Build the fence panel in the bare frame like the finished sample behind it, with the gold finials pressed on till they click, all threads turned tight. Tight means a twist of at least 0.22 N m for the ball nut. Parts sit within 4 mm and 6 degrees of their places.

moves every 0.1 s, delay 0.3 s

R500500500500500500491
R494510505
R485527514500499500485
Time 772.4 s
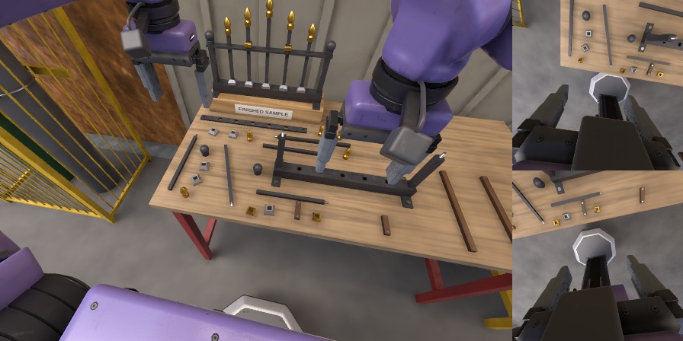C553 R537568298500600500598500481094e605521250 L463566339500600500598500481094e400526285

R478542521
R476550524500498500491
R477553523
R479555521500498501492
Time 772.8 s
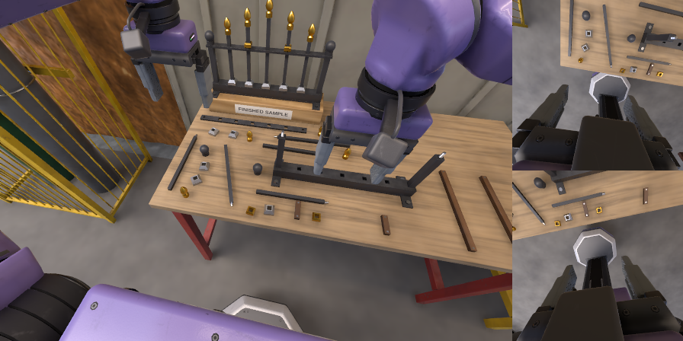C553 R533575302500600500598500482077e602522255 L463566339500600500598500481094e400526285

R480556519
R481556518501499501491
R481557518501498500500
R481557518501498500496
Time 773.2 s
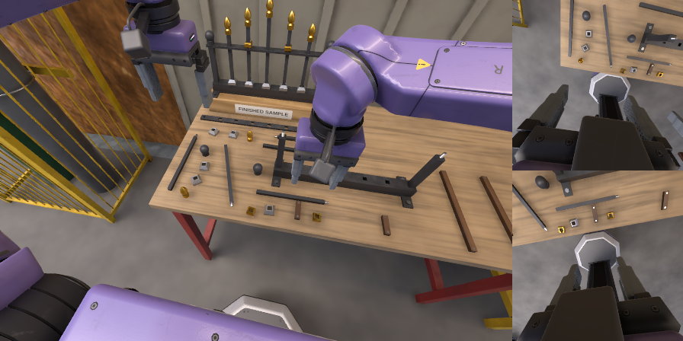C553 R525594309500600499599500484060e596527267 L463566339500600500598500481094e400526285

R482557517
R483557517
R483558516501499501500e477526526
R483558516501498501500
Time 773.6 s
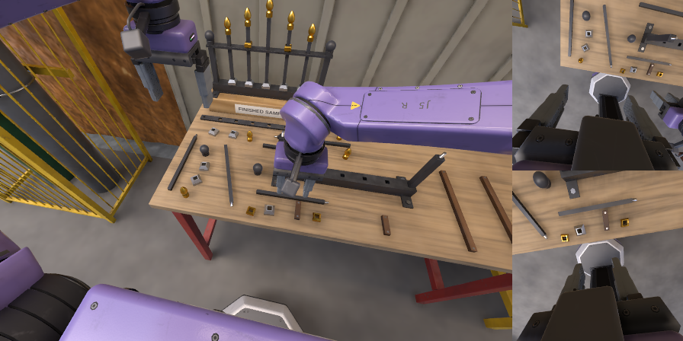C553 R518614315500600499599499486047e589535278 L463566339500600500598500481094e400526285

R484558516
R484558516500498500500
R488546512
R493527507
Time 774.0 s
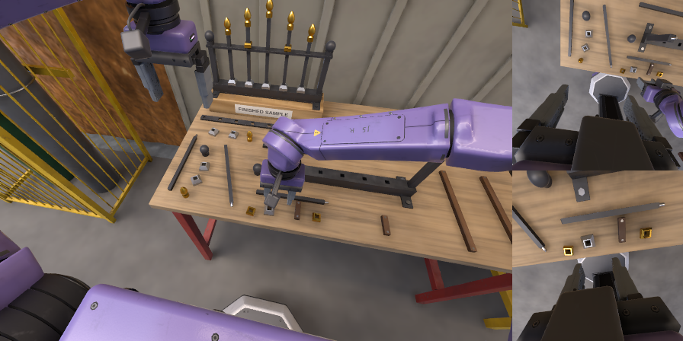C553 R512634321500600500599500487047e581545287 L463567339500600500598500481094e400526285

hold
hold
hold
R500502500
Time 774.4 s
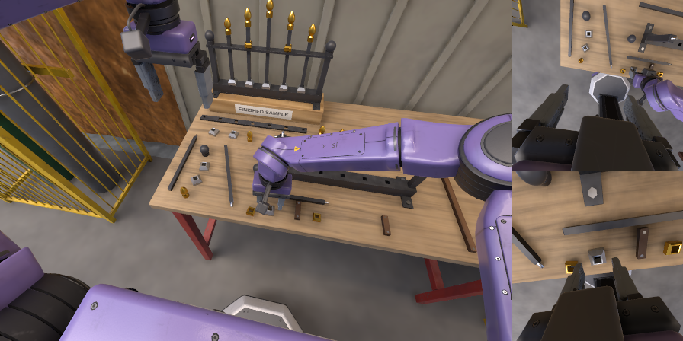C553 R509646324500600499599500488047e576552291 L463567339500600500598500481094e400526284

R500512501501500500500
R501522501
R501527500501499500500
R500524500
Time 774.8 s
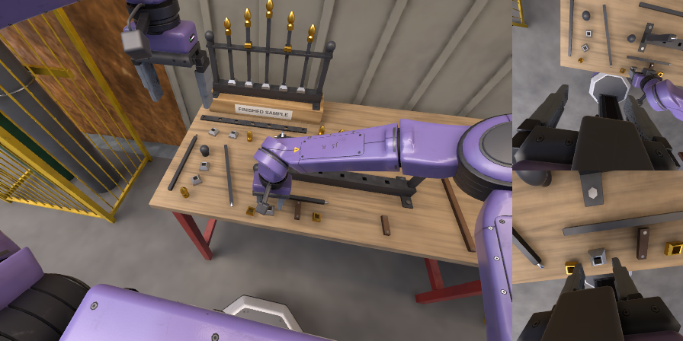C553 R509647324500600500599500488047e575553291 L463567339500600500598500481094e400526285

R500515500
R500507500
hold
hold
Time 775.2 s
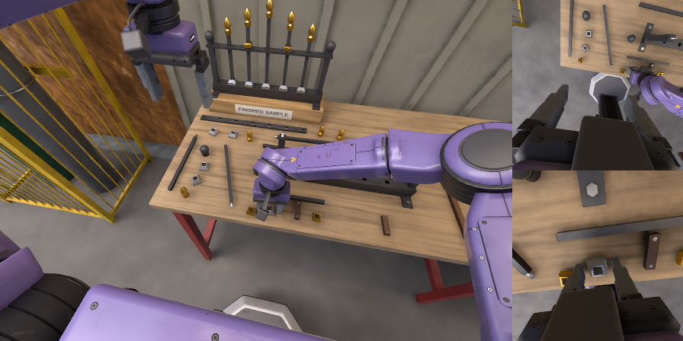C553 R509656324500600500599500489047e574558293 L463567339500600500598500481094e400526285

R500500500500500500460
R500500500500500500460
R500500500500500500460
R500500500500500500490
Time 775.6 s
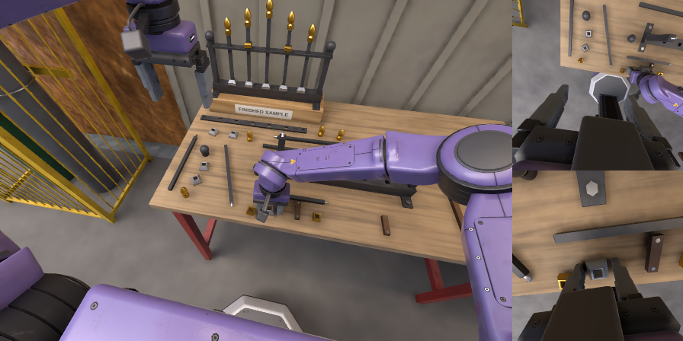C553 R509656324500600501599500489042e574558293 L463567339500600500598500481094e400526285

R500500500500500500490
R500500500500500500490
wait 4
R503487501500502500500
R509476502500504500500
R522474505500511500500
R535482506500517500500
R544489509500522500500
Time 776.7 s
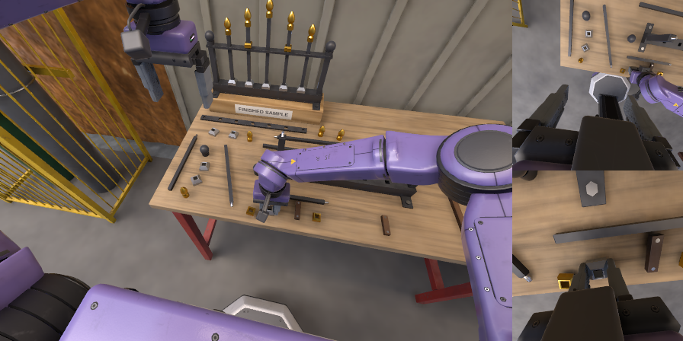C553 R510654324500600501599500488031e576556292 L463567339500600500598500481094e400526285

R548491510500524500500
R548492511500524500500
R548492510499524500500
R548493510499524500500
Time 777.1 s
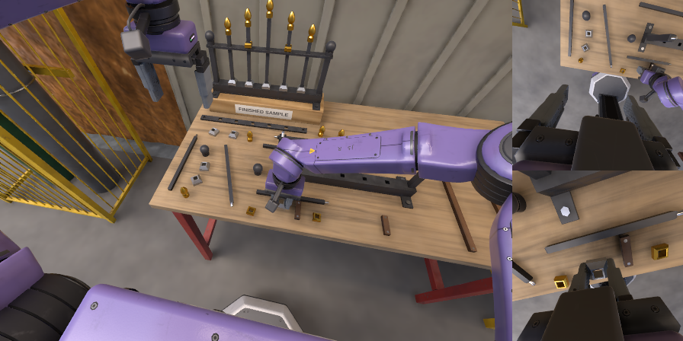C553 R522648327500600501595500468031e586552288 L463567339500600500598500481094e400526285

R548493510500524500500
R548495510500523499500
R548495510500523499500
R548494510500523499500
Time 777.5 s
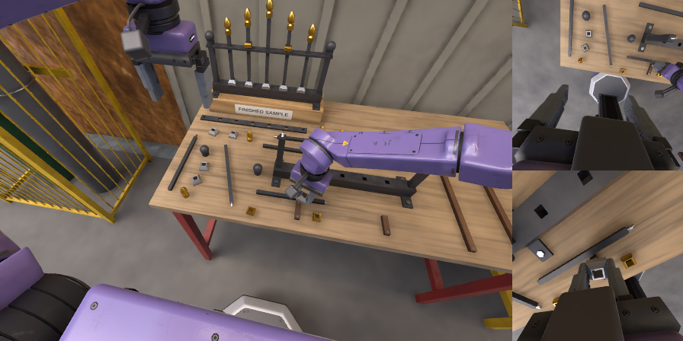C553 R541645332500600500579500439031e597551283 L463567339500600500598500481094e400526285

R548495510500524500500
R548495510500524500500
R548496510500524500500e514499487
R548496510500524500500
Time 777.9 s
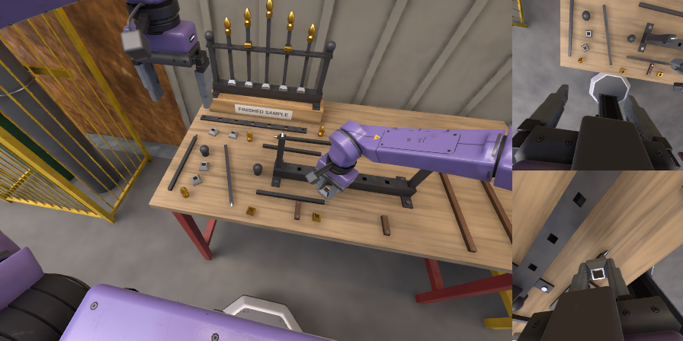C553 R555643335500600500561500421031e605551277 L463567339500600500598500481094e400526285

R548497511500524499500
R548498510500524499500
R548499510500523499500
R548500510500523500500
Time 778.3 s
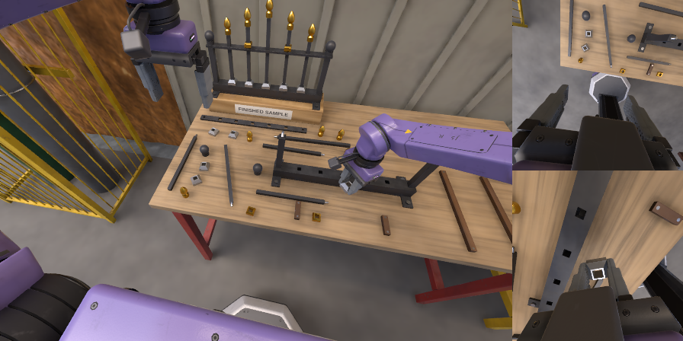C553 R572642339500600500536500407031e610551272 L463566339500600500598500481094e400526285

R548501510500523500500
R548503510500524500500
R545503510500522499500
R531502507500516499500
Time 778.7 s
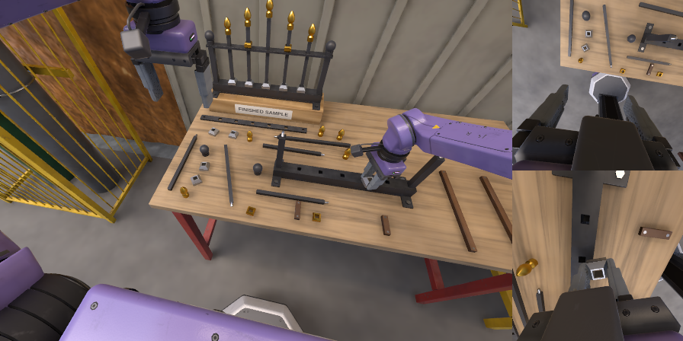C553 R589642343500600500508500400031e613553270 L463566339500600500598500481094e400526285

R516500503
hold
hold
hold
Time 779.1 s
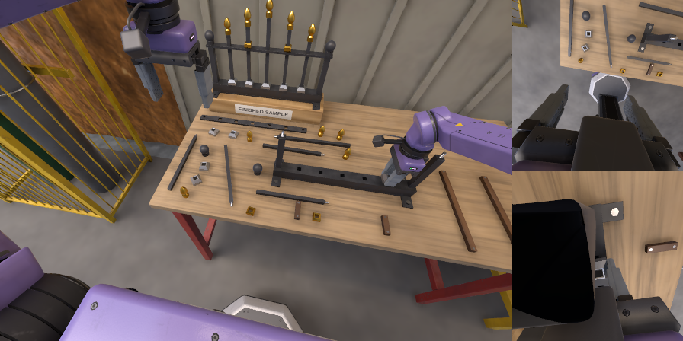C553 R603643346500600499483499401031e614555270 L463566339500600500598500481094e400526285

R499505500
R498509500
R498511499
R499508500
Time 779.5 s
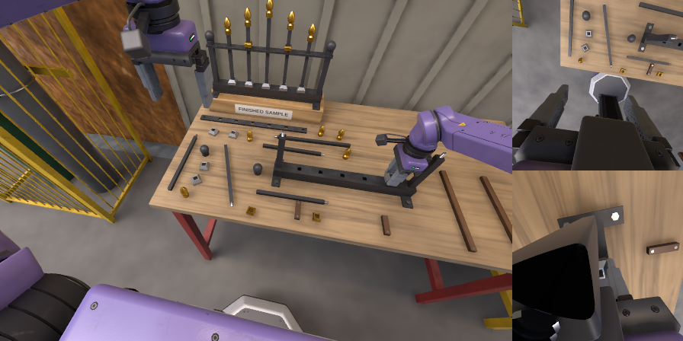C553 R604643346501600499482500402031e614555270 L463566339500600500598500481094e400526285

hold
R500501500
hold
hold
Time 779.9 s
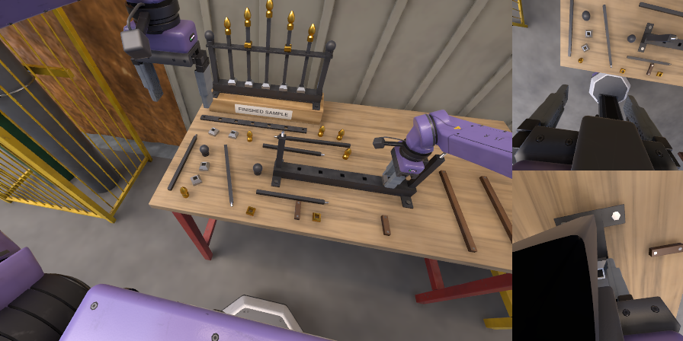C553 R603646346501600499483499402031e614557270 L463566339500600500598500481094e400526285

R500501500500500500516
hold
hold
hold
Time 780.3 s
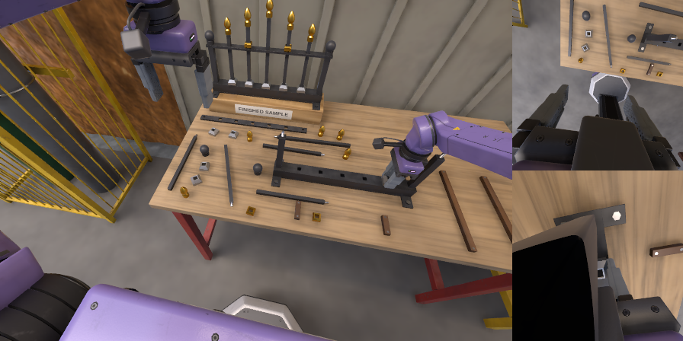C553 R603646346501600500483500402047e614557270 L463566339500600500598500481094e400526285

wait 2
R500486500
R500470500
R500453500
R500443499
R500438499
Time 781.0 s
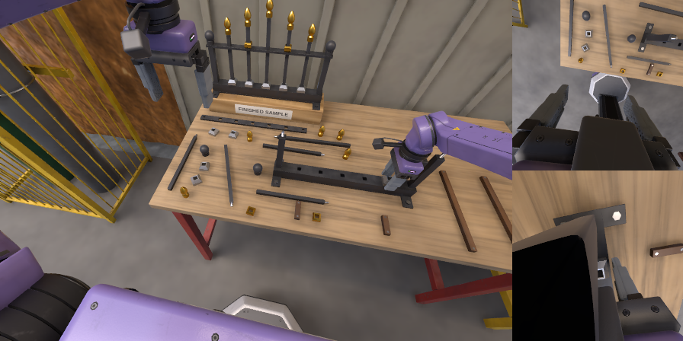C553 R603644346501600500483500402047e614555269 L463566339500600500598500481094e400526285

R500436500
R500436500
R500436500
R500436499
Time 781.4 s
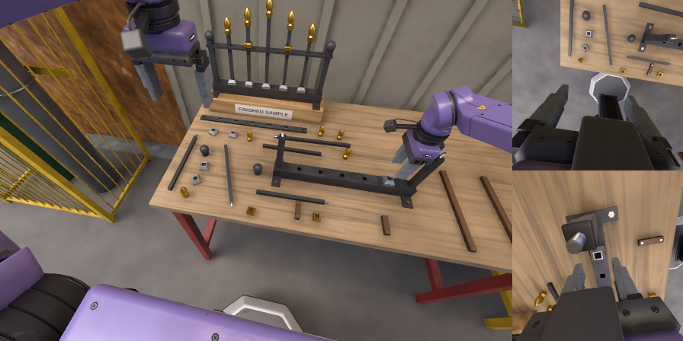C553 R603624346501600500483500402047e614546265 L463566339500600500598500481094e400526285

R500437499
R500440500
R499447500
R499465500
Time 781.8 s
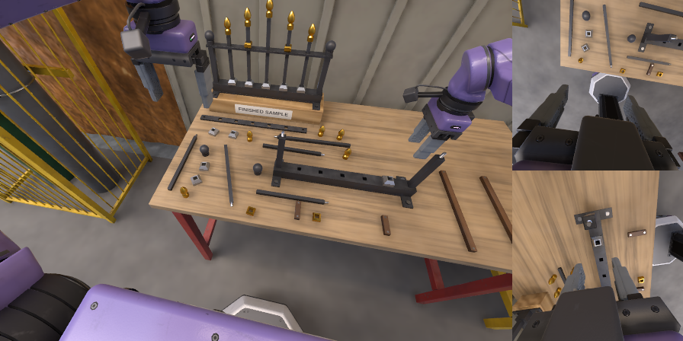C553 R604602346501600500483500402047e611538262 L463566339500600500598500481094e400526285

hold
R500496500
R501500500
hold
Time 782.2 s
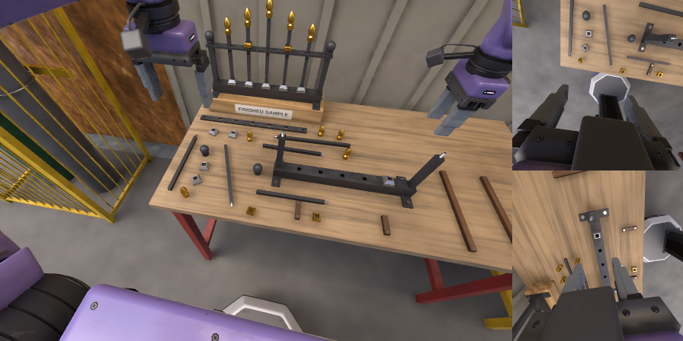C553 R603585346501600500483500402047e608533262 L463566339500600500598500481094e401526285

B499500501
B493500509
B483500525
R498499499 L498499497 B471499543
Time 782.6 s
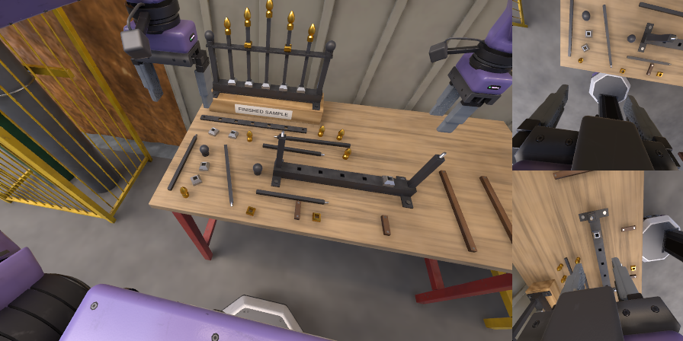C553 R603585346501600500483500402047e608533262 L463566339500600500598500481094e400526284

R496497497501499500500 B461498557
R495496497 B455497566
B453497568
L500499499 B454497564
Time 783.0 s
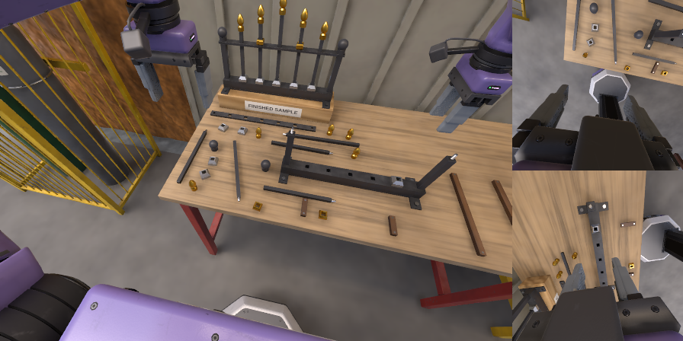C554 R603585346500600499483499402047e605533262 L462567339500600500598500481094e397526279

B459498555
L502500501 B468499544
R502501501 B480499528
L503501503 B493500513
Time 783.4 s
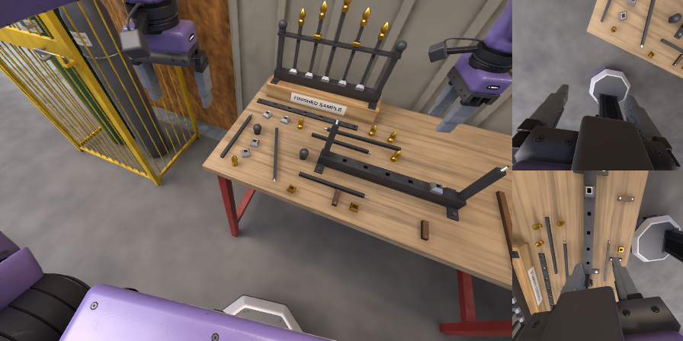C553 R603584346501600500484500401047e607533263 L462566339500600500598500481094e399526281

R504503503 L504502504 B506500507
B518500514
B529500526
R498501503 L498501503 B539501537
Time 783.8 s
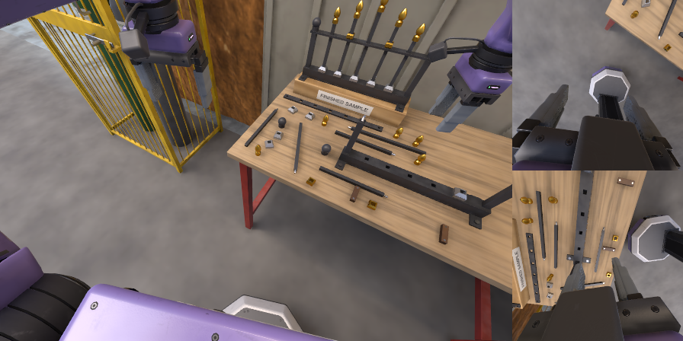C553 R603584346501600500483501401047e609533264 L463566339500600501598500481094e401526286

B547502545
R497501503 B555502552
L499501502 B561503555
B566503560
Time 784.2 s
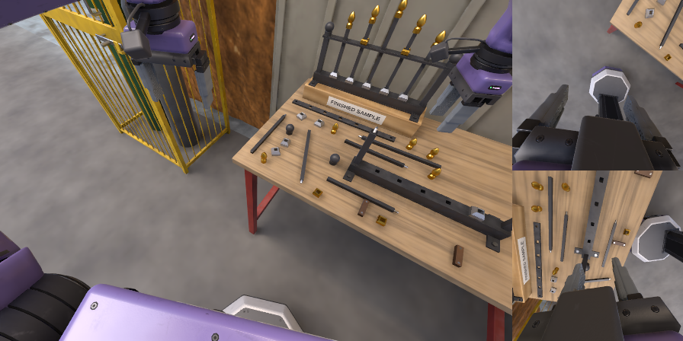C553 R603585346500600500484500401047e607533268 L463566339500600500598500481094e399526286

B568504562
B568504562
R498499501 B565504560
B561503555
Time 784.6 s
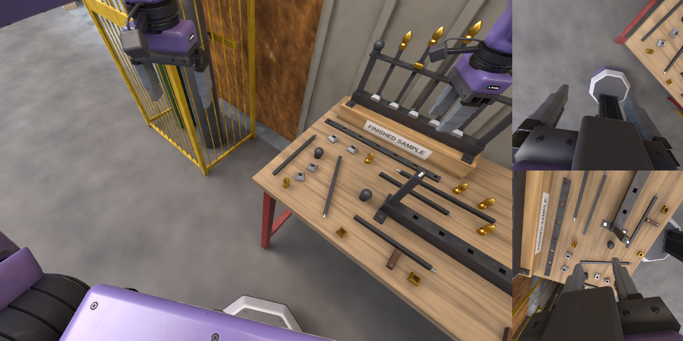C553 R603585346500600500483500401047e607533269 L462566339500600500598500481094e399526286

B556503550
B549502544
R500499498 B540502536
R500499497 B530501527
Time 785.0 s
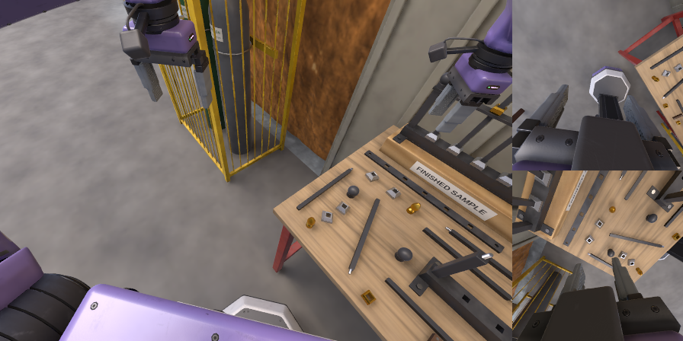C554 R603585346500600500483500401047e607533267 L462567339500600500598500481094e399526285

B519501517
R501498495 L501498496
B501501495
B499501485
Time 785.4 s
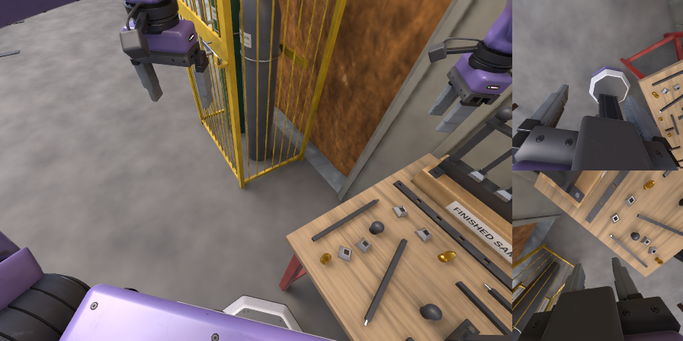C554 R603585346501600499484500401047e608533262 L462567339500600500598500481094e400526284

R501499499 B500501474
R502501501500501500500 L501501502 B500501464
L502501502 B500501453
B500501445
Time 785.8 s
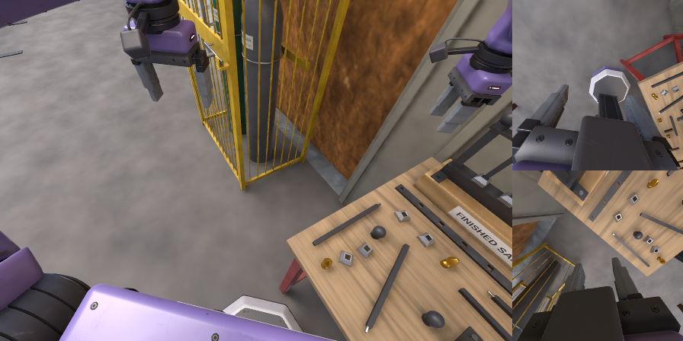C553 R603584346501600500483500401047e609533261 L463566339500600500598500481094e401526286

B500501437
R501499498 B500501431
R501500499 B500501425
L501500500 B501501422
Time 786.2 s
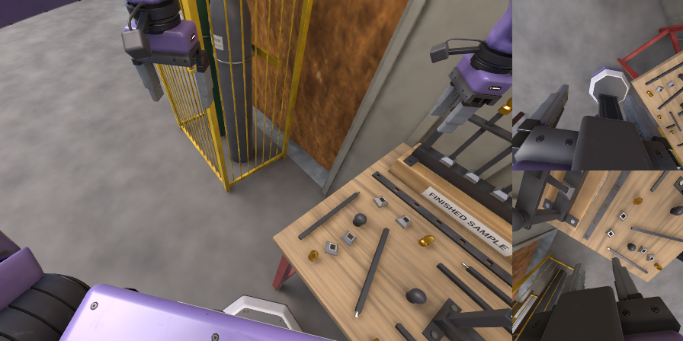C553 R604585346501600500483500402047e609533259 L463566339500600500598500481094e402526287

L501499500 B501501420
B500501419
B500501419
B501501422
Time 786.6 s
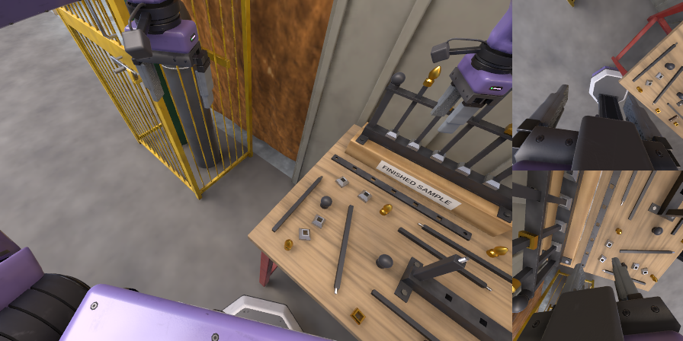C553 R604585345501600500483500402047e610533258 L463566339500600500598500481094e403526288

B501501426
B500501430
B500501437
B501501445
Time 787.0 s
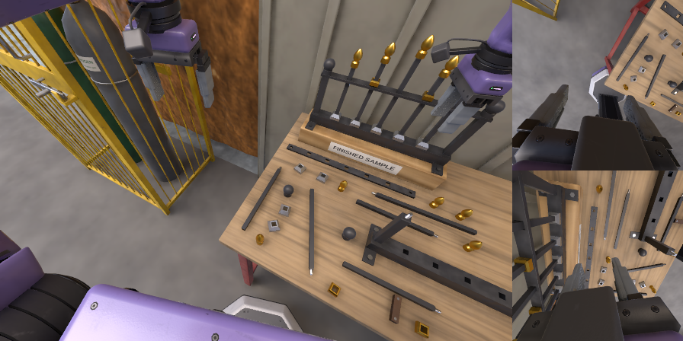C553 R604585346500600500483500402047e609533259 L463566339500600500598500481094e403526288

L499500499 B501501454
R498500501 B501501463
B501501473
L498500500 B501501484
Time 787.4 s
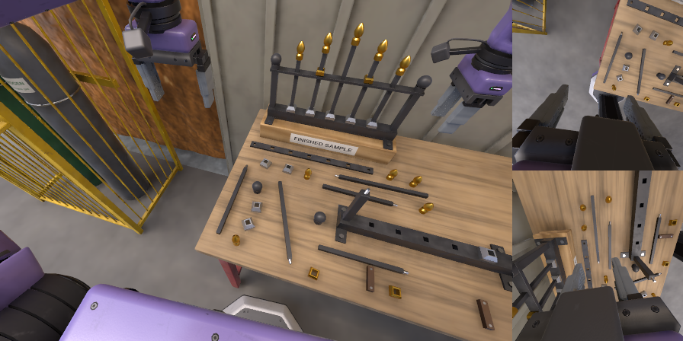C553 R604585346500600500483500402047e609533260 L463566339500600500598500481094e402526287

R498499501
hold
hold
L499500500
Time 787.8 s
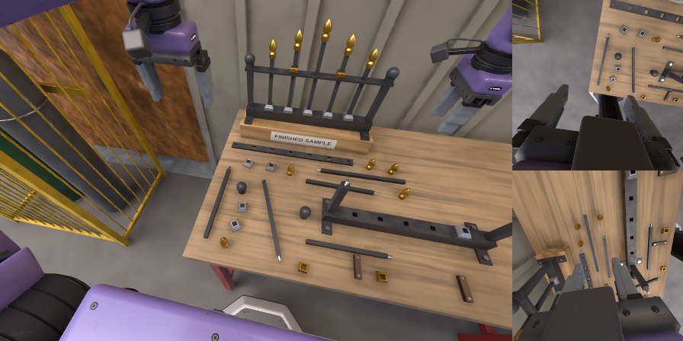C553 R604585346500600500483500402047e608533262 L463566339500600500598500481094e400526285

hold
hold
R478499494500497500500 B500500500
R455499488500494500500
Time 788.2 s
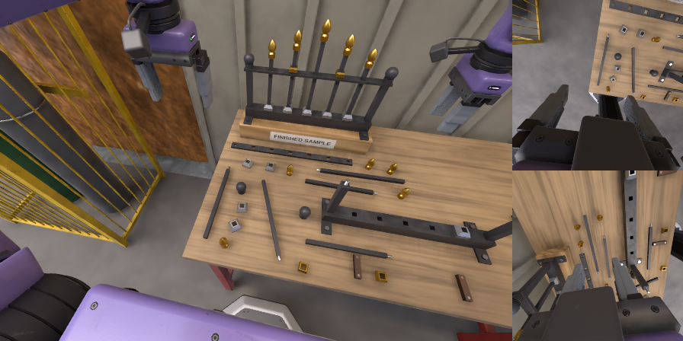C553 R603585346501600500483500402047e608533262 L463566339500600500598500481094e401526285

R438500483500492500500
R434503482500491500500
R435508482500491500500
R437513482500491501500
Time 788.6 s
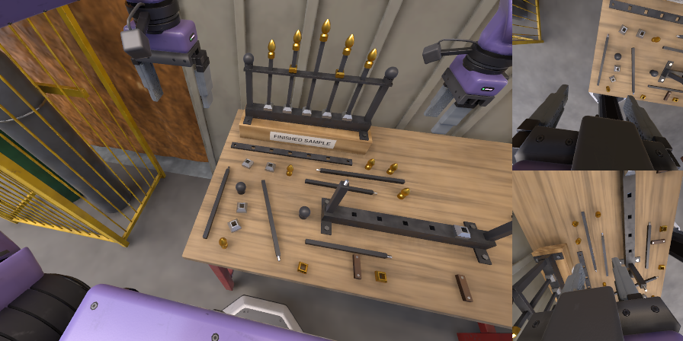C553 R594585343501600500487500401047e608531260 L463566339500600500598500481094e400526284

R438518483500491501500
R439523483500491501500
R440527484500491501500
R441531484500491501500
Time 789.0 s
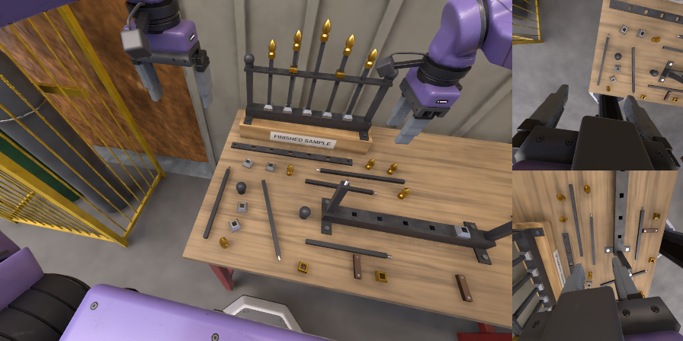C553 R572588337501600501498501400047e606529261 L463566339500600500598500481094e400526285

R443533485500491501500
R444535485500491501500
R444535485500491501500
R444535484500491501500
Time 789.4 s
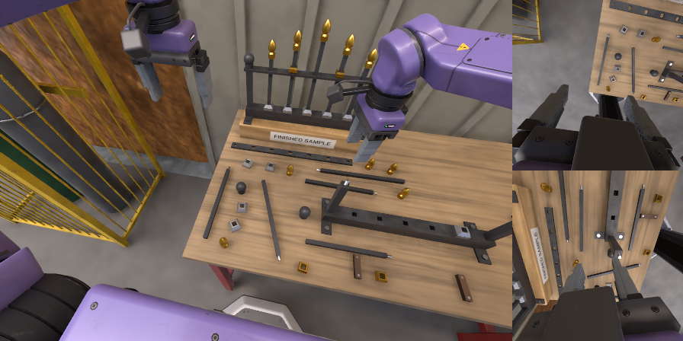C553 R549599330501600500510500400047e602531267 L463566339500600500598500481094e401526285

R444535485500492500500
R444536485500492500500e466510527
R445537486500491501500e464512526
R445538485500491501500
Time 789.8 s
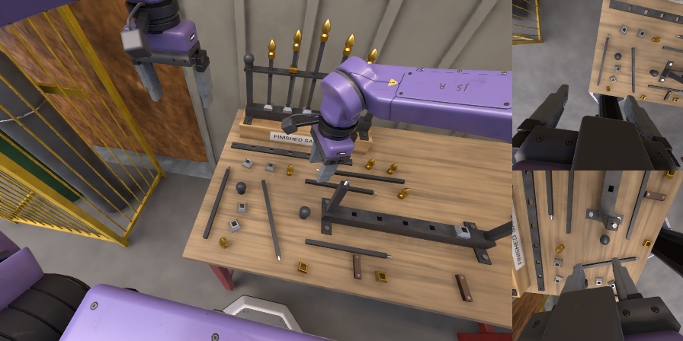C553 R531609325500600500519500402047e593534275 L463566339500600500598500481094e400526285

R446539486500491501500
R447540486500491501500
R447541486500491501500
R448541487500492501500
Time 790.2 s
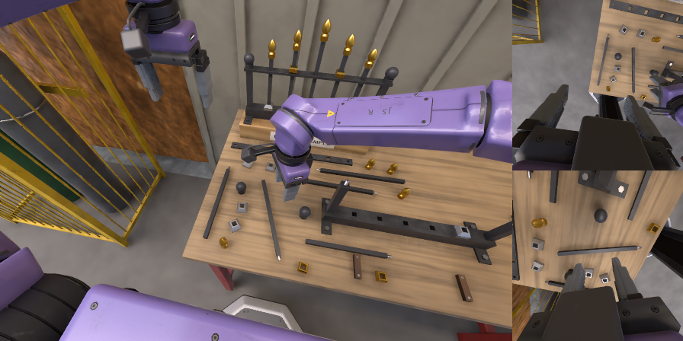C553 R512622320501600500529500404047e579538284 L463566339500600500598500481094e401526285

R448542487501492501500
R451540488501492501500
R466528491501494501500
R482514496
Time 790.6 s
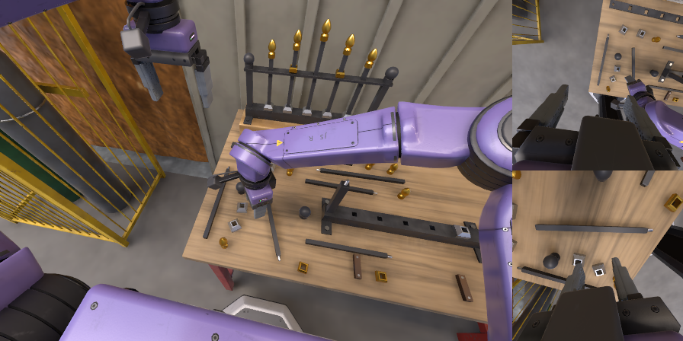C553 R494637315500600499539499408047e564547291 L463566339500600500598500481094e401526284

hold
hold
hold
hold
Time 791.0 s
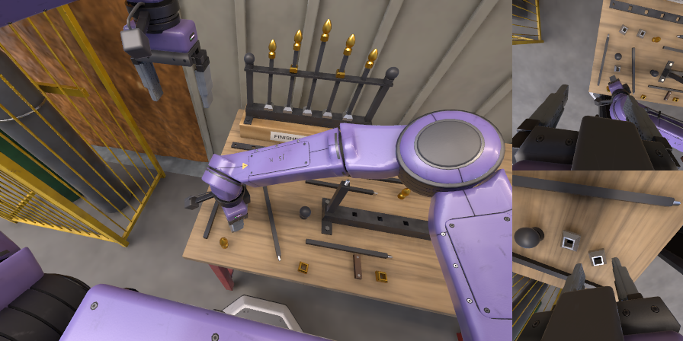C553 R483646311500600500545500411047e556552292 L463566339500600500598500481094e401526284

hold
R501512500
R501524500499500499500
R501530499
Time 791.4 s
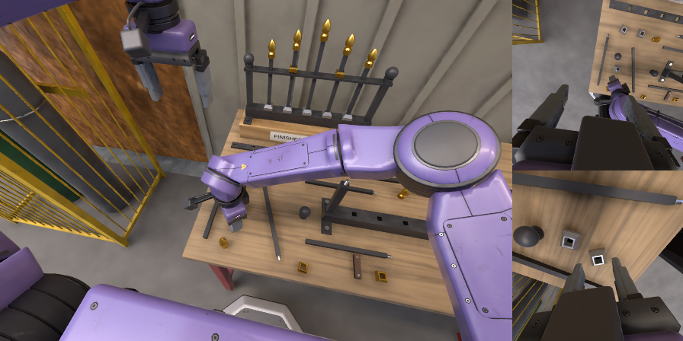C553 R483646312500600500545500411047e556552292 L463566339500600500598500481094e401526285

R500526500
R500516499
hold
hold
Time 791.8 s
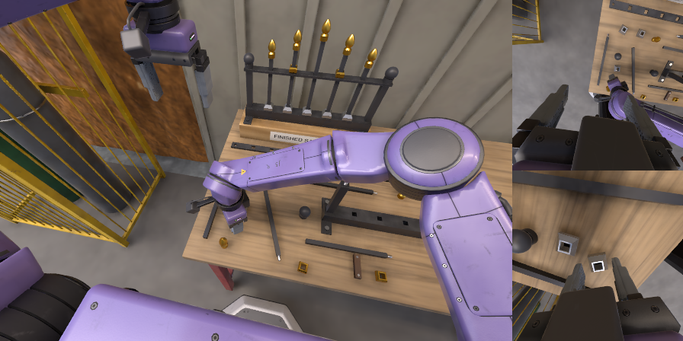C553 R483653311500600499545499411047e553558294 L463566339500600500598500481094e400526284

R500500500
R500500500500500500460
R500500501500500500460
R500500500500500500460
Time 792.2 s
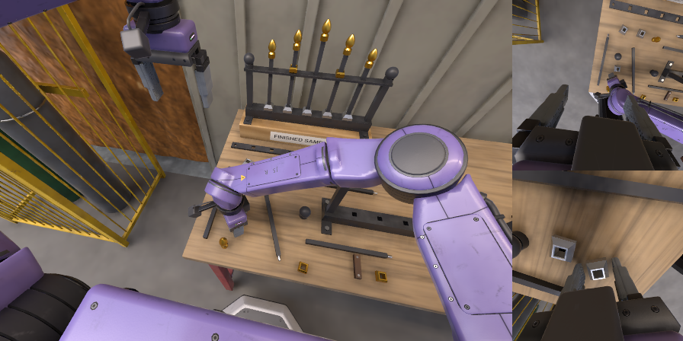C553 R483656311500600499545499411047e553559294 L463566339500600500598500481094e400526285

R500500500500500500490
R500500500500500500490
R500500500500500500490
hold
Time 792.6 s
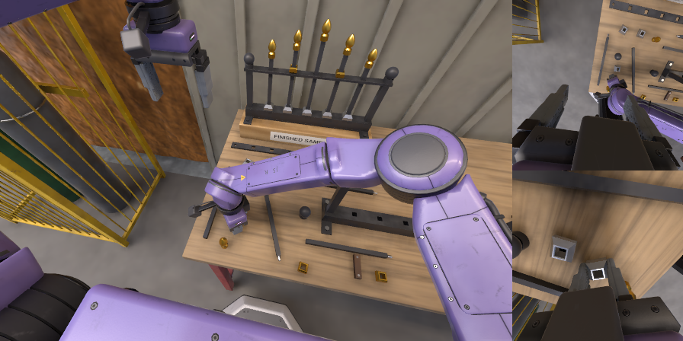C553 R483656312501600499545499411031e553559294 L463566339500600500598500481094e401526285

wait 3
R504487498
R510476495500501500500e512479496
R526474488500504500500
R542482479500507500500
R554489474500509500500
R559492473500510500500
R561493475499510500500
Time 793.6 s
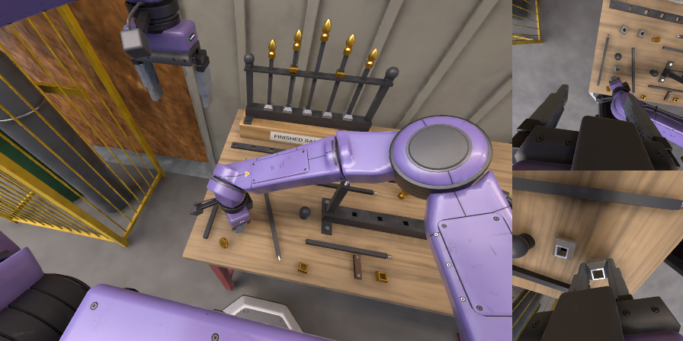C553 R489649309500600500543500410031e562551292 L463566339500600500598500481094e401526284

R561493477499510500500
R562493480499510499500e552482474
R563493484500509499500e551483470
R565494488500509499500e551486465
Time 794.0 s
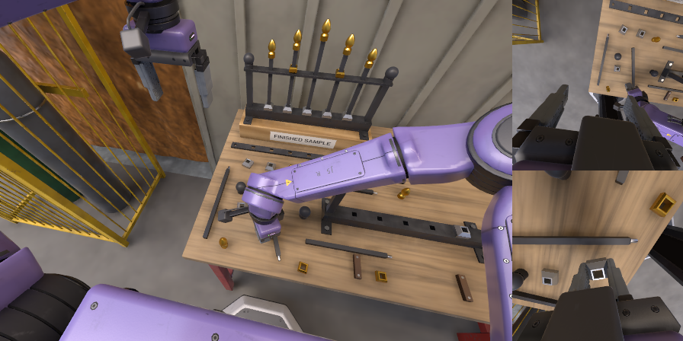C553 R509646301499600500532500405031e581544287 L463566339500600500598500481094e400526284

R565495491500510499500
R566495494499510499500
R565495497499510499500
R565495500499509499500
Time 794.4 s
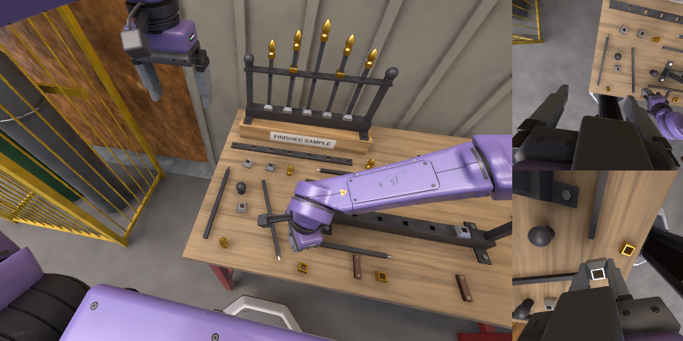C553 R531644296499600500521501402031e599540276 L463566339500600500598500481094e400526285

R565495503500510499500
R566495507500510499500
R565496510500510499500
R565498514500510499500
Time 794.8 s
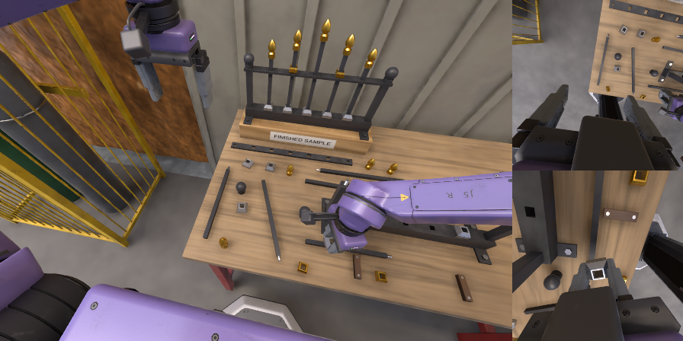C553 R553642295499600500509500400031e615539259 L463566339500600500598500481094e400526285

R564500517500510499500
R563502521499510499500
R562503523499509499500
R562504525500509499500
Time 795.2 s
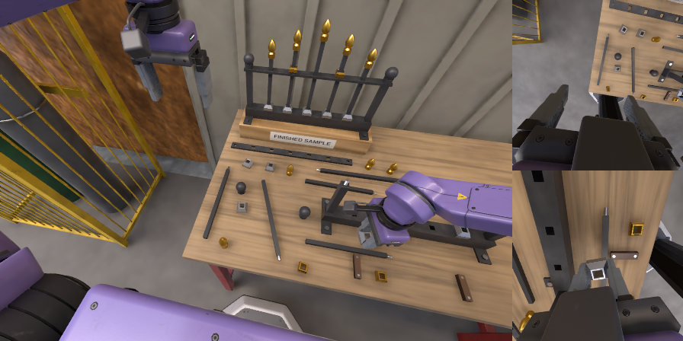C553 R576641299499600500497500400031e624543244 L463566339500600500598500481094e400526285

R559504525500509499500
R542503517
hold
R507500502500501499500
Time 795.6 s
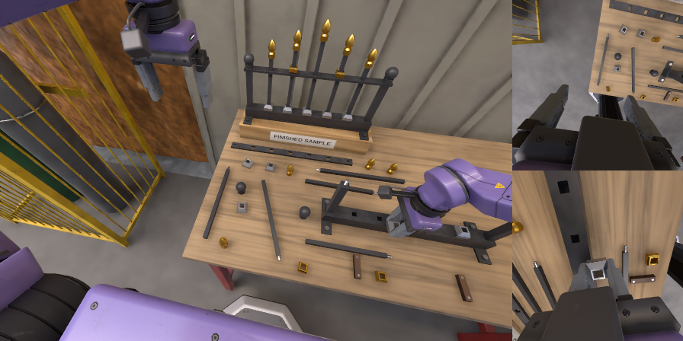C553 R597642308499600500486500401031e627547241 L463566339500600500598500481094e400526285

hold
hold
R500505500
R500509500
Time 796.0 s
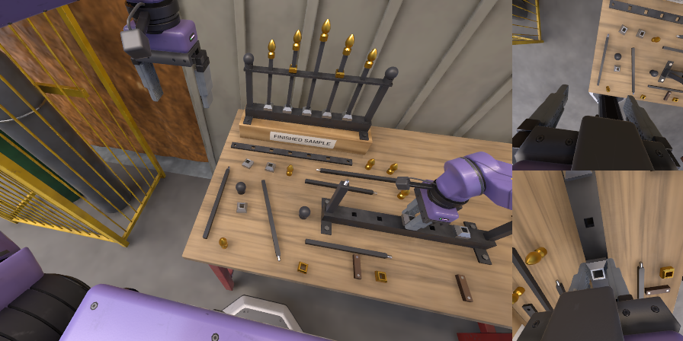C553 R604643311500600500482500402031e627547241 L463566339500600500598500481094e400526285

R500511500
R500508501
hold
hold
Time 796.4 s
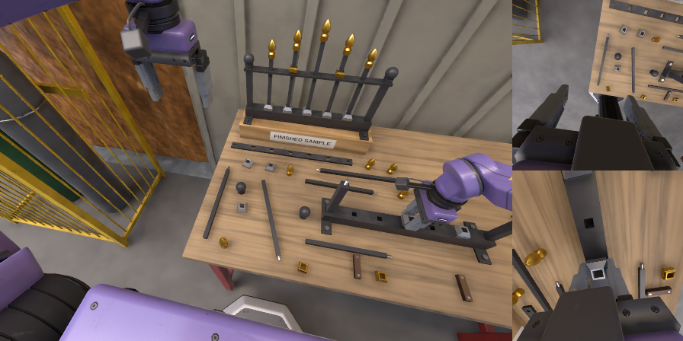C553 R605645311500600500482500402031e627548242 L463566339500600500598500481094e400526285

hold
R500501499500501500516
hold
hold
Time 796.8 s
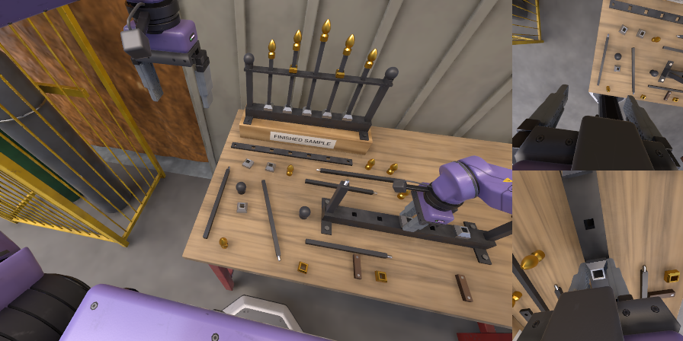C553 R605646311500600500482500402031e627548243 L463566339500600500598500481094e400526285

hold
hold
hold
R497485499
R491471498500499500500
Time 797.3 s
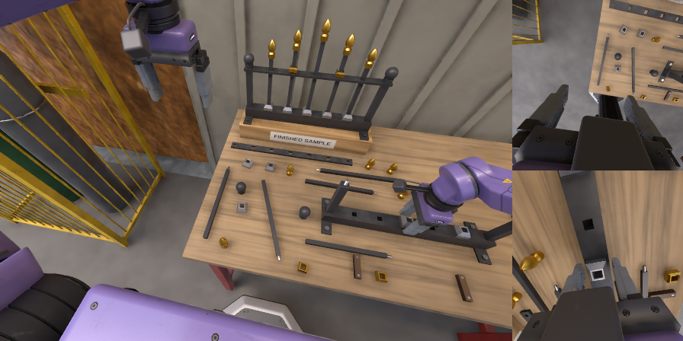C553 R605646311500600500481500402047e627548243 L463566339500600500598500481094e400526285

R475461493
R459461487500498500500
R448463483
R443464483499498500500
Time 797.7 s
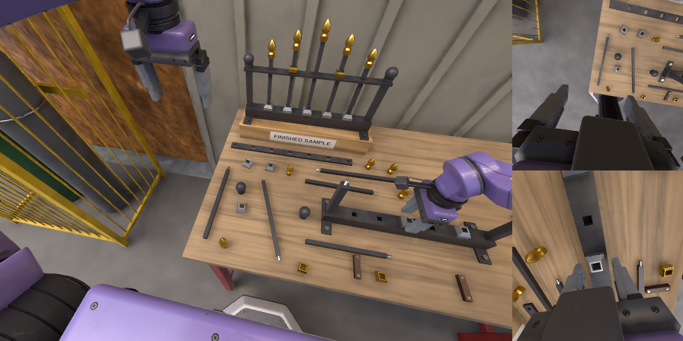C553 R601639310500600500482500402047e627546240 L463566339500600500598500481094e400526285

R441468484499498500500e487477506
R438472486499497500500e483476514
R435479490e479477523
R432486494500498501500e475480532
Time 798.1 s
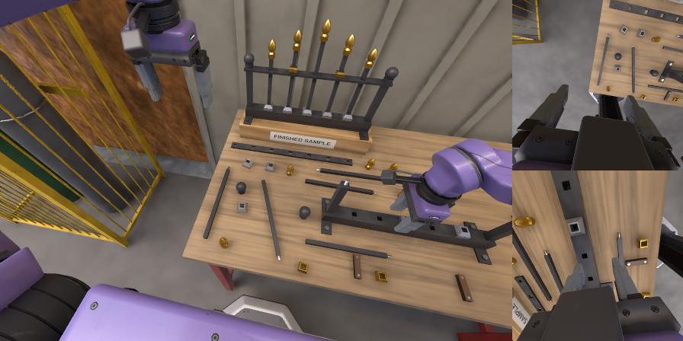C553 R583626305501600500484500401047e624539239 L463566339500600500598500481094e400526285

R431492499500498501500e470482540
R430497502500497501500e465485545
R429499506e460489547
R429501509500498502500e456493547
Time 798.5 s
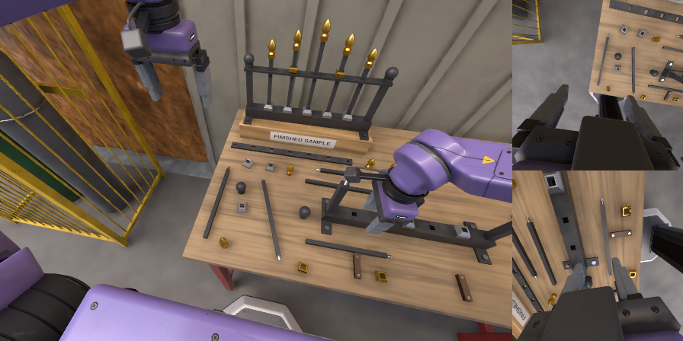C553 R560620302501600500487500401047e615531249 L463566339500600500598500481094e401526285

R429501513500498502500
R430503516500497502500
R432509520
R435516523501497502500
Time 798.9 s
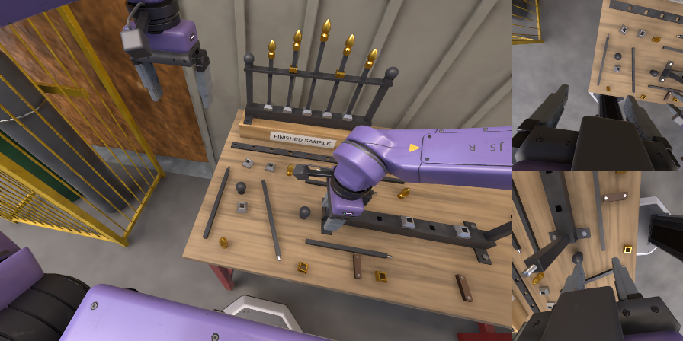C553 R536620304501600500489500401047e599527265 L463566339500600500598500481094e401526285

R439525526
R444533528501498501500
R448539530500498501500
R451543531500497501500e448536527
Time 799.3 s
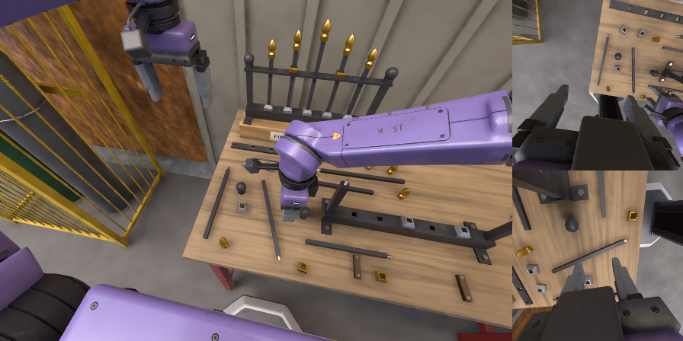C553 R513624311501600500492500400047e581531279 L463566339500600500598500481094e401526285

R453544531501497502500
R456542529
R468529520
R483515510501499501500
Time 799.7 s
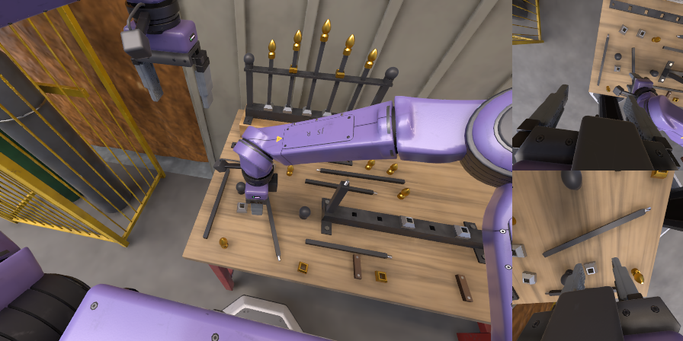C553 R496638321501600499495499400047e562543289 L463566339500600500598500481094e401526284

hold
R499501501
hold
R500503501
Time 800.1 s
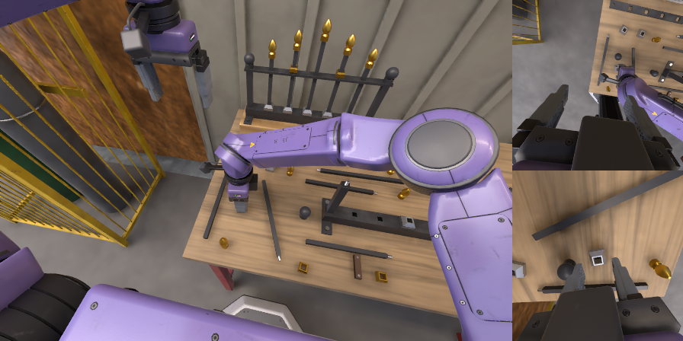C553 R488645326500600500496500400047e554551292 L463566339500600500598500481094e401526284

R500513501
R500524500500501500500
R500528499
R500525499
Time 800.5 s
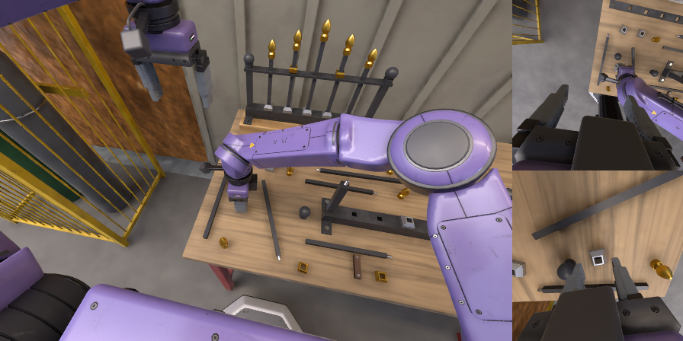C553 R488647326500600500496500400047e554552292 L463566339500600500598500481094e401526285

R500516500
hold
R500502500
hold
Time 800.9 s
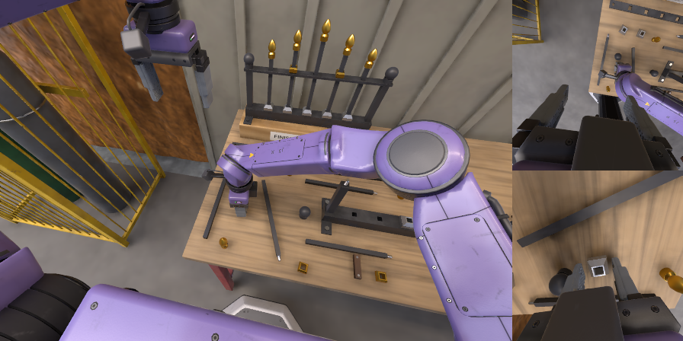C553 R488656326500600500496500400047e552557293 L463566339500600500598500481094e401526284

R500500500500500500460
R500500500500500500460
R500500500500500500460
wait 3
R500500500500500500469
hold
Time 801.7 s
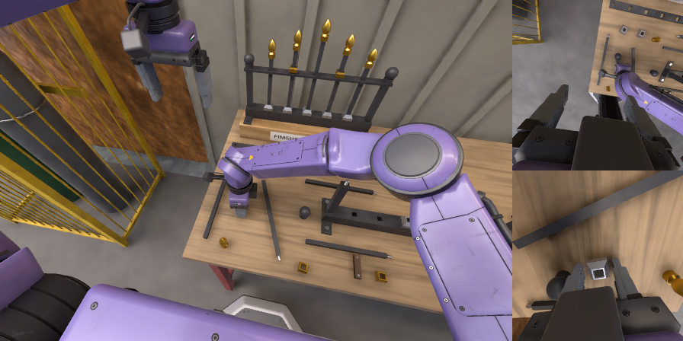C553 R488656326500600500496500400045e552558293 L463566339500600500598500481094e401526285

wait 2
R502486498
R507472496
R520461488
R533459480500501500500e536460488
R542459474e544458483
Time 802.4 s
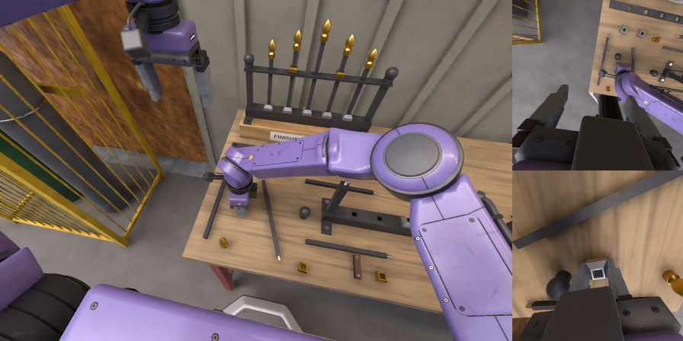C553 R488654326500600500496500400031e554555293 L463566339500600500598500481094e401526284

R546459472499502500500e546459478
R547461472
R548463472499502499500
R551467473499502499500
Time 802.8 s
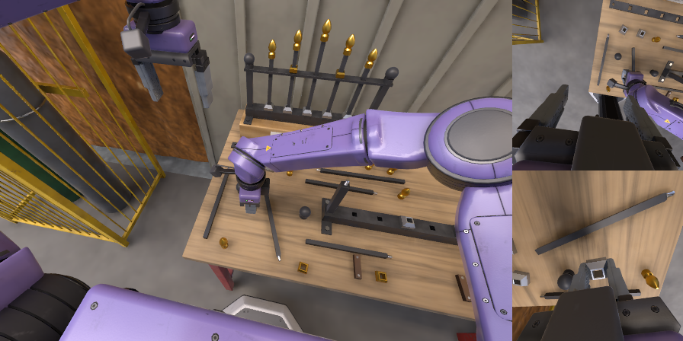C553 R499640320499600501495501400031e568541288 L463566339500600500598500481094e400526285

R554472474499502499500
R558480477499502500500
R561487479499502500500
R564493481499502499500e548495457
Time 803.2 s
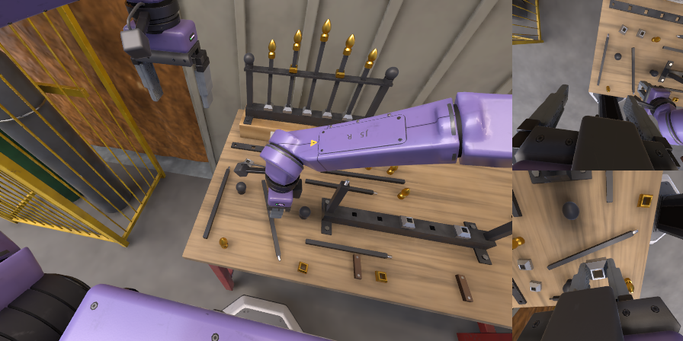C553 R517627311499600501493501400031e586531277 L463566339500600500598500481094e401526285

R565497483500502499500e545498454
R565499485500502499500
R565500488500502499500
R566500490499502499500
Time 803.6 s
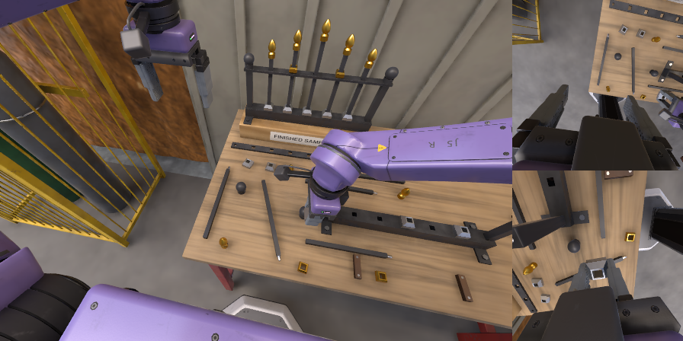C553 R538623304499600500490500400031e604529262 L463566339500600500598500481094e400526285

R567501493499502499500
R567503495499502499500
R567505498500502499500
R566509501500502499500
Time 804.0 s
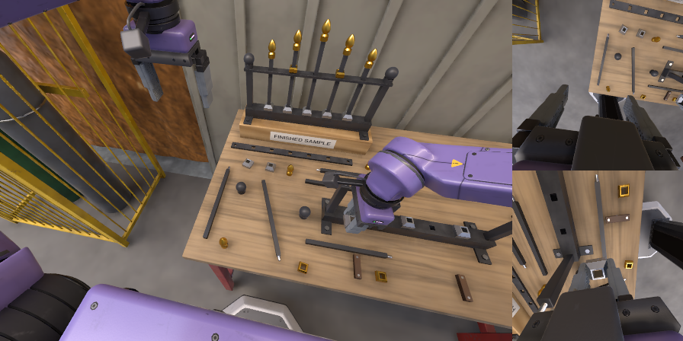C553 R561623300499600501488500401031e618533245 L463566339500600500598500481094e400526285

R565514504500502499500e514518473
R563520507499502499500
R562525509499502499500
R560529511499502499500
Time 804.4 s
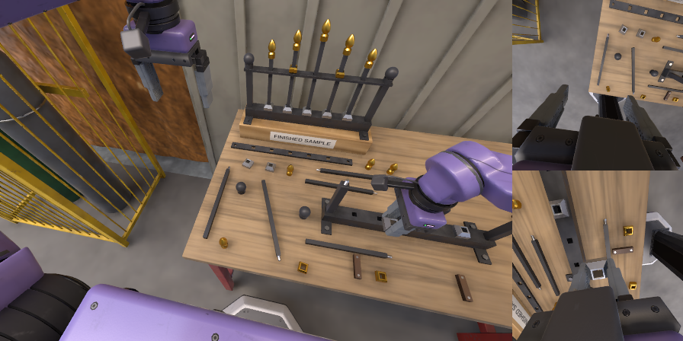C553 R584625300498600501486501401031e626541232 L463566339500600500598500481094e400526285

R559531513500502499500
R559532514500502499500
R555531513
R539522509
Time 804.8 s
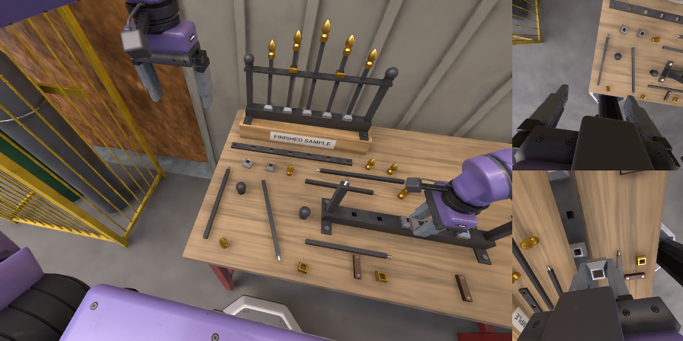C553 R607635304498600500483500401031e629546230 L463566339500600500598500481094e400526285

R521511504501501499500
hold
hold
hold
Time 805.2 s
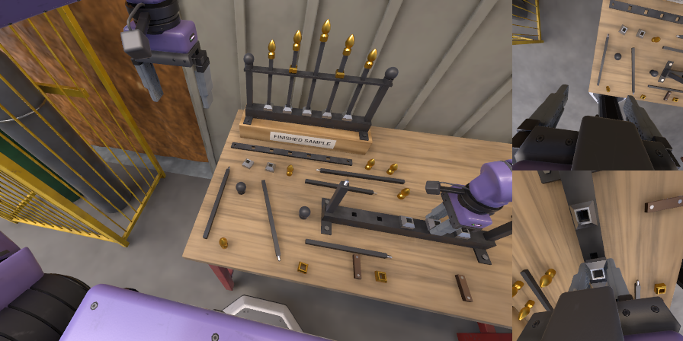C553 R620643308499600500482500402031e630550233 L463566339500600500598500481094e400526284

R499505500499500500500
R499509500498499500500
R499510500
R499507500
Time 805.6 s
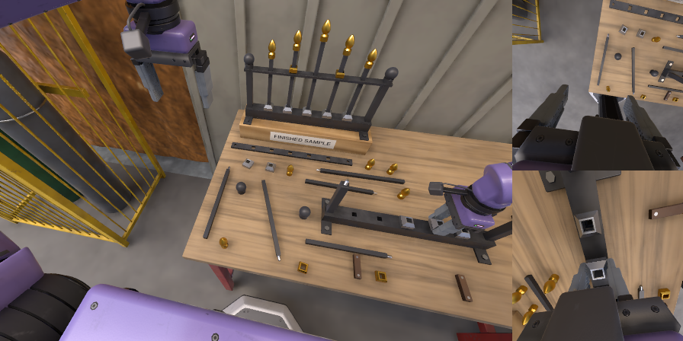C553 R622643308499600501482501402031e630550233 L463566339500600500598500481094e400526285

R500504500
hold
hold
hold
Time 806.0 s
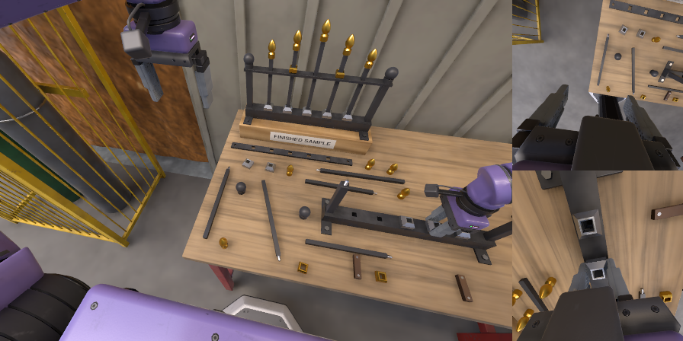C553 R621646308499600499482499402031e630551235 L463566339500600500598500481094e400526284

R500501500500501500516
hold
R500501500500500500500
hold
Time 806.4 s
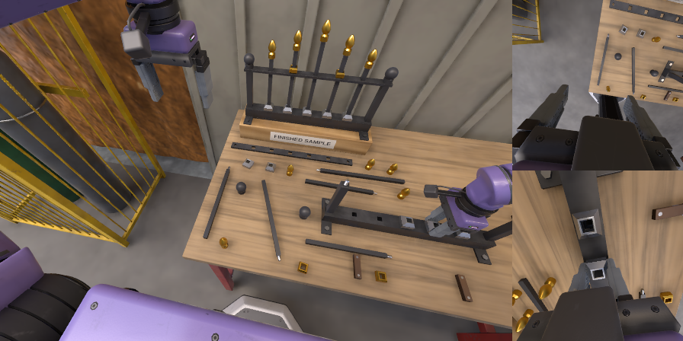C553 R622646308499600499482499402032e630551235 L463566339500600500598500481094e401526285

hold
hold
R500487500
R500475500
R500463500
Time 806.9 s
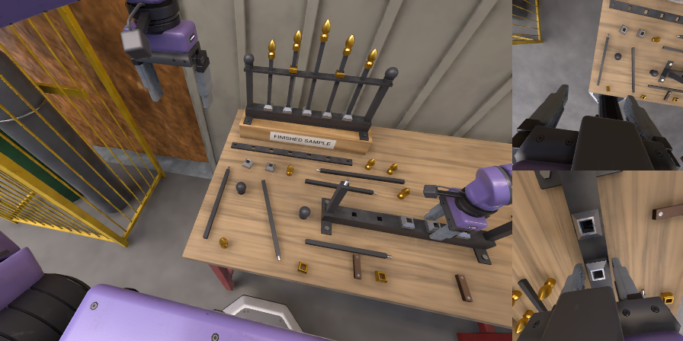C553 R621647308499600499482499402047e630551235 L463566339500600500598500481094e400526285

R500461499
R500472499
R500486500
hold
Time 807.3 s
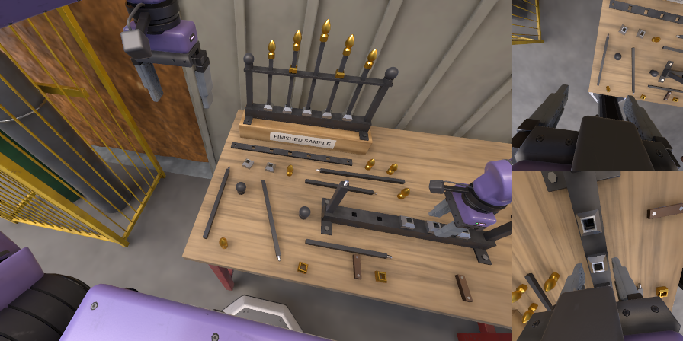C553 R621638308499600500482499402047e629548231 L463566339500600500598500481094e400526285

hold
hold
R500499500
R500496500e499494501 L500496500e500497500
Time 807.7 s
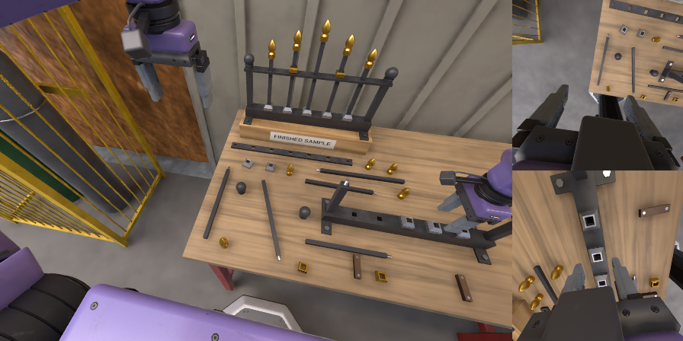C553 R621633308499600499482499402047e629547231 L463566339500600500598500481094e400526285

R500490500e499488501 L500490500e500490500
R500482500e499481500 L500482500e500482500
R500475499e500476499 L500475500e501476499
R500468499e499473498 L500468499e502472499
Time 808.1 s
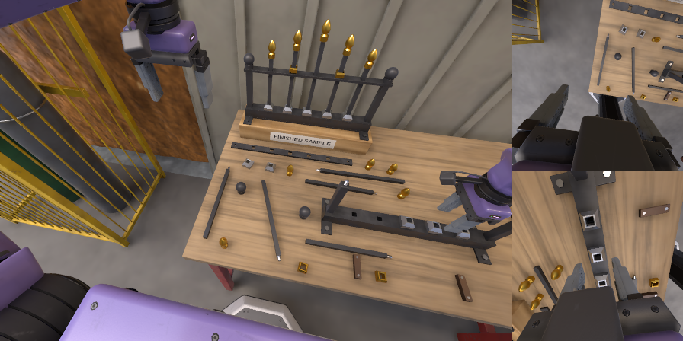C553 R622632308500600499482499402047e629546231 L463566339500600500598500481094e400525285

R500469499e500473499 L500469499e501472499
R500470500e500473500 L500471500e501472499
R499474500e500474501 L500474500e500474500
R499475500e500474501 L500474501e500474500
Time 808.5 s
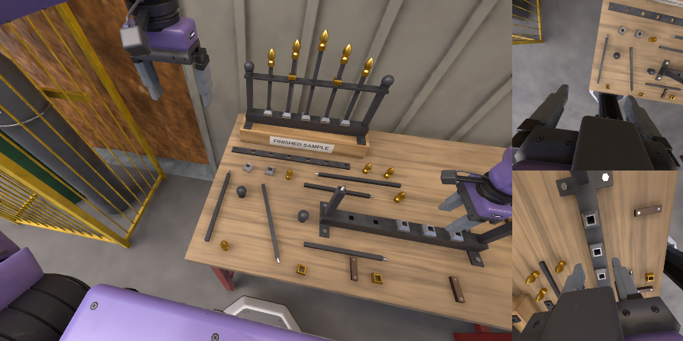C553 R622631308499600499482499402047e629544230 L463565339500600500598500481094e401524284

R500475500e500474501 L500475500e500475500
R500476500e500475501 L500475500e500475500
R500475500e500476500 L500475499e500475500
R500475500e500476500 L500476500e499475500
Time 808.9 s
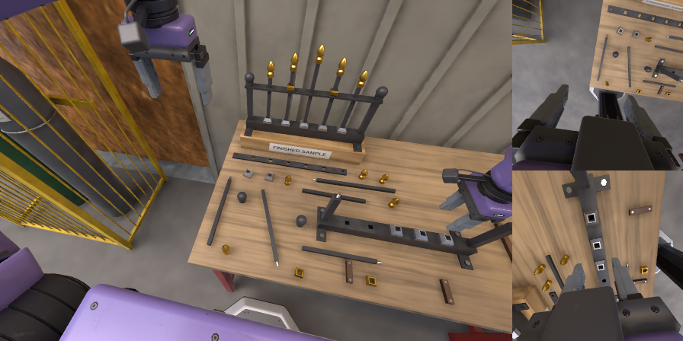C553 R621631308499600499482499402047e629544230 L463565339500600500598500481094e401524284

R500475500e500475500 L500475500e499475500
R500476500e500475501 L499477500e499475500
R500480500e500476502 L499480500e498477501
R500487500e501483502 L500487500e498484501
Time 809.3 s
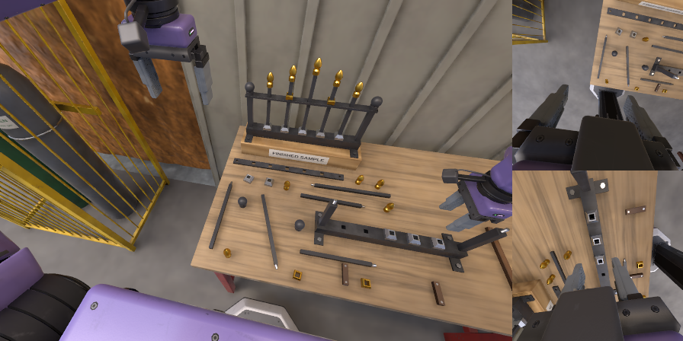C553 R621631308499600499482499402047e629545230 L463565339500600500598500481094e401524284

L500494500
hold
hold
hold
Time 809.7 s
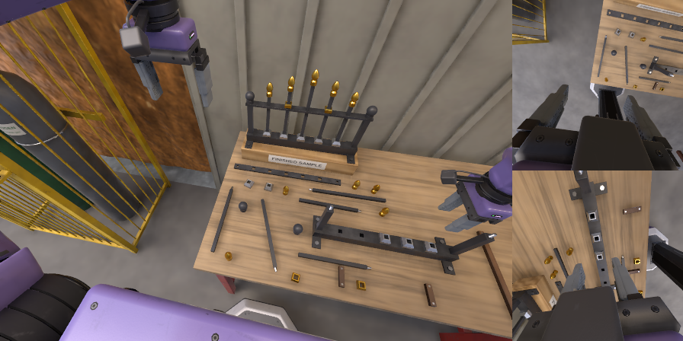C553 R622633308500600499482499402047e629546231 L463566339500600500598500481094e401526285

hold
B500500499
B500500492
B500500479
R501500499 L501500500 B500500464
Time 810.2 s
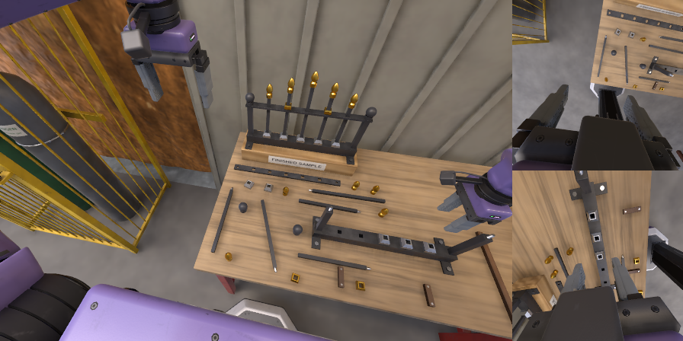C553 R622633308499600499482499402047e629546231 L463566339500600500598500481094e400526285

B499500450
L503499499 B499500439
R501500498 L503499499 B499500431
B500500428
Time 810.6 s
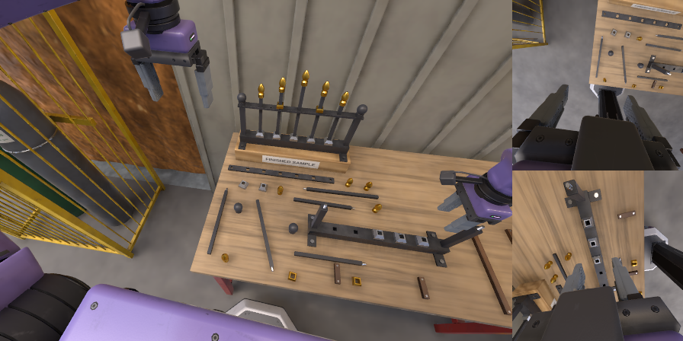C553 R622632308500600499482499402047e630546227 L463567339500600500598500481094e402526286

B500500427
R500499500 B500500429
B499500434
B499500442
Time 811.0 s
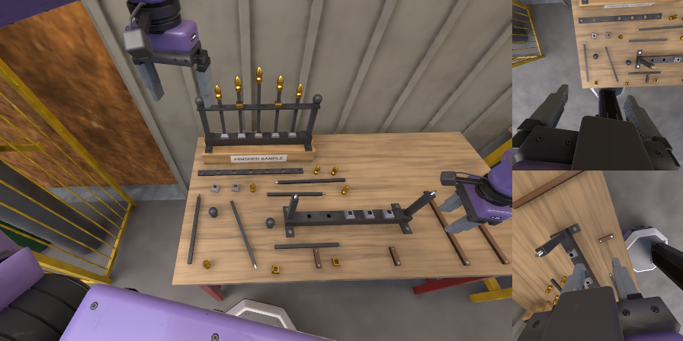C553 R622633307499600499482499402047e629546227 L463566339500600500598500481094e403526288

B499500454
R499499501 L498500499 B500500467
B500500483
R498500502
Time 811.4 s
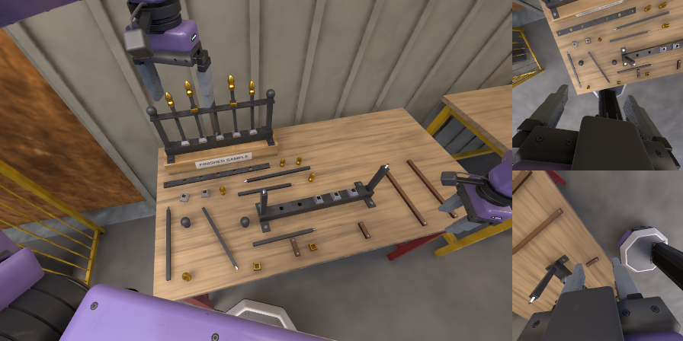C553 R622633307499600499482499402047e629546228 L463566339500600500598500481094e402526286

R498500502 L497500501
hold
hold
hold
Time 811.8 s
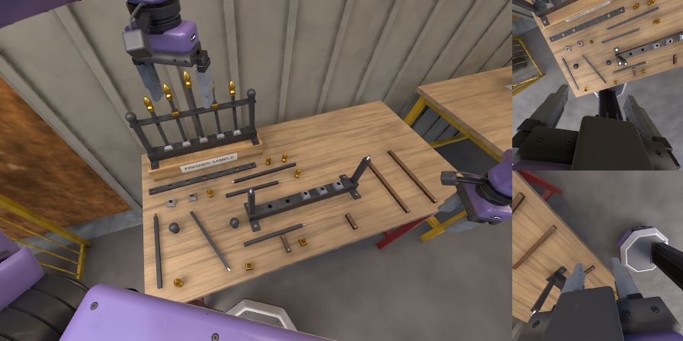C553 R622633308499600499482499402047e629546231 L463566339500600500598500481094e400526284

hold
hold
hold
L489519506500507500493
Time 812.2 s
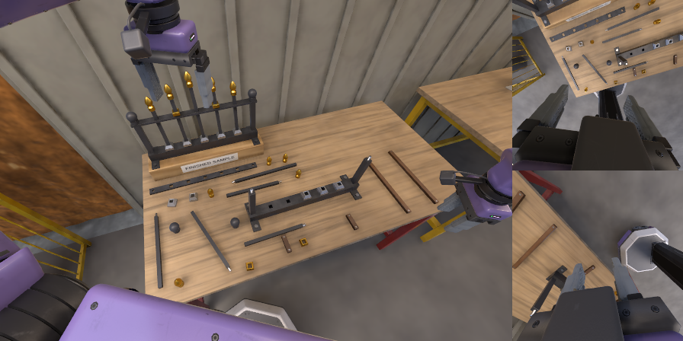C553 R622633308499600499482499402047e629546231 L463566339500600500598500481094e400526285

L479539512500513500486
L474556516500518500500
L477562515500519500493e477539511
L482564511500519500500e480539510
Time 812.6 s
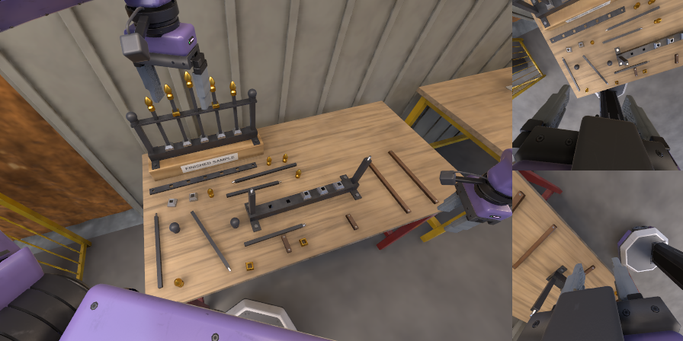C553 R621633308499600499482499402047e628546231 L460572341500600500597500475080e397529286

L486565508500519500494e483537509
L488565506500519500500e486534507
L488565506500519500493e489532506
L488565507501519500500e491530505
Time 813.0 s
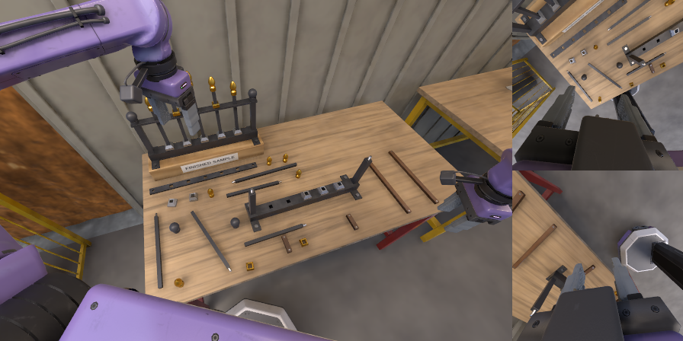C553 R622632308499600499482499402047e629546230 L453594345500600500588500453067e391542289

L487565508501519500493e493528505
L487565508501519500500e495527505
L487566507500519500494
L488566507500519500500
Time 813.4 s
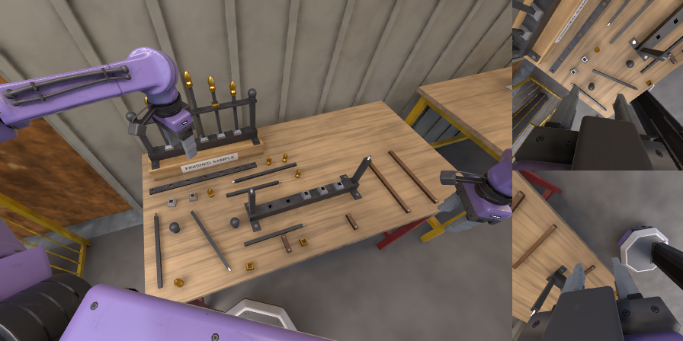C553 R622633308499600499482499402047e629546231 L448617348500600500575500434053e387553291

L488565507500519500500
L488565507501519500500
L488565507501519500500e505523509
L488566508501519500500e506527510
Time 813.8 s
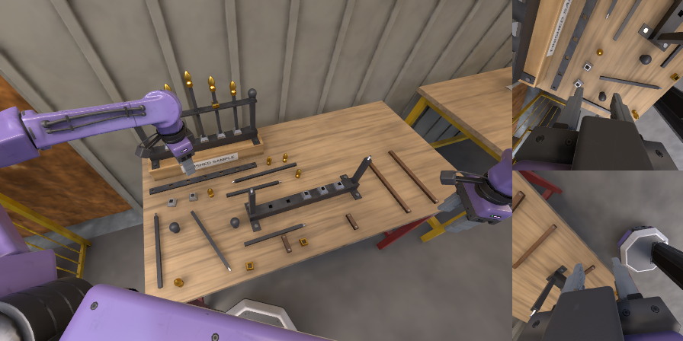C553 R622632308499600499482499402047e629546231 L444640350500600499558500418047e387561294

L488565508501519500500
L488566508500519499500
L489562507500518499500
L492543505501512500500
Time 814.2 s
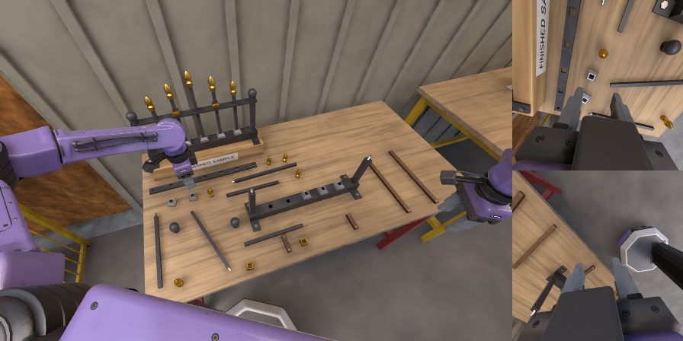C553 R622633308500600499482499402047e629546231 L440664353500600500537500407047e390571298

L497521503
hold
hold
L500499500
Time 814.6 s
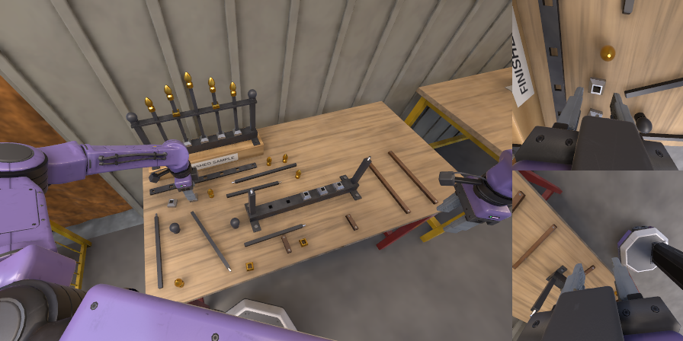C554 R622633308499600499482499402047e629547231 L437681354500600499521500402047e394577301

hold
hold
L499511500499500499500
L499522500
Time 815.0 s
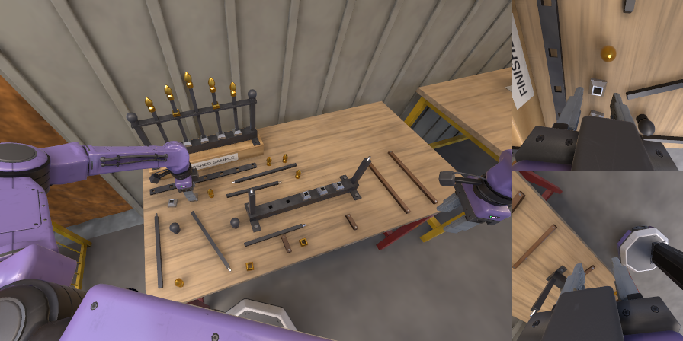C553 R622633308499600499482499402047e629547231 L437681354500600500521500402047e394577302

L499528500
L500525501e508514504
L500516500
L500507500
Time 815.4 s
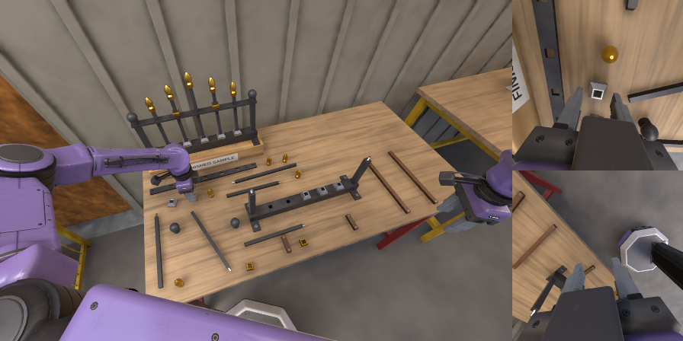C553 R622633308499600499482499402047e629547231 L436687355501600499521499402047e396580303

hold
hold
L500500500500501500460
L500500500500500500460
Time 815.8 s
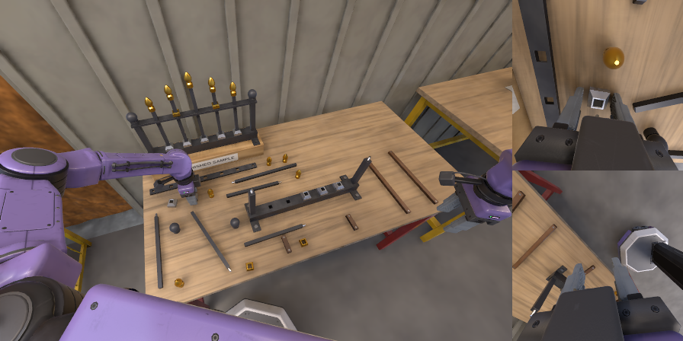C553 R622633308499600499482499402047e629546231 L437691355501600499521499402047e397583303

L500500500500500500465
hold
hold
hold
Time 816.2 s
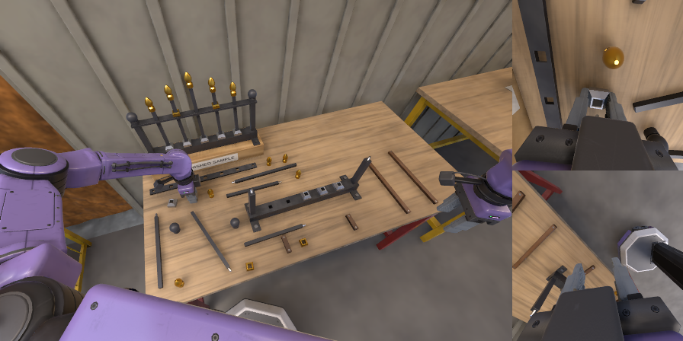C553 R622633308499600499482499402047e629546231 L437691355501600499521499402031e397583303

L502485501500501500500
L506471503500504500500
L518458509500510500500
L530454514500517500500
L540452518500521500500e515487512
L543453520500523500500
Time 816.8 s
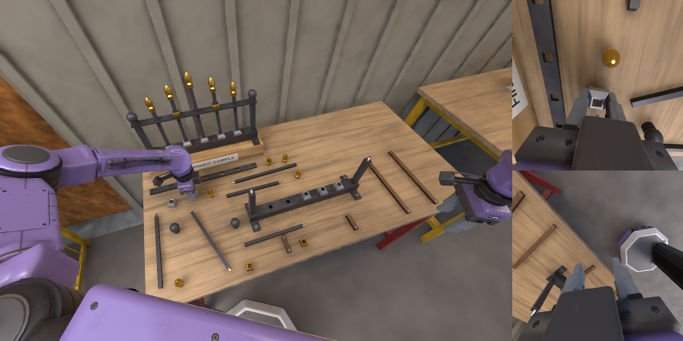C553 R622633308500600499482499402047e629546231 L439683356501600500516499401031e396579303

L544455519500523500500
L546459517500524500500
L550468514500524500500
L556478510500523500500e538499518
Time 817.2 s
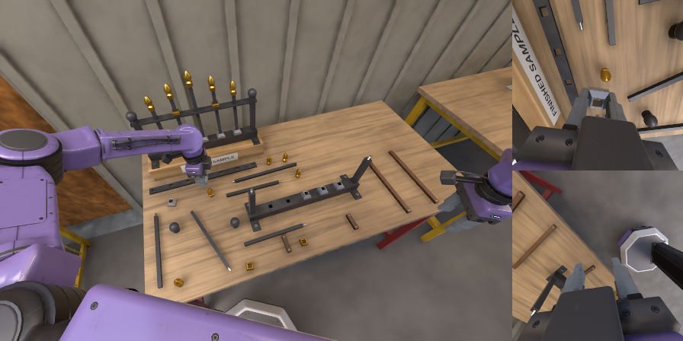C553 R622632308499600499482499402047e629546230 L453666362500600499490499401031e402573308

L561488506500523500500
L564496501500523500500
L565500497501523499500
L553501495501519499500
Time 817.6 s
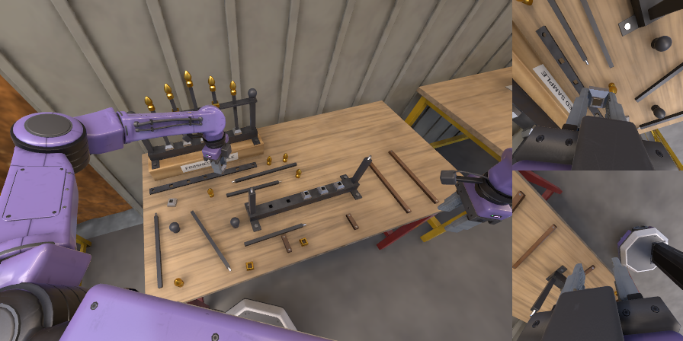C553 R622633308500600499482499402047e629546231 L472657367500600499462499408004e415571314

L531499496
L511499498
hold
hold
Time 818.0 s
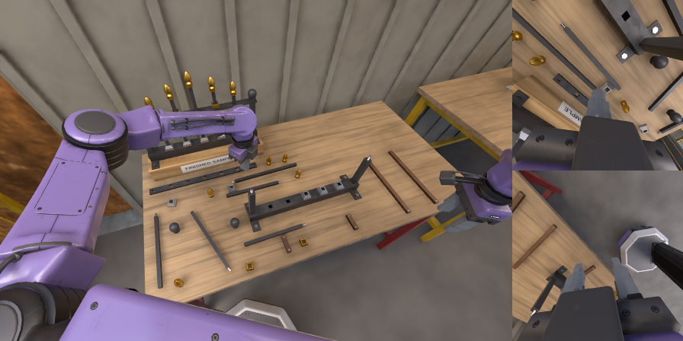C553 R621633308499600499482499402047e628546231 L490657366500600499441499419000e428573318

L490511500500508500518
L482522499500516500536
L474530498500522500500
L472531499500523500513
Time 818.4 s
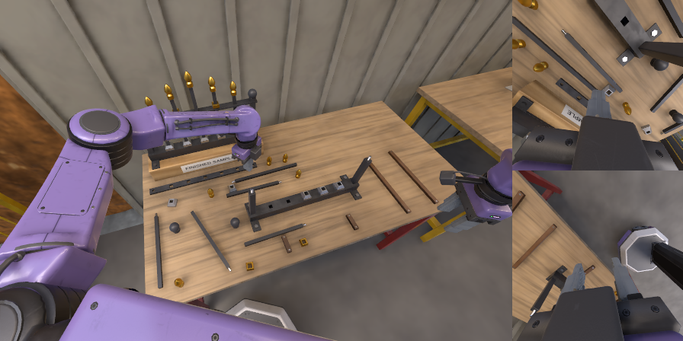C553 R622633308500600499482499402047e629546231 L490658366500600500439500421003e429573318

L472532499500523500500
L474533499501523500500e486520495
L477535499501523500500e489522495
L481534499501522500500e492521495
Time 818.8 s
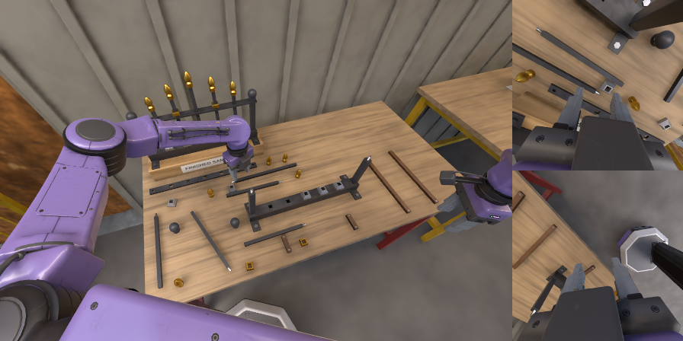C553 R622633308499600499482499402047e629546231 L481669365500600499420500440046e423578316

L487525499500515500500
L494512499500508500500
L498503500
hold
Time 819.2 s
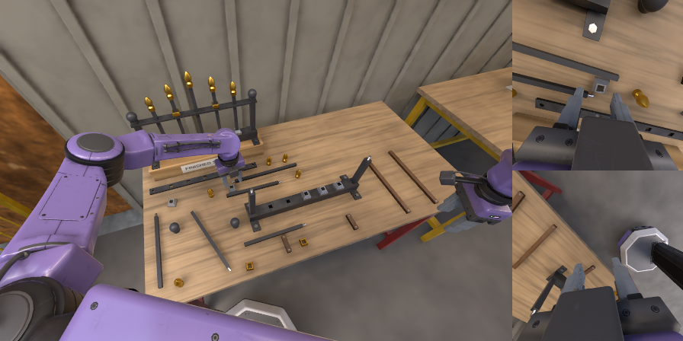C553 R622633308499600499482499402047e629546231 L474680365500600500407500462046e420585315

hold
L501511499
L501522499
L501528499
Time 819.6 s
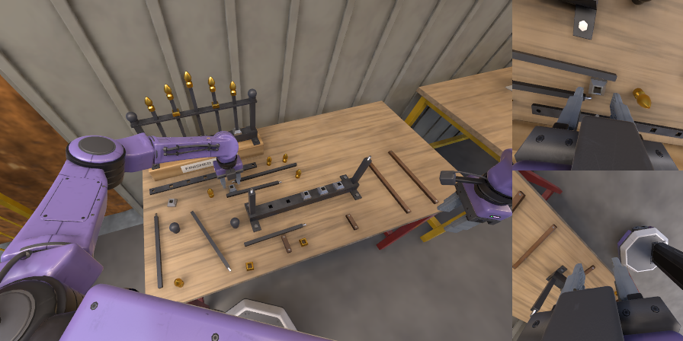C553 R622633308499600499482499402047e629546231 L474681365500600500407500464046e420586315

L500524500
L500515500
hold
L500501500500500500500
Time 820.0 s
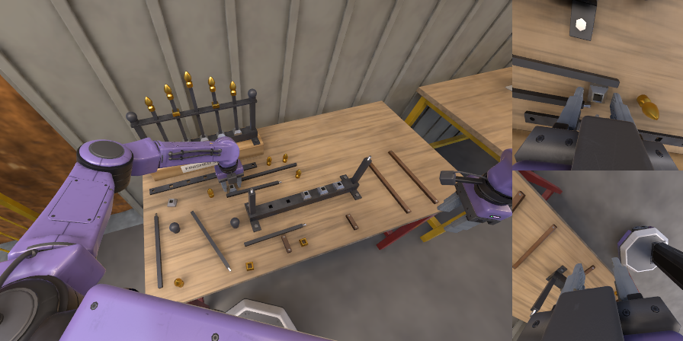C553 R622633308499600499482499402047e629546231 L474690365500600500407500464046e423590314

hold
L500500500500500500460
L500500500500500500460
L500500500500500500460
L500500500500500500490
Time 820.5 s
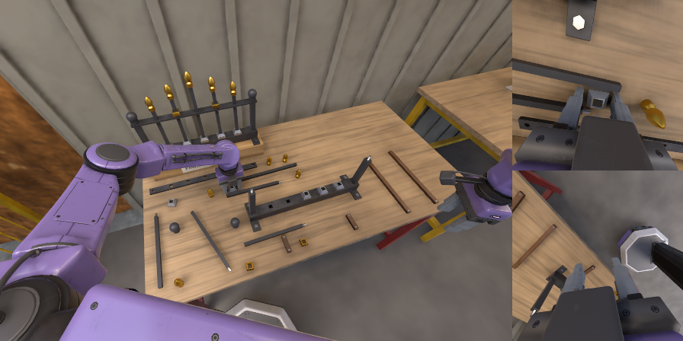C553 R622633308499600499482499402047e629546231 L474691365500600500407500464046e424591315

L500500500500500500490
L500500500500500500490
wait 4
L503487499
L509475497e494488501
L525470491e502486504
L542475484500501500500e514490505
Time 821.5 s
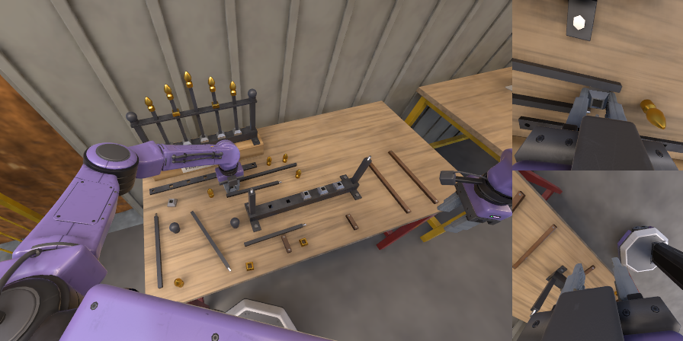C553 R622633308499600499482499402047e629546231 L474690365500600500407500464031e424590314

L554482480
L559485479
L560488479500501500500
L560489479500502500500e539499502
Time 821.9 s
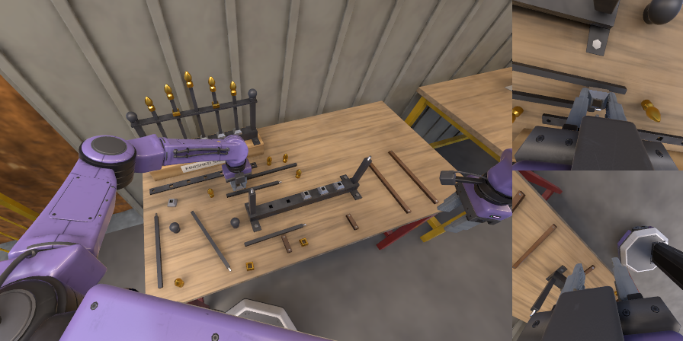C553 R622633308500600499482499402047e629546231 L486681361500600500406500465031e427586316

L560491479e543503500
L560494478e545505497
L560499478500501499500e548507494
L557502479e548509491
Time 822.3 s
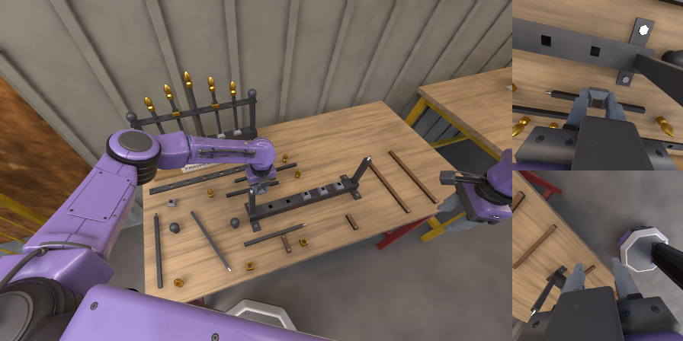C553 R622633308500600499482499402047e629546231 L507677353500600500406500467031e441585318

L540503485
L520501492
hold
hold
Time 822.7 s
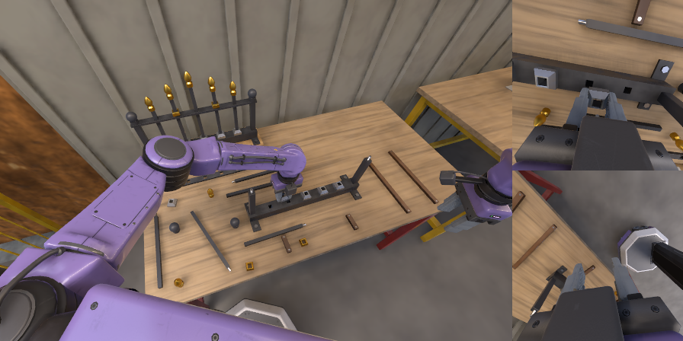C553 R621633308499600499482499402047e628546231 L528677346500600500405500467031e457588315

hold
L500504501500501500500
L500509501
L499510500
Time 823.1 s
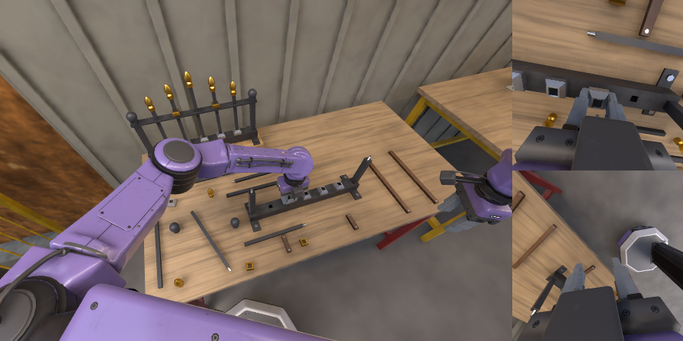C553 R622633308500600499482499402047e629546231 L528677346500600500405500467031e458588315

L499508500
hold
hold
L500500500
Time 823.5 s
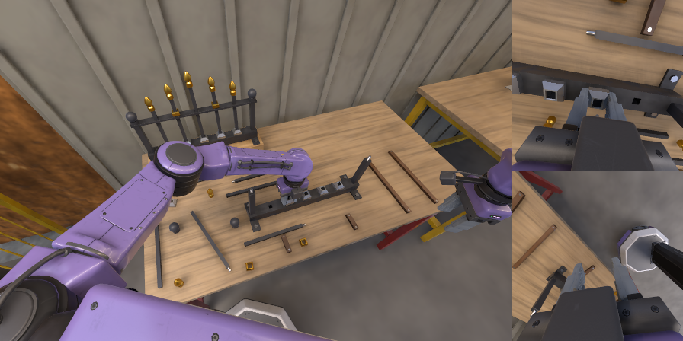C553 R621633308499600499482499402047e629546231 L528680346500600500405500468031e459590314

hold
hold
L500501500500500500516
hold
hold
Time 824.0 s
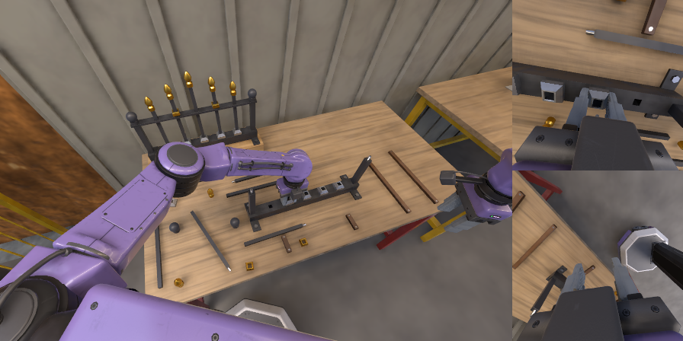C553 R622633308499600499482499402047e629546231 L528681346500600500405500468031e459590314

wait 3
L497485501
L493471504500501500500
L479462512500502500500e474477511
L464462519500503500500e462478511
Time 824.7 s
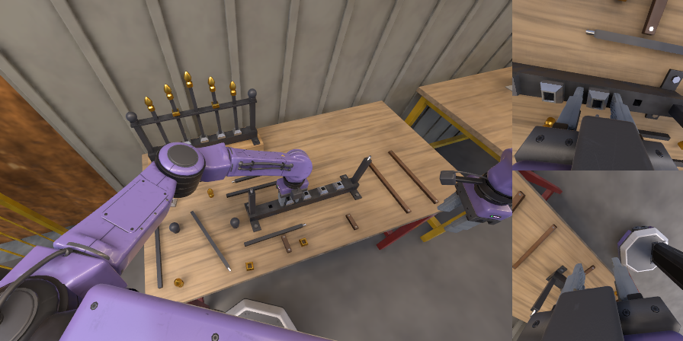C553 R622633308499600499482499402047e629546231 L528681346500600500405500468047e459589314

L453463524500504500500e456479510
L449465526500504500500e453479506
L447468525500504500500e454482503
L445471524499504501500e454484499
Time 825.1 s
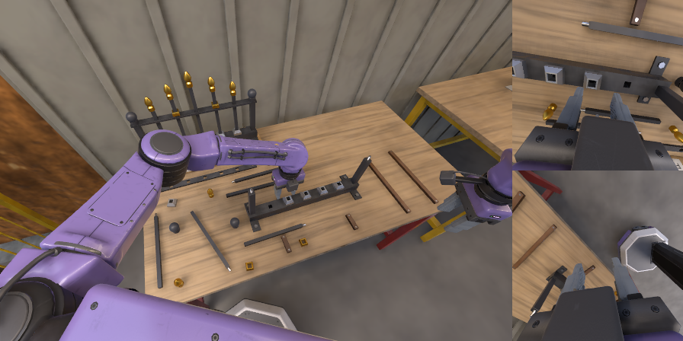C553 R621633308499600499482499402047e628546231 L520668351500600500404500471047e447581318

L441478521499505501500e453489496
L438485517499505501500
L435492513500504500500
L433497509500504500500
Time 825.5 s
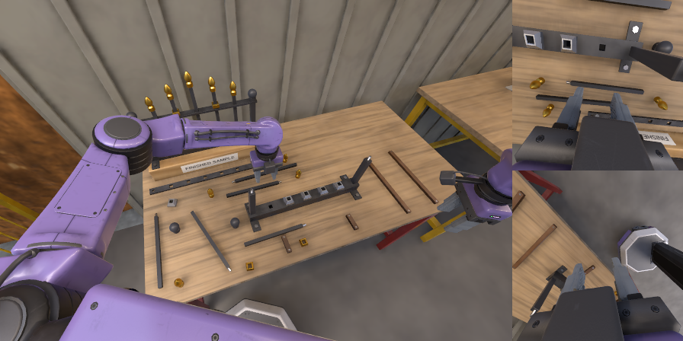C553 R622633308499600499482499402047e629546231 L501657359500600500403500475047e431575318

L433499506500504500500e451498484
L433500502500504501500e453500481
L433501498499504501500e454501477
L434503495499504500500e455501474
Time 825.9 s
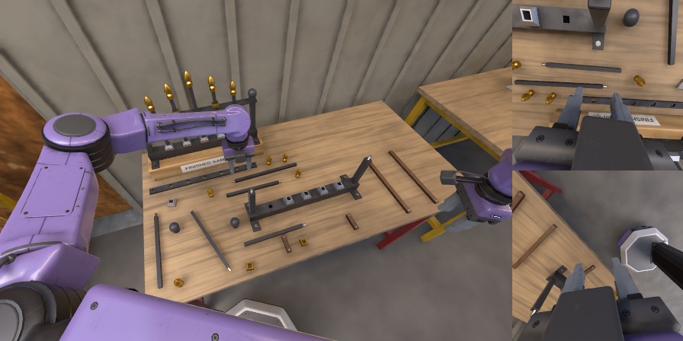C553 R622632308499600499482499402047e629546231 L479654363501600501402501481047e413573313

L435509491499505500500e458503472
L437517488500505500500e461506470
L442526484500505501500e467509472
L447534481500504501500e472511473
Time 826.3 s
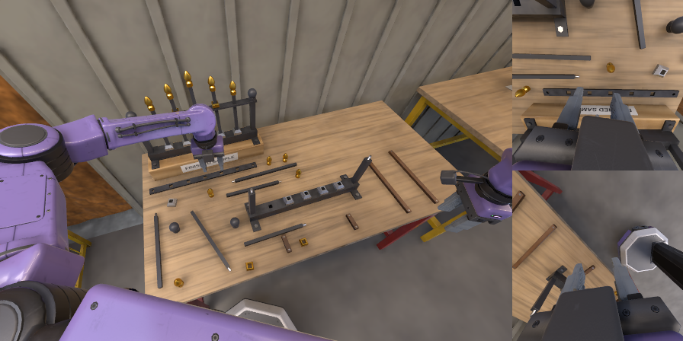C553 R622632308499600499482499402047e629546231 L455654363501600500401501486047e397573304

L451539479500504501500e476513474
L453541479500504500500e480510477
L453543478500504500500e482510477
L456541479500504500500
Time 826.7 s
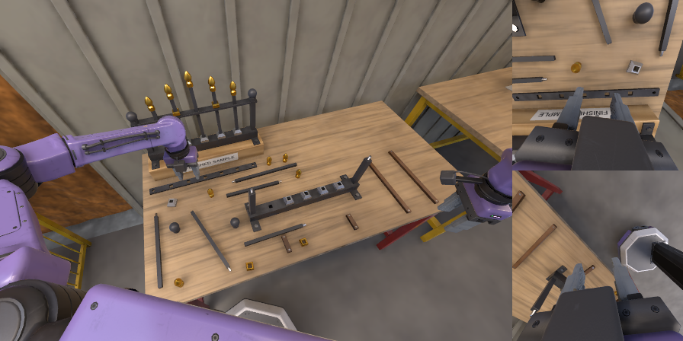C553 R622633308499600499482499402047e629546231 L435664357500600500400500492047e386577294

L469528485
hold
L497503498
L500500500
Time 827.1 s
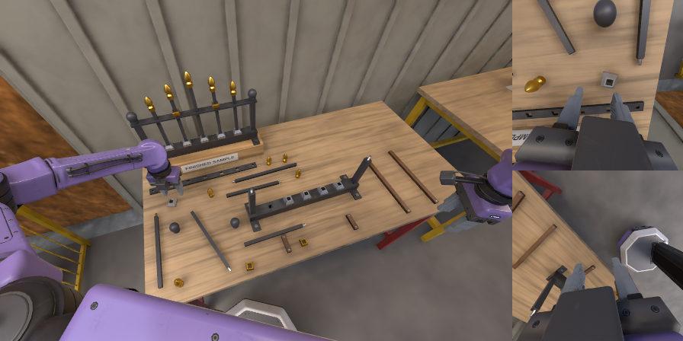C553 R622633308499600499482499402047e629546231 L419679349500600500400500497047e381581287

hold
L500502500
L500512500
L501522499499501500500
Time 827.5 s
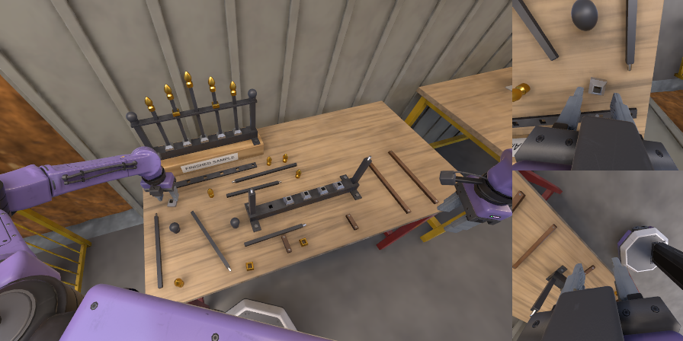C553 R621633308499600499482499402047e629546231 L417681348500600500400500497047e381581287

L501527499
L501524500
L500515500
hold
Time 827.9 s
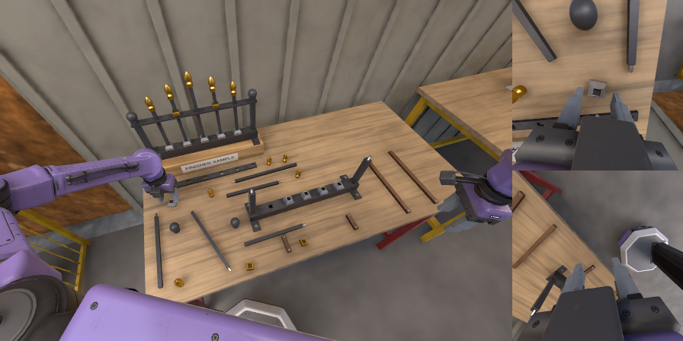C553 R622633308500600499482499402047e629546231 L417686348500600499400500498047e383583290

L500501500
hold
L500500500500500500460
L500500500500500500460
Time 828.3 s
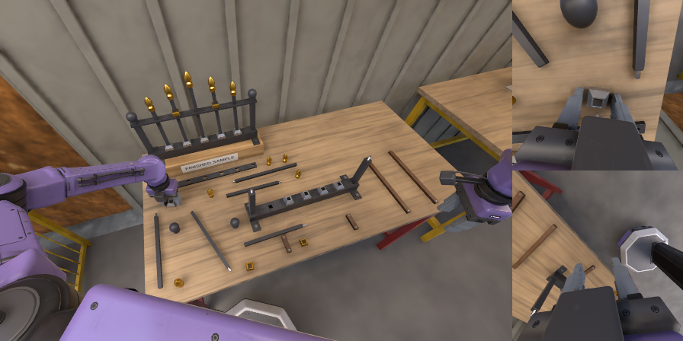C553 R622633308499600499482499402047e629546231 L417691348500600499400500498047e384584291

L500500500500500500461
hold
hold
hold
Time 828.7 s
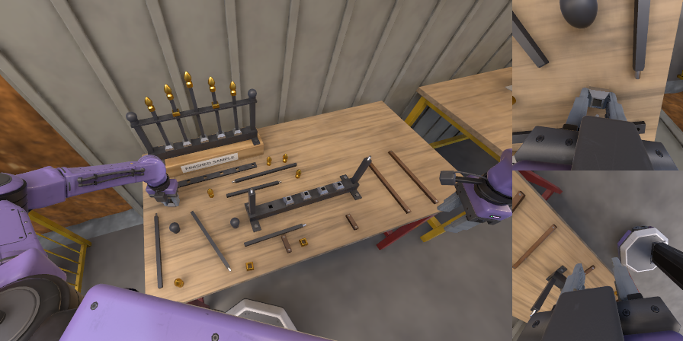C553 R622633308499600499482499402047e629546231 L417691348500600499400500498031e384584291

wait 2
L502485500
L506470499500499500500
L519456499500498500500
L532451497500497500500e496488497
L541449496500497500500e498489499
L544449496500497500500
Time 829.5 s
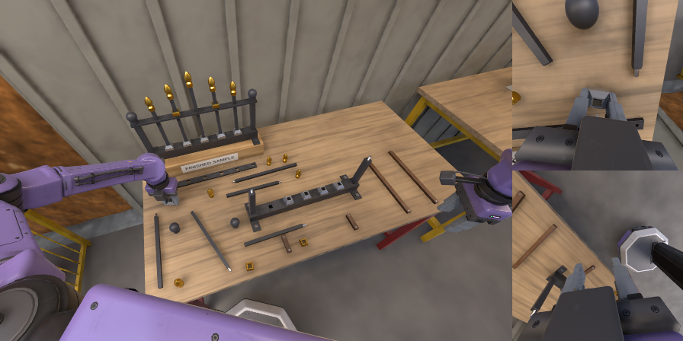C553 R622633308499600499482499402047e629546231 L419685348500600499400500497031e382581289

L544449496500497500500
L544449496500496500500
L544449496499496500500
L544450496499497500500
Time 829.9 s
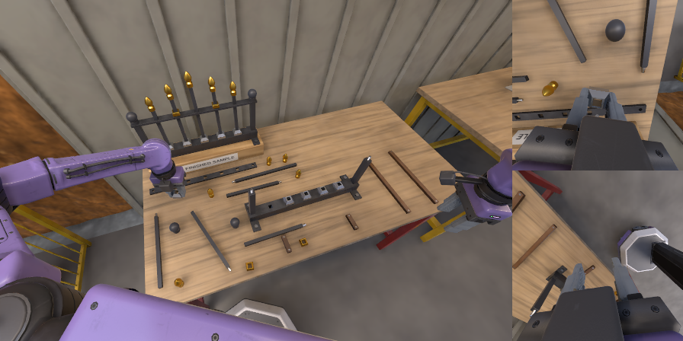C553 R622633308499600499482499402047e629546231 L434665347500600500400500493031e382577289

L546451496499497500500
L548454496500497500500e520484520
L552458496500496500500e525485523
L556464495500496500500
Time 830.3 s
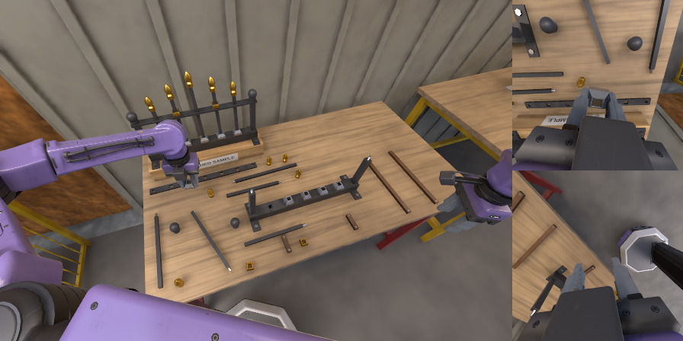C553 R622633308500600499482499402047e629546231 L448649346500600500401500489031e387571295

L560471494500496500500
L562478494500496500500
L564486494500496500500e547487526
L565493494500496499500e551491524
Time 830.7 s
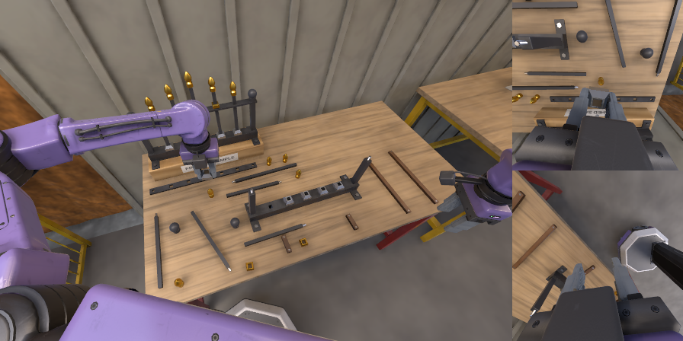C553 R622633308500600499482499402047e629546231 L466635344500600500401500485031e397565304

L566503494500496499500e554498522
L564512494500496499500e554505519
L557527495500496499500
L547541496500496499500
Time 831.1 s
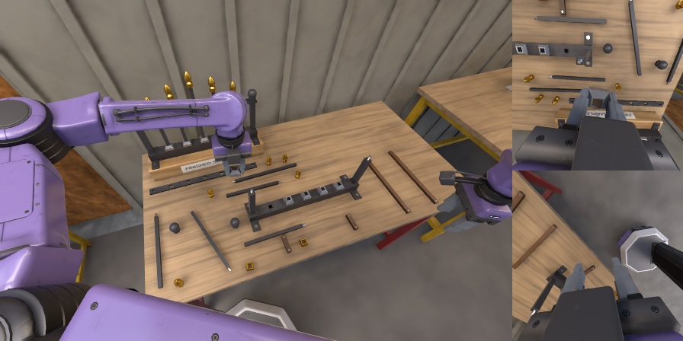C553 R622633308500600499482499402047e629546231 L489630343499600499402499480031e415561313

L532554497501496499500
L520561498501496499500e525532505
L508566499501496499500e515538502
L502568500500496499500
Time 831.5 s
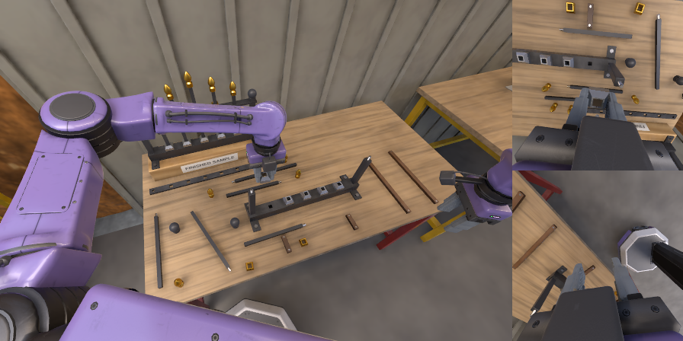C553 R621633308499600499482499402047e628546231 L508640341499600499403499475031e432566318

L499568501501496500500
L499564500501497500500e511536496
L498545500e508525497
L498524500e503513498
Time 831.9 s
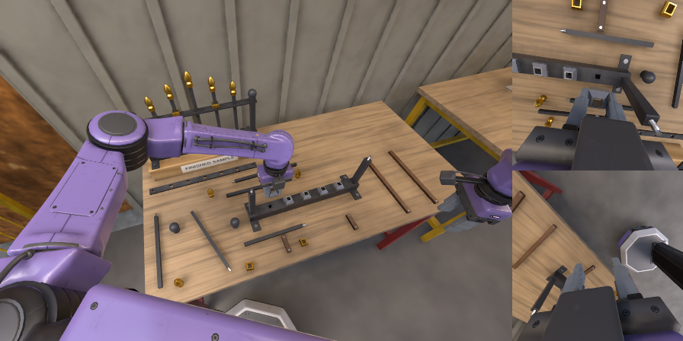C553 R622633308500600499482499402047e629546231 L512663341500600499405500470031e438579318

Le499504499
hold
hold
L499505500499500500500
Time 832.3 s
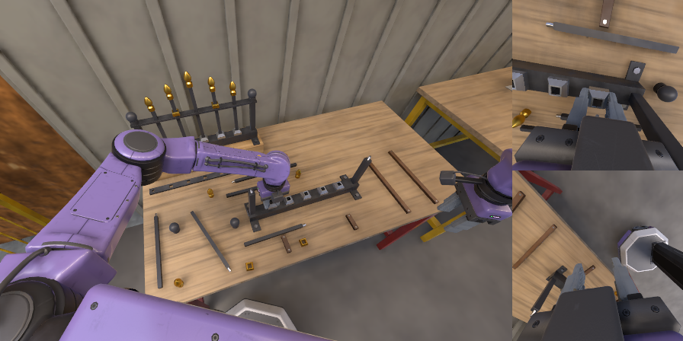C553 R621633308499600499482499402047e629546231 L512677341500600500405500468031e440585317

L498509500
L498510500499499499500
L499508500
hold
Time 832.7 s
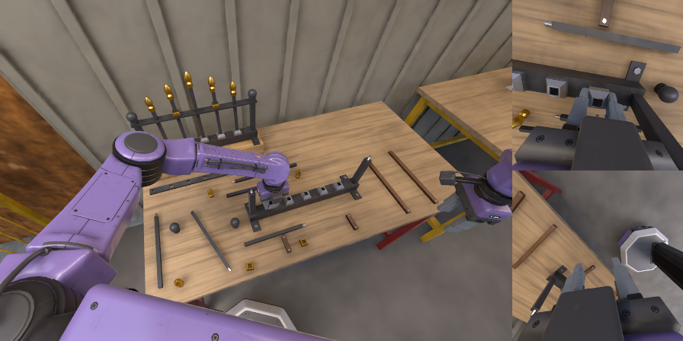C553 R622633308499600499482499402047e629546231 L512678341500600499405500468031e440587317

hold
hold
L500501500500500500516
hold
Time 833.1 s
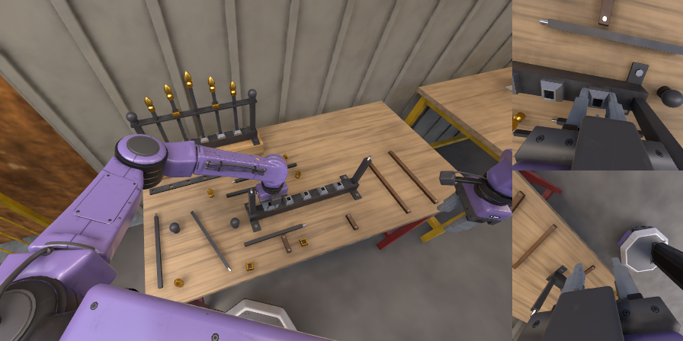C553 R622633308499600499482499402047e629546231 L511681341501600499406500467031e440588317

hold
hold
hold
hold
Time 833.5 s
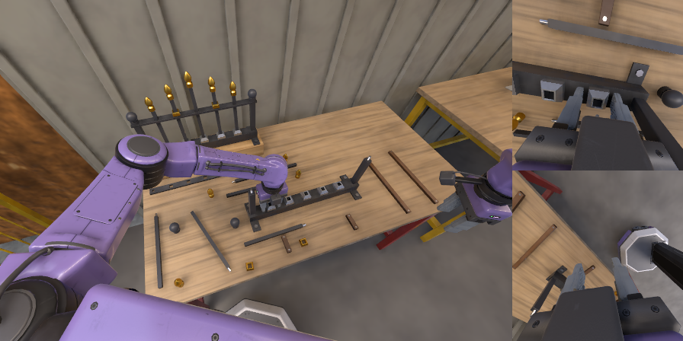C553 R622633308499600499482499402047e629546231 L511681341501600499406500467047e440588317

L499487502
L497477506500497500500
L492477518500490500500
L487488528500484500500e494496501
L483496537500479500500e496502500
L482500539500477500497
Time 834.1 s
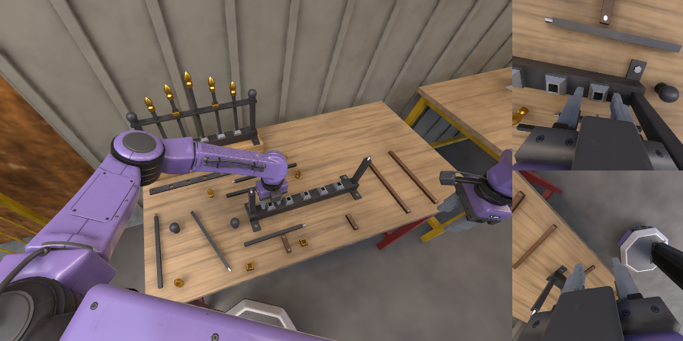C553 R622633308499600499482499402047e629546231 L510675343501600499407500464047e439584318

L480501539500477501500
L478501537500477501500
L475501535500477501500
L472502533501477500500
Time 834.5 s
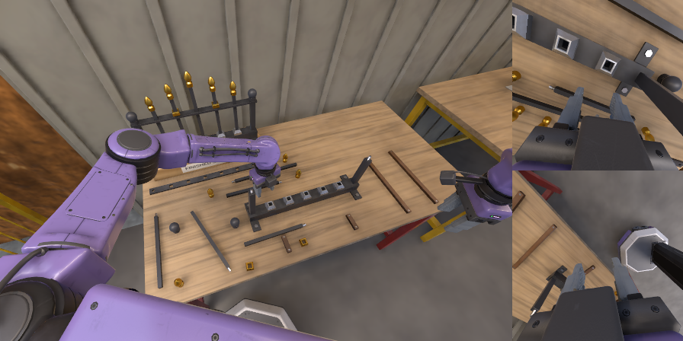C553 R622633308499600499482499402047e629546231 L504674356501600499420500440044e438584318

L469503531501477500500e491505498
L466503528501478500500
L464503525500477500500
L462503523500477500497
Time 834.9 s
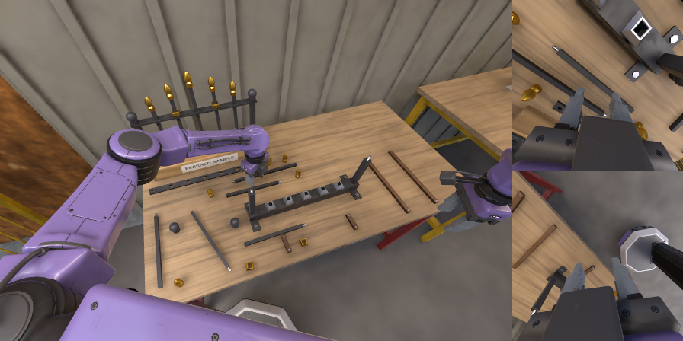C553 R622633308499600499482499402047e629546231 L495675368501600499440500420044e437585318

L461503520500477500500
L460503517500477501500
L459503513500477501500
L458504510500477501500e479502496
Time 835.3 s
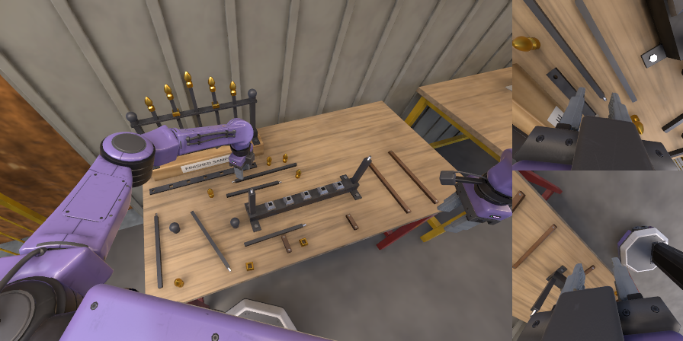C553 R622633308499600499482499402047e629546231 L481676376501600499464500407041e433586317

L458505506500478500500e477500496
L457506502500478500500e474500495
L457506499500477500500e473498494
L457507497500477501500
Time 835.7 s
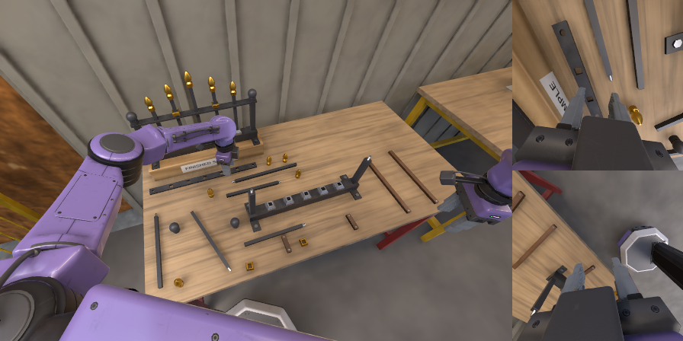C553 R622633308499600499482499402047e629546231 L467678380500600499491500400041e426586316

L457507496500477501500
L459507496500479500500
L471505496500485500500
hold
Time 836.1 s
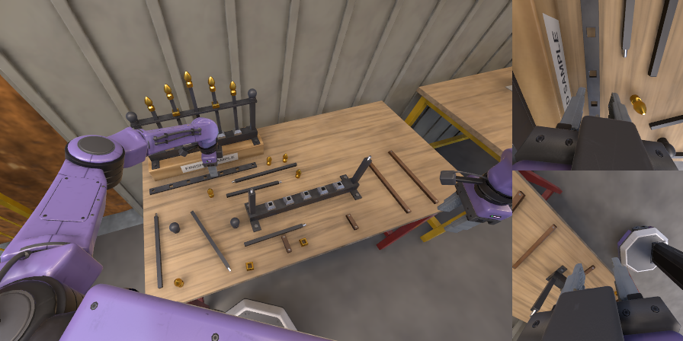C553 R622633308499600499482499402047e629546231 L452680379500600500519500402041e417585314

hold
hold
hold
L501511500
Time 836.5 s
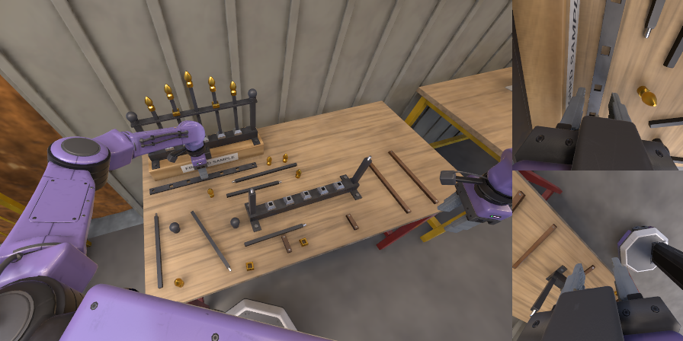C553 R622633308499600499482499402047e629546231 L445681378500600500532500405041e413585312

L501522500
L500528500
L500524500
L500515500
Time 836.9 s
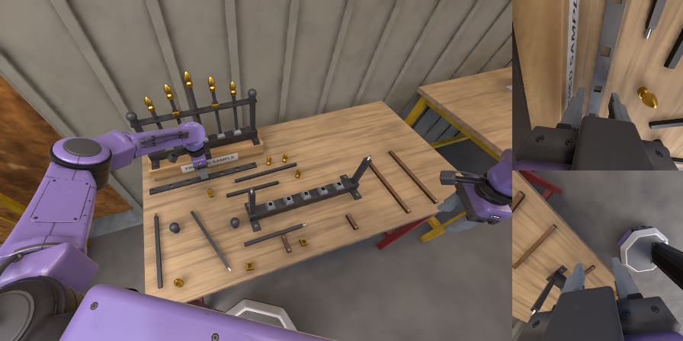C553 R622633308499600499482499402047e629546231 L445684378500600500532500405041e415587313

hold
L500502500
hold
L500500500500500500460
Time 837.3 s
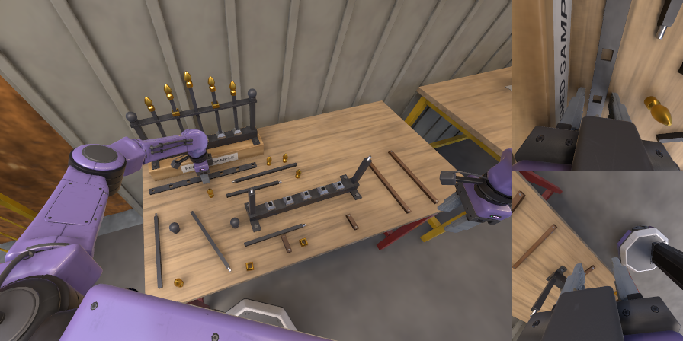C553 R622633308499600499482499402047e629546231 L445691378500600499532500405041e418591313

hold
hold
hold
hold
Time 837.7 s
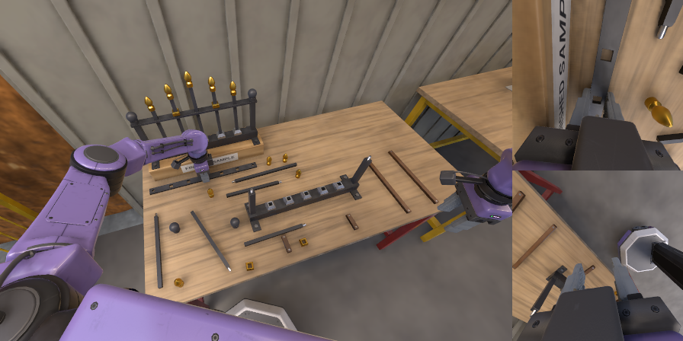C553 R622633308499600499482499402047e629546231 L445691378500600500532500405026e418591313

hold
L502485500
L506471498e486483499
L519457496
L534450491
L544449488
L548450487
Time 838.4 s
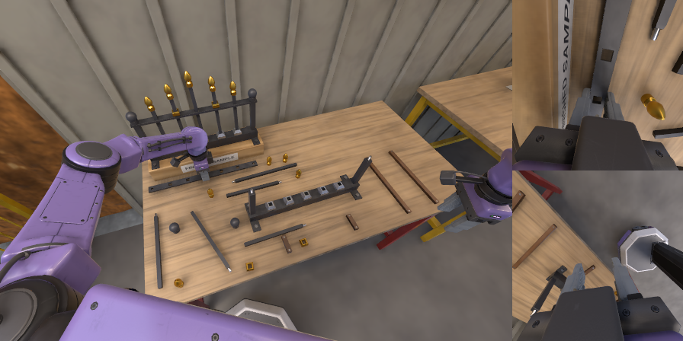C554 R622633308500600499482499402047e629546230 L447684377500600499532500405026e415586312

L549453486e507475504
L551456486e511478505
L553458485e516481505
L555461485
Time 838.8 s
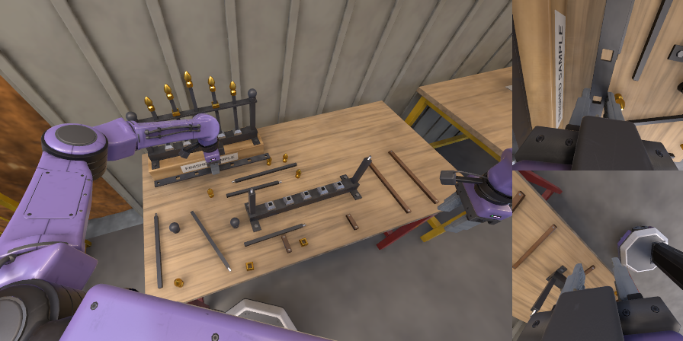C553 R622633308499600499482499402047e629546231 L462668373499600500532500405026e416576314

L557464484
L557467484
L558469484e532486504
L558470484e535488503
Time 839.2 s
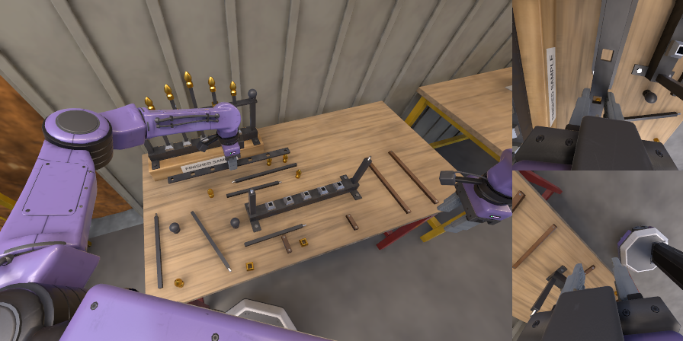C553 R622633308500600499482499402047e629546231 L481655369500600500532500405026e423569316

L558472483e538491502
L559473483e541490500
L560477482e544493498
L562482482e548496495
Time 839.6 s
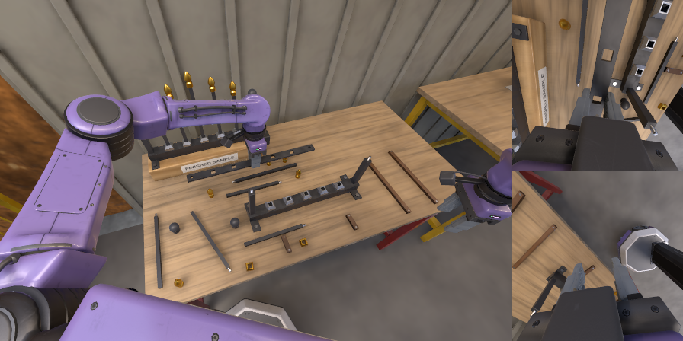C554 R622633308500600499482499402047e629546231 L502645363499600499532500405026e436565318

L562487482e552502493
L563491482e555506489
L563496482e558511484
L560500483e557516480
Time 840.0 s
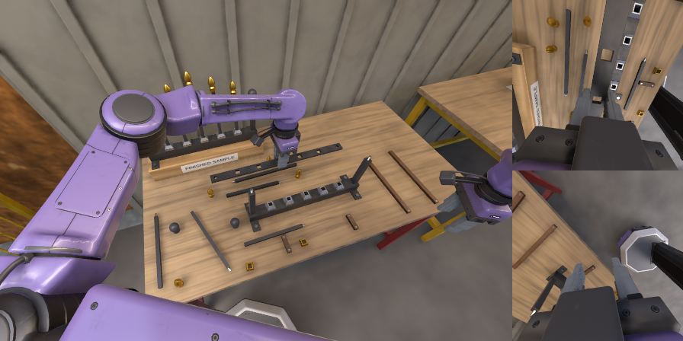C553 R622633308500600499482499402047e629546231 L523639358499600499532499405026e453563317

L542501487e541513484
Le520507492
hold
hold
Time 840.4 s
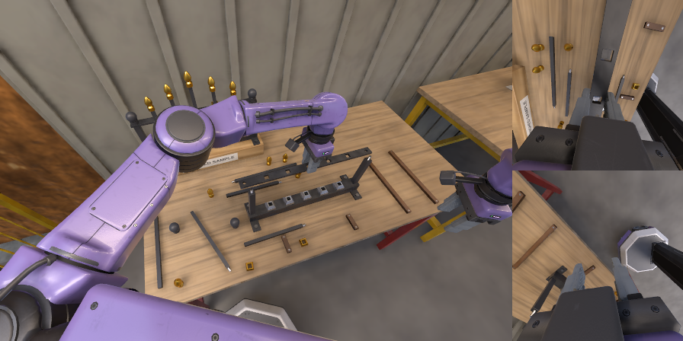C553 R621633308499600499482499402047e628546231 L544639352499600499532499405026e472568311

hold
hold
hold
L501497499
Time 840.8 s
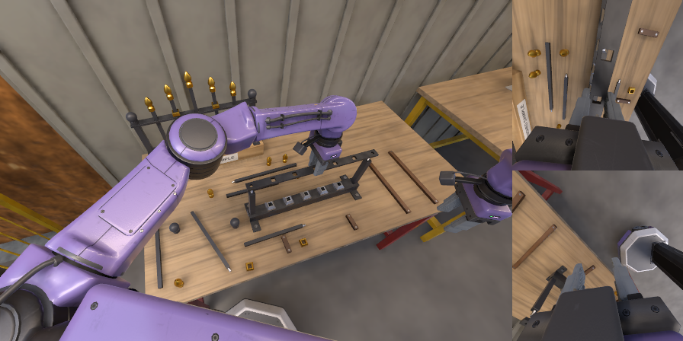C554 R622633308500600499482499402047e629546230 L545639352500600499532499405026e474569310

hold
hold
hold
hold
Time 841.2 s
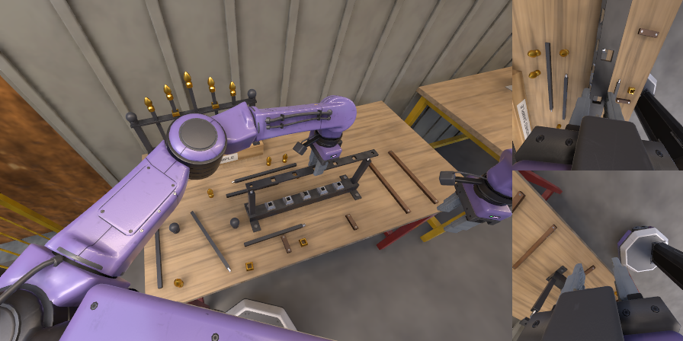C553 R621633308499600499482499402047e628546231 L545639352500600499532500405026e473569310

L500497499
hold
L499499499
L499503499501499500500
L499506499
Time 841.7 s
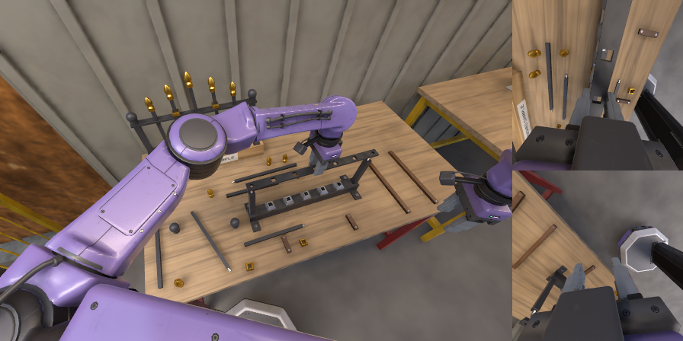C553 R621633308499600499482499402047e629546231 L545639352500600500532500405026e473569310

L499507499
L499508499
L500508499
L500508499
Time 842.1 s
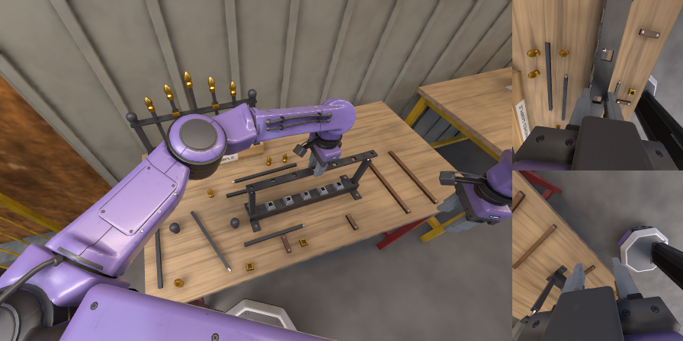C553 R622633308499600499482499402047e629546231 L545641352500600500533500406026e473570310

L500508499
L499506499
hold
hold
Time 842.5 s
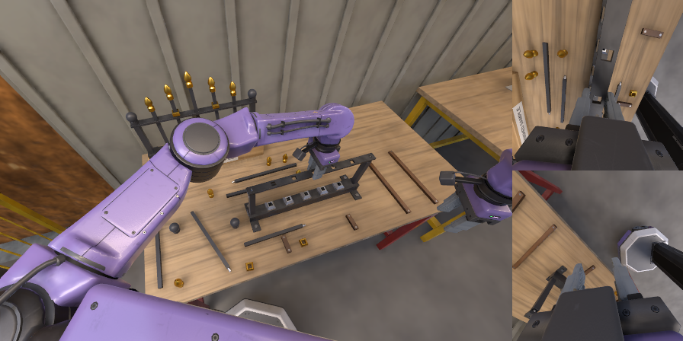C553 R621633308499600499482499402047e629546231 L545645352500600500533500405026e474572310

hold
hold
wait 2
L499497500
hold
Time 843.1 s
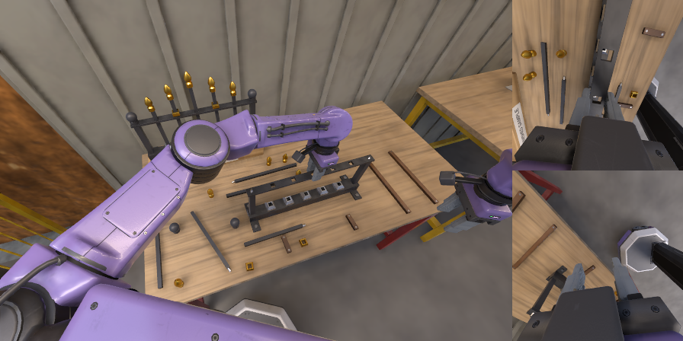C553 R621633308499600499482499402047e629546231 L545646352500600500533500405026e474572310

hold
hold
L500500499500500500515
hold
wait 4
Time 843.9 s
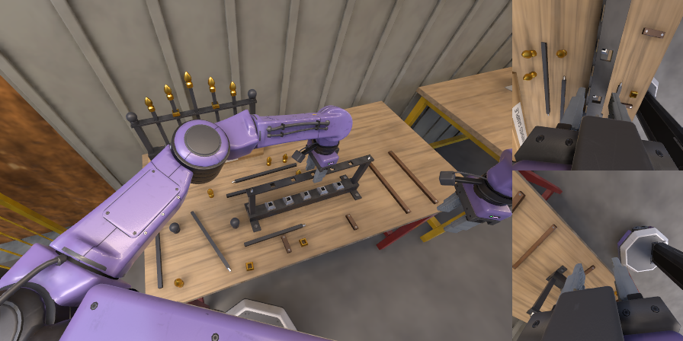C553 R622633308499600499482499402047e629546231 L545646352500600500533500406041e474572311

L499500500
hold
hold
hold
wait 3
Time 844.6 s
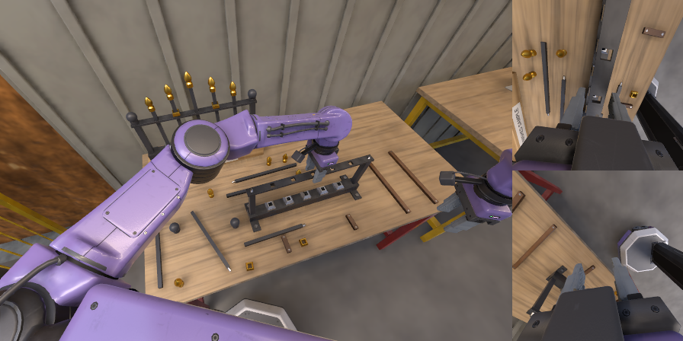C553 R622633308499600499482499402047e629546231 L545646352500600500533500406041e474572310

L500500500
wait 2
L492488499
L482476497
L464470494
L448473490e440466517
L437477488e431470514
L433481487
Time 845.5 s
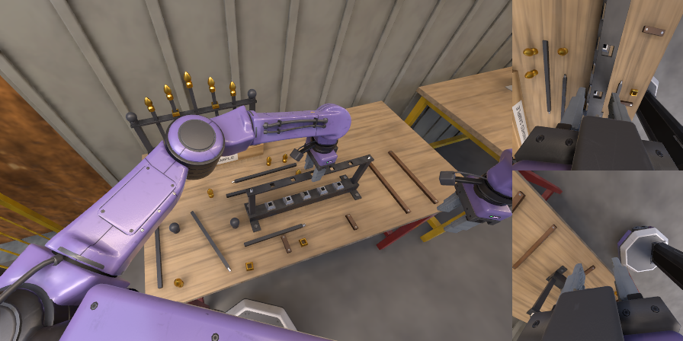C553 R621633308499600499482499402047e628546231 L541642351500600501533501406041e466566313

L433484487
L432489486e434482496
L432492486e434487491
L431496486e435493487
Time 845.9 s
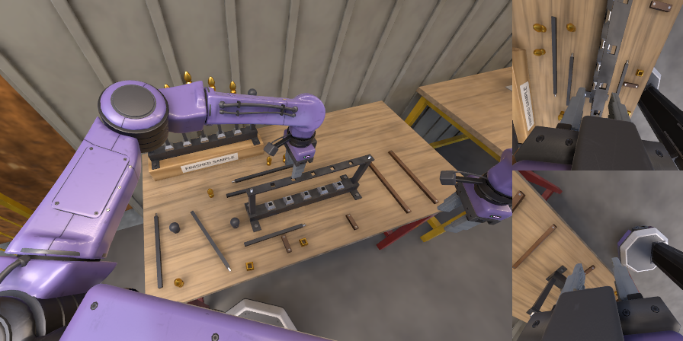C553 R622633308499600499482499402047e629546231 L521633347501600501533501406041e442555316

L431498487499500501500e436497483
L431500487e437501478
L431502486e439505474
L432503486e440508469
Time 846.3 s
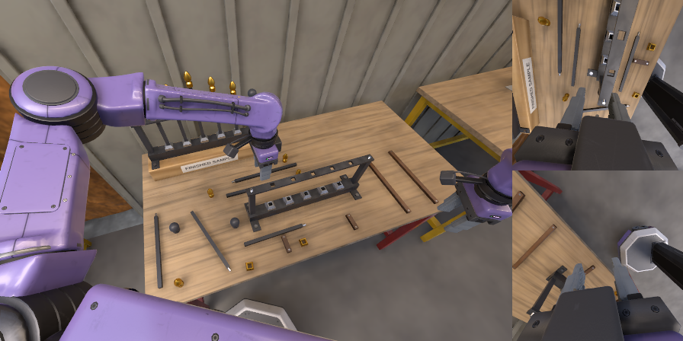C553 R622633308499600499482499402047e629546231 L497631342501600501533501405041e419552312

L432506486e442513465
L432510487e445518461
L433515487e448523457
L434519487e453527454
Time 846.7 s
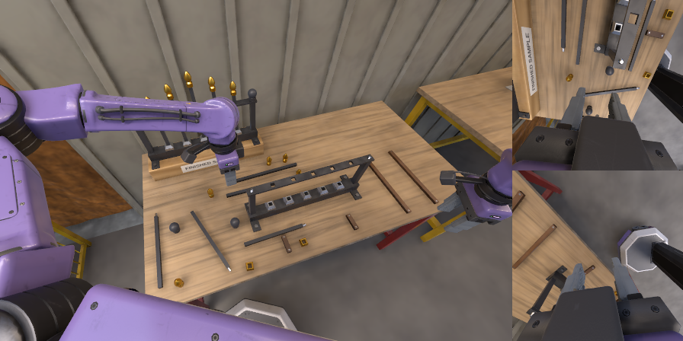C553 R622633308499600499482499402047e629546231 L473631337500600501533501405041e397554301

L436524487
L437528488
L439531488
L443532489
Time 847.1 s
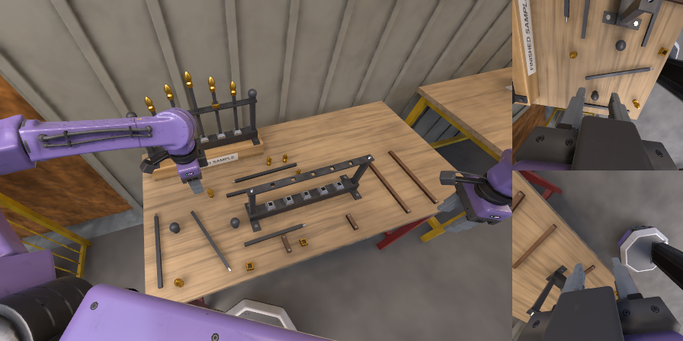C553 R622633308499600499482499402047e629546231 L450636333500600501533500405041e380563285

L460524492
L479513495
hold
hold
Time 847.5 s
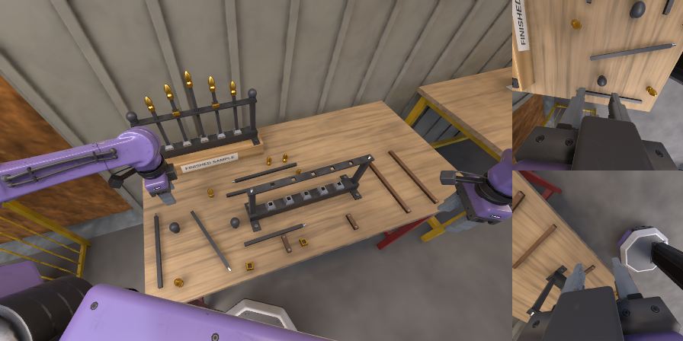C553 R622632308499600499482499402047e629546231 L430647328500600500533500405041e372573269

hold
hold
R500497501500500499500 L499500500
R502492506500499497500
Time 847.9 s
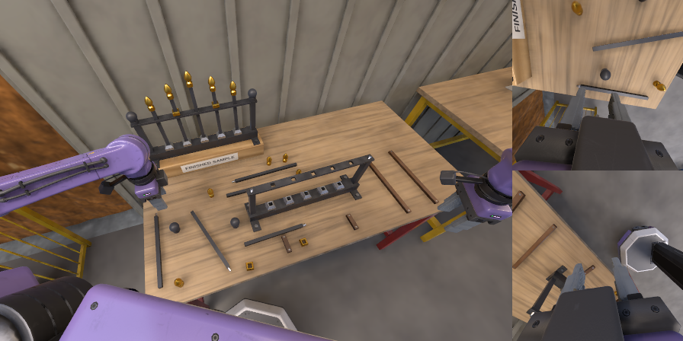C553 R621633308499600499482499402047e629546231 L427649328500600500533500405041e371574268

R505484513500498493500e495490511
R505474522500496490500e491485519
R501464532500495486500e487481526
R493457541501493484500e481478534
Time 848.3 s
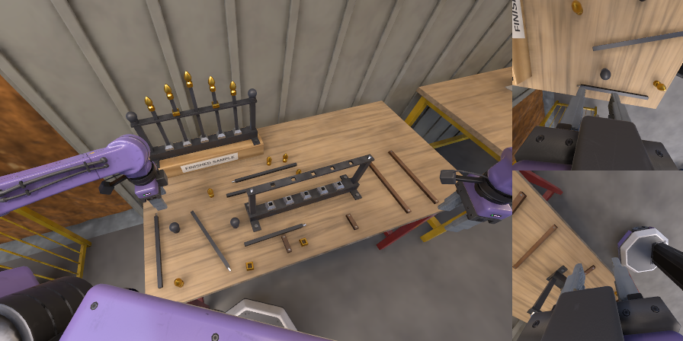C553 R622631309502600499483499402047e628545233 L427649328500600500533500405041e371574268

R480451550501492483500e475477542
R462449557502489483500e469479548
R441450561503487483500e463483554
R419456561503485486500e457489558
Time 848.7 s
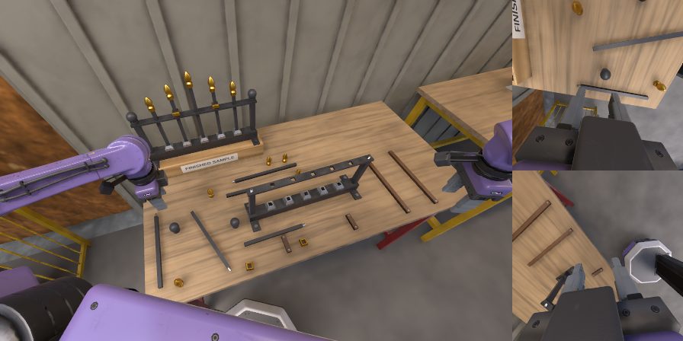C553 R622619321518598500489502401047e622538243 L427649328499600500533500405041e371574268

R396463557504484489500e451496561
R376472548503483494500e446504560
R361482534503482499500e442512558
R352490517501482504500e440519553
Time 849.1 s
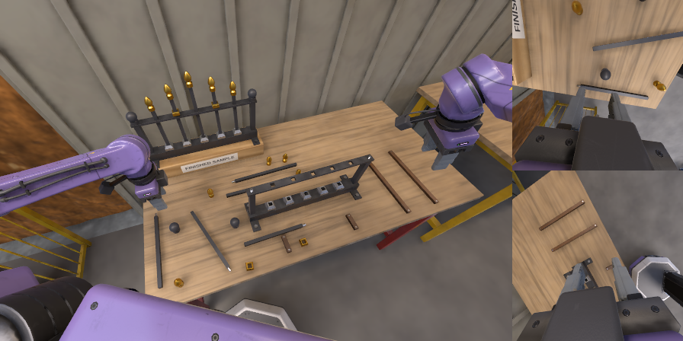C553 R600602341536593507506506400047e607533263 L427649328500600500533500405041e371574268

R351495500499483508500e440525546
R356497484496485512500e440529539
R366498471493486515500e443532531
R381498462491488516500e448532524
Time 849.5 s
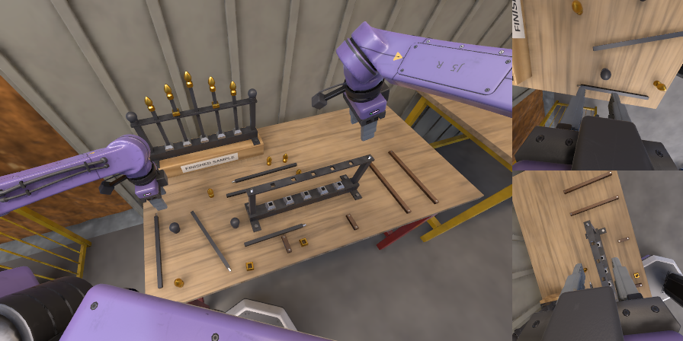C553 R552595352535592517527507404047e585538282 L427649328500600500533500405041e371574268

R398496458490490516500e454530517
R416494458490493515500e460526512
R434493462491495513500e467522508
R452494470492496510500e475518505
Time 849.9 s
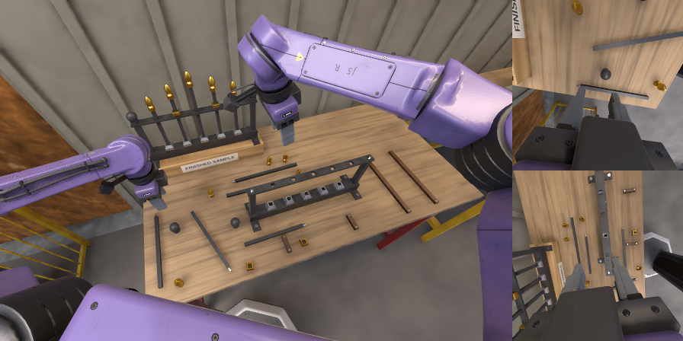C553 R506594341517598513541505409047e566548291 L427649328500600500533500405041e371574268

R469496479494497507500e483513503
R483497488496498504500
hold
hold
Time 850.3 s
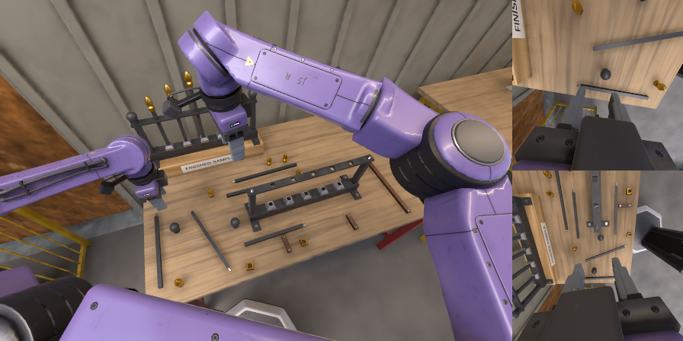C553 R483592329503600502546501411047e556555293 L427649328500600500533500405041e371574268

hold
R501524500
R501547500
R501566500
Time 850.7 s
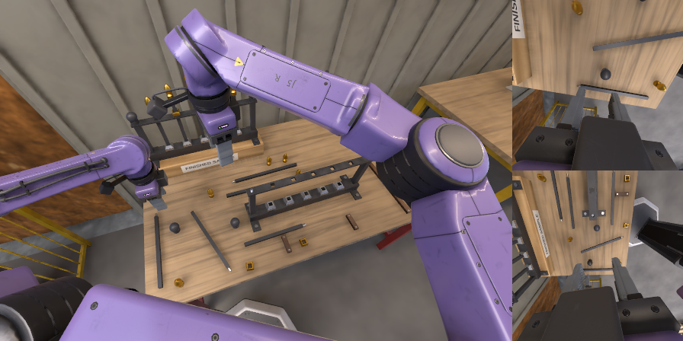C553 R480592326500600500547500412047e554556293 L427649328500600500533500405041e371574268

R501568501
R500569500
R500568499e504545500
R500569499e502544498
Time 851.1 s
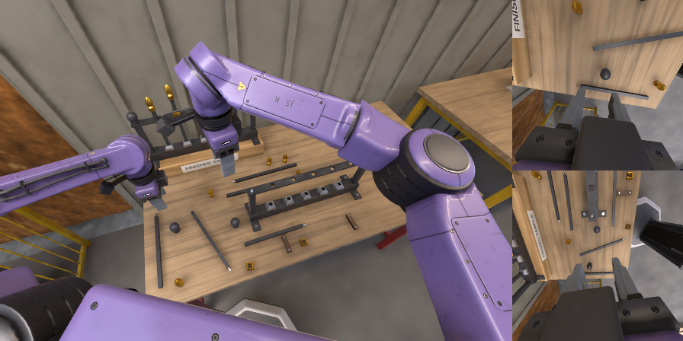C553 R480608327500600500547500412047e557567295 L427649328500600500533500405041e371574268

R500569500
R500569500
R500568500
R500568500
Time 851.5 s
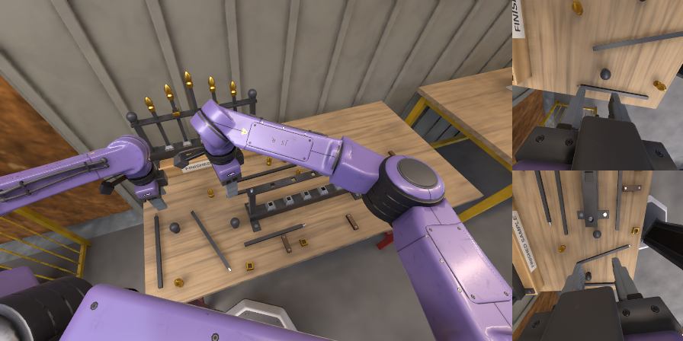C553 R480632327500600500547500412047e557582295 L427649328500600500533500405041e371574268

R500568500
R500568499
R500564499e489535486
R500544499
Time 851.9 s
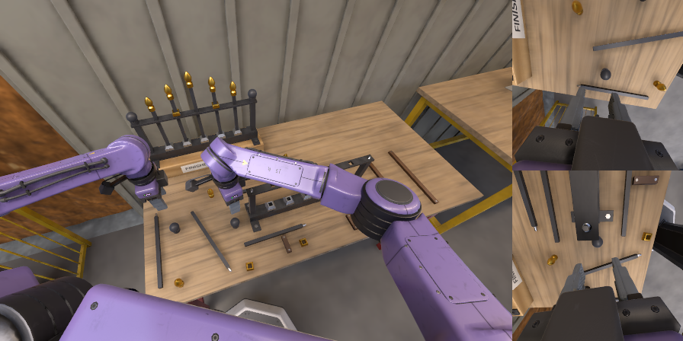C553 R480657327501600499547499412047e555594292 L427649328500600500533500405041e371574268

R500522500
hold
hold
hold
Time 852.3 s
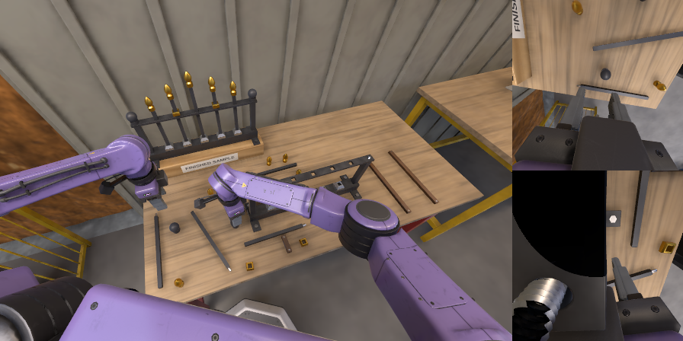C553 R480676326501600499547499412047e552603288 L427649328500600500533500405041e371574268

hold
hold
R501514500
R501527500
R501534500
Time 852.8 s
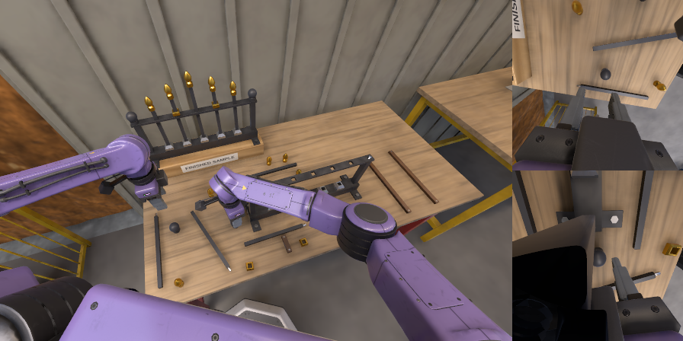C553 R480677326500600500547500412047e552603288 L427649328500600500533500405041e371574268

R500529500500501501500
R500518499
hold
hold
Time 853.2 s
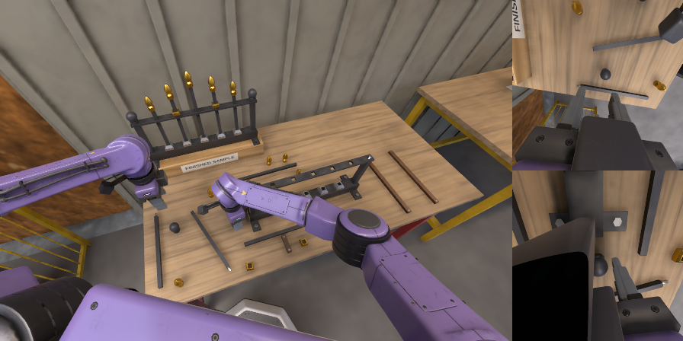C553 R480687327500600500547500412047e549607286 L427649328500600500533500405041e371574268

hold
hold
R500500500500500500460
R500500500500500500460
R500500500500500500460
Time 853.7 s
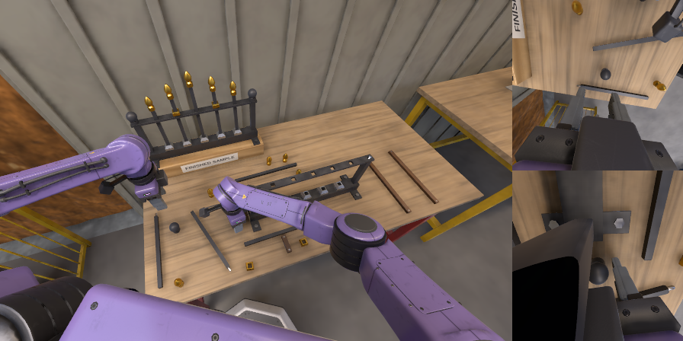C553 R480688326499600500546500411047e549609285 L427649328500600500533500405041e371574268

R500500500500500500490
R500500500500500500490
R500500500500500500490
hold
hold
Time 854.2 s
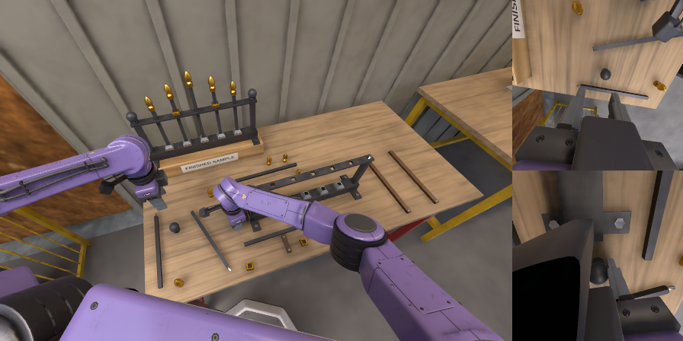C553 R480688326500600500546500411033e549609285 L427649328500600500533500405041e371574268

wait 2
R500484500
R500467500500499500500
R502450496500498499500
R504444491499495498500
R508448481497489495500
R511456472496483493500e514473511
R514464466495479492500e512476509
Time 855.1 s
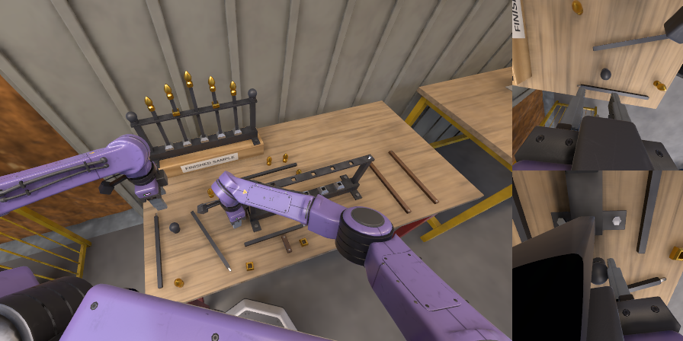C553 R480677326500600500548500412033e554602289 L427649328500600500533500405041e371574268

R517466463495478491500
R519467464494478491500
R523467465494479491500
R526467466492479490500
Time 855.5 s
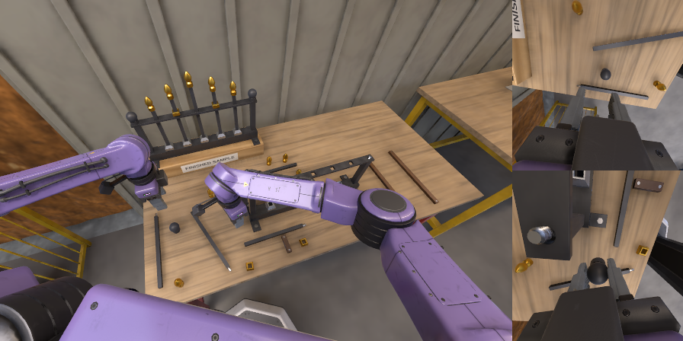C553 R485660315509600497566492426033e560593293 L427649328500600500533500405041e371574268

R530467468491479490500
R534467471490479490500
R538468475490480490500
R545466482490483489500
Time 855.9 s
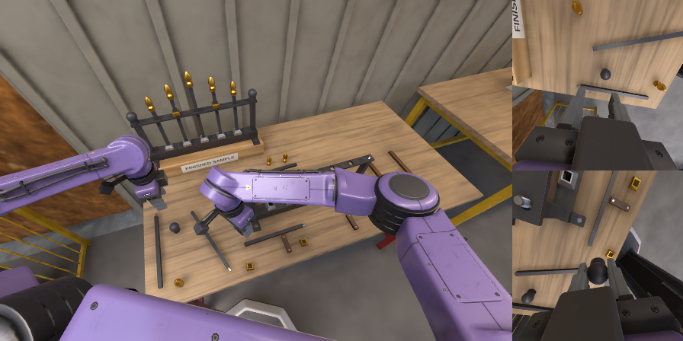C553 R492650305520598494580480443033e564582295 L427649328500600500533500405041e371574268

R552464490489486489500
R557464501488489489500e529464493
R560466512488492490500e530465490
R558471525491497493500e532467487
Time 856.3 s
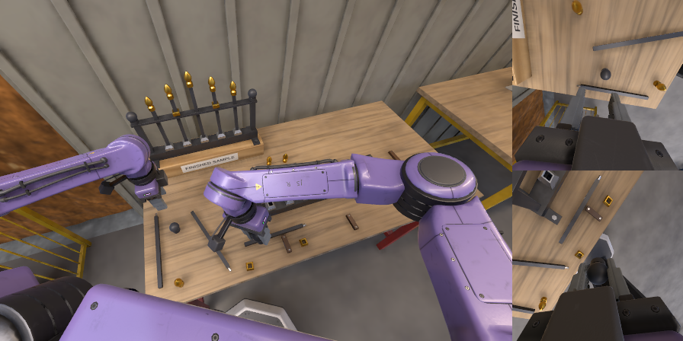C553 R506639297533594489587465466033e571569295 L427649328500600500533500405041e371574268

R555475535494503496500e529471486
R551480542497506498500
R550483545498508498500
R548486548500509500500
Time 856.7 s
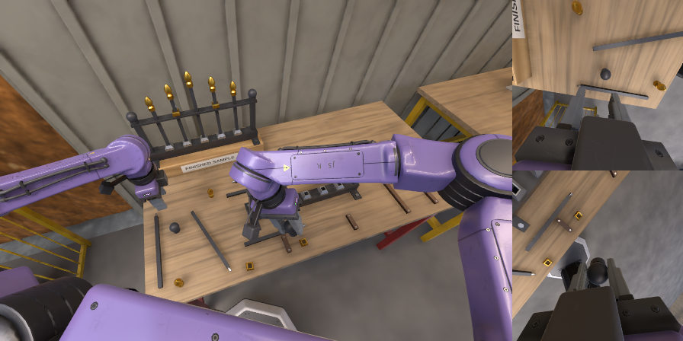C553 R526628302543588481585453478033e582558291 L427649328500600500533500405041e371574268

R547489550502511503500
R546492552505513505500
R546494553506514506500
R546496552507514506500
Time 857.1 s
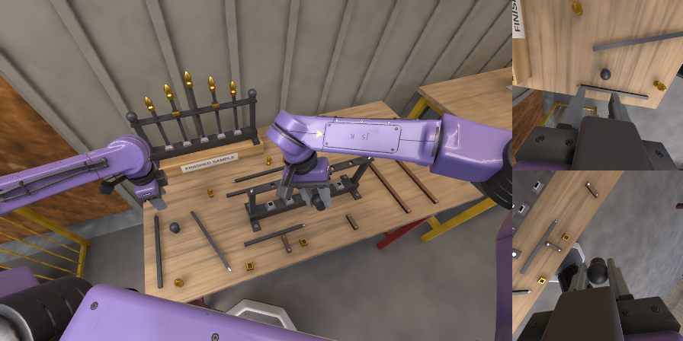C553 R543623318542587475583452470033e589553287 L427649328500600500533500405041e371574268

R547499551507514506500
R548502550509514507500e511516498
R550504549511514509500
R552507547514514510500
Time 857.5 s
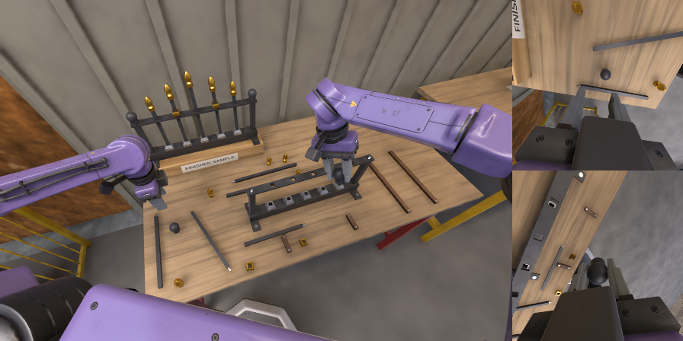C553 R558621336531592474580460454033e593555286 L427649328500600500533500405041e371574268

R554510545515514511500
R554512543516515511500
R552516541515514511500
R542527534513512509500
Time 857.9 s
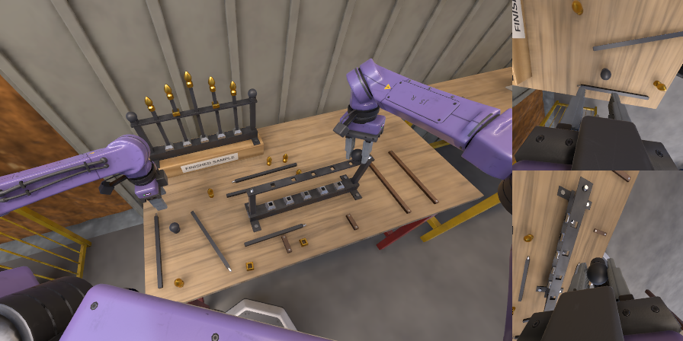C553 R575622353516597482574476437033e598561285 L427649328500600500533500405041e371574268

R532538525509508506500
R518532514506505503500
hold
R502504502
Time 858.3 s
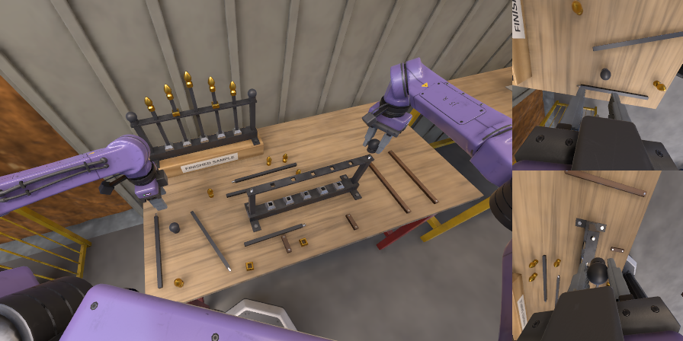C553 R591630366501600496564496424033e598570285 L427649328500600500533500405041e371574268

hold
hold
R500505500
R500509499499500500500
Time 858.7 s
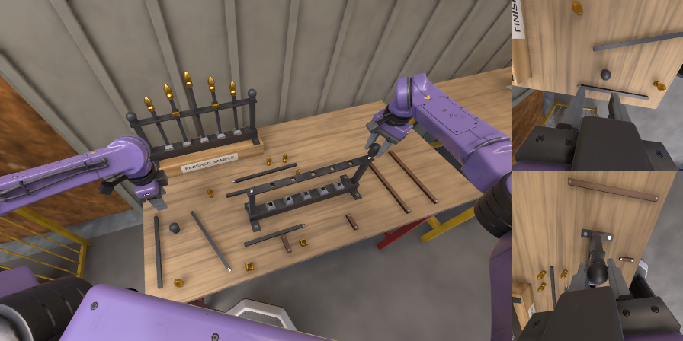C553 R595636369500600500562500422033e598573285 L427649328500600500533500405041e371574268

R500510499
R500508499
R500507500
R500505500500504500500
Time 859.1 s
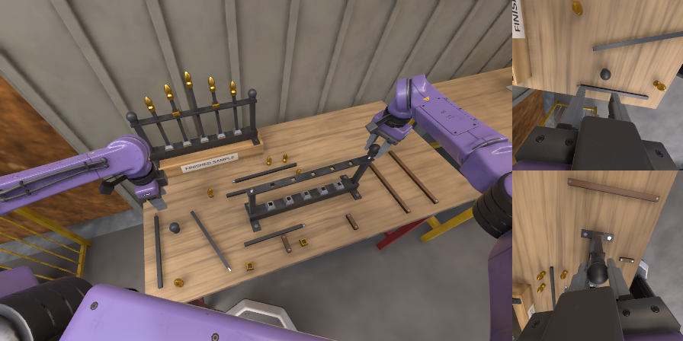C553 R595638369500600499562500422033e598574286 L427649328500600500533500405041e371574268

R500503500500523500500
R501502500500545499500
R501502500500561499500
R501502500500568499500
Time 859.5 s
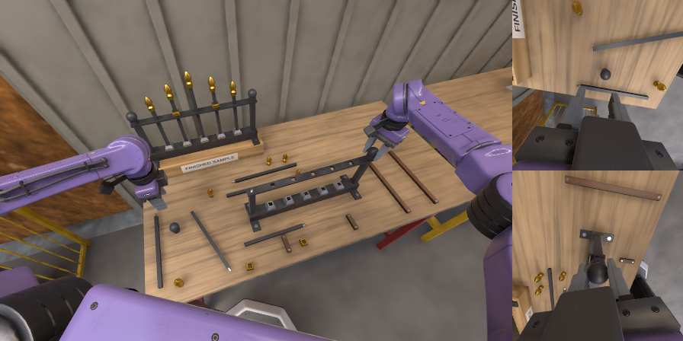C553 R595640369500600499560499420033e597575286 L427649328500600500533500405041e371574268

R500502500500569499500
R500502500500570499500
R500502501500569499500
R500502501500569500500e500507499
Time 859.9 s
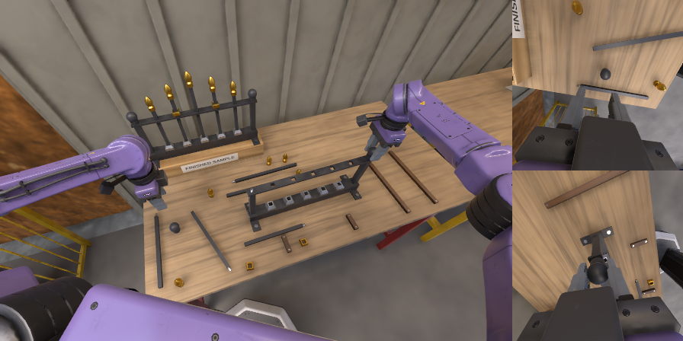C553 R595640369500600499493499400033e598576286 L427649328500600500533500405041e371574268

R500502501500569499500
R501502501500570499500
R501501501500570499500
R501501501500570499500
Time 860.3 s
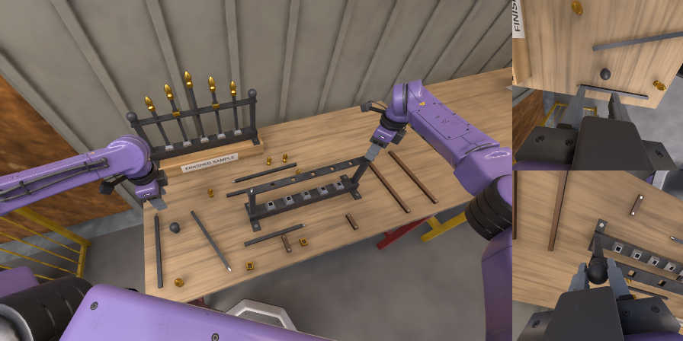C553 R595641369500600499421499438033e598577286 L427649328500600500533500405041e371574268

R501501501500569499500
R501501501500569499500
R501501501500569499500
R501501501500570499500
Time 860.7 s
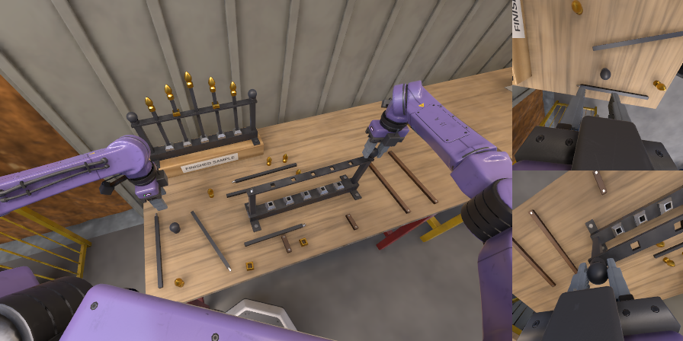C553 R595641369500600500402500517033e598579286 L427649328500600500533500405041e371574268

R501501501499569499500
R501501501499569499500e497507500
R501501501499569499500
R501501500499570499500
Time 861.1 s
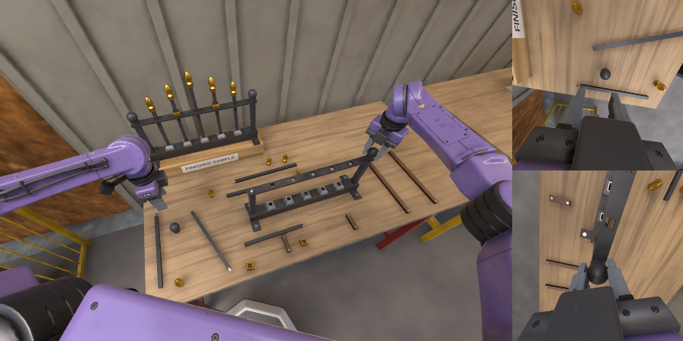C553 R595641369499600500447500585033e598580286 L427649328500600500533500405041e371574268

R501501500499570500500
R501501500499569500500
R501501500499569500500
R501501500499569500500
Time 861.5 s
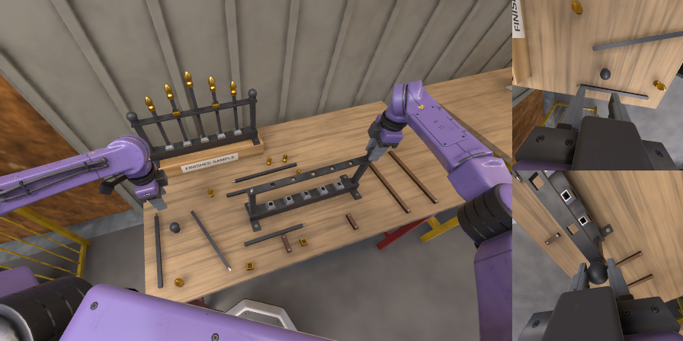C553 R595640369500600500537500593033e598582285 L427649328500600500533500405041e371574268

R501501500499570500500
R501501500500566500500
R501501500500546500500
R501501500500524500500
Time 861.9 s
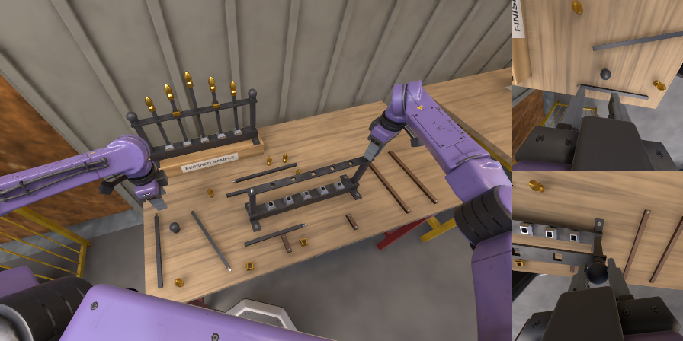C553 R595640369500600500590500544033e598583286 L427649328500600500533500405041e371574268

hold
hold
hold
R501501500500500500511
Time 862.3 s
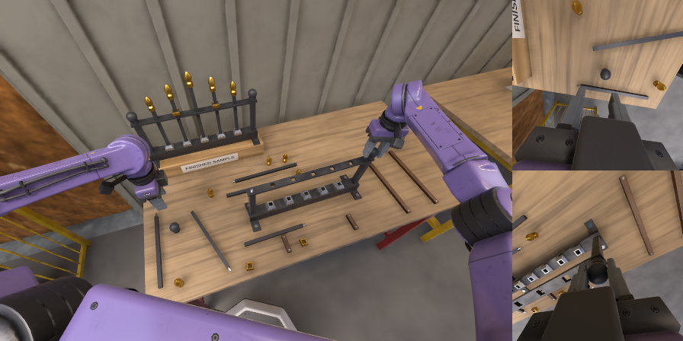C553 R595640369500600499600500495033e597584285 L427649328500600500533500405041e371574268

hold
hold
hold
hold
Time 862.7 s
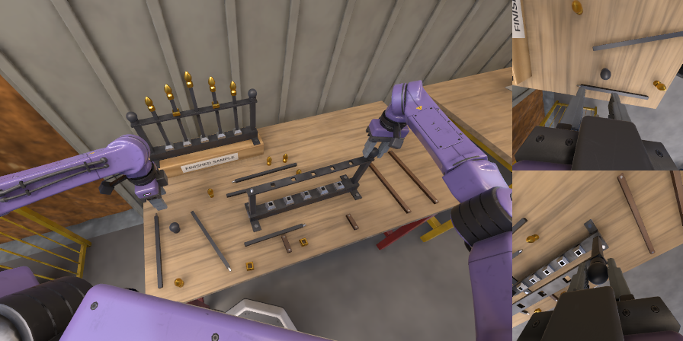C553 R595641369500600499600500494044e597584285 L427649328500600500533500405041e371574268

hold
L500512495500493500503
L500525491500486500506
L500536489500481500500
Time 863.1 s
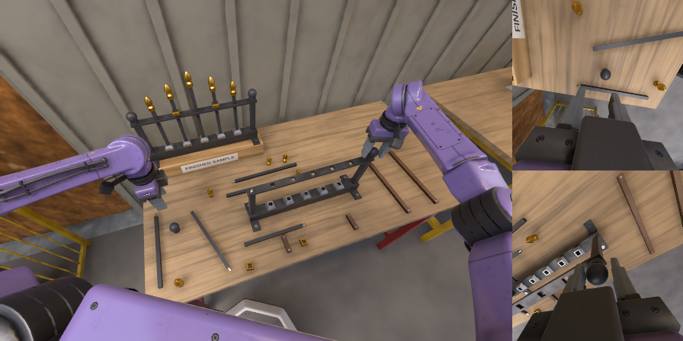C553 R595641369500600499600500494044e597584285 L427649328500600500533500405041e371574268

L499539490500480500500
L499540491500480500500
L499540492500479500500
L500539493500479499500
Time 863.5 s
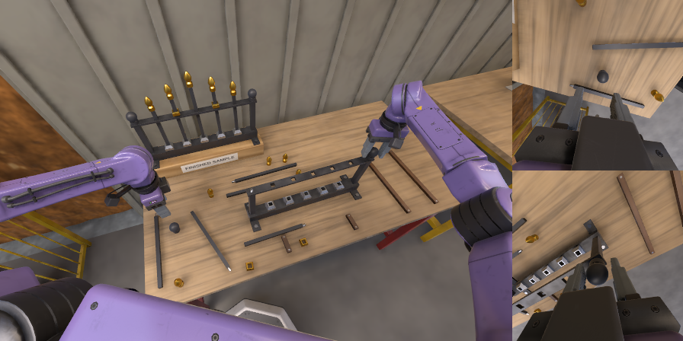C553 R595641369500600499600500494044e597584285 L427659325499600500550500413047e372574269

L500537494501480499503
L500526495501487500500
L500513497500494500500
hold
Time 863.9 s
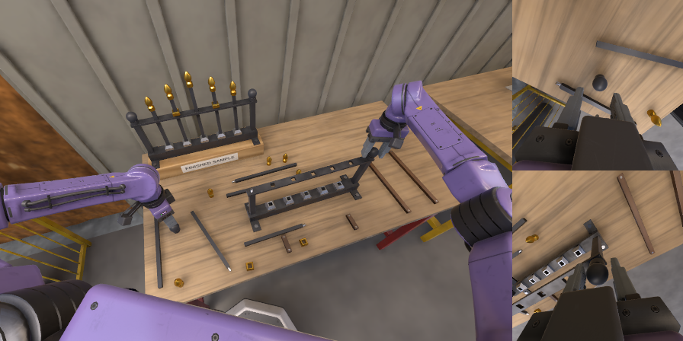C553 R595641369500600499600500494044e597584285 L427673322500600500570500429048e374574274

R500500500
hold
hold
hold
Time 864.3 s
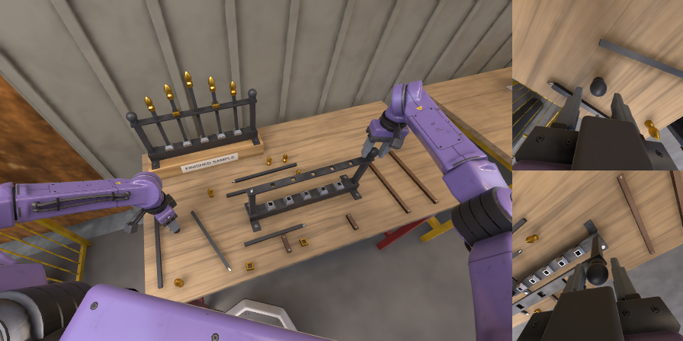C553 R595641369500600499600500494044e597584285 L427677321500600500574500433050e374574276

L501514500500499500500
L501527500e510503517
L501533500
L501529500
L500518500
L500508499
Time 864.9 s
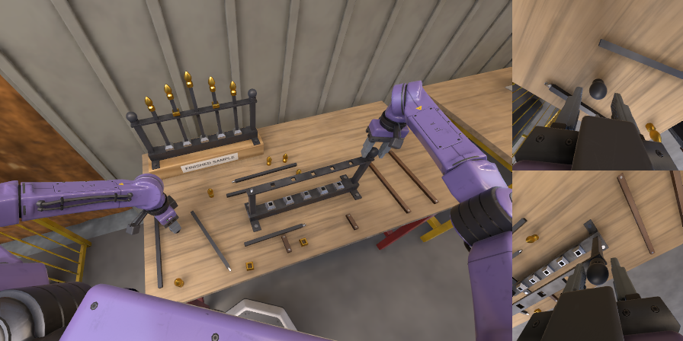C553 R595641369500600500600500494044e597584286 L427682321500600499575500433050e377575282

L500501499501500500500
hold
hold
L500500500500500500460
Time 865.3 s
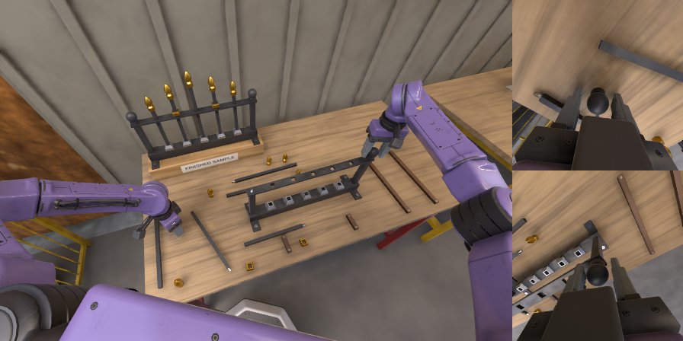C553 R595641369500600499600500494044e597584285 L427688321500600500575500433050e379575284

L500500500500500500460
L500500500500500500460
hold
hold
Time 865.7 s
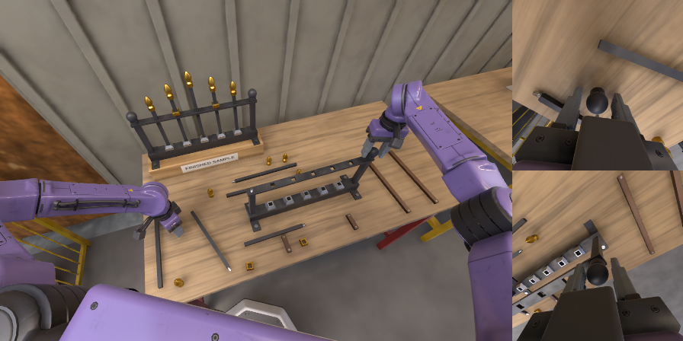C553 R595641369500600499600500494044e597584285 L427688321500600500575500433033e379575284

hold
L501487500500499500500
L505473501500497500500
L516463503500491500500
L528461505500485500500
L537461507500480500500
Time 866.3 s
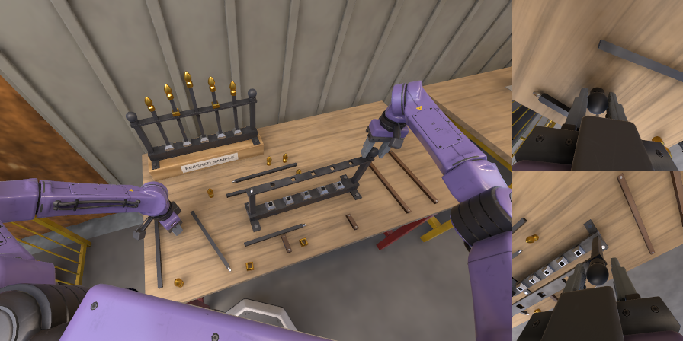C553 R595641369500600499600500494044e597584285 L427686321500600500575500434033e377575282

L540462508500479500500
L541462508500478500500e515487521
L540463507500478500500
L540462507500478500500
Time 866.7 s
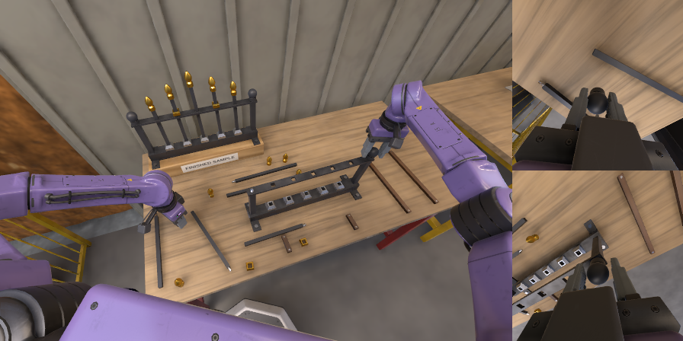C553 R595641369500600499600500494044e597584286 L437673323500600501586500449033e379571285

L540462507500478499500
L540462508500478499500
L540463507500478500500
L540463508500478500500e528477520
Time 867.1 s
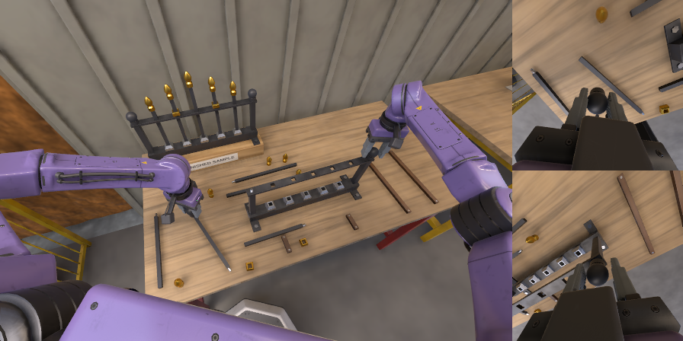C553 R595641369500600499600500494044e597584285 L451660326499600500596501473033e386565293

L540463507500478500500
L541467508500478499500
L543471508500478499500
L545478508500478500500e540481518
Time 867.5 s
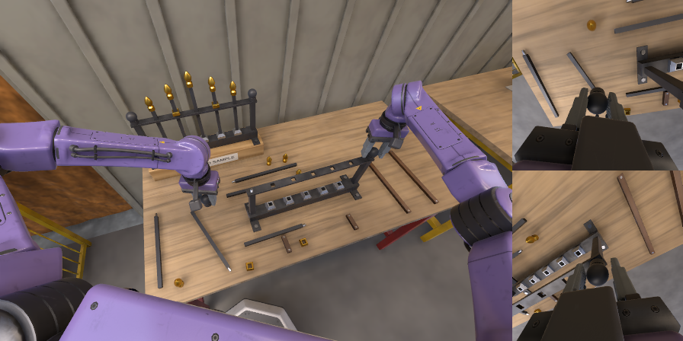C553 R595641369500600499600500494044e597584285 L465647329499600500600501500033e396556301

L547484509500478500500
L549492509500478500500
L548497509500479499500
L534499506501485499500e533497510
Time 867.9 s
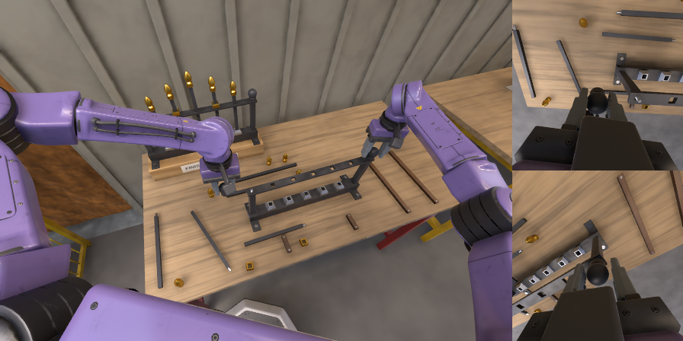C553 R595641369500600499600500494044e597584285 L480637332499600500596501527033e410549307

L517500503
hold
hold
L499499500
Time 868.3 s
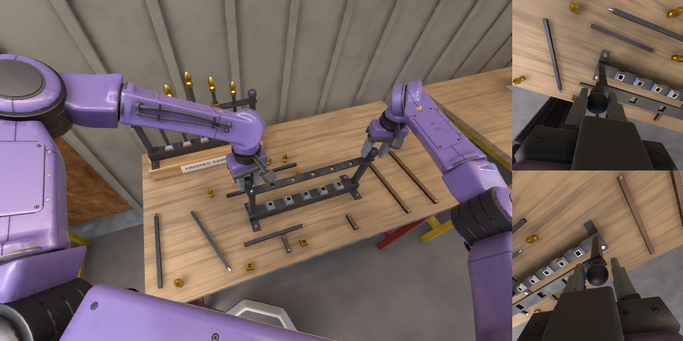C553 R595641369500600499600500494044e596584285 L494636335499600500588501548033e422547311

L500500500
L501503500
L500508500
L499509500
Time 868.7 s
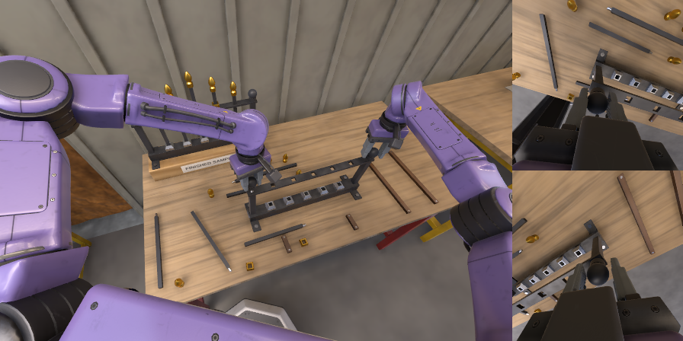C553 R595641369500600499600500494044e597584285 L495636335500600501587500549033e422547311

L499508499
L500506499
L500505499500504500500
L500504500500522501500e498511503
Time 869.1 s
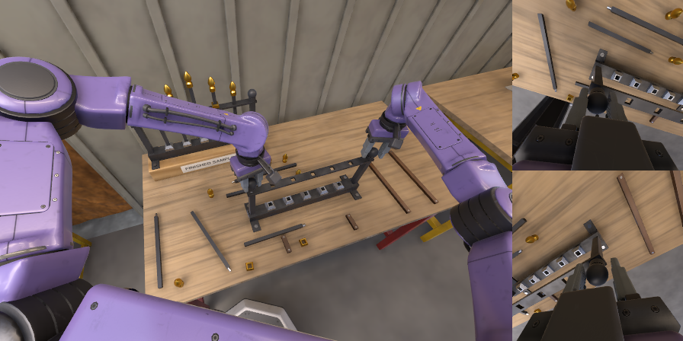C553 R595641369500600499600500494044e597584285 L495639335500600501587500549033e423548312

L500502500500543500500e493516503
L499501501500558500500
L499501501500564501500e492518503
L499501500500565501500
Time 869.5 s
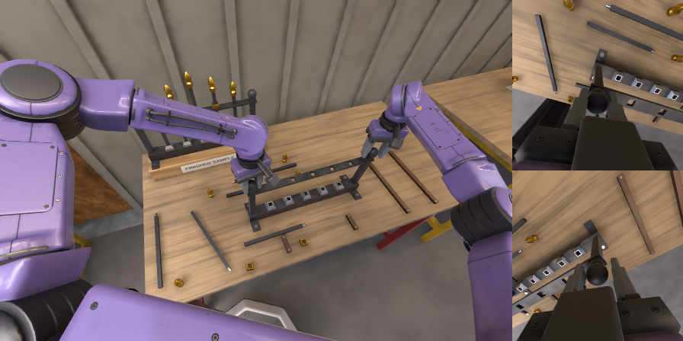C553 R595641369500600499600500494044e597584286 L495640335500600501596500528033e422551313

L499501500500565501500e493520503
L499501501500565501500
L498501501500565501500e494519502
L498501501500566501500
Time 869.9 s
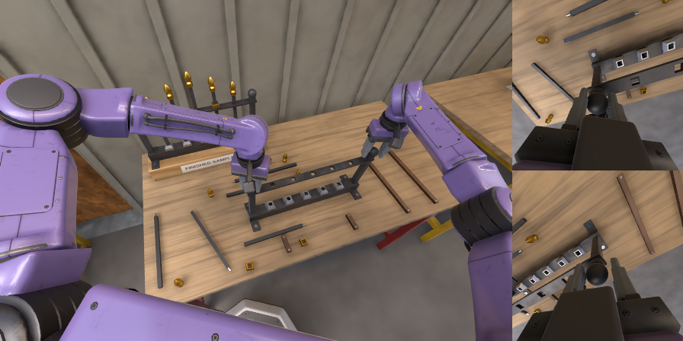C553 R595641369500600499600500494044e597584286 L495640335500600501592500462033e419557314

L498501501500566501500e494519501
L498501501500565501500
L498501501500565501500e497518501
L498501501500565501500
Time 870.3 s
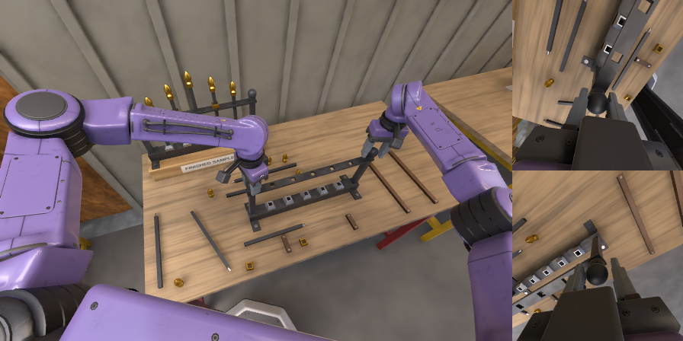C553 R595641369500600500600500494044e597584286 L495640335500600500538500407033e417563314

L498501501500565501500e496517500
L498501502500565500500
L498501502500565500500
L498501502500565500500e498513500
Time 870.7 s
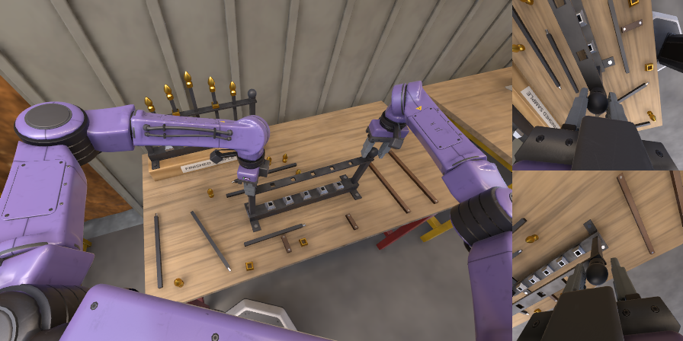C553 R595641369500600500600500494044e597584286 L495640335500600500461500408033e415569314

L498501502500565501500e498516499
L498501502500565501500
L499501502500565501500e498514499
L499501502500565501500
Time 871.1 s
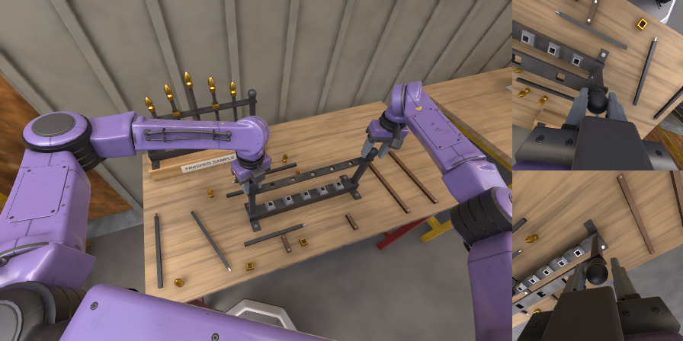C553 R595641369500600500600500494044e597584286 L495640335500600500407500463033e415573314

L499500502500565501500e500514499
L499500502500565501500
L499500502500565500500e499515498
L499500502500565500500
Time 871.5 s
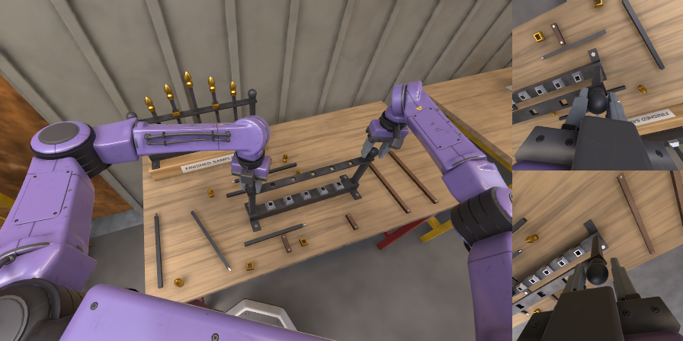C553 R595641369500600500600500494044e597584286 L495640335500600500408500540033e414578314

L499500502500562500500e500515498
L500500502500544500500
hold
hold
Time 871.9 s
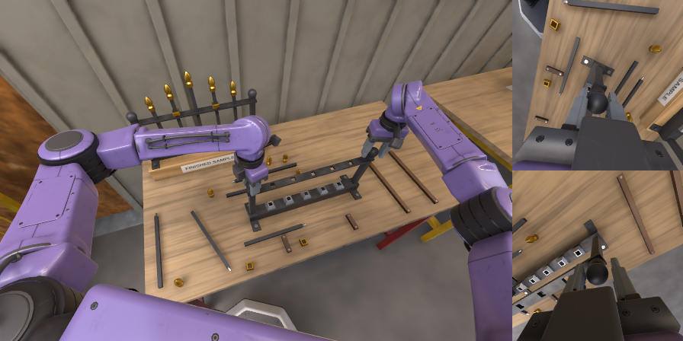C553 R595641369500600499600500494044e597584286 L495640335500600500463500593033e414583313

hold
hold
L500501501500500500511
hold
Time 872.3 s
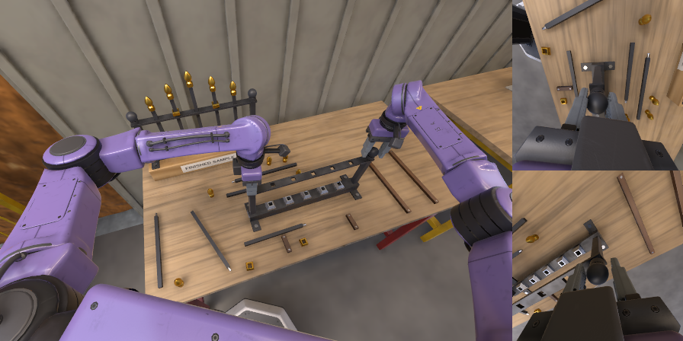C553 R595641369500600500600500494044e597584286 L495640335500600500491500600033e414584313

L500501501
hold
hold
hold
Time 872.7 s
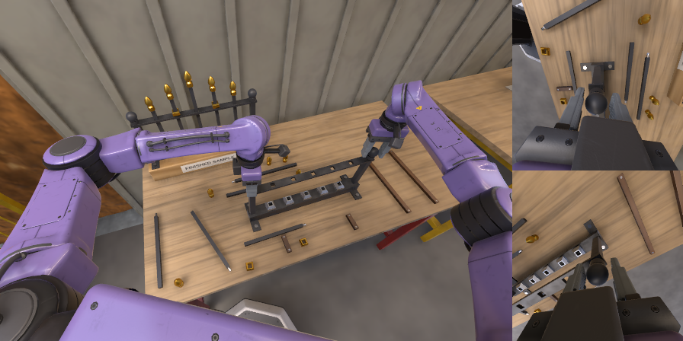C553 R595641369500600499600500494044e597584285 L495641335500600500491500600044e414584313

R500500500500478500500 L500499500501478500500
R500500500500456501500 L500500500501456500500e499491501
R500500500500440501500 L500500500501440500500
R500500499500436500500 L500500499500436500500e499489501
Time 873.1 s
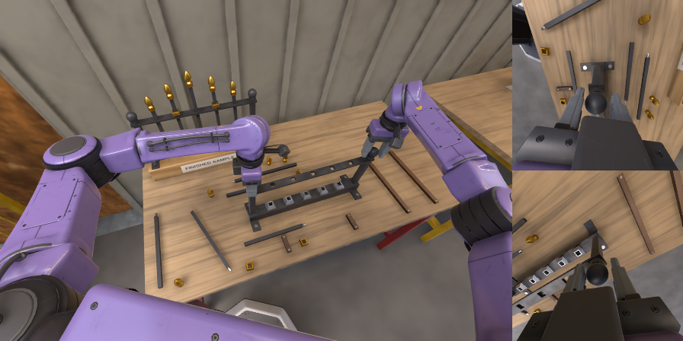C553 R595641369500600499600500507044e597584285 L495640335500600500478499598044e414584313

R500499500500435500500 L500499500500435500500
R500499500500435500500 L500500500500435500500
R499500500500436500500 L500500500500435499500e500487501
R500500500500436500500 L499500500500436499500
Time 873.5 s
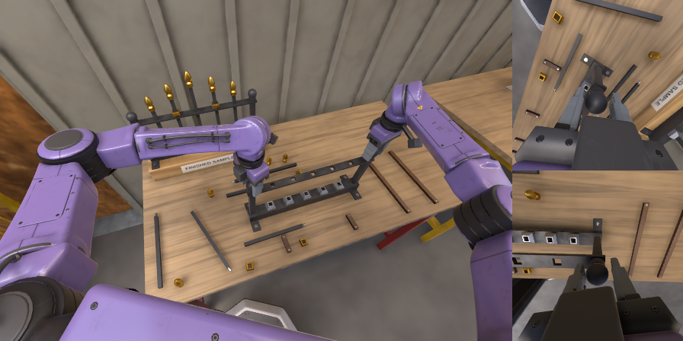C553 R595641369500600499573500568044e597582285 L495641335499600500422499563044e414579314

R500500500500435501500 L499499500500435500500e501488501
R500499500500435501500 L500499500500435500500
R500500500500435501500 L500500499500435500500e503488501
R500499500500435500500e500498500 L500500500501435500500
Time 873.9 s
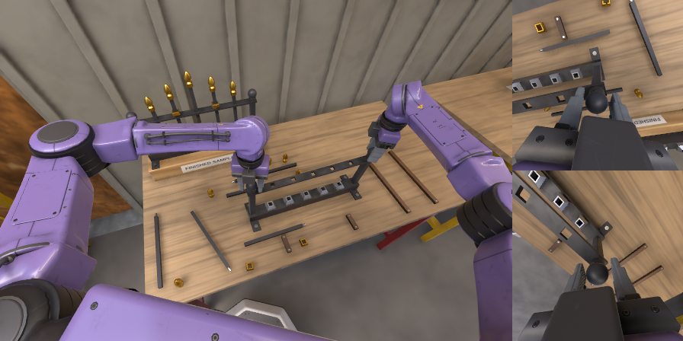C553 R595641369500600499504501600044e598580286 L495640336500600500401500489044e414574314

R500500500500435500500 L500500500500435500500
R499500500500435500500 L500500500500435500500e502485500
R500500500500436501500 L500499500500436500500
R500500500500436501500 L500500499500436500500e504485500
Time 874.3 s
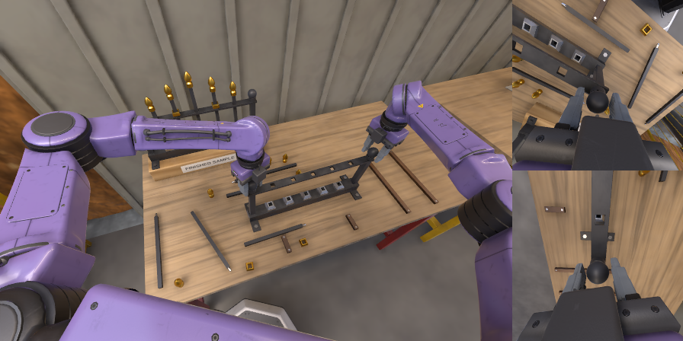C553 R595641369500600499432501573044e597580286 L495641335500600501438500422044e415570314

R500500499500435501500 L500499500500435500500
R500500500501435500500 L500500500500435500500e503485499
R500499500501435500500 L500500500501435500500
R500499500500436500500 L500500499500435500500e505486499
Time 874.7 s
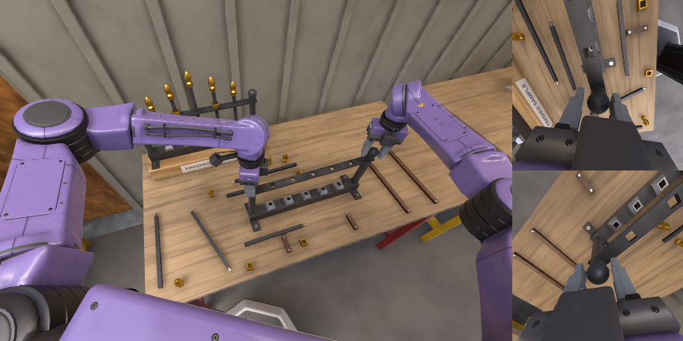C553 R595641369500600499400500504044e597578286 L495641335500600500511500401044e417564314

R500499500500435501500 L500499500500435500500
R500500500500435501500 L500499500500435499500e505485498
R500500500500435501500 L500500500501436500500
R500500500500436500500 L500500499501436500500e507484498
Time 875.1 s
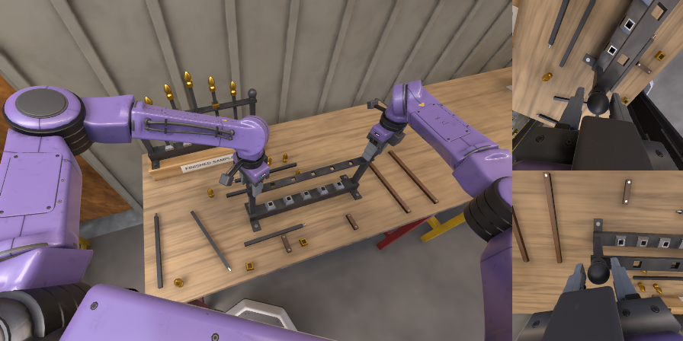C553 R595641369500600499427500432044e598577286 L495641335499600500579501438044e419558314

R500500500500435500500 L500500500500435500500
R500500499500435500500 L500500500500435499500e508483497
R500500500500435500500 L500500500500435499500
R500500500500439500500 L499499500501439500500e509483496
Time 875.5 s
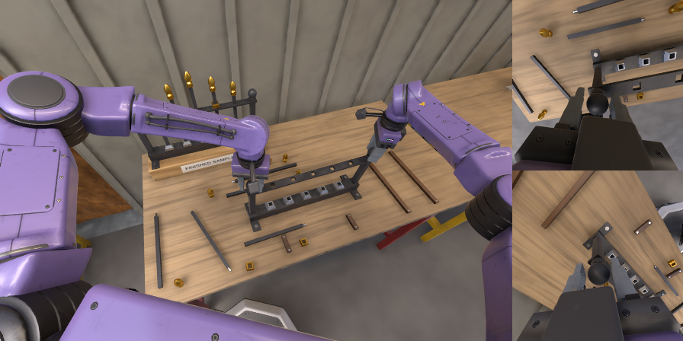C553 R595641369500600500497500400044e597576286 L495641335499600501599501512044e422552313

R500500500500457500500 L500499500500457500500
L500500500500478500500
L500500500
R499499500500499500460 L500500500500499500460
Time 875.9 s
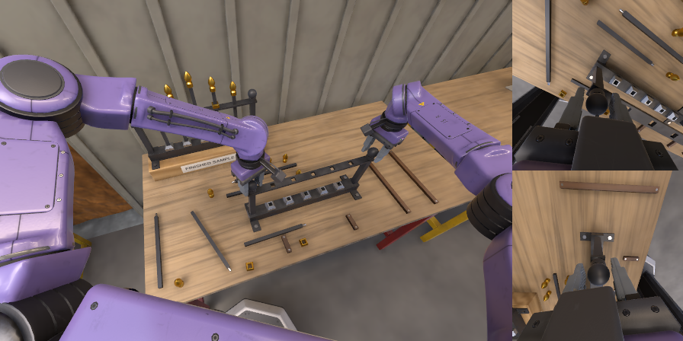C553 R595641369500600500564500423044e597575286 L495641335499600500567500575044e425546312

R499499500500500500460 L500500500500500500460
R500499500500500500460 L500500500500500500467
R500500500500500500490
R500500500500504500490 L500500500500504500500
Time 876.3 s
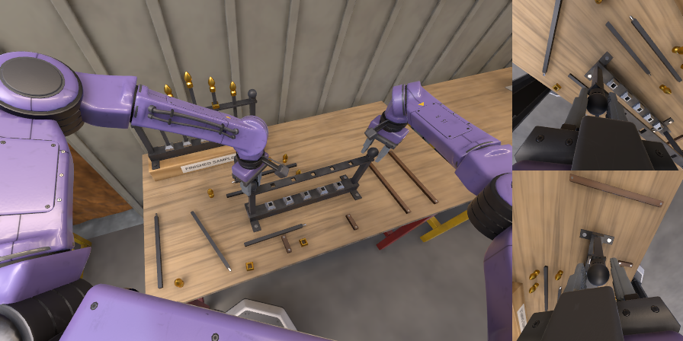C553 R595641369500600500568500427033e598575286 L495641335499600500562500579033e425546312

R500500500500523500490 L500500500500524500500
R500500500500545500500 L500500500500546500500e491514503
R500500500500560500500 L500500500500561500500
R500500500500565500500 L500500500500566500500e488522504
R500500500500567500500 L500500500499568500500
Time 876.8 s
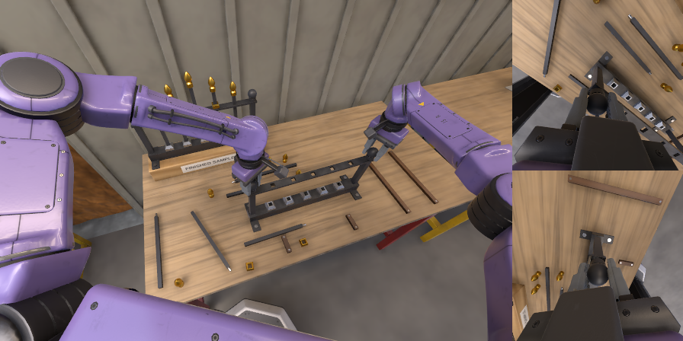C553 R595641369500600500556500417033e597575286 L495641335499600500573500568033e424548312

R500499500500568500500 L500500500499568500500e490521503
R500499500500568500500 L499500499499568500500
R500499501500567500500e499507500 L499500500500568500500e491520502
R500499501500567499500 L498499500500568501500
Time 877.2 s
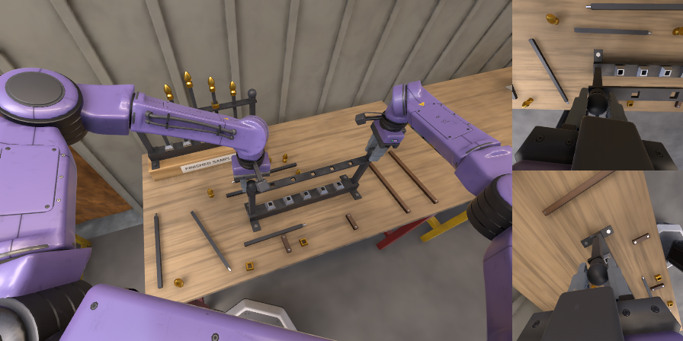C553 R595641369500600499482499402033e598576286 L495641336500600501600500495033e420554313

R500499501500567499500 L498499500500568501500e492518501
R500499501500568499500 L498499500500568501500
R501499501500568499500 L498499500500568501500e495519501
R501499501500568499500 L497499501500568501500
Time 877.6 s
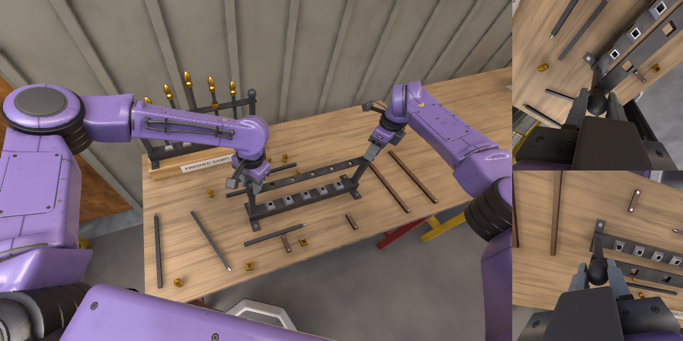C553 R594641369500600499416500446033e598578286 L495641335500600500564500423033e418561314

R501499501500567499500 L497499501500568501500e495516500
R501499501500567499500 L497499501500568501500
R501499501500568499500 L497499502500568501500e497516500
R501499501500568499500 L497499502500569501500
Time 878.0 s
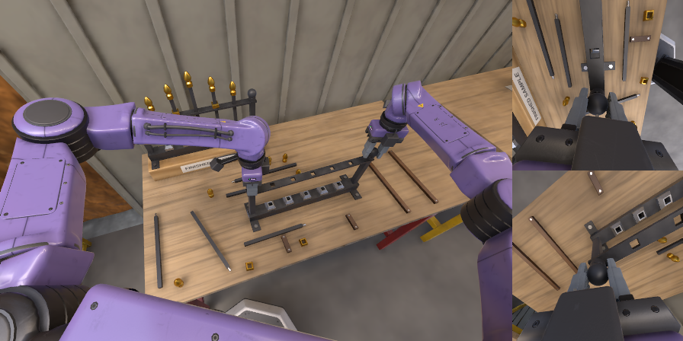C553 R594641369499600499403500525033e597579286 L495641335500600500487500401033e416567314

R501499501500568499500 L497499502500568501500e497516500
R501499501499567499500 L498499503500568501500
R501499501499567499500e498503500 L498499503500568501500e498516499
R502499501499568499500 L498499503500568501500
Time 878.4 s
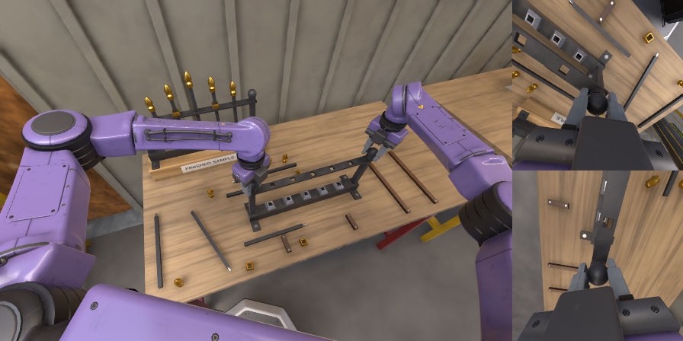C553 R594642369499600500452500587033e598581285 L495641335500600501418500443033e415573314

R501499501499568499500 L498499503500568501500e500514499
R501499500499568499500 L499499503500568501500
R501499500499567500500 L499499503500568501500e501514499
R501499500499567500500 L500499503500568500500
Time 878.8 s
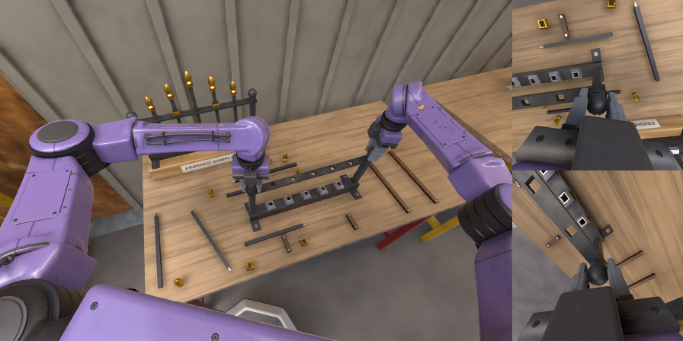C553 R595641369500600500531500595033e598582285 L495641335500600500402500522033e414578314

R501499500499567500500 L500499503501568500500e500515498
R501499500499568500500 L500499502501568500500
R501499500500564500500 L500499502501565500500e501514498
R501498500500545500500 L501499502500545500500
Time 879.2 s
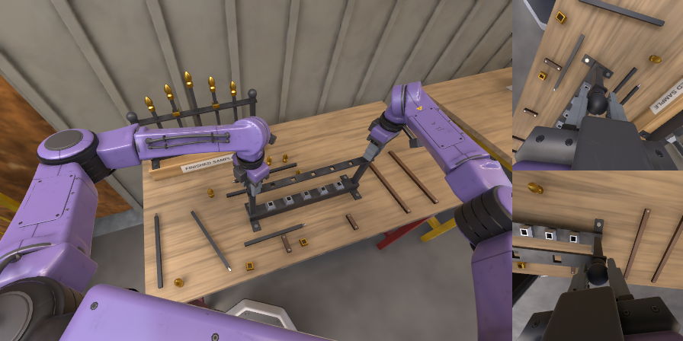C553 R595641369500600500594500534033e597583286 L495641335500600500459500591033e414582313

R501498500500523500500 L501499501500523500500
hold
hold
hold
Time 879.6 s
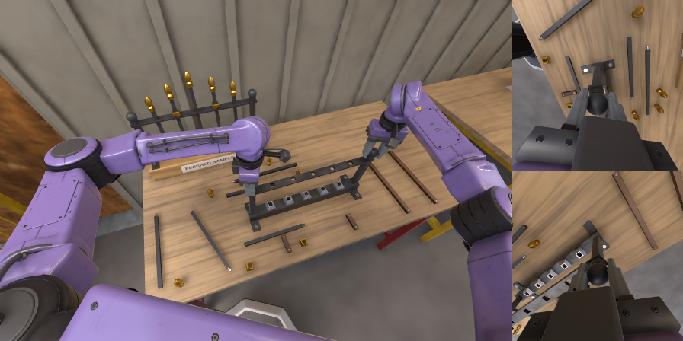C553 R595641369500600499597500477033e597584285 L495641335499600500516500599033e414586313

R500498500500500500511 L501499501500500500511
hold
hold
hold
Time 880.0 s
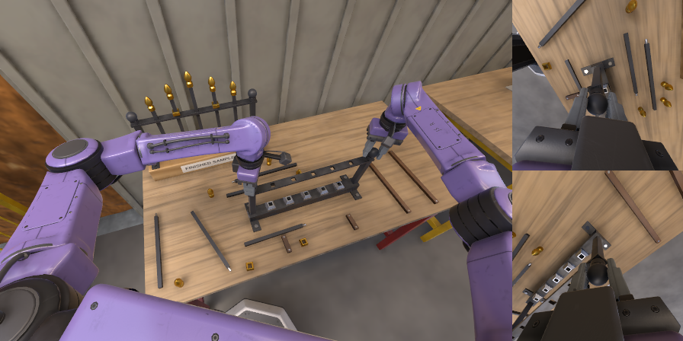C553 R595641369500600499597500474035e597584286 L495641335499600500519500598033e414586313

R500501500500496500500 L500499500500496500500
R500500499500477500500 L500499500501477500500e498497500
R500500499500455500500 L500500500501455500500
R500500500500440501500 L500500499500439500500e498490501
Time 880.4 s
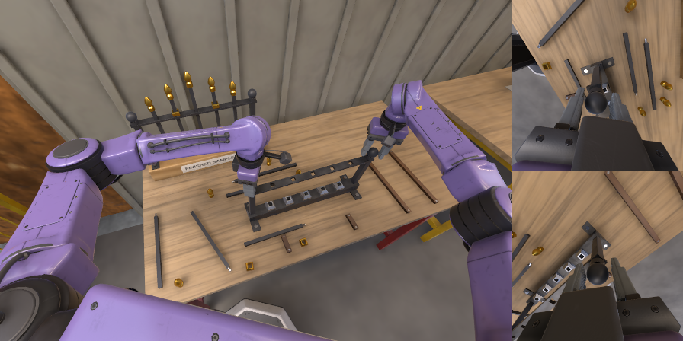C553 R595641369500600499597500474044e597584286 L495641335499600500519500598044e414586313

R500500500500434501500 L500500499500433499500
R500500500500433501500 L499500500500432499500
R500499500500433500500e501499499 L500500500501432500500e501485501
R500499500500433500500 L500499500500432500500
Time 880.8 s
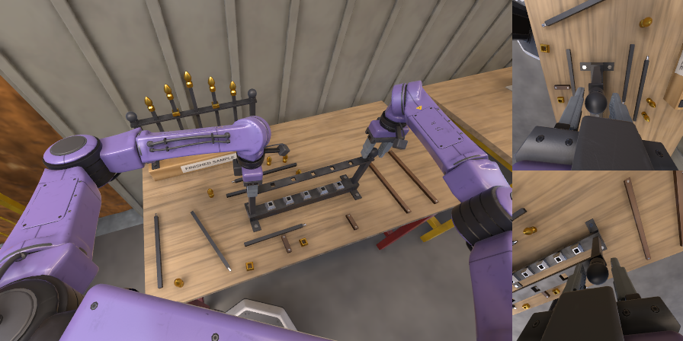C553 R595641369500600499597500526044e597583286 L495641335499600500466500594044e414582313

R500500500500433500500 L500499500500432500500e503487502
R500500500500433500500 L500499500500432500500
R500500500500433501500 L500500500500433500500e501487501
R500499500500433501500 L500500500501433500500
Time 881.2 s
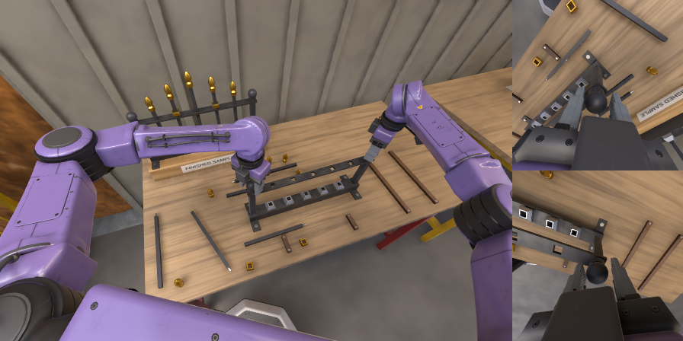C553 R595641369500600499547501588044e597582286 L495641335500600500408500539044e414577314

R500499500500433501500 L500500500501432500500e503488501
R500500499501433500500 L500500500500432500500
R500500499501433500500 L500499500500432499500e502486500
R500500500500433500500 L500500500500432500500
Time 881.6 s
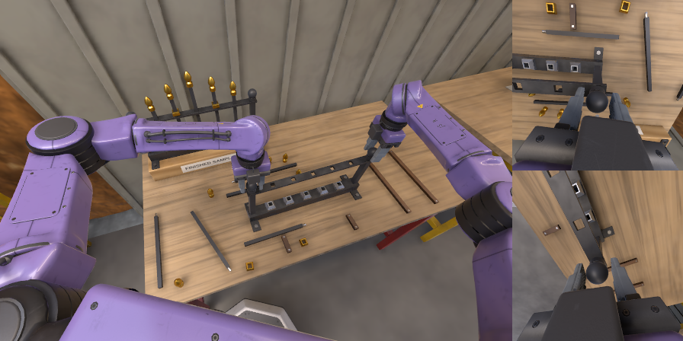C553 R595641369500600499468501595044e597580286 L495641335499600501409500459044e415572314

R499499500500433501500 L500499499500432500500e503486500
R500499500500432501500 L500499499500432500500
R500500500500432501500 L499500500500432500500e502485499
R500500500500433500500 L500500500501432500500
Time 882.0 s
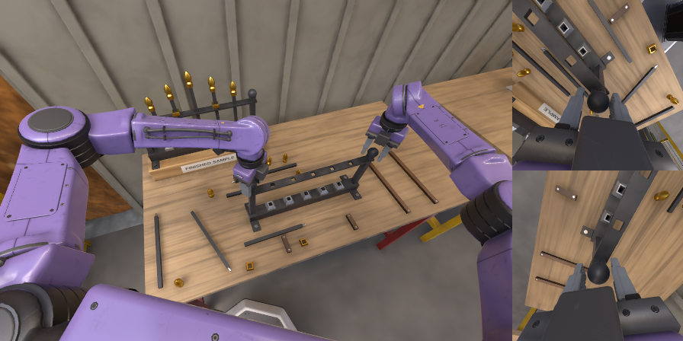C553 R595641369500600499405500532044e598579286 L495640335499600500479500402044e416566314

R500500500500433500500 L500500500501432500500e505485499
R500499500500433500500 L500499500500432500500
R500500500500433500500 L500500500500432499500e504484498
R500500500500433501500 L500499500500432499500
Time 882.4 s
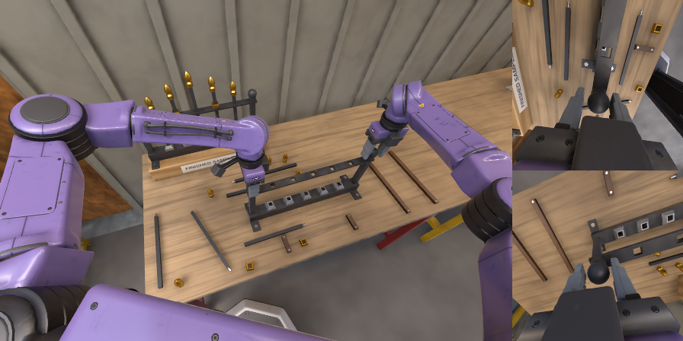C553 R595641369500600499407500462044e598577286 L495641335499600501549501413044e418560314

R500500500500433501500 L500500499500433499500e507484498
R500500500500433501500 L500499500500433500500
R500500500500433500500 L500500500500432500500e509482497
R500500500500433500500 L500499500500432500500
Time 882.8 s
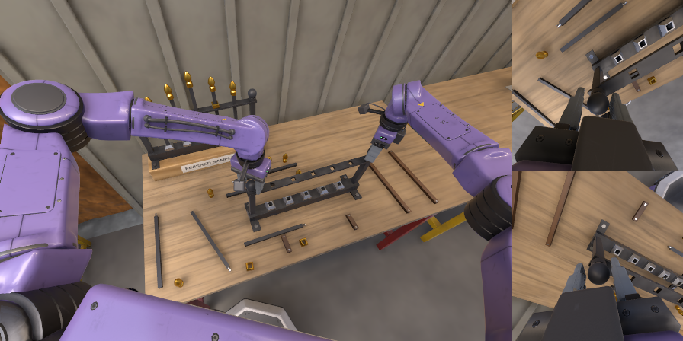C553 R595641369500600499474499403044e597576286 L495641335500600500599500487044e420554313

R500500499500436500500 L500500500501436500500e510482496
R500499499500455501500 L500499500501455500500
L500500500500477500500
R500499500500493500500
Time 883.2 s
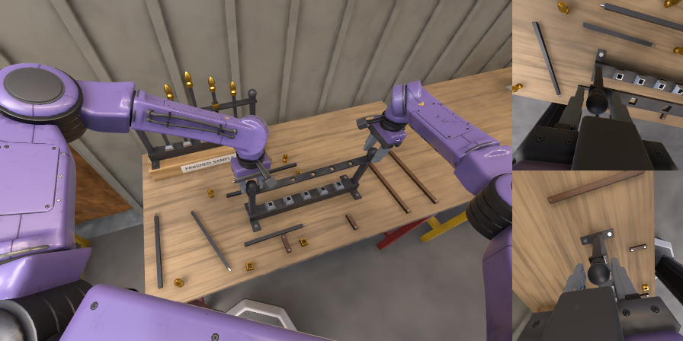C553 R595641369500600500543499410044e597575286 L495641335500600500583500555044e424547312

R499500500500499500460 L499500500500499500460
R499500501500500500460 L499500500500500500460
R500500500500501500467 L500500499500500500460
L500500500500500500490
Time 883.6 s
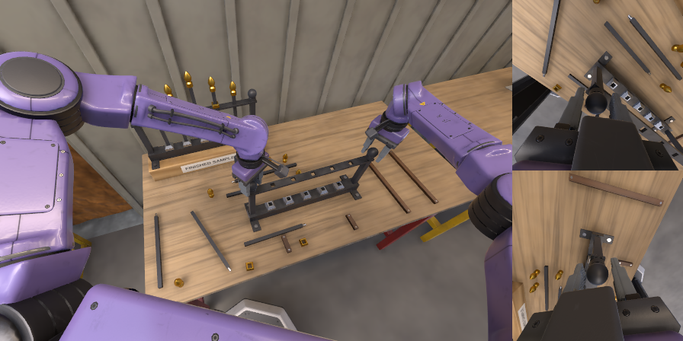C553 R595641369500600500568500427041e598575286 L495641336499600500563500577044e425546312

R500500500500504500500 L500500500500504500490
R500500500500523500500 L501500500500523500490e494508502
R500500500500544500500 L501500500500545500500
R500500500500560500500 L500500500500561500500e488520504
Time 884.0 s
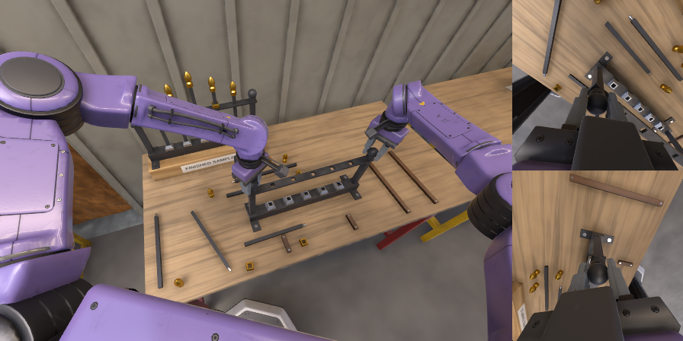C553 R595641369500600500567500426033e598575286 L495641335499600500563500577033e425546312

R500500500500565500500 L500500500500567500500
R500500500500567500500 L500500499499568500500e489520503
R500500500500568499500 L500500499499568500500e490520503
R500500500500568499500e500506500 L499500499499568500500
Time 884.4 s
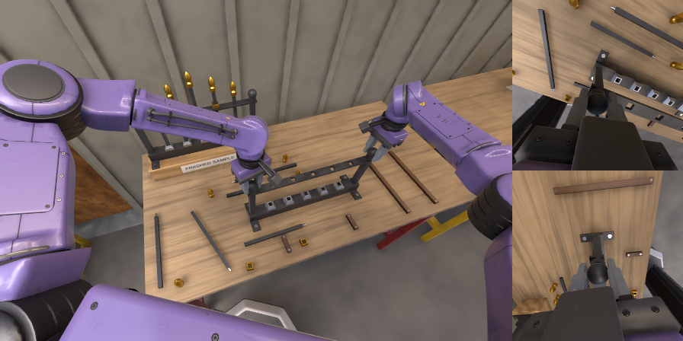C553 R595641369500600500522500402033e598575286 L495641336499600501594500535033e422551313

R500500501500567500500 L499499499499568501500
R500500501500567500500 L498499499500569501500e492517501
R500500501500568500500 L498499500500569501500
R500500501500568500500 L498499500500568501500e494517501
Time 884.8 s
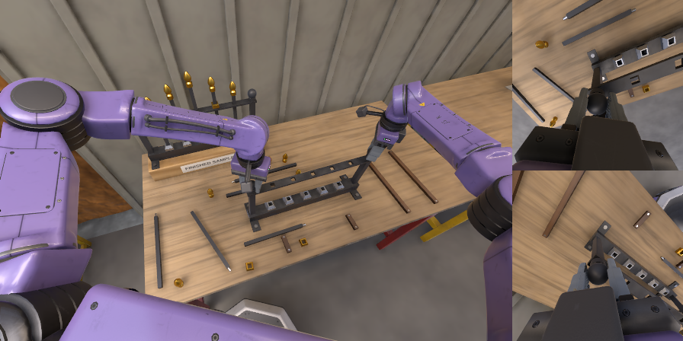C553 R595641369500600500444500417033e598577286 L495641336500600501589500455033e419558314

R501500501500568500500 L497499500500568501500
R501500501500567499500 L497499501500568501500e494517500
R501500501500567499500 L497499501500568501500
R501499501500568499500 L497499501500568501500e496518500
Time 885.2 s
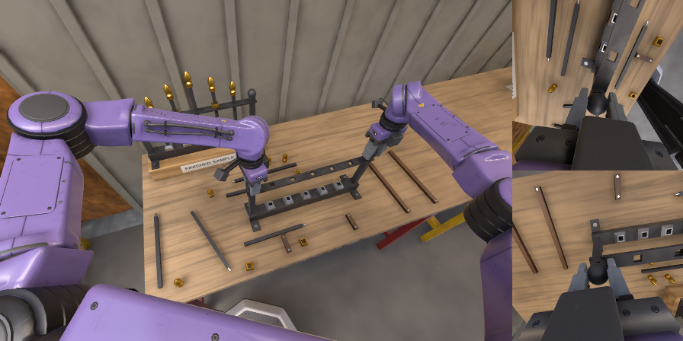C553 R594641369500600499401500484033e598578286 L495641335500600500527500404033e417564314

R501499501500568499500 L497499502500568501500
R501499501500568499500 L497499502500569501500e497517500
R501499501500567499500 L497499503500569501500
R501499501499567499500 L497499503500568501500e498514499
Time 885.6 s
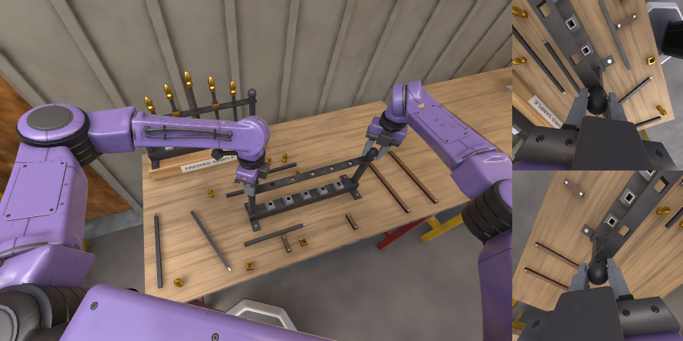C553 R594641369499600500421500561033e598579286 L495641335500600500447500415033e415570314

R501499501499568499500 L498499503500568501500
R501499501499568499500 L498499503500568501500e499515499
R501499501499568499500 L498499504501568501500
R501499500499568500500 L499499504501568501500e498516498
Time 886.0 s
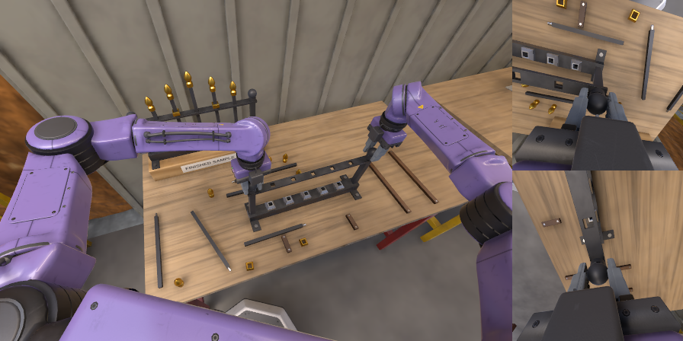C553 R594641369500600500490500600033e598581286 L495640335500600500402500482033e414575314

R501499500499567500500 L499499503501568501500e499515498
R501499500500567500500e499506500 L500499503501568500500
R501499500500567500500 L500499503501568500500
R501499500500568500500 L500499503501568500500
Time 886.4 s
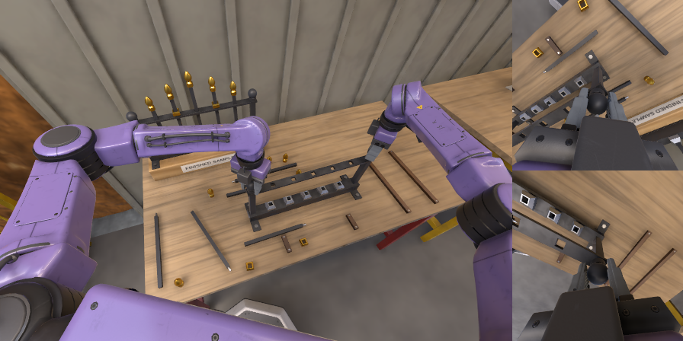C553 R595641369500600500566500575033e598582286 L495641335500600500420500560033e414581313

R501499500500564500500 L501499502501564500500e500512498
R501499500500545500500 L501499502501545500500
L501499501501523500500
R500499500500507500500
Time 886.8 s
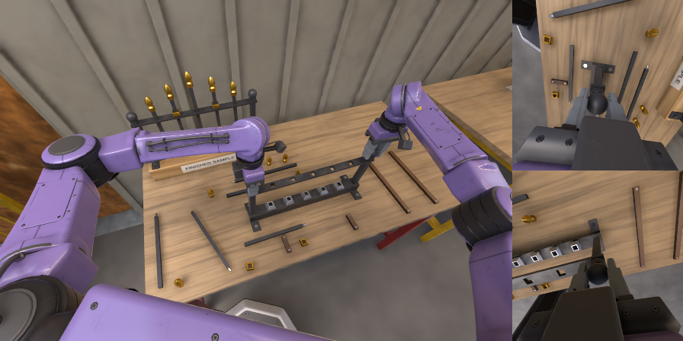C553 R595641369500600500600500503033e597584285 L495641335500600500490500600033e414585313

hold
hold
R501499500500500500511 L501499501501500500511
hold
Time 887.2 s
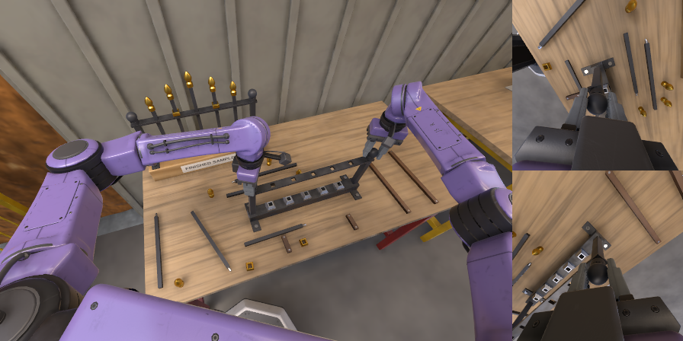C553 R595641369500600500597500474033e597584285 L495641335500600500520500598033e414586312

hold
hold
R499500499500496500500 L500499500500496500500
R499500499500477500500 L500499500500477500500
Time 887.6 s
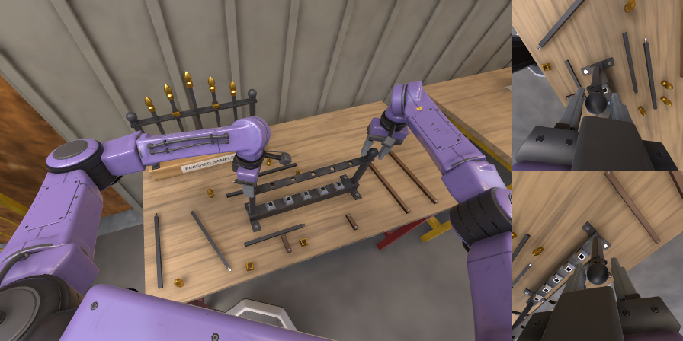C553 R595641369500600500596500474044e597584285 L495641335499600501520500598044e414586312

R500500499500456500500 L500499500500455500500e499493501
R500499500500440500500 L500500500500439500500
R500500500500434500500 L500500500500433499500
R500500500500433500500 L500500500501432499500e500485502
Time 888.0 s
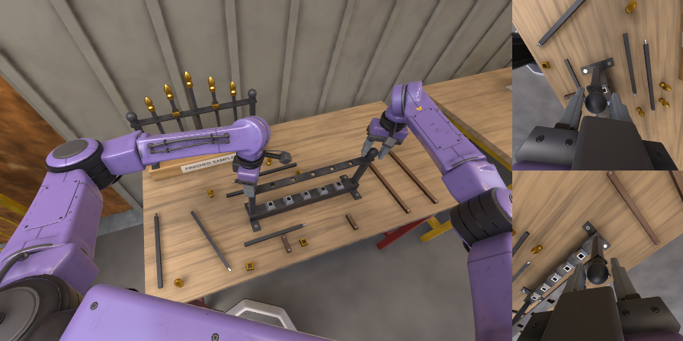C553 R595641369500600500599500488044e597584285 L495641335499600501505499600044e414584313

R500500500500433501500 L500500500501432500500
R500499500500433501500 L500500499500432500500e502488502
R500500500500433500500 L500499500500432500500
R500500500500433500500 L500499500500432499500e501487501
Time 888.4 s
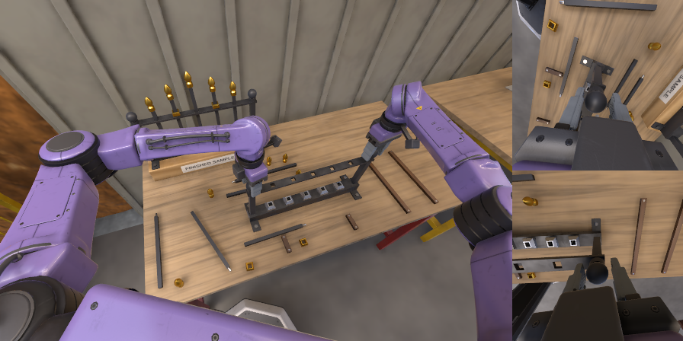C553 R595641369500600500579500562044e598582285 L495641335500600501432499573044e414580313

R499499500500433500500 L500499500500432500500e501487501
R499499500500433500500 L500500499500432500500
R500500500500433500500 L499500499500432500500e503488501
R501500500500433500500e500499500 L500499500501432500500
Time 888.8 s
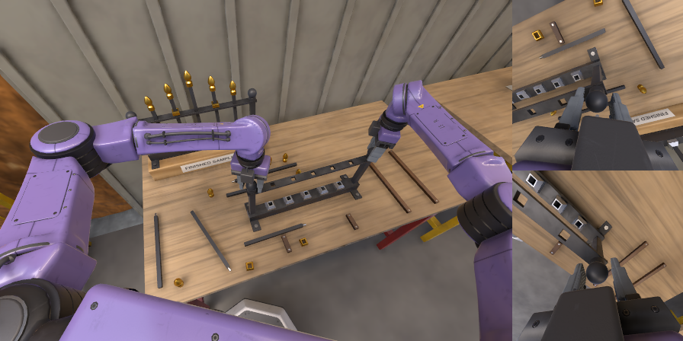C553 R595641369500600499509501600044e597580286 L495640335500600500400500500044e415575314

R500500500500433501500 L500500500501432500500
R500500499500433501500 L500500500500432500500
R500499500500433501500 L500499500500432499500e504482500
R500499500500432500500 L500499500500432499500e504486500
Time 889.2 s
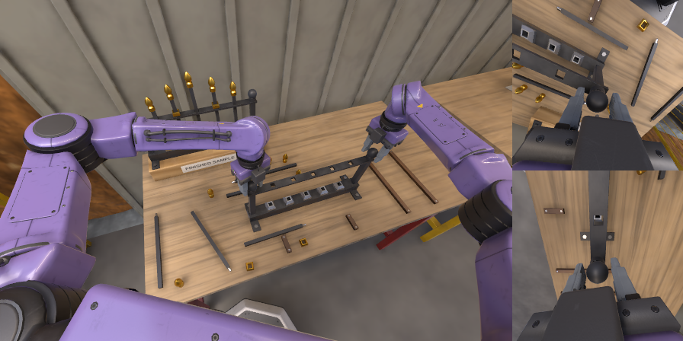C553 R595641369500600499433501575044e597580286 L495641335500600500433500426044e415570314

R500500500500432500500 L500500500500432500500
R500500500500433500500 L500500500500432500500e506485500
R500500500500433501500 L500500500500432500500
R500500500500433501500 L500500499500432500500e506485499
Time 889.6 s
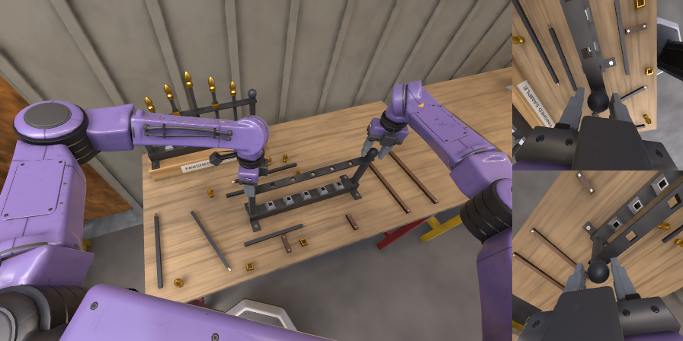C553 R595641369500600499400500502044e597578286 L495641335500600500509500400044e417564314

R500500500500433501500 L500499500501432500500
R500500500500433501500 L500499500501432500500e506483498
R500499500500433500500 L500499500501432500500
R500499499500433500500 L500500499500432499500e507482497
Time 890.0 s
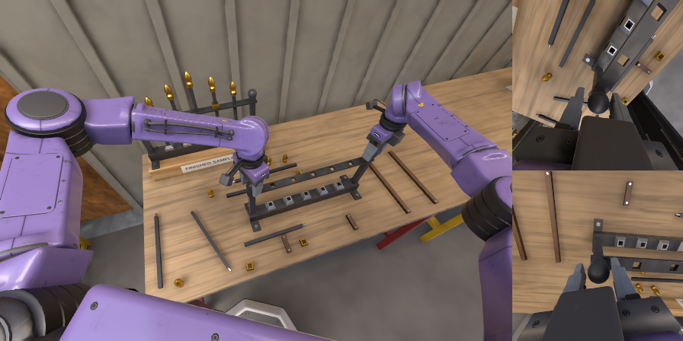C553 R595641369500600499430499429044e597577286 L495641335499600500579501439044e419558314

R500499499500433500500 L499500500500432499500
R500500499500433501500 L500500500500432499500e509482496
R500500500500436501500 L500499500500436500500
R500500500500455501500 L500500500500455500500e507488497
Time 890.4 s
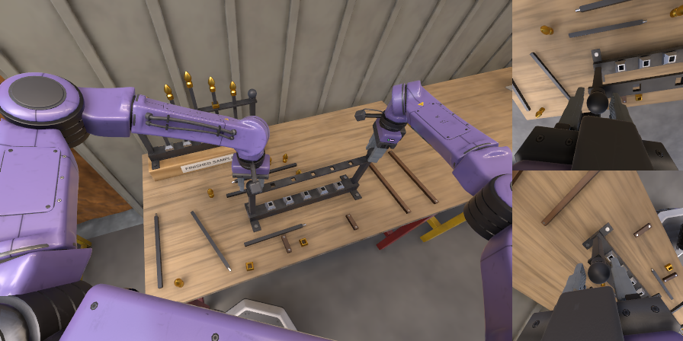C553 R595641369500600499504499400044e597576286 L495641335499600501599500517044e422551313

R500500500500477500500 L500500500500477500500
R500500500 L500500500
R499499500500499500460 L500500500500499500460
R500499500500500500460 L499500500500500500460
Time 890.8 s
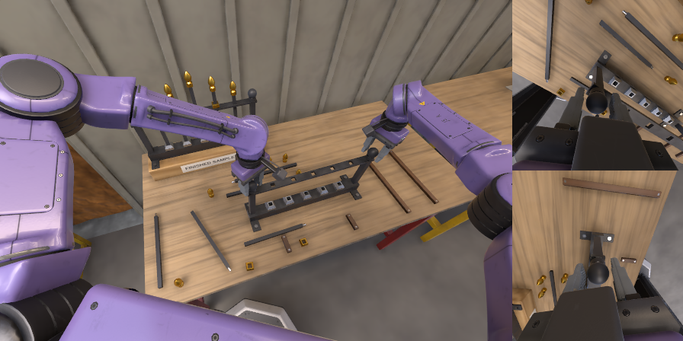C553 R595641369500600499566500424044e597575286 L495640336500600500566500576044e425546312

R500500500500500500467 L500500500501500500490
L500500500501500500490
R500500500500504500500 L500500500500504500490
R500500500500523500500 L500500500500523500500e494508502
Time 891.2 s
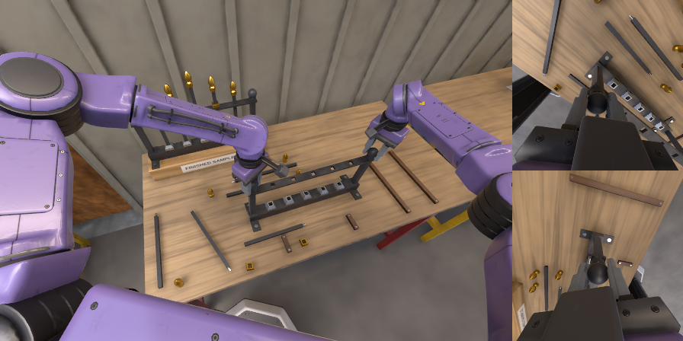C553 R595641369500600499568500426033e597575286 L495640335500600500563500578033e425546312

R500500500500545500500 L500500500500545500500
R500500500500560500500 L500500500500561500500e488519504
R500500500500566500500 L500500500500567500500
R500500500500567499500 L500499500499568500500e489523504
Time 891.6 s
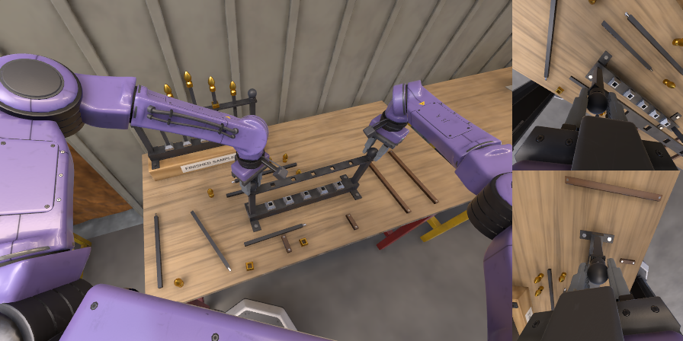C553 R595641369500600499549500413033e597575286 L495641335499600500579500561033e424548312

R500500500500568499500 L499499500499568500500
R500500500500567499500 L499499499499568500500e490519502
R500499501500568500500 L499499500500568500500e493519502
R500499501500568500500 L498499500500568501500
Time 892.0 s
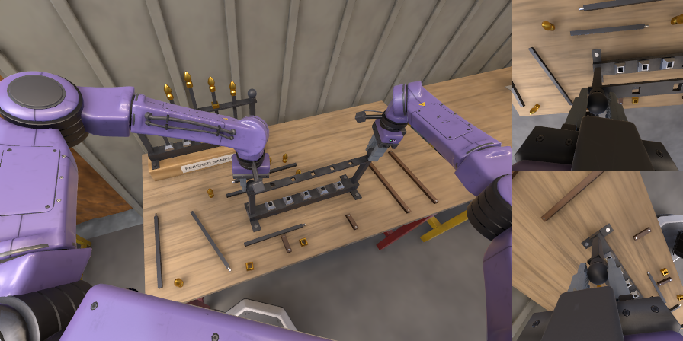C553 R595641369500600500471500404033e598576286 L495641335500600501599500484033e420555314

R500499501500568500500e499507500 L498499500500568501500e494518501
R501499501500567499500 L498499500500568501500
R501499501500567499500 L498499500500568501500e493517500
R501499501500568499500 L497499501500568501500
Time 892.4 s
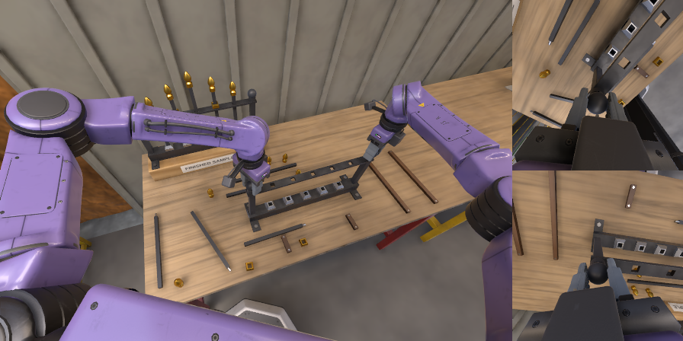C553 R594641369500600500410500456033e598577286 L495641335500600501555500416033e417562314

R501499501500568499500 L497499501500568501500e496516500
R501499501500568499500 L497499501500569501500
R501499501500567499500 L497499502500569501500e497516500
R501499501500567499500 L497499502500568501500
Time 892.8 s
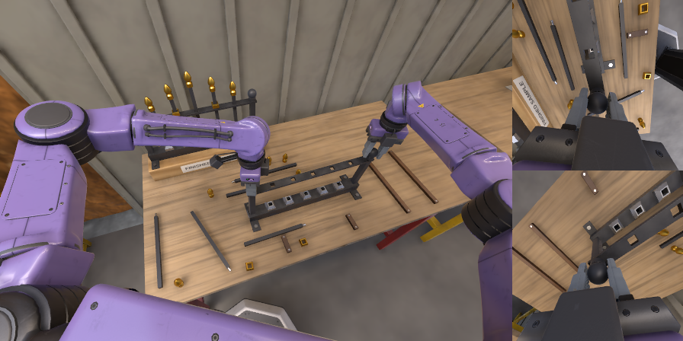C553 R594641369499600499406500535033e598579286 L495641335500600500476500403033e416567314

R501499501499568499500e498500500 L497499502500568501500e497516499
R501499501499568499500e497505502 L498499503500568501500
R501499501499568499500 L498499503500568501500
R501499501499568499500 L498499503500568501500e499513499
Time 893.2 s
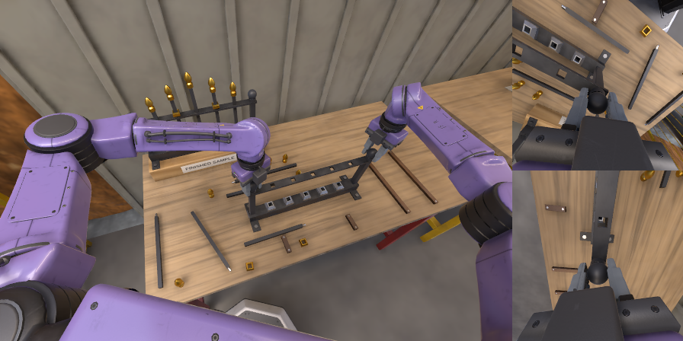C553 R594642369499600500461500592033e598580286 L495642335500600500412500453033e415573314

R501499501499568499500 L498499503500568501500
R501499500499568500500 L499499503500568501500e500513499
R501499500499567500500 L499499503501568501500
R501499500499567500500 L500499503501568500500e500516498
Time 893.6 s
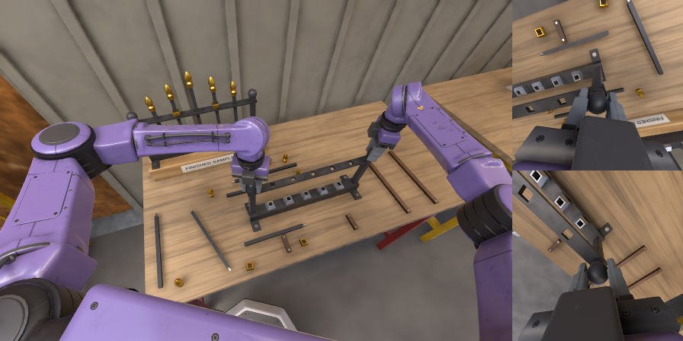C553 R595641369500600500541500591033e598582285 L495641335500600500406500533033e414578314

R501499500499567500500 L500499503501568500500
R501499500499568500500 L500499502501568500500e502516498
R501499500500564500500 L500499502501564500500
R501499500500545500500 L501499502501545500500
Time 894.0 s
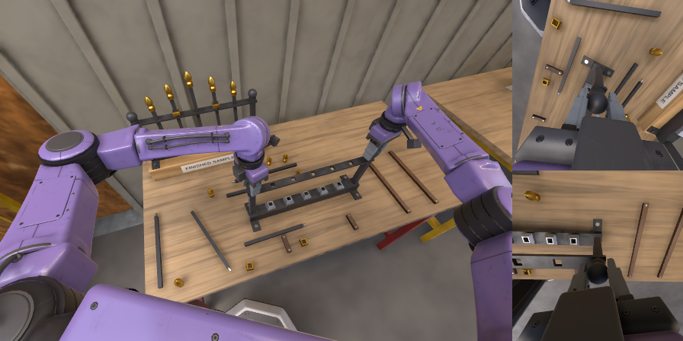C553 R595641369500600500597500523033e597583285 L495641335500600500470500595033e414583313

R501499500500523500500 L501498501501523500500
hold
hold
hold
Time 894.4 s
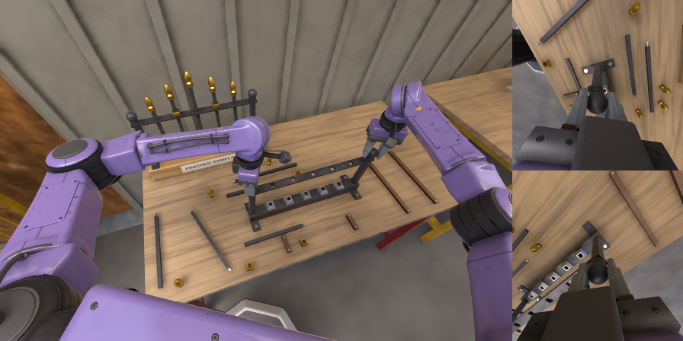C553 R595641369500600499597500474033e597584285 L495641335500600500520500598033e414586312

R501498500500500500511 L501498501501500500511
hold
hold
L500500500
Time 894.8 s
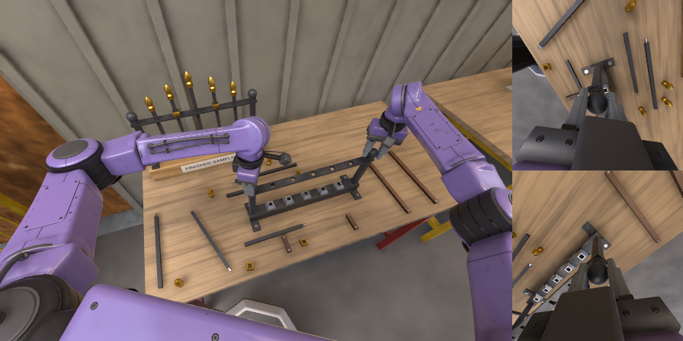C553 R595641369500600499596500473044e597584285 L495641335500600500520500598038e414586312

R499500500500496500500 L500500500500496500500
R499500500500477500500 L499500500500477500500e499498500
R499500500500455500500 L500500500500455500500
R500500499500440500500 L500500499500439500500e500489502
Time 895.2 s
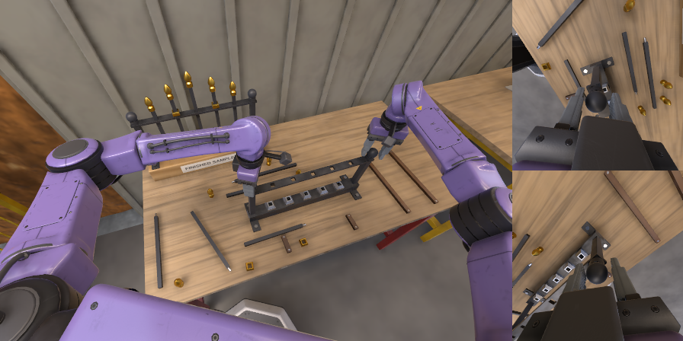C553 R595641369500600499597500474044e597584285 L495641335499600501519499598044e414586313

R500500499500435501500 L500500499500433500500
R500500499500433501500 L500500500500432499500e498488501
R500499500500433500500 L500499500501432499500
R500500500500433500500 L500500500501432500500e499488501
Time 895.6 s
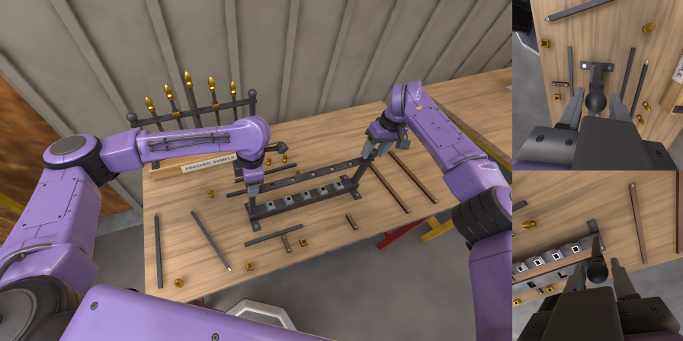C553 R595641369500600499594500535044e597583285 L495641335499600500458500591044e414582313

R500500500500433500500 L500500500500432500500
R500500500500433501500 L500500500500432500500e500487501
R500499500500433501500 L500499500500432500500
R500500500500433500500 L500500500500432500500e502486502
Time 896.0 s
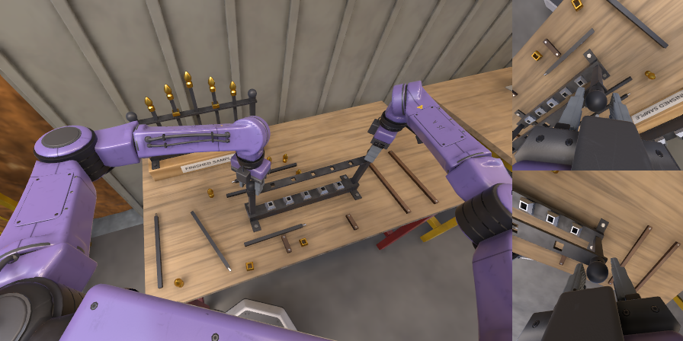C553 R595641369500600499539501592044e598581286 L495641335500600501405499530044e415578314

R500500500500432500500 L500499500500432500500
R500500500500432500500 L500500500500432500500e503487501
R500499500500433501500e500499500 L500499500501432500500
R500500500500433501500 L500500500501432500500
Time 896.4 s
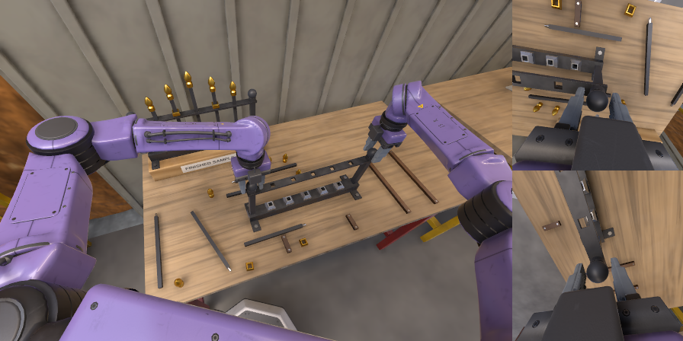C553 R595641369500600499459501591044e597579286 L495641335500600500413500450044e415572314

R500500500500433501500 L500500500501432500500
R500499500501433500500 L500499500500432499500e504485500
R500500500501433500500 L500499499500432499500
R500500499500433500500 L499500499500432499500e503486499
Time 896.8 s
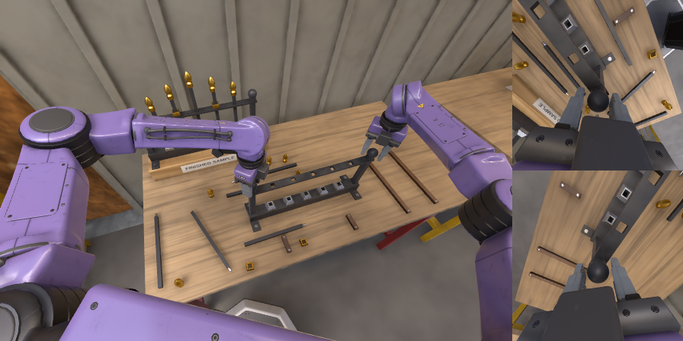C553 R595641369500600499405500532044e597579286 L495641336499600501478501402044e416567314

R499500500500433501500 L499500500500432500500
R499499500500433501500 L500500500500432500500e506484499
R500500500500433501500 L500499500500432500500
R500500500500433500500 L500500500500432500500e505483498
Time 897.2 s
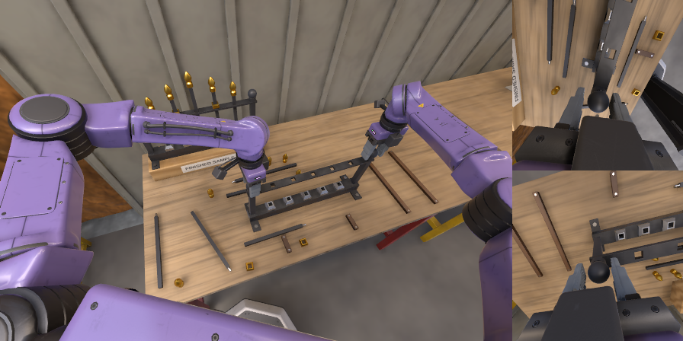C553 R595641369500600499411500453044e598577286 L495641335500600501557501418044e418561314

R500500500500433500500 L500499500500432500500
R500499500500432500500 L500500500500432500500e508484498
R500499500500432500500 L500500500501432500500
R500500500500433501500 L500500500501432500500e509481496
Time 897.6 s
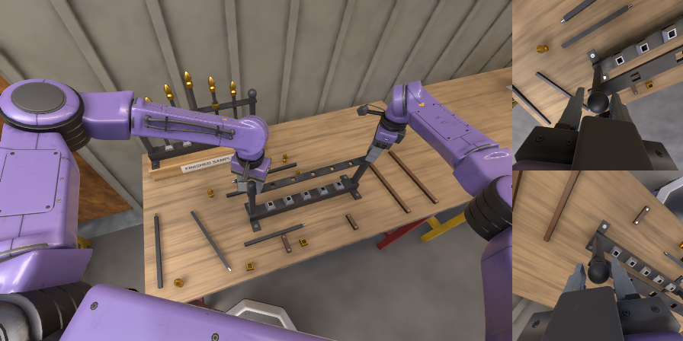C553 R595641369500600499473499404044e597576286 L495641335499600500599501486044e420555314

R500500499500437501500 L500499500501436499500
R500500499500456500500 L500499499500455499500
R501499500500477500500 L500500500500477500500e503495499
R500500500 L500500500
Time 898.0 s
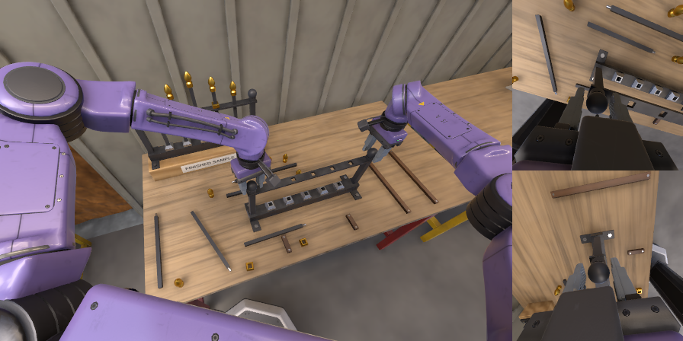C553 R595641369500600499551500414044e597575286 L495641335499600501578500563044e424548312

R499500500500499500460 L500500500500499500460
R500500500500500500460 L500500500500500500460
R500500500500500500467 L500500500500500500465
hold
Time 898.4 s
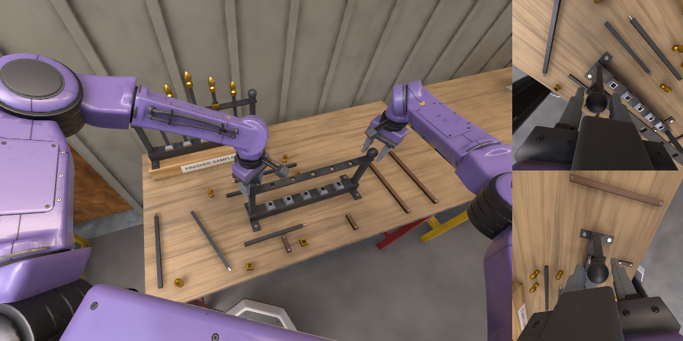C553 R595641369500600499568500426033e597575286 L495641335499600500563500577035e425547312

R500500500500504500500 L500500500500504500500
R500500500500523500500 L500500500500523500500
R500500500500545500500 L500500500500545500500e491514503
R500500500500560500500 L500500500500561500500
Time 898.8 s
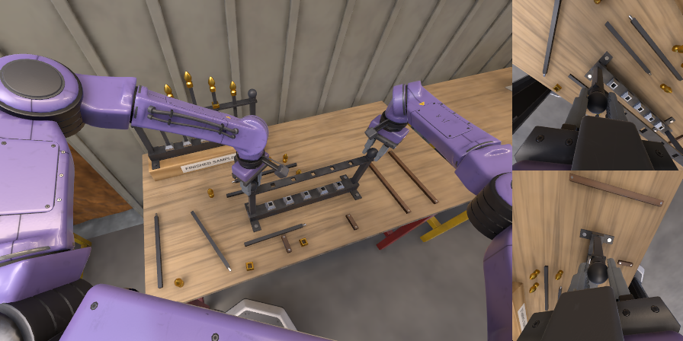C553 R595641369500600500567500426033e597575286 L495641335499600500564500577033e425547312

R500500500500565500500 L500500500500567500500e489522504
R500500500500567499500 L500500500499568500500
R500499500500567499500 L500500499499568500500e490521503
R500499500500567499500 L499500499499568500500
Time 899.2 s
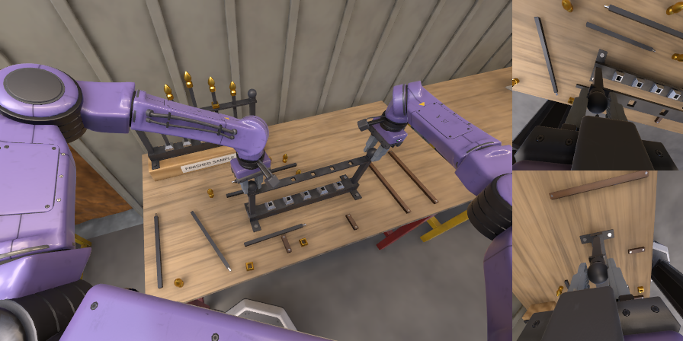C553 R595641369500600500502500400033e598575286 L495641336500600501599500514033e422552313

R500499501500567500500e499506500 L499500499500568501500e493519502
R500499501500568500500 L498499500500568501500
R500499501500568500500 L498499500500568501500e493519501
R500499501500568500500 L498499500500568501500
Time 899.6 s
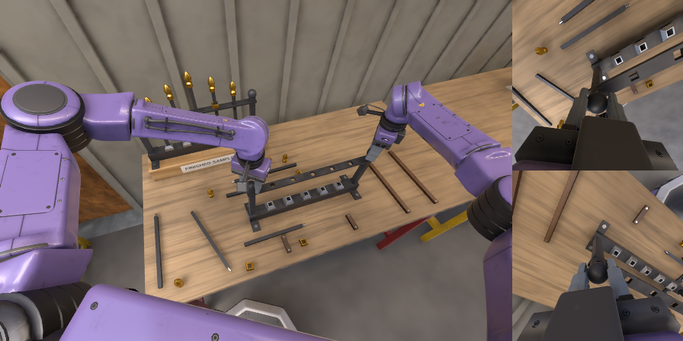C553 R595641369500600500436500423033e598576286 L495641335500600501584500445033e418559314

R501499501500567500500 L497499500500568501500e494517500
R501499501500567500500 L497499501500568501500
R501499501500567499500 L497499501500568501500e496517500
R501499501500568499500 L497499501500568501500
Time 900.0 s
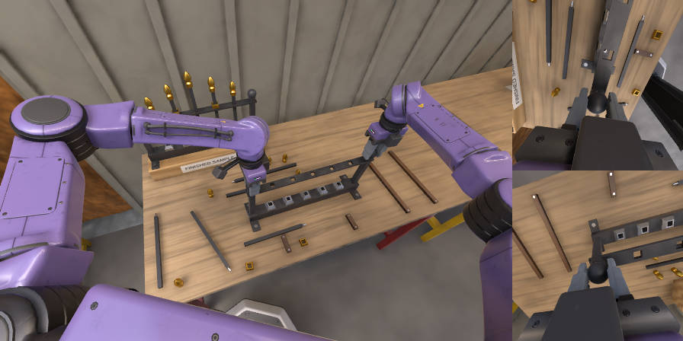C553 R594641369500600500400500495033e598578286 L495641335500600501517500401033e416565314

R501499501500568499500 L497499502500569501500e497516500
R501499501500569499500 L497499502500570501500
R500499501500569500500e499501500 L499499501500570500500e498516499
R499499500500569500500e498506501 L500500500500570500500
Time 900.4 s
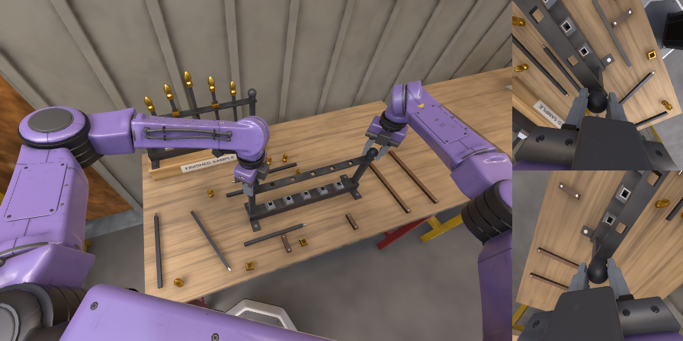C553 R595641369500600500427500568034e598579286 L495641335500600500440500420033e415570314

R499499500500569500500 L500500500500570500500
R499499500500569500500 L499500500500570500500e499514499
R499500501500569500500 L499500499500570500500
R499500501500569499500 L499500499500569500500e499518498
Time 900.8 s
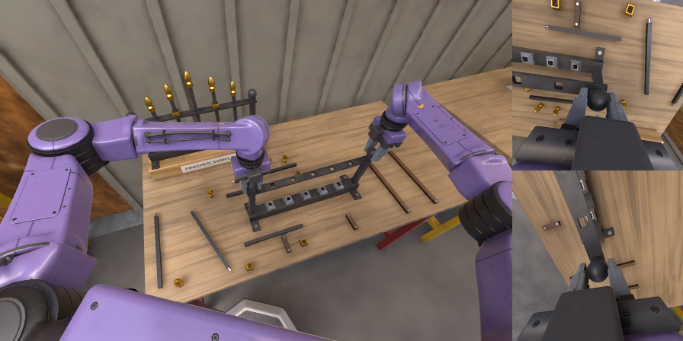C553 R595641369500600499500501600034e597581286 L495641336499600500400500491034e414575314

R499500501500569499500 L499500500500570500500
R499500502500569499500 L499500501499570500500e500516498
R499500502500569499500 L499501501500570501500
R501500501500569500500 L498501501500570501500e501514498
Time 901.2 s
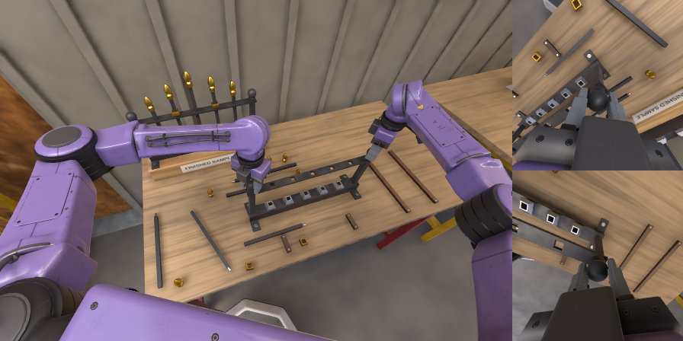C553 R595641369500600499573501569034e597582286 L495640336500600501426499567033e414581314

R501500501500565500500 L498501501500566500500
R501500501500546500500 L498500501499547500500
R500500500500525500500
L500500501
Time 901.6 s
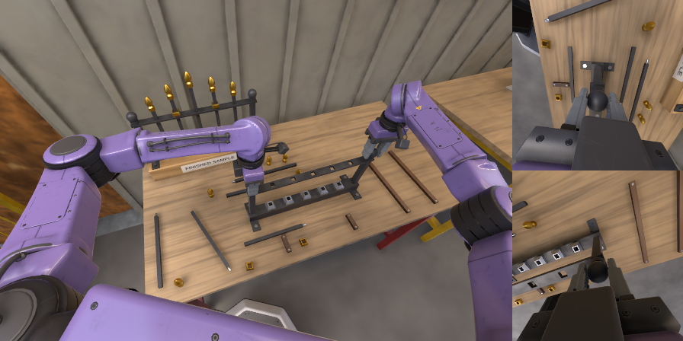C553 R595641369500600499600500495034e597584286 L495641335500600501498499600034e414585313

R500500500
hold
R500500500500501500516 L501500501500502500516
hold
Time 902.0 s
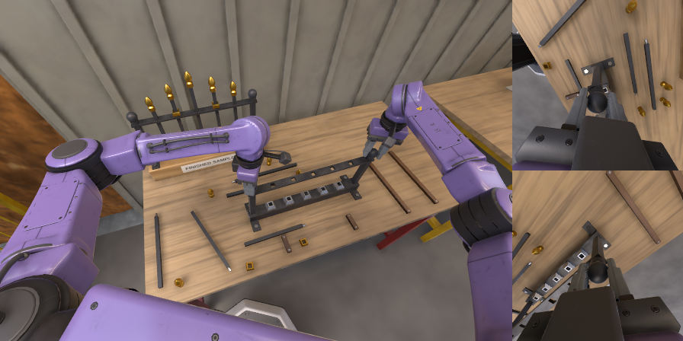C553 R595641369500600500597500475033e597584285 L495641335500600500519500598033e414586313

hold
hold
hold
hold
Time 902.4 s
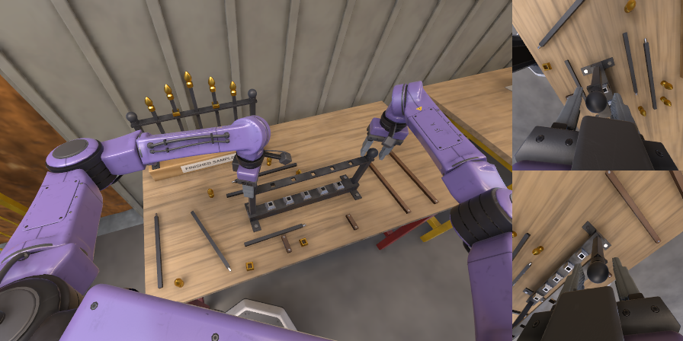C553 R595641369500600500597500474049e597584285 L495641335499600500520500598049e414586313

hold
R500486500 L500491500e499499500
R500471500 L500481500e499493501
R500456499499497503500 L500473500e499487502
R501452495498493506500 L499473499500496500500e499485502
R509461481497488510500 L499481499500476500500e500484502
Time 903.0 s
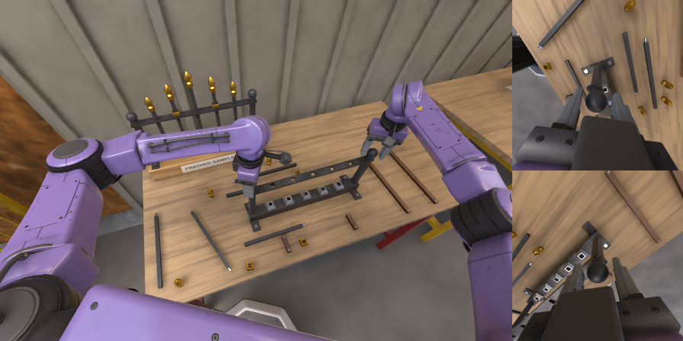C553 R595639369500600500596500474049e598582285 L495639335500600500520500598049e414585313

R518475466496485512500 L500491500500454500500e500482502
R527493453495484514500 L501497500500439500500e501482502
R530505449495484514500 L502499500501433500500
R522508462497489510500 L501499500501432500500e501482501
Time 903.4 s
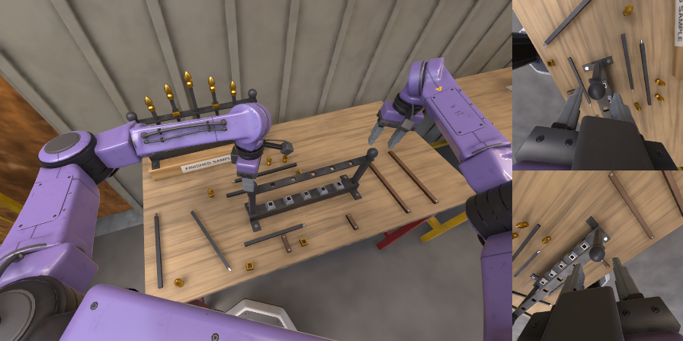C553 R598623364490599496598509485049e604576282 L495631335500600500496500600049e415579313

L499500500501431500500
R501501494499498502500 L498500500500431499500e501484500
L498500501500431499500
L499500501500431499500e502486500
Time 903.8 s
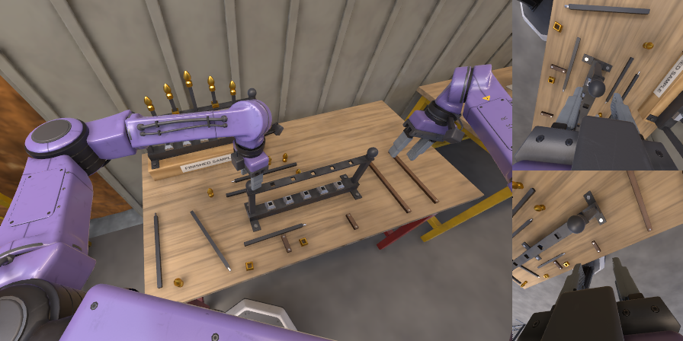C553 R605624351479597490598521499049e614578273 L495630336499600501432499573049e413572314

L502499497501435500495
L508498479507452502500
L513499460514472506495e521476504
L512505449519486509500e531475505
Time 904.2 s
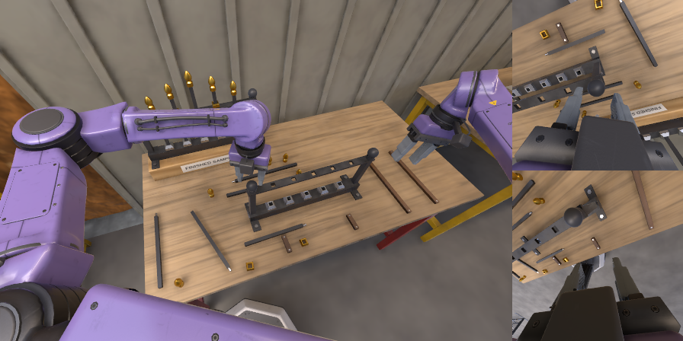C553 R606624350479597489598522499049e615578272 L495631335500600501401500488044e414567313

L507515448520491510495e540479506
L497529453520492510500e544486506
L488540458519492510495e550492505
L478547464519492510500e552499504
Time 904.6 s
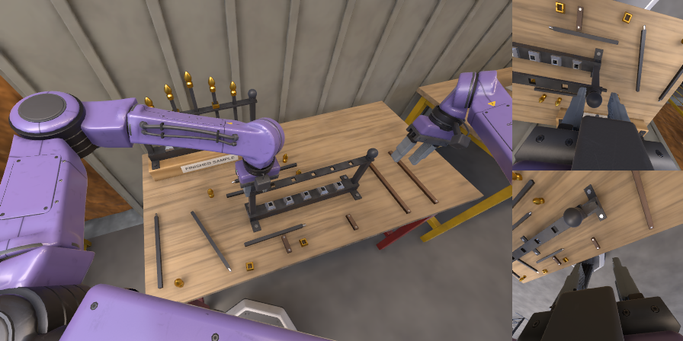C553 R605624350478597489598522499049e615578273 L499631323491598516407497463034e424559315

L471548469520492510500e557504501
L465548476520492510500e557510499
L462549481520492510500e560519495
L459550488519492511500e558528492
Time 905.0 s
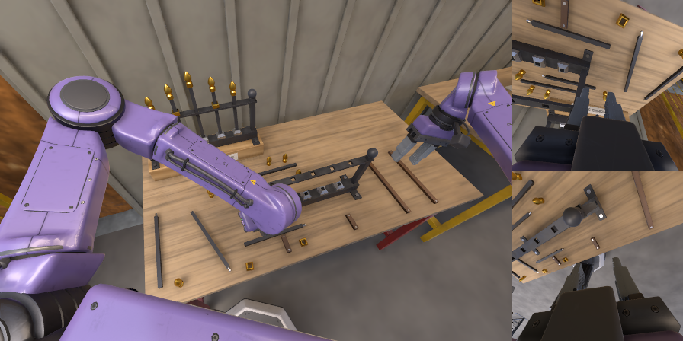C553 R605624350478597489598522499049e614578272 L494645308476590537412496453029e442557317

L458551493519492511497e555536489
Re500499500 L457550496520493510497e550545485
L460547496519493509500e534555486
L473532497513495506497e518543490
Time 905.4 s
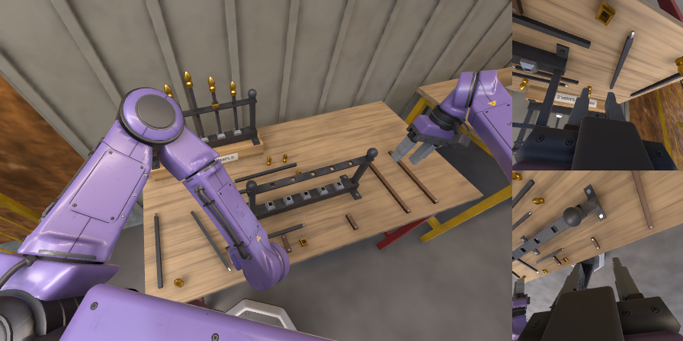C553 R605624350478597489598522499049e614578273 L481663302460574554417496444029e462566315

L486516497e504524496
L496504499
L499501499500500500500
hold
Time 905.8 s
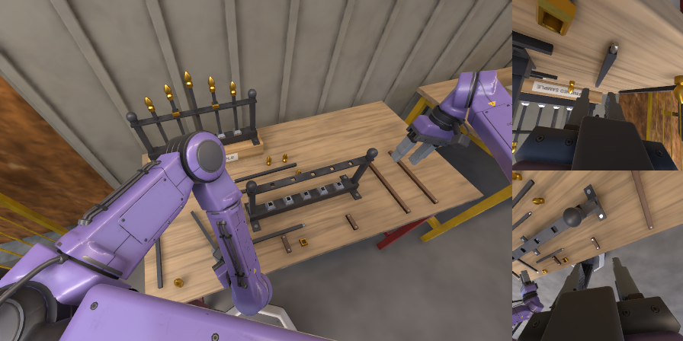C553 R605624350478597489598522499049e614578272 L469678301449558564422500438026e471581311

hold
hold
L500512500499500500500
L501523499
L501528499
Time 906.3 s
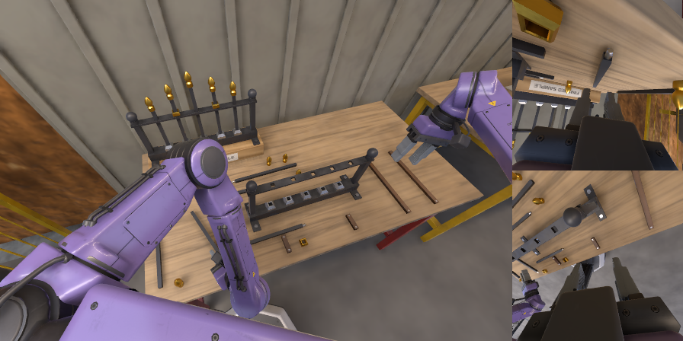C553 R605624350478597489598522499049e614578272 L468678300449557564422500438026e471581311

L501524499e499521496
L501515500
L500508500
hold
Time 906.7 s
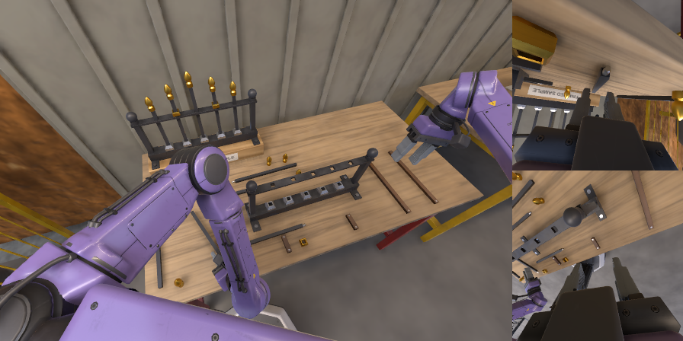C553 R605624350478597489598522499049e614578272 L468685300449557564422499437026e472588310

hold
hold
L500499499500500500474
hold
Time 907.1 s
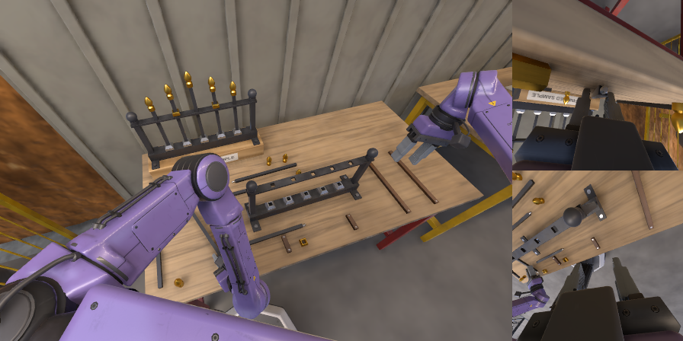C553 R605624350478597489598522499049e614578272 L468689300449558564422500438026e471590309

hold
L500500500
hold
hold
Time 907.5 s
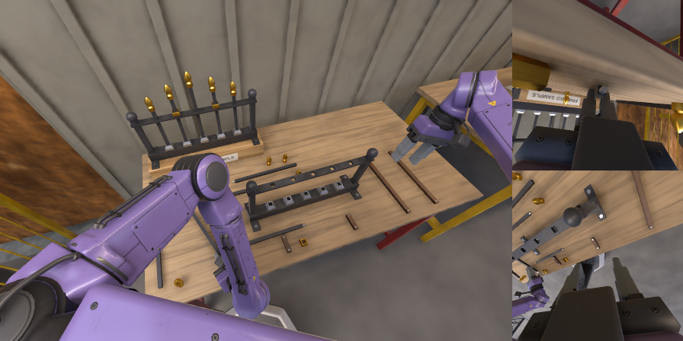C553 R605624350478597489598522499049e614578272 L468688300449558564422500438011e471590309

L503485499499499499500
L509471497499498497500e499475506
L523460493498496493500e501464506
L537457487498493490500e504464503
L548457484497491487500e503465502
Re500500501 L551457483496491485500e502467501
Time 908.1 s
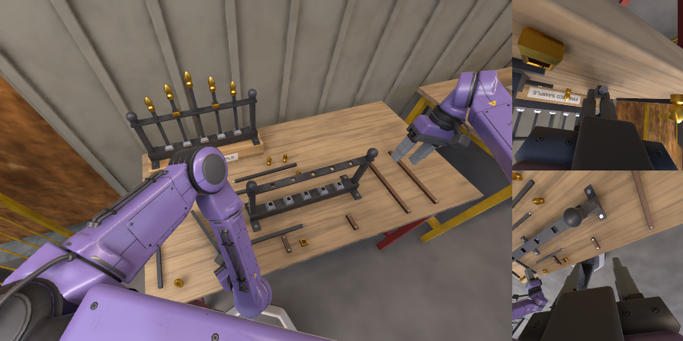C553 R606624350478597489598522499049e615578272 L472681299450561561423502436011e471583311

L551456484496491484500e498468501
L549455486496490484500
L549454488496490484500
L549453491496490484500e494473500
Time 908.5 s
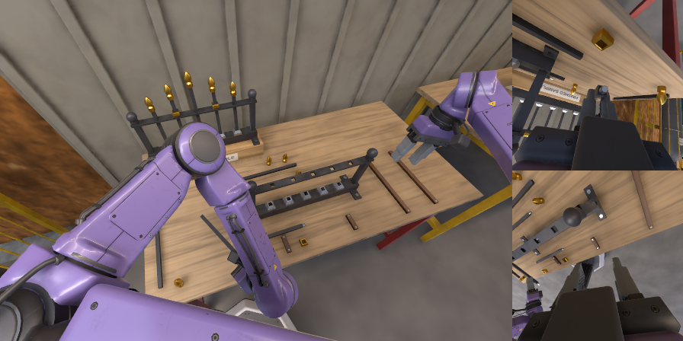C553 R605624350478597489598522499049e614578272 L491663293457574551434512426011e471571312

L549452494496490483500
L548451498495489483500
L547451503495490483500e490481500
L547450508495490483500e488484501
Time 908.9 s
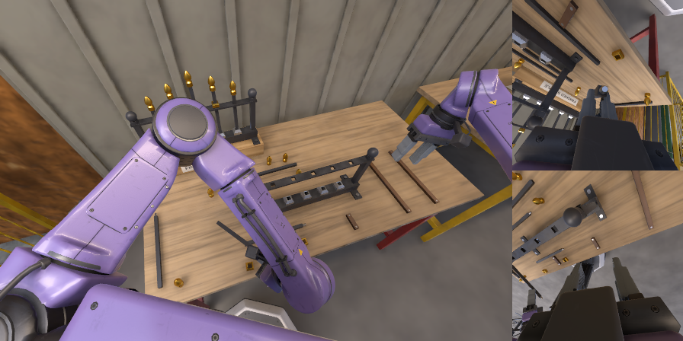C553 R605624350478597489598522499049e614578273 L506649290465583543445519418011e469561312

L546450512496490482500e488487501
L545450516496489482500e489488501
L543450521495489482500e489490501
L541450525495489482500e489493502
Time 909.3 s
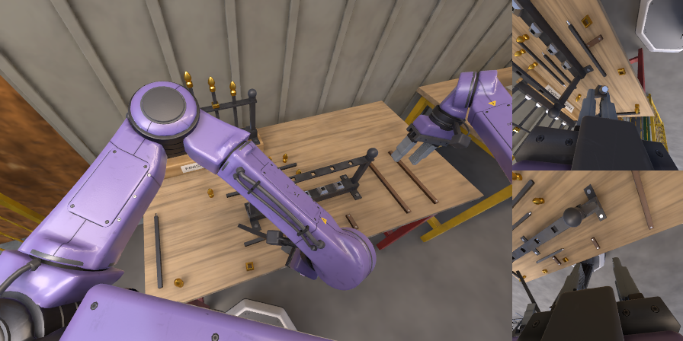C553 R605624350478597489598522499049e614578272 L523632292480592533461524411011e464555312

L539451529495489482500e490496502
L537451533495488481500e491498502
L534454537495488481500e491501503
L531457542495488481500e491505504
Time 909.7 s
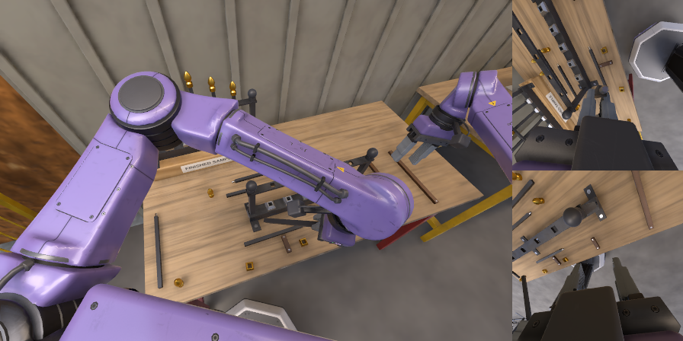C553 R605624350478597489598522499049e614578272 L538614301497597526479524405011e460553313

L528464547495488481500
L525470552495488481500
L521478556495488480500e491516506
L517484560495488480500e491521507
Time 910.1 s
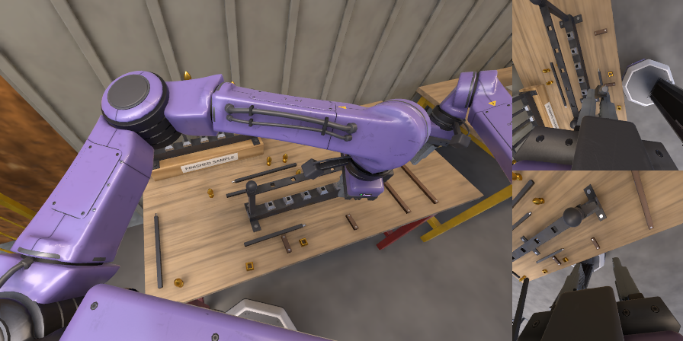C553 R605624350478597489598522499049e614578272 L549599315516597520499520402011e457554314

L514491563495488481500e492524506
L512495565495488481500e494523505
L511499564495488481500e498524504
L510501560495488482500e498522502
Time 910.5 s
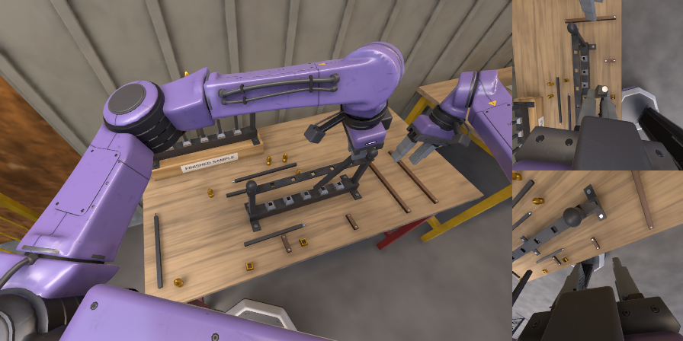C553 R605624350478597489598522499049e614578272 L556592335537591517517512402011e454560316

L506502541497492487500
hold
L501501504500499498500
L500500499
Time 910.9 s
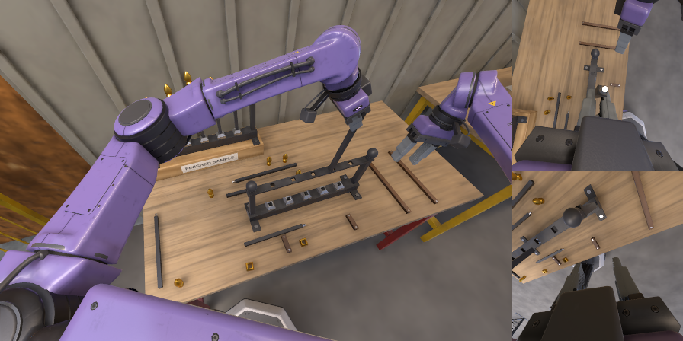C554 R605625350478597489598522499049e614578272 L559593357554582518532500405011e454568317

hold
L500500499
L501503498
L501507497
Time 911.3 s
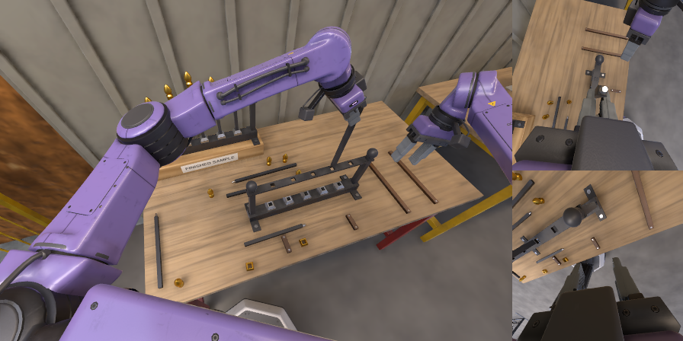C553 R605625350478597489598522499049e614578273 L559593358554582519532500405011e454568317

L501510497
L500511498
L500508499
hold
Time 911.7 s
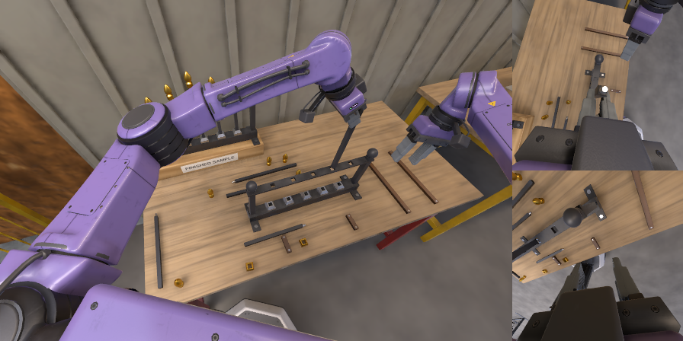C553 R605625350478597489598522499049e614578272 L560595357554582518532500405011e454569317

hold
hold
hold
L499515499
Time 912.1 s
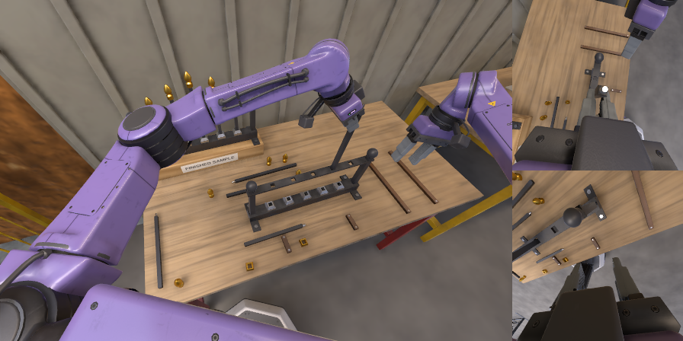C553 R605625350478597489598522499049e614578272 L560598357554582519532500405011e454570317

Re500500501 L499532499500500499500e495519501
L498546500e494528501
L499548500
L499547500
L499544498
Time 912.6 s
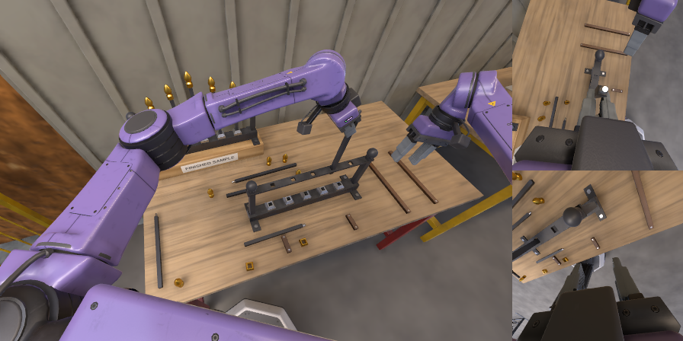C553 R605624350478597489598522499049e614578272 L560606357554582519532500405011e452575318

L499537498e498518498
L499527499e500515498
L499514499
L499505499
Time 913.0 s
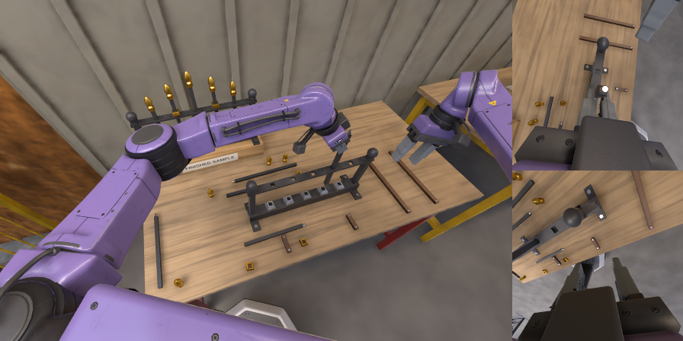C553 R605624350478597489598522499049e614578272 L560622357555582519532500405011e451582317

L499500499500500499500
hold
hold
L500500500
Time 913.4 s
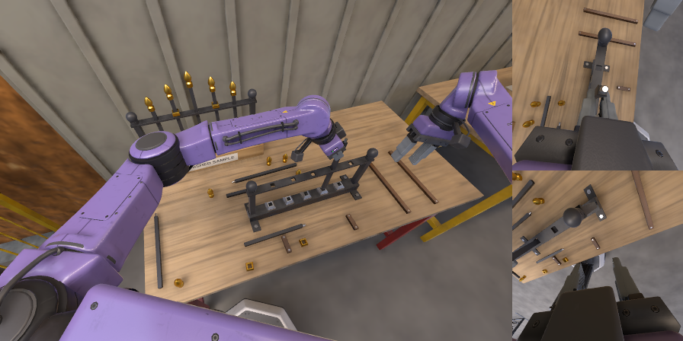C553 R605625350478597489598522499049e614578272 L560627357555582519532500405011e451585317

L500502501499500499500
L500505501
L499508500
L499511500
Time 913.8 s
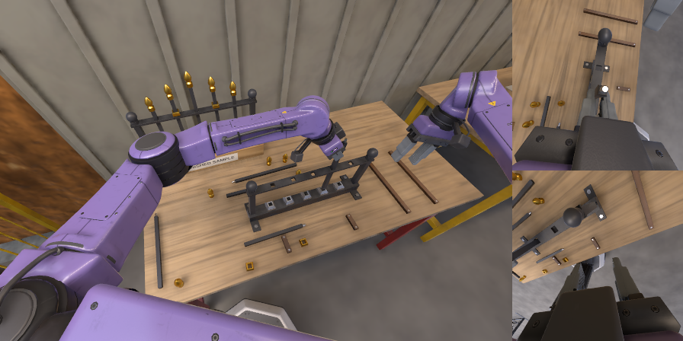C553 R605625350478597489598522499049e614578272 L560627357555581518532499405011e451585317

L499512500
L500512500
L500512499
L500508499
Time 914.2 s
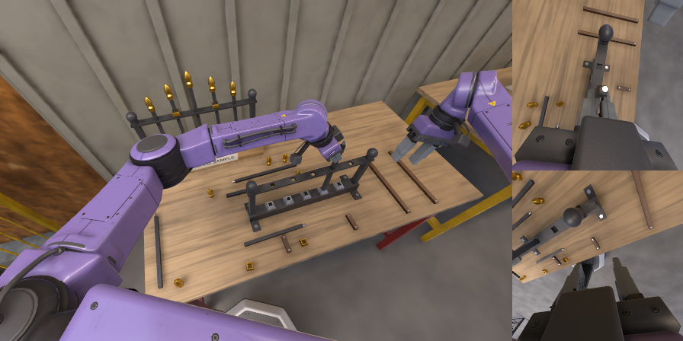C553 R605624350478597489598522499049e614578272 L560631357556581518532499405011e451587316

L499504499
hold
hold
hold
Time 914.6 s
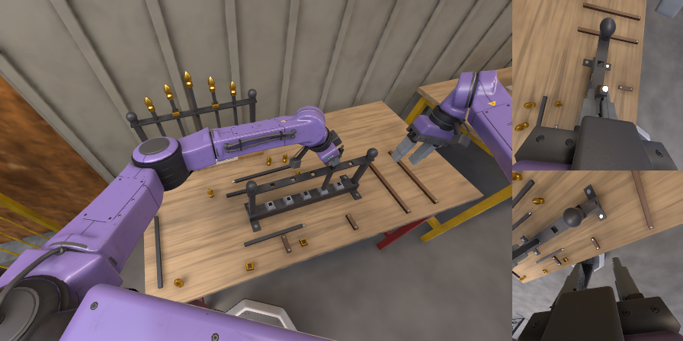C553 R605625350478597489598522499049e614578272 L560634357556581518532499405011e451588316

L500508500e501508498
L500517500
L500520499
L500515499
L500508499
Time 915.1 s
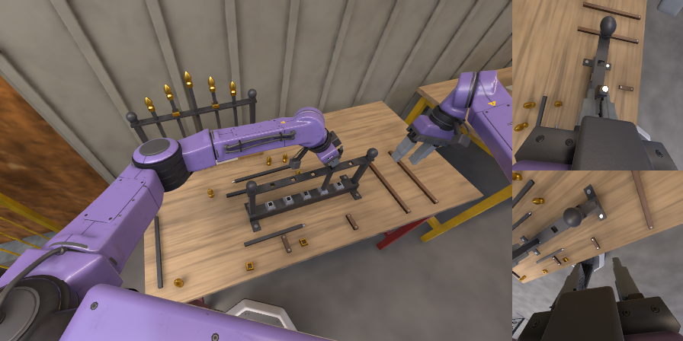C553 R605624350478597489598522499049e614578272 L560637357556581518532499405011e451590316

hold
hold
L499500499500500500516
hold
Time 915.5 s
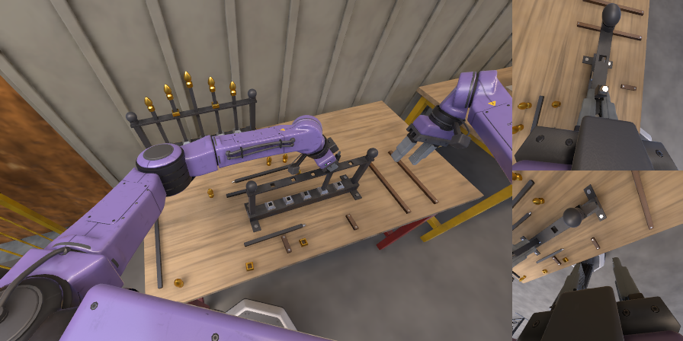C553 R605624350478597489598522499049e614578272 L560641357556581518532499405011e451592315

hold
L500500500
hold
hold
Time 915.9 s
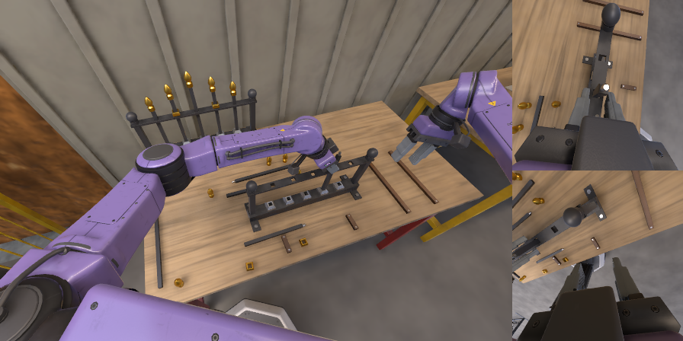C553 R605624350478597489598522499049e614578272 L560641357556581518532499405027e451592315

R479496493499497504500 L488495496
R457493486497494508500 L474491494499499501500e472497504
R441496480496492511500 L457490497495496503500e462495505
R439501479496491511500 L446493502490492505500e462493504
R457504484497494508500 L441497507485489507500e464492502
L440499509483487509500e466491500
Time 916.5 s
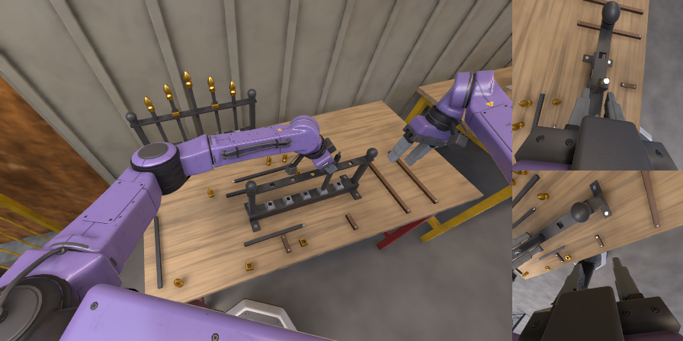C553 R597623347474595486596527503049e615579271 L554639356555582518533499406027e443591316

R495501498 L440501508483487509500
L439503507483487509500
L438506505483487509500e471492497
L438508503482487509500e474495496
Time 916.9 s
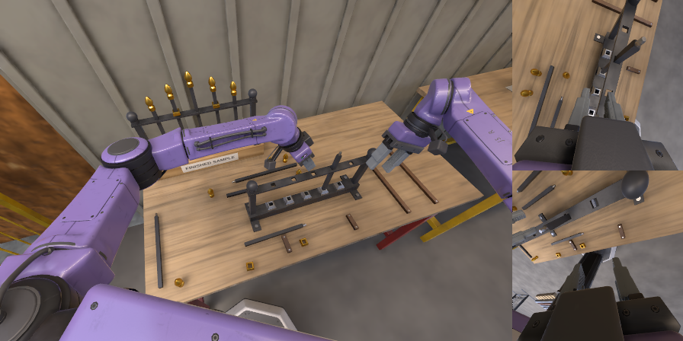C553 R584624342467593482593535508049e616582270 L535638358546588511546486412027e432588316

L440512500482487509500e476498495
L441516499482487509500e476497494
L442520496483487510500e477499493
L442522494483487510500e479501493
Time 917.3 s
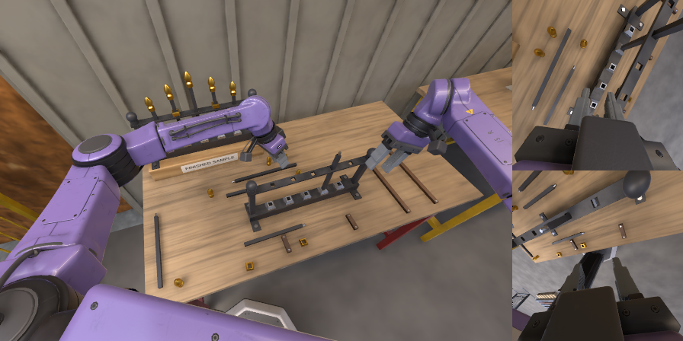C553 R584624342466592481593535508049e616582270 L513640359537593499561475425027e421586315

L443524492483487509500
L443525491482487509500
L444525489482487509500
L445524488483487509500e483504491
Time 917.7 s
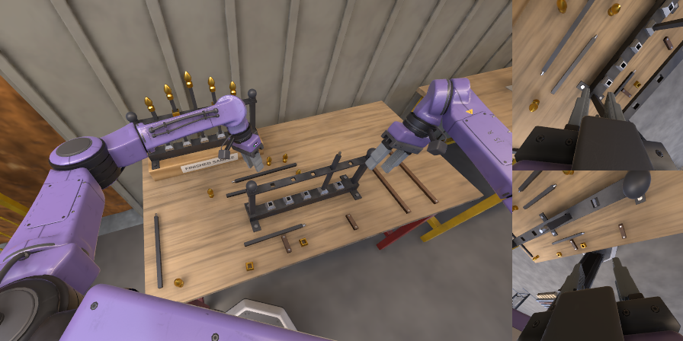C553 R584624342466592481593535508049e616582270 L493647357528595484575468441027e413586312

L446524486483487509500e484506491
L446523485483487509500e485505491
L446523483483487509500e486505491
L447523482483487509500e487507490
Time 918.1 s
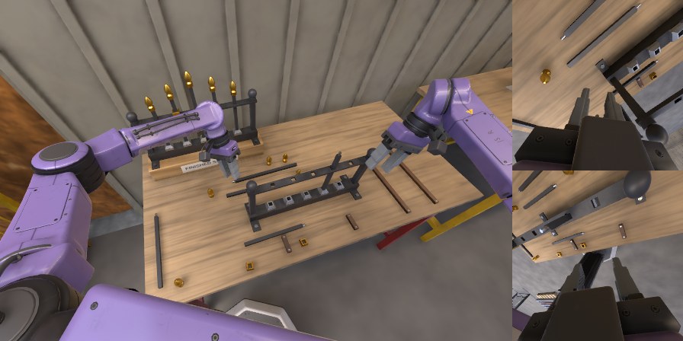C553 R584624342466592481593535508049e616582270 L474656353522592468586466461027e407587309

L447522480483487509500
L449521478483487509500
L449519477483487509500
L449518475483488509500
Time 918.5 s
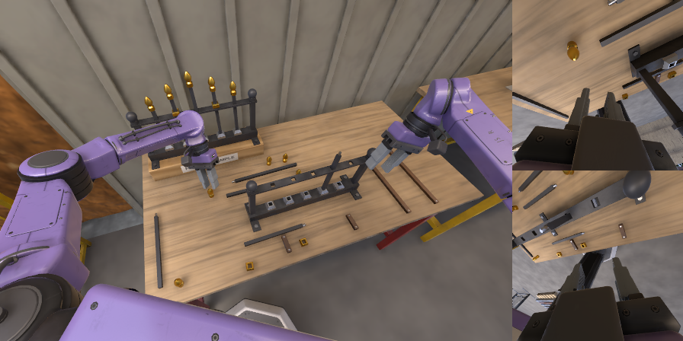C553 R584624342466592481593535508049e616582270 L453665346519585451594470486027e402589305

L449516472483488509500
L450515471483487509500
L451513469484487509500e488508489
L451513468484487508500e489509489
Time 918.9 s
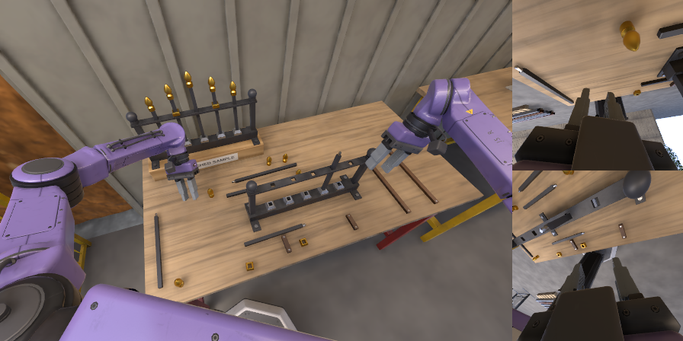C553 R584624342466592481593535508049e616582270 L435672337520575437598479506027e398590302

L451512467483487508500e491510489
L454511469484488508500e495510493
L469507479489492506500e497508495
L485504490
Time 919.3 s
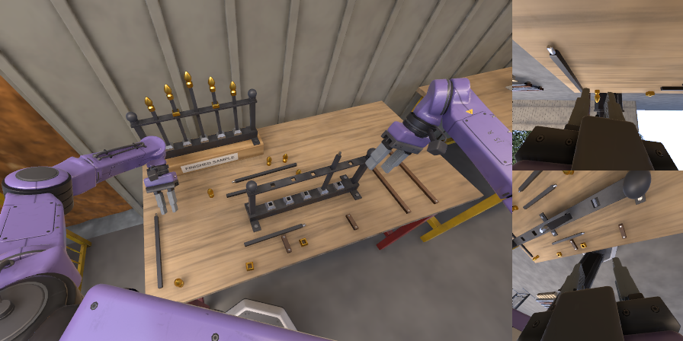C553 R584624342466592481593535508049e616582270 L420676327523565428597490523027e394593298

L496501497
hold
hold
L501512500
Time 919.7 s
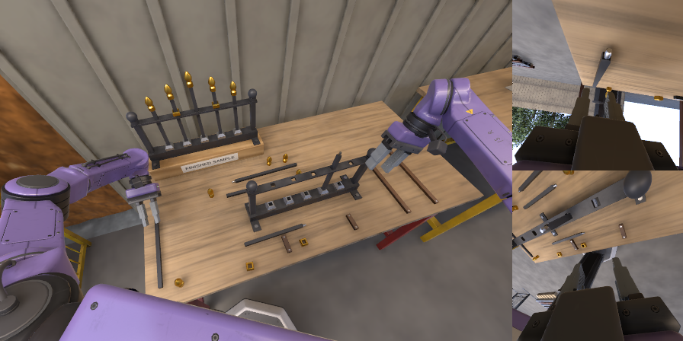C553 R584624342467592481593535508049e616582270 L410678321527557423595500532027e394595297

L502523500500500501500
L502528500
L501525500
L500516500500500500500
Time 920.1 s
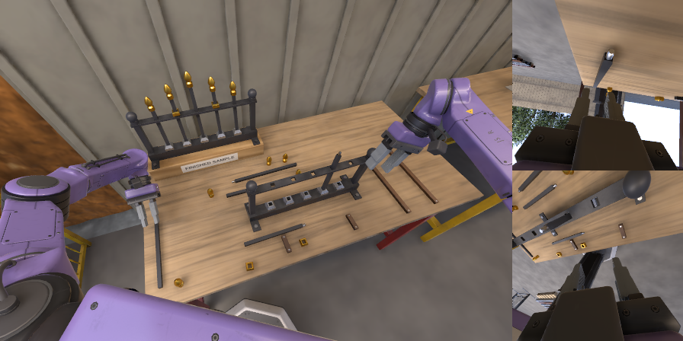C553 R584624342466592481593535508049e616582270 L410680321526557423595500532027e396597298

hold
hold
L500500500
L500500500500500500473
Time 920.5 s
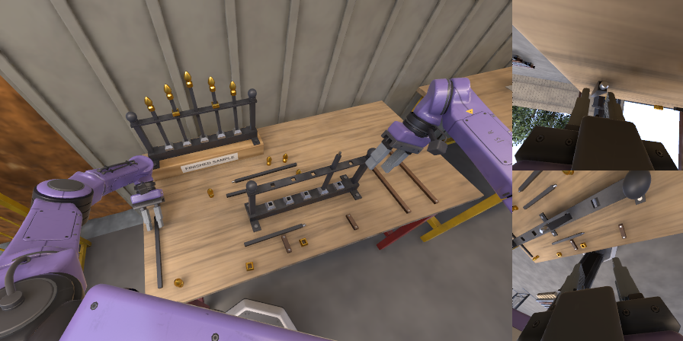C553 R584624342466592481593535508049e616582270 L410688320526557422595501532027e401602299

hold
hold
hold
hold
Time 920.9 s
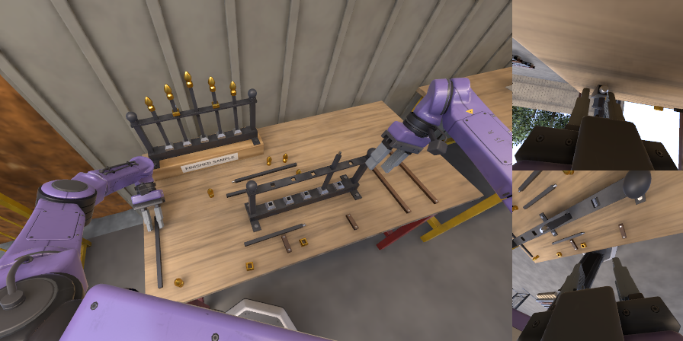C553 R584624342466592481593535508049e616582270 L410688320526557422595500532011e401602300

hold
L502484501501500501500
L505468501502500501500
L512451502505500502500e462460484
L521442501508500502500e461459478
L528437502511500503500
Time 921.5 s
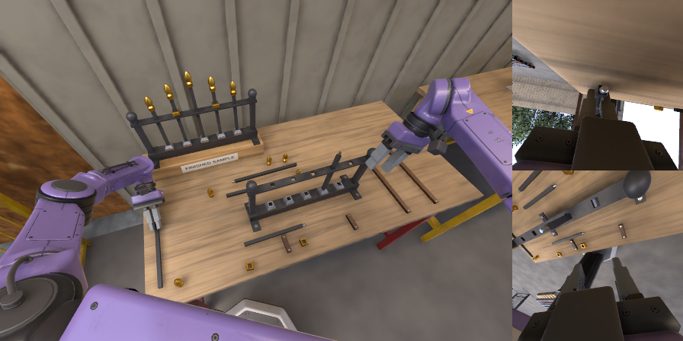C554 R584624342466592481593535508049e616582270 L410686320525558423595501532011e397597298

L530436501512500503500
L531437500512500503500
L531438500512499503500
L531438499512500504500
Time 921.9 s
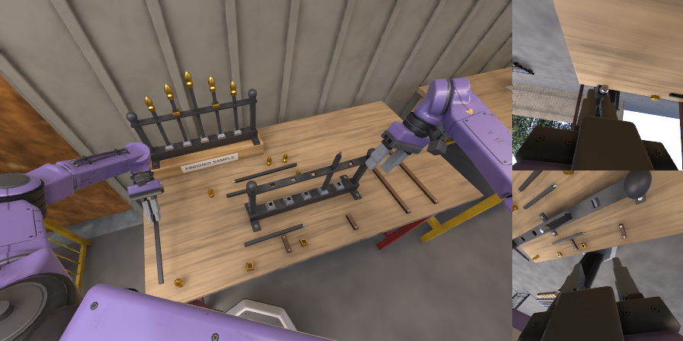C553 R584624342466592481593535508049e616582270 L417667322523568430595501532011e384584290

L531438498512500504500e490485485
L532438497512500504500
L533439496512500504500
L535440496512500504500
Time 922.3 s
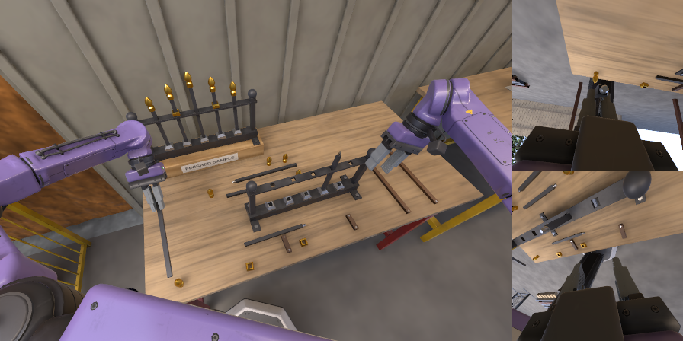C553 R584624342466592481593535508049e616582270 L429643321519581444595501532011e378575283

L537443497513500504500
L542447499514500504500
L547451500515500505500
L553458502516500505500e522482529
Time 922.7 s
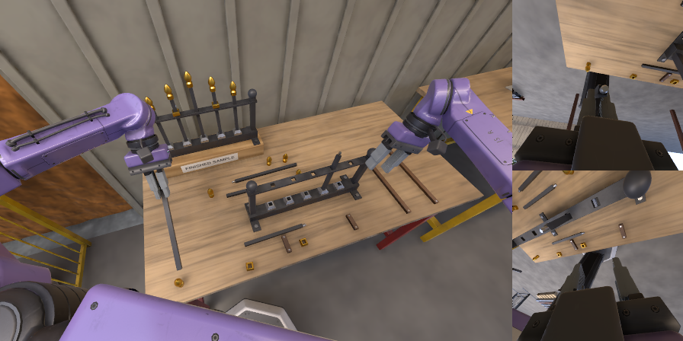C553 R584624342467592481593535508049e616582270 L441622321514590458595501532011e377570282

L557464504516500505500e529481534
L561470507517500505500
L563474509517500505500
L565477511518500505500e550472536
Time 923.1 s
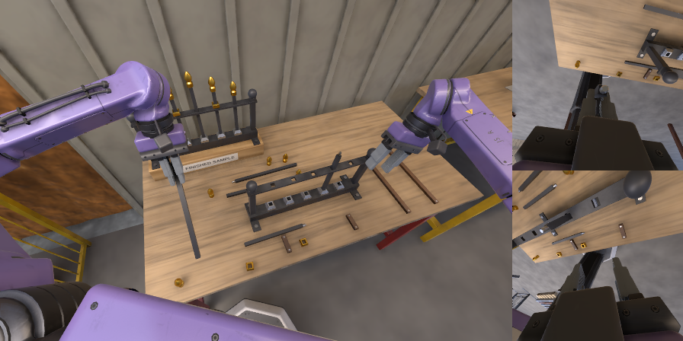C553 R584624342467592481593535508049e616582270 L456608321508596474595501532011e384564291

L565479512519500505500e557473533
L566480514520500506500e563472529
L566482516520500506500e567474524
L566485519521501506500
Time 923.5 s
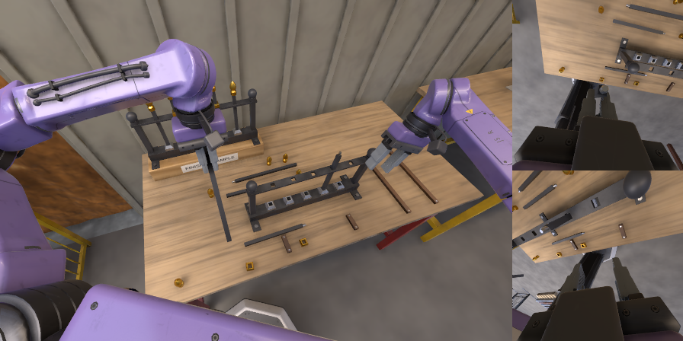C553 R584624342467592481593535508049e616582270 L478599325501600495594501533011e401554304

L565488522521501506500
L562492526522501507500e572483506
L559495528523500507500e571491502
L557500530523500507500e569499499
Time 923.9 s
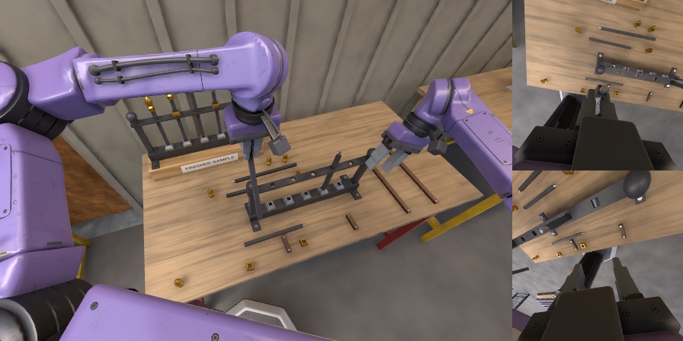C553 R584624342467592481593535508049e616582270 L501593331493598520594500533011e425545311

L553502529522500506500e564503495
L536502521515501505500
L518501511508501502500
hold
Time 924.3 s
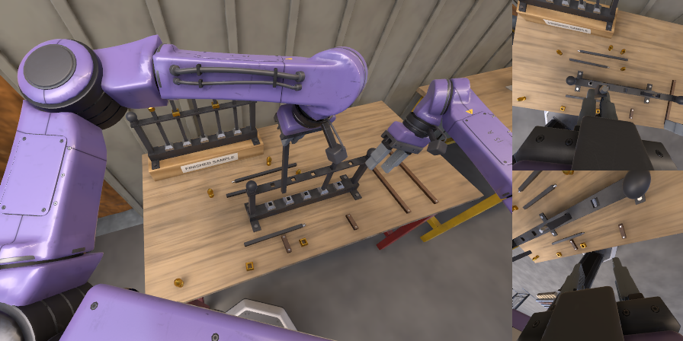C553 R584624342467592481593535508049e616582270 L522592341484588545594500533011e449543311

hold
hold
hold
hold
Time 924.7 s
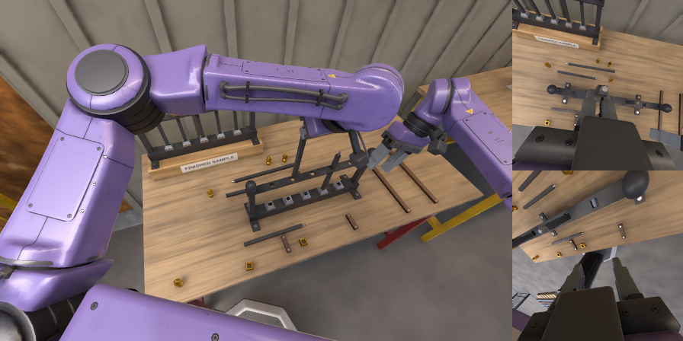C553 R583624342466592481593535508049e616582270 L529592345482582554595500532011e455543311

L501499500
L500499500
hold
L500499500
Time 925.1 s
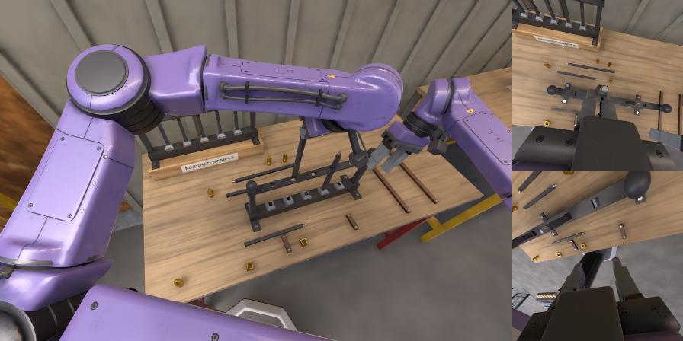C553 R583624342466592481593535508049e616582270 L528593345482582554595500532011e455543311

hold
hold
hold
L499503498
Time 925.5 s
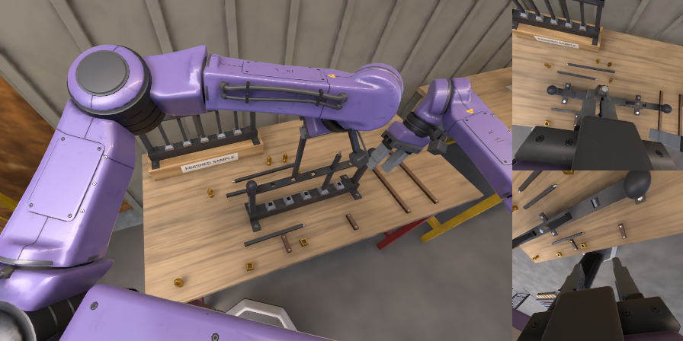C553 R584624342467592481593535508049e616582270 L529593345482582554595500532011e455543311

L498507498
L498511498
L499512499
L500509499
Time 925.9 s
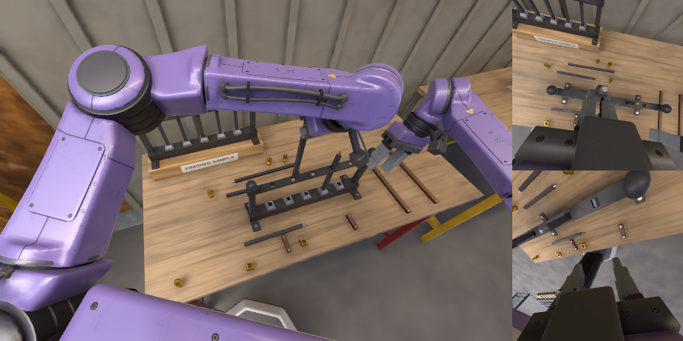C553 R584624342466592481593535508049e616582270 L529593345482582554595500532011e455544311

hold
hold
hold
hold
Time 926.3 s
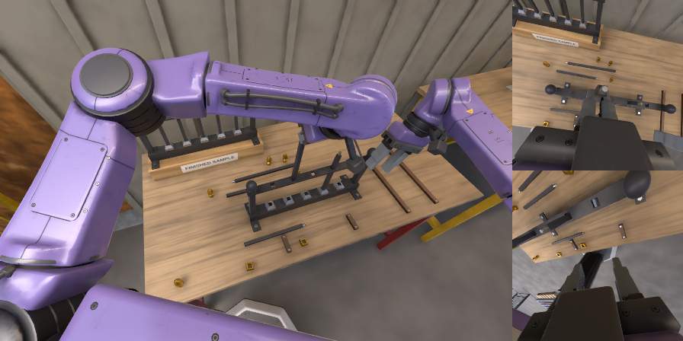C553 R584624342466592481593535508049e616582270 L529597345482582554595500532011e455545311

hold
L499499499
hold
hold
L499498499
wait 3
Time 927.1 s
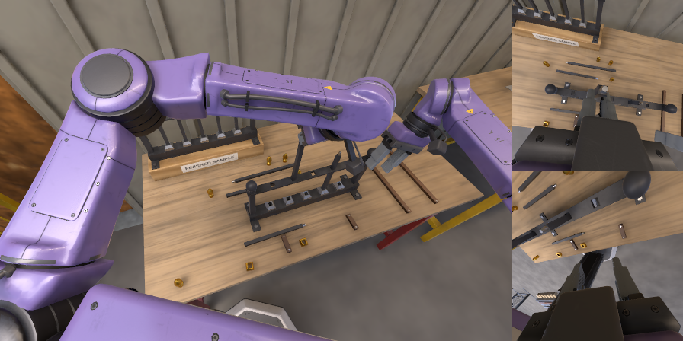C553 R584624342466592481593535508049e616582270 L528597345482582554595500532011e455545311

L500516499e502510504
L500532499e503519507
L500546499501500501500e504524508
L499548499e504524507
L499548499e504524506
L500545498500500500500e504523505
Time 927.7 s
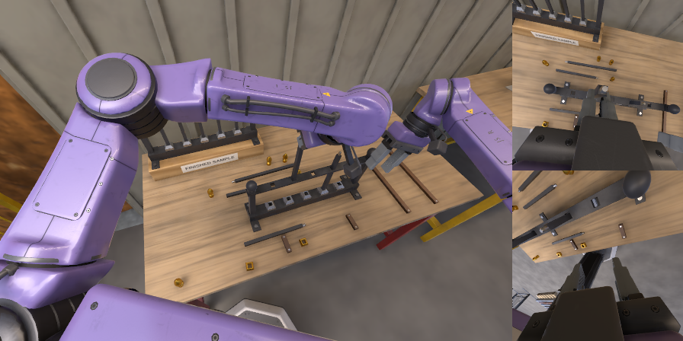C553 R584624342466592481593535508049e616582270 L528604345482582554595500532011e455550313

L500537498e504521504
L500527499e503513502
L500514500e501507501
L499505500
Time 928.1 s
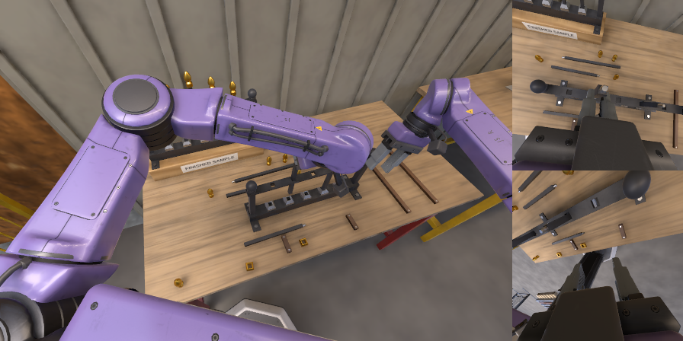C553 R584624342466592481593535508049e616582270 L528621344481582555595500532011e457558315

L499500499
hold
hold
L500500500
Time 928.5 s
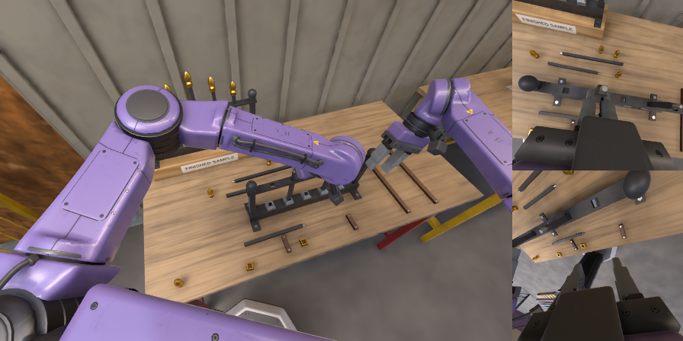C553 R584624342466592481593535508049e616582270 L528626344481582554595500532011e457560315

L500502500
L501506500501500500500
L500509499
L500511499
L500512499
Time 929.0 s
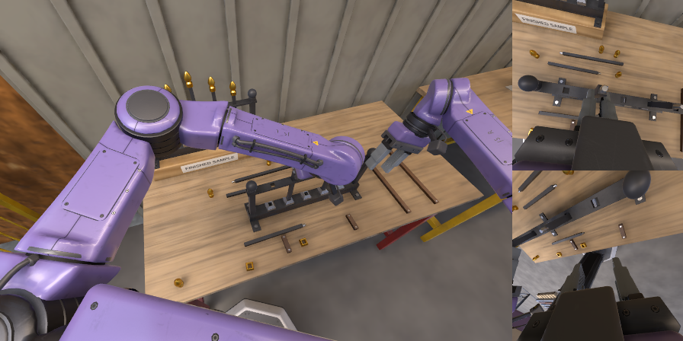C553 R584624342466592481593535508049e616582270 L528627344481582554595500532011e458560315

L500513500
L500512500e502510501
L500508499
hold
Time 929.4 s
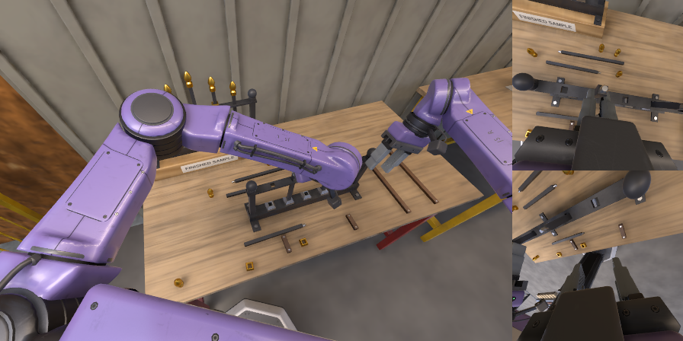C553 R584624342466592481593535508049e616582270 L528631344481581555595500533011e458562316

hold
hold
L500508499
L500517500
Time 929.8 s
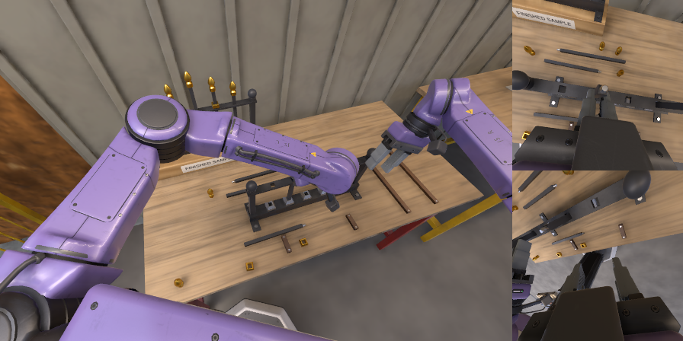C553 R584624342466592481593535508049e616582270 L528634344482581555595500532011e458564316

L500520500
L500516500
hold
hold
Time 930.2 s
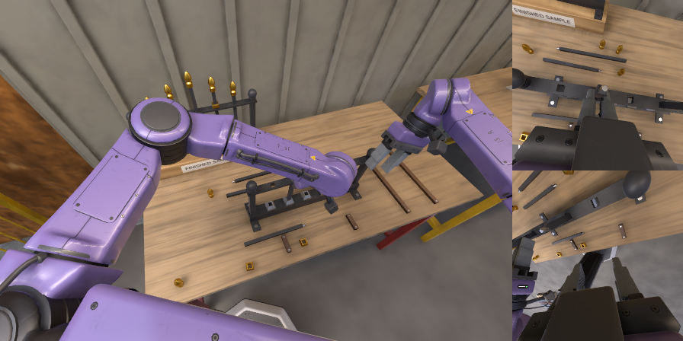C553 R584624342466592481593535508049e616582270 L529639345482581555595500532011e459567316

hold
L500500500500500500516
hold
L500501500
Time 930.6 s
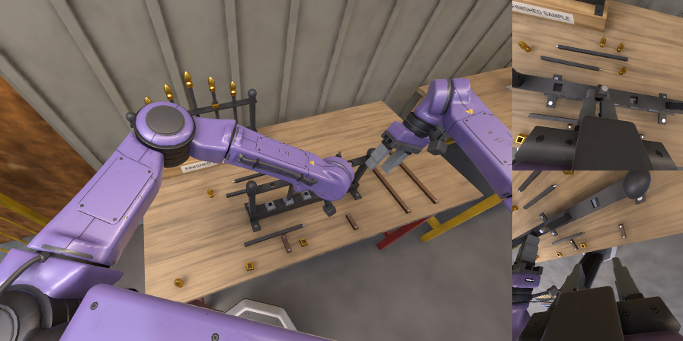C553 R584624342466592481593535508049e616582270 L529641345482581555595500532011e460567316

hold
hold
hold
hold
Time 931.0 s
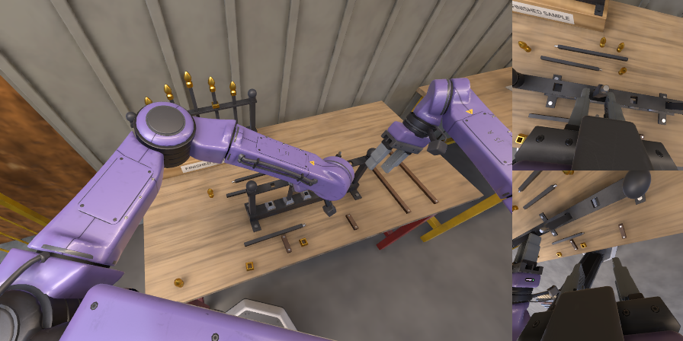C553 R584624342466592481593535508049e616582270 L529641345481581555595500532027e460568316

hold
hold
L503493488e503497499
L506486478499499499500e504492498
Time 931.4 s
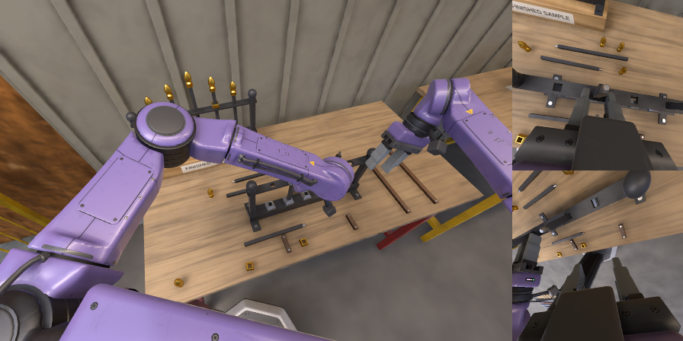C553 R584624342466592481593535508049e616582270 L529641345481581555595500532027e460568316

L507473477497495494500e498485499
L505464485495491489500e489482501
L502459494493488485500
L498460501491487484500
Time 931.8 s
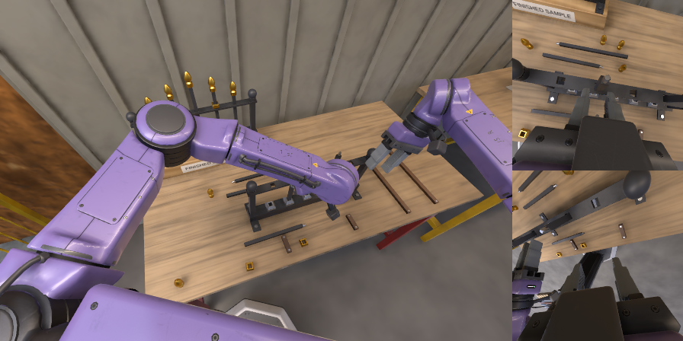C553 R584624342466592481593535508049e616582270 L530637339482582554594498534027e461565315

L492466508491487483500
L487474515491487483500e463496505
L480484522492487483500e457506506
L475492528491487484500e456513505
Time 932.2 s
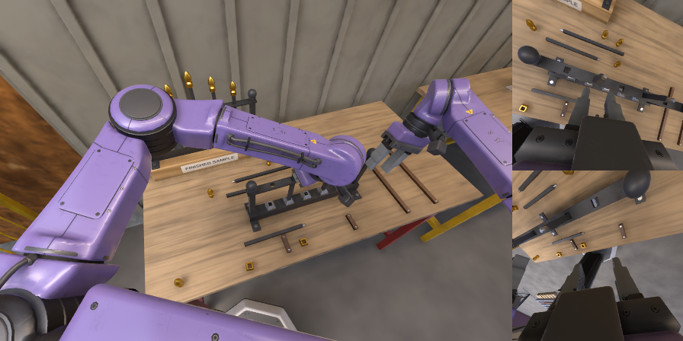C553 R584624342466592481593535508049e616582270 L530623338491589544586484548027e452559316

L471497532492487484500
L470500534492487483500
L470502534492486483500
L471504532492486483500e459518495
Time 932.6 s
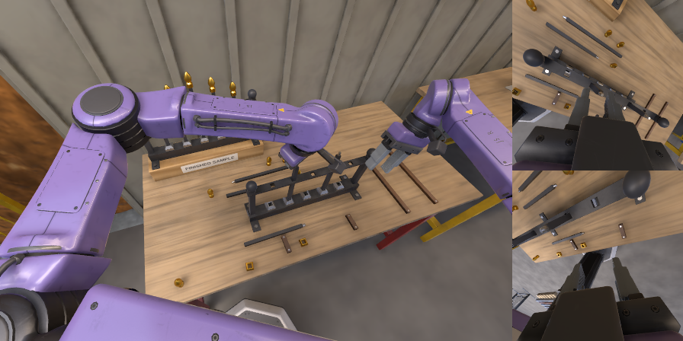C553 R584624342466592481593535508049e616582270 L522619347504594534573474563027e437562318

L473507531492487484500e464520494
L475511529492487484500e467523493
L478515527492487484500
L481519524492487483500
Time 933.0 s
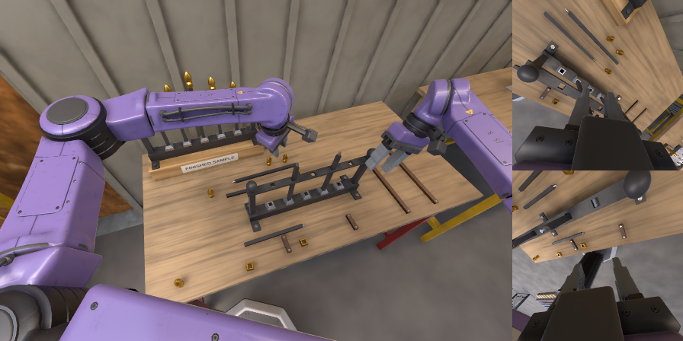C553 R584624342466592481593535508049e616582270 L512620359519594527555467577027e422567316

L483524521492487483500
L485528518492487483500
L487532516492487483500
L490536514492487483500e486527491
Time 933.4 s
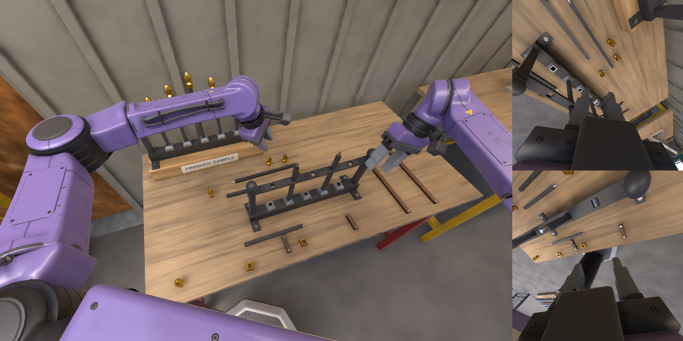C553 R584624342466592481593535508049e616582270 L505627367534591522535466587027e413575313

L491540512492487483500e488531490
L493543509491487483500
L494544509492486483500
L495545508492486483500
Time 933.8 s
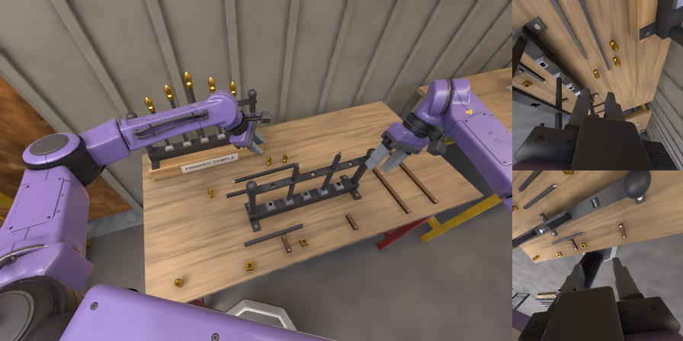C553 R584624342466592481593535508049e616582270 L501639373549585520514470594027e408584310

L495546509492486483500e498530489
L494545509492487483500e502534489
L494545509492487484500e505536488
L494545509492487484500e509537487
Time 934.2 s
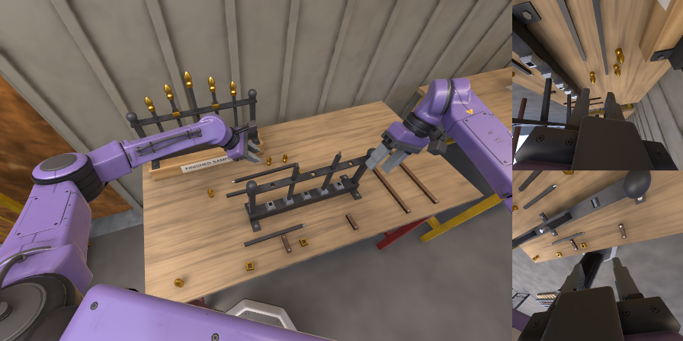C553 R584624342466592481593535508049e616582270 L498657376564574521490481598027e406594307

L494545509492487483500e513538486
L494543509493487484500e516537485
L495530507495491489500
L498515503
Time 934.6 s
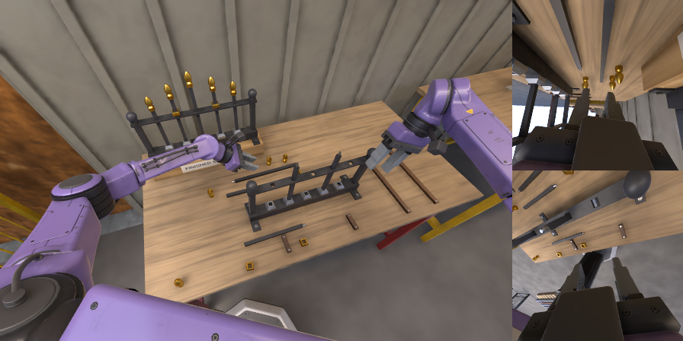C553 R584624342467592481593535508049e616582270 L496672379574562525472495596027e409606302

hold
hold
hold
L501512500
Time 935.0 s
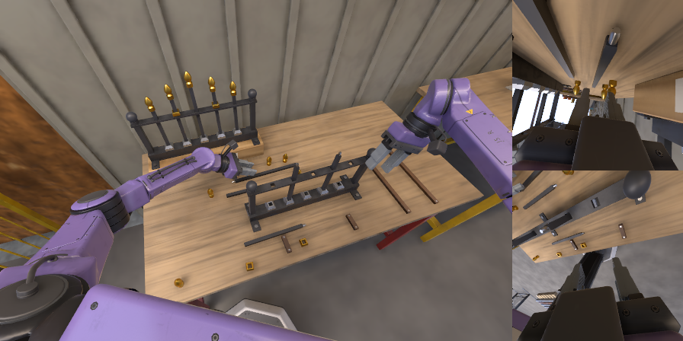C553 R584624342467592481593535508049e616582270 L495678381577558527466500594027e413613300

L502523500
L503529499
L502524499
L501516499
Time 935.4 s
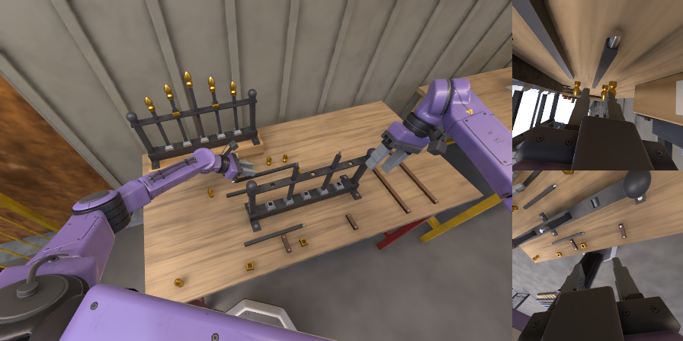C553 R584624342467592481593535508049e616582270 L496682381577558527467500594027e415615300

hold
hold
hold
L500499500500500500473
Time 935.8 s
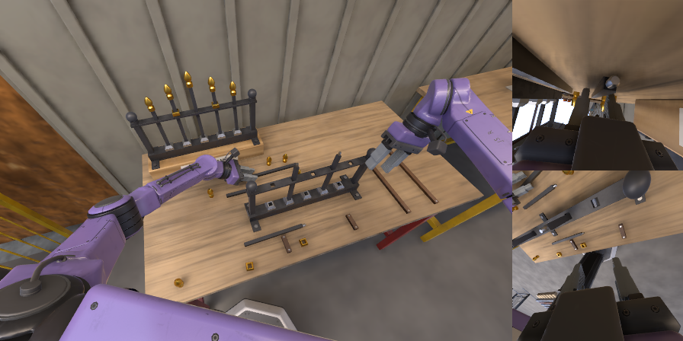C553 R584624342466592481593535508049e616582270 L496688380577558527467500594027e420618299

hold
hold
hold
hold
hold
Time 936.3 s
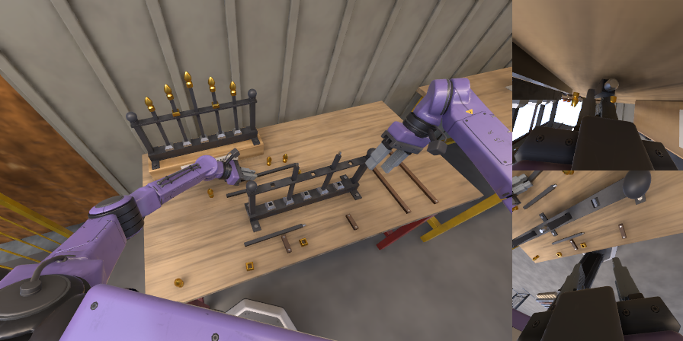C553 R584624342466592481593535508049e616582270 L496688380577558527466500594011e420618299

L501485501500501501500
L503470501501502503500e484485505
L509458503504506507500
L514456502507511511500
L519456503509513515500
L522456503509514516500
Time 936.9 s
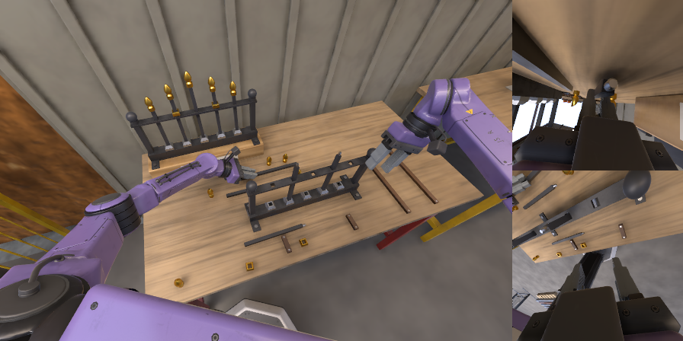C554 R584624342466592481593535508049e616582270 L497683381575560527468499595011e416613301

L523455503509514516500e511468520
L524454502509514516500
L524452501509514516500
L524451500509514516500
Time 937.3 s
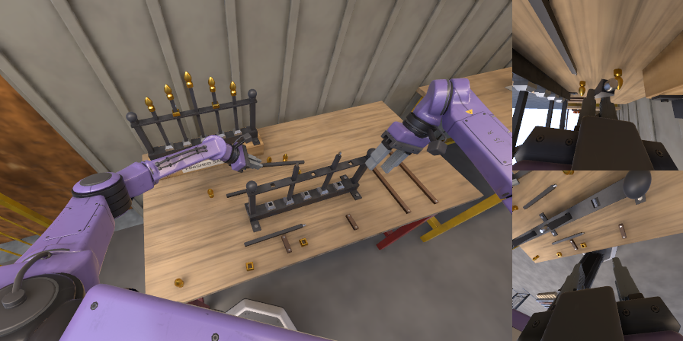C553 R584624342466592481593535508049e616582270 L504666382565573521487483598011e417600309

L524449498509514516500e522467514
L524448497509514517500e526469512
L523447496509514517500
L523447495509514516500
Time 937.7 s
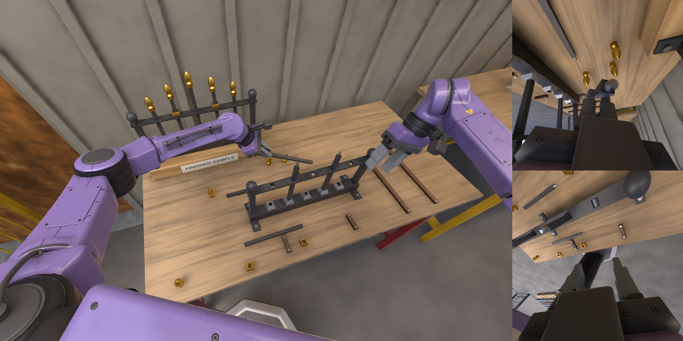C553 R584624342467592481593535508049e616582270 L512652382554582519506474596011e424588315

L524447493509514516500
L524448492509514516500e534468503
L524448490509514516500e537470501
L524450489509514516500
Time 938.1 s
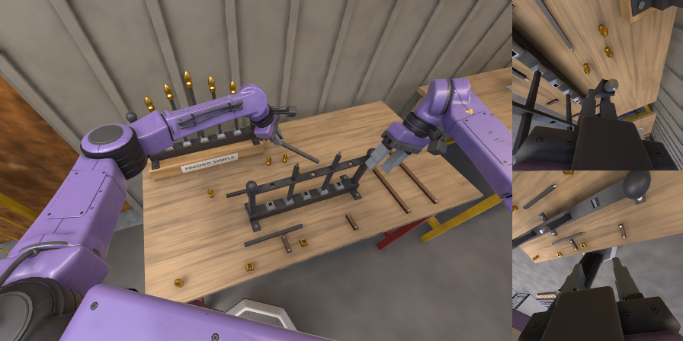C553 R584624342467592481593535508049e616582270 L521631381536591520532468589011e435576318

L524451487509514516500
L524452485509514517500
L523455483509514517500e538474489
L522458481509514517500
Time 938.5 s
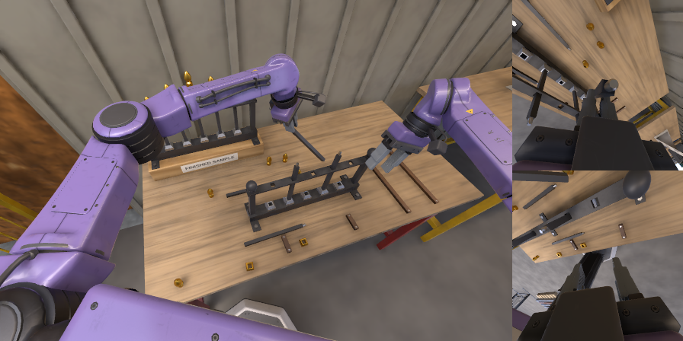C553 R584624342466592481593535508049e616582270 L528615378522594524551468580011e448564318

L520464479509514516500
L518470477509514516500
L516476475509514517500
L514482473509514517500
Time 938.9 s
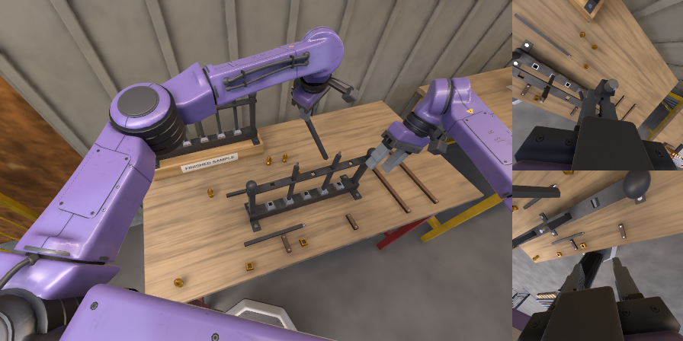C553 R584624342466592481593535508049e616582270 L536601372506595532570473566011e461556314

L511488470509514517500e516491490
L509494469509514517500
L507498467509514517500
L505500468508513516500
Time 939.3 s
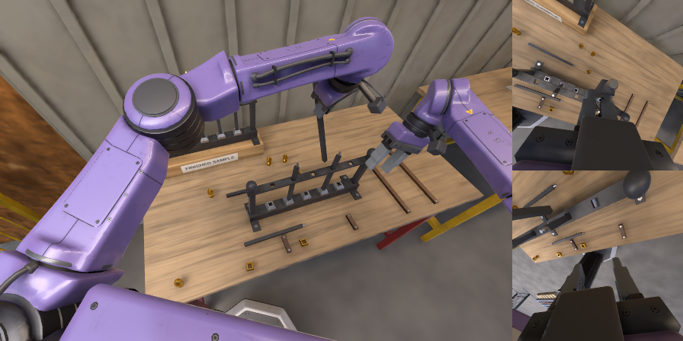C553 R584624342466592481593535508049e616582270 L542593363493591542585484550011e469551309

L503501476505509511500
hold
L500500497
hold
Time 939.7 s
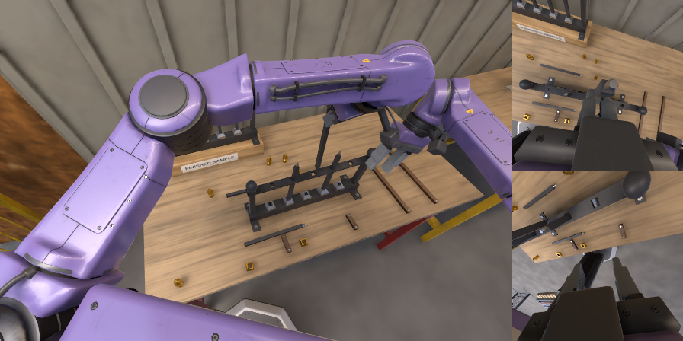C553 R584624342466592481593535508049e616582270 L545592352482583553594498534011e472547306

hold
L500504499501500500500
L500508499
L500512499e500507503
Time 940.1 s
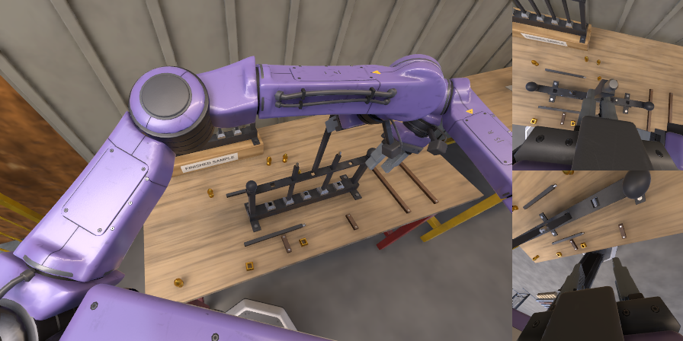C553 R584624342466592481593535508049e616582270 L545593351481582554595500533011e473547306

L500513500e500509504
L500509500
hold
hold
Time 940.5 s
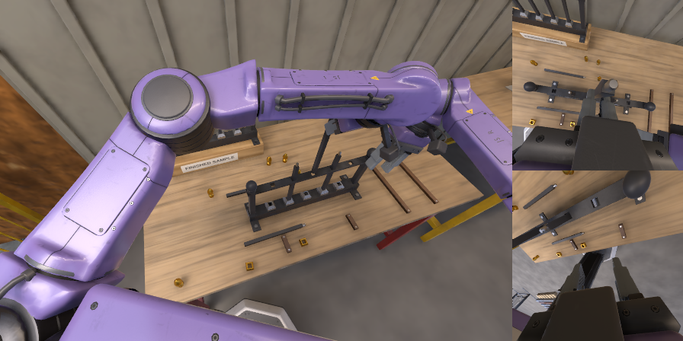C553 R584624342466592481593535508049e616582270 L545596351481582554595500533011e472549307

hold
L499515499
L499532499
L499545499e500520506
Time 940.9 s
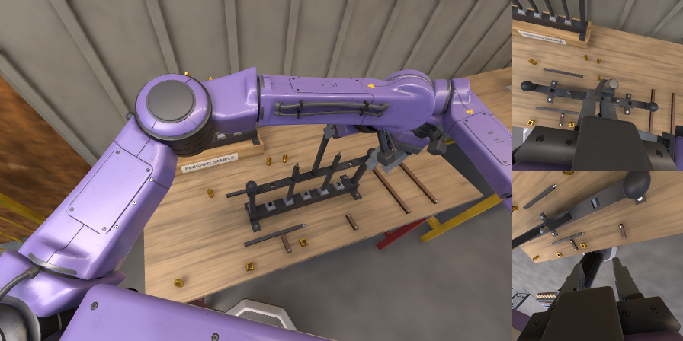C553 R584624342466592481593535508049e616582270 L545598351481582554595500533011e473550307

L499547499e501523506
L499547499e501524505
L499545498e501523504
L500537498e502519502
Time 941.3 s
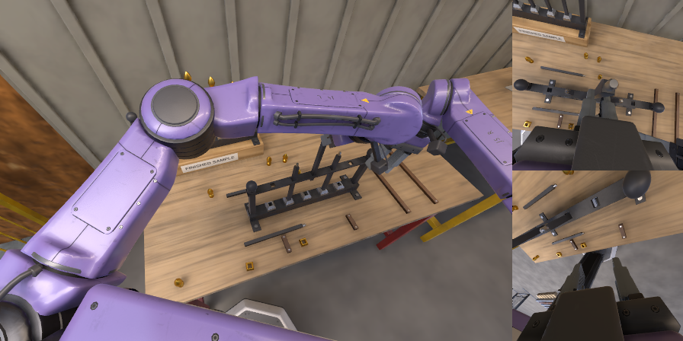C553 R584624342466592481593535508049e616582270 L545609351482582554595500533011e473556309

L500527499
L500514499
hold
L500500499
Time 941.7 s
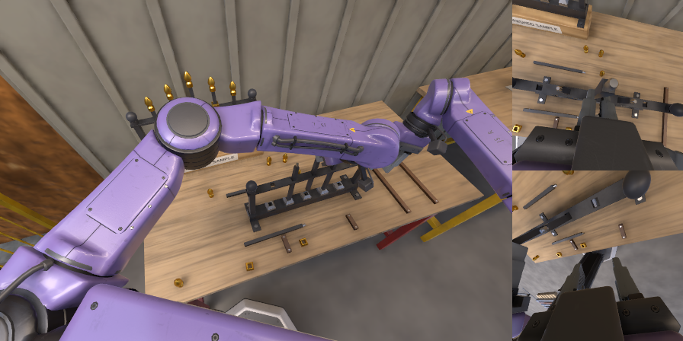C553 R584624342466592481593535508049e616582270 L545624351481582554595500533011e474563310

hold
hold
L500500499501500499500
L500501499502500499500
L499501499
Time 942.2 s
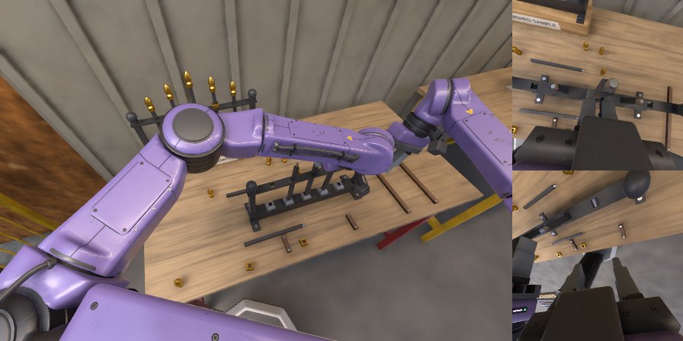C553 R584624342466592481593535508049e616582270 L545627351481582554595500533011e474564310

hold
hold
hold
L500499499
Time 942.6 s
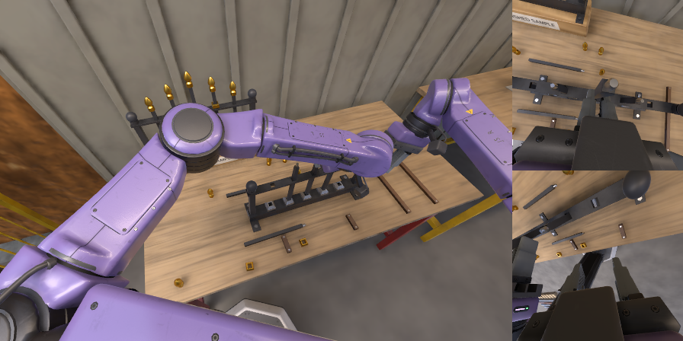C553 R584624342466592481593535508049e616582270 L545628350482581555595498533011e473564310

hold
L500503499
L500507499
L500511499
L500512500
L500512500
L500511500
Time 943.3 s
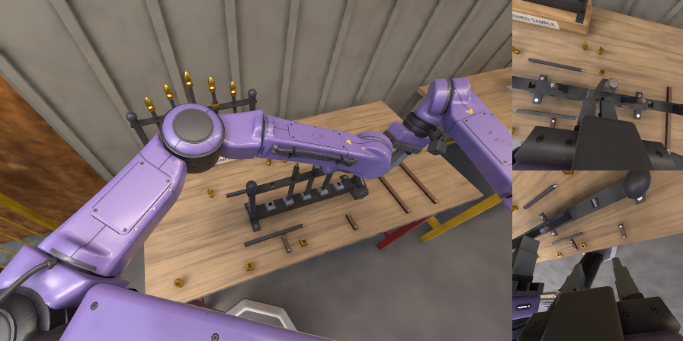C553 R584624342466592481593535508049e616582270 L545629350482581555595499533011e474565310

L499508499
hold
hold
hold
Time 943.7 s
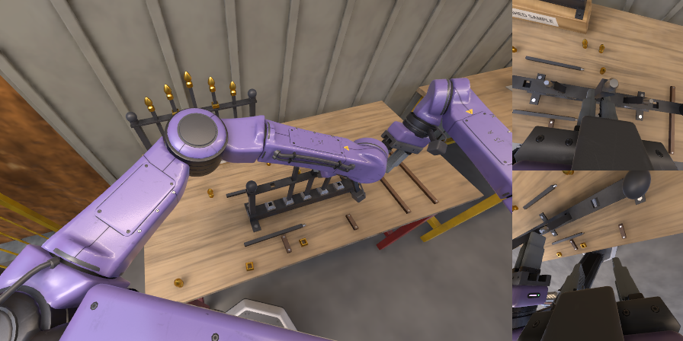C553 R584624342466592481593535508049e616582270 L545634350482581555595499533011e475566310

L500498499500500501500
hold
hold
L500509500e500508500
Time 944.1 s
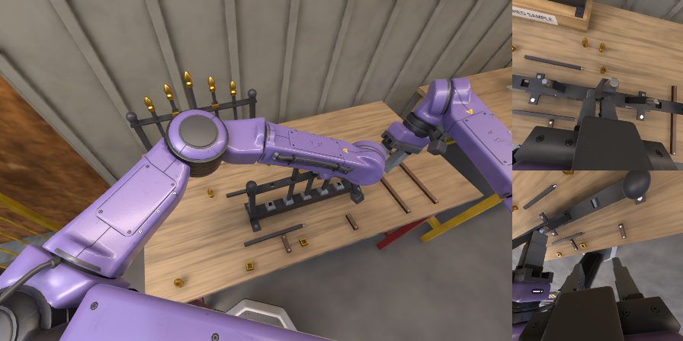C553 R584624342466592481593535508049e616582270 L545635350482581555595499533011e475567310

L500517500e501514500
L500520499e502513499
L500515499
L500508499
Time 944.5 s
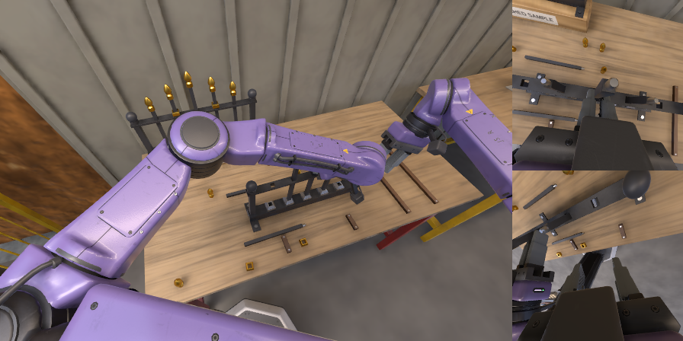C553 R584624342466592481593535508049e616582270 L545637350482581555595499533011e475569310

hold
hold
hold
hold
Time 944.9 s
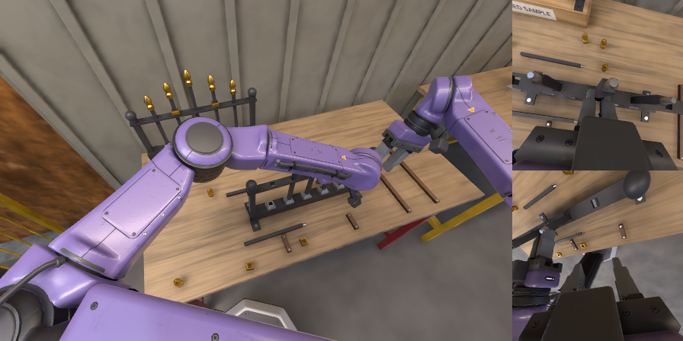C553 R583623342466592481593535508049e616581270 L545640350481581555595499533011e476570309

L500500500499500500516
hold
hold
hold
hold
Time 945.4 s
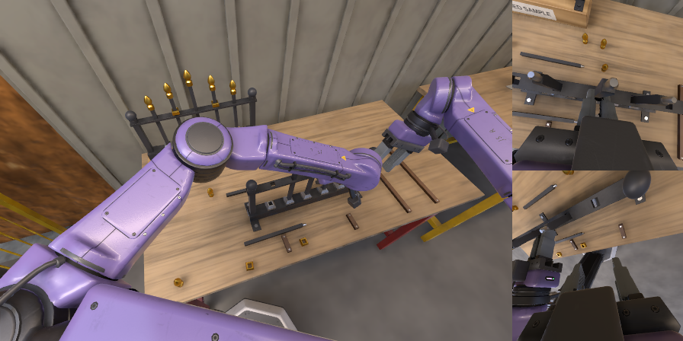C553 R584623342466592481593535508049e616582270 L545640350482581555595499533011e476570309

hold
L499500500
hold
hold
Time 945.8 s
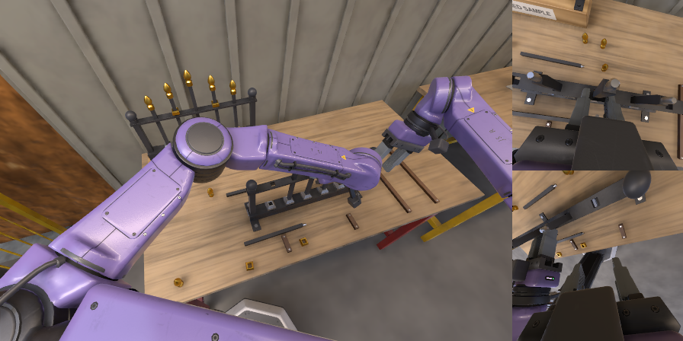C553 R584623342466592481593535508049e616582270 L545640350482581555595499532027e476570309

L500500500
hold
hold
R493508497503493501497 L503494488
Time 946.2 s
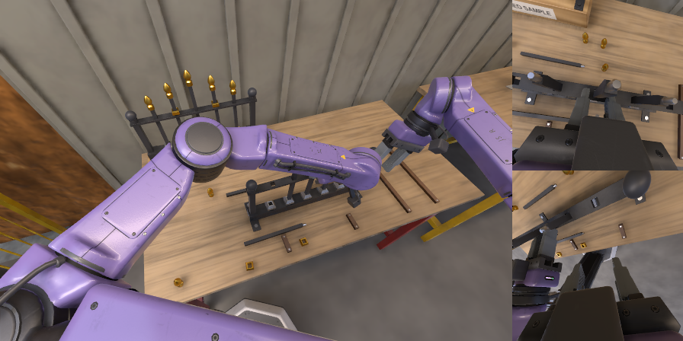C553 R584623342466592481593535508049e616582270 L545640350482582555595499533027e476570309

R486517495506485502500 L503487475500501500500
R480523492508480503500 L493475466499504500500e487476505
R479524491508479504496 L478466465498507500500e468469512
R479524492508479504500 L465459466498509499500e456463514
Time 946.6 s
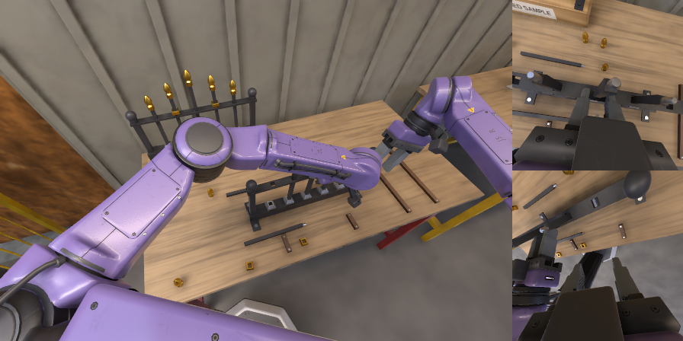C553 R582624342467593482593536513046e616583270 L546639348482582555595499533027e476568309

R478524493508479503500 L459458467497510500500e451462511
R478524493508479503500 L453463469497510500500e447466508
R478523492508479503495 L449470471496510501500e443473506
R479523491508480503500 L443481476496510501500e436482505
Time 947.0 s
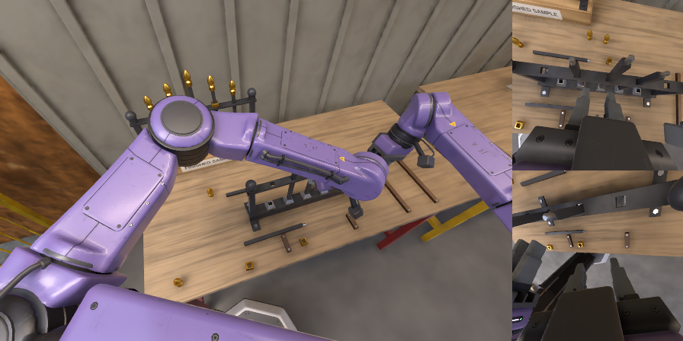C553 R575633339467593482584537539042e616588268 L538628336487583555597499524027e463556313

R478522491508480503500 L438490481497511501500e431492503
R477522492508479503500 L434497488497510500500e424501499
R476522492508479503495 L433500495497510500500e419511494
R476522492508479503500 L433505502496510500500e416519486
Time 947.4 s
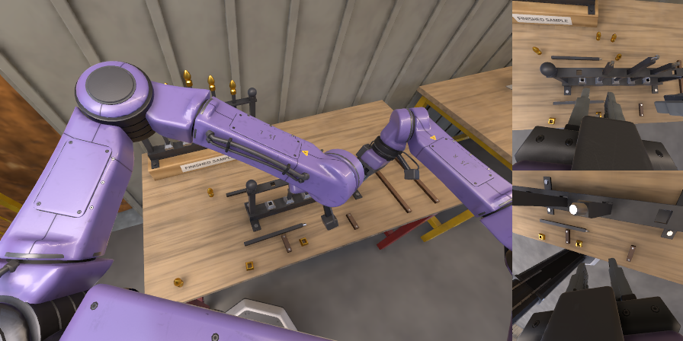C553 R568641336468593483570535562037e615592268 L521618326494585553599500511027e441549315

R477522491508479503500 L436512507496511501500e416527479
R478522492508479503500 L443525513497511501500e425535475
R478523492508479504495 L450537517497511501500e436540472
R479523492509480504500 L457546520497510500500e447539470
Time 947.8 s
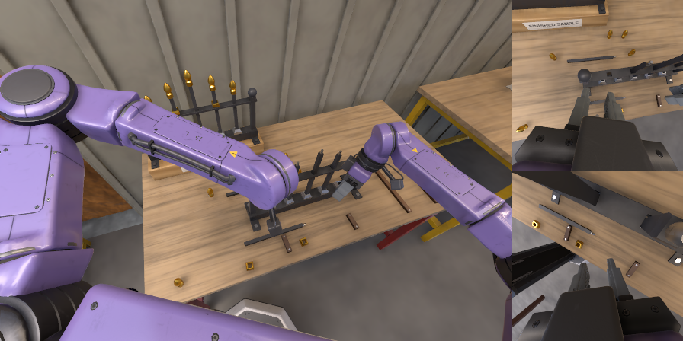C553 R560649333469594484550530581032e614596267 L498618324502587550600499498027e413555310

R479524492508480504500 L460551521497510500500e455536468
R480524492508479503500 L463552522497510500500
R480524493508479503500 L465549520498510500500
R481525493509479503500 L475534514499507500500
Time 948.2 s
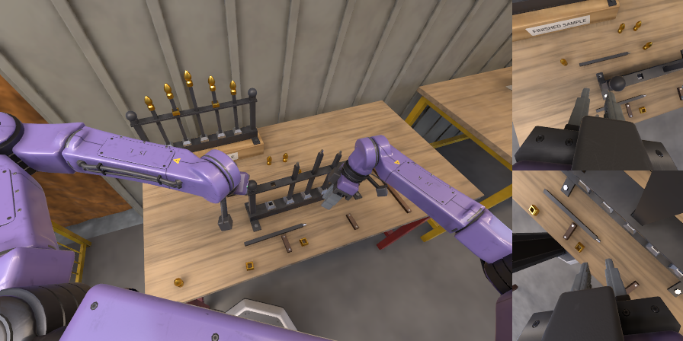C553 R551658330469594486523522595027e613600267 L479634331509589545599499483027e392568300

R481525493509480503500
R482526493508480503500 L497504502
R483526493508479503500 L500500500
R483527493508479503500
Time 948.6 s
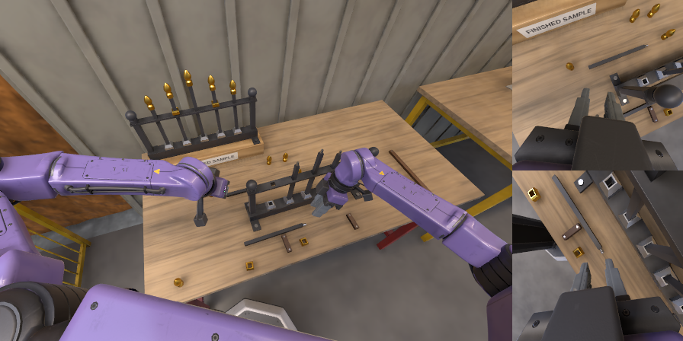C553 R544667327469594487497513599027e611603267 L470647336513590543597498474027e385574292

R483526494508480503500
R488517496506487502500
hold
R499502499
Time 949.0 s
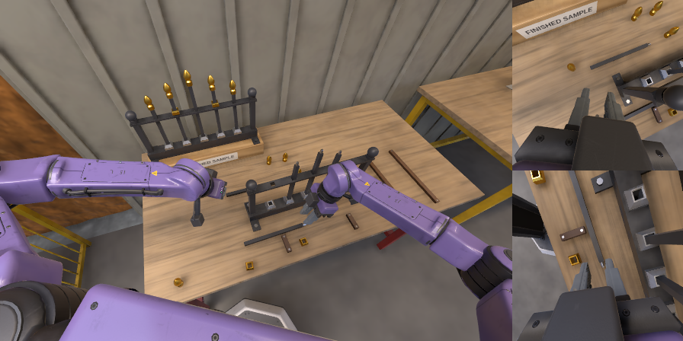C553 R539675325468594488475504597027e607607268 L469647337513589543597498474027e384574292

hold
hold
R500511501
R499522502499500501500
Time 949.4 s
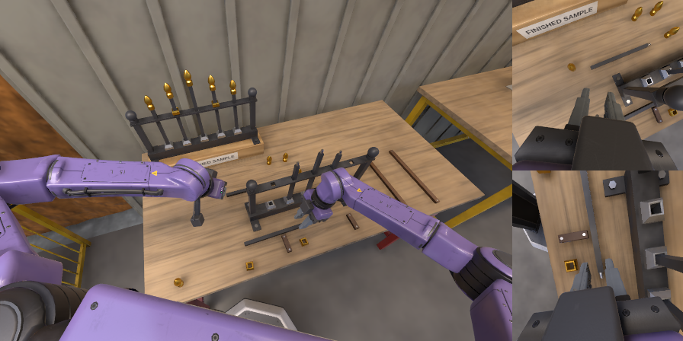C553 R536679324468594489467500594027e607608268 L469647337513589543597498474027e384574292

R499528501
R500525501
R500516500
hold
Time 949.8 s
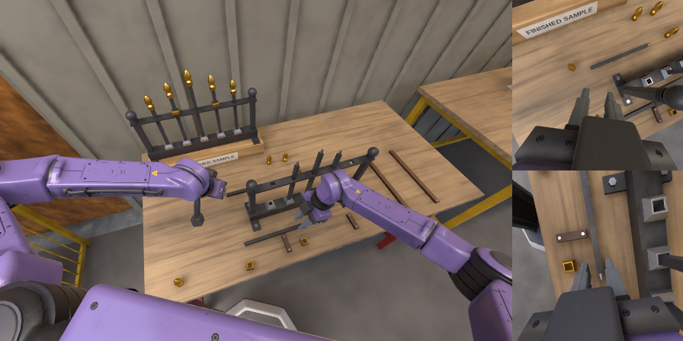C553 R536683325468594488467500594027e605610268 L469647337513589543597498474027e384574292

R500502500
hold
R500500500500500500473
hold
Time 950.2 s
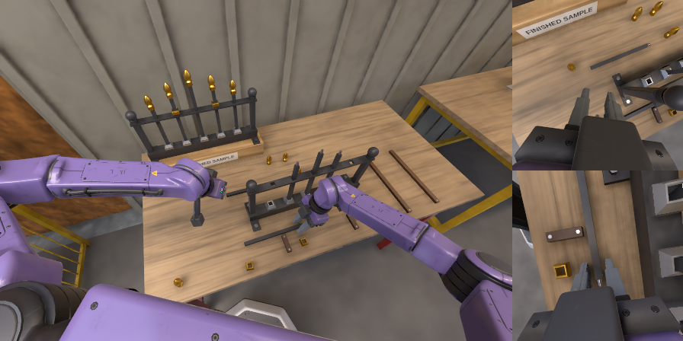C553 R536689325467594488467500594027e603612268 L469647337513589543597498474027e384574292

hold
hold
hold
hold
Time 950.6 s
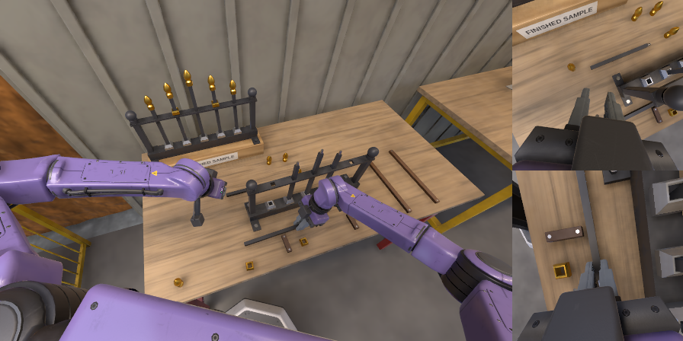C553 R536689325467594488467500594011e603612268 L469647336513589543597498474027e384574292

R501485501501499499500
R503470503503498498500
R506457510508494496500
R510453514512490495500e514479502
R511452517516487493500
R511452517517487492500
R509452515517486492500
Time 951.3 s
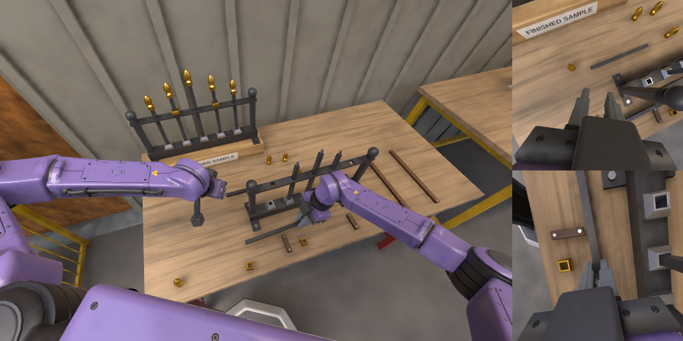C553 R538679327471596493462496593011e607606269 L469647336513589543597498474027e384574292

R507451514517486492500
R505450513517486492500
R502450511517487492500
R501450510517487492500
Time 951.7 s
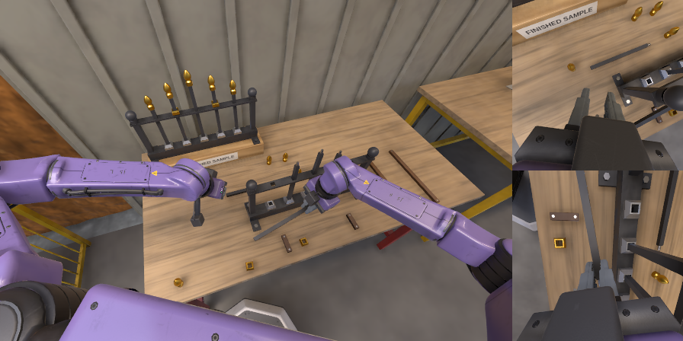C553 R541662333481598509446482583011e612597269 L469647336513589543597498474027e384574292

R498450509517486493500
R496449509517486493500
R494449508517486492500e505480500
R492449507517486492500e504482500
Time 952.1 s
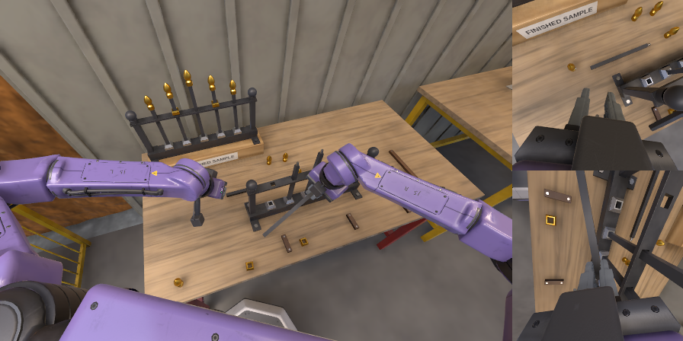C553 R542645337488595527431472567011e615588270 L469647336513589543597498474027e384574292

R490449506517486492500
R489450505517486492500
R487451503517486492500
R486453502517486492500
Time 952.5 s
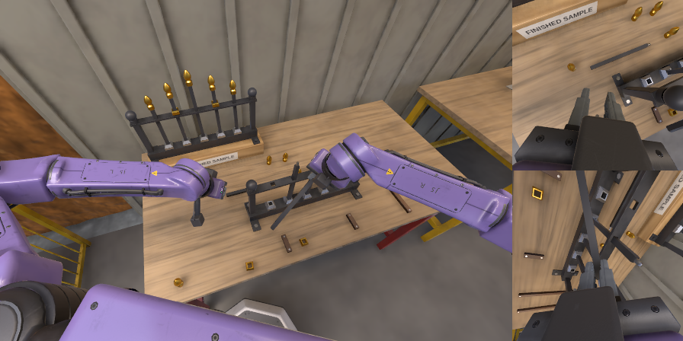C553 R540627340491589545418468547011e616581270 L469647336513589543597498474027e384574292

R484454501518486492500
R482457500518486492500
R480459500518486492500
R479464499517486492500
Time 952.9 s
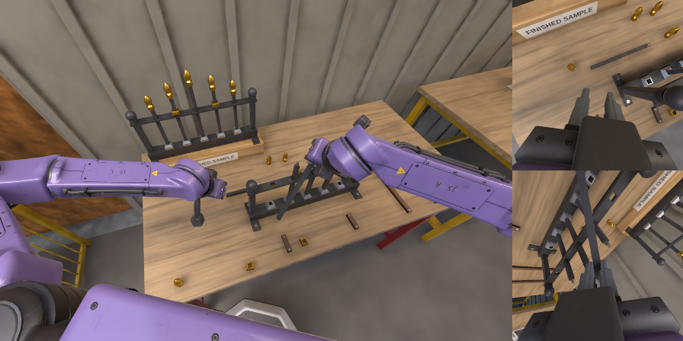C553 R536610341491578562408469525011e616574271 L469647336513589543597498474027e384574292

R478469499517487492500
R476476499517486492500
R475481500517486492500
R474488499517486491500
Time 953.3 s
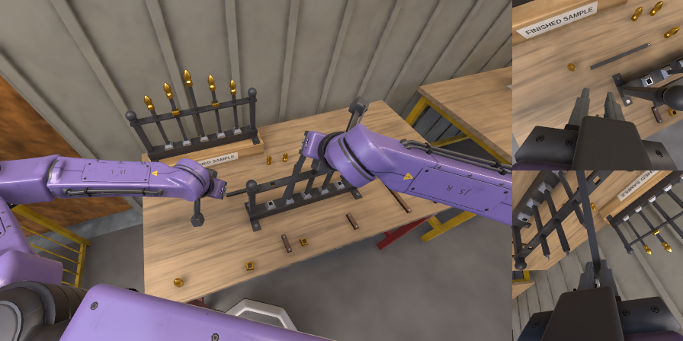C553 R528595341485562577403477501011e615569272 L469647336513589543597498474027e384574292

R473493499517486491500
R472497499518486492500e495509507
R475499498516486492500
R483500498511490495500
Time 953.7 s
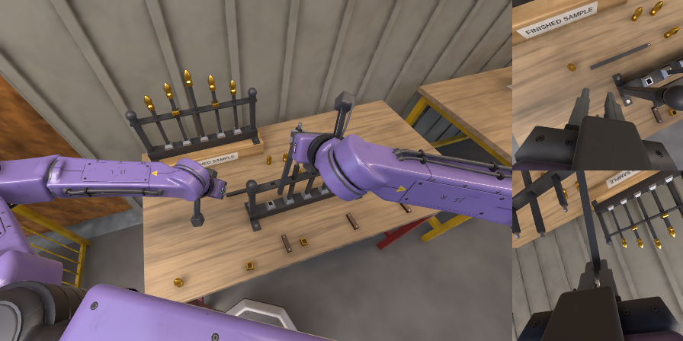C553 R520590341479549585402487483011e613567274 L469647336513589543597498474027e384574292

hold
R498500499
hold
hold
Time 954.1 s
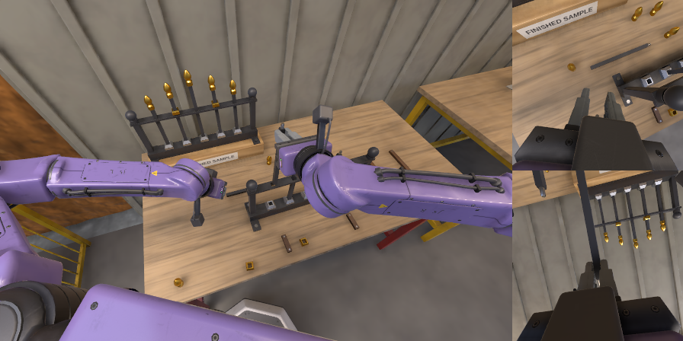C553 R512590340469536588405500467011e612570276 L469647336513589543597498474027e384574292

R499504500
R499508501
R499512500501500500500
R500512500
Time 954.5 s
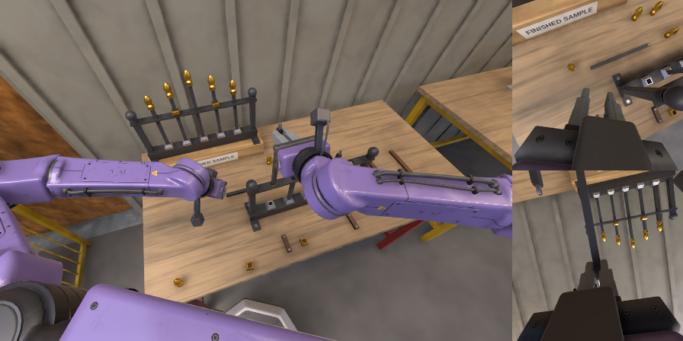C553 R512590340469535588406500467011e611570276 L469647336513589543597498474027e384574292

R500508499
hold
hold
hold
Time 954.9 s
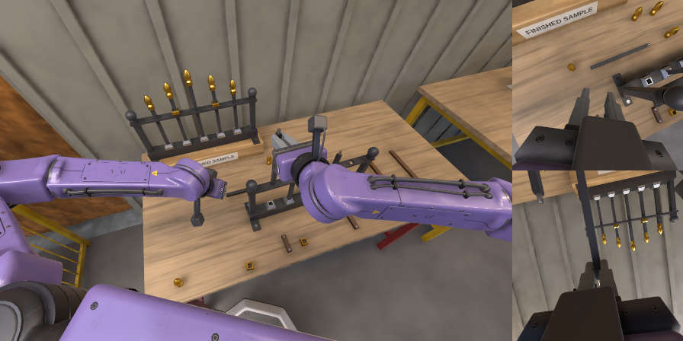C553 R512595341469535589406500467011e611573276 L469647336513589543597498474027e384574292

R500516500
R500533500500501500500
R500546499
R500548499
R500548499
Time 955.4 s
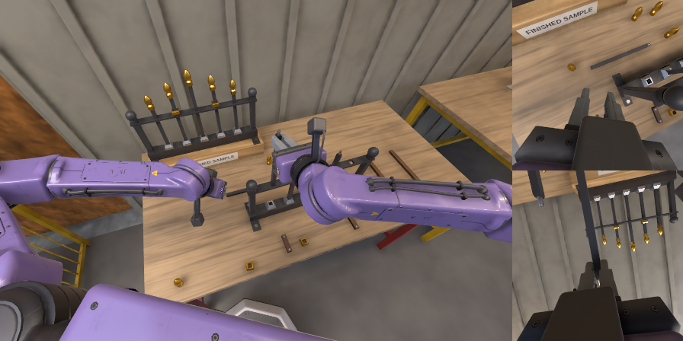C553 R512598341469535589406500467011e611575276 L469647337513589543597498474027e384574292

R500545499500500499500
R500537499
R500527499
R500515499
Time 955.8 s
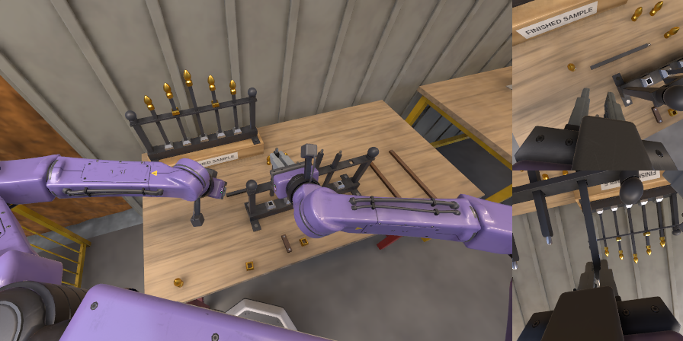C553 R512614341470534589405500468011e610584276 L469647336513589543597498474027e384574292

hold
R500501499
hold
hold
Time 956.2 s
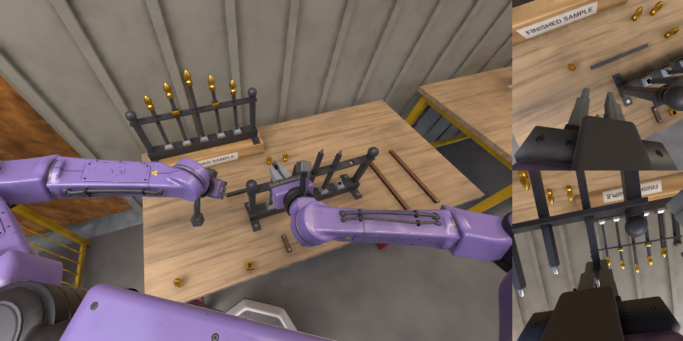C553 R512624340470535589405501468011e609587276 L469647336513589543597498474027e384574292

R501500500501501501500
R501502499
R501506499501500501500
R500509499
R500512500
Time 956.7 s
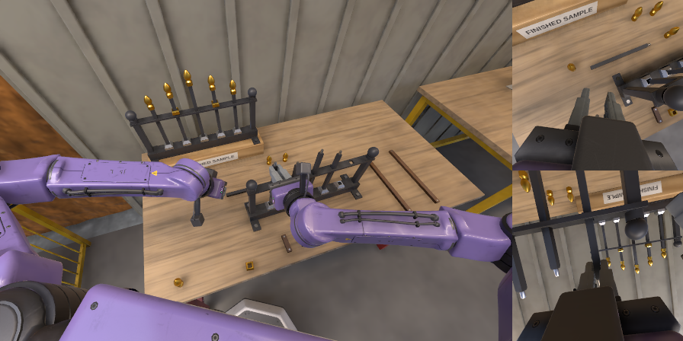C553 R512624340470534589405500468011e609588276 L469647336513589543597498474027e384574292

R500513500
R500513500
R500512499e498509498
R500508499e498508498
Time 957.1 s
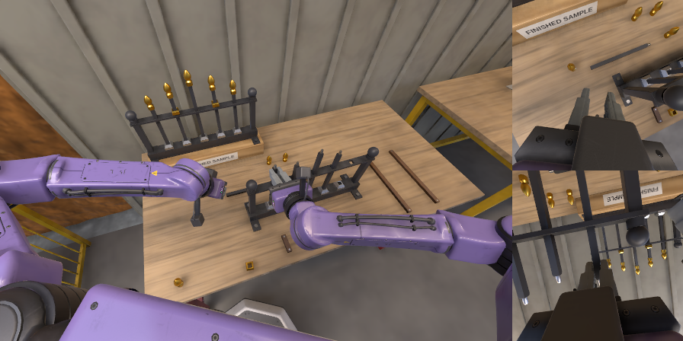C553 R512628340470534589405500468011e609590276 L469647336513589543597498474027e384574292

hold
hold
hold
R500509500
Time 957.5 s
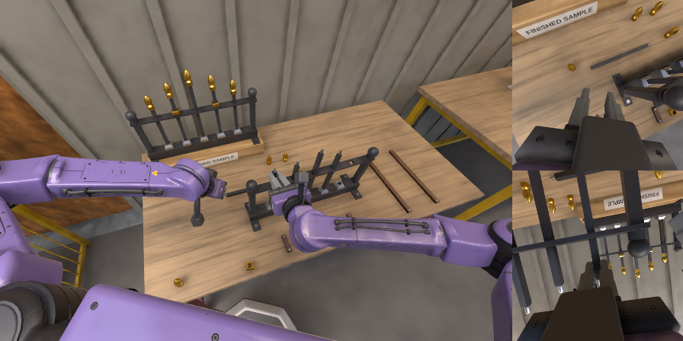C553 R512632340470534589405500468011e608593275 L469647336513589543597498474027e384574292

R500517500
R500521500
R500516499
R500509499
hold
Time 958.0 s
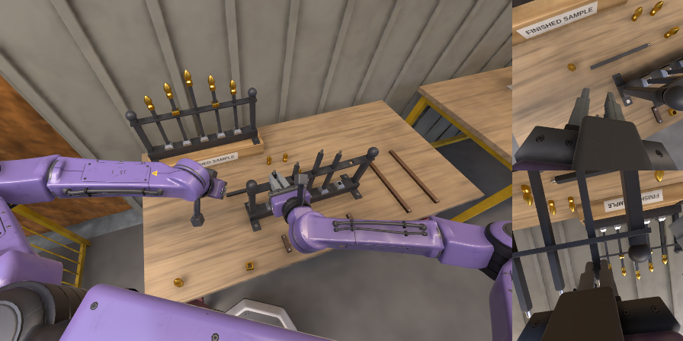C553 R512635340470534589405500468012e607595275 L469647336513589543597498474027e384574292

hold
hold
R500500500500500500515
hold
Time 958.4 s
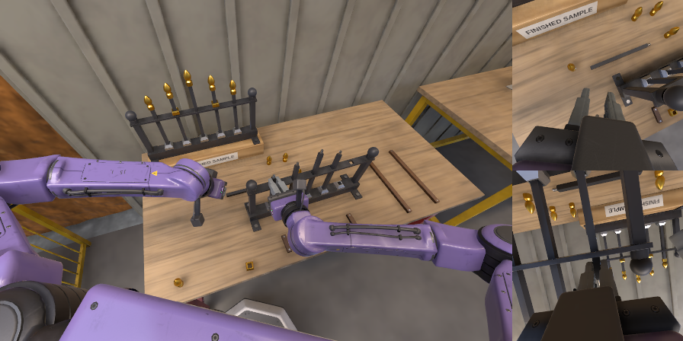C553 R512639340470534589405500468011e607596275 L469647337513589543597498474027e384574292

hold
hold
hold
hold
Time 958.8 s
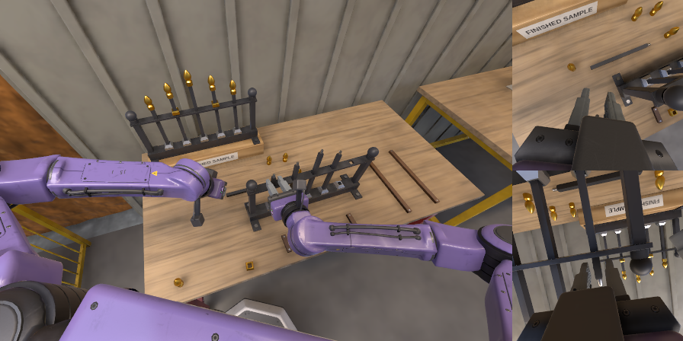C553 R512639340470534589405500468026e607596275 L469647337513589543597498474027e384574292

hold
R504494489 L500480500
R509486479 L501460500
R514470480 L501445500
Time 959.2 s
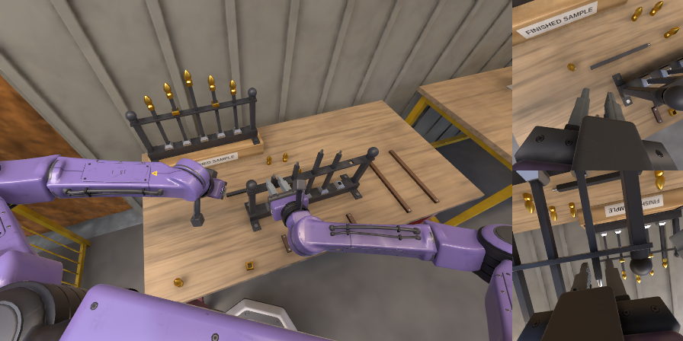C553 R512639340470534589405500468026e607596275 L469647337513589543597498474027e384574292

R517455489 L501442499
R519444499 L500442499e498484494
R519440504 L500444500e498485495
R519439505 L500454501e499488497
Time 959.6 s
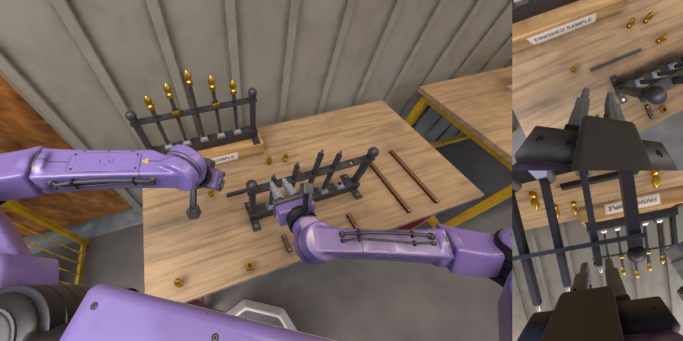C553 R516630335470534589405500468026e613591271 L469631337513589543597498475027e382569290

R520438505 L500466501
R520438504e516467481 L500480500
R520438505e514471481 Le501497500
R519439505e511473480
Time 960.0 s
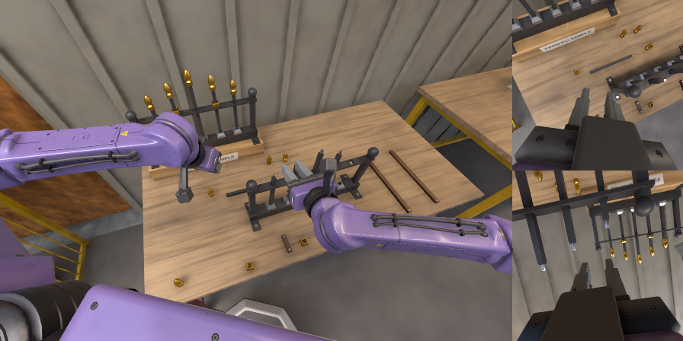C553 R524606336470534589405500468026e620579266 L469613337513589543597498474027e382564288

R519439506e510472480
R518439505e508473481
R521440505e507479481
R530453507
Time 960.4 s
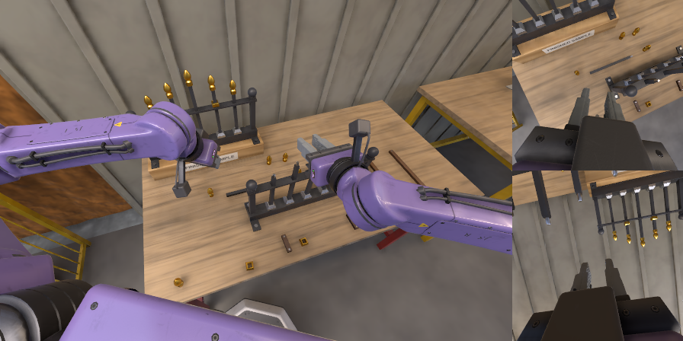C553 R530587338470534589405500468026e624568259 L469611337513589543597498474027e382563288

R538467509
R532482508
hold
R505498502
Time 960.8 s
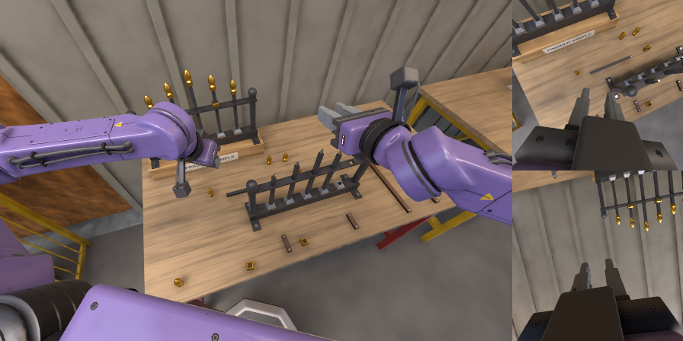C553 R539570341470534589405500468026e628563251 L469612337513589543597498474027e382563288

hold
hold
hold
hold
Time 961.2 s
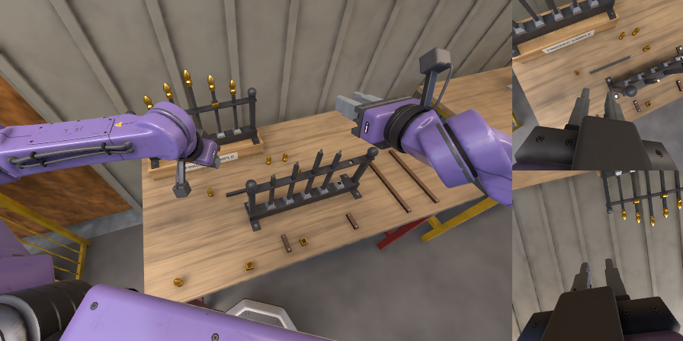C553 R543568342470534589405500468026e629563247 L469612337513589543597498474027e382563288

L501500500
L501500500
hold
hold
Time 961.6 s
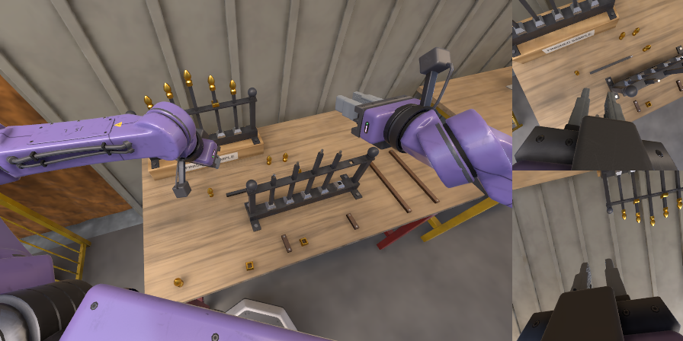C553 R543568342470534589405500468026e629563248 L469612337513589543597498474027e382563288

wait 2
B500500495
B500500487
B500500477
R502500499 L501500500 B500500467
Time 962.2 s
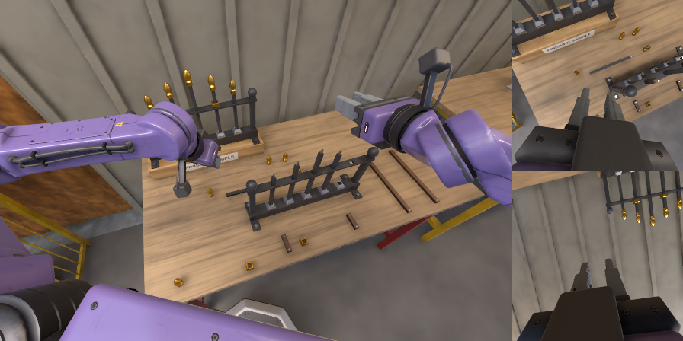C553 R543568342470534589405500468026e629563247 L470612337513589543597498474027e382563289

L502500500 B500500458
B500500450
B500500444
B500500437
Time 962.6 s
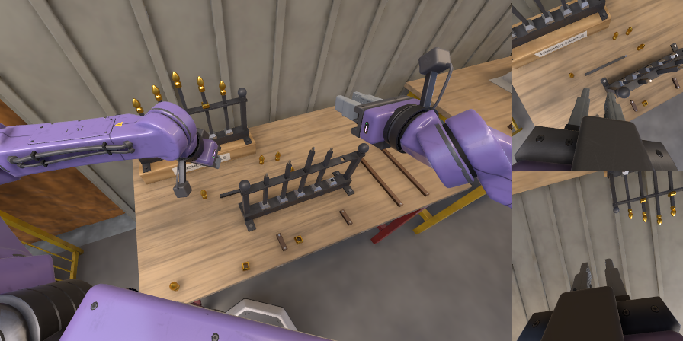C553 R544568342470534589405500468026e630563245 L470612337513589543597498474027e384563290

R501500499500501500500 B500500431
L501500500 B500500426
B500500422
B500500419
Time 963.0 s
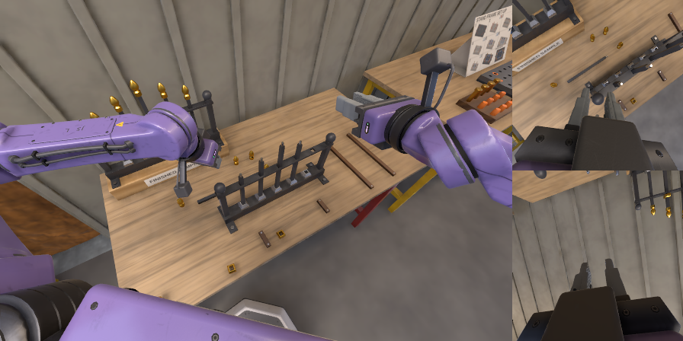C553 R544568342470534589405500468026e630563243 L470612337513589543597498474027e385563292

B500500417
B500500416
B500500417
B500500419
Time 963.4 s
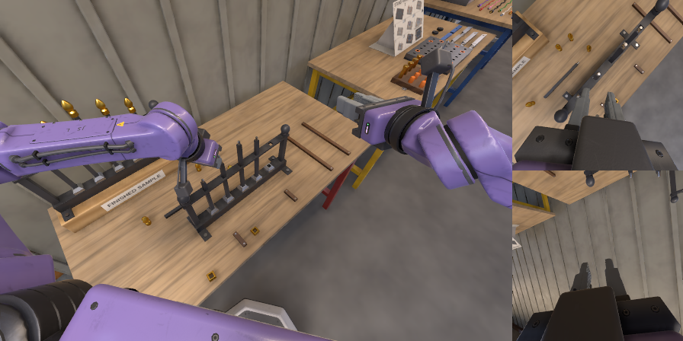C553 R544568342471534589405500469026e630563243 L470612337513589543597498474027e385563292

B500500421
B500500425
B500500430
B500500436
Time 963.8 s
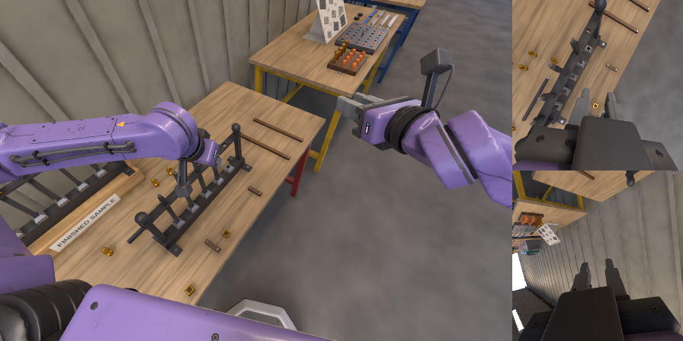C553 R544568342471534589405500469026e630563243 L470612337513590543597498475027e385563292

B500500442
B500500450
B500500458
R499500501 B500500467
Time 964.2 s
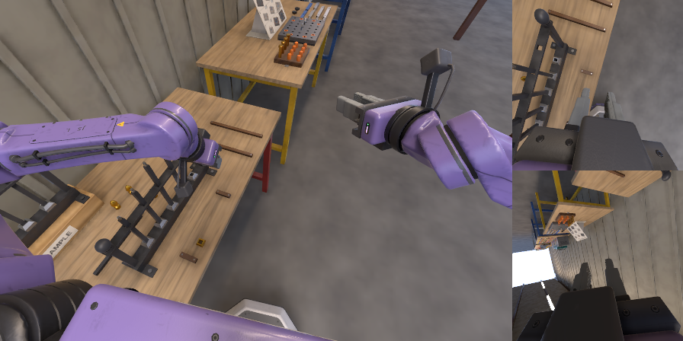C553 R544568342470534589405500469026e630563244 L470612337513590543597498475027e384563291

R498500501 L499500500 B500500476
L498500500 B500500486
R498500500
L498500499 B505500502
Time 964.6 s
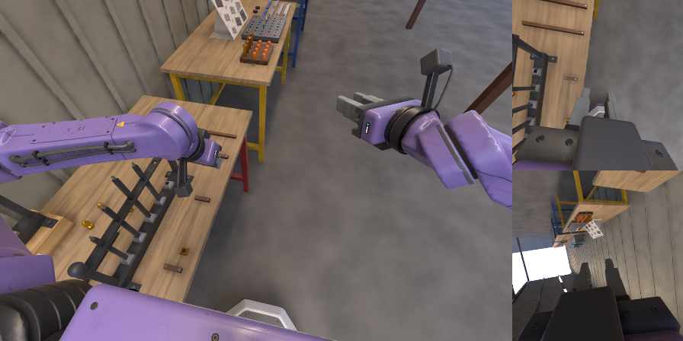C553 R544568342470534589405500469026e629563246 L470612337513589543597498475027e383563290

R499499500 B512500507
L500500501 B520500511
R501502505499499500500 B528500515
B536501519
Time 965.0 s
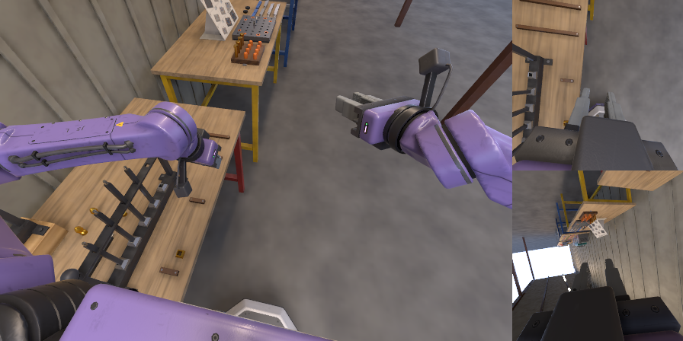C553 R544567342471533590405500469026e629563250 L470612337513589543597498474027e382563290

R500501503 B543501524
L499501502 B549501526
B554501528
B559502532
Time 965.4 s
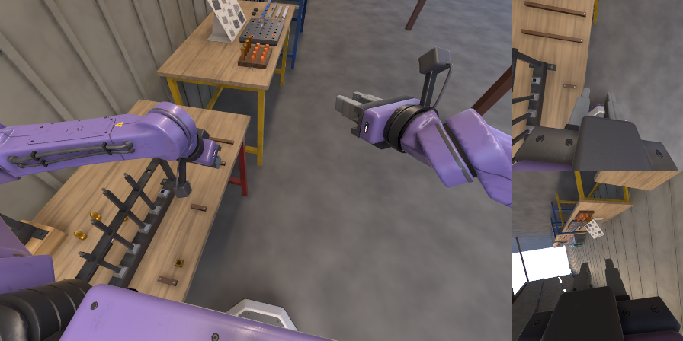C553 R543568342470534589405500468026e629563252 L470612337513589543597498474027e382563290

B564502535
B568502536
R499501502 L499501501 B570502537
B572503539
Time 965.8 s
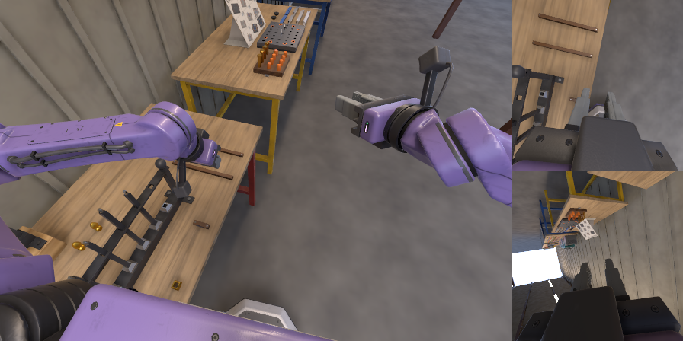C553 R543567342470534589405500468026e629563253 L469612337513589543597498474027e382563291

B573503539
B573503537
B571503536
B569503536
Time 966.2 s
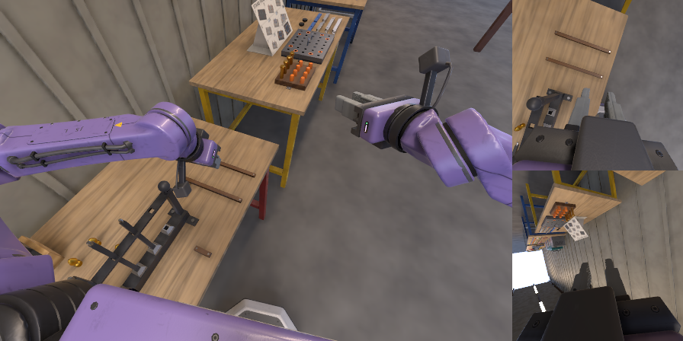C553 R543568342470534589405500468026e629563254 L469612337513589543597498474027e381563290

B566502534
B563502532
B559502531
B553502529
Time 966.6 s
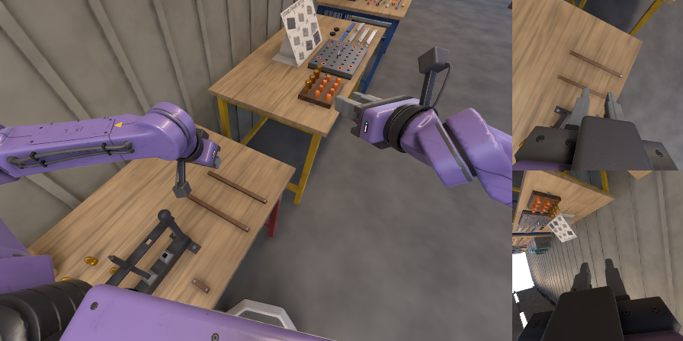C554 R543568342470534589405500468026e629563252 L469612336513590543597498474027e382563290

B547502524
B541501520
L500498498500500500500 B534501516
R501499497 L501499498 B526501513
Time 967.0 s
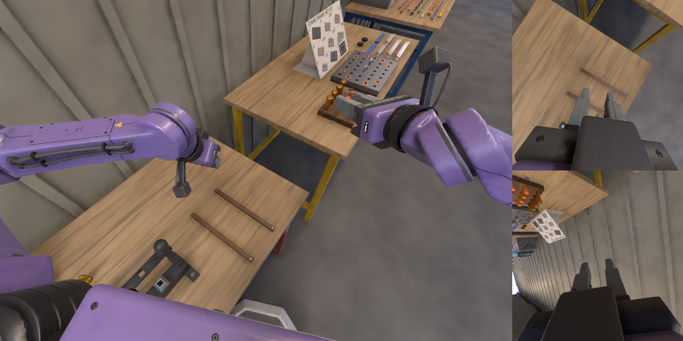C554 R543568342470534589405500468026e629563250 L469612336513590542597498474027e382563289

B518501510
B510501504
B503501503
B499501507
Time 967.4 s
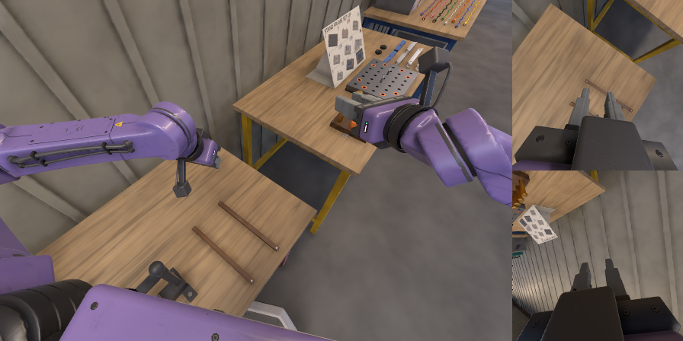C554 R543568342470534589405500468026e629563248 L469612336513590542597498474027e382563288

B497501515
B497500523
R498500501 B497500529
L498500501 B496500535
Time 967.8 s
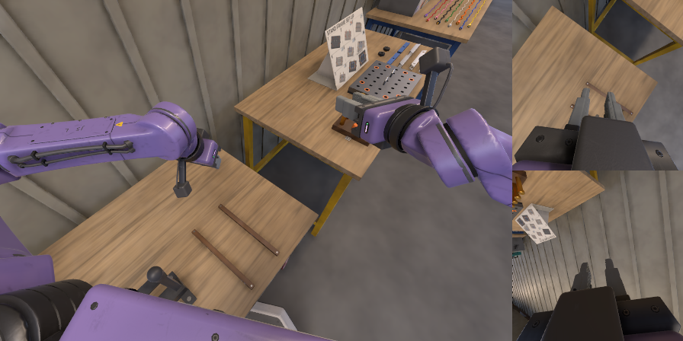C553 R544568342470534589405500468026e629563248 L469612337513590542597498474027e381563288

B495500541
R499499499 B495500547
B494500552
B493500557
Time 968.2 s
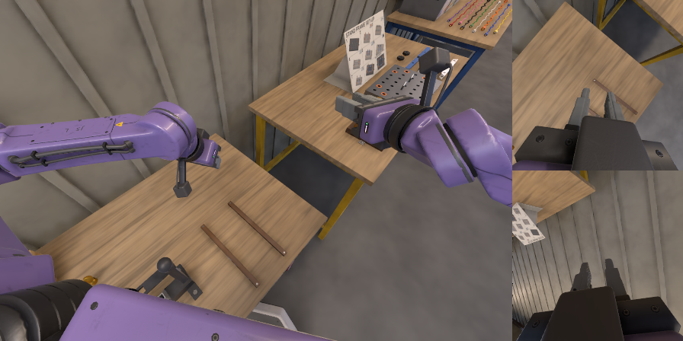C554 R543568342470534589405500468026e629563249 L469612336513590542597498474027e381563286

B492500563
B492500569
L499500499 B491500573
B490500577
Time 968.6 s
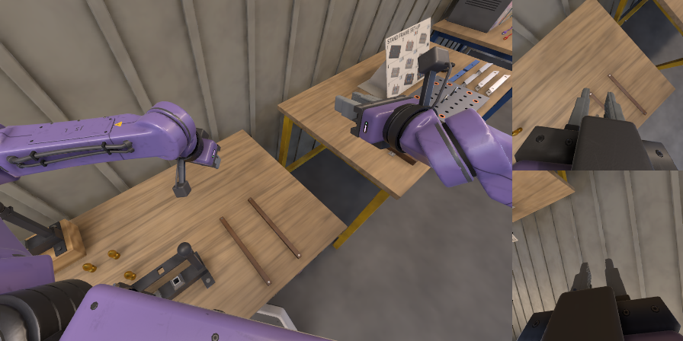C553 R543568342470534589405500468026e628563250 L469612337513590542597498474027e380563285

B490500580
B490500584
R499500500 B490500586
B489500588
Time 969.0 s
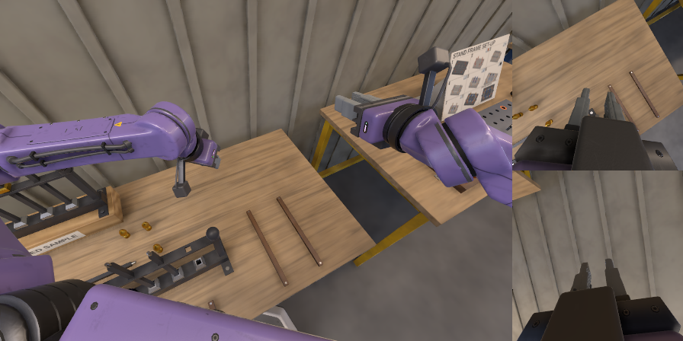C553 R543568342470534589405500468026e628563251 L469612337513590542597498474027e380563284

B489500590
B489500591
R500499499 B489500591
B489500589
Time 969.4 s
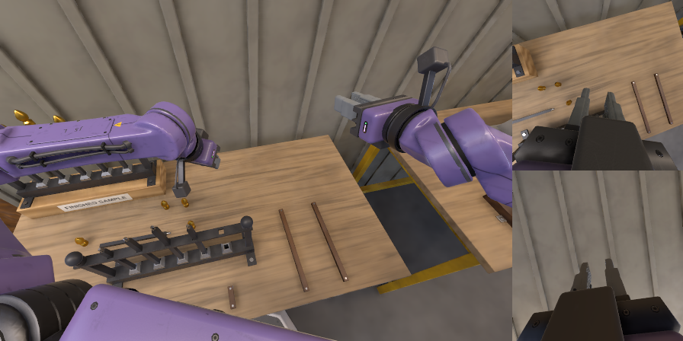C554 R543568342470534589405500468026e628563252 L469612336513590542597498474027e380563283

B489500588
B489500587
B490500585
B490500582
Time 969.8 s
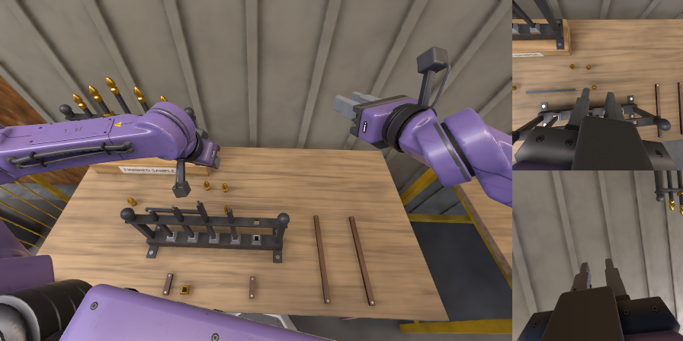C553 R543568342470534589405500468026e628563252 L469612337513590542597498474027e380563284

B490500577
B491500573
B492500569
B492500564
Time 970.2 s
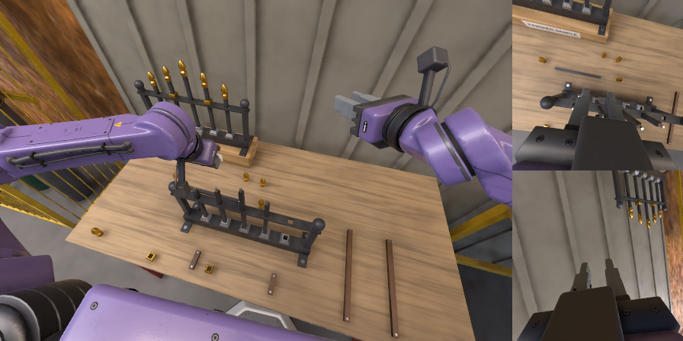C553 R543568342470534589405500468026e629563248 L469612336513590542597498474027e382563288

R501500500 B492500558
B493500552
B494500546
B495500539
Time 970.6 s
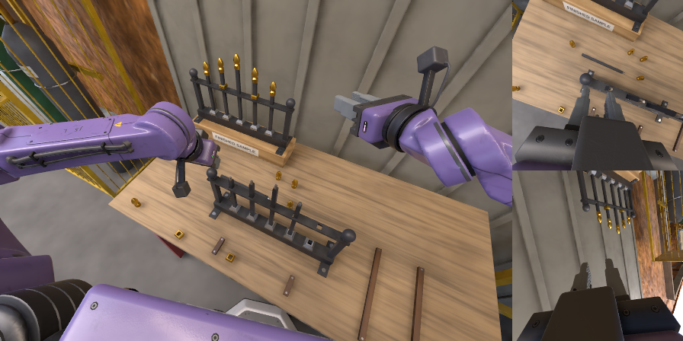C553 R543568342470534589405500468026e628563250 L469612337513590542597498474027e381563285

B496500532
R502500500 L501500501 B497500524
B497500517
R502500499 L502500500 B498500509
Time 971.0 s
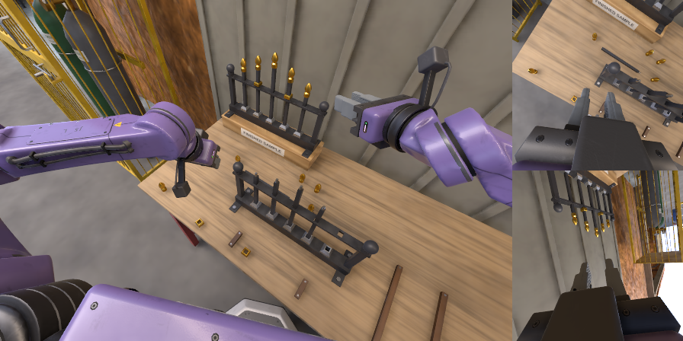C553 R543568342470534589405500468026e629563249 L469612337513590543597498474027e381563287

hold
hold
hold
hold
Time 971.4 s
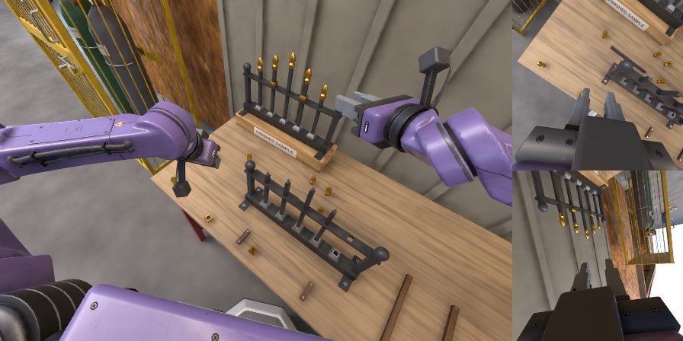C553 R544567342470534589405500468026e629563248 L469612337513590542597498474027e382563288

hold
hold
R496521508497497498500 L515496487496506499500
R492544516494493496500 L531493474493512498500
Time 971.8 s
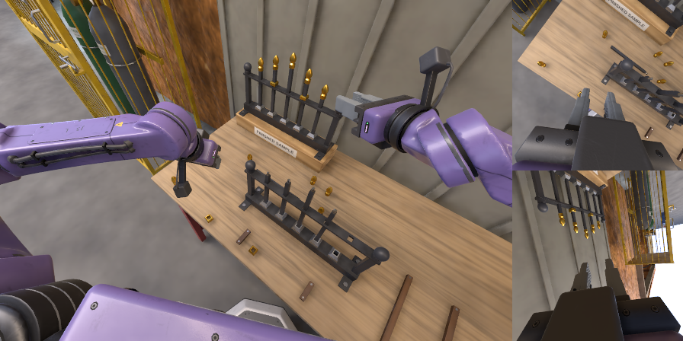C553 R543568342470534589405500468026e629563247 L469612337513590542597498474027e382563288

R492563518492491495500 L543493464490516497500
R494569513492490495500 L545496463489517497500
R496570508492490495500 L545501462489517497500e524493523
R495570505492490495500 L544506461489517497500e526497524
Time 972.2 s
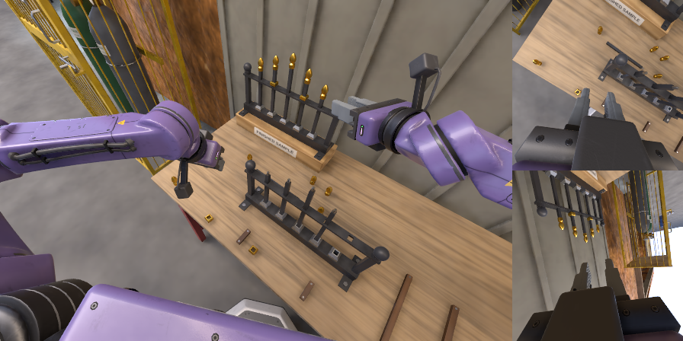C553 R542576345467539586407501463026e629566251 L476610332518591537594495467027e386560292

R495569505492490495500 L542513461489518497500e526502524
R495570505492490495500 L538518465489517497500e525505522
R495570506492490495500 L526515476492512497500e518507515
R495570506492490494500 L513508488e508505507
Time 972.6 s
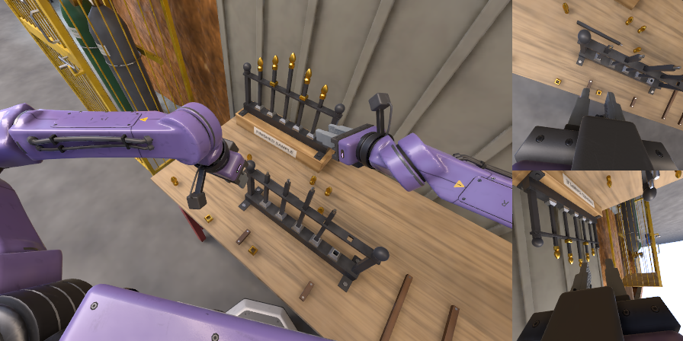C553 R540601348460549577412503452026e627572254 L491611318526594520585487449027e394558301

R495570505492491494500 Le502504502
R495569504492491494500
R496569504492491495500
R498569505492490495500e482513524
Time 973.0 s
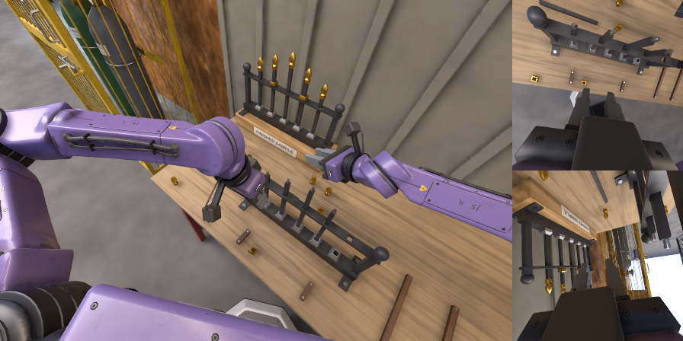C553 R538626350454559567419503442026e623577260 L500615311531595508578480440027e399560304

R498569505492490495500e479515525 L501500500
R497569505492490495500
R497568505492491494500
R497565504493491495500
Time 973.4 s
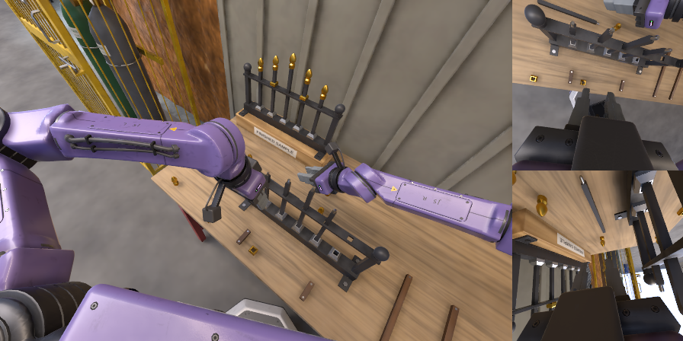C553 R537651352451568555427502432026e617582269 L500616311531595508577480440027e399560304

R498545503495494496500
hold
R500505500
hold
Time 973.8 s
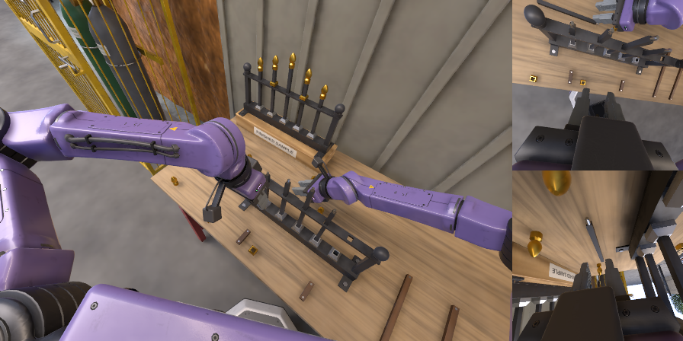C553 R536674354450576543435500424026e608589277 L500616311531595508577480440027e399560304

hold
hold
hold
L499500501
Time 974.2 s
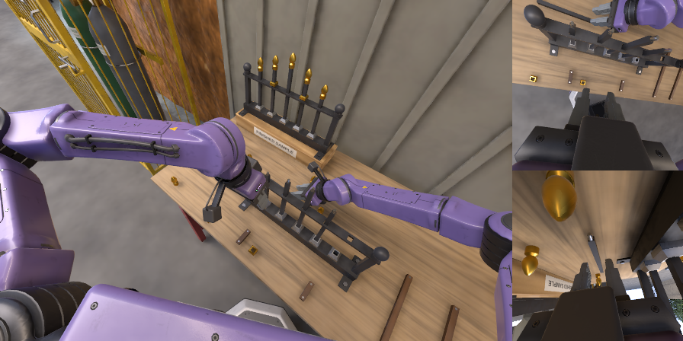C553 R535678354451577541436500423026e607589277 L500615311531595508577480440027e399560305

hold
hold
hold
R501512502
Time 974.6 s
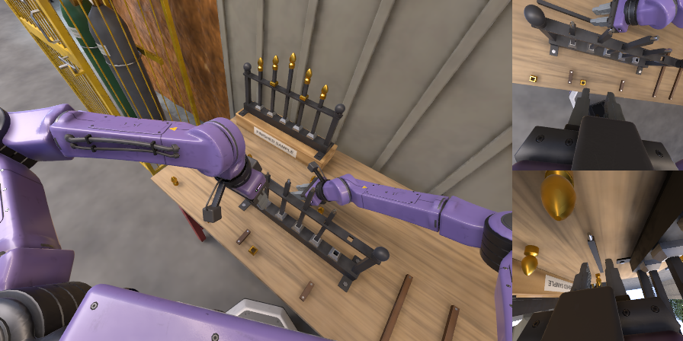C553 R535678354451577541436500423026e607589277 L500616311531595508577480440027e399560304

R502523504500501500500
R501529503
R501525502
R500516501
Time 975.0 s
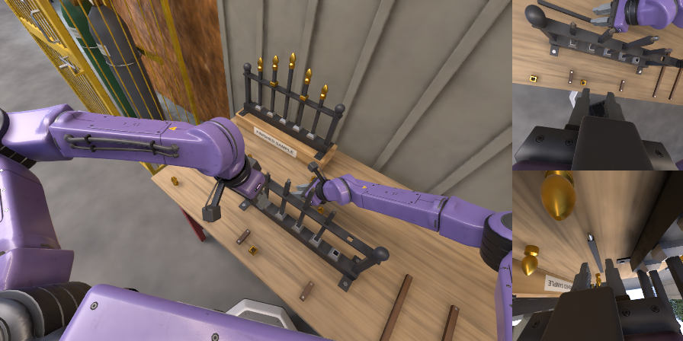C553 R535679354451577541436500423026e606592278 L500616311531595508577480440027e399560304

hold
R500502500
hold
R500500500500500500473
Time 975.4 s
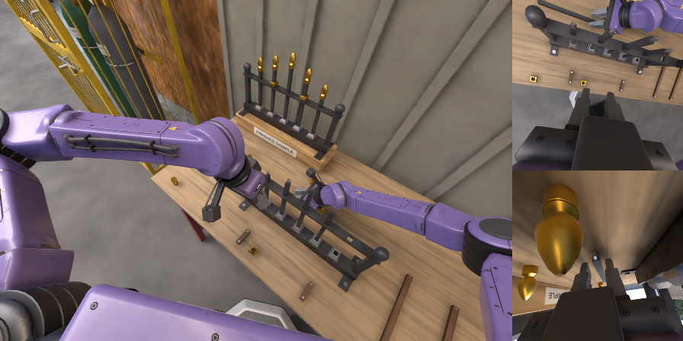C553 R536687355451577541435500424026e603596277 L500616311531595508577480440027e399560304

hold
hold
hold
hold
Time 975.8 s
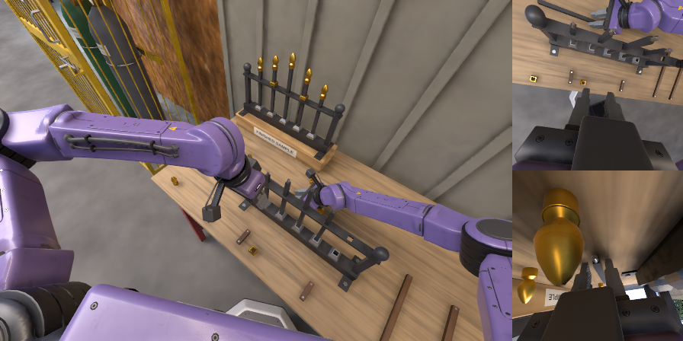C553 R536688355451577541435500424011e603596278 L500616311531595508577480440027e399560304

hold
R501485497498501500500
R504470493496502500500
R511455484492506500500
R518451473487510500500 L500500499
R522449467483513499500
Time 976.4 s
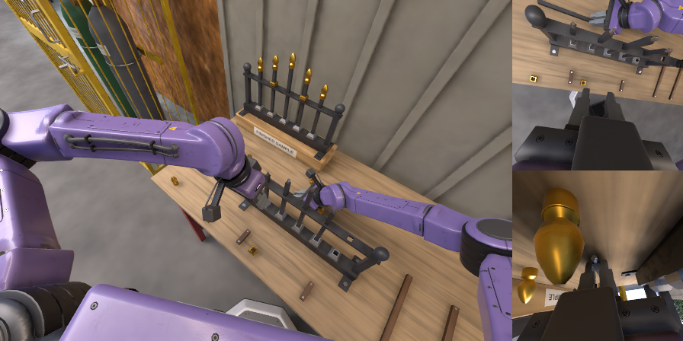C553 R536686354452578541435499424012e605593278 L500616311531595508577480440027e399560304

R523449467481513499500
R522449469480513499500
R520449470480514499500
R518449471480514499500
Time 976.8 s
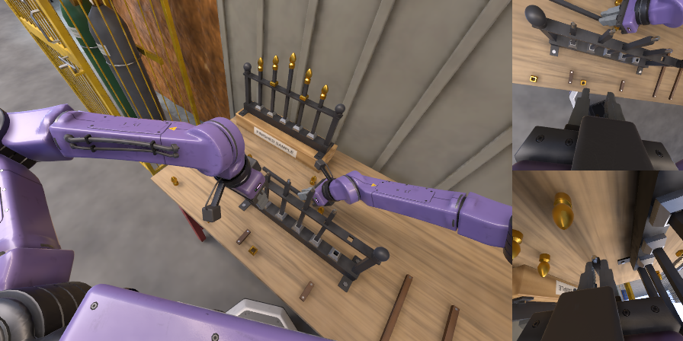C553 R542669346457584533426489434012e614577273 L500616311531595508577479440027e399560304

R517448471481514499500
R516448472481513499500
R514447473481514499500
R513448475480514499500
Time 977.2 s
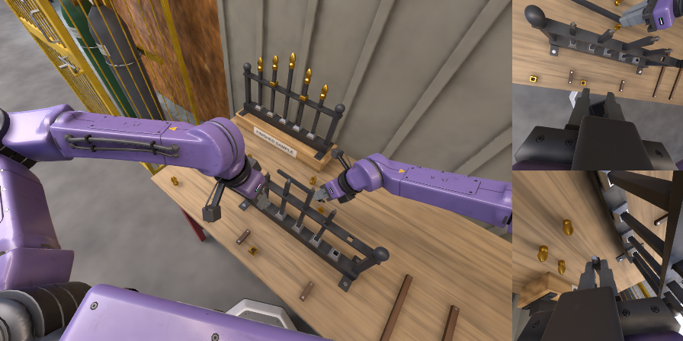C553 R550652336464591518416476451012e619566266 L500616311531595508577479440027e399560304

R511448475480514499500
R510449476480514499500
R509449477481514499500
R508450479481513499500
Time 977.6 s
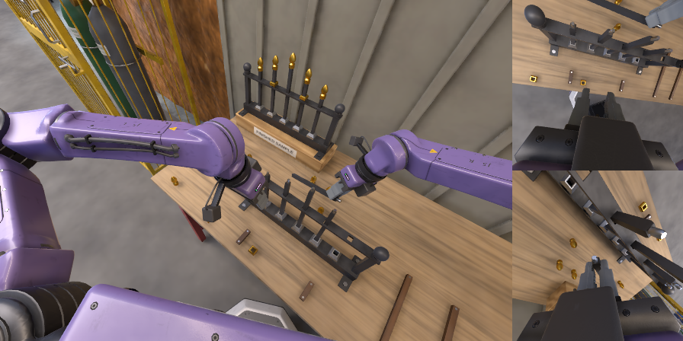C553 R555634327468595502409469473012e621557261 L500616311531595508577480440027e399560304

R507451480481513499500
R507452482480514499500
R506454482480514499500
R505457483480514499500
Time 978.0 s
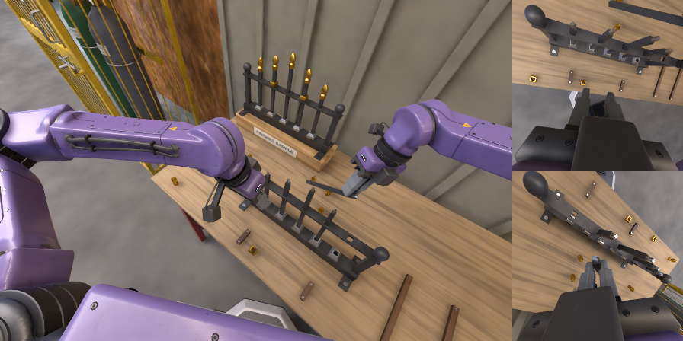C553 R559615318469593483405468499012e621550258 L500616311531595508577480440027e399560304

R504461483481514499500
R503466484481514499500
R503471483481514499500
R502477483480514499500
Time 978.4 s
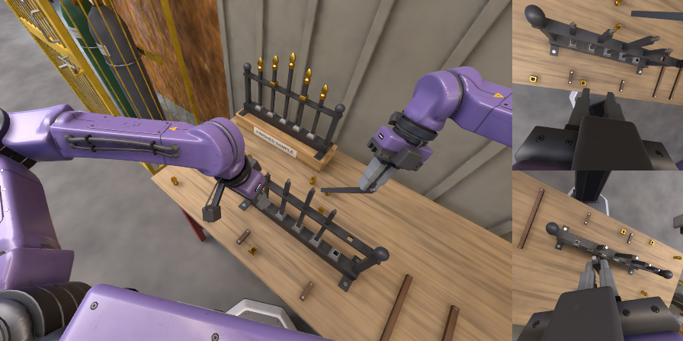C553 R561602312467589468406472519011e619545257 L500616311531595508577480440027e399560304

R502483482480514499500
R501489483481513499500
R500493482481513499500
R501497482481513499500
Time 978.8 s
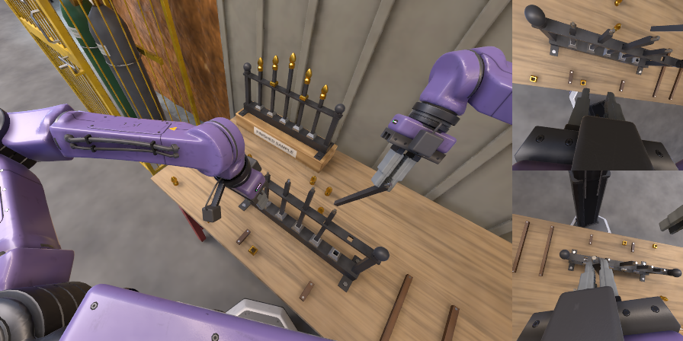C553 R562592307462580454411481541011e619543256 L500616311531595508577480440027e399560304

R502499483481513499500
R502500488487509499500
hold
hold
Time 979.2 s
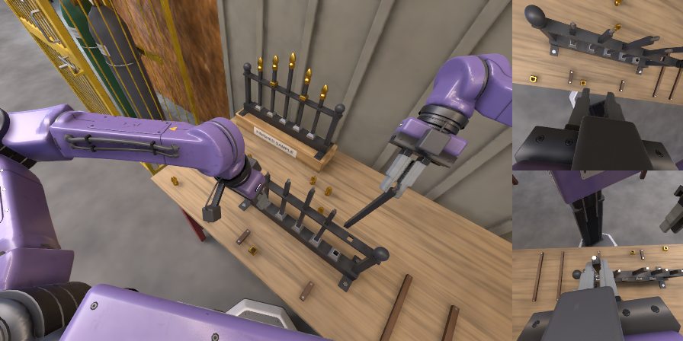C553 R562590300455569443419494558011e620545255 L500616311531595508577480440027e399560304

hold
hold
hold
R500503503501501498500
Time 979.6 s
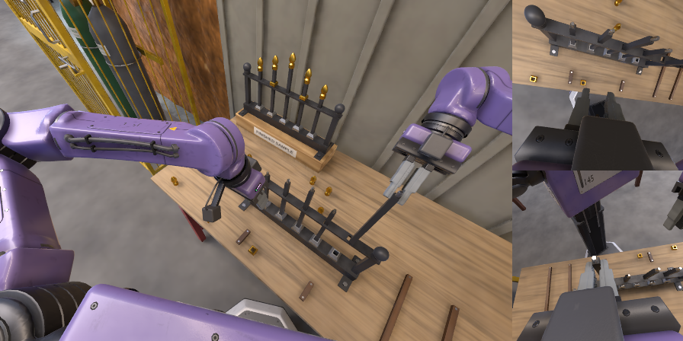C553 R562591298452564440422500563011e621545254 L500616311531595508577480440027e399560304

R499506506503501497500
R499506506
R499503503
hold
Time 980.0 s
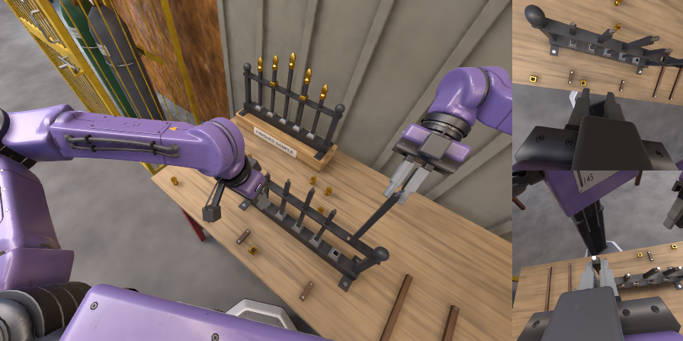C553 R562592299453566441423500563011e621545255 L500616311531595508577480440027e399560304

hold
hold
hold
R500500500
R500502500
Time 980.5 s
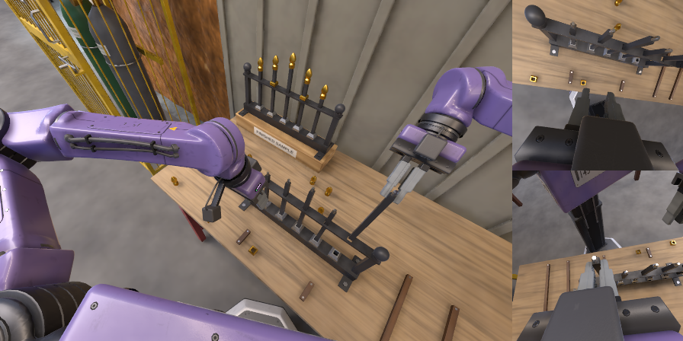C553 R562593300453567442423500563011e621545255 L500616311531595508577480440027e399560304

R500506500
R499509500
R500508499
hold
hold
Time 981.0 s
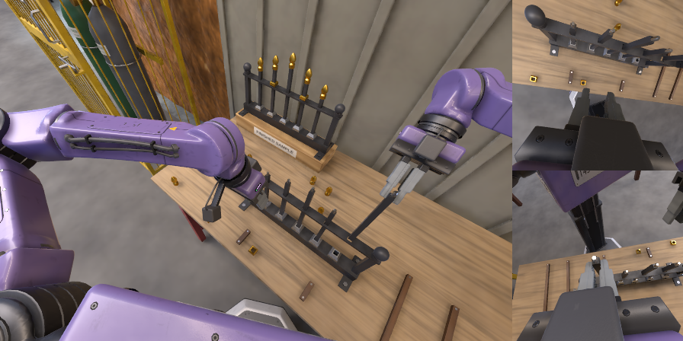C553 R562594300453567443423500563011e621546255 L500616311531595508577480440027e399560304

hold
R500516500
R499532500
R499545499
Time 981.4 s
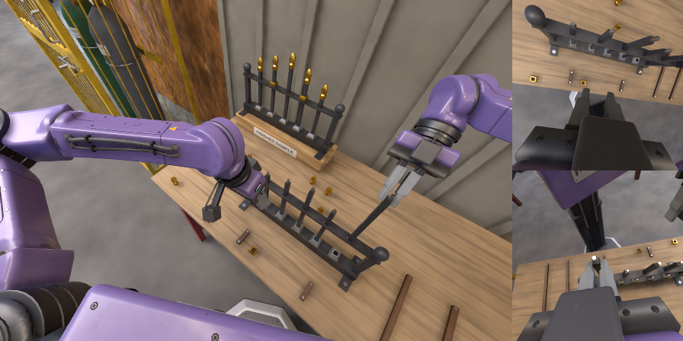C553 R562596300453567442423500563011e621546255 L500616311531595508577480440027e399560304

R500547499
R500547499500501499500
R500545499
R500537499
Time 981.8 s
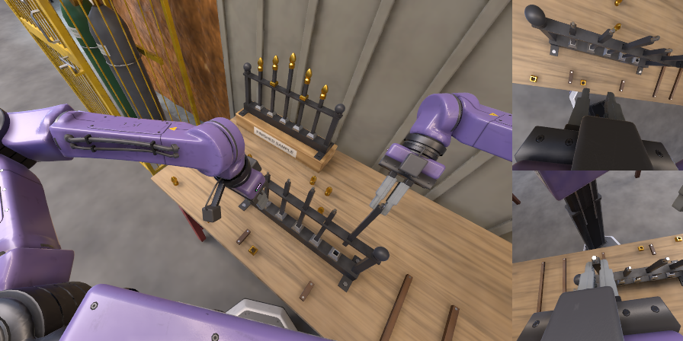C553 R562609300453567442423500563011e621550257 L500616311531595508577480440027e399560304

R500527499500500500500
R500515500
hold
hold
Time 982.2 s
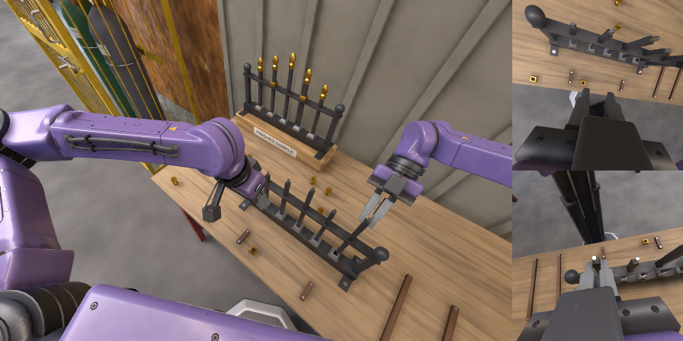C553 R562623299453567443423501564011e621555260 L500616311531595508577480440027e399560304

hold
hold
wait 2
R499499500
hold
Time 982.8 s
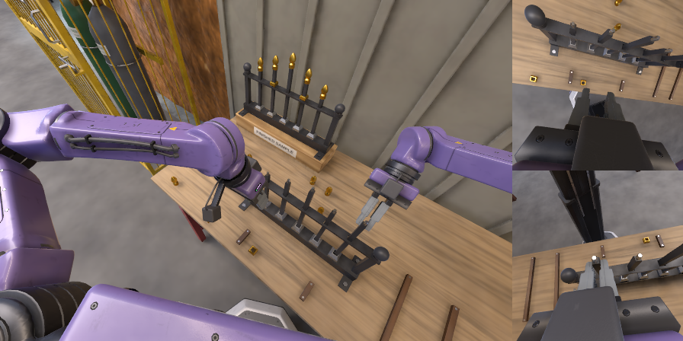C553 R562625299453567443423501564011e621556261 L500616311531595508577480440027e399560304

hold
R500500499
R500502499501500501500
R500506499
R500509500
R500512500
R500513500499500499500
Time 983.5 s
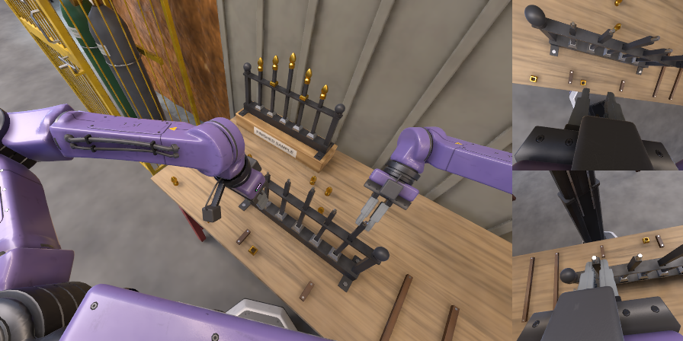C553 R562626299453568444423499564011e622556260 L500616311531595508577480440027e399560304

R499513500
R499512500
R500508499
hold
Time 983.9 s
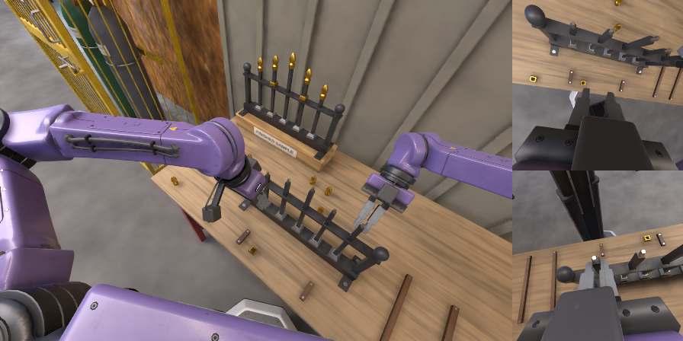C553 R562630299453568443423500564011e621558262 L500616311531595508577480440027e399560304

hold
hold
hold
R500509500
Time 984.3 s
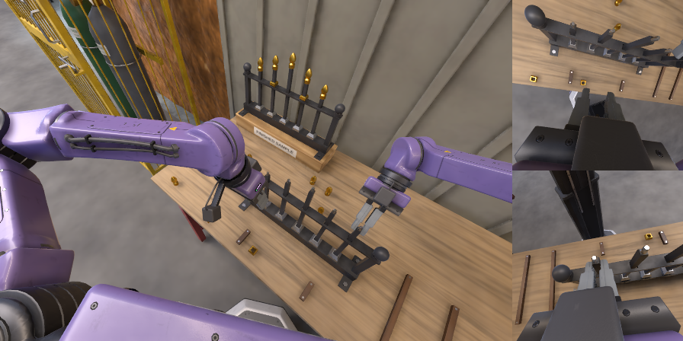C553 R562632299453568443423500564011e621559262 L500616311531595508577480440027e399560304

R500518500
R500520500
R500516500
hold
R499504499
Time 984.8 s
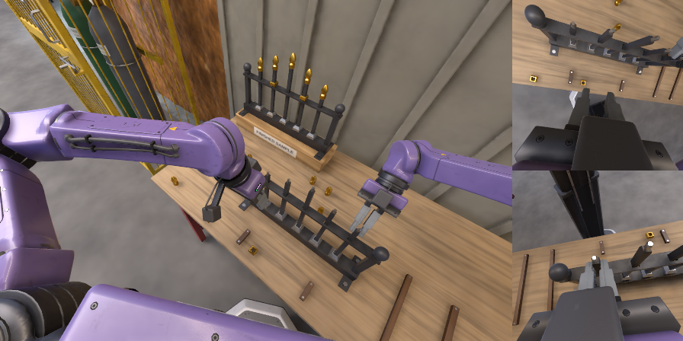C553 R562637299453568443423501564011e620561264 L500616311531595508577480440027e399560304

hold
hold
hold
R499500500500499500515
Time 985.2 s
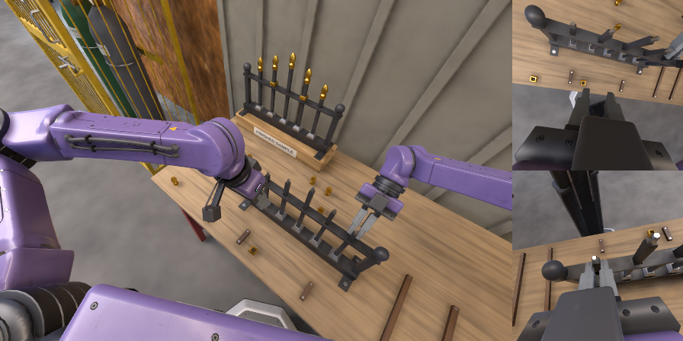C553 R562639299454568443423501564011e620562265 L500616311531595508577480440027e399560304

hold
hold
R500500500
hold
hold
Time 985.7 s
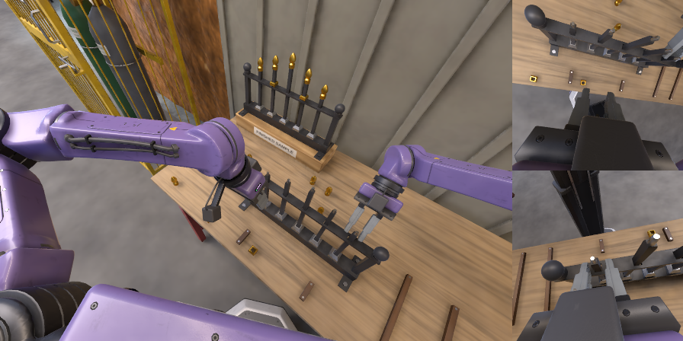C553 R562639299454568443422501563026e620562265 L500616311531595508577480440027e399560304

hold
R508494508 L498520495499500503503
R515487515 L497540491499501506506
R518474512 L496556489498501509500e516517513
R516464499 L497559491498502509500e519521514
R518462479 L497560493498501509500e519523514
R522466462e524492452 L496560493499501508505e520524512
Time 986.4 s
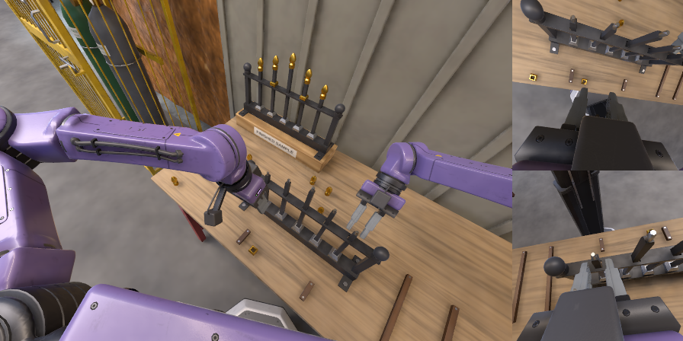C553 R565637303454568443422501563026e619560265 L499624309527596507578482440033e402563307

R526473452e527500441 L496560493499501508500e521526511
R527478448e524507438 L496560493499501509500e522527510
R528485448 L497560494498502509500e524528509
R526494450 L497560494498502509500e525528508
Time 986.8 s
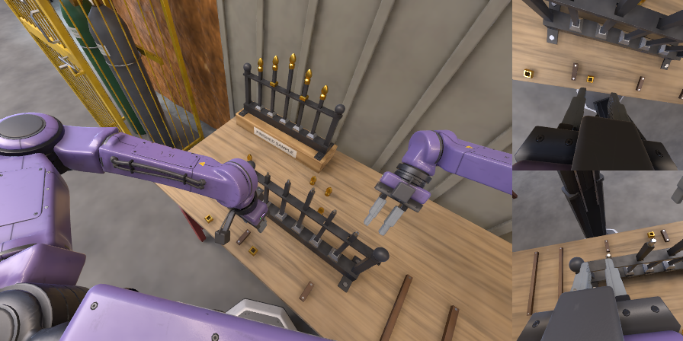C553 R572624295454568443423500563026e627557250 L498646306517598504579489439038e409572311

R518499464 L496560495498501508500e525530505
L496557495499501508500e524530503
L497539496e518521501
R499500500499500500500
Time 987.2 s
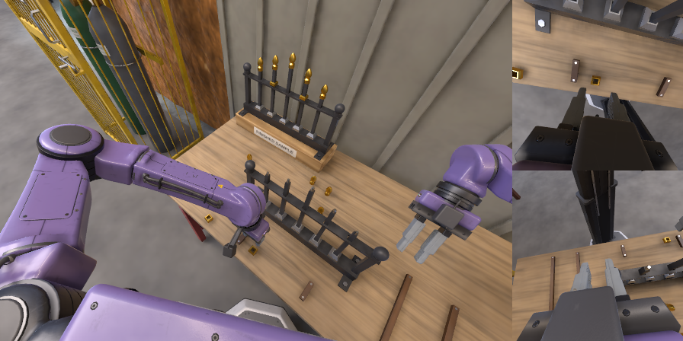C553 R582619278453568444423500564026e633562230 L497667304506600501578496438038e418582315

R499500500 L499505500
R500500499 L500500500500500500500
hold
hold
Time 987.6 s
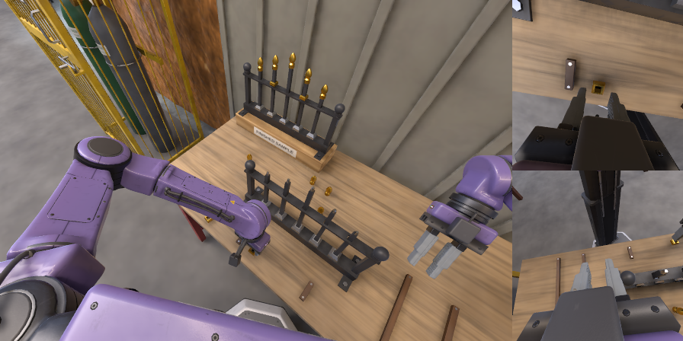C554 R583620275454568443423500563026e633563228 L496679303500600500578500437038e422587315

hold
hold
hold
hold
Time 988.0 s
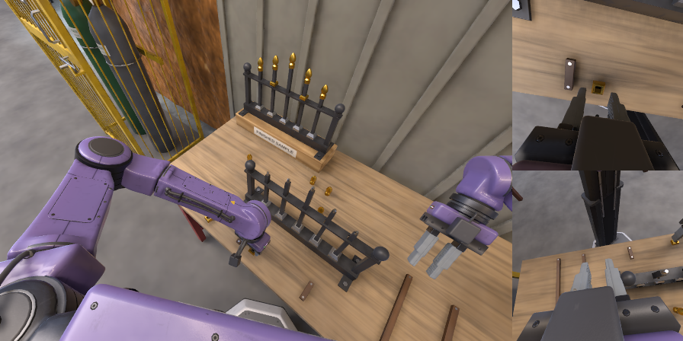C553 R583620275453568443423500563026e633563229 L496679303500600500578500437038e422587315

R500501500
hold
hold
hold
R499499500 L500512500
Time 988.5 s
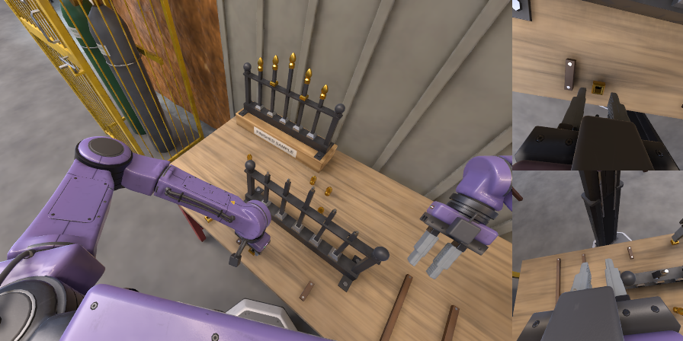C553 R583620275453568443423500563026e633563229 L496679303500600500578500437038e422587315

L501523499
L501528499
L500524499e504516497
L500515500
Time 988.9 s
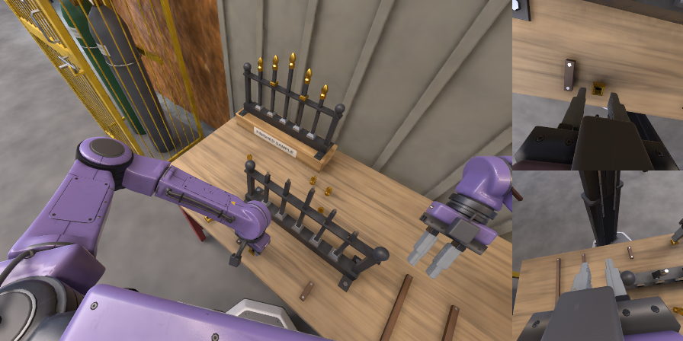C553 R583620275453568443423500563026e633563229 L496683303500600500578500437038e423589315

R500500500
hold
hold
L500500500499500500462
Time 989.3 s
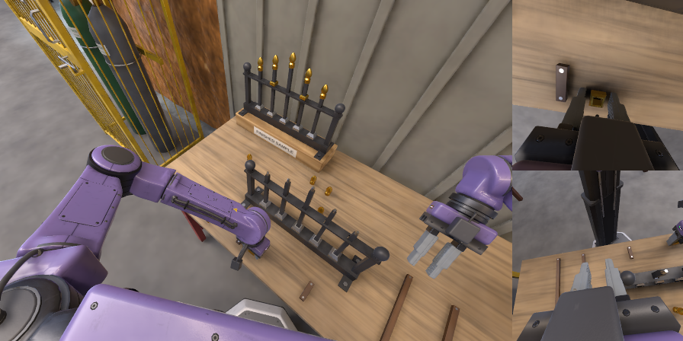C553 R583619275453568443423500563026e633563229 L497689303500600500578500437038e424593314

hold
hold
hold
hold
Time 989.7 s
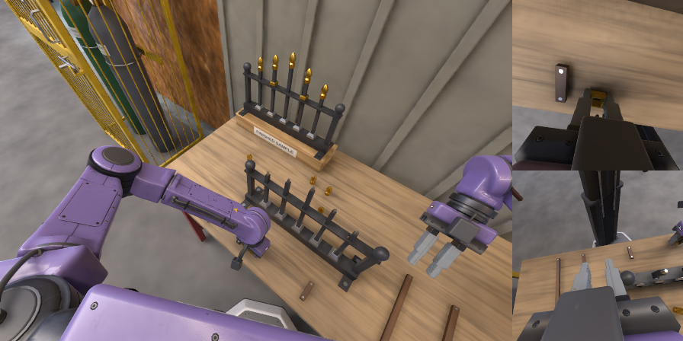C553 R583620275453568443423500563026e633563229 L497689303500600500578500437023e424593314

hold
L501486498
L504470496
L513455488e506478506
L522449481e515475508
L529447475e526476508
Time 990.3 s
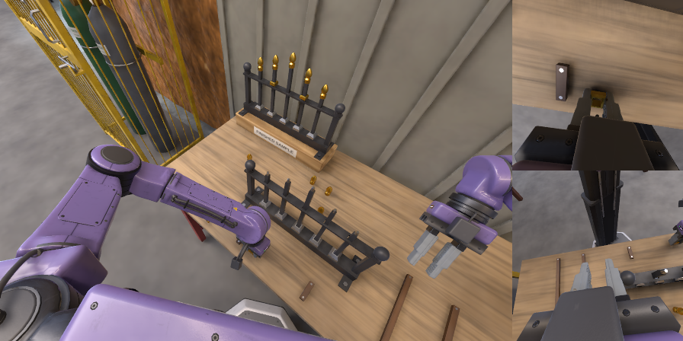C553 R583620275453568443423500563026e633563229 L497685303500600500578500437023e424590315

L532446475e531472508
L533446477e534471506
L533445481500500500500e533469504
Re500499499 L533444486e532467502
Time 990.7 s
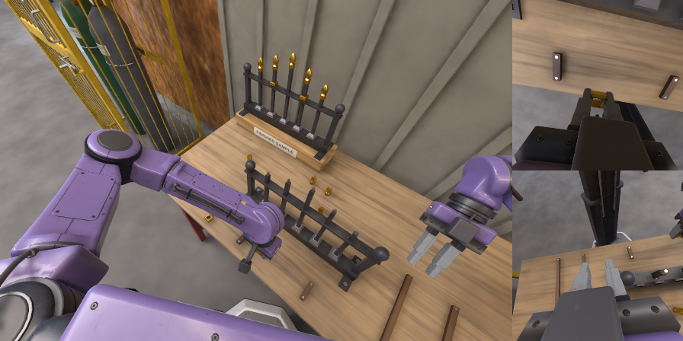C553 R583620275453568443423500563026e633563229 L508665294500600500578500437023e431582318

L534443491e530466499
L535443496e528468497
L536443501e526469495
L536443506e525470493
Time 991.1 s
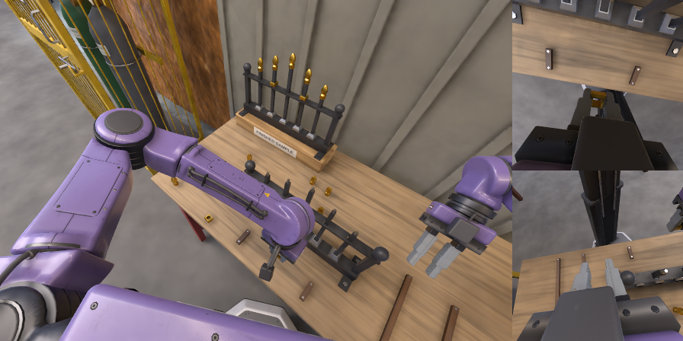C553 R583620275453568443423500563026e633563229 L519645290500600500578500437023e442570319

L536446512e525471491
L538454522500501500500e525479491
L540465532e526490492
L541481542e529502493
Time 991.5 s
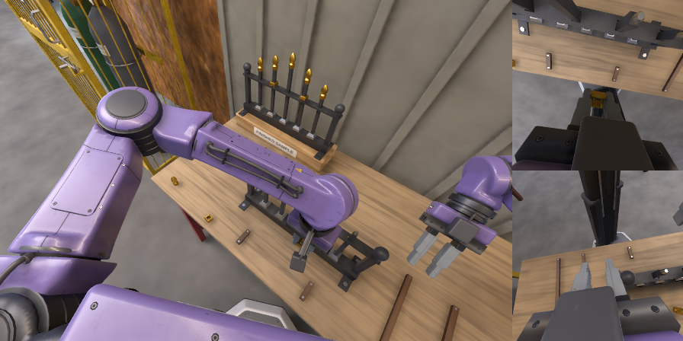C553 R583620275453568443423500563026e633563229 L530627292500600500578500437023e451559317

L539495546e528511494
R500500500 L526503535
L513503518
L502501506
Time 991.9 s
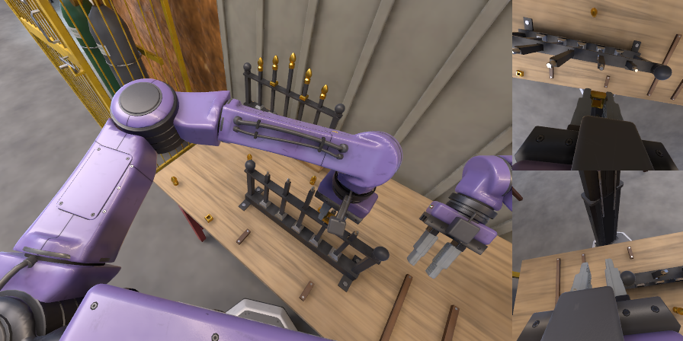C553 R583620275453568443423500563026e633563229 L544618305499600499577500437023e462558314

hold
hold
L500501500
hold
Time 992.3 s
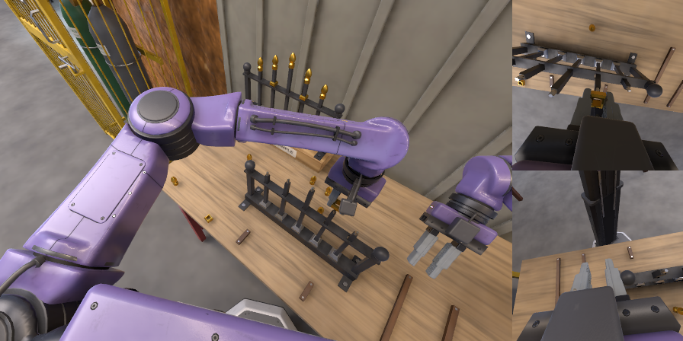C553 R583620275453568443423500563026e633563229 L548619310500600500577500437023e464559314

L501503500
L501506500500499500500
L501511500
L501514500500499499500
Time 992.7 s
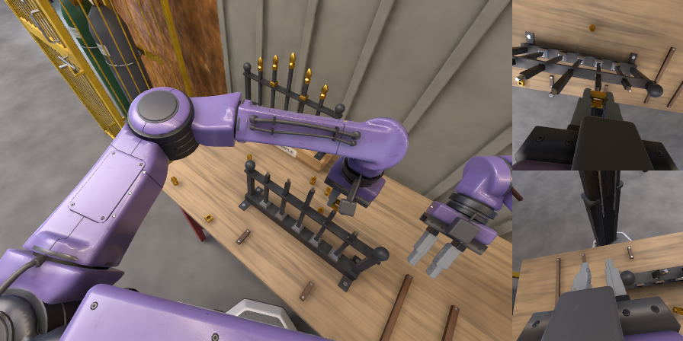C553 R583620275453568443423500563026e633563229 L548619309500600500577500437023e464559313

L500516500
L500516500
L500519500e500513502
L500525500e503515501
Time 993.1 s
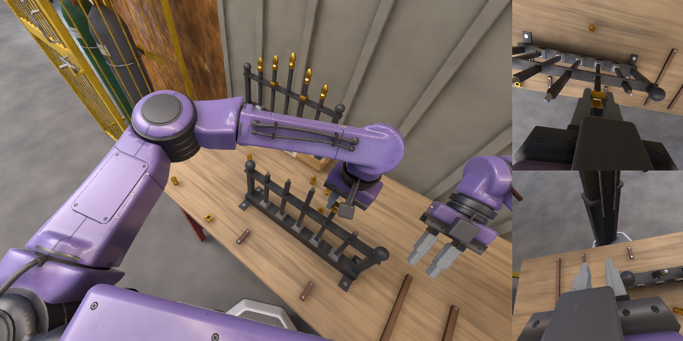C553 R583620275453568443423500563026e633563229 L548624310500600500578500437023e464561314

L500531500e503518501
L500535500e502520501
L500532500e501520501
L499527499
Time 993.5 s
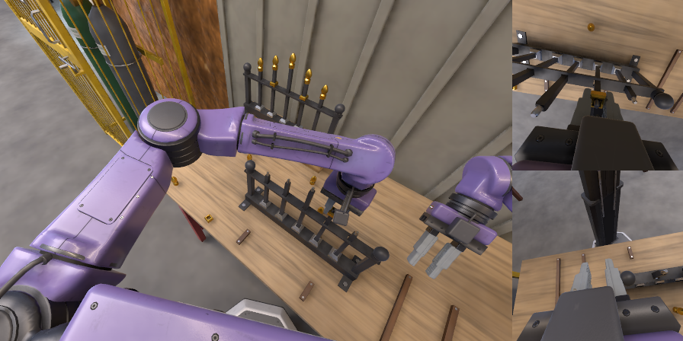C553 R583619275453568443423500563026e633563229 L548632310500600500578500437023e465566314

L499518499
hold
L500503500
hold
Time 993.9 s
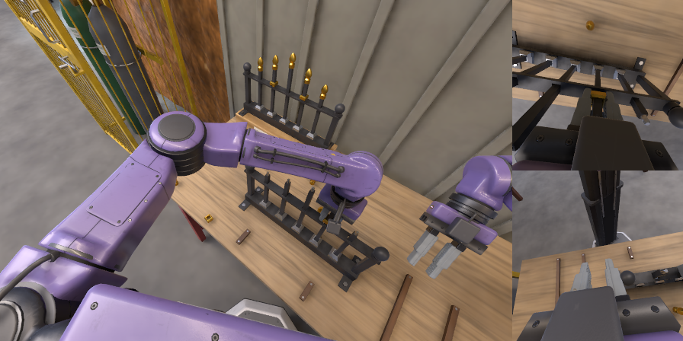C553 R583620275453568443423500563026e633563229 L548642309500600500578499437023e465572314

hold
L500501500500500500516
hold
hold
hold
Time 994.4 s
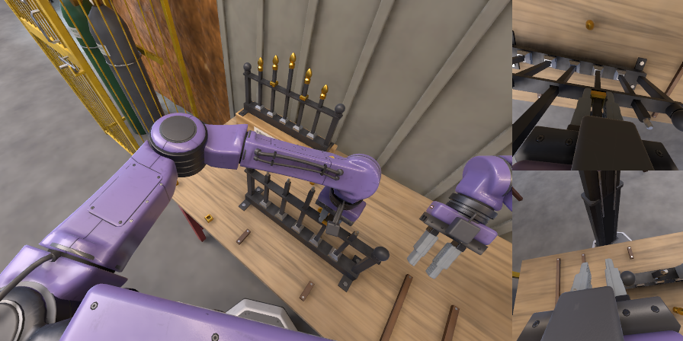C553 R583620275453568443423500563026e633563229 L548642310500600500578500437032e466572314

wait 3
L500486500
L500471500e498484500
L500460500e497480500
L499458500e498477499
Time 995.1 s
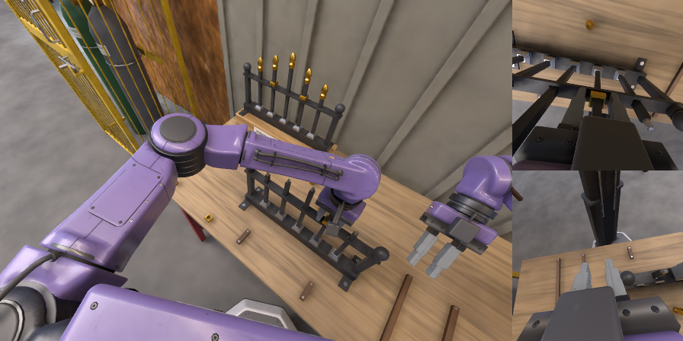C553 R583620275453568443423500563026e633563229 L548642309500600500578500437039e465571314

L498458499e497478499
L495462497
L481481486
L464502475500501500500e471492507
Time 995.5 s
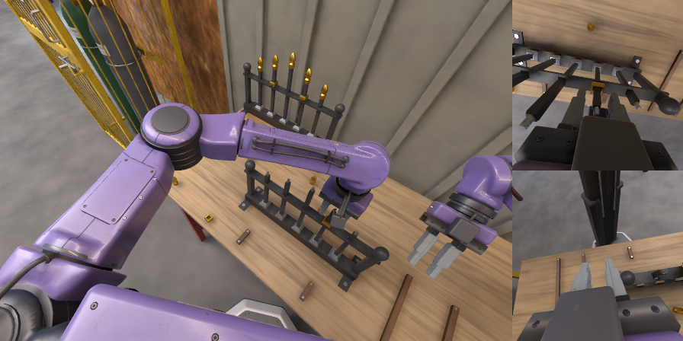C553 R583620275453568443423500563026e633563229 L548629310501600500578500437039e464564314

L451519466500502501500e461501510
L447525464500503501500e462506509
L446528464e461508508
L445529467499502500500e460511506
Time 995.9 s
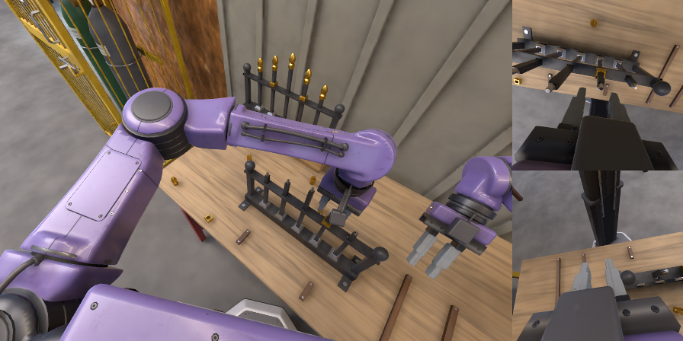C553 R583620275453567443423500563026e633563229 L540624304501600500578500437039e455560316

L443530472499502500500e457512504
L440531479499503501500e453514502
L438531487499503501500e449517498
L438531495e443518494
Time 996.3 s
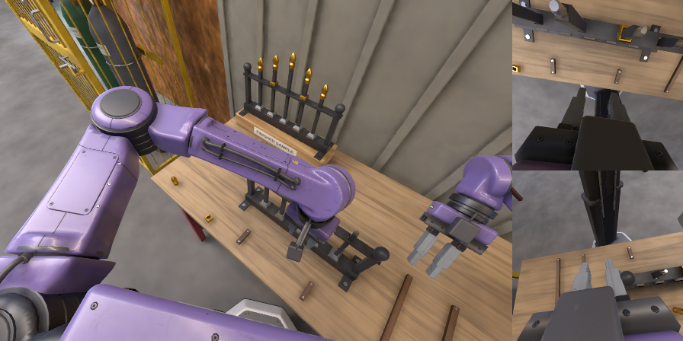C553 R583620275453568443423500564026e633563229 L522633292501600501576500435039e441563318

L438531504500502500500e437520487
L439531512500502500500e433521481
L441531520500503501500e431520473
L444531526500503501500e437517468
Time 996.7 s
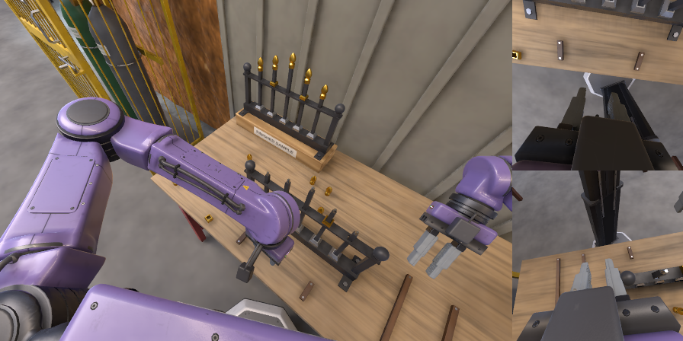C553 R583620275453568443423500564026e633563229 L501644288501600500574500433039e421569316

L448532534500503501500e446514466
L454533540e455512468
L460533546500502501500e467509474
L465533550501502501500e479510481
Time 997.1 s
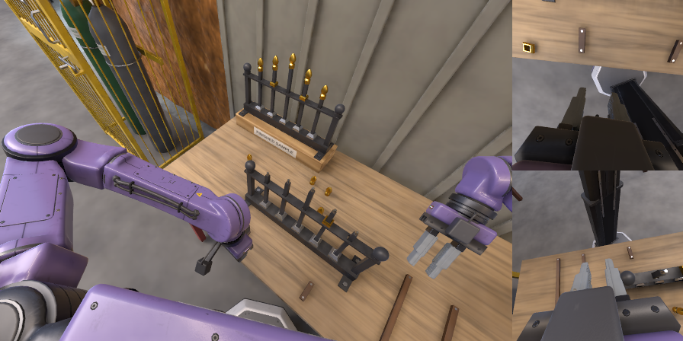C553 R583620275453568443423500564026e633563229 L481655295501600500571499430039e399576305

L469533553501503500500
L471533554
L472532555501502500500
L473530552501502500500
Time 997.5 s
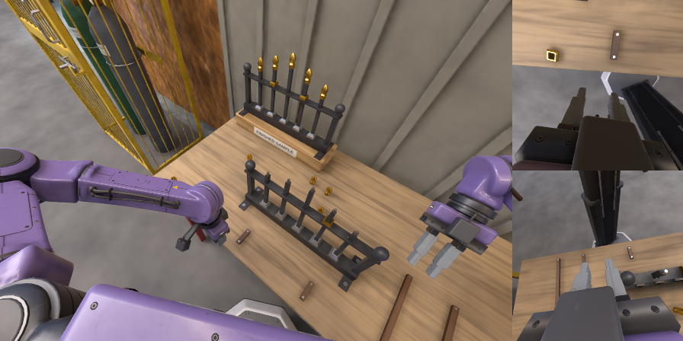C553 R583620275453568443423500563026e633563229 L466667310500600500570500428039e390580298

L482521536
L491511518500501500500
hold
L501500501
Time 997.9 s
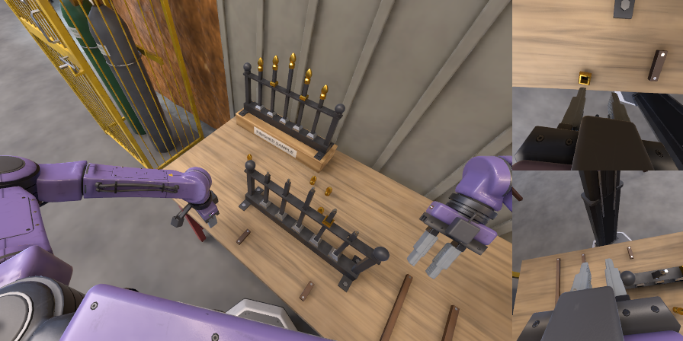C553 R583620275453568443423500563026e633563229 L456678329500600500568500426039e390582298

L501499500
L501501500
L501511500
L502522499501500501500e507512504
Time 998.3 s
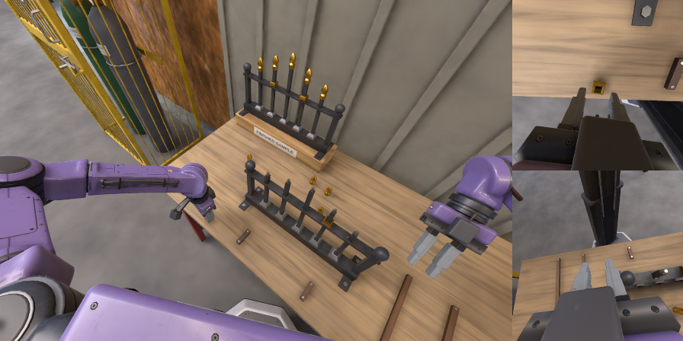C553 R583620275453568443423500563026e633563229 L455680331500600500567500426039e391582298

L502527499
L501524499
L500515500
hold
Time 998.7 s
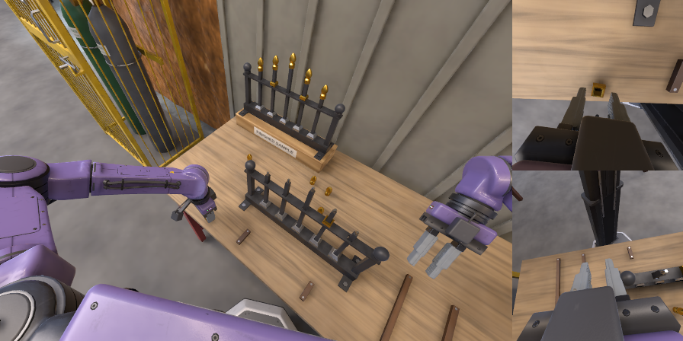C553 R583620275453568443423500563026e633563229 L455684331500600500567500426039e393585300

hold
hold
L500500500500500500461
hold
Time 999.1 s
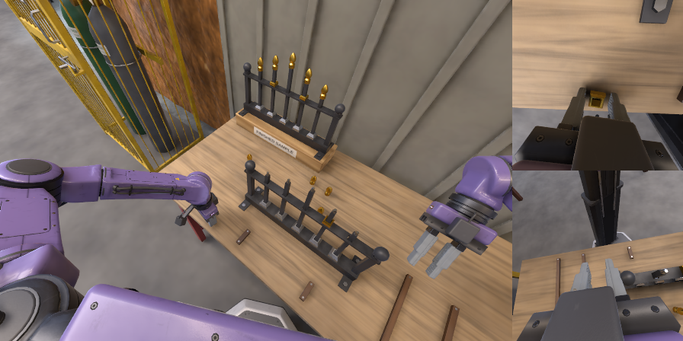C553 R583620275453568443423500563026e633563229 L456689331499600501567501426039e394587300

hold
hold
hold
hold
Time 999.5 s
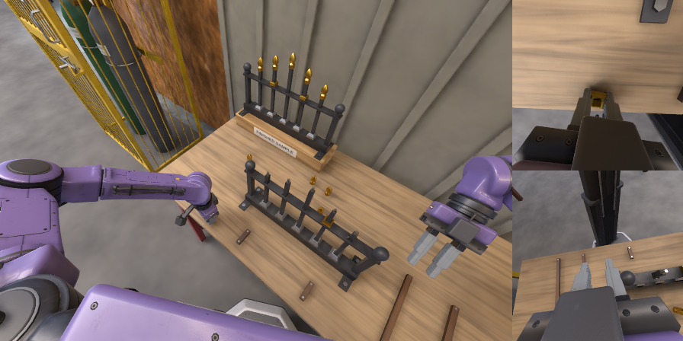C553 R583620275453568443423500563026e633563229 L456689331499600500567501426023e394587300

L502486499
L505472496
L514459488500499500500
L524456478500498500500e497486500
L532454472500497500500
L535454472499497500500
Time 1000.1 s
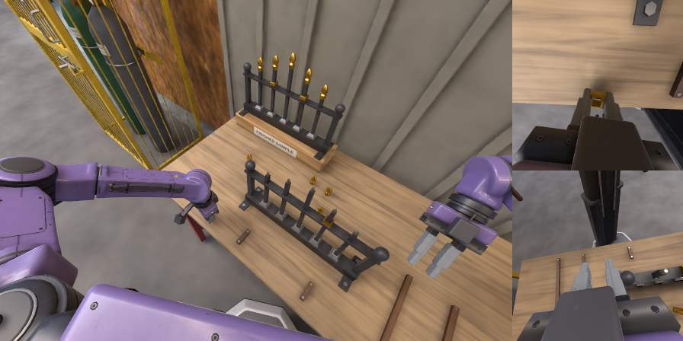C553 R583620275453568443423500563026e633563229 L458682330500600501567501426023e393583300

L536453474499497500500
L536452478e515481514
L537450482499498500500e520480516
L538449487499498500500e523478516
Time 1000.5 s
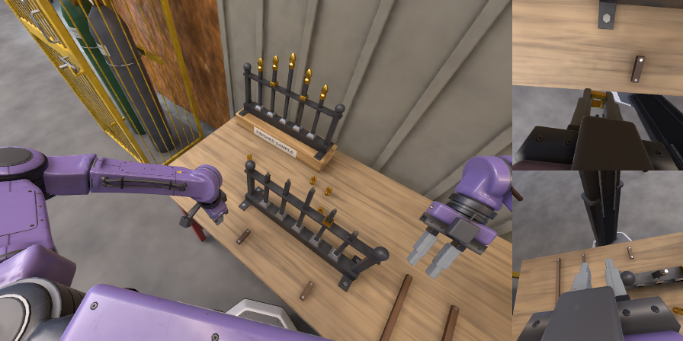C553 R583620275453568443423500563026e633563229 L469665321500600501570501429023e394577302

L538448491500497500500e529473517
L538448495500497500500e529471515
L538447499e531470513
L539449502499498500500e532470511
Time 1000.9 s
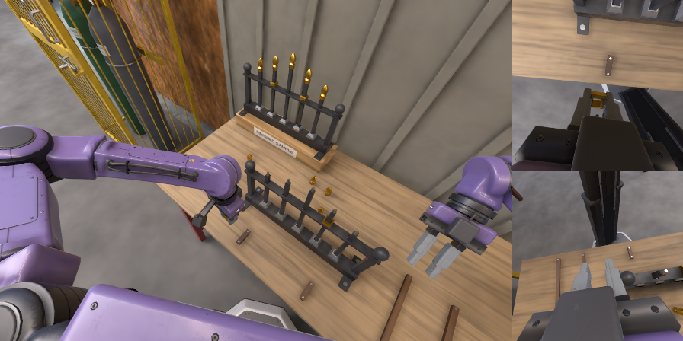C553 R583620275453568443423500563026e633563229 L482647316500600500572501431023e402569308

L540450506499498500500e537472510
L542454512500497500500
L546463520500497499500
L549474528500497499500
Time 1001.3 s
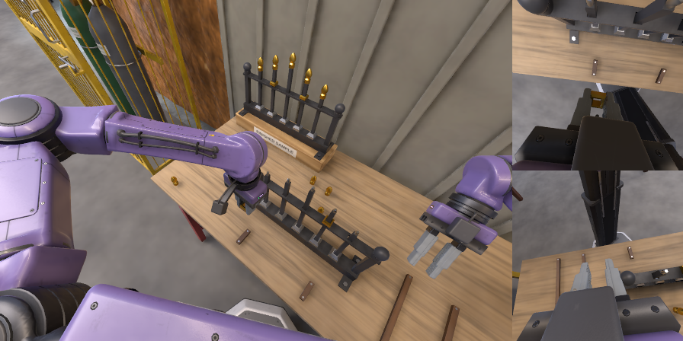C553 R583620275453568443423500563026e633563229 L496629316499600500574500433023e414559312

L550487534500497499500e549498508
L547497536e548506507
L533503527e533510505
L516503515501499499500
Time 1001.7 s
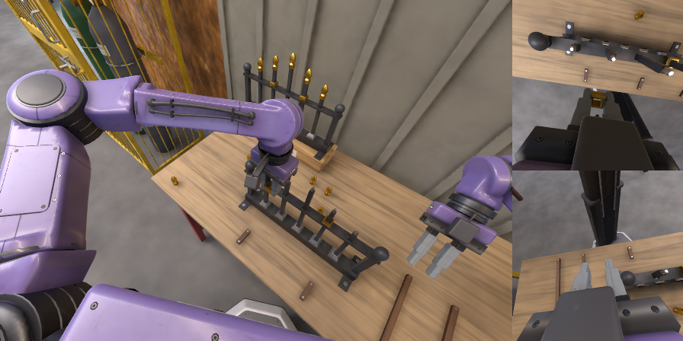C553 R583620275454568443423500563026e633563229 L512618325499600499576500436023e430553315

hold
hold
hold
hold
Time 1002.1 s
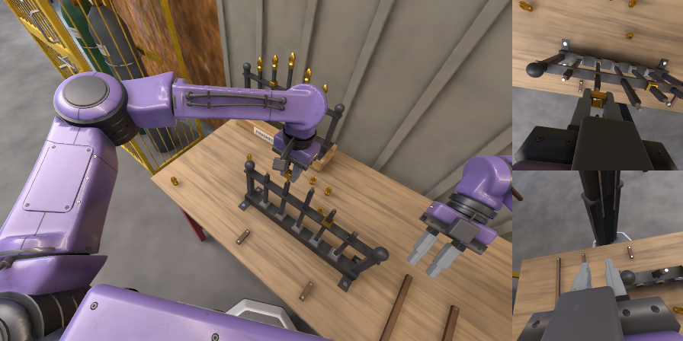C553 R583620275453568443423500563026e633563229 L521619332500600500577500437023e439555317

L501500500
L501502500
L501505500
L501510500
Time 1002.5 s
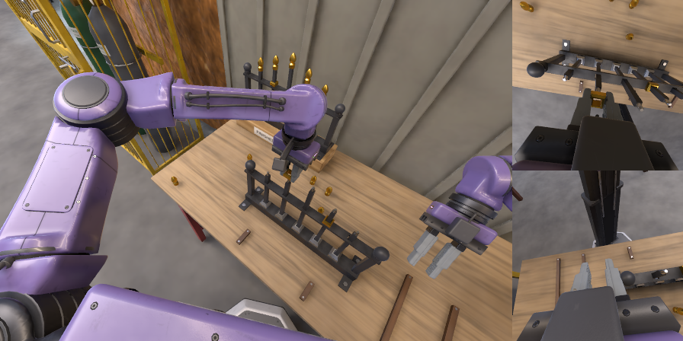C553 R583620275453568443423500563026e633563229 L521619332500600500577500437023e438555317

L501514500500499500500
L500516500
L500516500
L500519500e499511502
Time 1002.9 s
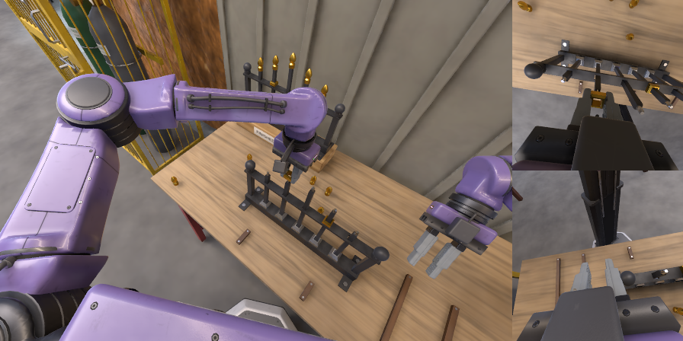C553 R583620275453568443423500563026e633563229 L521622332500600500578500437023e439557317

L500525500e501516503
L499531500e501518503
L500535500e503520503
L499533500e502517502
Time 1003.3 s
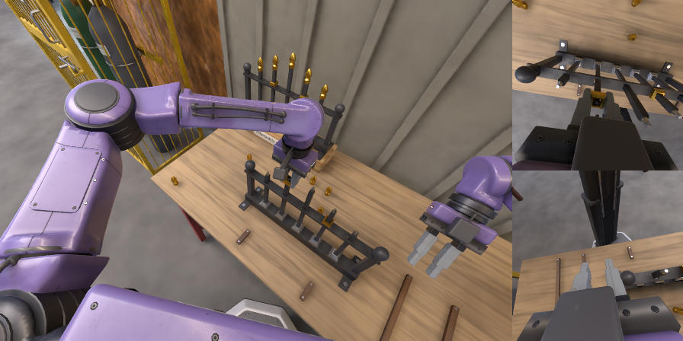C553 R583620275453568443423500563026e633563229 L521630332500600500578500437023e440560318

L500527499e501514501
L500517499e502511501
L500508500e500505500
L500502500e499501500
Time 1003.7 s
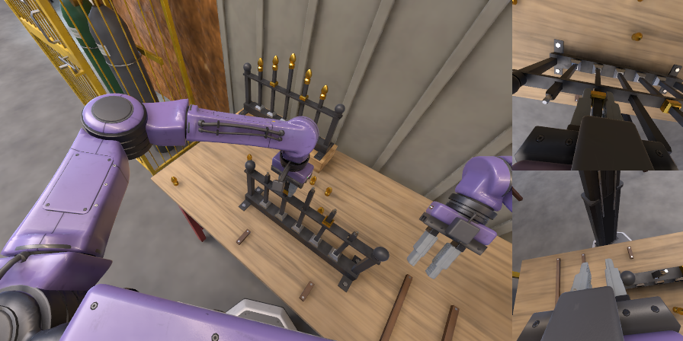C553 R583620275453568443423500563026e633563229 L521640332500600500578500437023e440566318

hold
hold
hold
L500500500500500500516
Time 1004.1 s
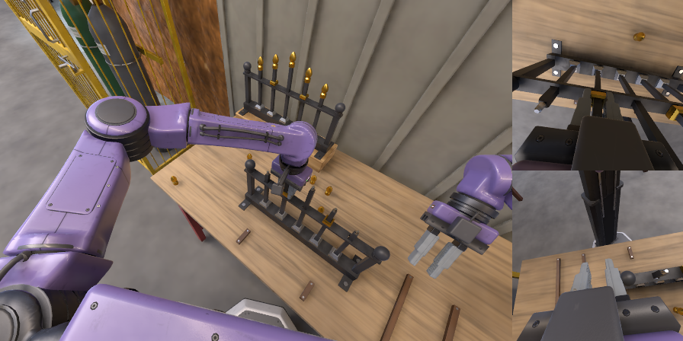C553 R583619275453568443423500563026e633563229 L521642332500600500578500437023e440567319

hold
hold
hold
hold
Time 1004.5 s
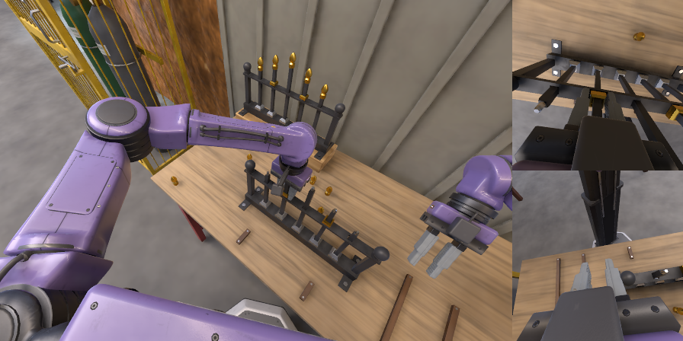C553 R583619275453568443423500563026e633563229 L521642332500600500578500437039e441567319

hold
R492502520505500496503 L500487500
R484504539509500492505 L500473500
R477510554513500490500 L499462501e496480498
R475518557513500489500 L498461501e495480497
R476527555514500489500 L499461500e497481497
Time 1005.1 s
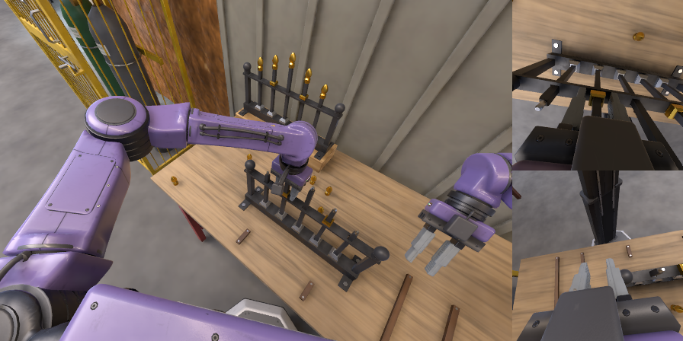C553 R580620281456572446423501563031e632559234 L521638332500600500578500437039e440565319

R479534551514500489504 L497462498e496479496
R482538548514501490500 L486466493e482480495
R483542546514501490500 L469472487e468483494
R482544545514501489500 L454481481e454489492
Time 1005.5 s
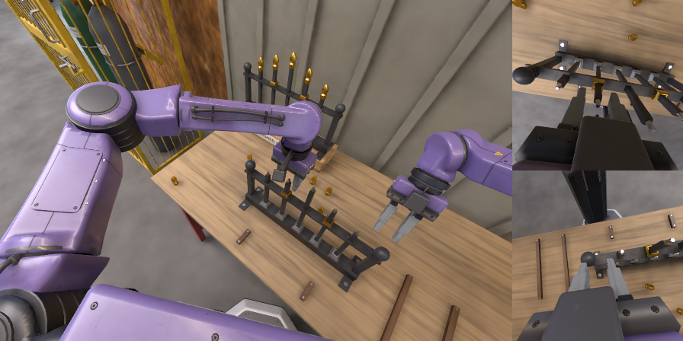C553 R573628299467584458422501563035e626554251 L521625332500600500578500437039e439558317

R481545544515500489500 L443490477e444493488
R482546543515500489500 L439499475e441498484
R484547541514500489503 L440507475e441504481
R486549539514501489500 L447521477e448513482
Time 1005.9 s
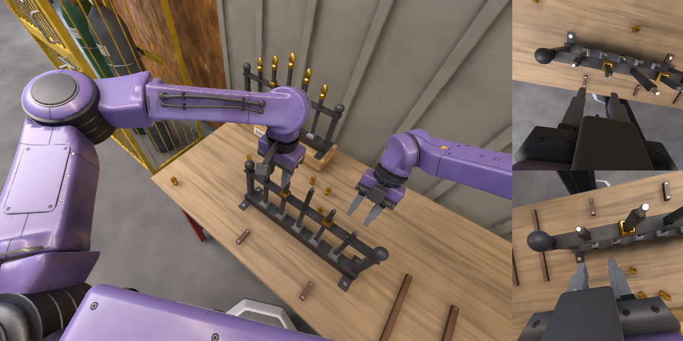C553 R566644315478593472423501563035e618556266 L507617326500600501578500437039e424553314

R488550538514501489500 L454535480e456521484
R488551537514500490500 L464548485e468527489
R489549534513500490500 L471556488e477530492
R492535523510500493500 L476560490e484531494
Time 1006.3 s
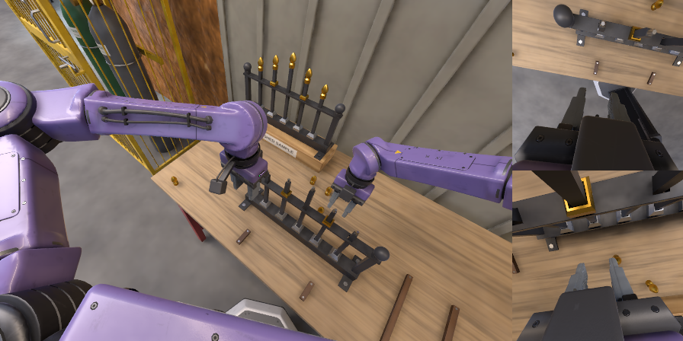C553 R561660329491599487423501564038e608562278 L489622318501600501578500437039e406557308

R496518512 L479558490e486528494
R499505504 L485539492e491519495
L493519495e494509497
Le498504499
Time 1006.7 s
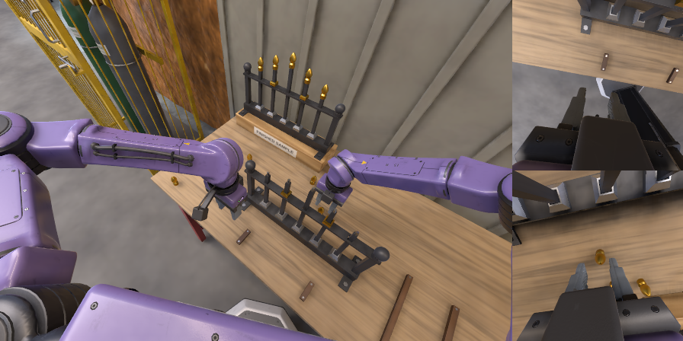C554 R558673337500600499423501564038e600569284 L479643314500600500578500437039e399567305

hold
hold
hold
hold
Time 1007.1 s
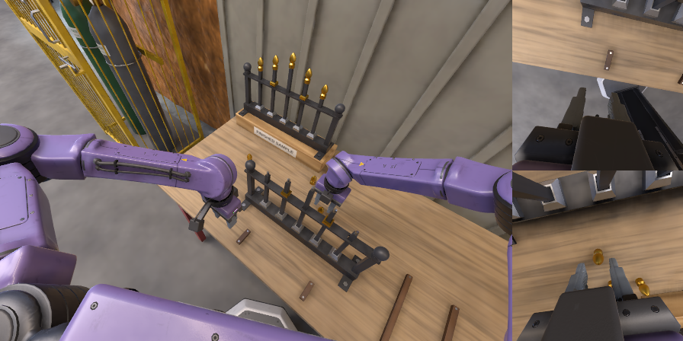C553 R558674338500600500423500564038e599569285 L477648313500600500578500437039e397570304

hold
R501500499
R502500499
hold
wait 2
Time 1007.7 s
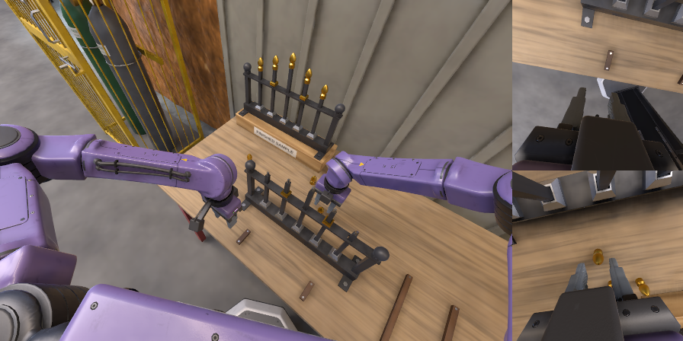C553 R558674338500600500423500564038e600569285 L477648313500600500578500437039e397570304

R500509501
R499519502
R499526502500501500500
R500525502
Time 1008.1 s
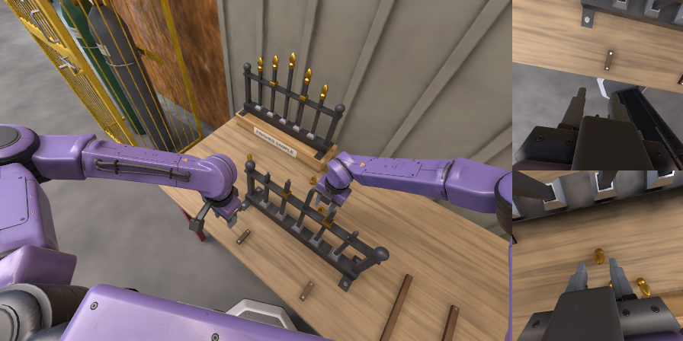C553 R558674338500600500423500564038e600569285 L477648313500600500578500437039e397570304

R500522501
R500518500
R500512500
hold
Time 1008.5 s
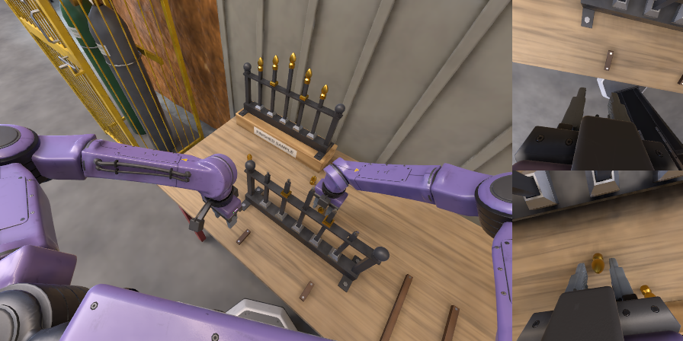C553 R558683338500600499424500565038e597575286 L477648313500600500578500437039e397570304

R500501500
L500500499
R499500500500500500461
R500500500
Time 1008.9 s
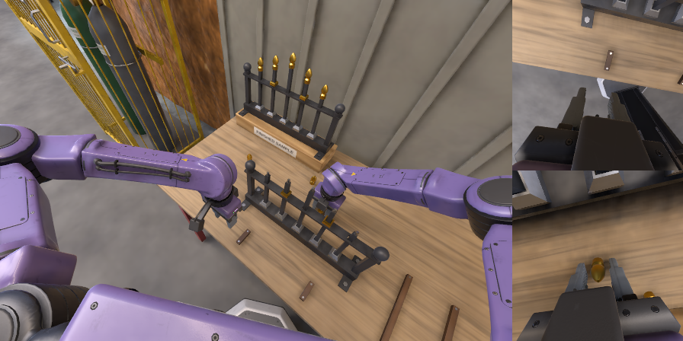C553 R558686338500600500424500564038e596577286 L477648313500600500578500437039e397570304

hold
hold
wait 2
R500485499
R500469498500501500500
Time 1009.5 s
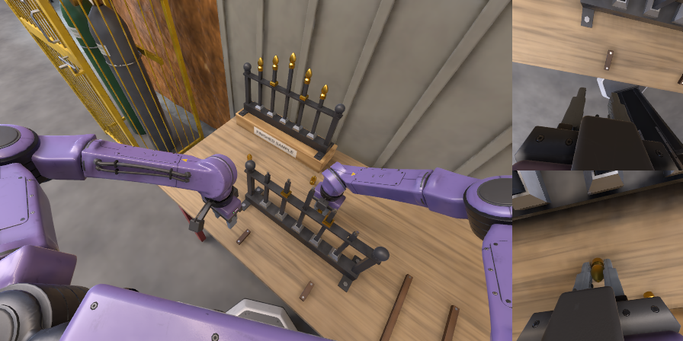C553 R558686338500600500424500564022e596577287 L477648313500600500578500437039e397570304

R498451494500505500500
R497441489500508500500
R496436486500510500500
R495434485499511500500 L500499500
R495434485499511500500
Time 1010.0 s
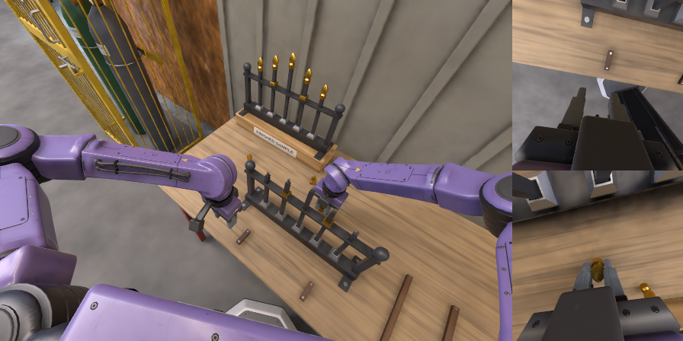C553 R557675337500600500426500567022e601568284 L477648313500600500578500437039e397570304

R494434485499511500500
R495435485499511500500 L500500500
R495435485499511500500
R495434485499511500500
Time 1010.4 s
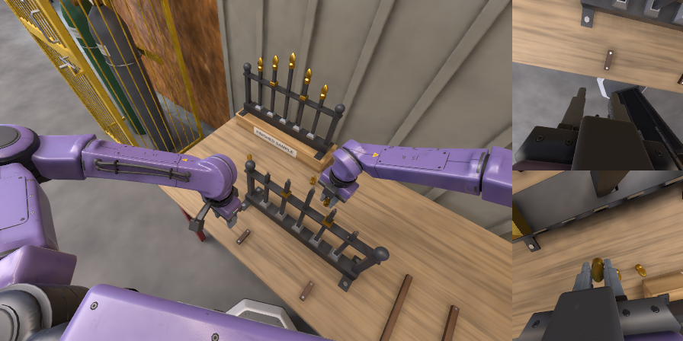C553 R556652332500600501435499576022e606554277 L477648313500600500578500437039e397570304

R494435484499511500500
R491441476499512500500
R488451466499513500500
R485473456499513500500
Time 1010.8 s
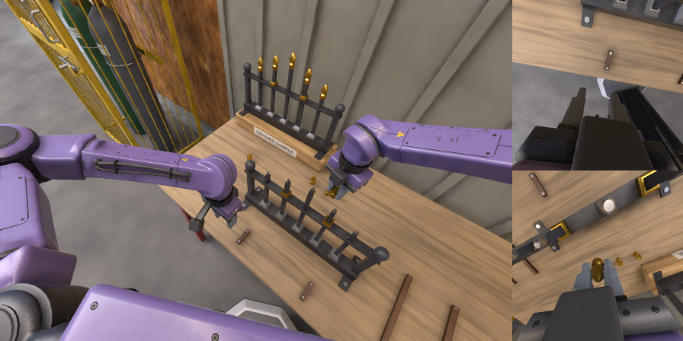C553 R554629327499600500446499584022e609543269 L477648313500600500578500437039e397570304

R485493453499512500500
R488504465499508500500
hold
hold
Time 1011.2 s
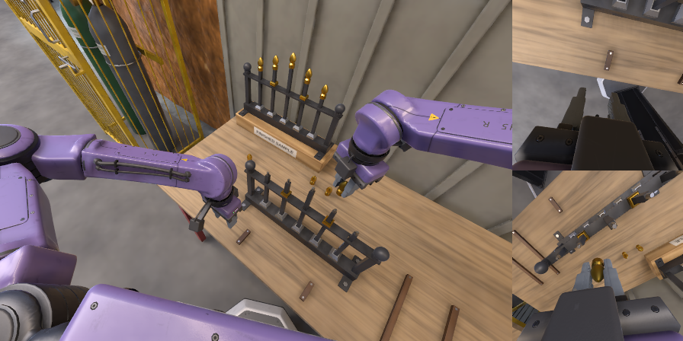C553 R550614315500600500459499591022e612537261 L477648313500600500578500437039e397570304

R499501500
hold
R500501500
R500505501
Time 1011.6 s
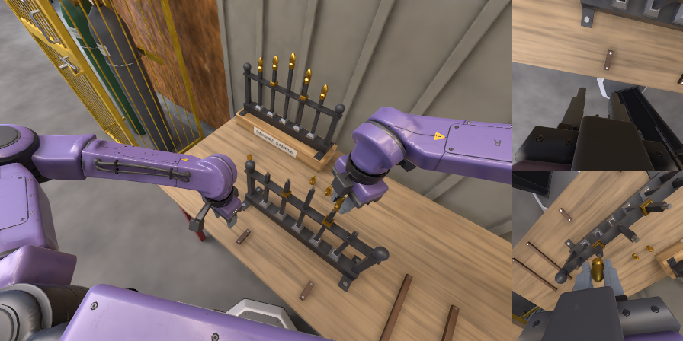C553 R548616308500600500464500593022e613537260 L477648313500600500578500437039e397570304

R500510503
R499512503
R499512502
R499511500
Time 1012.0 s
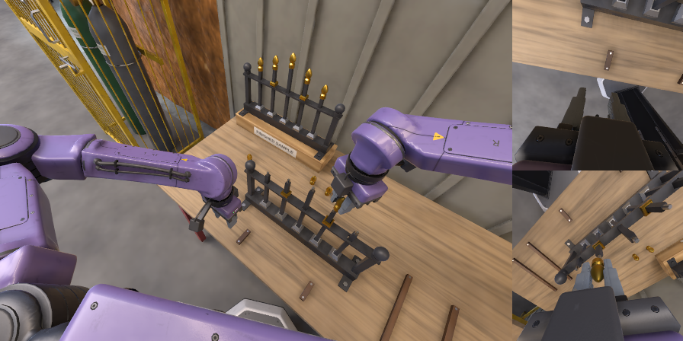C553 R548617309499600500464500593022e613538261 L477648313500600500578500437039e397570304

R500511499
hold
hold
R501502500
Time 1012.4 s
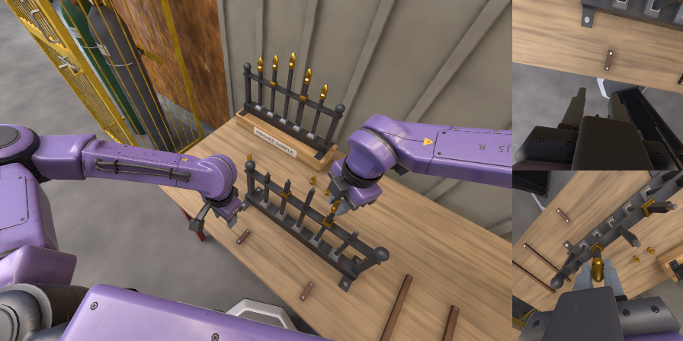C553 R548621309500600500464500593022e612539263 L477648313500600500578500437039e397570304

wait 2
R500507500
R500512500
R500513499
R501512499
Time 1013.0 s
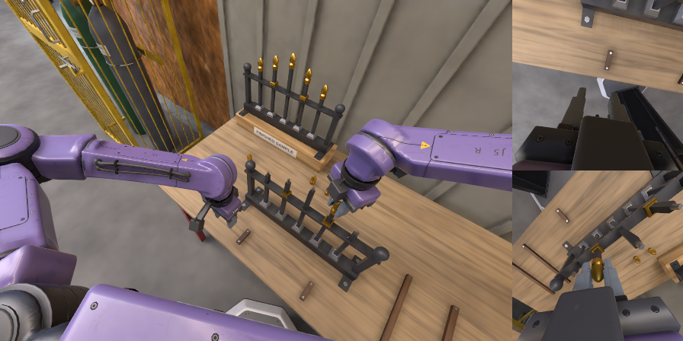C553 R548622309499600500464500593022e613540263 L477648313500600500578500437039e397570304

hold
hold
hold
R501505500
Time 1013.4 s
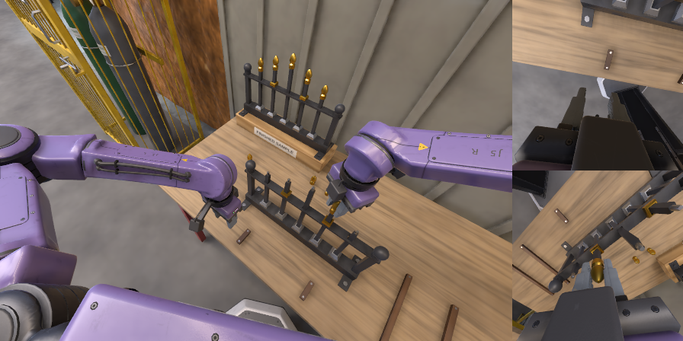C553 R548623310499600501464499593022e613540264 L478648313500600500578500437039e397570305

R501502500499500500516
R501501500
R501499500
hold
hold
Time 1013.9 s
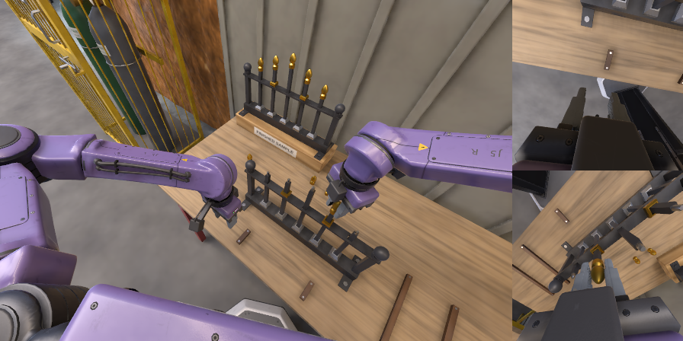C553 R548623309499600500464500593038e612540263 L477648313500600500578500437039e397570304

hold
hold
hold
hold
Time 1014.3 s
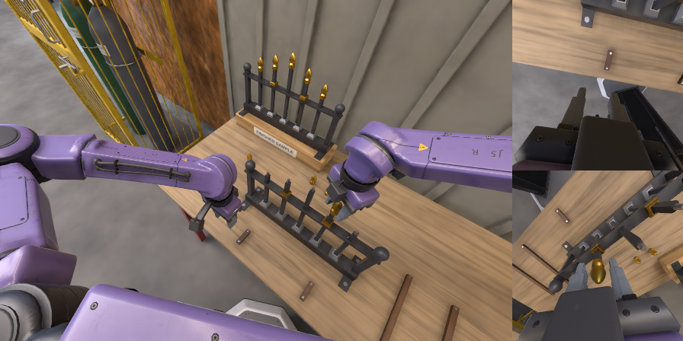C553 R548623309499600500464500593038e613540263 L477648313500600500578500437039e397570304

R500486500
R502475501
R512480505
R524497508500499500500
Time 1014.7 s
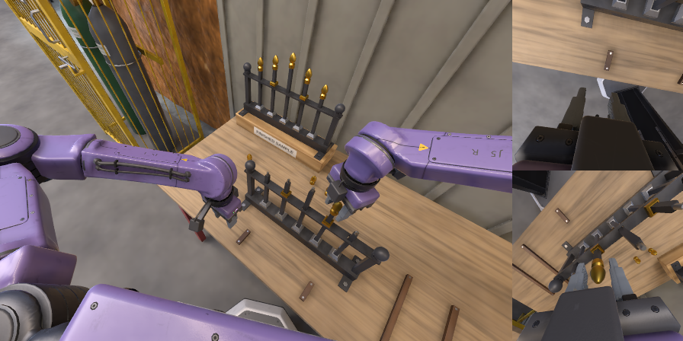C553 R548623309499600500464500593038e612540263 L477648313500600500578500437039e397570304

R537518513500497500500
R543532517500497500500
R544541522500497500500
R541544526500497499500
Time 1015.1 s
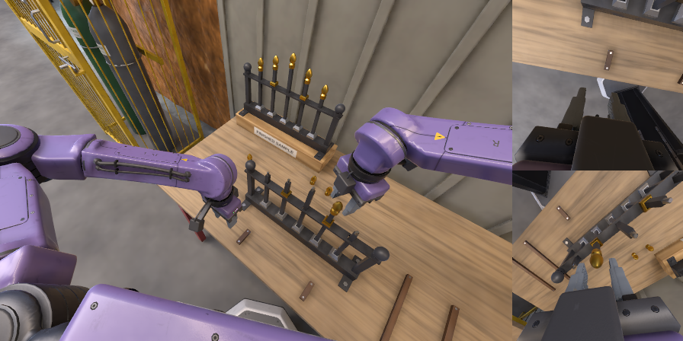C553 R553618311499600500463500593038e616540259 L478648313500600500578500437039e397570304

R536544532500496499500
R530544537500496499500
R523544543500496500500
R516545546501496500500
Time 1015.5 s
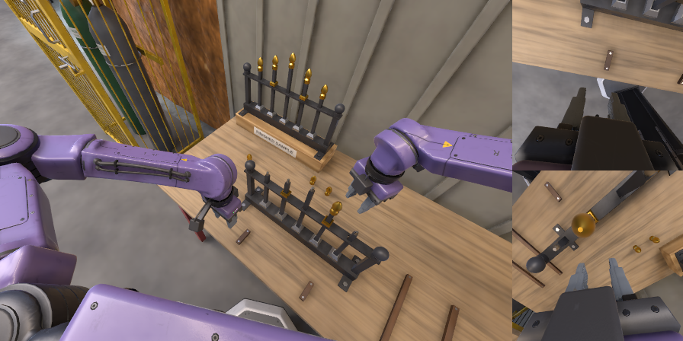C553 R568632319499600499459500591038e618547261 L477648313500600500578500437039e397570304

R508545547501497500500
R501546547501497499500
R492546546501497500500
R486547545501496500500
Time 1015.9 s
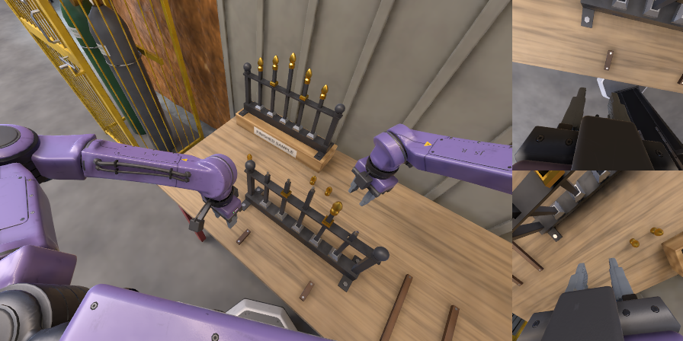C553 R576647334499600499455501589038e613556272 L477648313500600500578500437039e397570304

R482547545501496500500
R482545542
R486532529502498500500
hold
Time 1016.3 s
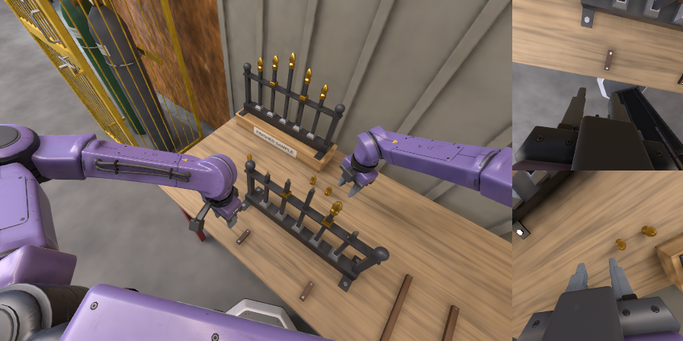C553 R574664350500600498451501587038e600570285 L477648313500600500578500437039e397570304

hold
hold
hold
hold
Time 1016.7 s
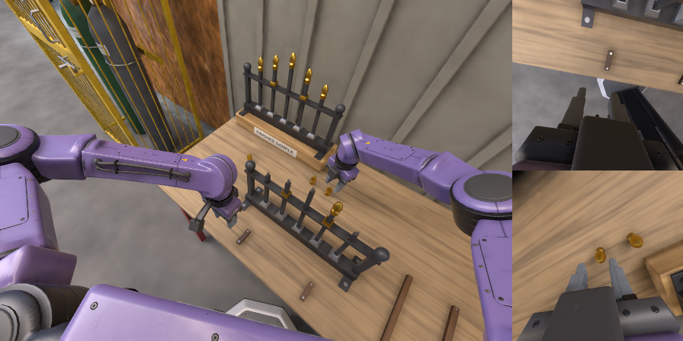C554 R570674359500600499449501586038e591578289 L478648313500600500578500437039e397570304

hold
R498500501
R498500501
hold
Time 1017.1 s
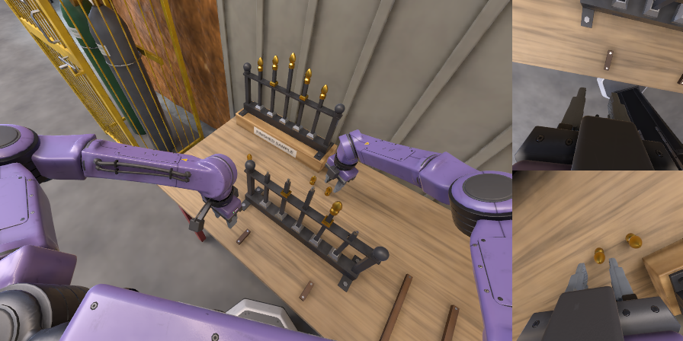C553 R569674359500600500449500586038e591578289 L477648313500600500578500437039e397570304

hold
hold
R501510500
R502520501500501500500
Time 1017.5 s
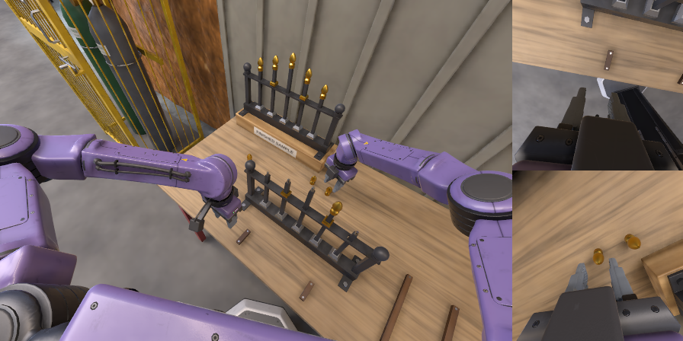C553 R569674359500600500449500586038e591578289 L477648313500600500578500437039e397570304

R502526501
R502525501
R501522501
R500519500
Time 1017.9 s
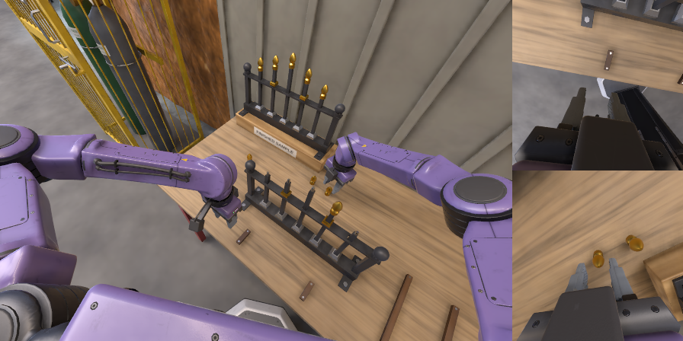C553 R569679360500600500450500587038e589582290 L477648313500600500578500437039e397570304

R500512500
hold
hold
hold
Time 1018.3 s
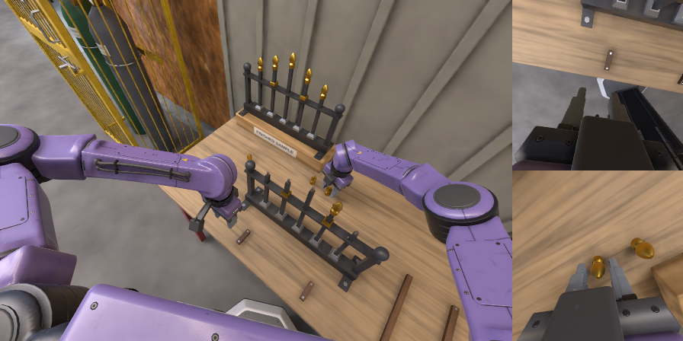C553 R570686360500600500450500587038e586588290 L477648313500600500578500437039e397570304

R500500500500500500462
hold
hold
hold
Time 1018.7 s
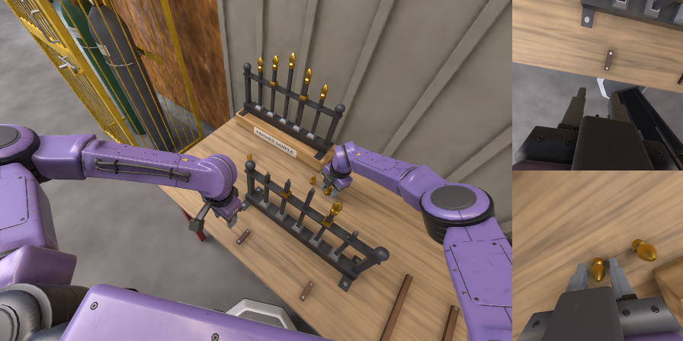C553 R570686360500600500450500587023e586588290 L477648313500600500578500437039e397570304

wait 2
R500486498
R501471495
R502457484500499500500
R503452472499498500500
R503449463499497501500
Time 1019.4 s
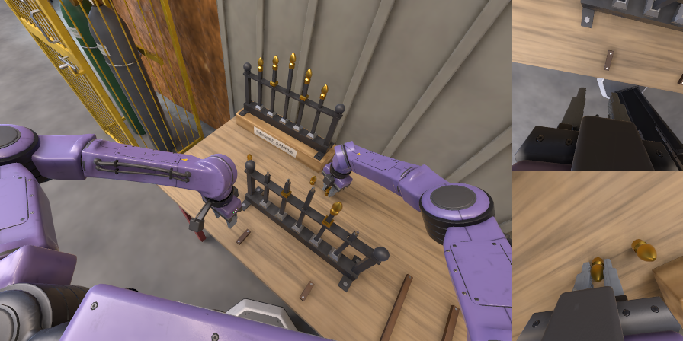C553 R570682359500600500450500587022e588584289 L477648313500600500578500437039e397570304

R502447460499496501500
R500447461499496500500
R497446463499496500500
R493445466499496500500e518460474
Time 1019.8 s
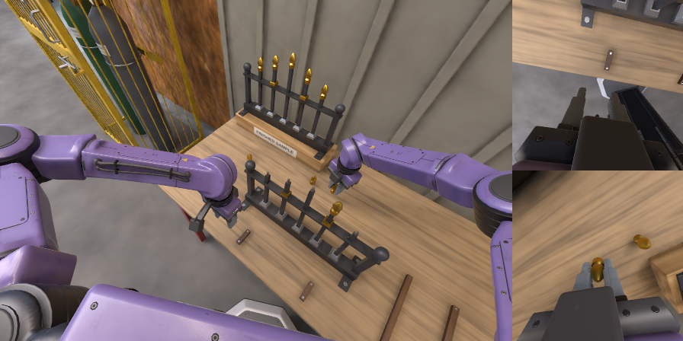C553 R571667351500600501448499585022e602568283 L477648313500600500578500437039e397570304

R489444468499497500500
R486443470499497500500
R484443472499497500500
R482443475499496500500
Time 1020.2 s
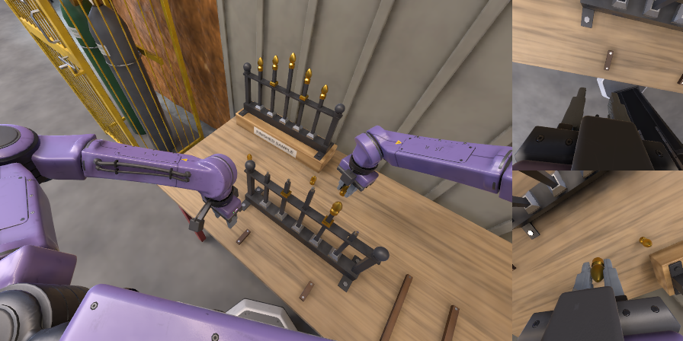C553 R569648338499600501444499583022e610554273 L477648313500600500578500437039e397570304

R480443477499496500500
R475444479499496499500
R470446481499496499500
R460455484499496500500
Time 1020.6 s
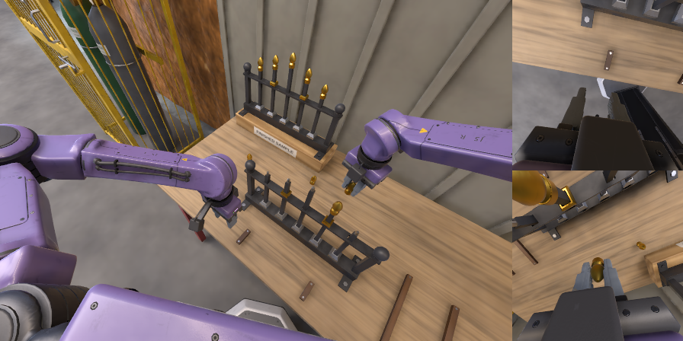C553 R564628329499600501441499581022e613543265 L477647313500600500578500437039e397570304

R451466487499496500500
R443482491499496500500
R442494495500496500500
R457501497
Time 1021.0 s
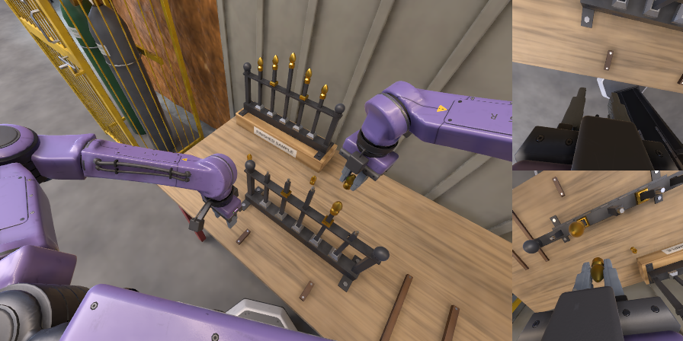C553 R553611322500600500437500578022e608535264 L477647313500600500578500437039e397570304

hold
hold
hold
hold
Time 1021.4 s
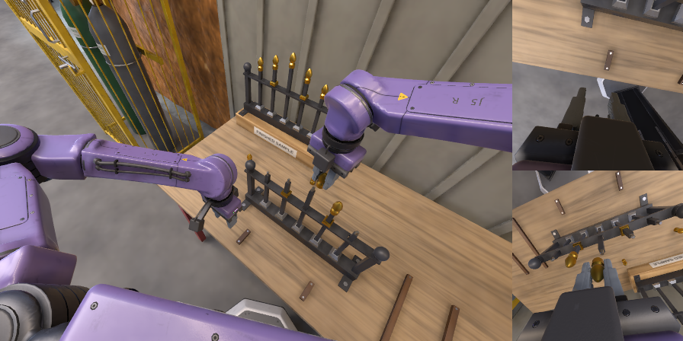C553 R535608320501600500434501575022e600533270 L478648313500600500578500437039e398570304

hold
hold
R499505502 L499500500
R499510503499500500500
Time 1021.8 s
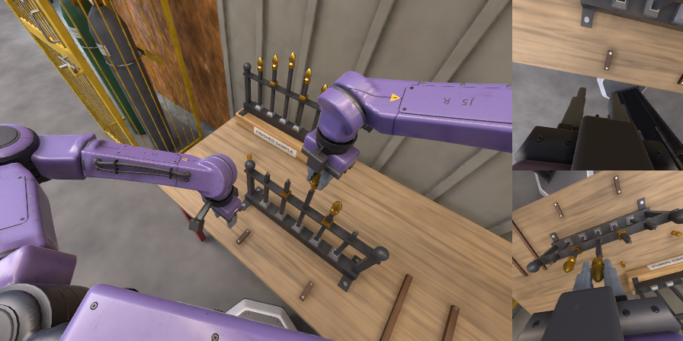C553 R535608320500600500434500575022e599533271 L477647313500600500578500437039e397570304

R499513503
R499512502
R500511501
R501510500
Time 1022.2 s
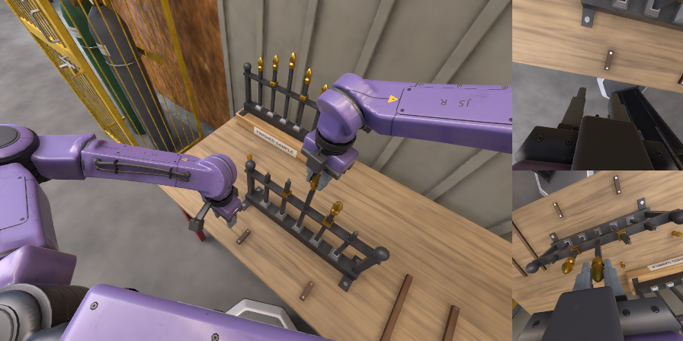C553 R534610320500600499434501575022e599534272 L477647313500600500578500437039e397570304

R501507500
hold
hold
R500502500
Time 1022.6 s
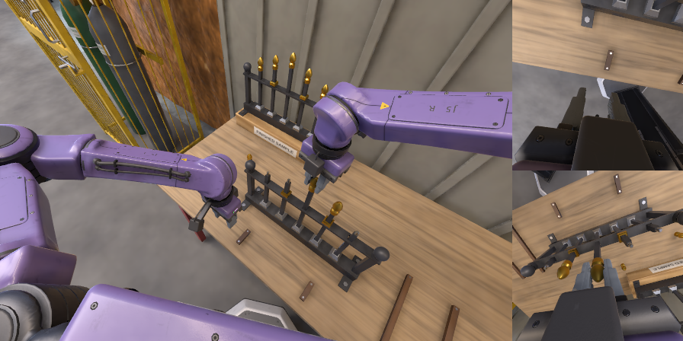C553 R534614321500600499434501575022e599536273 L477647313500600500578500437039e397570304

hold
R500503500
R500507500 L501500500
R500512500
R501513499
R501513499
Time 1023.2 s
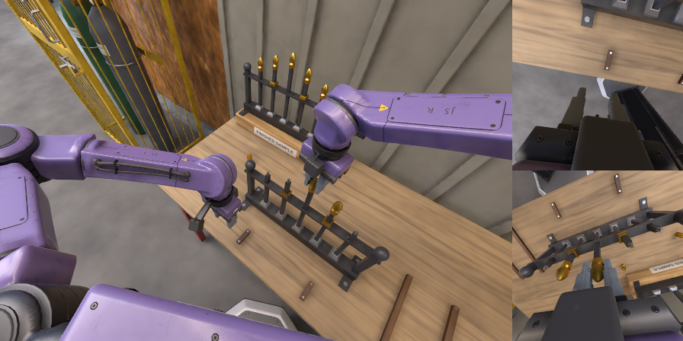C553 R534614321500600499434500575022e599536273 L477647313500600500578500437039e397570304

hold
R501511500
hold
R501509500 L500500501
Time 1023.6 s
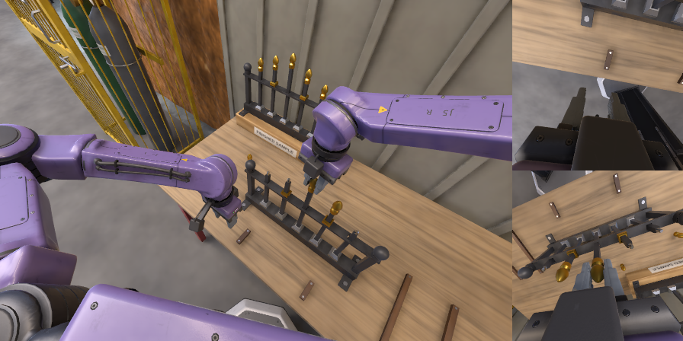C553 R534615321500600500434500575022e599536274 L478648313500600500578500437039e397570305

R501506500
R501502500499500500516
R501501500
hold
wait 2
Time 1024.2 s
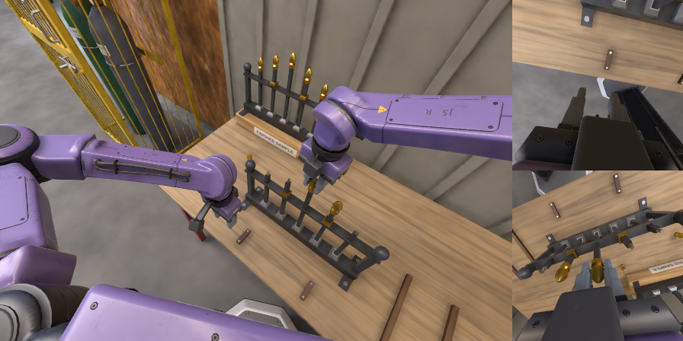C553 R534616321500600499434500575038e599536274 L477647313500600500578500437039e397570304

R500499499 L500500500
hold
hold
hold
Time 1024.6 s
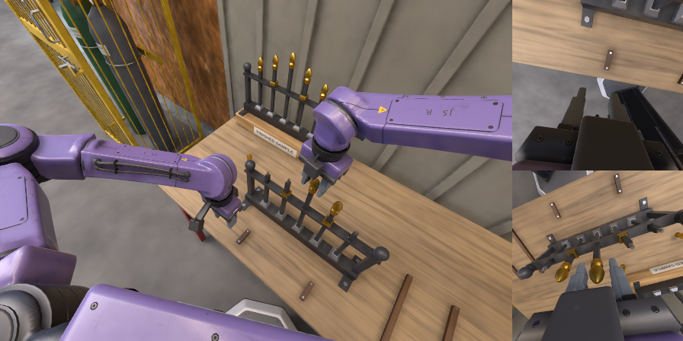C553 R534615321500600499434500575038e599536274 L477647313500600500578500437039e397570304

hold
R501500499
hold
hold
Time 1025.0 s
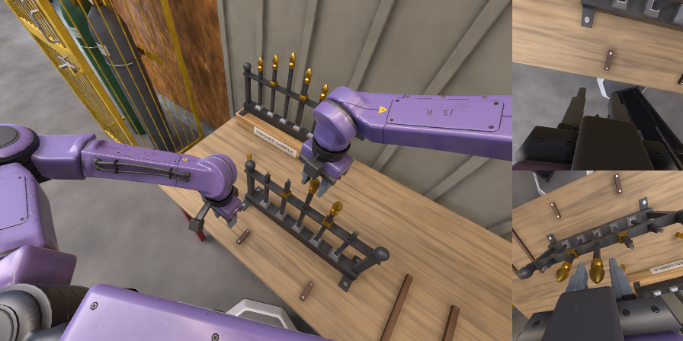C553 R534615321500600499434501575038e599536273 L477647313500600500578500437039e397570304

hold
hold
hold
hold
R500488500 L485506514
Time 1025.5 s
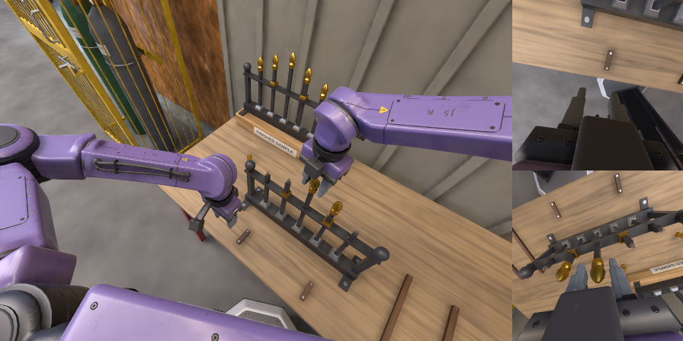C553 R535615320500600499434501575038e599536273 L477647313500600500578500437039e397570304

R500476500 L470511528
R501465504 L458516539
R504461508 L455516541500501500500
R512459516 L455516541e480508480
R520460524 L456516542e483509483
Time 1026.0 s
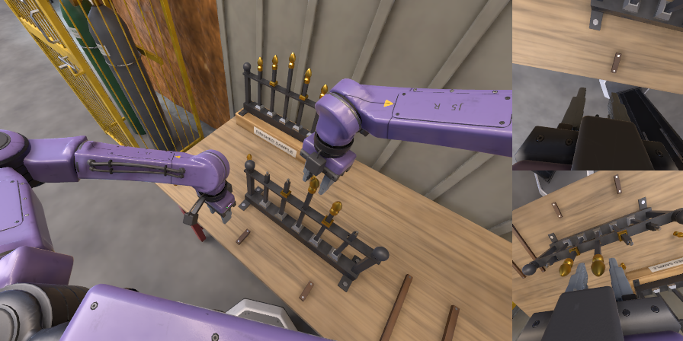C553 R535607321500600499434500575038e599534271 L467651322500600500578500437039e392571300

R527469532 L457516542
R529479534 L457516542
R521489526 L456516542
R511496513 L456516542
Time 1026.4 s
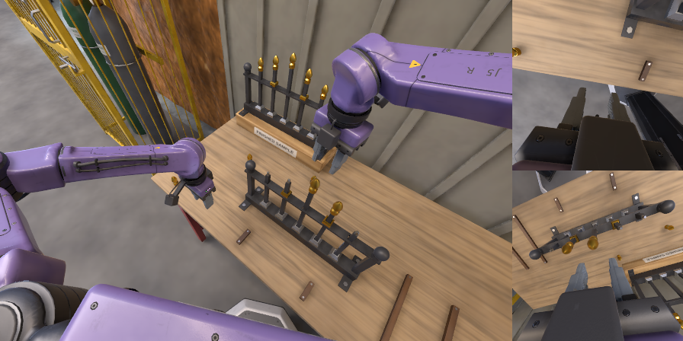C553 R540595328500600499434500575038e599530269 L454656335500600500577500437039e386574294

L455517541
R500500500 L456518540501501500500e504509504
L457520540e506511506
L458521540e509512509
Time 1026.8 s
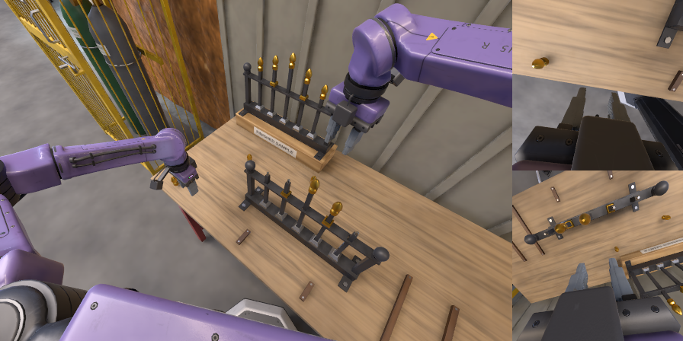C553 R546593335500600499434501575038e598530269 L438662349500600499577499437039e385575293

R501500500 L459523540
L462523538
L474516526
hold
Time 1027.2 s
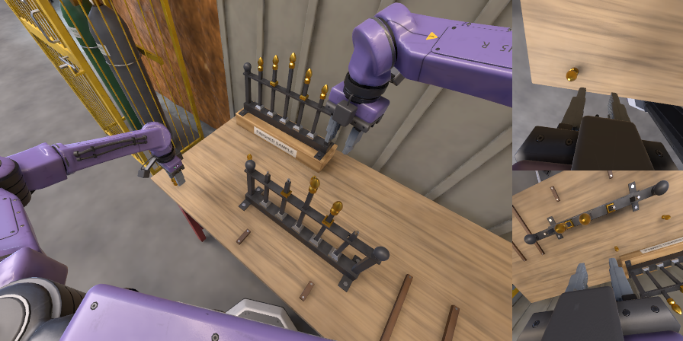C553 R546592335500600499434501575038e598530269 L422669363500600499577499436039e388579296

L498501504
R499500499 L500499500
R500500500 L501500500
L501502500
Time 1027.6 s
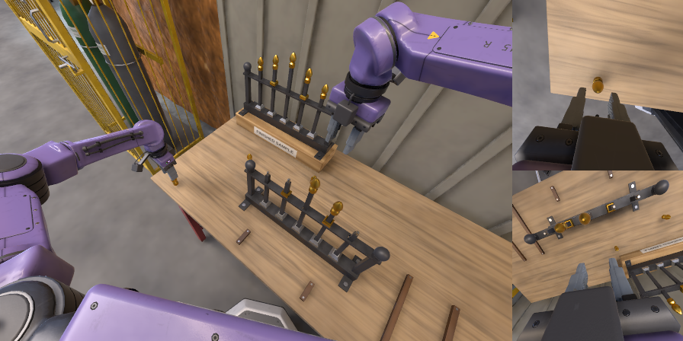C553 R546592335500600499434501575038e598530269 L415674370500600500577500436039e391581299

L501510501
L501519501
L502525500
L502525500500501501500
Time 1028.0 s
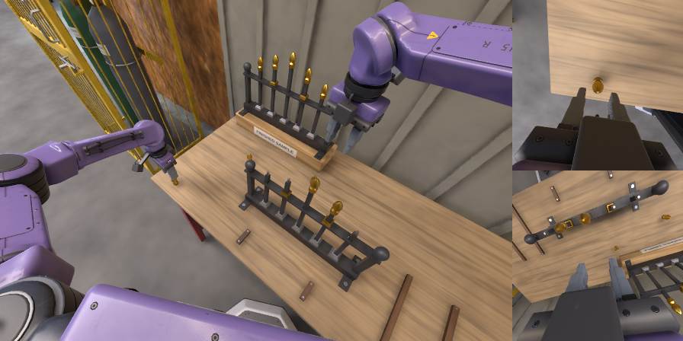C553 R546592335500600499434501575038e598530269 L416674370500600500577500436039e392581299

L501522500
L500519500
L499512499
hold
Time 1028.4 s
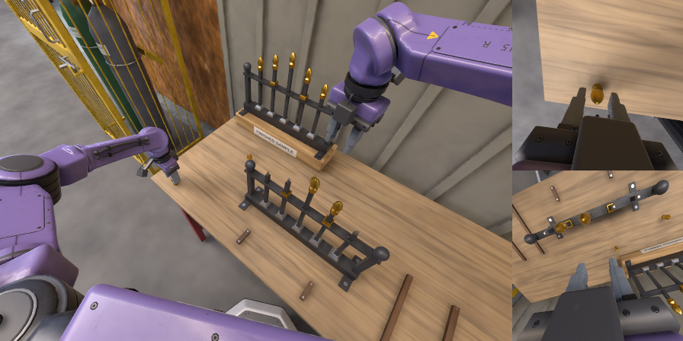C553 R546592335500600499434501575038e598530269 L416683370500600500576500435039e395585301

L500501500
hold
L500499500500500500461
Le498503497
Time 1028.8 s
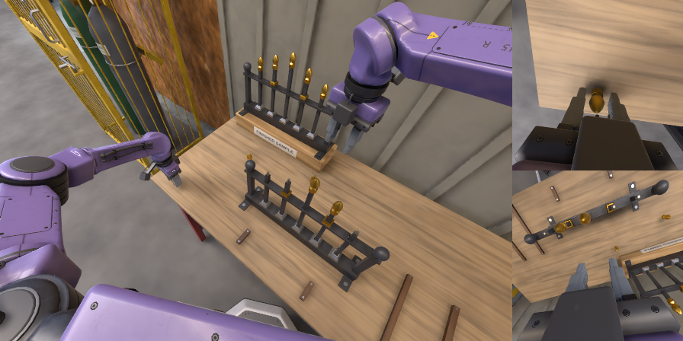C553 R546592335500600499434501575038e598530269 L416686370499600500576500435039e396586302

hold
L500500500
hold
hold
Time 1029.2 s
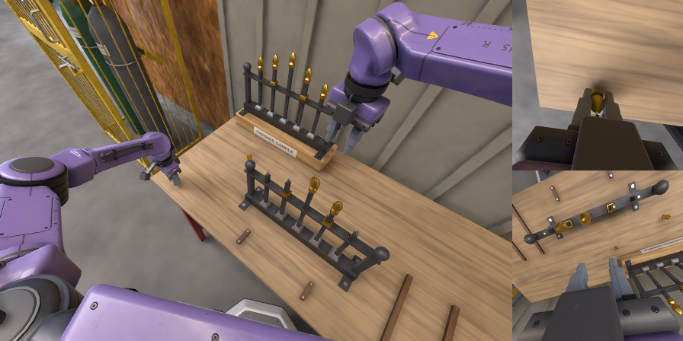C553 R546592335500600499434501575038e598530269 L416686370499600500576500435022e396587301

hold
L502486499
L506472498
L517459495500499500500
L529455490500497500500
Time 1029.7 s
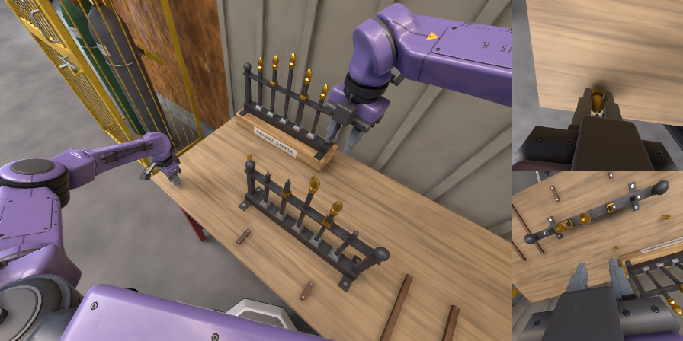C553 R546592335500600499434501575038e598530269 L416686370499600500576500435022e395587301

L539453487
L543453486499497500500e495482497
L544454486499497500500
R499500500 L544455485499497500500
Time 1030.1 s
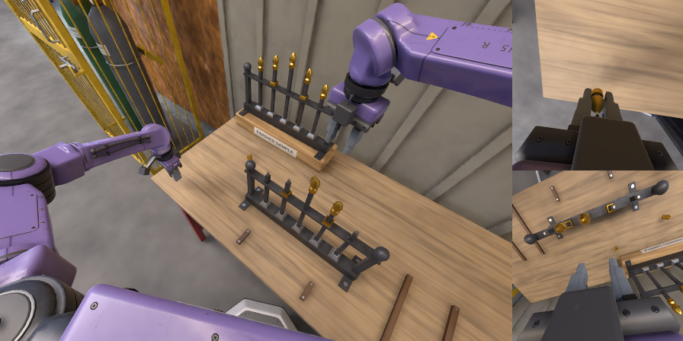C553 R546592335500600499434501575038e598530270 L423673368499600501578501437022e392579299

L546457485499497500500
L548458484499497500500
L549460485500497500500e511486509
L550461484500497500500
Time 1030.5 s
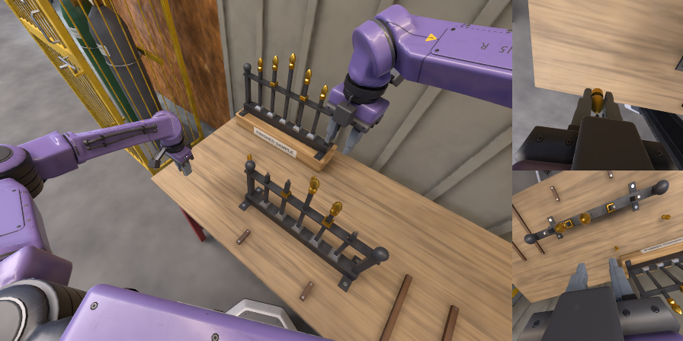C553 R546593335500600499434501575038e598530270 L438657363499600500580501440022e392574300

L550462484499497499500
L550462484499497499500
R501500499 L551463484
L552465484500497500500e529481515
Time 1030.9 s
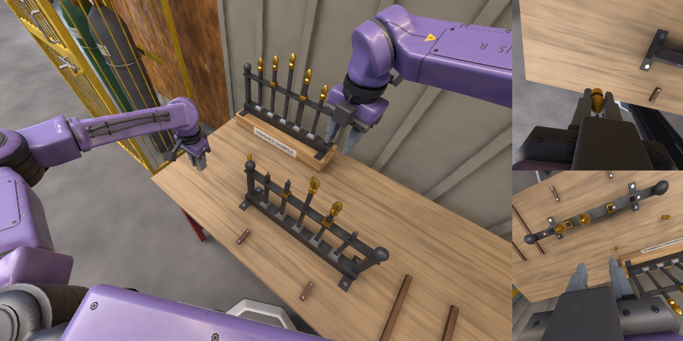C553 R546593335500600499434501575038e598530270 L455643358499600500582501443022e396568303

L554469483500497500500e532483515
L556474482500497500500e536484515
L559481481500497500500e541485515
L560487481500497500500e544488514
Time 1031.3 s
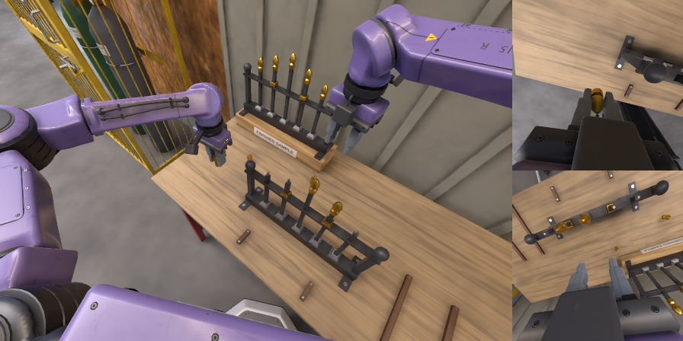C553 R546593335500600499434501575038e598530270 L473630353500600500584500446022e406561309

L561495481500497499500e547492513
L558500482500497499500e545495510
L541502487
L520501493
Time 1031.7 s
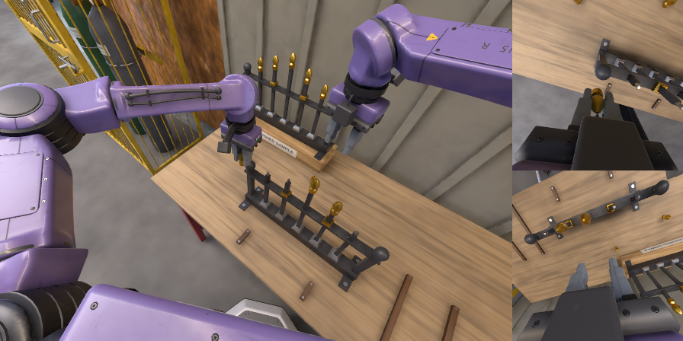C553 R546593335500600499434501575038e598530270 L494623347499600500586501449022e421556314

R499499500 L504500498
hold
hold
hold
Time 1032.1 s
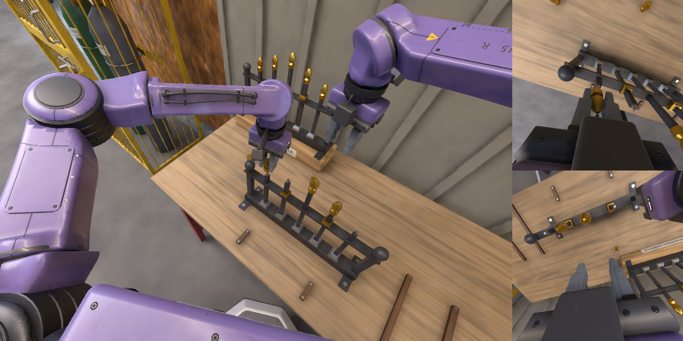C553 R546593335500600499434500575038e597530270 L507624343499600500587500451022e429555316

hold
L502505500499500500500
L502509500
L502512500499500499500
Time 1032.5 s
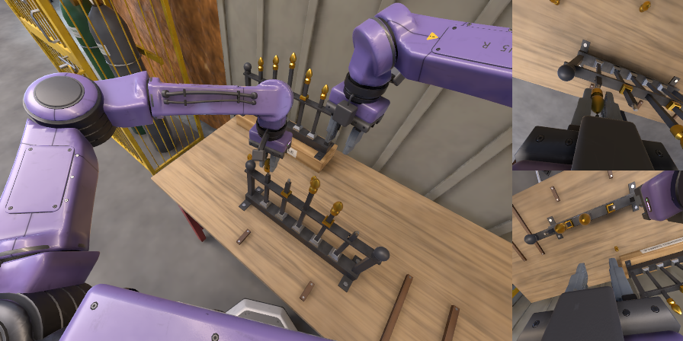C553 R546592335500600499434501575038e598530269 L507624343500600500587500451022e429555316

L501512500
L500511500
L500511500
hold
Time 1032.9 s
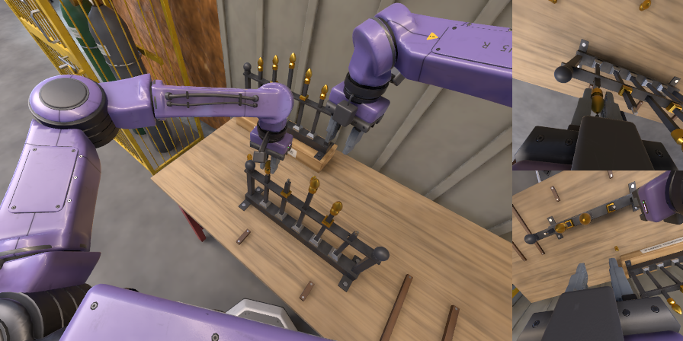C553 R546592335500600499434501575038e598530269 L508627343500600499587499451022e430557316

hold
hold
L500507500
L500511500e501509502
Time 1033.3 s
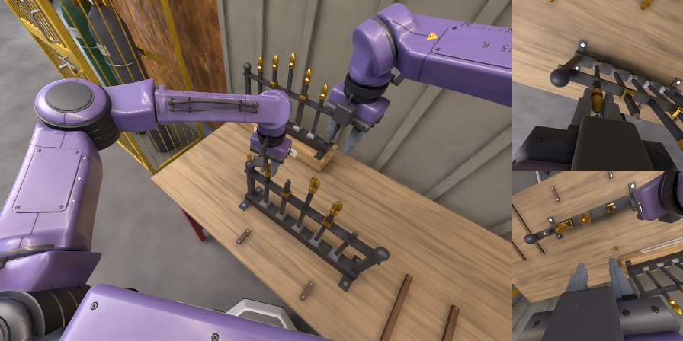C553 R546592335500600499434501575038e598530270 L508630343501600499587499451022e430558316

L499512499
hold
hold
L500511500
hold
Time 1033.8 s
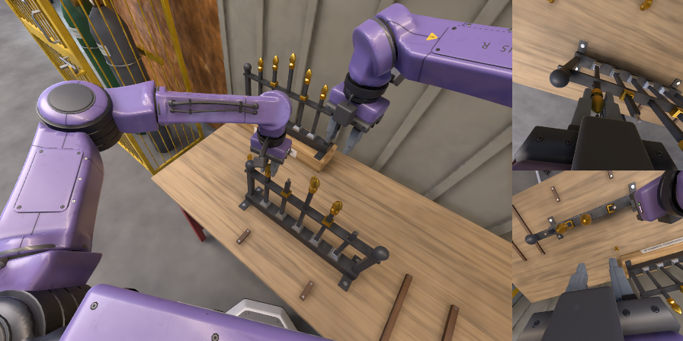C553 R546592335500600500434500575038e598530270 L508630344501600500587499451022e430559317

L500510500
L500506500
L500502500499500501516
L500501500
hold
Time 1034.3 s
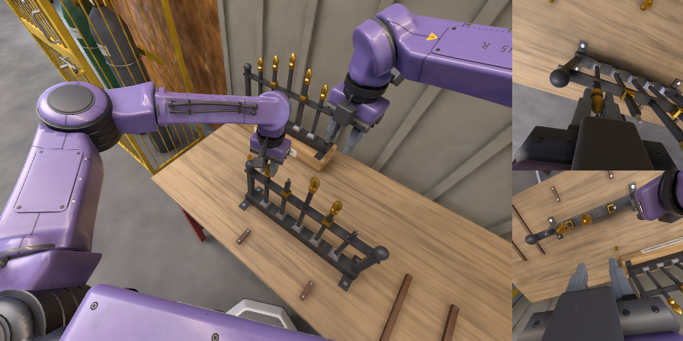C553 R546592335500600499434500575038e598530270 L508630343501600499587499451022e430559317

hold
R499499499
hold
hold
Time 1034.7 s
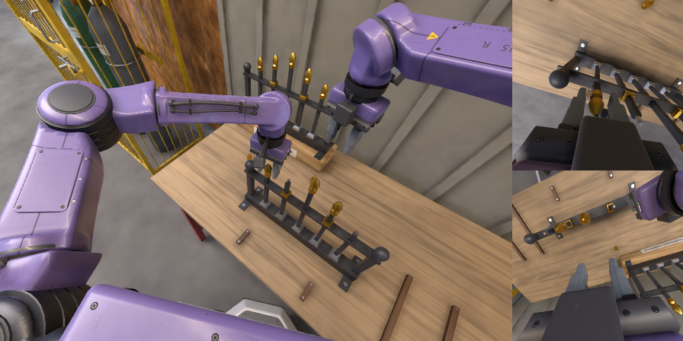C553 R546592335500600499434501575038e598530269 L508630343500600498587499451038e430559316

hold
hold
hold
L500487500
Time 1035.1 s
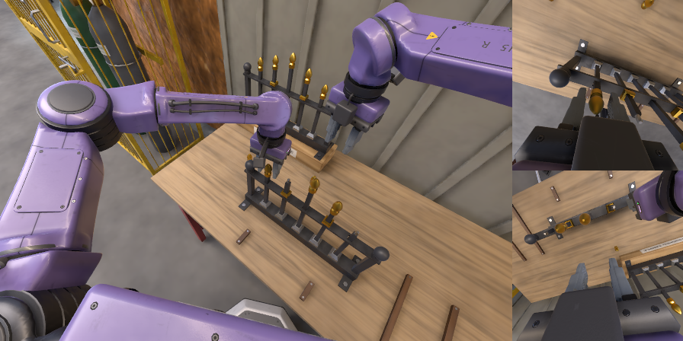C553 R546592335500600499434501575038e598530269 L508630343500600499587499451038e430559316

L500476500
L500465500e497484496
L500462499e497484495
L500455500e499481494
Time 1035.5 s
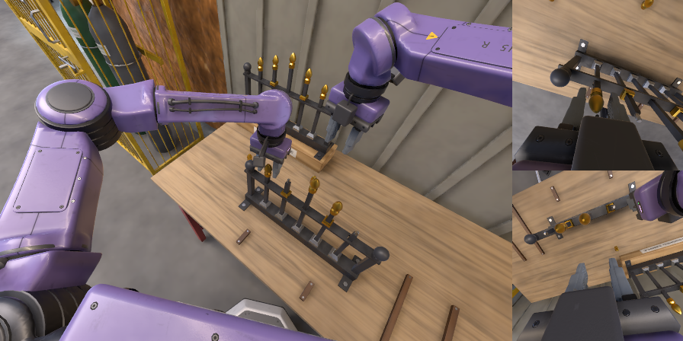C553 R546592335500600499434501575038e598530270 L508627343500600499587499451038e430556316

L500450500e500476492
L501450500e501476492
L501455499e502480493
L500471500e502487495
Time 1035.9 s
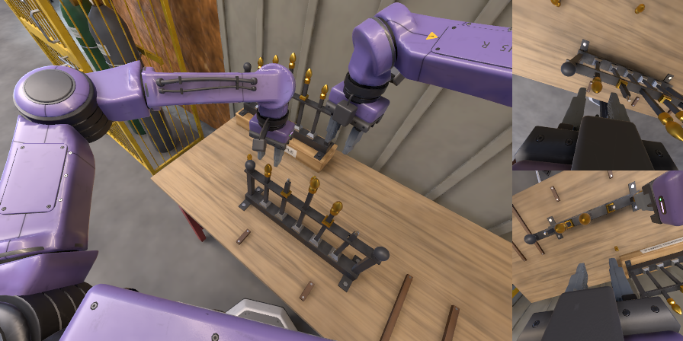C553 R546592335500600499434501575038e598530270 L508612343501600499587499451038e429550314

L500486500500500500500
hold
R500500500
hold
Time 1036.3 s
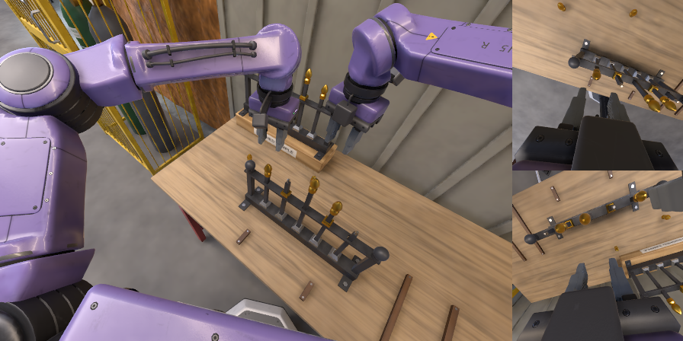C553 R546592335500600499434501575038e597530270 L508600343500600499587499451038e429544312

hold
hold
B500500497
B501500487
B501500471
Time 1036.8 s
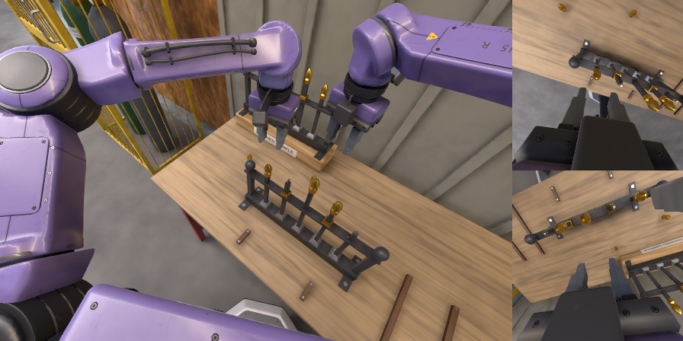C553 R546592335500600499434501575038e598530270 L508600343501600499587499451038e430544312

R502500500 B501500456
R504500499 L503500499 B502500444
R504500498500501500500 B503500435
L502500499 B502500428
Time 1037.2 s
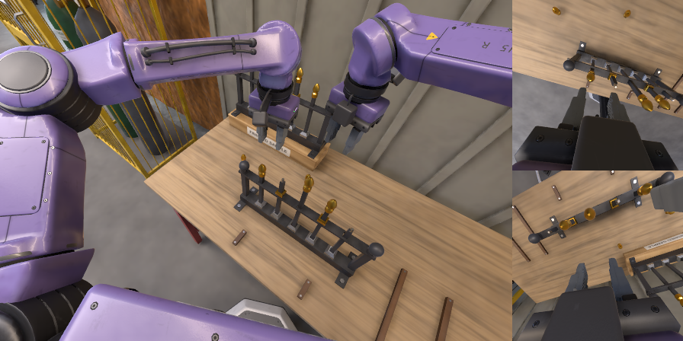C554 R546592335500600499434501575038e598530269 L508600343501600499587499451038e430544312

L501500500 B502500426
B502500427
B503500432
B502500439
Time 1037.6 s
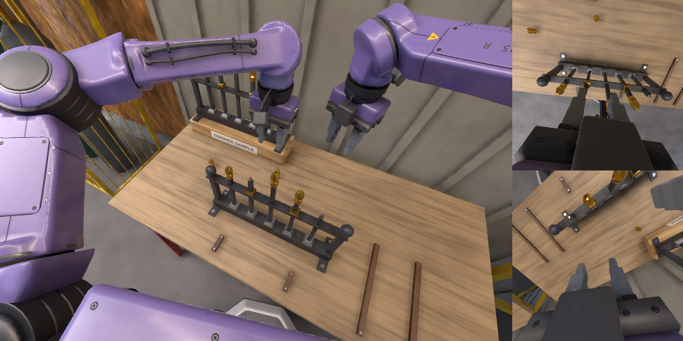C554 R546593334500600499434501576038e598530269 L508600343501600499587499451038e430544312

B502500450
B501500463
R498499500 B501500478
L497500500
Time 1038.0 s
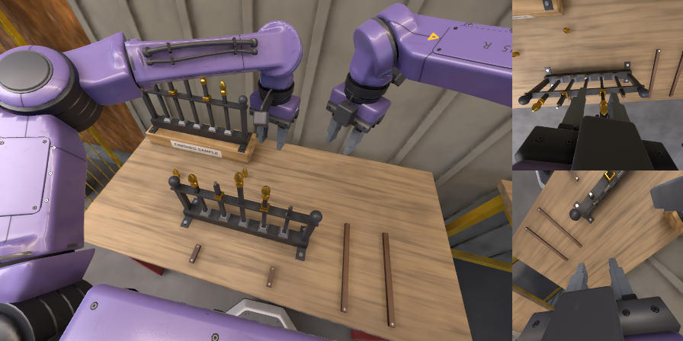C553 R546592334500600499434501576038e597530269 L508600343500600499587499451038e430544312

R497500501 L497500500
hold
hold
hold
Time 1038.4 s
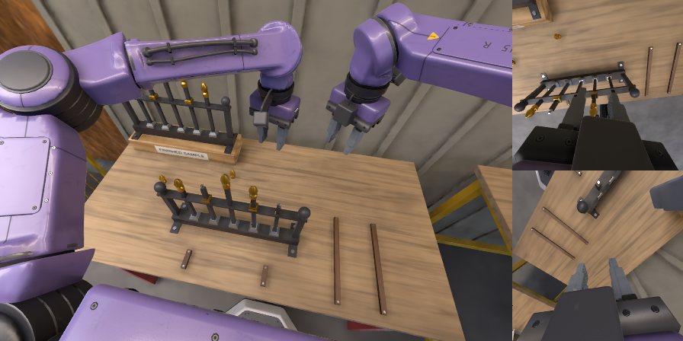C553 R546592335500600499434501576038e598530270 L508600343501600499587499451038e430544312

hold
R500482500 L491516510
R499464500 L481533520
R499450500 L474547528500501500500e485529508
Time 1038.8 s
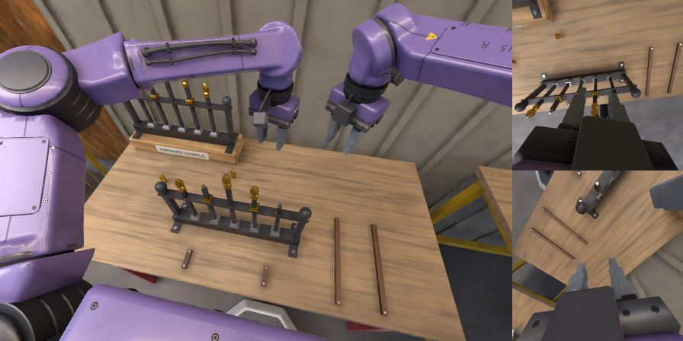C553 R546592335500600499434501576038e597530270 L508600343501600499587499451038e429544312

R499447500 L473550529e485531507
R499447500 L474551529e486532506
R500448500 L475551528e489531505
R501452500 L476551528
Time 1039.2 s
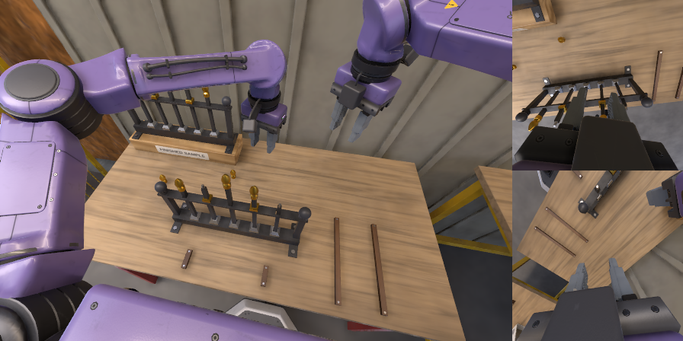C553 R546578335500600499434501576038e595525267 L501613351501600499587499450038e426552314

R501458500 L475551527501501500500
R500473500 L475552527
R499486500 L476552526e499529503
L478553526e501532503
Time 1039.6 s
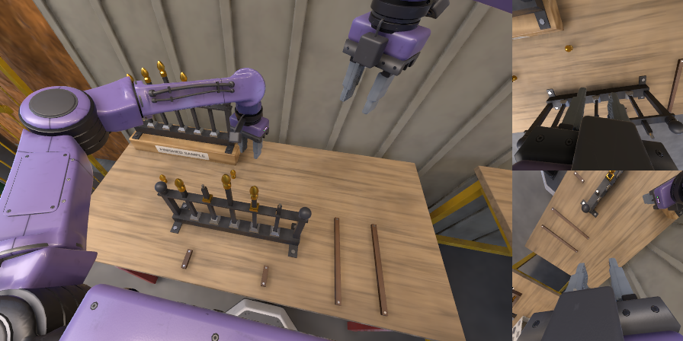C553 R546559335500600499434501576038e589520265 L490634362501600499586499449038e422563316

L479554525e503532501
L479554524501501500500e506532501
L479554523
L480555522
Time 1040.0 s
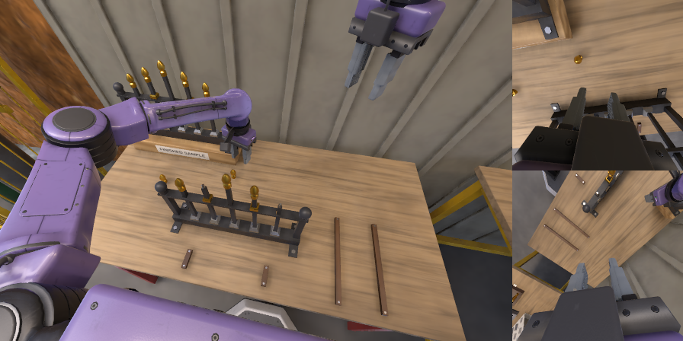C553 R546557335500600499434501575038e587519264 L483650370501600499586499449038e422573316

L482552521
L488536514
L494518507
L499504502
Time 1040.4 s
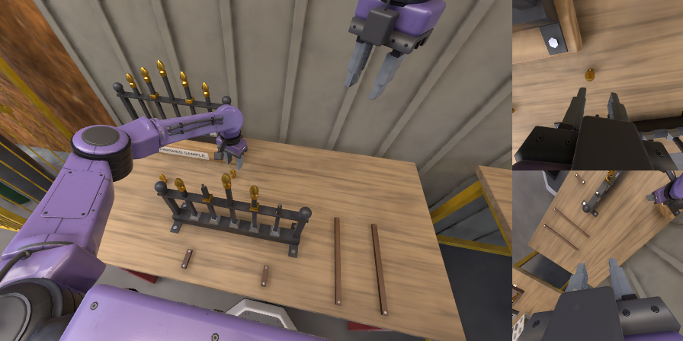C553 R546557335500600499434501575038e587519264 L476669377500600499586499448038e427584317

hold
R500500499
hold
hold
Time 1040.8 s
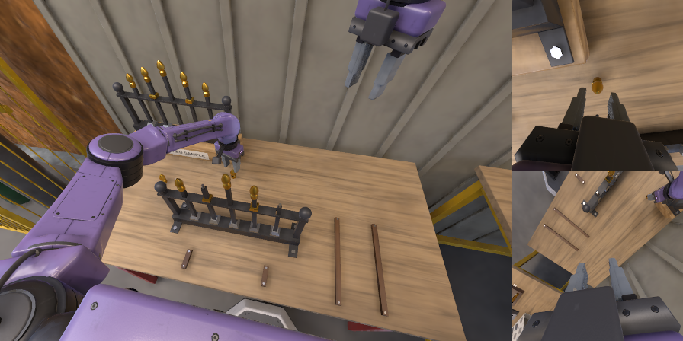C553 R546557335500600499434501575038e587519264 L474674379501600499586499448038e429586317

L501500501
R501500500
R501500500
hold
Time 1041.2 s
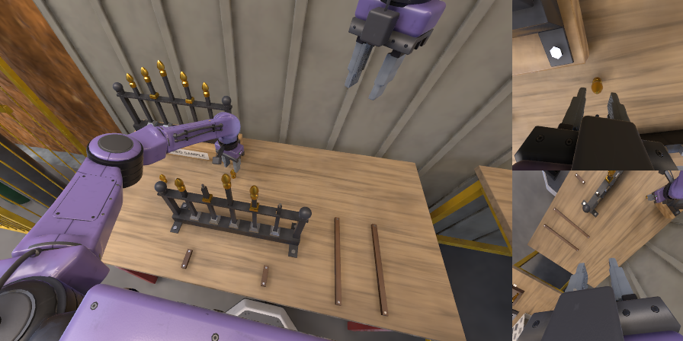C553 R546557335500600499434501575038e587519264 L474674379501600500586499448038e429586316

hold
hold
Re503496501 L499509500500501501500
L499519500
L499525500
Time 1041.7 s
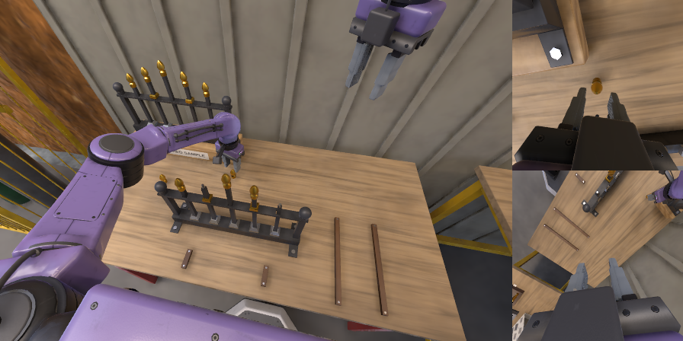C553 R546557335500600499434501576038e587519264 L475674379501600500586499448038e429586316

L499526500
L499522500501500500500
L500518499
L500512499
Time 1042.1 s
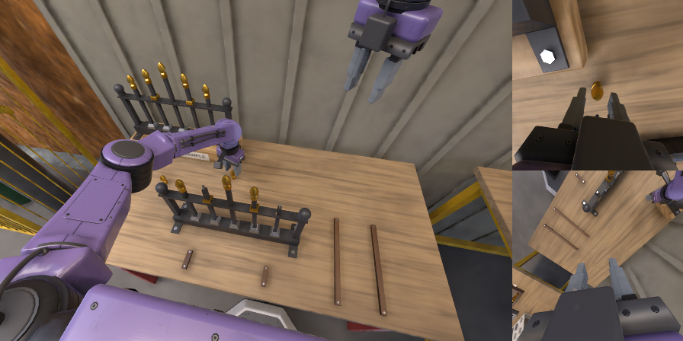C553 R546559335500600499434501576038e588519264 L474683379500600499585500448038e433591316

hold
hold
hold
L500500500500500500462
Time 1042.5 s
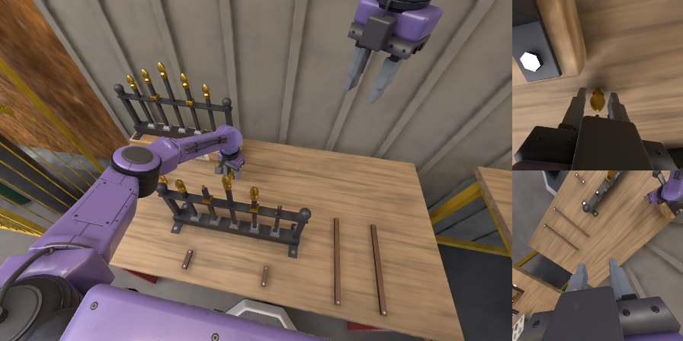C553 R546559335500600499434501576038e588519264 L474687379500600500585500448038e436594315

hold
hold
hold
hold
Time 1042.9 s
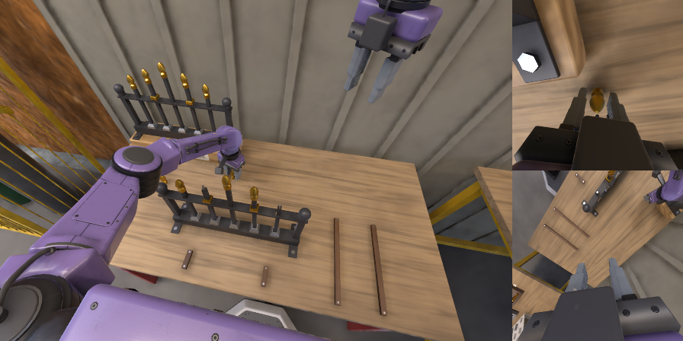C553 R546559335500600499434501576038e588519264 L474687379500600500585500448022e436594315

hold
L502486499
L507471497500499500500
L520460493500496500500e490477505
L534458487500493500500e500477506
L544458482500491500500e506477505
L546457480499491500500e511475505
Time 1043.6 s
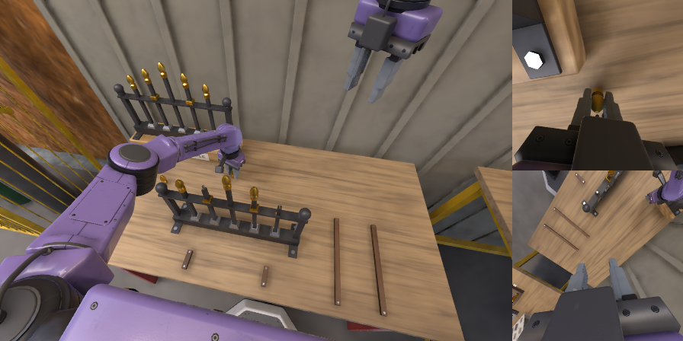C553 R546559335500600499434501576038e588519264 L476682379500600500586500448022e433589316

L544457477499491500500e510476504
L541455475499491500500
L537454472500490500500
L534453469500490500500
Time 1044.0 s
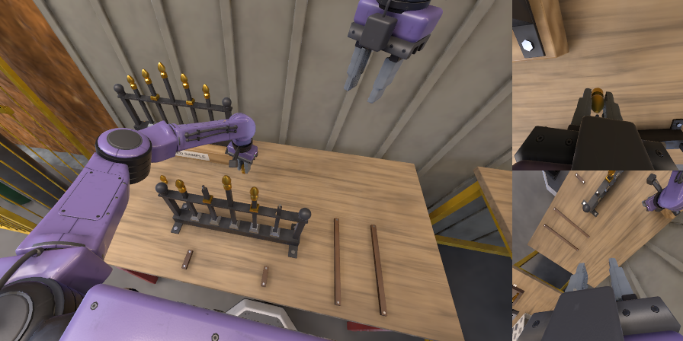C553 R546559335500600499434501576038e588519264 L490667373500600500590500457022e435580318

L531453466500491500500e505469500
L528453464499491500500e503469498
L524453461499491500500e501469497
L521453459499490500500e500467495
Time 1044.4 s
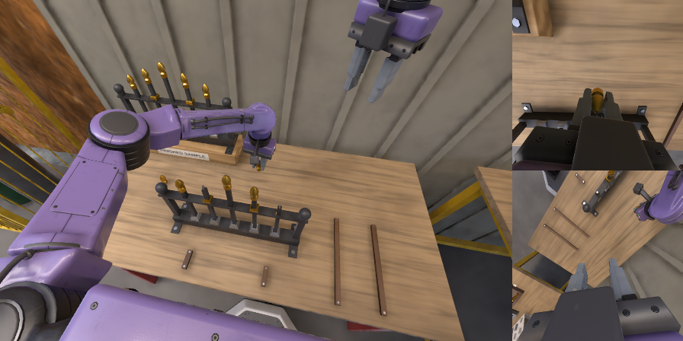C553 R546559335500600499434501576038e588519264 L504651363500600501595501468022e437569318

L518455455499490500500e499468494
L514460451499490500500
L510470445499490500500
L505481440500490500500e494474492
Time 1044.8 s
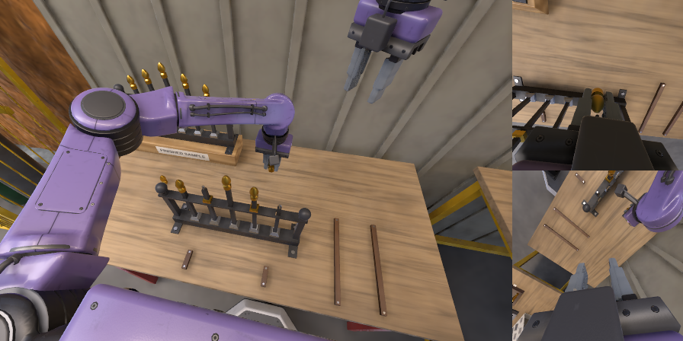C553 R546559335500600499434501575038e588519264 L512634350500600501598500480022e437558317

L500492436499490499500
L497499438499491499500
L497502457499494500500
L498502478499497500500
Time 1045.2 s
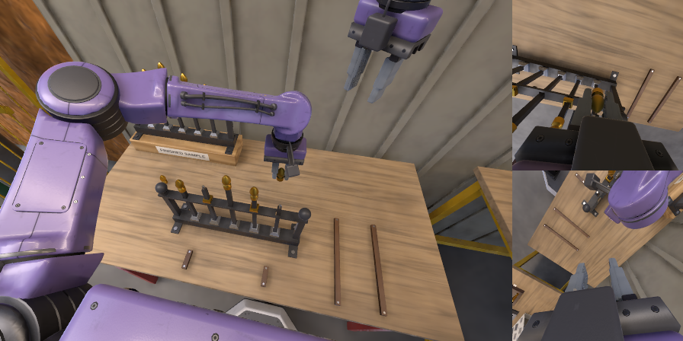C553 R546559335500600499434501576038e588519265 L516624331500600501600501492022e436548314

hold
hold
hold
L499505501
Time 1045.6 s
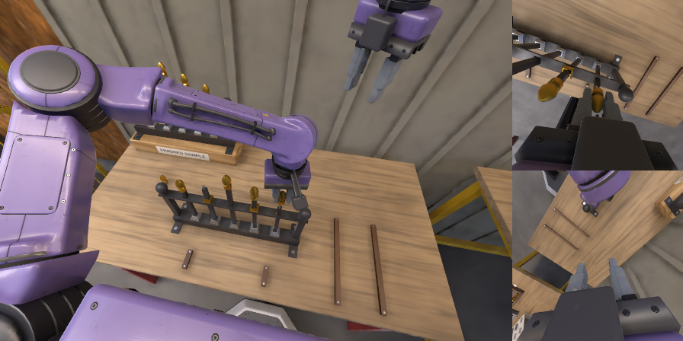C553 R546559335500600499434501576038e588519265 L515625317500600500600500499022e435544313

L499509500e500507503
L499512500e501510504
L500512500
L500512501
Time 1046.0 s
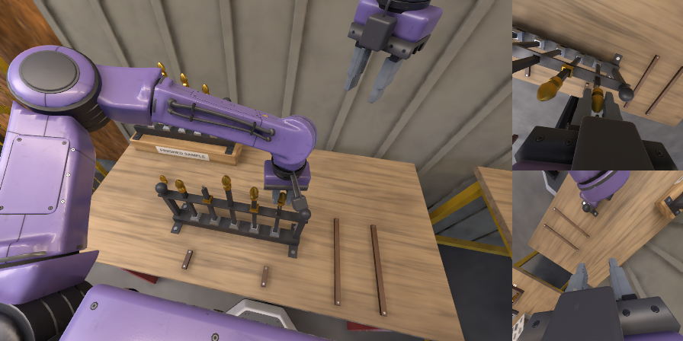C553 R546559335500600499434501576038e588519264 L515625317500600500600500499022e435545313

L500511500
L500507500
hold
hold
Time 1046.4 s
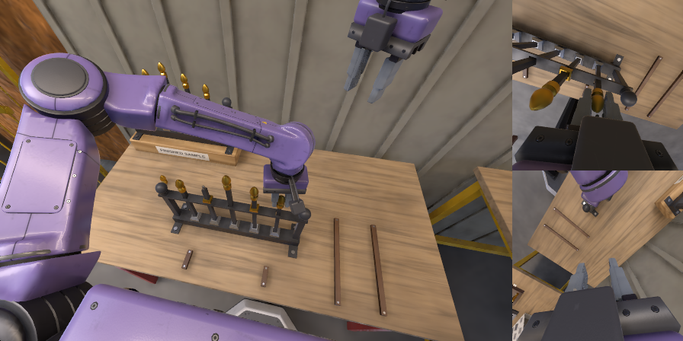C553 R546559335500600499434501576038e588519264 L515630317500600500600500499022e435548314

hold
L500502500
L500503500
L500508500
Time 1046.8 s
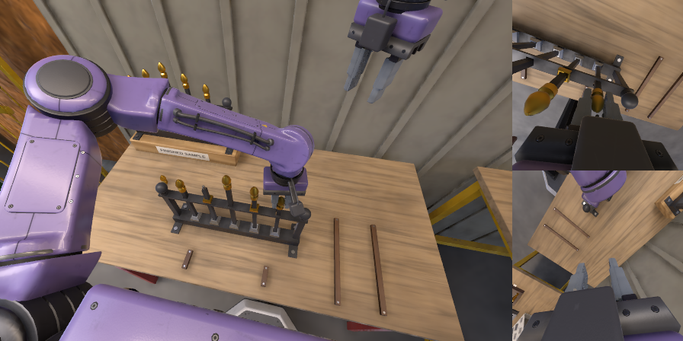C553 R546559335500600499434501575038e588519265 L515631317500600500600500499022e436548314

L500512500
L500513499
hold
L499512501
L499511501
hold
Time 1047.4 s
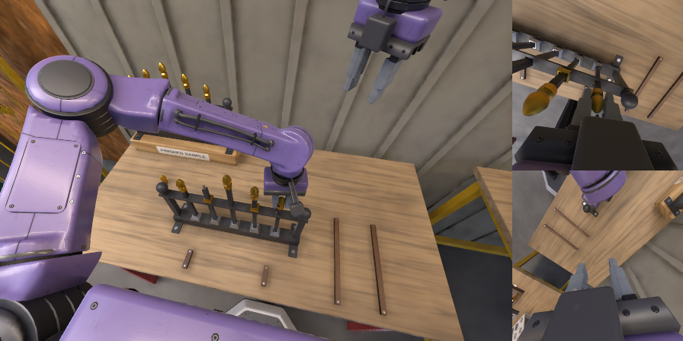C553 R546559335500600499434501576038e588519265 L515631318501600501600499499022e436548315

hold
L500505500
L500501500499500501516
L500500501
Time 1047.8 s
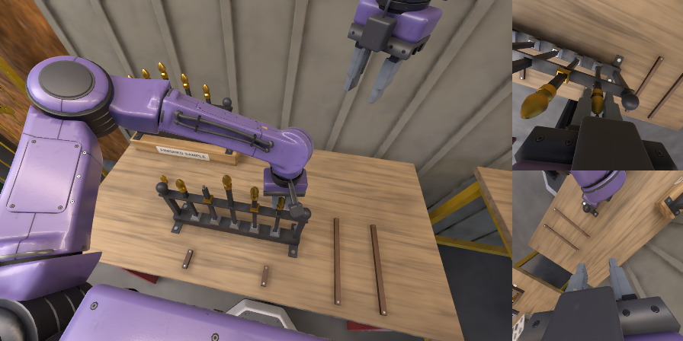C553 R546559335500600499434501576038e588519265 L515632317501600500600499499022e436549315

hold
hold
hold
hold
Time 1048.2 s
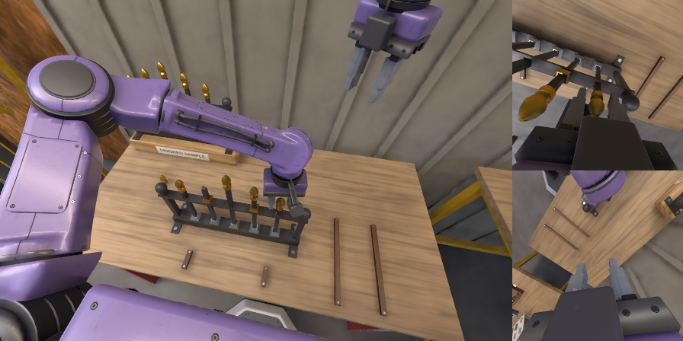C554 R546559335500600499434501576038e588519264 L515632317500600499600500498038e436548314

hold
hold
hold
L500500499
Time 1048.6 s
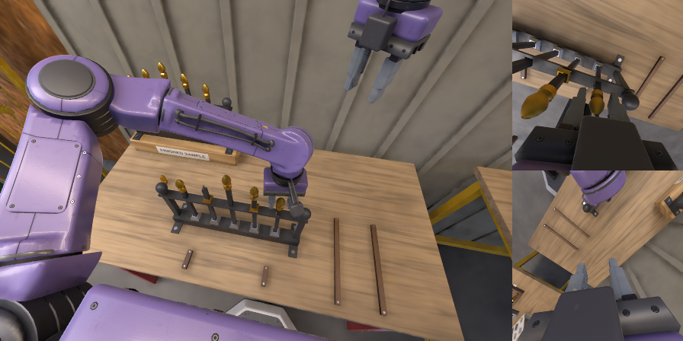C553 R546559335500600499434501575038e588519265 L515632317500600499600500499038e436548314

L499500499
L499500499
hold
hold
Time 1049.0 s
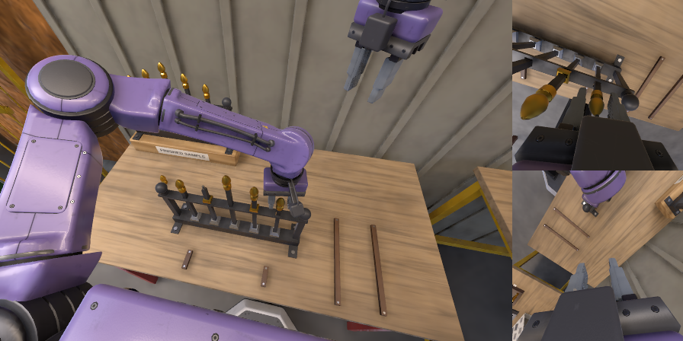C553 R546559335500600499434501576038e588519265 L515632317500600499600500499038e436548314

L500487500e496496498
L499474502e494490496
L495469513e489490495
L489474527500499500500e486493496
L484484543500498500500e484502499
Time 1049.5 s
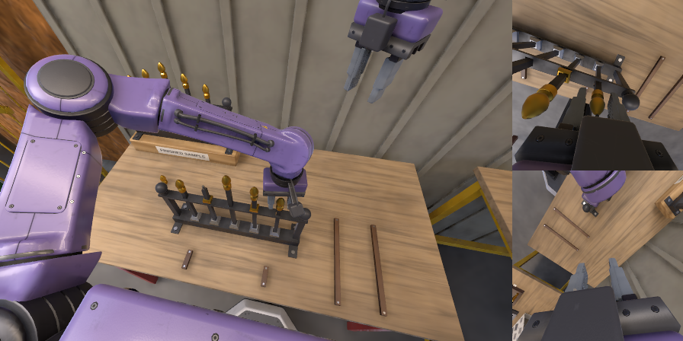C553 R546559335500600499434501576038e588519264 L515630317500600499600500499038e435547313

L479492554500498500500e484508501
L477498560500498500500e487513503
L475500561500498500500e489513503
L472503559501498500500e490513503
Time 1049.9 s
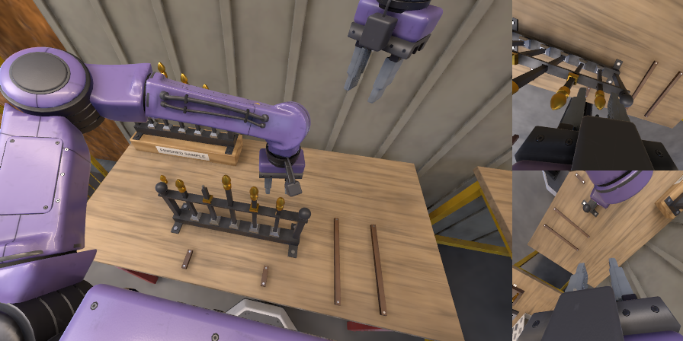C553 R546559335500600499434501576038e588519265 L511621327500600500600500500038e430546313

L469507556501498501500e491515503
L465512553501498500500e489517503
L461517550500498500500e489519503
L457522545500498500500e486520502
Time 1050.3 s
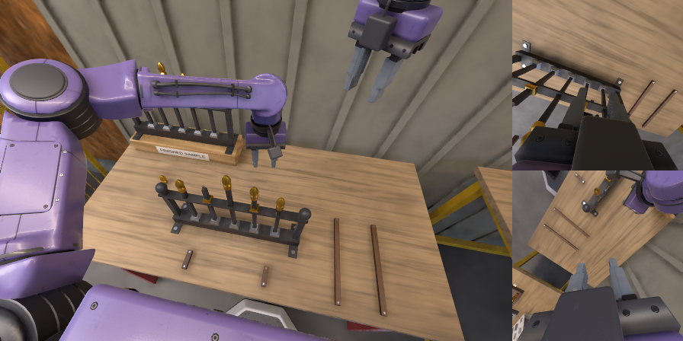C553 R546559335500600499434501576038e588519264 L501621348500600499600500502038e426551314

L455526541501498500500e485520501
L452528536501498500500e484519500
L450528532501498500500e482519498
L448528527501498501500e481520497
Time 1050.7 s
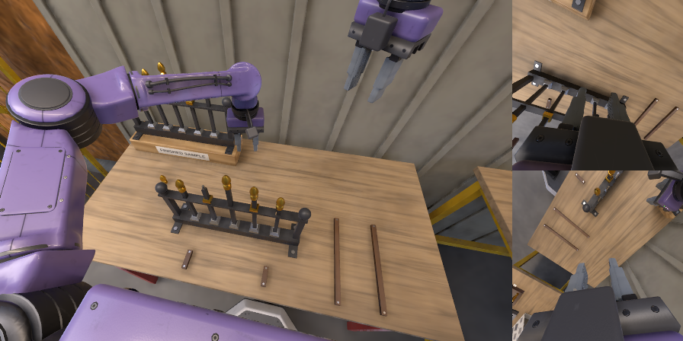C553 R546559335500600499434501576038e588519264 L487627365500600499600500505038e422558314

L446528524501498501500
L444528519500498500500
L443529516500498500500
L443530510500498500500
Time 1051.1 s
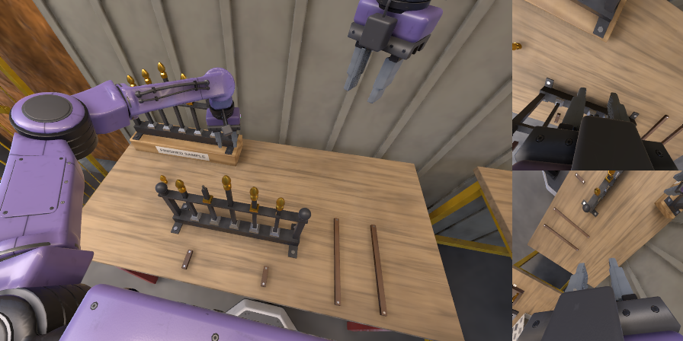C553 R546559335500600499434501576038e588519264 L470637376500600500600500507038e415565314

L443530506501498500500e475516489
L442531500501498500500e474516489
L443532496500498500500e474515485
L444532492500498500500e476513486
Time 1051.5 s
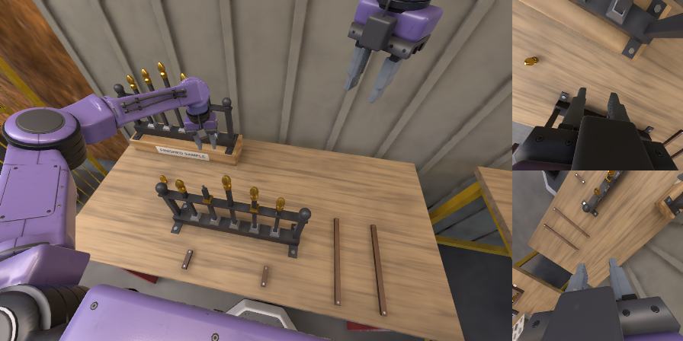C553 R546559335500600499434501576038e588519264 L450648381500600499600500509038e408570311

L445533488500498501500e476512484
L445533486500498501500e476513482
L445533485500498500500
L445534485500498500500
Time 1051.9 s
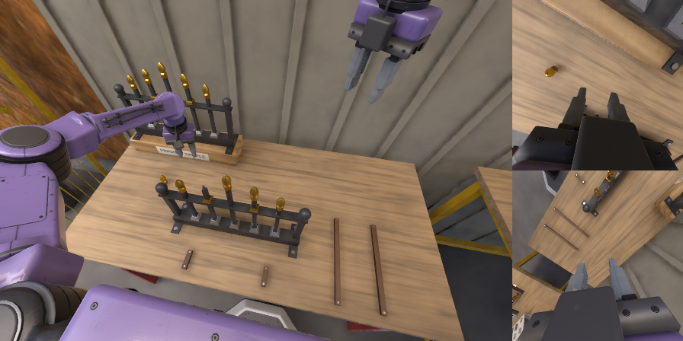C553 R546559335500600499434501575038e588519264 L430659379501600499599499512038e399575306

L449532487500498500500
L464522491
hold
L496502498
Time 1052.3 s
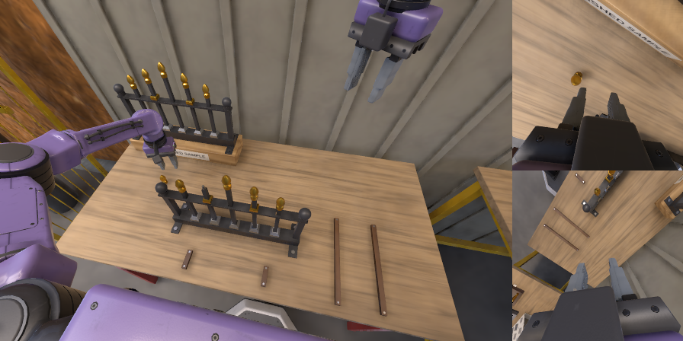C553 R546559335500600499434501576038e588519264 L410671374500600499599500514038e393579300

hold
hold
hold
hold
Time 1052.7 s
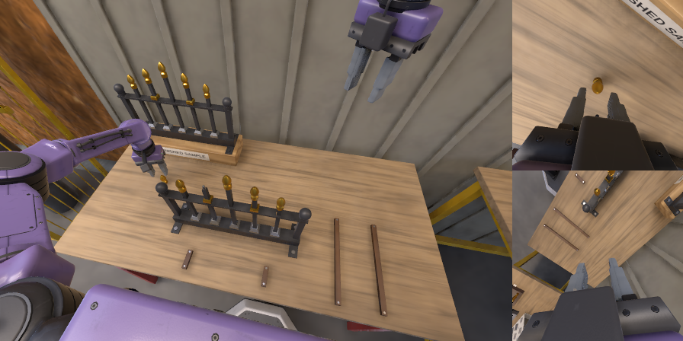C553 R546559335500600499434501576038e588519264 L404675372500600499599500515038e392580299

L500510501501500500500
L500519501
L500525500
L500525500
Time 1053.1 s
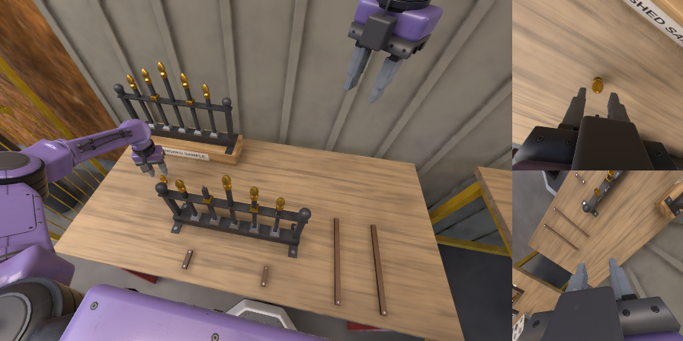C553 R546559335500600499434501576038e588519264 L404675372500600499599500515038e392581299

L500522500
L500518500
L500511499
hold
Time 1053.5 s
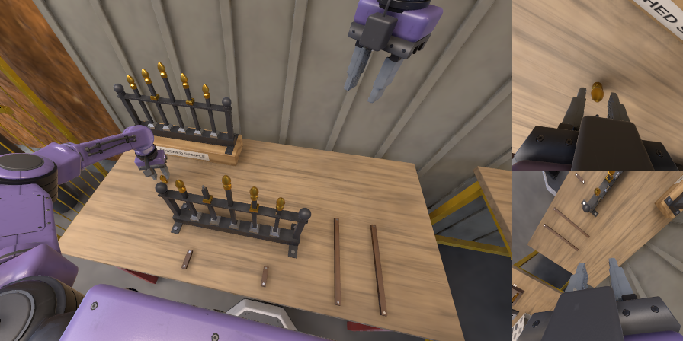C553 R546559335500600499434501575038e588519264 L404683372500600500599500515038e395585301

L500501500
hold
L500500500500499501462
hold
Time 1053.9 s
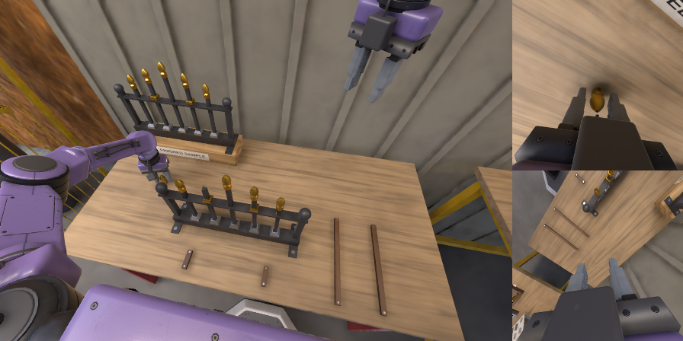C553 R546559335500600499434501576038e588519264 L404687372500600500599500515038e396586302

hold
hold
hold
hold
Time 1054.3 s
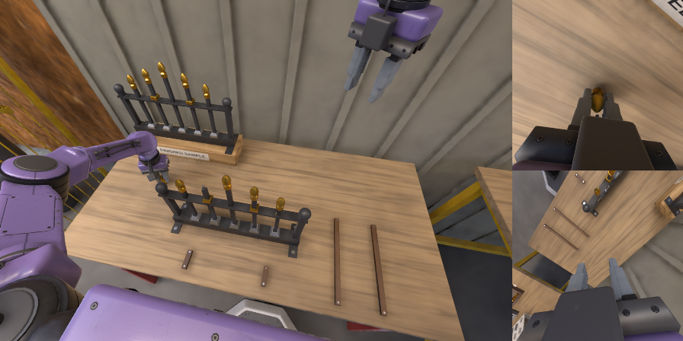C553 R546559335500600499434501576038e588519264 L404687372499600500599501516022e396586302

L503485500500501500500e493494495
L509470500500502500500
L523457500500504500500
L537454499500506499500
L547453497500508500500
L550453496500509500500e498480500
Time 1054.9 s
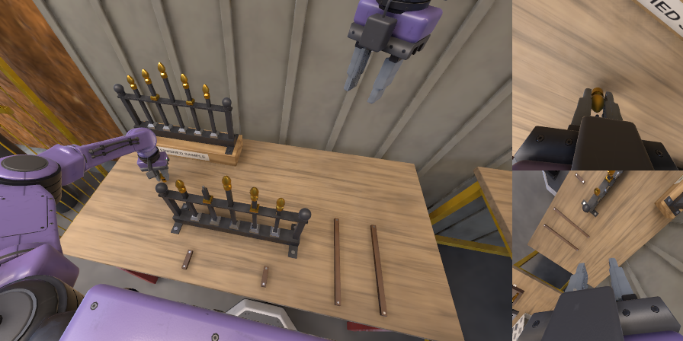C553 R546559335500600499434501575038e588519264 L407680372499600501599500514022e394582300

L549452493499509500500e499481501
R500500500 L547451490499509500500e500482500
L545449486499509500500e499480498
L543448482499509500500e499480498
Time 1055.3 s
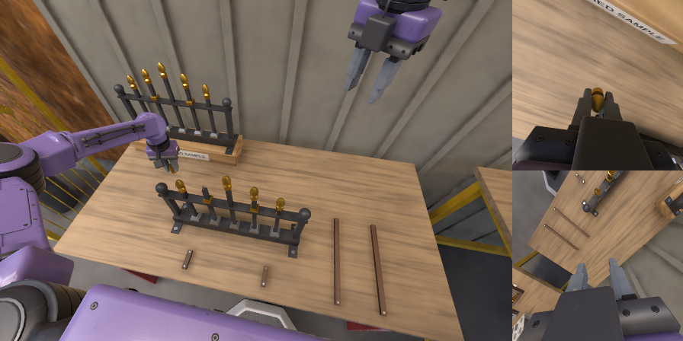C553 R546559335500600499434501576038e588519264 L423663371500600501600500504022e392575300

L540448478499509499500e498481497
L538447475499509499500e498480496
L535448472499509500500e498480495
L534448470499509500500e498482495
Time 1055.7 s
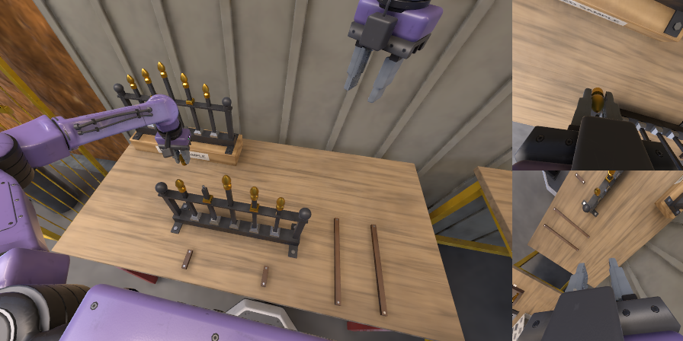C553 R546559335500600499434501576038e588519264 L438645366500600501600500493022e391568299

L532451465499509500500e497483494
L530455459499509500500e497482493
L528465450499510500500e495485491
L526476443499510500500e492489489
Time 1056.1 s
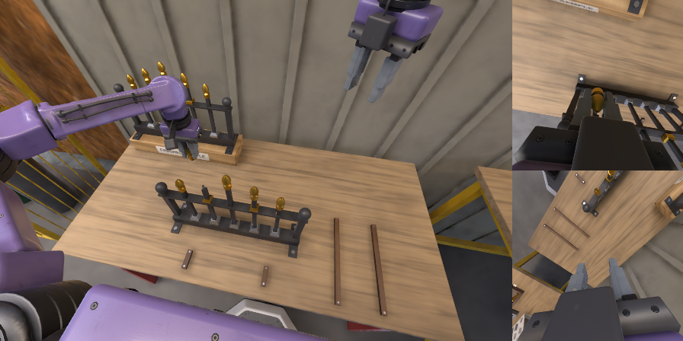C553 R546559335500600499434501576038e588519264 L450627356500600501598500482022e390561297

L523489437499510500500e491494489
L519498438499509500500e491498490
L513501456
L507502477
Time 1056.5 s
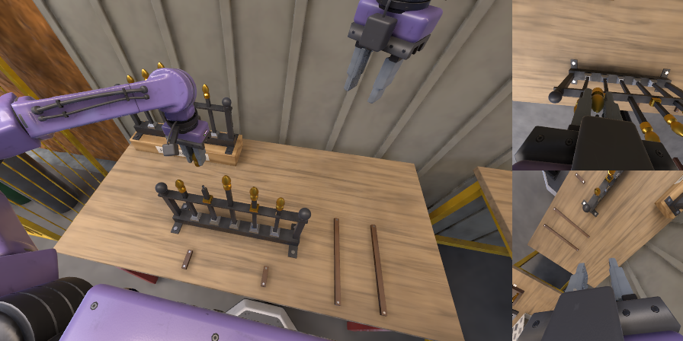C553 R546559335500600499434501576038e588519265 L460617337500600501596501470022e388557294

hold
L501501499
hold
L500500500
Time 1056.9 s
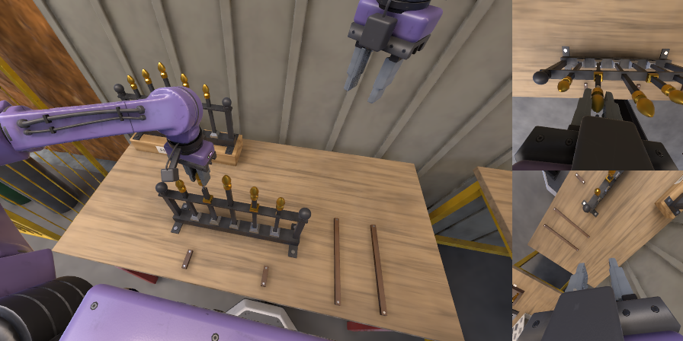C553 R546559335500600499434501576038e588519265 L463617326500600501594500466022e387557292

L500504499
L500509500
L500512500
L500512500
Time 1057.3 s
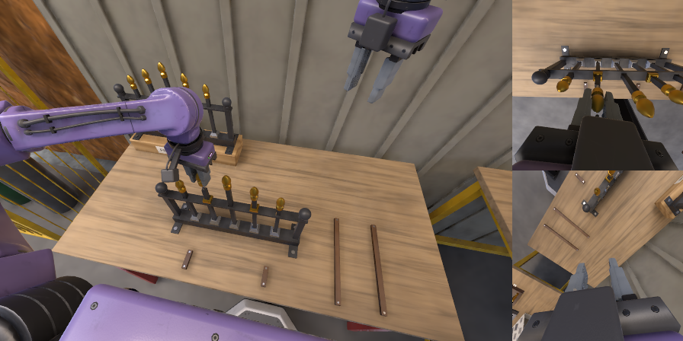C553 R546559335500600499434501576038e588519265 L463618326500600500594500466022e387557292

L500512500
L500511500
L500507500
hold
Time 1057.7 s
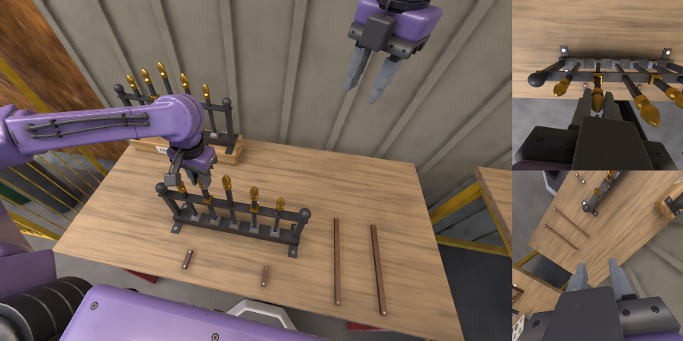C553 R546559335500600499434501576038e588519264 L463622326500600500594500466022e387558293

hold
hold
L500505500
L500508500
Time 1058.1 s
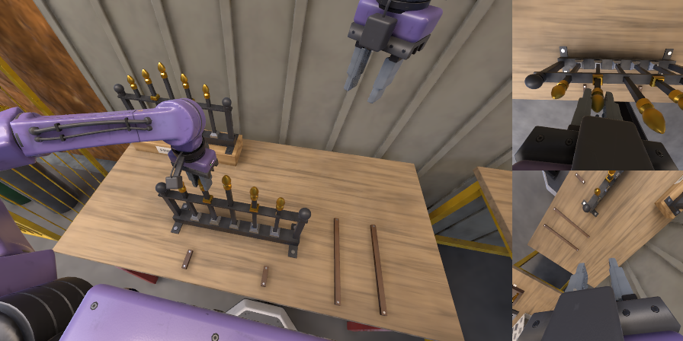C553 R546559335500600499434501576038e588519265 L463623326500600501594500466022e387558293

L500511500
L500514500
hold
L500513500
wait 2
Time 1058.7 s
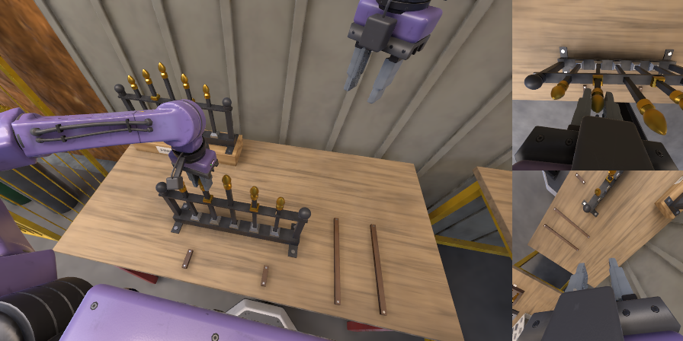C553 R546559335500600499434501575038e588519265 L463624327500600501594500466022e387559294

hold
L500505500
L500501500498500500516
hold
L500500500
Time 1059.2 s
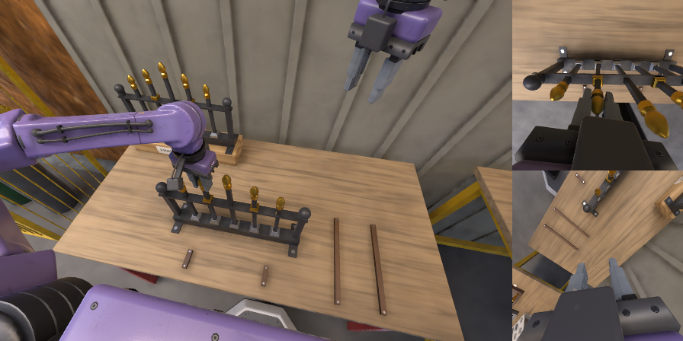C553 R546559335500600499434501576038e588519265 L463625327500600501594500466022e387559294

hold
hold
hold
hold
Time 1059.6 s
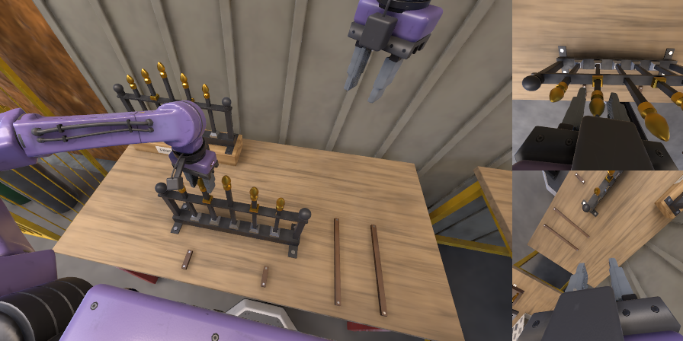C553 R546559335500600499434501576038e588519264 L463625326500600499594500466038e387558293

hold
hold
L500488500
L500475500
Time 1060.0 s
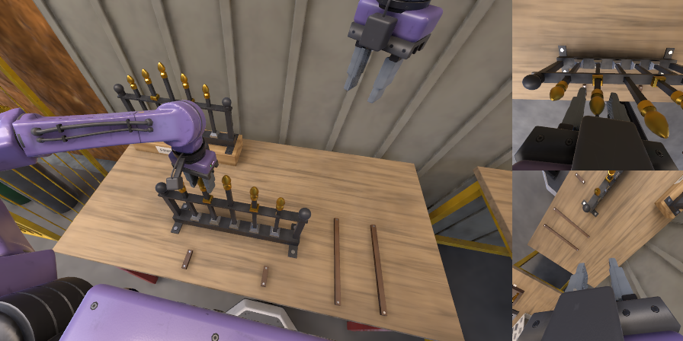C553 R546559335500600499434501575038e588519264 L463625326500600499594500466038e387558293

L499463501e498490495
L496457503e498490494
L492452506
L489448510
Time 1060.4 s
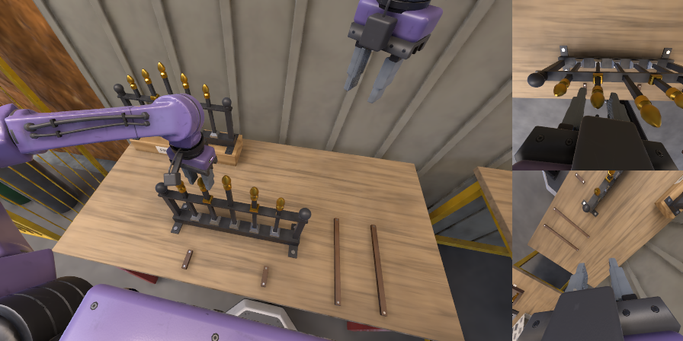C553 R546559335500600499434501576038e588519264 L463618326500600500594500466038e387556292

L484451513
L482459515
L486474512
L492488506500500500500
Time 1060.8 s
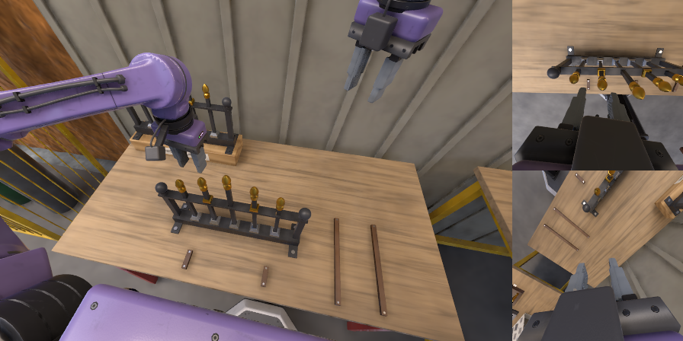C553 R546559335500600499434501576038e588519264 L459598330500600500594500466038e386551289

hold
hold
hold
hold
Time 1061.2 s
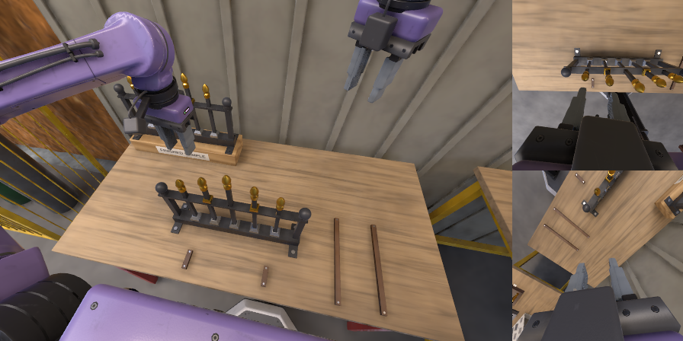C553 R546559335500600499434501576038e588519264 L456594332501600499594499466038e386550288

hold
hold
hold
hold
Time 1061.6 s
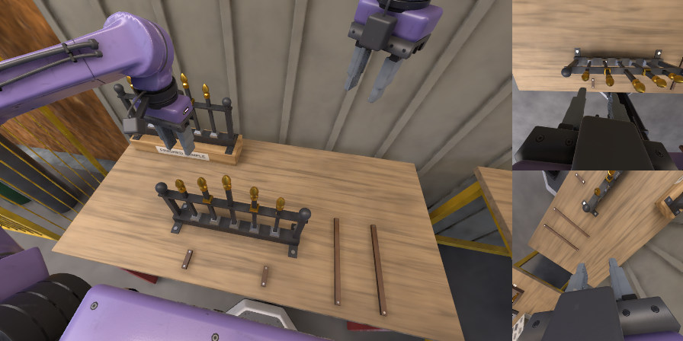C553 R546559335500600499434501576038e588519264 L456594332500600500594499466038e385550288

hold
hold
hold
hold
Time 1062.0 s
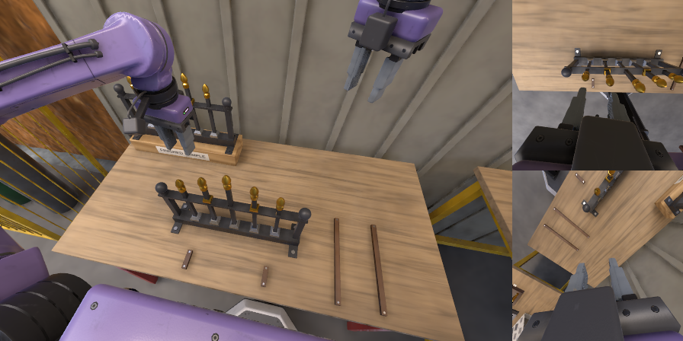C553 R546559335500600499434501576038e588519264 L456594332500600500594499466038e385550288

done
